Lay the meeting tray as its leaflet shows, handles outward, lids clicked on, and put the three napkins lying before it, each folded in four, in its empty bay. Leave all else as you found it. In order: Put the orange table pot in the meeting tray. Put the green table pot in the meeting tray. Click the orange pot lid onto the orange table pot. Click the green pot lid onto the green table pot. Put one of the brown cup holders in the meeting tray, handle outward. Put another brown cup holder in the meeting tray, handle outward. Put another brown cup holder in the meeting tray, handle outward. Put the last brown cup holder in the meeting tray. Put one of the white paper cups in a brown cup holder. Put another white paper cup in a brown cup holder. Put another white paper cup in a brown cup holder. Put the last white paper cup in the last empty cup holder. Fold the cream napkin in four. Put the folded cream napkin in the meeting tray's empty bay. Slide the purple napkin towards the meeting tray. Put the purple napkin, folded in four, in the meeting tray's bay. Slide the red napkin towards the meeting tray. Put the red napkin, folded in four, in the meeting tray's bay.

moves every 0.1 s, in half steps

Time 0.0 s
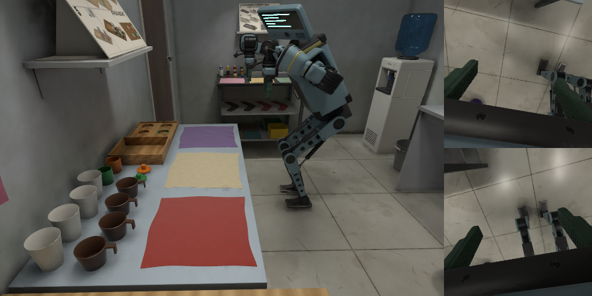C525 R542581672500600500500500600110e549537748 L555580574500600500501500600110e618559545

hold
B500501499
B499503497
B498506495
B498510493
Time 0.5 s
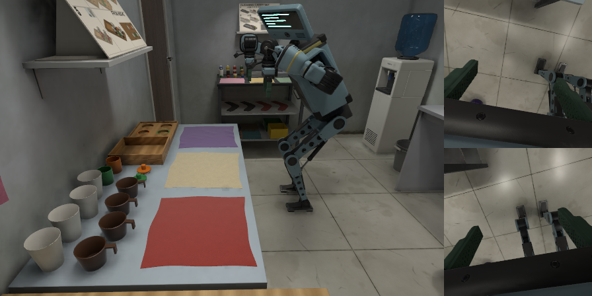C525 R542581672500600500501500600110e550537748 L554580573500600500502500600110e617559544

B497513490
B497516487
B496519485
B495521483
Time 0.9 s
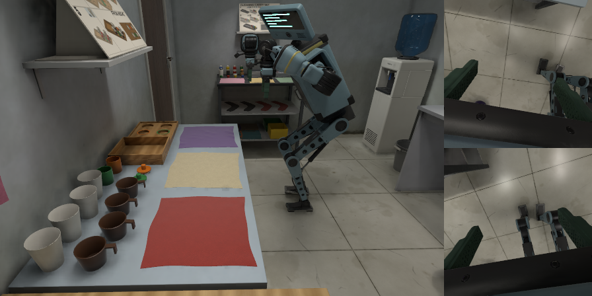C525 R543581669500600500505500600110e554537745 L551580570500600500505500600110e613559538

B495524481
B494527479
B494529477
B494530475
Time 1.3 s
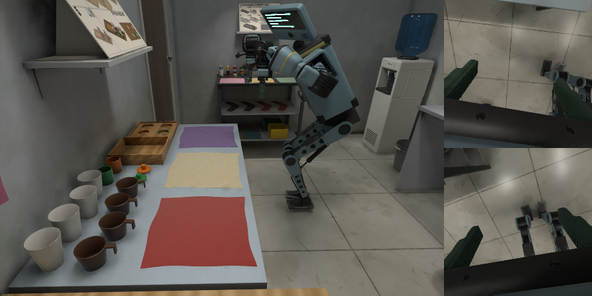C525 R544580664500600500511500599110e560537739 L546580564500600500512500599110e605559529

B493532474
B493534473
B493536472
B492537470
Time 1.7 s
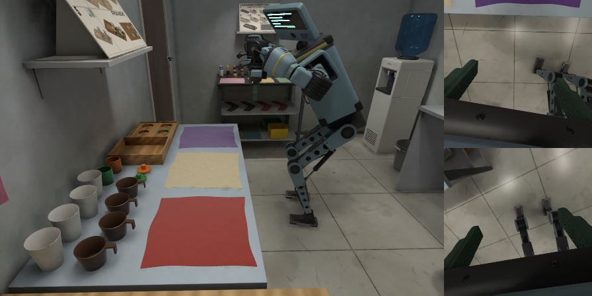C525 R545580657500600500520500598110e567537731 L539580558499600500520500598110e595559518

B492538469
B492538469
B492538470
B492539470
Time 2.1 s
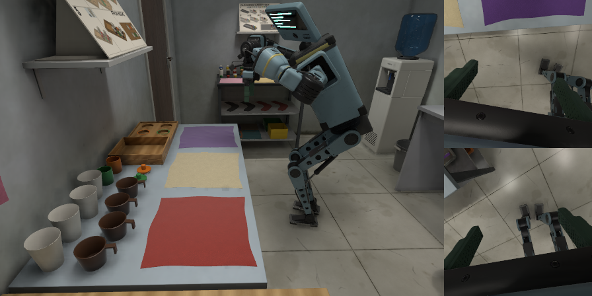C525 R545580650500600500529500596110e574537721 L530580552499600500529500596110e582559507

B492539469
B492538469
B493537470
B493536471
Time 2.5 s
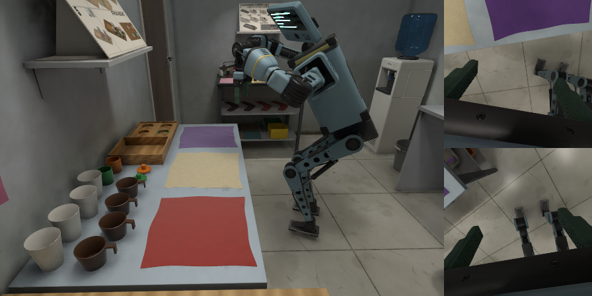C525 R545580643500600500538500593110e580537711 L520580547499600500538500592110e567559497

B493535472
B493534473
B493532474
B493530476
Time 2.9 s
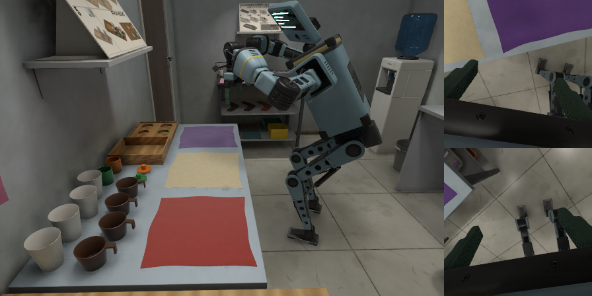C525 R544580637500600500545500589110e585537702 L512580543499600500545500589110e554559489

B494528478
B495526480
B495523482
B495520484
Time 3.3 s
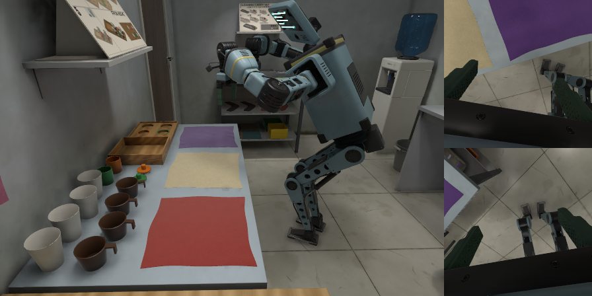C525 R542581632500600500551500586110e588537694 L504580540500600500552500586110e544559484

B496517485
B497514488
B498512491
B498509493
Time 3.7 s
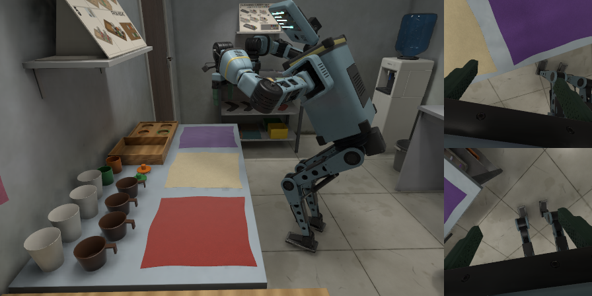C525 R542581629500600500554500584110e589537689 L500580539499600500555500584110e537559481

B499505495
B499502498
B497503496
B493506488
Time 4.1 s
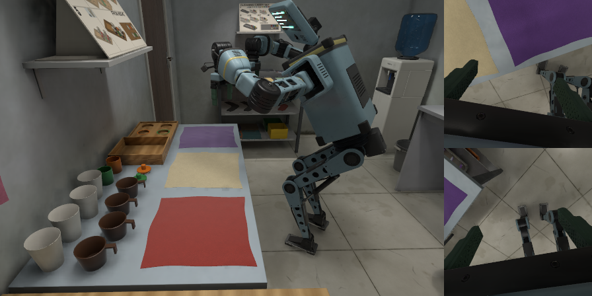C525 R542581629500600500555500583110e590537688 L499580540499600500556500583110e536559481

B488511477
B482516468
B477521459
B474525451
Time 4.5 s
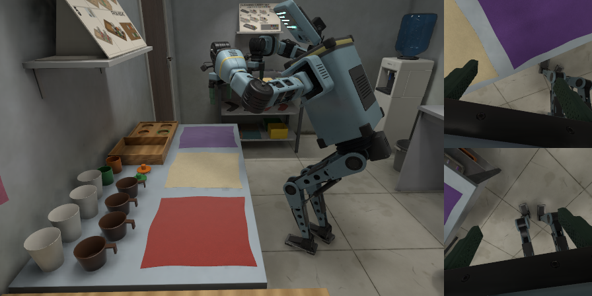C525 R548581628500600500563500578110e602537683 L497580543499600500563500577110e528559482

B470528444
B467531438
B464534432
B462537428
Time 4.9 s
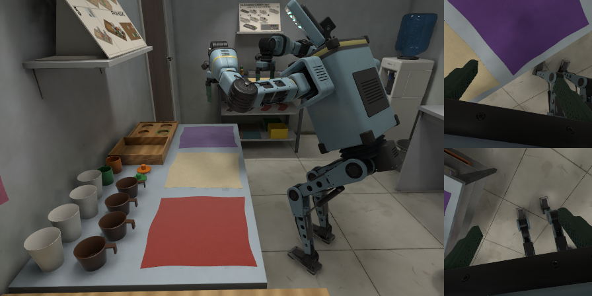C525 R562581625500600500576500564110e625537669 L496580552499600500577501564110e514559485

B461539425
B460540423
B460539423
B460539424
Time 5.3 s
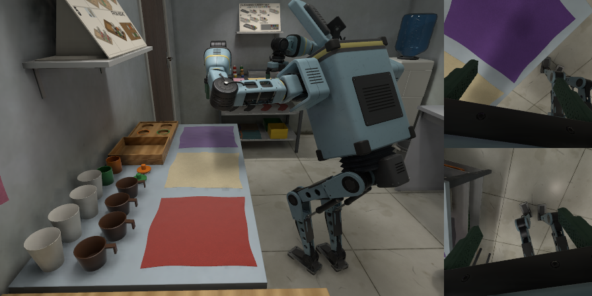C525 R577580618500600500589500545110e649537646 L495580562499600500590500544110e498560493

B461538426
B462537428
B464534432
B467531438
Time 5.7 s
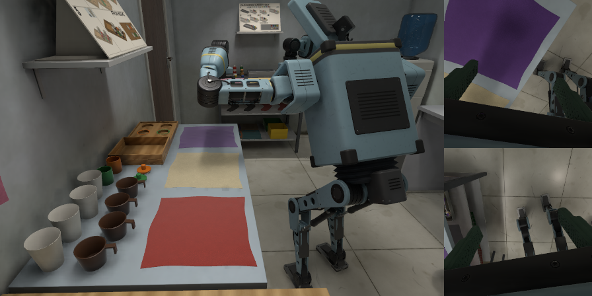C525 R589580608500600500597500524110e665537619 L497580571500600500597500523110e485559504

B471528445
B475524452
B478520459
B483515469
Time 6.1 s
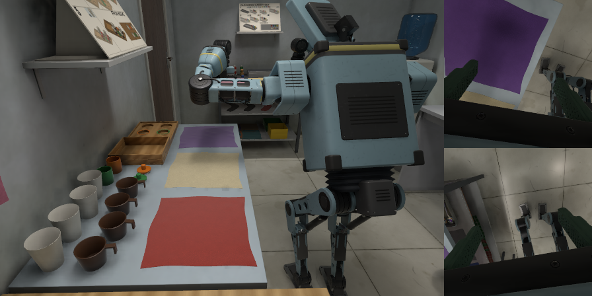C525 R596580600500600500600500509110e673537599 L499580578500600500600500508110e477559513

B488511478
B493506487
hold
hold
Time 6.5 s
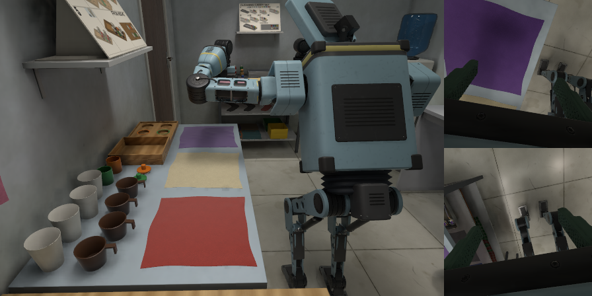C525 R598580597500600500600500504110e675537593 L500580580500600500600500503110e475559516

hold
hold
hold
B500501500
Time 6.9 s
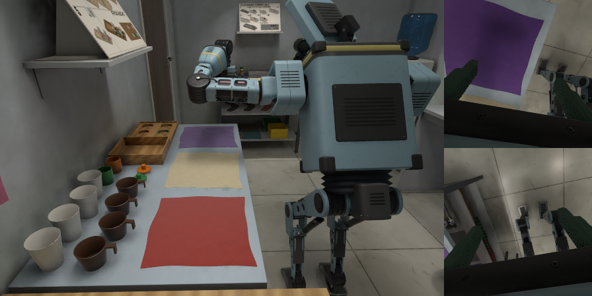C525 R598580597500600500600500504110e675537593 L501580580500600500600500504110e475559516

B500507499
B500515497
B499522495
B499527495
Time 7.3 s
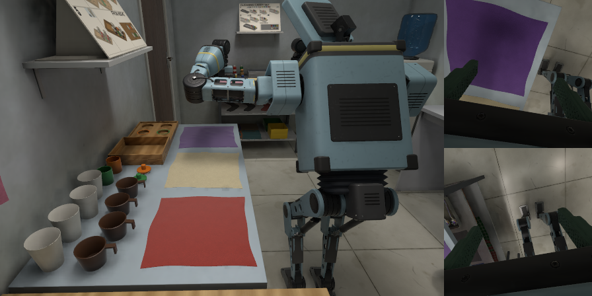C525 R594581597500600500600500503110e670537593 L496580581499600500600501503110e470559517

B500529495
B500528495
B500524495
B499517496
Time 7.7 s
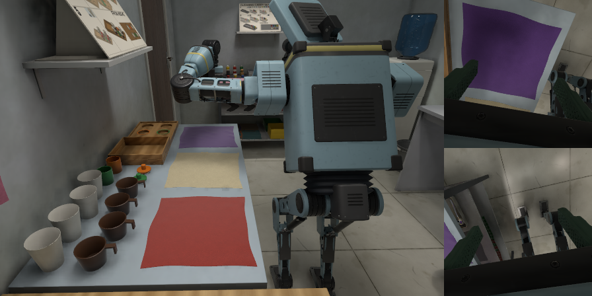C525 R582581597500600500600500502110e659537591 L485580582500600500600500501110e458559519

B499508498
hold
hold
hold
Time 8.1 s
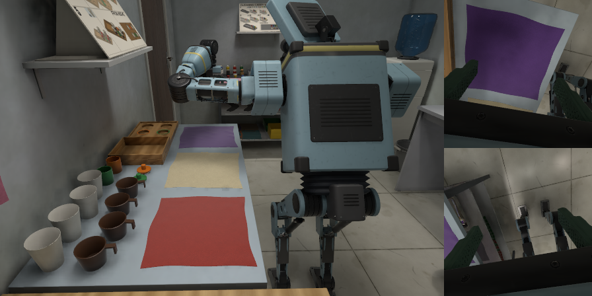C525 R581580597500600500600500501110e658537591 L483580582500600500600500501110e456559519

hold
hold
hold
L498500499500498500500
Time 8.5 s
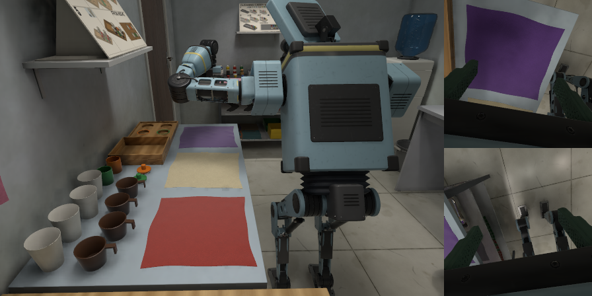C525 R581580597500600500600500502110e658537591 L483580582500600500600500501110e456559519

L491504495500492500500
L481510490500484500497
L469514486500476500500
L462516482500470500495
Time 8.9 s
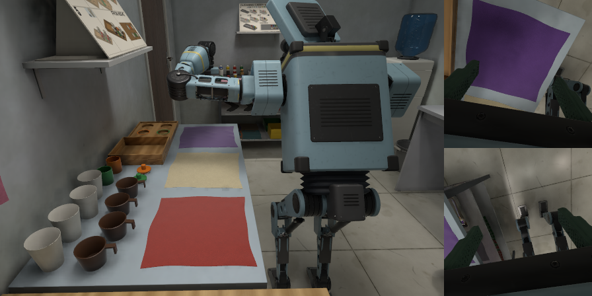C525 R581581597500600500600500502110e658537591 L479582580500600500599500513107e456554512

L458516480500466500500
L458516480500466500500
L458518480500466500500
L458518480500466500496
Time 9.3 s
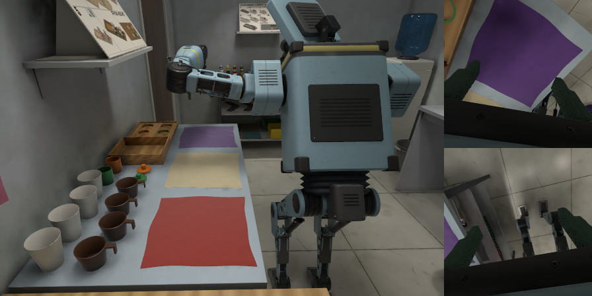C525 R581581597500600500600500502110e658537591 L470586576500600500593500538104e457545501

L460518481502468501500
L460518481502468501500
L458518480500466500500
L458518480499466502496
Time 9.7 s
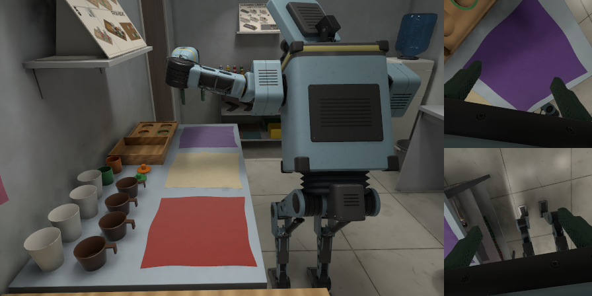C525 R581580597500600500600500502110e658537591 L461590572500600500580500560100e460540495

L460518481499468502500
L460516481500468500500e505496482
L458516480500466500500
L458518480500466500496
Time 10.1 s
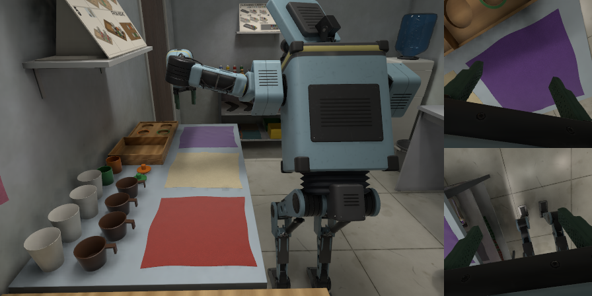C525 R581580597500600500600500502110e658537591 L452594567500600500562500579096e461538491

L460520481500468500500
L460518481500468500500
L461518480499466502500
L461518480499466502496
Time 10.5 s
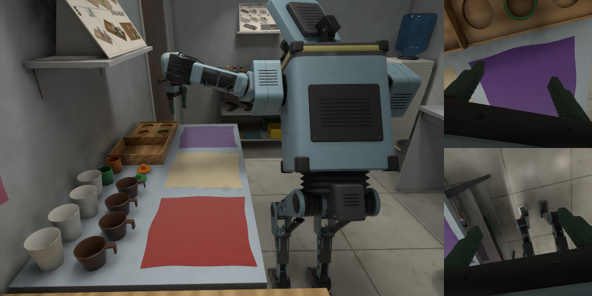C525 R581581597500600500600500502110e658537591 L443598563500600500540500592092e462536489

L458518480500466500500
L458518480500468500500
L460518481500468500500
L462516482500468500497
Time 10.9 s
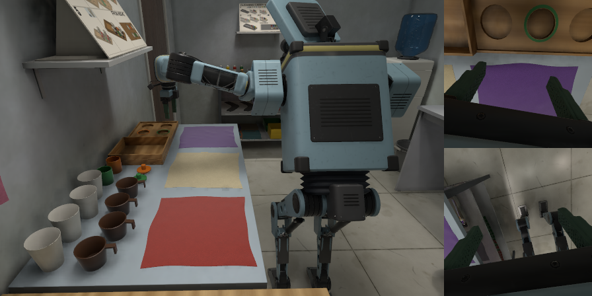C525 R581581597500600500600500502110e658537591 L434602559500600500515500599088e462536489

L469512486499474502500
L478510491499482502500
L489506494
hold
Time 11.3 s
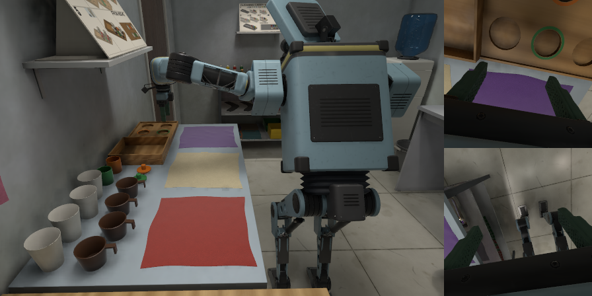C525 R581581597500600500600500502110e658537591 L429604556500600499501501600085e462536489

hold
hold
L500500479
L496502455500500500496
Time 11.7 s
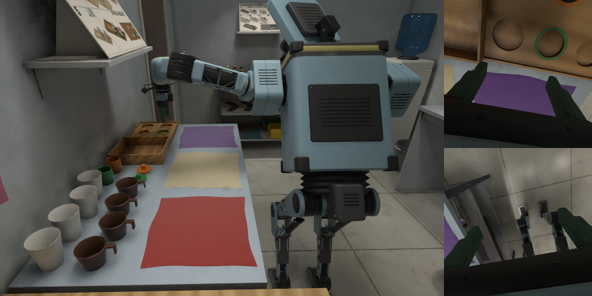C525 R581581597500600500600500502110e658537591 L429604553500600499501501600085e463535488

L494504429e523486449
L493504415500500500493
L492506408
L492506408500500500497
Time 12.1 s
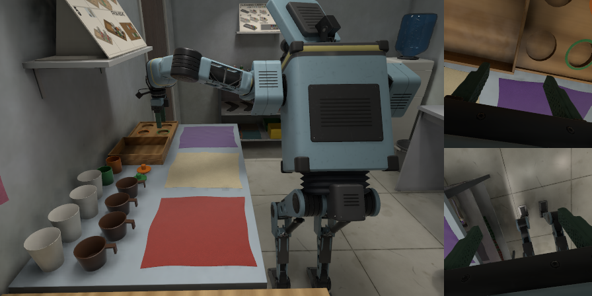C525 R581580597500600500600500502110e658537591 L427606534500600500501500600075e469531476

L491504409
L489504409
L484504410
L480504410500500500496
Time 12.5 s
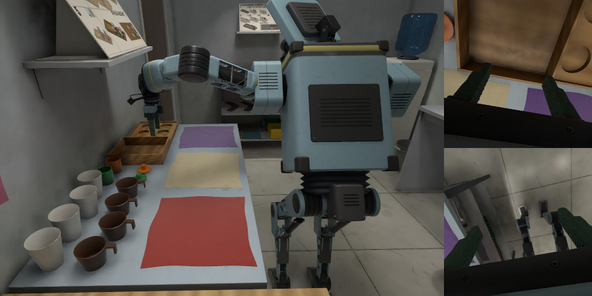C525 R581580597500600500600500502110e658537591 L424607514500600500501500600071e476529465

L478504409e526512459
L477502411
L474502412
L473502414498500499496
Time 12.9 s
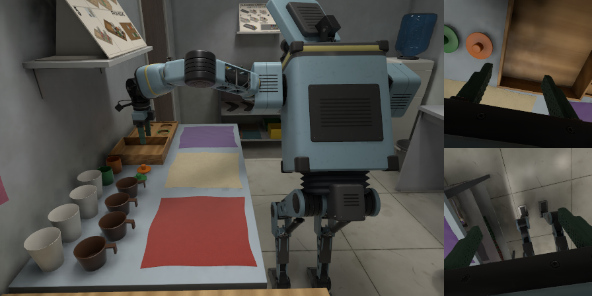C525 R581580597500600500600500502110e658537591 L419608495500600500501500600067e482532457

L473502414
L474502416
L479502432
L486502454
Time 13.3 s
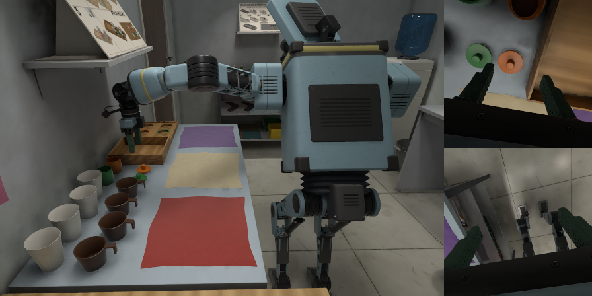C525 R581580597500600500600500502110e658537591 L414608478500600500501500600067e484535453

L492500476
hold
hold
hold
L481502501500500500497
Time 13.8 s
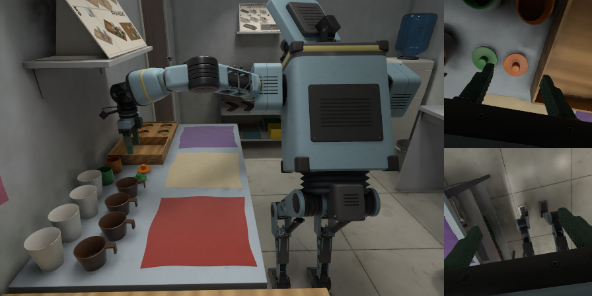C525 R581580597500600500600500502110e658537591 L413608476500600500501500600067e484535452

L462504503500500500495
L444508504
L433510503
L430516504
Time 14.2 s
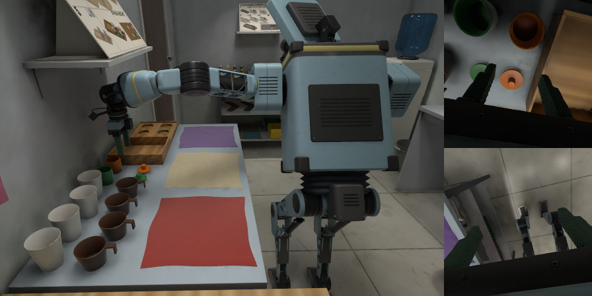C525 R581580597500600500600500502110e658537591 L402610477501600500501500600062e475540460

L436522502
L454526501
L472526501499500502497
L488516501
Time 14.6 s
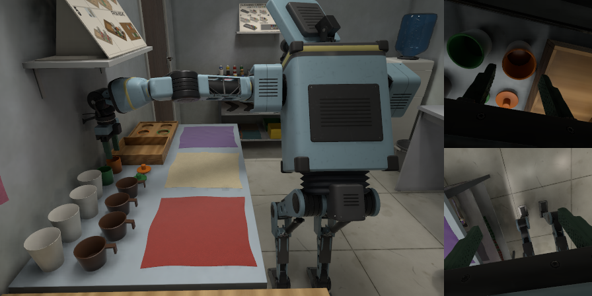C525 R581581597500600500600500502110e658537591 L392615477501600500501500600059e467548470

hold
hold
hold
hold
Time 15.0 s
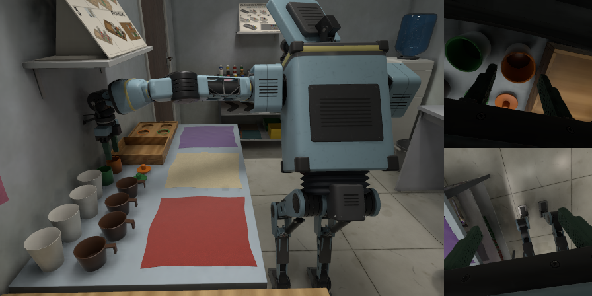C525 R581580597500600500600500502110e658537591 L391615477500600500501500600059e467549470

L496510500
L496522500
L497534501
L498538499
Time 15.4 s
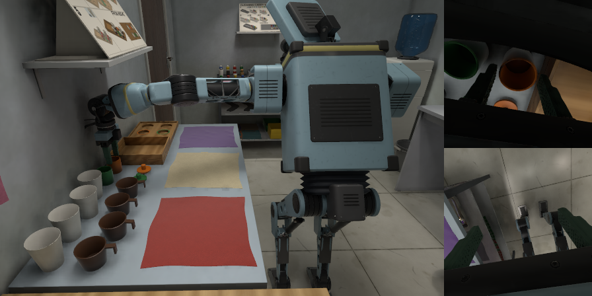C525 R581581597500600500600500502110e658537591 L390621477500600500501500600059e466551471

L497532501
L498522499
L500512500
hold
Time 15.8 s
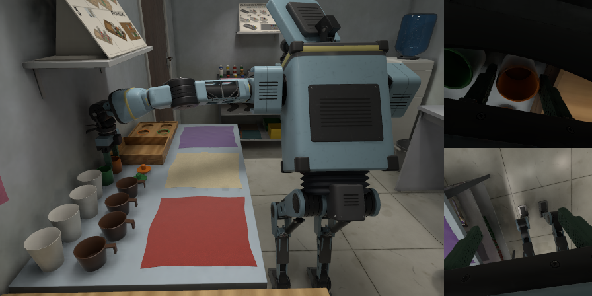C525 R581581597500600500600500502110e658537591 L390625477500600500501500600059e465554471

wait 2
L500500500500498500496
hold
L500500500500500500500
L500498500500500500496
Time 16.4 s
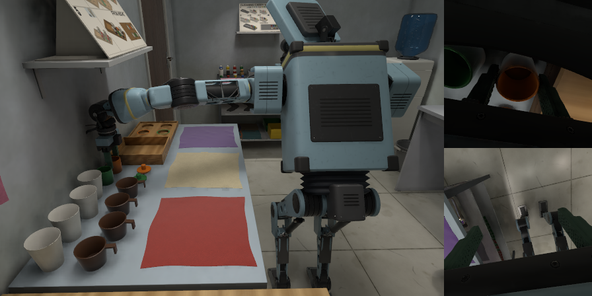C525 R581580597500600500600500502110e658537591 L390625477500600500500500600055e465554471

hold
L500500500500500500496
hold
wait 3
L500480500
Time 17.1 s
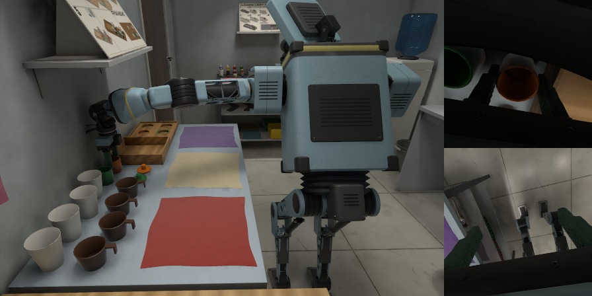C525 R581580597500600500600500502110e658537591 L390625477500600500500500600053e465554471

L502456501
L504436500500502500500
L503426506
L504442527
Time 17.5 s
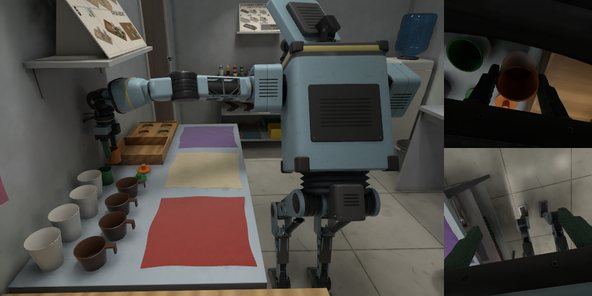C525 R581580597500600500600500502110e658537591 L391612478500600500501500600053e467547470

L504468552
L504486570
L505498582
L504502588
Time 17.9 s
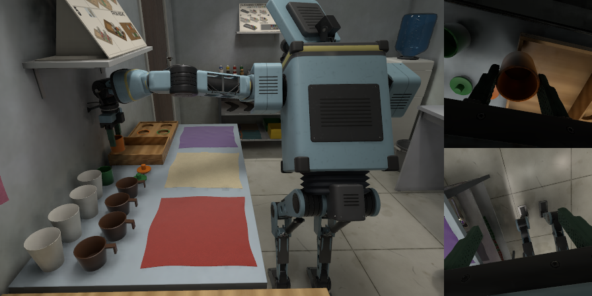C525 R581581597500600500600500502110e658537591 L392608492500600500501500600053e466544474

L504504588
L506504587
L504502586
L504502588
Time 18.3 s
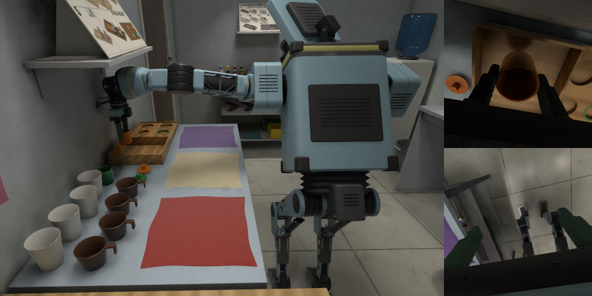C525 R581580597500600500600500502110e658537591 L393608512500600500501500600053e462544481

L504502588
L506502587
L506502587
L504504586
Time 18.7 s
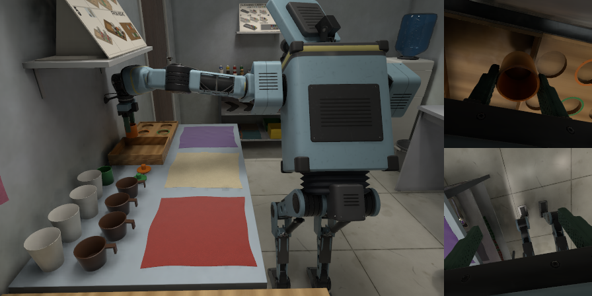C525 R581580597500600500600500502110e658537591 L394608531500600500501500600053e459546491

L504504586
L504504586
L504504586
L504508586
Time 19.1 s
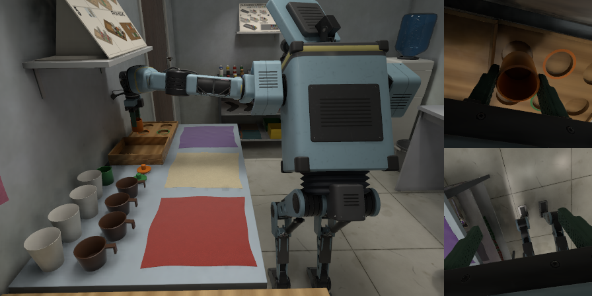C525 R581580597500600500600500502110e658537591 L395609550500600500501500600053e456552504

L503512585
L501520580
L500528568
L501532541
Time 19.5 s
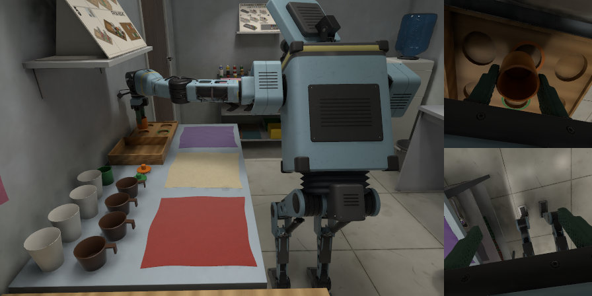C525 R581581597500600500600500502110e658537591 L395613568500600500501500600053e456563521

L501530516
L499518502
hold
L500500500
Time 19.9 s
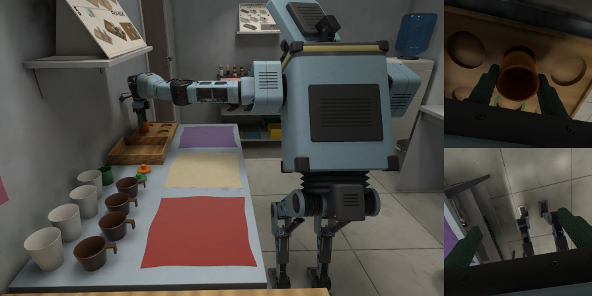C525 R581580597500600500600500502110e658537591 L395617570500600500501500600053e457565523

hold
hold
L498502499
L497504501
L496506503501498498500
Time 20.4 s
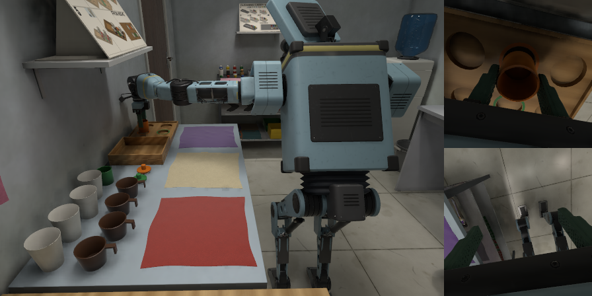C525 R581580597500600500600500502110e658537591 L395618570500600500501500600053e457565524

L496508503
L497512501
L497512501
L498510499
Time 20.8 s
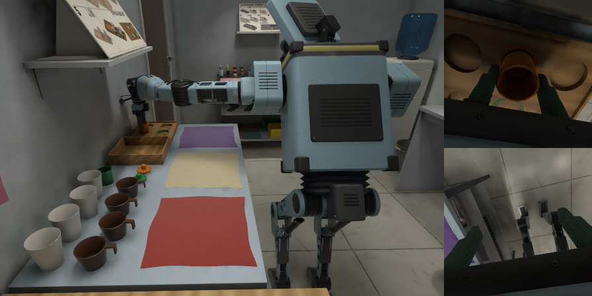C525 R581580597500600500600500502110e658537591 L394620570500600500500500600053e457566526

L500510500
L500512500
L500512500
L500510500
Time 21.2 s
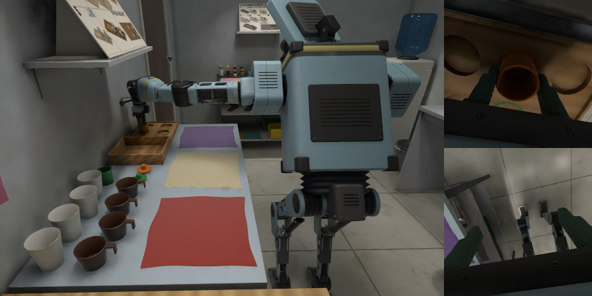C525 R581581597500600500600500502110e658537591 L394623570500600500500500600053e457567527

L500510500
L500500500
hold
L500500500500500500506
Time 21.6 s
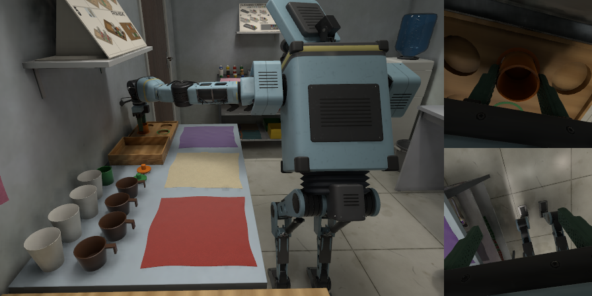C525 R581581597500600500600500502110e658537591 L394623570500600500500500600053e457567527

hold
hold
hold
L500500500500500500510
L500500500500500500509
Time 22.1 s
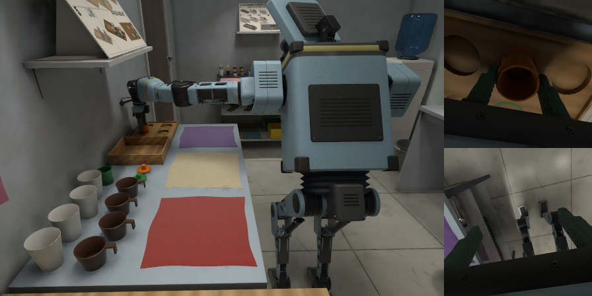C525 R581581597500600500600500502110e658537591 L394623570500600500500500600063e457567526

hold
hold
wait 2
L500478500
L501456498
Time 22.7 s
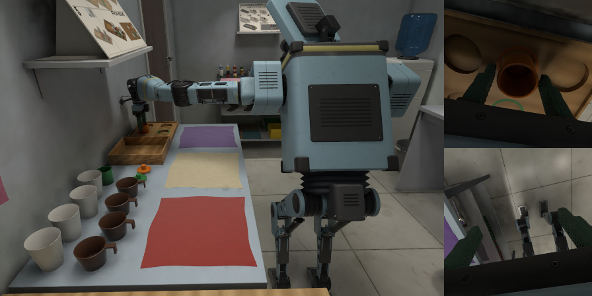C525 R581581597500600500600500502110e658537591 L394620570500600500500500600062e457566526

L502444488
L499446472
L497466446500502500500
L498488422
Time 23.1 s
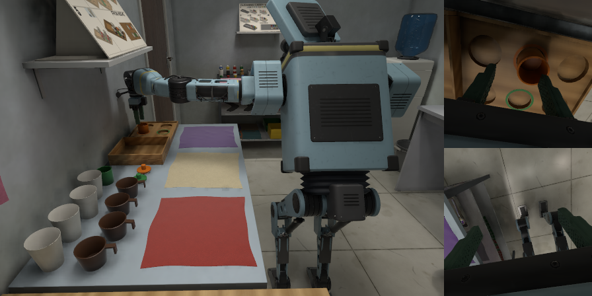C525 R581581597500600500600500502110e658537591 L394611564500600500501500600062e456561518

L499496411
L500498410e506446424
L500500410e510460430
L500500410
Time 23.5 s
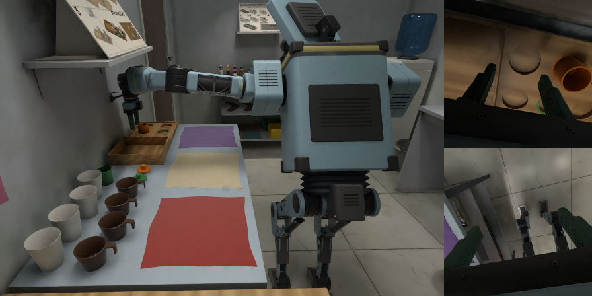C525 R581580597500600500600500501110e658537591 L394611541500600500501500600062e457549500

L499498411
L499498411
L497498410
L497498410
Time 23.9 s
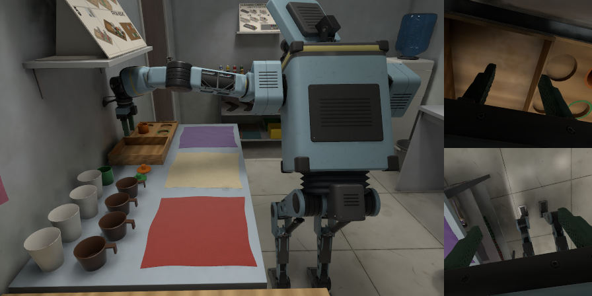C525 R581581597500600500600500502110e658537591 L394610524500600500501500600062e460543488

L497500410
L495500411
L493500410
L495500411
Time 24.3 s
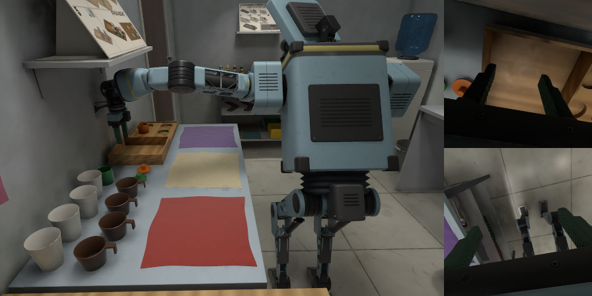C525 R581581597500600500600500502110e658537591 L393611501500600500501499600062e464541479

L495500411
L495502411
L493502410
L493500410
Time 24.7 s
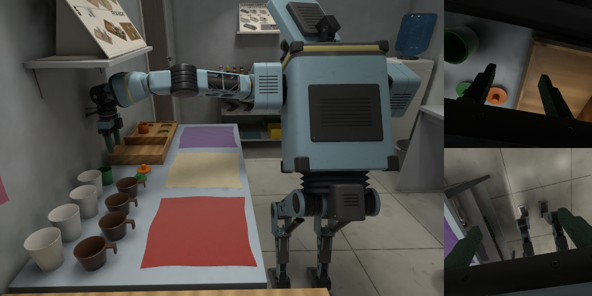C525 R581580597500600500600500502110e658537591 L391611482500600501501499600062e466543473

L495500411
L494502413
L495504416
L495508423
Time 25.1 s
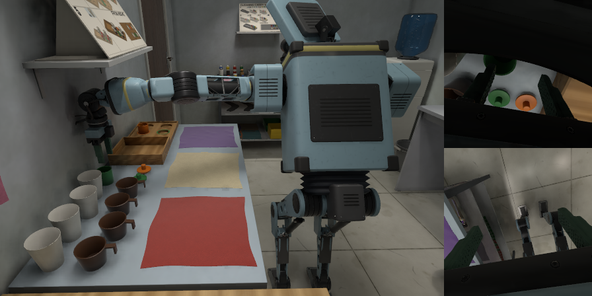C525 R581580597500600500600500502110e658537591 L390612462500600501501499600062e466549470

L496514448
L497520476497500501500
L497516492
hold
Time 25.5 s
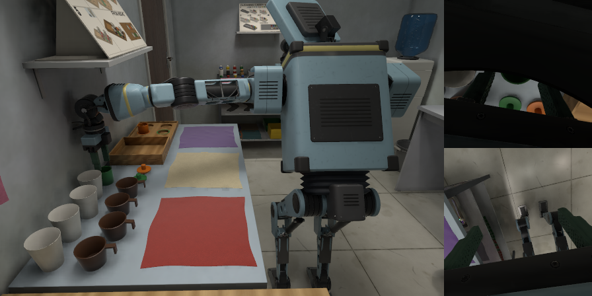C525 R581581597500600500600500502110e658537591 L390616457500600500501500600062e465554472

hold
hold
L501510498500498500497
L503522499
L502532501
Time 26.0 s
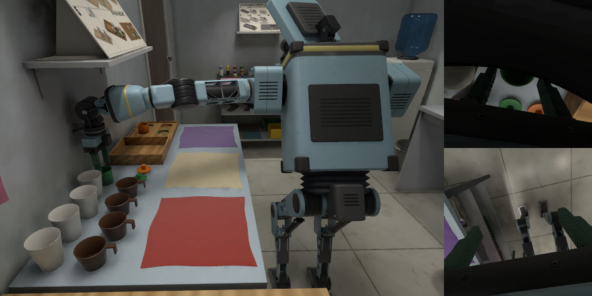C525 R581581597500600500600500502110e658537591 L390618457500600500500500600059e465555471

L500538500
L498532499
L500522500
L500510500
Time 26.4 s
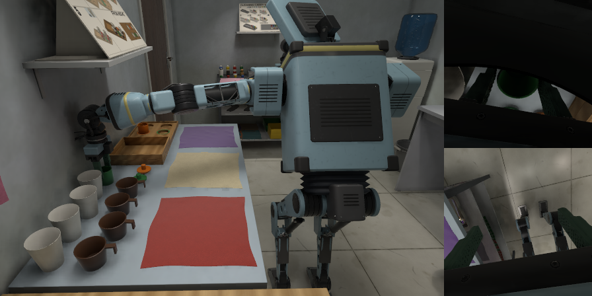C525 R581581597500600500600500502110e658537591 L390625457500600500500500600059e465559472

hold
L500500500
hold
L500500500500500500496
hold
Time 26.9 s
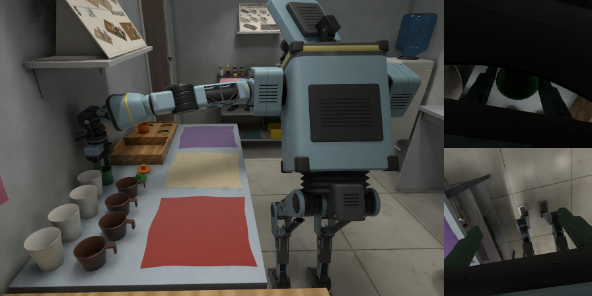C525 R581580597500600500600500502110e658537591 L390625457500600500500500600058e465559472

L500500500500500500496
L500500500500500500496
hold
L500500500500500500496
hold
hold
L500500500500500500506
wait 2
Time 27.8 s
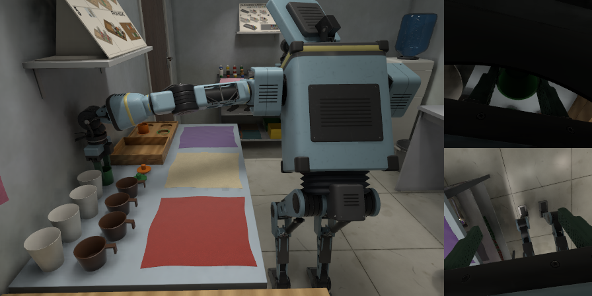C525 R581581597500600500600500502110e658537591 L390625457500600500500500600053e465559472

L500478500
L502454501
L504436502
L504428509502500501500
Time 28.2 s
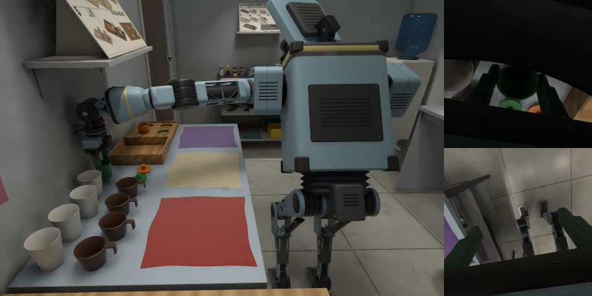C525 R581580597500600500600500502110e658537591 L390616457500600500500500600053e466554471

L510444532e516446483
L517468554e522446480
L523488573e521454482
L524498583
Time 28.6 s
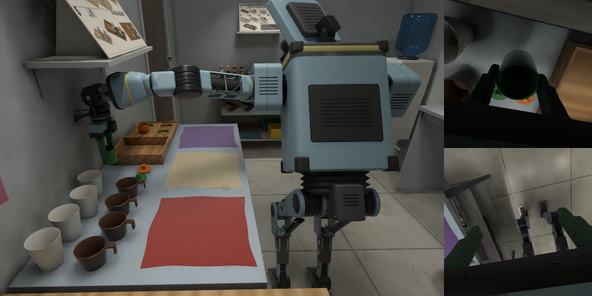C525 R581581597500600500600500502110e658537591 L393608468500600500500500600053e470542467

L525502586
L527502586
L526502588
L525502586
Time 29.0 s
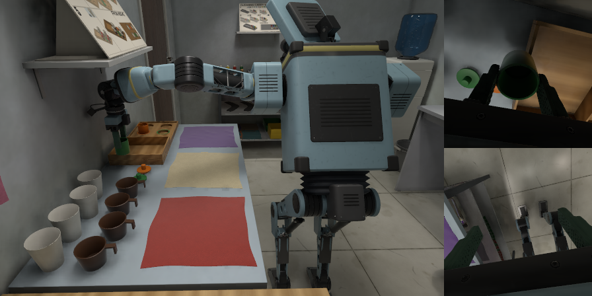C525 R581580597500600500600500502110e658537591 L399608488500600500500500600053e472537467

L525502586
L525502586
L527502586
L527502586
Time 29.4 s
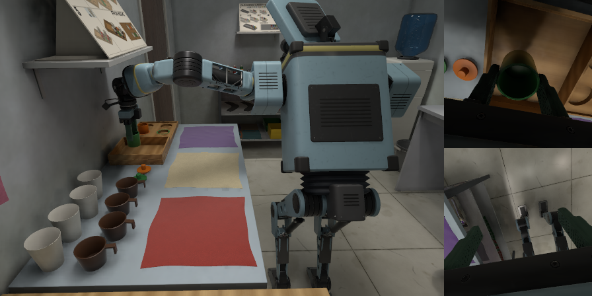C525 R581580597500600500600500502110e658537591 L405608507500600500500500600053e470533471

L524502587
L524502587
L527502586
L527502586
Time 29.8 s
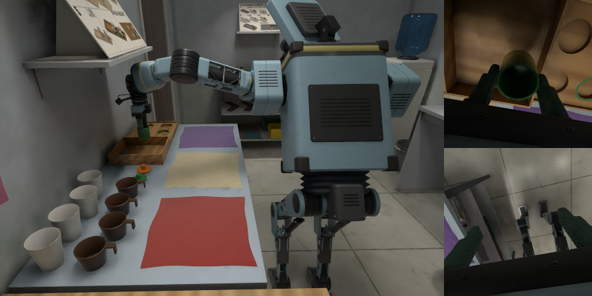C525 R581581597500600500600500502110e658537591 L411608526500600500500500600053e467532478

L525502586
L525502586
L524502587
L522504586
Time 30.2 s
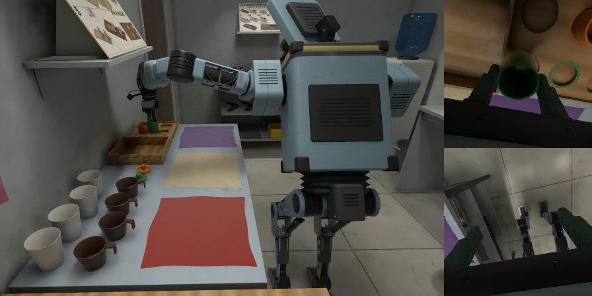C525 R581580597500600500600500502110e658537591 L416609545500600500500500600053e463534488

L518508586
L512512588
L509520582
L508526567
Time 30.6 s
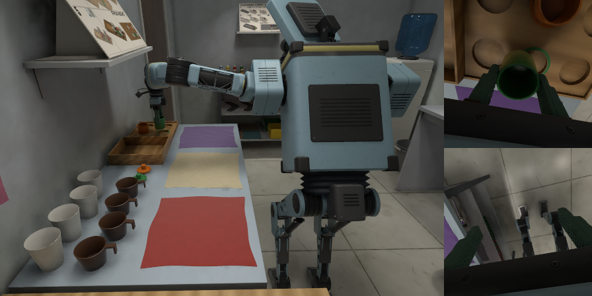C525 R581581597500600500600500502110e658537591 L419611564500600500501500600053e458542500

L505530541
L502530517
L500518504
hold
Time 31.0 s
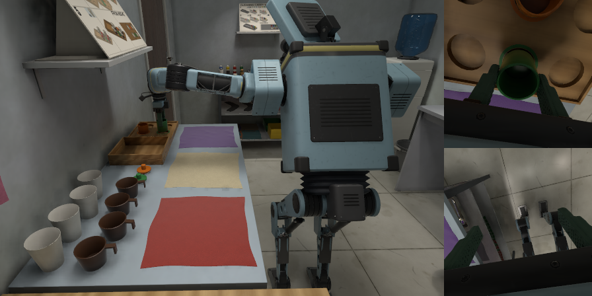C525 R581580597500600500600500502110e658537591 L420617570500600500501500600053e457547504

L500500500
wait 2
L500504500
L500506500
L500508500501500498500
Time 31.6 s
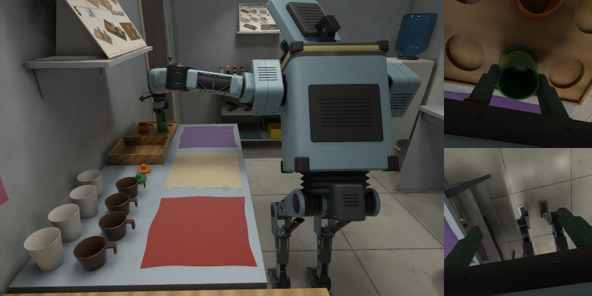C525 R581581597500600500600500502110e658537591 L420618570500600500501500600053e457547505

L502510501
L502512501
L502512501
L500510500
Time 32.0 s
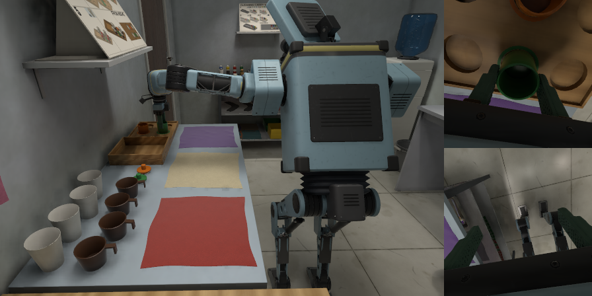C525 R581581597500600500600500502110e658537591 L420620570500600500501500600053e457548505

L500510500
L500510500
L500512500
L500512500
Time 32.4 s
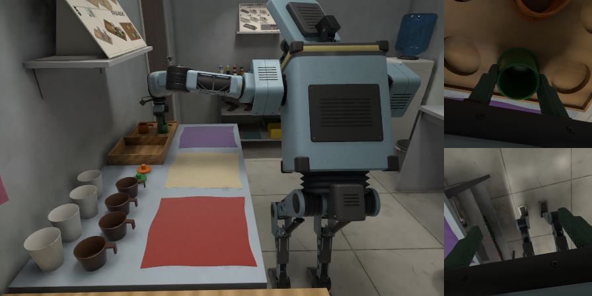C525 R581580597500600500600500502110e658537591 L420622570500600500501500600053e456548505

L500500500
hold
hold
hold
hold
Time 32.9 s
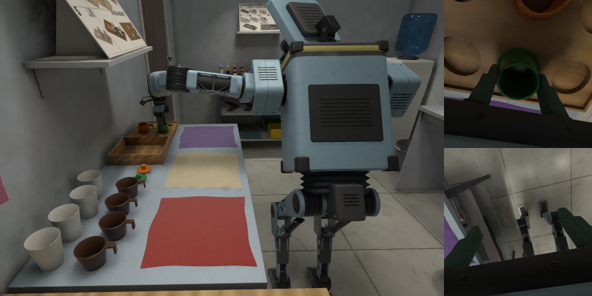C525 R581580597500600500600500502110e658537591 L420622570500600500501500600053e457548505

hold
L500500500500500500510
L500500500500500500509
hold
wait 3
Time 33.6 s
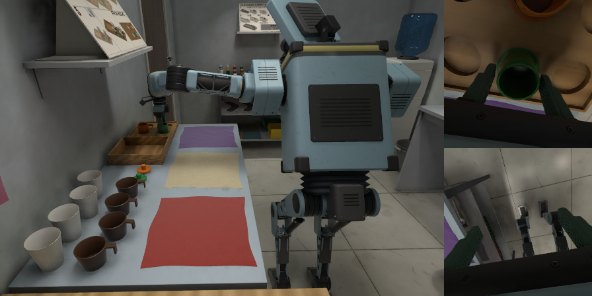C525 R581580597500600500600500502110e658537591 L420622570500600500501500600062e457548505

L500478500
L501456498
L501450480
L500456462499502502496
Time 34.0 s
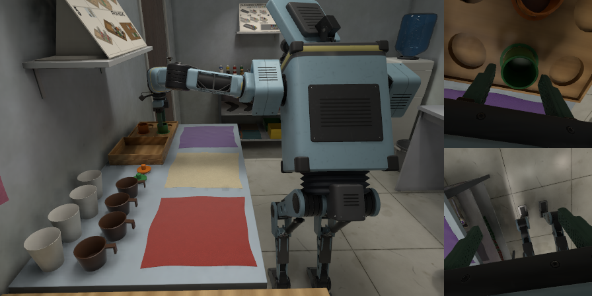C525 R581581597500600500600500502110e658537591 L420615569500600501501499600062e457545503

L500474436
L501492417
L498500409
L498502409499500497496
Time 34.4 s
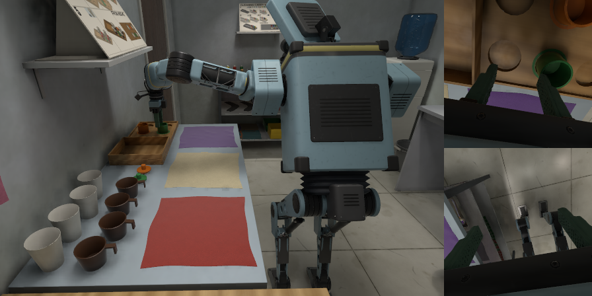C525 R581580597500600500600500502110e658537591 L420612552499600500501500600058e462535491

L498502409
L498502409500500500496e528480442
L499500407e531482442
L499500407500500500496e531486446
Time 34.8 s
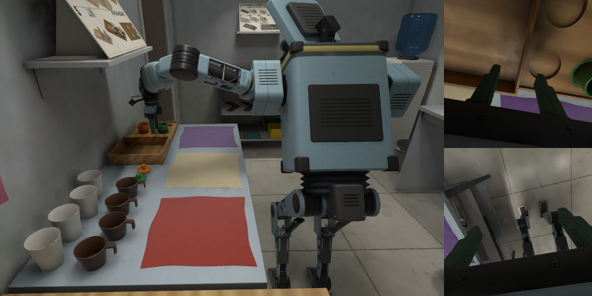C525 R581581597500600500600500502110e658537591 L420613531500600500501500600050e468529478

L498502409e531488451
L500502410498500499495e530492452
L498502409
L498502409500500500497
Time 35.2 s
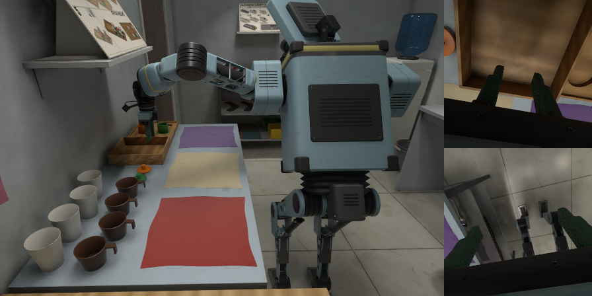C525 R581580597500600500600500502110e658537591 L420613511500600500501500600041e475528467

L498502409
L499500407498500499496
L499500407
L497504410499500502497
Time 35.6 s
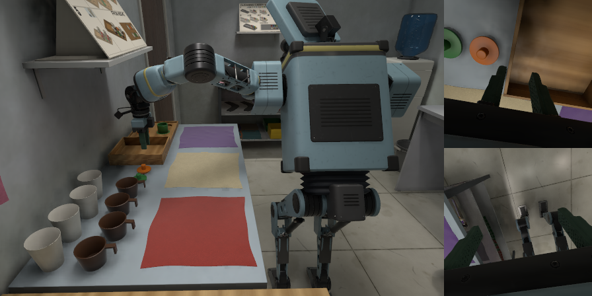C525 R581581597500600500600500502110e658537591 L420614490500600500502500600034e482528458

L499514420
L500524435
L499532463
L499536488
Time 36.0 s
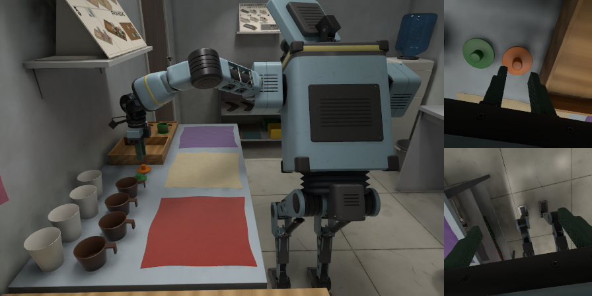C525 R581580597500600500600500502110e658537591 L420619477500600500501500600031e485531453

L498522499
hold
L500500500
hold
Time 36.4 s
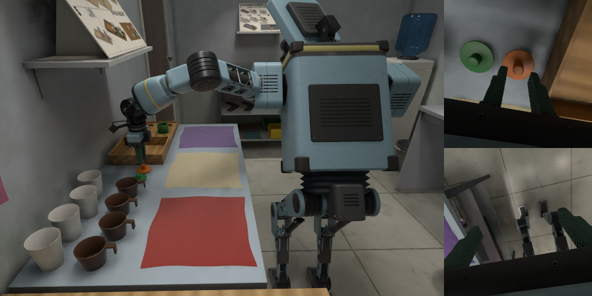C525 R581580597500600500600500502110e658537591 L420622476499600500501500600031e485533453

L500502500500500500495
L502510501499498497500
L502518501
L502528501
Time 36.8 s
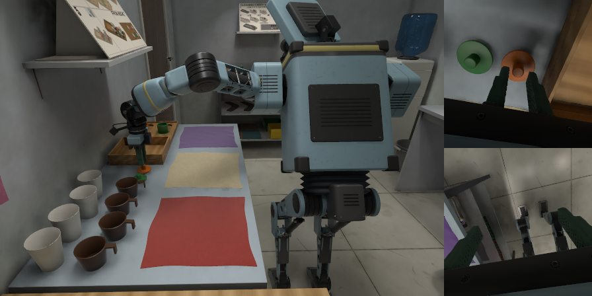C525 R581581597500600500600500502110e658537591 L420624477501600500500500600026e484534454

L500534500
L500530500
L500520500500500500497
L500510500
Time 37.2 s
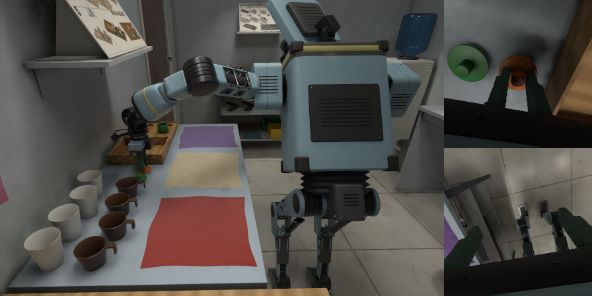C525 R581580597500600500600500502110e658537591 L420630477501600500500500600024e482537454

hold
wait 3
L500500500500500500491
hold
L500500500500500500492
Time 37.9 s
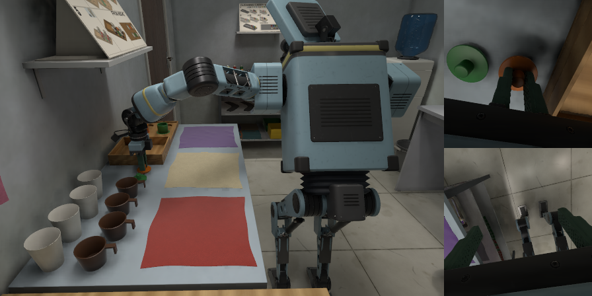C525 R581580597500600500600500502110e658537591 L420630477501600500500500600017e482537454

hold
L500500500500500500493
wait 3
L500478500
L499456502
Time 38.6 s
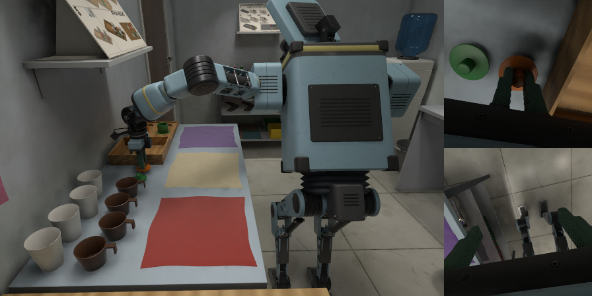C525 R581581597500600500600500502110e658537591 L420627477501600500500500600017e482536454

L500436504
L497426510502502501500
L492438528
L485462551
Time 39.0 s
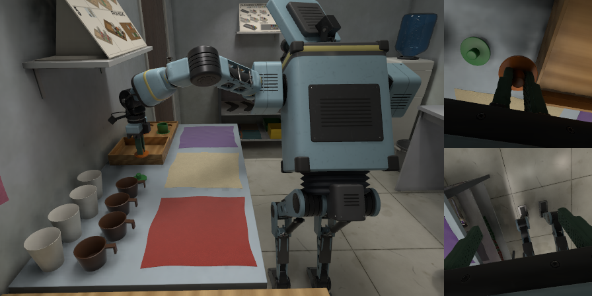C525 R581580597500600500600500502110e658537591 L419613481500600500501500600017e485529454

L477484569
L474494579
L474498584
L474496584
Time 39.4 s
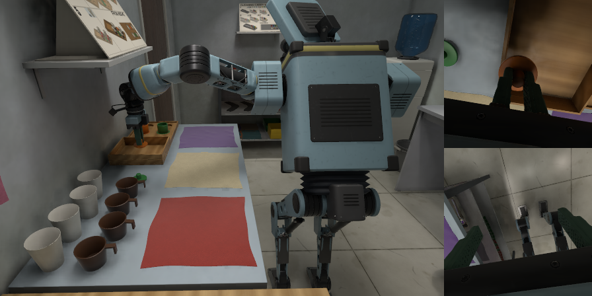C525 R581580597500600500600500502110e658537591 L413611499500600500501500600017e477529464

L474496584
L474498584
L474498584
L474498584
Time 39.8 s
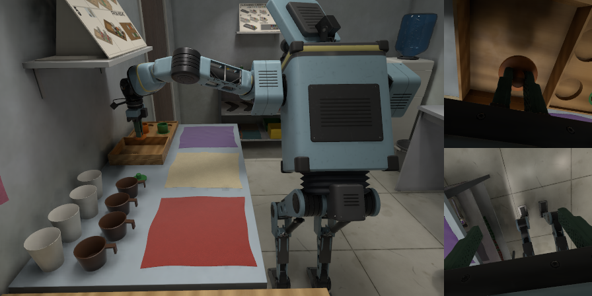C525 R581580597500600500600500502110e658537591 L408611515500600500501500600016e469532475

L475498582
L475496582
L474496584
L474498584
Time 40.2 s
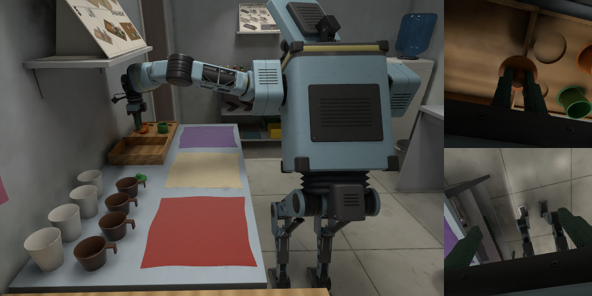C525 R581580597500600500600500502110e658537591 L401609536500600500501500600016e462537489

L474498584
L476498584
L480498585
L485500585
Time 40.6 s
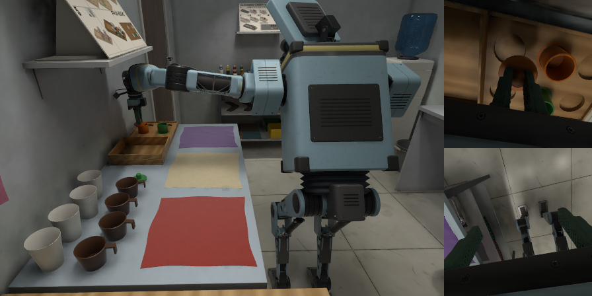C525 R581580597500600500600500502110e658537591 L396609554500600500502500600016e457548505

L488502575
L489504569
L493506557
L498512542e509532557
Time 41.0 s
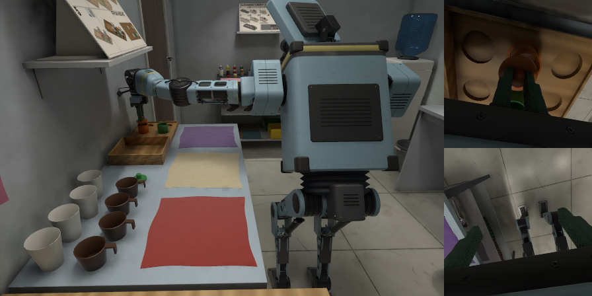C525 R581581597500600500600500502110e658537591 L395610568501600501501499600016e456564522

L497508523499500502500e507508533
hold
L499500502
hold
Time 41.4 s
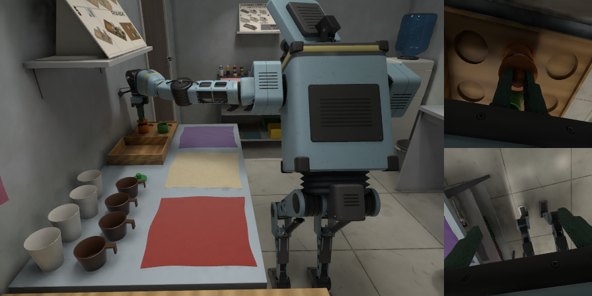C525 R581580597500600500600500502110e658537591 L394611570500600500501500600016e457565527

hold
L500500500
L500502500
L500504500
L500506500500498500500
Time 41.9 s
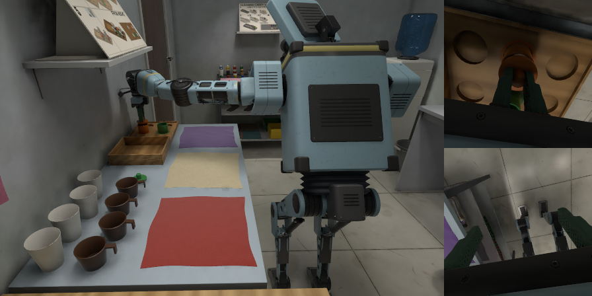C525 R581580597500600500600500502110e658537591 L394612570500600500501500600016e457565526

L500508500
L500508500
L500508500
L500508500
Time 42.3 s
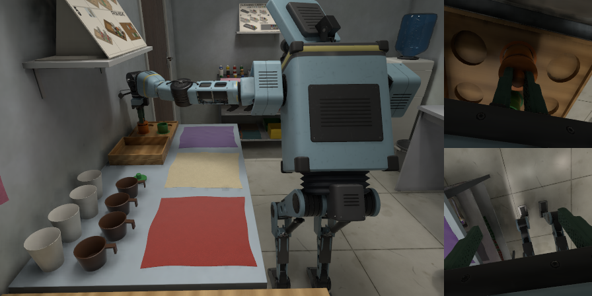C525 R581580597500600500600500502110e658537591 L394614570500600500500500600016e457566526

L498506499
L498506499
L500508500
L500508500
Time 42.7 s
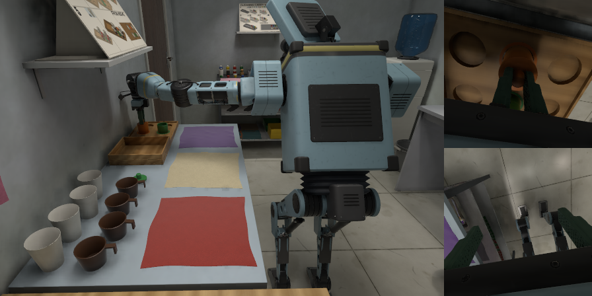C525 R581581597500600500600500502110e658537591 L394615570500600500500500600016e457566526

L500508500
L500510500
L500500500
hold
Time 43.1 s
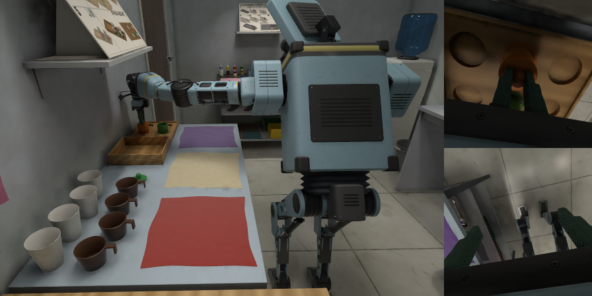C525 R581581597500600500600500502110e658537591 L394615570500600500500500600016e457566526

hold
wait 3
L500502500
L500508500
L500512500
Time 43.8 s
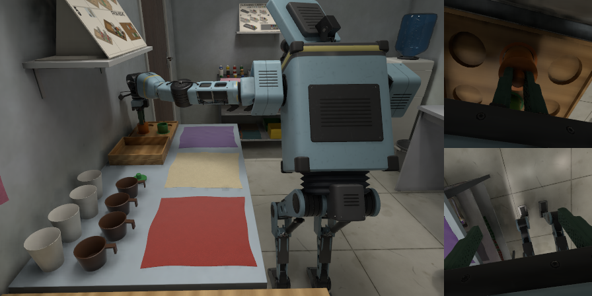C525 R581580597500600500600500502110e658537591 L394615570500600500500500600016e457566526

L500516500
hold
L500518500
hold
L499520502
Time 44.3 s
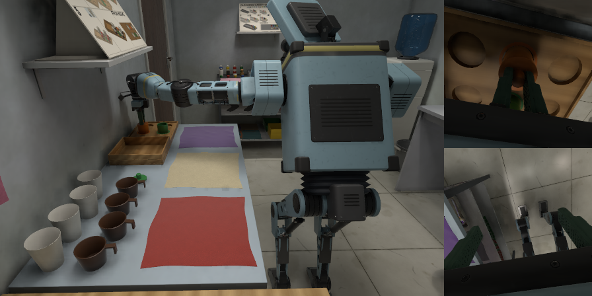C525 R582580597500600500600500502110e658537591 L394615570500600501500499600016e457566525

hold
hold
hold
L500522500
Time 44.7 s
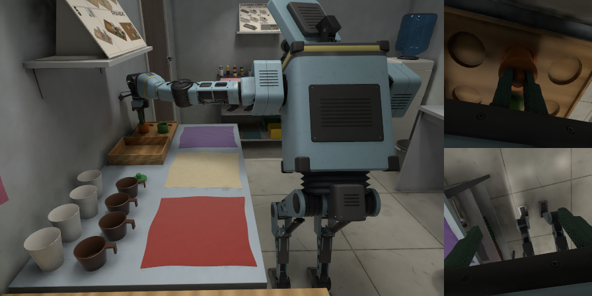C525 R582580597500600500600500502110e658537591 L394615570500600501500499600016e457567526

hold
hold
L499516502
L499512502
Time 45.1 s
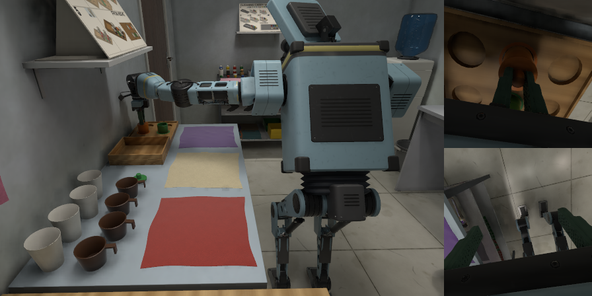C525 R581581597500600500600500502110e658537591 L394615570500600501500499600016e457567526

L499508502
L500504500
hold
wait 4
L500500500
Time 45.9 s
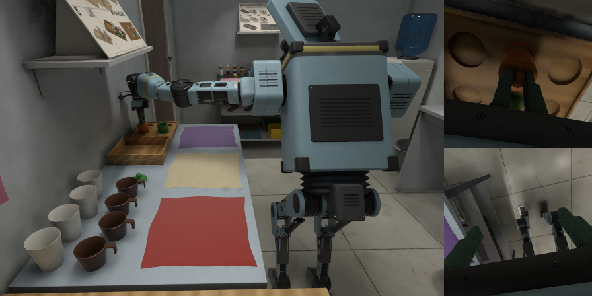C525 R581580597500600500600500502110e658537591 L394615570500600500500500600016e457567526

L500496500
L500494500
L500492500
hold
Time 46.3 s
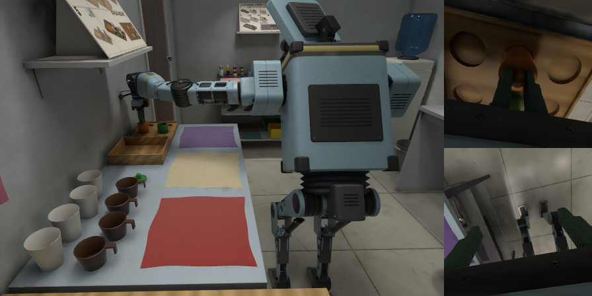C525 R581580597500600500600500502110e658537591 L394615570500600500500500600016e457566526

hold
hold
L500502500
L500506500
L500508500
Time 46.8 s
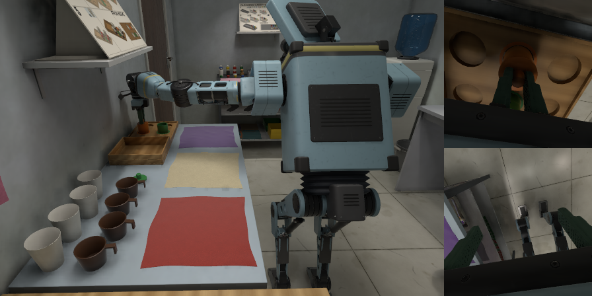C525 R581580597500600500600500502110e658537591 L394615570500600500500500600016e457566526

L500506500
hold
L500502500
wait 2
L500502500500500500511
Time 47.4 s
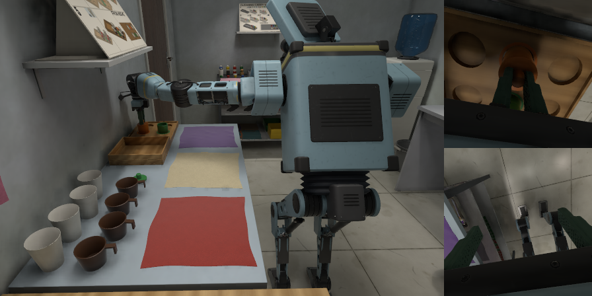C525 R581580597500600500600500502110e658537591 L394615570500600500500500600016e457567526

hold
hold
hold
hold
hold
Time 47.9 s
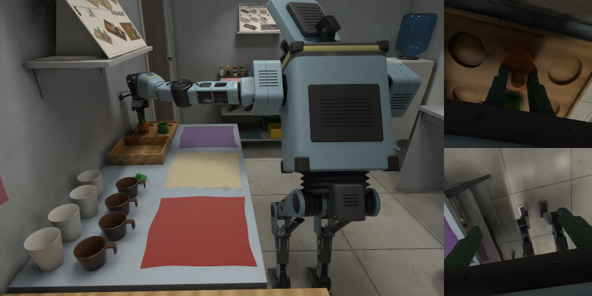C525 R581580597500600500600500502110e658537591 L394615570500600500500500600027e457567526

L500480500
L500460496
L507460474500502500500
L514470451
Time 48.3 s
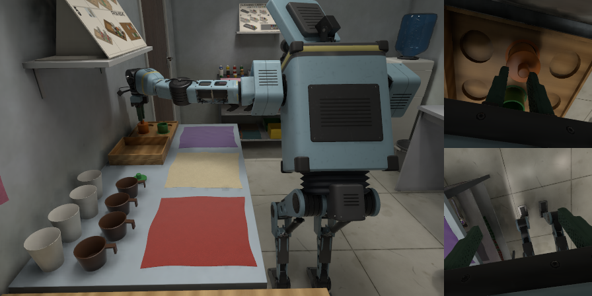C525 R581581597500600500600500502110e658537591 L395609566500600500501500600027e456564522

L518484435e496420401
L524496429e507410409
L528506417e513418412
L529504411
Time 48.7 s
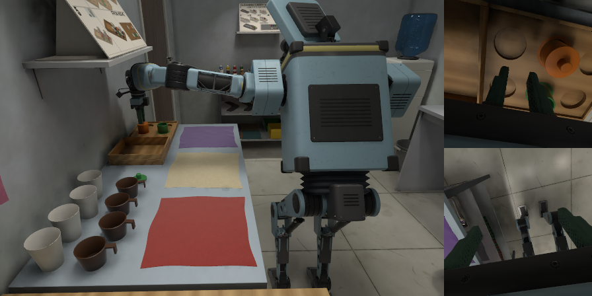C525 R581580597500600500600500501110e658537591 L400608550500600500501500600027e457546502

L529504411
L530504409
L524504411
L520504411
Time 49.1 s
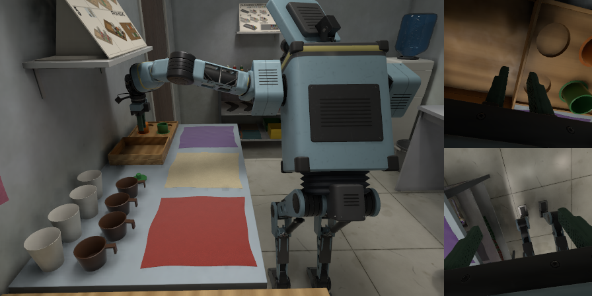C525 R581581597500600500600500502110e658537591 L406610530500600500501500600027e463535486

L518504410498500499500
L518504410
L515504411
L515504411
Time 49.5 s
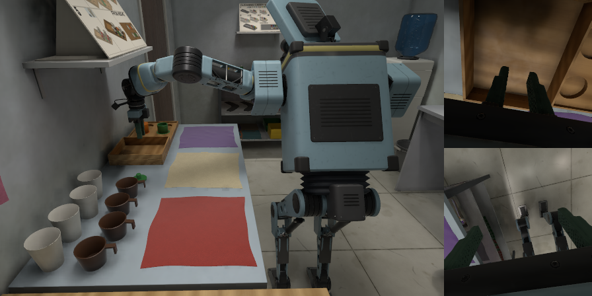C525 R581581597500600500600500502110e658537591 L410611510500600500501500600027e470531473

L516504409
L516504409
L515504411
L515504411
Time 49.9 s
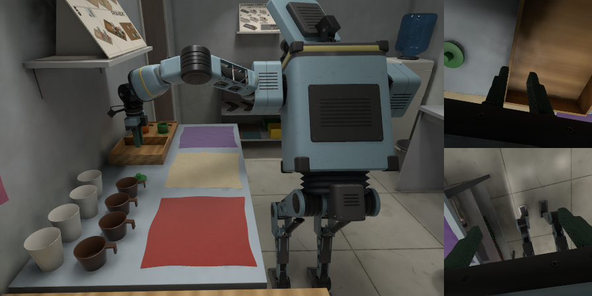C525 R581580597500600500600500502110e658537591 L414612490500600500501500600027e478529462

L516504409
L516504409
L515502411
L517504412e525482486
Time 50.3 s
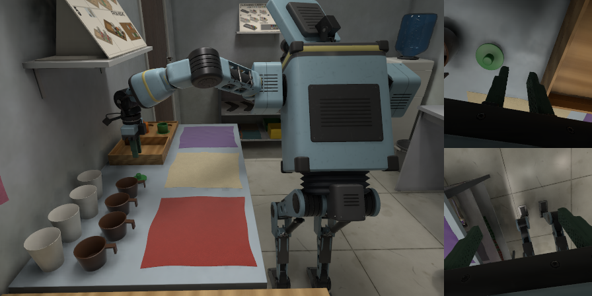C525 R581580597500600500600500502110e658537591 L417613473500600500501500600027e486530453

L514516422e513472505
L509532439e504494500
L505542464
L503542486
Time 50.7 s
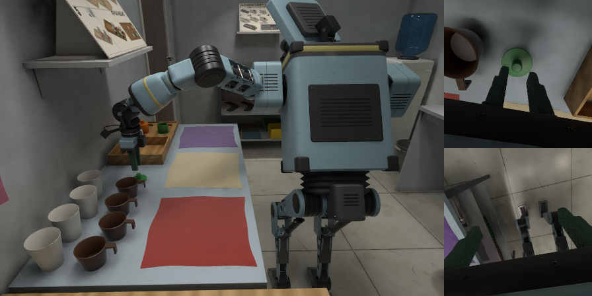C525 R581580597500600500600500502110e658537591 L420620459500600500501500600027e487529452

L499530497
L499512502
hold
hold
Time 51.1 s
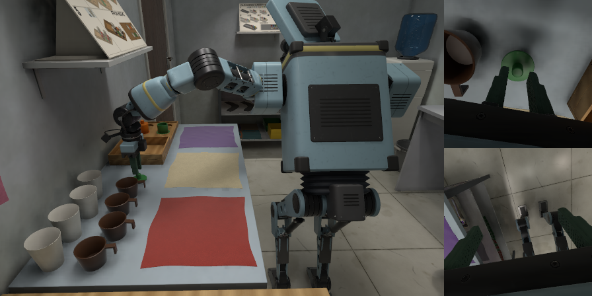C525 R581581597500600500600500502110e658537591 L420623459500600500501500600027e486531452

L500500500500500500497
L500508500
L503516499
L503522499499500502500
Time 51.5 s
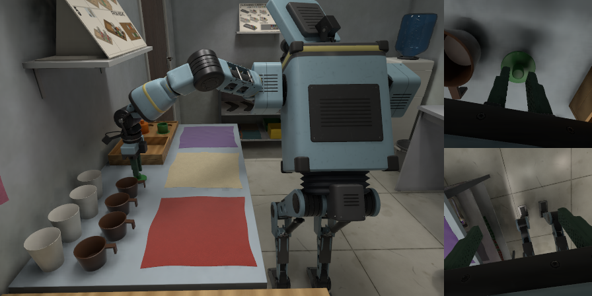C525 R581581597500600500600500502110e658537591 L420625459500600500501500600024e486532452

L500526500
L500524500
L500518500
hold
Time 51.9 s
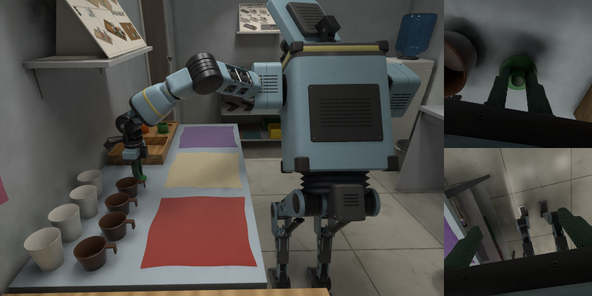C525 R581581597500600500600500502110e658537591 L420630459500600500501500600024e485534452

hold
hold
L500500500500500500491
hold
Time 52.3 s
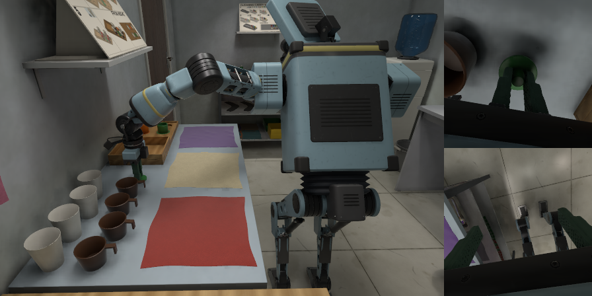C525 R581580597500600500600500502110e658537591 L420630459500600500501500600017e485534452

L500500500500500500492
hold
L500500500500500500493
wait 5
L499480502
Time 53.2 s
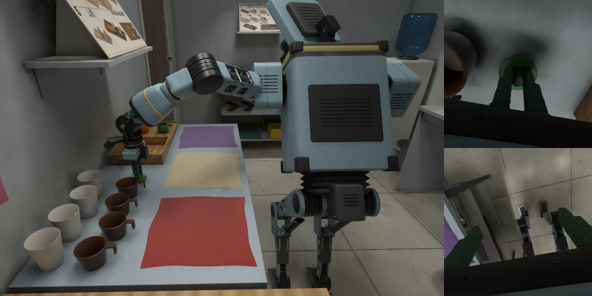C525 R581580597500600500600500502110e658537591 L420630459500600500501500600016e485534452

L501456503
L502434505501500498500
L501424512e508446523
L498440533e499444536
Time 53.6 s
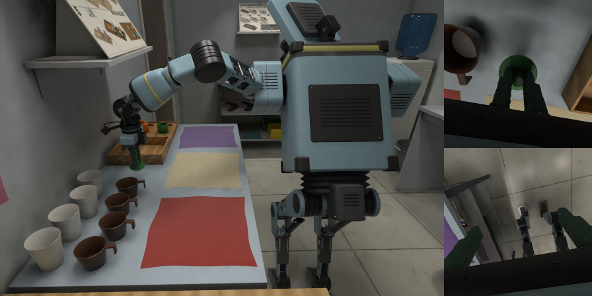C525 R581580597500600500600500502110e658537591 L420615461500600500501500600016e488526454

L499466558e494462533
L499486579e488474532
L499494588e482480534
L500498590e480484537
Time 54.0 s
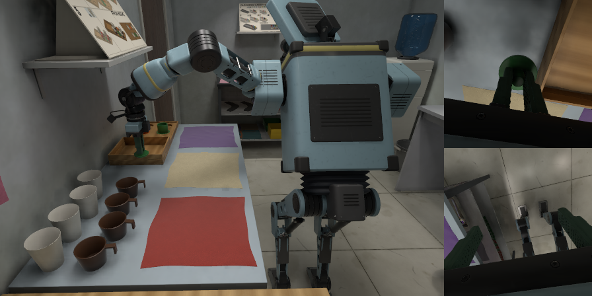C525 R581580597500600500600500502110e658537591 L420611479500600500501500600016e485519462

L501498589e480486537
L501498589e480488539
L500498590
L500498590
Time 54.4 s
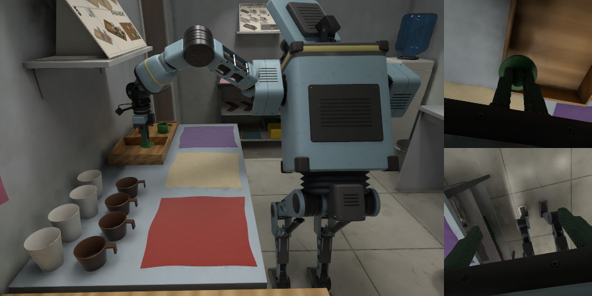C525 R581581597500600500600500502110e658537591 L420611499500600500501500600016e480516471

L500498590
L501498589
L501498589
L500498590
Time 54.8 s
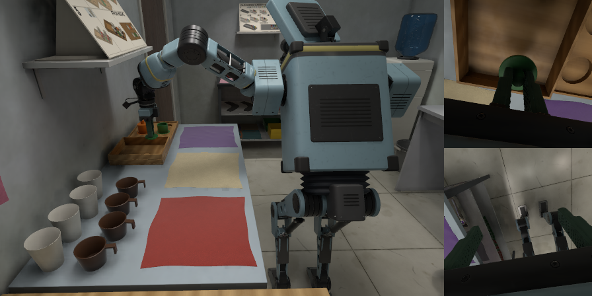C525 R581580597500600500600500502110e658537591 L420610519500600499501501600016e475516481

L500498590
L500496590
L501496589
L501498589
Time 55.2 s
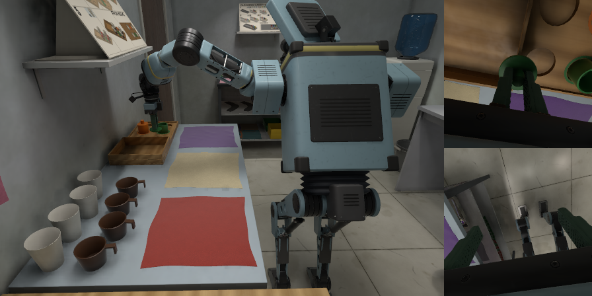C525 R581580597500600500600500502110e658537591 L420609539500600499501501600016e470518491

L500498590503498499500e479516552
L500498590
L501500589
L499502588
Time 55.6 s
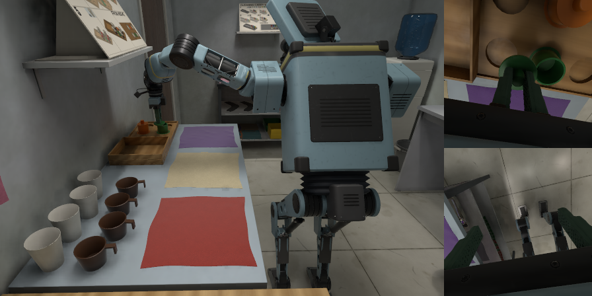C525 R581580597500600500600500502110e658537591 L420609559501600500500500600016e465523503

L499504583
L501510559
L500512534
L499506515
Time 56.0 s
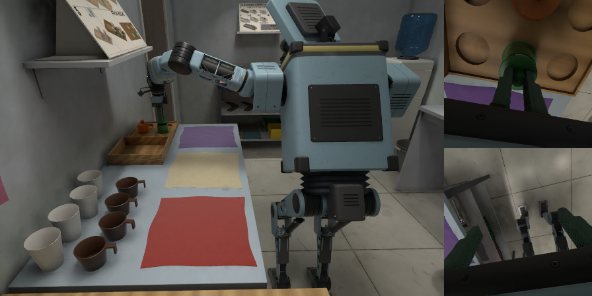C525 R581581597500600500600500502110e658537591 L420611570501600500501500600016e461530511

hold
L500500500
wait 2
L500502500
L502504501499500502500
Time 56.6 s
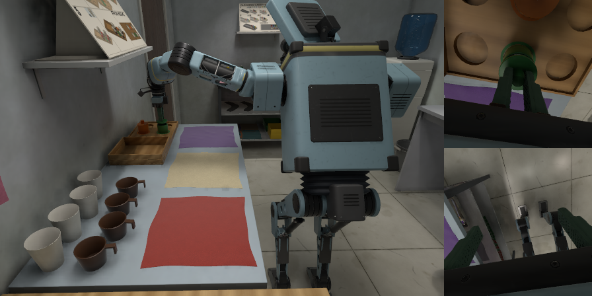C525 R581580597500600500600500502110e658537591 L420611570501600500501500600016e461530511

L502506501
L500508500
L501510498
L501508498
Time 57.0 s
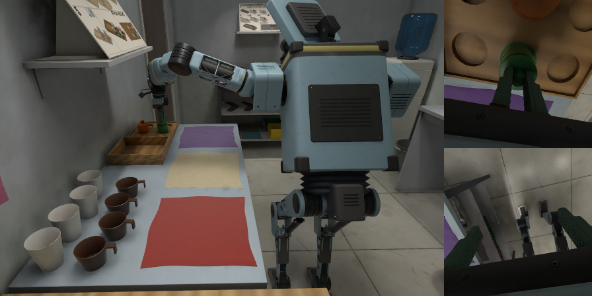C525 R581581597500600500600500502110e658537591 L420613570500600500501500600016e461531511

L500508500
L500508500
L500508500
L500510500
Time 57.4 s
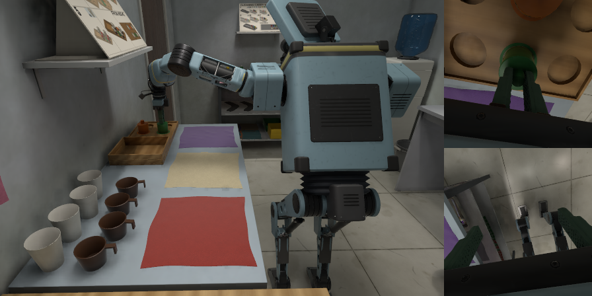C525 R581580597500600500600500502110e658537591 L420615570500600500501500600016e461531511

L500510500
L500500500
hold
hold
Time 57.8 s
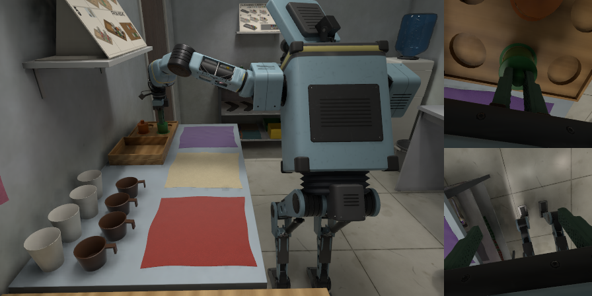C525 R581580597500600500600500502110e658537591 L420615570500600500501500600016e461532512

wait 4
L500506500
L500512500
L500516500
L501518498
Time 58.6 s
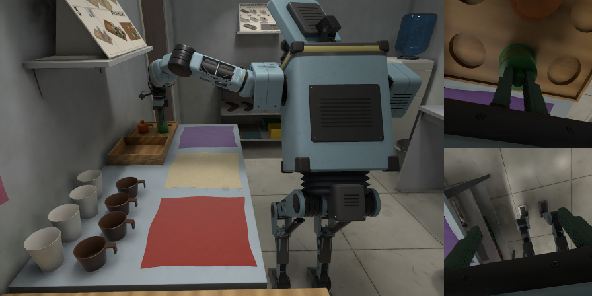C525 R581580597500600500600500502110e658537591 L420615570499600500501500600016e461532512

L501520498
L501520498
L501522498
L501524498
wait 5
L501520498
L501516498
L501510498
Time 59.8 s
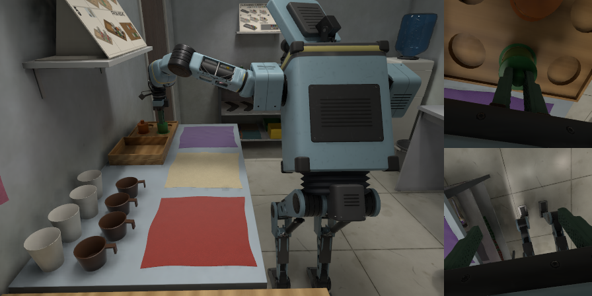C525 R581580597500600500600500502110e658537591 L420615570499600501501499600016e461532512

L501506498
L501502498
L501498498
hold
hold
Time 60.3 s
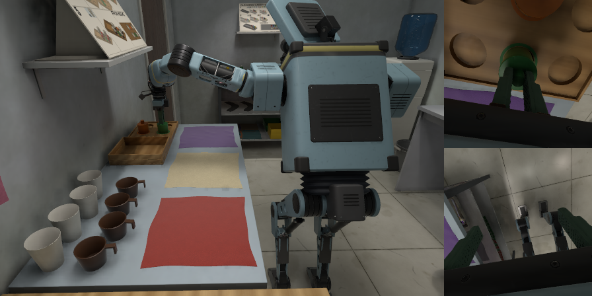C525 R581580597500600500600500502110e658537591 L420615570500600500501500600016e461532511

hold
L499494502
L501490503
hold
L500496500
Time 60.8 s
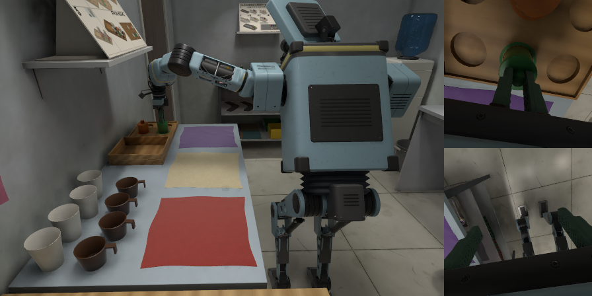C525 R581580597500600500600500502110e658537591 L420614570500600500501500600016e461531511

hold
hold
L500504500
L500508500
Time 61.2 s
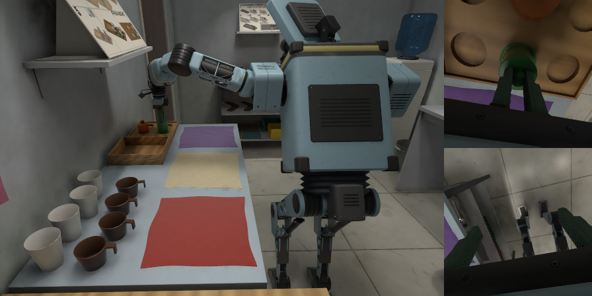C525 R581580597500600500600500502110e658537591 L420614570500600500501500600016e461531511

L501510498
L501508498
L500504500
hold
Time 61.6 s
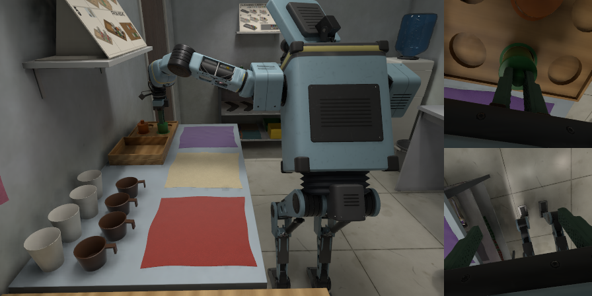C525 R581580597500600500600500502110e658537591 L420615570500600500501500600016e461532511

hold
L500502500500500500512
hold
hold
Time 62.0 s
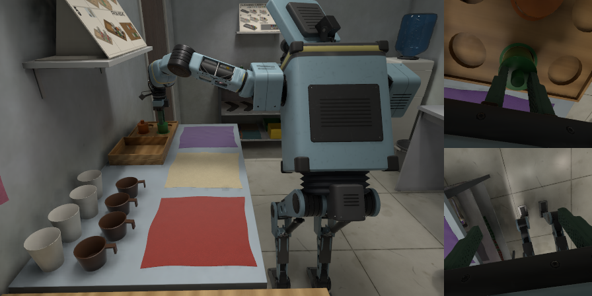C525 R581581597500600500600500502110e658537591 L420615570500600500501500600028e461532511

hold
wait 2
L500480500
L499460497500500500503
L500460479500488500500
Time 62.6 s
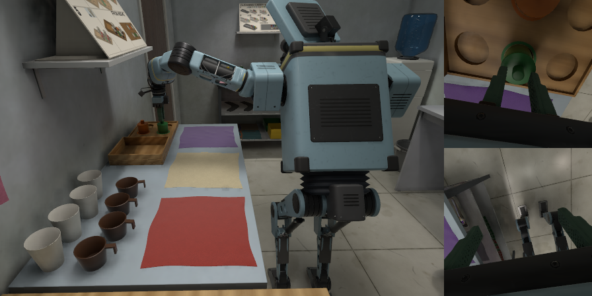C525 R581581597500600500600500502110e658537591 L420610570500600500499500600031e461530511

L498474461497476501503
L497486449497468501500
L499496443499464502503
L500500439499464502500
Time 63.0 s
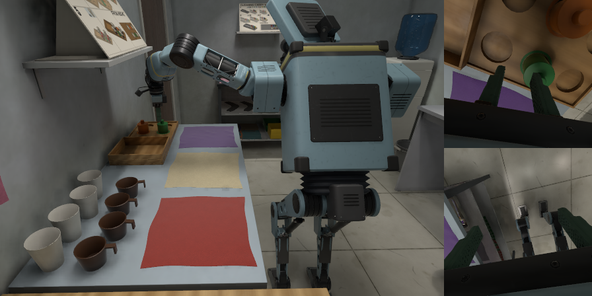C525 R581581597500600500600500502110e658537591 L420608558499600499474501597037e465523505

L500500439496464503500
L499498441496464503500
L498498440497464501505
L499500438499464502500
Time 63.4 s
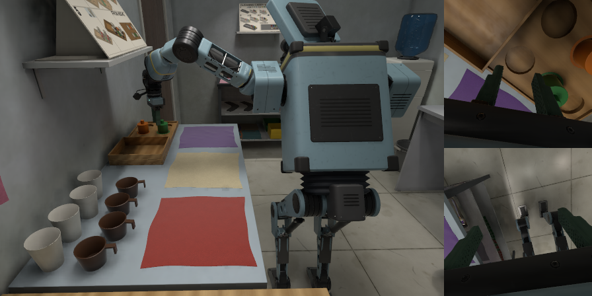C525 R581581597500600500600500502110e658537591 L420608544498600497448502586042e469517500

L500500439499464502500e520474488
L499498441497464501500e518476491
L499498441496464503505
L498500440496464503500
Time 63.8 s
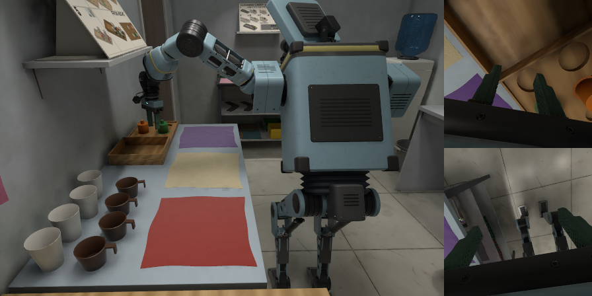C525 R581580597500600500600500502110e658537591 L420607531498600494426502568047e473511497

L500500439497464501500
L500498439499462502500
L500500439498464504505
L499500441496464503500e510494481
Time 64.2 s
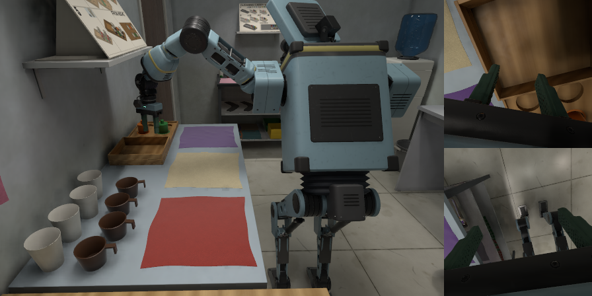C525 R581581597500600500600500502110e658537591 L420608517498600493410502544052e476508493

L498500440497464501503
L499498438499464502500e509500471
L500498439499464502500e510500469
L500500439496464503500e508498480
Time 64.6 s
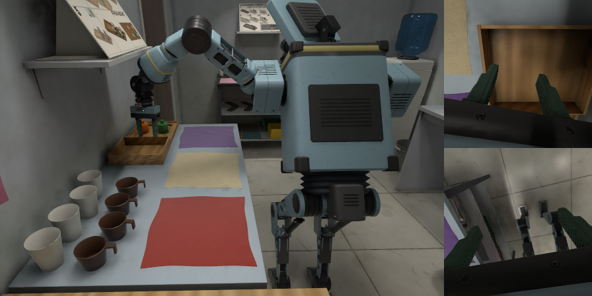C525 R581580597500600500600500502110e658537591 L420607504500600491402501517055e478508487

L499500438496462503505e508496489
L499500441497462501500
L501500442497464501500
L499498443497464501500
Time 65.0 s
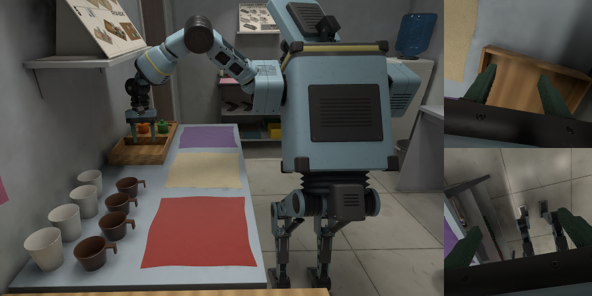C525 R581581597500600500600500502110e658537591 L419608491501599489401500489060e480508485

L498498444498464499504
L499500445496464498500
L499500445496464498500e499514477
L499500445496464498500e499516472
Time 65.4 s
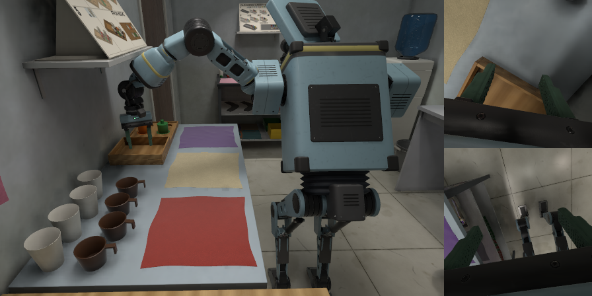C525 R581581597500600500600500502110e658537591 L419607478506599489408501461064e480510481

L499500445496464498505
L498500447496464498500
L498500447498464499500e495518484
L498500447498464499500e497520480
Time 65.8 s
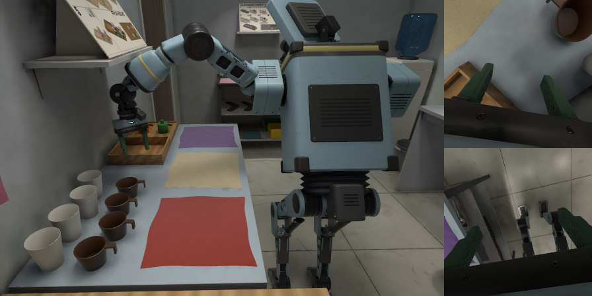C525 R581581597500600500600500502110e658537591 L419607466511599489422502437069e479513478

L499500445496464498504e493520483
L498500447496464498500e495524475
L498500447496464498500e497526471
L498500447496462498500
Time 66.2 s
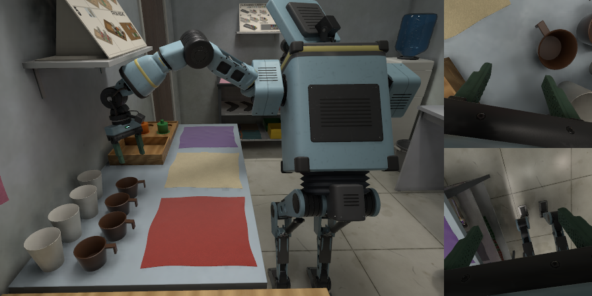C525 R581580597500600500600500502110e658537591 L419607454515598491443501418073e478518472

L498500447498464499505
L497500449498464499500e497532476
L498500447496464498500e497538471
L497508449496464498500e494542472
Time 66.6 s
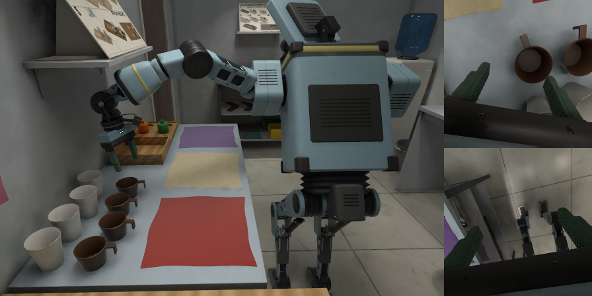C525 R581581597500600500600500502110e658537591 L418608443519598494469501405078e477525467

L497518453498466499500e494548472
L500528466498474499500e498546474
L499532481498484499500e500540479
L499522493
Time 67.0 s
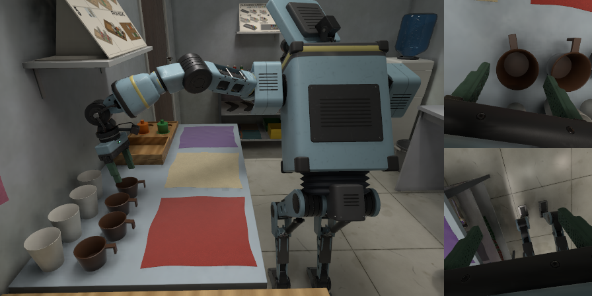C525 R581580597500600500600500502110e658537591 L418614436521598497486500401078e476535462

L499508497500498500500
hold
hold
L503506499
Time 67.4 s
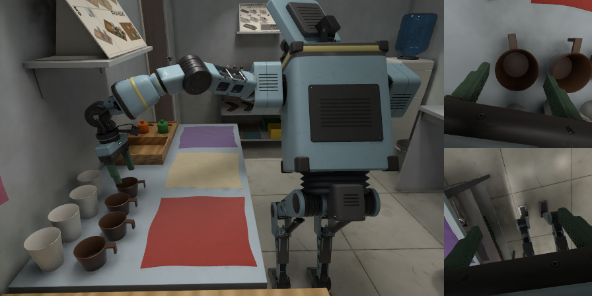C525 R581580597500600500600500502110e658537591 L418614436521598497486500401078e476536461

L504514497499500502500
L504524497
L503530499
L502532501
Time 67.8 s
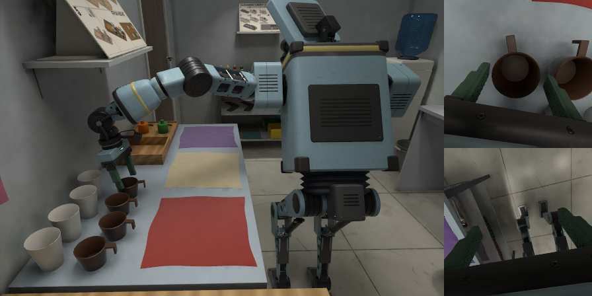C525 R581581597500600500600500502110e658537591 L419620436520598497486500401078e476538460

L500530500
L500524500
L500516500
L500508500
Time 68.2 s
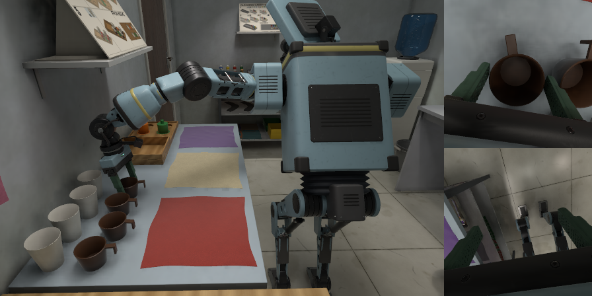C525 R581581597500600500600500502110e658537591 L419625436520598497486500401078e475541460

hold
hold
L500500500500500500496
hold
L500500500500500500496
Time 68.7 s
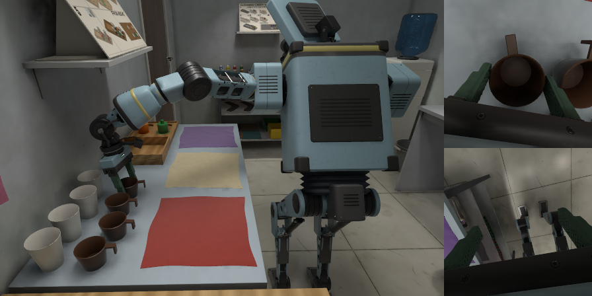C525 R581580597500600500600500502110e658537591 L419625436520598497486500401074e475541460

hold
L500500500500500500496
hold
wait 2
L500476500500516500506
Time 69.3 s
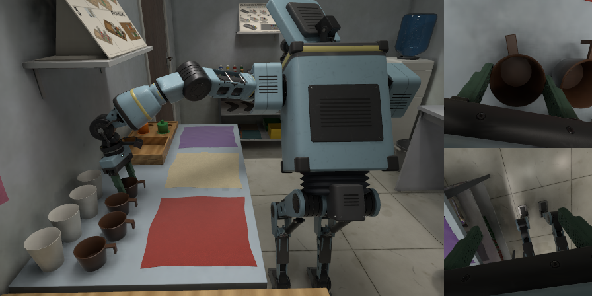C525 R581581597500600500600500502110e658537591 L419624436520598497484500401070e475541460

L499452502500532500500
L501442503501536498500
L502446505501536498500
L499452511501536498500
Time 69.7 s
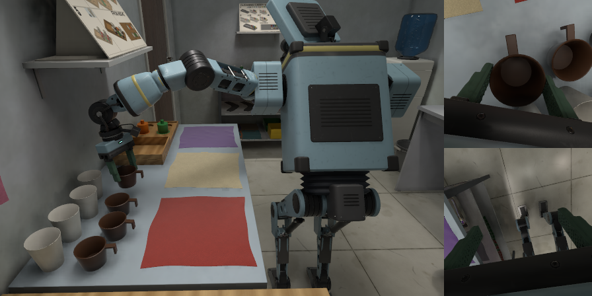C525 R581580597500600500600500502110e658537591 L419612437519598491458500409070e478533460

L499460520501538498500
L499476536500538500500
L500492552500536500500
L498500560500536500500
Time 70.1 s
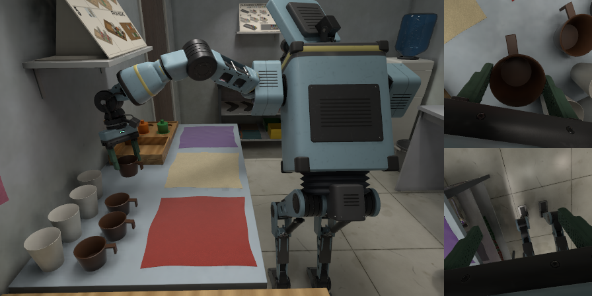C525 R581580597500600500600500502110e658537591 L419608444516598487436500423070e480525462

L498500560500536500500
L499500558501536498500
L498500560501538498500
L498500560500538500500
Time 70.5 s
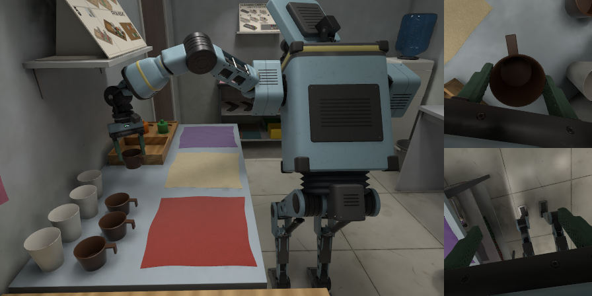C525 R581580597500600500600500502110e658537591 L418608459511598482415500448070e481521465

L498500560500536500500
L498500560501536498500
L498500560501536498500
L498500560500536500500
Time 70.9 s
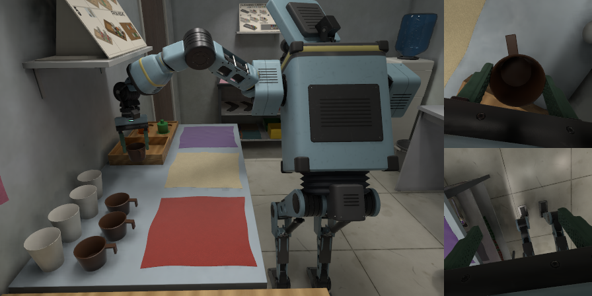C525 R581580597500600500600500502110e658537591 L417608472506598480404500473070e481518469

L498500560500538500500
L497500562502538501500
L497500562502536501500
L498498560501536498500
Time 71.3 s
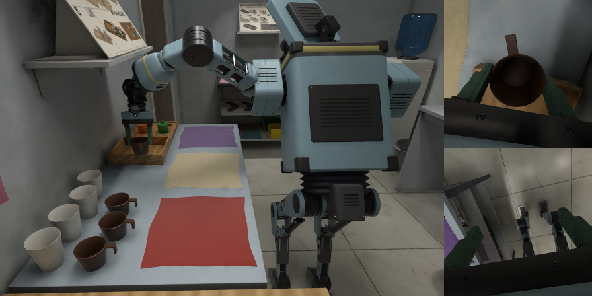C525 R581580597500600500600500502110e658537591 L417607486499598479400500502070e480516472

L498498560501536498500
L497500562500536500500
L497500562500538500500
L497500562500538500500
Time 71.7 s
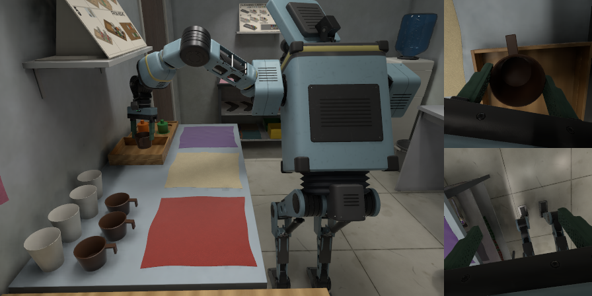C525 R581581597500600500600500502110e658537591 L416607498494598480404500527070e477517475

L497500562500536500500
L497500562500536500500
L498500560500536500500
L500500561501538498500
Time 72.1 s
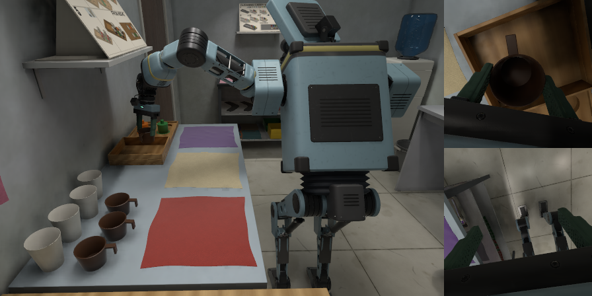C525 R581581597500600500600500502110e658537591 L416607513488598482417500556070e475518479

L499498563500538500500
L498500564502536501500
L496498563502536501500
L492494563500536500500
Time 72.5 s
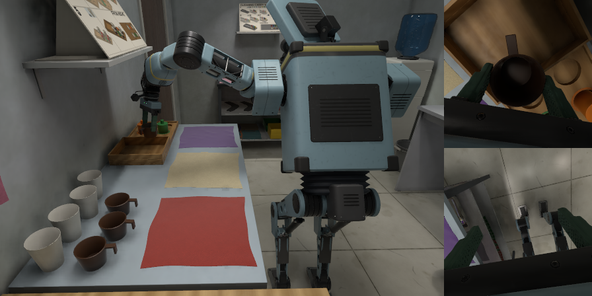C525 R581580597500600500600500502110e658537591 L415606527484598487437500577070e471520483

L484492564500536500500
L482492568501538498500
L482490568500538500500
L482488568500536500500
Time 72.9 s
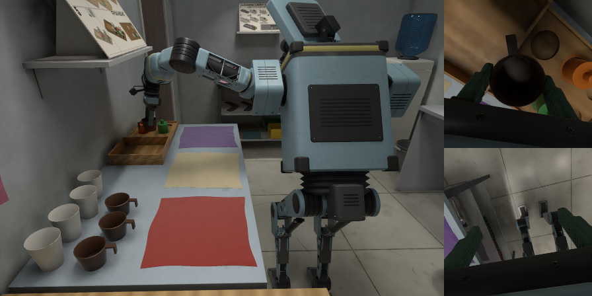C525 R581580597500600500600500502110e658537591 L411604542481598492461500592070e467525489

L482488568500536500500
L482490569500538500500
L478492572502538501500
L473496576502536501500
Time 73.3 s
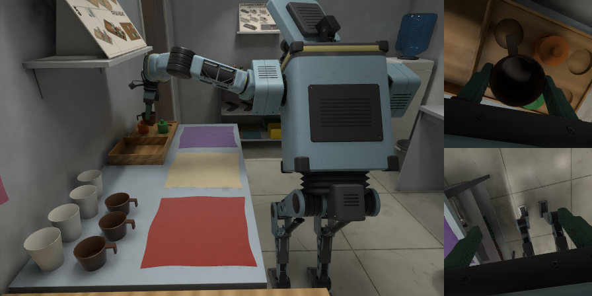C525 R581580597500600500600500502110e658537591 L407602556480598497486500599070e462532497

L467498580500536500500
L466500582500536500500
L468502578501534503500e478594563
L470502566501528503500e484610564
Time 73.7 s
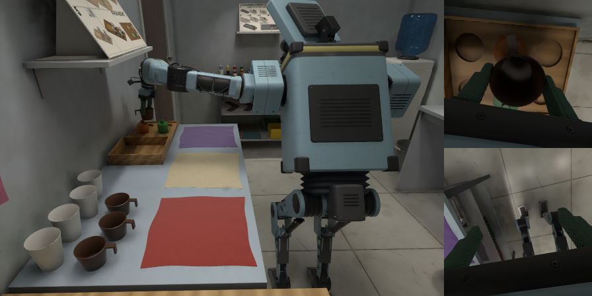C525 R581581597500600500600500501110e658537591 L399602576480598503516500599070e456549510

L476502550500522500500e495610570
L478502545500520500500e510592580
L483506550499520502500
L480520555498514504500
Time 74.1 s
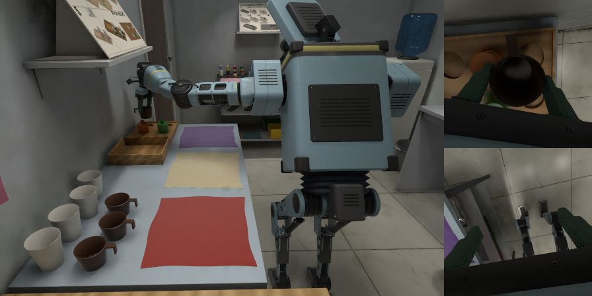C525 R581581597500600500600500502110e658537591 L394603586482598507531499595070e458568527

L476532558500510504500
L486522540501506503500
L494504515
L495496502501500503500
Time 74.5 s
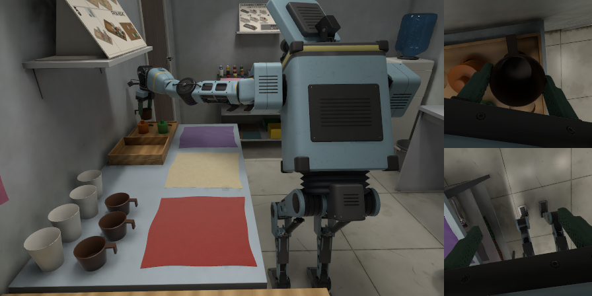C525 R581581597500600500600500502110e658537591 L392608592481598507534500594070e462568541

hold
hold
hold
hold
hold
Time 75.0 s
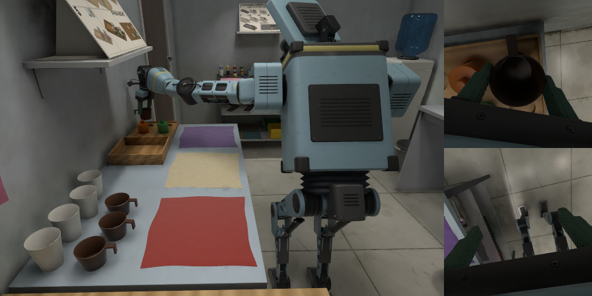C525 R581580597500600500600500502110e658537591 L392608592480598507534500594070e462568541

hold
L500498500
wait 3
L500508500
L501516498
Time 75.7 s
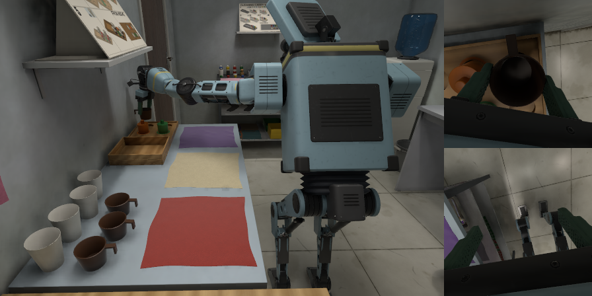C525 R581580597500600500600500502110e658537591 L392608592480598507534500594070e462568541

L501524498498502499500
L502530501
L503534504
L502532501
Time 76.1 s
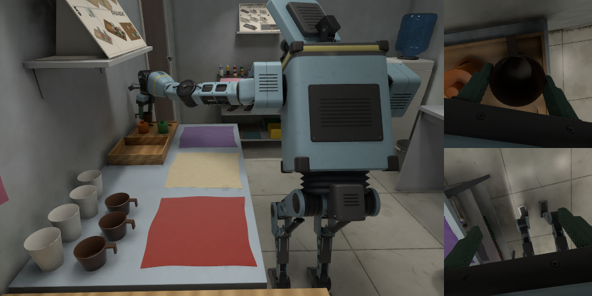C525 R581581597500600500600500502110e658537591 L392614593481598507535500594070e462571541

L500524500
L500516500
L502510501
hold
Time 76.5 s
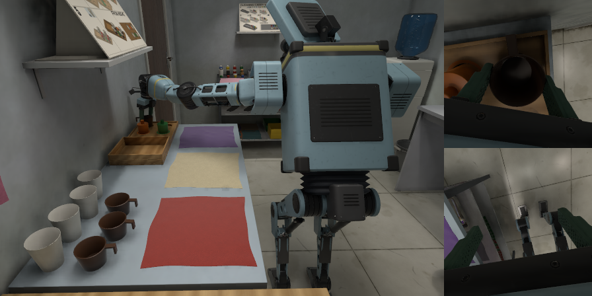C525 R581581597500600500600500502110e658537591 L392618593481598507535500594070e462573540

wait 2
L500500500
L500502500
L500506500
L500510500
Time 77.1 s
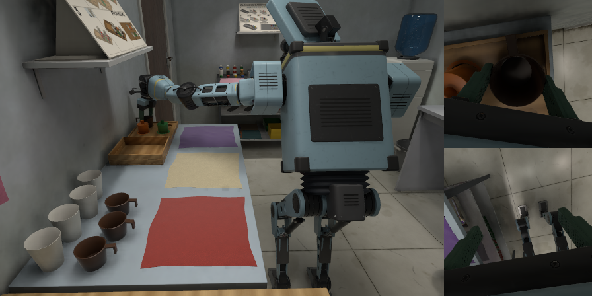C525 R581580597500600500600500502110e658537591 L392619593481598507535500594070e462573540

L500512500
L500512500
L500512500
L500510500
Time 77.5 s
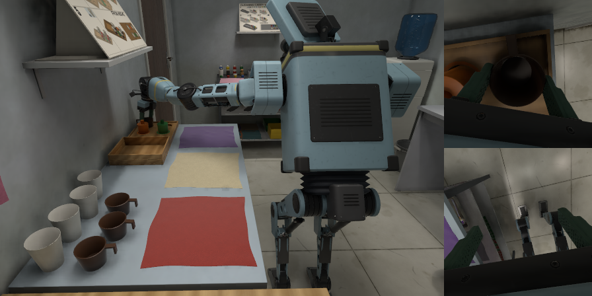C525 R581580597500600500600500502110e658537591 L392622593481598507535500594070e462574540

L500500500
hold
hold
hold
hold
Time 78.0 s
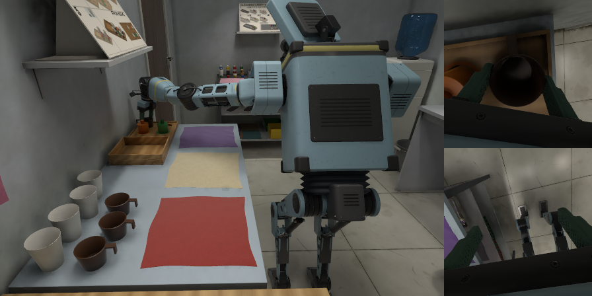C525 R581580597500600500600500502110e658537591 L392622593481598507535500594070e462574540

hold
L500500500500500500510
L500500500502500501508
hold
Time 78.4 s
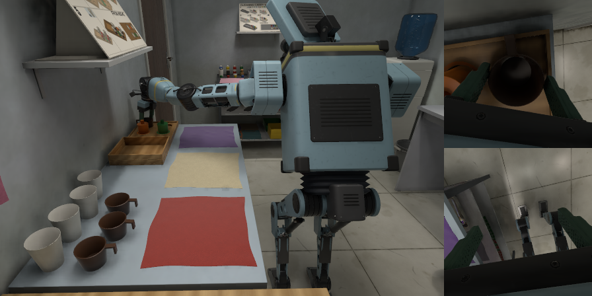C525 R581581597500600500600500502110e658537591 L392621593480598508535500594078e462575540

hold
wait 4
L502502501
hold
hold
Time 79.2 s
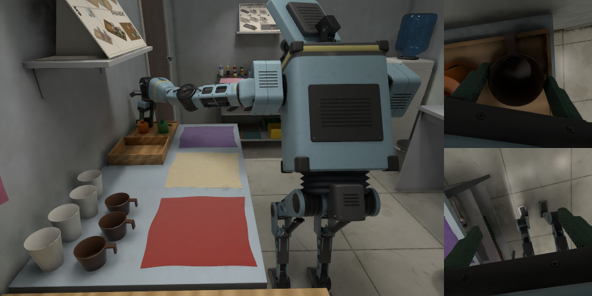C525 R581581597500600500600500502110e658537591 L392622593480598508535500594078e462575539

hold
L500476500
L501450498
L503434490498494499500
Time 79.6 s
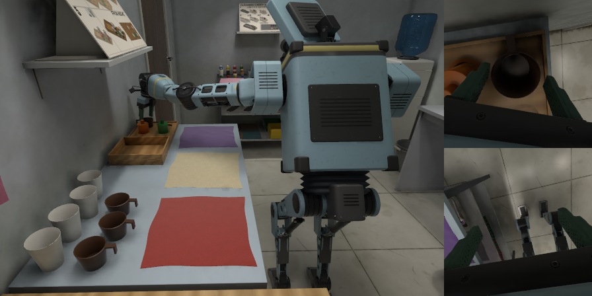C525 R581581597500600500600500502110e658537591 L393615592480598507535500594078e462573539

L506434476498488499500
L509458457500482500500e477484436
L513486441500476500500e472472404
L518496435501472498500e476442395
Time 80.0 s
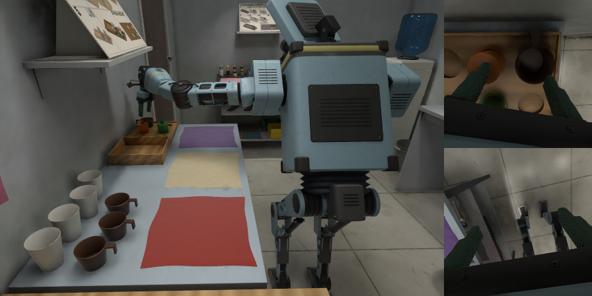C525 R581581597500600500600500502110e658537591 L395607582479598504520500598078e457568526

L522498432501470498500e483406403
L526496430500468496500
L527498419500466496500
L526498416502464496500
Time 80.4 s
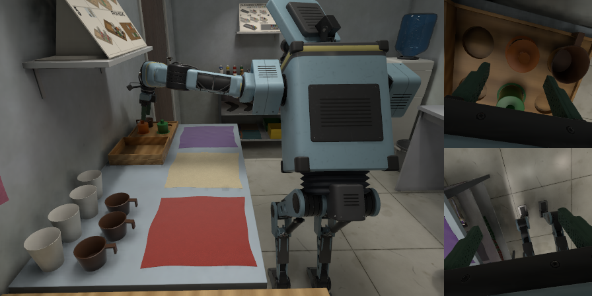C525 R581581597500600500600500501110e658537591 L400607569480598499499501600078e457547508

L526500412502462496500
L526500412500462496500
L521498414499462497500
L514498413500462500500
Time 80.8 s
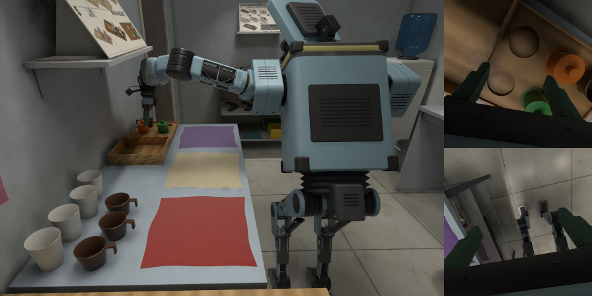C525 R581581597500600500600500502110e658537591 L406607547483598494467500594078e462533495

L512500413500462500500
L512500413501462498500
L511500415501464498500
L511500415500464500500
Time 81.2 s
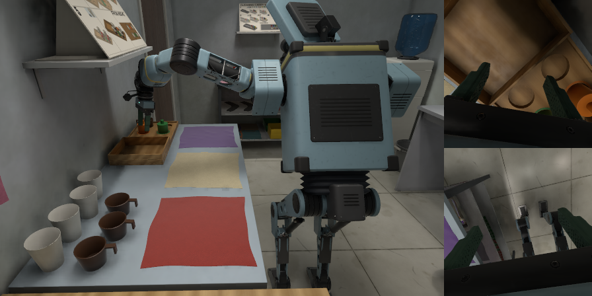C525 R581581597500600500600500502110e658537591 L408607528486598490441500581078e467525485

L512502413498462499500
L512500413498462499500
L511500415500464500500
L511500415500464500500
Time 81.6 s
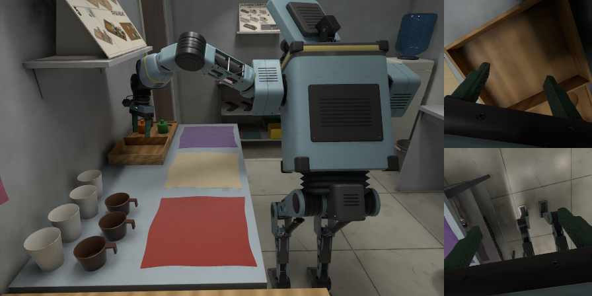C525 R581581597500600500600500502110e658537591 L411607509489598486420500561078e473521478

L512500413500462500500
L512500413499462502500
L512500416499464502500e523494469
L512500416500464500500
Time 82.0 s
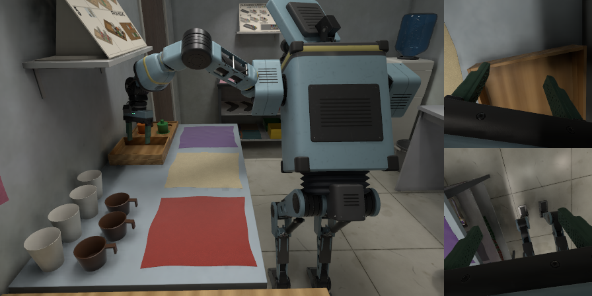C525 R581581597500600500600500502110e658537591 L414608490493598484406499535078e479518471

L512500413500462500500
L511500415500462500500
L511500415498464499500
L511500415498464499500
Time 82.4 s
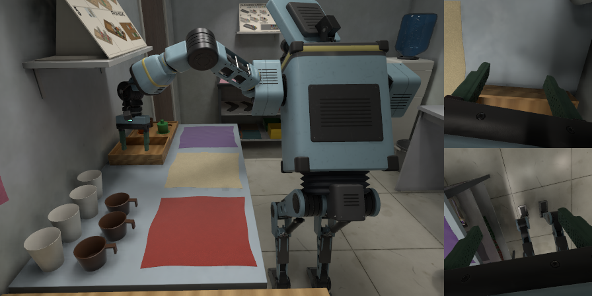C525 R581580597500600500600500502110e658537591 L416608470499598482400500507078e483518465

L508500412500462500500
L506500408500462500500
L504500407500464500500
L501502408499464502500
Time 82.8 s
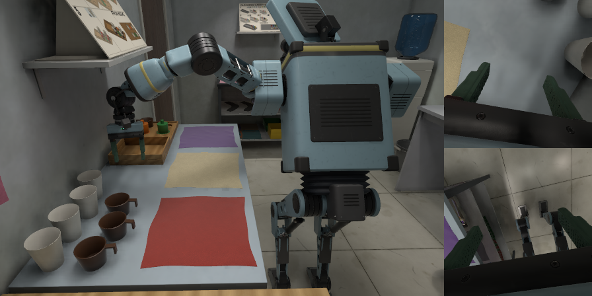C525 R581580597500600500600500502110e658537591 L417608453503598483402500482078e485521460

L502502406499462502500
L502500406500464500500
L503500409498464499500
L503502409497462501500
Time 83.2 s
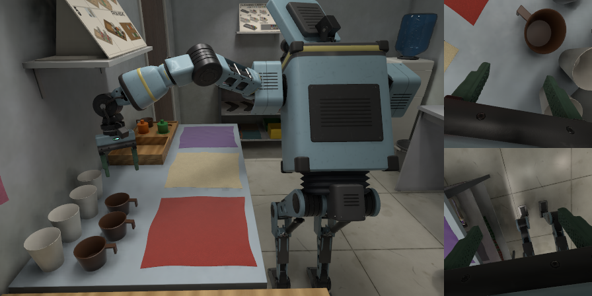C525 R581580597500600500600500502110e658537591 L418608430509598485413500451078e484528456

L502506411499462502500
L501510417500464500500
L500518439500472500500
L500524466497480501500
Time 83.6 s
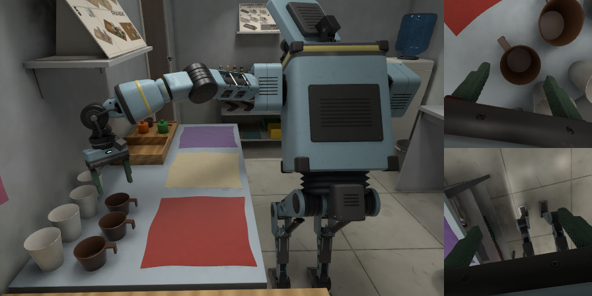C525 R581580597500600500600500502110e658537591 L418612414512599488427500431078e480542454

L499516484497490501500
hold
L501500498
hold
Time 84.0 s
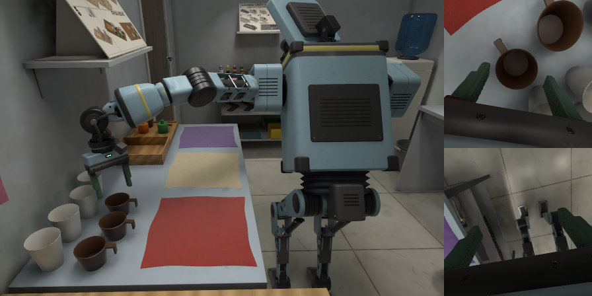C525 R581580597500600500600500502110e658537591 L418613413512598487429499429078e480545454

hold
L500508500
L501516498
L499526497
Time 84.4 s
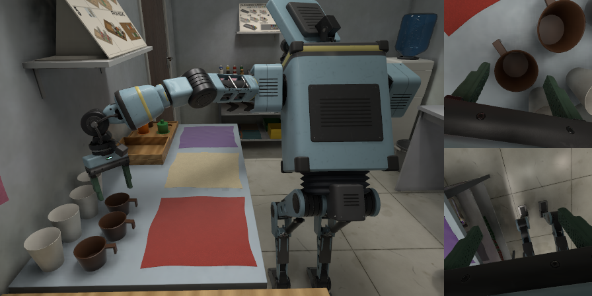C525 R581580597500600500600500502110e658537591 L419615412512598487429499430078e480545453

L498532499501500498500
L500534500
L501534498
L500526500
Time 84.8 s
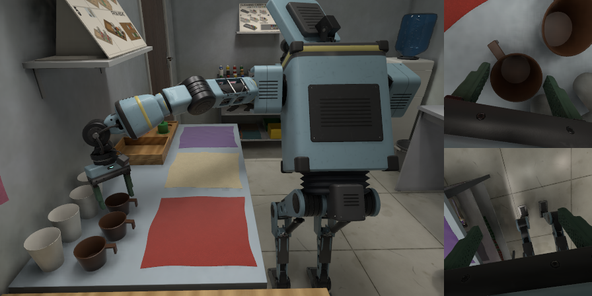C525 R581581597500600500600500502110e658537591 L419622412513598488429500429078e478551453

L497518501
L500510500
hold
hold
hold
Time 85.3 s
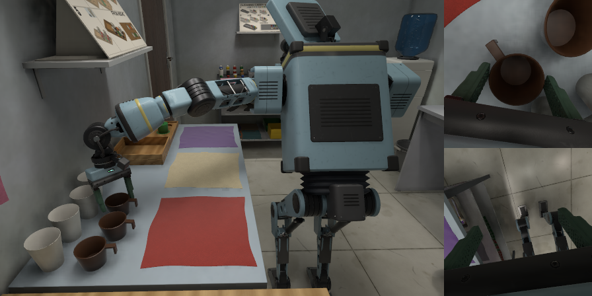C525 R581580597500600500600500502110e658537591 L419625412513598488429500430078e478552453

L500500500500500500496
hold
L500500500500500500496
hold
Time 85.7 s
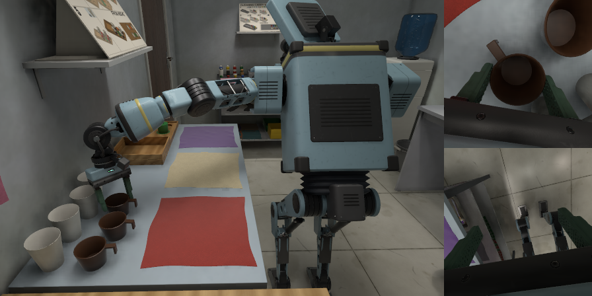C525 R581581597500600500600500502110e658537591 L419625412513598488429500430071e478552453

L500500500500500500496
hold
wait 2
L499470502500516500500
L501438503500530500500
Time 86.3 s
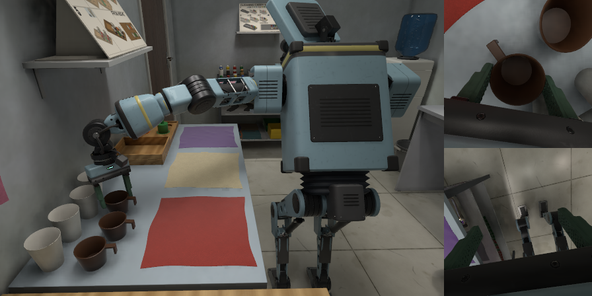C525 R581581597500600500600500502110e658537591 L418620412512598486423500436070e479550453

L503426504500536500500
L502434510502536501500
L498456526502536501500
L493478544500536500500
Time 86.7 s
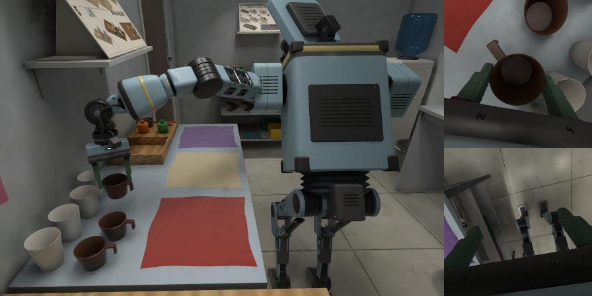C525 R581580597500600500600500502110e658537591 L418608416506599484409499459070e484537451

L493492555501536498500
L493498560501534498500
L492500562500534500500
L492500559500536500500
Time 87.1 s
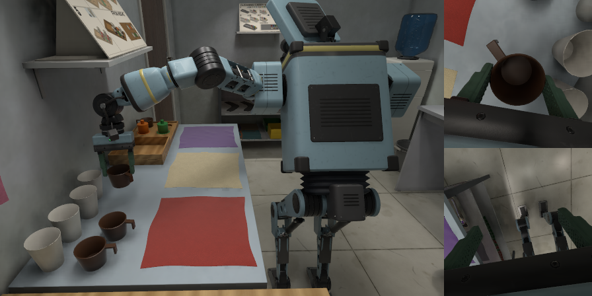C525 R581581597500600500600500502110e658537591 L416607430502598482401500486070e487530452

L491500561500536500500
L492500563500536500500
L494500563501536498500e501480512
L492500562501536498500e498482512
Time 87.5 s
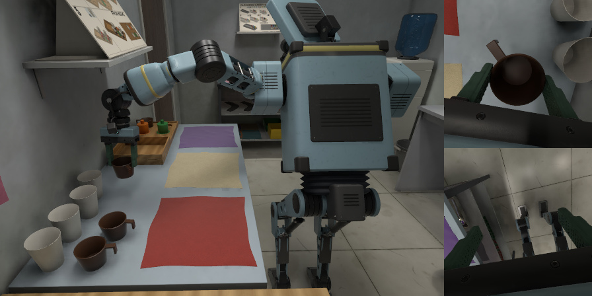C525 R581580597500600500600500502110e658537591 L415607443498598482401500514070e488525454

L492500562500534500500e497488510
L492500562500534500500e497490510
L492500562503536499500e495494509
L492500562503536499500
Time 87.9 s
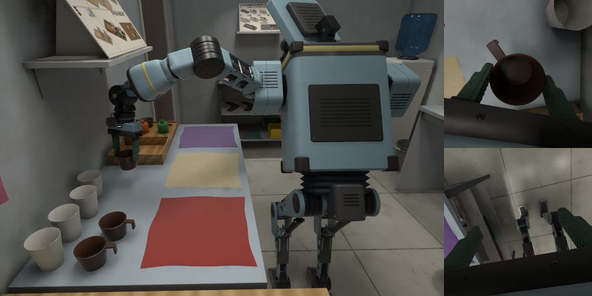C525 R581581597500600500600500502110e658537591 L413607455493598484407500537070e487523456

L492500562500536500500
L492500563500536500500
L492500563500536500500
L492500562500536500500
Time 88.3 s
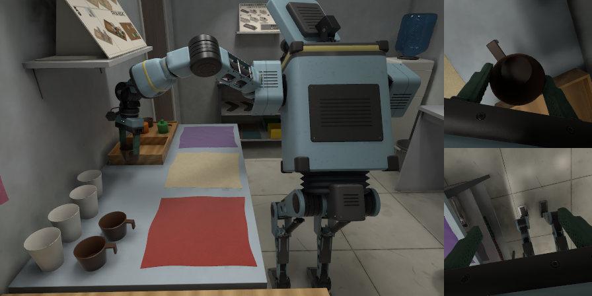C525 R581580597500600500600500502110e658537591 L411607471489598487423500564070e485522459

L492500562500536500500
L492500563500536500500
L494500563501534498500
L492500562501534498500
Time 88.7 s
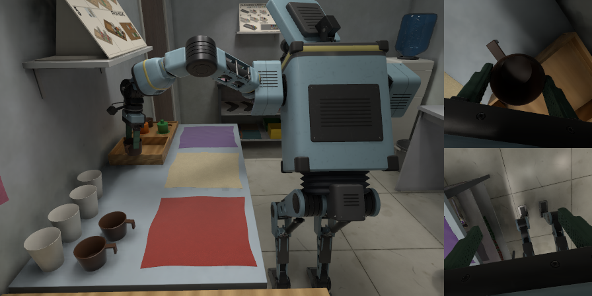C525 R581580597500600500600500502110e658537591 L410607485486598490443500582070e483523461

L492500563500536500500
L493500564500536500500
L494500563500536500500
L492500562500536500500
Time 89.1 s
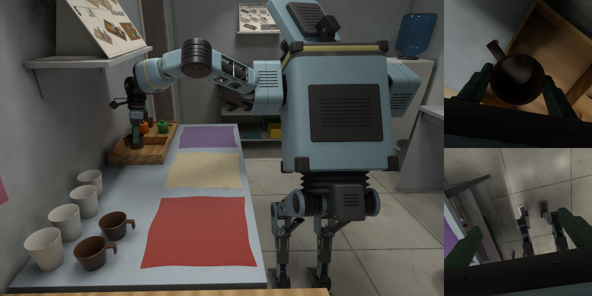C525 R581581597500600500600500502110e658537591 L408607499483598494469500595070e479525465

L490500558500536500500
L485500553500534500500
L482502552502534501500
L482502552502536501500
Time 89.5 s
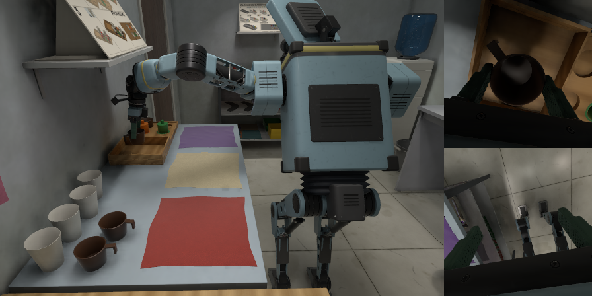C525 R581581597500600500600500502110e658537591 L405607510483598499492500600070e474528469

L482500552500536500500
L482500552500536500500
L484500552500536500500
L484500552500536500500
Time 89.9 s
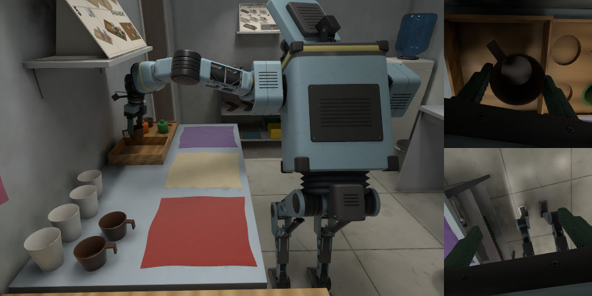C525 R581580597500600500600500502110e658537591 L401607523483598504523500597070e469533474

L482502552500536500500
L482502552500534500500
L484500552500534500500
L484500552500536500500
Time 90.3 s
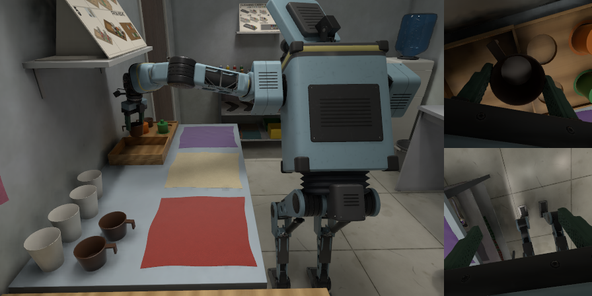C525 R581580597500600500600500502110e658537591 L397607534485598509549500587070e464538481

L483502550500536500500
L485504551500534500500
L486512552500528500500
L490522549499522502500
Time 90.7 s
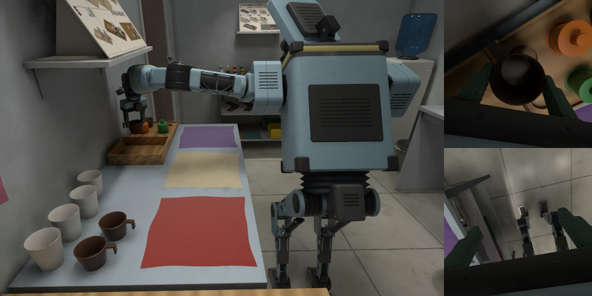C525 R581580597500600500600500502110e658537591 L393609546488599512568500573070e460544490

L493518530501512503500
L497506510502504501500
hold
hold
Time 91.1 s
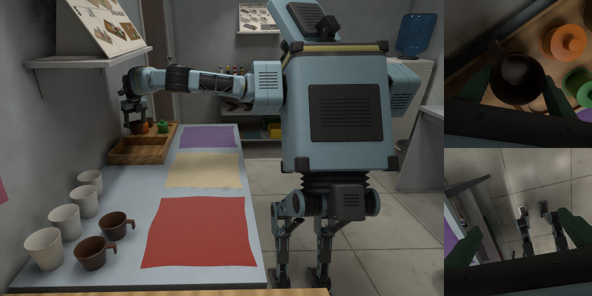C525 R581580597500600500600500502110e658537591 L393611548487598513571500570070e459546493

L503508499
L503516499
L503524499498500499500
L503528499
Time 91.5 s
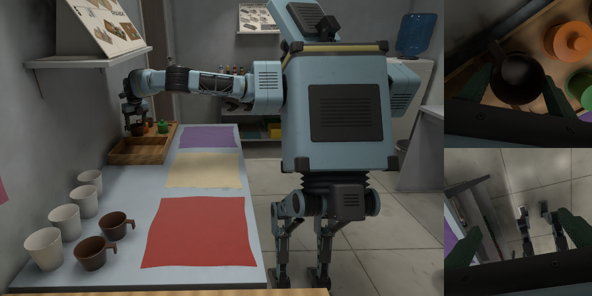C525 R581580597500600500600500502110e658537591 L394615548488599512571500570070e458547493

L503524499
L503516499
L500508500
hold
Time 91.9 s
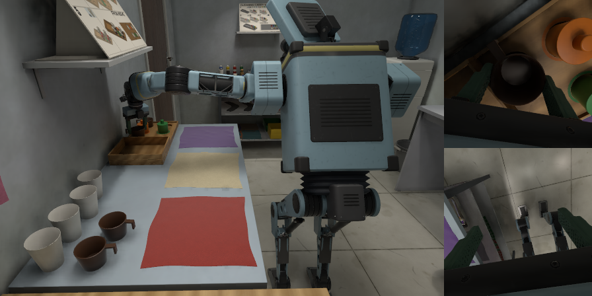C525 R581580597500600500600500502110e658537591 L394618548488599512571500570070e458547494

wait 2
L501500498
L501504498
L500508500
L500510500
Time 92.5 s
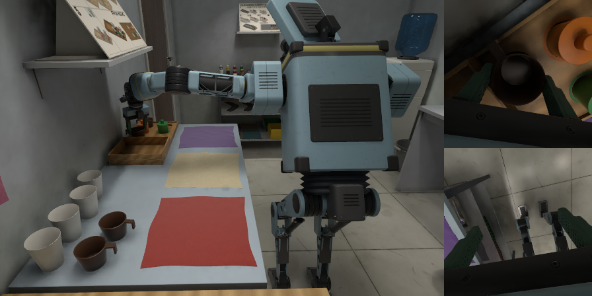C525 R581580597500600500600500502110e658537591 L394619548488599512571500570070e458548494

L500510500
L500510500
L500510500
L500510500
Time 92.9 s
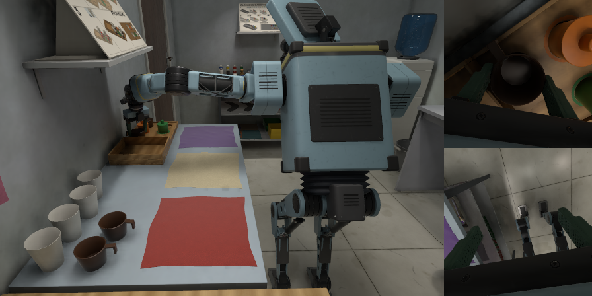C525 R581580597500600500600500502110e658537591 L394621548488599512571500570070e458548494

L500510500
L500508500
L500500500
hold
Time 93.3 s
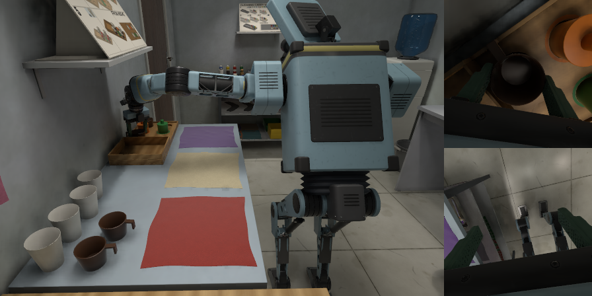C525 R581580597500600500600500502110e658537591 L394622548488599512571500570070e458548494

hold
hold
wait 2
L502500501500500500510
L502500501500502500505
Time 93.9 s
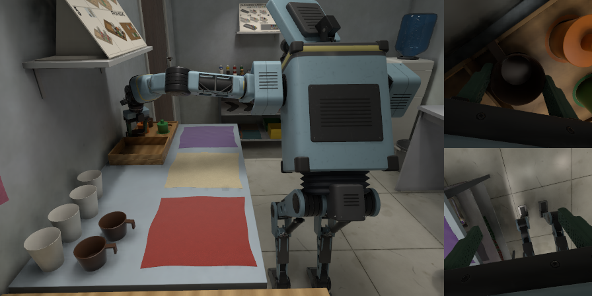C525 R581580597500600500600500502110e658537591 L394622548488599512571500570076e458548494

hold
hold
hold
hold
L499476502
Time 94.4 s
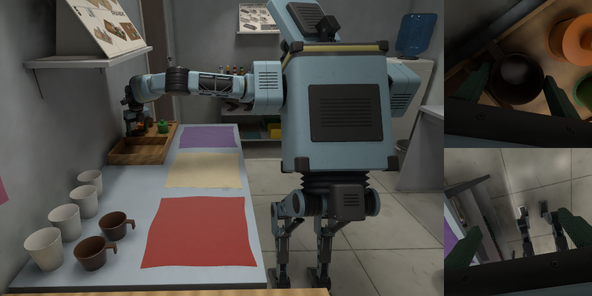C525 R581581597500600500600500502110e658537591 L394621548488599512572500570075e458548494

L500452500502498501500
L507442483502494501500
L516446465502492501500
L527466440502490501500
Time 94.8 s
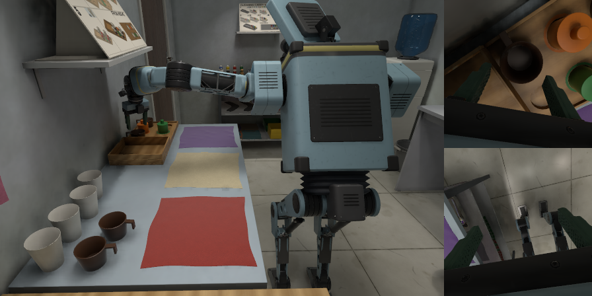C525 R581581597500600500600500502110e658537591 L396610543486598513568500573075e460543488

L537488420502486501503
L540498410502484501500
L543498410502484501500
L543498410502484501500
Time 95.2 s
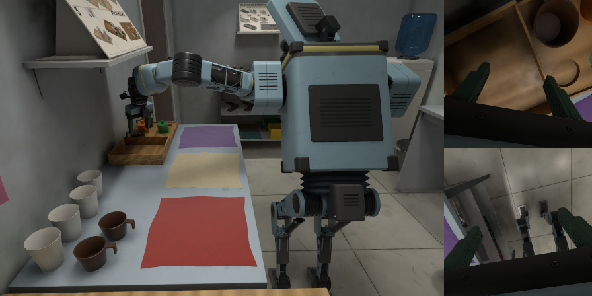C525 R581581597500600500600500502110e658537591 L406609523483598512559500581078e470534471

L541498409502484501500
L540498410500484500500
L539498417500484500500e555486443
L528498442500488500500
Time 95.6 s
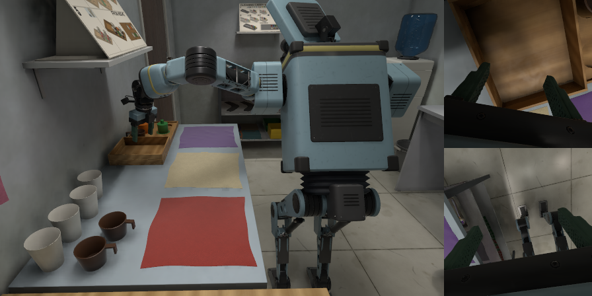C525 R581580597500600500600500502110e658537591 L415609504481598511549500587078e482529457

L513500471
L505502487500498500500
L504500488500498500500
L505498487500498500500e508490497
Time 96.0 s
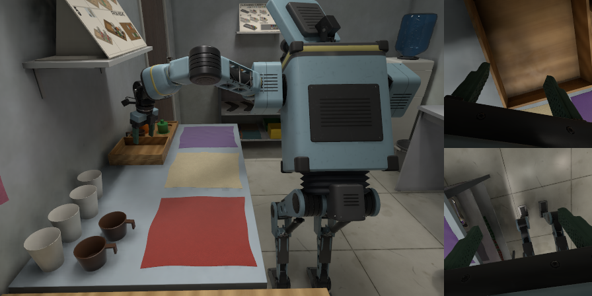C525 R581581597500600500600500502110e658537591 L416609501481598511547500588078e486529454

L506498485500496500500e509484500
L512502490501500498500e507462517
L520506497503504495500e501422557
L513504493502500496500e497400591
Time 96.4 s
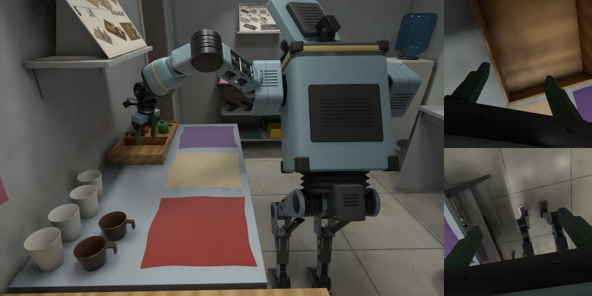C525 R581581597500600500600500502110e658537591 L419609499483598512547497588078e487519460

L498496478498494504500e496414597
L494496477497494505500e500448565
L501498480501496503500e502476530
L505500482502496501500e503484520
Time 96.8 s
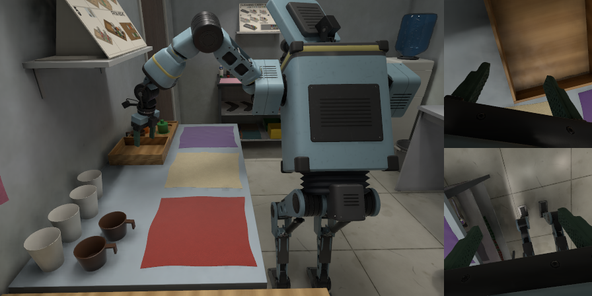C525 R581580597500600500600500502110e658537591 L419609494480597511543499590078e487506474

L507500461500494500500e502480530
L508502441500494500500e501482528
L504502450499496502500e502492510
L500502478500498500500
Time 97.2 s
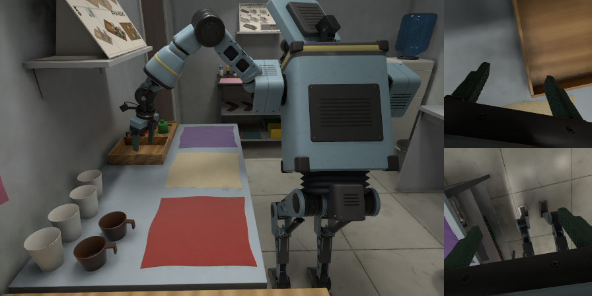C525 R581580597500600500600500502110e658537591 L420609485479597510540500592078e487503479

hold
L500500500
hold
B497500500
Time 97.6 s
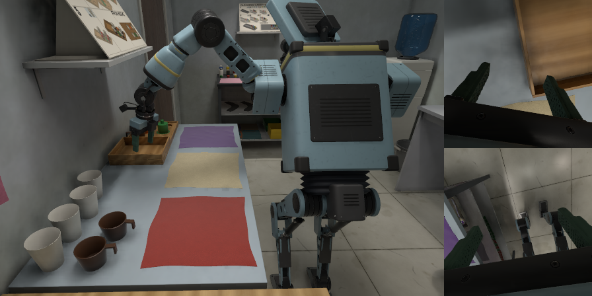C525 R581581597500600500600500502110e658537591 L420609484479597510540499592078e487503478

B487500500
B472500500
B458500500
B450500500
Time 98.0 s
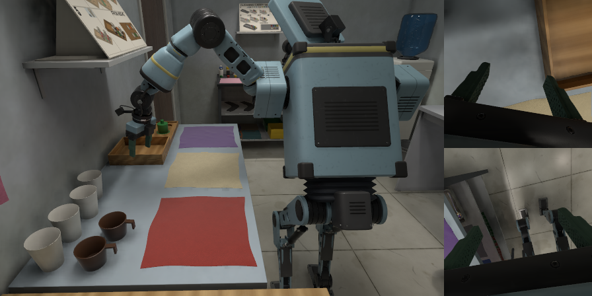C525 R581581584500600500600500501110e658537580 L420609471479597509540500592078e487503468

B449500500
B455500500
B467500500
B484500500
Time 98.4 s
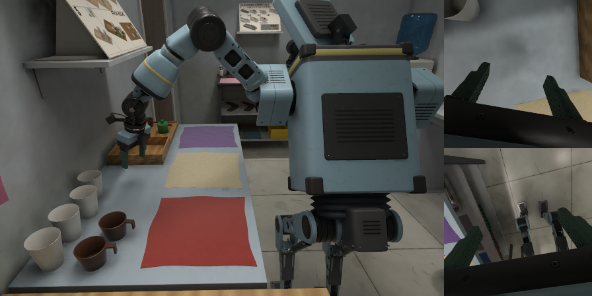C525 R581580564500600500600500502110e658537560 L420609452479597510540499592078e488503448

hold
hold
hold
hold
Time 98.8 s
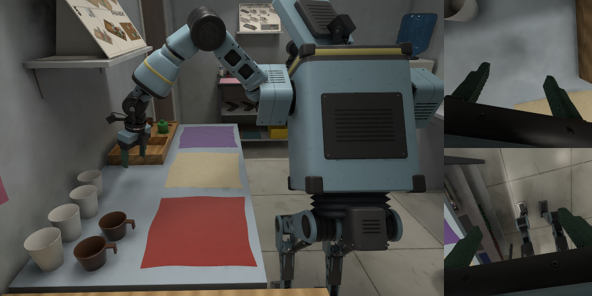C525 R581581566500600500600500501110e658537560 L420609454479597510540499592078e488503447

hold
hold
hold
B501500501
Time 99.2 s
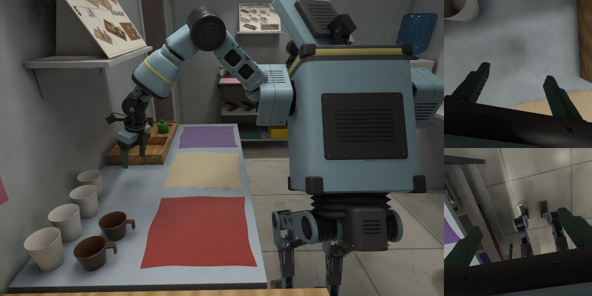C525 R581581566500600500600500502110e658537560 L420609453479597510540499592078e488503447

B504499508
B509498521
B515497536
B520496548
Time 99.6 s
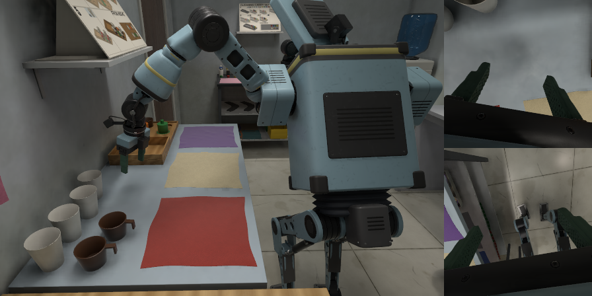C525 R574580569500600500600500510110e653537567 L422609443479597508532499595078e489503444

B524495558
B528495565
B530495570
B530495571
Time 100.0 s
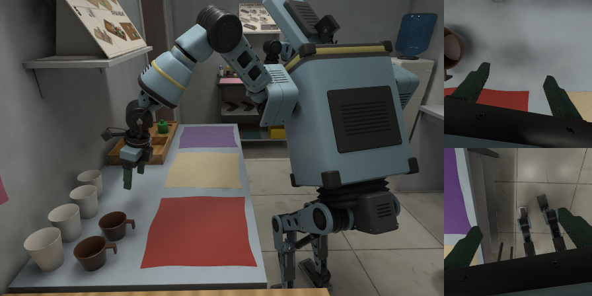C525 R554581573500600500596500530110e632537586 L431609420477597504512499599078e496503434

B530495570
B528495566
B525496559
B520496549
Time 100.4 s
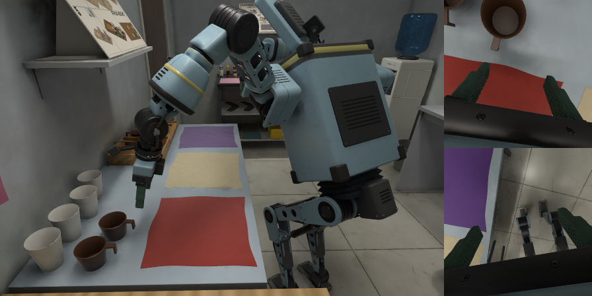C525 R535581574500600500588500548110e608537602 L444609399477597499493499600078e506503426

B515497537
B510498524
B504499511
hold
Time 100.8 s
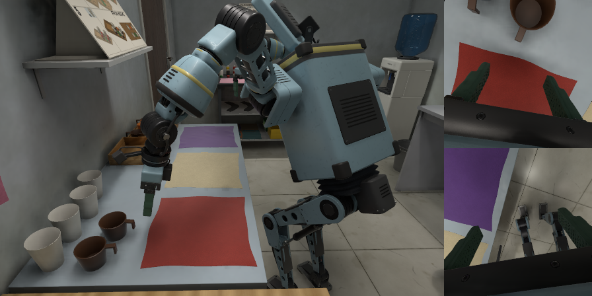C525 R528581573500600500585500553110e597537607 L449609393477597498487499599078e510503423

hold
hold
hold
L485502499500506500500
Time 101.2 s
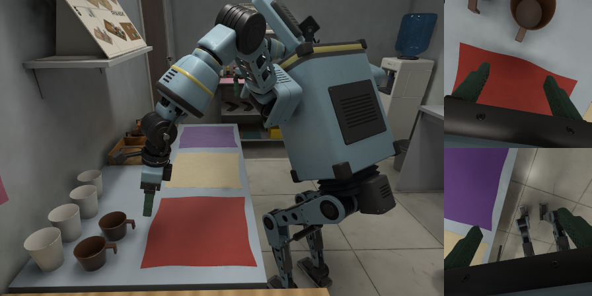C525 R529581573500600500585500553110e597537607 L448609393477597498487499599078e510503423

L468502497500514500500e501524476
L452504497499520502500e502538462
L442506494501524503500e497548458
L437506494501526503500e491558457
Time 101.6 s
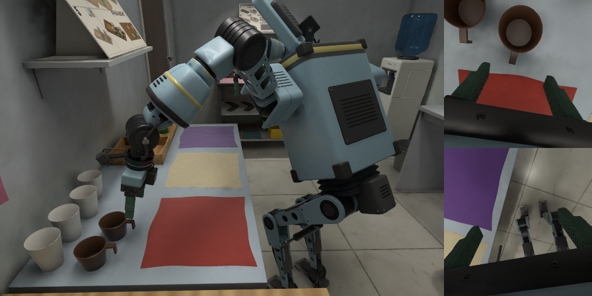C525 R529580573500600500585500553110e597537607 L437610392476597502504499600078e509511415

L437506496499526502500e488560462
L439506495499526502500
L441510496498524504500
L458516498499516502500
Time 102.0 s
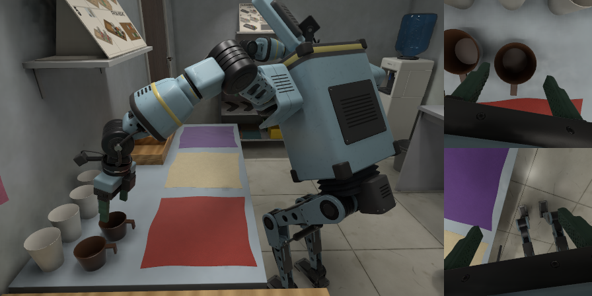C525 R529581573500600500585500553110e597537607 L424612391475597506522500597078e504523409

L475520500
L489514499
hold
hold
hold
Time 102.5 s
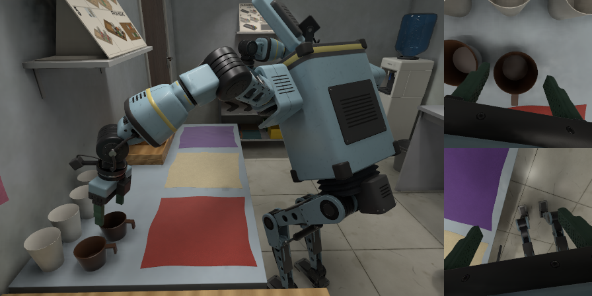C525 R529580573500600500585500553110e597537607 L422614391475597506524500597078e501527409

Le505506496
Le515518485
Le521528477
Le522532475
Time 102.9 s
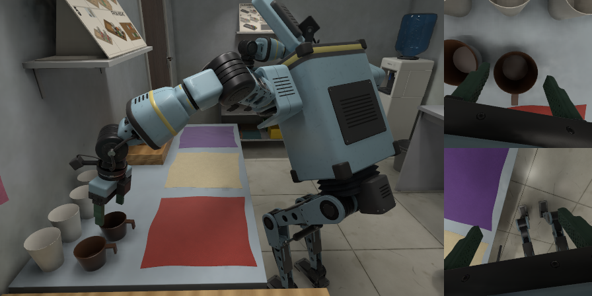C525 R529580573500600500585500553110e597537607 L422614391475597506523500597078e504531406

Le521536477
L497500501e518540478
Le517542480
Le519546481
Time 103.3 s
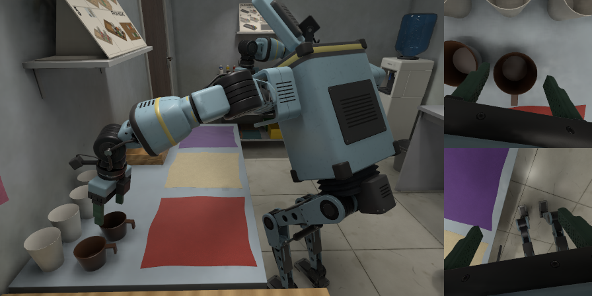C525 R529580573500600500585500553110e597537607 L422614391475597506524500597078e508539401

Le516548483
L500498500e516548486
Le511552488
Le509550491
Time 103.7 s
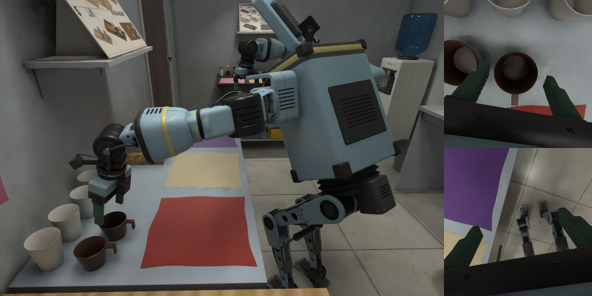C525 R529580573500600500585500553110e597537607 L422614391475597506524500597078e511550398

Le505552494
Le506556497
Le503558499
L500500500e499556502
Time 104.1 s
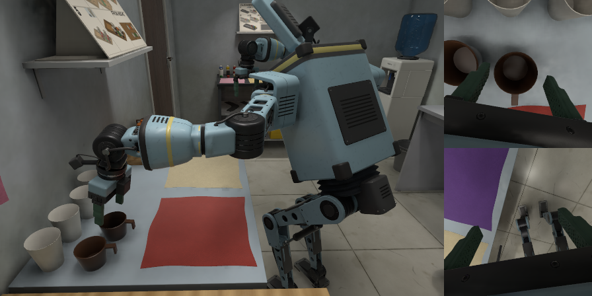C525 R529580573500600500585500553110e597537607 L422614391475597506524500597078e512563397

Le496554503
hold
Le498516504
hold
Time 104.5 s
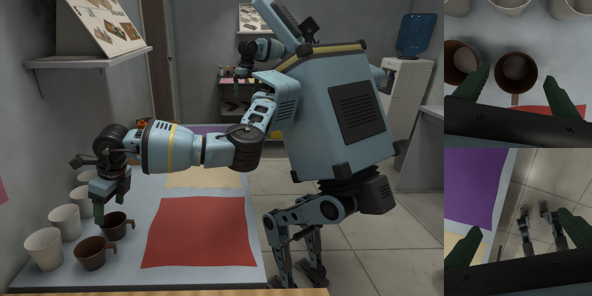C525 R529581573500600500585500553110e597537607 L422614391475597506524500597078e511570398

hold
hold
L500506500
L498514499499498502500
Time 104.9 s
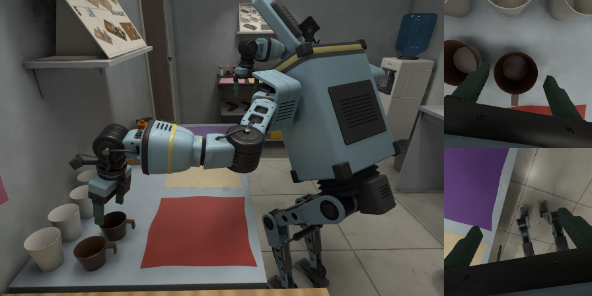C525 R529581573500600500585500553110e597537607 L422615391475597506524500597078e511571398

L499524497
L501528498
L500530500
L500530500
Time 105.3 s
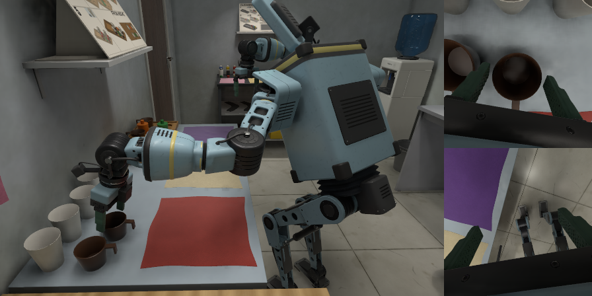C525 R529580573500600500585500553110e597537607 L422621391475597506523500597078e512573398

L500524500
L501516498
hold
L500502500
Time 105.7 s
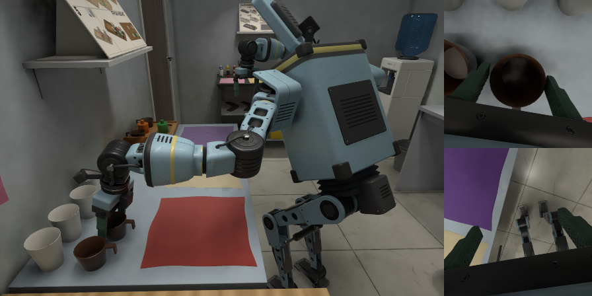C525 R529580573500600500585500553110e597537607 L422624390475597506523500597078e512574398

hold
L500500500
L500500500500500500496
hold
L500500500500500500496
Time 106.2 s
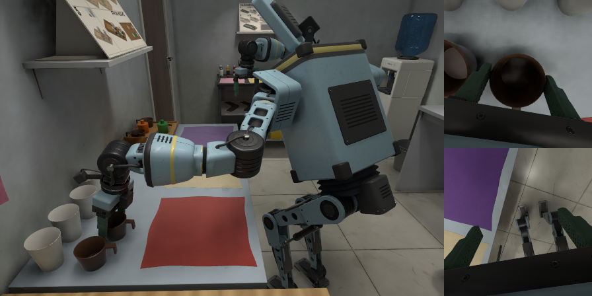C525 R529580573500600500585500553110e597537607 L422625391475597506523500597074e512574398

hold
L500500500500500500496
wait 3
L500476500
L501448503
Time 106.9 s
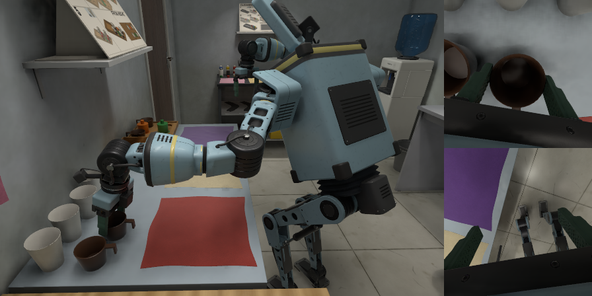C525 R529581573500600500585500553110e597537607 L422623390474597506523500597071e512574398

L502428510501502498500
L500424522
L499448554
L498478585502498501500e500502500
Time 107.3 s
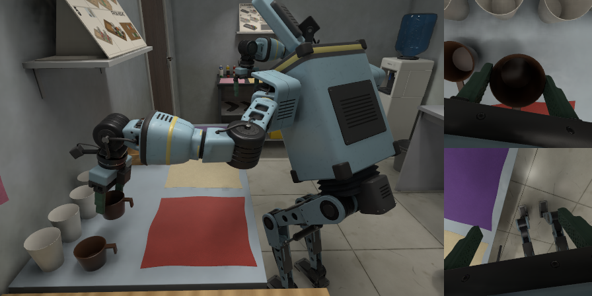C525 R529580573500600500585500553110e597537607 L422608396475597506523500597071e511567397

L497494600e492510503
L496500602
L496500602
L498498603
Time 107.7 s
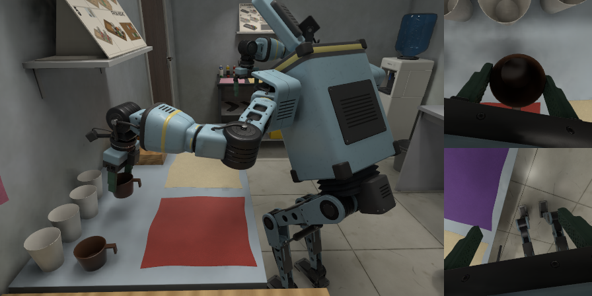C525 R529581573500600500585500553110e597537607 L421607419475597506522500597071e509568398

L497498605500498500500e468500510
L498500603e463502514
L498500603e457496518
L498498603e455492521
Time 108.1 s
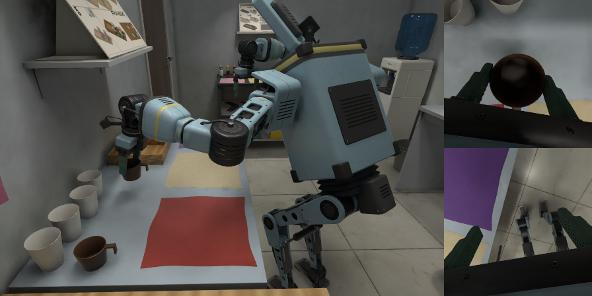C525 R529580573500600500585500553110e597537607 L421607442475597505521500598071e501567402

L498498603e450492526
L498500603500498500500e445492532
L496500602e442490537
L498498603e439490543
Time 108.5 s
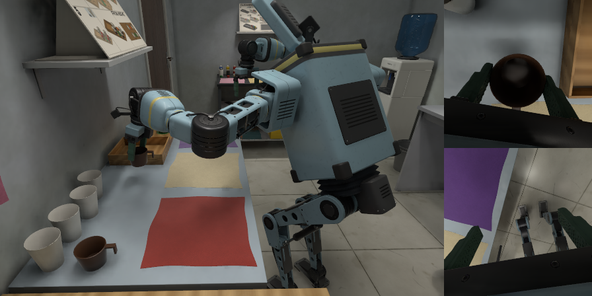C525 R529580573500600500585500553110e597537607 L420607465475597505520500598071e488565409

L498498603503500499500e441492548
L498500603503498499500e441490552
L498500603e441488560
L498498603
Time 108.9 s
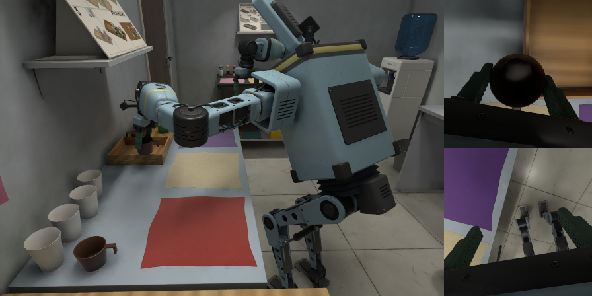C525 R529580573500600500585500553110e597537607 L420607488475597505519499598071e475563421

L498498603
L498498603
L498498603499498502500
L498496603
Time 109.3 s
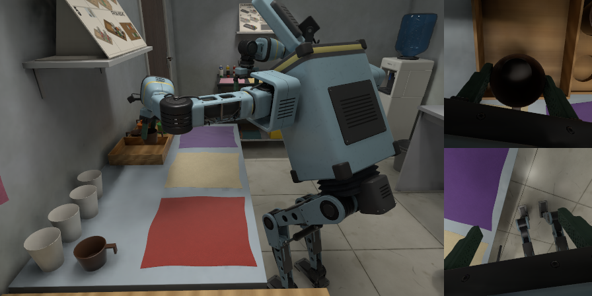C525 R529580573500600500585500553110e597537607 L419606510475597505519500598071e463560438

L499492601
L501486602e468486587
L501484602e473482590
L501482602e479480591
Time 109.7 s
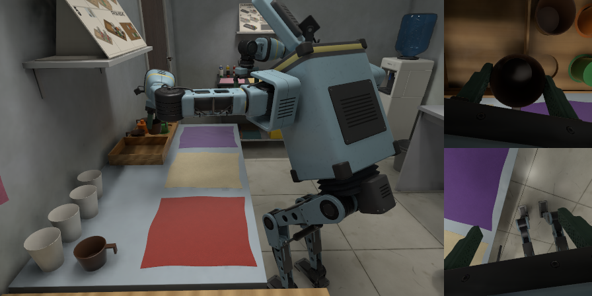C525 R529580573500600500585500553110e597536607 L419604533475597505518500598071e456557458

L500484599
L501484602502500501500
L501490602
L501494602
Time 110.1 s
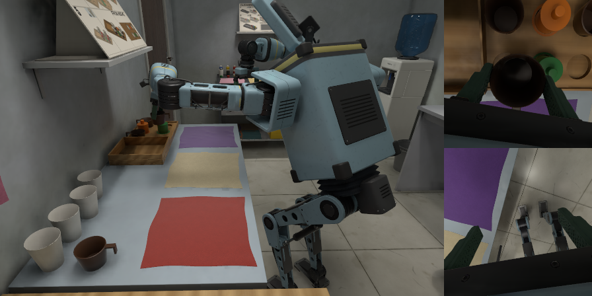C525 R529580573500600500585500553110e597537607 L419600556475597505518500598071e454555480

L502498603
L502500603
L501500602e531490609
L500502599
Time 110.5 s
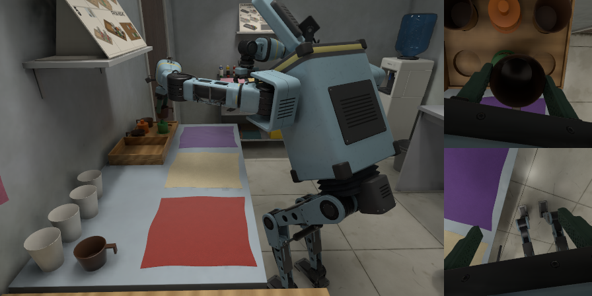C525 R529580573500600500585500553110e597537607 L419600578475597505518500598071e459554504

L501516584
L501538562
L498544533
L497542510
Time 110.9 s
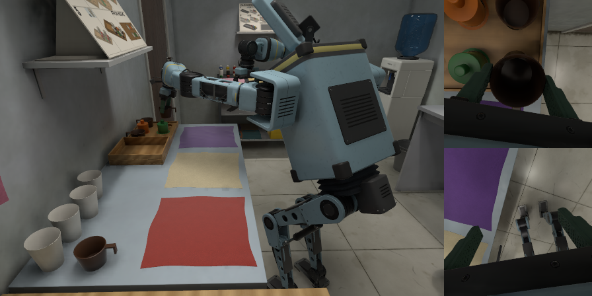C525 R529581573500600500585500553110e597537607 L419607593475597505518500598071e467557521

L498526499
hold
L498500499
hold
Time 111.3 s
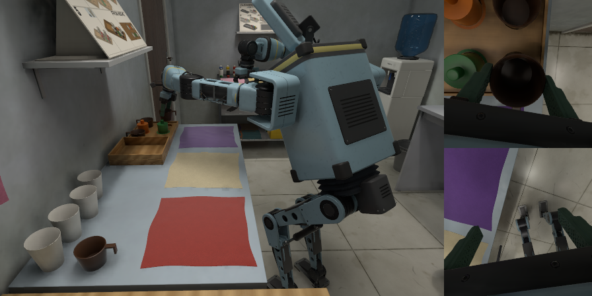C525 R529580573500600500585500553110e597537607 L419610593474596505518500598071e467558521

hold
L500508500
L500518500
L497528501
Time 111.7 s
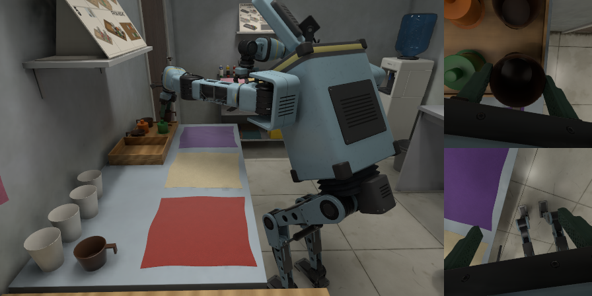C525 R529580573500600500585500553110e597537607 L419612593474597505518500598071e467559521

L496534500
L498528499
L500518500
L500508500
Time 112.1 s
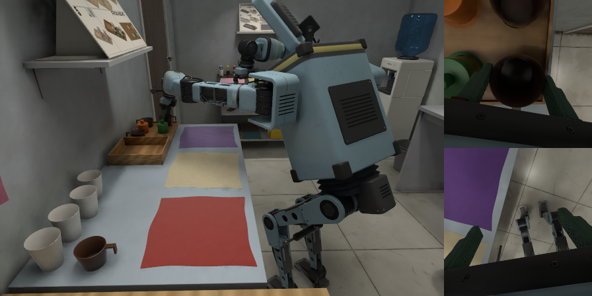C525 R529581573500600500585500553110e597537607 L418618593474597505518500598071e467563521

hold
hold
L500500500
L500502500498500499500
L500506500
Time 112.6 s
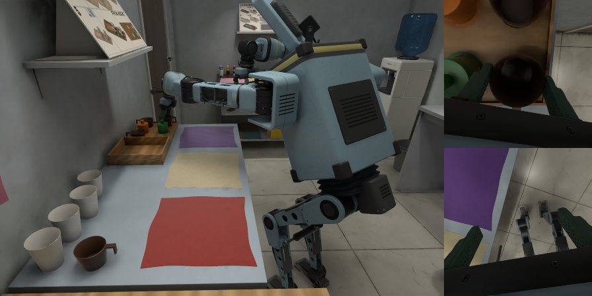C525 R529580573500600500585500553110e597537607 L418619593475597504518500598071e467563522

L502508501
L500510500
L500512500
L500512500
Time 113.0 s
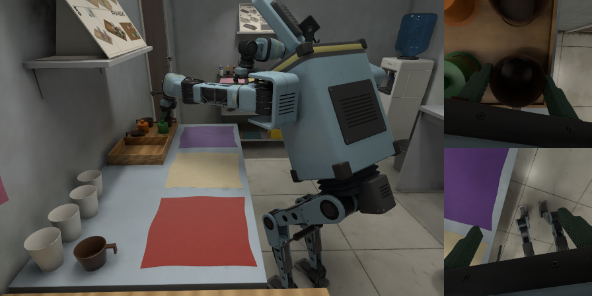C525 R529580573500600500585500553110e597537607 L418621593475597504518500598071e468564522

L500510500
L500510500
L500500500
hold
hold
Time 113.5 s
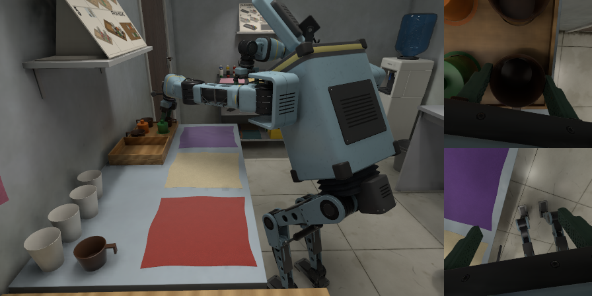C525 R529580573500600500585500553110e597537607 L418622593475597504518500598071e468565522

hold
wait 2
L500500500500500500510
L500500500500500500507
hold
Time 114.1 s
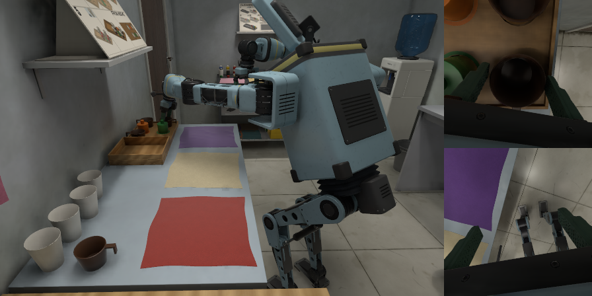C525 R529581573500600500585500553110e597537607 L418622593475597504518500598078e468565522

hold
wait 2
L500476500
L499450497
L499432488500498500500
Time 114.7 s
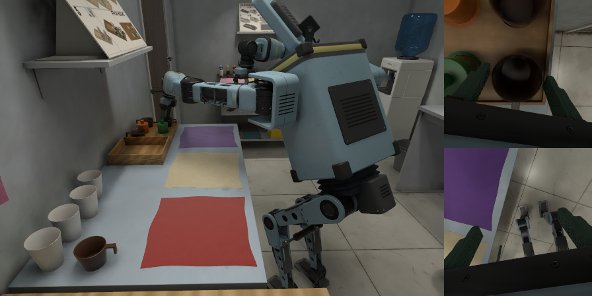C525 R529581573500600500585500553110e597537607 L418616593475597504518500598078e467562521

L501432473501494498500
L502456440501488498500
L504486412499484497500e455490402
L503500395499482497500e458496390
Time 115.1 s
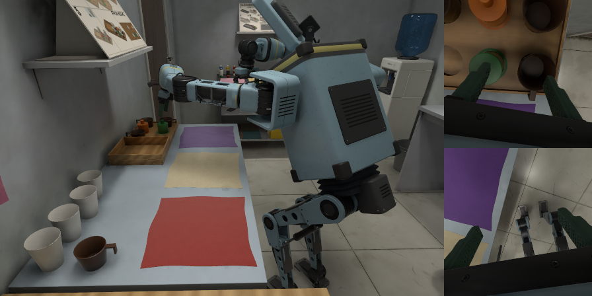C525 R529580573500600500585500553110e597536607 L419607580475597503510500599078e460558507

L504502394500480496500e467500395
L506504395500480496500e477502398
L506502395500480496500
L504502394498480495500
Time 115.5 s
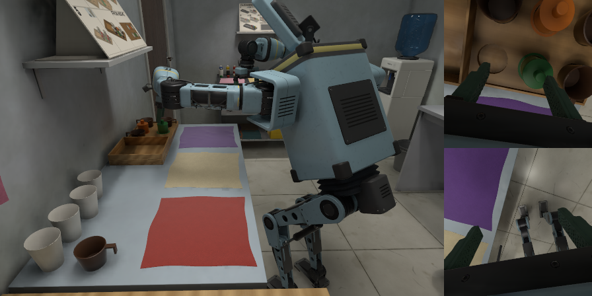C525 R529580573500600500585500553110e597536607 L420607557477597500495499600078e454558483

L504504394498482495500
L503504395499482497500
L503502395499482497500
L501502394499482497500
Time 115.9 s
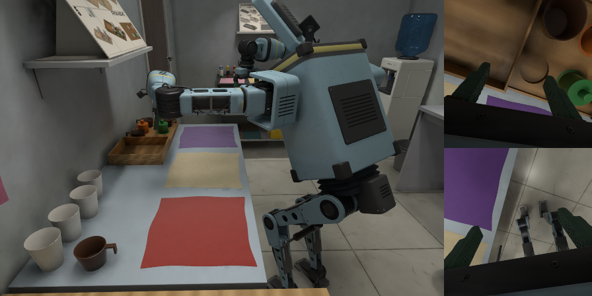C525 R529581573500600500585500553110e597537607 L421607534479598497481499598078e455559462

L500502396499484497500
L499502395499484497500
L499500395501484498500
L500500396501484498500
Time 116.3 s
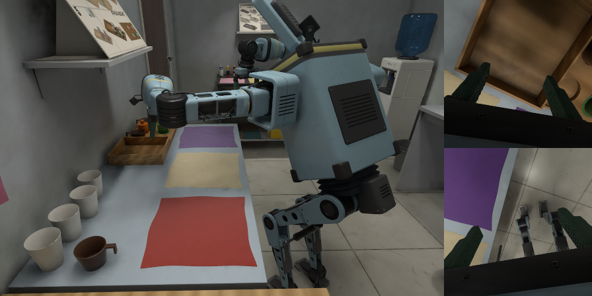C525 R529581573500600500585500553110e597537607 L421608510481598495469499595078e461560443

L500502396501484498500
L500502396499484497500e543506428
Re500502500 L499500395499484497500e544510433
L499500395501486498500e548510435
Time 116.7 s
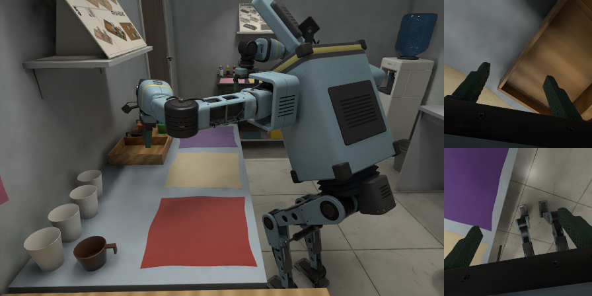C525 R529581573500600500585500553110e597537607 L421608487483598493458500591078e471561426

L500502396501484498500
L500504396499484497500
L499500398499484497500
L500500396500484500500e550506456
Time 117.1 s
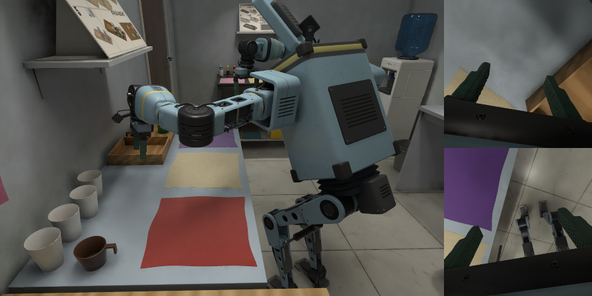C525 R529581573500600500585500553110e597537607 L421608464486599492447500585078e482561414

L499502395500484500500e551510459
L499500395501484498500e545506467
L500500396501484498500e545502470
L500502396499486497500e537502477
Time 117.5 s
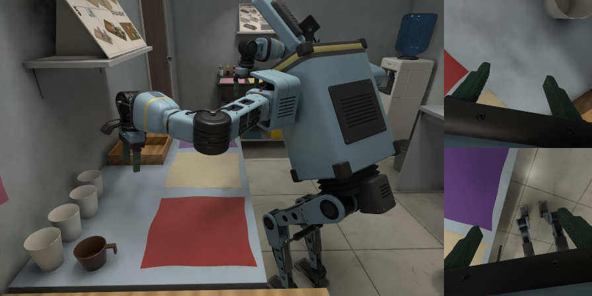C525 R529581573500600500585500553110e597537607 L421609441488599491437499578078e493563406

L499500398498486499500e536500478
L499500398500484500500e533498481
L500502396501484498500e528498485
L500502396501484498500e521502491
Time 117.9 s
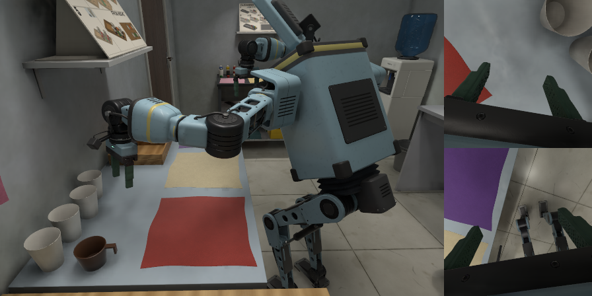C525 R529581573500600500585500553110e597536607 L421609418490599490429500570078e500563402

L499500398500484500500e513500493
L498500397498486499500e506498497
L496504396498488499500
L493506397500490500500
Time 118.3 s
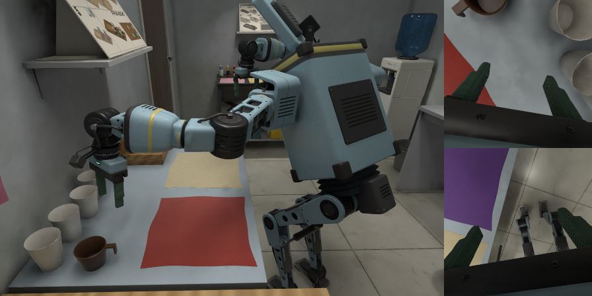C525 R529581573500600500585500553110e597536607 L421610395492599490422500562078e501562401

L492504399499490502500
L494506400497490501500
L492510403497492501500
L491516427
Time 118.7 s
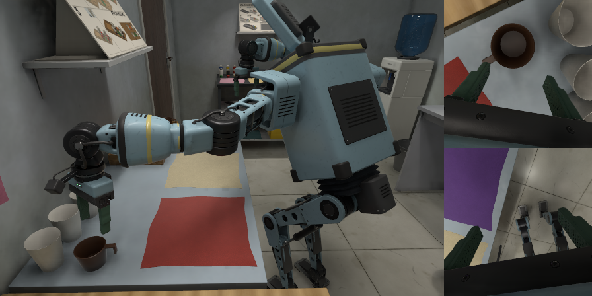C525 R529580573500600500585500553110e597536607 L419611372493599489417500556078e496561404

L492520455497498501500
L495512479
hold
L500500500500500500500
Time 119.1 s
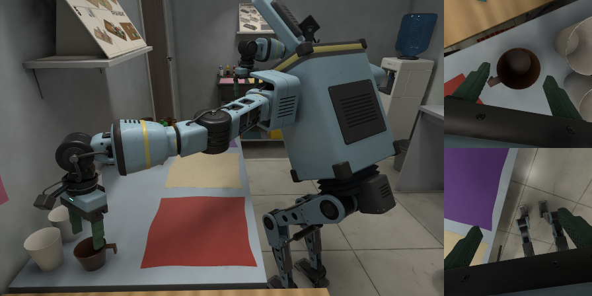C525 R529580573500600500585500553110e597536607 L419614366492599488417500555078e492562406

hold
hold
hold
hold
L496506500
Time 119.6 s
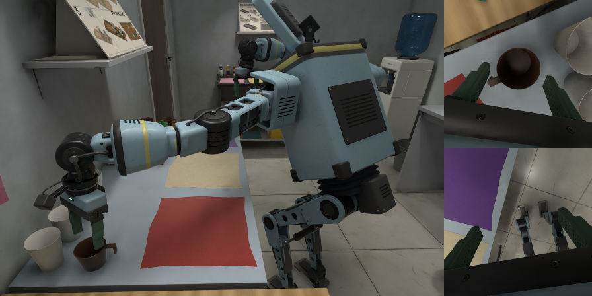C525 R529580573500600500585500553110e597536607 L419614366493599488417500555078e492562407

L494516499
L496524498
L496528498
L496530498
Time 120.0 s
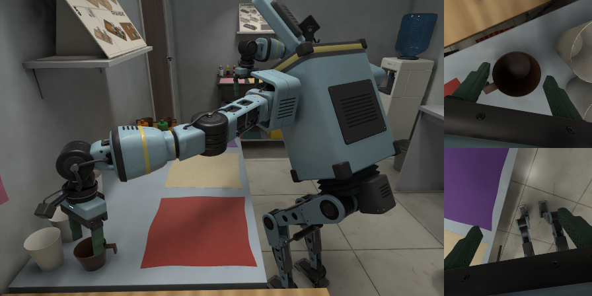C525 R529580573500600500585500553110e597536607 L417620366493599488417500555078e490564408

L500530500
L500522500
L500514500
L500508500
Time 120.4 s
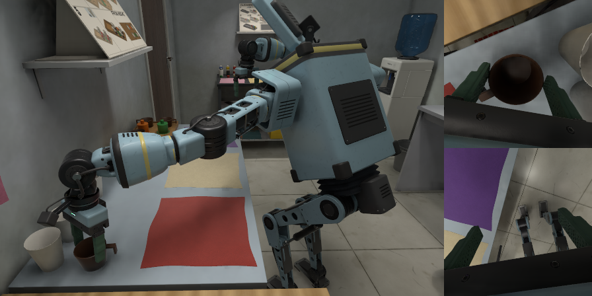C525 R529580573500600500585500553110e597536607 L417624366493599488417500555078e489566408

hold
L500500500
hold
L500500500500500500496
hold
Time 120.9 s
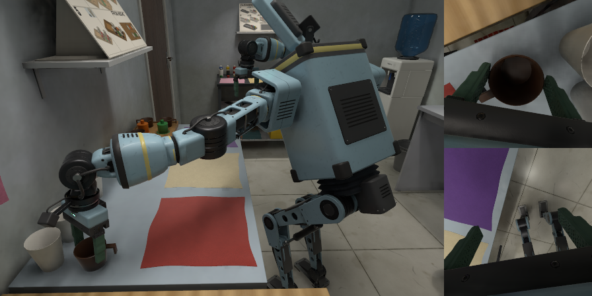C525 R529580573500600500585500553110e597536607 L417624366493599488417500555074e489567408

L500500500500500500496
hold
L500500500500500500496
hold
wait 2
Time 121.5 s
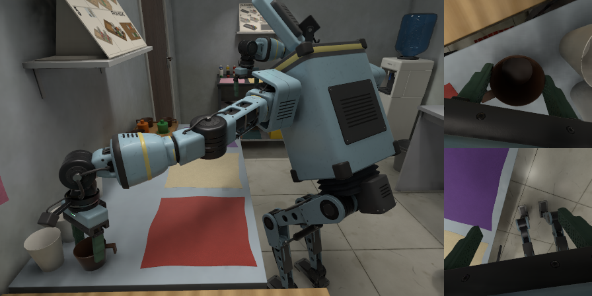C525 R529580573500600500585500553110e597536607 L417624366493599488417500555070e489567408

L504476502500500500506
L504450505
L507430508
L508424520
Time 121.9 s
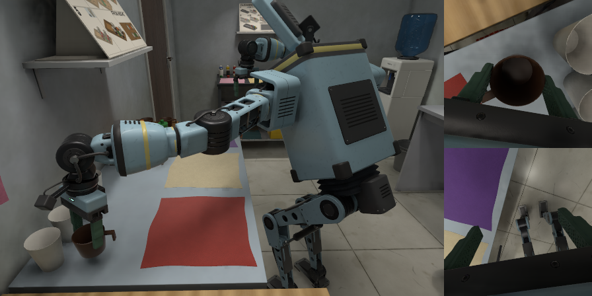C525 R529581573500600500585500553110e597536607 L419613367492599488417500555069e492562406

L508446549500502500500
L507478581
L506494596502500501500
L506500600
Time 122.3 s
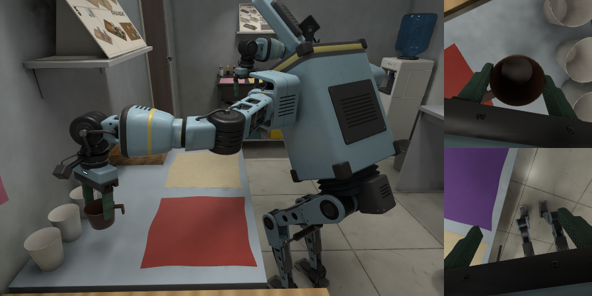C525 R529580573500600500585500553110e597536607 L420607385492599488417500556069e500560402

L507500603
L507500603e501510498
L503500601e496512503
L501502602
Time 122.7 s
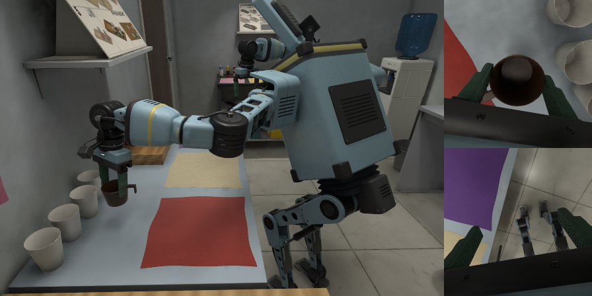C525 R529581573500600500585500553110e597536607 L421607407492599488417500556069e501562401

L501502602501502498500
L501502602500504500500
L499502601
L499500601502502501500e467506519
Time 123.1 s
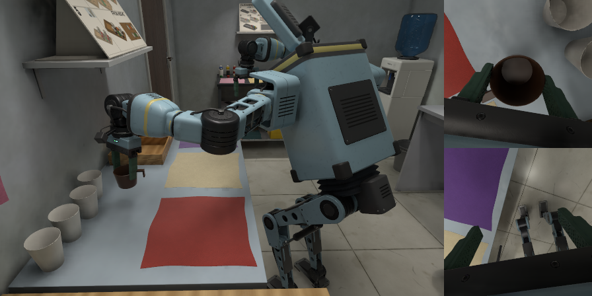C525 R529580573500600500585500553110e597537607 L421607430491599488418500557069e496561404

L499500601e460504524
L499500601501504498500e458500528
L499500601e453496534
L499502601500502500500e451502537
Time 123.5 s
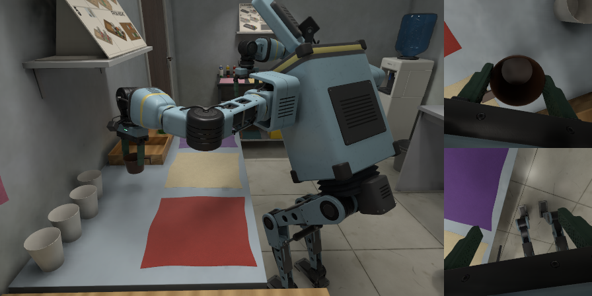C525 R529581573500600500585500553110e597537607 L421607452492599489419500559069e487561410

L499500601
L500500599500502500500
L501502600501504498500
L501500602
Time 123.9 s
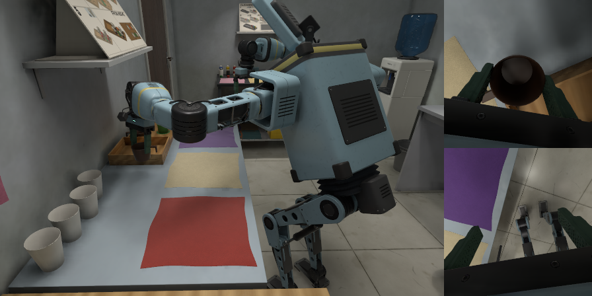C525 R529581573500600500585500553110e597537607 L421607474492599489420500561069e476560420

L499500601502502501500
L499500601502504501500
L500500599
L500500599500502500500
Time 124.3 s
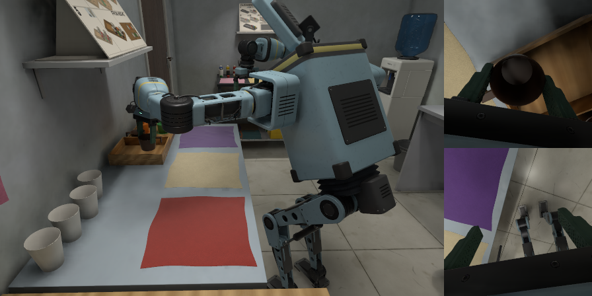C525 R529580573500600500585500553110e597536607 L421607497491599489421500562069e465560434

L501500602
L501502602500502500500
L500502599500504500500e470496583
L500500599e476494584
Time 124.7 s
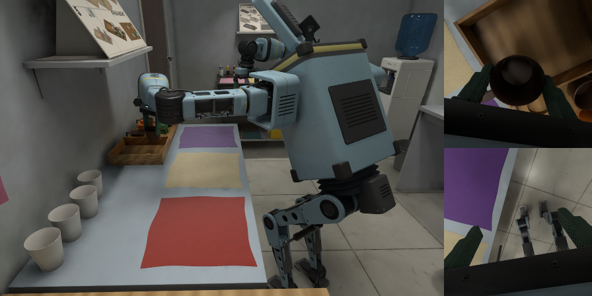C525 R529580573500600500585500553110e597536607 L421607519492599489423501563069e457559453

L500498599501502503500e480496589
L500500599e486498592
L500502599502502501500e492494588
L499506592502504501500
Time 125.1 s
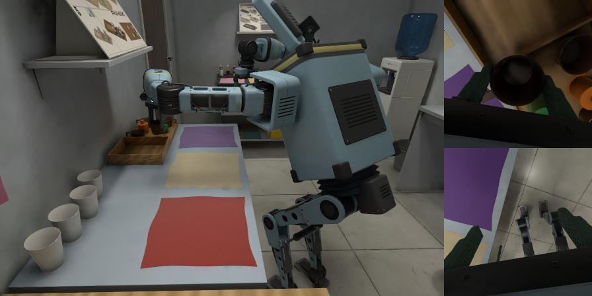C525 R529581573500600500585500553110e597537607 L421608541491599489424500565069e454558473

L501514559
L500524525
L499520506
hold
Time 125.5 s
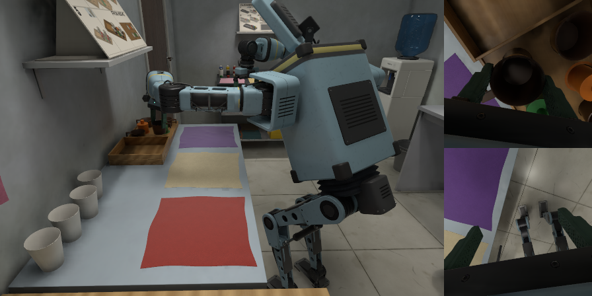C525 R529580573500600500585500553110e597537607 L420611547490599490424499565069e454560481

hold
L500506500
L498516499
L496524498499500497500
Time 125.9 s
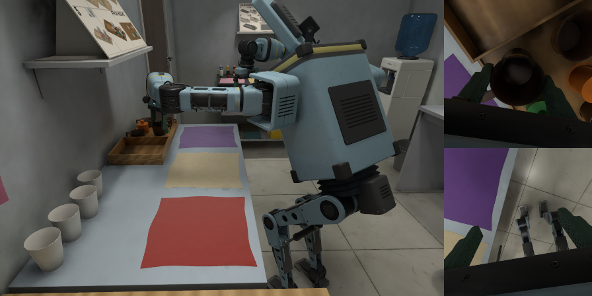C525 R529580573500600500585500553110e597537607 L420613547490599490424499565069e454560481

L496528498
L498522499
L500516500
hold
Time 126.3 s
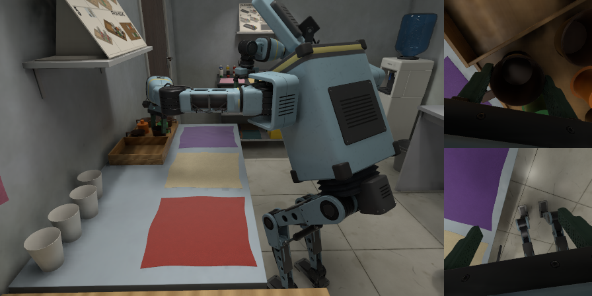C525 R529581573500600500585500553110e597537607 L420618547491599489424500565069e454562482

L500502500
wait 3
L500504500
L500508500
L500510500
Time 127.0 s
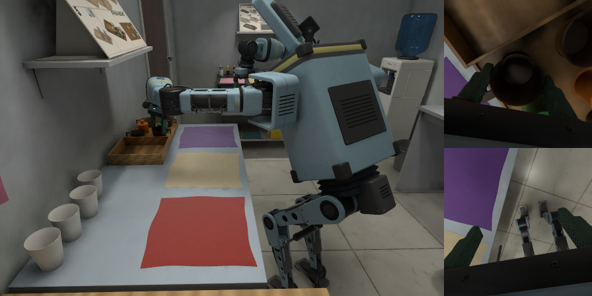C525 R529580573500600500585500553110e597537607 L420619547491599489424500565069e454563482

L500510500
L501510498
L501512498
L500512500
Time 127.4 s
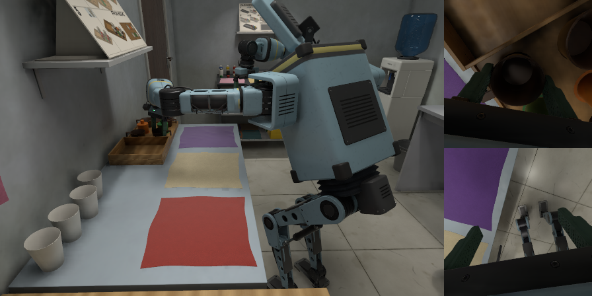C525 R529580573500600500585500553110e597537607 L420621547491599489424500565069e454563482

L500510500
L500500500
hold
hold
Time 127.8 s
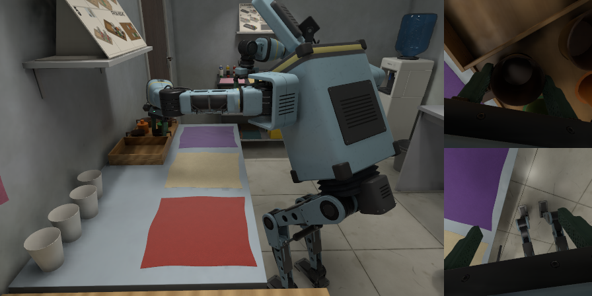C525 R529581573500600500585500553110e597537607 L420622547491599489424500565069e454564482

hold
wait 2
L500500500500500500510
L499500502500498500506
hold
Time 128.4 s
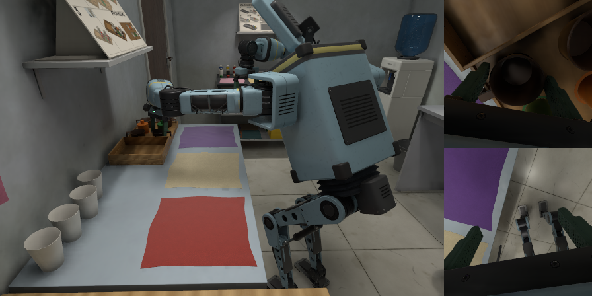C525 R529580573500600500585500553110e597537607 L420622547491599489424500564075e454564482

L500500500
hold
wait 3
L500476500
L499450497501502503500
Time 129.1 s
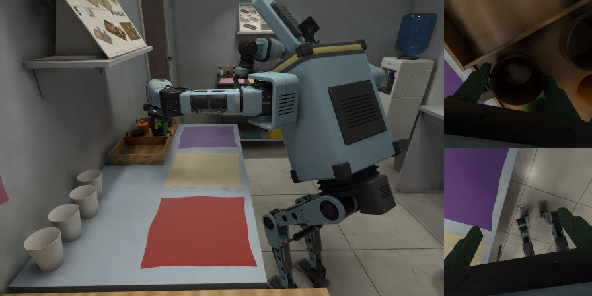C525 R529581573500600500585500553110e597537607 L420621547491599489424501564075e454563482

L497438485500508504500
L490442463498512504500
L483464437496520507500
L476484417494528511500
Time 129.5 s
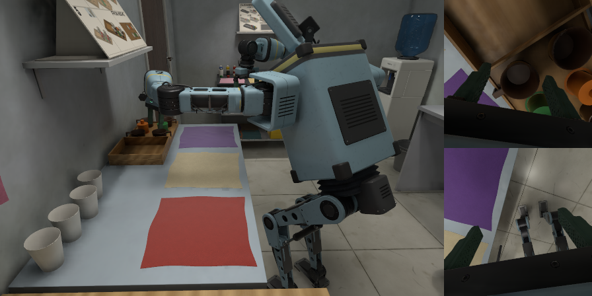C525 R529581573500600500585500553110e597537607 L418608539486598489431498572075e454560473

L474494407493530510500
L476494408493530510500
L476494408494530511500
L476494408494532511503
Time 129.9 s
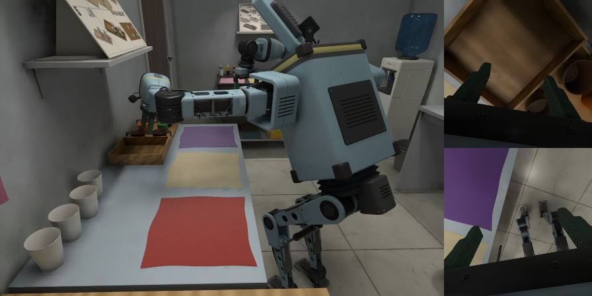C525 R529581573500600500585500553110e597537607 L412607518475596489449496586075e457560454

L474494407493532512500
L474496407493530512500
L476494408494530511500
L477494411494530511500
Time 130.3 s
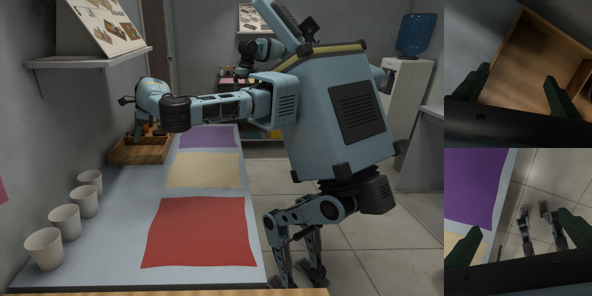C525 R529581573500600500585500553110e597537607 L407606498464593493472497596078e465560435

L475494410493530512500e544506428
L476494408494530511500e547512432
L472494406497530510500
L470496407499528511500
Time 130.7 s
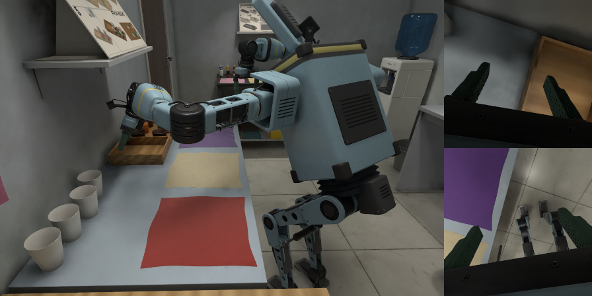C525 R529580573500600500585500553110e597537607 L401605478455589499495499600078e476562420

L469498405499528511500
L467496404502528510500
L468496406502528510500e544514464
L468496406502528510500e537518472
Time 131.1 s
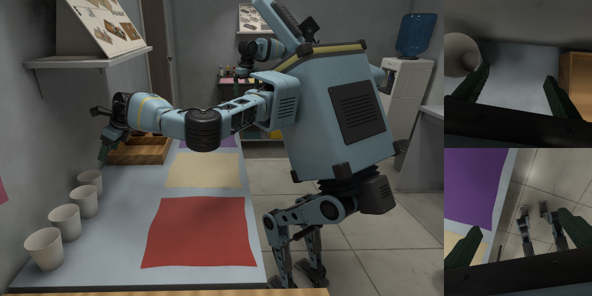C525 R529581573500600500585500553110e597537607 L395604459450586508514499599078e487564410

L468498406502528510500e529518479
L468502411500526509500
L472508433499518506500
L477510458500508504500
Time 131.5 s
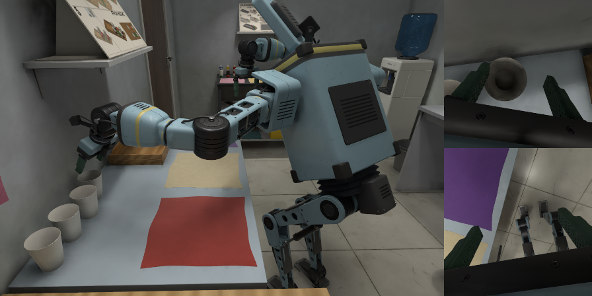C525 R529580573500600500585500553110e597537607 L388605438447582520535499594078e491566408

L485506481
hold
hold
hold
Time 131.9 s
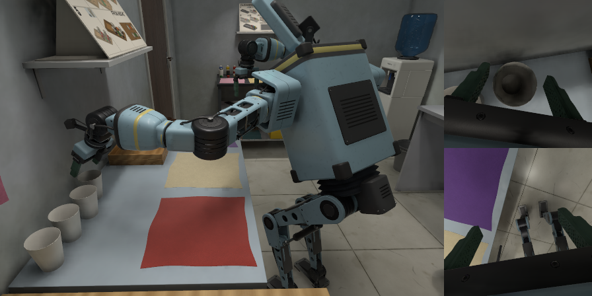C525 R529581573500600500585500553110e597537607 L386605436446582521535500594078e490567408

L500508500
L502516501498498499500
L502522501
L499526502
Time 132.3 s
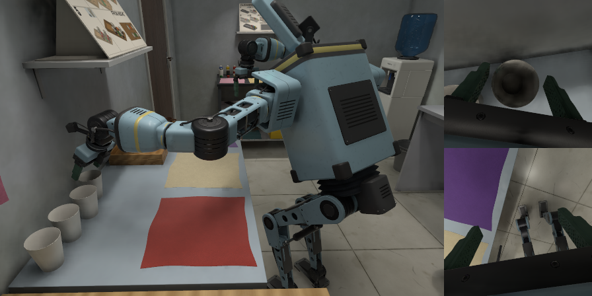C525 R529580573500600500585500553110e597537607 L386609436446582519535500594078e490567408

L499530502
L500528500
L501522498
L501514498
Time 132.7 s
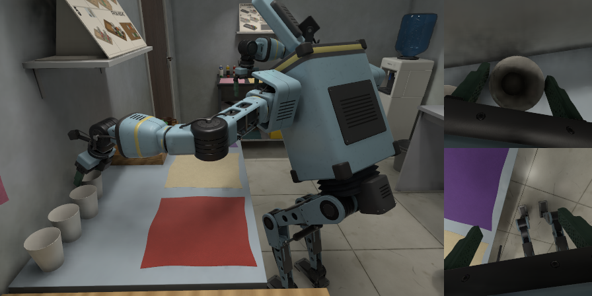C525 R529580573500600500585500553110e597537607 L386615436446582520535500594078e490568408

L500508500
hold
hold
hold
L500500500500500500497
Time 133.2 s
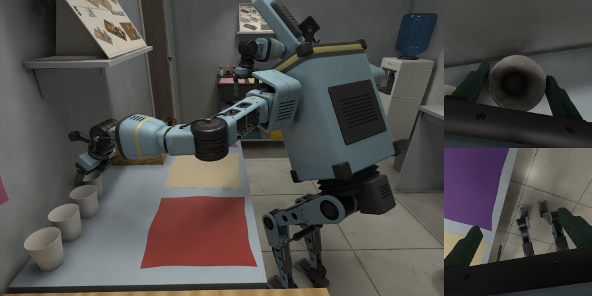C525 R529580573500600500585500553110e597537607 L386616436446582520535500594078e490568408

hold
L500500500500500500497
hold
L500500500500500500497
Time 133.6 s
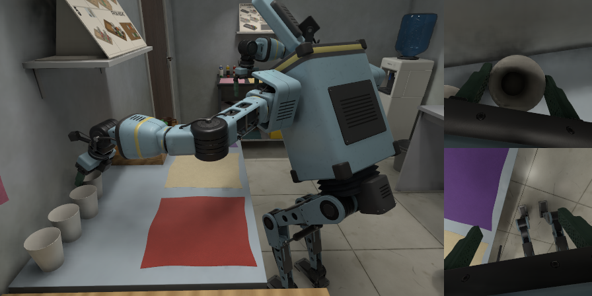C525 R529580573500600500585500553110e597537607 L386616436446582520535500594072e490568408

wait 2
L500500500500500500497
hold
L500500500500500500497
hold
L500500500500500500497
hold
L500500500500500500497
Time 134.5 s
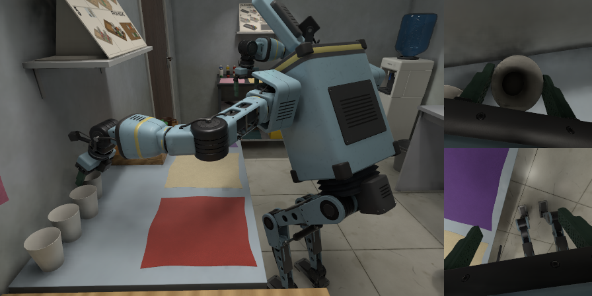C525 R529580573500600500585500553110e597537607 L386615436446582520535500594065e490568408

hold
hold
L500500500500500500503
hold
hold
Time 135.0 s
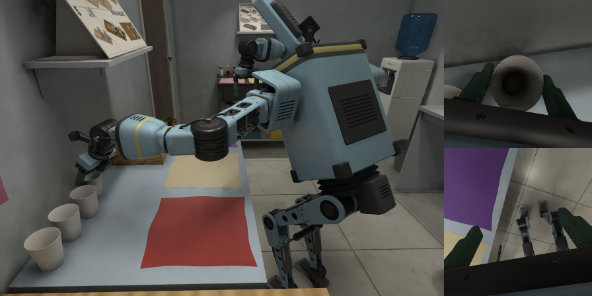C525 R529580573500600500585500553110e597537607 L386615436446582520535500594068e490568408

hold
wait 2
L502478501e503506499
L504454502
L504432505
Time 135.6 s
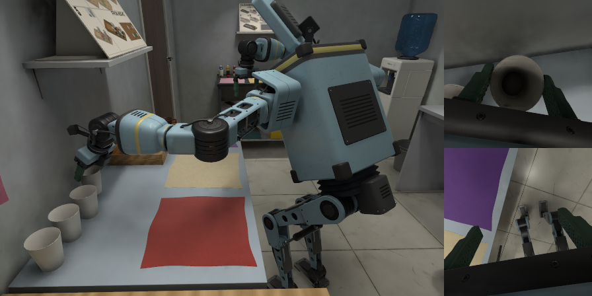C525 R529581573500600500585500553110e597537607 L386609436446582520535500594068e491568408

L506424510500502500500
L510442537500504500500
L514470564500508500500
L516488581500510500500
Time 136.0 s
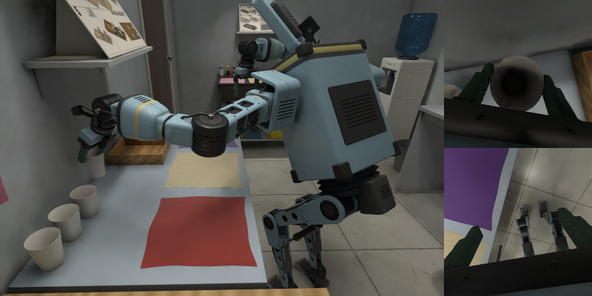C525 R529580573500600500585500553110e597537607 L389598446447582522539500592068e490565408

L517494588500510500500e483500511
L518498591500510500500
L518500591500510500500
L518500591501510498500
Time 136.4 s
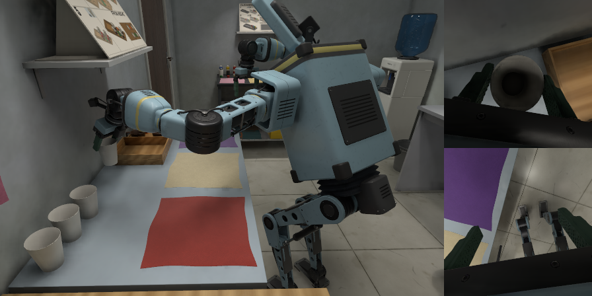C525 R529581573500600500585500553110e597537607 L393597466449582525545501589068e486564411

L520498592501510498500
L520498592500510500500
L520498592502510501500e470500527
L520498592502510501500e468502531
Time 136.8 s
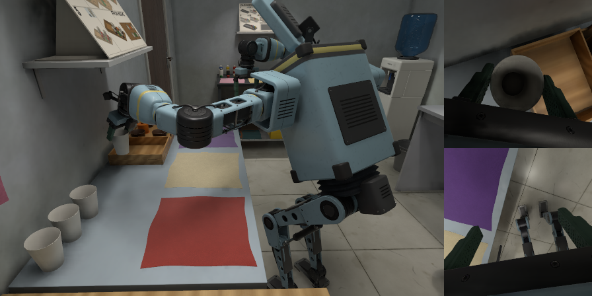C525 R529581573500600500585500553110e597537607 L397597486451582530552500586068e480563416

L518498591500510500500e466498534
L518500591500510500500
L520500592500510500500
L520498590501510498500
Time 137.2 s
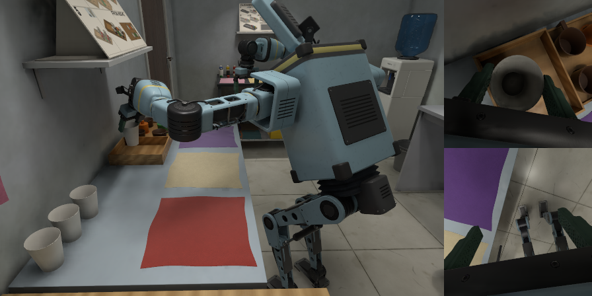C525 R529580573500600500585500553110e597537607 L401597507453582533558500581068e472562425

L519498589501510498500
L513498591500508500500
L511498591
L506498591500502500500
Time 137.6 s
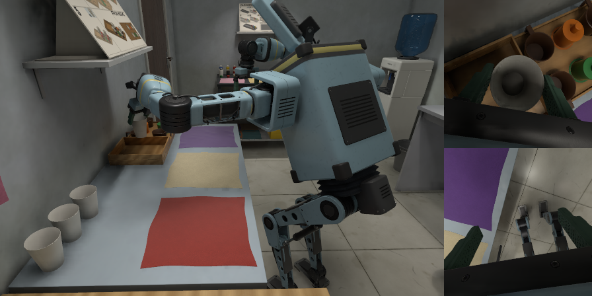C525 R529581573500600500585500553110e597537607 L404596527455582535562500579068e464560437

L503496592
L503498592
L504498590
L504496590e478488576
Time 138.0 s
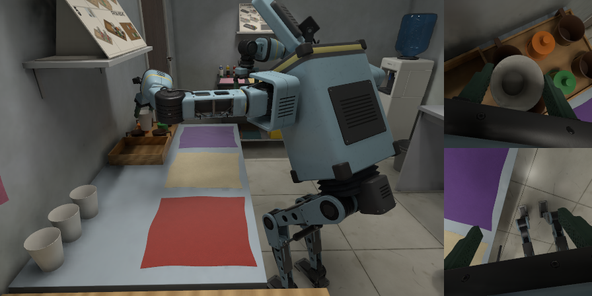C525 R529581573500600500585500553110e597537607 L405596547456582535562500578068e457559454

L503496592
L502494591
L502498591
L500498590
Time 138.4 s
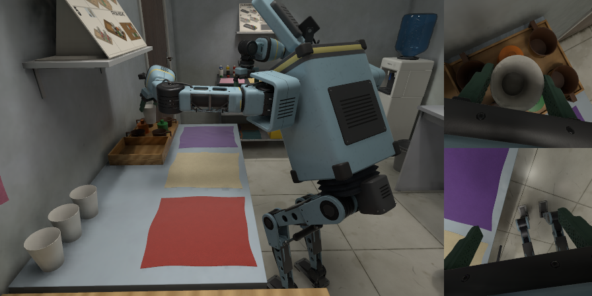C525 R529580573500600500585500553110e597537607 L405595568456582535562500578068e454557473

L496498588
L478498581e508492592
L461500574e515492596
L455500564
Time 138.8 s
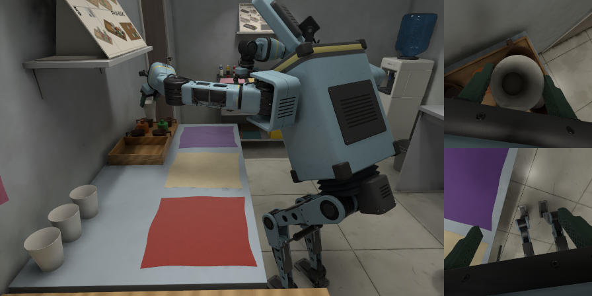C525 R529580573500600500585500553110e597537607 L399594585456582535562500578068e456556494

L455504555
L462510543
L476514528
L486516513
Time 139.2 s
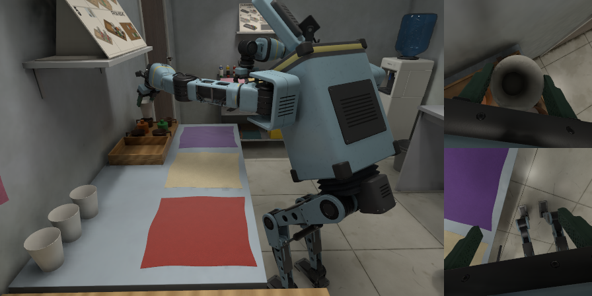C525 R529581573500600500585500553110e597536607 L392597594456582535562500578068e462557512

hold
hold
hold
L498508499
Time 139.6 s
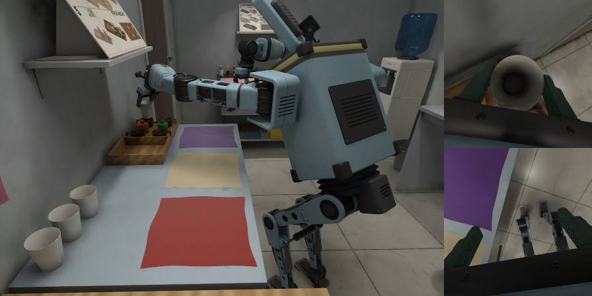C525 R529580573500600500585500553110e597536607 L392597594455582536562500578068e462558513

L496518498
L497528496
L496532498501500503500
L498534499
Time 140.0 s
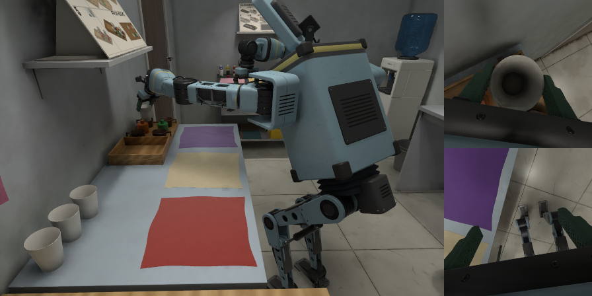C525 R529580573500600500585500553110e597536607 L391604593454582536562501578068e462561512

L500536500500500500500
L500528500
L500518500
L500508500
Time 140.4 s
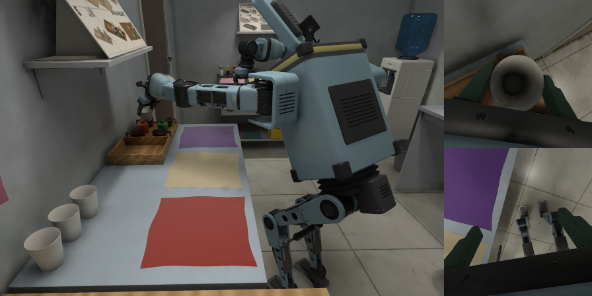C525 R529581573500600500585500553110e597536607 L391609593455582536562500578068e462564512

hold
hold
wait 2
L500504500
L500506500
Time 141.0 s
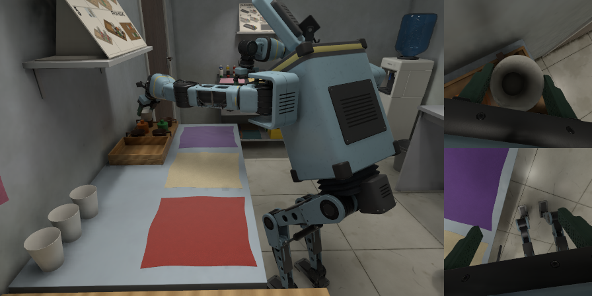C525 R529580573500600500585500553110e597536607 L391610593455582536562500578068e462564512

L500508500
L500510500
L500512500
L500510500
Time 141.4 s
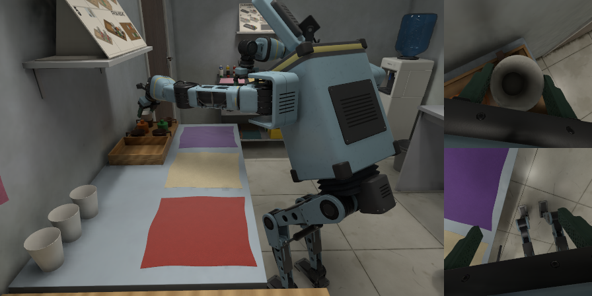C525 R529580573500600500585500553110e597536607 L391612593455582536562500578068e462565512

L500506500501500498500
hold
L500500500500500500500
hold
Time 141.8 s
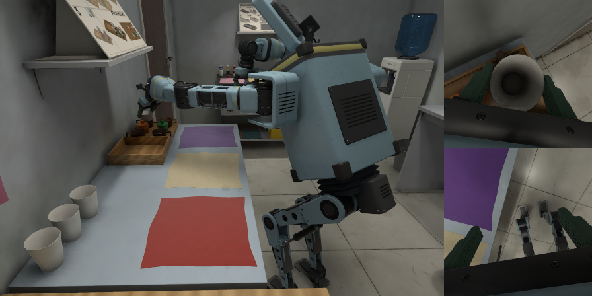C525 R529581573500600500585500553110e597536607 L391612593455582536562500578068e462565512

hold
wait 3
L500500500500500500511
hold
hold
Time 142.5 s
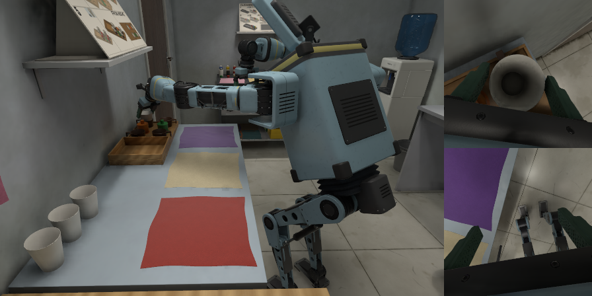C525 R529580573500600500585500553110e597536607 L391612593455582536562500578079e462565512

hold
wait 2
L503476499
L504452493
L506448471498500499500
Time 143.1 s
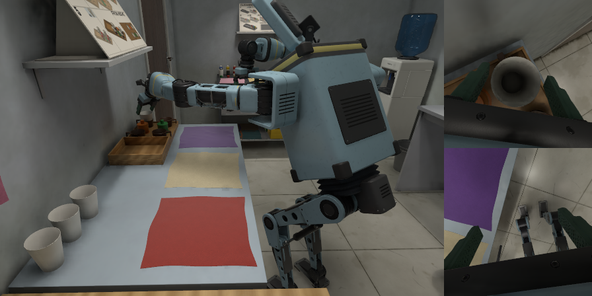C525 R529581573500600500585500553110e597536607 L392605592455582536562500578079e461563510

L508458446497500496500
L507478422497498496500
L507494404496498495500
L508502398497498494500
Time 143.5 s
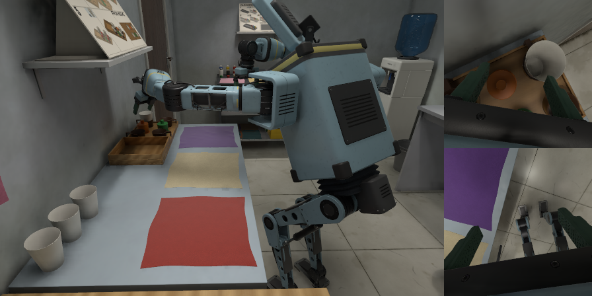C525 R529581573500600500585500553110e597536607 L394601574457584533561500579079e455561492

L508504398497498494500e489496401
L507504397497498494500e496494405
L508504398497500494500e501498408
L509506396495500493500e507498409
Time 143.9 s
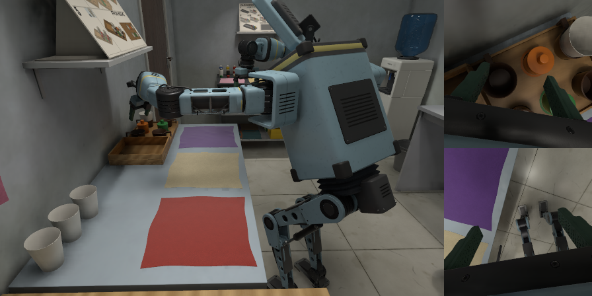C525 R529581573500600500585500553110e597536607 L396602551460586531560500580079e454560470

L508504395495498493500
L508502398496498495500
L508502398496498495500
L508502398497498494500
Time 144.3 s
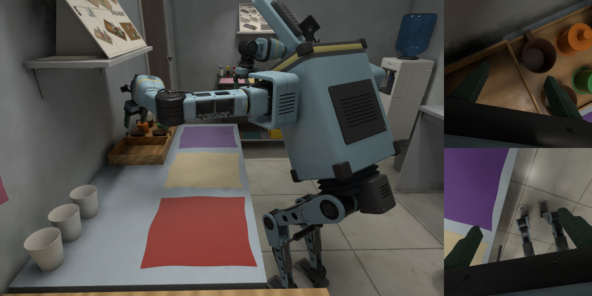C525 R529580573500600500585500553110e597536607 L398602529462589527559500581079e458560451

L508502398497498494500
L507502397496498495500
L507502397497498494500
L502502397497500494500
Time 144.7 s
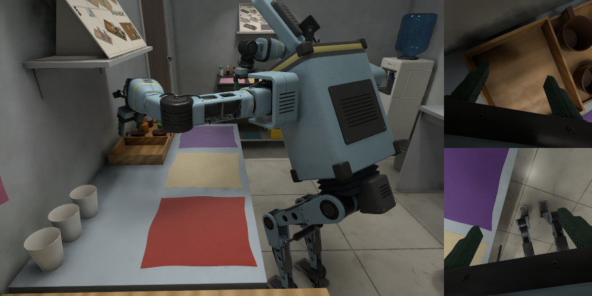C525 R529580573500600500585500553110e597536607 L399603506466591525558500581079e465559435

L497500399496500495500
L494500400496500495500e532502451
L494500400497500494500e530506459
L494500400497500494500e531504462
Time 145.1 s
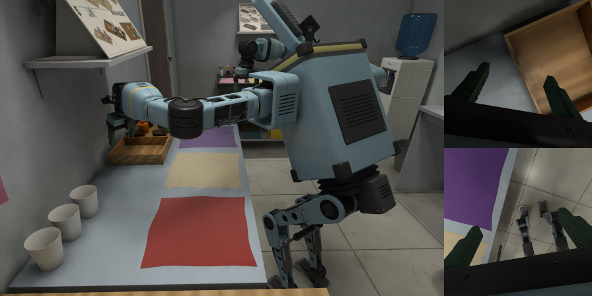C525 R529581573500600500585500553110e597537607 L398603484470593522558500581079e473559423

L495500398496500495500e529500466
L495498398496500495500e527500469
L493500397496500495500
L492500399496498495500
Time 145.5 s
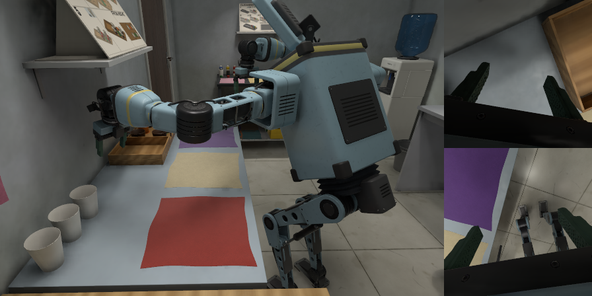C525 R529580573500600500585500553110e597536607 L397603461473594520558500581079e480559416

L494500400496498495500
L496500401496500495500
L495500398497500496500
L495498398497500496500e508506493
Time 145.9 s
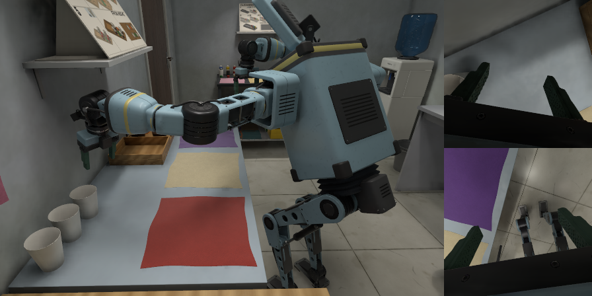C525 R529581573500600500585500553110e597536607 L396603441476595518558500581079e484558413

L493498397496500495500
L493500401496500495500
L492504408496500495500
L488512428
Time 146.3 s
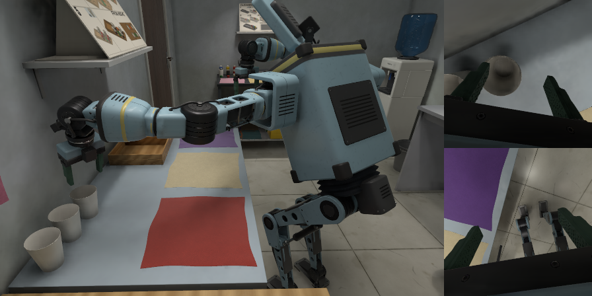C525 R529580573500600500585500553110e597537607 L394604417479597516559499581079e482559414

L487514457
L490510481
L497504494
hold
hold
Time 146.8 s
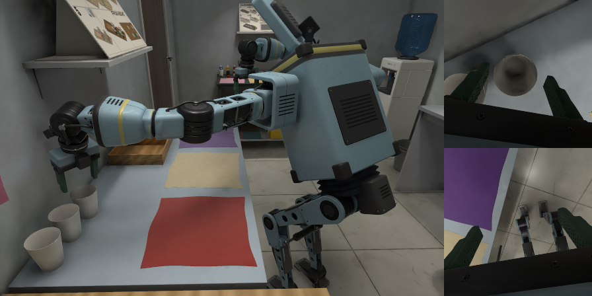C525 R529581573500600500585500553110e597537607 L393605413479597515559500581079e480559416

L501508498
L501516498500498500500
L501522498
L502528496
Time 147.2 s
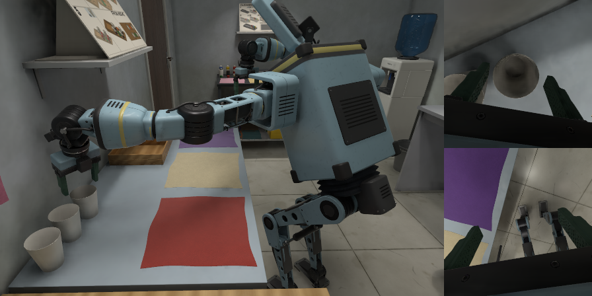C525 R529580573500600500585500553110e597537607 L393609413479597515558500582079e480560415

L502530496
L501528498
L500524500
L500516500
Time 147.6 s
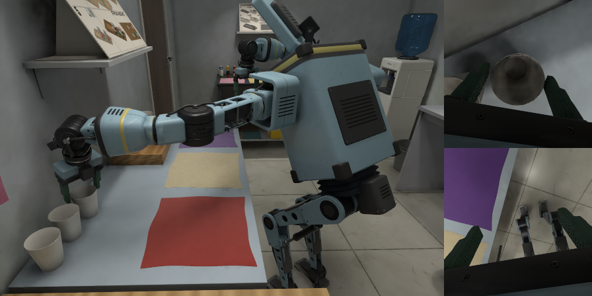C525 R529580573500600500585500553110e597537607 L393615412479597515558500582079e481561415

L500508500
hold
hold
L500500500500500500497
L500500500500500500496
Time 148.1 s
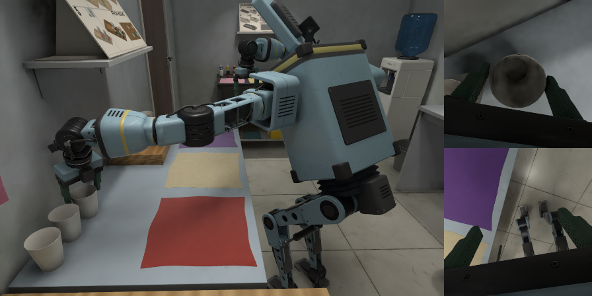C525 R529580573500600500585500553110e597537607 L393616412479597515558500582078e481562415

hold
L500500500500500500497
hold
L500500500500500500497
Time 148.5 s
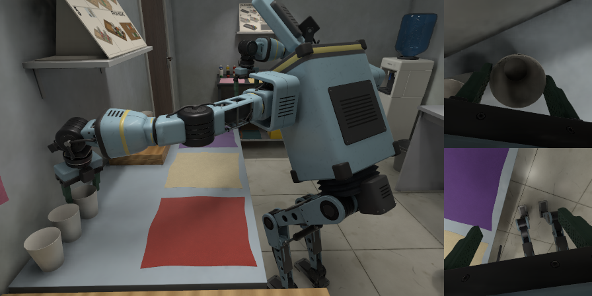C525 R529580573500600500585500553110e597537607 L393616412479597515558500582072e481562415

hold
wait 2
L500500500500500500497
L500500500500500500496
L500500500500500500509
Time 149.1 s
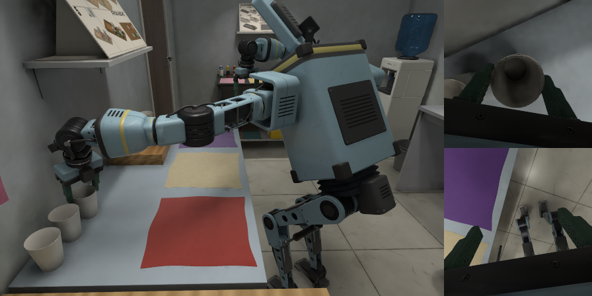C525 R529580573500600500585500553110e597537607 L393616412479597515558500582068e481562415

hold
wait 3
L501478503
L502456505
L503438508
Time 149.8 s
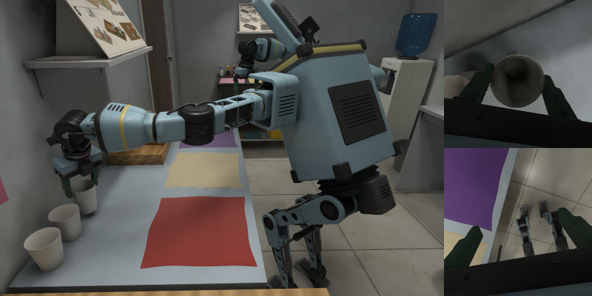C525 R529581573500600500585500553110e597537607 L393609413479597515558500582068e481560415

L502430517
L502450544
L501478571
L501494584500498500500
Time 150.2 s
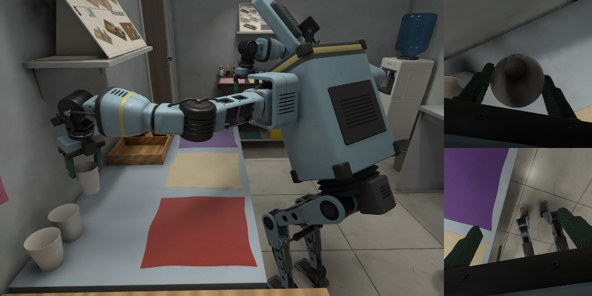C525 R529581573500600500585500553110e597537607 L394600424479597515557500582068e482557415

L501500589
L500500590500498500500
L502500591
L503500590502498501500
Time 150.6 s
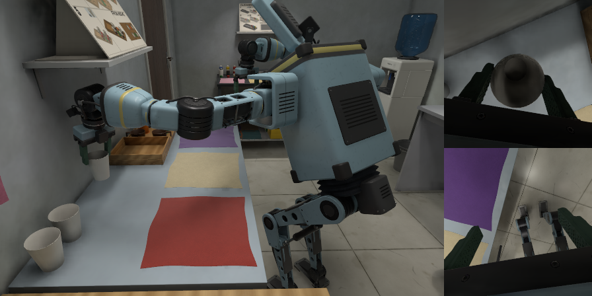C525 R529581573500600500585500553110e597537607 L394600444479597514556501583068e480557416

L502500591502498501500e478508520
L500500590
L500500590500498500500
L503500590
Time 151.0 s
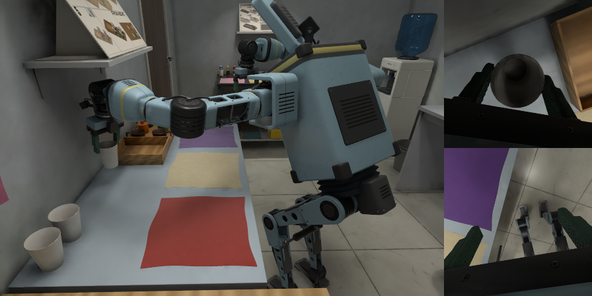C525 R529580573500600500585500553110e597537607 L394600464478597513554501584068e475558421

L503500590500498500500
L503498590
L502500591503498499500
L501500589
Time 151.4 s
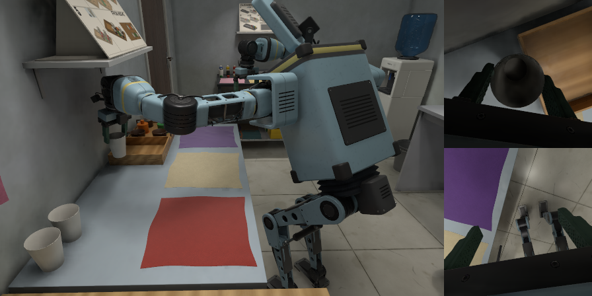C525 R529580573500600500585500553110e597537607 L395600484478597514553500585068e468558430

L501500589500498500500
L503500590
L502500591500498500500
L502500591
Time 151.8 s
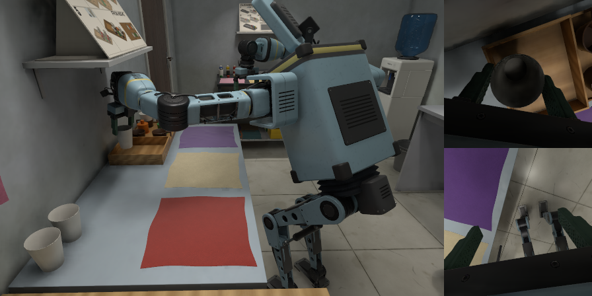C525 R529580573500600500585500553110e597537607 L395599504478597513552500585068e461560442

L503500590500498500500e474504563
L501498589e476496567
L498498589e480498573
L496500588
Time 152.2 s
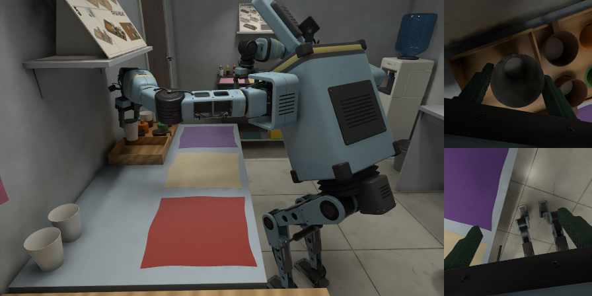C525 R529580573500600500585500553110e597537607 L395599524478597513551500586068e456561458

L495500590
L494498589
L495498588
L496498568
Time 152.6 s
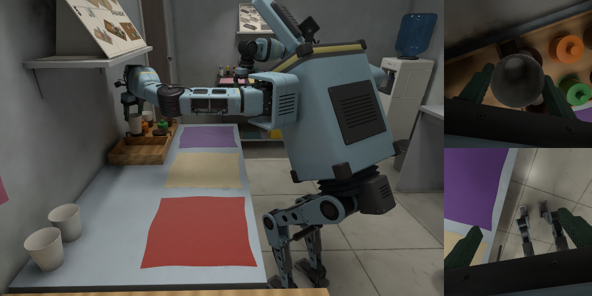C525 R529581573500600500585500553110e597537607 L394599542478597513551500586068e454561477

L496500546
L498500521
hold
hold
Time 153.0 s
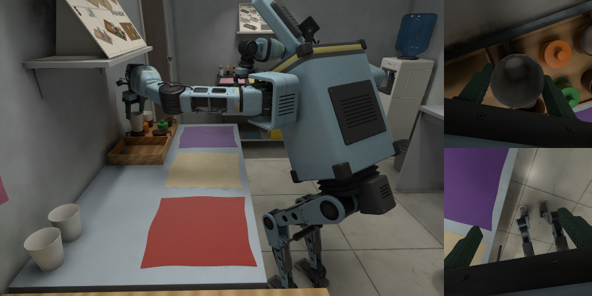C525 R529580573500600500585500553110e597537607 L393599548478597513551500586068e454561483

L500500500
L500502500500498500500
L498508499
L498516499
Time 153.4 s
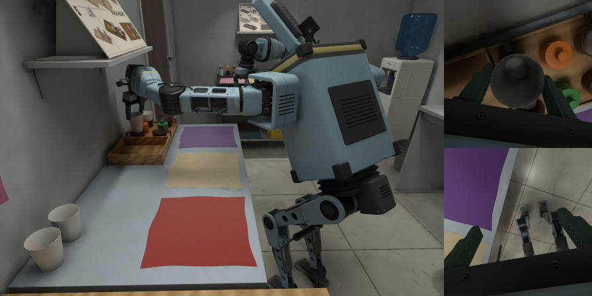C525 R529580573500600500585500553110e597537607 L393600548478597513551500586068e454561483

L498526499
L499532497502498501500
L501534498
L500534500500500500500
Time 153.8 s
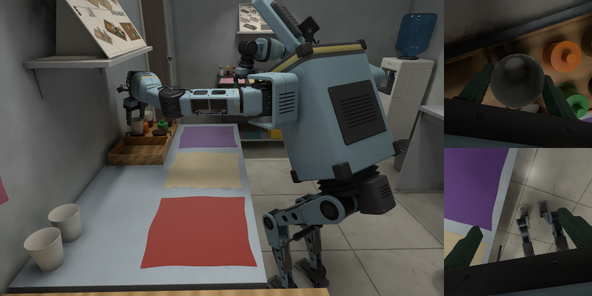C525 R529580573500600500585500553110e597537607 L393607547477596513550500587068e454564482

L501528503
L499518502
L500508500
hold
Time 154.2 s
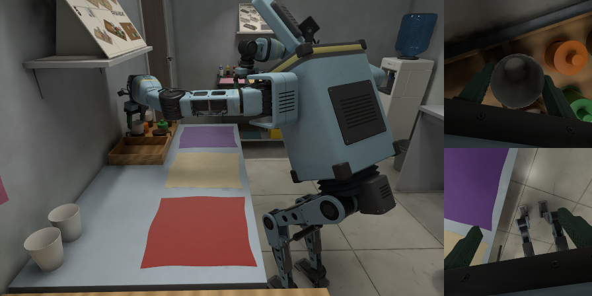C525 R529580573500600500585500553110e597537607 L393610548477597513550500587068e454566482

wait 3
L500502500
L500506500
L500508500500502500500
L500506500
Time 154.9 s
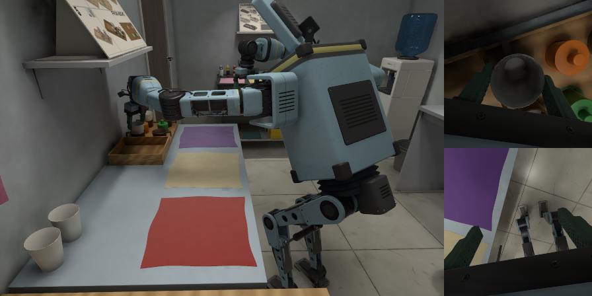C525 R529581573500600500585500553110e597537607 L393611548477597513550500586068e454566482

L501506498
L503506499
L500506500
hold
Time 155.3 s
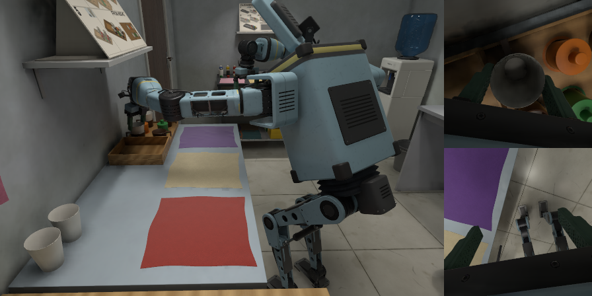C525 R529580573500600500585500553110e597537607 L393612548477596513551500586068e454566481

hold
L500500500
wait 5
L500500500500500500511
hold
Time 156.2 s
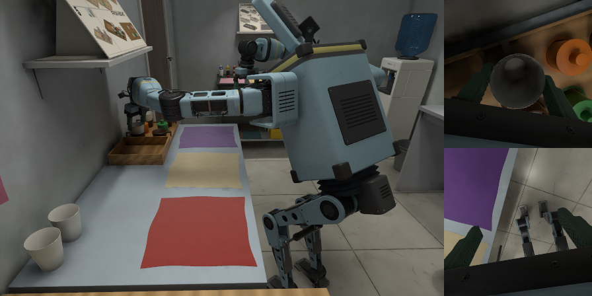C525 R529580573500600500585500553110e597537607 L393613548477597513551500586077e454567481

hold
hold
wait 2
L503476499
L504452493
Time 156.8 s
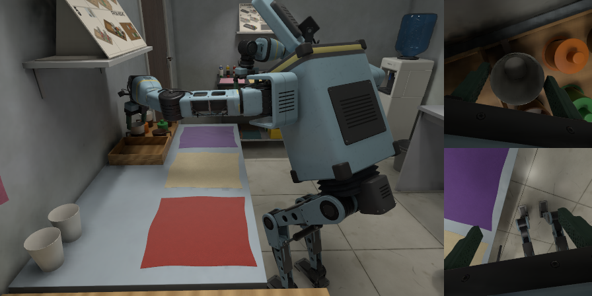C525 R528581573500600500585500553110e597537607 L393609547477597513551500586079e454566481

L504448471502494501500
L504458446501488503500
L503476422501484503500
L502494406501480503500
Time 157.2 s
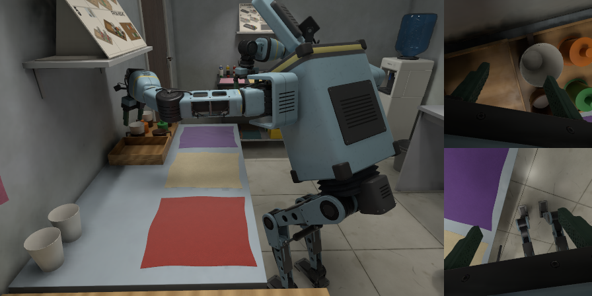C525 R529581573500600500585500553110e597537607 L394602534474596512542500591079e454563470

L501502399500478504500
L499502398500478504500
L499502398501476503500
L502502397501476503500
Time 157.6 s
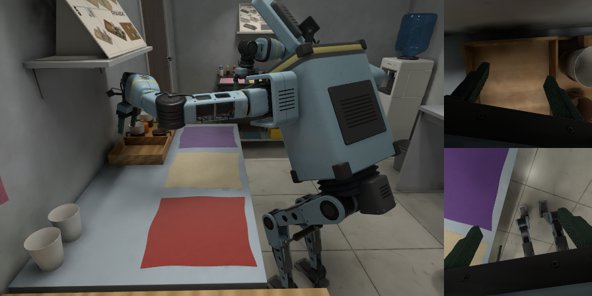C525 R529581573500600500585500553110e597537607 L394602511469595507525501597079e458562450

L502502397501478503500
L502500397502478505500
L501500399502478505500
L502502397501478503500e539486435
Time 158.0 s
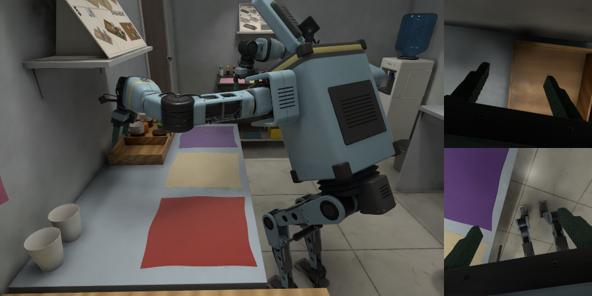C525 R529580573500600500585500553110e597537607 L395603488465594502508500600079e466558433

L501502399501478503500e540492442
L499500398500478504500
L500502396500478504500
L499502395499478502500
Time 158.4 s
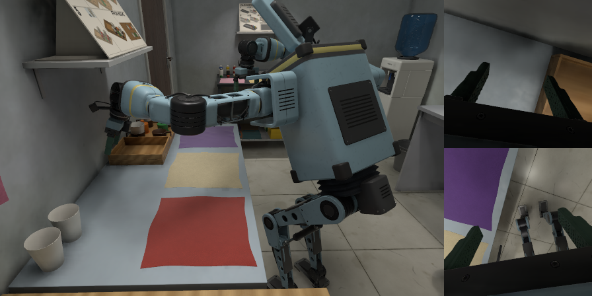C525 R529580573500600500585500553110e597537607 L395603468462593498493500600079e475556421

L498500397499478502500
L495500398499480502500
L495500398499480502500e534498470
L496500396499480502500e529500475
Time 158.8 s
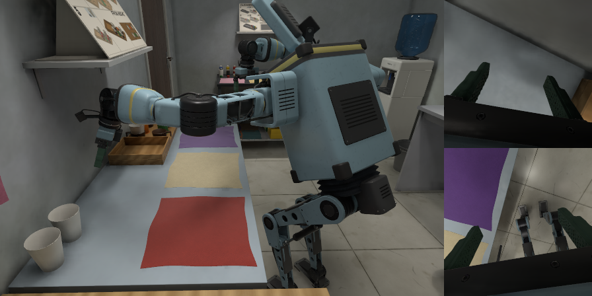C525 R529580573500600500585500553110e597537607 L394603442462592490475500597079e483554414

L498500397499480502500e525498479
L498500397499480502500e520498483
L497500399499480502500
L496500396498480504500
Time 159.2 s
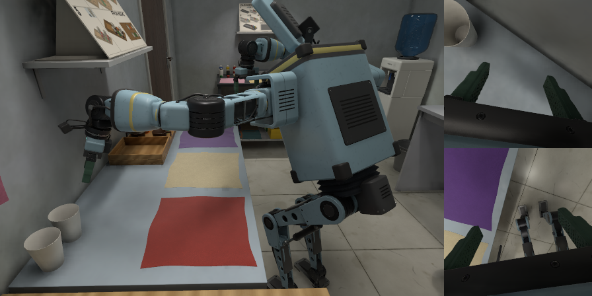C525 R529581573500600500585500553110e597537607 L394603420463592484461500592079e488553410

L498500397498480504500
L498500397499480502500
L497500399499480502500
L494504404499480502500
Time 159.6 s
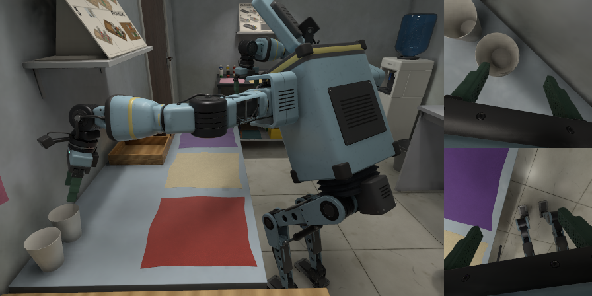C525 R529580573500600500585500553110e597537607 L393604397465591478447499585079e489553409

L490510429497488501500
L487514457497496501500
L490510481
hold
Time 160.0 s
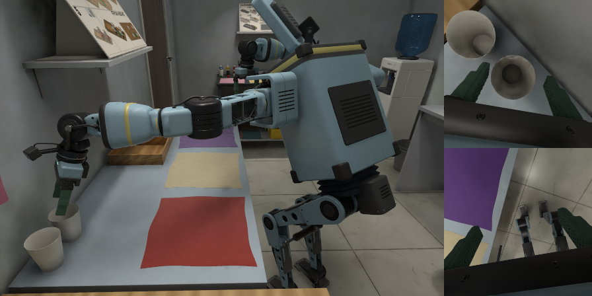C525 R529581573500600500585500553110e597537607 L391606388465591476444500583079e486555411

hold
hold
L499506497500498500500
L498514495
L500522496
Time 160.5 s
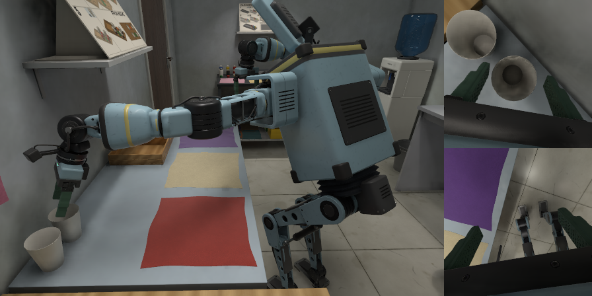C525 R529581573500600500585500553110e597537607 L391607388465591476443500582079e486555411

L500526496
L499528497
L500528500
L499522502
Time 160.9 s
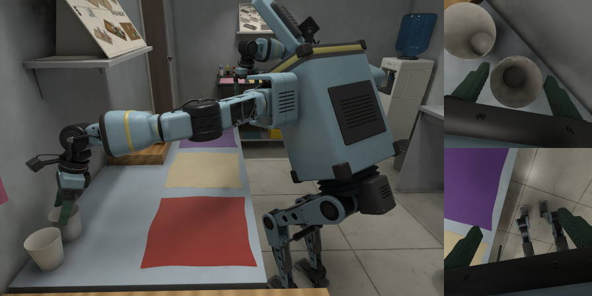C525 R529580573500600500585500553110e597537607 L391614387465591476443500582079e486557411

L499514502
L500508500
hold
hold
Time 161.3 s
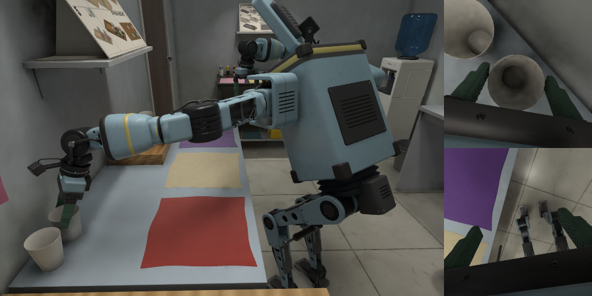C525 R529580573500600500585500553110e597537607 L391616387465591476443500582079e485558411

hold
L500500500500500500497
hold
L500500500500500500497
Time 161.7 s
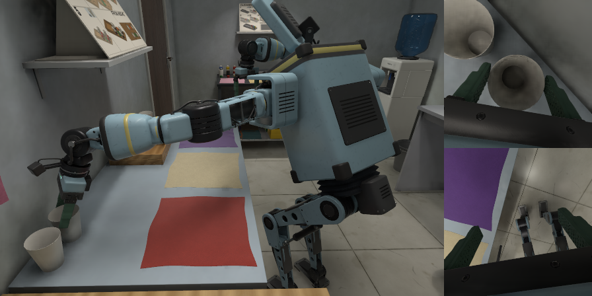C525 R529580573500600500585500553110e597537607 L391616387465591476443500582073e485558411

hold
L500500500500500500497
hold
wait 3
L500500500500500500497
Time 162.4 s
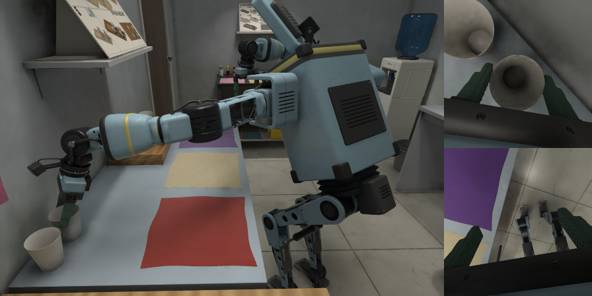C525 R529580573500600500585500553110e597537607 L391616387465591476443500582070e485558411

L500500500500500500496
L500500500500500500509
hold
hold
L500500500500500500497
L500500500500500500509
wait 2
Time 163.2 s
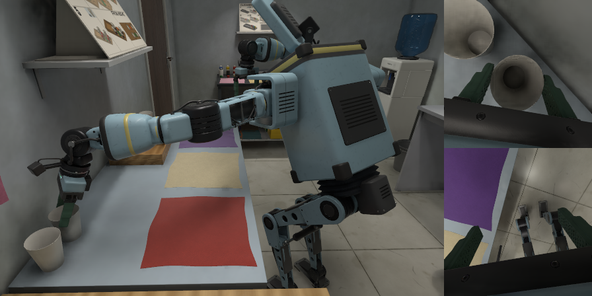C525 R529580573500600500585500553110e597537607 L391616387465591476443500582068e485558411

L503478504e505498496
L504456509e508492493
L504436514
L506430523
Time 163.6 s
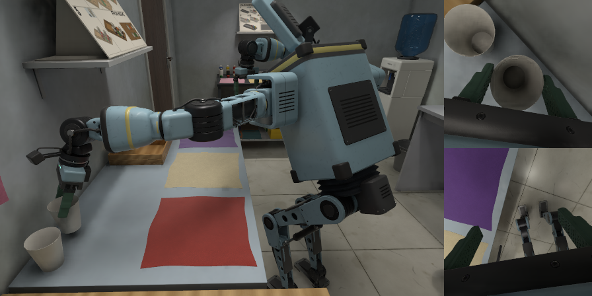C525 R529580573500600500585500553110e597537607 L391607389465591476443500582068e487555410

L510450546500506500500
L512476572500514500500
L513490586501516498500
L514496589501516498500
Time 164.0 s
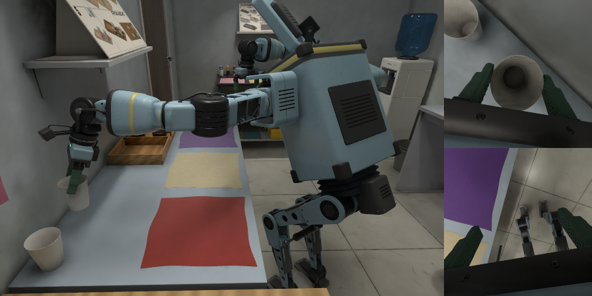C525 R529581573500600500585500553110e597537607 L394599401464591478449500586068e490552408

L511500574500514500500
L506502535
hold
hold
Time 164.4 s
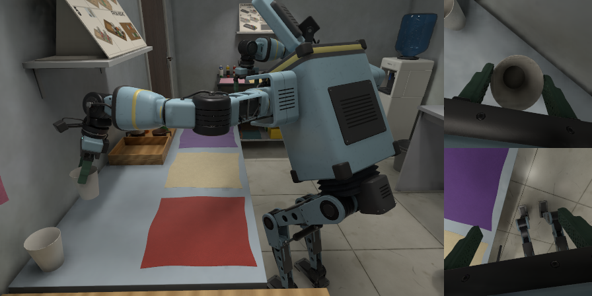C525 R529581573500600500585500553110e597537607 L396599413462590481455500589068e491551407

L500500500500500500500
hold
L501500507
L505500525500504500500
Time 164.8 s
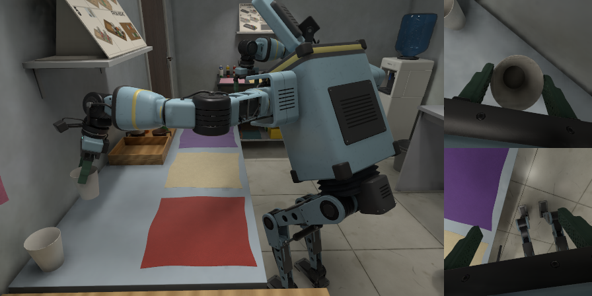C525 R529580573500600500585500553110e597537607 L396599413462590481455500589068e491551407

L508498549500510500500
L512498572500514500500
L514498589500516500500
L514498593500518500500
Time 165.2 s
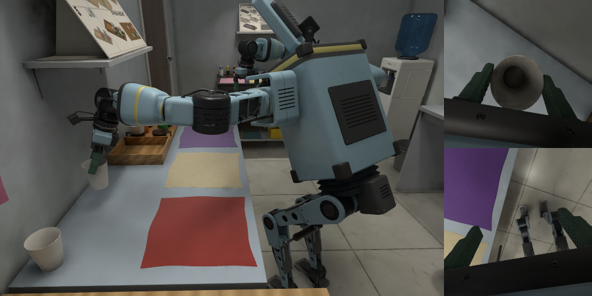C525 R529580573500600500585500553110e597537607 L398599428460590484464501593068e491550408

L515498592501518498500
L515498592501516498500e483508511
L515500592500516500500
L514498593502518501500
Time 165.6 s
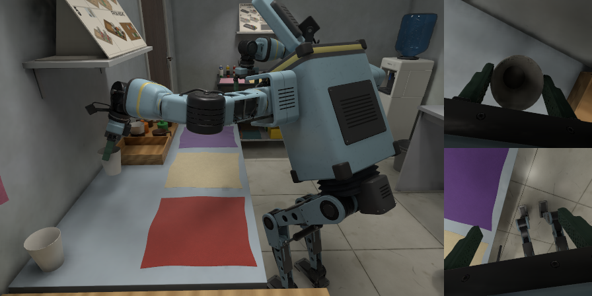C525 R529580573500600500585500553110e597537607 L401598446459590489475501597068e487551411

L516498594503518499500
L517498592501518498500
L515500592500516500500
L515498592500516500500
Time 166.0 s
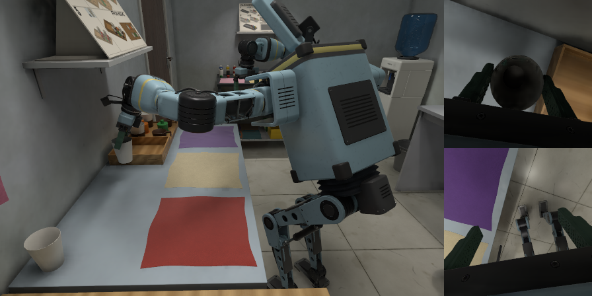C525 R529581573500600500585500553110e597537607 L405598469458591495490500599068e481552416

L517498592500518500500
L517500592501518498500
L517498592501516498500
L517498592500516500500
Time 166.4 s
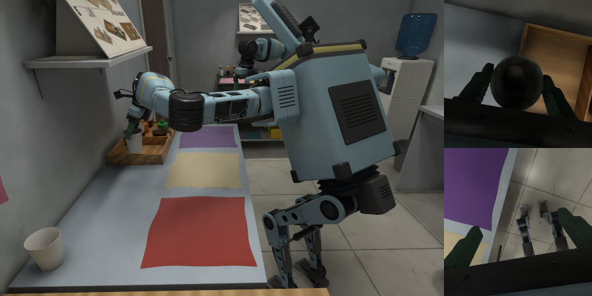C525 R529580573500600500585500553110e597537607 L409597490458591501503500600068e472554424

L515498592502518501500
L515498592500518500500
L514496593500520500500
L514492593500522500500
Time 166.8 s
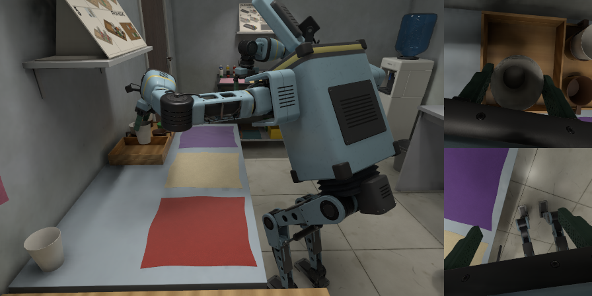C525 R529580573500600500585500553110e597537607 L412597510458591507517500599068e464559436

L512490592500524500500
L512490592502524501500
L512490592500524500500e474510566
L511490594500524500500
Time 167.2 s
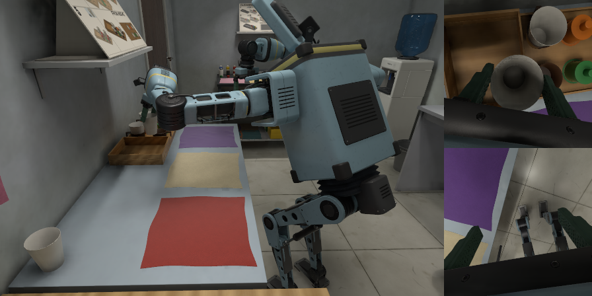C525 R529581573500600500585500553110e597537607 L415594531461591514535500594068e458562451

L511490594502522501500
L512492592500522500500
L511492591500520500500
L506496591
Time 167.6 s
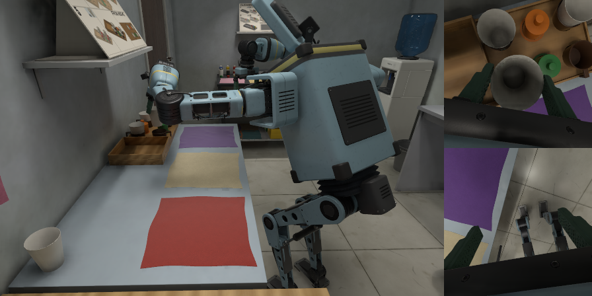C525 R529580573500600500585500553110e597537607 L417592552464591521550500587068e454564468

L503500592
L503500592
L502500591e509494586
L502500591
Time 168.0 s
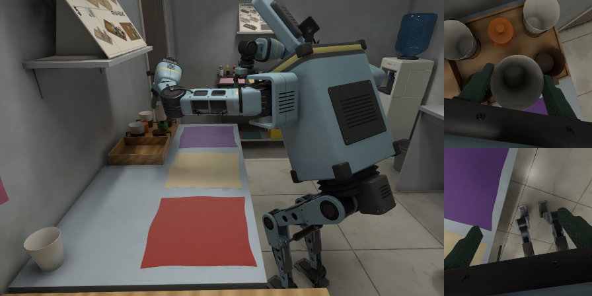C525 R529580573500600500585500553110e597537607 L418592572464591521551500586068e455564489

L503502590
L503512585
L500518572
L498526546
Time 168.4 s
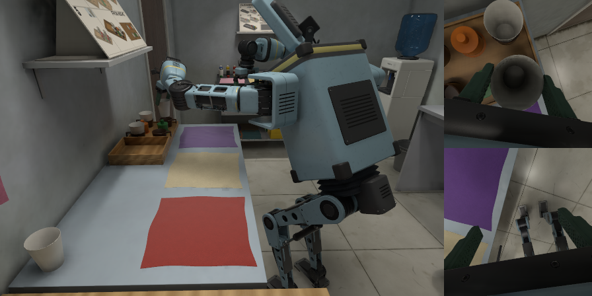C525 R529581573500600500585500553110e597537607 L418594591464591521551500586068e460564508

L498528521
L499518506
hold
hold
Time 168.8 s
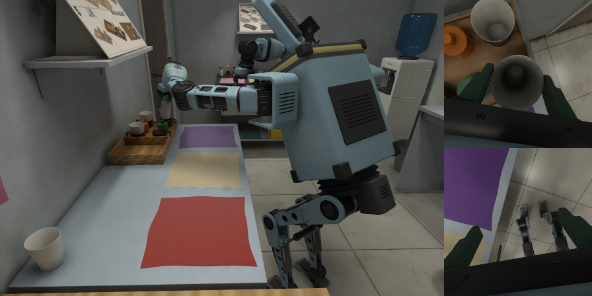C525 R529580573500600500585500553110e597537607 L418598593464591521550500586068e461565510

L500508500
L500518500
L498528499
L498534499
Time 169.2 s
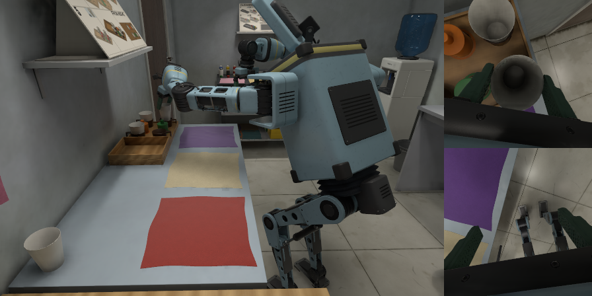C525 R529580573500600500585500553110e597537607 L418602593463591521550500586068e461567510

L500536500
L502534501
L500526500
L500518500500502500500
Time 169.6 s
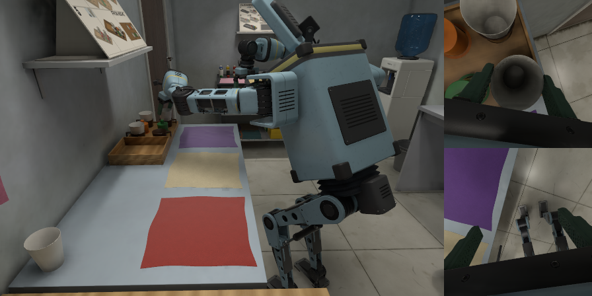C525 R529581573500600500585500553110e597537607 L418609593464591521550500586068e461570509

L500508500
hold
hold
L500502500
Le499496497
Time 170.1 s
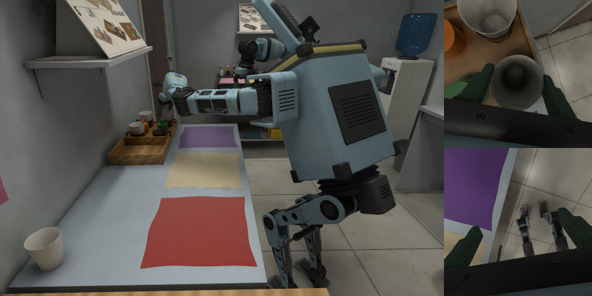C525 R529580573500600500585500553110e597537607 L418610593464591522551500586068e461571509

L500504500
L500506500
L502508501
L502508501
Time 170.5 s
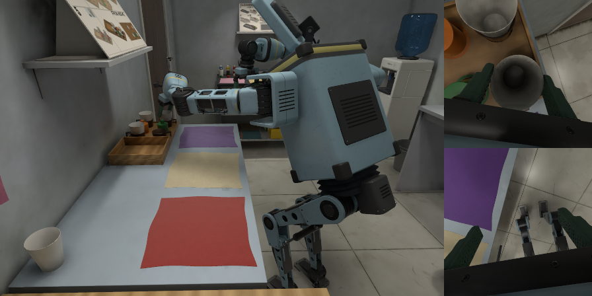C525 R529581573500600500585500553110e597537607 L418611593464591521551500586068e461571509

L502508501
L500506500500498500500
hold
L500500500500500500500
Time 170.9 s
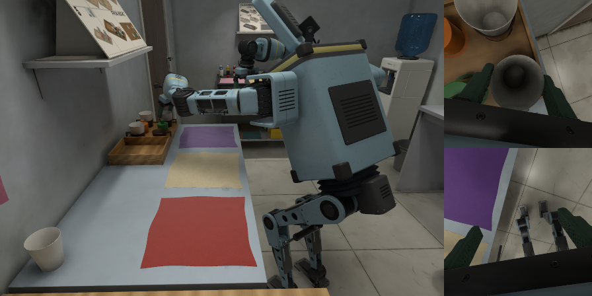C525 R529581573500600500585500553110e597537607 L418612594463591521550500586068e461572509

hold
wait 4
L500500500500500500511
hold
hold
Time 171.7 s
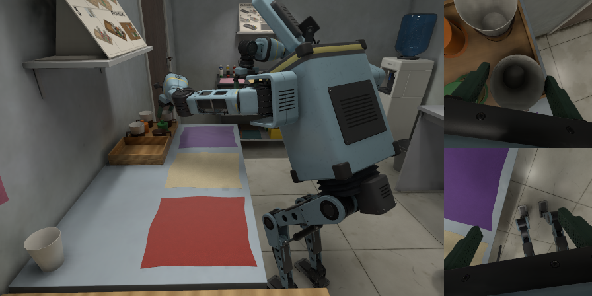C525 R529580573500600500585500553110e597537607 L418612594463591521551500586079e461572509

hold
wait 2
L501474498
L504452493
L504448471500496500500
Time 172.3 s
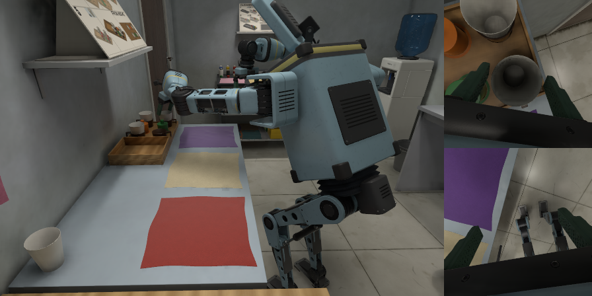C525 R529581573500600500585500553110e597537607 L418607593463591522551500586079e461569508

L502460445500490500500
L497476419502486501500
L498494402501484503500
L497502394501482503500e481500399
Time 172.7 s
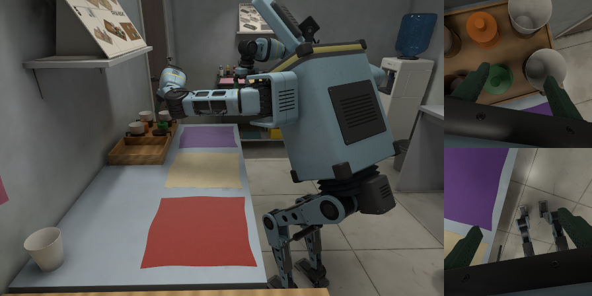C525 R529581573500600500585500553110e597537607 L419601576460590519542500591079e456569493

L497502394501482503500e487492400
L497504394499482502500
L497504394500484500500
L497504394502482501500
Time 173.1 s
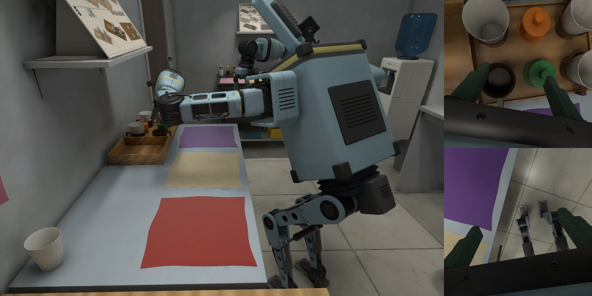C525 R529580573500600500585500553110e597537607 L418602553456589514530500595079e454568471

L496502396501482503500
L492502394499482502500
L490502395499482502500
L487502396499484502500
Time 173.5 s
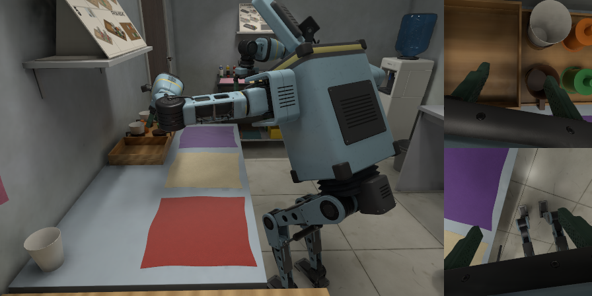C525 R529581573500600500585500553110e597537607 L417602530453588508516500599079e458564451

L487500396499484502500
L487500396499482502500
L487500396499482502500
L487500396498484504500
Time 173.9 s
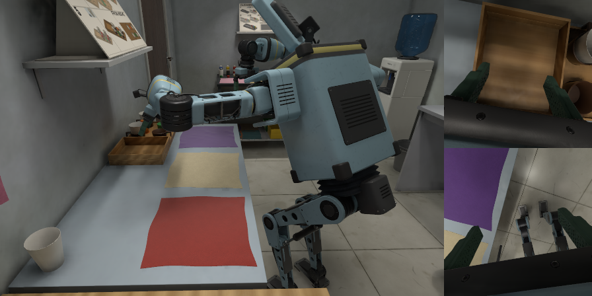C525 R529581573500600500585500553110e597537607 L414602507451587501503500600079e466558433

L487500396498484504500e546476434
L489502397499482502500e547480441
L487500396501482503500
L488500394498482504500
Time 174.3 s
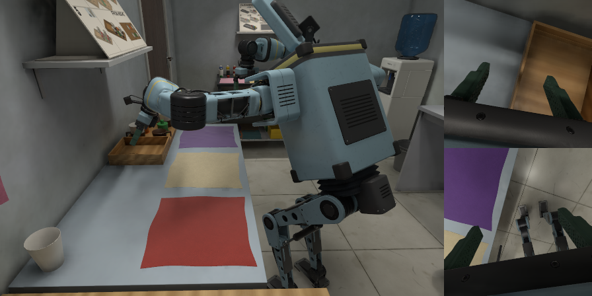C525 R529581573500600500585500553110e597537607 L411603483449586495490500600079e477552420

L488500394498484504500
L490502395499484502500
L489500397499482502500e549486463
L487500396498482504500e543492470
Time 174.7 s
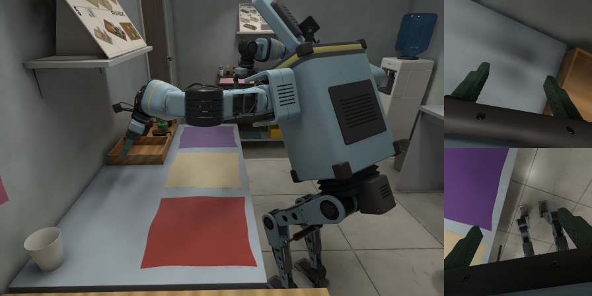C525 R529581573500600500585500553110e597537607 L409603460448585487477501597079e488547411

L487500396500482504500e541492474
L490500395500484504500e539490478
L490500395499484502500e535492480
L490500395499482502500e532496483
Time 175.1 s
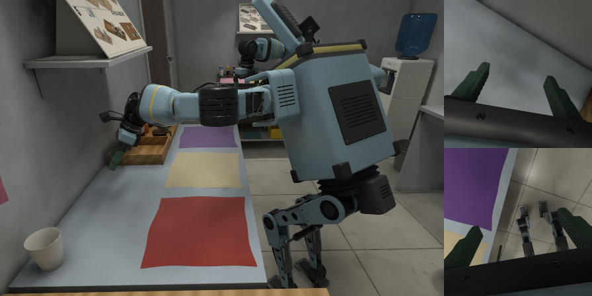C525 R529580573500600500585500553110e597537607 L406603437448583480465500594079e497545405

L487500396498482504500e528498485
L486500398498484504500e522500489
L486500398499486502500e516506491
L482498398499488502500
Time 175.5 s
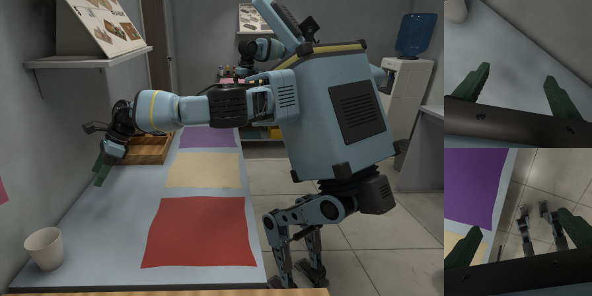C525 R529580573500600500585500553110e597537607 L403603414450582474454500589079e502546402

L477500398500488500500
L476500399500490500500
L475500401499490502500
L476498399499490502500
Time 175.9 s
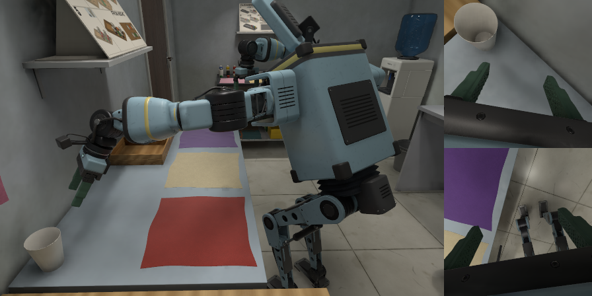C525 R529581573500600500585500553110e597537607 L398603391452582470446500584079e500548403

L477500402500490500500
L475502401500490500500
L475502406498490499500
L478508430
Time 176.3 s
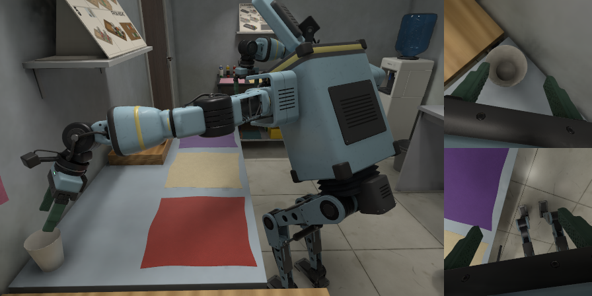C525 R529580573500600500585500553110e597537607 L393604369455583466440500580079e492553407

L481514458499496502500
L488510480499498502500
L496504495
hold
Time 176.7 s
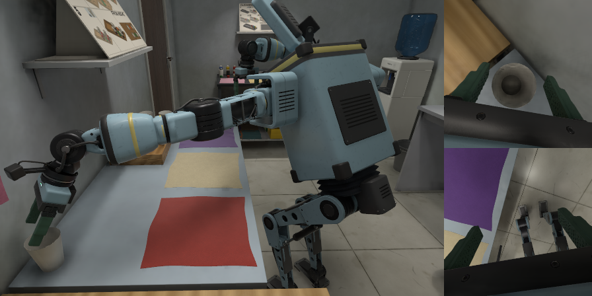C525 R529581573500600500585500553110e597537607 L390606363455582466439500579079e486556410

hold
L500506500
L502514501
L501522503
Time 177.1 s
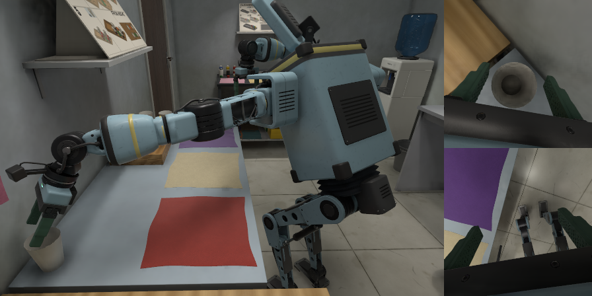C525 R529580573500600500585500553110e597537607 L390607363455582465439500579079e487557410

L502526501
L501528503
L500528500
L500522500
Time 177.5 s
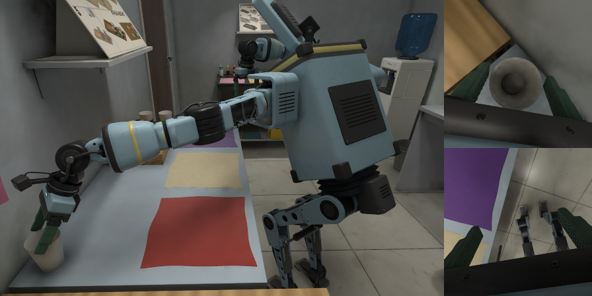C525 R529580573500600500585500553110e597537607 L391613364455582465439500579079e487559410

L500514500
hold
L500502500498500499500
hold
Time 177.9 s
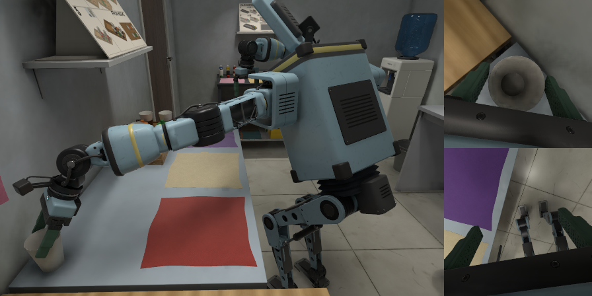C525 R529580573500600500585500553110e597537607 L390615364455582465439500579079e486560410

hold
L500500500500500500497
L500500500500500500496
hold
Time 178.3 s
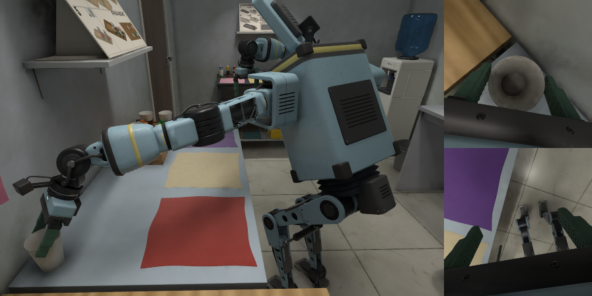C525 R529580573500600500585500553110e597537607 L390615364455582465439501579075e486560410

L500500500500500500497
hold
L500500500500500500497
hold
hold
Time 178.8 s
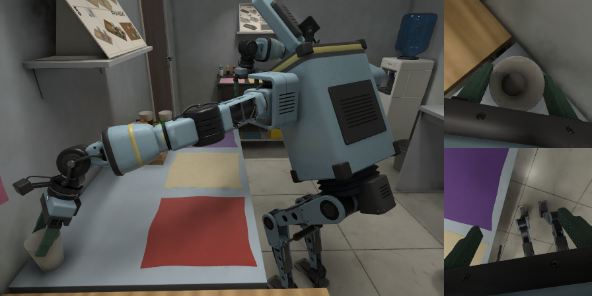C525 R529580573500600500585500553110e597537607 L390615364455582465439501579070e486560410

hold
hold
L503478504502500501497
L506456510502500501496
L509436518
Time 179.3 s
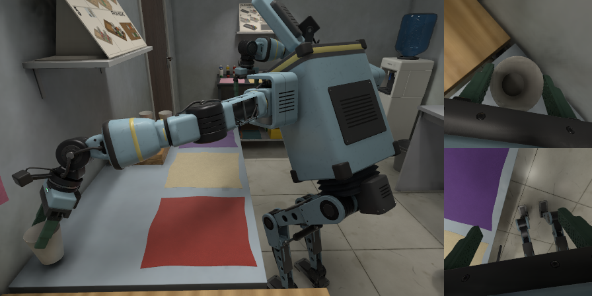C525 R529581573500600500585500553110e597537607 L391609365455582465439500579067e488557409

L508430527499502502490
L511452551499504502500
L511482569502506501503
L506498544
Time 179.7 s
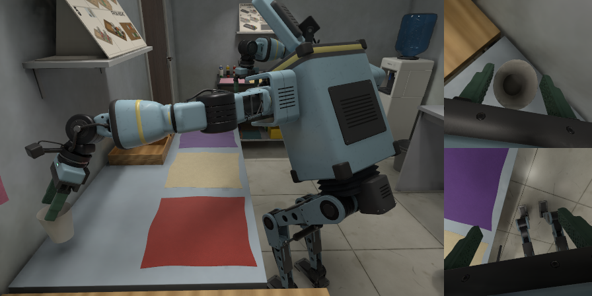C525 R529580573500600500585500553110e597537607 L394600376453582467442499581067e495549405

L501500512
hold
hold
hold
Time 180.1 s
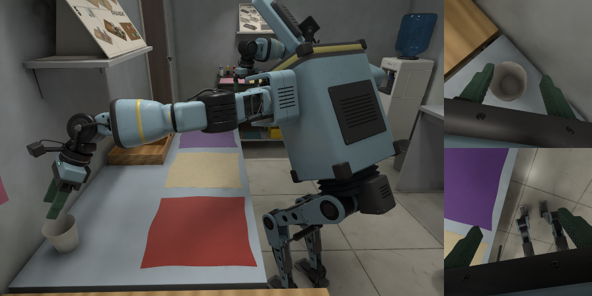C525 R529580573500600500585500553110e597537607 L394600377453582467441499581067e495549405

hold
hold
hold
hold
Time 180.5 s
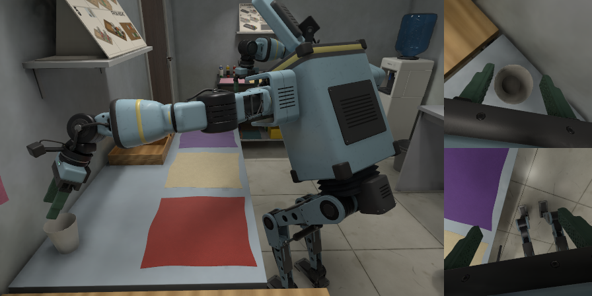C525 R529580573500600500585500553110e597537607 L394600377453582467441499581067e495549405

L500500500500500500503
L500504500
L500508500500500500504
L499512502
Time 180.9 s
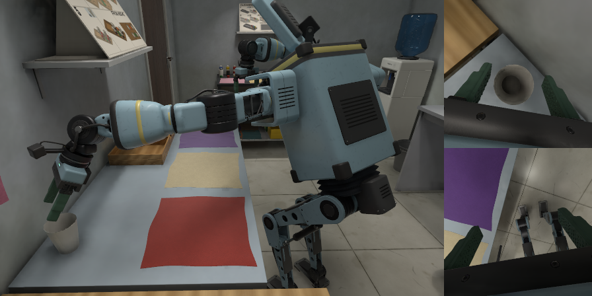C525 R529580573500600500585500553110e597537607 L394601377453582467441499581074e495549405

L497516501498500499504
L498518499
L498516499
L498512499
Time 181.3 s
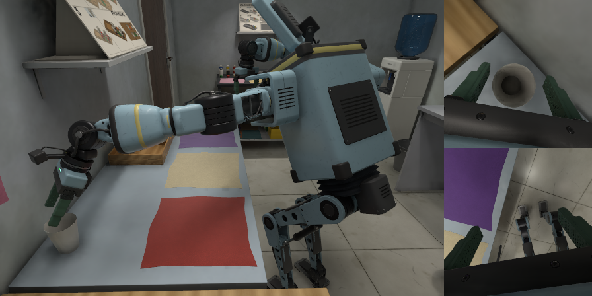C525 R529580573500600500585500553110e597537607 L393605377453582466441500581078e494550406

L499508502
L499504502
L500502500501500498503
hold
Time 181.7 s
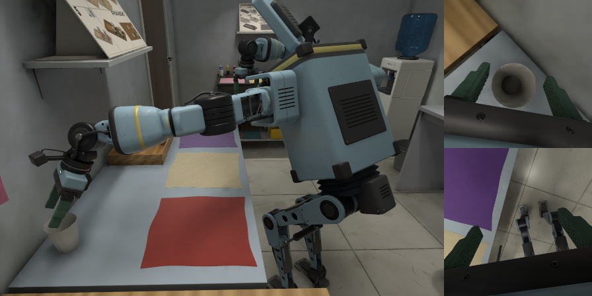C525 R529580573500600500585500553110e597537607 L393606377454582467441500581081e494551406

hold
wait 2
L500506500
L500514500
L500524500499502502500
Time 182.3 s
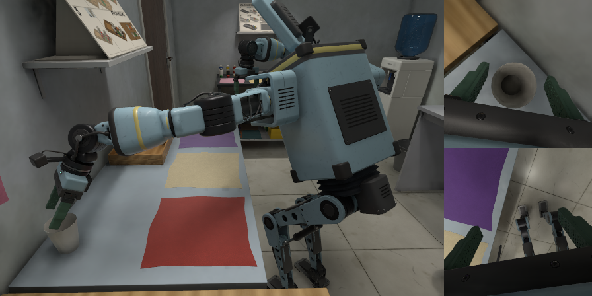C525 R529580573500600500585500553110e597537607 L393607377454582467441500581081e494551406

L500530500
L500530500
L499528502
L500522500
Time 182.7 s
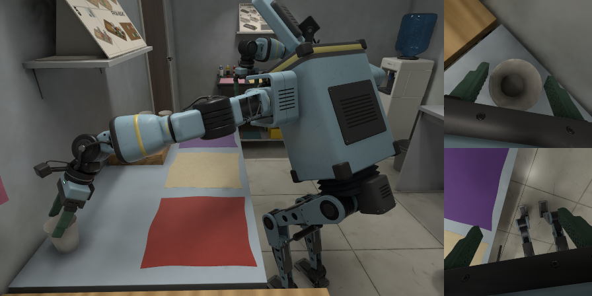C525 R529580573500600500585500553110e597537607 L393614377453582467442500582081e493553406

L500516500
L500508500
hold
hold
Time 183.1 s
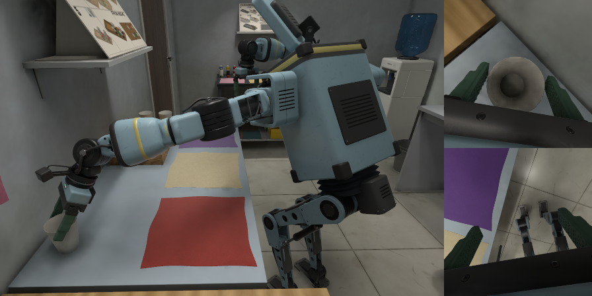C525 R529580573500600500585500553110e597537607 L393616377453582467442500582081e493554406

L500500500500500500497
hold
L500500500500500500497
hold
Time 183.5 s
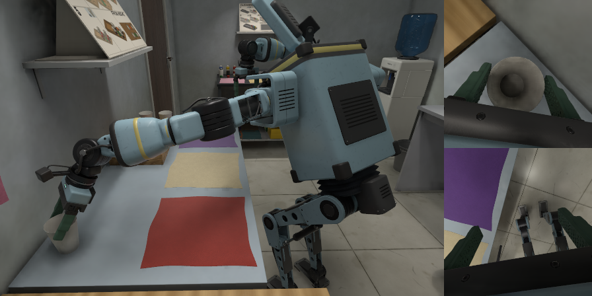C525 R529580573500600500585500553110e597537607 L393616377453582467442500582075e493554406

L500500500500500500497
hold
L500500500500500500497
hold
hold
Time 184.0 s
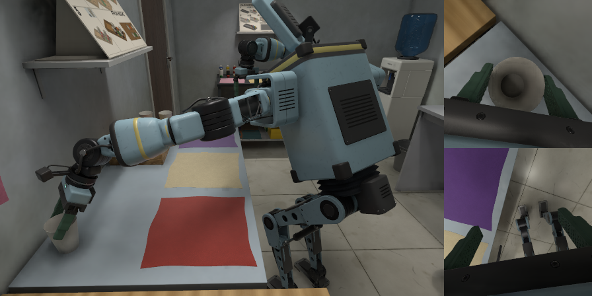C525 R529580573500600500585500553110e597537607 L393616377453582467442500582070e493554406

hold
hold
L501500498500500500497
L501500498500500500496
L500500500500500500509
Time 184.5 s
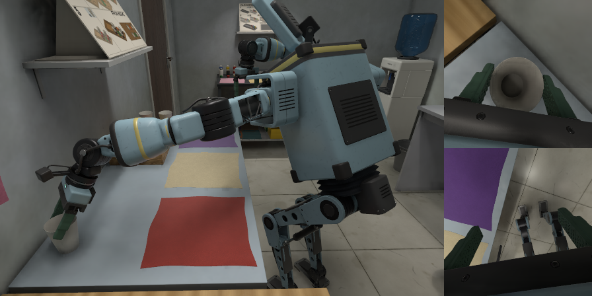C525 R529580573500600500585500553110e597537607 L393616377453582467442500582067e493554406

L500500500500500500497
L500500500500500500496
L500500500500500500509
L500500500500500500497
hold
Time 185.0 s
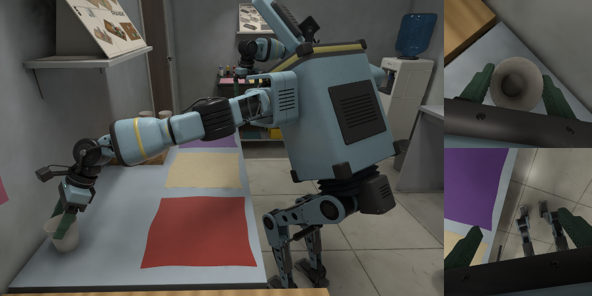C525 R529580573500600500585500553110e597537607 L393616377453582467442500582066e493554406

hold
L500500500500500500496
L500500500500500500509
L500500500500500500497
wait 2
L500500500500500500496
L500500500500500500510
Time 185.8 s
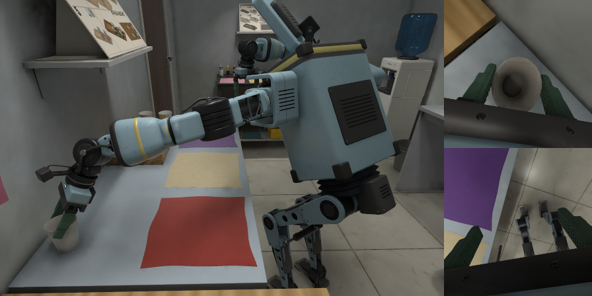C525 R529580573500600500585500553110e597537607 L393616377453582467442500582062e493554406

L500500500500500500505
hold
hold
hold
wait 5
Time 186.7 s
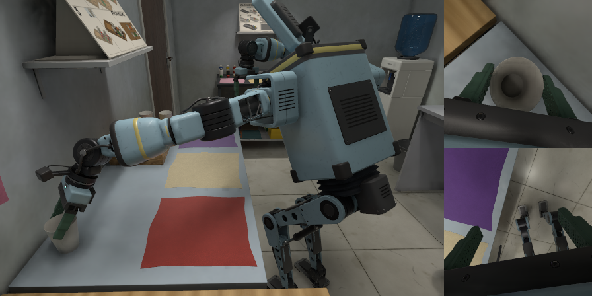C525 R529580573500600500585500553110e597537607 L393616377453582467442500582067e493554406

L501490507
L504478518
L507478538501502498500
L511486556501504498500
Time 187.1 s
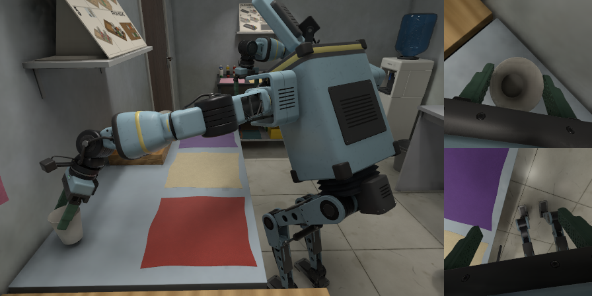C525 R529580573500600500585500553110e597537607 L394612383453582468443500582067e495552405

L510494566500504500500
L511496569500504500500
L512498572500506500500
L512496572500506500500e505492498
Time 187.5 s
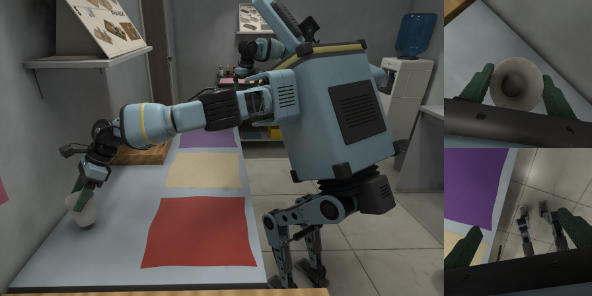C525 R529581573500600500585500553110e597537607 L397611399451582469446500584067e497548405

L513496570500506500500e503496499
L510498571500506500500e500500500
L512498572e496498503
L512498572501504498500
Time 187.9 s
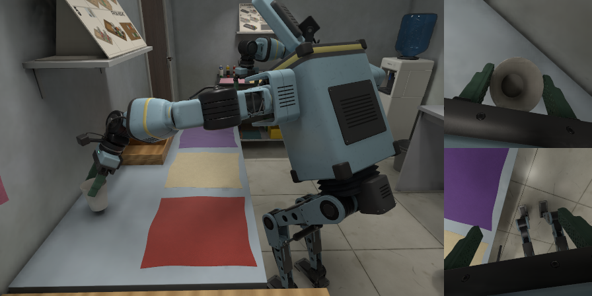C525 R529581573500600500585500553110e597537607 L400610414450582471449500586067e497547405

L513496570501506498500
L513496570500506500500
L512498572500506500500
L510498571500506500500
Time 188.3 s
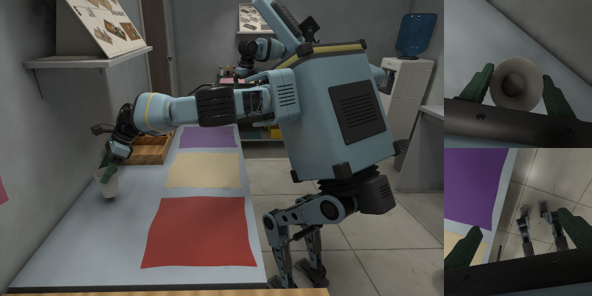C525 R529580573500600500585500553110e597537607 L402609430449582473453500588067e495546406

L512498572500506500500
L513496570
L512494572500504500500
L511492569501506498500e477512513
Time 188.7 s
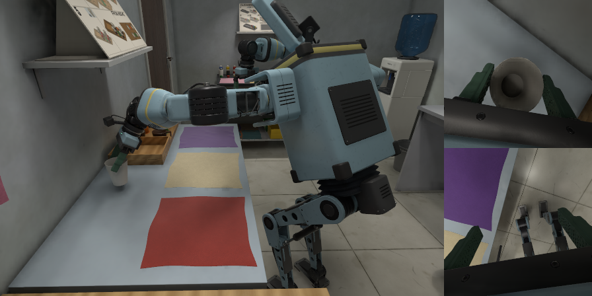C525 R529580573500600500585500553110e597537607 L405608446448582475456500590067e490546409

L511486569501506498500
L509480568500506500500
L510480566500506500500
L509480568500506500500
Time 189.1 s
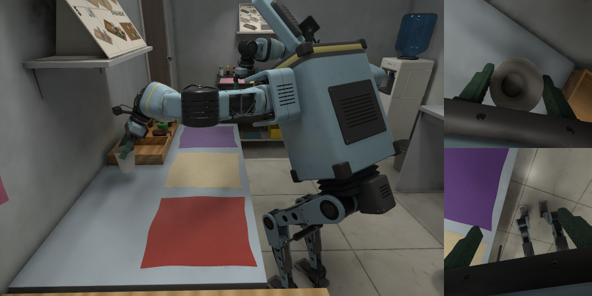C525 R529581573500600500585500553110e597537607 L407604461448582477461500592067e484548413

L509480568500504500500
L509480568500504500500
L510486571500506500500
L510494571500506500500
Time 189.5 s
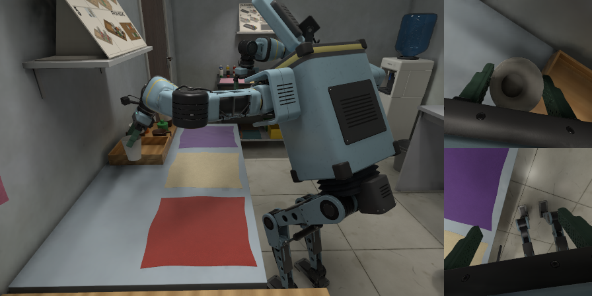C525 R529580573500600500585500553110e597537607 L409600476447582479464500593067e477551420

L508498570500504500500
L507498572500504500500
L507498572500504500500
L507498572502504501500
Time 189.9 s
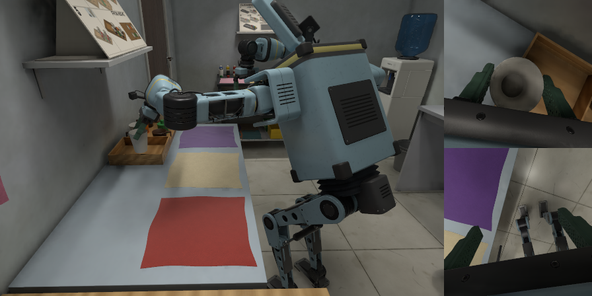C525 R529580573500600500585500553110e597537607 L411599492446582481467500594067e469555429

L507498572502506501500
L507500572500506500500
L507498572500504500500
L507498572500504500500
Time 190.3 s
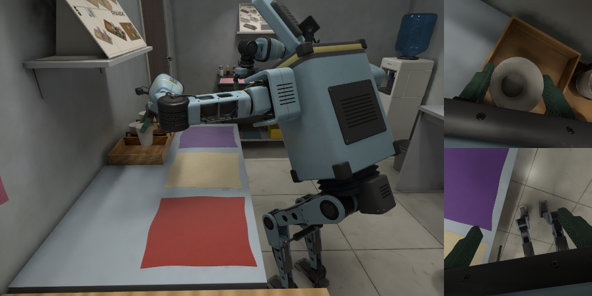C525 R529580573500600500585500553110e597537607 L413599508445582483471500596067e462561441

L507498572500504500500
L507498572500506500500
L508498570e482514560
L508498570500504500500
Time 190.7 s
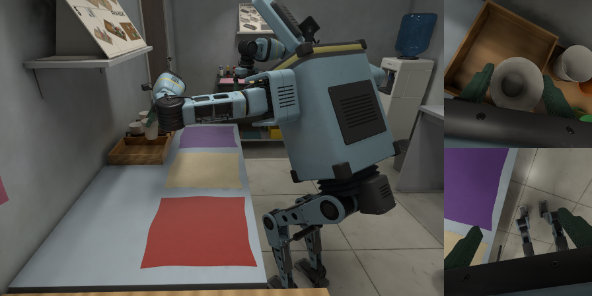C525 R529581573500600500585500553110e597537607 L414598524445582485474500596067e457565456

L507498572
L507502572
L507502572
L507500569
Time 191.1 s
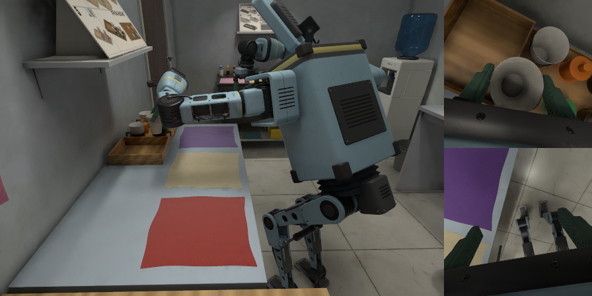C525 R529580573500600500585500553110e597537607 L416598540445582485475500597067e454569471

L505500555
L504500536
L502500517
hold
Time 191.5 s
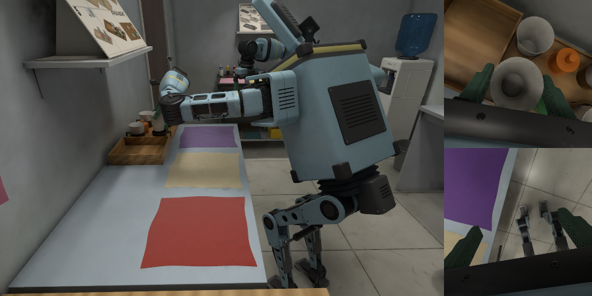C525 R529580573500600500585500553110e597537607 L417598547445582485474500597067e455570480

hold
L502508501
L503518499
L503528499
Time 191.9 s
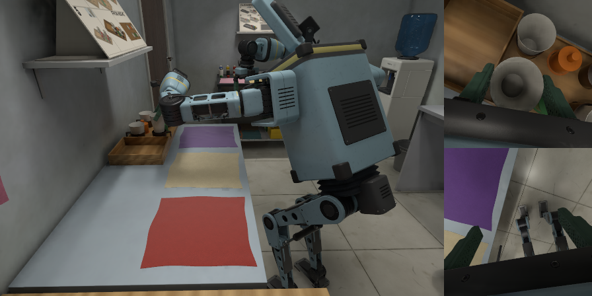C525 R529581573500600500585500553110e597537607 L417601547445582485475500597067e455570480

L500532500502502501500
L500534500e500504496
L501534498500500500500
L500526500
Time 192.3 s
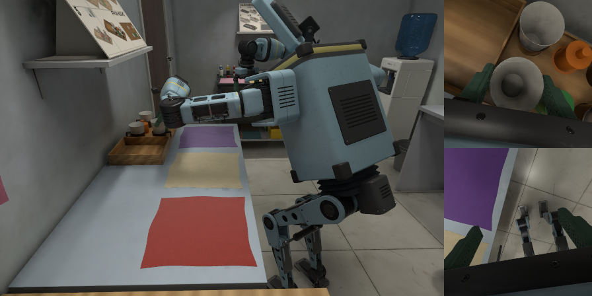C525 R529580573500600500585500553110e597537607 L417608547444582486475500597067e455572478

L500518500
L500508500
hold
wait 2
L500502500
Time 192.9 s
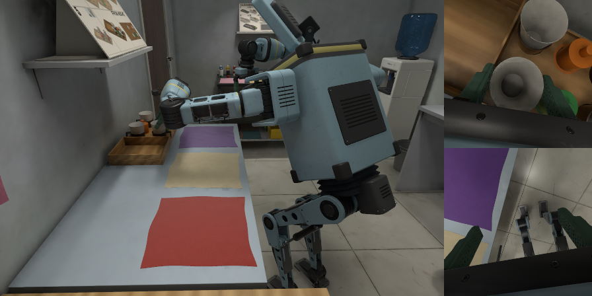C525 R529581573500600500585500553110e597537607 L417610547444582486475500597067e455573478

L500504500
L500506500
L500508500
L500508500
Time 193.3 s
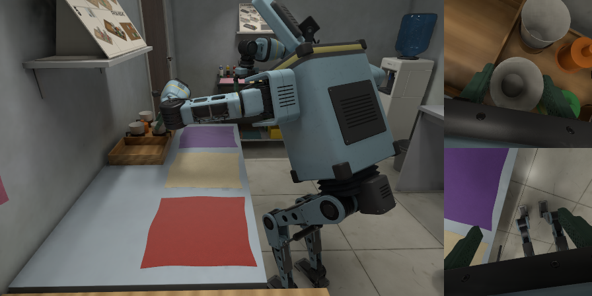C525 R529581573500600500585500553110e597537607 L417611547444582486475500597067e455574478

L500508500498500499500
L502506501
L500500500500500500500
hold
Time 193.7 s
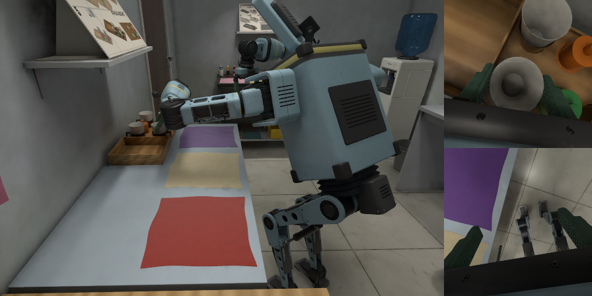C525 R529580573500600500585500553110e597537607 L417612547445582486475500597067e455574478

hold
hold
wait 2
L500500500500500500512
hold
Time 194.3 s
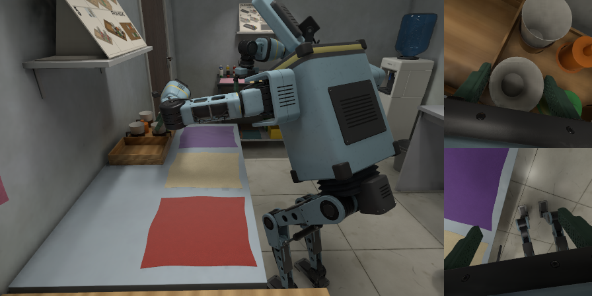C525 R529580573500600500585500553110e597537607 L417612547445582486475500597079e455574478

hold
hold
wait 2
R507504508500492500497 L502478501
R515510515500482500500 L506456501
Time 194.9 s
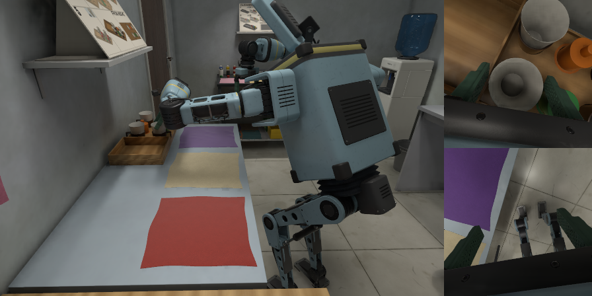C525 R530581574500600500582500557107e598537608 L417609547444582486475500597079e455573478

R522514523500472500494 L516444504499504497500
R526518527500466500488 L523448508498512495497
R530520529500464500500 L534466513499522493500
R530520529500462500494 L546488515499528488500
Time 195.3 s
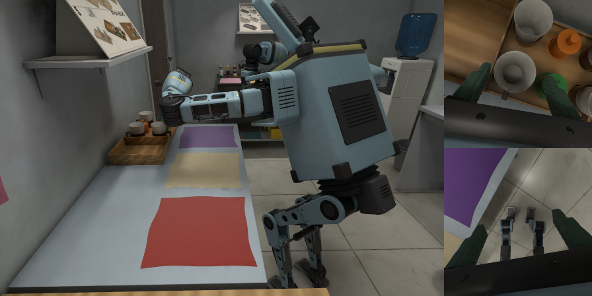C525 R536585580500600500565500576089e604541613 L424600549447584492487502599076e455570478

R528520528500462500500 L552498518500532487500
R528520528500464500494 L551498520499534486497
R530520529501464498500 L552498518498534487500e499494493
R529518531501464498494 L553498519500534487500e499492493
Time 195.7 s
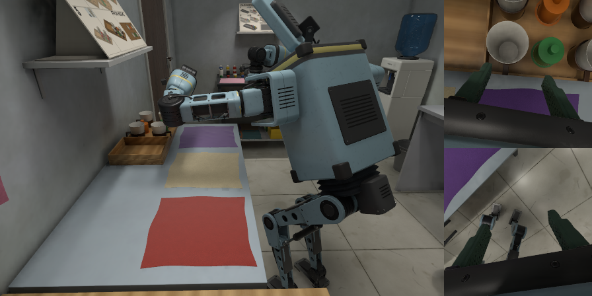C525 R542589587500600500541500591077e611546617 L435599553455589504514502599073e454570477

R530520529500464500500 L553498519499534486500
R530520529500464500494e536512517 L552498518499532486497
R527520530500464500500 L552498518499532486500
R527518530500464500494 L552498518498534487500
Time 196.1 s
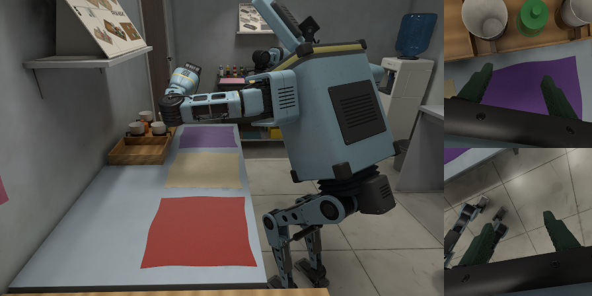C525 R548594593500600500514500599065e619549621 L447599557467593513539501592070e454569477

R530518529500462500500 L547502518496534491500
R530518529501462498494 L543502516495534493496
R530520529501464498500 L542502515494536495500
R528520528500464500494 L540504514493536496500
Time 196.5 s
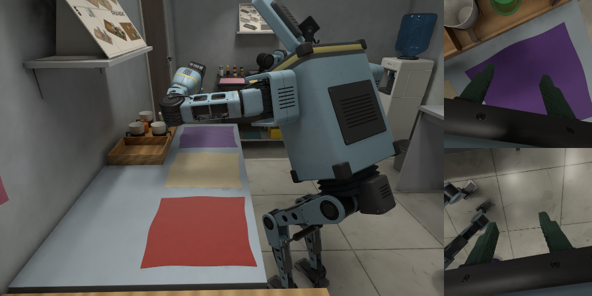C525 R555598600500600500485500599053e627553624 L457599560475595517562503578066e455570479

R527520530500464500500 L540504514491534495500
R530520529500464500494 L542504515492534494496
R530520529500464500500e537508506 L541502517494534495500e501498519
R528518528500464500497 L540502514494534495500e501498519
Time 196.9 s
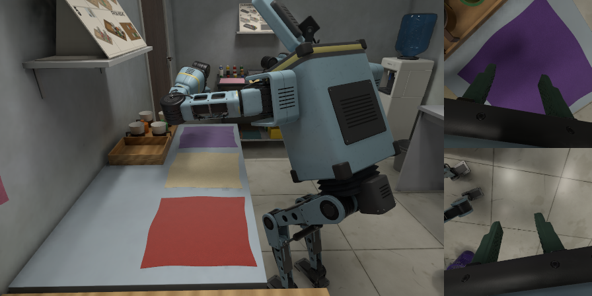C525 R561602606500600500458500591044e635556625 L466600564483597517581504559062e455570484

R522514523500472500500 L540504514493536496500e502500522
R515510515500480500500 L540506514491536495497
R507504508 L540502514492534494500
L539502512494534495500
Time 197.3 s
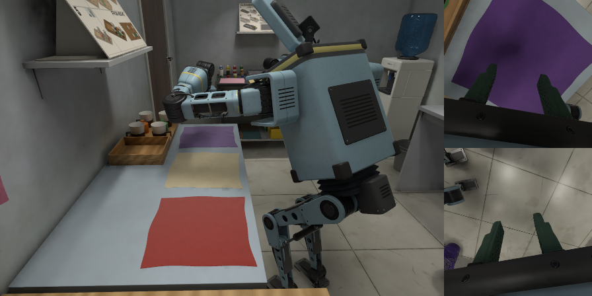C525 R564604609500600500447500585044e639558626 L475601567491599514594503535059e456571489

L541502512494534495500
L541504512493536496496
L540504514493536496500
L540502514493534496500
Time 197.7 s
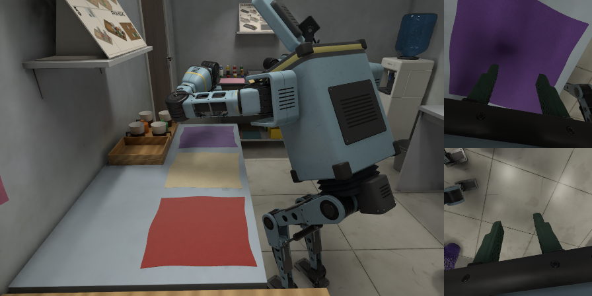C525 R564604609500600500447500585044e639558626 L484601570498599511600502508055e457572496

L539502512493534496500e506488528
L537504511495536497497e505478525
L536504510497536501500e506486523
L536504510497536501500e508498527
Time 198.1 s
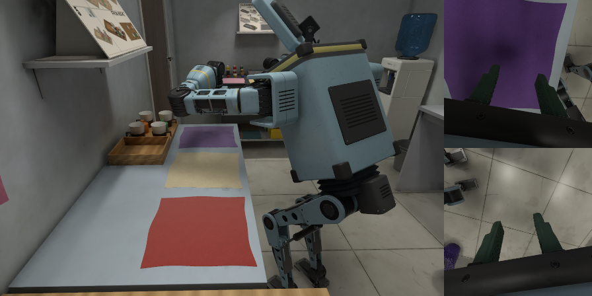C525 R564604609500600500447500585044e639558626 L492602572500600507598501480052e458569502

L536502512497536501500e508500527
L535502511497534501497e510498528
L536502510497536501500e510488528
L536504510497536501500e508478524
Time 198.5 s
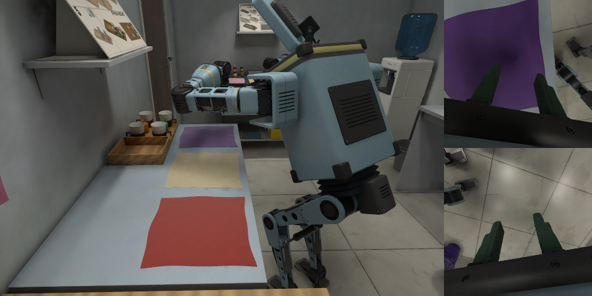C525 R564604609500600500447500585044e639558626 L500603575501600504589501454049e460568508

L535504511499536502500
L535502511499536502497
L536504510497536501500
L536504510497534501500
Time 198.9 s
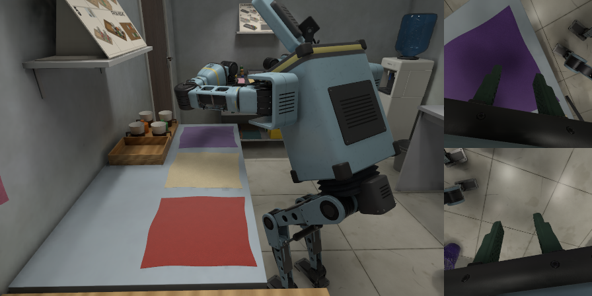C525 R564604609500600500447500585044e639558626 L508604577501600502573501431046e463566514

L535502511496534503500
L533502511496534503500
L526502507497528501500e510490519
L518502505500518500497e504484509
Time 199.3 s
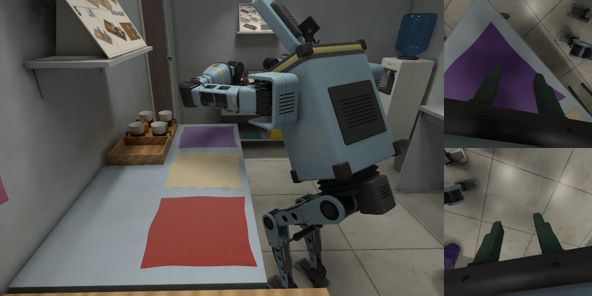C525 R564604609500600500447500585044e639558626 L514604579500600500555500417046e467566520

L508500502500508500500
hold
hold
L500500500500500500500
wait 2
B500500502
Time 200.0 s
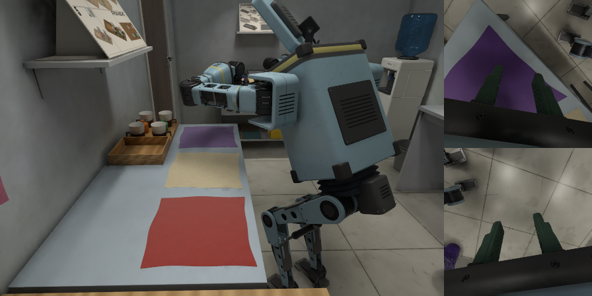C525 R564604609500600500447500585044e639558626 L515604579500600500553500415043e467564521

B500501508
B499502518
B499502528
B499503536
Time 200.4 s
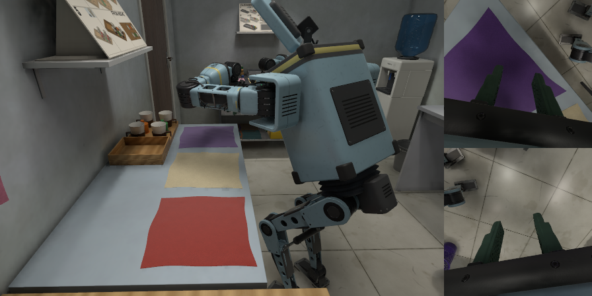C525 R556604606500600500442500581044e632558627 L509604573500600500559500419043e465564514

B498504544
B498504551
B498505558
B498506564
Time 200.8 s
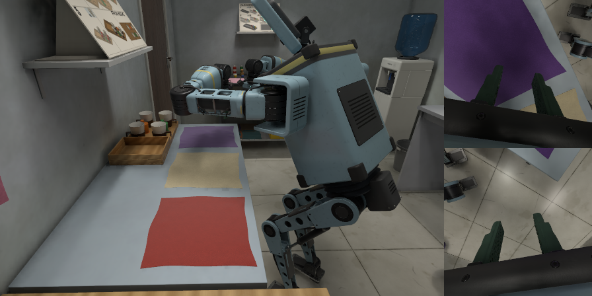C525 R537604595500600500429500571044e610558629 L496604554500600500571500430043e463564491

B497506570
L500500500 B497506574
B497506576
B497507578
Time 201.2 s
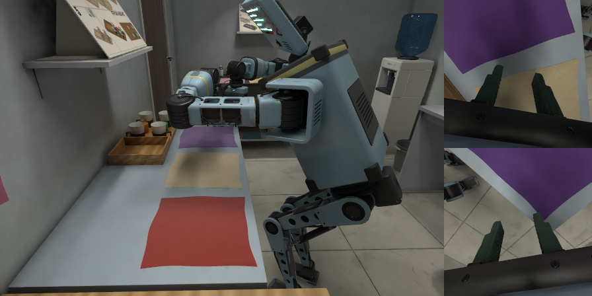C525 R516604578500600500417500555044e578558625 L484604530500600500584500446043e465564457

B497507579
B497507579
B497506578
B497506575
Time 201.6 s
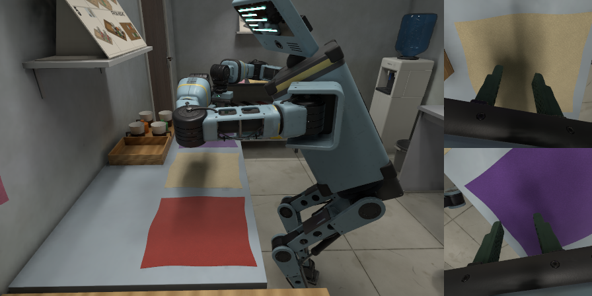C525 R495604548500600500405500530044e545558612 L477604494500600500595500470043e476564422

B497506571
B497506566
B498505561
B498505555
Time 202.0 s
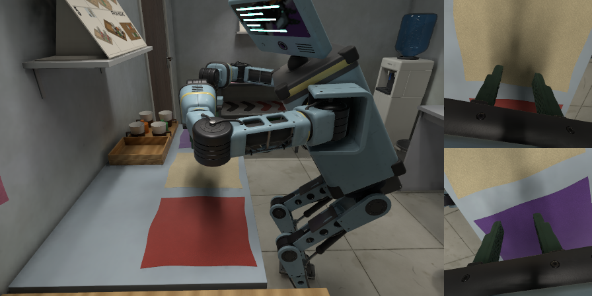C525 R484604524500600500401500511044e520558595 L478604467500600500599500490043e492564396

B498504548
B499503539
B499502531
B499502522
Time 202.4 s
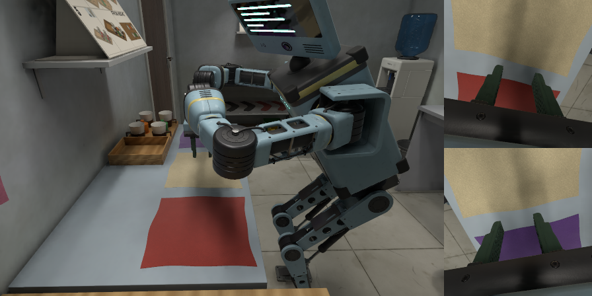C525 R481604509500600500400500499044e507558583 L481604452500600500600500501043e505564381

B500501513
hold
hold
hold
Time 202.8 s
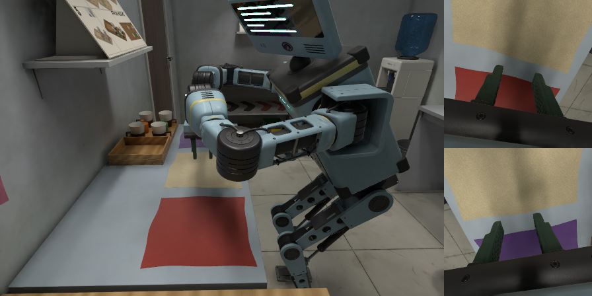C525 R480604507500600500400500498044e504558581 L481604450500600500600500503043e507564379

hold
hold
hold
R501514503 L499514502500502500500
R502530505500502500500 L498530504
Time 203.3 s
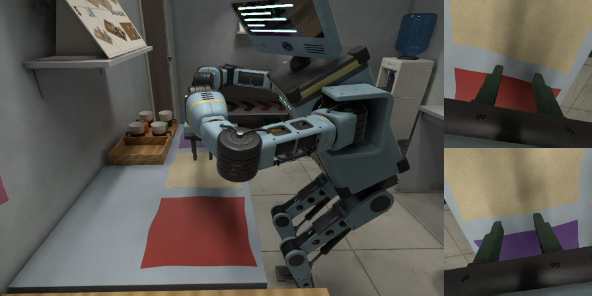C525 R481606508500600500400500498044e505558581 L481606450500600500600500502043e507565379

R503546508500504500500 L497546505500504500500
R503556511500506500500 L495556506500506500500
R504562509500506500500 L495562506500506500500
R504562509 L495562504500504500500
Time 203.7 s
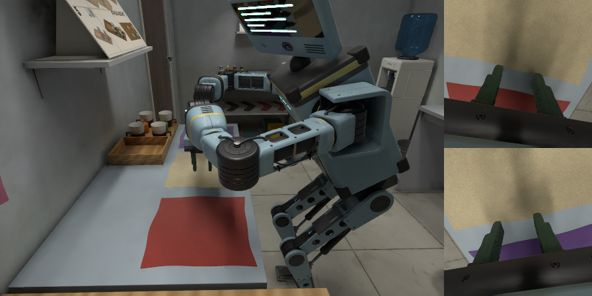C525 R481619509500600500400500502044e506565583 L480619451500600500600500498043e507571380

R503560506500502500500 L498560504
R503558504e504522502 L499558502500502500500
R501546503 L499546502
R499530502 L500532500
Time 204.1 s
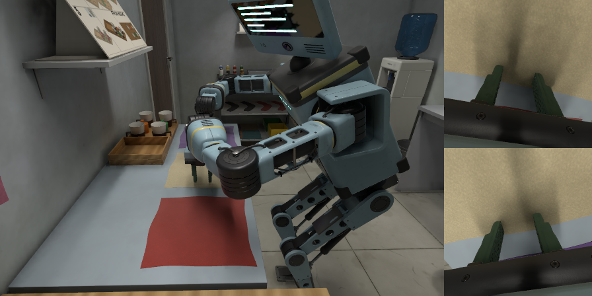C525 R482630510500600500400500503044e507570584 L480630452501600500600499497043e508577381

R500516500 L500516500
hold
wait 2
R500502500 L500500500
R500504500 L500504500
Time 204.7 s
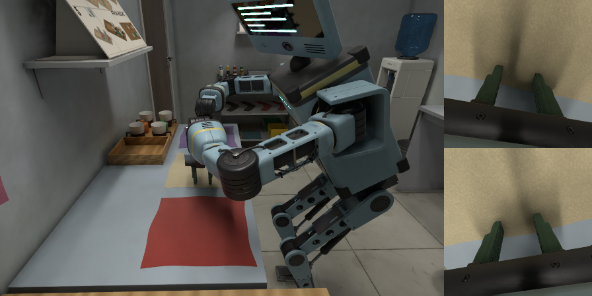C525 R482631510500600500400500503044e507571584 L480631452500600500600500497043e508579381

R500506500 L500506500
R500506500 L500506500
R500506500 L500508500
R500506500
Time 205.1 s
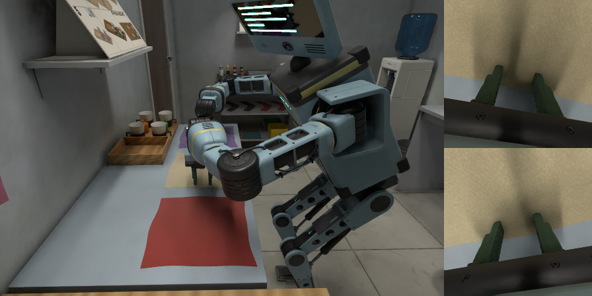C525 R482632510500600500400500503044e507572584 L480632452500600500600500497043e508579381

R500508500
hold
hold
R500506500500500500493 L500506500501500498494
hold
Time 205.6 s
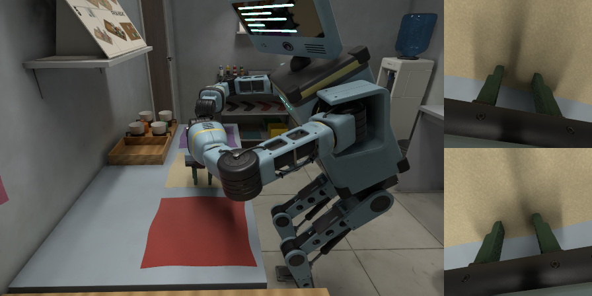C525 R482632510500600500400500503037e507572584 L480632452500600500600500497037e508579381

hold
R500506500500500500497 L503508499500500500497
hold
hold
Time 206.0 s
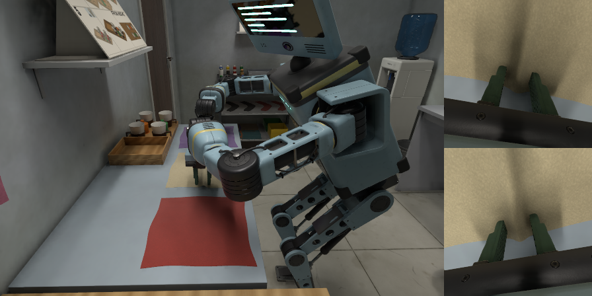C525 R482632510500600500400500503034e507572584 L480632452499600500600501497034e508579380

R500506500500500500495 L500506500501500498495
hold
L500508500
hold
R500506500500500500493 L500508500498500499493
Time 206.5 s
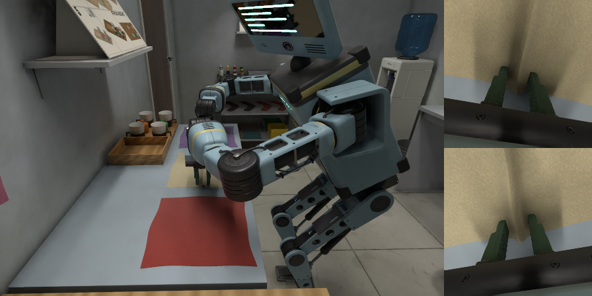C525 R482632510500600500400500503030e507572584 L480632452500600500600500497029e508579380

L500506500
R499506502500500500497
hold
L500508500
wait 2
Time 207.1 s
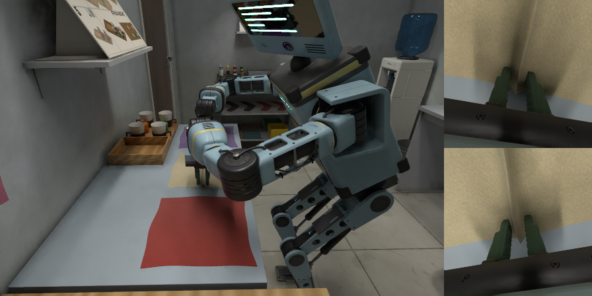C525 R482632510500600500400500503020e507572584 L480632452500600500600500497022e508579381

L501506498
R500506500501500498503
L500508500
R499506502500500500500
R499506502500500500497
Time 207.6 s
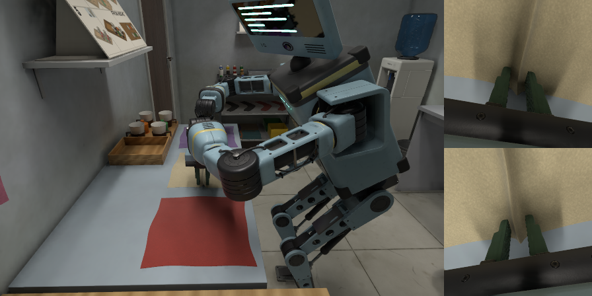C525 R482632510500600500400500503023e507572583 L480632452500600500600500497022e508579381

hold
L500506500
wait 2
L500508500
R500506500500500500503
hold
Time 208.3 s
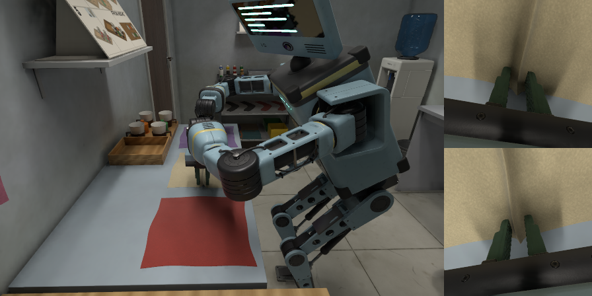C525 R482632510500600500400500503023e507572583 L480632452500600500600500497022e508579381

hold
R500508500500500500497 L500506500
hold
R501506503
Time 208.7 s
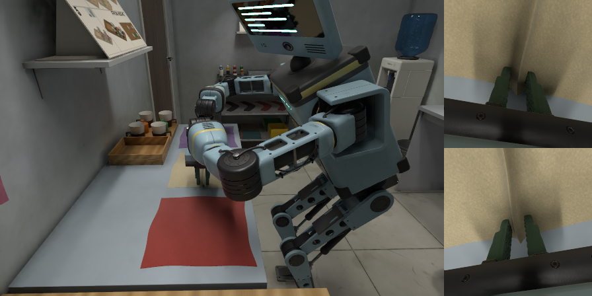C525 R482632510500600500400500503020e507572583 L480632452500600500600500497022e508579381

L500508500
R500506500
hold
R500506500500500500503
L500506500
hold
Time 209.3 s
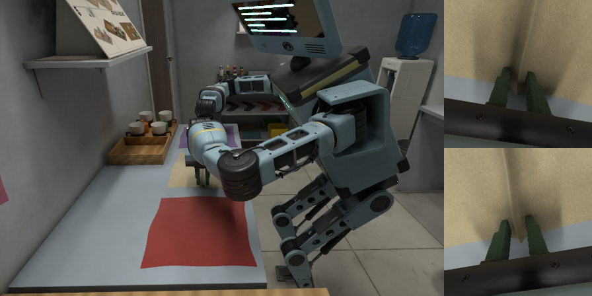C525 R482632510499600500400499503023e507572583 L480632452500600500600500497022e508579381

R499506502501500498497
L500508500
hold
R500506500500500500509
L500506500
hold
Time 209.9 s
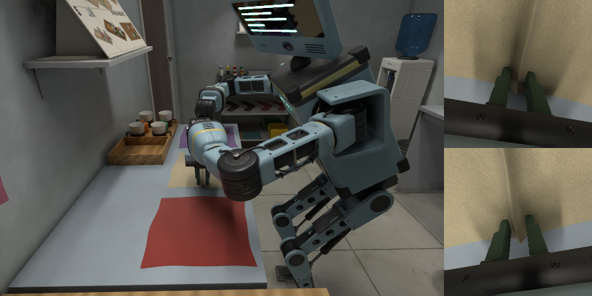C525 R482632510500600500400500503022e507572583 L480632452500600500600500497022e508579381

L500508500
hold
hold
L500506500
hold
hold
L500508500
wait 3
L500506500
hold
hold
L500508500
hold
R499506502500500500493 L500508500501500498492
L500506500
hold
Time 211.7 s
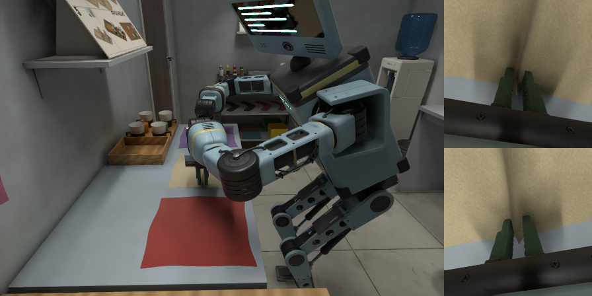C525 R482632510500600500400500503015e507572583 L480632452500600500600500497014e508579381

L501508498
R500508500500500500494 L501508498500500500494
R500506500
R502506501500500500497
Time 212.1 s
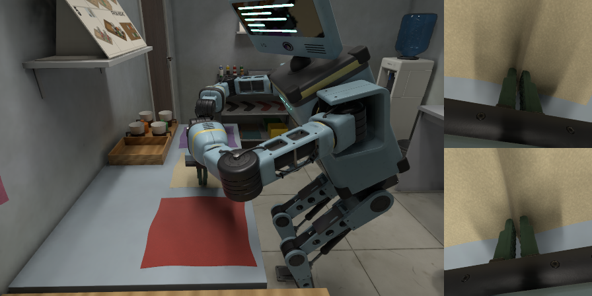C525 R482632510500600500400500503003e507572583 L480632452499600500600501497007e508579381

hold
L500506500501500498495
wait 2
L501508498
hold
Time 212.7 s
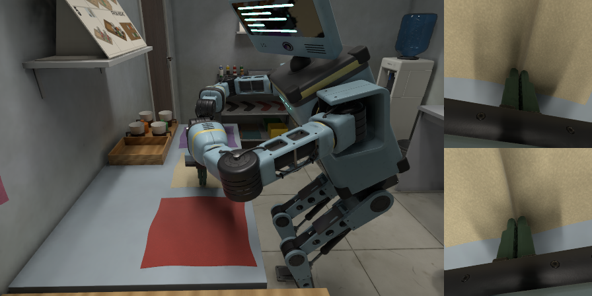C525 R482632510499600500400499503002e507572583 L480632452500600500600500497002e509579380

hold
hold
R499508502
hold
R499506502
hold
hold
hold
hold
hold
hold
hold
hold
hold
hold
hold
hold
hold
R499508502
hold
R499506502
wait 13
R499508502
hold
R499506502
hold
hold
hold
hold
hold
hold
hold
hold
hold
hold
R497494501 L500494500
R495480502 L497480501
R490462502 L491464500
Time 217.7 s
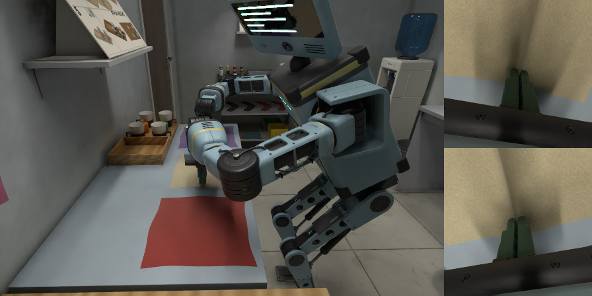C525 R481630510500600500400500503002e507571584 L480630452500600500600500497002e508578381

R486452501 L487454500
R479450500 L481452501
R472454501 L477454501
R470456500 L475456500
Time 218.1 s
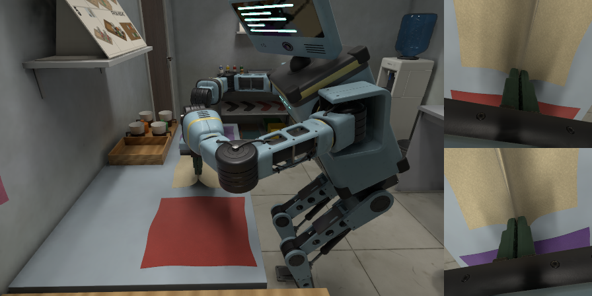C525 R477620510500600500400500503002e506566583 L476620452500600500600500497002e507574382

R469456499 L471454499
R466458500 L469458499
R463458501 L466460500
R462462500e492474485 L463464501497498501500
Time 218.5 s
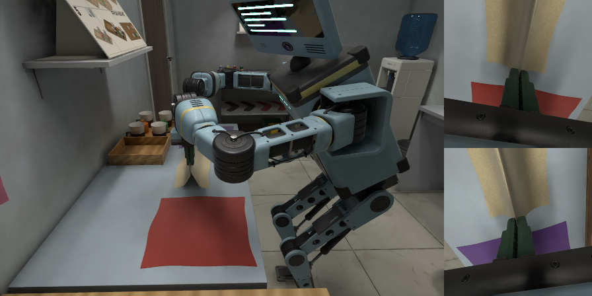C525 R469610510500600500400500503002e504562580 L469610452500600501600500497002e505568385

R462464500500498500500 L462464500
R459466501 L462466500500498500500
R457466500500498500500 L460464499500498500500
R459464501 L460466499500498500500e493472521
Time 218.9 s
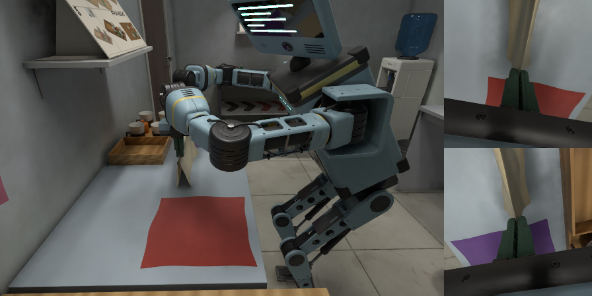C525 R460602510500600500400500501002e502557575 L460602452501600500600499499002e502564390

R461466502500498500500 L462468500499498502500e493470521
R468474501 L470474500499498502500
R478484500 L480482499
R488490501 L489490499
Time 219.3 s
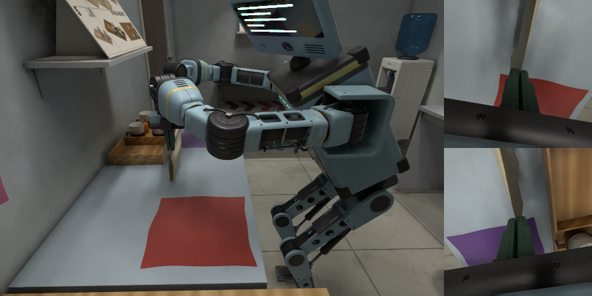C525 R453596510501600500400501500002e500554571 L454596452500600500600500500002e501559394

R497498501
hold
R500500500
hold
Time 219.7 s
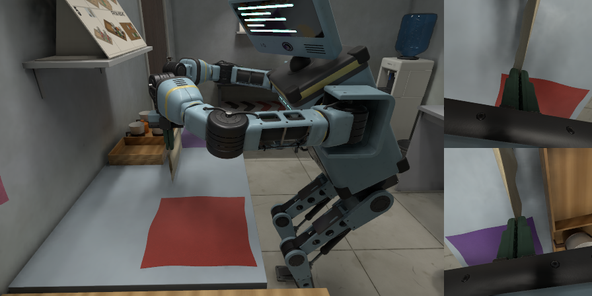C525 R453596511500600500400500500002e500554570 L453596452500600500600500500002e501559395

hold
hold
hold
hold
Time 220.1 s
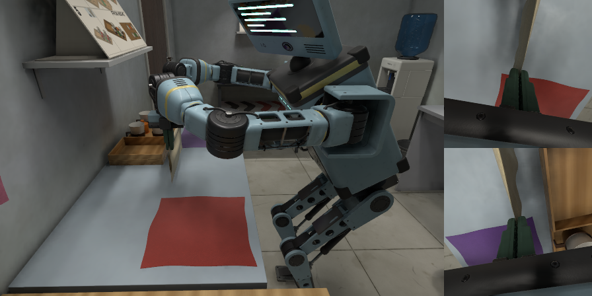C525 R453596510500600500400500500002e500554570 L453596452500600500600500500002e501559395

hold
hold
hold
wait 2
R503508499501500503500 L503508499499498502500
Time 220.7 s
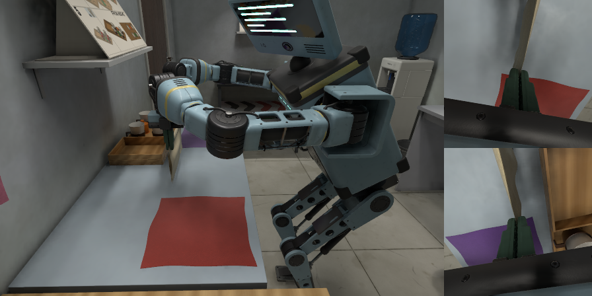C525 R453596510500600500400500500002e500554570 L453596452500600500600500500002e501559395

R507518499501500507500 L507518499500498504500
R513526500500498509500 L512524499501500507500
R518528500501498512500 L516528499502500510500
R521528500501500512500 L521530500501500512500
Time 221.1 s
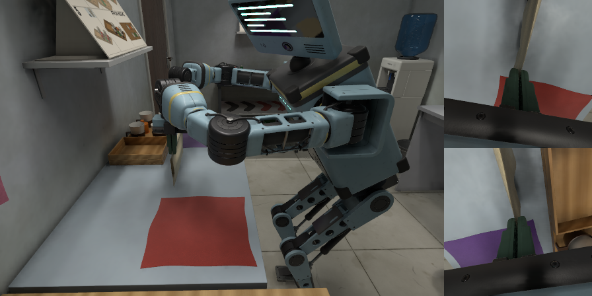C525 R456601510493600500400493500002e502557574 L456601452494600500600506501002e502562391

R522528500500500509500 L523528499499500511500
R525526500500500509500 L525526500500500509500
R527524501500500509500e509504521 L527524501500500509500
R530524500500500509500 L527522501500500509500
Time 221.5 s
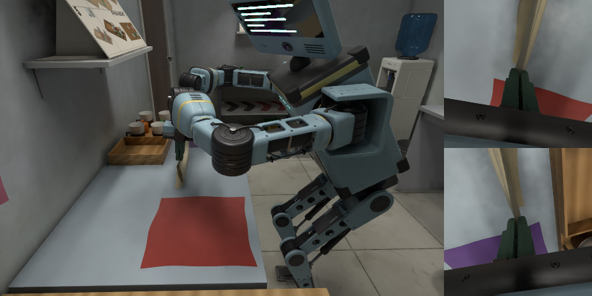C525 R461607510486599500401486500002e504559579 L461607452486599500599514501002e504566385

R529524501500500509500 L528524499500500509500
R527524501501500507500 L528524499500500509500
R527524501500500509500 L528524499501500507500
R528524499500500509500 L530524500501500507500
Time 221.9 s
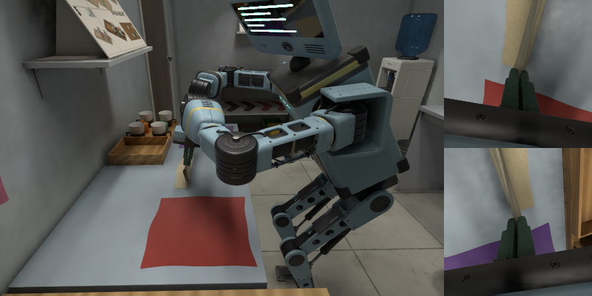C525 R467612510479598500402479500002e506562583 L467612452480598500598520501002e506569381

R528524499500500509500 L529522501500500509500
R527524501500500509500 L527522501499500511500
R529524501500500509500 L528524499500500509500e508506484
R530524500500500509500 L528524499500500509500
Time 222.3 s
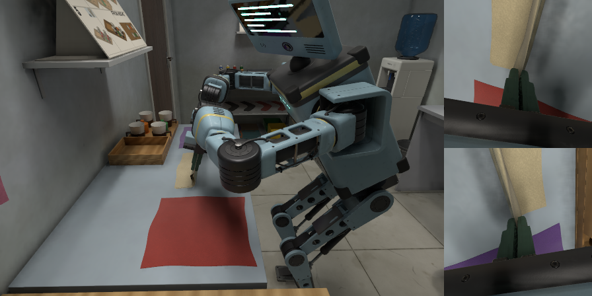C525 R473618510472596500404472500002e507565586 L474618452473596500596527501002e508572378

R528524499500500509500 L528522499500500509500
R527522501500500509500 L529522501500500509500
R529522501500498509500 L529522501500500509500
R530524500500498509500 L528524499500500509500
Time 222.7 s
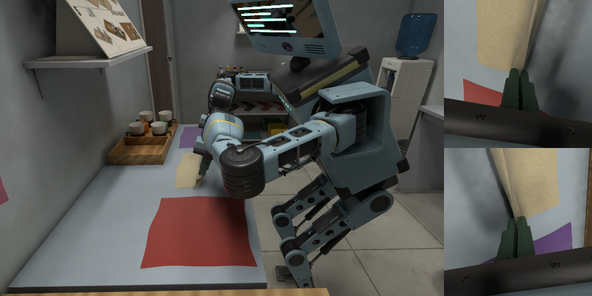C525 R479622510466594499406466500002e509568588 L479622452467594500594533501002e510575376

R528524499502500510500e502512501 L528522499499500511500
R528522499502500510500e501512498 L528522499500500509500
R528522499500500509500e502512501 L527522501500500509500
R522518500499500506500 L522518500501500507500
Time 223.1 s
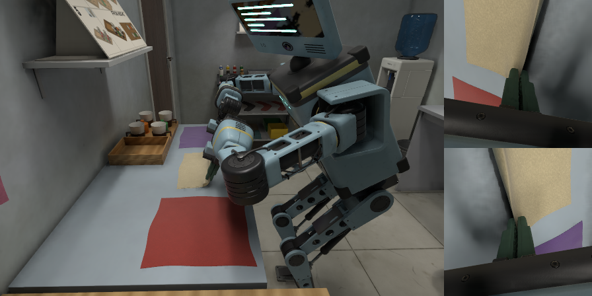C525 R486628510458591499409458500002e509571588 L486628452459591499591541501002e511578375

R515512501500500504500 L515510501500500504500
L507506499
hold
R500500500
hold
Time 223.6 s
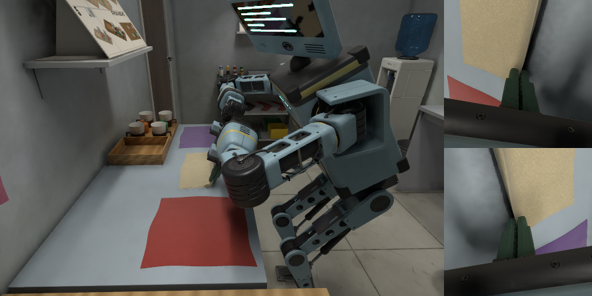C525 R488629510456590499410456500002e509572588 L488629452457590499590543501002e511579375

R500500500500500500516 L500500500499500502516
hold
hold
hold
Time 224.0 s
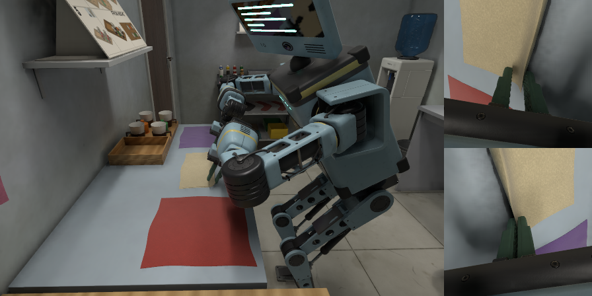C525 R488629510456590499410456500002e509572588 L488629452457590499590543500018e511580376

hold
hold
hold
hold
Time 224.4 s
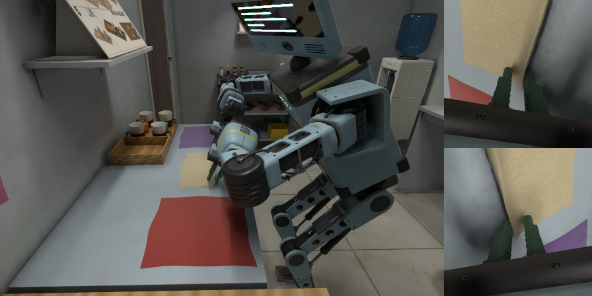C525 R488629510456590499410456500018e509572588 L488629452457590499590543500018e511580376

hold
hold
R513492500 L504496500
R527482501 L512492499
R530466500 L519490499
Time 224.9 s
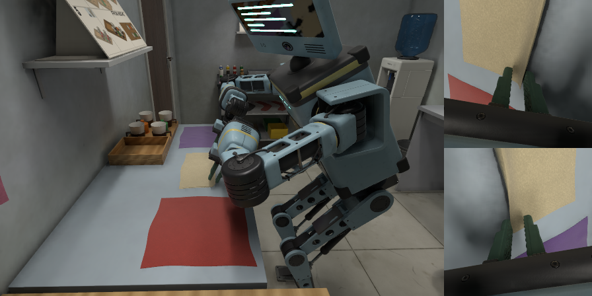C525 R492627510456590499410456500018e509572588 L490628452457590499590543501018e511579376

R526454498500502500500 L523488499
R514456494499508497500 L521482500
R503466490497516496505 L516478499
R492480485496524495500 L509476500
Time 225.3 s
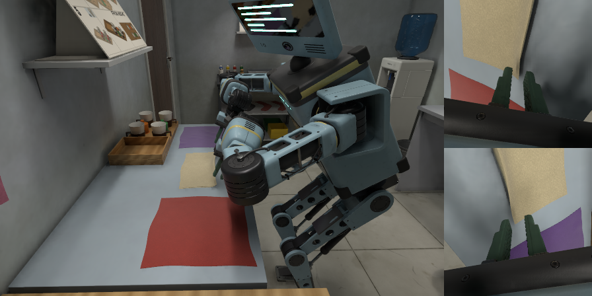C525 R494618509458591502410458508023e507568585 L494624452457590499590544500018e511578376

R488490480493530492506 L504474500
R488494480493534492500 L503474499
R488494480492534494504e485498469 L502474496501500498503
R486494479492534494500 L497478492501500494500
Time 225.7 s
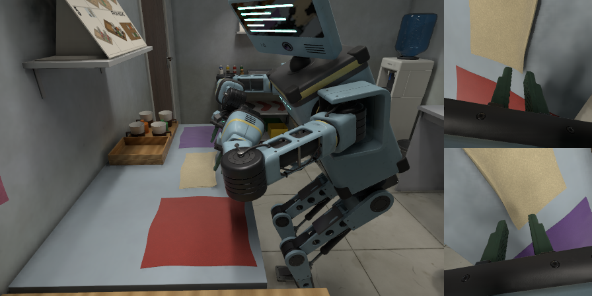C525 R491616504464593506413464534030e504568579 L494618451458591499591542501021e510575376

R486492479493534492503 L493484487500500491505
R488494480493532492500e488488471 L488486485501500489500
R488494480492532494504e489476474 L487486482500500487500
R487494477492534494500e490484477 L488484480500502487500
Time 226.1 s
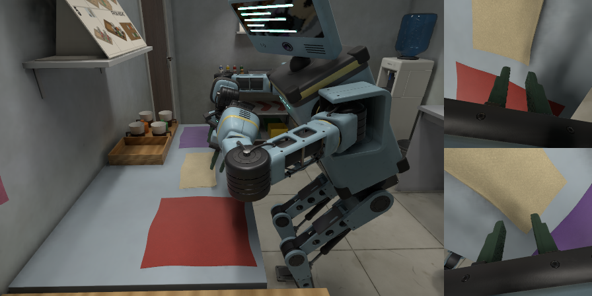C525 R488615500472596509423472557037e501566573 L492615447466594500594534500024e512572372

R487494477490534493503 L488486480499500488505
R489494478492532494500 L487488482499500488500
R488494480493532492504 L487488482500500487503
R488492480492534494500 L487486482502500488500
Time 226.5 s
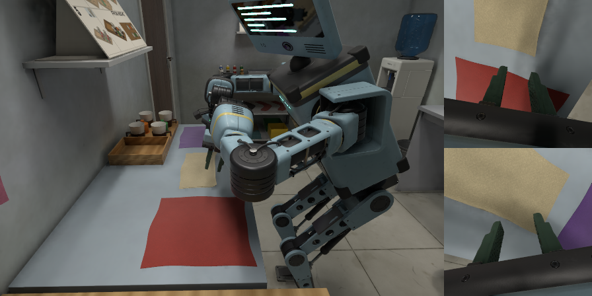C525 R486614495479597510436479574044e499566567 L490612444474597500597526500032e514570368

R489492478492534494503 L487486482501500489503
R488494476493532492500e493486483 L487486482499500488500
R488494476493532492504e493474483 L487484482500500487500
R487492477492534494500e496484486 L488486480500500487500
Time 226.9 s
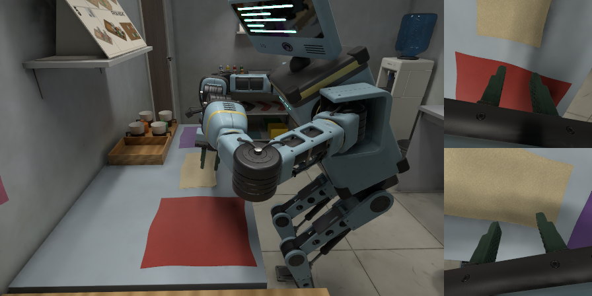C525 R483612490488599508456487589051e498564563 L487609440483599500599517500035e515568366

R487494477492534494503e497498485 L488486480499500488505
R487494477492534494500e496502482 L487486482499500488500
R487494477492532494504 L487486482499500488503
R487492477492532494500 L487486482499500488500
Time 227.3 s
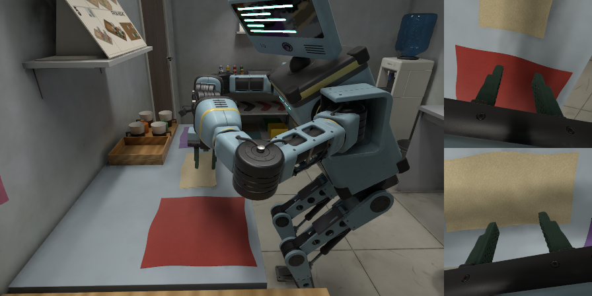C525 R480610485495600504483495598058e497564559 L484605435494600500600506500043e516567365

R487492477492532494500 L487486482499500488500e501486498
R491496482494526495500 L490490485500500491500
R495498488496518495500 L494492490501500494500
L497496496
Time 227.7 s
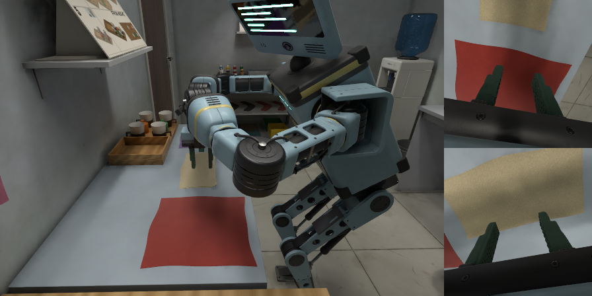C525 R479609481500600501501499600058e497564556 L482603432500600501600500500043e516565365

R498498499
L500500500
hold
R498502499
R496512498
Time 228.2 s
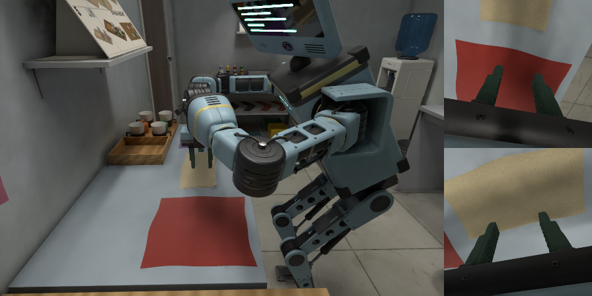C525 R478610481500600500501500600058e496564556 L482603432500600501600500500043e516565365

R492524498
R488536498498498499500
R486544497498496499500
R488548498500496500500
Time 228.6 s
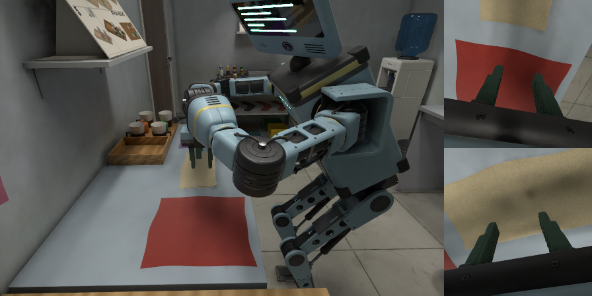C525 R476618480500600500499500600058e497569555 L482603432500600501600500500043e516565365

R490548497499496502500
R492550498
R496548500
R497538501
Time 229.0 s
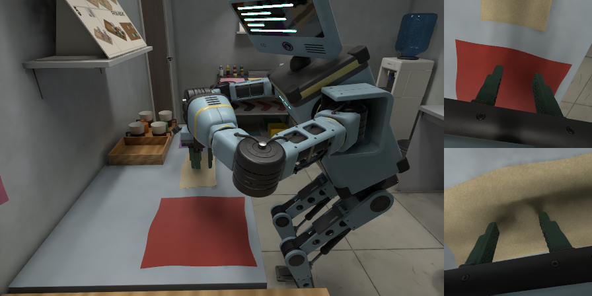C525 R474629480500600499497501600058e497574554 L482603432500600501600500500043e516565365

R500526500e500506500
R500514500
hold
hold
hold
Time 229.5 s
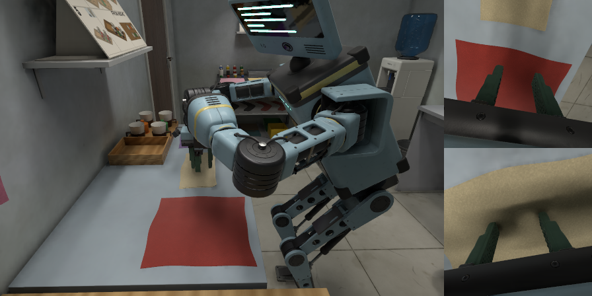C525 R474631480500600499497501600058e497575555 L482603432500600501600500500043e516565365

hold
R500502500
R500506500
R500508500
R500508500
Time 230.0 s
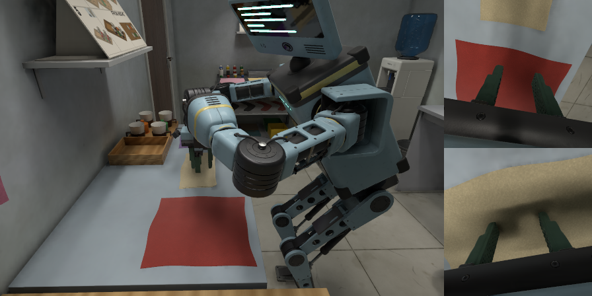C525 R474632480500600499498501600059e498576554 L482603432500600501600500500043e516565365

R500508500
hold
hold
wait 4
R502506501500500500497
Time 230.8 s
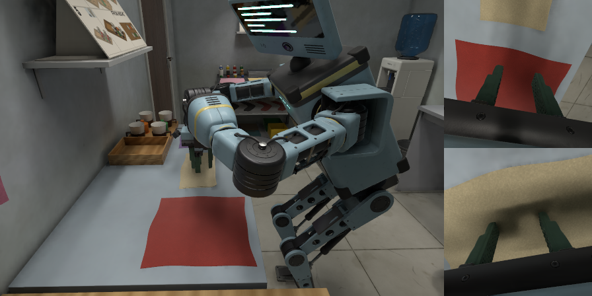C525 R474632480500600499498500600059e498576554 L482603432500600501600500500043e516565365

hold
R500508500500500500497
hold
R500506500501500498497
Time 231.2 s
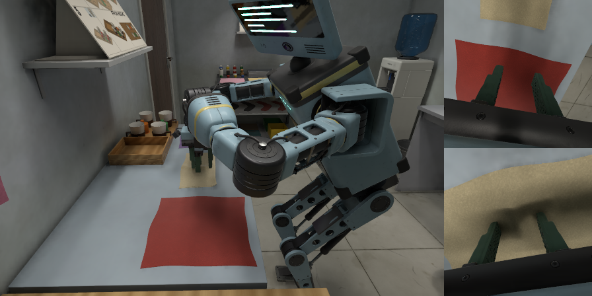C525 R474632480500600500498500600050e498576554 L482603432500600501600500500043e516565365

hold
R500508500500500500495
hold
R502508501500500500495
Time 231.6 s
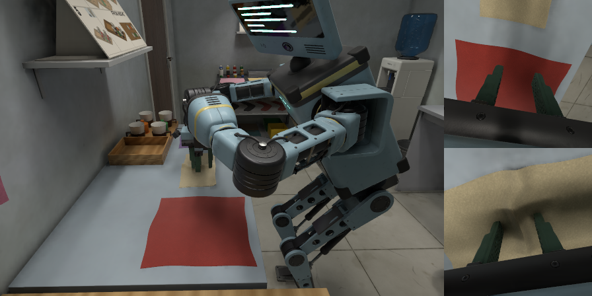C525 R474632480500600500498500600041e497576554 L482603432500600501600500500043e516565365

hold
R502506501500500500494
hold
R502508501501500498495
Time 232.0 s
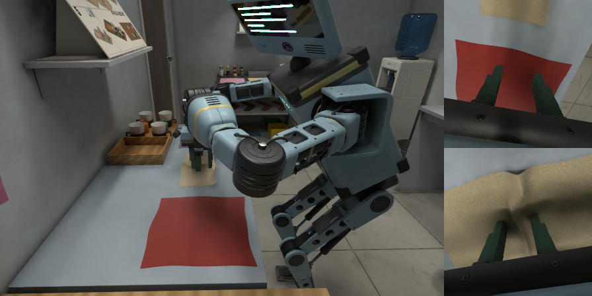C525 R474632480499600499497500600031e498576554 L482603432500600501600500500043e516565365

hold
R502508501500500500494
hold
R501506503500500500495
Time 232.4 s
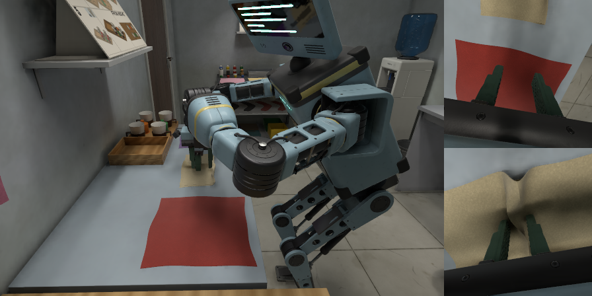C525 R474632480499600499497501600021e498576554 L482603432500600501600500500043e516565365

hold
R500508500501500498495
hold
R500508500500500500492
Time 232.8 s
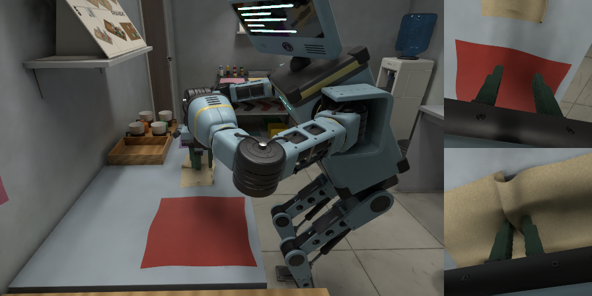C525 R474632480500600500497500600010e498576554 L482603432500600501600500500043e516565365

R502508501500500500492
hold
hold
hold
R502506501
hold
R500508500
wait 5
R502506501
hold
hold
R502508501
hold
hold
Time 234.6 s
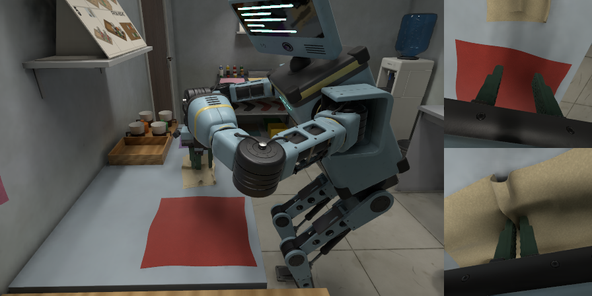C525 R474632480499600500497500600007e498576554 L482603432500600501600500500043e516565365

hold
hold
hold
hold
hold
R502506501
hold
R500508500
hold
hold
hold
hold
R502506501
hold
hold
R502508501
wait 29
R502500501
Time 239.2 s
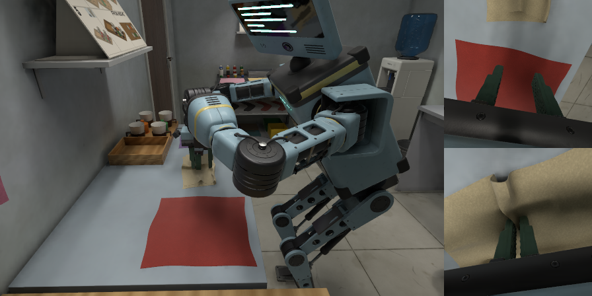C525 R474632480499600500497500600007e498576554 L482603432500600501600500500043e516565365

R502492501
R500482500500500500495
R498472499
R500470500
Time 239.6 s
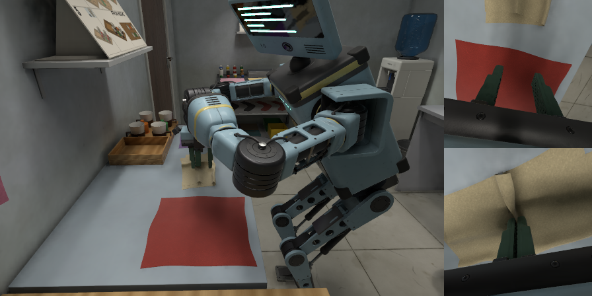C525 R474628480500600500497500600002e497574554 L482603432500600501600500500043e516565365

R500470500501500498500
R500470500
R500472500
R500472500
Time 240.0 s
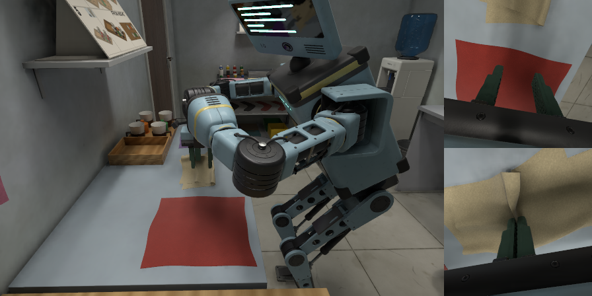C525 R474621480500600500497500600002e497571554 L482603432500600501600500500043e516565365

R500472500
R500478500
R500484500
hold
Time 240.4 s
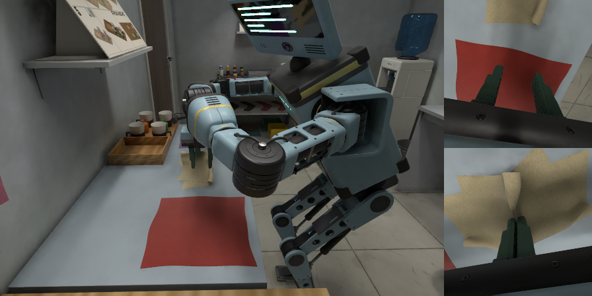C525 R474617480500600500497500600002e497569554 L482603432500600501600500500043e516565365

hold
hold
hold
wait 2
R500506500
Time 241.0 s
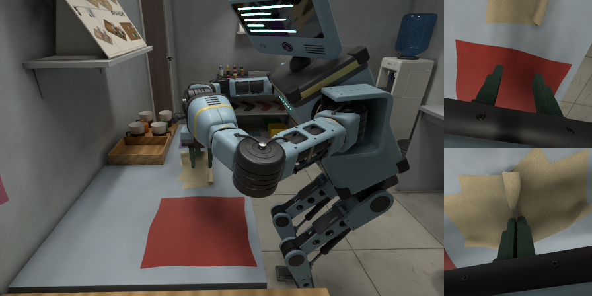C525 R474617480500600500497500600002e497569554 L482603432500600501600500500043e516565365

R498514499
R497522501e500502500
R499526502e501504503
R499526502e502512501
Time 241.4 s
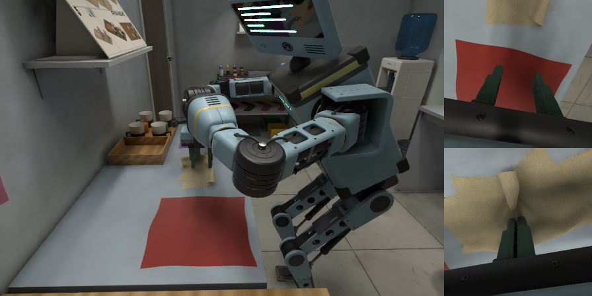C525 R474622480500600500497500600002e497570554 L482603432500600501600500500043e516565365

R500528500
R498528499
R498526499
R500520500
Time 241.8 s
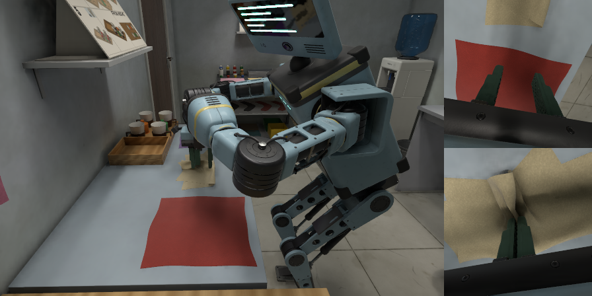C525 R474628480500600500497500600002e497573554 L482603432500600501600500500043e516565365

R500514500
R500508500
hold
hold
R500500500500500500526
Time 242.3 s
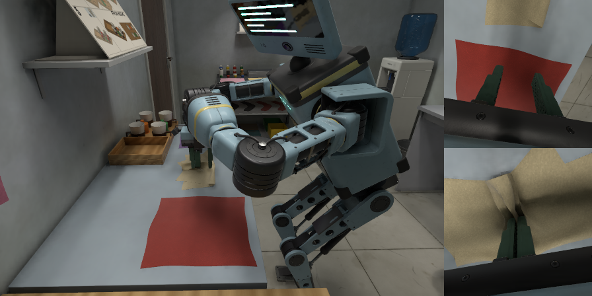C525 R474629480500600500497500600002e497575554 L482603432500600501600500500043e516565365

hold
hold
hold
hold
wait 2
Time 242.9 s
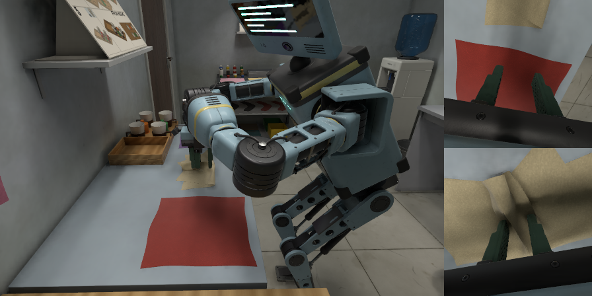C525 R474629480500600500497500600028e497575554 L482603432500600501600500500043e516565365

R500484500500494500500 L501502503
R502468501500488500500 L503504508
R501454503500482500500 L503506511
R502450505500476500500 L504508514500502500497
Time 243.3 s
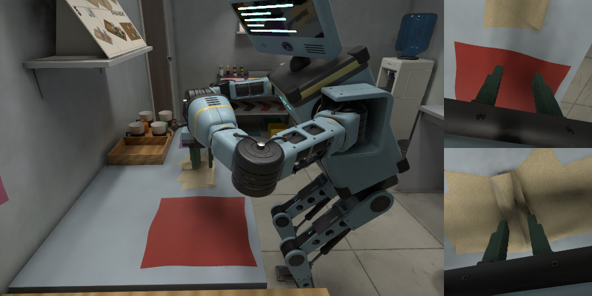C525 R474623480500600500489500599028e497571554 L482604434500600501600500500043e515565366

R505464512500470500500 L504510514
R508484520500468500500 L504510514
R509494525500466500500 L506508514
R511496526500466500500e504490527 L505508516
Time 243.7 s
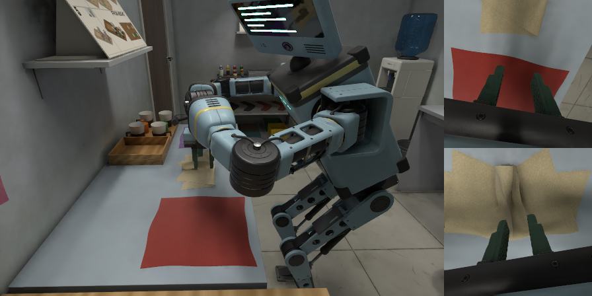C525 R475618484500600500465500594028e497569559 L483606437500600501600500499040e514566368

R511496526500466500500 L503508515
R511496526500466500500 L504508514500498500497
R511496526501466498500 L504508514
R511498526501466498500 L506508514
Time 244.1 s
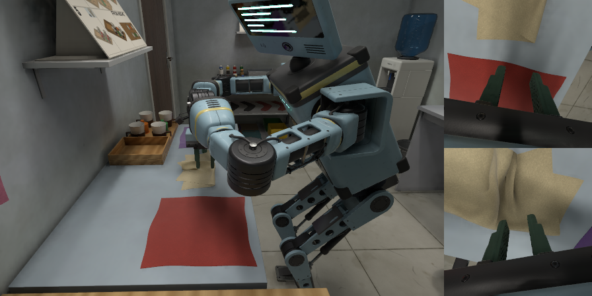C525 R478617490500600500442500581028e499568565 L484608440500600500600500500037e513567370

R508498527500466500500 L506508514
R511496526500466500500 L504508514500502500497
R511496526500466500500 L504508514
R511496526500466500500 L504508514
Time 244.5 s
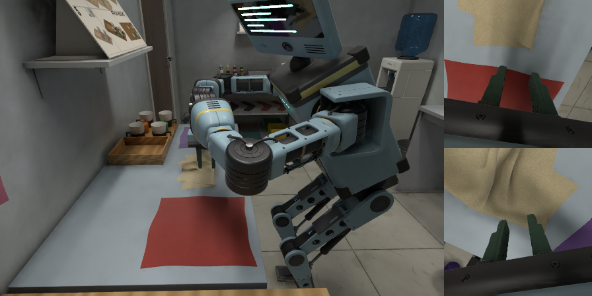C525 R480616496500600500422500563028e500568571 L485609443500600500600500499034e511568372

R511496526501466498500 L504508514
R511496526501466498500e509490525 L506510514
R509496525500466500500 L506510514
R509496525500466500500 L504508514498500499496
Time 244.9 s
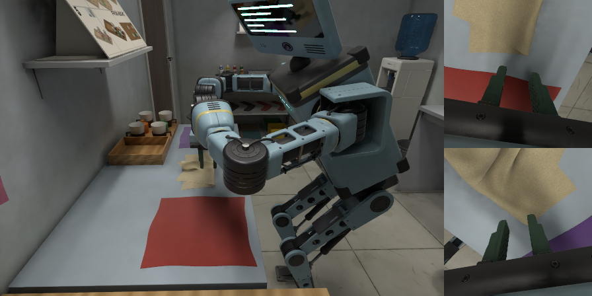C525 R483615502500600500409500540028e503566577 L486611446500600500600500499034e510569374

R510498528500466500500 L504508514
R511498526500466500500 L504508514
R511496526500466500500 L506508514
R511496526500466500500 L504508514
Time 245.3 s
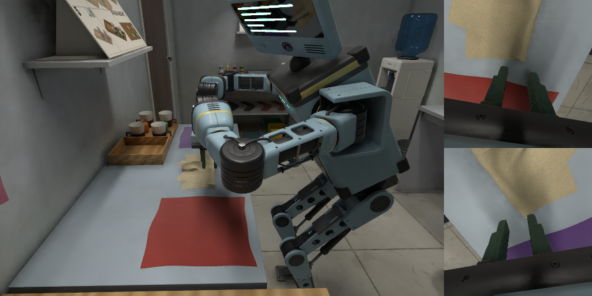C525 R485615508500600500401500515028e505566582 L487613449500600500600500499030e509570377

R508498520501474498500 L503506511
R504498514501482498500 L503504508
R503498506
hold
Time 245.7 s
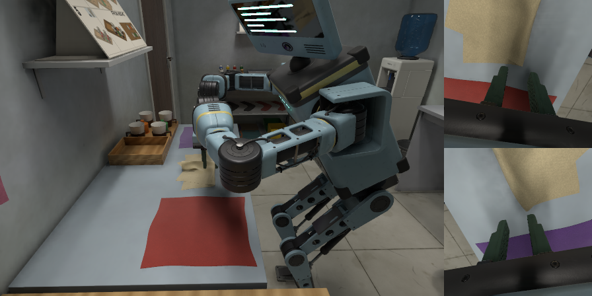C525 R486614511500600500400500500028e507566585 L488614451500600500600500499030e508571378

R500500500 L500500500
hold
R498502499500498500500 L500502500
R497512494500490500500 L501512503500502500500
R493524487500482500500 L503524508502506501500e500506504
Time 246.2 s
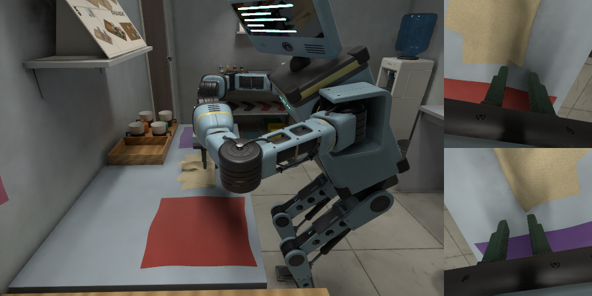C525 R486615511500600500400500497028e507567585 L488615451500600500600500499030e508572378

R490536481500474500500 L505538512502510501500e500512504
R486546479499470502500 L505548512500512500500
R491554484500478500500 L505552507500510500500
R495552493500490500500e498520490 L503548504
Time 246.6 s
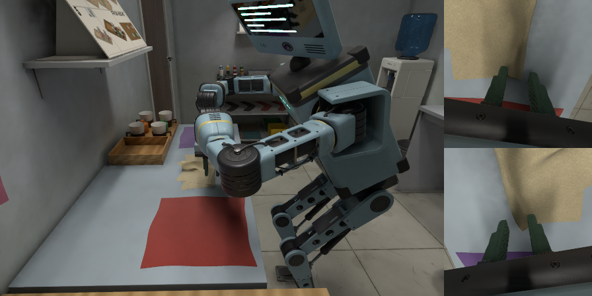C525 R483625507500600500402500478028e505571581 L489625453500600500600500491030e508576379

R499542497499496502500e501514498 L502540501
R500528500 L499528502
R500516500 L500514500
hold
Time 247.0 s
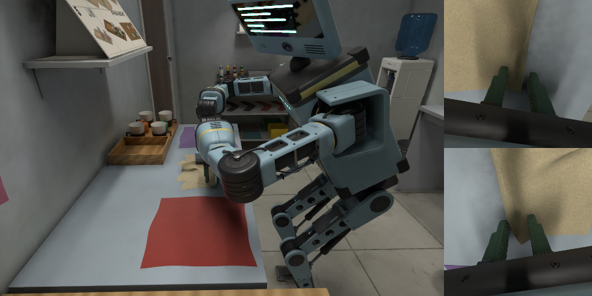C525 R483632506500600500403500476028e505574581 L489632454500600500600500491030e509579379

R500500500
L500500500
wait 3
R500502500 L500502500
R500506500 L500506500
R500508500 L500506500
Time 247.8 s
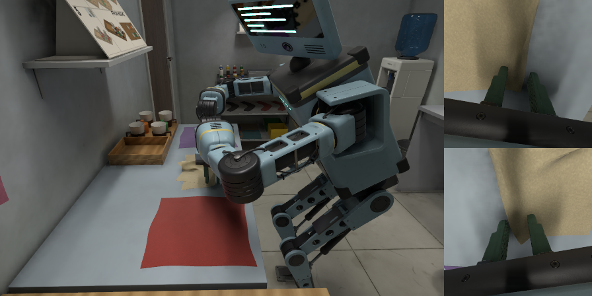C525 R483632506500600500403499476028e506574581 L489632454500600500600500491030e509580379

R500506500 L500508500
R500508500
R500508500501500498495 L500508500500500500493
R500506500 L500506500
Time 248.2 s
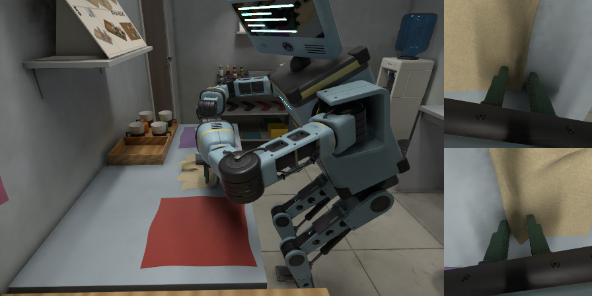C525 R483632506499600500403499476023e506574581 L489632454499600500600501491023e509580379

L501506498499500497500
hold
R502506501500500500495 L503508499501500498495
hold
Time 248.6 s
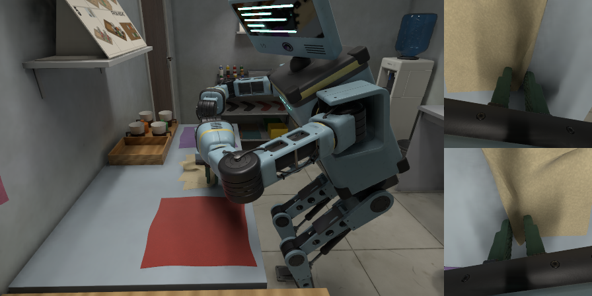C525 R483632506499600500403499476018e505574581 L489632454499600501600501491019e509580379

R502506501499500497495 L500506500499500497494
hold
R502508501501500498493 L500508500500500500493
R502508501501500498493 L501506498500500500493
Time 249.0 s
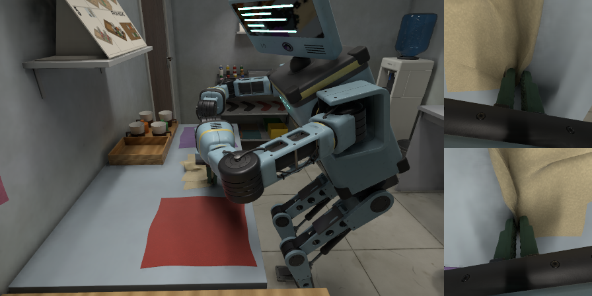C525 R483632506499600500403499476005e506574581 L489632454499600501600501491009e509580379

hold
R500506500
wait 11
R500508500
hold
R500506500
hold
hold
hold
hold
hold
hold
hold
R500508500
hold
R500506500
hold
hold
hold
hold
hold
hold
hold
R500508500
hold
R500506500
hold
hold
hold
hold
hold
hold
hold
R500508500
hold
R500506500
hold
hold
hold
hold
hold
hold
hold
R500508500
hold
R500506500
hold
hold
hold
hold
hold
hold
hold
hold
hold
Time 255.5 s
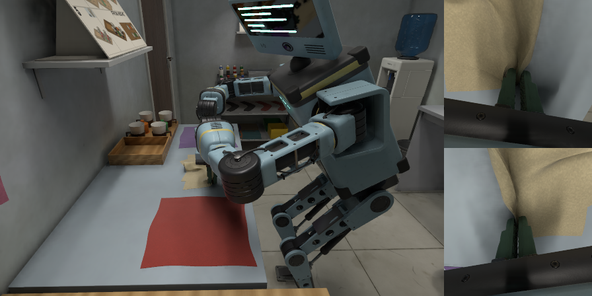C525 R483632506500600500403500476004e506575581 L489632454500600501600500491009e509580379

R497496501 L498496499
R496482500 L495482497
R490466502500504500495 L486468497498498499495
R486458501500508500500 L479460498
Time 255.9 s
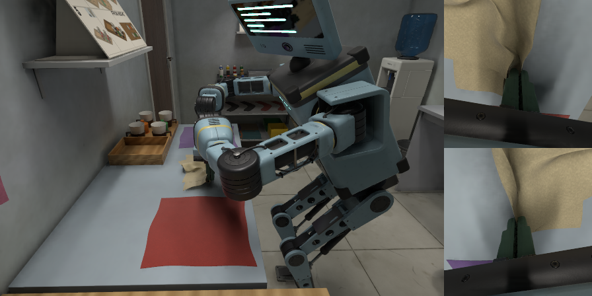C525 R482627506500600500402500478002e505573581 L487627453500600500600500492002e508578380

R478458502500512500500 L470460500500496500500
R475460505500516500500 L464462499500492500500
R472460506500520500500 L462464498500492500500
R470460505500520500500 L462464498500492500500
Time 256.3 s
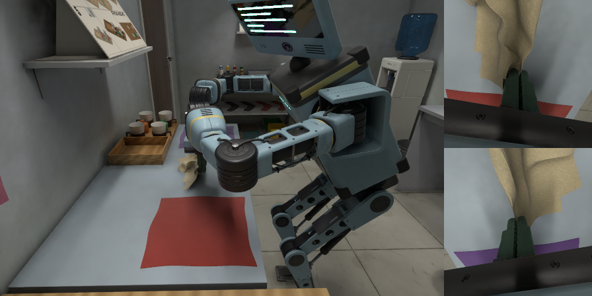C525 R476618507500600500400500491002e504569580 L479618453500600500600500497002e507573382

R470462505500518500500 L462464498500492500500
R469462504500514500500 L461466497499494502500
R466464505502508501500e493474487 L461466497
R464466504e492474485 L460466499
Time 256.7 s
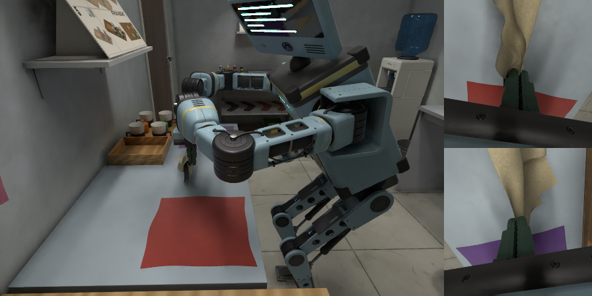C525 R469609508500600500400500500002e503564578 L470610453500600500600500500002e505569385

R464468504e495480488 L458466498
R463470505500500500500e495482488 L459468496
R461468505 L460468499
R461468505 L460468499
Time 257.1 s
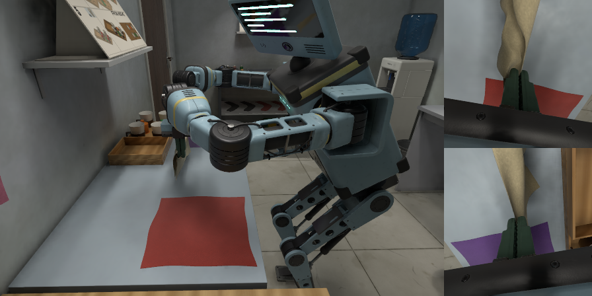C525 R461603509500600500400500500002e502560574 L461603453500600500600500500002e503564389

R461466505 L459466496
R465470506 L462468496
R472476506 L470476498
R479484505 L479484498
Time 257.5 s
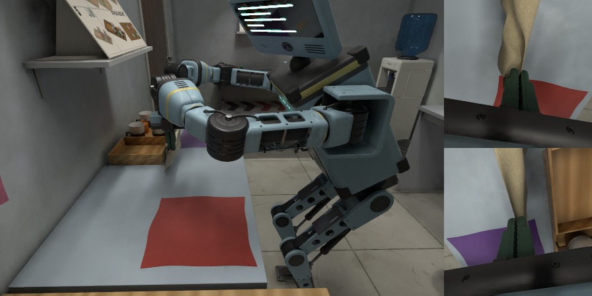C525 R454596509500600499400500500002e500556570 L454597453500600501600500500002e501560394

R489492503 L488492496
hold
hold
hold
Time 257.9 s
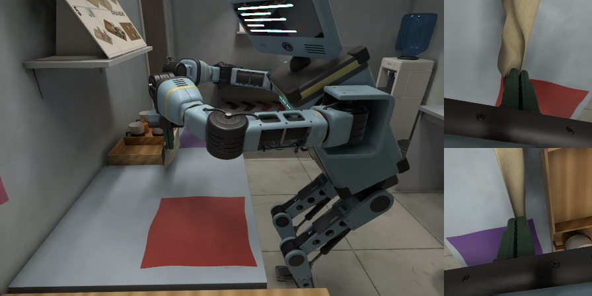C525 R453596509500600500400500499002e500556569 L453596453500600501600500500002e501559395

L500502496498498499500
hold
hold
hold
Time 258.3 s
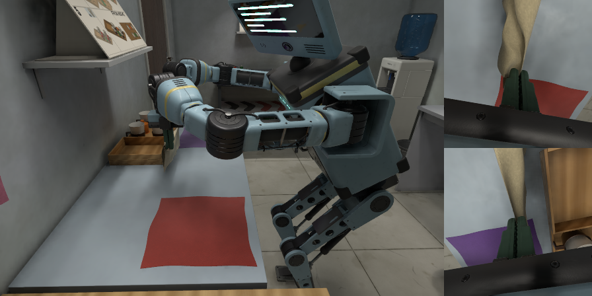C525 R453596509500600500400500499002e500556569 L453596453500600501600500500002e501559395

hold
hold
R498500499502494501500 L512502495497492501500e503494490
R496500495502486501500 L522500493497484501500e505490482
R493500492500480500500 L534498491497478501500e510488472
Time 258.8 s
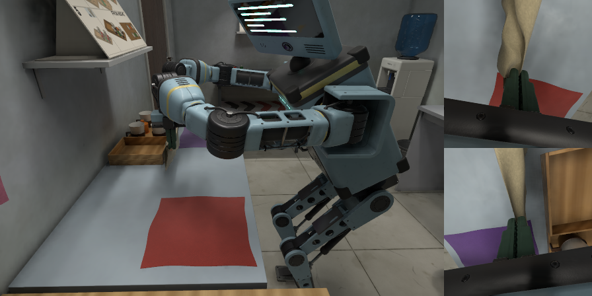C525 R452596508500600500400500492002e500555568 L456596452500600500600500508002e501558393

R490500488501474498500 L543500491498474499500e512486468
R490500485502470501500 L547500493498470499500e512486468
R491504484502470501500 L547502493499470497500
R489500483502470501500 L548500496498470499500
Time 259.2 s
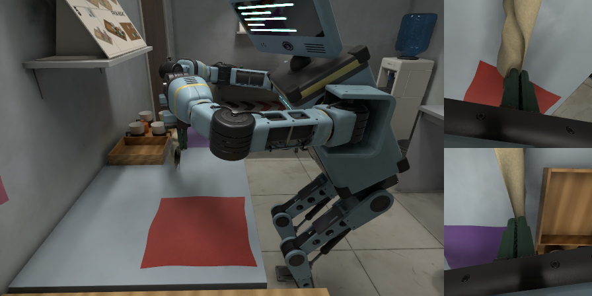C525 R450596505500600500404500474002e498555564 L465596451500600499596500526002e504556387

R491498479500470500500 L547498497500470500500
R492500480500470500500 L546500499500470500500
R491500479500470500500 L544500498499470497500
R492500476500472500500 L544500503499470497500
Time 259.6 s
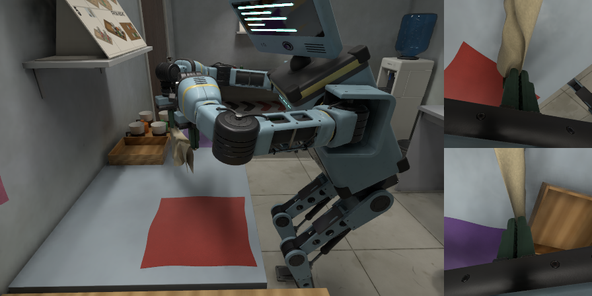C525 R448595500501600500413501450002e497555559 L476595451500600499587500550002e505556383

R493500474502472501500 L543500504500470500500
R493500474502470501500 L541500504500470500500
R493498474500470500500 L540500505498470499500
R496498473499472502500 L538500509498470499500
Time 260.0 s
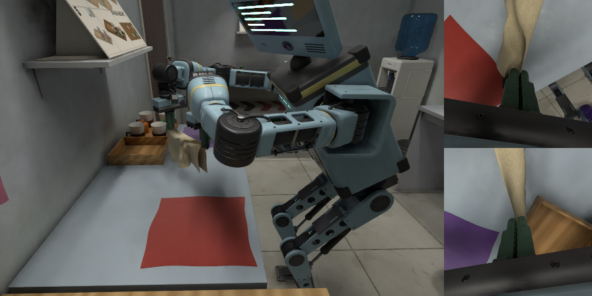C525 R447595494501600501427501432002e496554552 L485595452500600499573501569002e506557381

R497500471499472502500 L537498511500472500500e501490498
R499500468500472500500e498492470 L536498510500472500500e501488498
R500498466500470500500 L536498510501470498500
R500498466500470500500 L535498511501470498500
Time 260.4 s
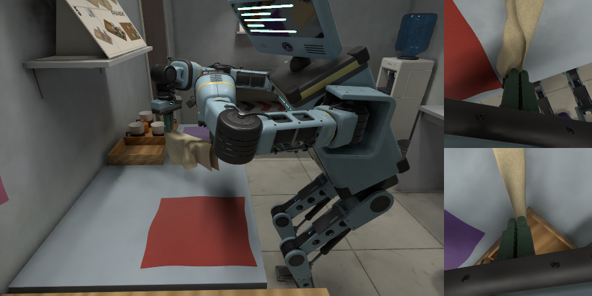C525 R447595486500600500444500417002e496553546 L493595455500600499555500583002e506555381

R502502467500472500500 L534500513500470500500
R503500465500472500500 L531500514498472499500
R505498464500470500500 L530500516498472499500
R505498464501470503500 L528500515500470500500
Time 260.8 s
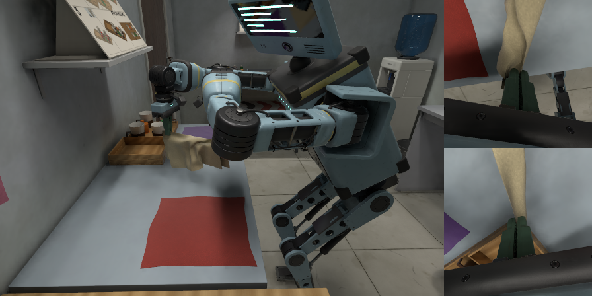C525 R448595479501600500464501407002e496553538 L499595458500600499536501593002e505554383

R506500463499472502500 L528500515500470500500
R508500463500472500500 L526498516501472498500
R511500463500470500500 L522498518501472498500
R513500462500470500500 L522500518500470500500
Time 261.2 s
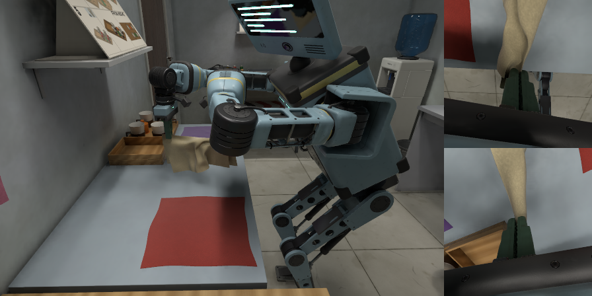C525 R450595470500600500486500401002e497553531 L505595462500600499514501599002e504553386

R513500462500472500500 L520500517500472500500
R509498471500478500500 L516498513500478500500
R506498480499486502500 L511500508500484500500
R503500490499492502500
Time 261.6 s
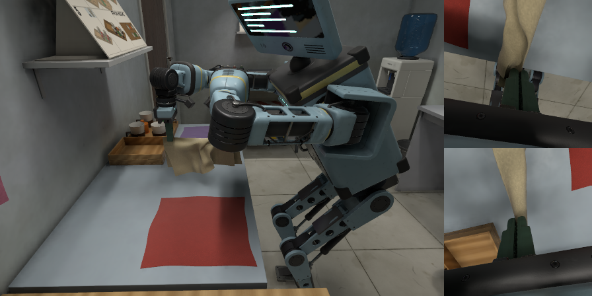C525 R452595465500600500500500400002e498553526 L508595464500600499499501600002e503551389

hold
hold
hold
hold
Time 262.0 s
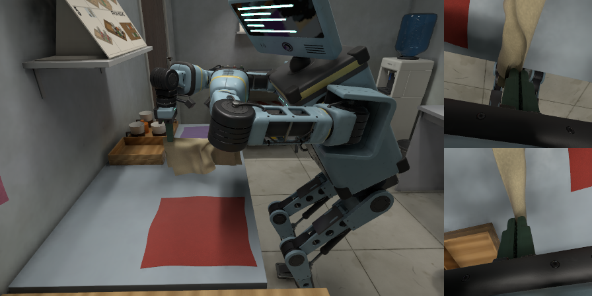C525 R452595464500600500501500400002e498553526 L508595464500600499499501600002e503551389

L502500501500498500500
hold
hold
B500499500
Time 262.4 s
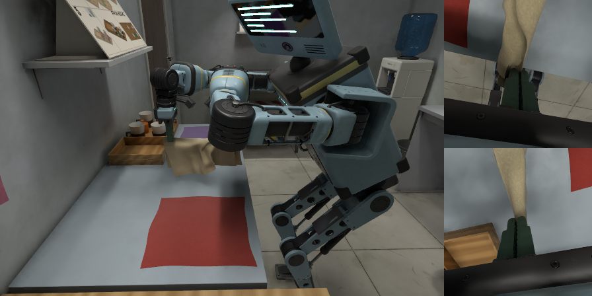C525 R452595464500600500501500400002e498553526 L508595464500600499498501600002e503551389

B500495499
B501487499
B501479499
B501474498
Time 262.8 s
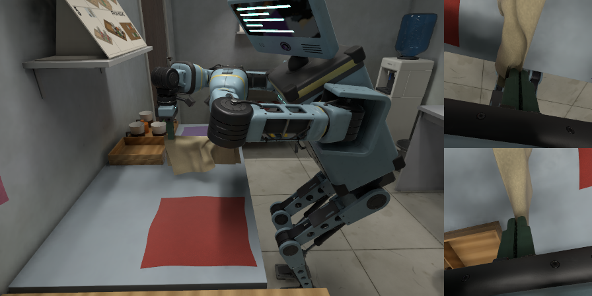C525 R452595471500600500501500400002e497553531 L507595471500600499499501600002e503551394

B501471498
B502471498
B502475498
B501481498
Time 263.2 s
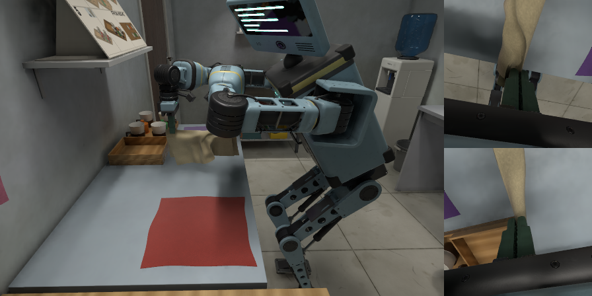C525 R451595485500600500500500400002e497553544 L506595484500600499499501600002e501551408

B500488499
hold
hold
L499500497
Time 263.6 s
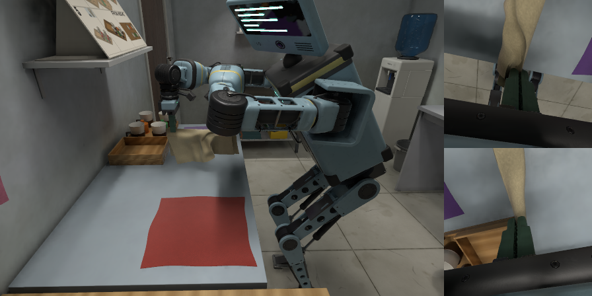C525 R451595486500600500500500400002e497553548 L507595486500600499499501600002e501551411

hold
hold
hold
hold
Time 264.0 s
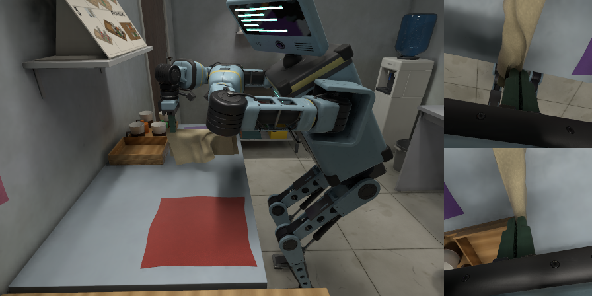C525 R451595487500600500500500400002e497553547 L506595486500600499499501600002e501551411

hold
hold
hold
hold
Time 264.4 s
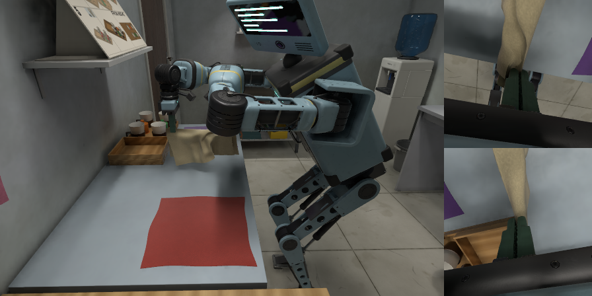C525 R451595487500600500500500400002e497553548 L506595486500600499499501600002e501551411

hold
hold
hold
R501508503497500501500 L500508504498500499500
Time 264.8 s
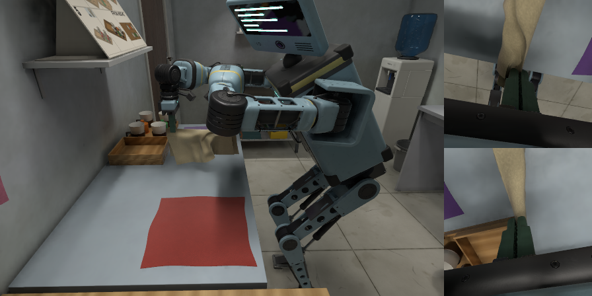C525 R451595487500600500500500400002e497553548 L506595486500600499499501600002e501551411

R501518507496498500500 L501516507496500500500
R500524513494498499500 L500524513493500501500
R501528516491498500500 L500528518493498501500
R501530519491500500500 L500530521494498499500
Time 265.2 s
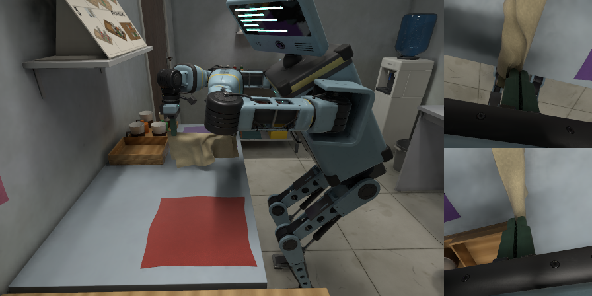C525 R451601490500600494501494400002e496557554 L506600489500600494499506600002e499553416

R500528522494500499500 L500528521496500500500
R499526524496500500500 L501526523496500500500
R500526525496500500500 L502526526496500500500
R500526525496500500500 L500526525496500500500
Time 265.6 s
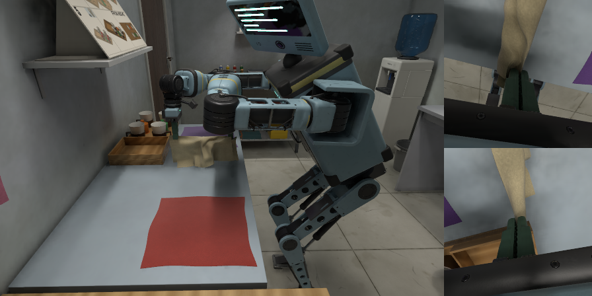C525 R451606495500600491501491400002e495562562 L506606495500600490499510600002e497556423

R500526525495500502500 L500524525496500500500
R500526525493500501500 L500526525496500500500
R499526527 L502526526496500500500
R499526527496498500500 L502526526495500502500
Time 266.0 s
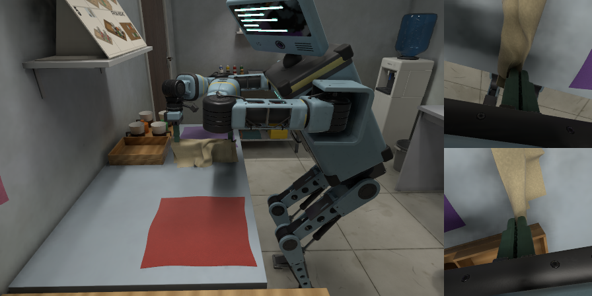C525 R451612501500599487501487401002e495566570 L507612500500599486499514599002e496558431

R500524525496498500500 L500524525495500502500
R500524525494500499500 L499524527496500500500
R500524525494500499500e506512532 L499524527496500500500
R499526527496500500500 L502524526496500500500
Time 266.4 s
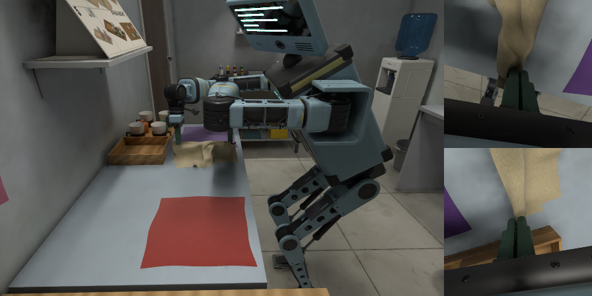C525 R451618506500598482501482402002e496570577 L506618506500598483499517598002e496561439

R499524527495500502500 L502524526496498500500
R501524528495500502500 L502524526494498499500
R501524528496500500500 L501524528494500499500
R499524527496500500500 L499524527496500500500
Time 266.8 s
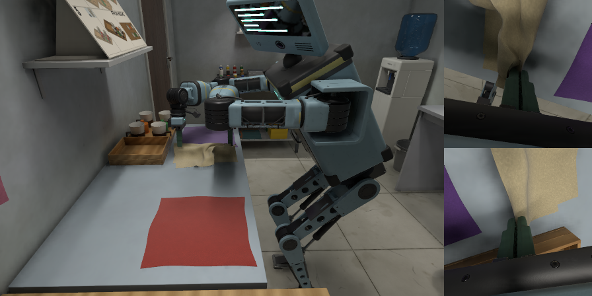C525 R451623512500598479501479402002e498574584 L507623512501598478499522598002e496564447

R500524525494500499500 L500524525496500500500
R499524527494500499500 L502524526496500500500e506506535
R500522525496500500500 L502522526496500500500
R500518521497500501500 L500518521497500501500
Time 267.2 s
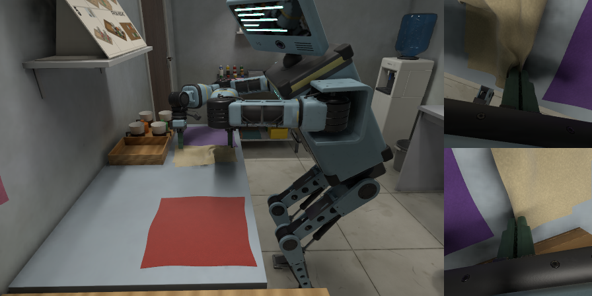C525 R451628518500597475501475403002e501578590 L507628518501597475499525597002e498566455

R500512513497500501500 L500514513497500501500
R499506506 L501506507
hold
R500500500
hold
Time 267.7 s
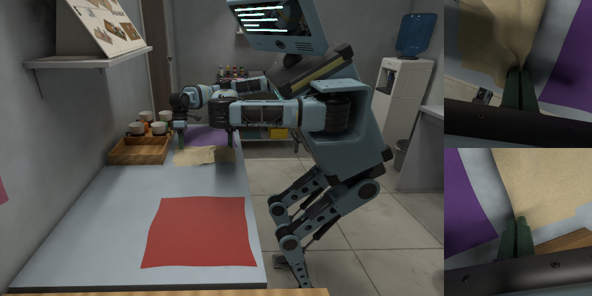C525 R451629519500597474501474403002e502579592 L507629519500597474499526597002e498567458

R500500500500500500516 L500500500500500500516
hold
hold
hold
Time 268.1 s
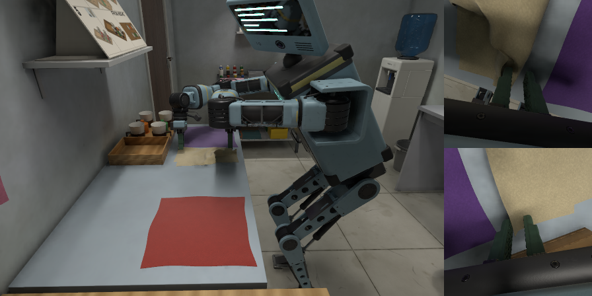C525 R451629519500597474501474403018e502579592 L507629519500597474499526597018e498567458

hold
hold
R500492509 L500490509
R500482518 L500480518
R500466518 L500464518
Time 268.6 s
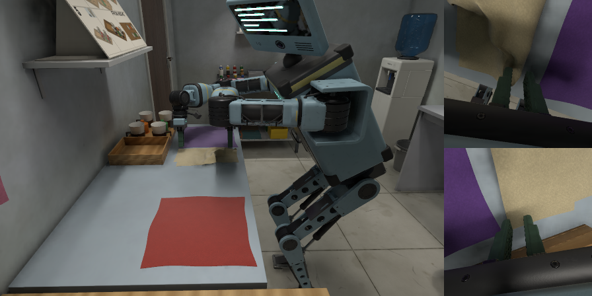C525 R451626522500597474501474403018e502578594 L507626522500597474499526597018e499566460

R500456513 L501452512
R501454503 L500452500503500499500
R502456492503500499503 L499460484504500500503
R501468473507500499500e486472475 L498472465507500499500
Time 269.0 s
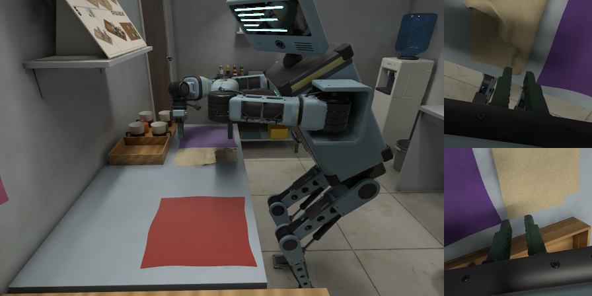C525 R451617521500597475501475403021e502574594 L507616520500597476499524597021e498561458

R499482459511500501500 L497482453509500500504e487488434
R500488453512500499500 L497490446512500499500e488492424
R501488451512500499504 L498490444512500499500
R501488451513500500500 L499488445512500499500
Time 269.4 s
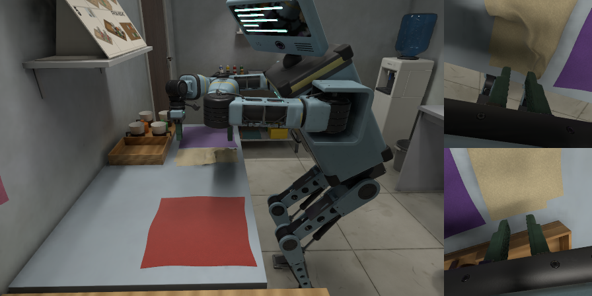C525 R452614511500599484501484401025e497569583 L506614508500599485499515599022e496559443

R501488451513500500500 L498488447512500499504
R501488451511500501500 L498490447512500499500
R501488451511500501504 L497488446512500499500
R501488451512500499500 L498488444510500498500
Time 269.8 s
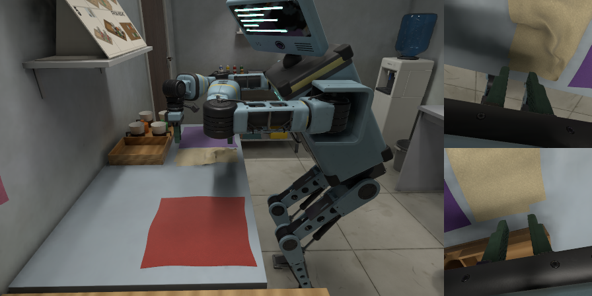C525 R452611500500600493501493400029e495565569 L506611496500600494499506600026e497560425

R502486454512500499500 L498490447509500500503
R502490462509500500500 L499492459509500500500
R501494476506500501500 L501494473
R499496488 L499496488503500499500
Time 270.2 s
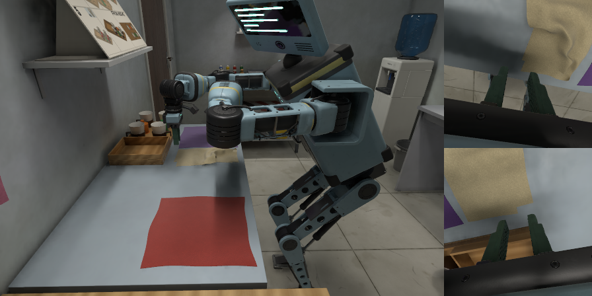C525 R452609493500600500501500400029e495562557 L506609488500600500500500600029e500561413

hold
hold
hold
R495512504500496500500 L506512505500498500500
R491526509502494501497 L510524515499498502497e495504518
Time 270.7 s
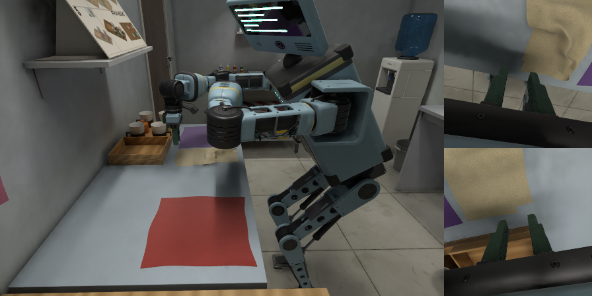C525 R452610493500600500502500400029e495563557 L506610489500600500499500600029e500562412

R485538515502492501500 L516536522497498501500
R482544518500490500497 L518542525500496500500
R481550519500488500500 L519546528500496500500
R482550518500488500500e502520505 L520548526500496500500
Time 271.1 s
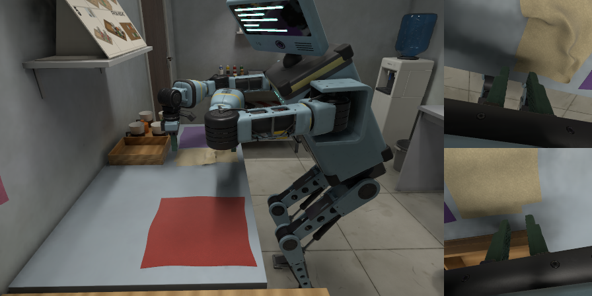C525 R448619496500600500510500400023e495567558 L510619494500600499496501600026e498566419

R489552512500492500500e500518500 L513550518
R495550504 L507552508
R498540499 L503542504
R500528500 L500528500
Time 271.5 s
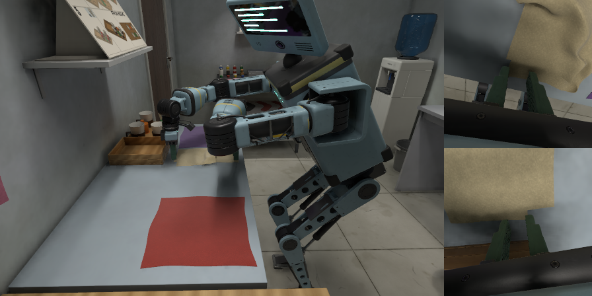C525 R447630498500600500513500401023e496572557 L512630497500600499495501600026e498572422

R500514500 L500514500
L500506500
hold
hold
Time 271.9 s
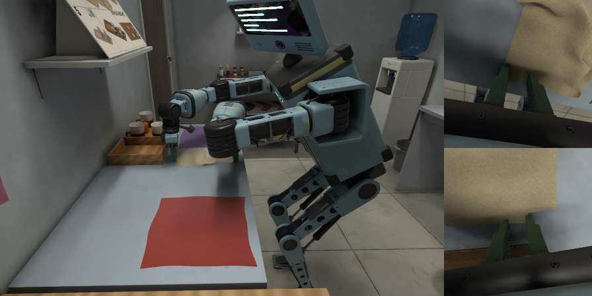C525 R447632498500600500513500401023e496573557 L512632497500600499495501600026e498574422

hold
R499502502
R500504500 L500504500
R500506500 L500506500
R500506500 L500506500
R500506500
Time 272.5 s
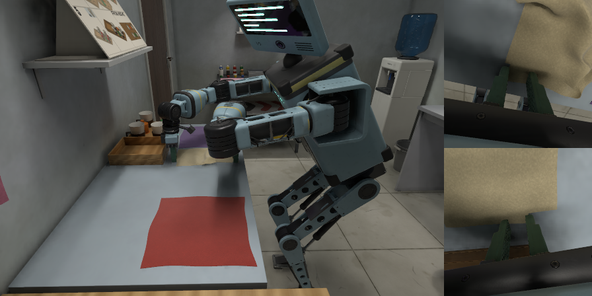C525 R446632498500600500513500401023e496573557 L512632497500600500495500600026e498574422

R500508500500500500492 L500506500500500500490
R500506500
L501504498
hold
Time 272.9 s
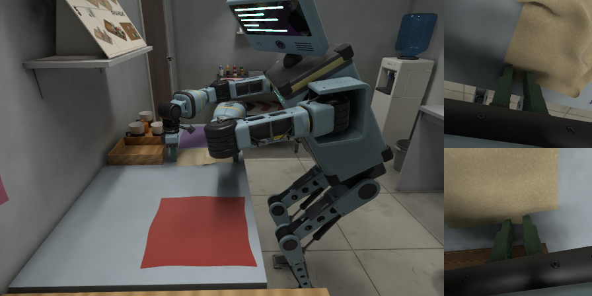C525 R447632498500600500513500401015e496573557 L512632497500600500495500600017e498574421

R500506500500500500494 L501504498498500499493
L501506498
R499506502500500500497 L500506500500500500497
hold
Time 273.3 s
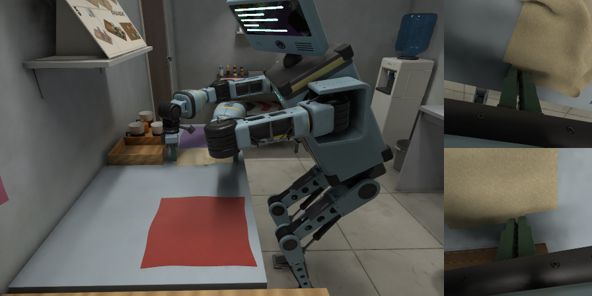C525 R446632498500600500513500401004e496573557 L512632497499600500495500600005e498574422

R500506500500500500505 L501504498498500499504
hold
R499506502503500499495 L500506500500500500495
hold
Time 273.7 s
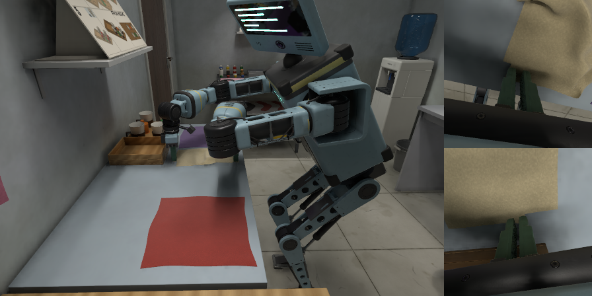C525 R446632498500600500513500401000e496573557 L512632497499600500495500600006e498574422

R500504500500500500500
L498504499
R500506500
hold
hold
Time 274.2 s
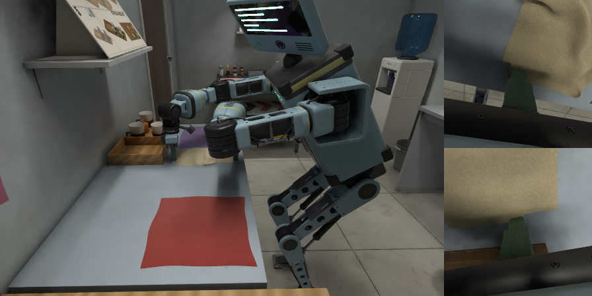C525 R446632498500600500513500401000e496573557 L512632497499600500495500600000e498574422

L500506500
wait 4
L499504497
hold
hold
L500506500
hold
hold
hold
L500504500
hold
hold
L500506500
hold
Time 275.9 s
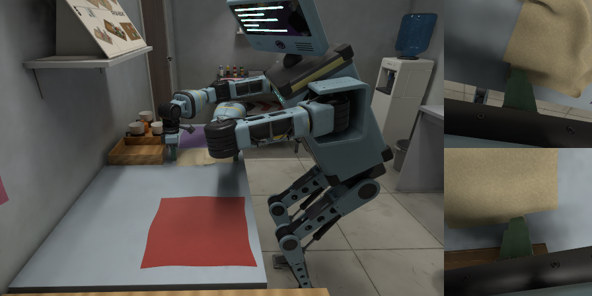C525 R446632498500600500513500401000e496573557 L512632497499600500495500600000e498574422

hold
L500504500
hold
hold
L500506500
hold
hold
L500504500
hold
hold
L500506500
hold
hold
hold
L500504500
hold
hold
L500506500
hold
hold
L500504500
hold
hold
L500506500
hold
hold
L500504500
hold
hold
L500506500
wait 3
L500504500
hold
hold
R500494500 L500492500
R500478500 L498478499
R500464500500504500500 L498464499500504500500
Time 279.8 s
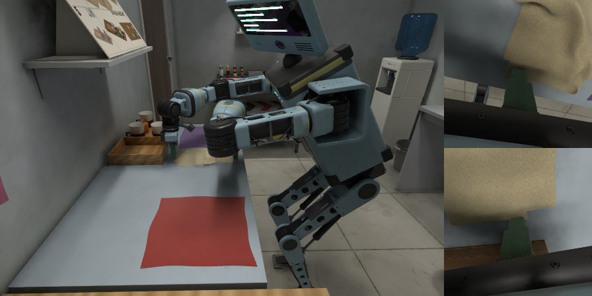C525 R446629498500600500513500401000e496572557 L512629497500600500496500600000e498573422

R503464499500512500508 L498462499500510500508
R506476497500524500500 L494476499500522500500
R508492493500532500510 L489494499500532500504
R509500491500536500500 L489500499501536498500
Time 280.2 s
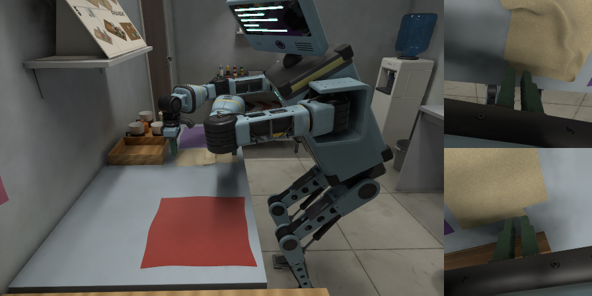C525 R448625497500600500493500400010e496570558 L510625497500600500515500599010e498570421

R509502491500538500504 L491500500500538500505
R509500491500538500500 L491500500500538500500
R511500492500538500505 L490500497500538500504
R510500494500538500500e499496502 L490498497500536500500
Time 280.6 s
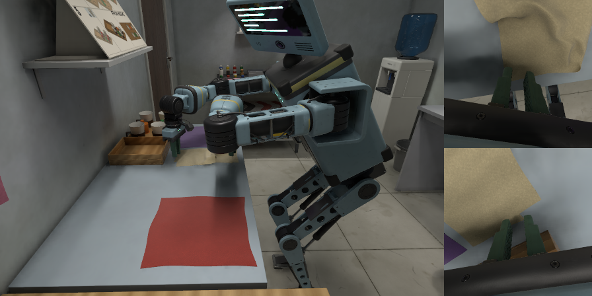C525 R450625495500600500464500407019e496571557 L508625496500600500543500590019e498569420

R508500493500538500504 L489498499500536500504e499488497
R508498493500538500500 L489500499500536500500
R511500492500538500504 L490500497500538500505
R508500493500538500500 L492500498500538500500
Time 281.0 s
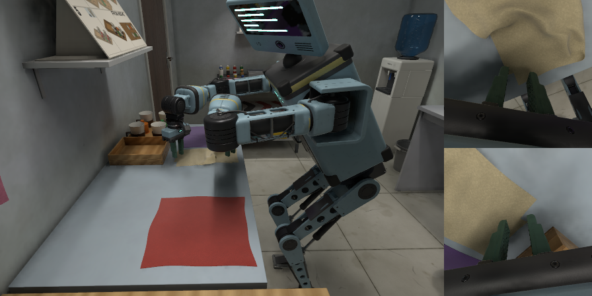C525 R452625494500600500438500421027e496571557 L506624496500600500567500575028e498568420

R508500493500538500505 L491500500500536500504
R509500491500538500500 L489500499500536500500
R509500491500538500504 L490500497500536500505
R510498494500538500500 L490498497500536500500
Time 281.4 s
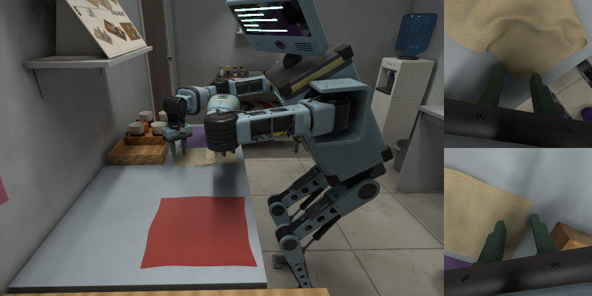C525 R454625492500600500418500443036e496572557 L504624495500600500585500553037e498567419

R510500494500536500504 L489498499500538500504
R510500494500536500500 L491500500500538500500
R509500491500538500505 L491500500500536500504
R509500491500538500500e500498500 L489500499500536500500e501490498
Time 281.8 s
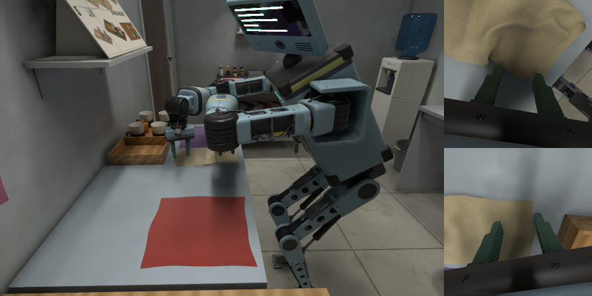C525 R456625490500600500405500469045e496573557 L502624495500600500596500527045e498567419

R509500491500538500504e502498501 L489498499500536500505
R508498493500538500500 L490498497500536500500
R510504494500536500500 L492504498500536500500
R507520495500524500500 L494522499500524500500
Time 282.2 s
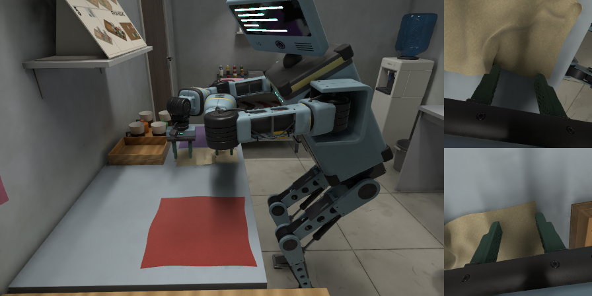C525 R458625489500600500400500496049e496573556 L500625495500600500600500500050e498566418

R503536499500512500500 L497538501500510500500
R500538500 L500536500500504500500
R500530500 L500528500
R501514498 L500514500
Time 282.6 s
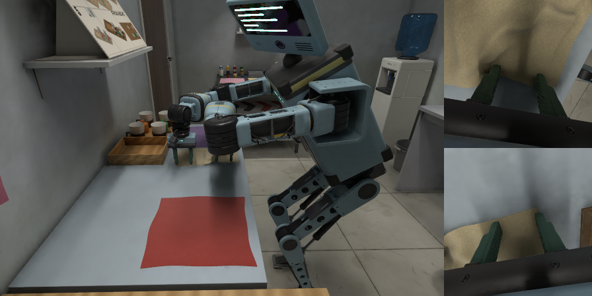C525 R458632489500600500400500499049e497577556 L500632495500600500600500497050e498570419

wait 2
R500502500
L500502500
R500504500 L500504500
L500506500
hold
R500506500
hold
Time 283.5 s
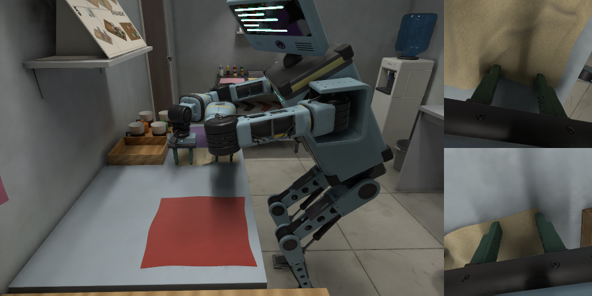C525 R458632489500600500400500499049e497577556 L500632495500600500600500497050e499570419

R500506500500500500496 L501506498501500498496
hold
L502506501499500497497
hold
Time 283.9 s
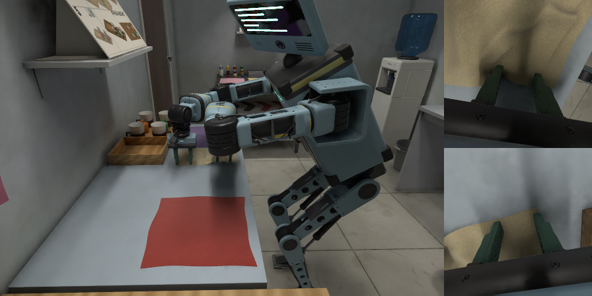C525 R458632488500600500400500499045e497577556 L499632495500600500600500497043e499570418

R499506502500500500495 L501506498499500497497
L501506498
R499506502500500500495 L501506498500500500495
hold
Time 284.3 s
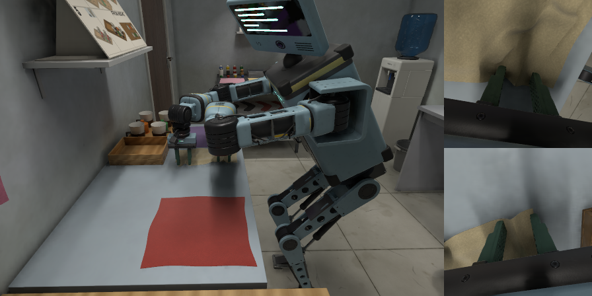C525 R458632489500600500400500499036e497578556 L499632495499600500600501497035e499570418

R499506502500500500495 L503506499499500497495
hold
R499506502500500500497 L503506499499500497497
hold
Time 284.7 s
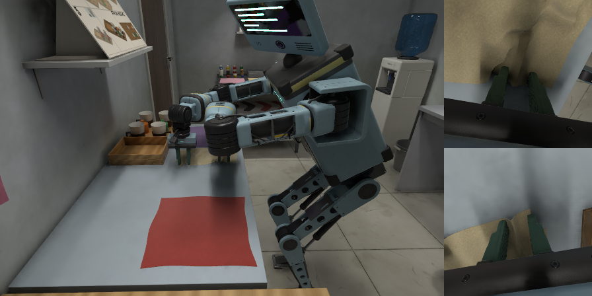C525 R459632489500600500400500498028e497578556 L500632495500600500600500498028e499570418

R499506502500502500497 L501506498499500497497
hold
R499506502502500501495 L500506500500500500495
hold
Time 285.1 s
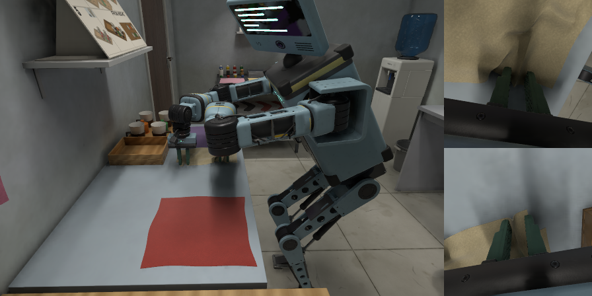C525 R459632489500600500400500499020e497578556 L499632495500600500600500497021e499571418

R499506502500500500495 L501506498498500499495
hold
R499506502501500498497 L501508498501500498497
hold
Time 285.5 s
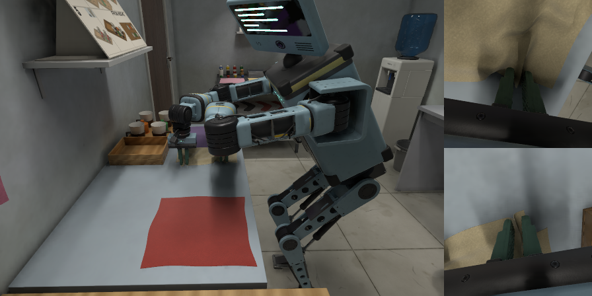C525 R459632489500600500400500499013e497578556 L500632495500600501600500497013e499571418

R497506501500500500494 L501506498498500499493
R497506501500500500494 L500506500498500499493
R499506502500500500495 L500506500498500499495
hold
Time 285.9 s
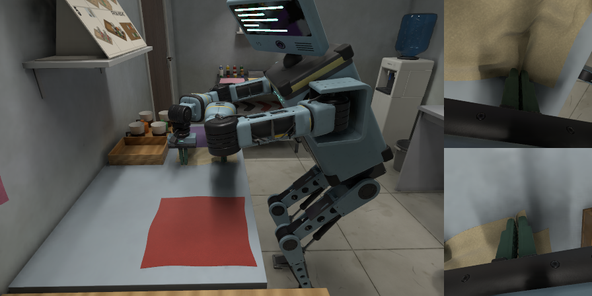C525 R459632489500600500400500499004e497578556 L500632495500600500600500497002e499571418

hold
hold
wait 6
R497494501 L503494499
R496480503 L503482499
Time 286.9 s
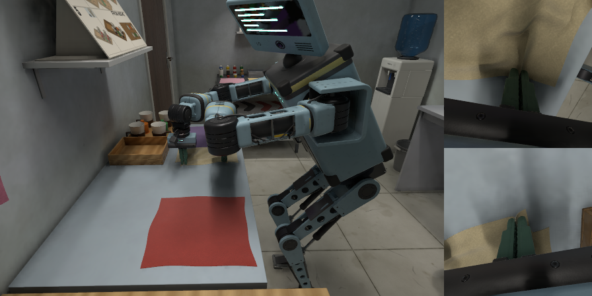C525 R458631489500600500400500499002e497578556 L500631495500600500600500497002e499570418

R494464503500506500500 L500466496500506500500
R494456508500512500500 L498458490502512501500
R490456515502518501500 L493458483502518501500
R488460519502524501500 L491460479501524498500
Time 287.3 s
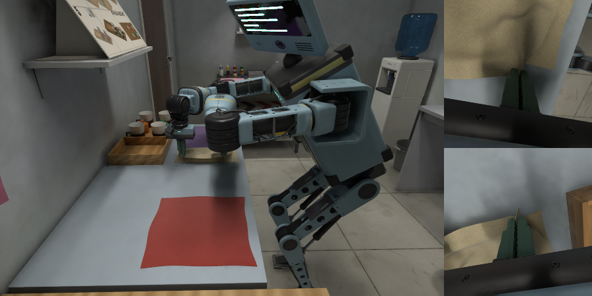C525 R457622491500600500400500510002e496573557 L499622492500600501599500487002e499566416

R487460520500528500500 L487460477500526500500
R489460521500528500500 L488462476500526500500
R492462520500528500500 L487460477500528500500
R492462519500528500500 L485462476500528500500
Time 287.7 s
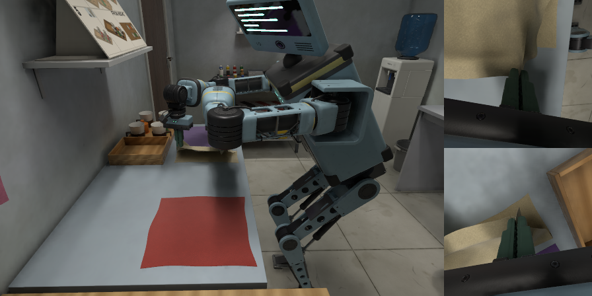C525 R454613496500600500405500531002e495570560 L496613487500600501594500466002e500561410

R494462520500526500500 L483462477500526500500
R494462520500526500500 L481462476498526499500
R496462520500528500500e499476515 L482462479498526499500e506474485
R497460519500528500500 L480460478500526500500
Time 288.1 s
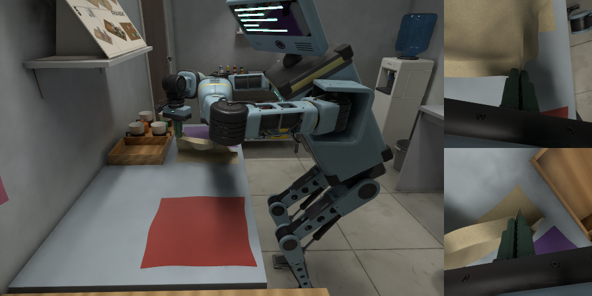C525 R453605500500600500413500550002e495565563 L492605482500600500585500448002e502556406

R497460519500526500500 L478462477500526500500
R500460518500526500500e498470512 L477462479500528500500
R500462518500528500500e501462519 L477460479500528500500
R501462516500528500500e501466514 L477460479500526500500
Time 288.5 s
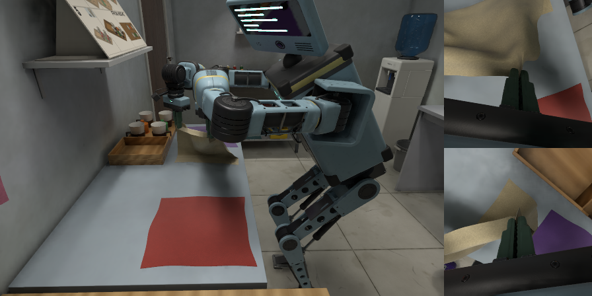C525 R453596504500600500426500567002e495559567 L487596477500600500573500431002e504553403

R503460515500528500500e503466515 L476462481500526500500
R503462515500528500500e502464513 L474464482500526500500
R503460515500528500500e503466511 L471460482500526500500
R506462514500526500500e504464514 L473462483500528500500
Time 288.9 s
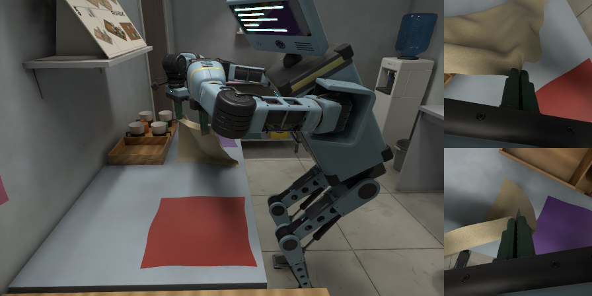C525 R454587507500600500442500581002e496551569 L481587473501600501557500418002e505549402

R504460514500526500500e508458511 L472462485500528500500
R507462513500528500500 L471462487500526500500e505470503
R508460511500528500500 L469460486499526502500e507458504
R508460511500526500500e508466506 L469462486499526502500e503468506
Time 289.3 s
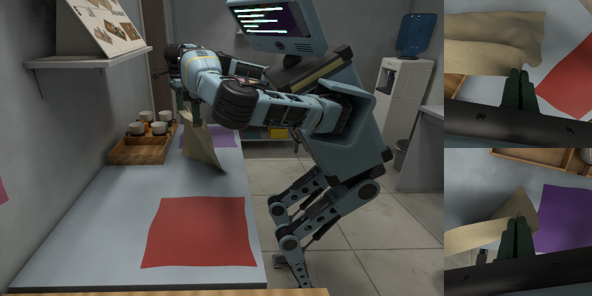C525 R456578510500600500459500591002e497544572 L474578470500600501539500408002e506543402

R507460508502528501500e511458506 L470462489500526500500e504468509
R509464509502528501500e509468505 L470466489500526500500e503468511
R510460507500528500500e509472505 L466462491499526502500e504468514
R510462507501528498500e511466501 L467462494498526499500e504470518
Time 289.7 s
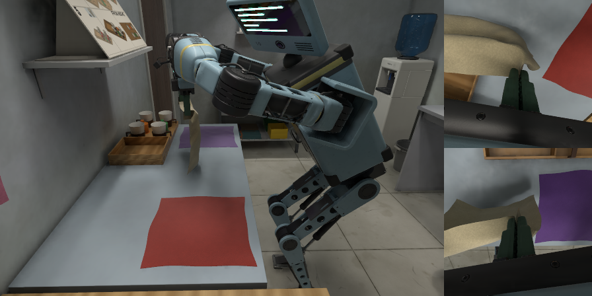C525 R458570511500600500480500598002e499537573 L467570468501600501520501402002e507537405

R511462506501528498500e513460500 L467462494498526499500e502470522
R510462503500526500500e513466500 L468464492499526502500e500476521
R507470504500520500500 L474472493499520502500e501484516
R504480505502514501500 L482482495500514500500
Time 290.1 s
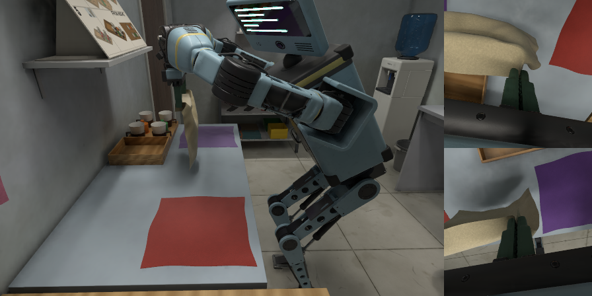C525 R460562511500600500497500600002e502530573 L461563467501600501503501400002e507531409

R501490503502508501500 L490490497
hold
L499502497497500501500
hold
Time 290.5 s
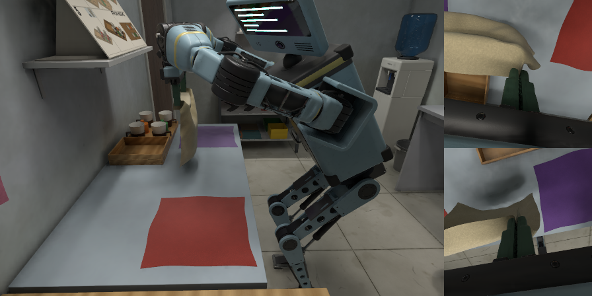C525 R460561511500600500499500600002e502529573 L460562467500600501500501400002e506531410

hold
hold
hold
hold
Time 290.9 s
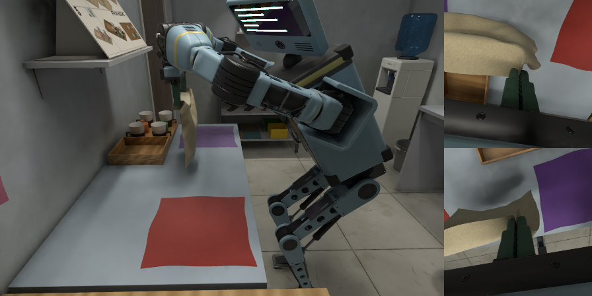C525 R460561511500600500499500600002e502529573 L460562467500600501500501400002e506531410

hold
hold
hold
hold
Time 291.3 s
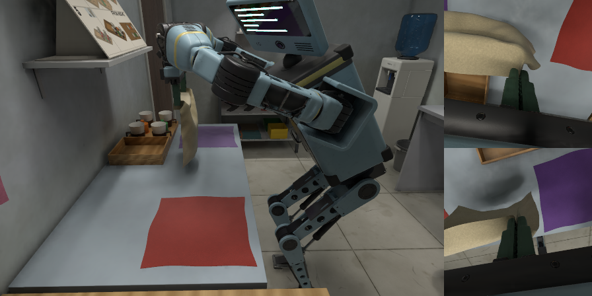C525 R460561511500600500499500600002e502529573 L460562467500600501500501400002e506531410

hold
hold
hold
hold
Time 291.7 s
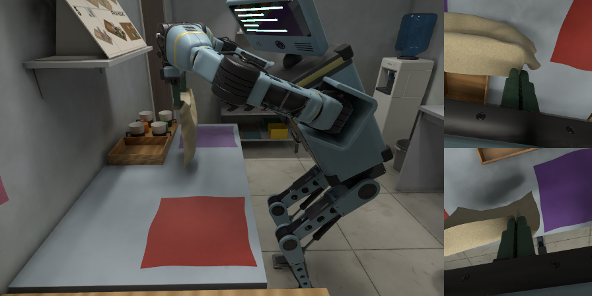C525 R460561511500600500499500600002e502529573 L460562467500600501500501400002e506531410

hold
hold
hold
hold
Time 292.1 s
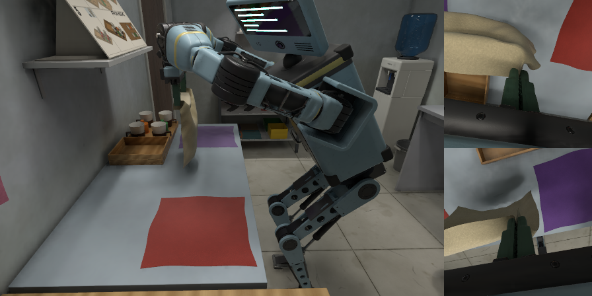C525 R460561511500600500499500600002e502529573 L460562467500600501500501400002e506531410

hold
hold
hold
R492502503502500505500 L493502496497498505500
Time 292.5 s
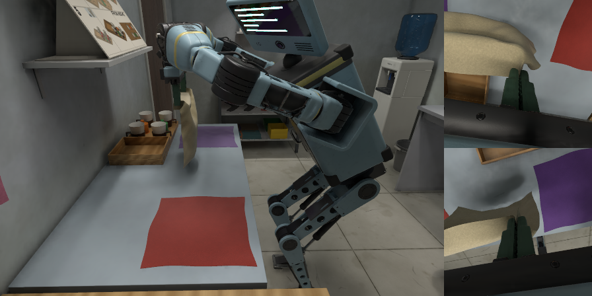C525 R460561511499600500499500600002e502529573 L460562467500600501500501400002e506531410

R483500502501500512500 L484500496498498512500
R477500501501498519500 L477498497499500520500
R470500500501498523500 L472498497499500524500
R468498501502500526500 L468498497498498526500
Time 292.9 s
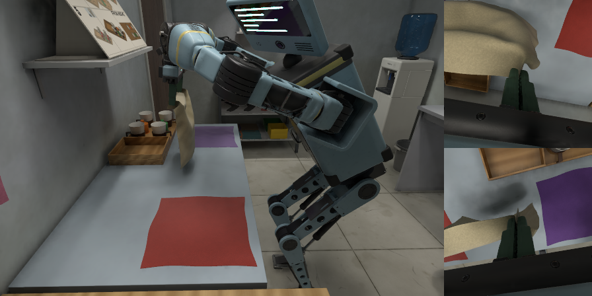C525 R455561511485599500499500600002e502528574 L455561467485599500500500400002e507530409

R466498500501500528500 L467500498497498528500
R461502502501500528500 L462502498497500528500
R458508503500500525500 L458506498498500526500
R459514501500500525500 L458512498499498524500
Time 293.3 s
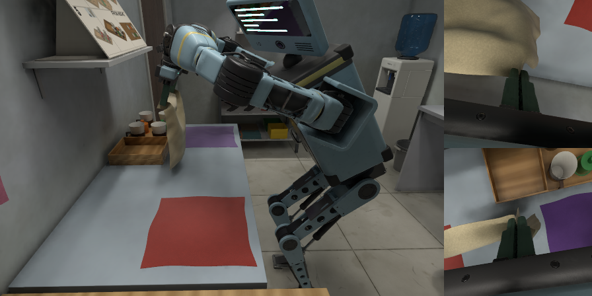C525 R446562511466594500499500600002e503528576 L447562467466594499501499400002e508531407

R465520502502498522500 L463520497500498522500e501508489
R486530501501498512500 L484530496500500513500e504508484
R508540502501500503500 L506538497
R520544504502500496500e499510515 L522544498501498498500
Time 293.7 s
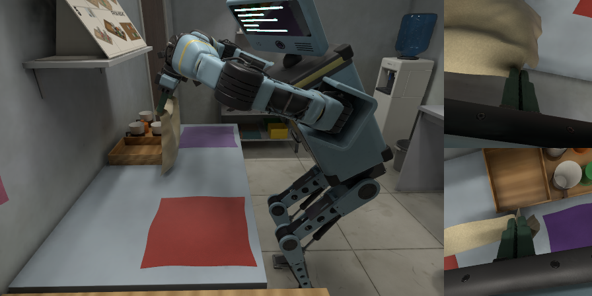C525 R445569511459591500499500600002e502531579 L445568467459591499501499400002e508533405

R528542503500500496500 L529544497500498496500
R533538502501500494500 L533540497498500495500
R537538503502500492500 L538536497499500493500
R539536503502500492500 L539534498499498493500
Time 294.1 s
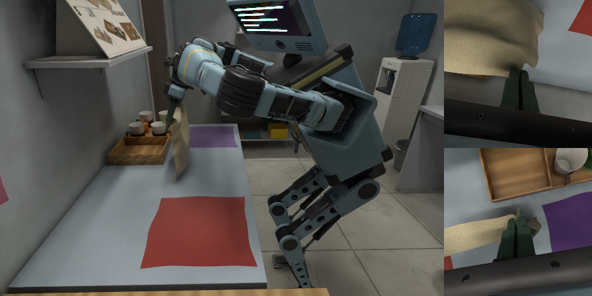C525 R453576511463593499498500600002e502533582 L452576467462593499501499400002e509536401

R539536503502500492500 L539536498499498493500
R539536503502500492500 L540536496499498493500
R538536502501500494500 L540536496500500491500
R538536502501500494500e500508509 L540536496500500491500
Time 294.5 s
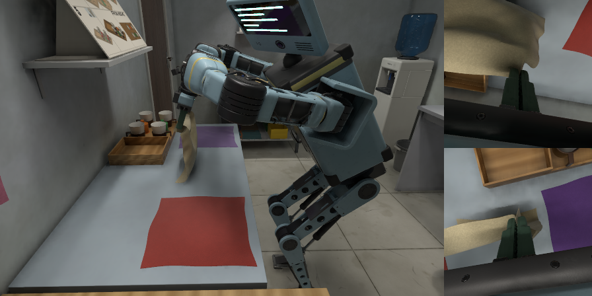C525 R461584511467595499498500600002e501536585 L461584467468595499500499400002e509539398

R539536503502500492500 L538536497499498493500
R539534503502500492500 L539536498499498493500
R539536503502500492500 L540536496499500493500e505506491
R539536503502500492500 L540536496499500493500
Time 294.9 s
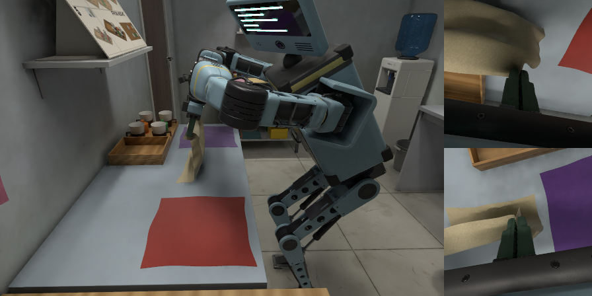C525 R470591511473596500498500600002e501538587 L469591467472596499500499400002e510542395

R539536503502500492500 L540534496499498493500
R539534503502500492500 L540536496499498493500
R539536503501500494500 L540538496497500492500
R539536503501500494500e498512504 L540536496497500492500
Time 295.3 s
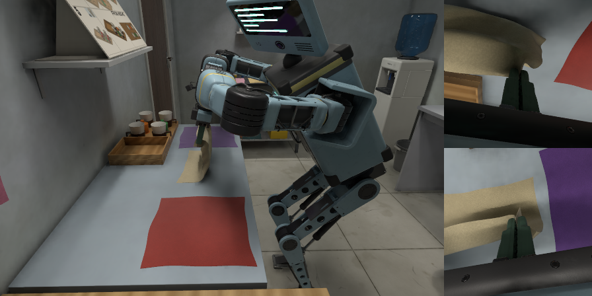C525 R478598511477597499499500600002e501542588 L478598466477597499500499400002e511545393

R538536502502500492500e498510504 L540536496499498493500
R538536502502500492500e497512501 L540536496500498491500
R539536503502500492500 L540536496500500491500
R538536504502500492500 L540536496499500493500
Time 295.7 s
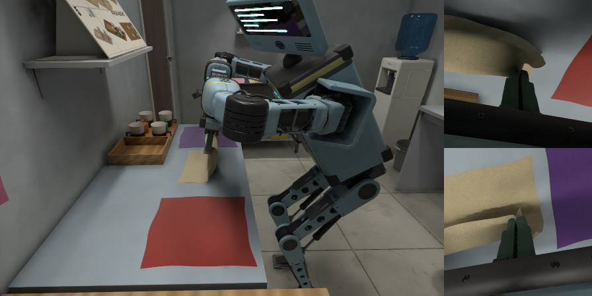C525 R486606511483598500499500600002e500545588 L486606466482598500500500400002e511548391

R538538504502500492500 L542538497497498492500
R539536503502500492500 L540536496497498492500
R539536503502500492500 L540536496499500493500
R538536502502500492500 L540536496499500493500e501512494
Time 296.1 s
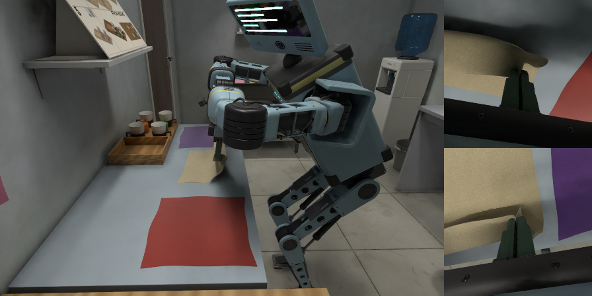C525 R495613511488599500499500600002e499549588 L495613466488599500501500400002e511552391

R539536503502500492500e497518494 L540538496497498492500
R539536503502500492500e496516498 L540536496497498492500
R538536504501500494500e497518496 L540536496499500493500
R539538503502500492500e496526495 L540538496500500491500
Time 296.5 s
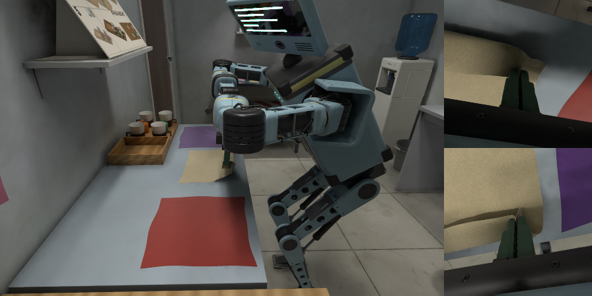C525 R503621511493600500499500600002e499553587 L503621466493600500501500400002e511555391

R539536503502498492500e497522494 L540536496499500493500
R539538503502498492500 L541536495497500492500
R537534503501500494500 L540534496497498492500
R532528503501500494500 L533528497499498493500
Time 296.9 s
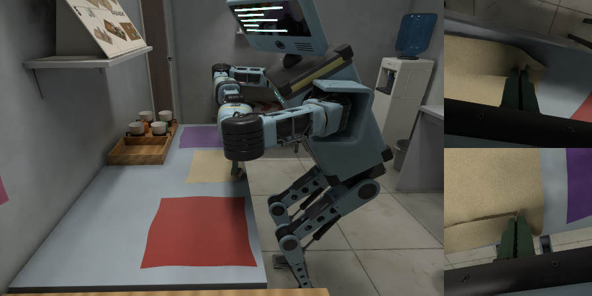C525 R511628511498600500499500600002e498558586 L511628466498600499501499400002e510560391

R521520502 L522520496
R512512504 L514512496
hold
R503502504503500499500
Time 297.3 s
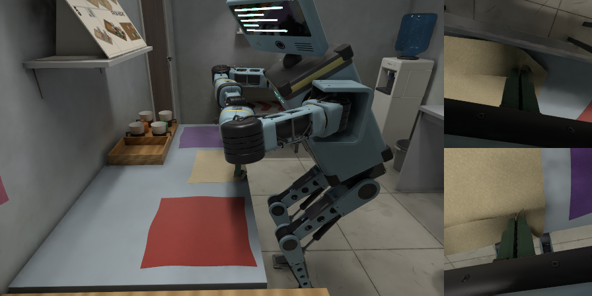C525 R513630511499600499499501600002e498560586 L513630466499600500501500400002e510562391

hold
hold
R503502504503500495500 L506502497498500495500
R507502504503500490500 L511500497498500490500
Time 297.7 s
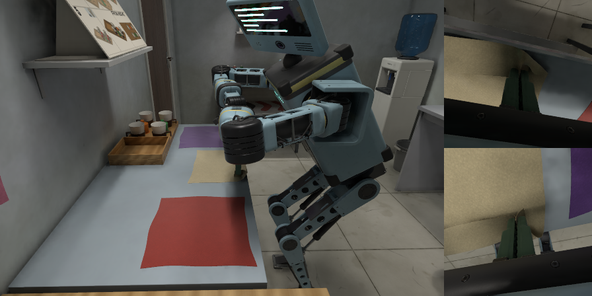C525 R514630511502600500499500600002e498560585 L513630466502600500501500400002e510562391

R512502502502498488500 L514500496498500487500
R515500501501498485500 L517502498497500485500
R515500501502500483500 L519502499498500483500
R515500501502500483500 L519500499500500482500
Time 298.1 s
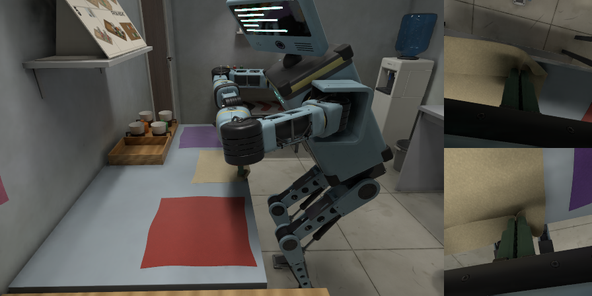C525 R517630510513599501499500600002e498562586 L517630466513599499501499400002e510563391

R517502502502500483500 L519498499500498482500
R515502501501500485500 L519498499499498484500
R513500500500500487500 L514500499499500486500
R509500500501498489500 L510502498498500490500
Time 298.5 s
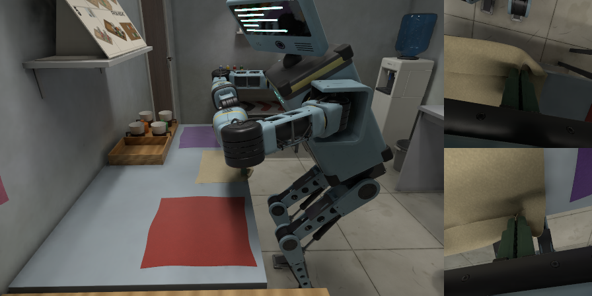C525 R519629510523597501500499600002e498565586 L519629466523597500501499400002e510564391

L507502499
hold
R502502501500500500500
hold
R501500503500500500522 L501500498501500498522
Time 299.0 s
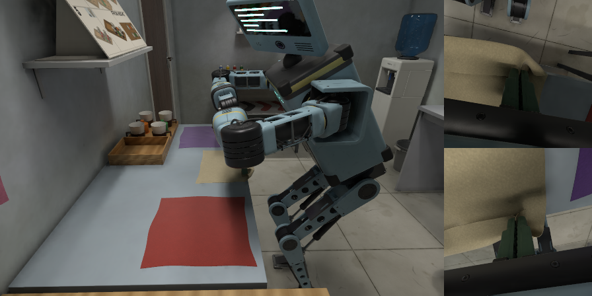C525 R520630510525597501499499600002e498565586 L520630466524597499501499400002e510564391

hold
L503500499500500500500
hold
hold
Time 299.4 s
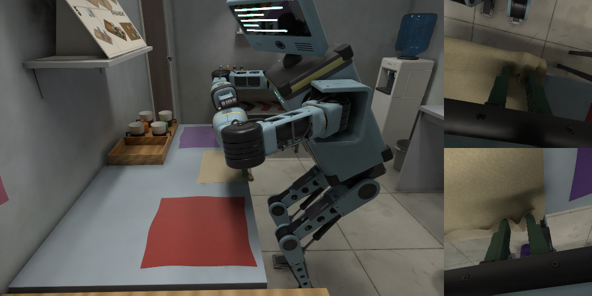C525 R520630511525597501499499600024e498565586 L520629466525597500501499400024e511564390

hold
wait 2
R498488499 L498488499
R498474499e499476497 L496474500
R496460500e500470500 L496462500
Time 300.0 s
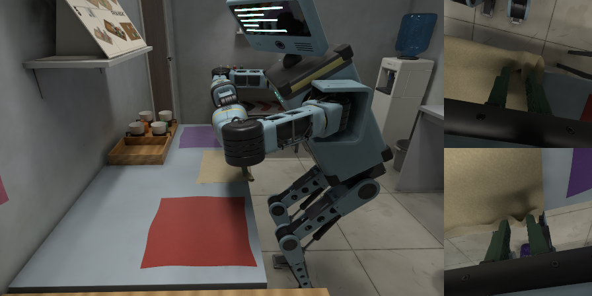C525 R519626510525597501499499600024e498563586 L520626466525597500501499400024e511563390

R495456502500496500503 L496456500500498500503
R492470503499484502503 L491468500497486501500
R489486503496472503500 L488486498495472504500
R486494504495466504500 L484494496495466504500
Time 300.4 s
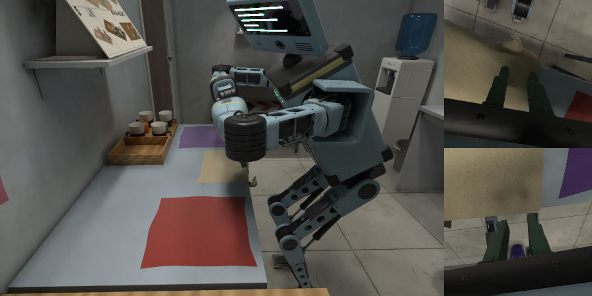C525 R517620511523597503484501599027e498559586 L518620466523597501515498401027e511559389

R486496504495464504503 L485496494495464504503e508488489
R486498504495464504500 L487498495495464504500e507488490
R486498504495466504500 L486498497495464504500e505492494
R486498504495466504500 L484498496495464504500
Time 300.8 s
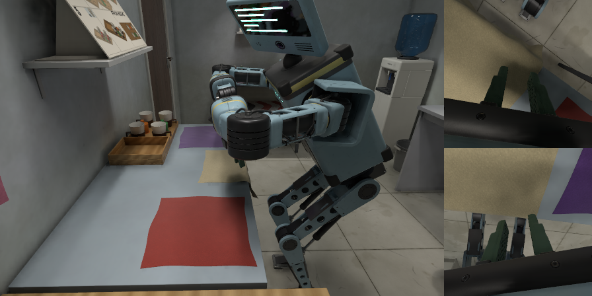C525 R514619512518598505458503591030e498559586 L514619465519598504542495409030e513557387

R486498504495464504504 L484498496495466504504
R486498504496464503500 L485498494495466504500
R486498504495466504500 L485498494495464504500
R486498504495466504500e502492505 L487498495495464504500
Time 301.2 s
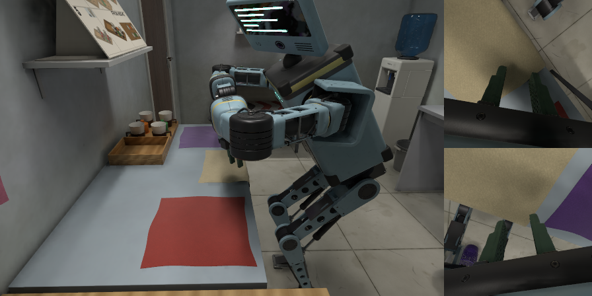C525 R511619513514599506435505576034e498559587 L511619463515599505565494424034e514556386

R488498505495464504505 L486496497495466506505
R486496504495464504500 L484496496495466506500
R486498504495464504500 L485498494495466504500
R486498504495466504500 L485498494497464505500
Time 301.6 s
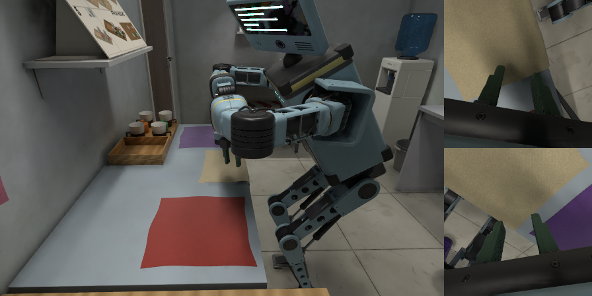C525 R508618514509599505416504555039e499558588 L508618462509599504583495445039e515555385

R486498504495466504504 L485498494497464505504e504492497
R486496504495466504500 L487498495495466504500e501490498
R487496502495464504500e503494508 L485496494495466504500e499490502
R487498502495464504500 L485496494495464504500
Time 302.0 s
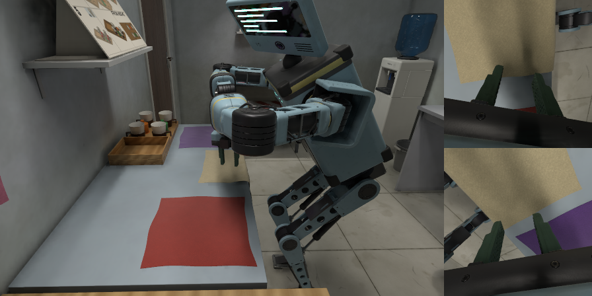C525 R505617515504600504405503530043e499558590 L504617461504600503595497469043e515553384

R486498504495466504504 L485498494495464504504
R486498504496466503500 L487500495495466504500
R487498502495466504500 L487498495495468504500
R490498502496472503500 L489498494495474504500
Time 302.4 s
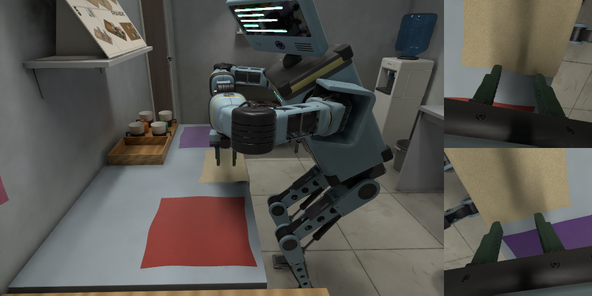C525 R503617515501600501400501504047e500558592 L501617460501600501600499495047e515553385

R493498501497482501500 L493498496496482503500
R497500501499492502500 L496498498499490502500
hold
R500500500 L500500500
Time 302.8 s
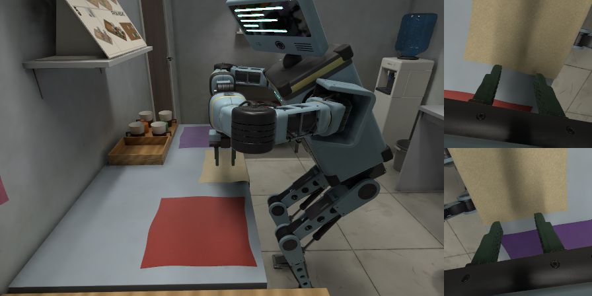C525 R502617515500600500400500499047e500558593 L501617460499600500600501501047e515552385

hold
R500500500 L502502501
R509506500 L509506500500502500500
R520512501500502500500 L517512498501504498500
R531518501500506500500 L526518498501504498500
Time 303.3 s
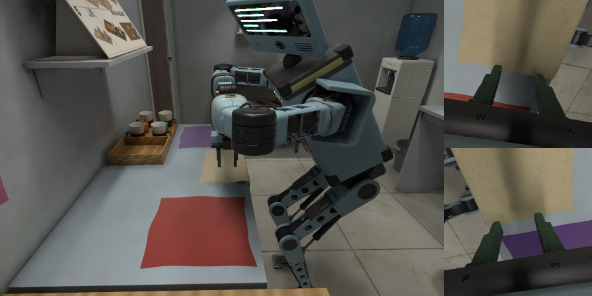C525 R505619516500600500400500500047e500559593 L503619460500600500600500499047e515553385

R536522501498506499500 L532524499500506500500e502504496
R536526501498506499500 L532528499500506500500
R530528502500506500500 L525530500500506500500
R520536501e498514495 L516536499
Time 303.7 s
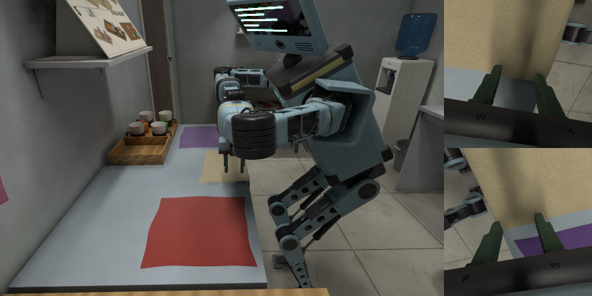C525 R512625516500600500400500504047e500563592 L509625459500600500600500495047e516555384

R507540499 L506538501
R503534499 L500532500
R500524500 L500522500
R500512500 L500512500
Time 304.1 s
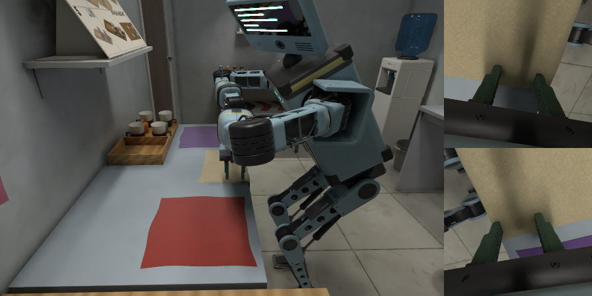C525 R512632516500600500400500504047e500566592 L510631459500600500600500495047e515560385

hold
hold
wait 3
R500504500 L500502500
R500506500 L500506500
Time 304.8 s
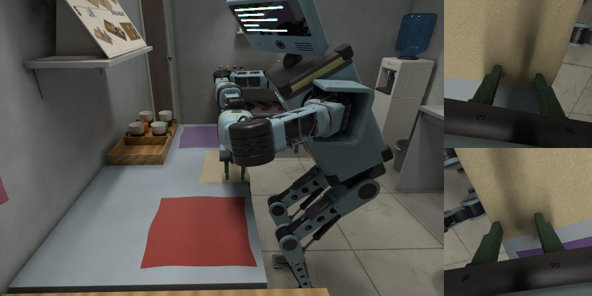C525 R513632516500600500400500504047e500567592 L510632459500600500600500495047e515560385

R500506500 L500506500
R500504500 L500506500
R500506500
R500506500500500500495 L500506500501500498495
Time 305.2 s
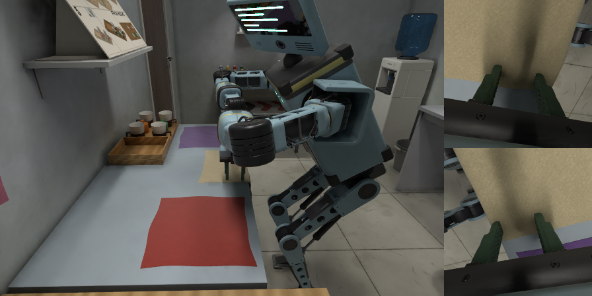C525 R513632516500600500400500504047e500567592 L510632459500600500600500495047e515560385

hold
hold
R497504501
R497504501500500500495 L501506498498500499495
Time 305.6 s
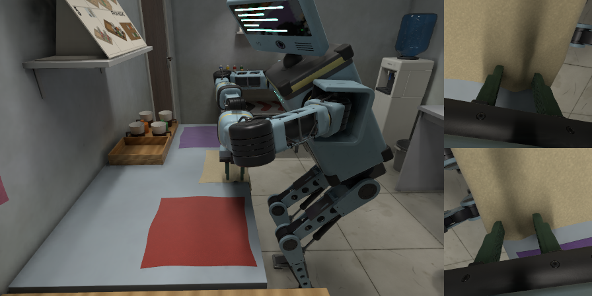C525 R513632516500600500400500504037e500567592 L510632459500600500600500495037e515560385

hold
R500506500
L500506500501500498500
R499506502500500500497
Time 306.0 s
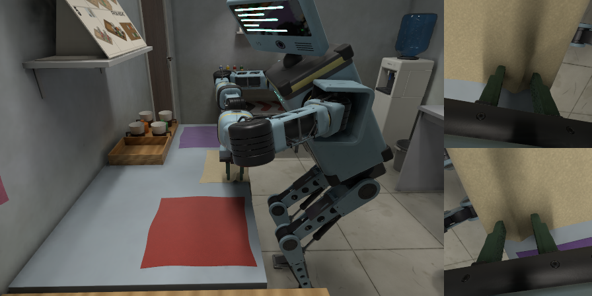C525 R513632516500600500400500504035e500567592 L510632459500600500600500495037e515560385

R499504502500500500496
hold
R500506500500500500503
hold
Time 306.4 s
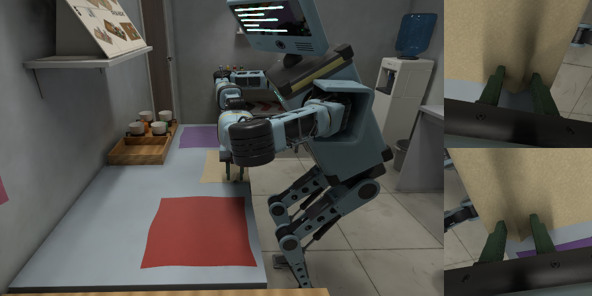C525 R513632516500600500400500504036e500567592 L510632459500600500600500495037e515560385

L501504498
hold
L500506500
R500504500
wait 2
R499506502
R499506502500500500496 L500506500500500500495
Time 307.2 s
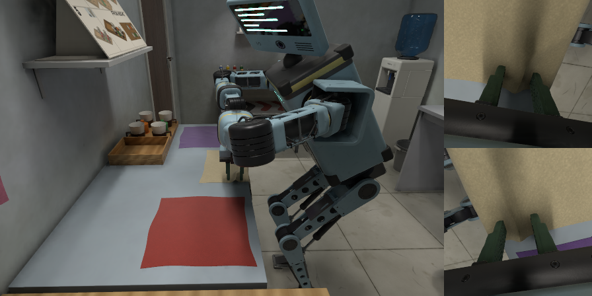C525 R513632516500600500400500504036e500567592 L510632459500600500600500495037e515560385

hold
hold
R498504499500500500497
hold
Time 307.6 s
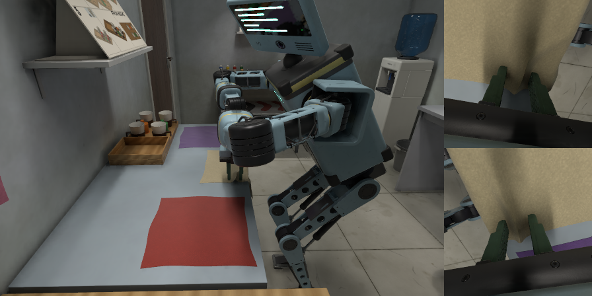C525 R513632516500600500400500504030e500567592 L510632459500600500600500495032e515560385

R500506500
R500506500500500500497 L501506498501500498495
hold
hold
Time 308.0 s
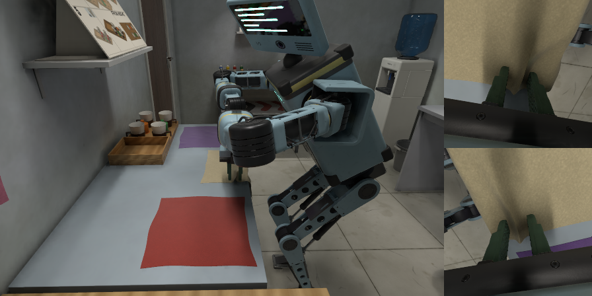C525 R513632516500600500400500504027e500567592 L510632459500600500600500495027e515560385

L500506500
hold
R497504501
hold
hold
R500506500
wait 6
L500504500
R500504500
L500506500
hold
hold
R497506501
hold
R500506500
hold
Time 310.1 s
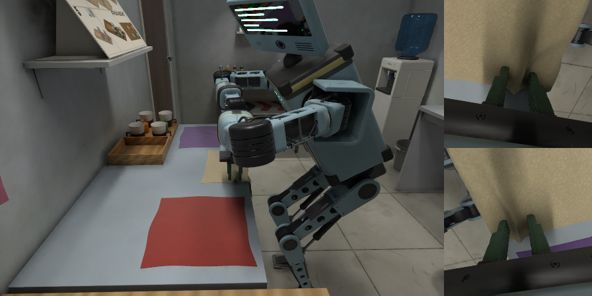C525 R513632516500600500400500504027e500567592 L510632459500600500600500495027e515560385

hold
hold
hold
R500504500
hold
hold
R500506500
hold
hold
hold
hold
hold
R500504500
hold
hold
R500506500
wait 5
R500504500
hold
hold
R500506500 L500504500
hold
R499506502500500500495 L500506500500500500495
hold
L501506498501500498497
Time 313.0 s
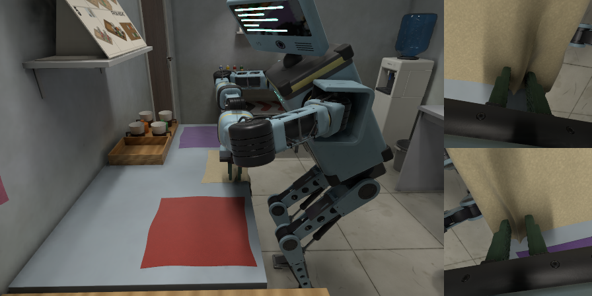C525 R513632516500600500400500504022e500567592 L510632459500600500600500495020e515560385

R500504500 L501506498501500498490
R500504500501500498495 L500506500500500500497
L500506500
R497506501
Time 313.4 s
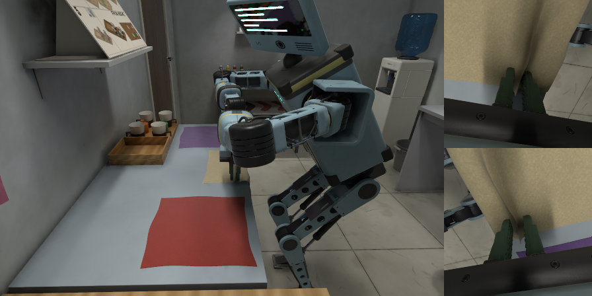C525 R513632516500600500400500504017e500567592 L510632459500600500600500495013e515561385

hold
hold
hold
R500506500500500500495 L500506500499500497495
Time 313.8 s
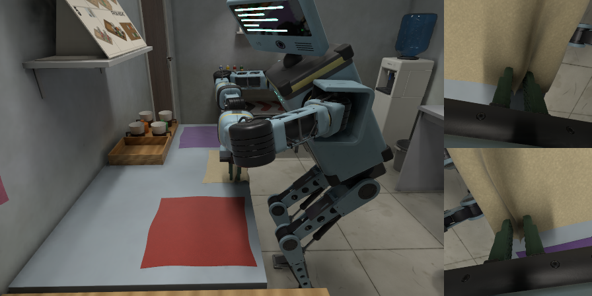C525 R513632516500600500400500504017e500567592 L510632459500600500600500495016e515561385

R500504500
L501506498500500500500
hold
R500506500500500500494 L501504498500500500494
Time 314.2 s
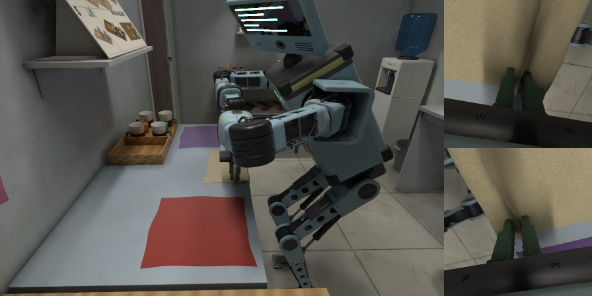C525 R513632516500600500400500504006e500567592 L510632459500600500600500495006e515561385

R499506502500500500494 L500506500501500498494
L498506499501500498495
R499506502500500500495
hold
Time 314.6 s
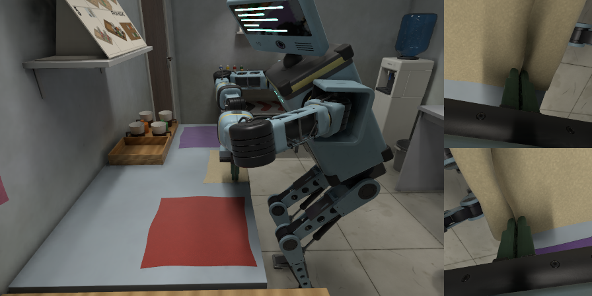C525 R513632516500600500400500504002e500567592 L510632459500600500600500495002e515561385

hold
hold
hold
hold
hold
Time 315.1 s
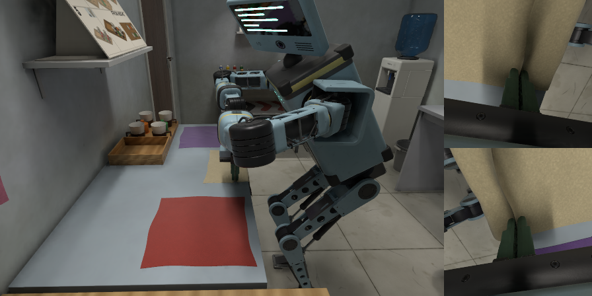C525 R513632516500600500400500504002e500567592 L510632459500600500600500495002e515561385

hold
hold
hold
hold
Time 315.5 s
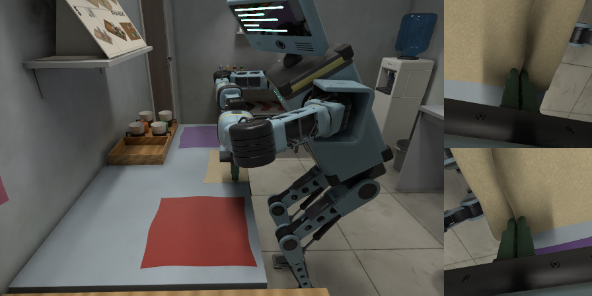C525 R513632516500600500400500504002e500567592 L510632459500600500600500495002e515561385

hold
hold
hold
R496492500 L496494500
R493480501 L494480499
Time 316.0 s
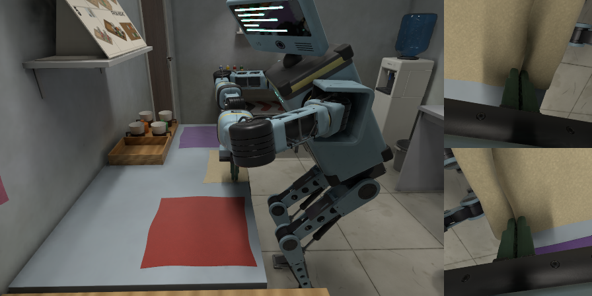C525 R512631516500600500400500504002e500567592 L509631459501600500600499495002e515560384

R484466501 L487468500
R477462501 L479462500
R468464501 L470462502
R461468502 L463468501
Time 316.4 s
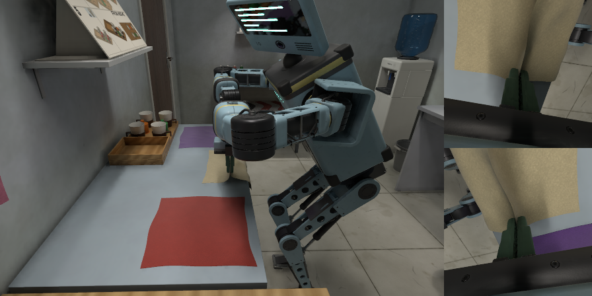C525 R506623516500600500400500504002e500562593 L504623460501600500600499495002e515556384

R456470502 L459472501
R453472503 L458474503
R454474501 L458472503
R454474501e500492500 L456472502e494480511
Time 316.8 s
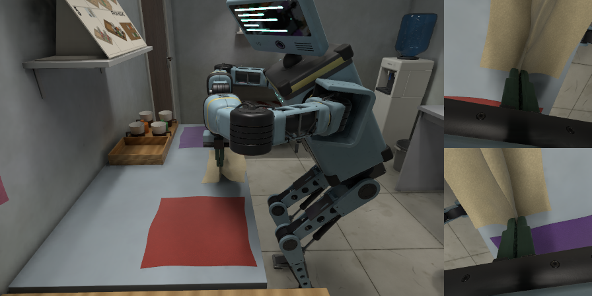C525 R496617516500600500400500504002e500559594 L495617460501600500600499495002e514554386

R454474501e500482500 L456474502
R453474503e500480500 L456474502
R453474503e500482496 L456474502499498502500
R453476503 L456476502
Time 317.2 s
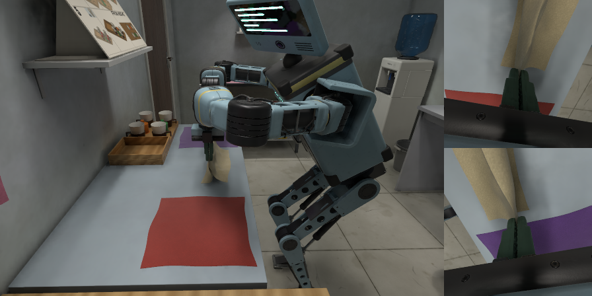C525 R486611517500600500400500504002e500555593 L485611460500600500600500496002e513550389

R452480502 L454480501
R452482502500498500500 L454484501500498500500
R452478502 L454480501
R452480502499498502500 L454478501500498500500
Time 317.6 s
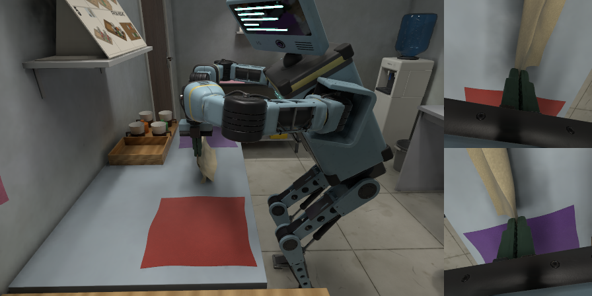C525 R475606517500600500400500503002e500554591 L475606460501600500600499497002e511548392

R450480501 L453480503499498502500
R450480501500498500500 L452480502499496502500
R452480502 L453480500
R452480502500498500500 L454480501500498500500
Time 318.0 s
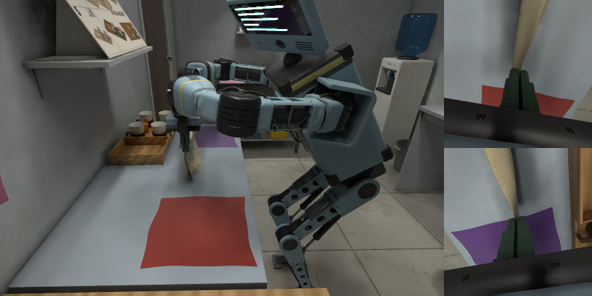C525 R464602517501600500400501502002e499553587 L464602461500600500600500499002e508547397

R452480502e494488477 L453480503500498500500
R450482501499498502500e496484478 L452480502e487490529
R450482501499498502500 L454482501499498502500e490484528
R453480503 L456482502
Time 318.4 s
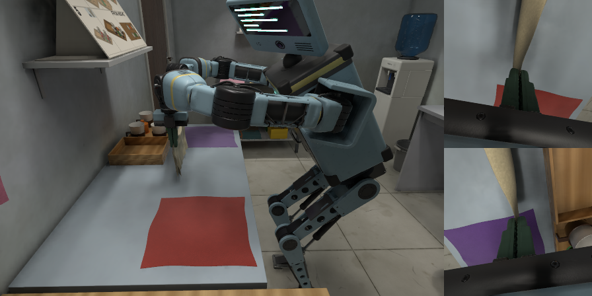C525 R455598518500600499400500500002e498550582 L455598461500600500600500500002e505545403

R463486501502498501500 L466486500500498500500
R475490500 L475490500500498500500
R487494500 L487494500
hold
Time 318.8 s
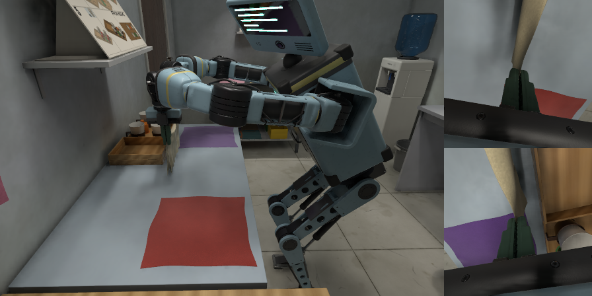C525 R448596518500600500400500499002e497549578 L449596461500600500600500501002e503545407

hold
hold
hold
hold
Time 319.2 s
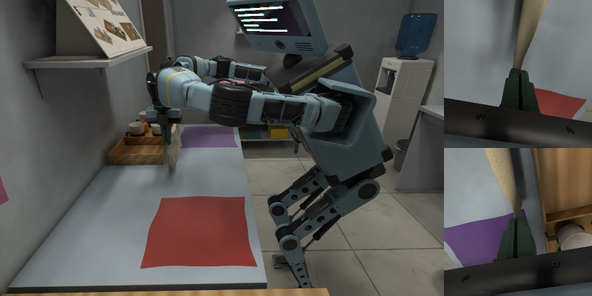C525 R449596518500600500400500499002e497549578 L449595461500600500600500501002e503545407

hold
hold
hold
hold
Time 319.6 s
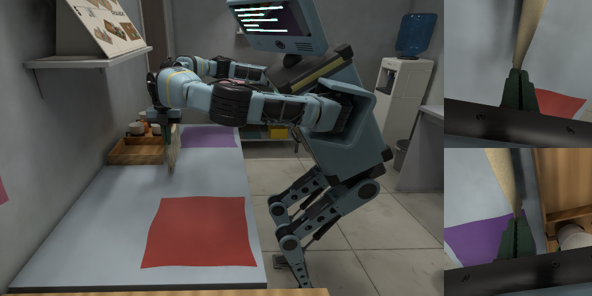C525 R449596518500600500400500499002e497549578 L449595461500600500600500501002e503545407

hold
hold
hold
hold
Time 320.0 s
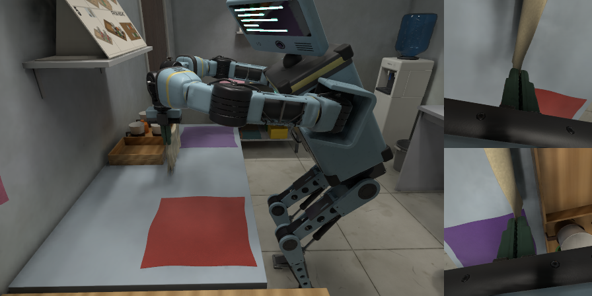C525 R449596518500600500400500499002e497549578 L449595461500600500600500501002e503545407

hold
R504508500499498502500 L504508500501500503500
R509516500500498504500 L509518500502500505500
R513524500500500509500 L512526499501500507500
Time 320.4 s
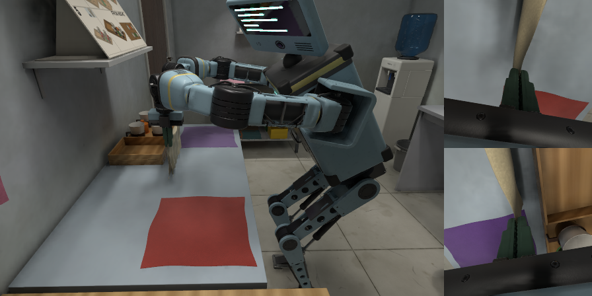C525 R450598518497600500400497499002e497550579 L451598461497600500600503501002e504546405

R518530500499500511500 L516528499500500509500
R521530502499500511500 L521530500499500511500
R525528500500500509500 L522528500502500510500
R528526499500500509500 L525526500502500510500
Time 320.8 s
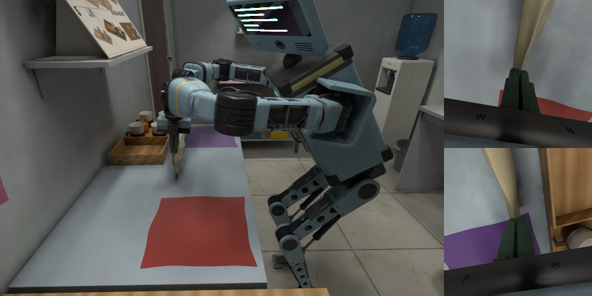C525 R454604518490600499401490499002e498553585 L454604461490600500600510501002e506548400

R528526499500500509500 L528526499500500509500
R527524501500500509500 L528526499500500509500e509502482
R527524501500500509500 L528524499500500509500
R528524499500500509500 L528522499500500509500
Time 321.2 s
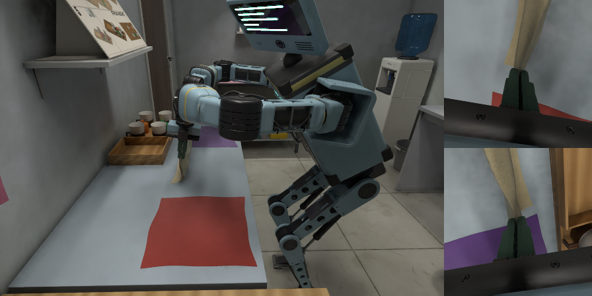C525 R461610518482598499402482499002e499554590 L461610461482598500598518501002e509549395

R528524499501500507500 L528524499500500509500
R527524501500500509500e504502514 L529524501500500509500
R527524501500500509500 L529524501500500509500
R530522500500500509500 L528524499500500509500
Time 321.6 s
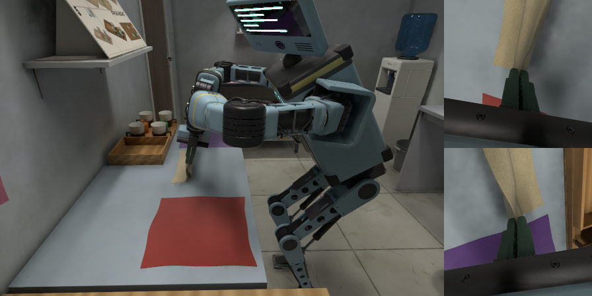C525 R467615518475597499403475499002e500556593 L468615461475597500597525501002e511552391

R530524500500500509500 L528522499500500509500e507502490
R530524500500500509500 L528524499500500509500
R528522499500500509500 L529524501500500509500
R528526499502500510500 L530526500502500510500
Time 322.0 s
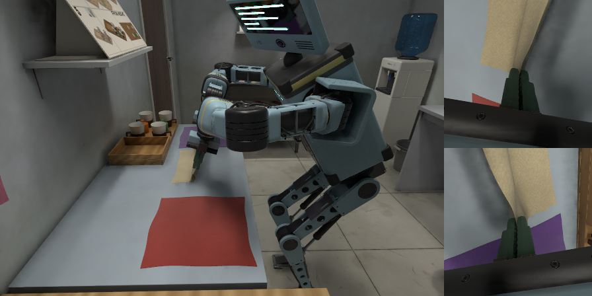C525 R473621518468595499405468499002e501558594 L474621461468595500595532501002e512553389

R527522501502500510500 L528522499501500512500
R530522500500500509500 L528522499499500511500
R530522500500500509500 L529522501500500509500
R529524501500500509500 L529524501500500509500
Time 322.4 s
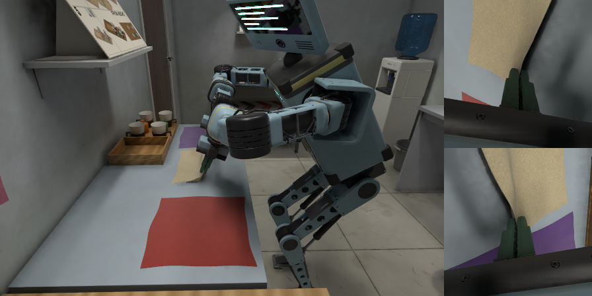C525 R480626518461592499408461499002e501561594 L480626461461592500592539501002e513557387

R527524501500500509500 L528522499500500509500
R521518500500500509500 L521516500501500507500
R514512499 L516512499500500504500
R507506499501498503500
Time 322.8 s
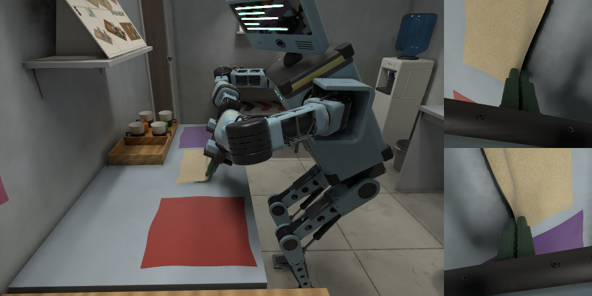C525 R484629518457590499410457499002e501564594 L485629461456590500590544501002e513560387

L500502500
R500500500500500500500
hold
R500498500500500500516 L500500500500500500516
hold
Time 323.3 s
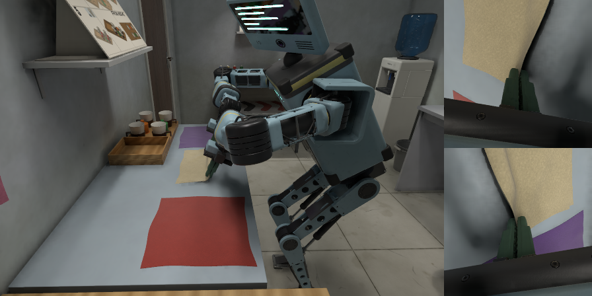C525 R484629518457590499410457499004e501564594 L484629461456590500590544501006e513560387

R500500500
hold
hold
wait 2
R512492499 L513492500
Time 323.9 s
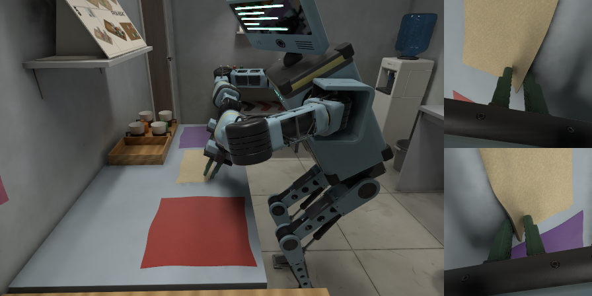C525 R484629518456590499410456499018e501564594 L484629461456590500590544501018e513560387

R525484500 L525484500
R528470499 L528470499
R522458500 L525456500500498500500
R512454499501496498500 L515454501501494498500
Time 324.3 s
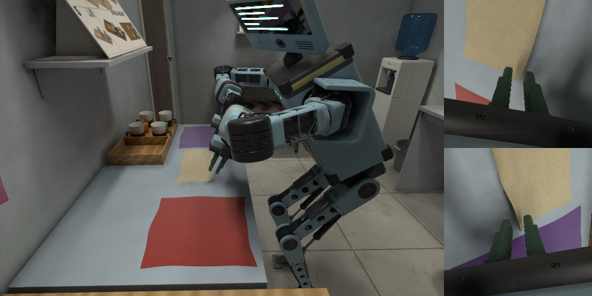C525 R489623518456590499410456499018e501561594 L490623461456590500590544501018e514558386

R496458498503490495505 L506460505503490495505
R482474495506482489500 L500476509503482490500
R470490493506472485508 L497490510506472485507e486488522
R464496495507468483500 L496496512508468484500
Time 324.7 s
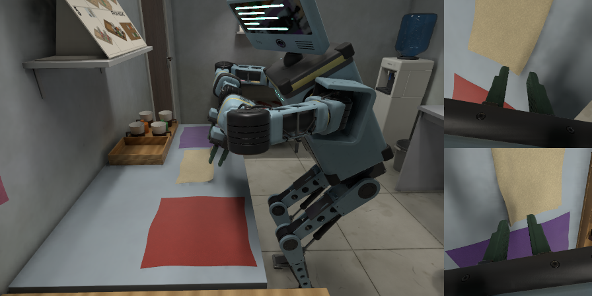C525 R486617517463593496408463484027e501556595 L491617462463593497592537516027e513554388

R464496495507468483505 L497496514508468484504
R464498495508468484500 L498498512507468483500
R464496495507468486504 L497496514507468483504
R466496496506468485500 L497496514508466484500
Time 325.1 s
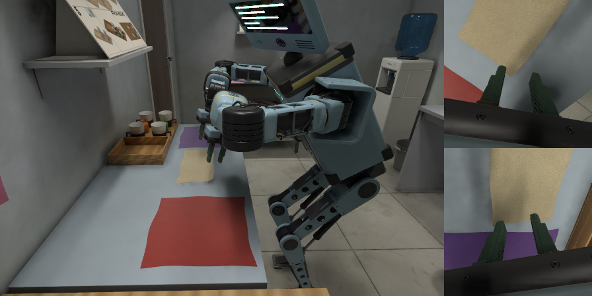C525 R478616515476597495411476460036e501555595 L490616465476597495588524540035e510554392

R466496496507468483504 L497496514508468484504
R466496496508468484500 L497496514507468483500
R466496496507468486504 L497496514507468483504
R466496496507468486500 L497496514507468486500e493496512
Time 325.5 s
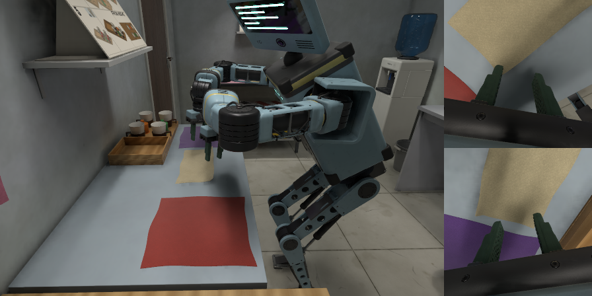C525 R471615514490599496422490438044e500555590 L489615468490599496578510562043e508556395

R466496496508468484504 L497496514507468486504
R469496486505466487500 L495496518506468489500
R471498473502464492503e490498459 L494500524505466494504
R475500466502464496500 L494502529505464498500
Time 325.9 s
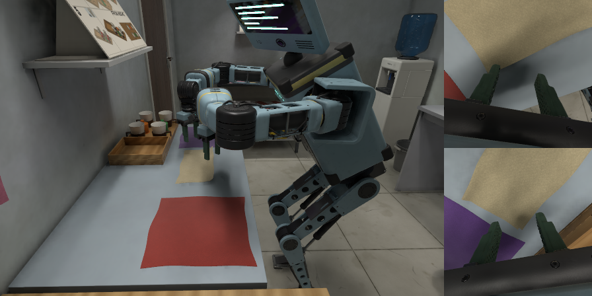C525 R464614511500600499440499420051e497555582 L488614473498600500560501580051e506556398

R476500460501464498504 L495502531504464502504
R477502458499464497500 L494502533500464504500
R477504458497464496504 L491502534500464504503
R477504458499464497500 L491502534503464504500
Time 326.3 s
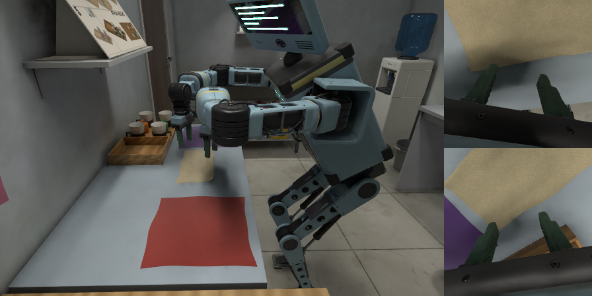C525 R459615502504600499465500406059e495557570 L487615480496600500535501594058e503556405

R478502457499464497503 L494502533503464504504e488494532
R476500456499464497500 L493502530501464503500
R478500459498466499500 L493502530501466503500
R483502468498472499500 L494502524503472504500
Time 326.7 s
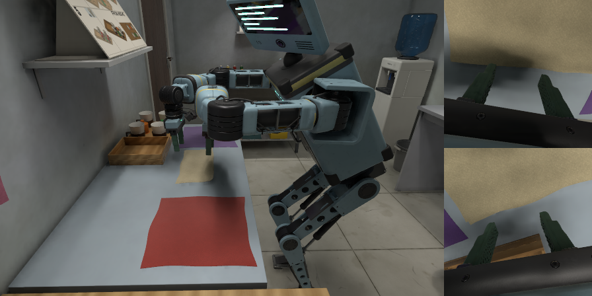C525 R454615493506600500491500400062e495559556 L485615487494600500508501600062e500556411

R486502479498480499500 L498502517501480503500
R492500489500490500500 L498500508
R499500497500498500503 L498500504500498500503
hold
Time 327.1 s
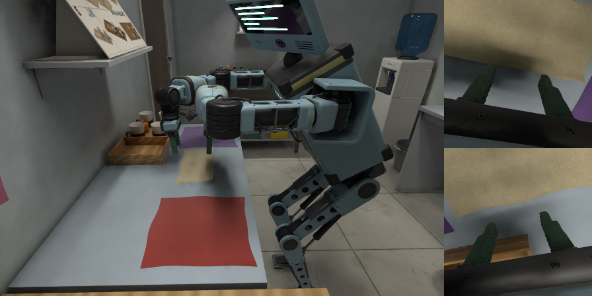C525 R452615490507600500501500400062e496559551 L485616489493600499498500600065e500556414

hold
hold
hold
R503512499499500497500 L503510499
R506524497499500493496 L504524497500500500496
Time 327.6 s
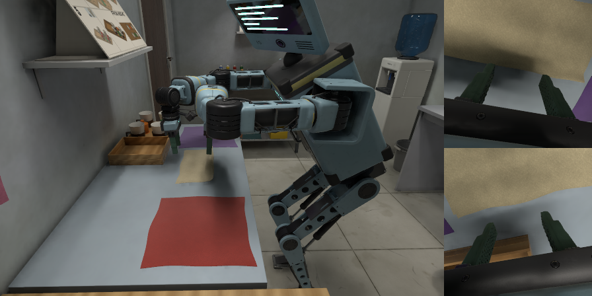C525 R452616490508600499500499400065e496560551 L485616489493600500499500600065e500557414

R511536497502500488500 L504536497
R514542496501498485500e505520473 L504542497
R514546496499498484500 L506546497
R514542496499500484497 L506544497502502501497
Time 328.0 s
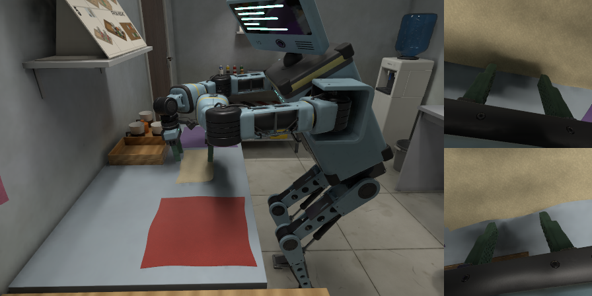C525 R455625489519598500501500400061e497565545 L486625489493600500499500600061e500562413

R513536498500500487500 L504536497
R508524497501500494500 L503524499e500504500
R503512499501500498500 L502512501e499498502
hold
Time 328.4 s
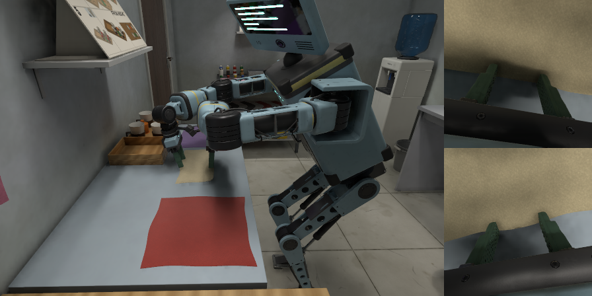C525 R457631488525597500501500400058e499569541 L486631488493600500499500600058e500564413

L500500500
hold
hold
R502502501 L500502500
R502506501 L500506500
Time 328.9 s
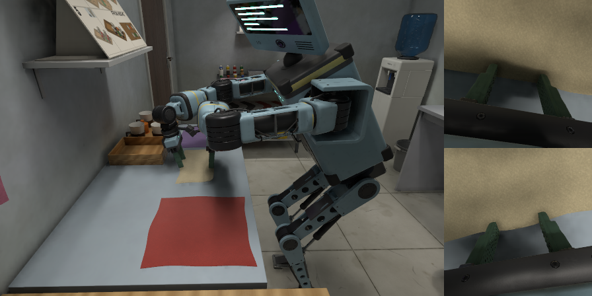C525 R457631488525597500501500400058e498569542 L486631488493600500499500600058e500564413

R502508501 L498508499
R503508499 L498508499
R503508499 L500508500
R500508500501500498495 L500508500500500500495
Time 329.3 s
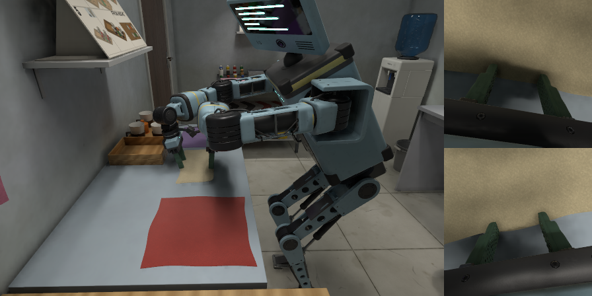C525 R457632488525597500501500400058e498570542 L486632488492600500499500600058e500565413

R500508500
hold
hold
hold
hold
hold
hold
hold
hold
hold
hold
L500506500
hold
L500508500
hold
hold
hold
hold
hold
hold
hold
hold
hold
hold
hold
hold
hold
hold
L500506500
hold
L500508500
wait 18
R501506503500500500495 L500508500500500500495
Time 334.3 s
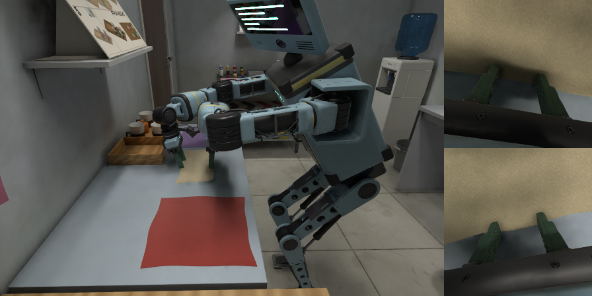C525 R457632488525597500501500400053e499570541 L486632488492600500499500600053e500565413

hold
R500508500
hold
L500508500501500498497
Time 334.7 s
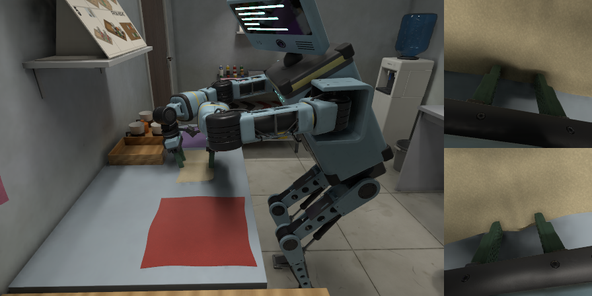C525 R457632488525597500501500400048e498570542 L486632488492600500499500600048e500565413

hold
R500508500501500498495 L500508500500500500497
hold
R500508500500500500495 L500508500500500500495
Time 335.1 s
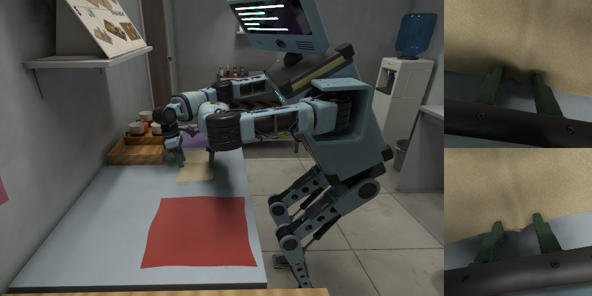C525 R457632488526597500501500400043e499570541 L486632488492600500499500600043e500565413

hold
R501508503500500500495 L501508498500500500495
hold
R500508500 L501508498501500498497
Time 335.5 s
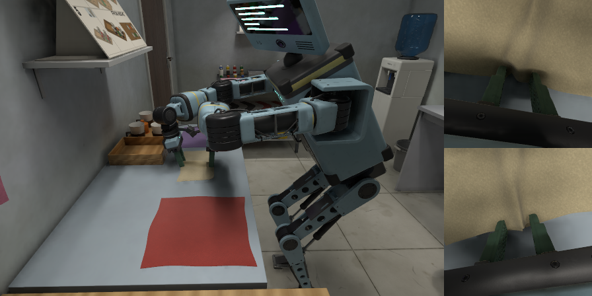C525 R457632488525597500501499400033e498570542 L486632488492600500499500600034e500565413

hold
R500508500501500498495 L500508500500500500497
hold
R500508500500500500495 L500508500500500500495
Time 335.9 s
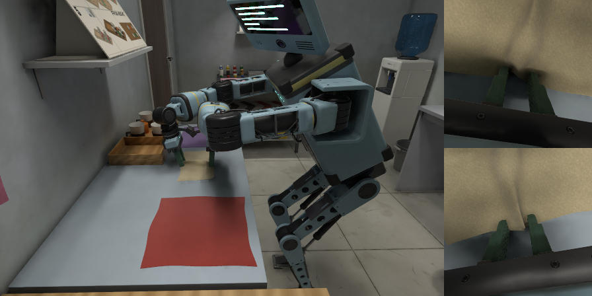C525 R457632488526597500501500400028e499570541 L486632488492600500499500600028e500565413

hold
R499510502500500500497 L500508500501500498497
R499508502
R499508502501500498497 L500508500500500500497
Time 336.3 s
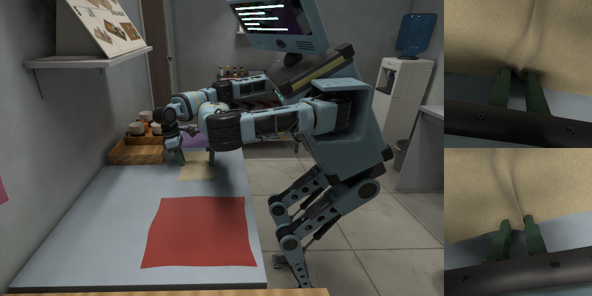C525 R457632488525597500501500400021e499570542 L486632488492600500499500600021e500565413

hold
R500508500500500500495 L500508500501500498495
hold
L500508500500500500497
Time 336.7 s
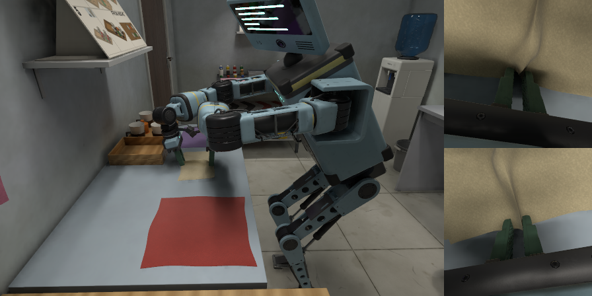C525 R457632488525597500501500400015e499570541 L486632488493600500499500600014e500565413

hold
R500508500500500500493 L500508500500500500494
R500508500500500500493 L500508500501500498494
R500510500500500500495
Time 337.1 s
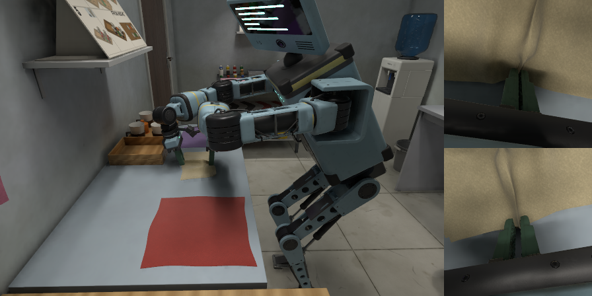C525 R457632488525597500501500400010e499570541 L486632488492600500499500600002e500565413

R500510500500500500495
R500510500
hold
R498508499
hold
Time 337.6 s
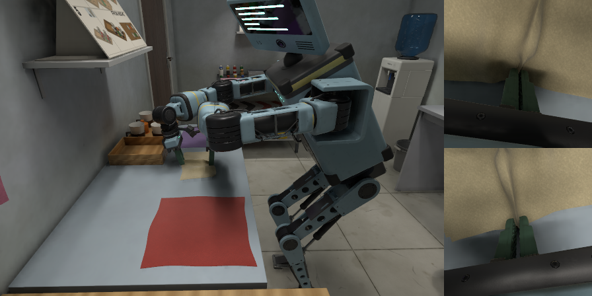C525 R457631488525597500501500400007e499570541 L486632488492600500499500600002e500565413

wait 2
L501510498
hold
L501508498
hold
R499508502
hold
R498508499
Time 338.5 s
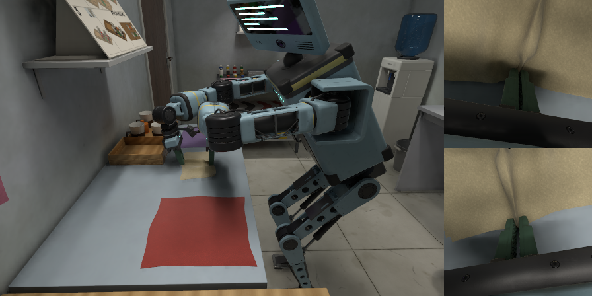C525 R457631488525597500501500400006e499570541 L486632488492600500499500600002e500565413

hold
L501510498
hold
hold
L501508498
hold
hold
hold
hold
hold
L501510498
hold
hold
L501508498
hold
hold
hold
hold
hold
L501510498
hold
hold
L501508498
hold
hold
hold
hold
hold
L501510498
hold
hold
L501508498
hold
hold
hold
hold
hold
L501510498
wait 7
R497502501 L501504498
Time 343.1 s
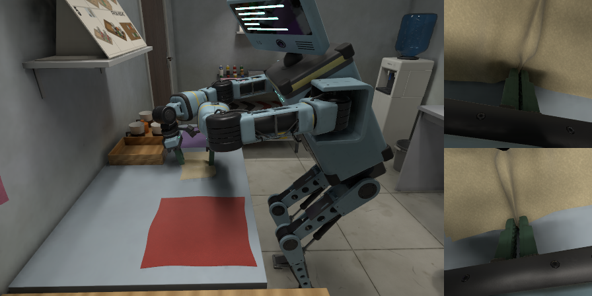C525 R457631488525597500501500400006e499570541 L486632488492600500499500600002e500565413

R497496501499500502500 L501498498
R500490500 L500488500
R500484500500500504500 L501480503
R500480500500500504490 L502478501
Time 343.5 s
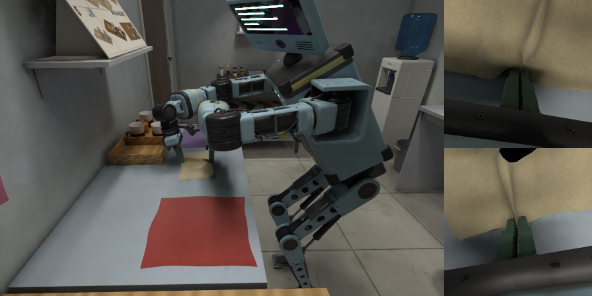C525 R457629489524597500501500400004e498568543 L486630488493600500499500600002e500564413

R500478500500500504500 L500478500
R500478500 L498478499
R500478500501500503500 L500478500
R500478500500500504500 L500478500
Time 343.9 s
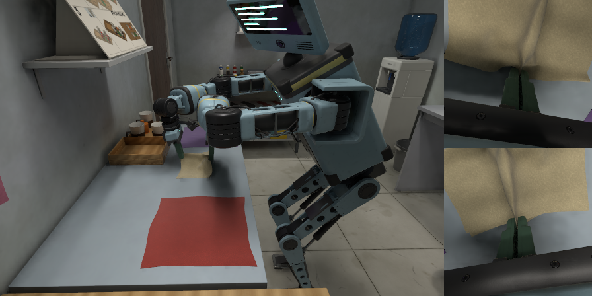C525 R457624489521598501501500400003e497565546 L486625488493600500499500600002e500562412

R500478500 L500478500
R498484499 L500482500
R499490497499500502500 L500488500
R501494498
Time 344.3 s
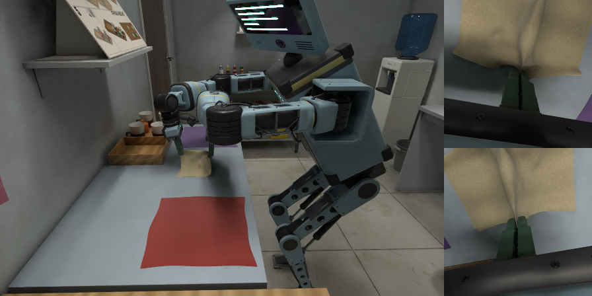C525 R457620488519598500501500400003e497563547 L486621488493600500499500600002e500560412

hold
hold
hold
L500496500
L500492500
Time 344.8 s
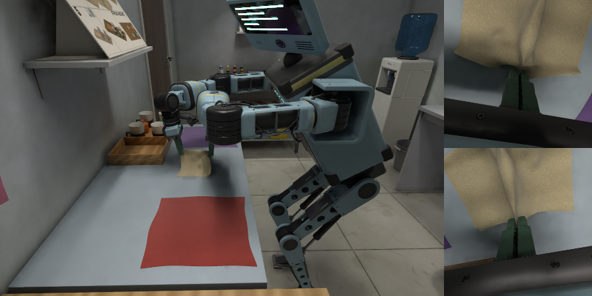C525 R457620488519598500501500400003e497563548 L486621488493600500499500600002e500559412

L500488500
L500486500
L500486500e501484498
L500490500
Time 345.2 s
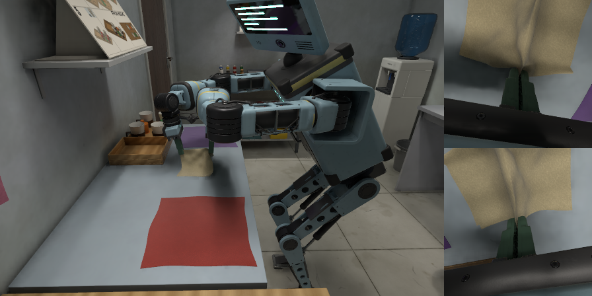C525 R457620488519598500501500400003e497563548 L486617488493600500499500600002e500557412

hold
L500500500
hold
hold
R500492500 L500492500
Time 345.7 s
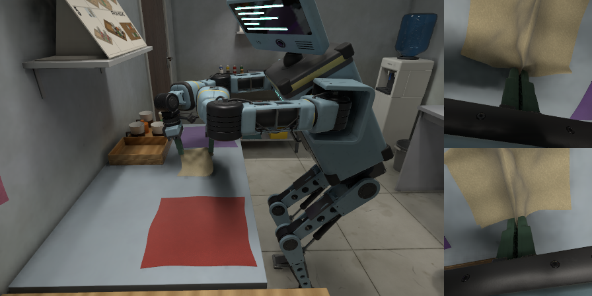C525 R457620488519598500501500400003e497563548 L486617488493600500499500600002e500557412

R500482500502502501500 L499482502500498500500
R500472500 L499472502
R500466500 L500466500
R500462500 L500462500
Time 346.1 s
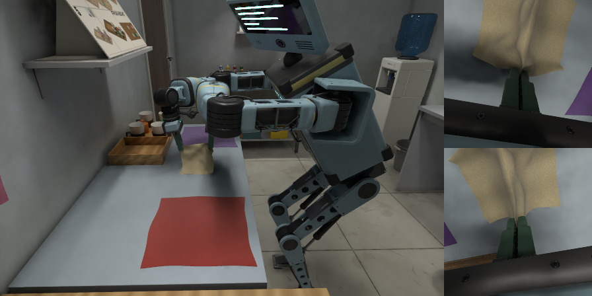C525 R457614488518598500500500400003e497560548 L486611488493600500499500600002e500554412

R500458500e502474501 L498460499
R500456500e504468502 L498458499
R502458501499502502500 L500458500498502499500
R500460504499506502500 L500460500498506499500
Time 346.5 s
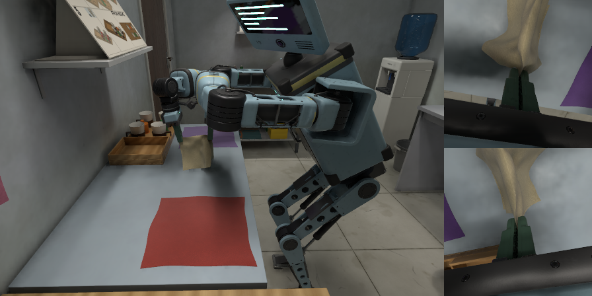C525 R457605488518598500500500400003e497554548 L486602488493600500499500600002e501549413

R498460508500510500500 L498462499500510500500
R498462512500514500500 L496462495500516500500
R499466515502520501500 L497466494500520500500
R500472518500524500500 L494470495500524500500
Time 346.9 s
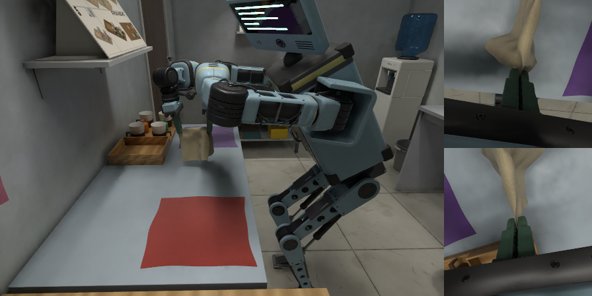C525 R457596491517599498489500401003e497550551 L486594488493600501511500599002e501546412

R499478520498526499500 L494476495498526499500
R500484522498528499500 L493484496497528501500
R500488522497528501500 L493488496497528501500e502490501
R500490521496528503500 L491492495497526501500
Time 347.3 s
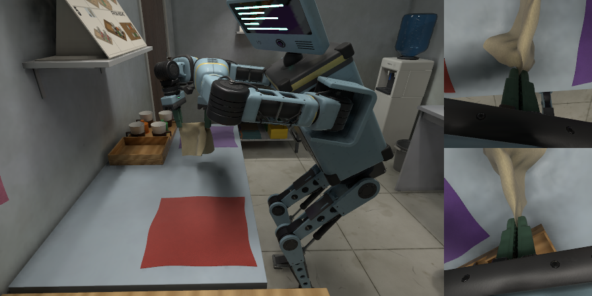C525 R457592496516599493468499405003e496549559 L484590487493600501531502595002e502544411

R500492521497526501500 L491494495497526501500
R502496522497526501500 L490494497496526503500
R502496522498528504500e501490541 L490494497496526503500
R502494522498528504500 L489494499496528503500
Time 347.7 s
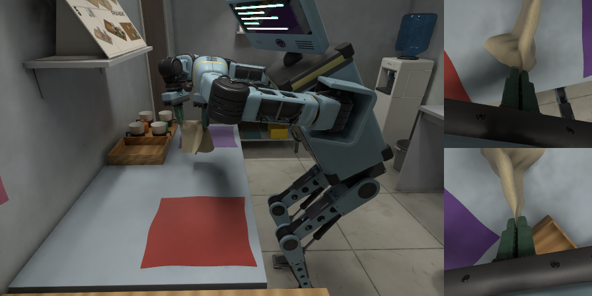C525 R457591500512599488449496414003e496548568 L482588486492600500550504587002e502544411

R503492520497526501500 L488494498496528503500
R504492518497526501500 L488494498497526501500
R504494518498526504500 L488494498497526501500e501492503
R503494520498526504500 L487494500496526503500
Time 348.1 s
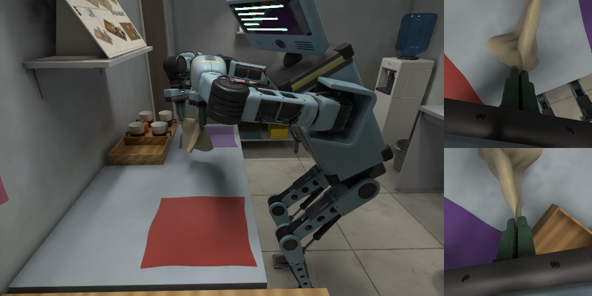C525 R458590504507599485433493426003e497547576 L479587485490600499567507574002e502543412

R505494521496528503500 L487494500497526505500
R503496520496528503500 L484496501497526505500
R501496519497526505500 L481496501497526505500
R501494519497526505500 L479496505495526504500
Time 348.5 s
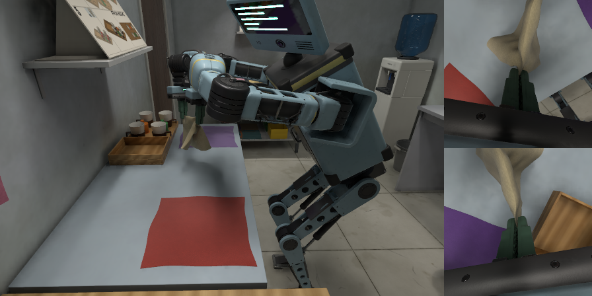C525 R458589509500598481419489442003e499547584 L475586486486599499580511559002e502543412

R500494521497526505500 L478496507497526505500
R500496521496526507500e511488531 L478496507496526507500
R501496519498526508500 L478496507496526507500
R502496517499526506500 L477496508498526508500
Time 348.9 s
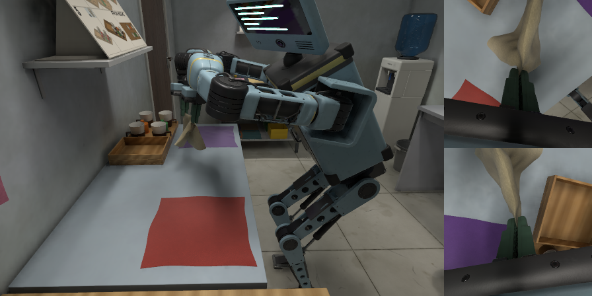C525 R459587513491598480410484459003e501545591 L471585487482598500589517541002e501543414

R502496517499526506500 L477496508499526506500
R502496517498526508500 L477496508499526506500
R501496519498526508500 L477496510498526508500
R502496517499526506500 L477496510500526509500
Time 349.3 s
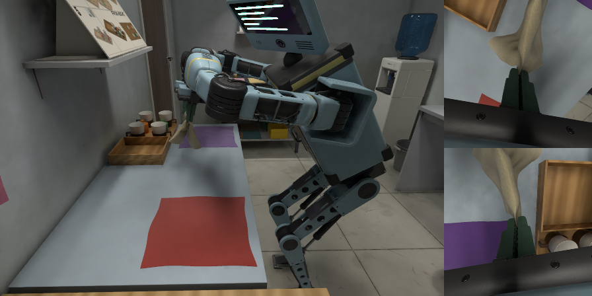C525 R459586517482597481405478479003e503544596 L466584489477597502595522522002e501544415

R503496515499524506500 L477494510501526507500
R502496513501522507500 L479496509499522506500
R502496510502520505500 L484498509499518506500
R501498507501514503500 L487498507500514504500e502498496
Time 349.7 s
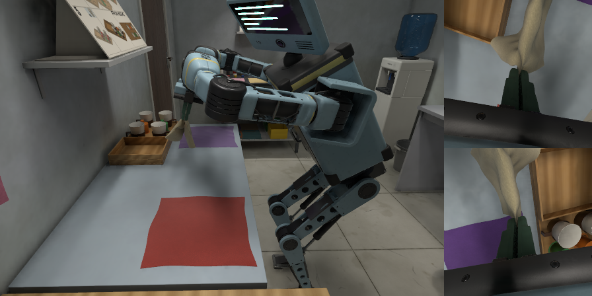C525 R460586520474595485404473495003e505542599 L461583491473596506596527506002e500544416

R500500504499510502500 L491498504501510503500e502496496
R501500503
hold
hold
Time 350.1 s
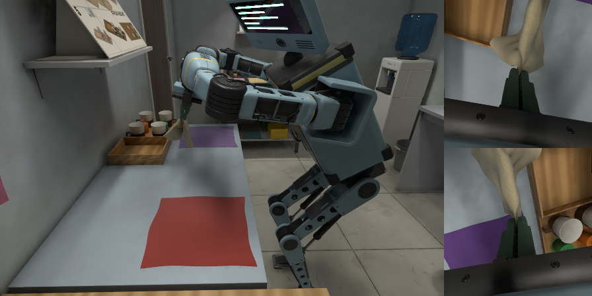C525 R460585521473595486404472500003e505542599 L460583492472596508596528501002e500544416

hold
hold
hold
hold
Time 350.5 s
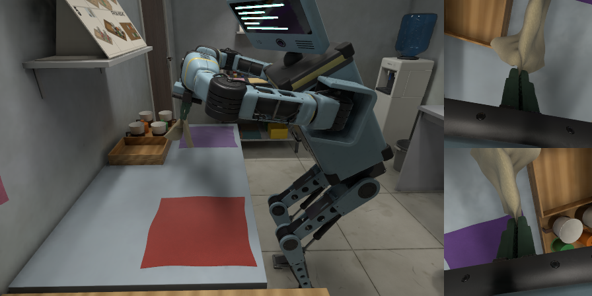C525 R460585521473595486404473499003e505542599 L460583492472596508596528501002e500544416

hold
R490500502500500504500 L490498502501502503500
R478498504502500510500 L479498505501502507500
R466498509502500513500 L468498510501500512500
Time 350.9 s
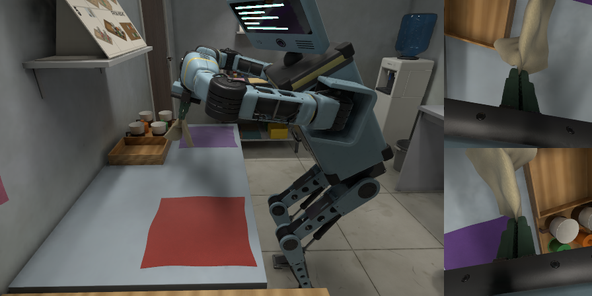C525 R457585521470594486405469499003e505542599 L458583492470595509595530501002e500544417

R456496511501500514500 L459498510501500516500
R451496512500500518500e503498504 L451496511500500518500
R449498511501500519500e502496501 L447496511500500518500
R447498511501502519500 L447498511500500518500
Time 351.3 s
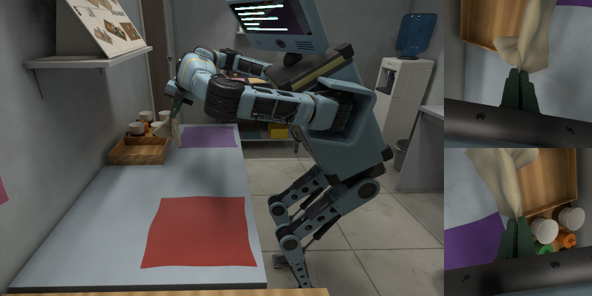C525 R447585524458590487409458499003e505542599 L447582495458590509591542501002e499544420

R446496508501502519500 L446498508500500518500e498498512
R447500506501500516500 L447500506501500516500e499498511
R448502504500500513500 L448502504500500513500
R449506503501502512500 L449504503500500513500
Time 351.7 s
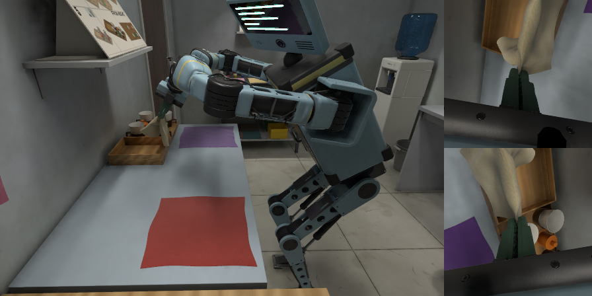C525 R435585525448585488415448499003e504544598 L436582496448585508585552501002e499545424

R446500503501502514500 L447500502500500513500
R447502502501500514500 L447504502501500512500
R449502503501500512500 L449504503501500512500
R448506504501500512500 L449506503500500513500
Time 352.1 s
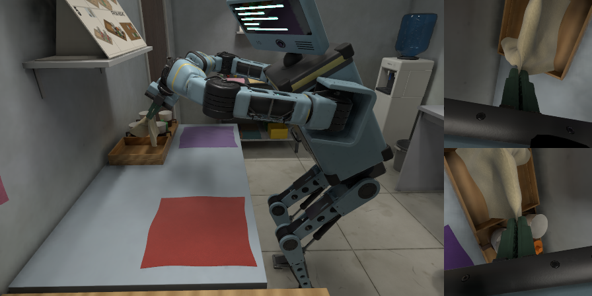C525 R423585525441580489420440499003e502546594 L424583497441580508580559501002e498547428

R449508503501500512500 L449508503501500512500
R452512502500502509500e491508479 L452514502500500509500
R454516501500500509500e491506479 L454516501500500509500
R454518501501500507500 L454518501501500507500e499508524
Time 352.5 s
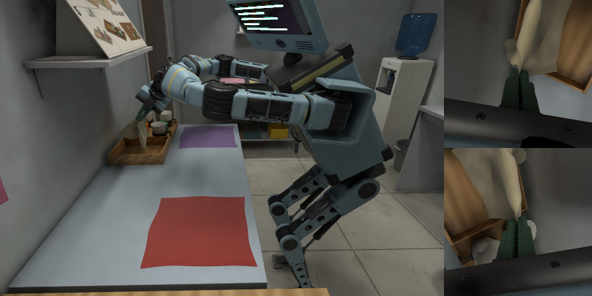C525 R412588525435575489424435499003e500548589 L413585497435575508576565501002e497550433

R454520501501500507500 L454522501499500506500e499514529
R456522502 L456522502499500506500e500518530
R460530504500500504500 L459530501500500504500e499520531
R459524501 L462526500502500505500e497518532
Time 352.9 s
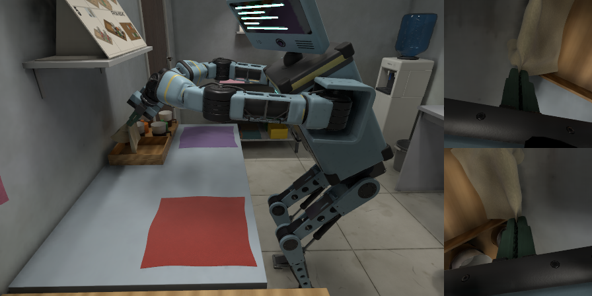C525 R402593526432573489427432499003e498552583 L403590497432573508573568501002e496553440

R466534500501500503500 L466534500
R470526500 L470530500
R478526500499500502500 L479530500
R485520499 L487522500
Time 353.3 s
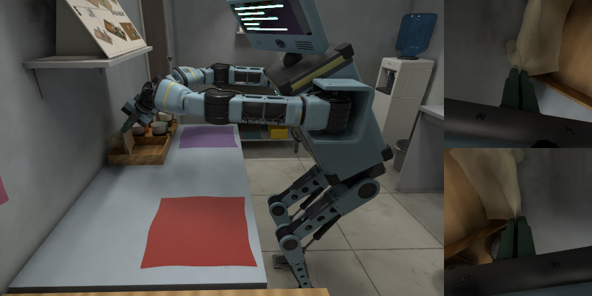C525 R396600526431572489428431499003e496557577 L396597497431572509572569501002e497559447

R490514502 L491514500
hold
hold
hold
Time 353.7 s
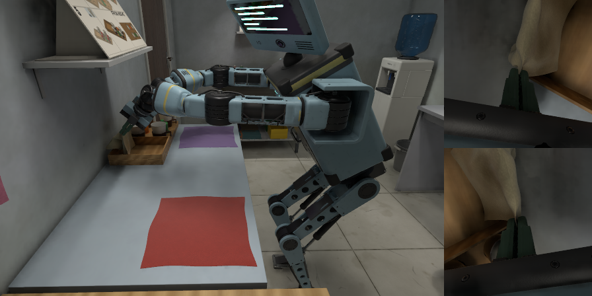C525 R395602526431572489428431499003e496558576 L395599497431572509572569501002e497560449

hold
hold
hold
R500500500
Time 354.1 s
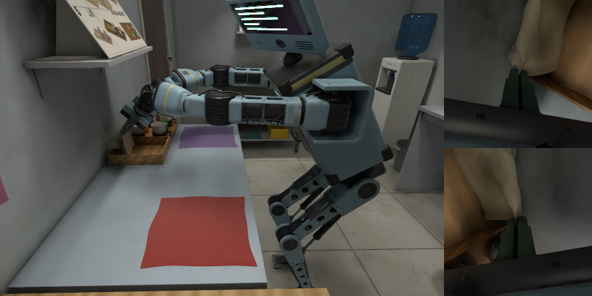C525 R395601526431572489428431499003e496558576 L395599497431572508572569501002e497560449

hold
hold
hold
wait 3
R493500501 L491500500499500502500
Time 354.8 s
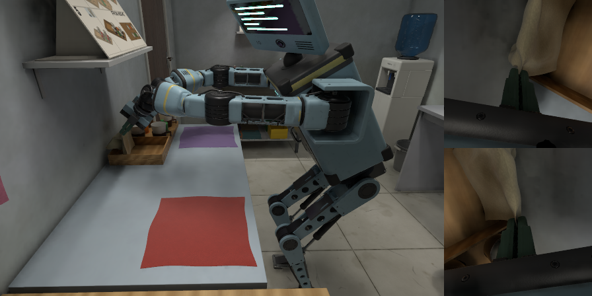C525 R394601526431572489428431499003e496558576 L395599497431572508572569501002e497560449

R487500500501502503500 L484500501498500504500
R484504501 L483502502
R486508501 L484508501
R496516500 L496518500
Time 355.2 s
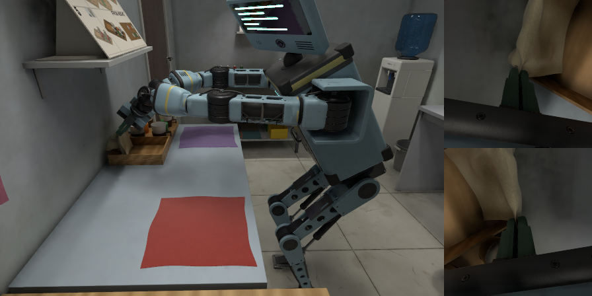C525 R392603526430571490429430499003e495559573 L392600497430571508571570500002e498561457

R506524501499500497500 L507524499501500498500
R515526501500500496500 L517524498500500496500
R522524500500500496500 L523524499499500493500
R527522501499500493500 L530522500499500493500
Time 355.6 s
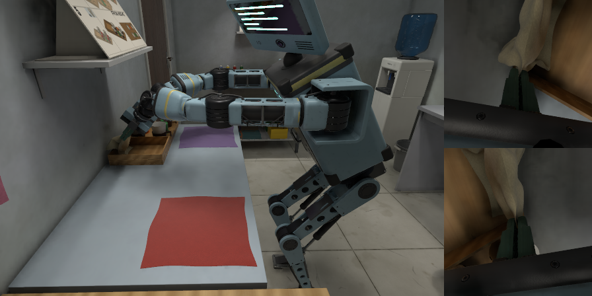C525 R395608526433573489426432500003e496561575 L396606497433574508574567500002e497563452

R530522500499500493500 L531520501501500494500
R530520500499500493500 L530522498501500494500
R528522499500500491500 L530524500500500491500
R527522501500500491500 L530522502500500491500
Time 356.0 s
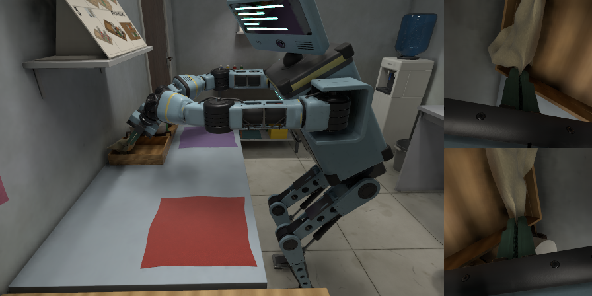C525 R402613526437577489422437500003e496562579 L402611497437577508577563501002e496564444

R527522501500500491500 L530522502500500491500
R527520501500500491500 L530522500500500491500e500500482
R525520500500500491500 L530524500500500491500e499498486
R525522500500500491500 L530524500498500490500
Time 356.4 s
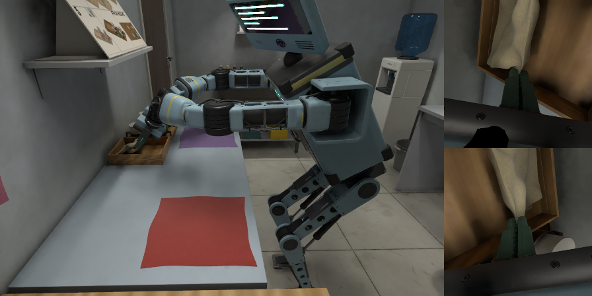C525 R407618526442581489418442499003e497563582 L409616497442581508581558501002e496565440

R527524501499500488500 L528526499499500488500
R524522501499500488500 L527526501501500489500
R525524500501500489500 L527526501501500489500
R525524500501500489500e501500503 L528528499500500487500
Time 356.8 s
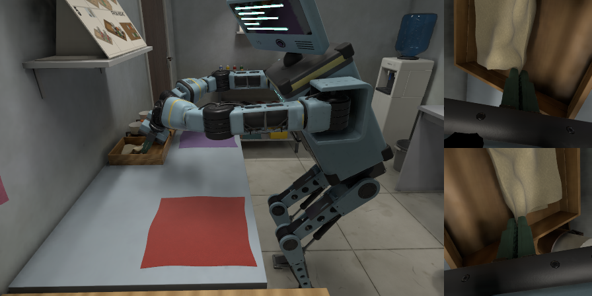C525 R413623526450586490414449499003e498565584 L415622497449586508586551501002e496567438

R523524499499500488500 L526528498500500487500
R521520500499500488500 L522524500499500488500
R518518500501500489500 L518522500500500491500
R512512499499500493500 L513516500499500493500
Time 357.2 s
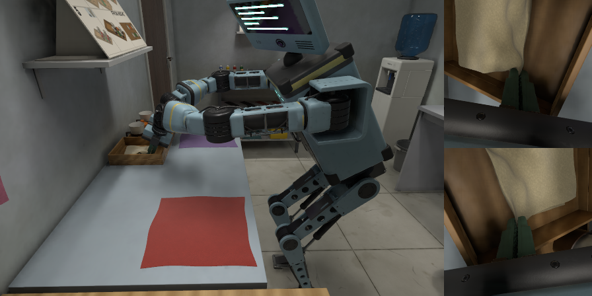C525 R417627526456589490410456499003e498566584 L420627497456589508590544501002e497569437

R507508499500500496500 L510510498500500496500
R504504500
L500502500
hold
hold
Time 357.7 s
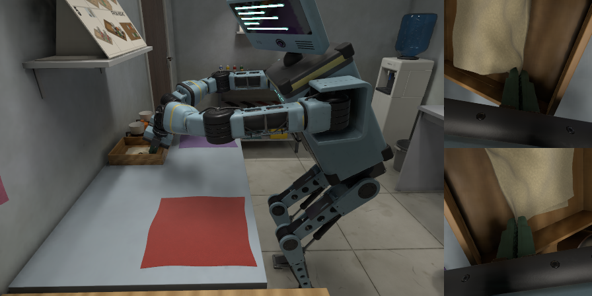C525 R418628526458590490410457499003e498566584 L421628497457590508590543501002e497570437

R500500500498500499513 L500500500500500500514
hold
R499500502500500500500
hold
R500500500
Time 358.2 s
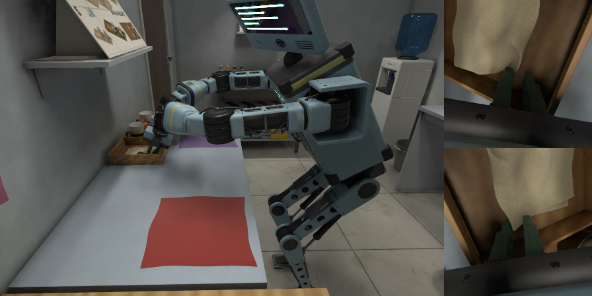C525 R418628526458590489409457499016e498566584 L421628497457590508590543501016e497570437

hold
hold
R504490500 L504490500
R509480500 L509480500
R512468499 L512468499
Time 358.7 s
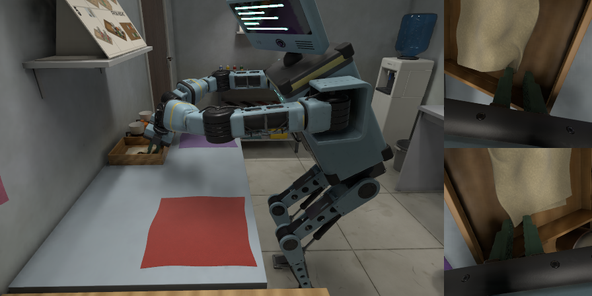C525 R420625526458590489410457499016e498565585 L422625497457590508590543501016e496569436

R516460499500500500503 L516462499498500499503
R518458500 L517460498500500500503
R520460501 L518462496
R520462501e505472516 L519462494
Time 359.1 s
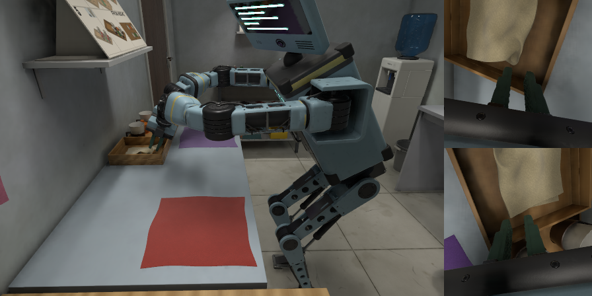C525 R423617526458590489410457499019e499561589 L425617497457590508590543501019e496565432

R519462503500500500505 L519460494500500500504
R520462504 L519462494e499472484
R522462505501500498505 L520464492499500497505
R527466505503500495500 L524464492498498495500
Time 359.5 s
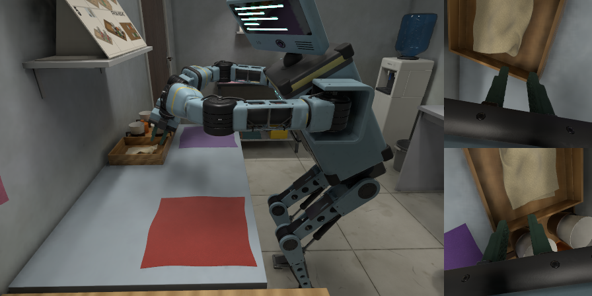C525 R428607527458590490409458499029e500556593 L431608495458590508591542501028e497559427

R530468507503502490505 L528468490497498492506
R533472511504502488500 L532472487497498489500
R535472511507502488506 L532472487495498488506
R537474511507502488500 L533472488493498487500
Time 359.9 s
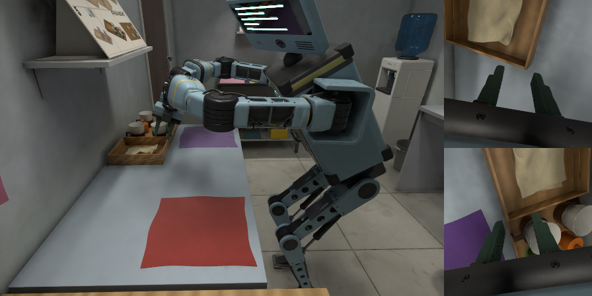C525 R436601529466594494406466499040e501551594 L438601492465593504594535501040e497555425

R537474511507502488506e505474507 L534474486494498486505
R536474512507502488500 L534472486496498486500
R535476511507502488500 L533474485495498488503
R528480508505502491500 L526480489496500491500
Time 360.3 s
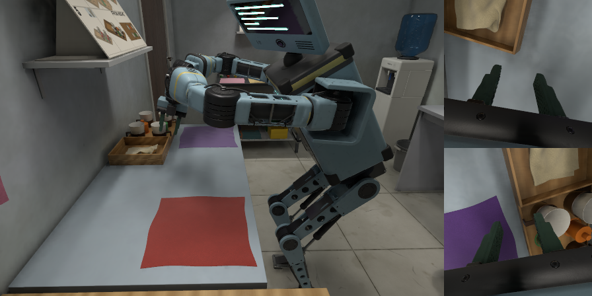C525 R444595532474596499404474499046e503546596 L445595489473596501596527501048e498551423

R520486506503502495500 L517486493497500494500
R510494503502500496500 L508494497
R502498501501500498503 L502498501499500497500
L500500500
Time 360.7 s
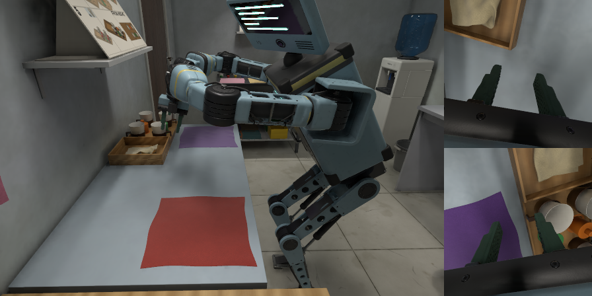C525 R446594533476597500403476499049e503545596 L446594489476597499597524501048e498550423

hold
hold
hold
R511504517499500497500 L510504515501500498500
R522506536500498496500 L523508530500498496500
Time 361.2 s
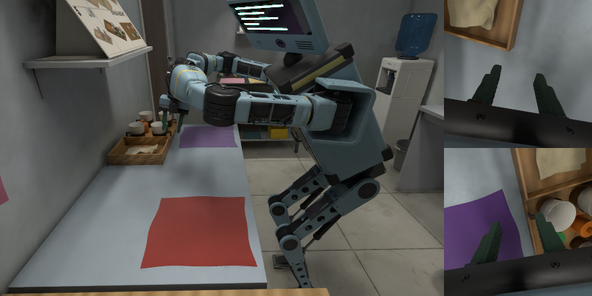C525 R447594535477597500403477499049e504546598 L448594491477597500597523501048e498550424

R534510556499498493500 L535510545501498494500e496496529
R542512567499498493500 L543510552501498494500
R543512572500500491500 L545512556499500493500
R545514573500500491500 L544516557500500491500
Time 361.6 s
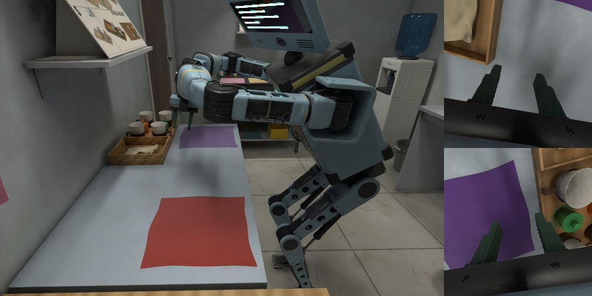C525 R456597550482598500402482498049e511547611 L457597503482598499598518502048e497550431

R543514572500498491500 L543516556502498492500
R543518572500498491500 L544520555500498491500
R541524569500498491500 L542524554500500491500
R539530568500500491500e546512547 L540530553502500492500
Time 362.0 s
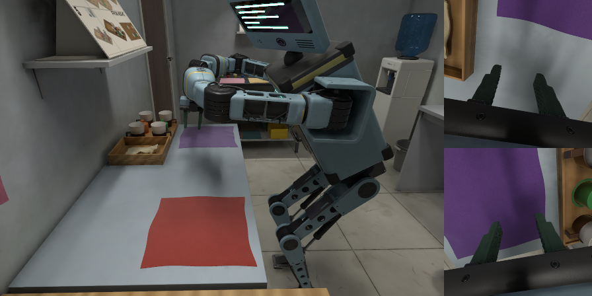C525 R465602566488599500401488497049e521551623 L467602515489599500599511503048e496553441

R536536569500500491500e547510543 L538536552502498492500e501516541
R534538568500500491500 L537538551499498493500
R535540566500500491500 L535538550499500493500
R534544565500498491500 L536540548501500494500
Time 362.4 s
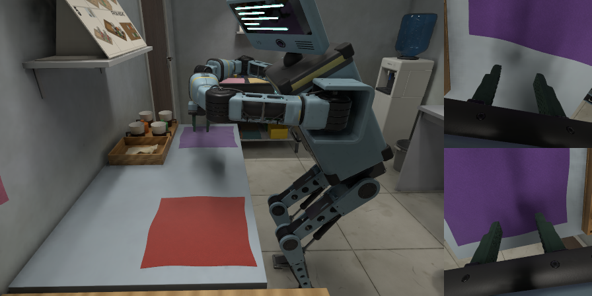C525 R473610581495600500400495497049e532554633 L475611526495600500600505504048e497558451

R534544565499498493500 L536542548501500494500
R533540562501500494500 L534540547499500493500
R526532550501500494500 L527532539501500494500
R516524533 L518522525502500496500
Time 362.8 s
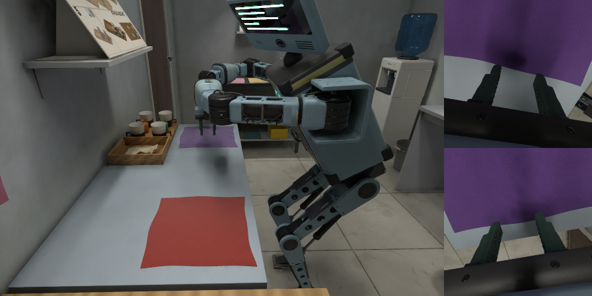C525 R479618593500600499400500496049e541558638 L481619535499600500600501504048e499563460

R509512518501500498500 L508510511
L503502504
hold
hold
R498508499 L498508499
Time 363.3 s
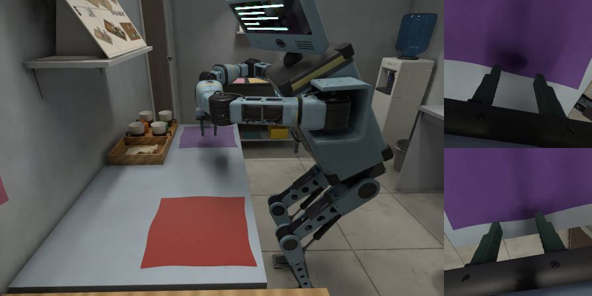C525 R480619594500600500400500496049e543559639 L482619536500600500600500504048e499564461

R498518499 L497518496
R498528499 L497528496
R498534499 L496534498498500499500
R498536499e495504497 L498538499e503514504
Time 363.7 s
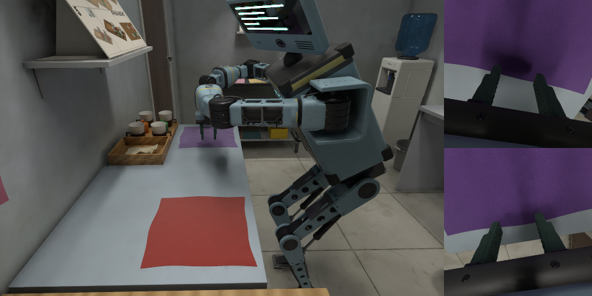C525 R479625594500600500400500496049e542561639 L481625536500600500600500504048e500568461

R498536499e495502497 L499536497e501512498
R498528499 L499528497
R500520500500502500500 L498518499
L500508500
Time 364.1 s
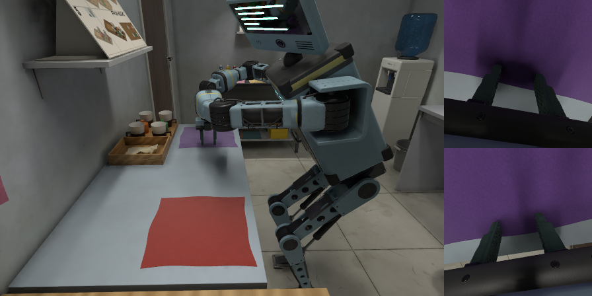C525 R479631594500600500400500496049e541561638 L481631535500600500600500504048e500570461

R500502500
hold
hold
L498502499
R500504500 L500504500
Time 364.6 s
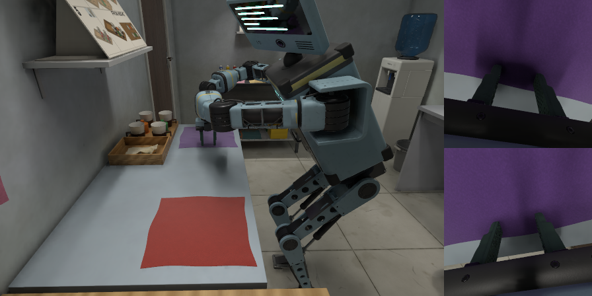C525 R479632594500600500400500497049e541562638 L481632535500600500600500504048e500570461

R500506500 L500506500
R500506500 L500506500
R500506500500500500497 L500508500
R500508500
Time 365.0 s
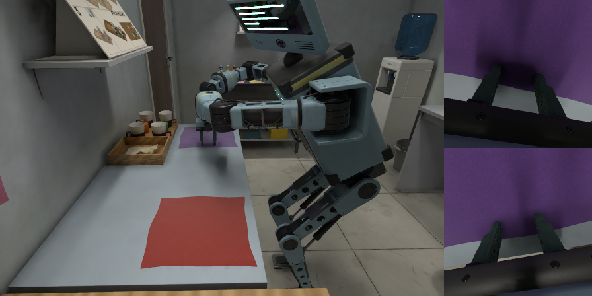C525 R479632594500600500400500497046e541562638 L481632535500600500600500504048e500571461

R500508500500500500496 L500508500501500498495
hold
R500506500 L500506500
hold
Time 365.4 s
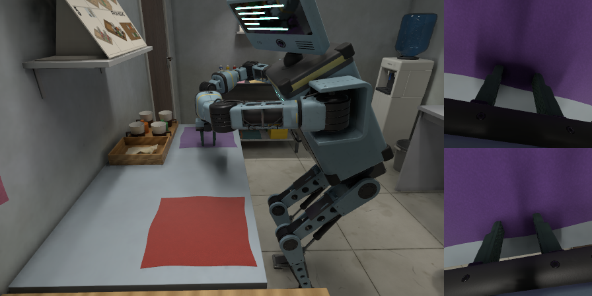C525 R479632594500600500400500497043e541562638 L481632535500600500600500504043e500571461

R500506500500500500495 L500508500498500499495
hold
L501506498
L501506498501502498500
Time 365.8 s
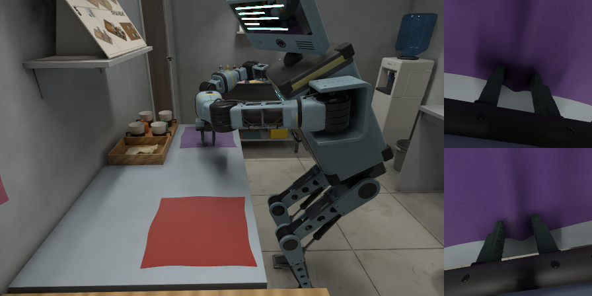C525 R479632594500600500400500497038e541562638 L481632535500600500600500504038e500571461

L500506500
hold
hold
L500508500
R500508500
hold
hold
R499506502 L500506500
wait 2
R502508501 L500508500
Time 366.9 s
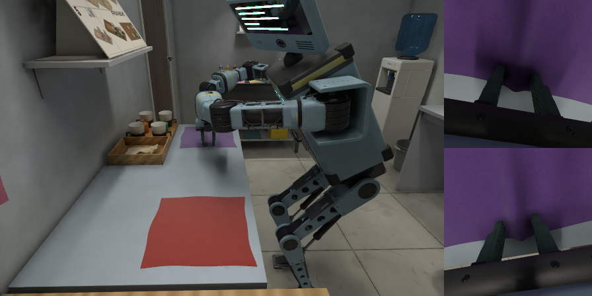C525 R479632594500600500400500497038e541562638 L481632535500600500600500503038e500571461

hold
hold
R500506500
L500506500
hold
R502508501
L500508500
hold
R499506502
hold
R500508500 L500506500
hold
hold
L500508500
R502506501
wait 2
R499508502
L500506500
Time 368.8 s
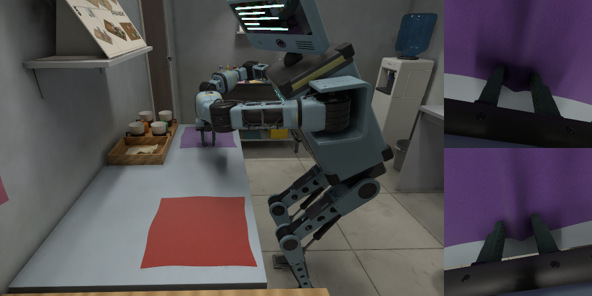C525 R479632594500600500400500497038e541562638 L481632535500600500600500503038e500571461

hold
L500508500
hold
R500506500
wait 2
R499508502
L500506500
hold
L500508500
R502506501
hold
R499508502
hold
L500506500
hold
R500506500501500498495 L500508500500500500495
hold
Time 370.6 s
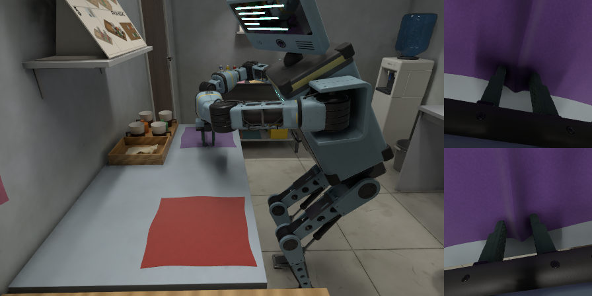C525 R479632594500600500400500497033e541562638 L481632535500600500600500503033e500571461

hold
R501508503
hold
L500506500
hold
L500508500
hold
hold
hold
hold
L500506500
hold
L500508500
R502506501
hold
R501508503
L500506500
hold
hold
L500508500
hold
hold
hold
hold
L500506500
hold
L500508500
hold
hold
hold
L500506500
hold
L500508500
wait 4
L500506500
hold
L500508500
hold
hold
hold
L500506500
hold
L500508500
hold
hold
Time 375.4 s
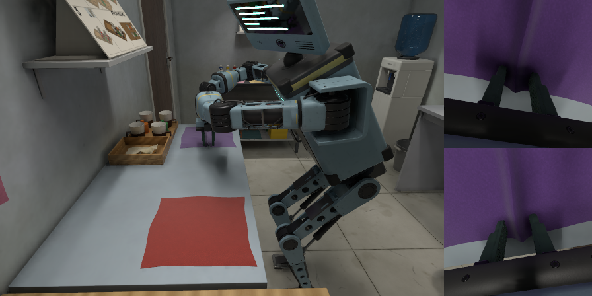C525 R479632594500600500400500497033e541562638 L481632535500600500600500503033e500571461

R501506503500500500495 L500506500499500497495
hold
R500508500 L500508500500500500500
hold
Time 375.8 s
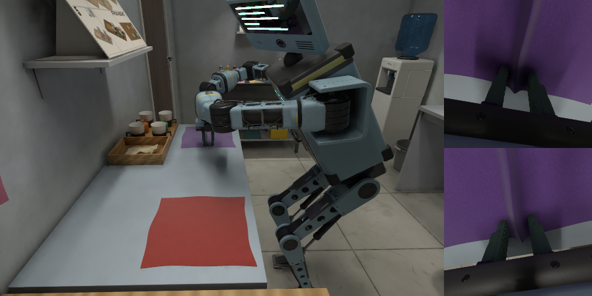C525 R479632594500600500400500497028e541562638 L481632535500600500600500504028e500571461

hold
hold
hold
L500506500
hold
L500508500
R502506501
hold
R499508502
L500506500
hold
L500508500
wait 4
L500506500
R502506501
L500508500
hold
R499508502
L500506500
hold
L500508500
hold
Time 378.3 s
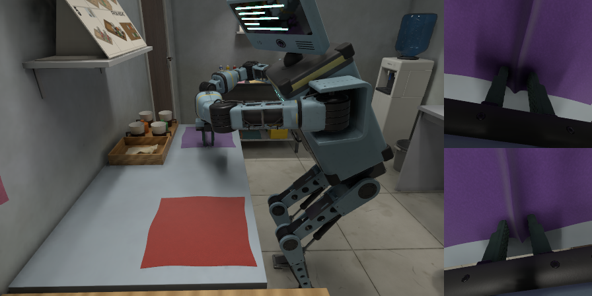C525 R479632594500600500400500497028e541562638 L481632535500600500600500503028e500571461

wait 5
R502506501 L500506500
hold
R499508502
L500508500
hold
hold
hold
hold
R502506501 L500506500
hold
R499508502 L500508500
hold
hold
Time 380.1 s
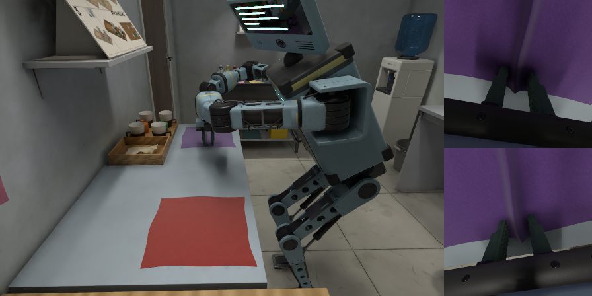C525 R479632594500600500400500497028e541562638 L481632535500600500600500503028e500571461

hold
L500506500
hold
R502506501500500500495 L500508500501500498495
hold
R499508502
L501508498498500499497
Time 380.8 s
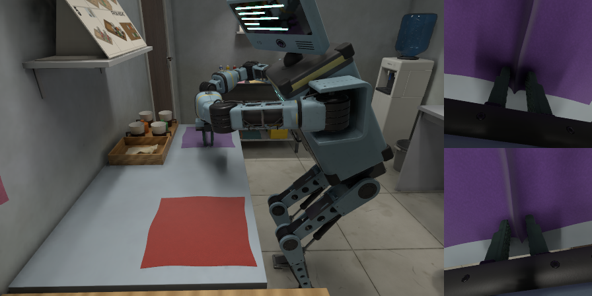C525 R479632594499600500400499497023e541562638 L481632535500600500600500504024e500571461

hold
L500506500
hold
L500508500
R501506503
L500508500500500500503
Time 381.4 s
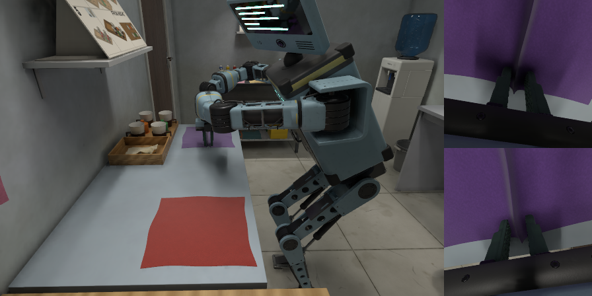C525 R479632594499600500400499497023e541562638 L481632535500600500600500504021e500571461

hold
R500508500
L500506500501500498497
hold
L500508500
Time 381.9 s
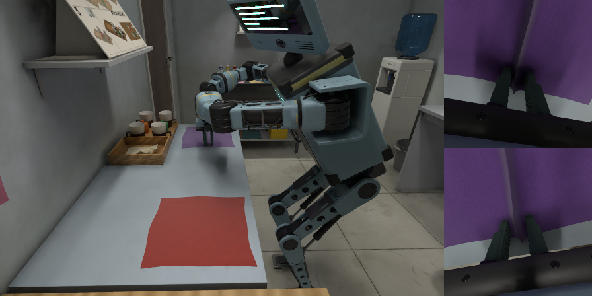C525 R479632594500600500400500497023e541562638 L481632535500600500600500504021e500571461

hold
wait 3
L500506500498500499503
R499506502
L500508500
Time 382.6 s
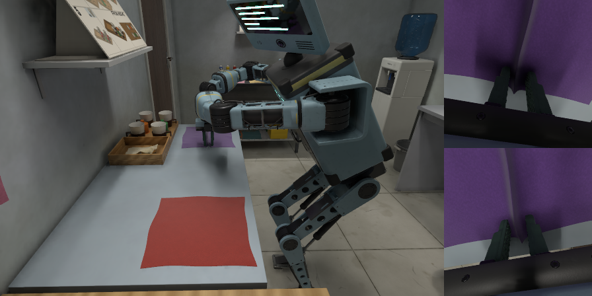C525 R479632594500600500400500497023e541562638 L481632535500600500600500504023e500571461

L500508500501500498497
R502508501
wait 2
L500506500
hold
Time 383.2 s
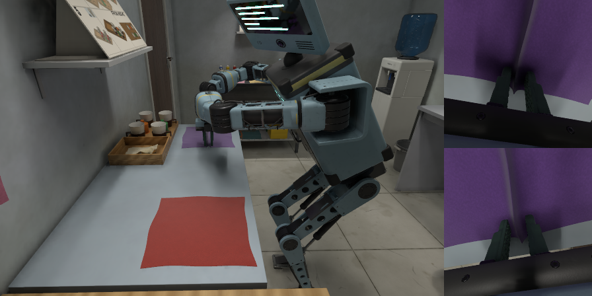C525 R479632594499600500400499497023e541562638 L481632535500600500600500504021e500571461

L500508500500500500503
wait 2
L500506500
hold
L500508500500500500497
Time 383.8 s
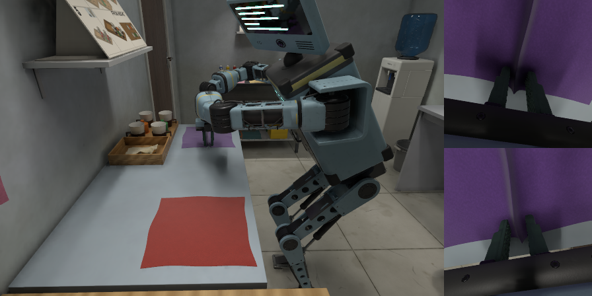C525 R479632594499600500400499497023e541562638 L481632535500600500600500504023e500571461

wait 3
L501506498
hold
L498508499499500497503
hold
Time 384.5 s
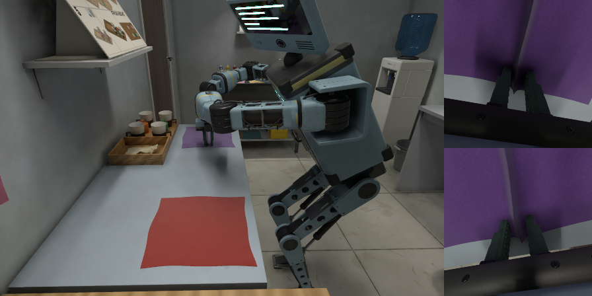C525 R479632594499600500400499497023e541562638 L481632535500600500600500504020e500571461

L500506500500500500500
hold
L500508500500500500497
L500508500500500500490
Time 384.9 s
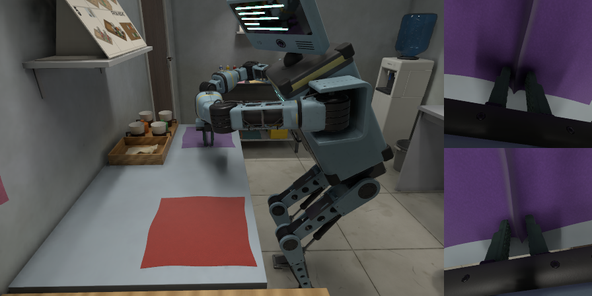C525 R479632594499600500400499497023e541562638 L481632535500600500600500504016e500571461

hold
L498506499499500497509
hold
L500506500500500500500
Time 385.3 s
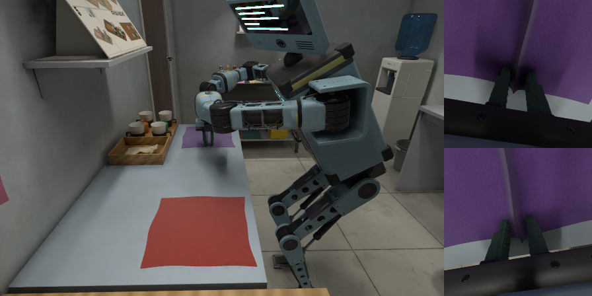C525 R479632594499600500400499497023e541562638 L481632535500600500600500504023e500571461

L500508500
R499506502499498497495 L500508500500500500496
hold
R502508501500500500500 L500506500501500498496
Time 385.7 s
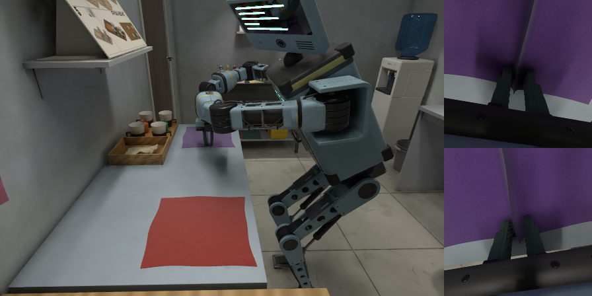C525 R479632594500600500400500496018e541562638 L481632535500600500600500504018e500571461

R502508501
R502508501500500500495 L500508500500500500495
hold
hold
L500506500
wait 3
L500508500
hold
hold
L500506500
hold
hold
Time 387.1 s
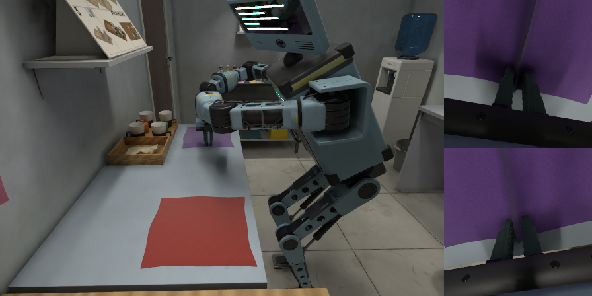C525 R479632594499600500400499496013e541562638 L481632535500600500600500504013e500572461

R502506501 L500508500
hold
hold
R501508503 L500506500
hold
hold
hold
L500508500
hold
hold
hold
L500506500
hold
hold
hold
L500508500
hold
hold
L500506500
hold
hold
L500508500
hold
hold
L500506500
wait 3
L500508500
hold
hold
L500506500
hold
hold
L500508500
hold
hold
R502506501501500498493 L500506500499500497493
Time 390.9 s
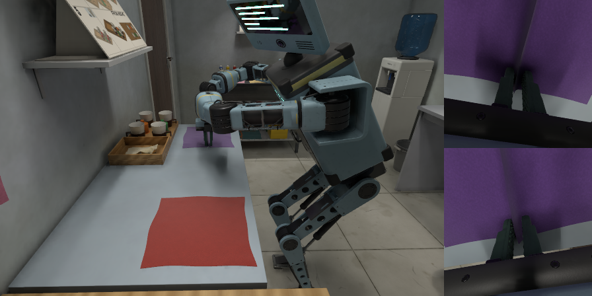C525 R479632594499600500400499496013e541562638 L481632535500600500600500504013e500572461

R502508501501500498493 L501506498499500497493
R499508502 L501506498500500500494
R499508502500500500495 L500508500500500500495
hold
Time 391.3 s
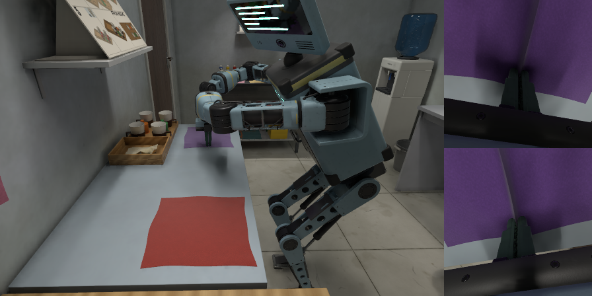C525 R479632594500600500400500496002e541562638 L481632535500600500600500504002e500572461

R501506503
hold
L500506500
R502508501
hold
hold
L500508500
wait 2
R499496502499502497500 L500498500
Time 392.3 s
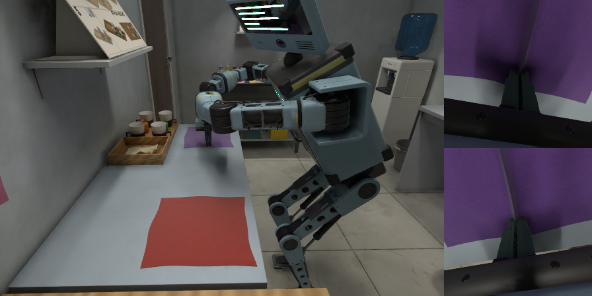C525 R479632594500600500400500496002e541562638 L481632535500600500600500504002e500572461

R499484502 L500486500
R500470500 L500470500
R502460501 L501460498
R500452500 L500452500
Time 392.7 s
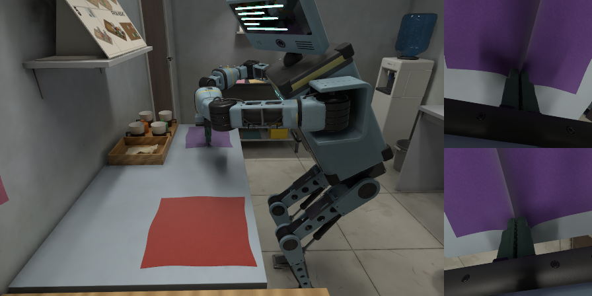C525 R479625594500600500400500497002e542561639 L481625535500600500600500504002e500569461

R498448499 L500448500
R500448500 L501450498
R501450498 L499450497
R500450496 L502448496e498468495
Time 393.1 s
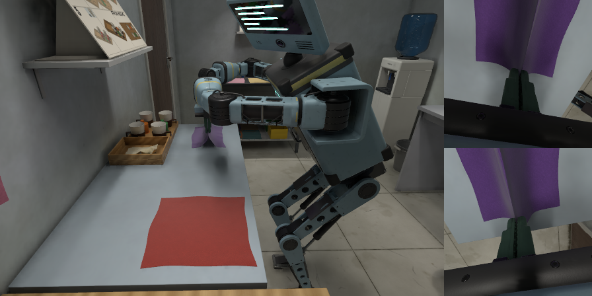C525 R479614594500600500400500497002e542558639 L481614535500600500600500504002e499564460

R501448494 L503448495e498466495
R505450491 L503452490e498472490
R507454488 L507454488e498476487
R508462481 L508460481
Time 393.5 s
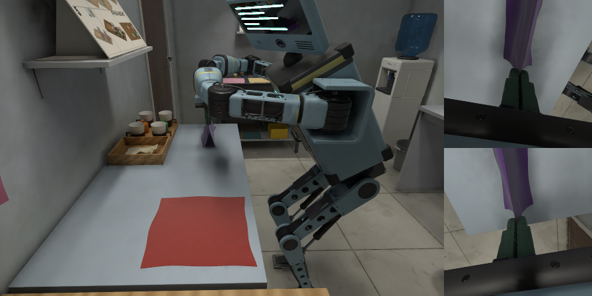C525 R480603591500600500400500497002e542555639 L482603532500600500600500504002e499557458

R509470475 L509470475500502500500
R513478466e489484492 L511478465
R515486458 L515486458
R518492453 L517492455
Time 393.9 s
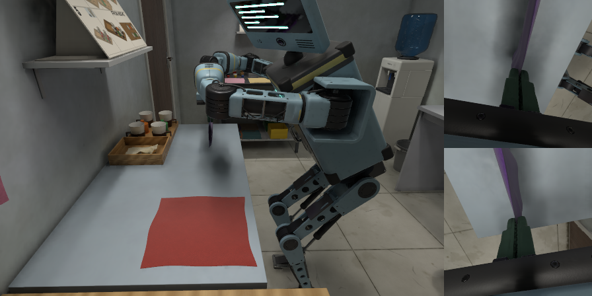C525 R483598584500600500400500497002e539552637 L485598524500600500600500503002e497554450

R521496452499502497500 L518496453
R519494451 L518494453
R518494453 L516496452498502499500
R519496451500500500500 L516496452
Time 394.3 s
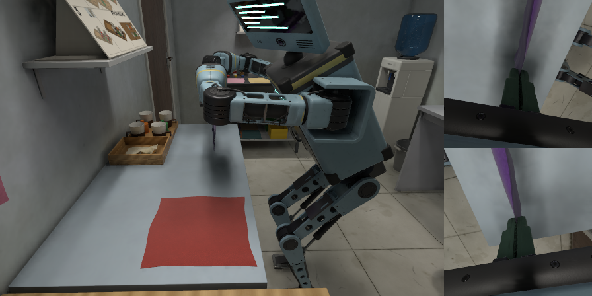C525 R488597573501600500400501498002e535551634 L489597514500600500600500502002e496555440

R519498451e479488484 L516498452
R517498450e476486481 L515500449e502500449
R514498451500502500500e473490479 L515500449
R514500451e473490479 L514498451
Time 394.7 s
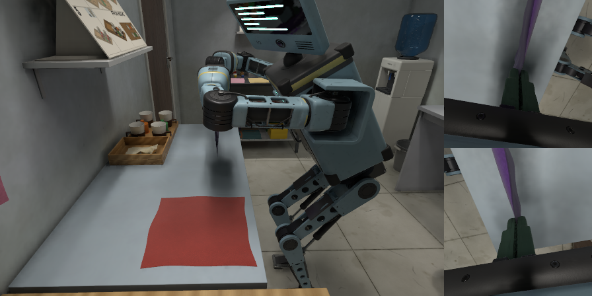C525 R491597562501600500400501499002e529549630 L493597503500600500600500502002e497555429

R514502451 L514502451
R514502451 L514502451
R515502449 L514502451501502498500
R515502449 L515502449
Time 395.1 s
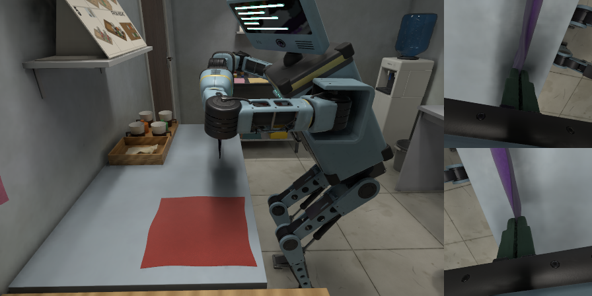C525 R495597551501600500400501499002e522547624 L496598492500600500600500501002e498556418

R515502449 L515502449
R514502451 L514502451
R514502451 L513502450
R514502451e472488463 L513502450
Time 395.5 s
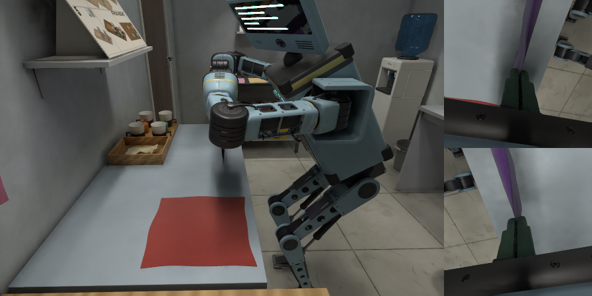C525 R498598540501600500400501499002e515546617 L499598481501600500600499501002e502558407

R514502451e473486461 L514502451e522498450
R513500457 L513500457
R512500464 L510500464
R509502475 L507502474
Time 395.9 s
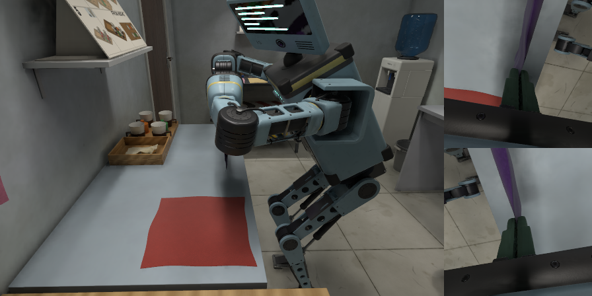C525 R501598531501600500400501499002e510544609 L502598472501600500600499501002e507558397

R505500482 L505502482
L502500492
hold
L500500500
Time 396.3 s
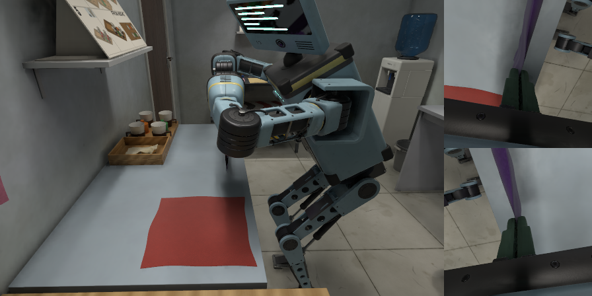C525 R502598529501600500400501499002e509544607 L502598470501600500600499501002e508558395

hold
hold
hold
hold
hold
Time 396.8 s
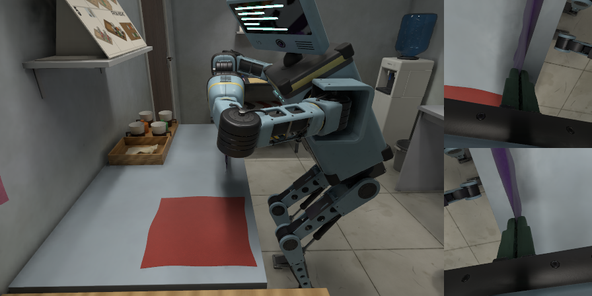C525 R502598529501600500400501499002e509544607 L502598470501600500600499501002e508558395

hold
hold
hold
hold
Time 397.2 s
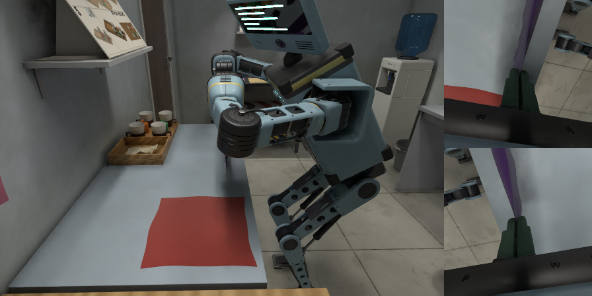C525 R502598529501600500400501499002e509544607 L502598470501600500600499501002e508558395

hold
hold
hold
R496508498501502498500 L496506500
R492514498500502496500 L491512500500500496500
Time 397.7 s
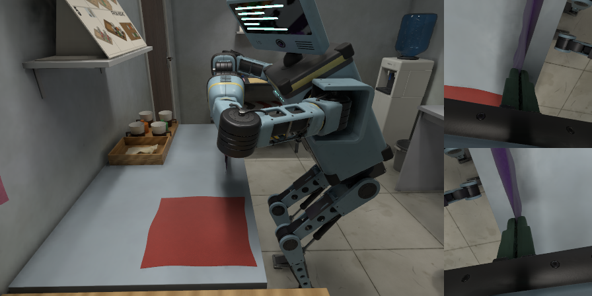C525 R501599529501600500400501499002e508544606 L502599470501600500600499501002e508559395

R485520499499500493500 L487518500500500491500
R482524500500500491500 L482522500500500491500
R478526500501500489500 L478524500500500491500
R475524500499500488500 L475526500499500488500
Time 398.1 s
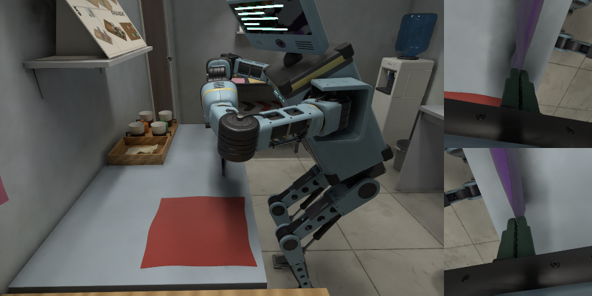C525 R497604529508600500400508500002e507548605 L498603470508600500600492501002e507562396

R472526501498500490500 L472526501499500488500
R471526503500500491500 L472524501500500491500
R472524501500500491500 L472524501500500491500
R471524499500500491500e491510484 L471524499500500491500
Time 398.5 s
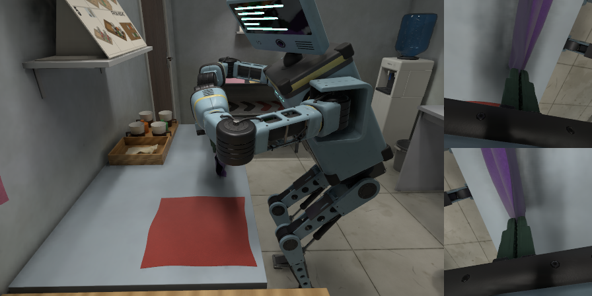C525 R491609529516599500401516500002e505553603 L492609470516599500599484501002e506566398

R472524501500500491500 L471524499500500491500
R472522501500500491500 L472526501500500491500
R472524501500500491500 L472524501500500491500
R470526500500500491500 L471524499500500491500
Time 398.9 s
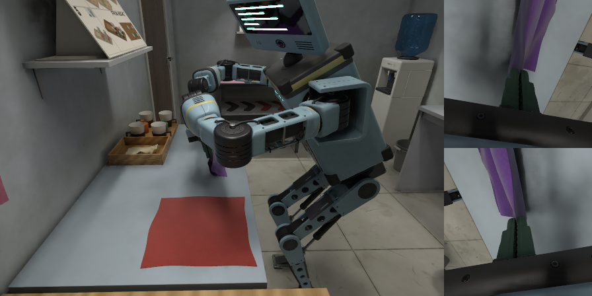C525 R485614529524597500403524499002e503556600 L486614470523597500597477501002e505569401

R470524500500500491500 L471524499500500491500
R472524501500500491500 L472524501500500491500
R472524501500500491500 L472524501500500491500
R472522501500500491500 L472524501500500491500e490502524
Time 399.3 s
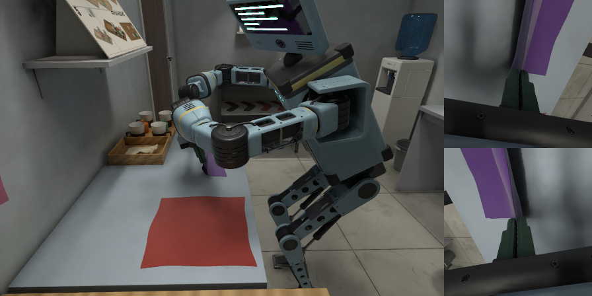C525 R478620529531595500405531499002e501560596 L479620470531595500595469501002e503572405

R472524501500500491500 L471524499500500491500e490500524
R470524500500500491500 L470522500500500491500e493510526
R470524500500500491500 L470522500500500491500e490512531
R472522501500500491500 L473524499498500490500
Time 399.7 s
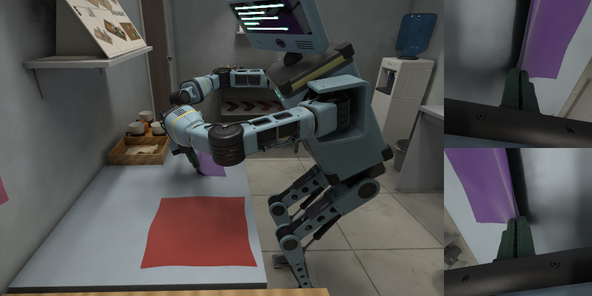C525 R472625529538593500407538499002e499564589 L473625470538593501593462501002e501573411

R477520501500500491500 L478520500499500493500
R479516500501500494500 L479516500501500494500
R484512501500500496500 L485512499500500496500
R488508501 L491510500499500497500
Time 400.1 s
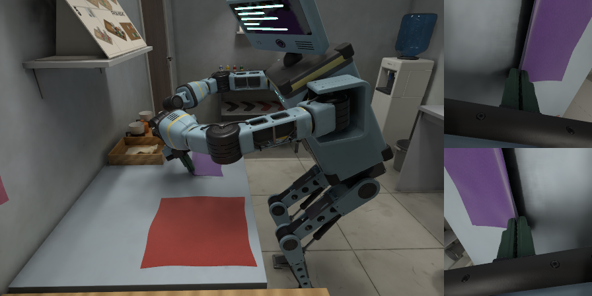C525 R467629529543590500410543499002e498567584 L468629470543590501590457501002e500575417

L496504500
hold
hold
R499500502501500498500
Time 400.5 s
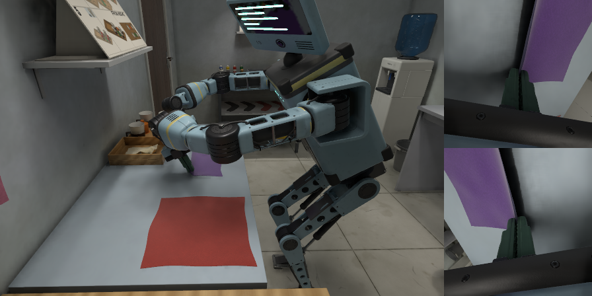C525 R467629529543590500410543499002e498567583 L468629470543590501590457501002e500575418

R499500502501500498516 L498500499500500500516
hold
L500500500
hold
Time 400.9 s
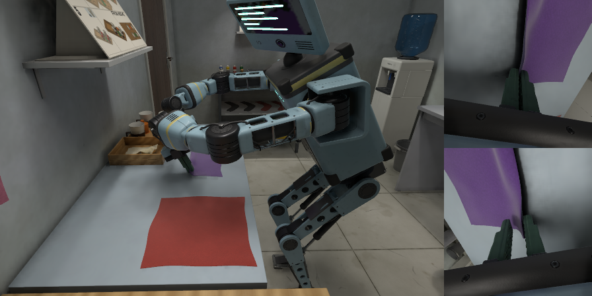C525 R467629530544590500410544500018e498567583 L467629470543590501590457501002e500575418

hold
hold
hold
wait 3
R489494499 L490494502499500497500
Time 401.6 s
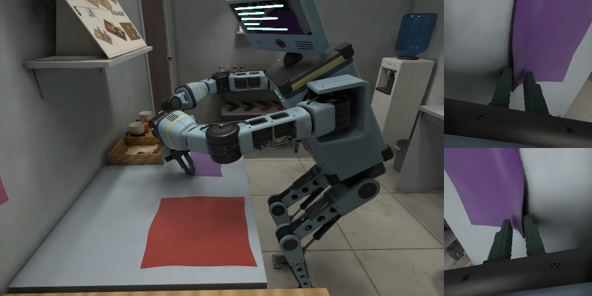C525 R467629530544590500410544500018e498567583 L467629470543590501590457501018e500575418

R479486498 L478488502
R474474498500498504500 L474474502499500502500
R476462499501498507503e497472492 L476462499499500506503
R482452500500496509500e498464499 L488454501501496512500
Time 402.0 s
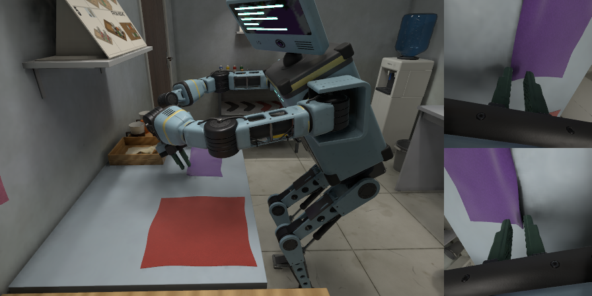C525 R462624529541591501409541499021e497564580 L462624471542591500591458501020e498572421

R486452497498492512503 L504454505500490513505
R488462493498482512500 L521462507501482512500
R485476490498474512504 L534474509501474512503
R485482485499470511500 L539480512501468512500
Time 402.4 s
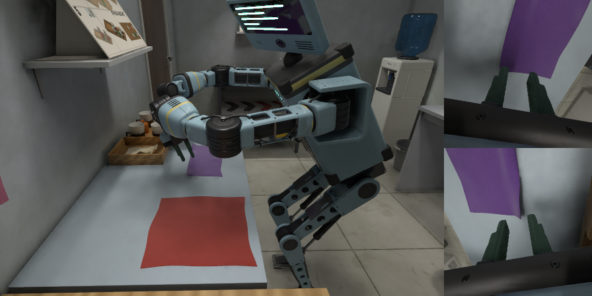C525 R459615528533594504407533486028e496558579 L466615472533594505593467513028e500569413

R486482484497468510504 L543482513501466512504e515490454
R488482485496468512500 L543484516499468511500
R491484484496468512504 L542482520499468511504
R492488480494468511500 L539486520499466511500
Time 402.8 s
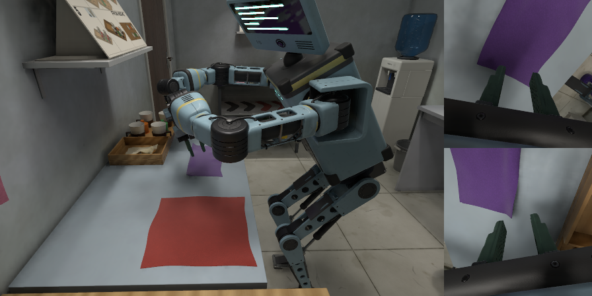C525 R456612524523597508410524463036e496556576 L476612476521597511590476537036e503567404

R493490478494468508503 L537490520498466508503
R496494478495468506500 L535494523498468508500
R498500474495468506503e499492488 L534498525498466508503
R501502473493468505500 L532502526496466507500
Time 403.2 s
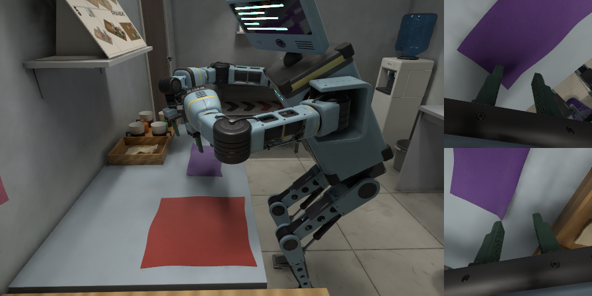C525 R455610519515598509421518441042e496554574 L484610481511598514579483559042e504566402

R503502472493466505503 L530502525496466507504
R507504474493466505500 L529502527496466507500
R510502473494468503504 L526500527496466507503e492488516
R510502476494468503500 L524500528496468507500
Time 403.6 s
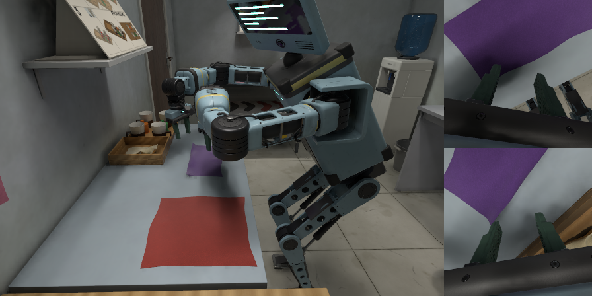C525 R456611513510599507439511422049e496555573 L490611487502599513561489578049e503565404

R511502474492468503500 L521502525496468507500
R511504474493466501500 L518506525497466505500
R514508473493466501504 L516508526497466505504
R516510474495468502500e500500496 L512510524496466507500
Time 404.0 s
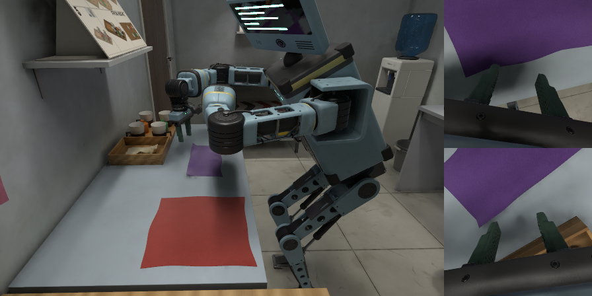C525 R459612507507600503461506408053e495556572 L494612492494599509540494592053e501564411

R516510474495468502500 L508510524496466507503
R518510475496466500500 L506510523497466505500
R518512478496466500504 L505510521495466504500
R516510482496470500500 L504510518495470504500e491494534
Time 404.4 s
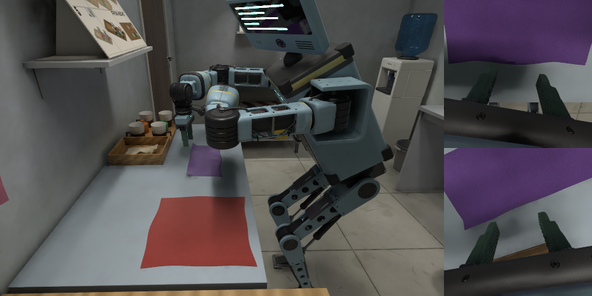C525 R463614503506600502483503402057e495557570 L496614497488599505518497598056e498564419

R516508486496476498500 L503508515498476504500
R512506490496482498500 L501504512498482504500
R508504493498488499500 L501504507497488501500
R504502497
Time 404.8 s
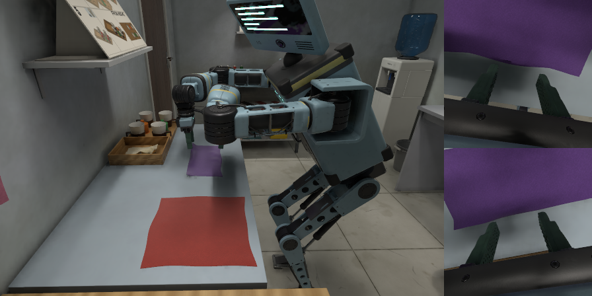C525 R466615500507600500501500400057e495559570 L496615500485599500500500600056e497564424

hold
hold
R500512500 L498510499501500503500
R502524501 L496522498502500505500
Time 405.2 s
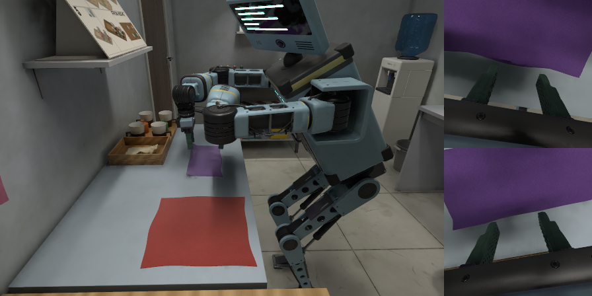C525 R466616499507600500501500400057e495559569 L496616500484599500499500600056e497564424

R503536499 L496534495501500507500
R501542498e502516501 L496542495500498509500
R503546499498498499500e502516501 L496546495499498511500
R502544501 L495544497499500511500
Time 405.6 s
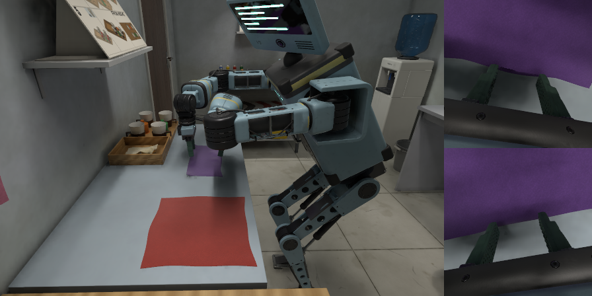C525 R466625499507600500501500400057e495563569 L495625499478598499498500600056e498568423

R502534501 L495534497501500507500
R503524499 L497524496502500505500
R501512498
R500504500 L500502500
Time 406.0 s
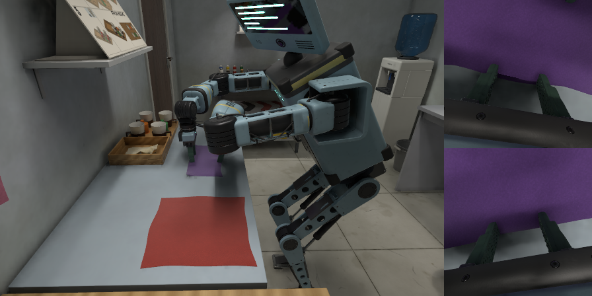C525 R467631499507600500502500400057e495566569 L494631498474596500498500600056e498571423

hold
hold
hold
R500502500 L500504500
R500506500 L498506499
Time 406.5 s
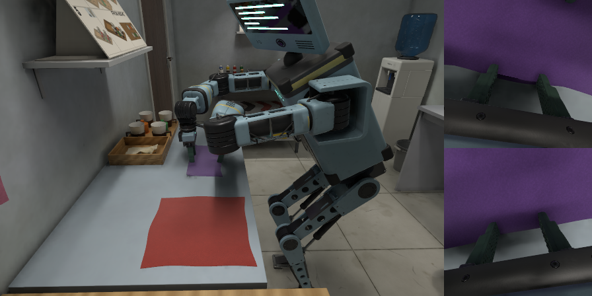C525 R467631499507600500502500400057e496566569 L494631498474596500498500600056e498571423

R500508500 L497506501
R500508500500500500497 L497506501
R500508500 L500506500
R502508501500500500497 L500508500500500500495
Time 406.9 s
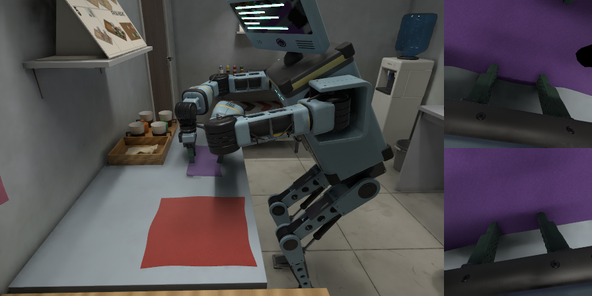C525 R467632499507600500502500400052e496567569 L494632499473596500498500600056e498572423

hold
R500508500500500500497
hold
L500506500
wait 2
L500508500
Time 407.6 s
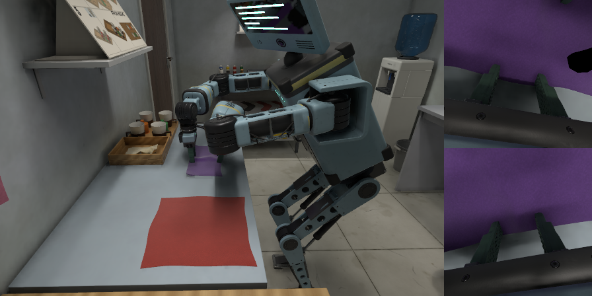C525 R467632499506600500502500400049e496567569 L494632499473596500498500600051e498572423

R500508500501500498503
hold
hold
R502506501500500500497 L500506500
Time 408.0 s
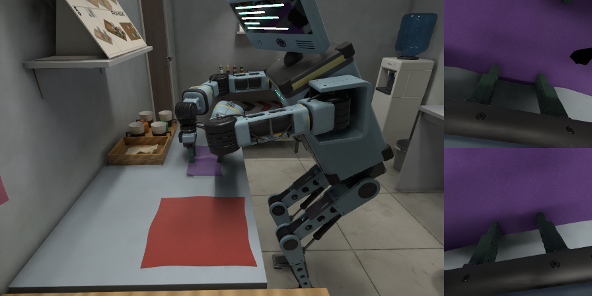C525 R467632499507600500502500400052e496567569 L494632499473596500498500600051e498572423

hold
R499508502 L500508500
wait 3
R500508500501500498503 L500506500
hold
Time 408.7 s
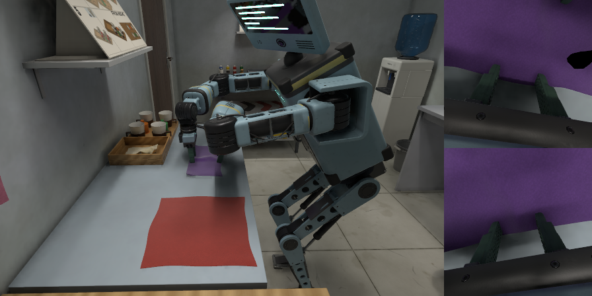C525 R467632499507600500502500400052e496567569 L494632499473596500498500600051e498572423

L500508500
R501508503500500500497
hold
hold
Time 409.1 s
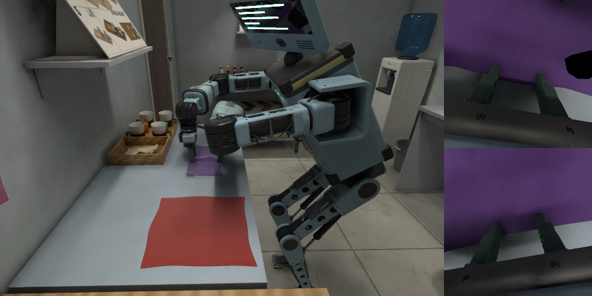C525 R467632499506600500502500400049e496567569 L494632499473596500498500600051e498572423

R500508500
L500506500
hold
L498508499
R500508500501500498503
hold
R500508500499500497497 L500506500
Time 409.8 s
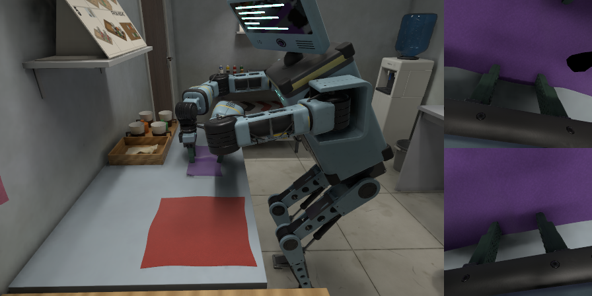C525 R467632499506600500502500400052e496567569 L494632499473596500498500600051e498572423

hold
R501508503500500500500 L500508500
hold
hold
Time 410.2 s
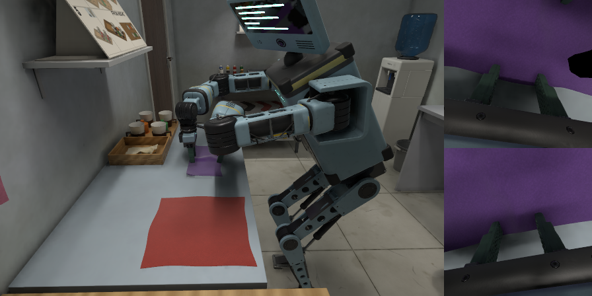C525 R467632499506600500502499400049e496567569 L494632498473596500498500600051e498572423

R500508500
R500508500501500498503
hold
hold
L500506500
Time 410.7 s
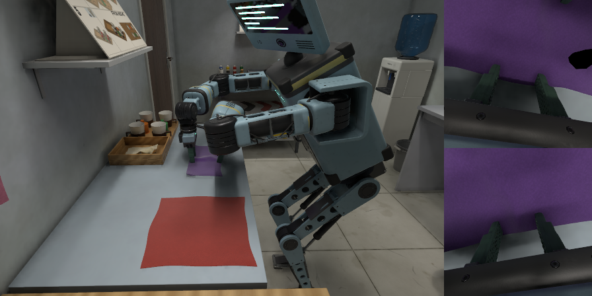C525 R467632499507600500502500400049e496567569 L494632499473596500498500600051e498572423

hold
L500508500
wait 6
L500506500
hold
L500508500
R499508502500500500495 L500508500501500498495
hold
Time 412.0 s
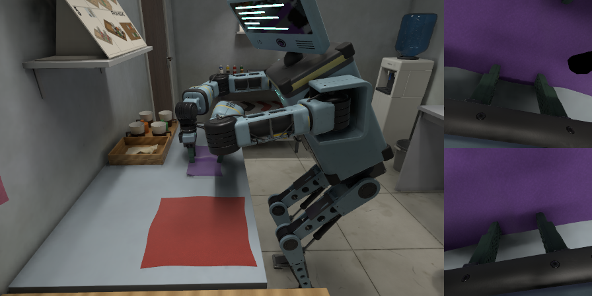C525 R467632499506600500502500400047e496567569 L494632499474596500498500600047e498572423

hold
R502508501501500498497 L500506500500500500497
hold
L498508499
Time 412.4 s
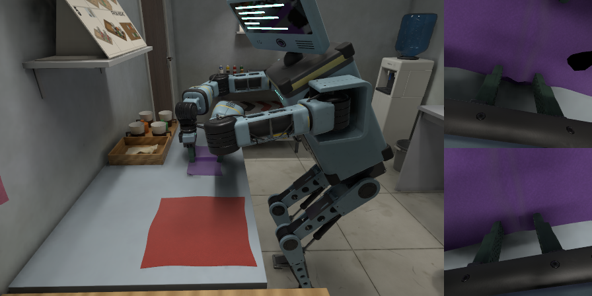C525 R467632499506600500502500400044e496567569 L494632499473596499498500600044e498572423

R500508500500500500497 L498508499500500500497
hold
R499508502499500497495 L500506500501500498495
hold
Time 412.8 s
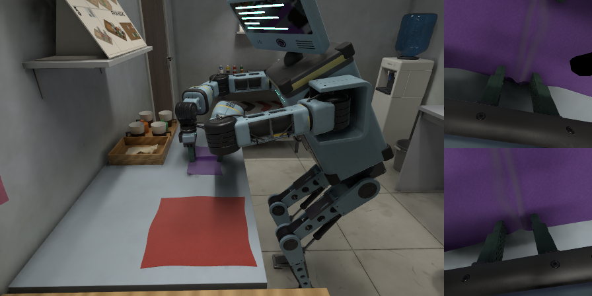C525 R467632499507600499502499400036e496567569 L494632499474596500498500600036e498572423

R502508501501500498495 L500508500500500500495
hold
R500508500500500500497
hold
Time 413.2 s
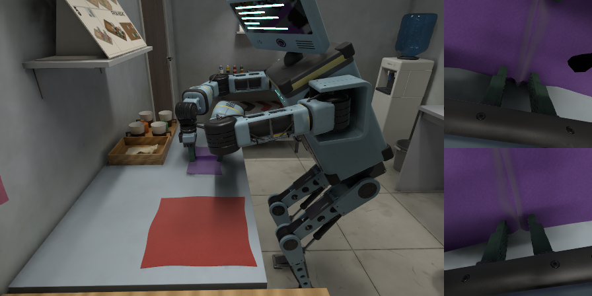C525 R467632499506600500502500400029e496567569 L494632499473596499498500600031e498572423

R499508502500500500497 L500508500501500498495
hold
R499508502501500498497 L500506500500500500497
hold
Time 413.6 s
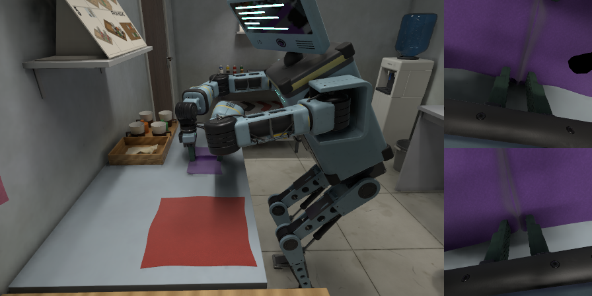C525 R467632499507600500502500400024e496567569 L494632499473596499498500600024e498572423

R499508502500500500497 L500508500500500500497
hold
R499508502501500498495 L500508500501500498495
hold
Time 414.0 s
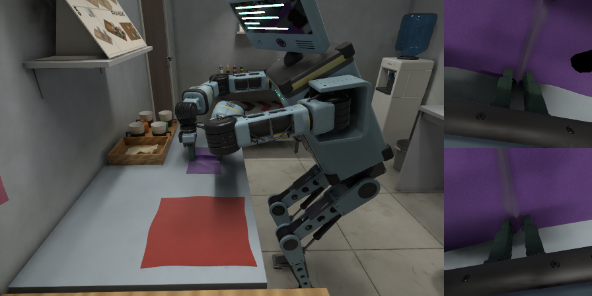C525 R467632499507600500502500400017e496567569 L494632499473596500498500600016e498572423

R500508500500500500492 L501508498500500500492
R500508500500500500492 L500508500500500500492
hold
R499508502500500500495
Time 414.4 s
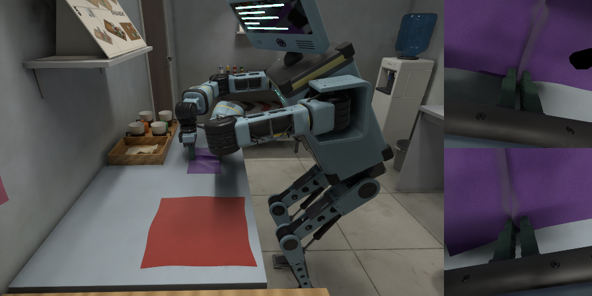C525 R467632499507600500502500400003e496567569 L494632499473596500498500600008e498572423

hold
hold
L501506498
R499508502501500498500 L501508498
hold
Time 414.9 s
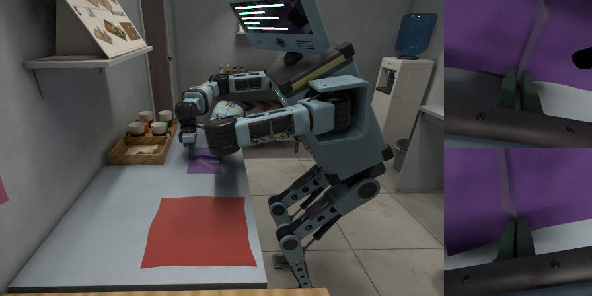C525 R467632499507600500502500400002e496567569 L494632499473596500498499600008e498572423

hold
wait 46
R499504502 L501502498499500497500
R501498503 L501496498
R499488502 L500486500500500496495
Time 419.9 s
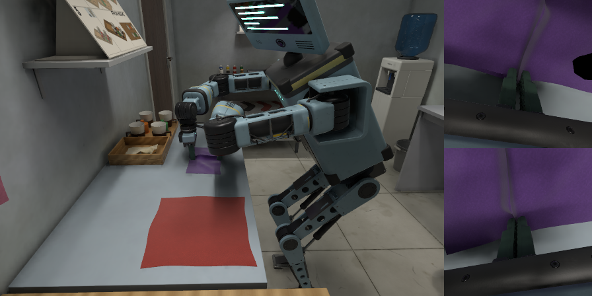C525 R467632499507600500502500400002e496567569 L494631498475597500498500600007e498572423

R500478500 L500478500500502496500
R500476500 L500478500500502496500
R500476500 L500478500500500496500
R500476500 L500478500500500496500
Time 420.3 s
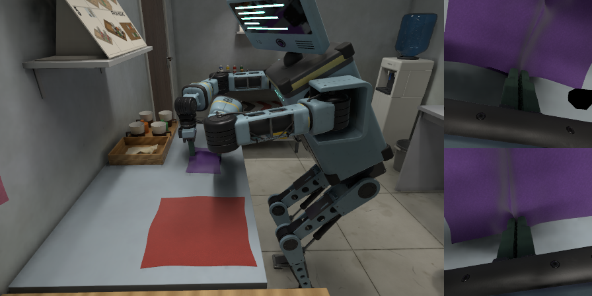C525 R467626499507600500502500400002e495565569 L494626498478598500499500600003e498570422

R500476500 L500478500500500496500
R500478500 L500478500500500496500
R500478500 L500480500
R500482500 L500484500499500497500
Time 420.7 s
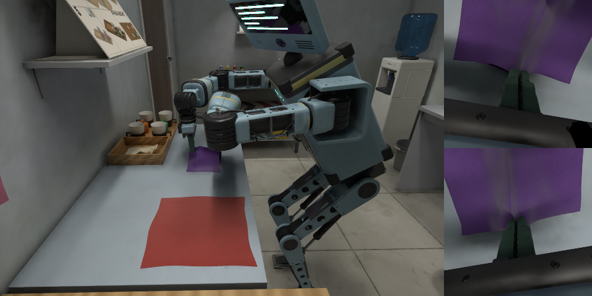C525 R467621499507600500502500400002e495563570 L494621498480598500499500600003e498568422

R498488499 L499488502499500497500
hold
R500498500 L498498499
hold
hold
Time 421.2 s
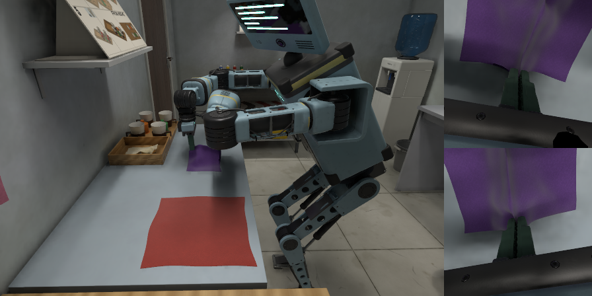C525 R467620499507600500502500400002e495562570 L494620498481598500499500600003e498567422

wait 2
R499492497500502500500 L501494503
R499482497 L501484503501500498500
R501472498 L501472503
R501466498 L500466500
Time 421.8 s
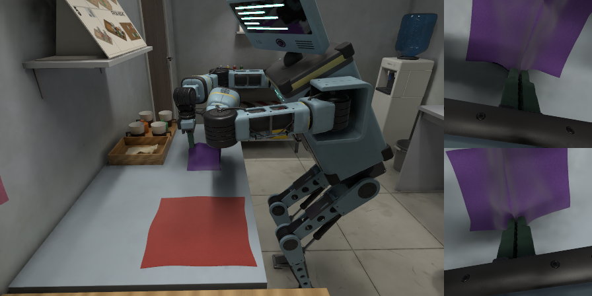C525 R467617499507600500501500400002e495560569 L494616499482598500499500600003e498565422

R500462500 L500462500
R500458500e500472500 L500458500499500497500e498472499
R500458500 L499458502e498470499
R500456500500502500500 L500458500499502497500
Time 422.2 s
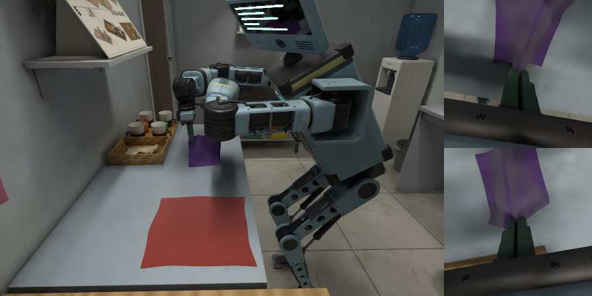C525 R467608499507600500501500400002e495555569 L494607499483599500499500600003e497560423

R499458502500504500500 L498460499499504497500
R499460506501508498500 L499462497501508498500
R497462510501514498500 L497464496501514498500
R496466512499520497500 L495466493499520497500
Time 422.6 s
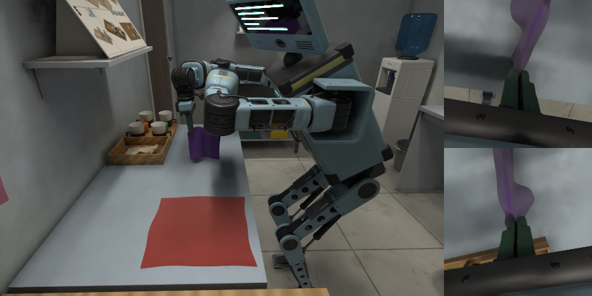C525 R467599500507600500496500400002e496550570 L494600499484599501504500600003e498555422

R495470513498524499500 L493468492499524497500
R496472516498526499500 L493472492499526497500
R498478517498528499500 L490478493498526499500
R495484518498528499500e502488522 L489484492497526501500
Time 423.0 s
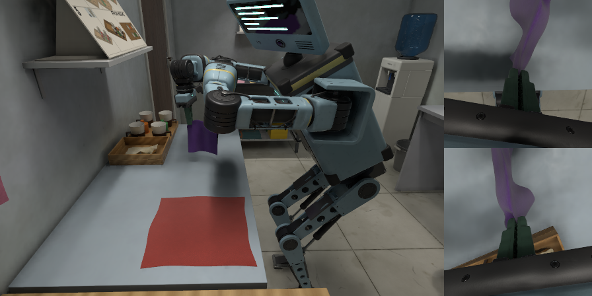C525 R466592503508600497475499403002e496548574 L492592497487599503524501597003e498553420

R495488518498526499500e505490521 L488488493497528501500
R496490516496526500500e505496525 L486490493497528501500
R496492516495528502500e506496528 L486492493496526500500
R496492516496528503500 L485494494495526502500
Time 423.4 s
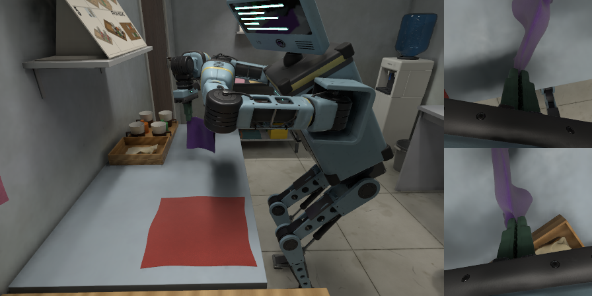C525 R465590507507599493458497409002e498546579 L489590495487599503542503591003e499552418

R498494517497526501500 L484494496496528503500
R496494516496526500500 L483494493496528503500
R496494516495526502500 L483494493496526503500
R499492515496526503500 L482494495496526503500
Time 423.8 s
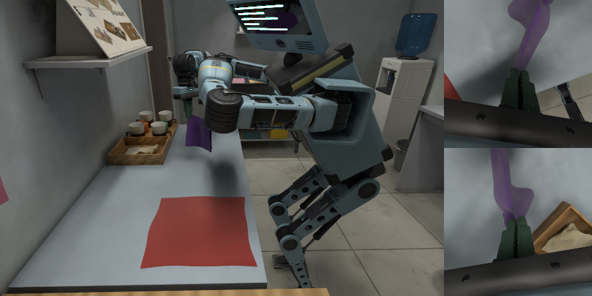C525 R464589511504599488438493422002e499546585 L485589494486599503562507578003e499552418

R501492516496526503500 L481492497496526503500
R499492515496528503500 L481492497496528503500
R497494514496528503500 L480494499496528503500e502490496
R497494514496526503500e510490523 L479494498495526504500
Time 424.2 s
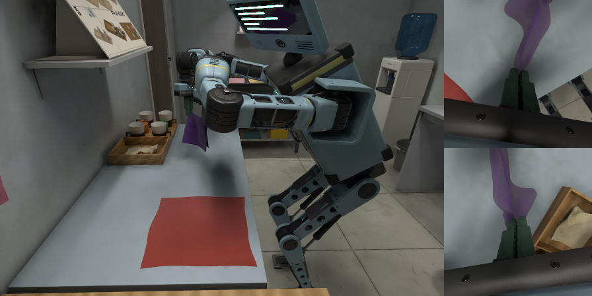C525 R464587514499599486425490435002e500546590 L482587493485599503575510565003e499551417

R495494513497526505500 L476494499495526504500
R495494513497526505500 L473496499495526504500
R493496512497526505500 L472496501496526507500
R493496512496526507500 L472494501496526507500
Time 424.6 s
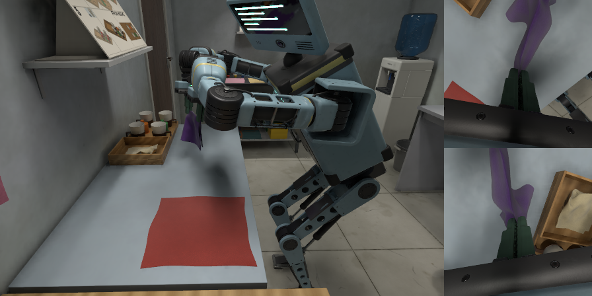C525 R462586517492598484413485454002e502544594 L475586493481598503587515546003e499550418

R495494513496526507500 L471494503496526507500
R495494513497526505500 L471496503496526507500
R493496512499526506500 L471496503497526505500
R495496509499526506500 L471494503497526505500
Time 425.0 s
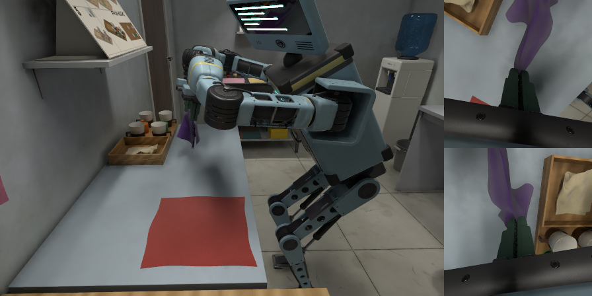C525 R461585520483597484406479473002e504543597 L469585494478597505594520528003e499550418

R495494509499526506500 L470494505498526508500
R495494509499526506500e507486508 L470496505498526508500
R495494509499524506500 L475496505499524506500
R496496507499520506500 L479496505500520504500
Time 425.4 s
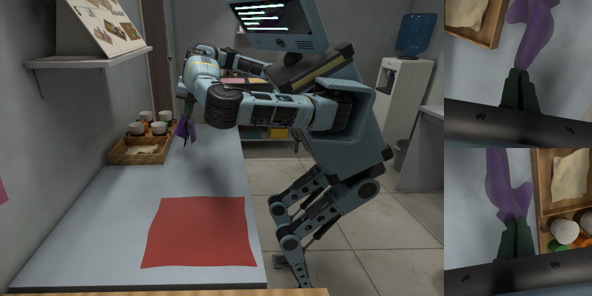C525 R460583522476596487404475492002e505541599 L463584495474596508596525508003e499549419

R496498503500514504500 L483498502500514504500
R497498501499508502500 L488498501501508503500
R500498500500504500500
L500500500500502500500
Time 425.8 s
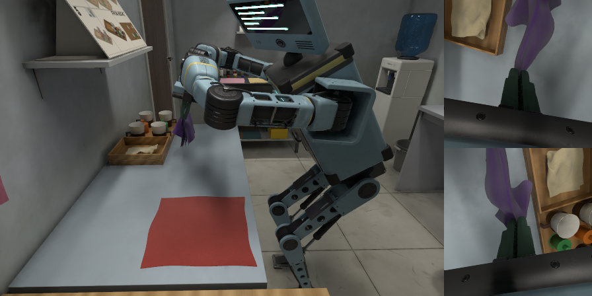C525 R460583522473596489404473499002e505540599 L460583495473596510596527502003e499550419

R500500500
hold
hold
hold
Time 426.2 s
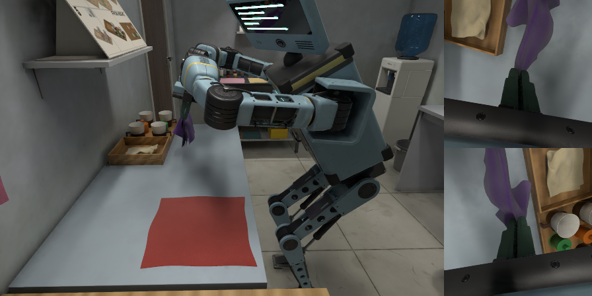C525 R460583522473596489404473499002e505540599 L460583495473596510596527501003e499550419

hold
hold
hold
hold
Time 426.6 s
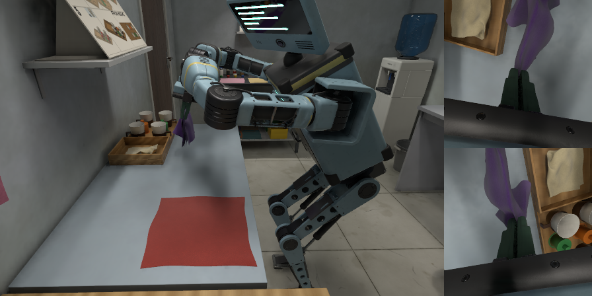C525 R460583522473596489404473499002e505540599 L460583495473596510596527501003e499550419

hold
hold
hold
hold
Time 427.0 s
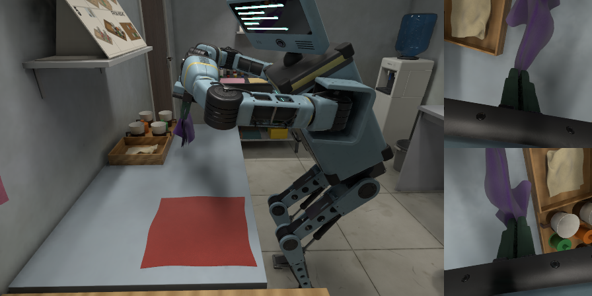C525 R460583522473596489404473499002e505540599 L460583495473596510596527501003e499550419

hold
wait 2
R488498501502500505500 L487498502500500504500
R476498503503500511500 L475496505502500510500
R463498505504502514500 L463496505503502515500
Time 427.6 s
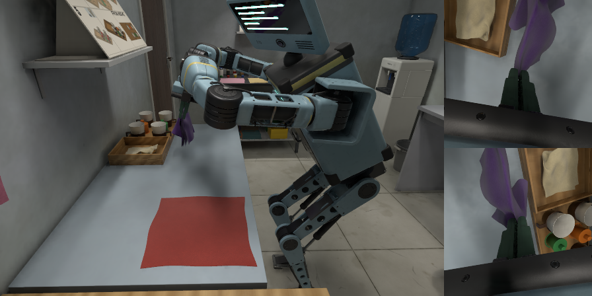C525 R457583523469595490405469499002e505540598 L457583496469595511595531501003e499550419

R453496507504502518500 L452496504504502518500
R447496506506502519500 L446496503503502520500
R443496509506504519500e496492486 L444498504503502520500e500498500
R443498506506502519500 L443498506503502520500
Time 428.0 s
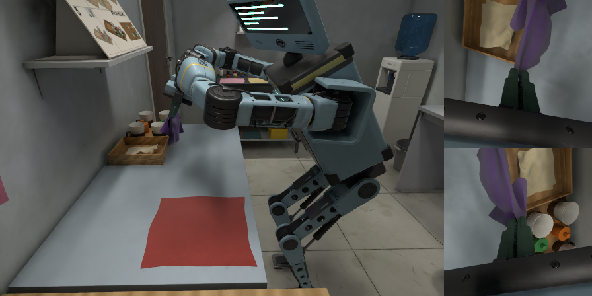C525 R446582524457590495410457499002e504540596 L446582497457589514590543501003e498550420

R443498506504502518500 L444498504504502518500
R444500504502502517500 L444502502503502515500
R444500504501502514500 L443502501501502514500
R444502504501502514500 L444502504501500514500
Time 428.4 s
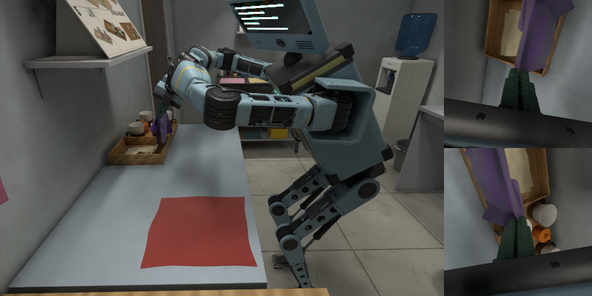C525 R433582525446584497416446499002e502541593 L433582497447583516584554500003e498552422

R444502502501500514500 L444502502501500514500
R446502503502500513500e492502480 L444502502501502514500
R446502503502502513500 L444502502502502513500
R444504502501502512500 L445506501501500512500
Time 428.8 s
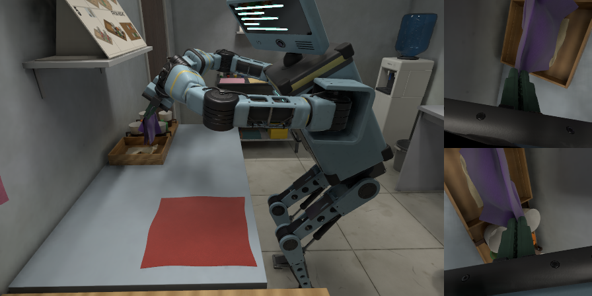C525 R422582525439579499421439499002e501542588 L422582498440578518579561500003e497554426

R444508502501500512500 L447508502502500510500
R447510502502500510500 L447512502500500509500e500504522
R449514503501500507500 L448514500500500509500
R449514503499500506500 L448514500501500507500
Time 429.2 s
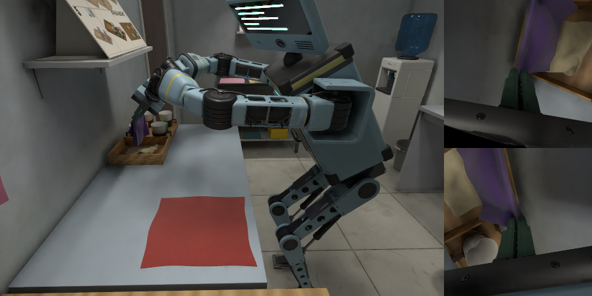C525 R409585526433575500425433499002e498546583 L409585498434573518574567501003e496556432

R450516501499500506500 L450518501502500505500
R451520499501500507500 L450520501499500506500
R454522501501500507500 L454524501499500506500
R461522502 L462524500
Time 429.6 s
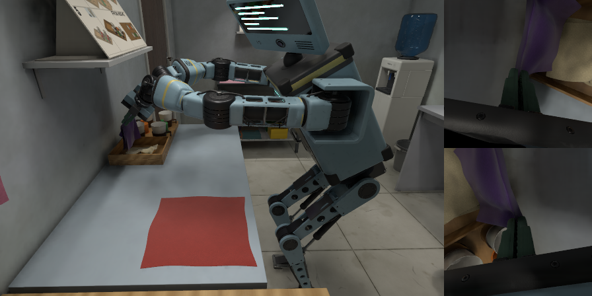C525 R398589526430572499428430499002e496551575 L398589498431570518572570500003e496559441

R468520501 L469520499501500503500
R478516500499500502500 L478516500
R487510500 L487512500
R493506501501500503500 L494506499499500502500
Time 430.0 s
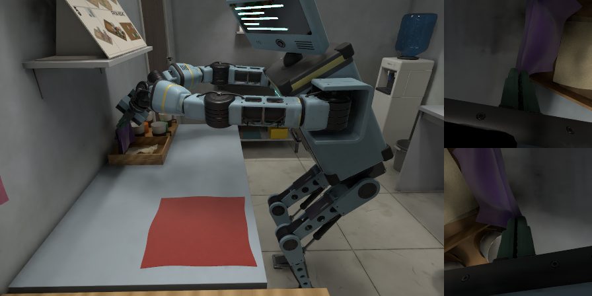C525 R392593526430571499429430499002e495554570 L393593498431570519571570501003e497560448

hold
hold
hold
hold
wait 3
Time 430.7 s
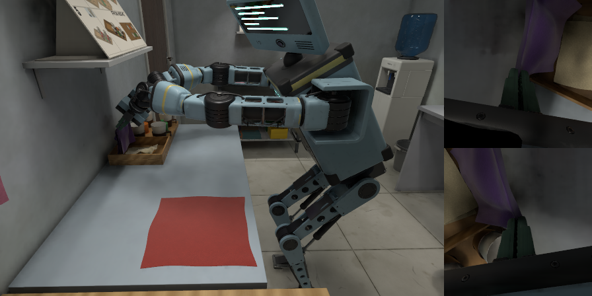C525 R392593526429570499430429499002e495555570 L392593498430569519571571500003e497561448

R499506502501502498500 L500506500
R499514502 L498514499499498497500
R498522499499502497500 L496522498
R498526499499500497500 L498526499499500497500
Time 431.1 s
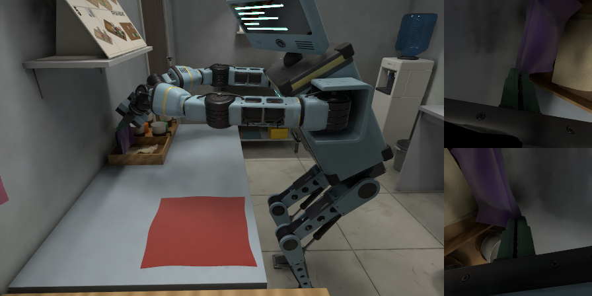C525 R392597526430572500428430500002e495556568 L392597498431570518572570501003e497562450

R505528498500500496500e501504498 L505528498499500497500
R513528500 L514528499500500496500
R521526500500500496500 L522526498500500496500
R525526500501500494500 L525524500501500494500
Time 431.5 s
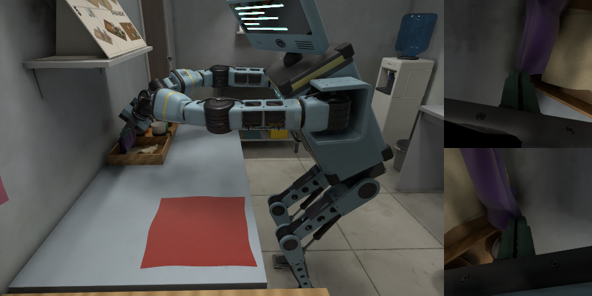C525 R395603525433574500426433500002e495557570 L396603498433572518574568501003e497565447

R528524499501500494500 L526524498499500493500
R528524499499500493500 L528522499499500493500
R528522499499500493500 L528522499499500493500e501502473
R528520499499500493500 L528522499499498493500
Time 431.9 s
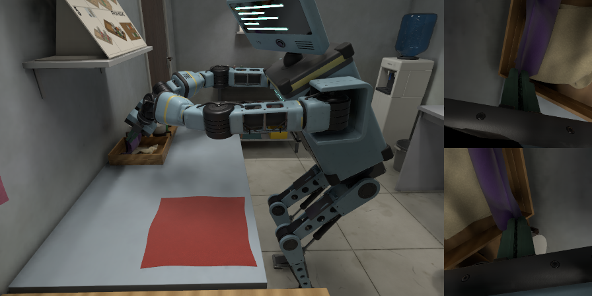C525 R401608525436577500423436500002e496558574 L402608498437576518577564501003e496567441

R530522500501500494500 L528520499498498495500
R529522501501500494500 L530522500498500495500
R528522499499500493500 L530522500499500493500
R528524499500500491500 L528522499500500491500
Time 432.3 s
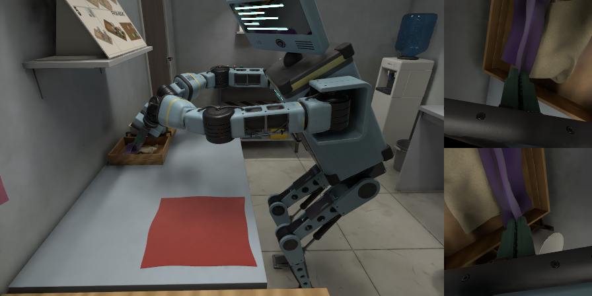C525 R407612525440580499420440500002e496560578 L407612498440578517580560501003e496568436

R527524501500500491500 L527522501500500491500
R527524501500500491500 L527522501500500491500
R528524499500500491500 L527522501500500491500
R528524499500500491500 L528522499500500491500
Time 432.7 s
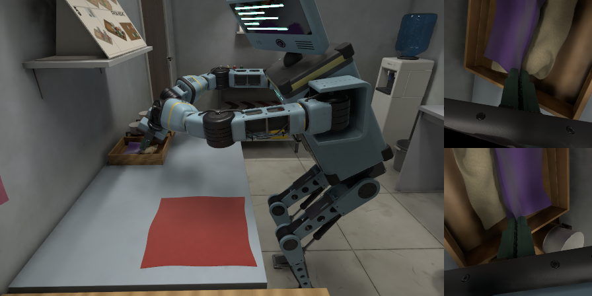C525 R414618525446584500416446499002e497561581 L414618498446583517584554501003e497571433

R527524501500500491500e501502507 L528522499499500493500
R528524499499500493500e501498507 L527520501499500493500
R525520500501500494500e503502508 L524518501499500493500
R521516500500500496500 L521514500500500496500
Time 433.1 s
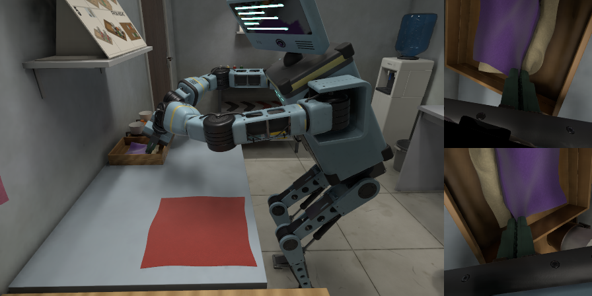C525 R420623525450587500413450499002e497562582 L420622498451585517587550501003e497572431

R513512500500500496500 L514512499500500496500
R509508500 L509508500
L504504500
R502502501
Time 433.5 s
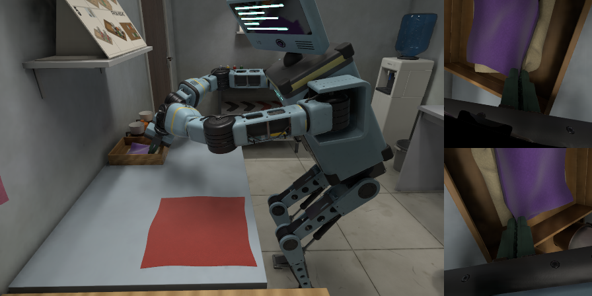C525 R421624525451587500413451499002e497563583 L421623498452586517587549501003e497573430

hold
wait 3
R500500500500500500514 L500500500500500500513
hold
hold
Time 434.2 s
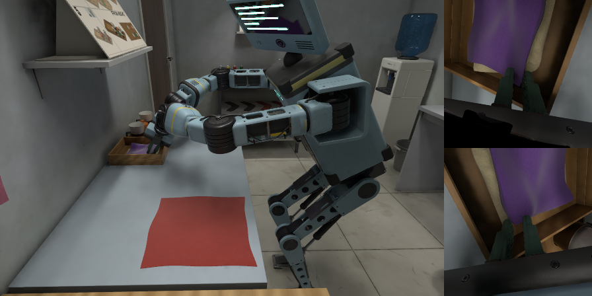C525 R421624525451587500413451499016e497563583 L421623498452586517587549501016e497573430

hold
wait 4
R504490500 L505490498
R511478501 L513476498
R516466499 L517462498
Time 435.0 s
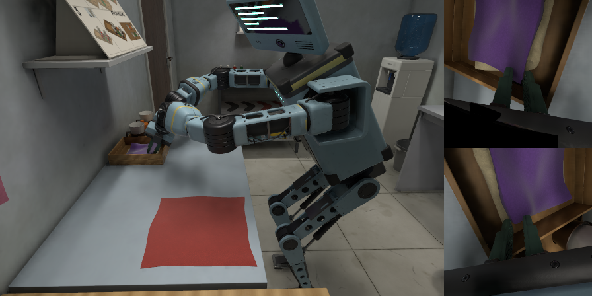C525 R422622525451587500413451499016e498561585 L423621497452586517587549501016e497572428

R521460500500500500503 L521456495500500500503e499474481
R522456500 L523454492e499468477
R521458502 L525454491499500497504e500474478
R521460502498500499503 L525456491e502480479
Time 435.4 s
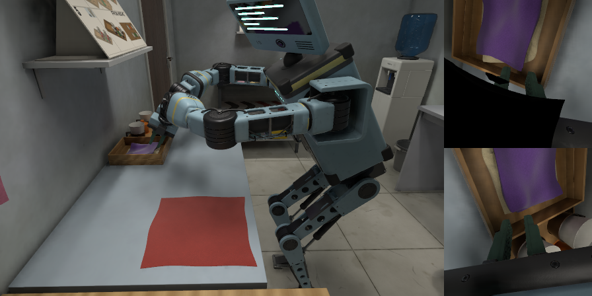C525 R427614525451587500413451499019e499557588 L427612496452586517587549501023e497567423

R523460503499500497507 L526456489500500500504e503478477
R528462503 L530466482497500496500
R533468506501500494505 L534474477497498489505
R538476509499502488500 L541482474494498486500
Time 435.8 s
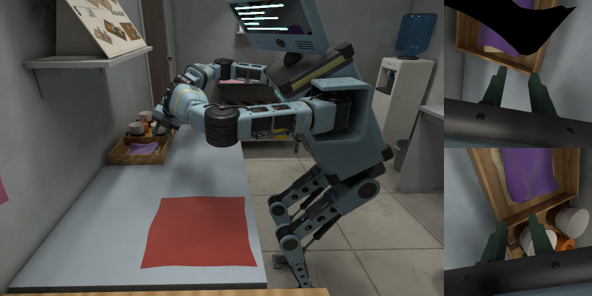C525 R433605526453588500412453499031e500552592 L435603492455588515589545501032e498562418

R545482510499500484505 L544486471491498484504
R546486511500500482500e508482515 L545488470491496482500
R548486512501500480505 L545488470491496482505
R548486512501500480500 L546488468491498482500
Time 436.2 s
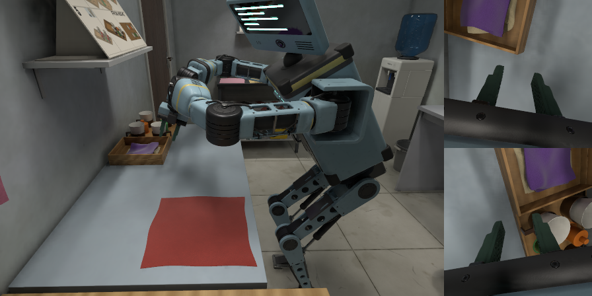C525 R444601529465594500406465499041e502549596 L445600485466594508594534501041e499560414

R548484512499500481505 L546488468491498482505
R548486512499500481500 L545488470491498482500e507482483
R546486511500500482500 L543488470491498482500
R537490508500500487500 L535490476493498487500
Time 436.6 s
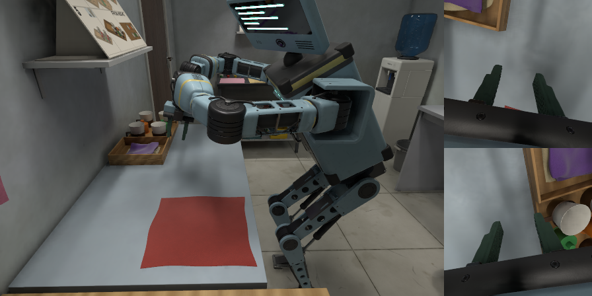C525 R454597532478598500402478499046e504547599 L455597478479598502598521500046e501556410

R524494506501500489500 L525494484496498491500
R512496504 L511496492
R504498502499500497503 L503500499499500497500
hold
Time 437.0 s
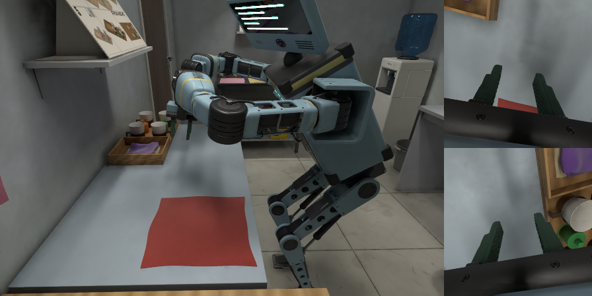C525 R458596532483599500401483499049e505546600 L458596476483599500599517501046e501556409

R500500500500500500500
hold
hold
hold
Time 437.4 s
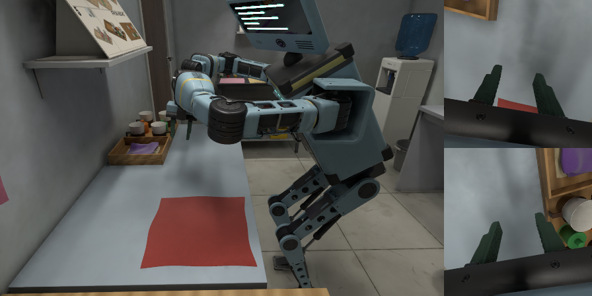C525 R458596532483599500401483499049e505546600 L458597476483599500599517501046e501556409

B500502500
B500505500
B500511500
B500517500
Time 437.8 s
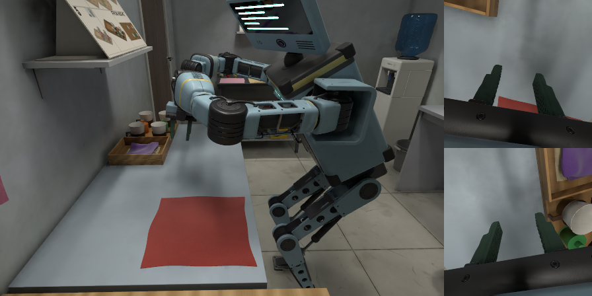C525 R458597529483599500401483499049e505546598 L458596473483599500599517500046e501556406

B500522500
B500526500
B500529500
B500532500
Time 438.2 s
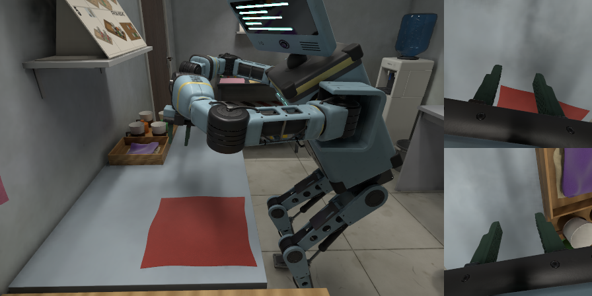C525 R458597517483599500401483499049e505546587 L458597461483599500599517501046e501556395

B500534501
B500535501
B500535500
B499534500
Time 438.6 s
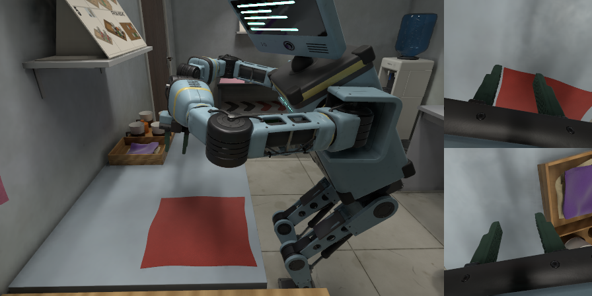C525 R458597501483599500401483499049e505546571 L458597445483599500599517501046e502556380

B499532500
B500529500
B500525500
B500521500
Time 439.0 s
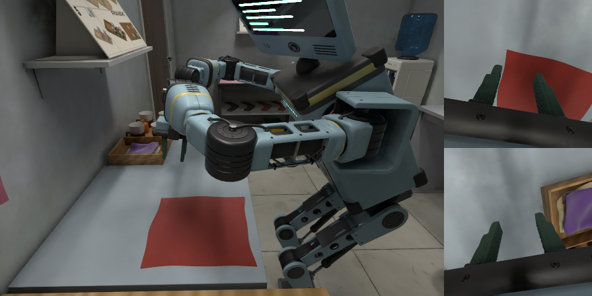C525 R458597489483599500401483499049e505546558 L459597433483599500599517501046e502556367

B500516500
B500511500
hold
hold
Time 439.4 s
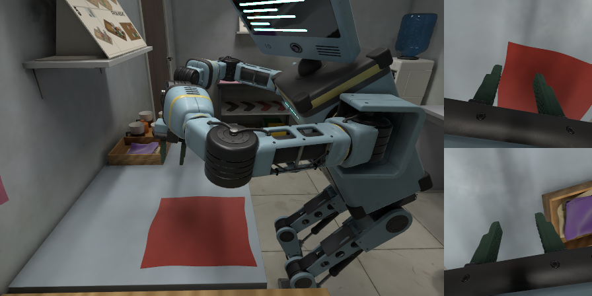C525 R458596485483599500401483499049e505546553 L459597429483599500599517501046e502556361

hold
hold
hold
hold
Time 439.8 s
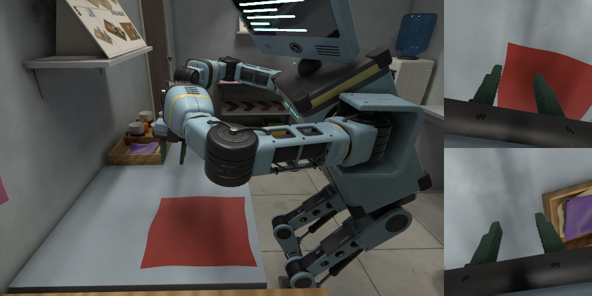C525 R458596485483599500401483499049e505546553 L459597429483599500599517501046e502556362

hold
R507502483 L507502483
R512506464499500497500 L513506462499500497500
R520508445500500496500 L519508442500500496500
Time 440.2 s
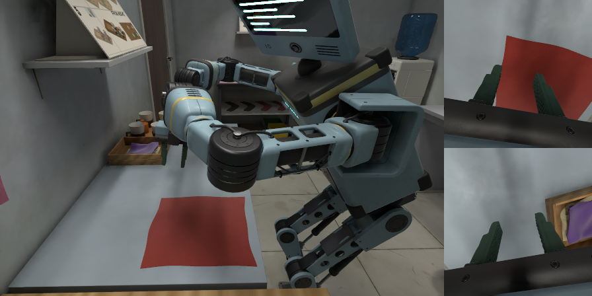C525 R460597480484599499401484499049e504547551 L461597424484599500599516501046e503557358

R523510435500500496500 L523510431500500496500
R526512430500498496500 L526510425500498496500
R527512428500498496500e481500445 L527510426501498494500
R526510430500500496500e483498441 L527510426501500494500
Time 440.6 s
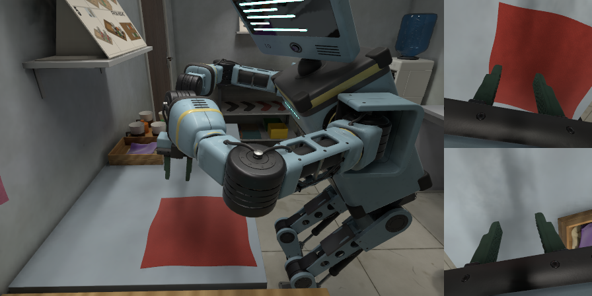C525 R466600464488599500401488498049e500547539 L467599407488599500599512502046e511559344

R526512430500500496500e486500441 L526512425500500496500
R525518432501500494500e488504442 L527518428500500496500
R526522434500500496500 L526520433498500495500e548504448
R525528439500500496500 L526526434499500493500
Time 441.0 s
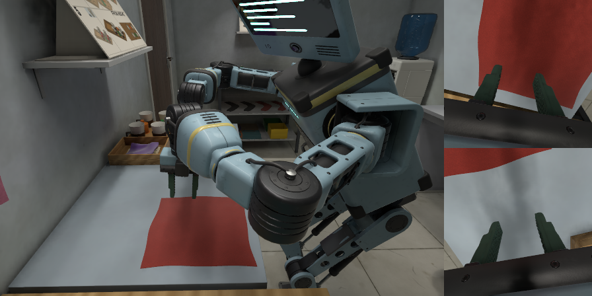C525 R472604449491600500400491498049e497548526 L472603392491600500600509501046e521561332

R525532441499498493500 L525532436499498493500
R525542441499498493500 L528542438499498493500
R525542441498500495500 L528544438501500494500
R525542443500500496500 L527544440501500494500
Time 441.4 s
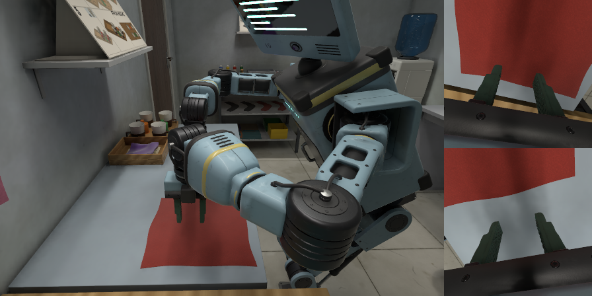C525 R477613436497600500400497498049e496553514 L479613378496600500600504502046e532564323

R524540445500500496500 L525542443499500493500
R519532456500500496500 L520534454
R513524471 L514522469499498497500
R507510486498498499500 L508510484
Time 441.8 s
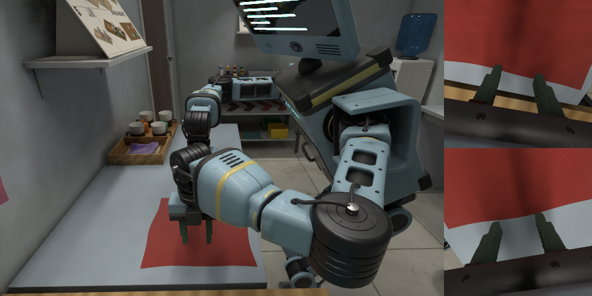C525 R481619428499600500400499498049e497558504 L483619369500600500600500503046e540566318

hold
hold
hold
R500510500 L500510500
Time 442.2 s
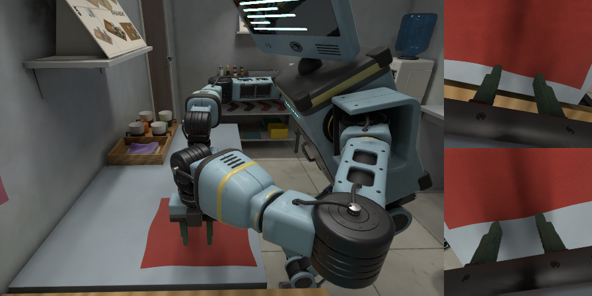C525 R481619428500600500400500497049e497559504 L483619369500600500600500503046e540566318

R501520498501502498500 L500520500500502500500
R502528496 L501528498
R504534497 L501534498
R505538498 L501536498
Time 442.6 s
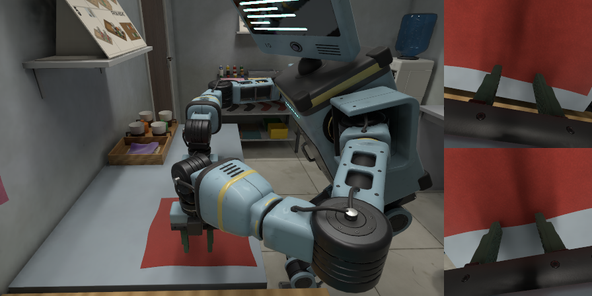C525 R482626427500600500400500498049e497562503 L483626368500600500600500502046e541568318

R504536497e500512496 L501536498e500504500
R502528496 L501528498
R503518499 L501518498500500500500
R500508500500502500500
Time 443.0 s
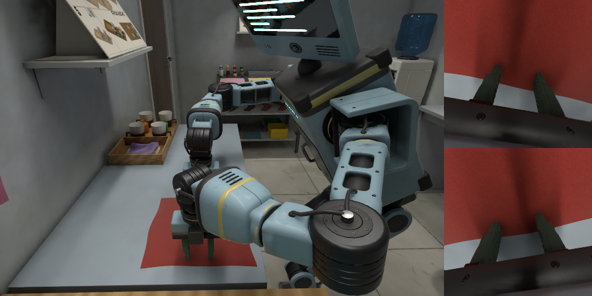C525 R483631427500600500400500498049e497565502 L483632368500600500600500502046e541569318

hold
L500500500
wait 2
R500504500 L500502500
R500506500 L500506500
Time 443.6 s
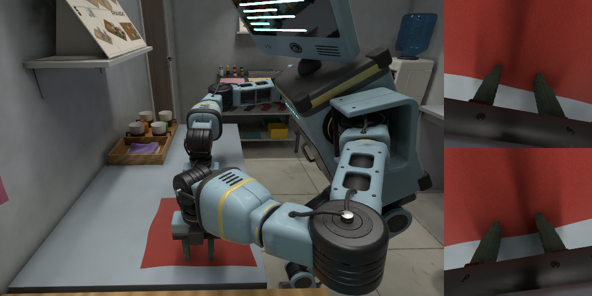C525 R482632427500600500400500499049e497565502 L483632368500600500600500502046e541569318

R500506500 L500506500
R500506500500500500497 L500508500500500500503
L500508500501500498503
R500506500500500500495 L502506501501502498495
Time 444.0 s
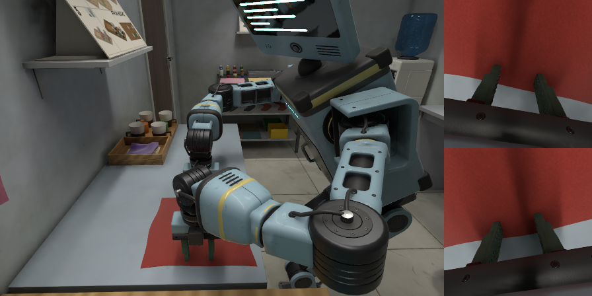C525 R482632427500600500400500499046e497565502 L483632368500600500600500502049e541569318

hold
R500508500500500500497 L500506500500500500497
R500506500
R500506500501500498497 L500508500501500498497
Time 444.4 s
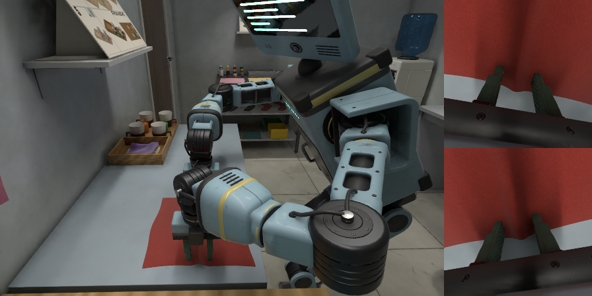C525 R482632427500600500400500499038e497565502 L483632368500600500600500502038e541569318

hold
R500506500500500500495 L500506500500500500495
hold
R499506502500500500495 L501506498501500498495
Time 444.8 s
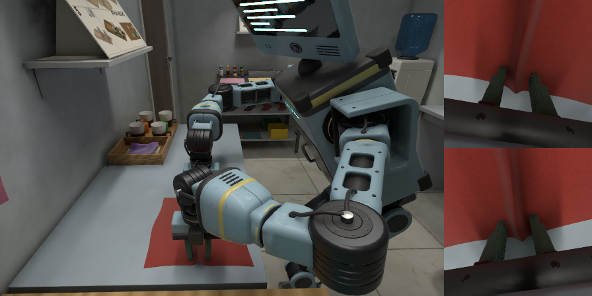C525 R482632427500600500400500499028e497565502 L483632368500600500600500502028e541569318

hold
R499506502501500498495 L500506500500500500495
hold
R500506500500500500495 L501508498498500499495
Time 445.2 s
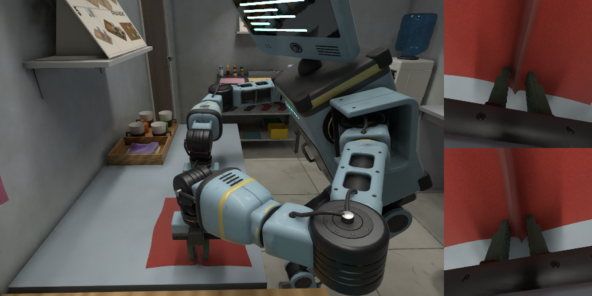C525 R482632427500600500400500499018e497566502 L483632368500600500600500502018e541569318

hold
R499506502500500500495 L500506500501500498495
hold
R499506502501500498497 L500506500500500500497
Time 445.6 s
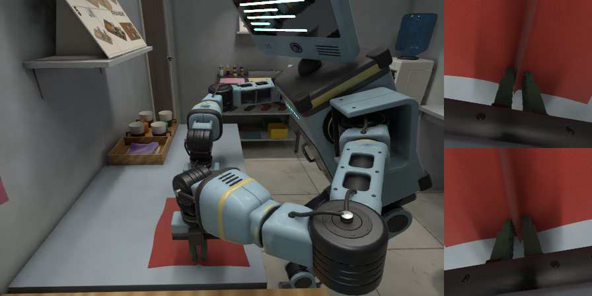C525 R482632427500600500400500499011e497565502 L483632368500600500600500502011e540569318

L501506498500500500493
R500506500500500500495 L503508499501500498495
R500506500500500500495
L503506499
hold
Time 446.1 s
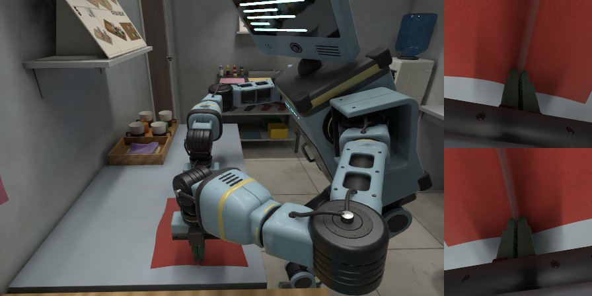C525 R482632427500600500400500499002e497566502 L483632368500600500600500502002e541569318

L500508500500500500495
hold
hold
L501506498
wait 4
L500508500
hold
hold
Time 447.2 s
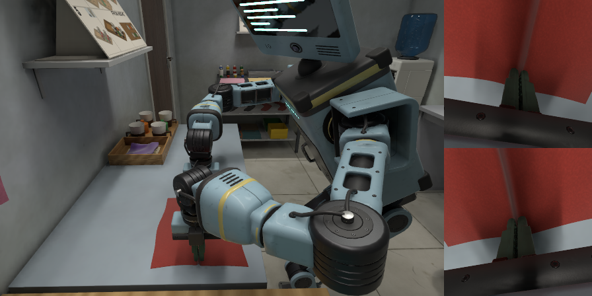C525 R482632427500600500400500499002e497566502 L483632368500600500600500502002e541569318

L503506499
R500508500
L500506500
R500506500 L500508500
hold
hold
L500506500
hold
hold
hold
hold
L500508500
hold
hold
L500506500
hold
hold
hold
hold
L500508500
hold
hold
L500506500
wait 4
L500508500
hold
hold
L500506500
hold
hold
hold
L500508500
hold
hold
L500506500
hold
hold
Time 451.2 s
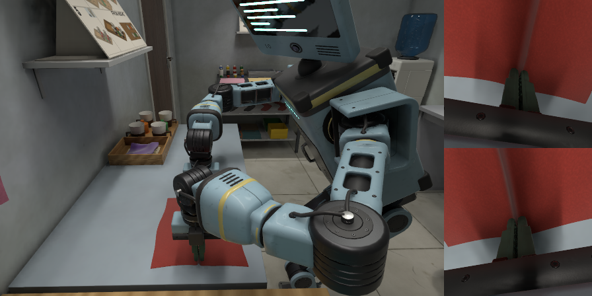C525 R482632427500600500400500499002e497566502 L483632368500600500600500502002e541570318

hold
R499496502 L500498500
R499484502 L501486498501502498500
R500468500 L500470500
R500458500 L500458500
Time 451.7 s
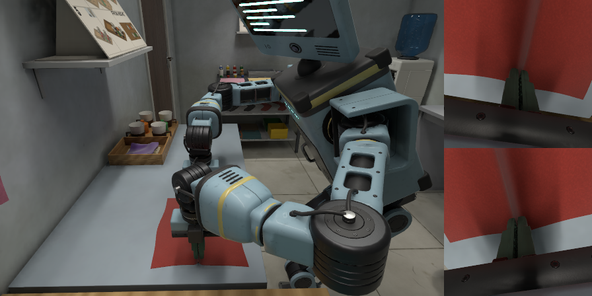C525 R482629427501600500400501499002e497564503 L483629368500600501600500501002e541569318

R500452500 L500452500
R500450500 L500448500
R502450501 L502448501
R502448501e501466503 L501448503
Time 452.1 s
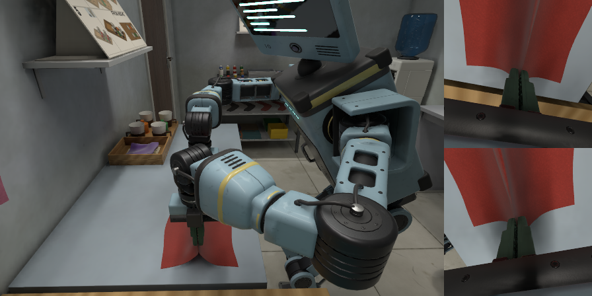C525 R482619427500600500400500499002e497559503 L483619368500600501600500501002e541565317

R503448504 L503448504
R502448505 L502450505
R504450509 L503452508
R505454512 L504452514
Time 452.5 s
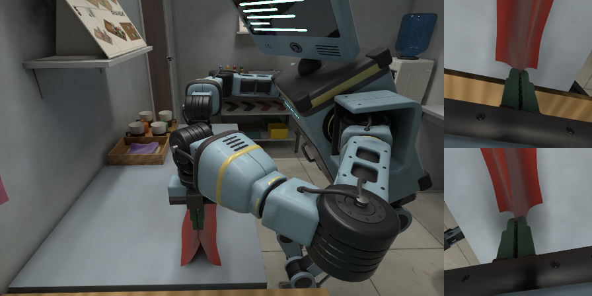C525 R483606428500600500400500499002e497552505 L484606369500600500600500501002e540562318

R509460518 L508460520
R511470526 L510470528e487482507
R514480534 L514480534
R516486542e497484544 L516486542
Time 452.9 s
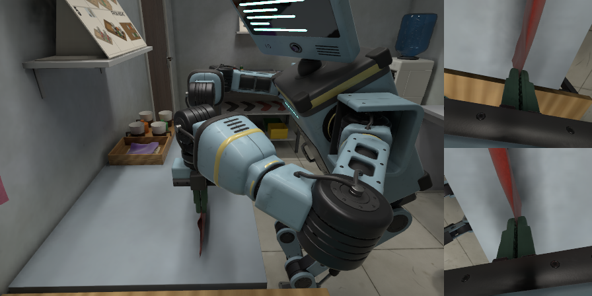C525 R485599434500600500400500498002e497548511 L486599375500600500600500501002e537559319

R519490546 L519492546
R518494548 L520494549
R518496548 L518494548
R518496548 L518494548
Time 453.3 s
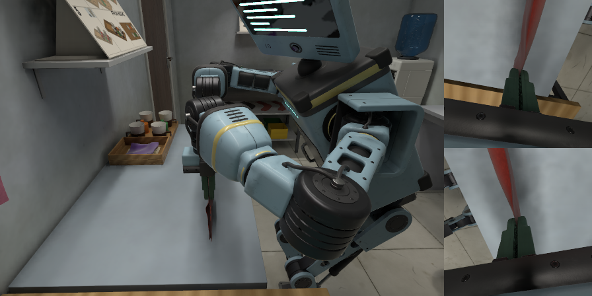C525 R489598444500600500400500499002e497547522 L490597386500600500600500501002e532558323

R518496548 L519496550
R517498550 L519498550
R517500550 L517500550
R517500550 L517500550
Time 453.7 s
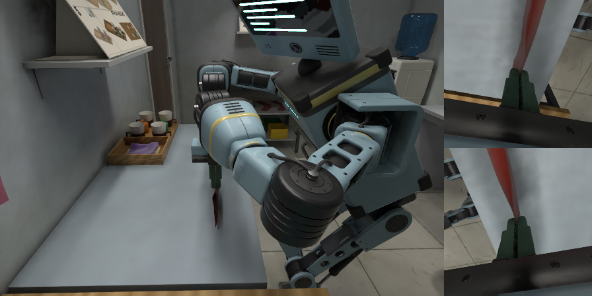C525 R493597455500600500400500499002e498547533 L494597397500600500600500501002e525558328

R517500550e512496545 L517502550500498500500
R517502550e514494546 L517502550
R517502550500498500500 L517500550e470494532
R517500550 L517500550e470490536
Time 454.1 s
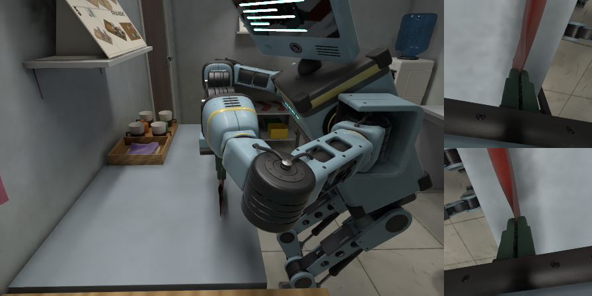C525 R497597467500600500400500498002e501547544 L498597408500600500600500502002e518557335

R518500548 L517502550
R516502547 L518502548
R513502543 L514502541
R513500536 L513500536
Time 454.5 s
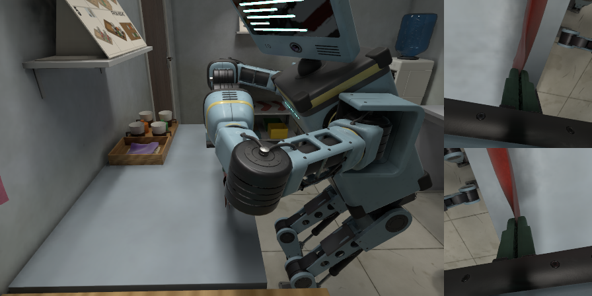C525 R500597477500600500400500498002e505548554 L502597418500600500600500502002e512557343

R509500525 L508500527
R505500516 L507500517
R503500508 L503500508
hold
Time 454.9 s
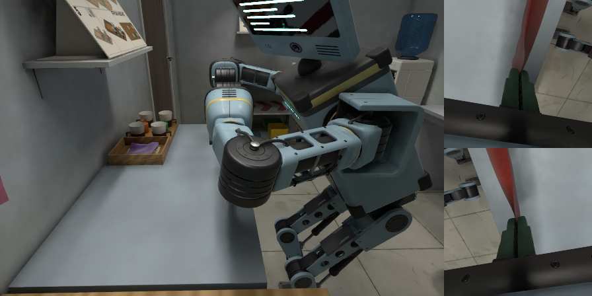C525 R502597481500600500400500498002e507548558 L503597422500600500600500502002e509556347

hold
hold
hold
hold
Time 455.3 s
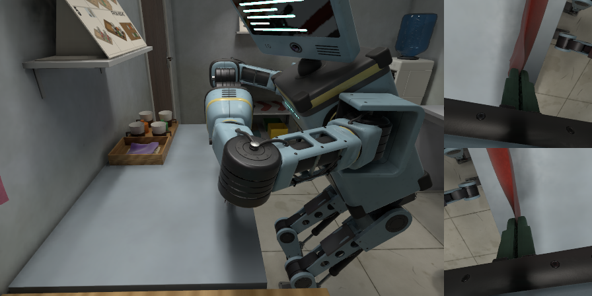C525 R502597481500600500400500498002e507548558 L503597422500600500600500502002e509556347

hold
hold
hold
hold
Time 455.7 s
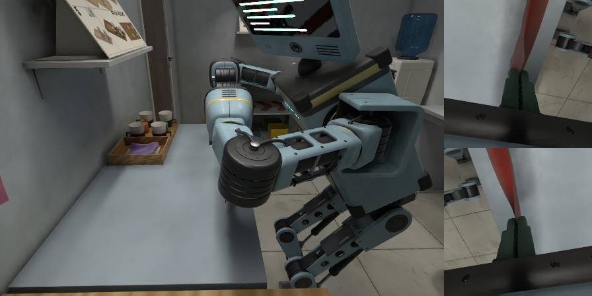C525 R502597481500600500400500498002e507548558 L503597422500600500600500502002e509556347

hold
hold
B500499500
B500495500
B500489500
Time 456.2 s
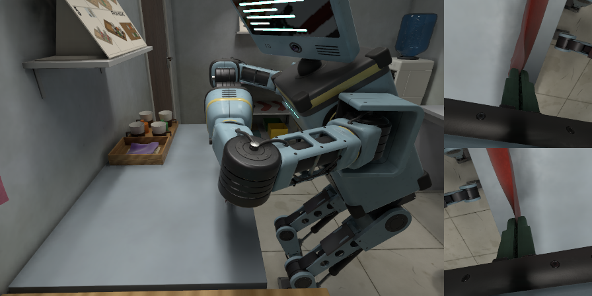C525 R502597482500600500400500498002e507548559 L503597423500600500600500502002e509556348

B500483499
B500478499
B500474499
B500471499
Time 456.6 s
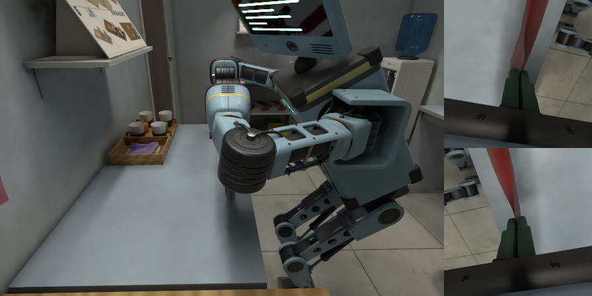C525 R501597493500600500400500498002e508548568 L503597434500600500600500502002e509556357

B500468499
B500466499
B499465498
B499465498
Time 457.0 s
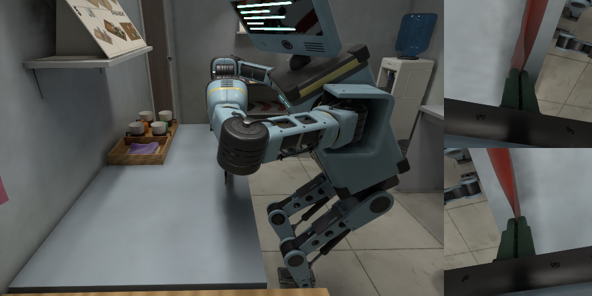C525 R502597509500600500400500498002e508548584 L503597450500600500600500501002e508556372

B500466499
B500468499
B500471499
B500474499
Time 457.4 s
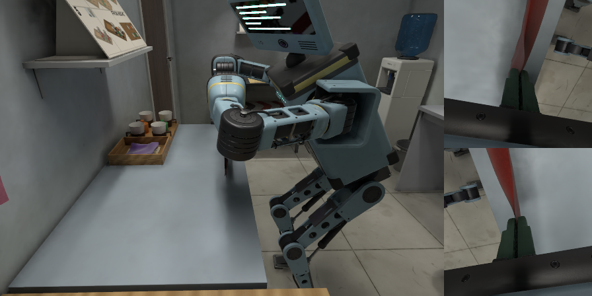C525 R502597523500600500400500499002e509548598 L503597464500600500600500501002e508556387

B500478499
B500482499
B500488499
B500494500
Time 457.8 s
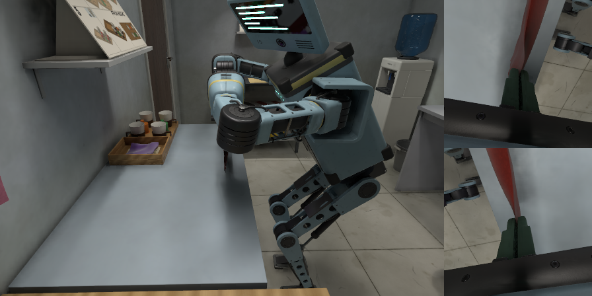C525 R502597530500600500400500499002e509548607 L503597472500600500600500500002e508556396

hold
hold
hold
hold
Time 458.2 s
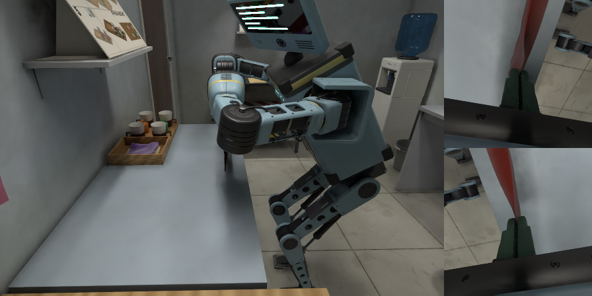C525 R502597530500600500400500499002e509548607 L503597471500600500600500501002e508556396

hold
R497506501499500497500 L497506501499500497500
R494514499498500495500 L494514499500498496500
R488520501500500491500 L487522500500498491500
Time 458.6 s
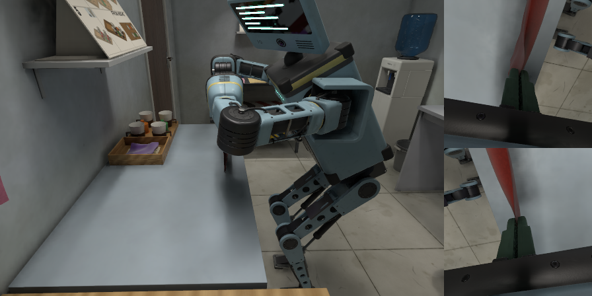C525 R501599530503600499400503499002e509549607 L502599471503600500600497501002e508557396

R482524500501500489500 L480524499500500491500
R478524500501500489500 L478524500500502491500
R473524499500500491500 L473524499501500489500
R470524500500500491500 L470524500500500491500
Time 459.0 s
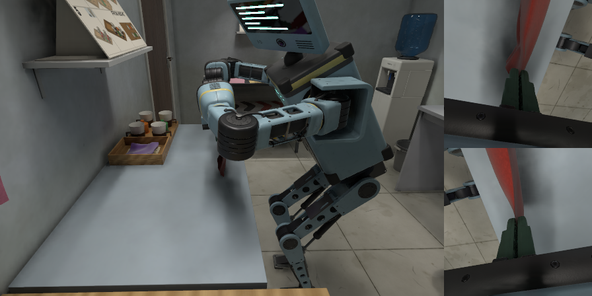C525 R496605530511599500401511499002e507553606 L496605471511599500599489501002e507561397

R470524502500500491500 L470524500500500491500
R470522502500500491500 L470522500500500491500
R470524500500500491500 L470524500500500491500
R473526499498500490500 L470526500500500491500
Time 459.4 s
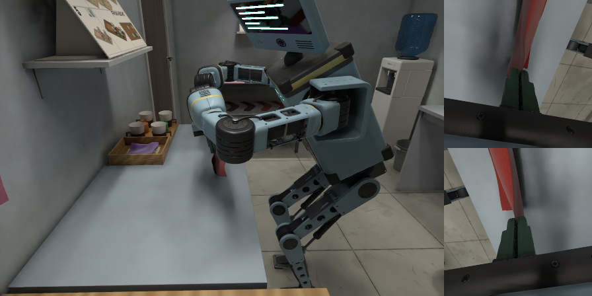C525 R489610530519598500402519499002e506557603 L490610471519598500598481501002e506565399

R473526499498500490500 L470526500500500491500
R472524501500500491500 L472526501500500491500
R470524500500500491500 L473526499500500491500
R470526500500500491500e491508479 L473524499500500491500
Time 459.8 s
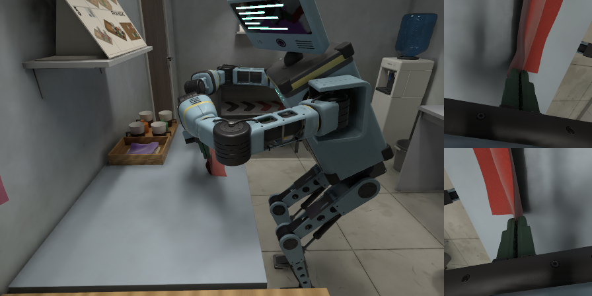C525 R483615530525597500403525499002e504561600 L484615471525597501597475501002e505568403

R472526501500500491500 L472524501498500490500
R472524501500500491500 L472526501498500490500
R472526501500500491500 L472526501500500491500
R470524500500500491500 L471524499500500491500
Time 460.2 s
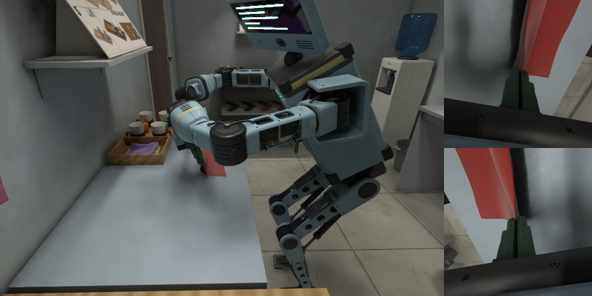C525 R476621530534594500406534499002e502564595 L477621471533594500594467501002e503571408

R470524500500500491500 L471524499500500491500
R470524500500500491500 L472526501500500491500
R472524501500500491500 L472524501500500491500
R475522500500500491500 L475520500500500491500e491502529
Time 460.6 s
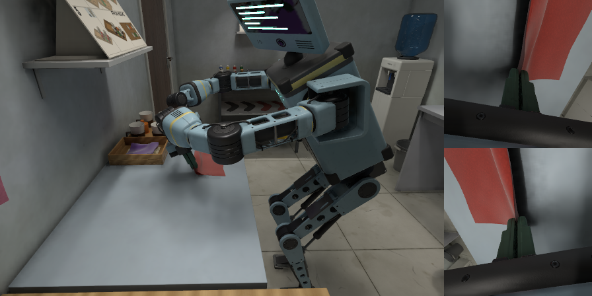C525 R471626530540592500408540499002e500568588 L471626471539592500592461501002e501574414

R479518500501500494500 L479518500499500493500
R487514500500500496500 L484514501500500496500
R491508500 L491508500
R494504499 L496504500
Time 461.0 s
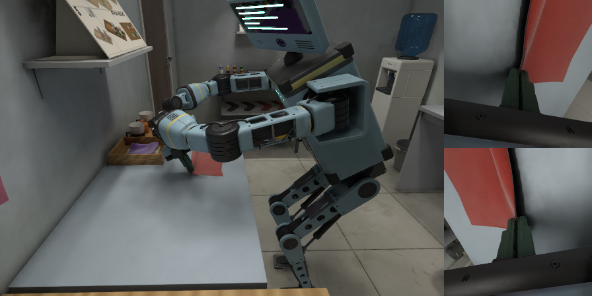C525 R467629530544590500410544499002e499570583 L468629472543590501590457501002e500574419

L498502499498500499500
hold
hold
R500498500500500500516 L500500500500500500516
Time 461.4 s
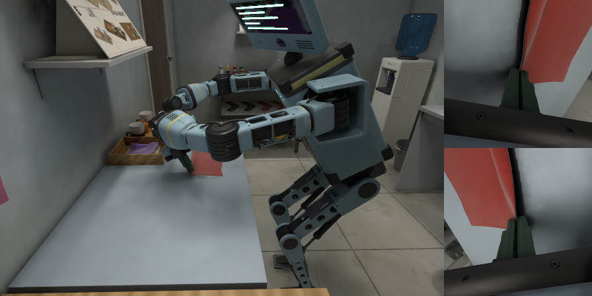C525 R467629530544590500410544499004e499570583 L467629472544590500590456501002e500575419

hold
R500500500
hold
hold
hold
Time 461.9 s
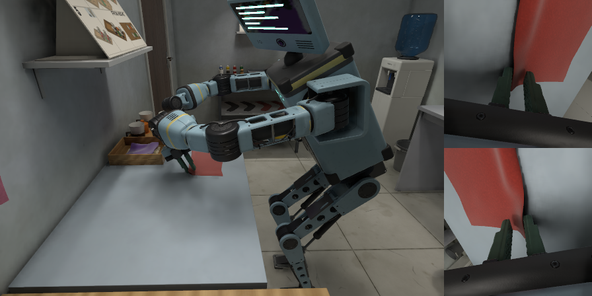C525 R467629530544590500410544499018e499570583 L467629472544590500590456501018e500575419

R488494501 L489492499
R477486501502500501500 L479484498
R473472499 L473472499501500503500
R476462499502500505503 L477462501502500505503
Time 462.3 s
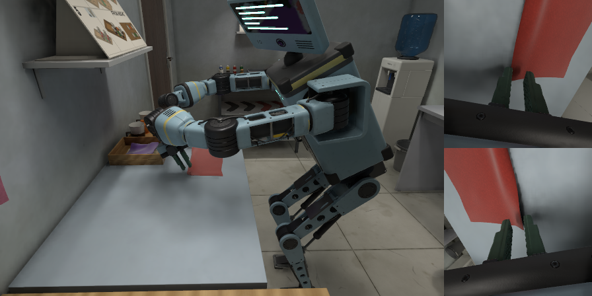C525 R463626530543590501410543499018e498568579 L464626471543590500590457501018e499573422

R482454500501496512500 L490454502502496510500
R486452497498490512503e499464506 L505452503500490513507
R486462493498482512500 L522462505500480513500
R486474488498474512504 L534474509501472512504e514488448
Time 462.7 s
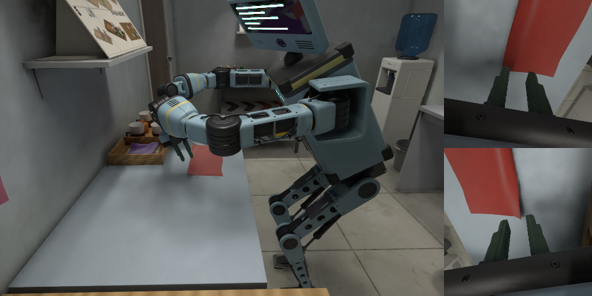C525 R459616529534594504407534489029e498561579 L466616472533594505594466511029e500568416

R487482486497470510500 L541482512501468512500e515490449
R485484485497468510504 L543482516499468511503
R486484484496468512500 L543482516500468509500
R489484483496468512504 L541482517500466509504
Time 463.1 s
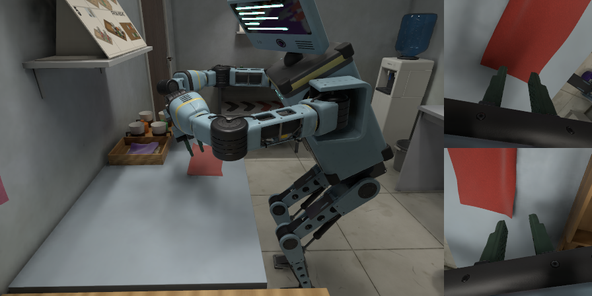C525 R456612526524597508410526466037e497559576 L475612476523597511590474534036e503567406

R492486480495468509500 L540486519499466511500
R494490477494468508503 L536490521499466511503
R495496475494468508500 L534494522498466508500
R497500476495468506503e500494491 L533498524498466508504
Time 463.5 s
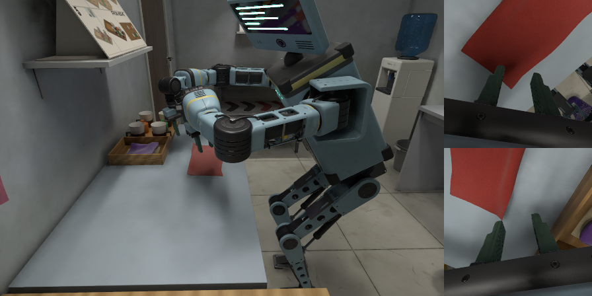C525 R455610520516598509420518443043e497557574 L483610481512598515580482557043e505566402

R501500473493466505500e498496490 L532502526498466508500
R503502472493466505503e499498493 L530502525498466508503
R505504473494468503500e498500490 L527502526498466508500
R508502472492468503504e500498496 L524502526496466507503
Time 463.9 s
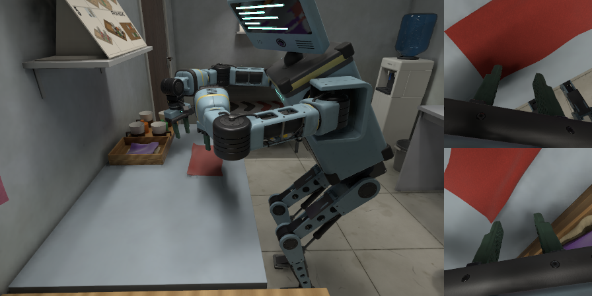C525 R456611514511599507437513424050e497557572 L489610486501599514563488577049e504565403

R510502472492468503500e501500498 L523502526496468507500
R511502474492468503500 L518502525496468507500
R512506473492466503500 L516504525496466507500e488490527
R514508473495466502503 L514508525498466508504e488490532
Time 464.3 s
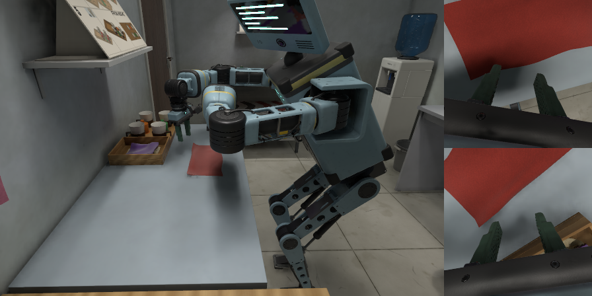C525 R458612508508600504458507409053e497557571 L494611492492599511542494590053e502563409

R517510473496466500500 L511510526498466508500
R518512474496468500500 L508512524498466508500
R519514476496468500500 L505512521498466508500
R520512479494468499503 L505512521496466507500
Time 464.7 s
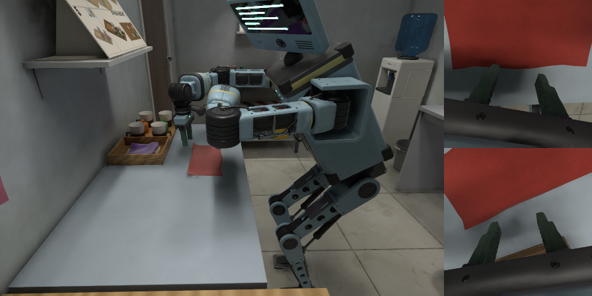C525 R462614503507600502482504402056e497559569 L495614497484598506517497598053e499563416

R519510481494470499500 L504510518496470507500
R516508486496476500500 L501508514497476505503
R512506490497482501500 L500506509498482504500
R510506494498488499500 L499504506499488502500
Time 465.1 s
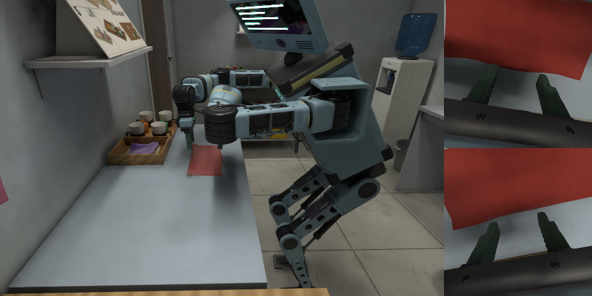C525 R466616500507600501500501400056e497561569 L495616500480598501500499600056e498563423

hold
hold
hold
R500510500 L500512500499500502500
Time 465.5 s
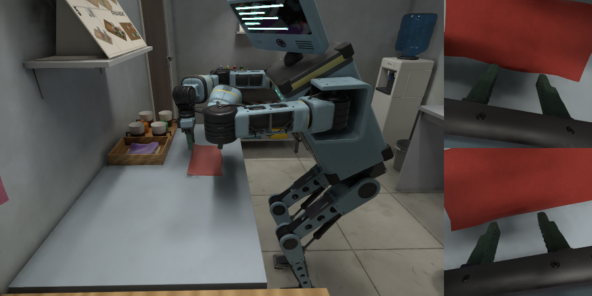C525 R466616500507600500501500400056e497562569 L495616500480598500499500600056e497563424

R502522501 L500524500
R504534502500498500500e501510503 L500534500500500504500
R504540502 L498540499
R504544502 L498544499500500504500
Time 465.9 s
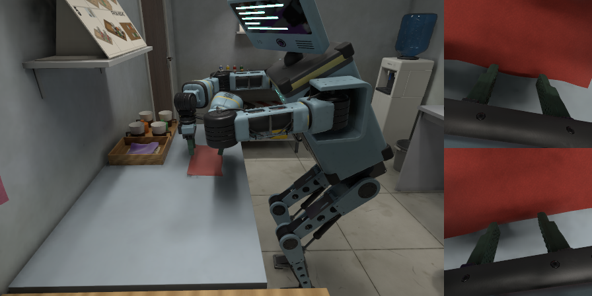C525 R467624500507600500501500400056e497564569 L495624500477597500499500600056e498567424

R503544504 L498544499500498504500e502518505
R503534504499500502500 L498536499500498504500
R504524502 L498524499
hold
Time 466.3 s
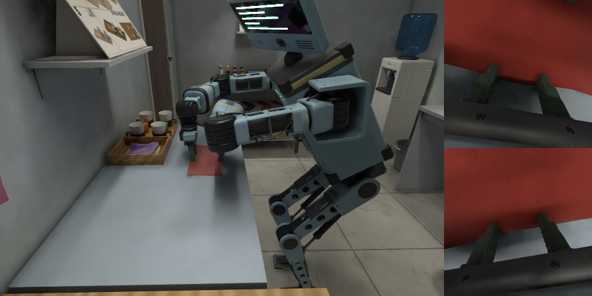C525 R467631501507600500501500400056e497568570 L495631500474597499498500600056e498571424

L500502500
R498500499
hold
R500502500
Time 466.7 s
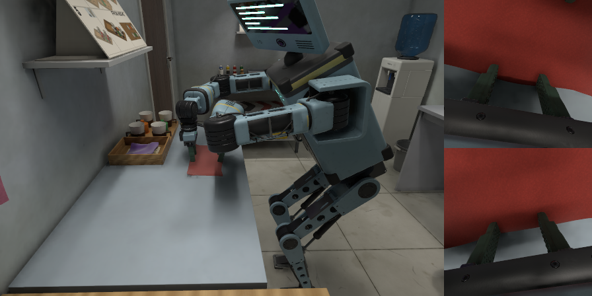C525 R467631500507600500501500400056e497569570 L495631500474597500498500600056e498571424

R502504501 L500502500
R502506501 L500504500
R500506500 L498506499
R500508500 L498506499
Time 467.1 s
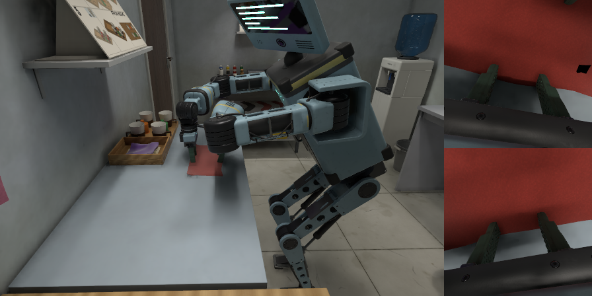C525 R467632500507600500501500400055e497569570 L495632500474597500498500600056e498571424

R501508498 L498508499
R500510500500500500496 L498508499500500500495
hold
R502508501501500498497
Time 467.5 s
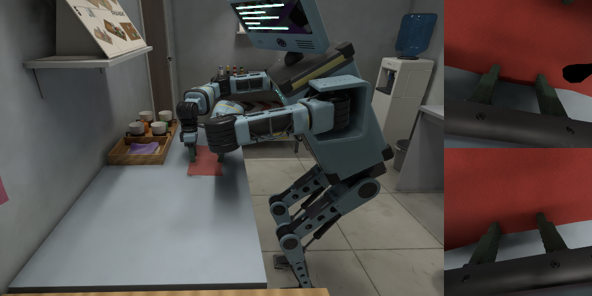C525 R467632500506600500501500400049e497569570 L494632500474597500498500600051e498572424

L500506500
R500508500501500498497 L500506500500500500495
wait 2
L498508499
hold
L499506497
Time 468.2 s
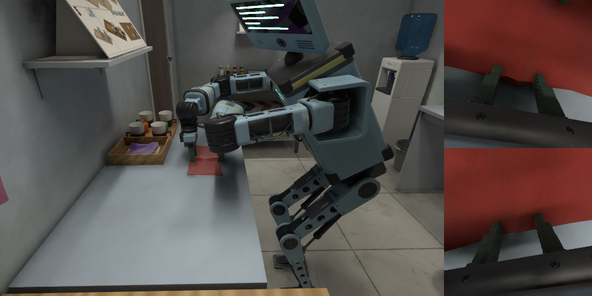C525 R467632500506600500501500400046e497569570 L494632500474597500498500600046e498572424

hold
hold
R501506503 L500508500
hold
R499508502
hold
L499506497
hold
hold
L500508500
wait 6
L500506500
hold
L498508499
hold
hold
L500506500
hold
L498508499
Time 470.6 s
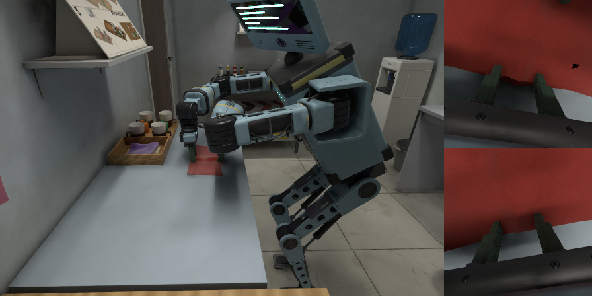C525 R467632500507600500501500400046e497570570 L494632500474597499498500600046e498572424

hold
hold
L500506500
hold
L498508499
hold
hold
hold
L500506500
hold
L498508499
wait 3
L500506500
hold
L498508499
hold
hold
L500506500
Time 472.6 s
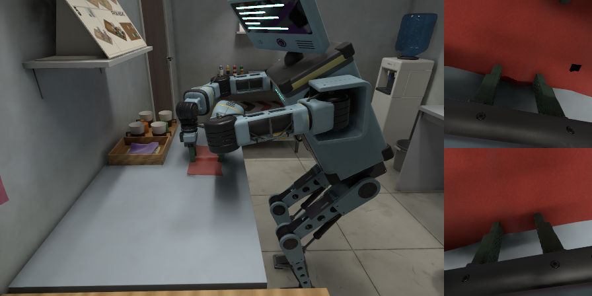C525 R467632500507600500501500400046e497570570 L494632500474597500498500600046e498572424

R501508503500500500495 L500506500500500500495
L498508499
R500508500
R500508500
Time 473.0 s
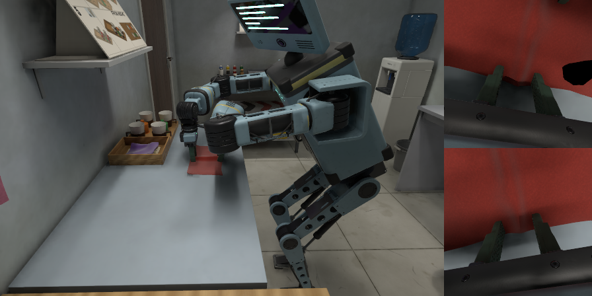C525 R467632500506600500501500400041e497570570 L494632500474596500498500600041e498572424

L500506500
hold
L500508500
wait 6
L500506500
hold
hold
L500508500
hold
hold
hold
hold
L501506498
hold
L498508499
hold
hold
L500506500
hold
L498508499
hold
hold
L500506500
hold
L498508499
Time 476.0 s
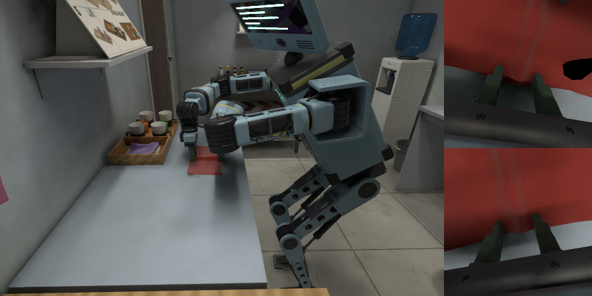C525 R467632500506600500501500400041e497570570 L495632500474596500498500600041e498572424

hold
hold
L500506500
hold
L498508499
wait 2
L500506500
hold
L498508499
hold
R500506500
L500506500
R500508500
hold
L498508499
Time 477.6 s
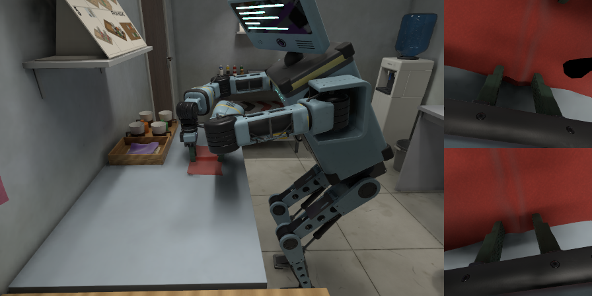C525 R467632500506600500501500400041e497570570 L495632500474596499498500600041e498572424

R500508500501500498495 L498508499500500500495
hold
R499508502501500498497 L500506500
hold
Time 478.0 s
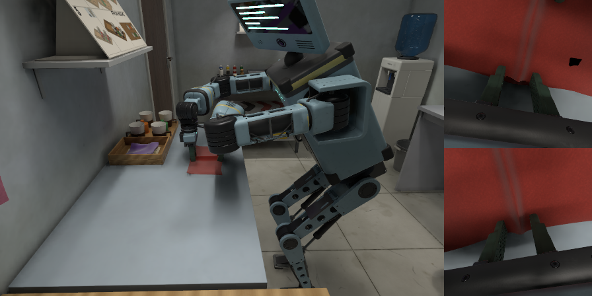C525 R467632500507600500501500400034e497570570 L494632500473596499498500600036e498572424

L500508500
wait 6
L500506500
hold
R501508503 L500508500
hold
hold
hold
hold
hold
L500506500
hold
L500508500
hold
hold
hold
hold
L500506500
hold
L500508500
hold
R499508502500500500503
hold
hold
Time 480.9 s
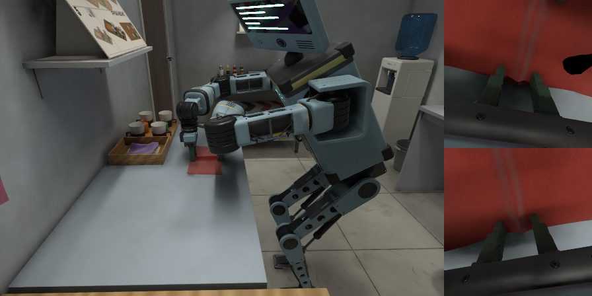C525 R467632500506600500501499400037e497570570 L494632500473596499498500600036e498572424

R501508503501500498497
L500506500
hold
L500508500
hold
hold
hold
hold
L500506500
hold
hold
L500508500
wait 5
R500508500501500498497 L500506500501500498495
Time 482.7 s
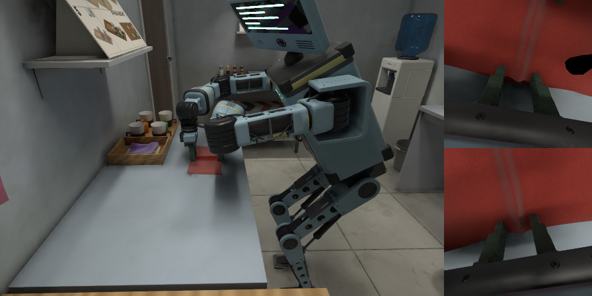C525 R467632500506600500502500400034e497570570 L494632500473596499498500600036e498572424

hold
hold
R501508503500500500497 L500508500498500499497
hold
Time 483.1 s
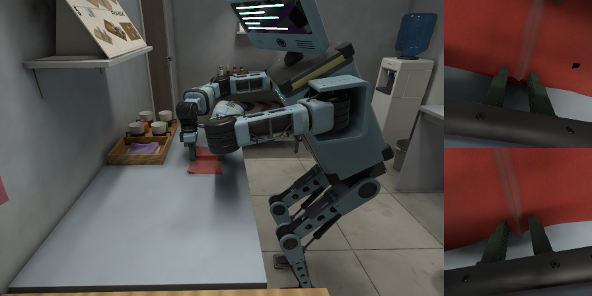C525 R467632500506600500502500400029e497570570 L494632500474596499498500600029e498572425

hold
R499508502501500498497 L501508498501502498497
hold
R500508500500500500494 L501508498500500500496
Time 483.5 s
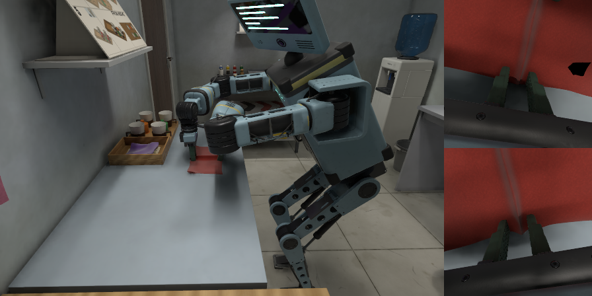C525 R467632500507600500502500400027e497570570 L495632500474597500499500600025e498572424

hold
L500508500498500499497
hold
R500508500501500498495 L500506500501500498497
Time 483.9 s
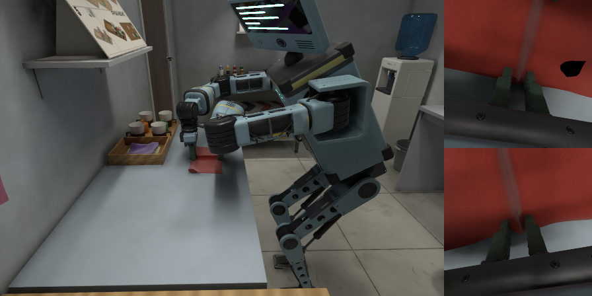C525 R467632500506600500502500400021e497570570 L494632500474596499498501600019e498572425

hold
R500508500500500500491 L501508498500500500492
R499508502500500500492 L500508500500500500492
R499508502500500500495 L500508500500500500495
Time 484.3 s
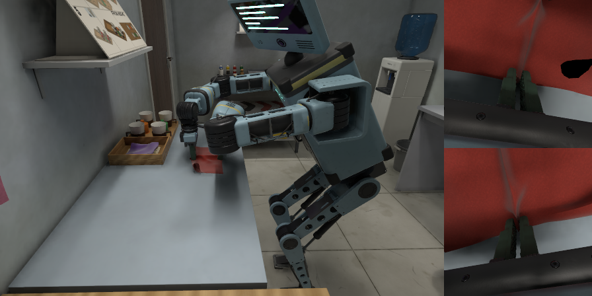C525 R468632500506600500502500400008e497570570 L495632500473596500498500600008e498572424

hold
hold
L501506498499500497500
L501508498
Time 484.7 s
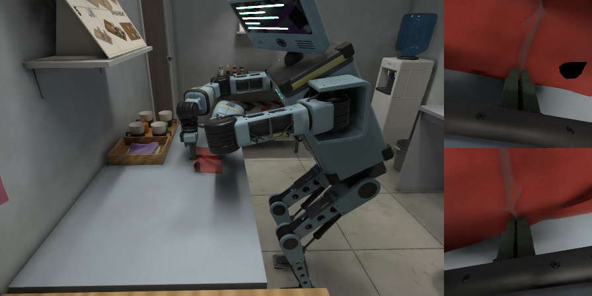C525 R468632500506600500502500400002e497570570 L495632500474596500498500600003e498572424

hold
hold
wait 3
R497500501 L501502498
R497494501 L501494498
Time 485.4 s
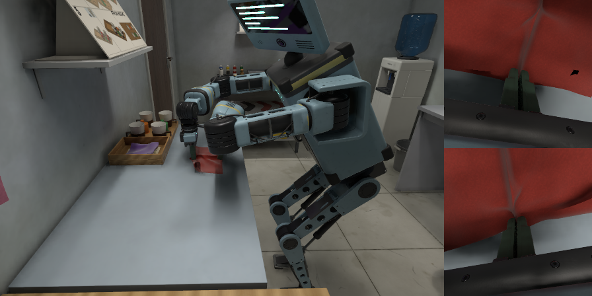C525 R468632500506600500502500400002e497570570 L495631500474597499498500600003e498572424

R497484501 L500484500499500497500
R499474502 L500476500
R499472502 L500474500499500497500
R497472501 L500474500500500496500
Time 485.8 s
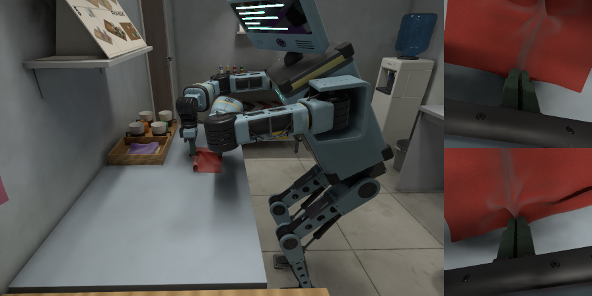C525 R467627501506600500502500400002e497567571 L494626500476597499498500600003e498570424

R498472499 L500474500
R498472499 L502474501
R498472499 L502474501499500497500
R498474499 L500474500500500496500
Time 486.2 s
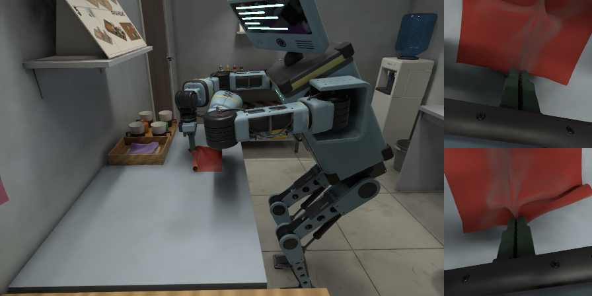C525 R467620500506600500502500400002e497564571 L494620500478597499498501600003e498567424

R498474499 L500474500
R498474499 L501476498499500497500
R499478502 L500480500e498482499
R499486502 L502486501501500498500
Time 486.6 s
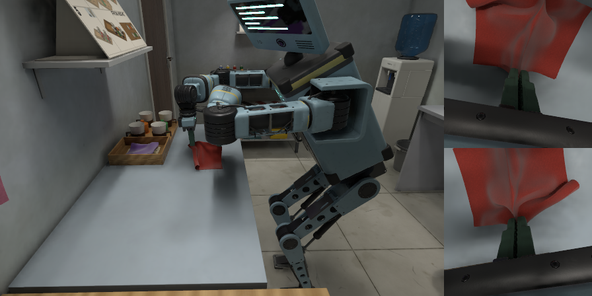C525 R467615501506600500502500400002e497562571 L494615500479598499498501600003e497564424

R498494499 L502494501
hold
hold
hold
hold
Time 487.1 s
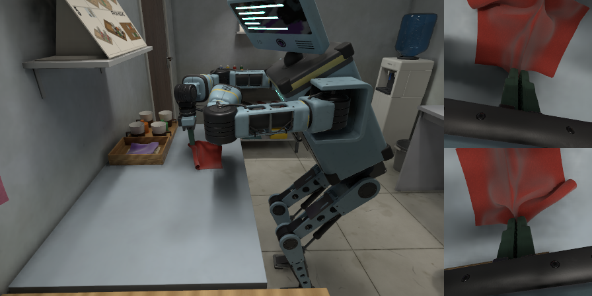C525 R467615500506600500502500400002e497561570 L494615500479598500498500600003e497563424

R498492499499502502500 L502492501498502499500
R499482497e500482500 L501482503499502497500
R501472498 L501472503
R500468500 L500466500
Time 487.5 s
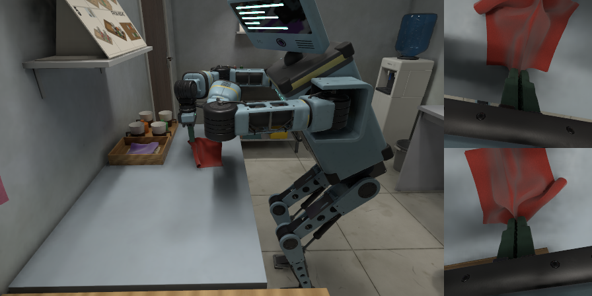C525 R467610500506600500501500400002e497558570 L494610500480598499499500600003e497561424

R500462500501500503500 L499462502
R500458500 L499460502501502498500
R499458502500504500500 L498458499499504497500
R498460504500508500500 L497460496499508497500
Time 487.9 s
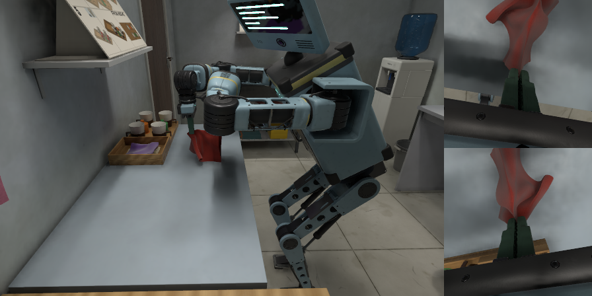C525 R467601500505600500499500400002e497554570 L494601500481598500502500600003e497557424

R496464507499514502500 L496462495500514500500
R497464510499518502500 L493466492500518500500
R495468513501522503500 L494468490500522500500
R494472515501526503500 L491472491500526500500
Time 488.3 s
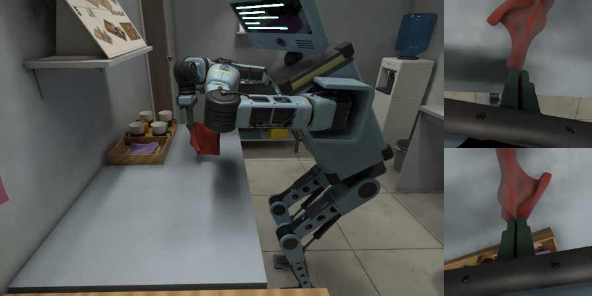C525 R466594503503600499484500401002e497550572 L493594498481598503517500599003e498553422

R494478515499528502500e503482515 L489478492498528499500
R496482516497528501500 L489482492498526499500e504490488
R496486516497526501500 L489486492497526501500e505484487
R493488517496528503500 L486488493496528503500e504490488
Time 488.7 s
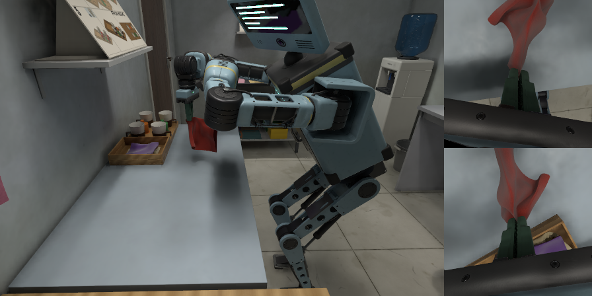C525 R465590506501600497463498407002e498547576 L490590496482598505537502593003e499551419

R496494516496528503500 L484494492496528503500
R496492516496526503500 L484492492496526503500
R497492514496526503500 L485492494495526502500
R497492514496528503500 L485492494496528503500
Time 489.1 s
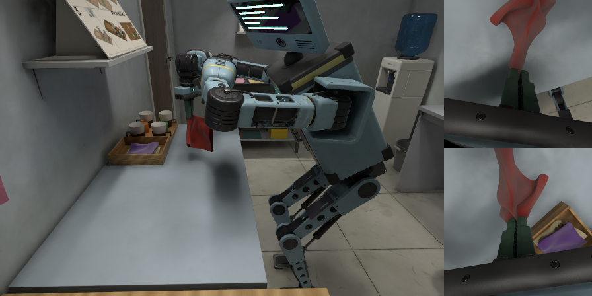C525 R464588510498600494445494417002e499547581 L487588495481598505555506583003e499551417

R497492514496528503500 L483494493496528503500
R497492514496526503500 L481494492496526503500
R499492515498526504500 L482492495496526503500
R500492513498528504500 L481492497496528503500
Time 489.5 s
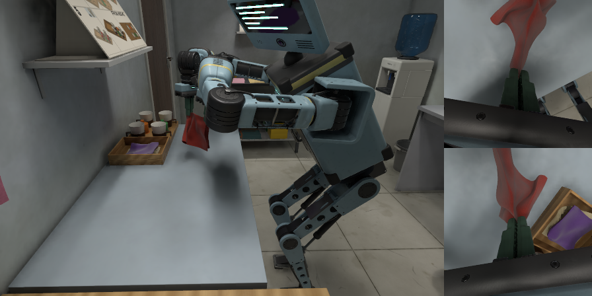C525 R464586513494600492429491430002e500546585 L483586494481598507572509569003e500551416

R497492514497528505500 L480492496498528504500
R497494514497526505500 L477494497498526504500
R495494513497526505500 L476494499497526505500
R495494513495526504500 L475494500496526507500
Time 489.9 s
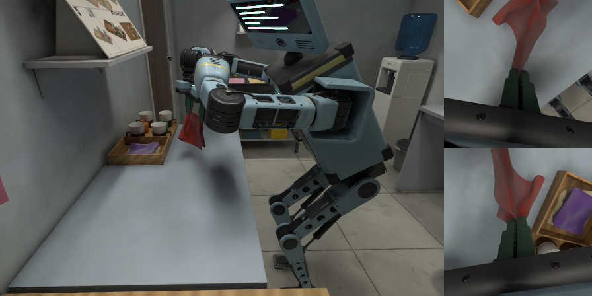C525 R463585516489599492416486447002e501545589 L478585493479597509584513553003e500551415

R495494513495526504500e509488518 L472494501496526507500
R493494514497526505500e508486515 L471494503497526505500e500496500
R493492512498526508500e505492512 L471494503497526505500e501492498
R494492511498528508500 L470492502496526507500
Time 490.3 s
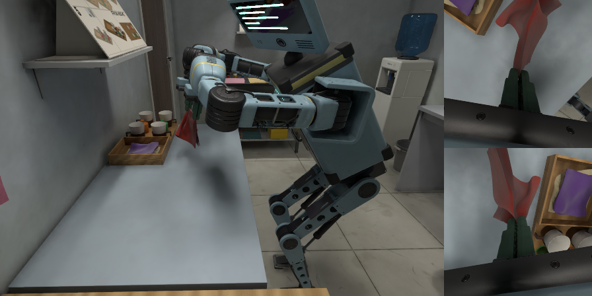C525 R462583519482598492408480465002e503543592 L471584494477597511592518535003e500550415

R494496511497528505500 L471494503496528507500
R494494511497526505500 L471494503498528508500
R494494511499526506500 L470494505501526507500
R495494509501526507500 L470494505499524506500
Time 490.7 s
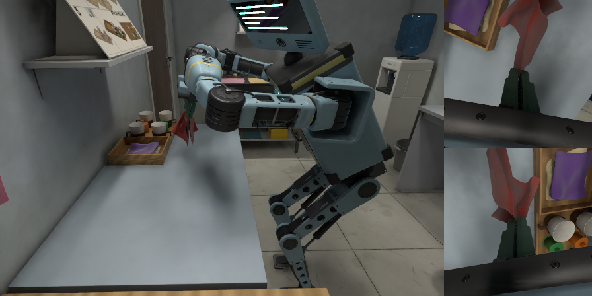C525 R461582521476597495404476485002e504542594 L464582495475596515596523515003e500550415

R496494507499522506500 L475496505499522506500
R496496507499518506500 L479496505499520506500
R497496505500514504500 L485496503500514504500
R499498502499510502500 L490498502501510503500
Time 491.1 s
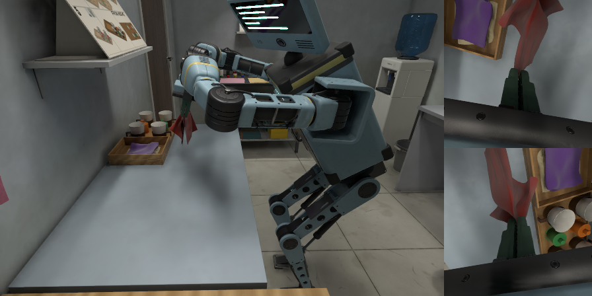C525 R460581522472596497404472497002e504541594 L461581496473595518596527503003e500550416

R500498500 L494500499
hold
L500500500
hold
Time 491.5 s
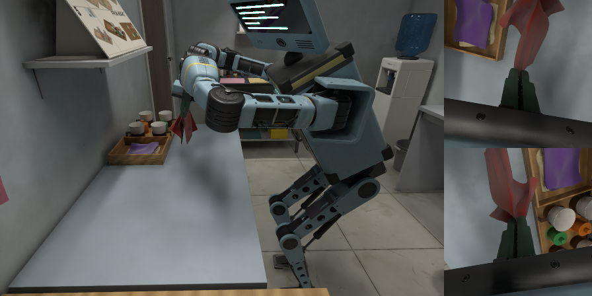C525 R460581522472596498404472499002e504541594 L460581495473594519596527501003e500551416

hold
hold
hold
hold
hold
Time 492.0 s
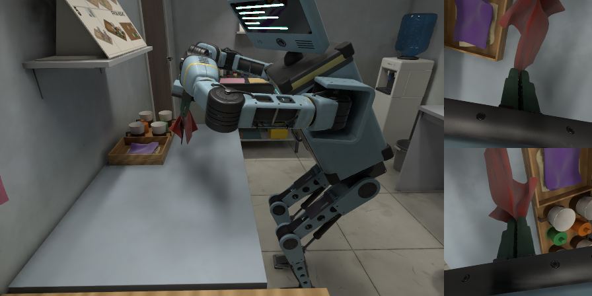C525 R460581522472596498404472499002e504541594 L460581495473595519596527501003e500551416

R487500502503502504500 L490498502500500504500
R476498503503502508500 L479496500500500509500
R464498504502500513500 L465498502500500513500
R457498504501500516500e501494498 L455498504501500516500
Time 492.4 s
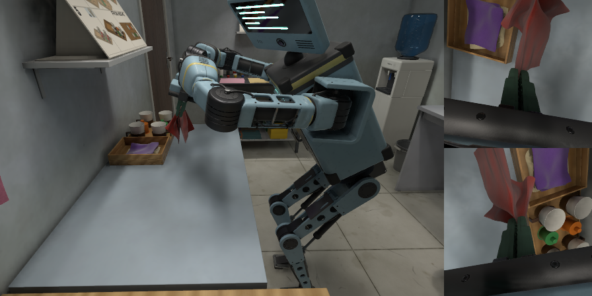C525 R454581523466594499406466499002e504541594 L454581496466592519594534501003e500551416

R452498506501500519500 L451498503500500518500
R447496506501500519500 L448496504499500520500
R445498505501502519500 L448498504500500518500e499498506
R445500505501502519500 L446500503500500518500e499498506
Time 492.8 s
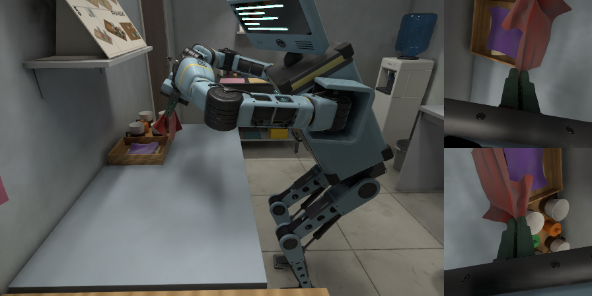C525 R442580524453588500412453499002e503541592 L443580497454587519588547500003e499551419

R447500506501500516500 L447498502501500516500e498502508
R448498504500500513500 L447498502501500516500e497502510
R448500504500500513500e496504491 L447502502499500515500
R446502503501500514500e495504488 L447502502500500513500
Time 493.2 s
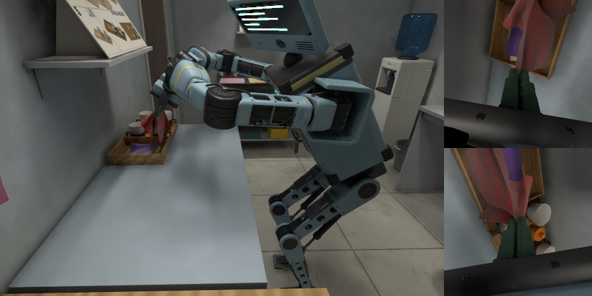C525 R430580525444583500417444499002e502543590 L431580498445581519583556500003e498551421

R446500503501500516500e495504488 L445500501500500513500
R449506503500500513500 L445504501500500513500
R449502503500500513500 L447504502500498513500
R449502503501500512500 L450504501501498512500
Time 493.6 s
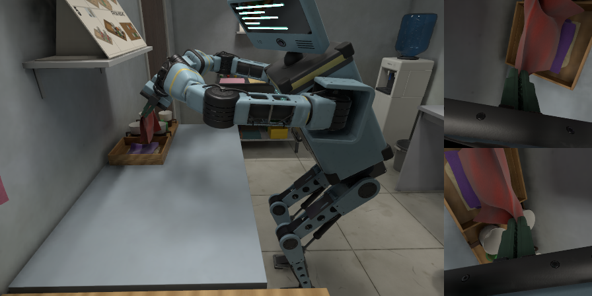C525 R420581525437577500423437499002e501545587 L420581498438576518578563500003e497552425

R449506503499500511500 L450506501501500512500
R449508503500500509500 L449508498500500509500
R449510503501500507500 L449510498500500509500
R449508503501500507500 L451510499500500509500
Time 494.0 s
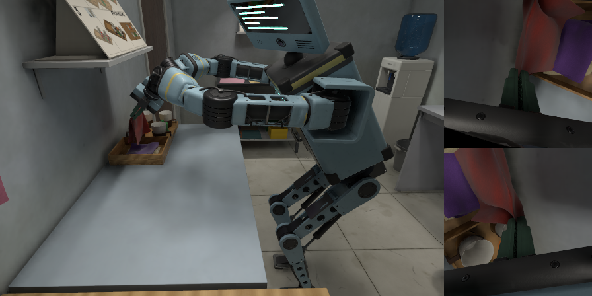C525 R407582525432573500427432499002e499548582 L408582498432571519572569500003e497554431

R451510503500502509500 L451514499499500506500
R452514502501502507500 L451514499499498506500
R453516503501500507500 L453516500
R456518502 L455520499500500504500
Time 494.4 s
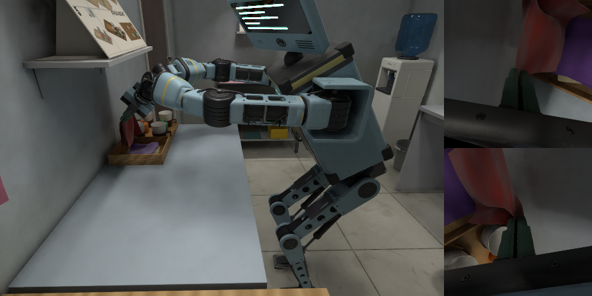C525 R397586525428569500431428499002e497552574 L397586498430569518570571500003e496557440

R461520502500500504500 L462522500500500504500
R468518501 L470520498
R478514502 L478514500501500503500
R486508501 L485510499
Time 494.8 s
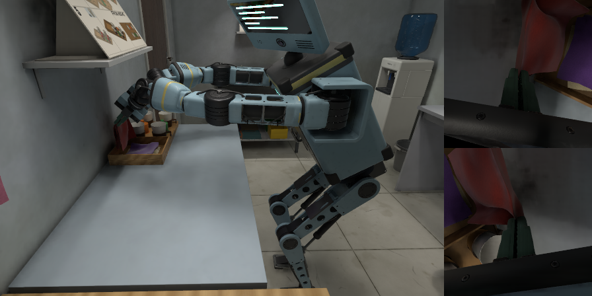C525 R391589525427568500432427499002e497555567 L391589498428567519569573500003e497559449

R492506503 L492506498
R497502501
hold
hold
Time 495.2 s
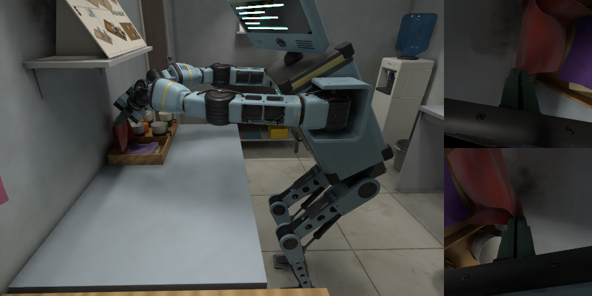C525 R390590525427568500432427499002e497555565 L390590498428567519568573500003e497559450

hold
hold
hold
hold
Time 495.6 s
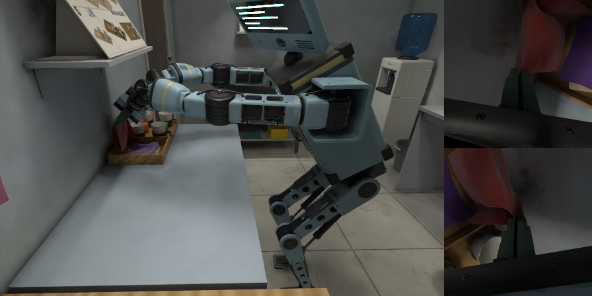C525 R390590525427568500432427499002e497555565 L390590498428567519568573500003e497559450

hold
hold
hold
R498506504 L497504501
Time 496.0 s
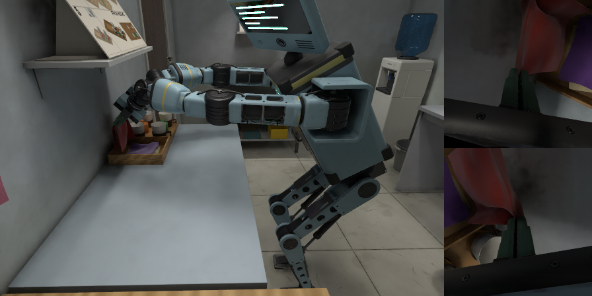C525 R390590525427568500432427499002e497555565 L390590498428567519568573500003e497559450

R497512505499500502500 L498510504499498502500
R498520508 L499518506
R503524508500502500500e501504512 L501522507498498499500
R510522507499502497500 L509522505499500497500
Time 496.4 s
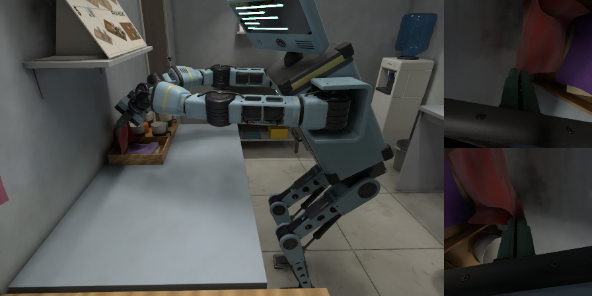C525 R390594527427568500432427500002e496557567 L390594500428567518568573501003e497561453

R517520507500500496500 L518520505499500497500
R524520501 L524520501500500496500
R528520503500500496500 L529520501500500496500
R530518502500500496500 L530518500500500496500
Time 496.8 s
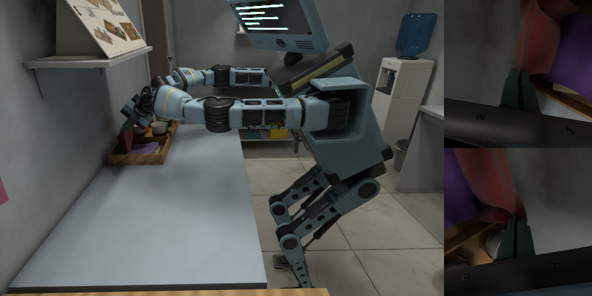C525 R396598527429570499430429500002e497558573 L396598500430569518570571501003e496564446

R531518501500500496500 L530516500500498496500e498500470
R530518500500500496500 L530516500498498495500
R530518500501500494500 L530516500498500495500
R530518500 L530518500498500495500
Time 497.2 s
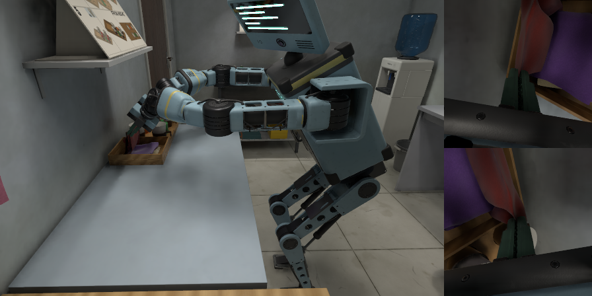C525 R402602527431573500427431499002e498558579 L402602500433572517573568501003e496564440

R530518500500500496500 L528516499
R527520501498500495500 L530518500500498496500
R525520500500500496500 L528520499500498496500
R525522500500500496500 L525522500498500495500
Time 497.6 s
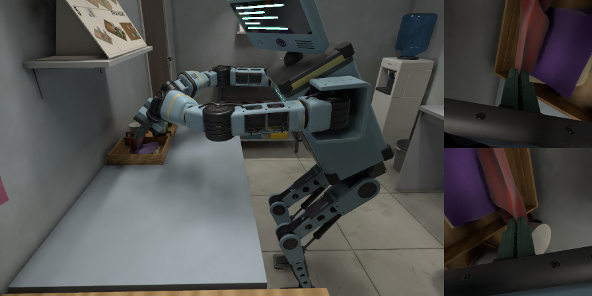C525 R408606527434575499425434499002e498560583 L409606500434574516575566501003e496566435

R525522500500502496500 L525522500498500495500
R525522500500500496500e502498510 L525522500500500496500
R525524500500500496500e502500510 L525524500500500496500
R525524500500500496500 L525524500500500496500
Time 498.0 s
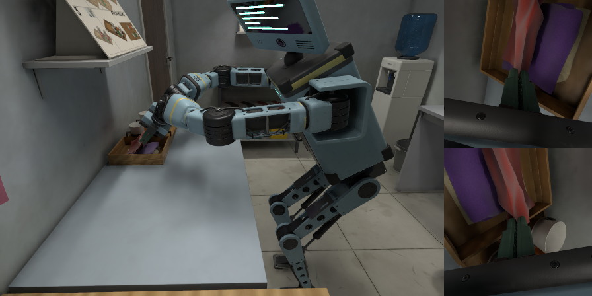C525 R414612527436577499423436500002e499560586 L414612500437576516577564501003e497568432

R524524501500500496500 L523522499500500496500
R524524501500500496500 L522520500
R523526499500500496500 L522520500499500497500
R521522500 L521520500500500496500
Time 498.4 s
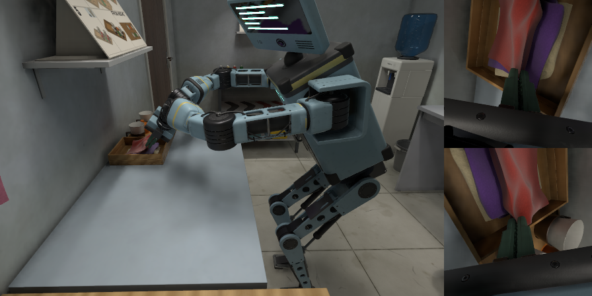C525 R419617527438579499421438500002e500563588 L419616500439578516579562501003e497571429

R516518499501500498500 L516516499e502502492
R512512499502500496500 L512510499e501500494
R509508500 L507506499499500497500e501500498
R504506500
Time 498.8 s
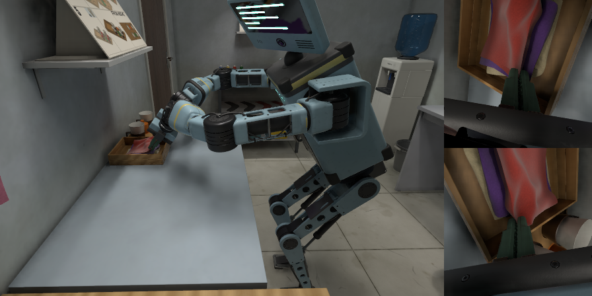C525 R422619527440580500420440499002e500564589 L422618500441579516580560501003e498571428

L502500501
hold
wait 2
L500500500
R500500500498500499514 L500500500500500500513
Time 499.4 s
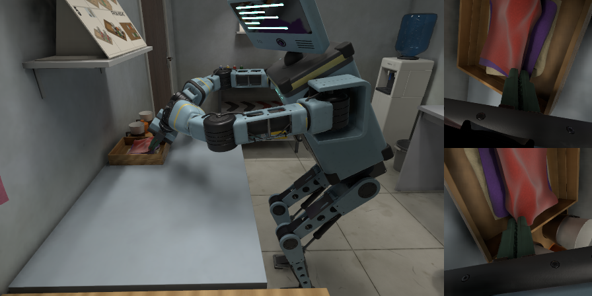C525 R421620527440580500420440499002e500564589 L422618500441579516580560501003e498571428

hold
hold
hold
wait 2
R507490499 L507492499
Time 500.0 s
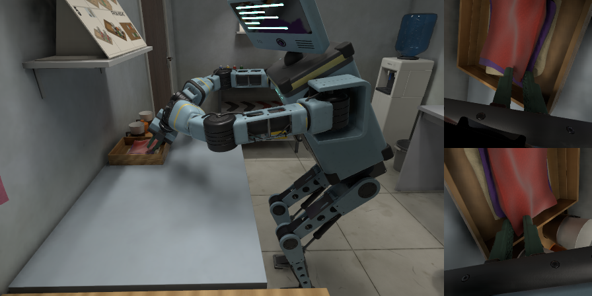C525 R421620527440580499420440500016e500564589 L422618500441579516580560501016e498571428

R516480499 L515480497
R522470500 L523468494
R527466501500500500504 L529464493500500500504
R530464500 L531464493
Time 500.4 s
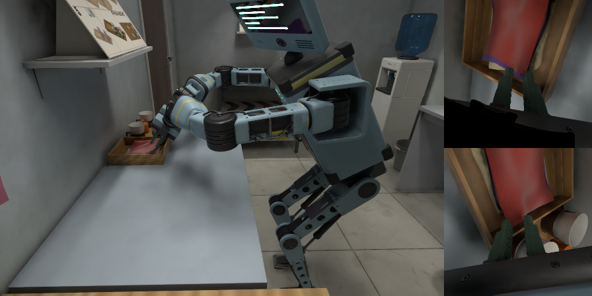C525 R425615527440580499420440500018e501561592 L426613499440579516580560501016e498569424

R530464502500500500506 L530462491500500500508
R530462502 L531462489
R532464503501500498510 L531466485498500499511e503476477
R533468506501500494500e508472515 L533468484497498494500e503472481
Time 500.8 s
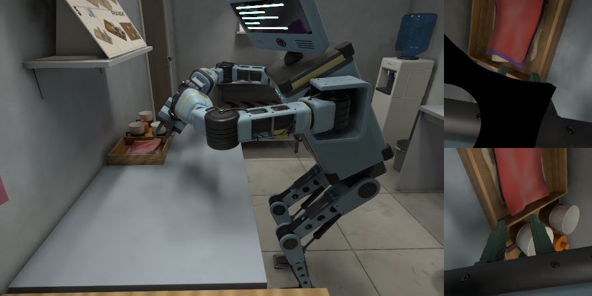C525 R433606528440580499420440499036e503557596 L434604497440579516580560501037e499564418

R534470509499500488514 L536472478494496486513e502472488
R538474513501500480500 L538476475491494479500
R541476517501500476514 L541480474488494476514
R541474517500500475500 L542480472488494476500
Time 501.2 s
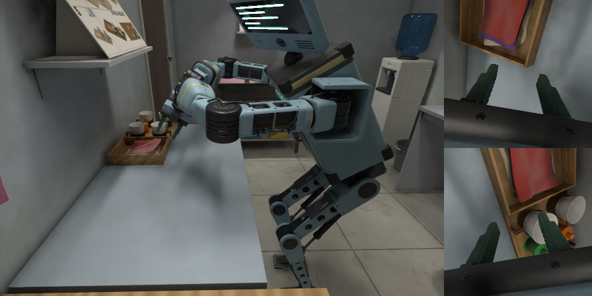C525 R441599531451587500413451499063e504551600 L442599491451587509587549500064e499559416

R539478516500500475507 L540482471488494476506
R530482511501500480500 L530484477491496479500
R521486507501500485500 L521490486494496486500
R512494504 L511496492495498493500
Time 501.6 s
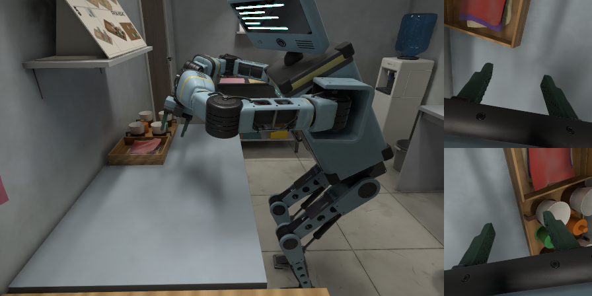C525 R449595533465594500407465499070e506549601 L449595486465594501594535501070e499555416

hold
L500500500
hold
hold
hold
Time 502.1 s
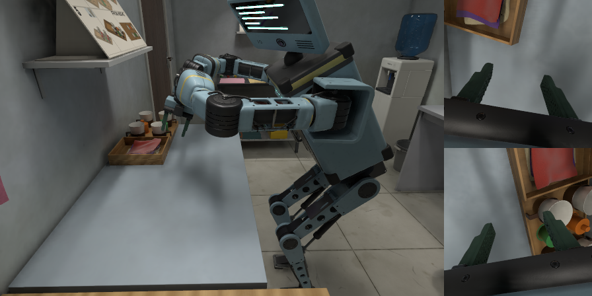C525 R449595534465594500406465499070e506549601 L450595486466594500594534500070e499555417

R513496505499500497503 L514498491501500498504
R531492510500500496510 L531494480500500496510
R547488514501500494500 L545488470499500493500
R557486516500500491507e517486527 L555484464500498491507e507500479
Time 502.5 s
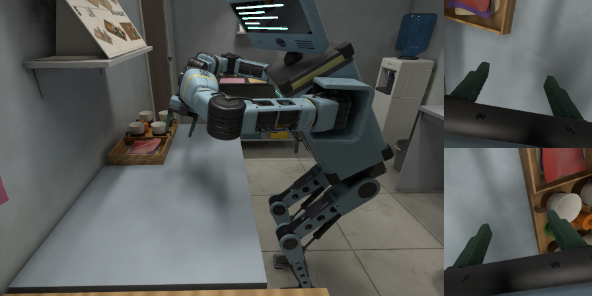C525 R457593536469595500405469499087e507548604 L457593481469595500595531501086e501555412

R561486516498502490500e519484528 L559486461500498491500e519492451
R563486517500500491506 L560488459501500489507e522486450
R563486517501500489500 L560484459501500489500e522488453
R560484518499500488507 L559484461500500491506
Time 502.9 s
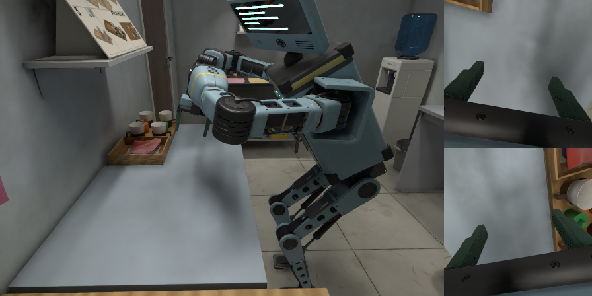C525 R471590540476597500403476499100e512545611 L471590472476597500597524501100e505553402

R560486518499500488500 L559484461500500491500
R562486519500500491507 L562486460499500488507
R561486516500500491500 L562486460499500488500
R560486516501500489503 L558486463499500488503
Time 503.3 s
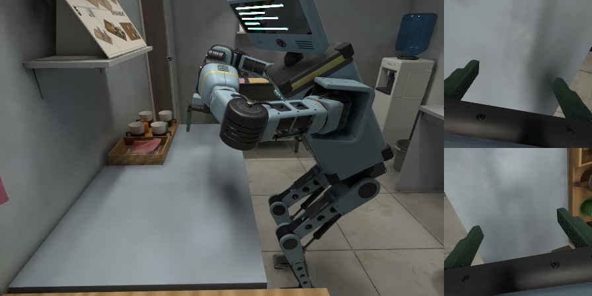C525 R484587544482598500402482499110e516544617 L484587464483598500598517501110e510552392

R547488514500500491500 L545488470
R531492510 L532492478500500496500
R516498504499500497500 L516496491
hold
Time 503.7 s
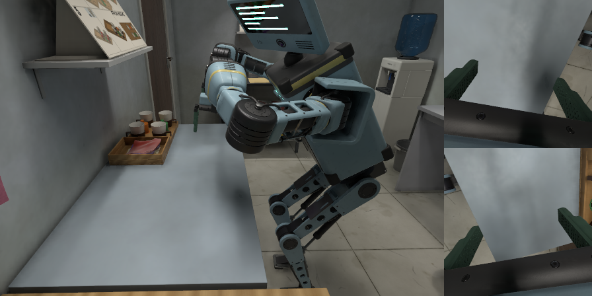C525 R490585546486599500401486499110e519544620 L490585460485599500599515501110e514552387

hold
hold
hold
hold
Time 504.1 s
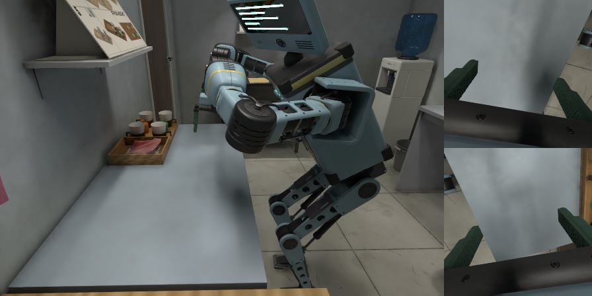C525 R490586546486599500401486499110e519544620 L490586460486599500599514501110e514552388

hold
hold
hold
hold
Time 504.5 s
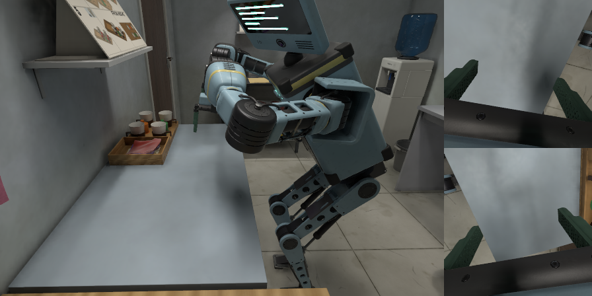C525 R490586546486599500401486499110e519544620 L490586460486599500599514501110e514552388

done
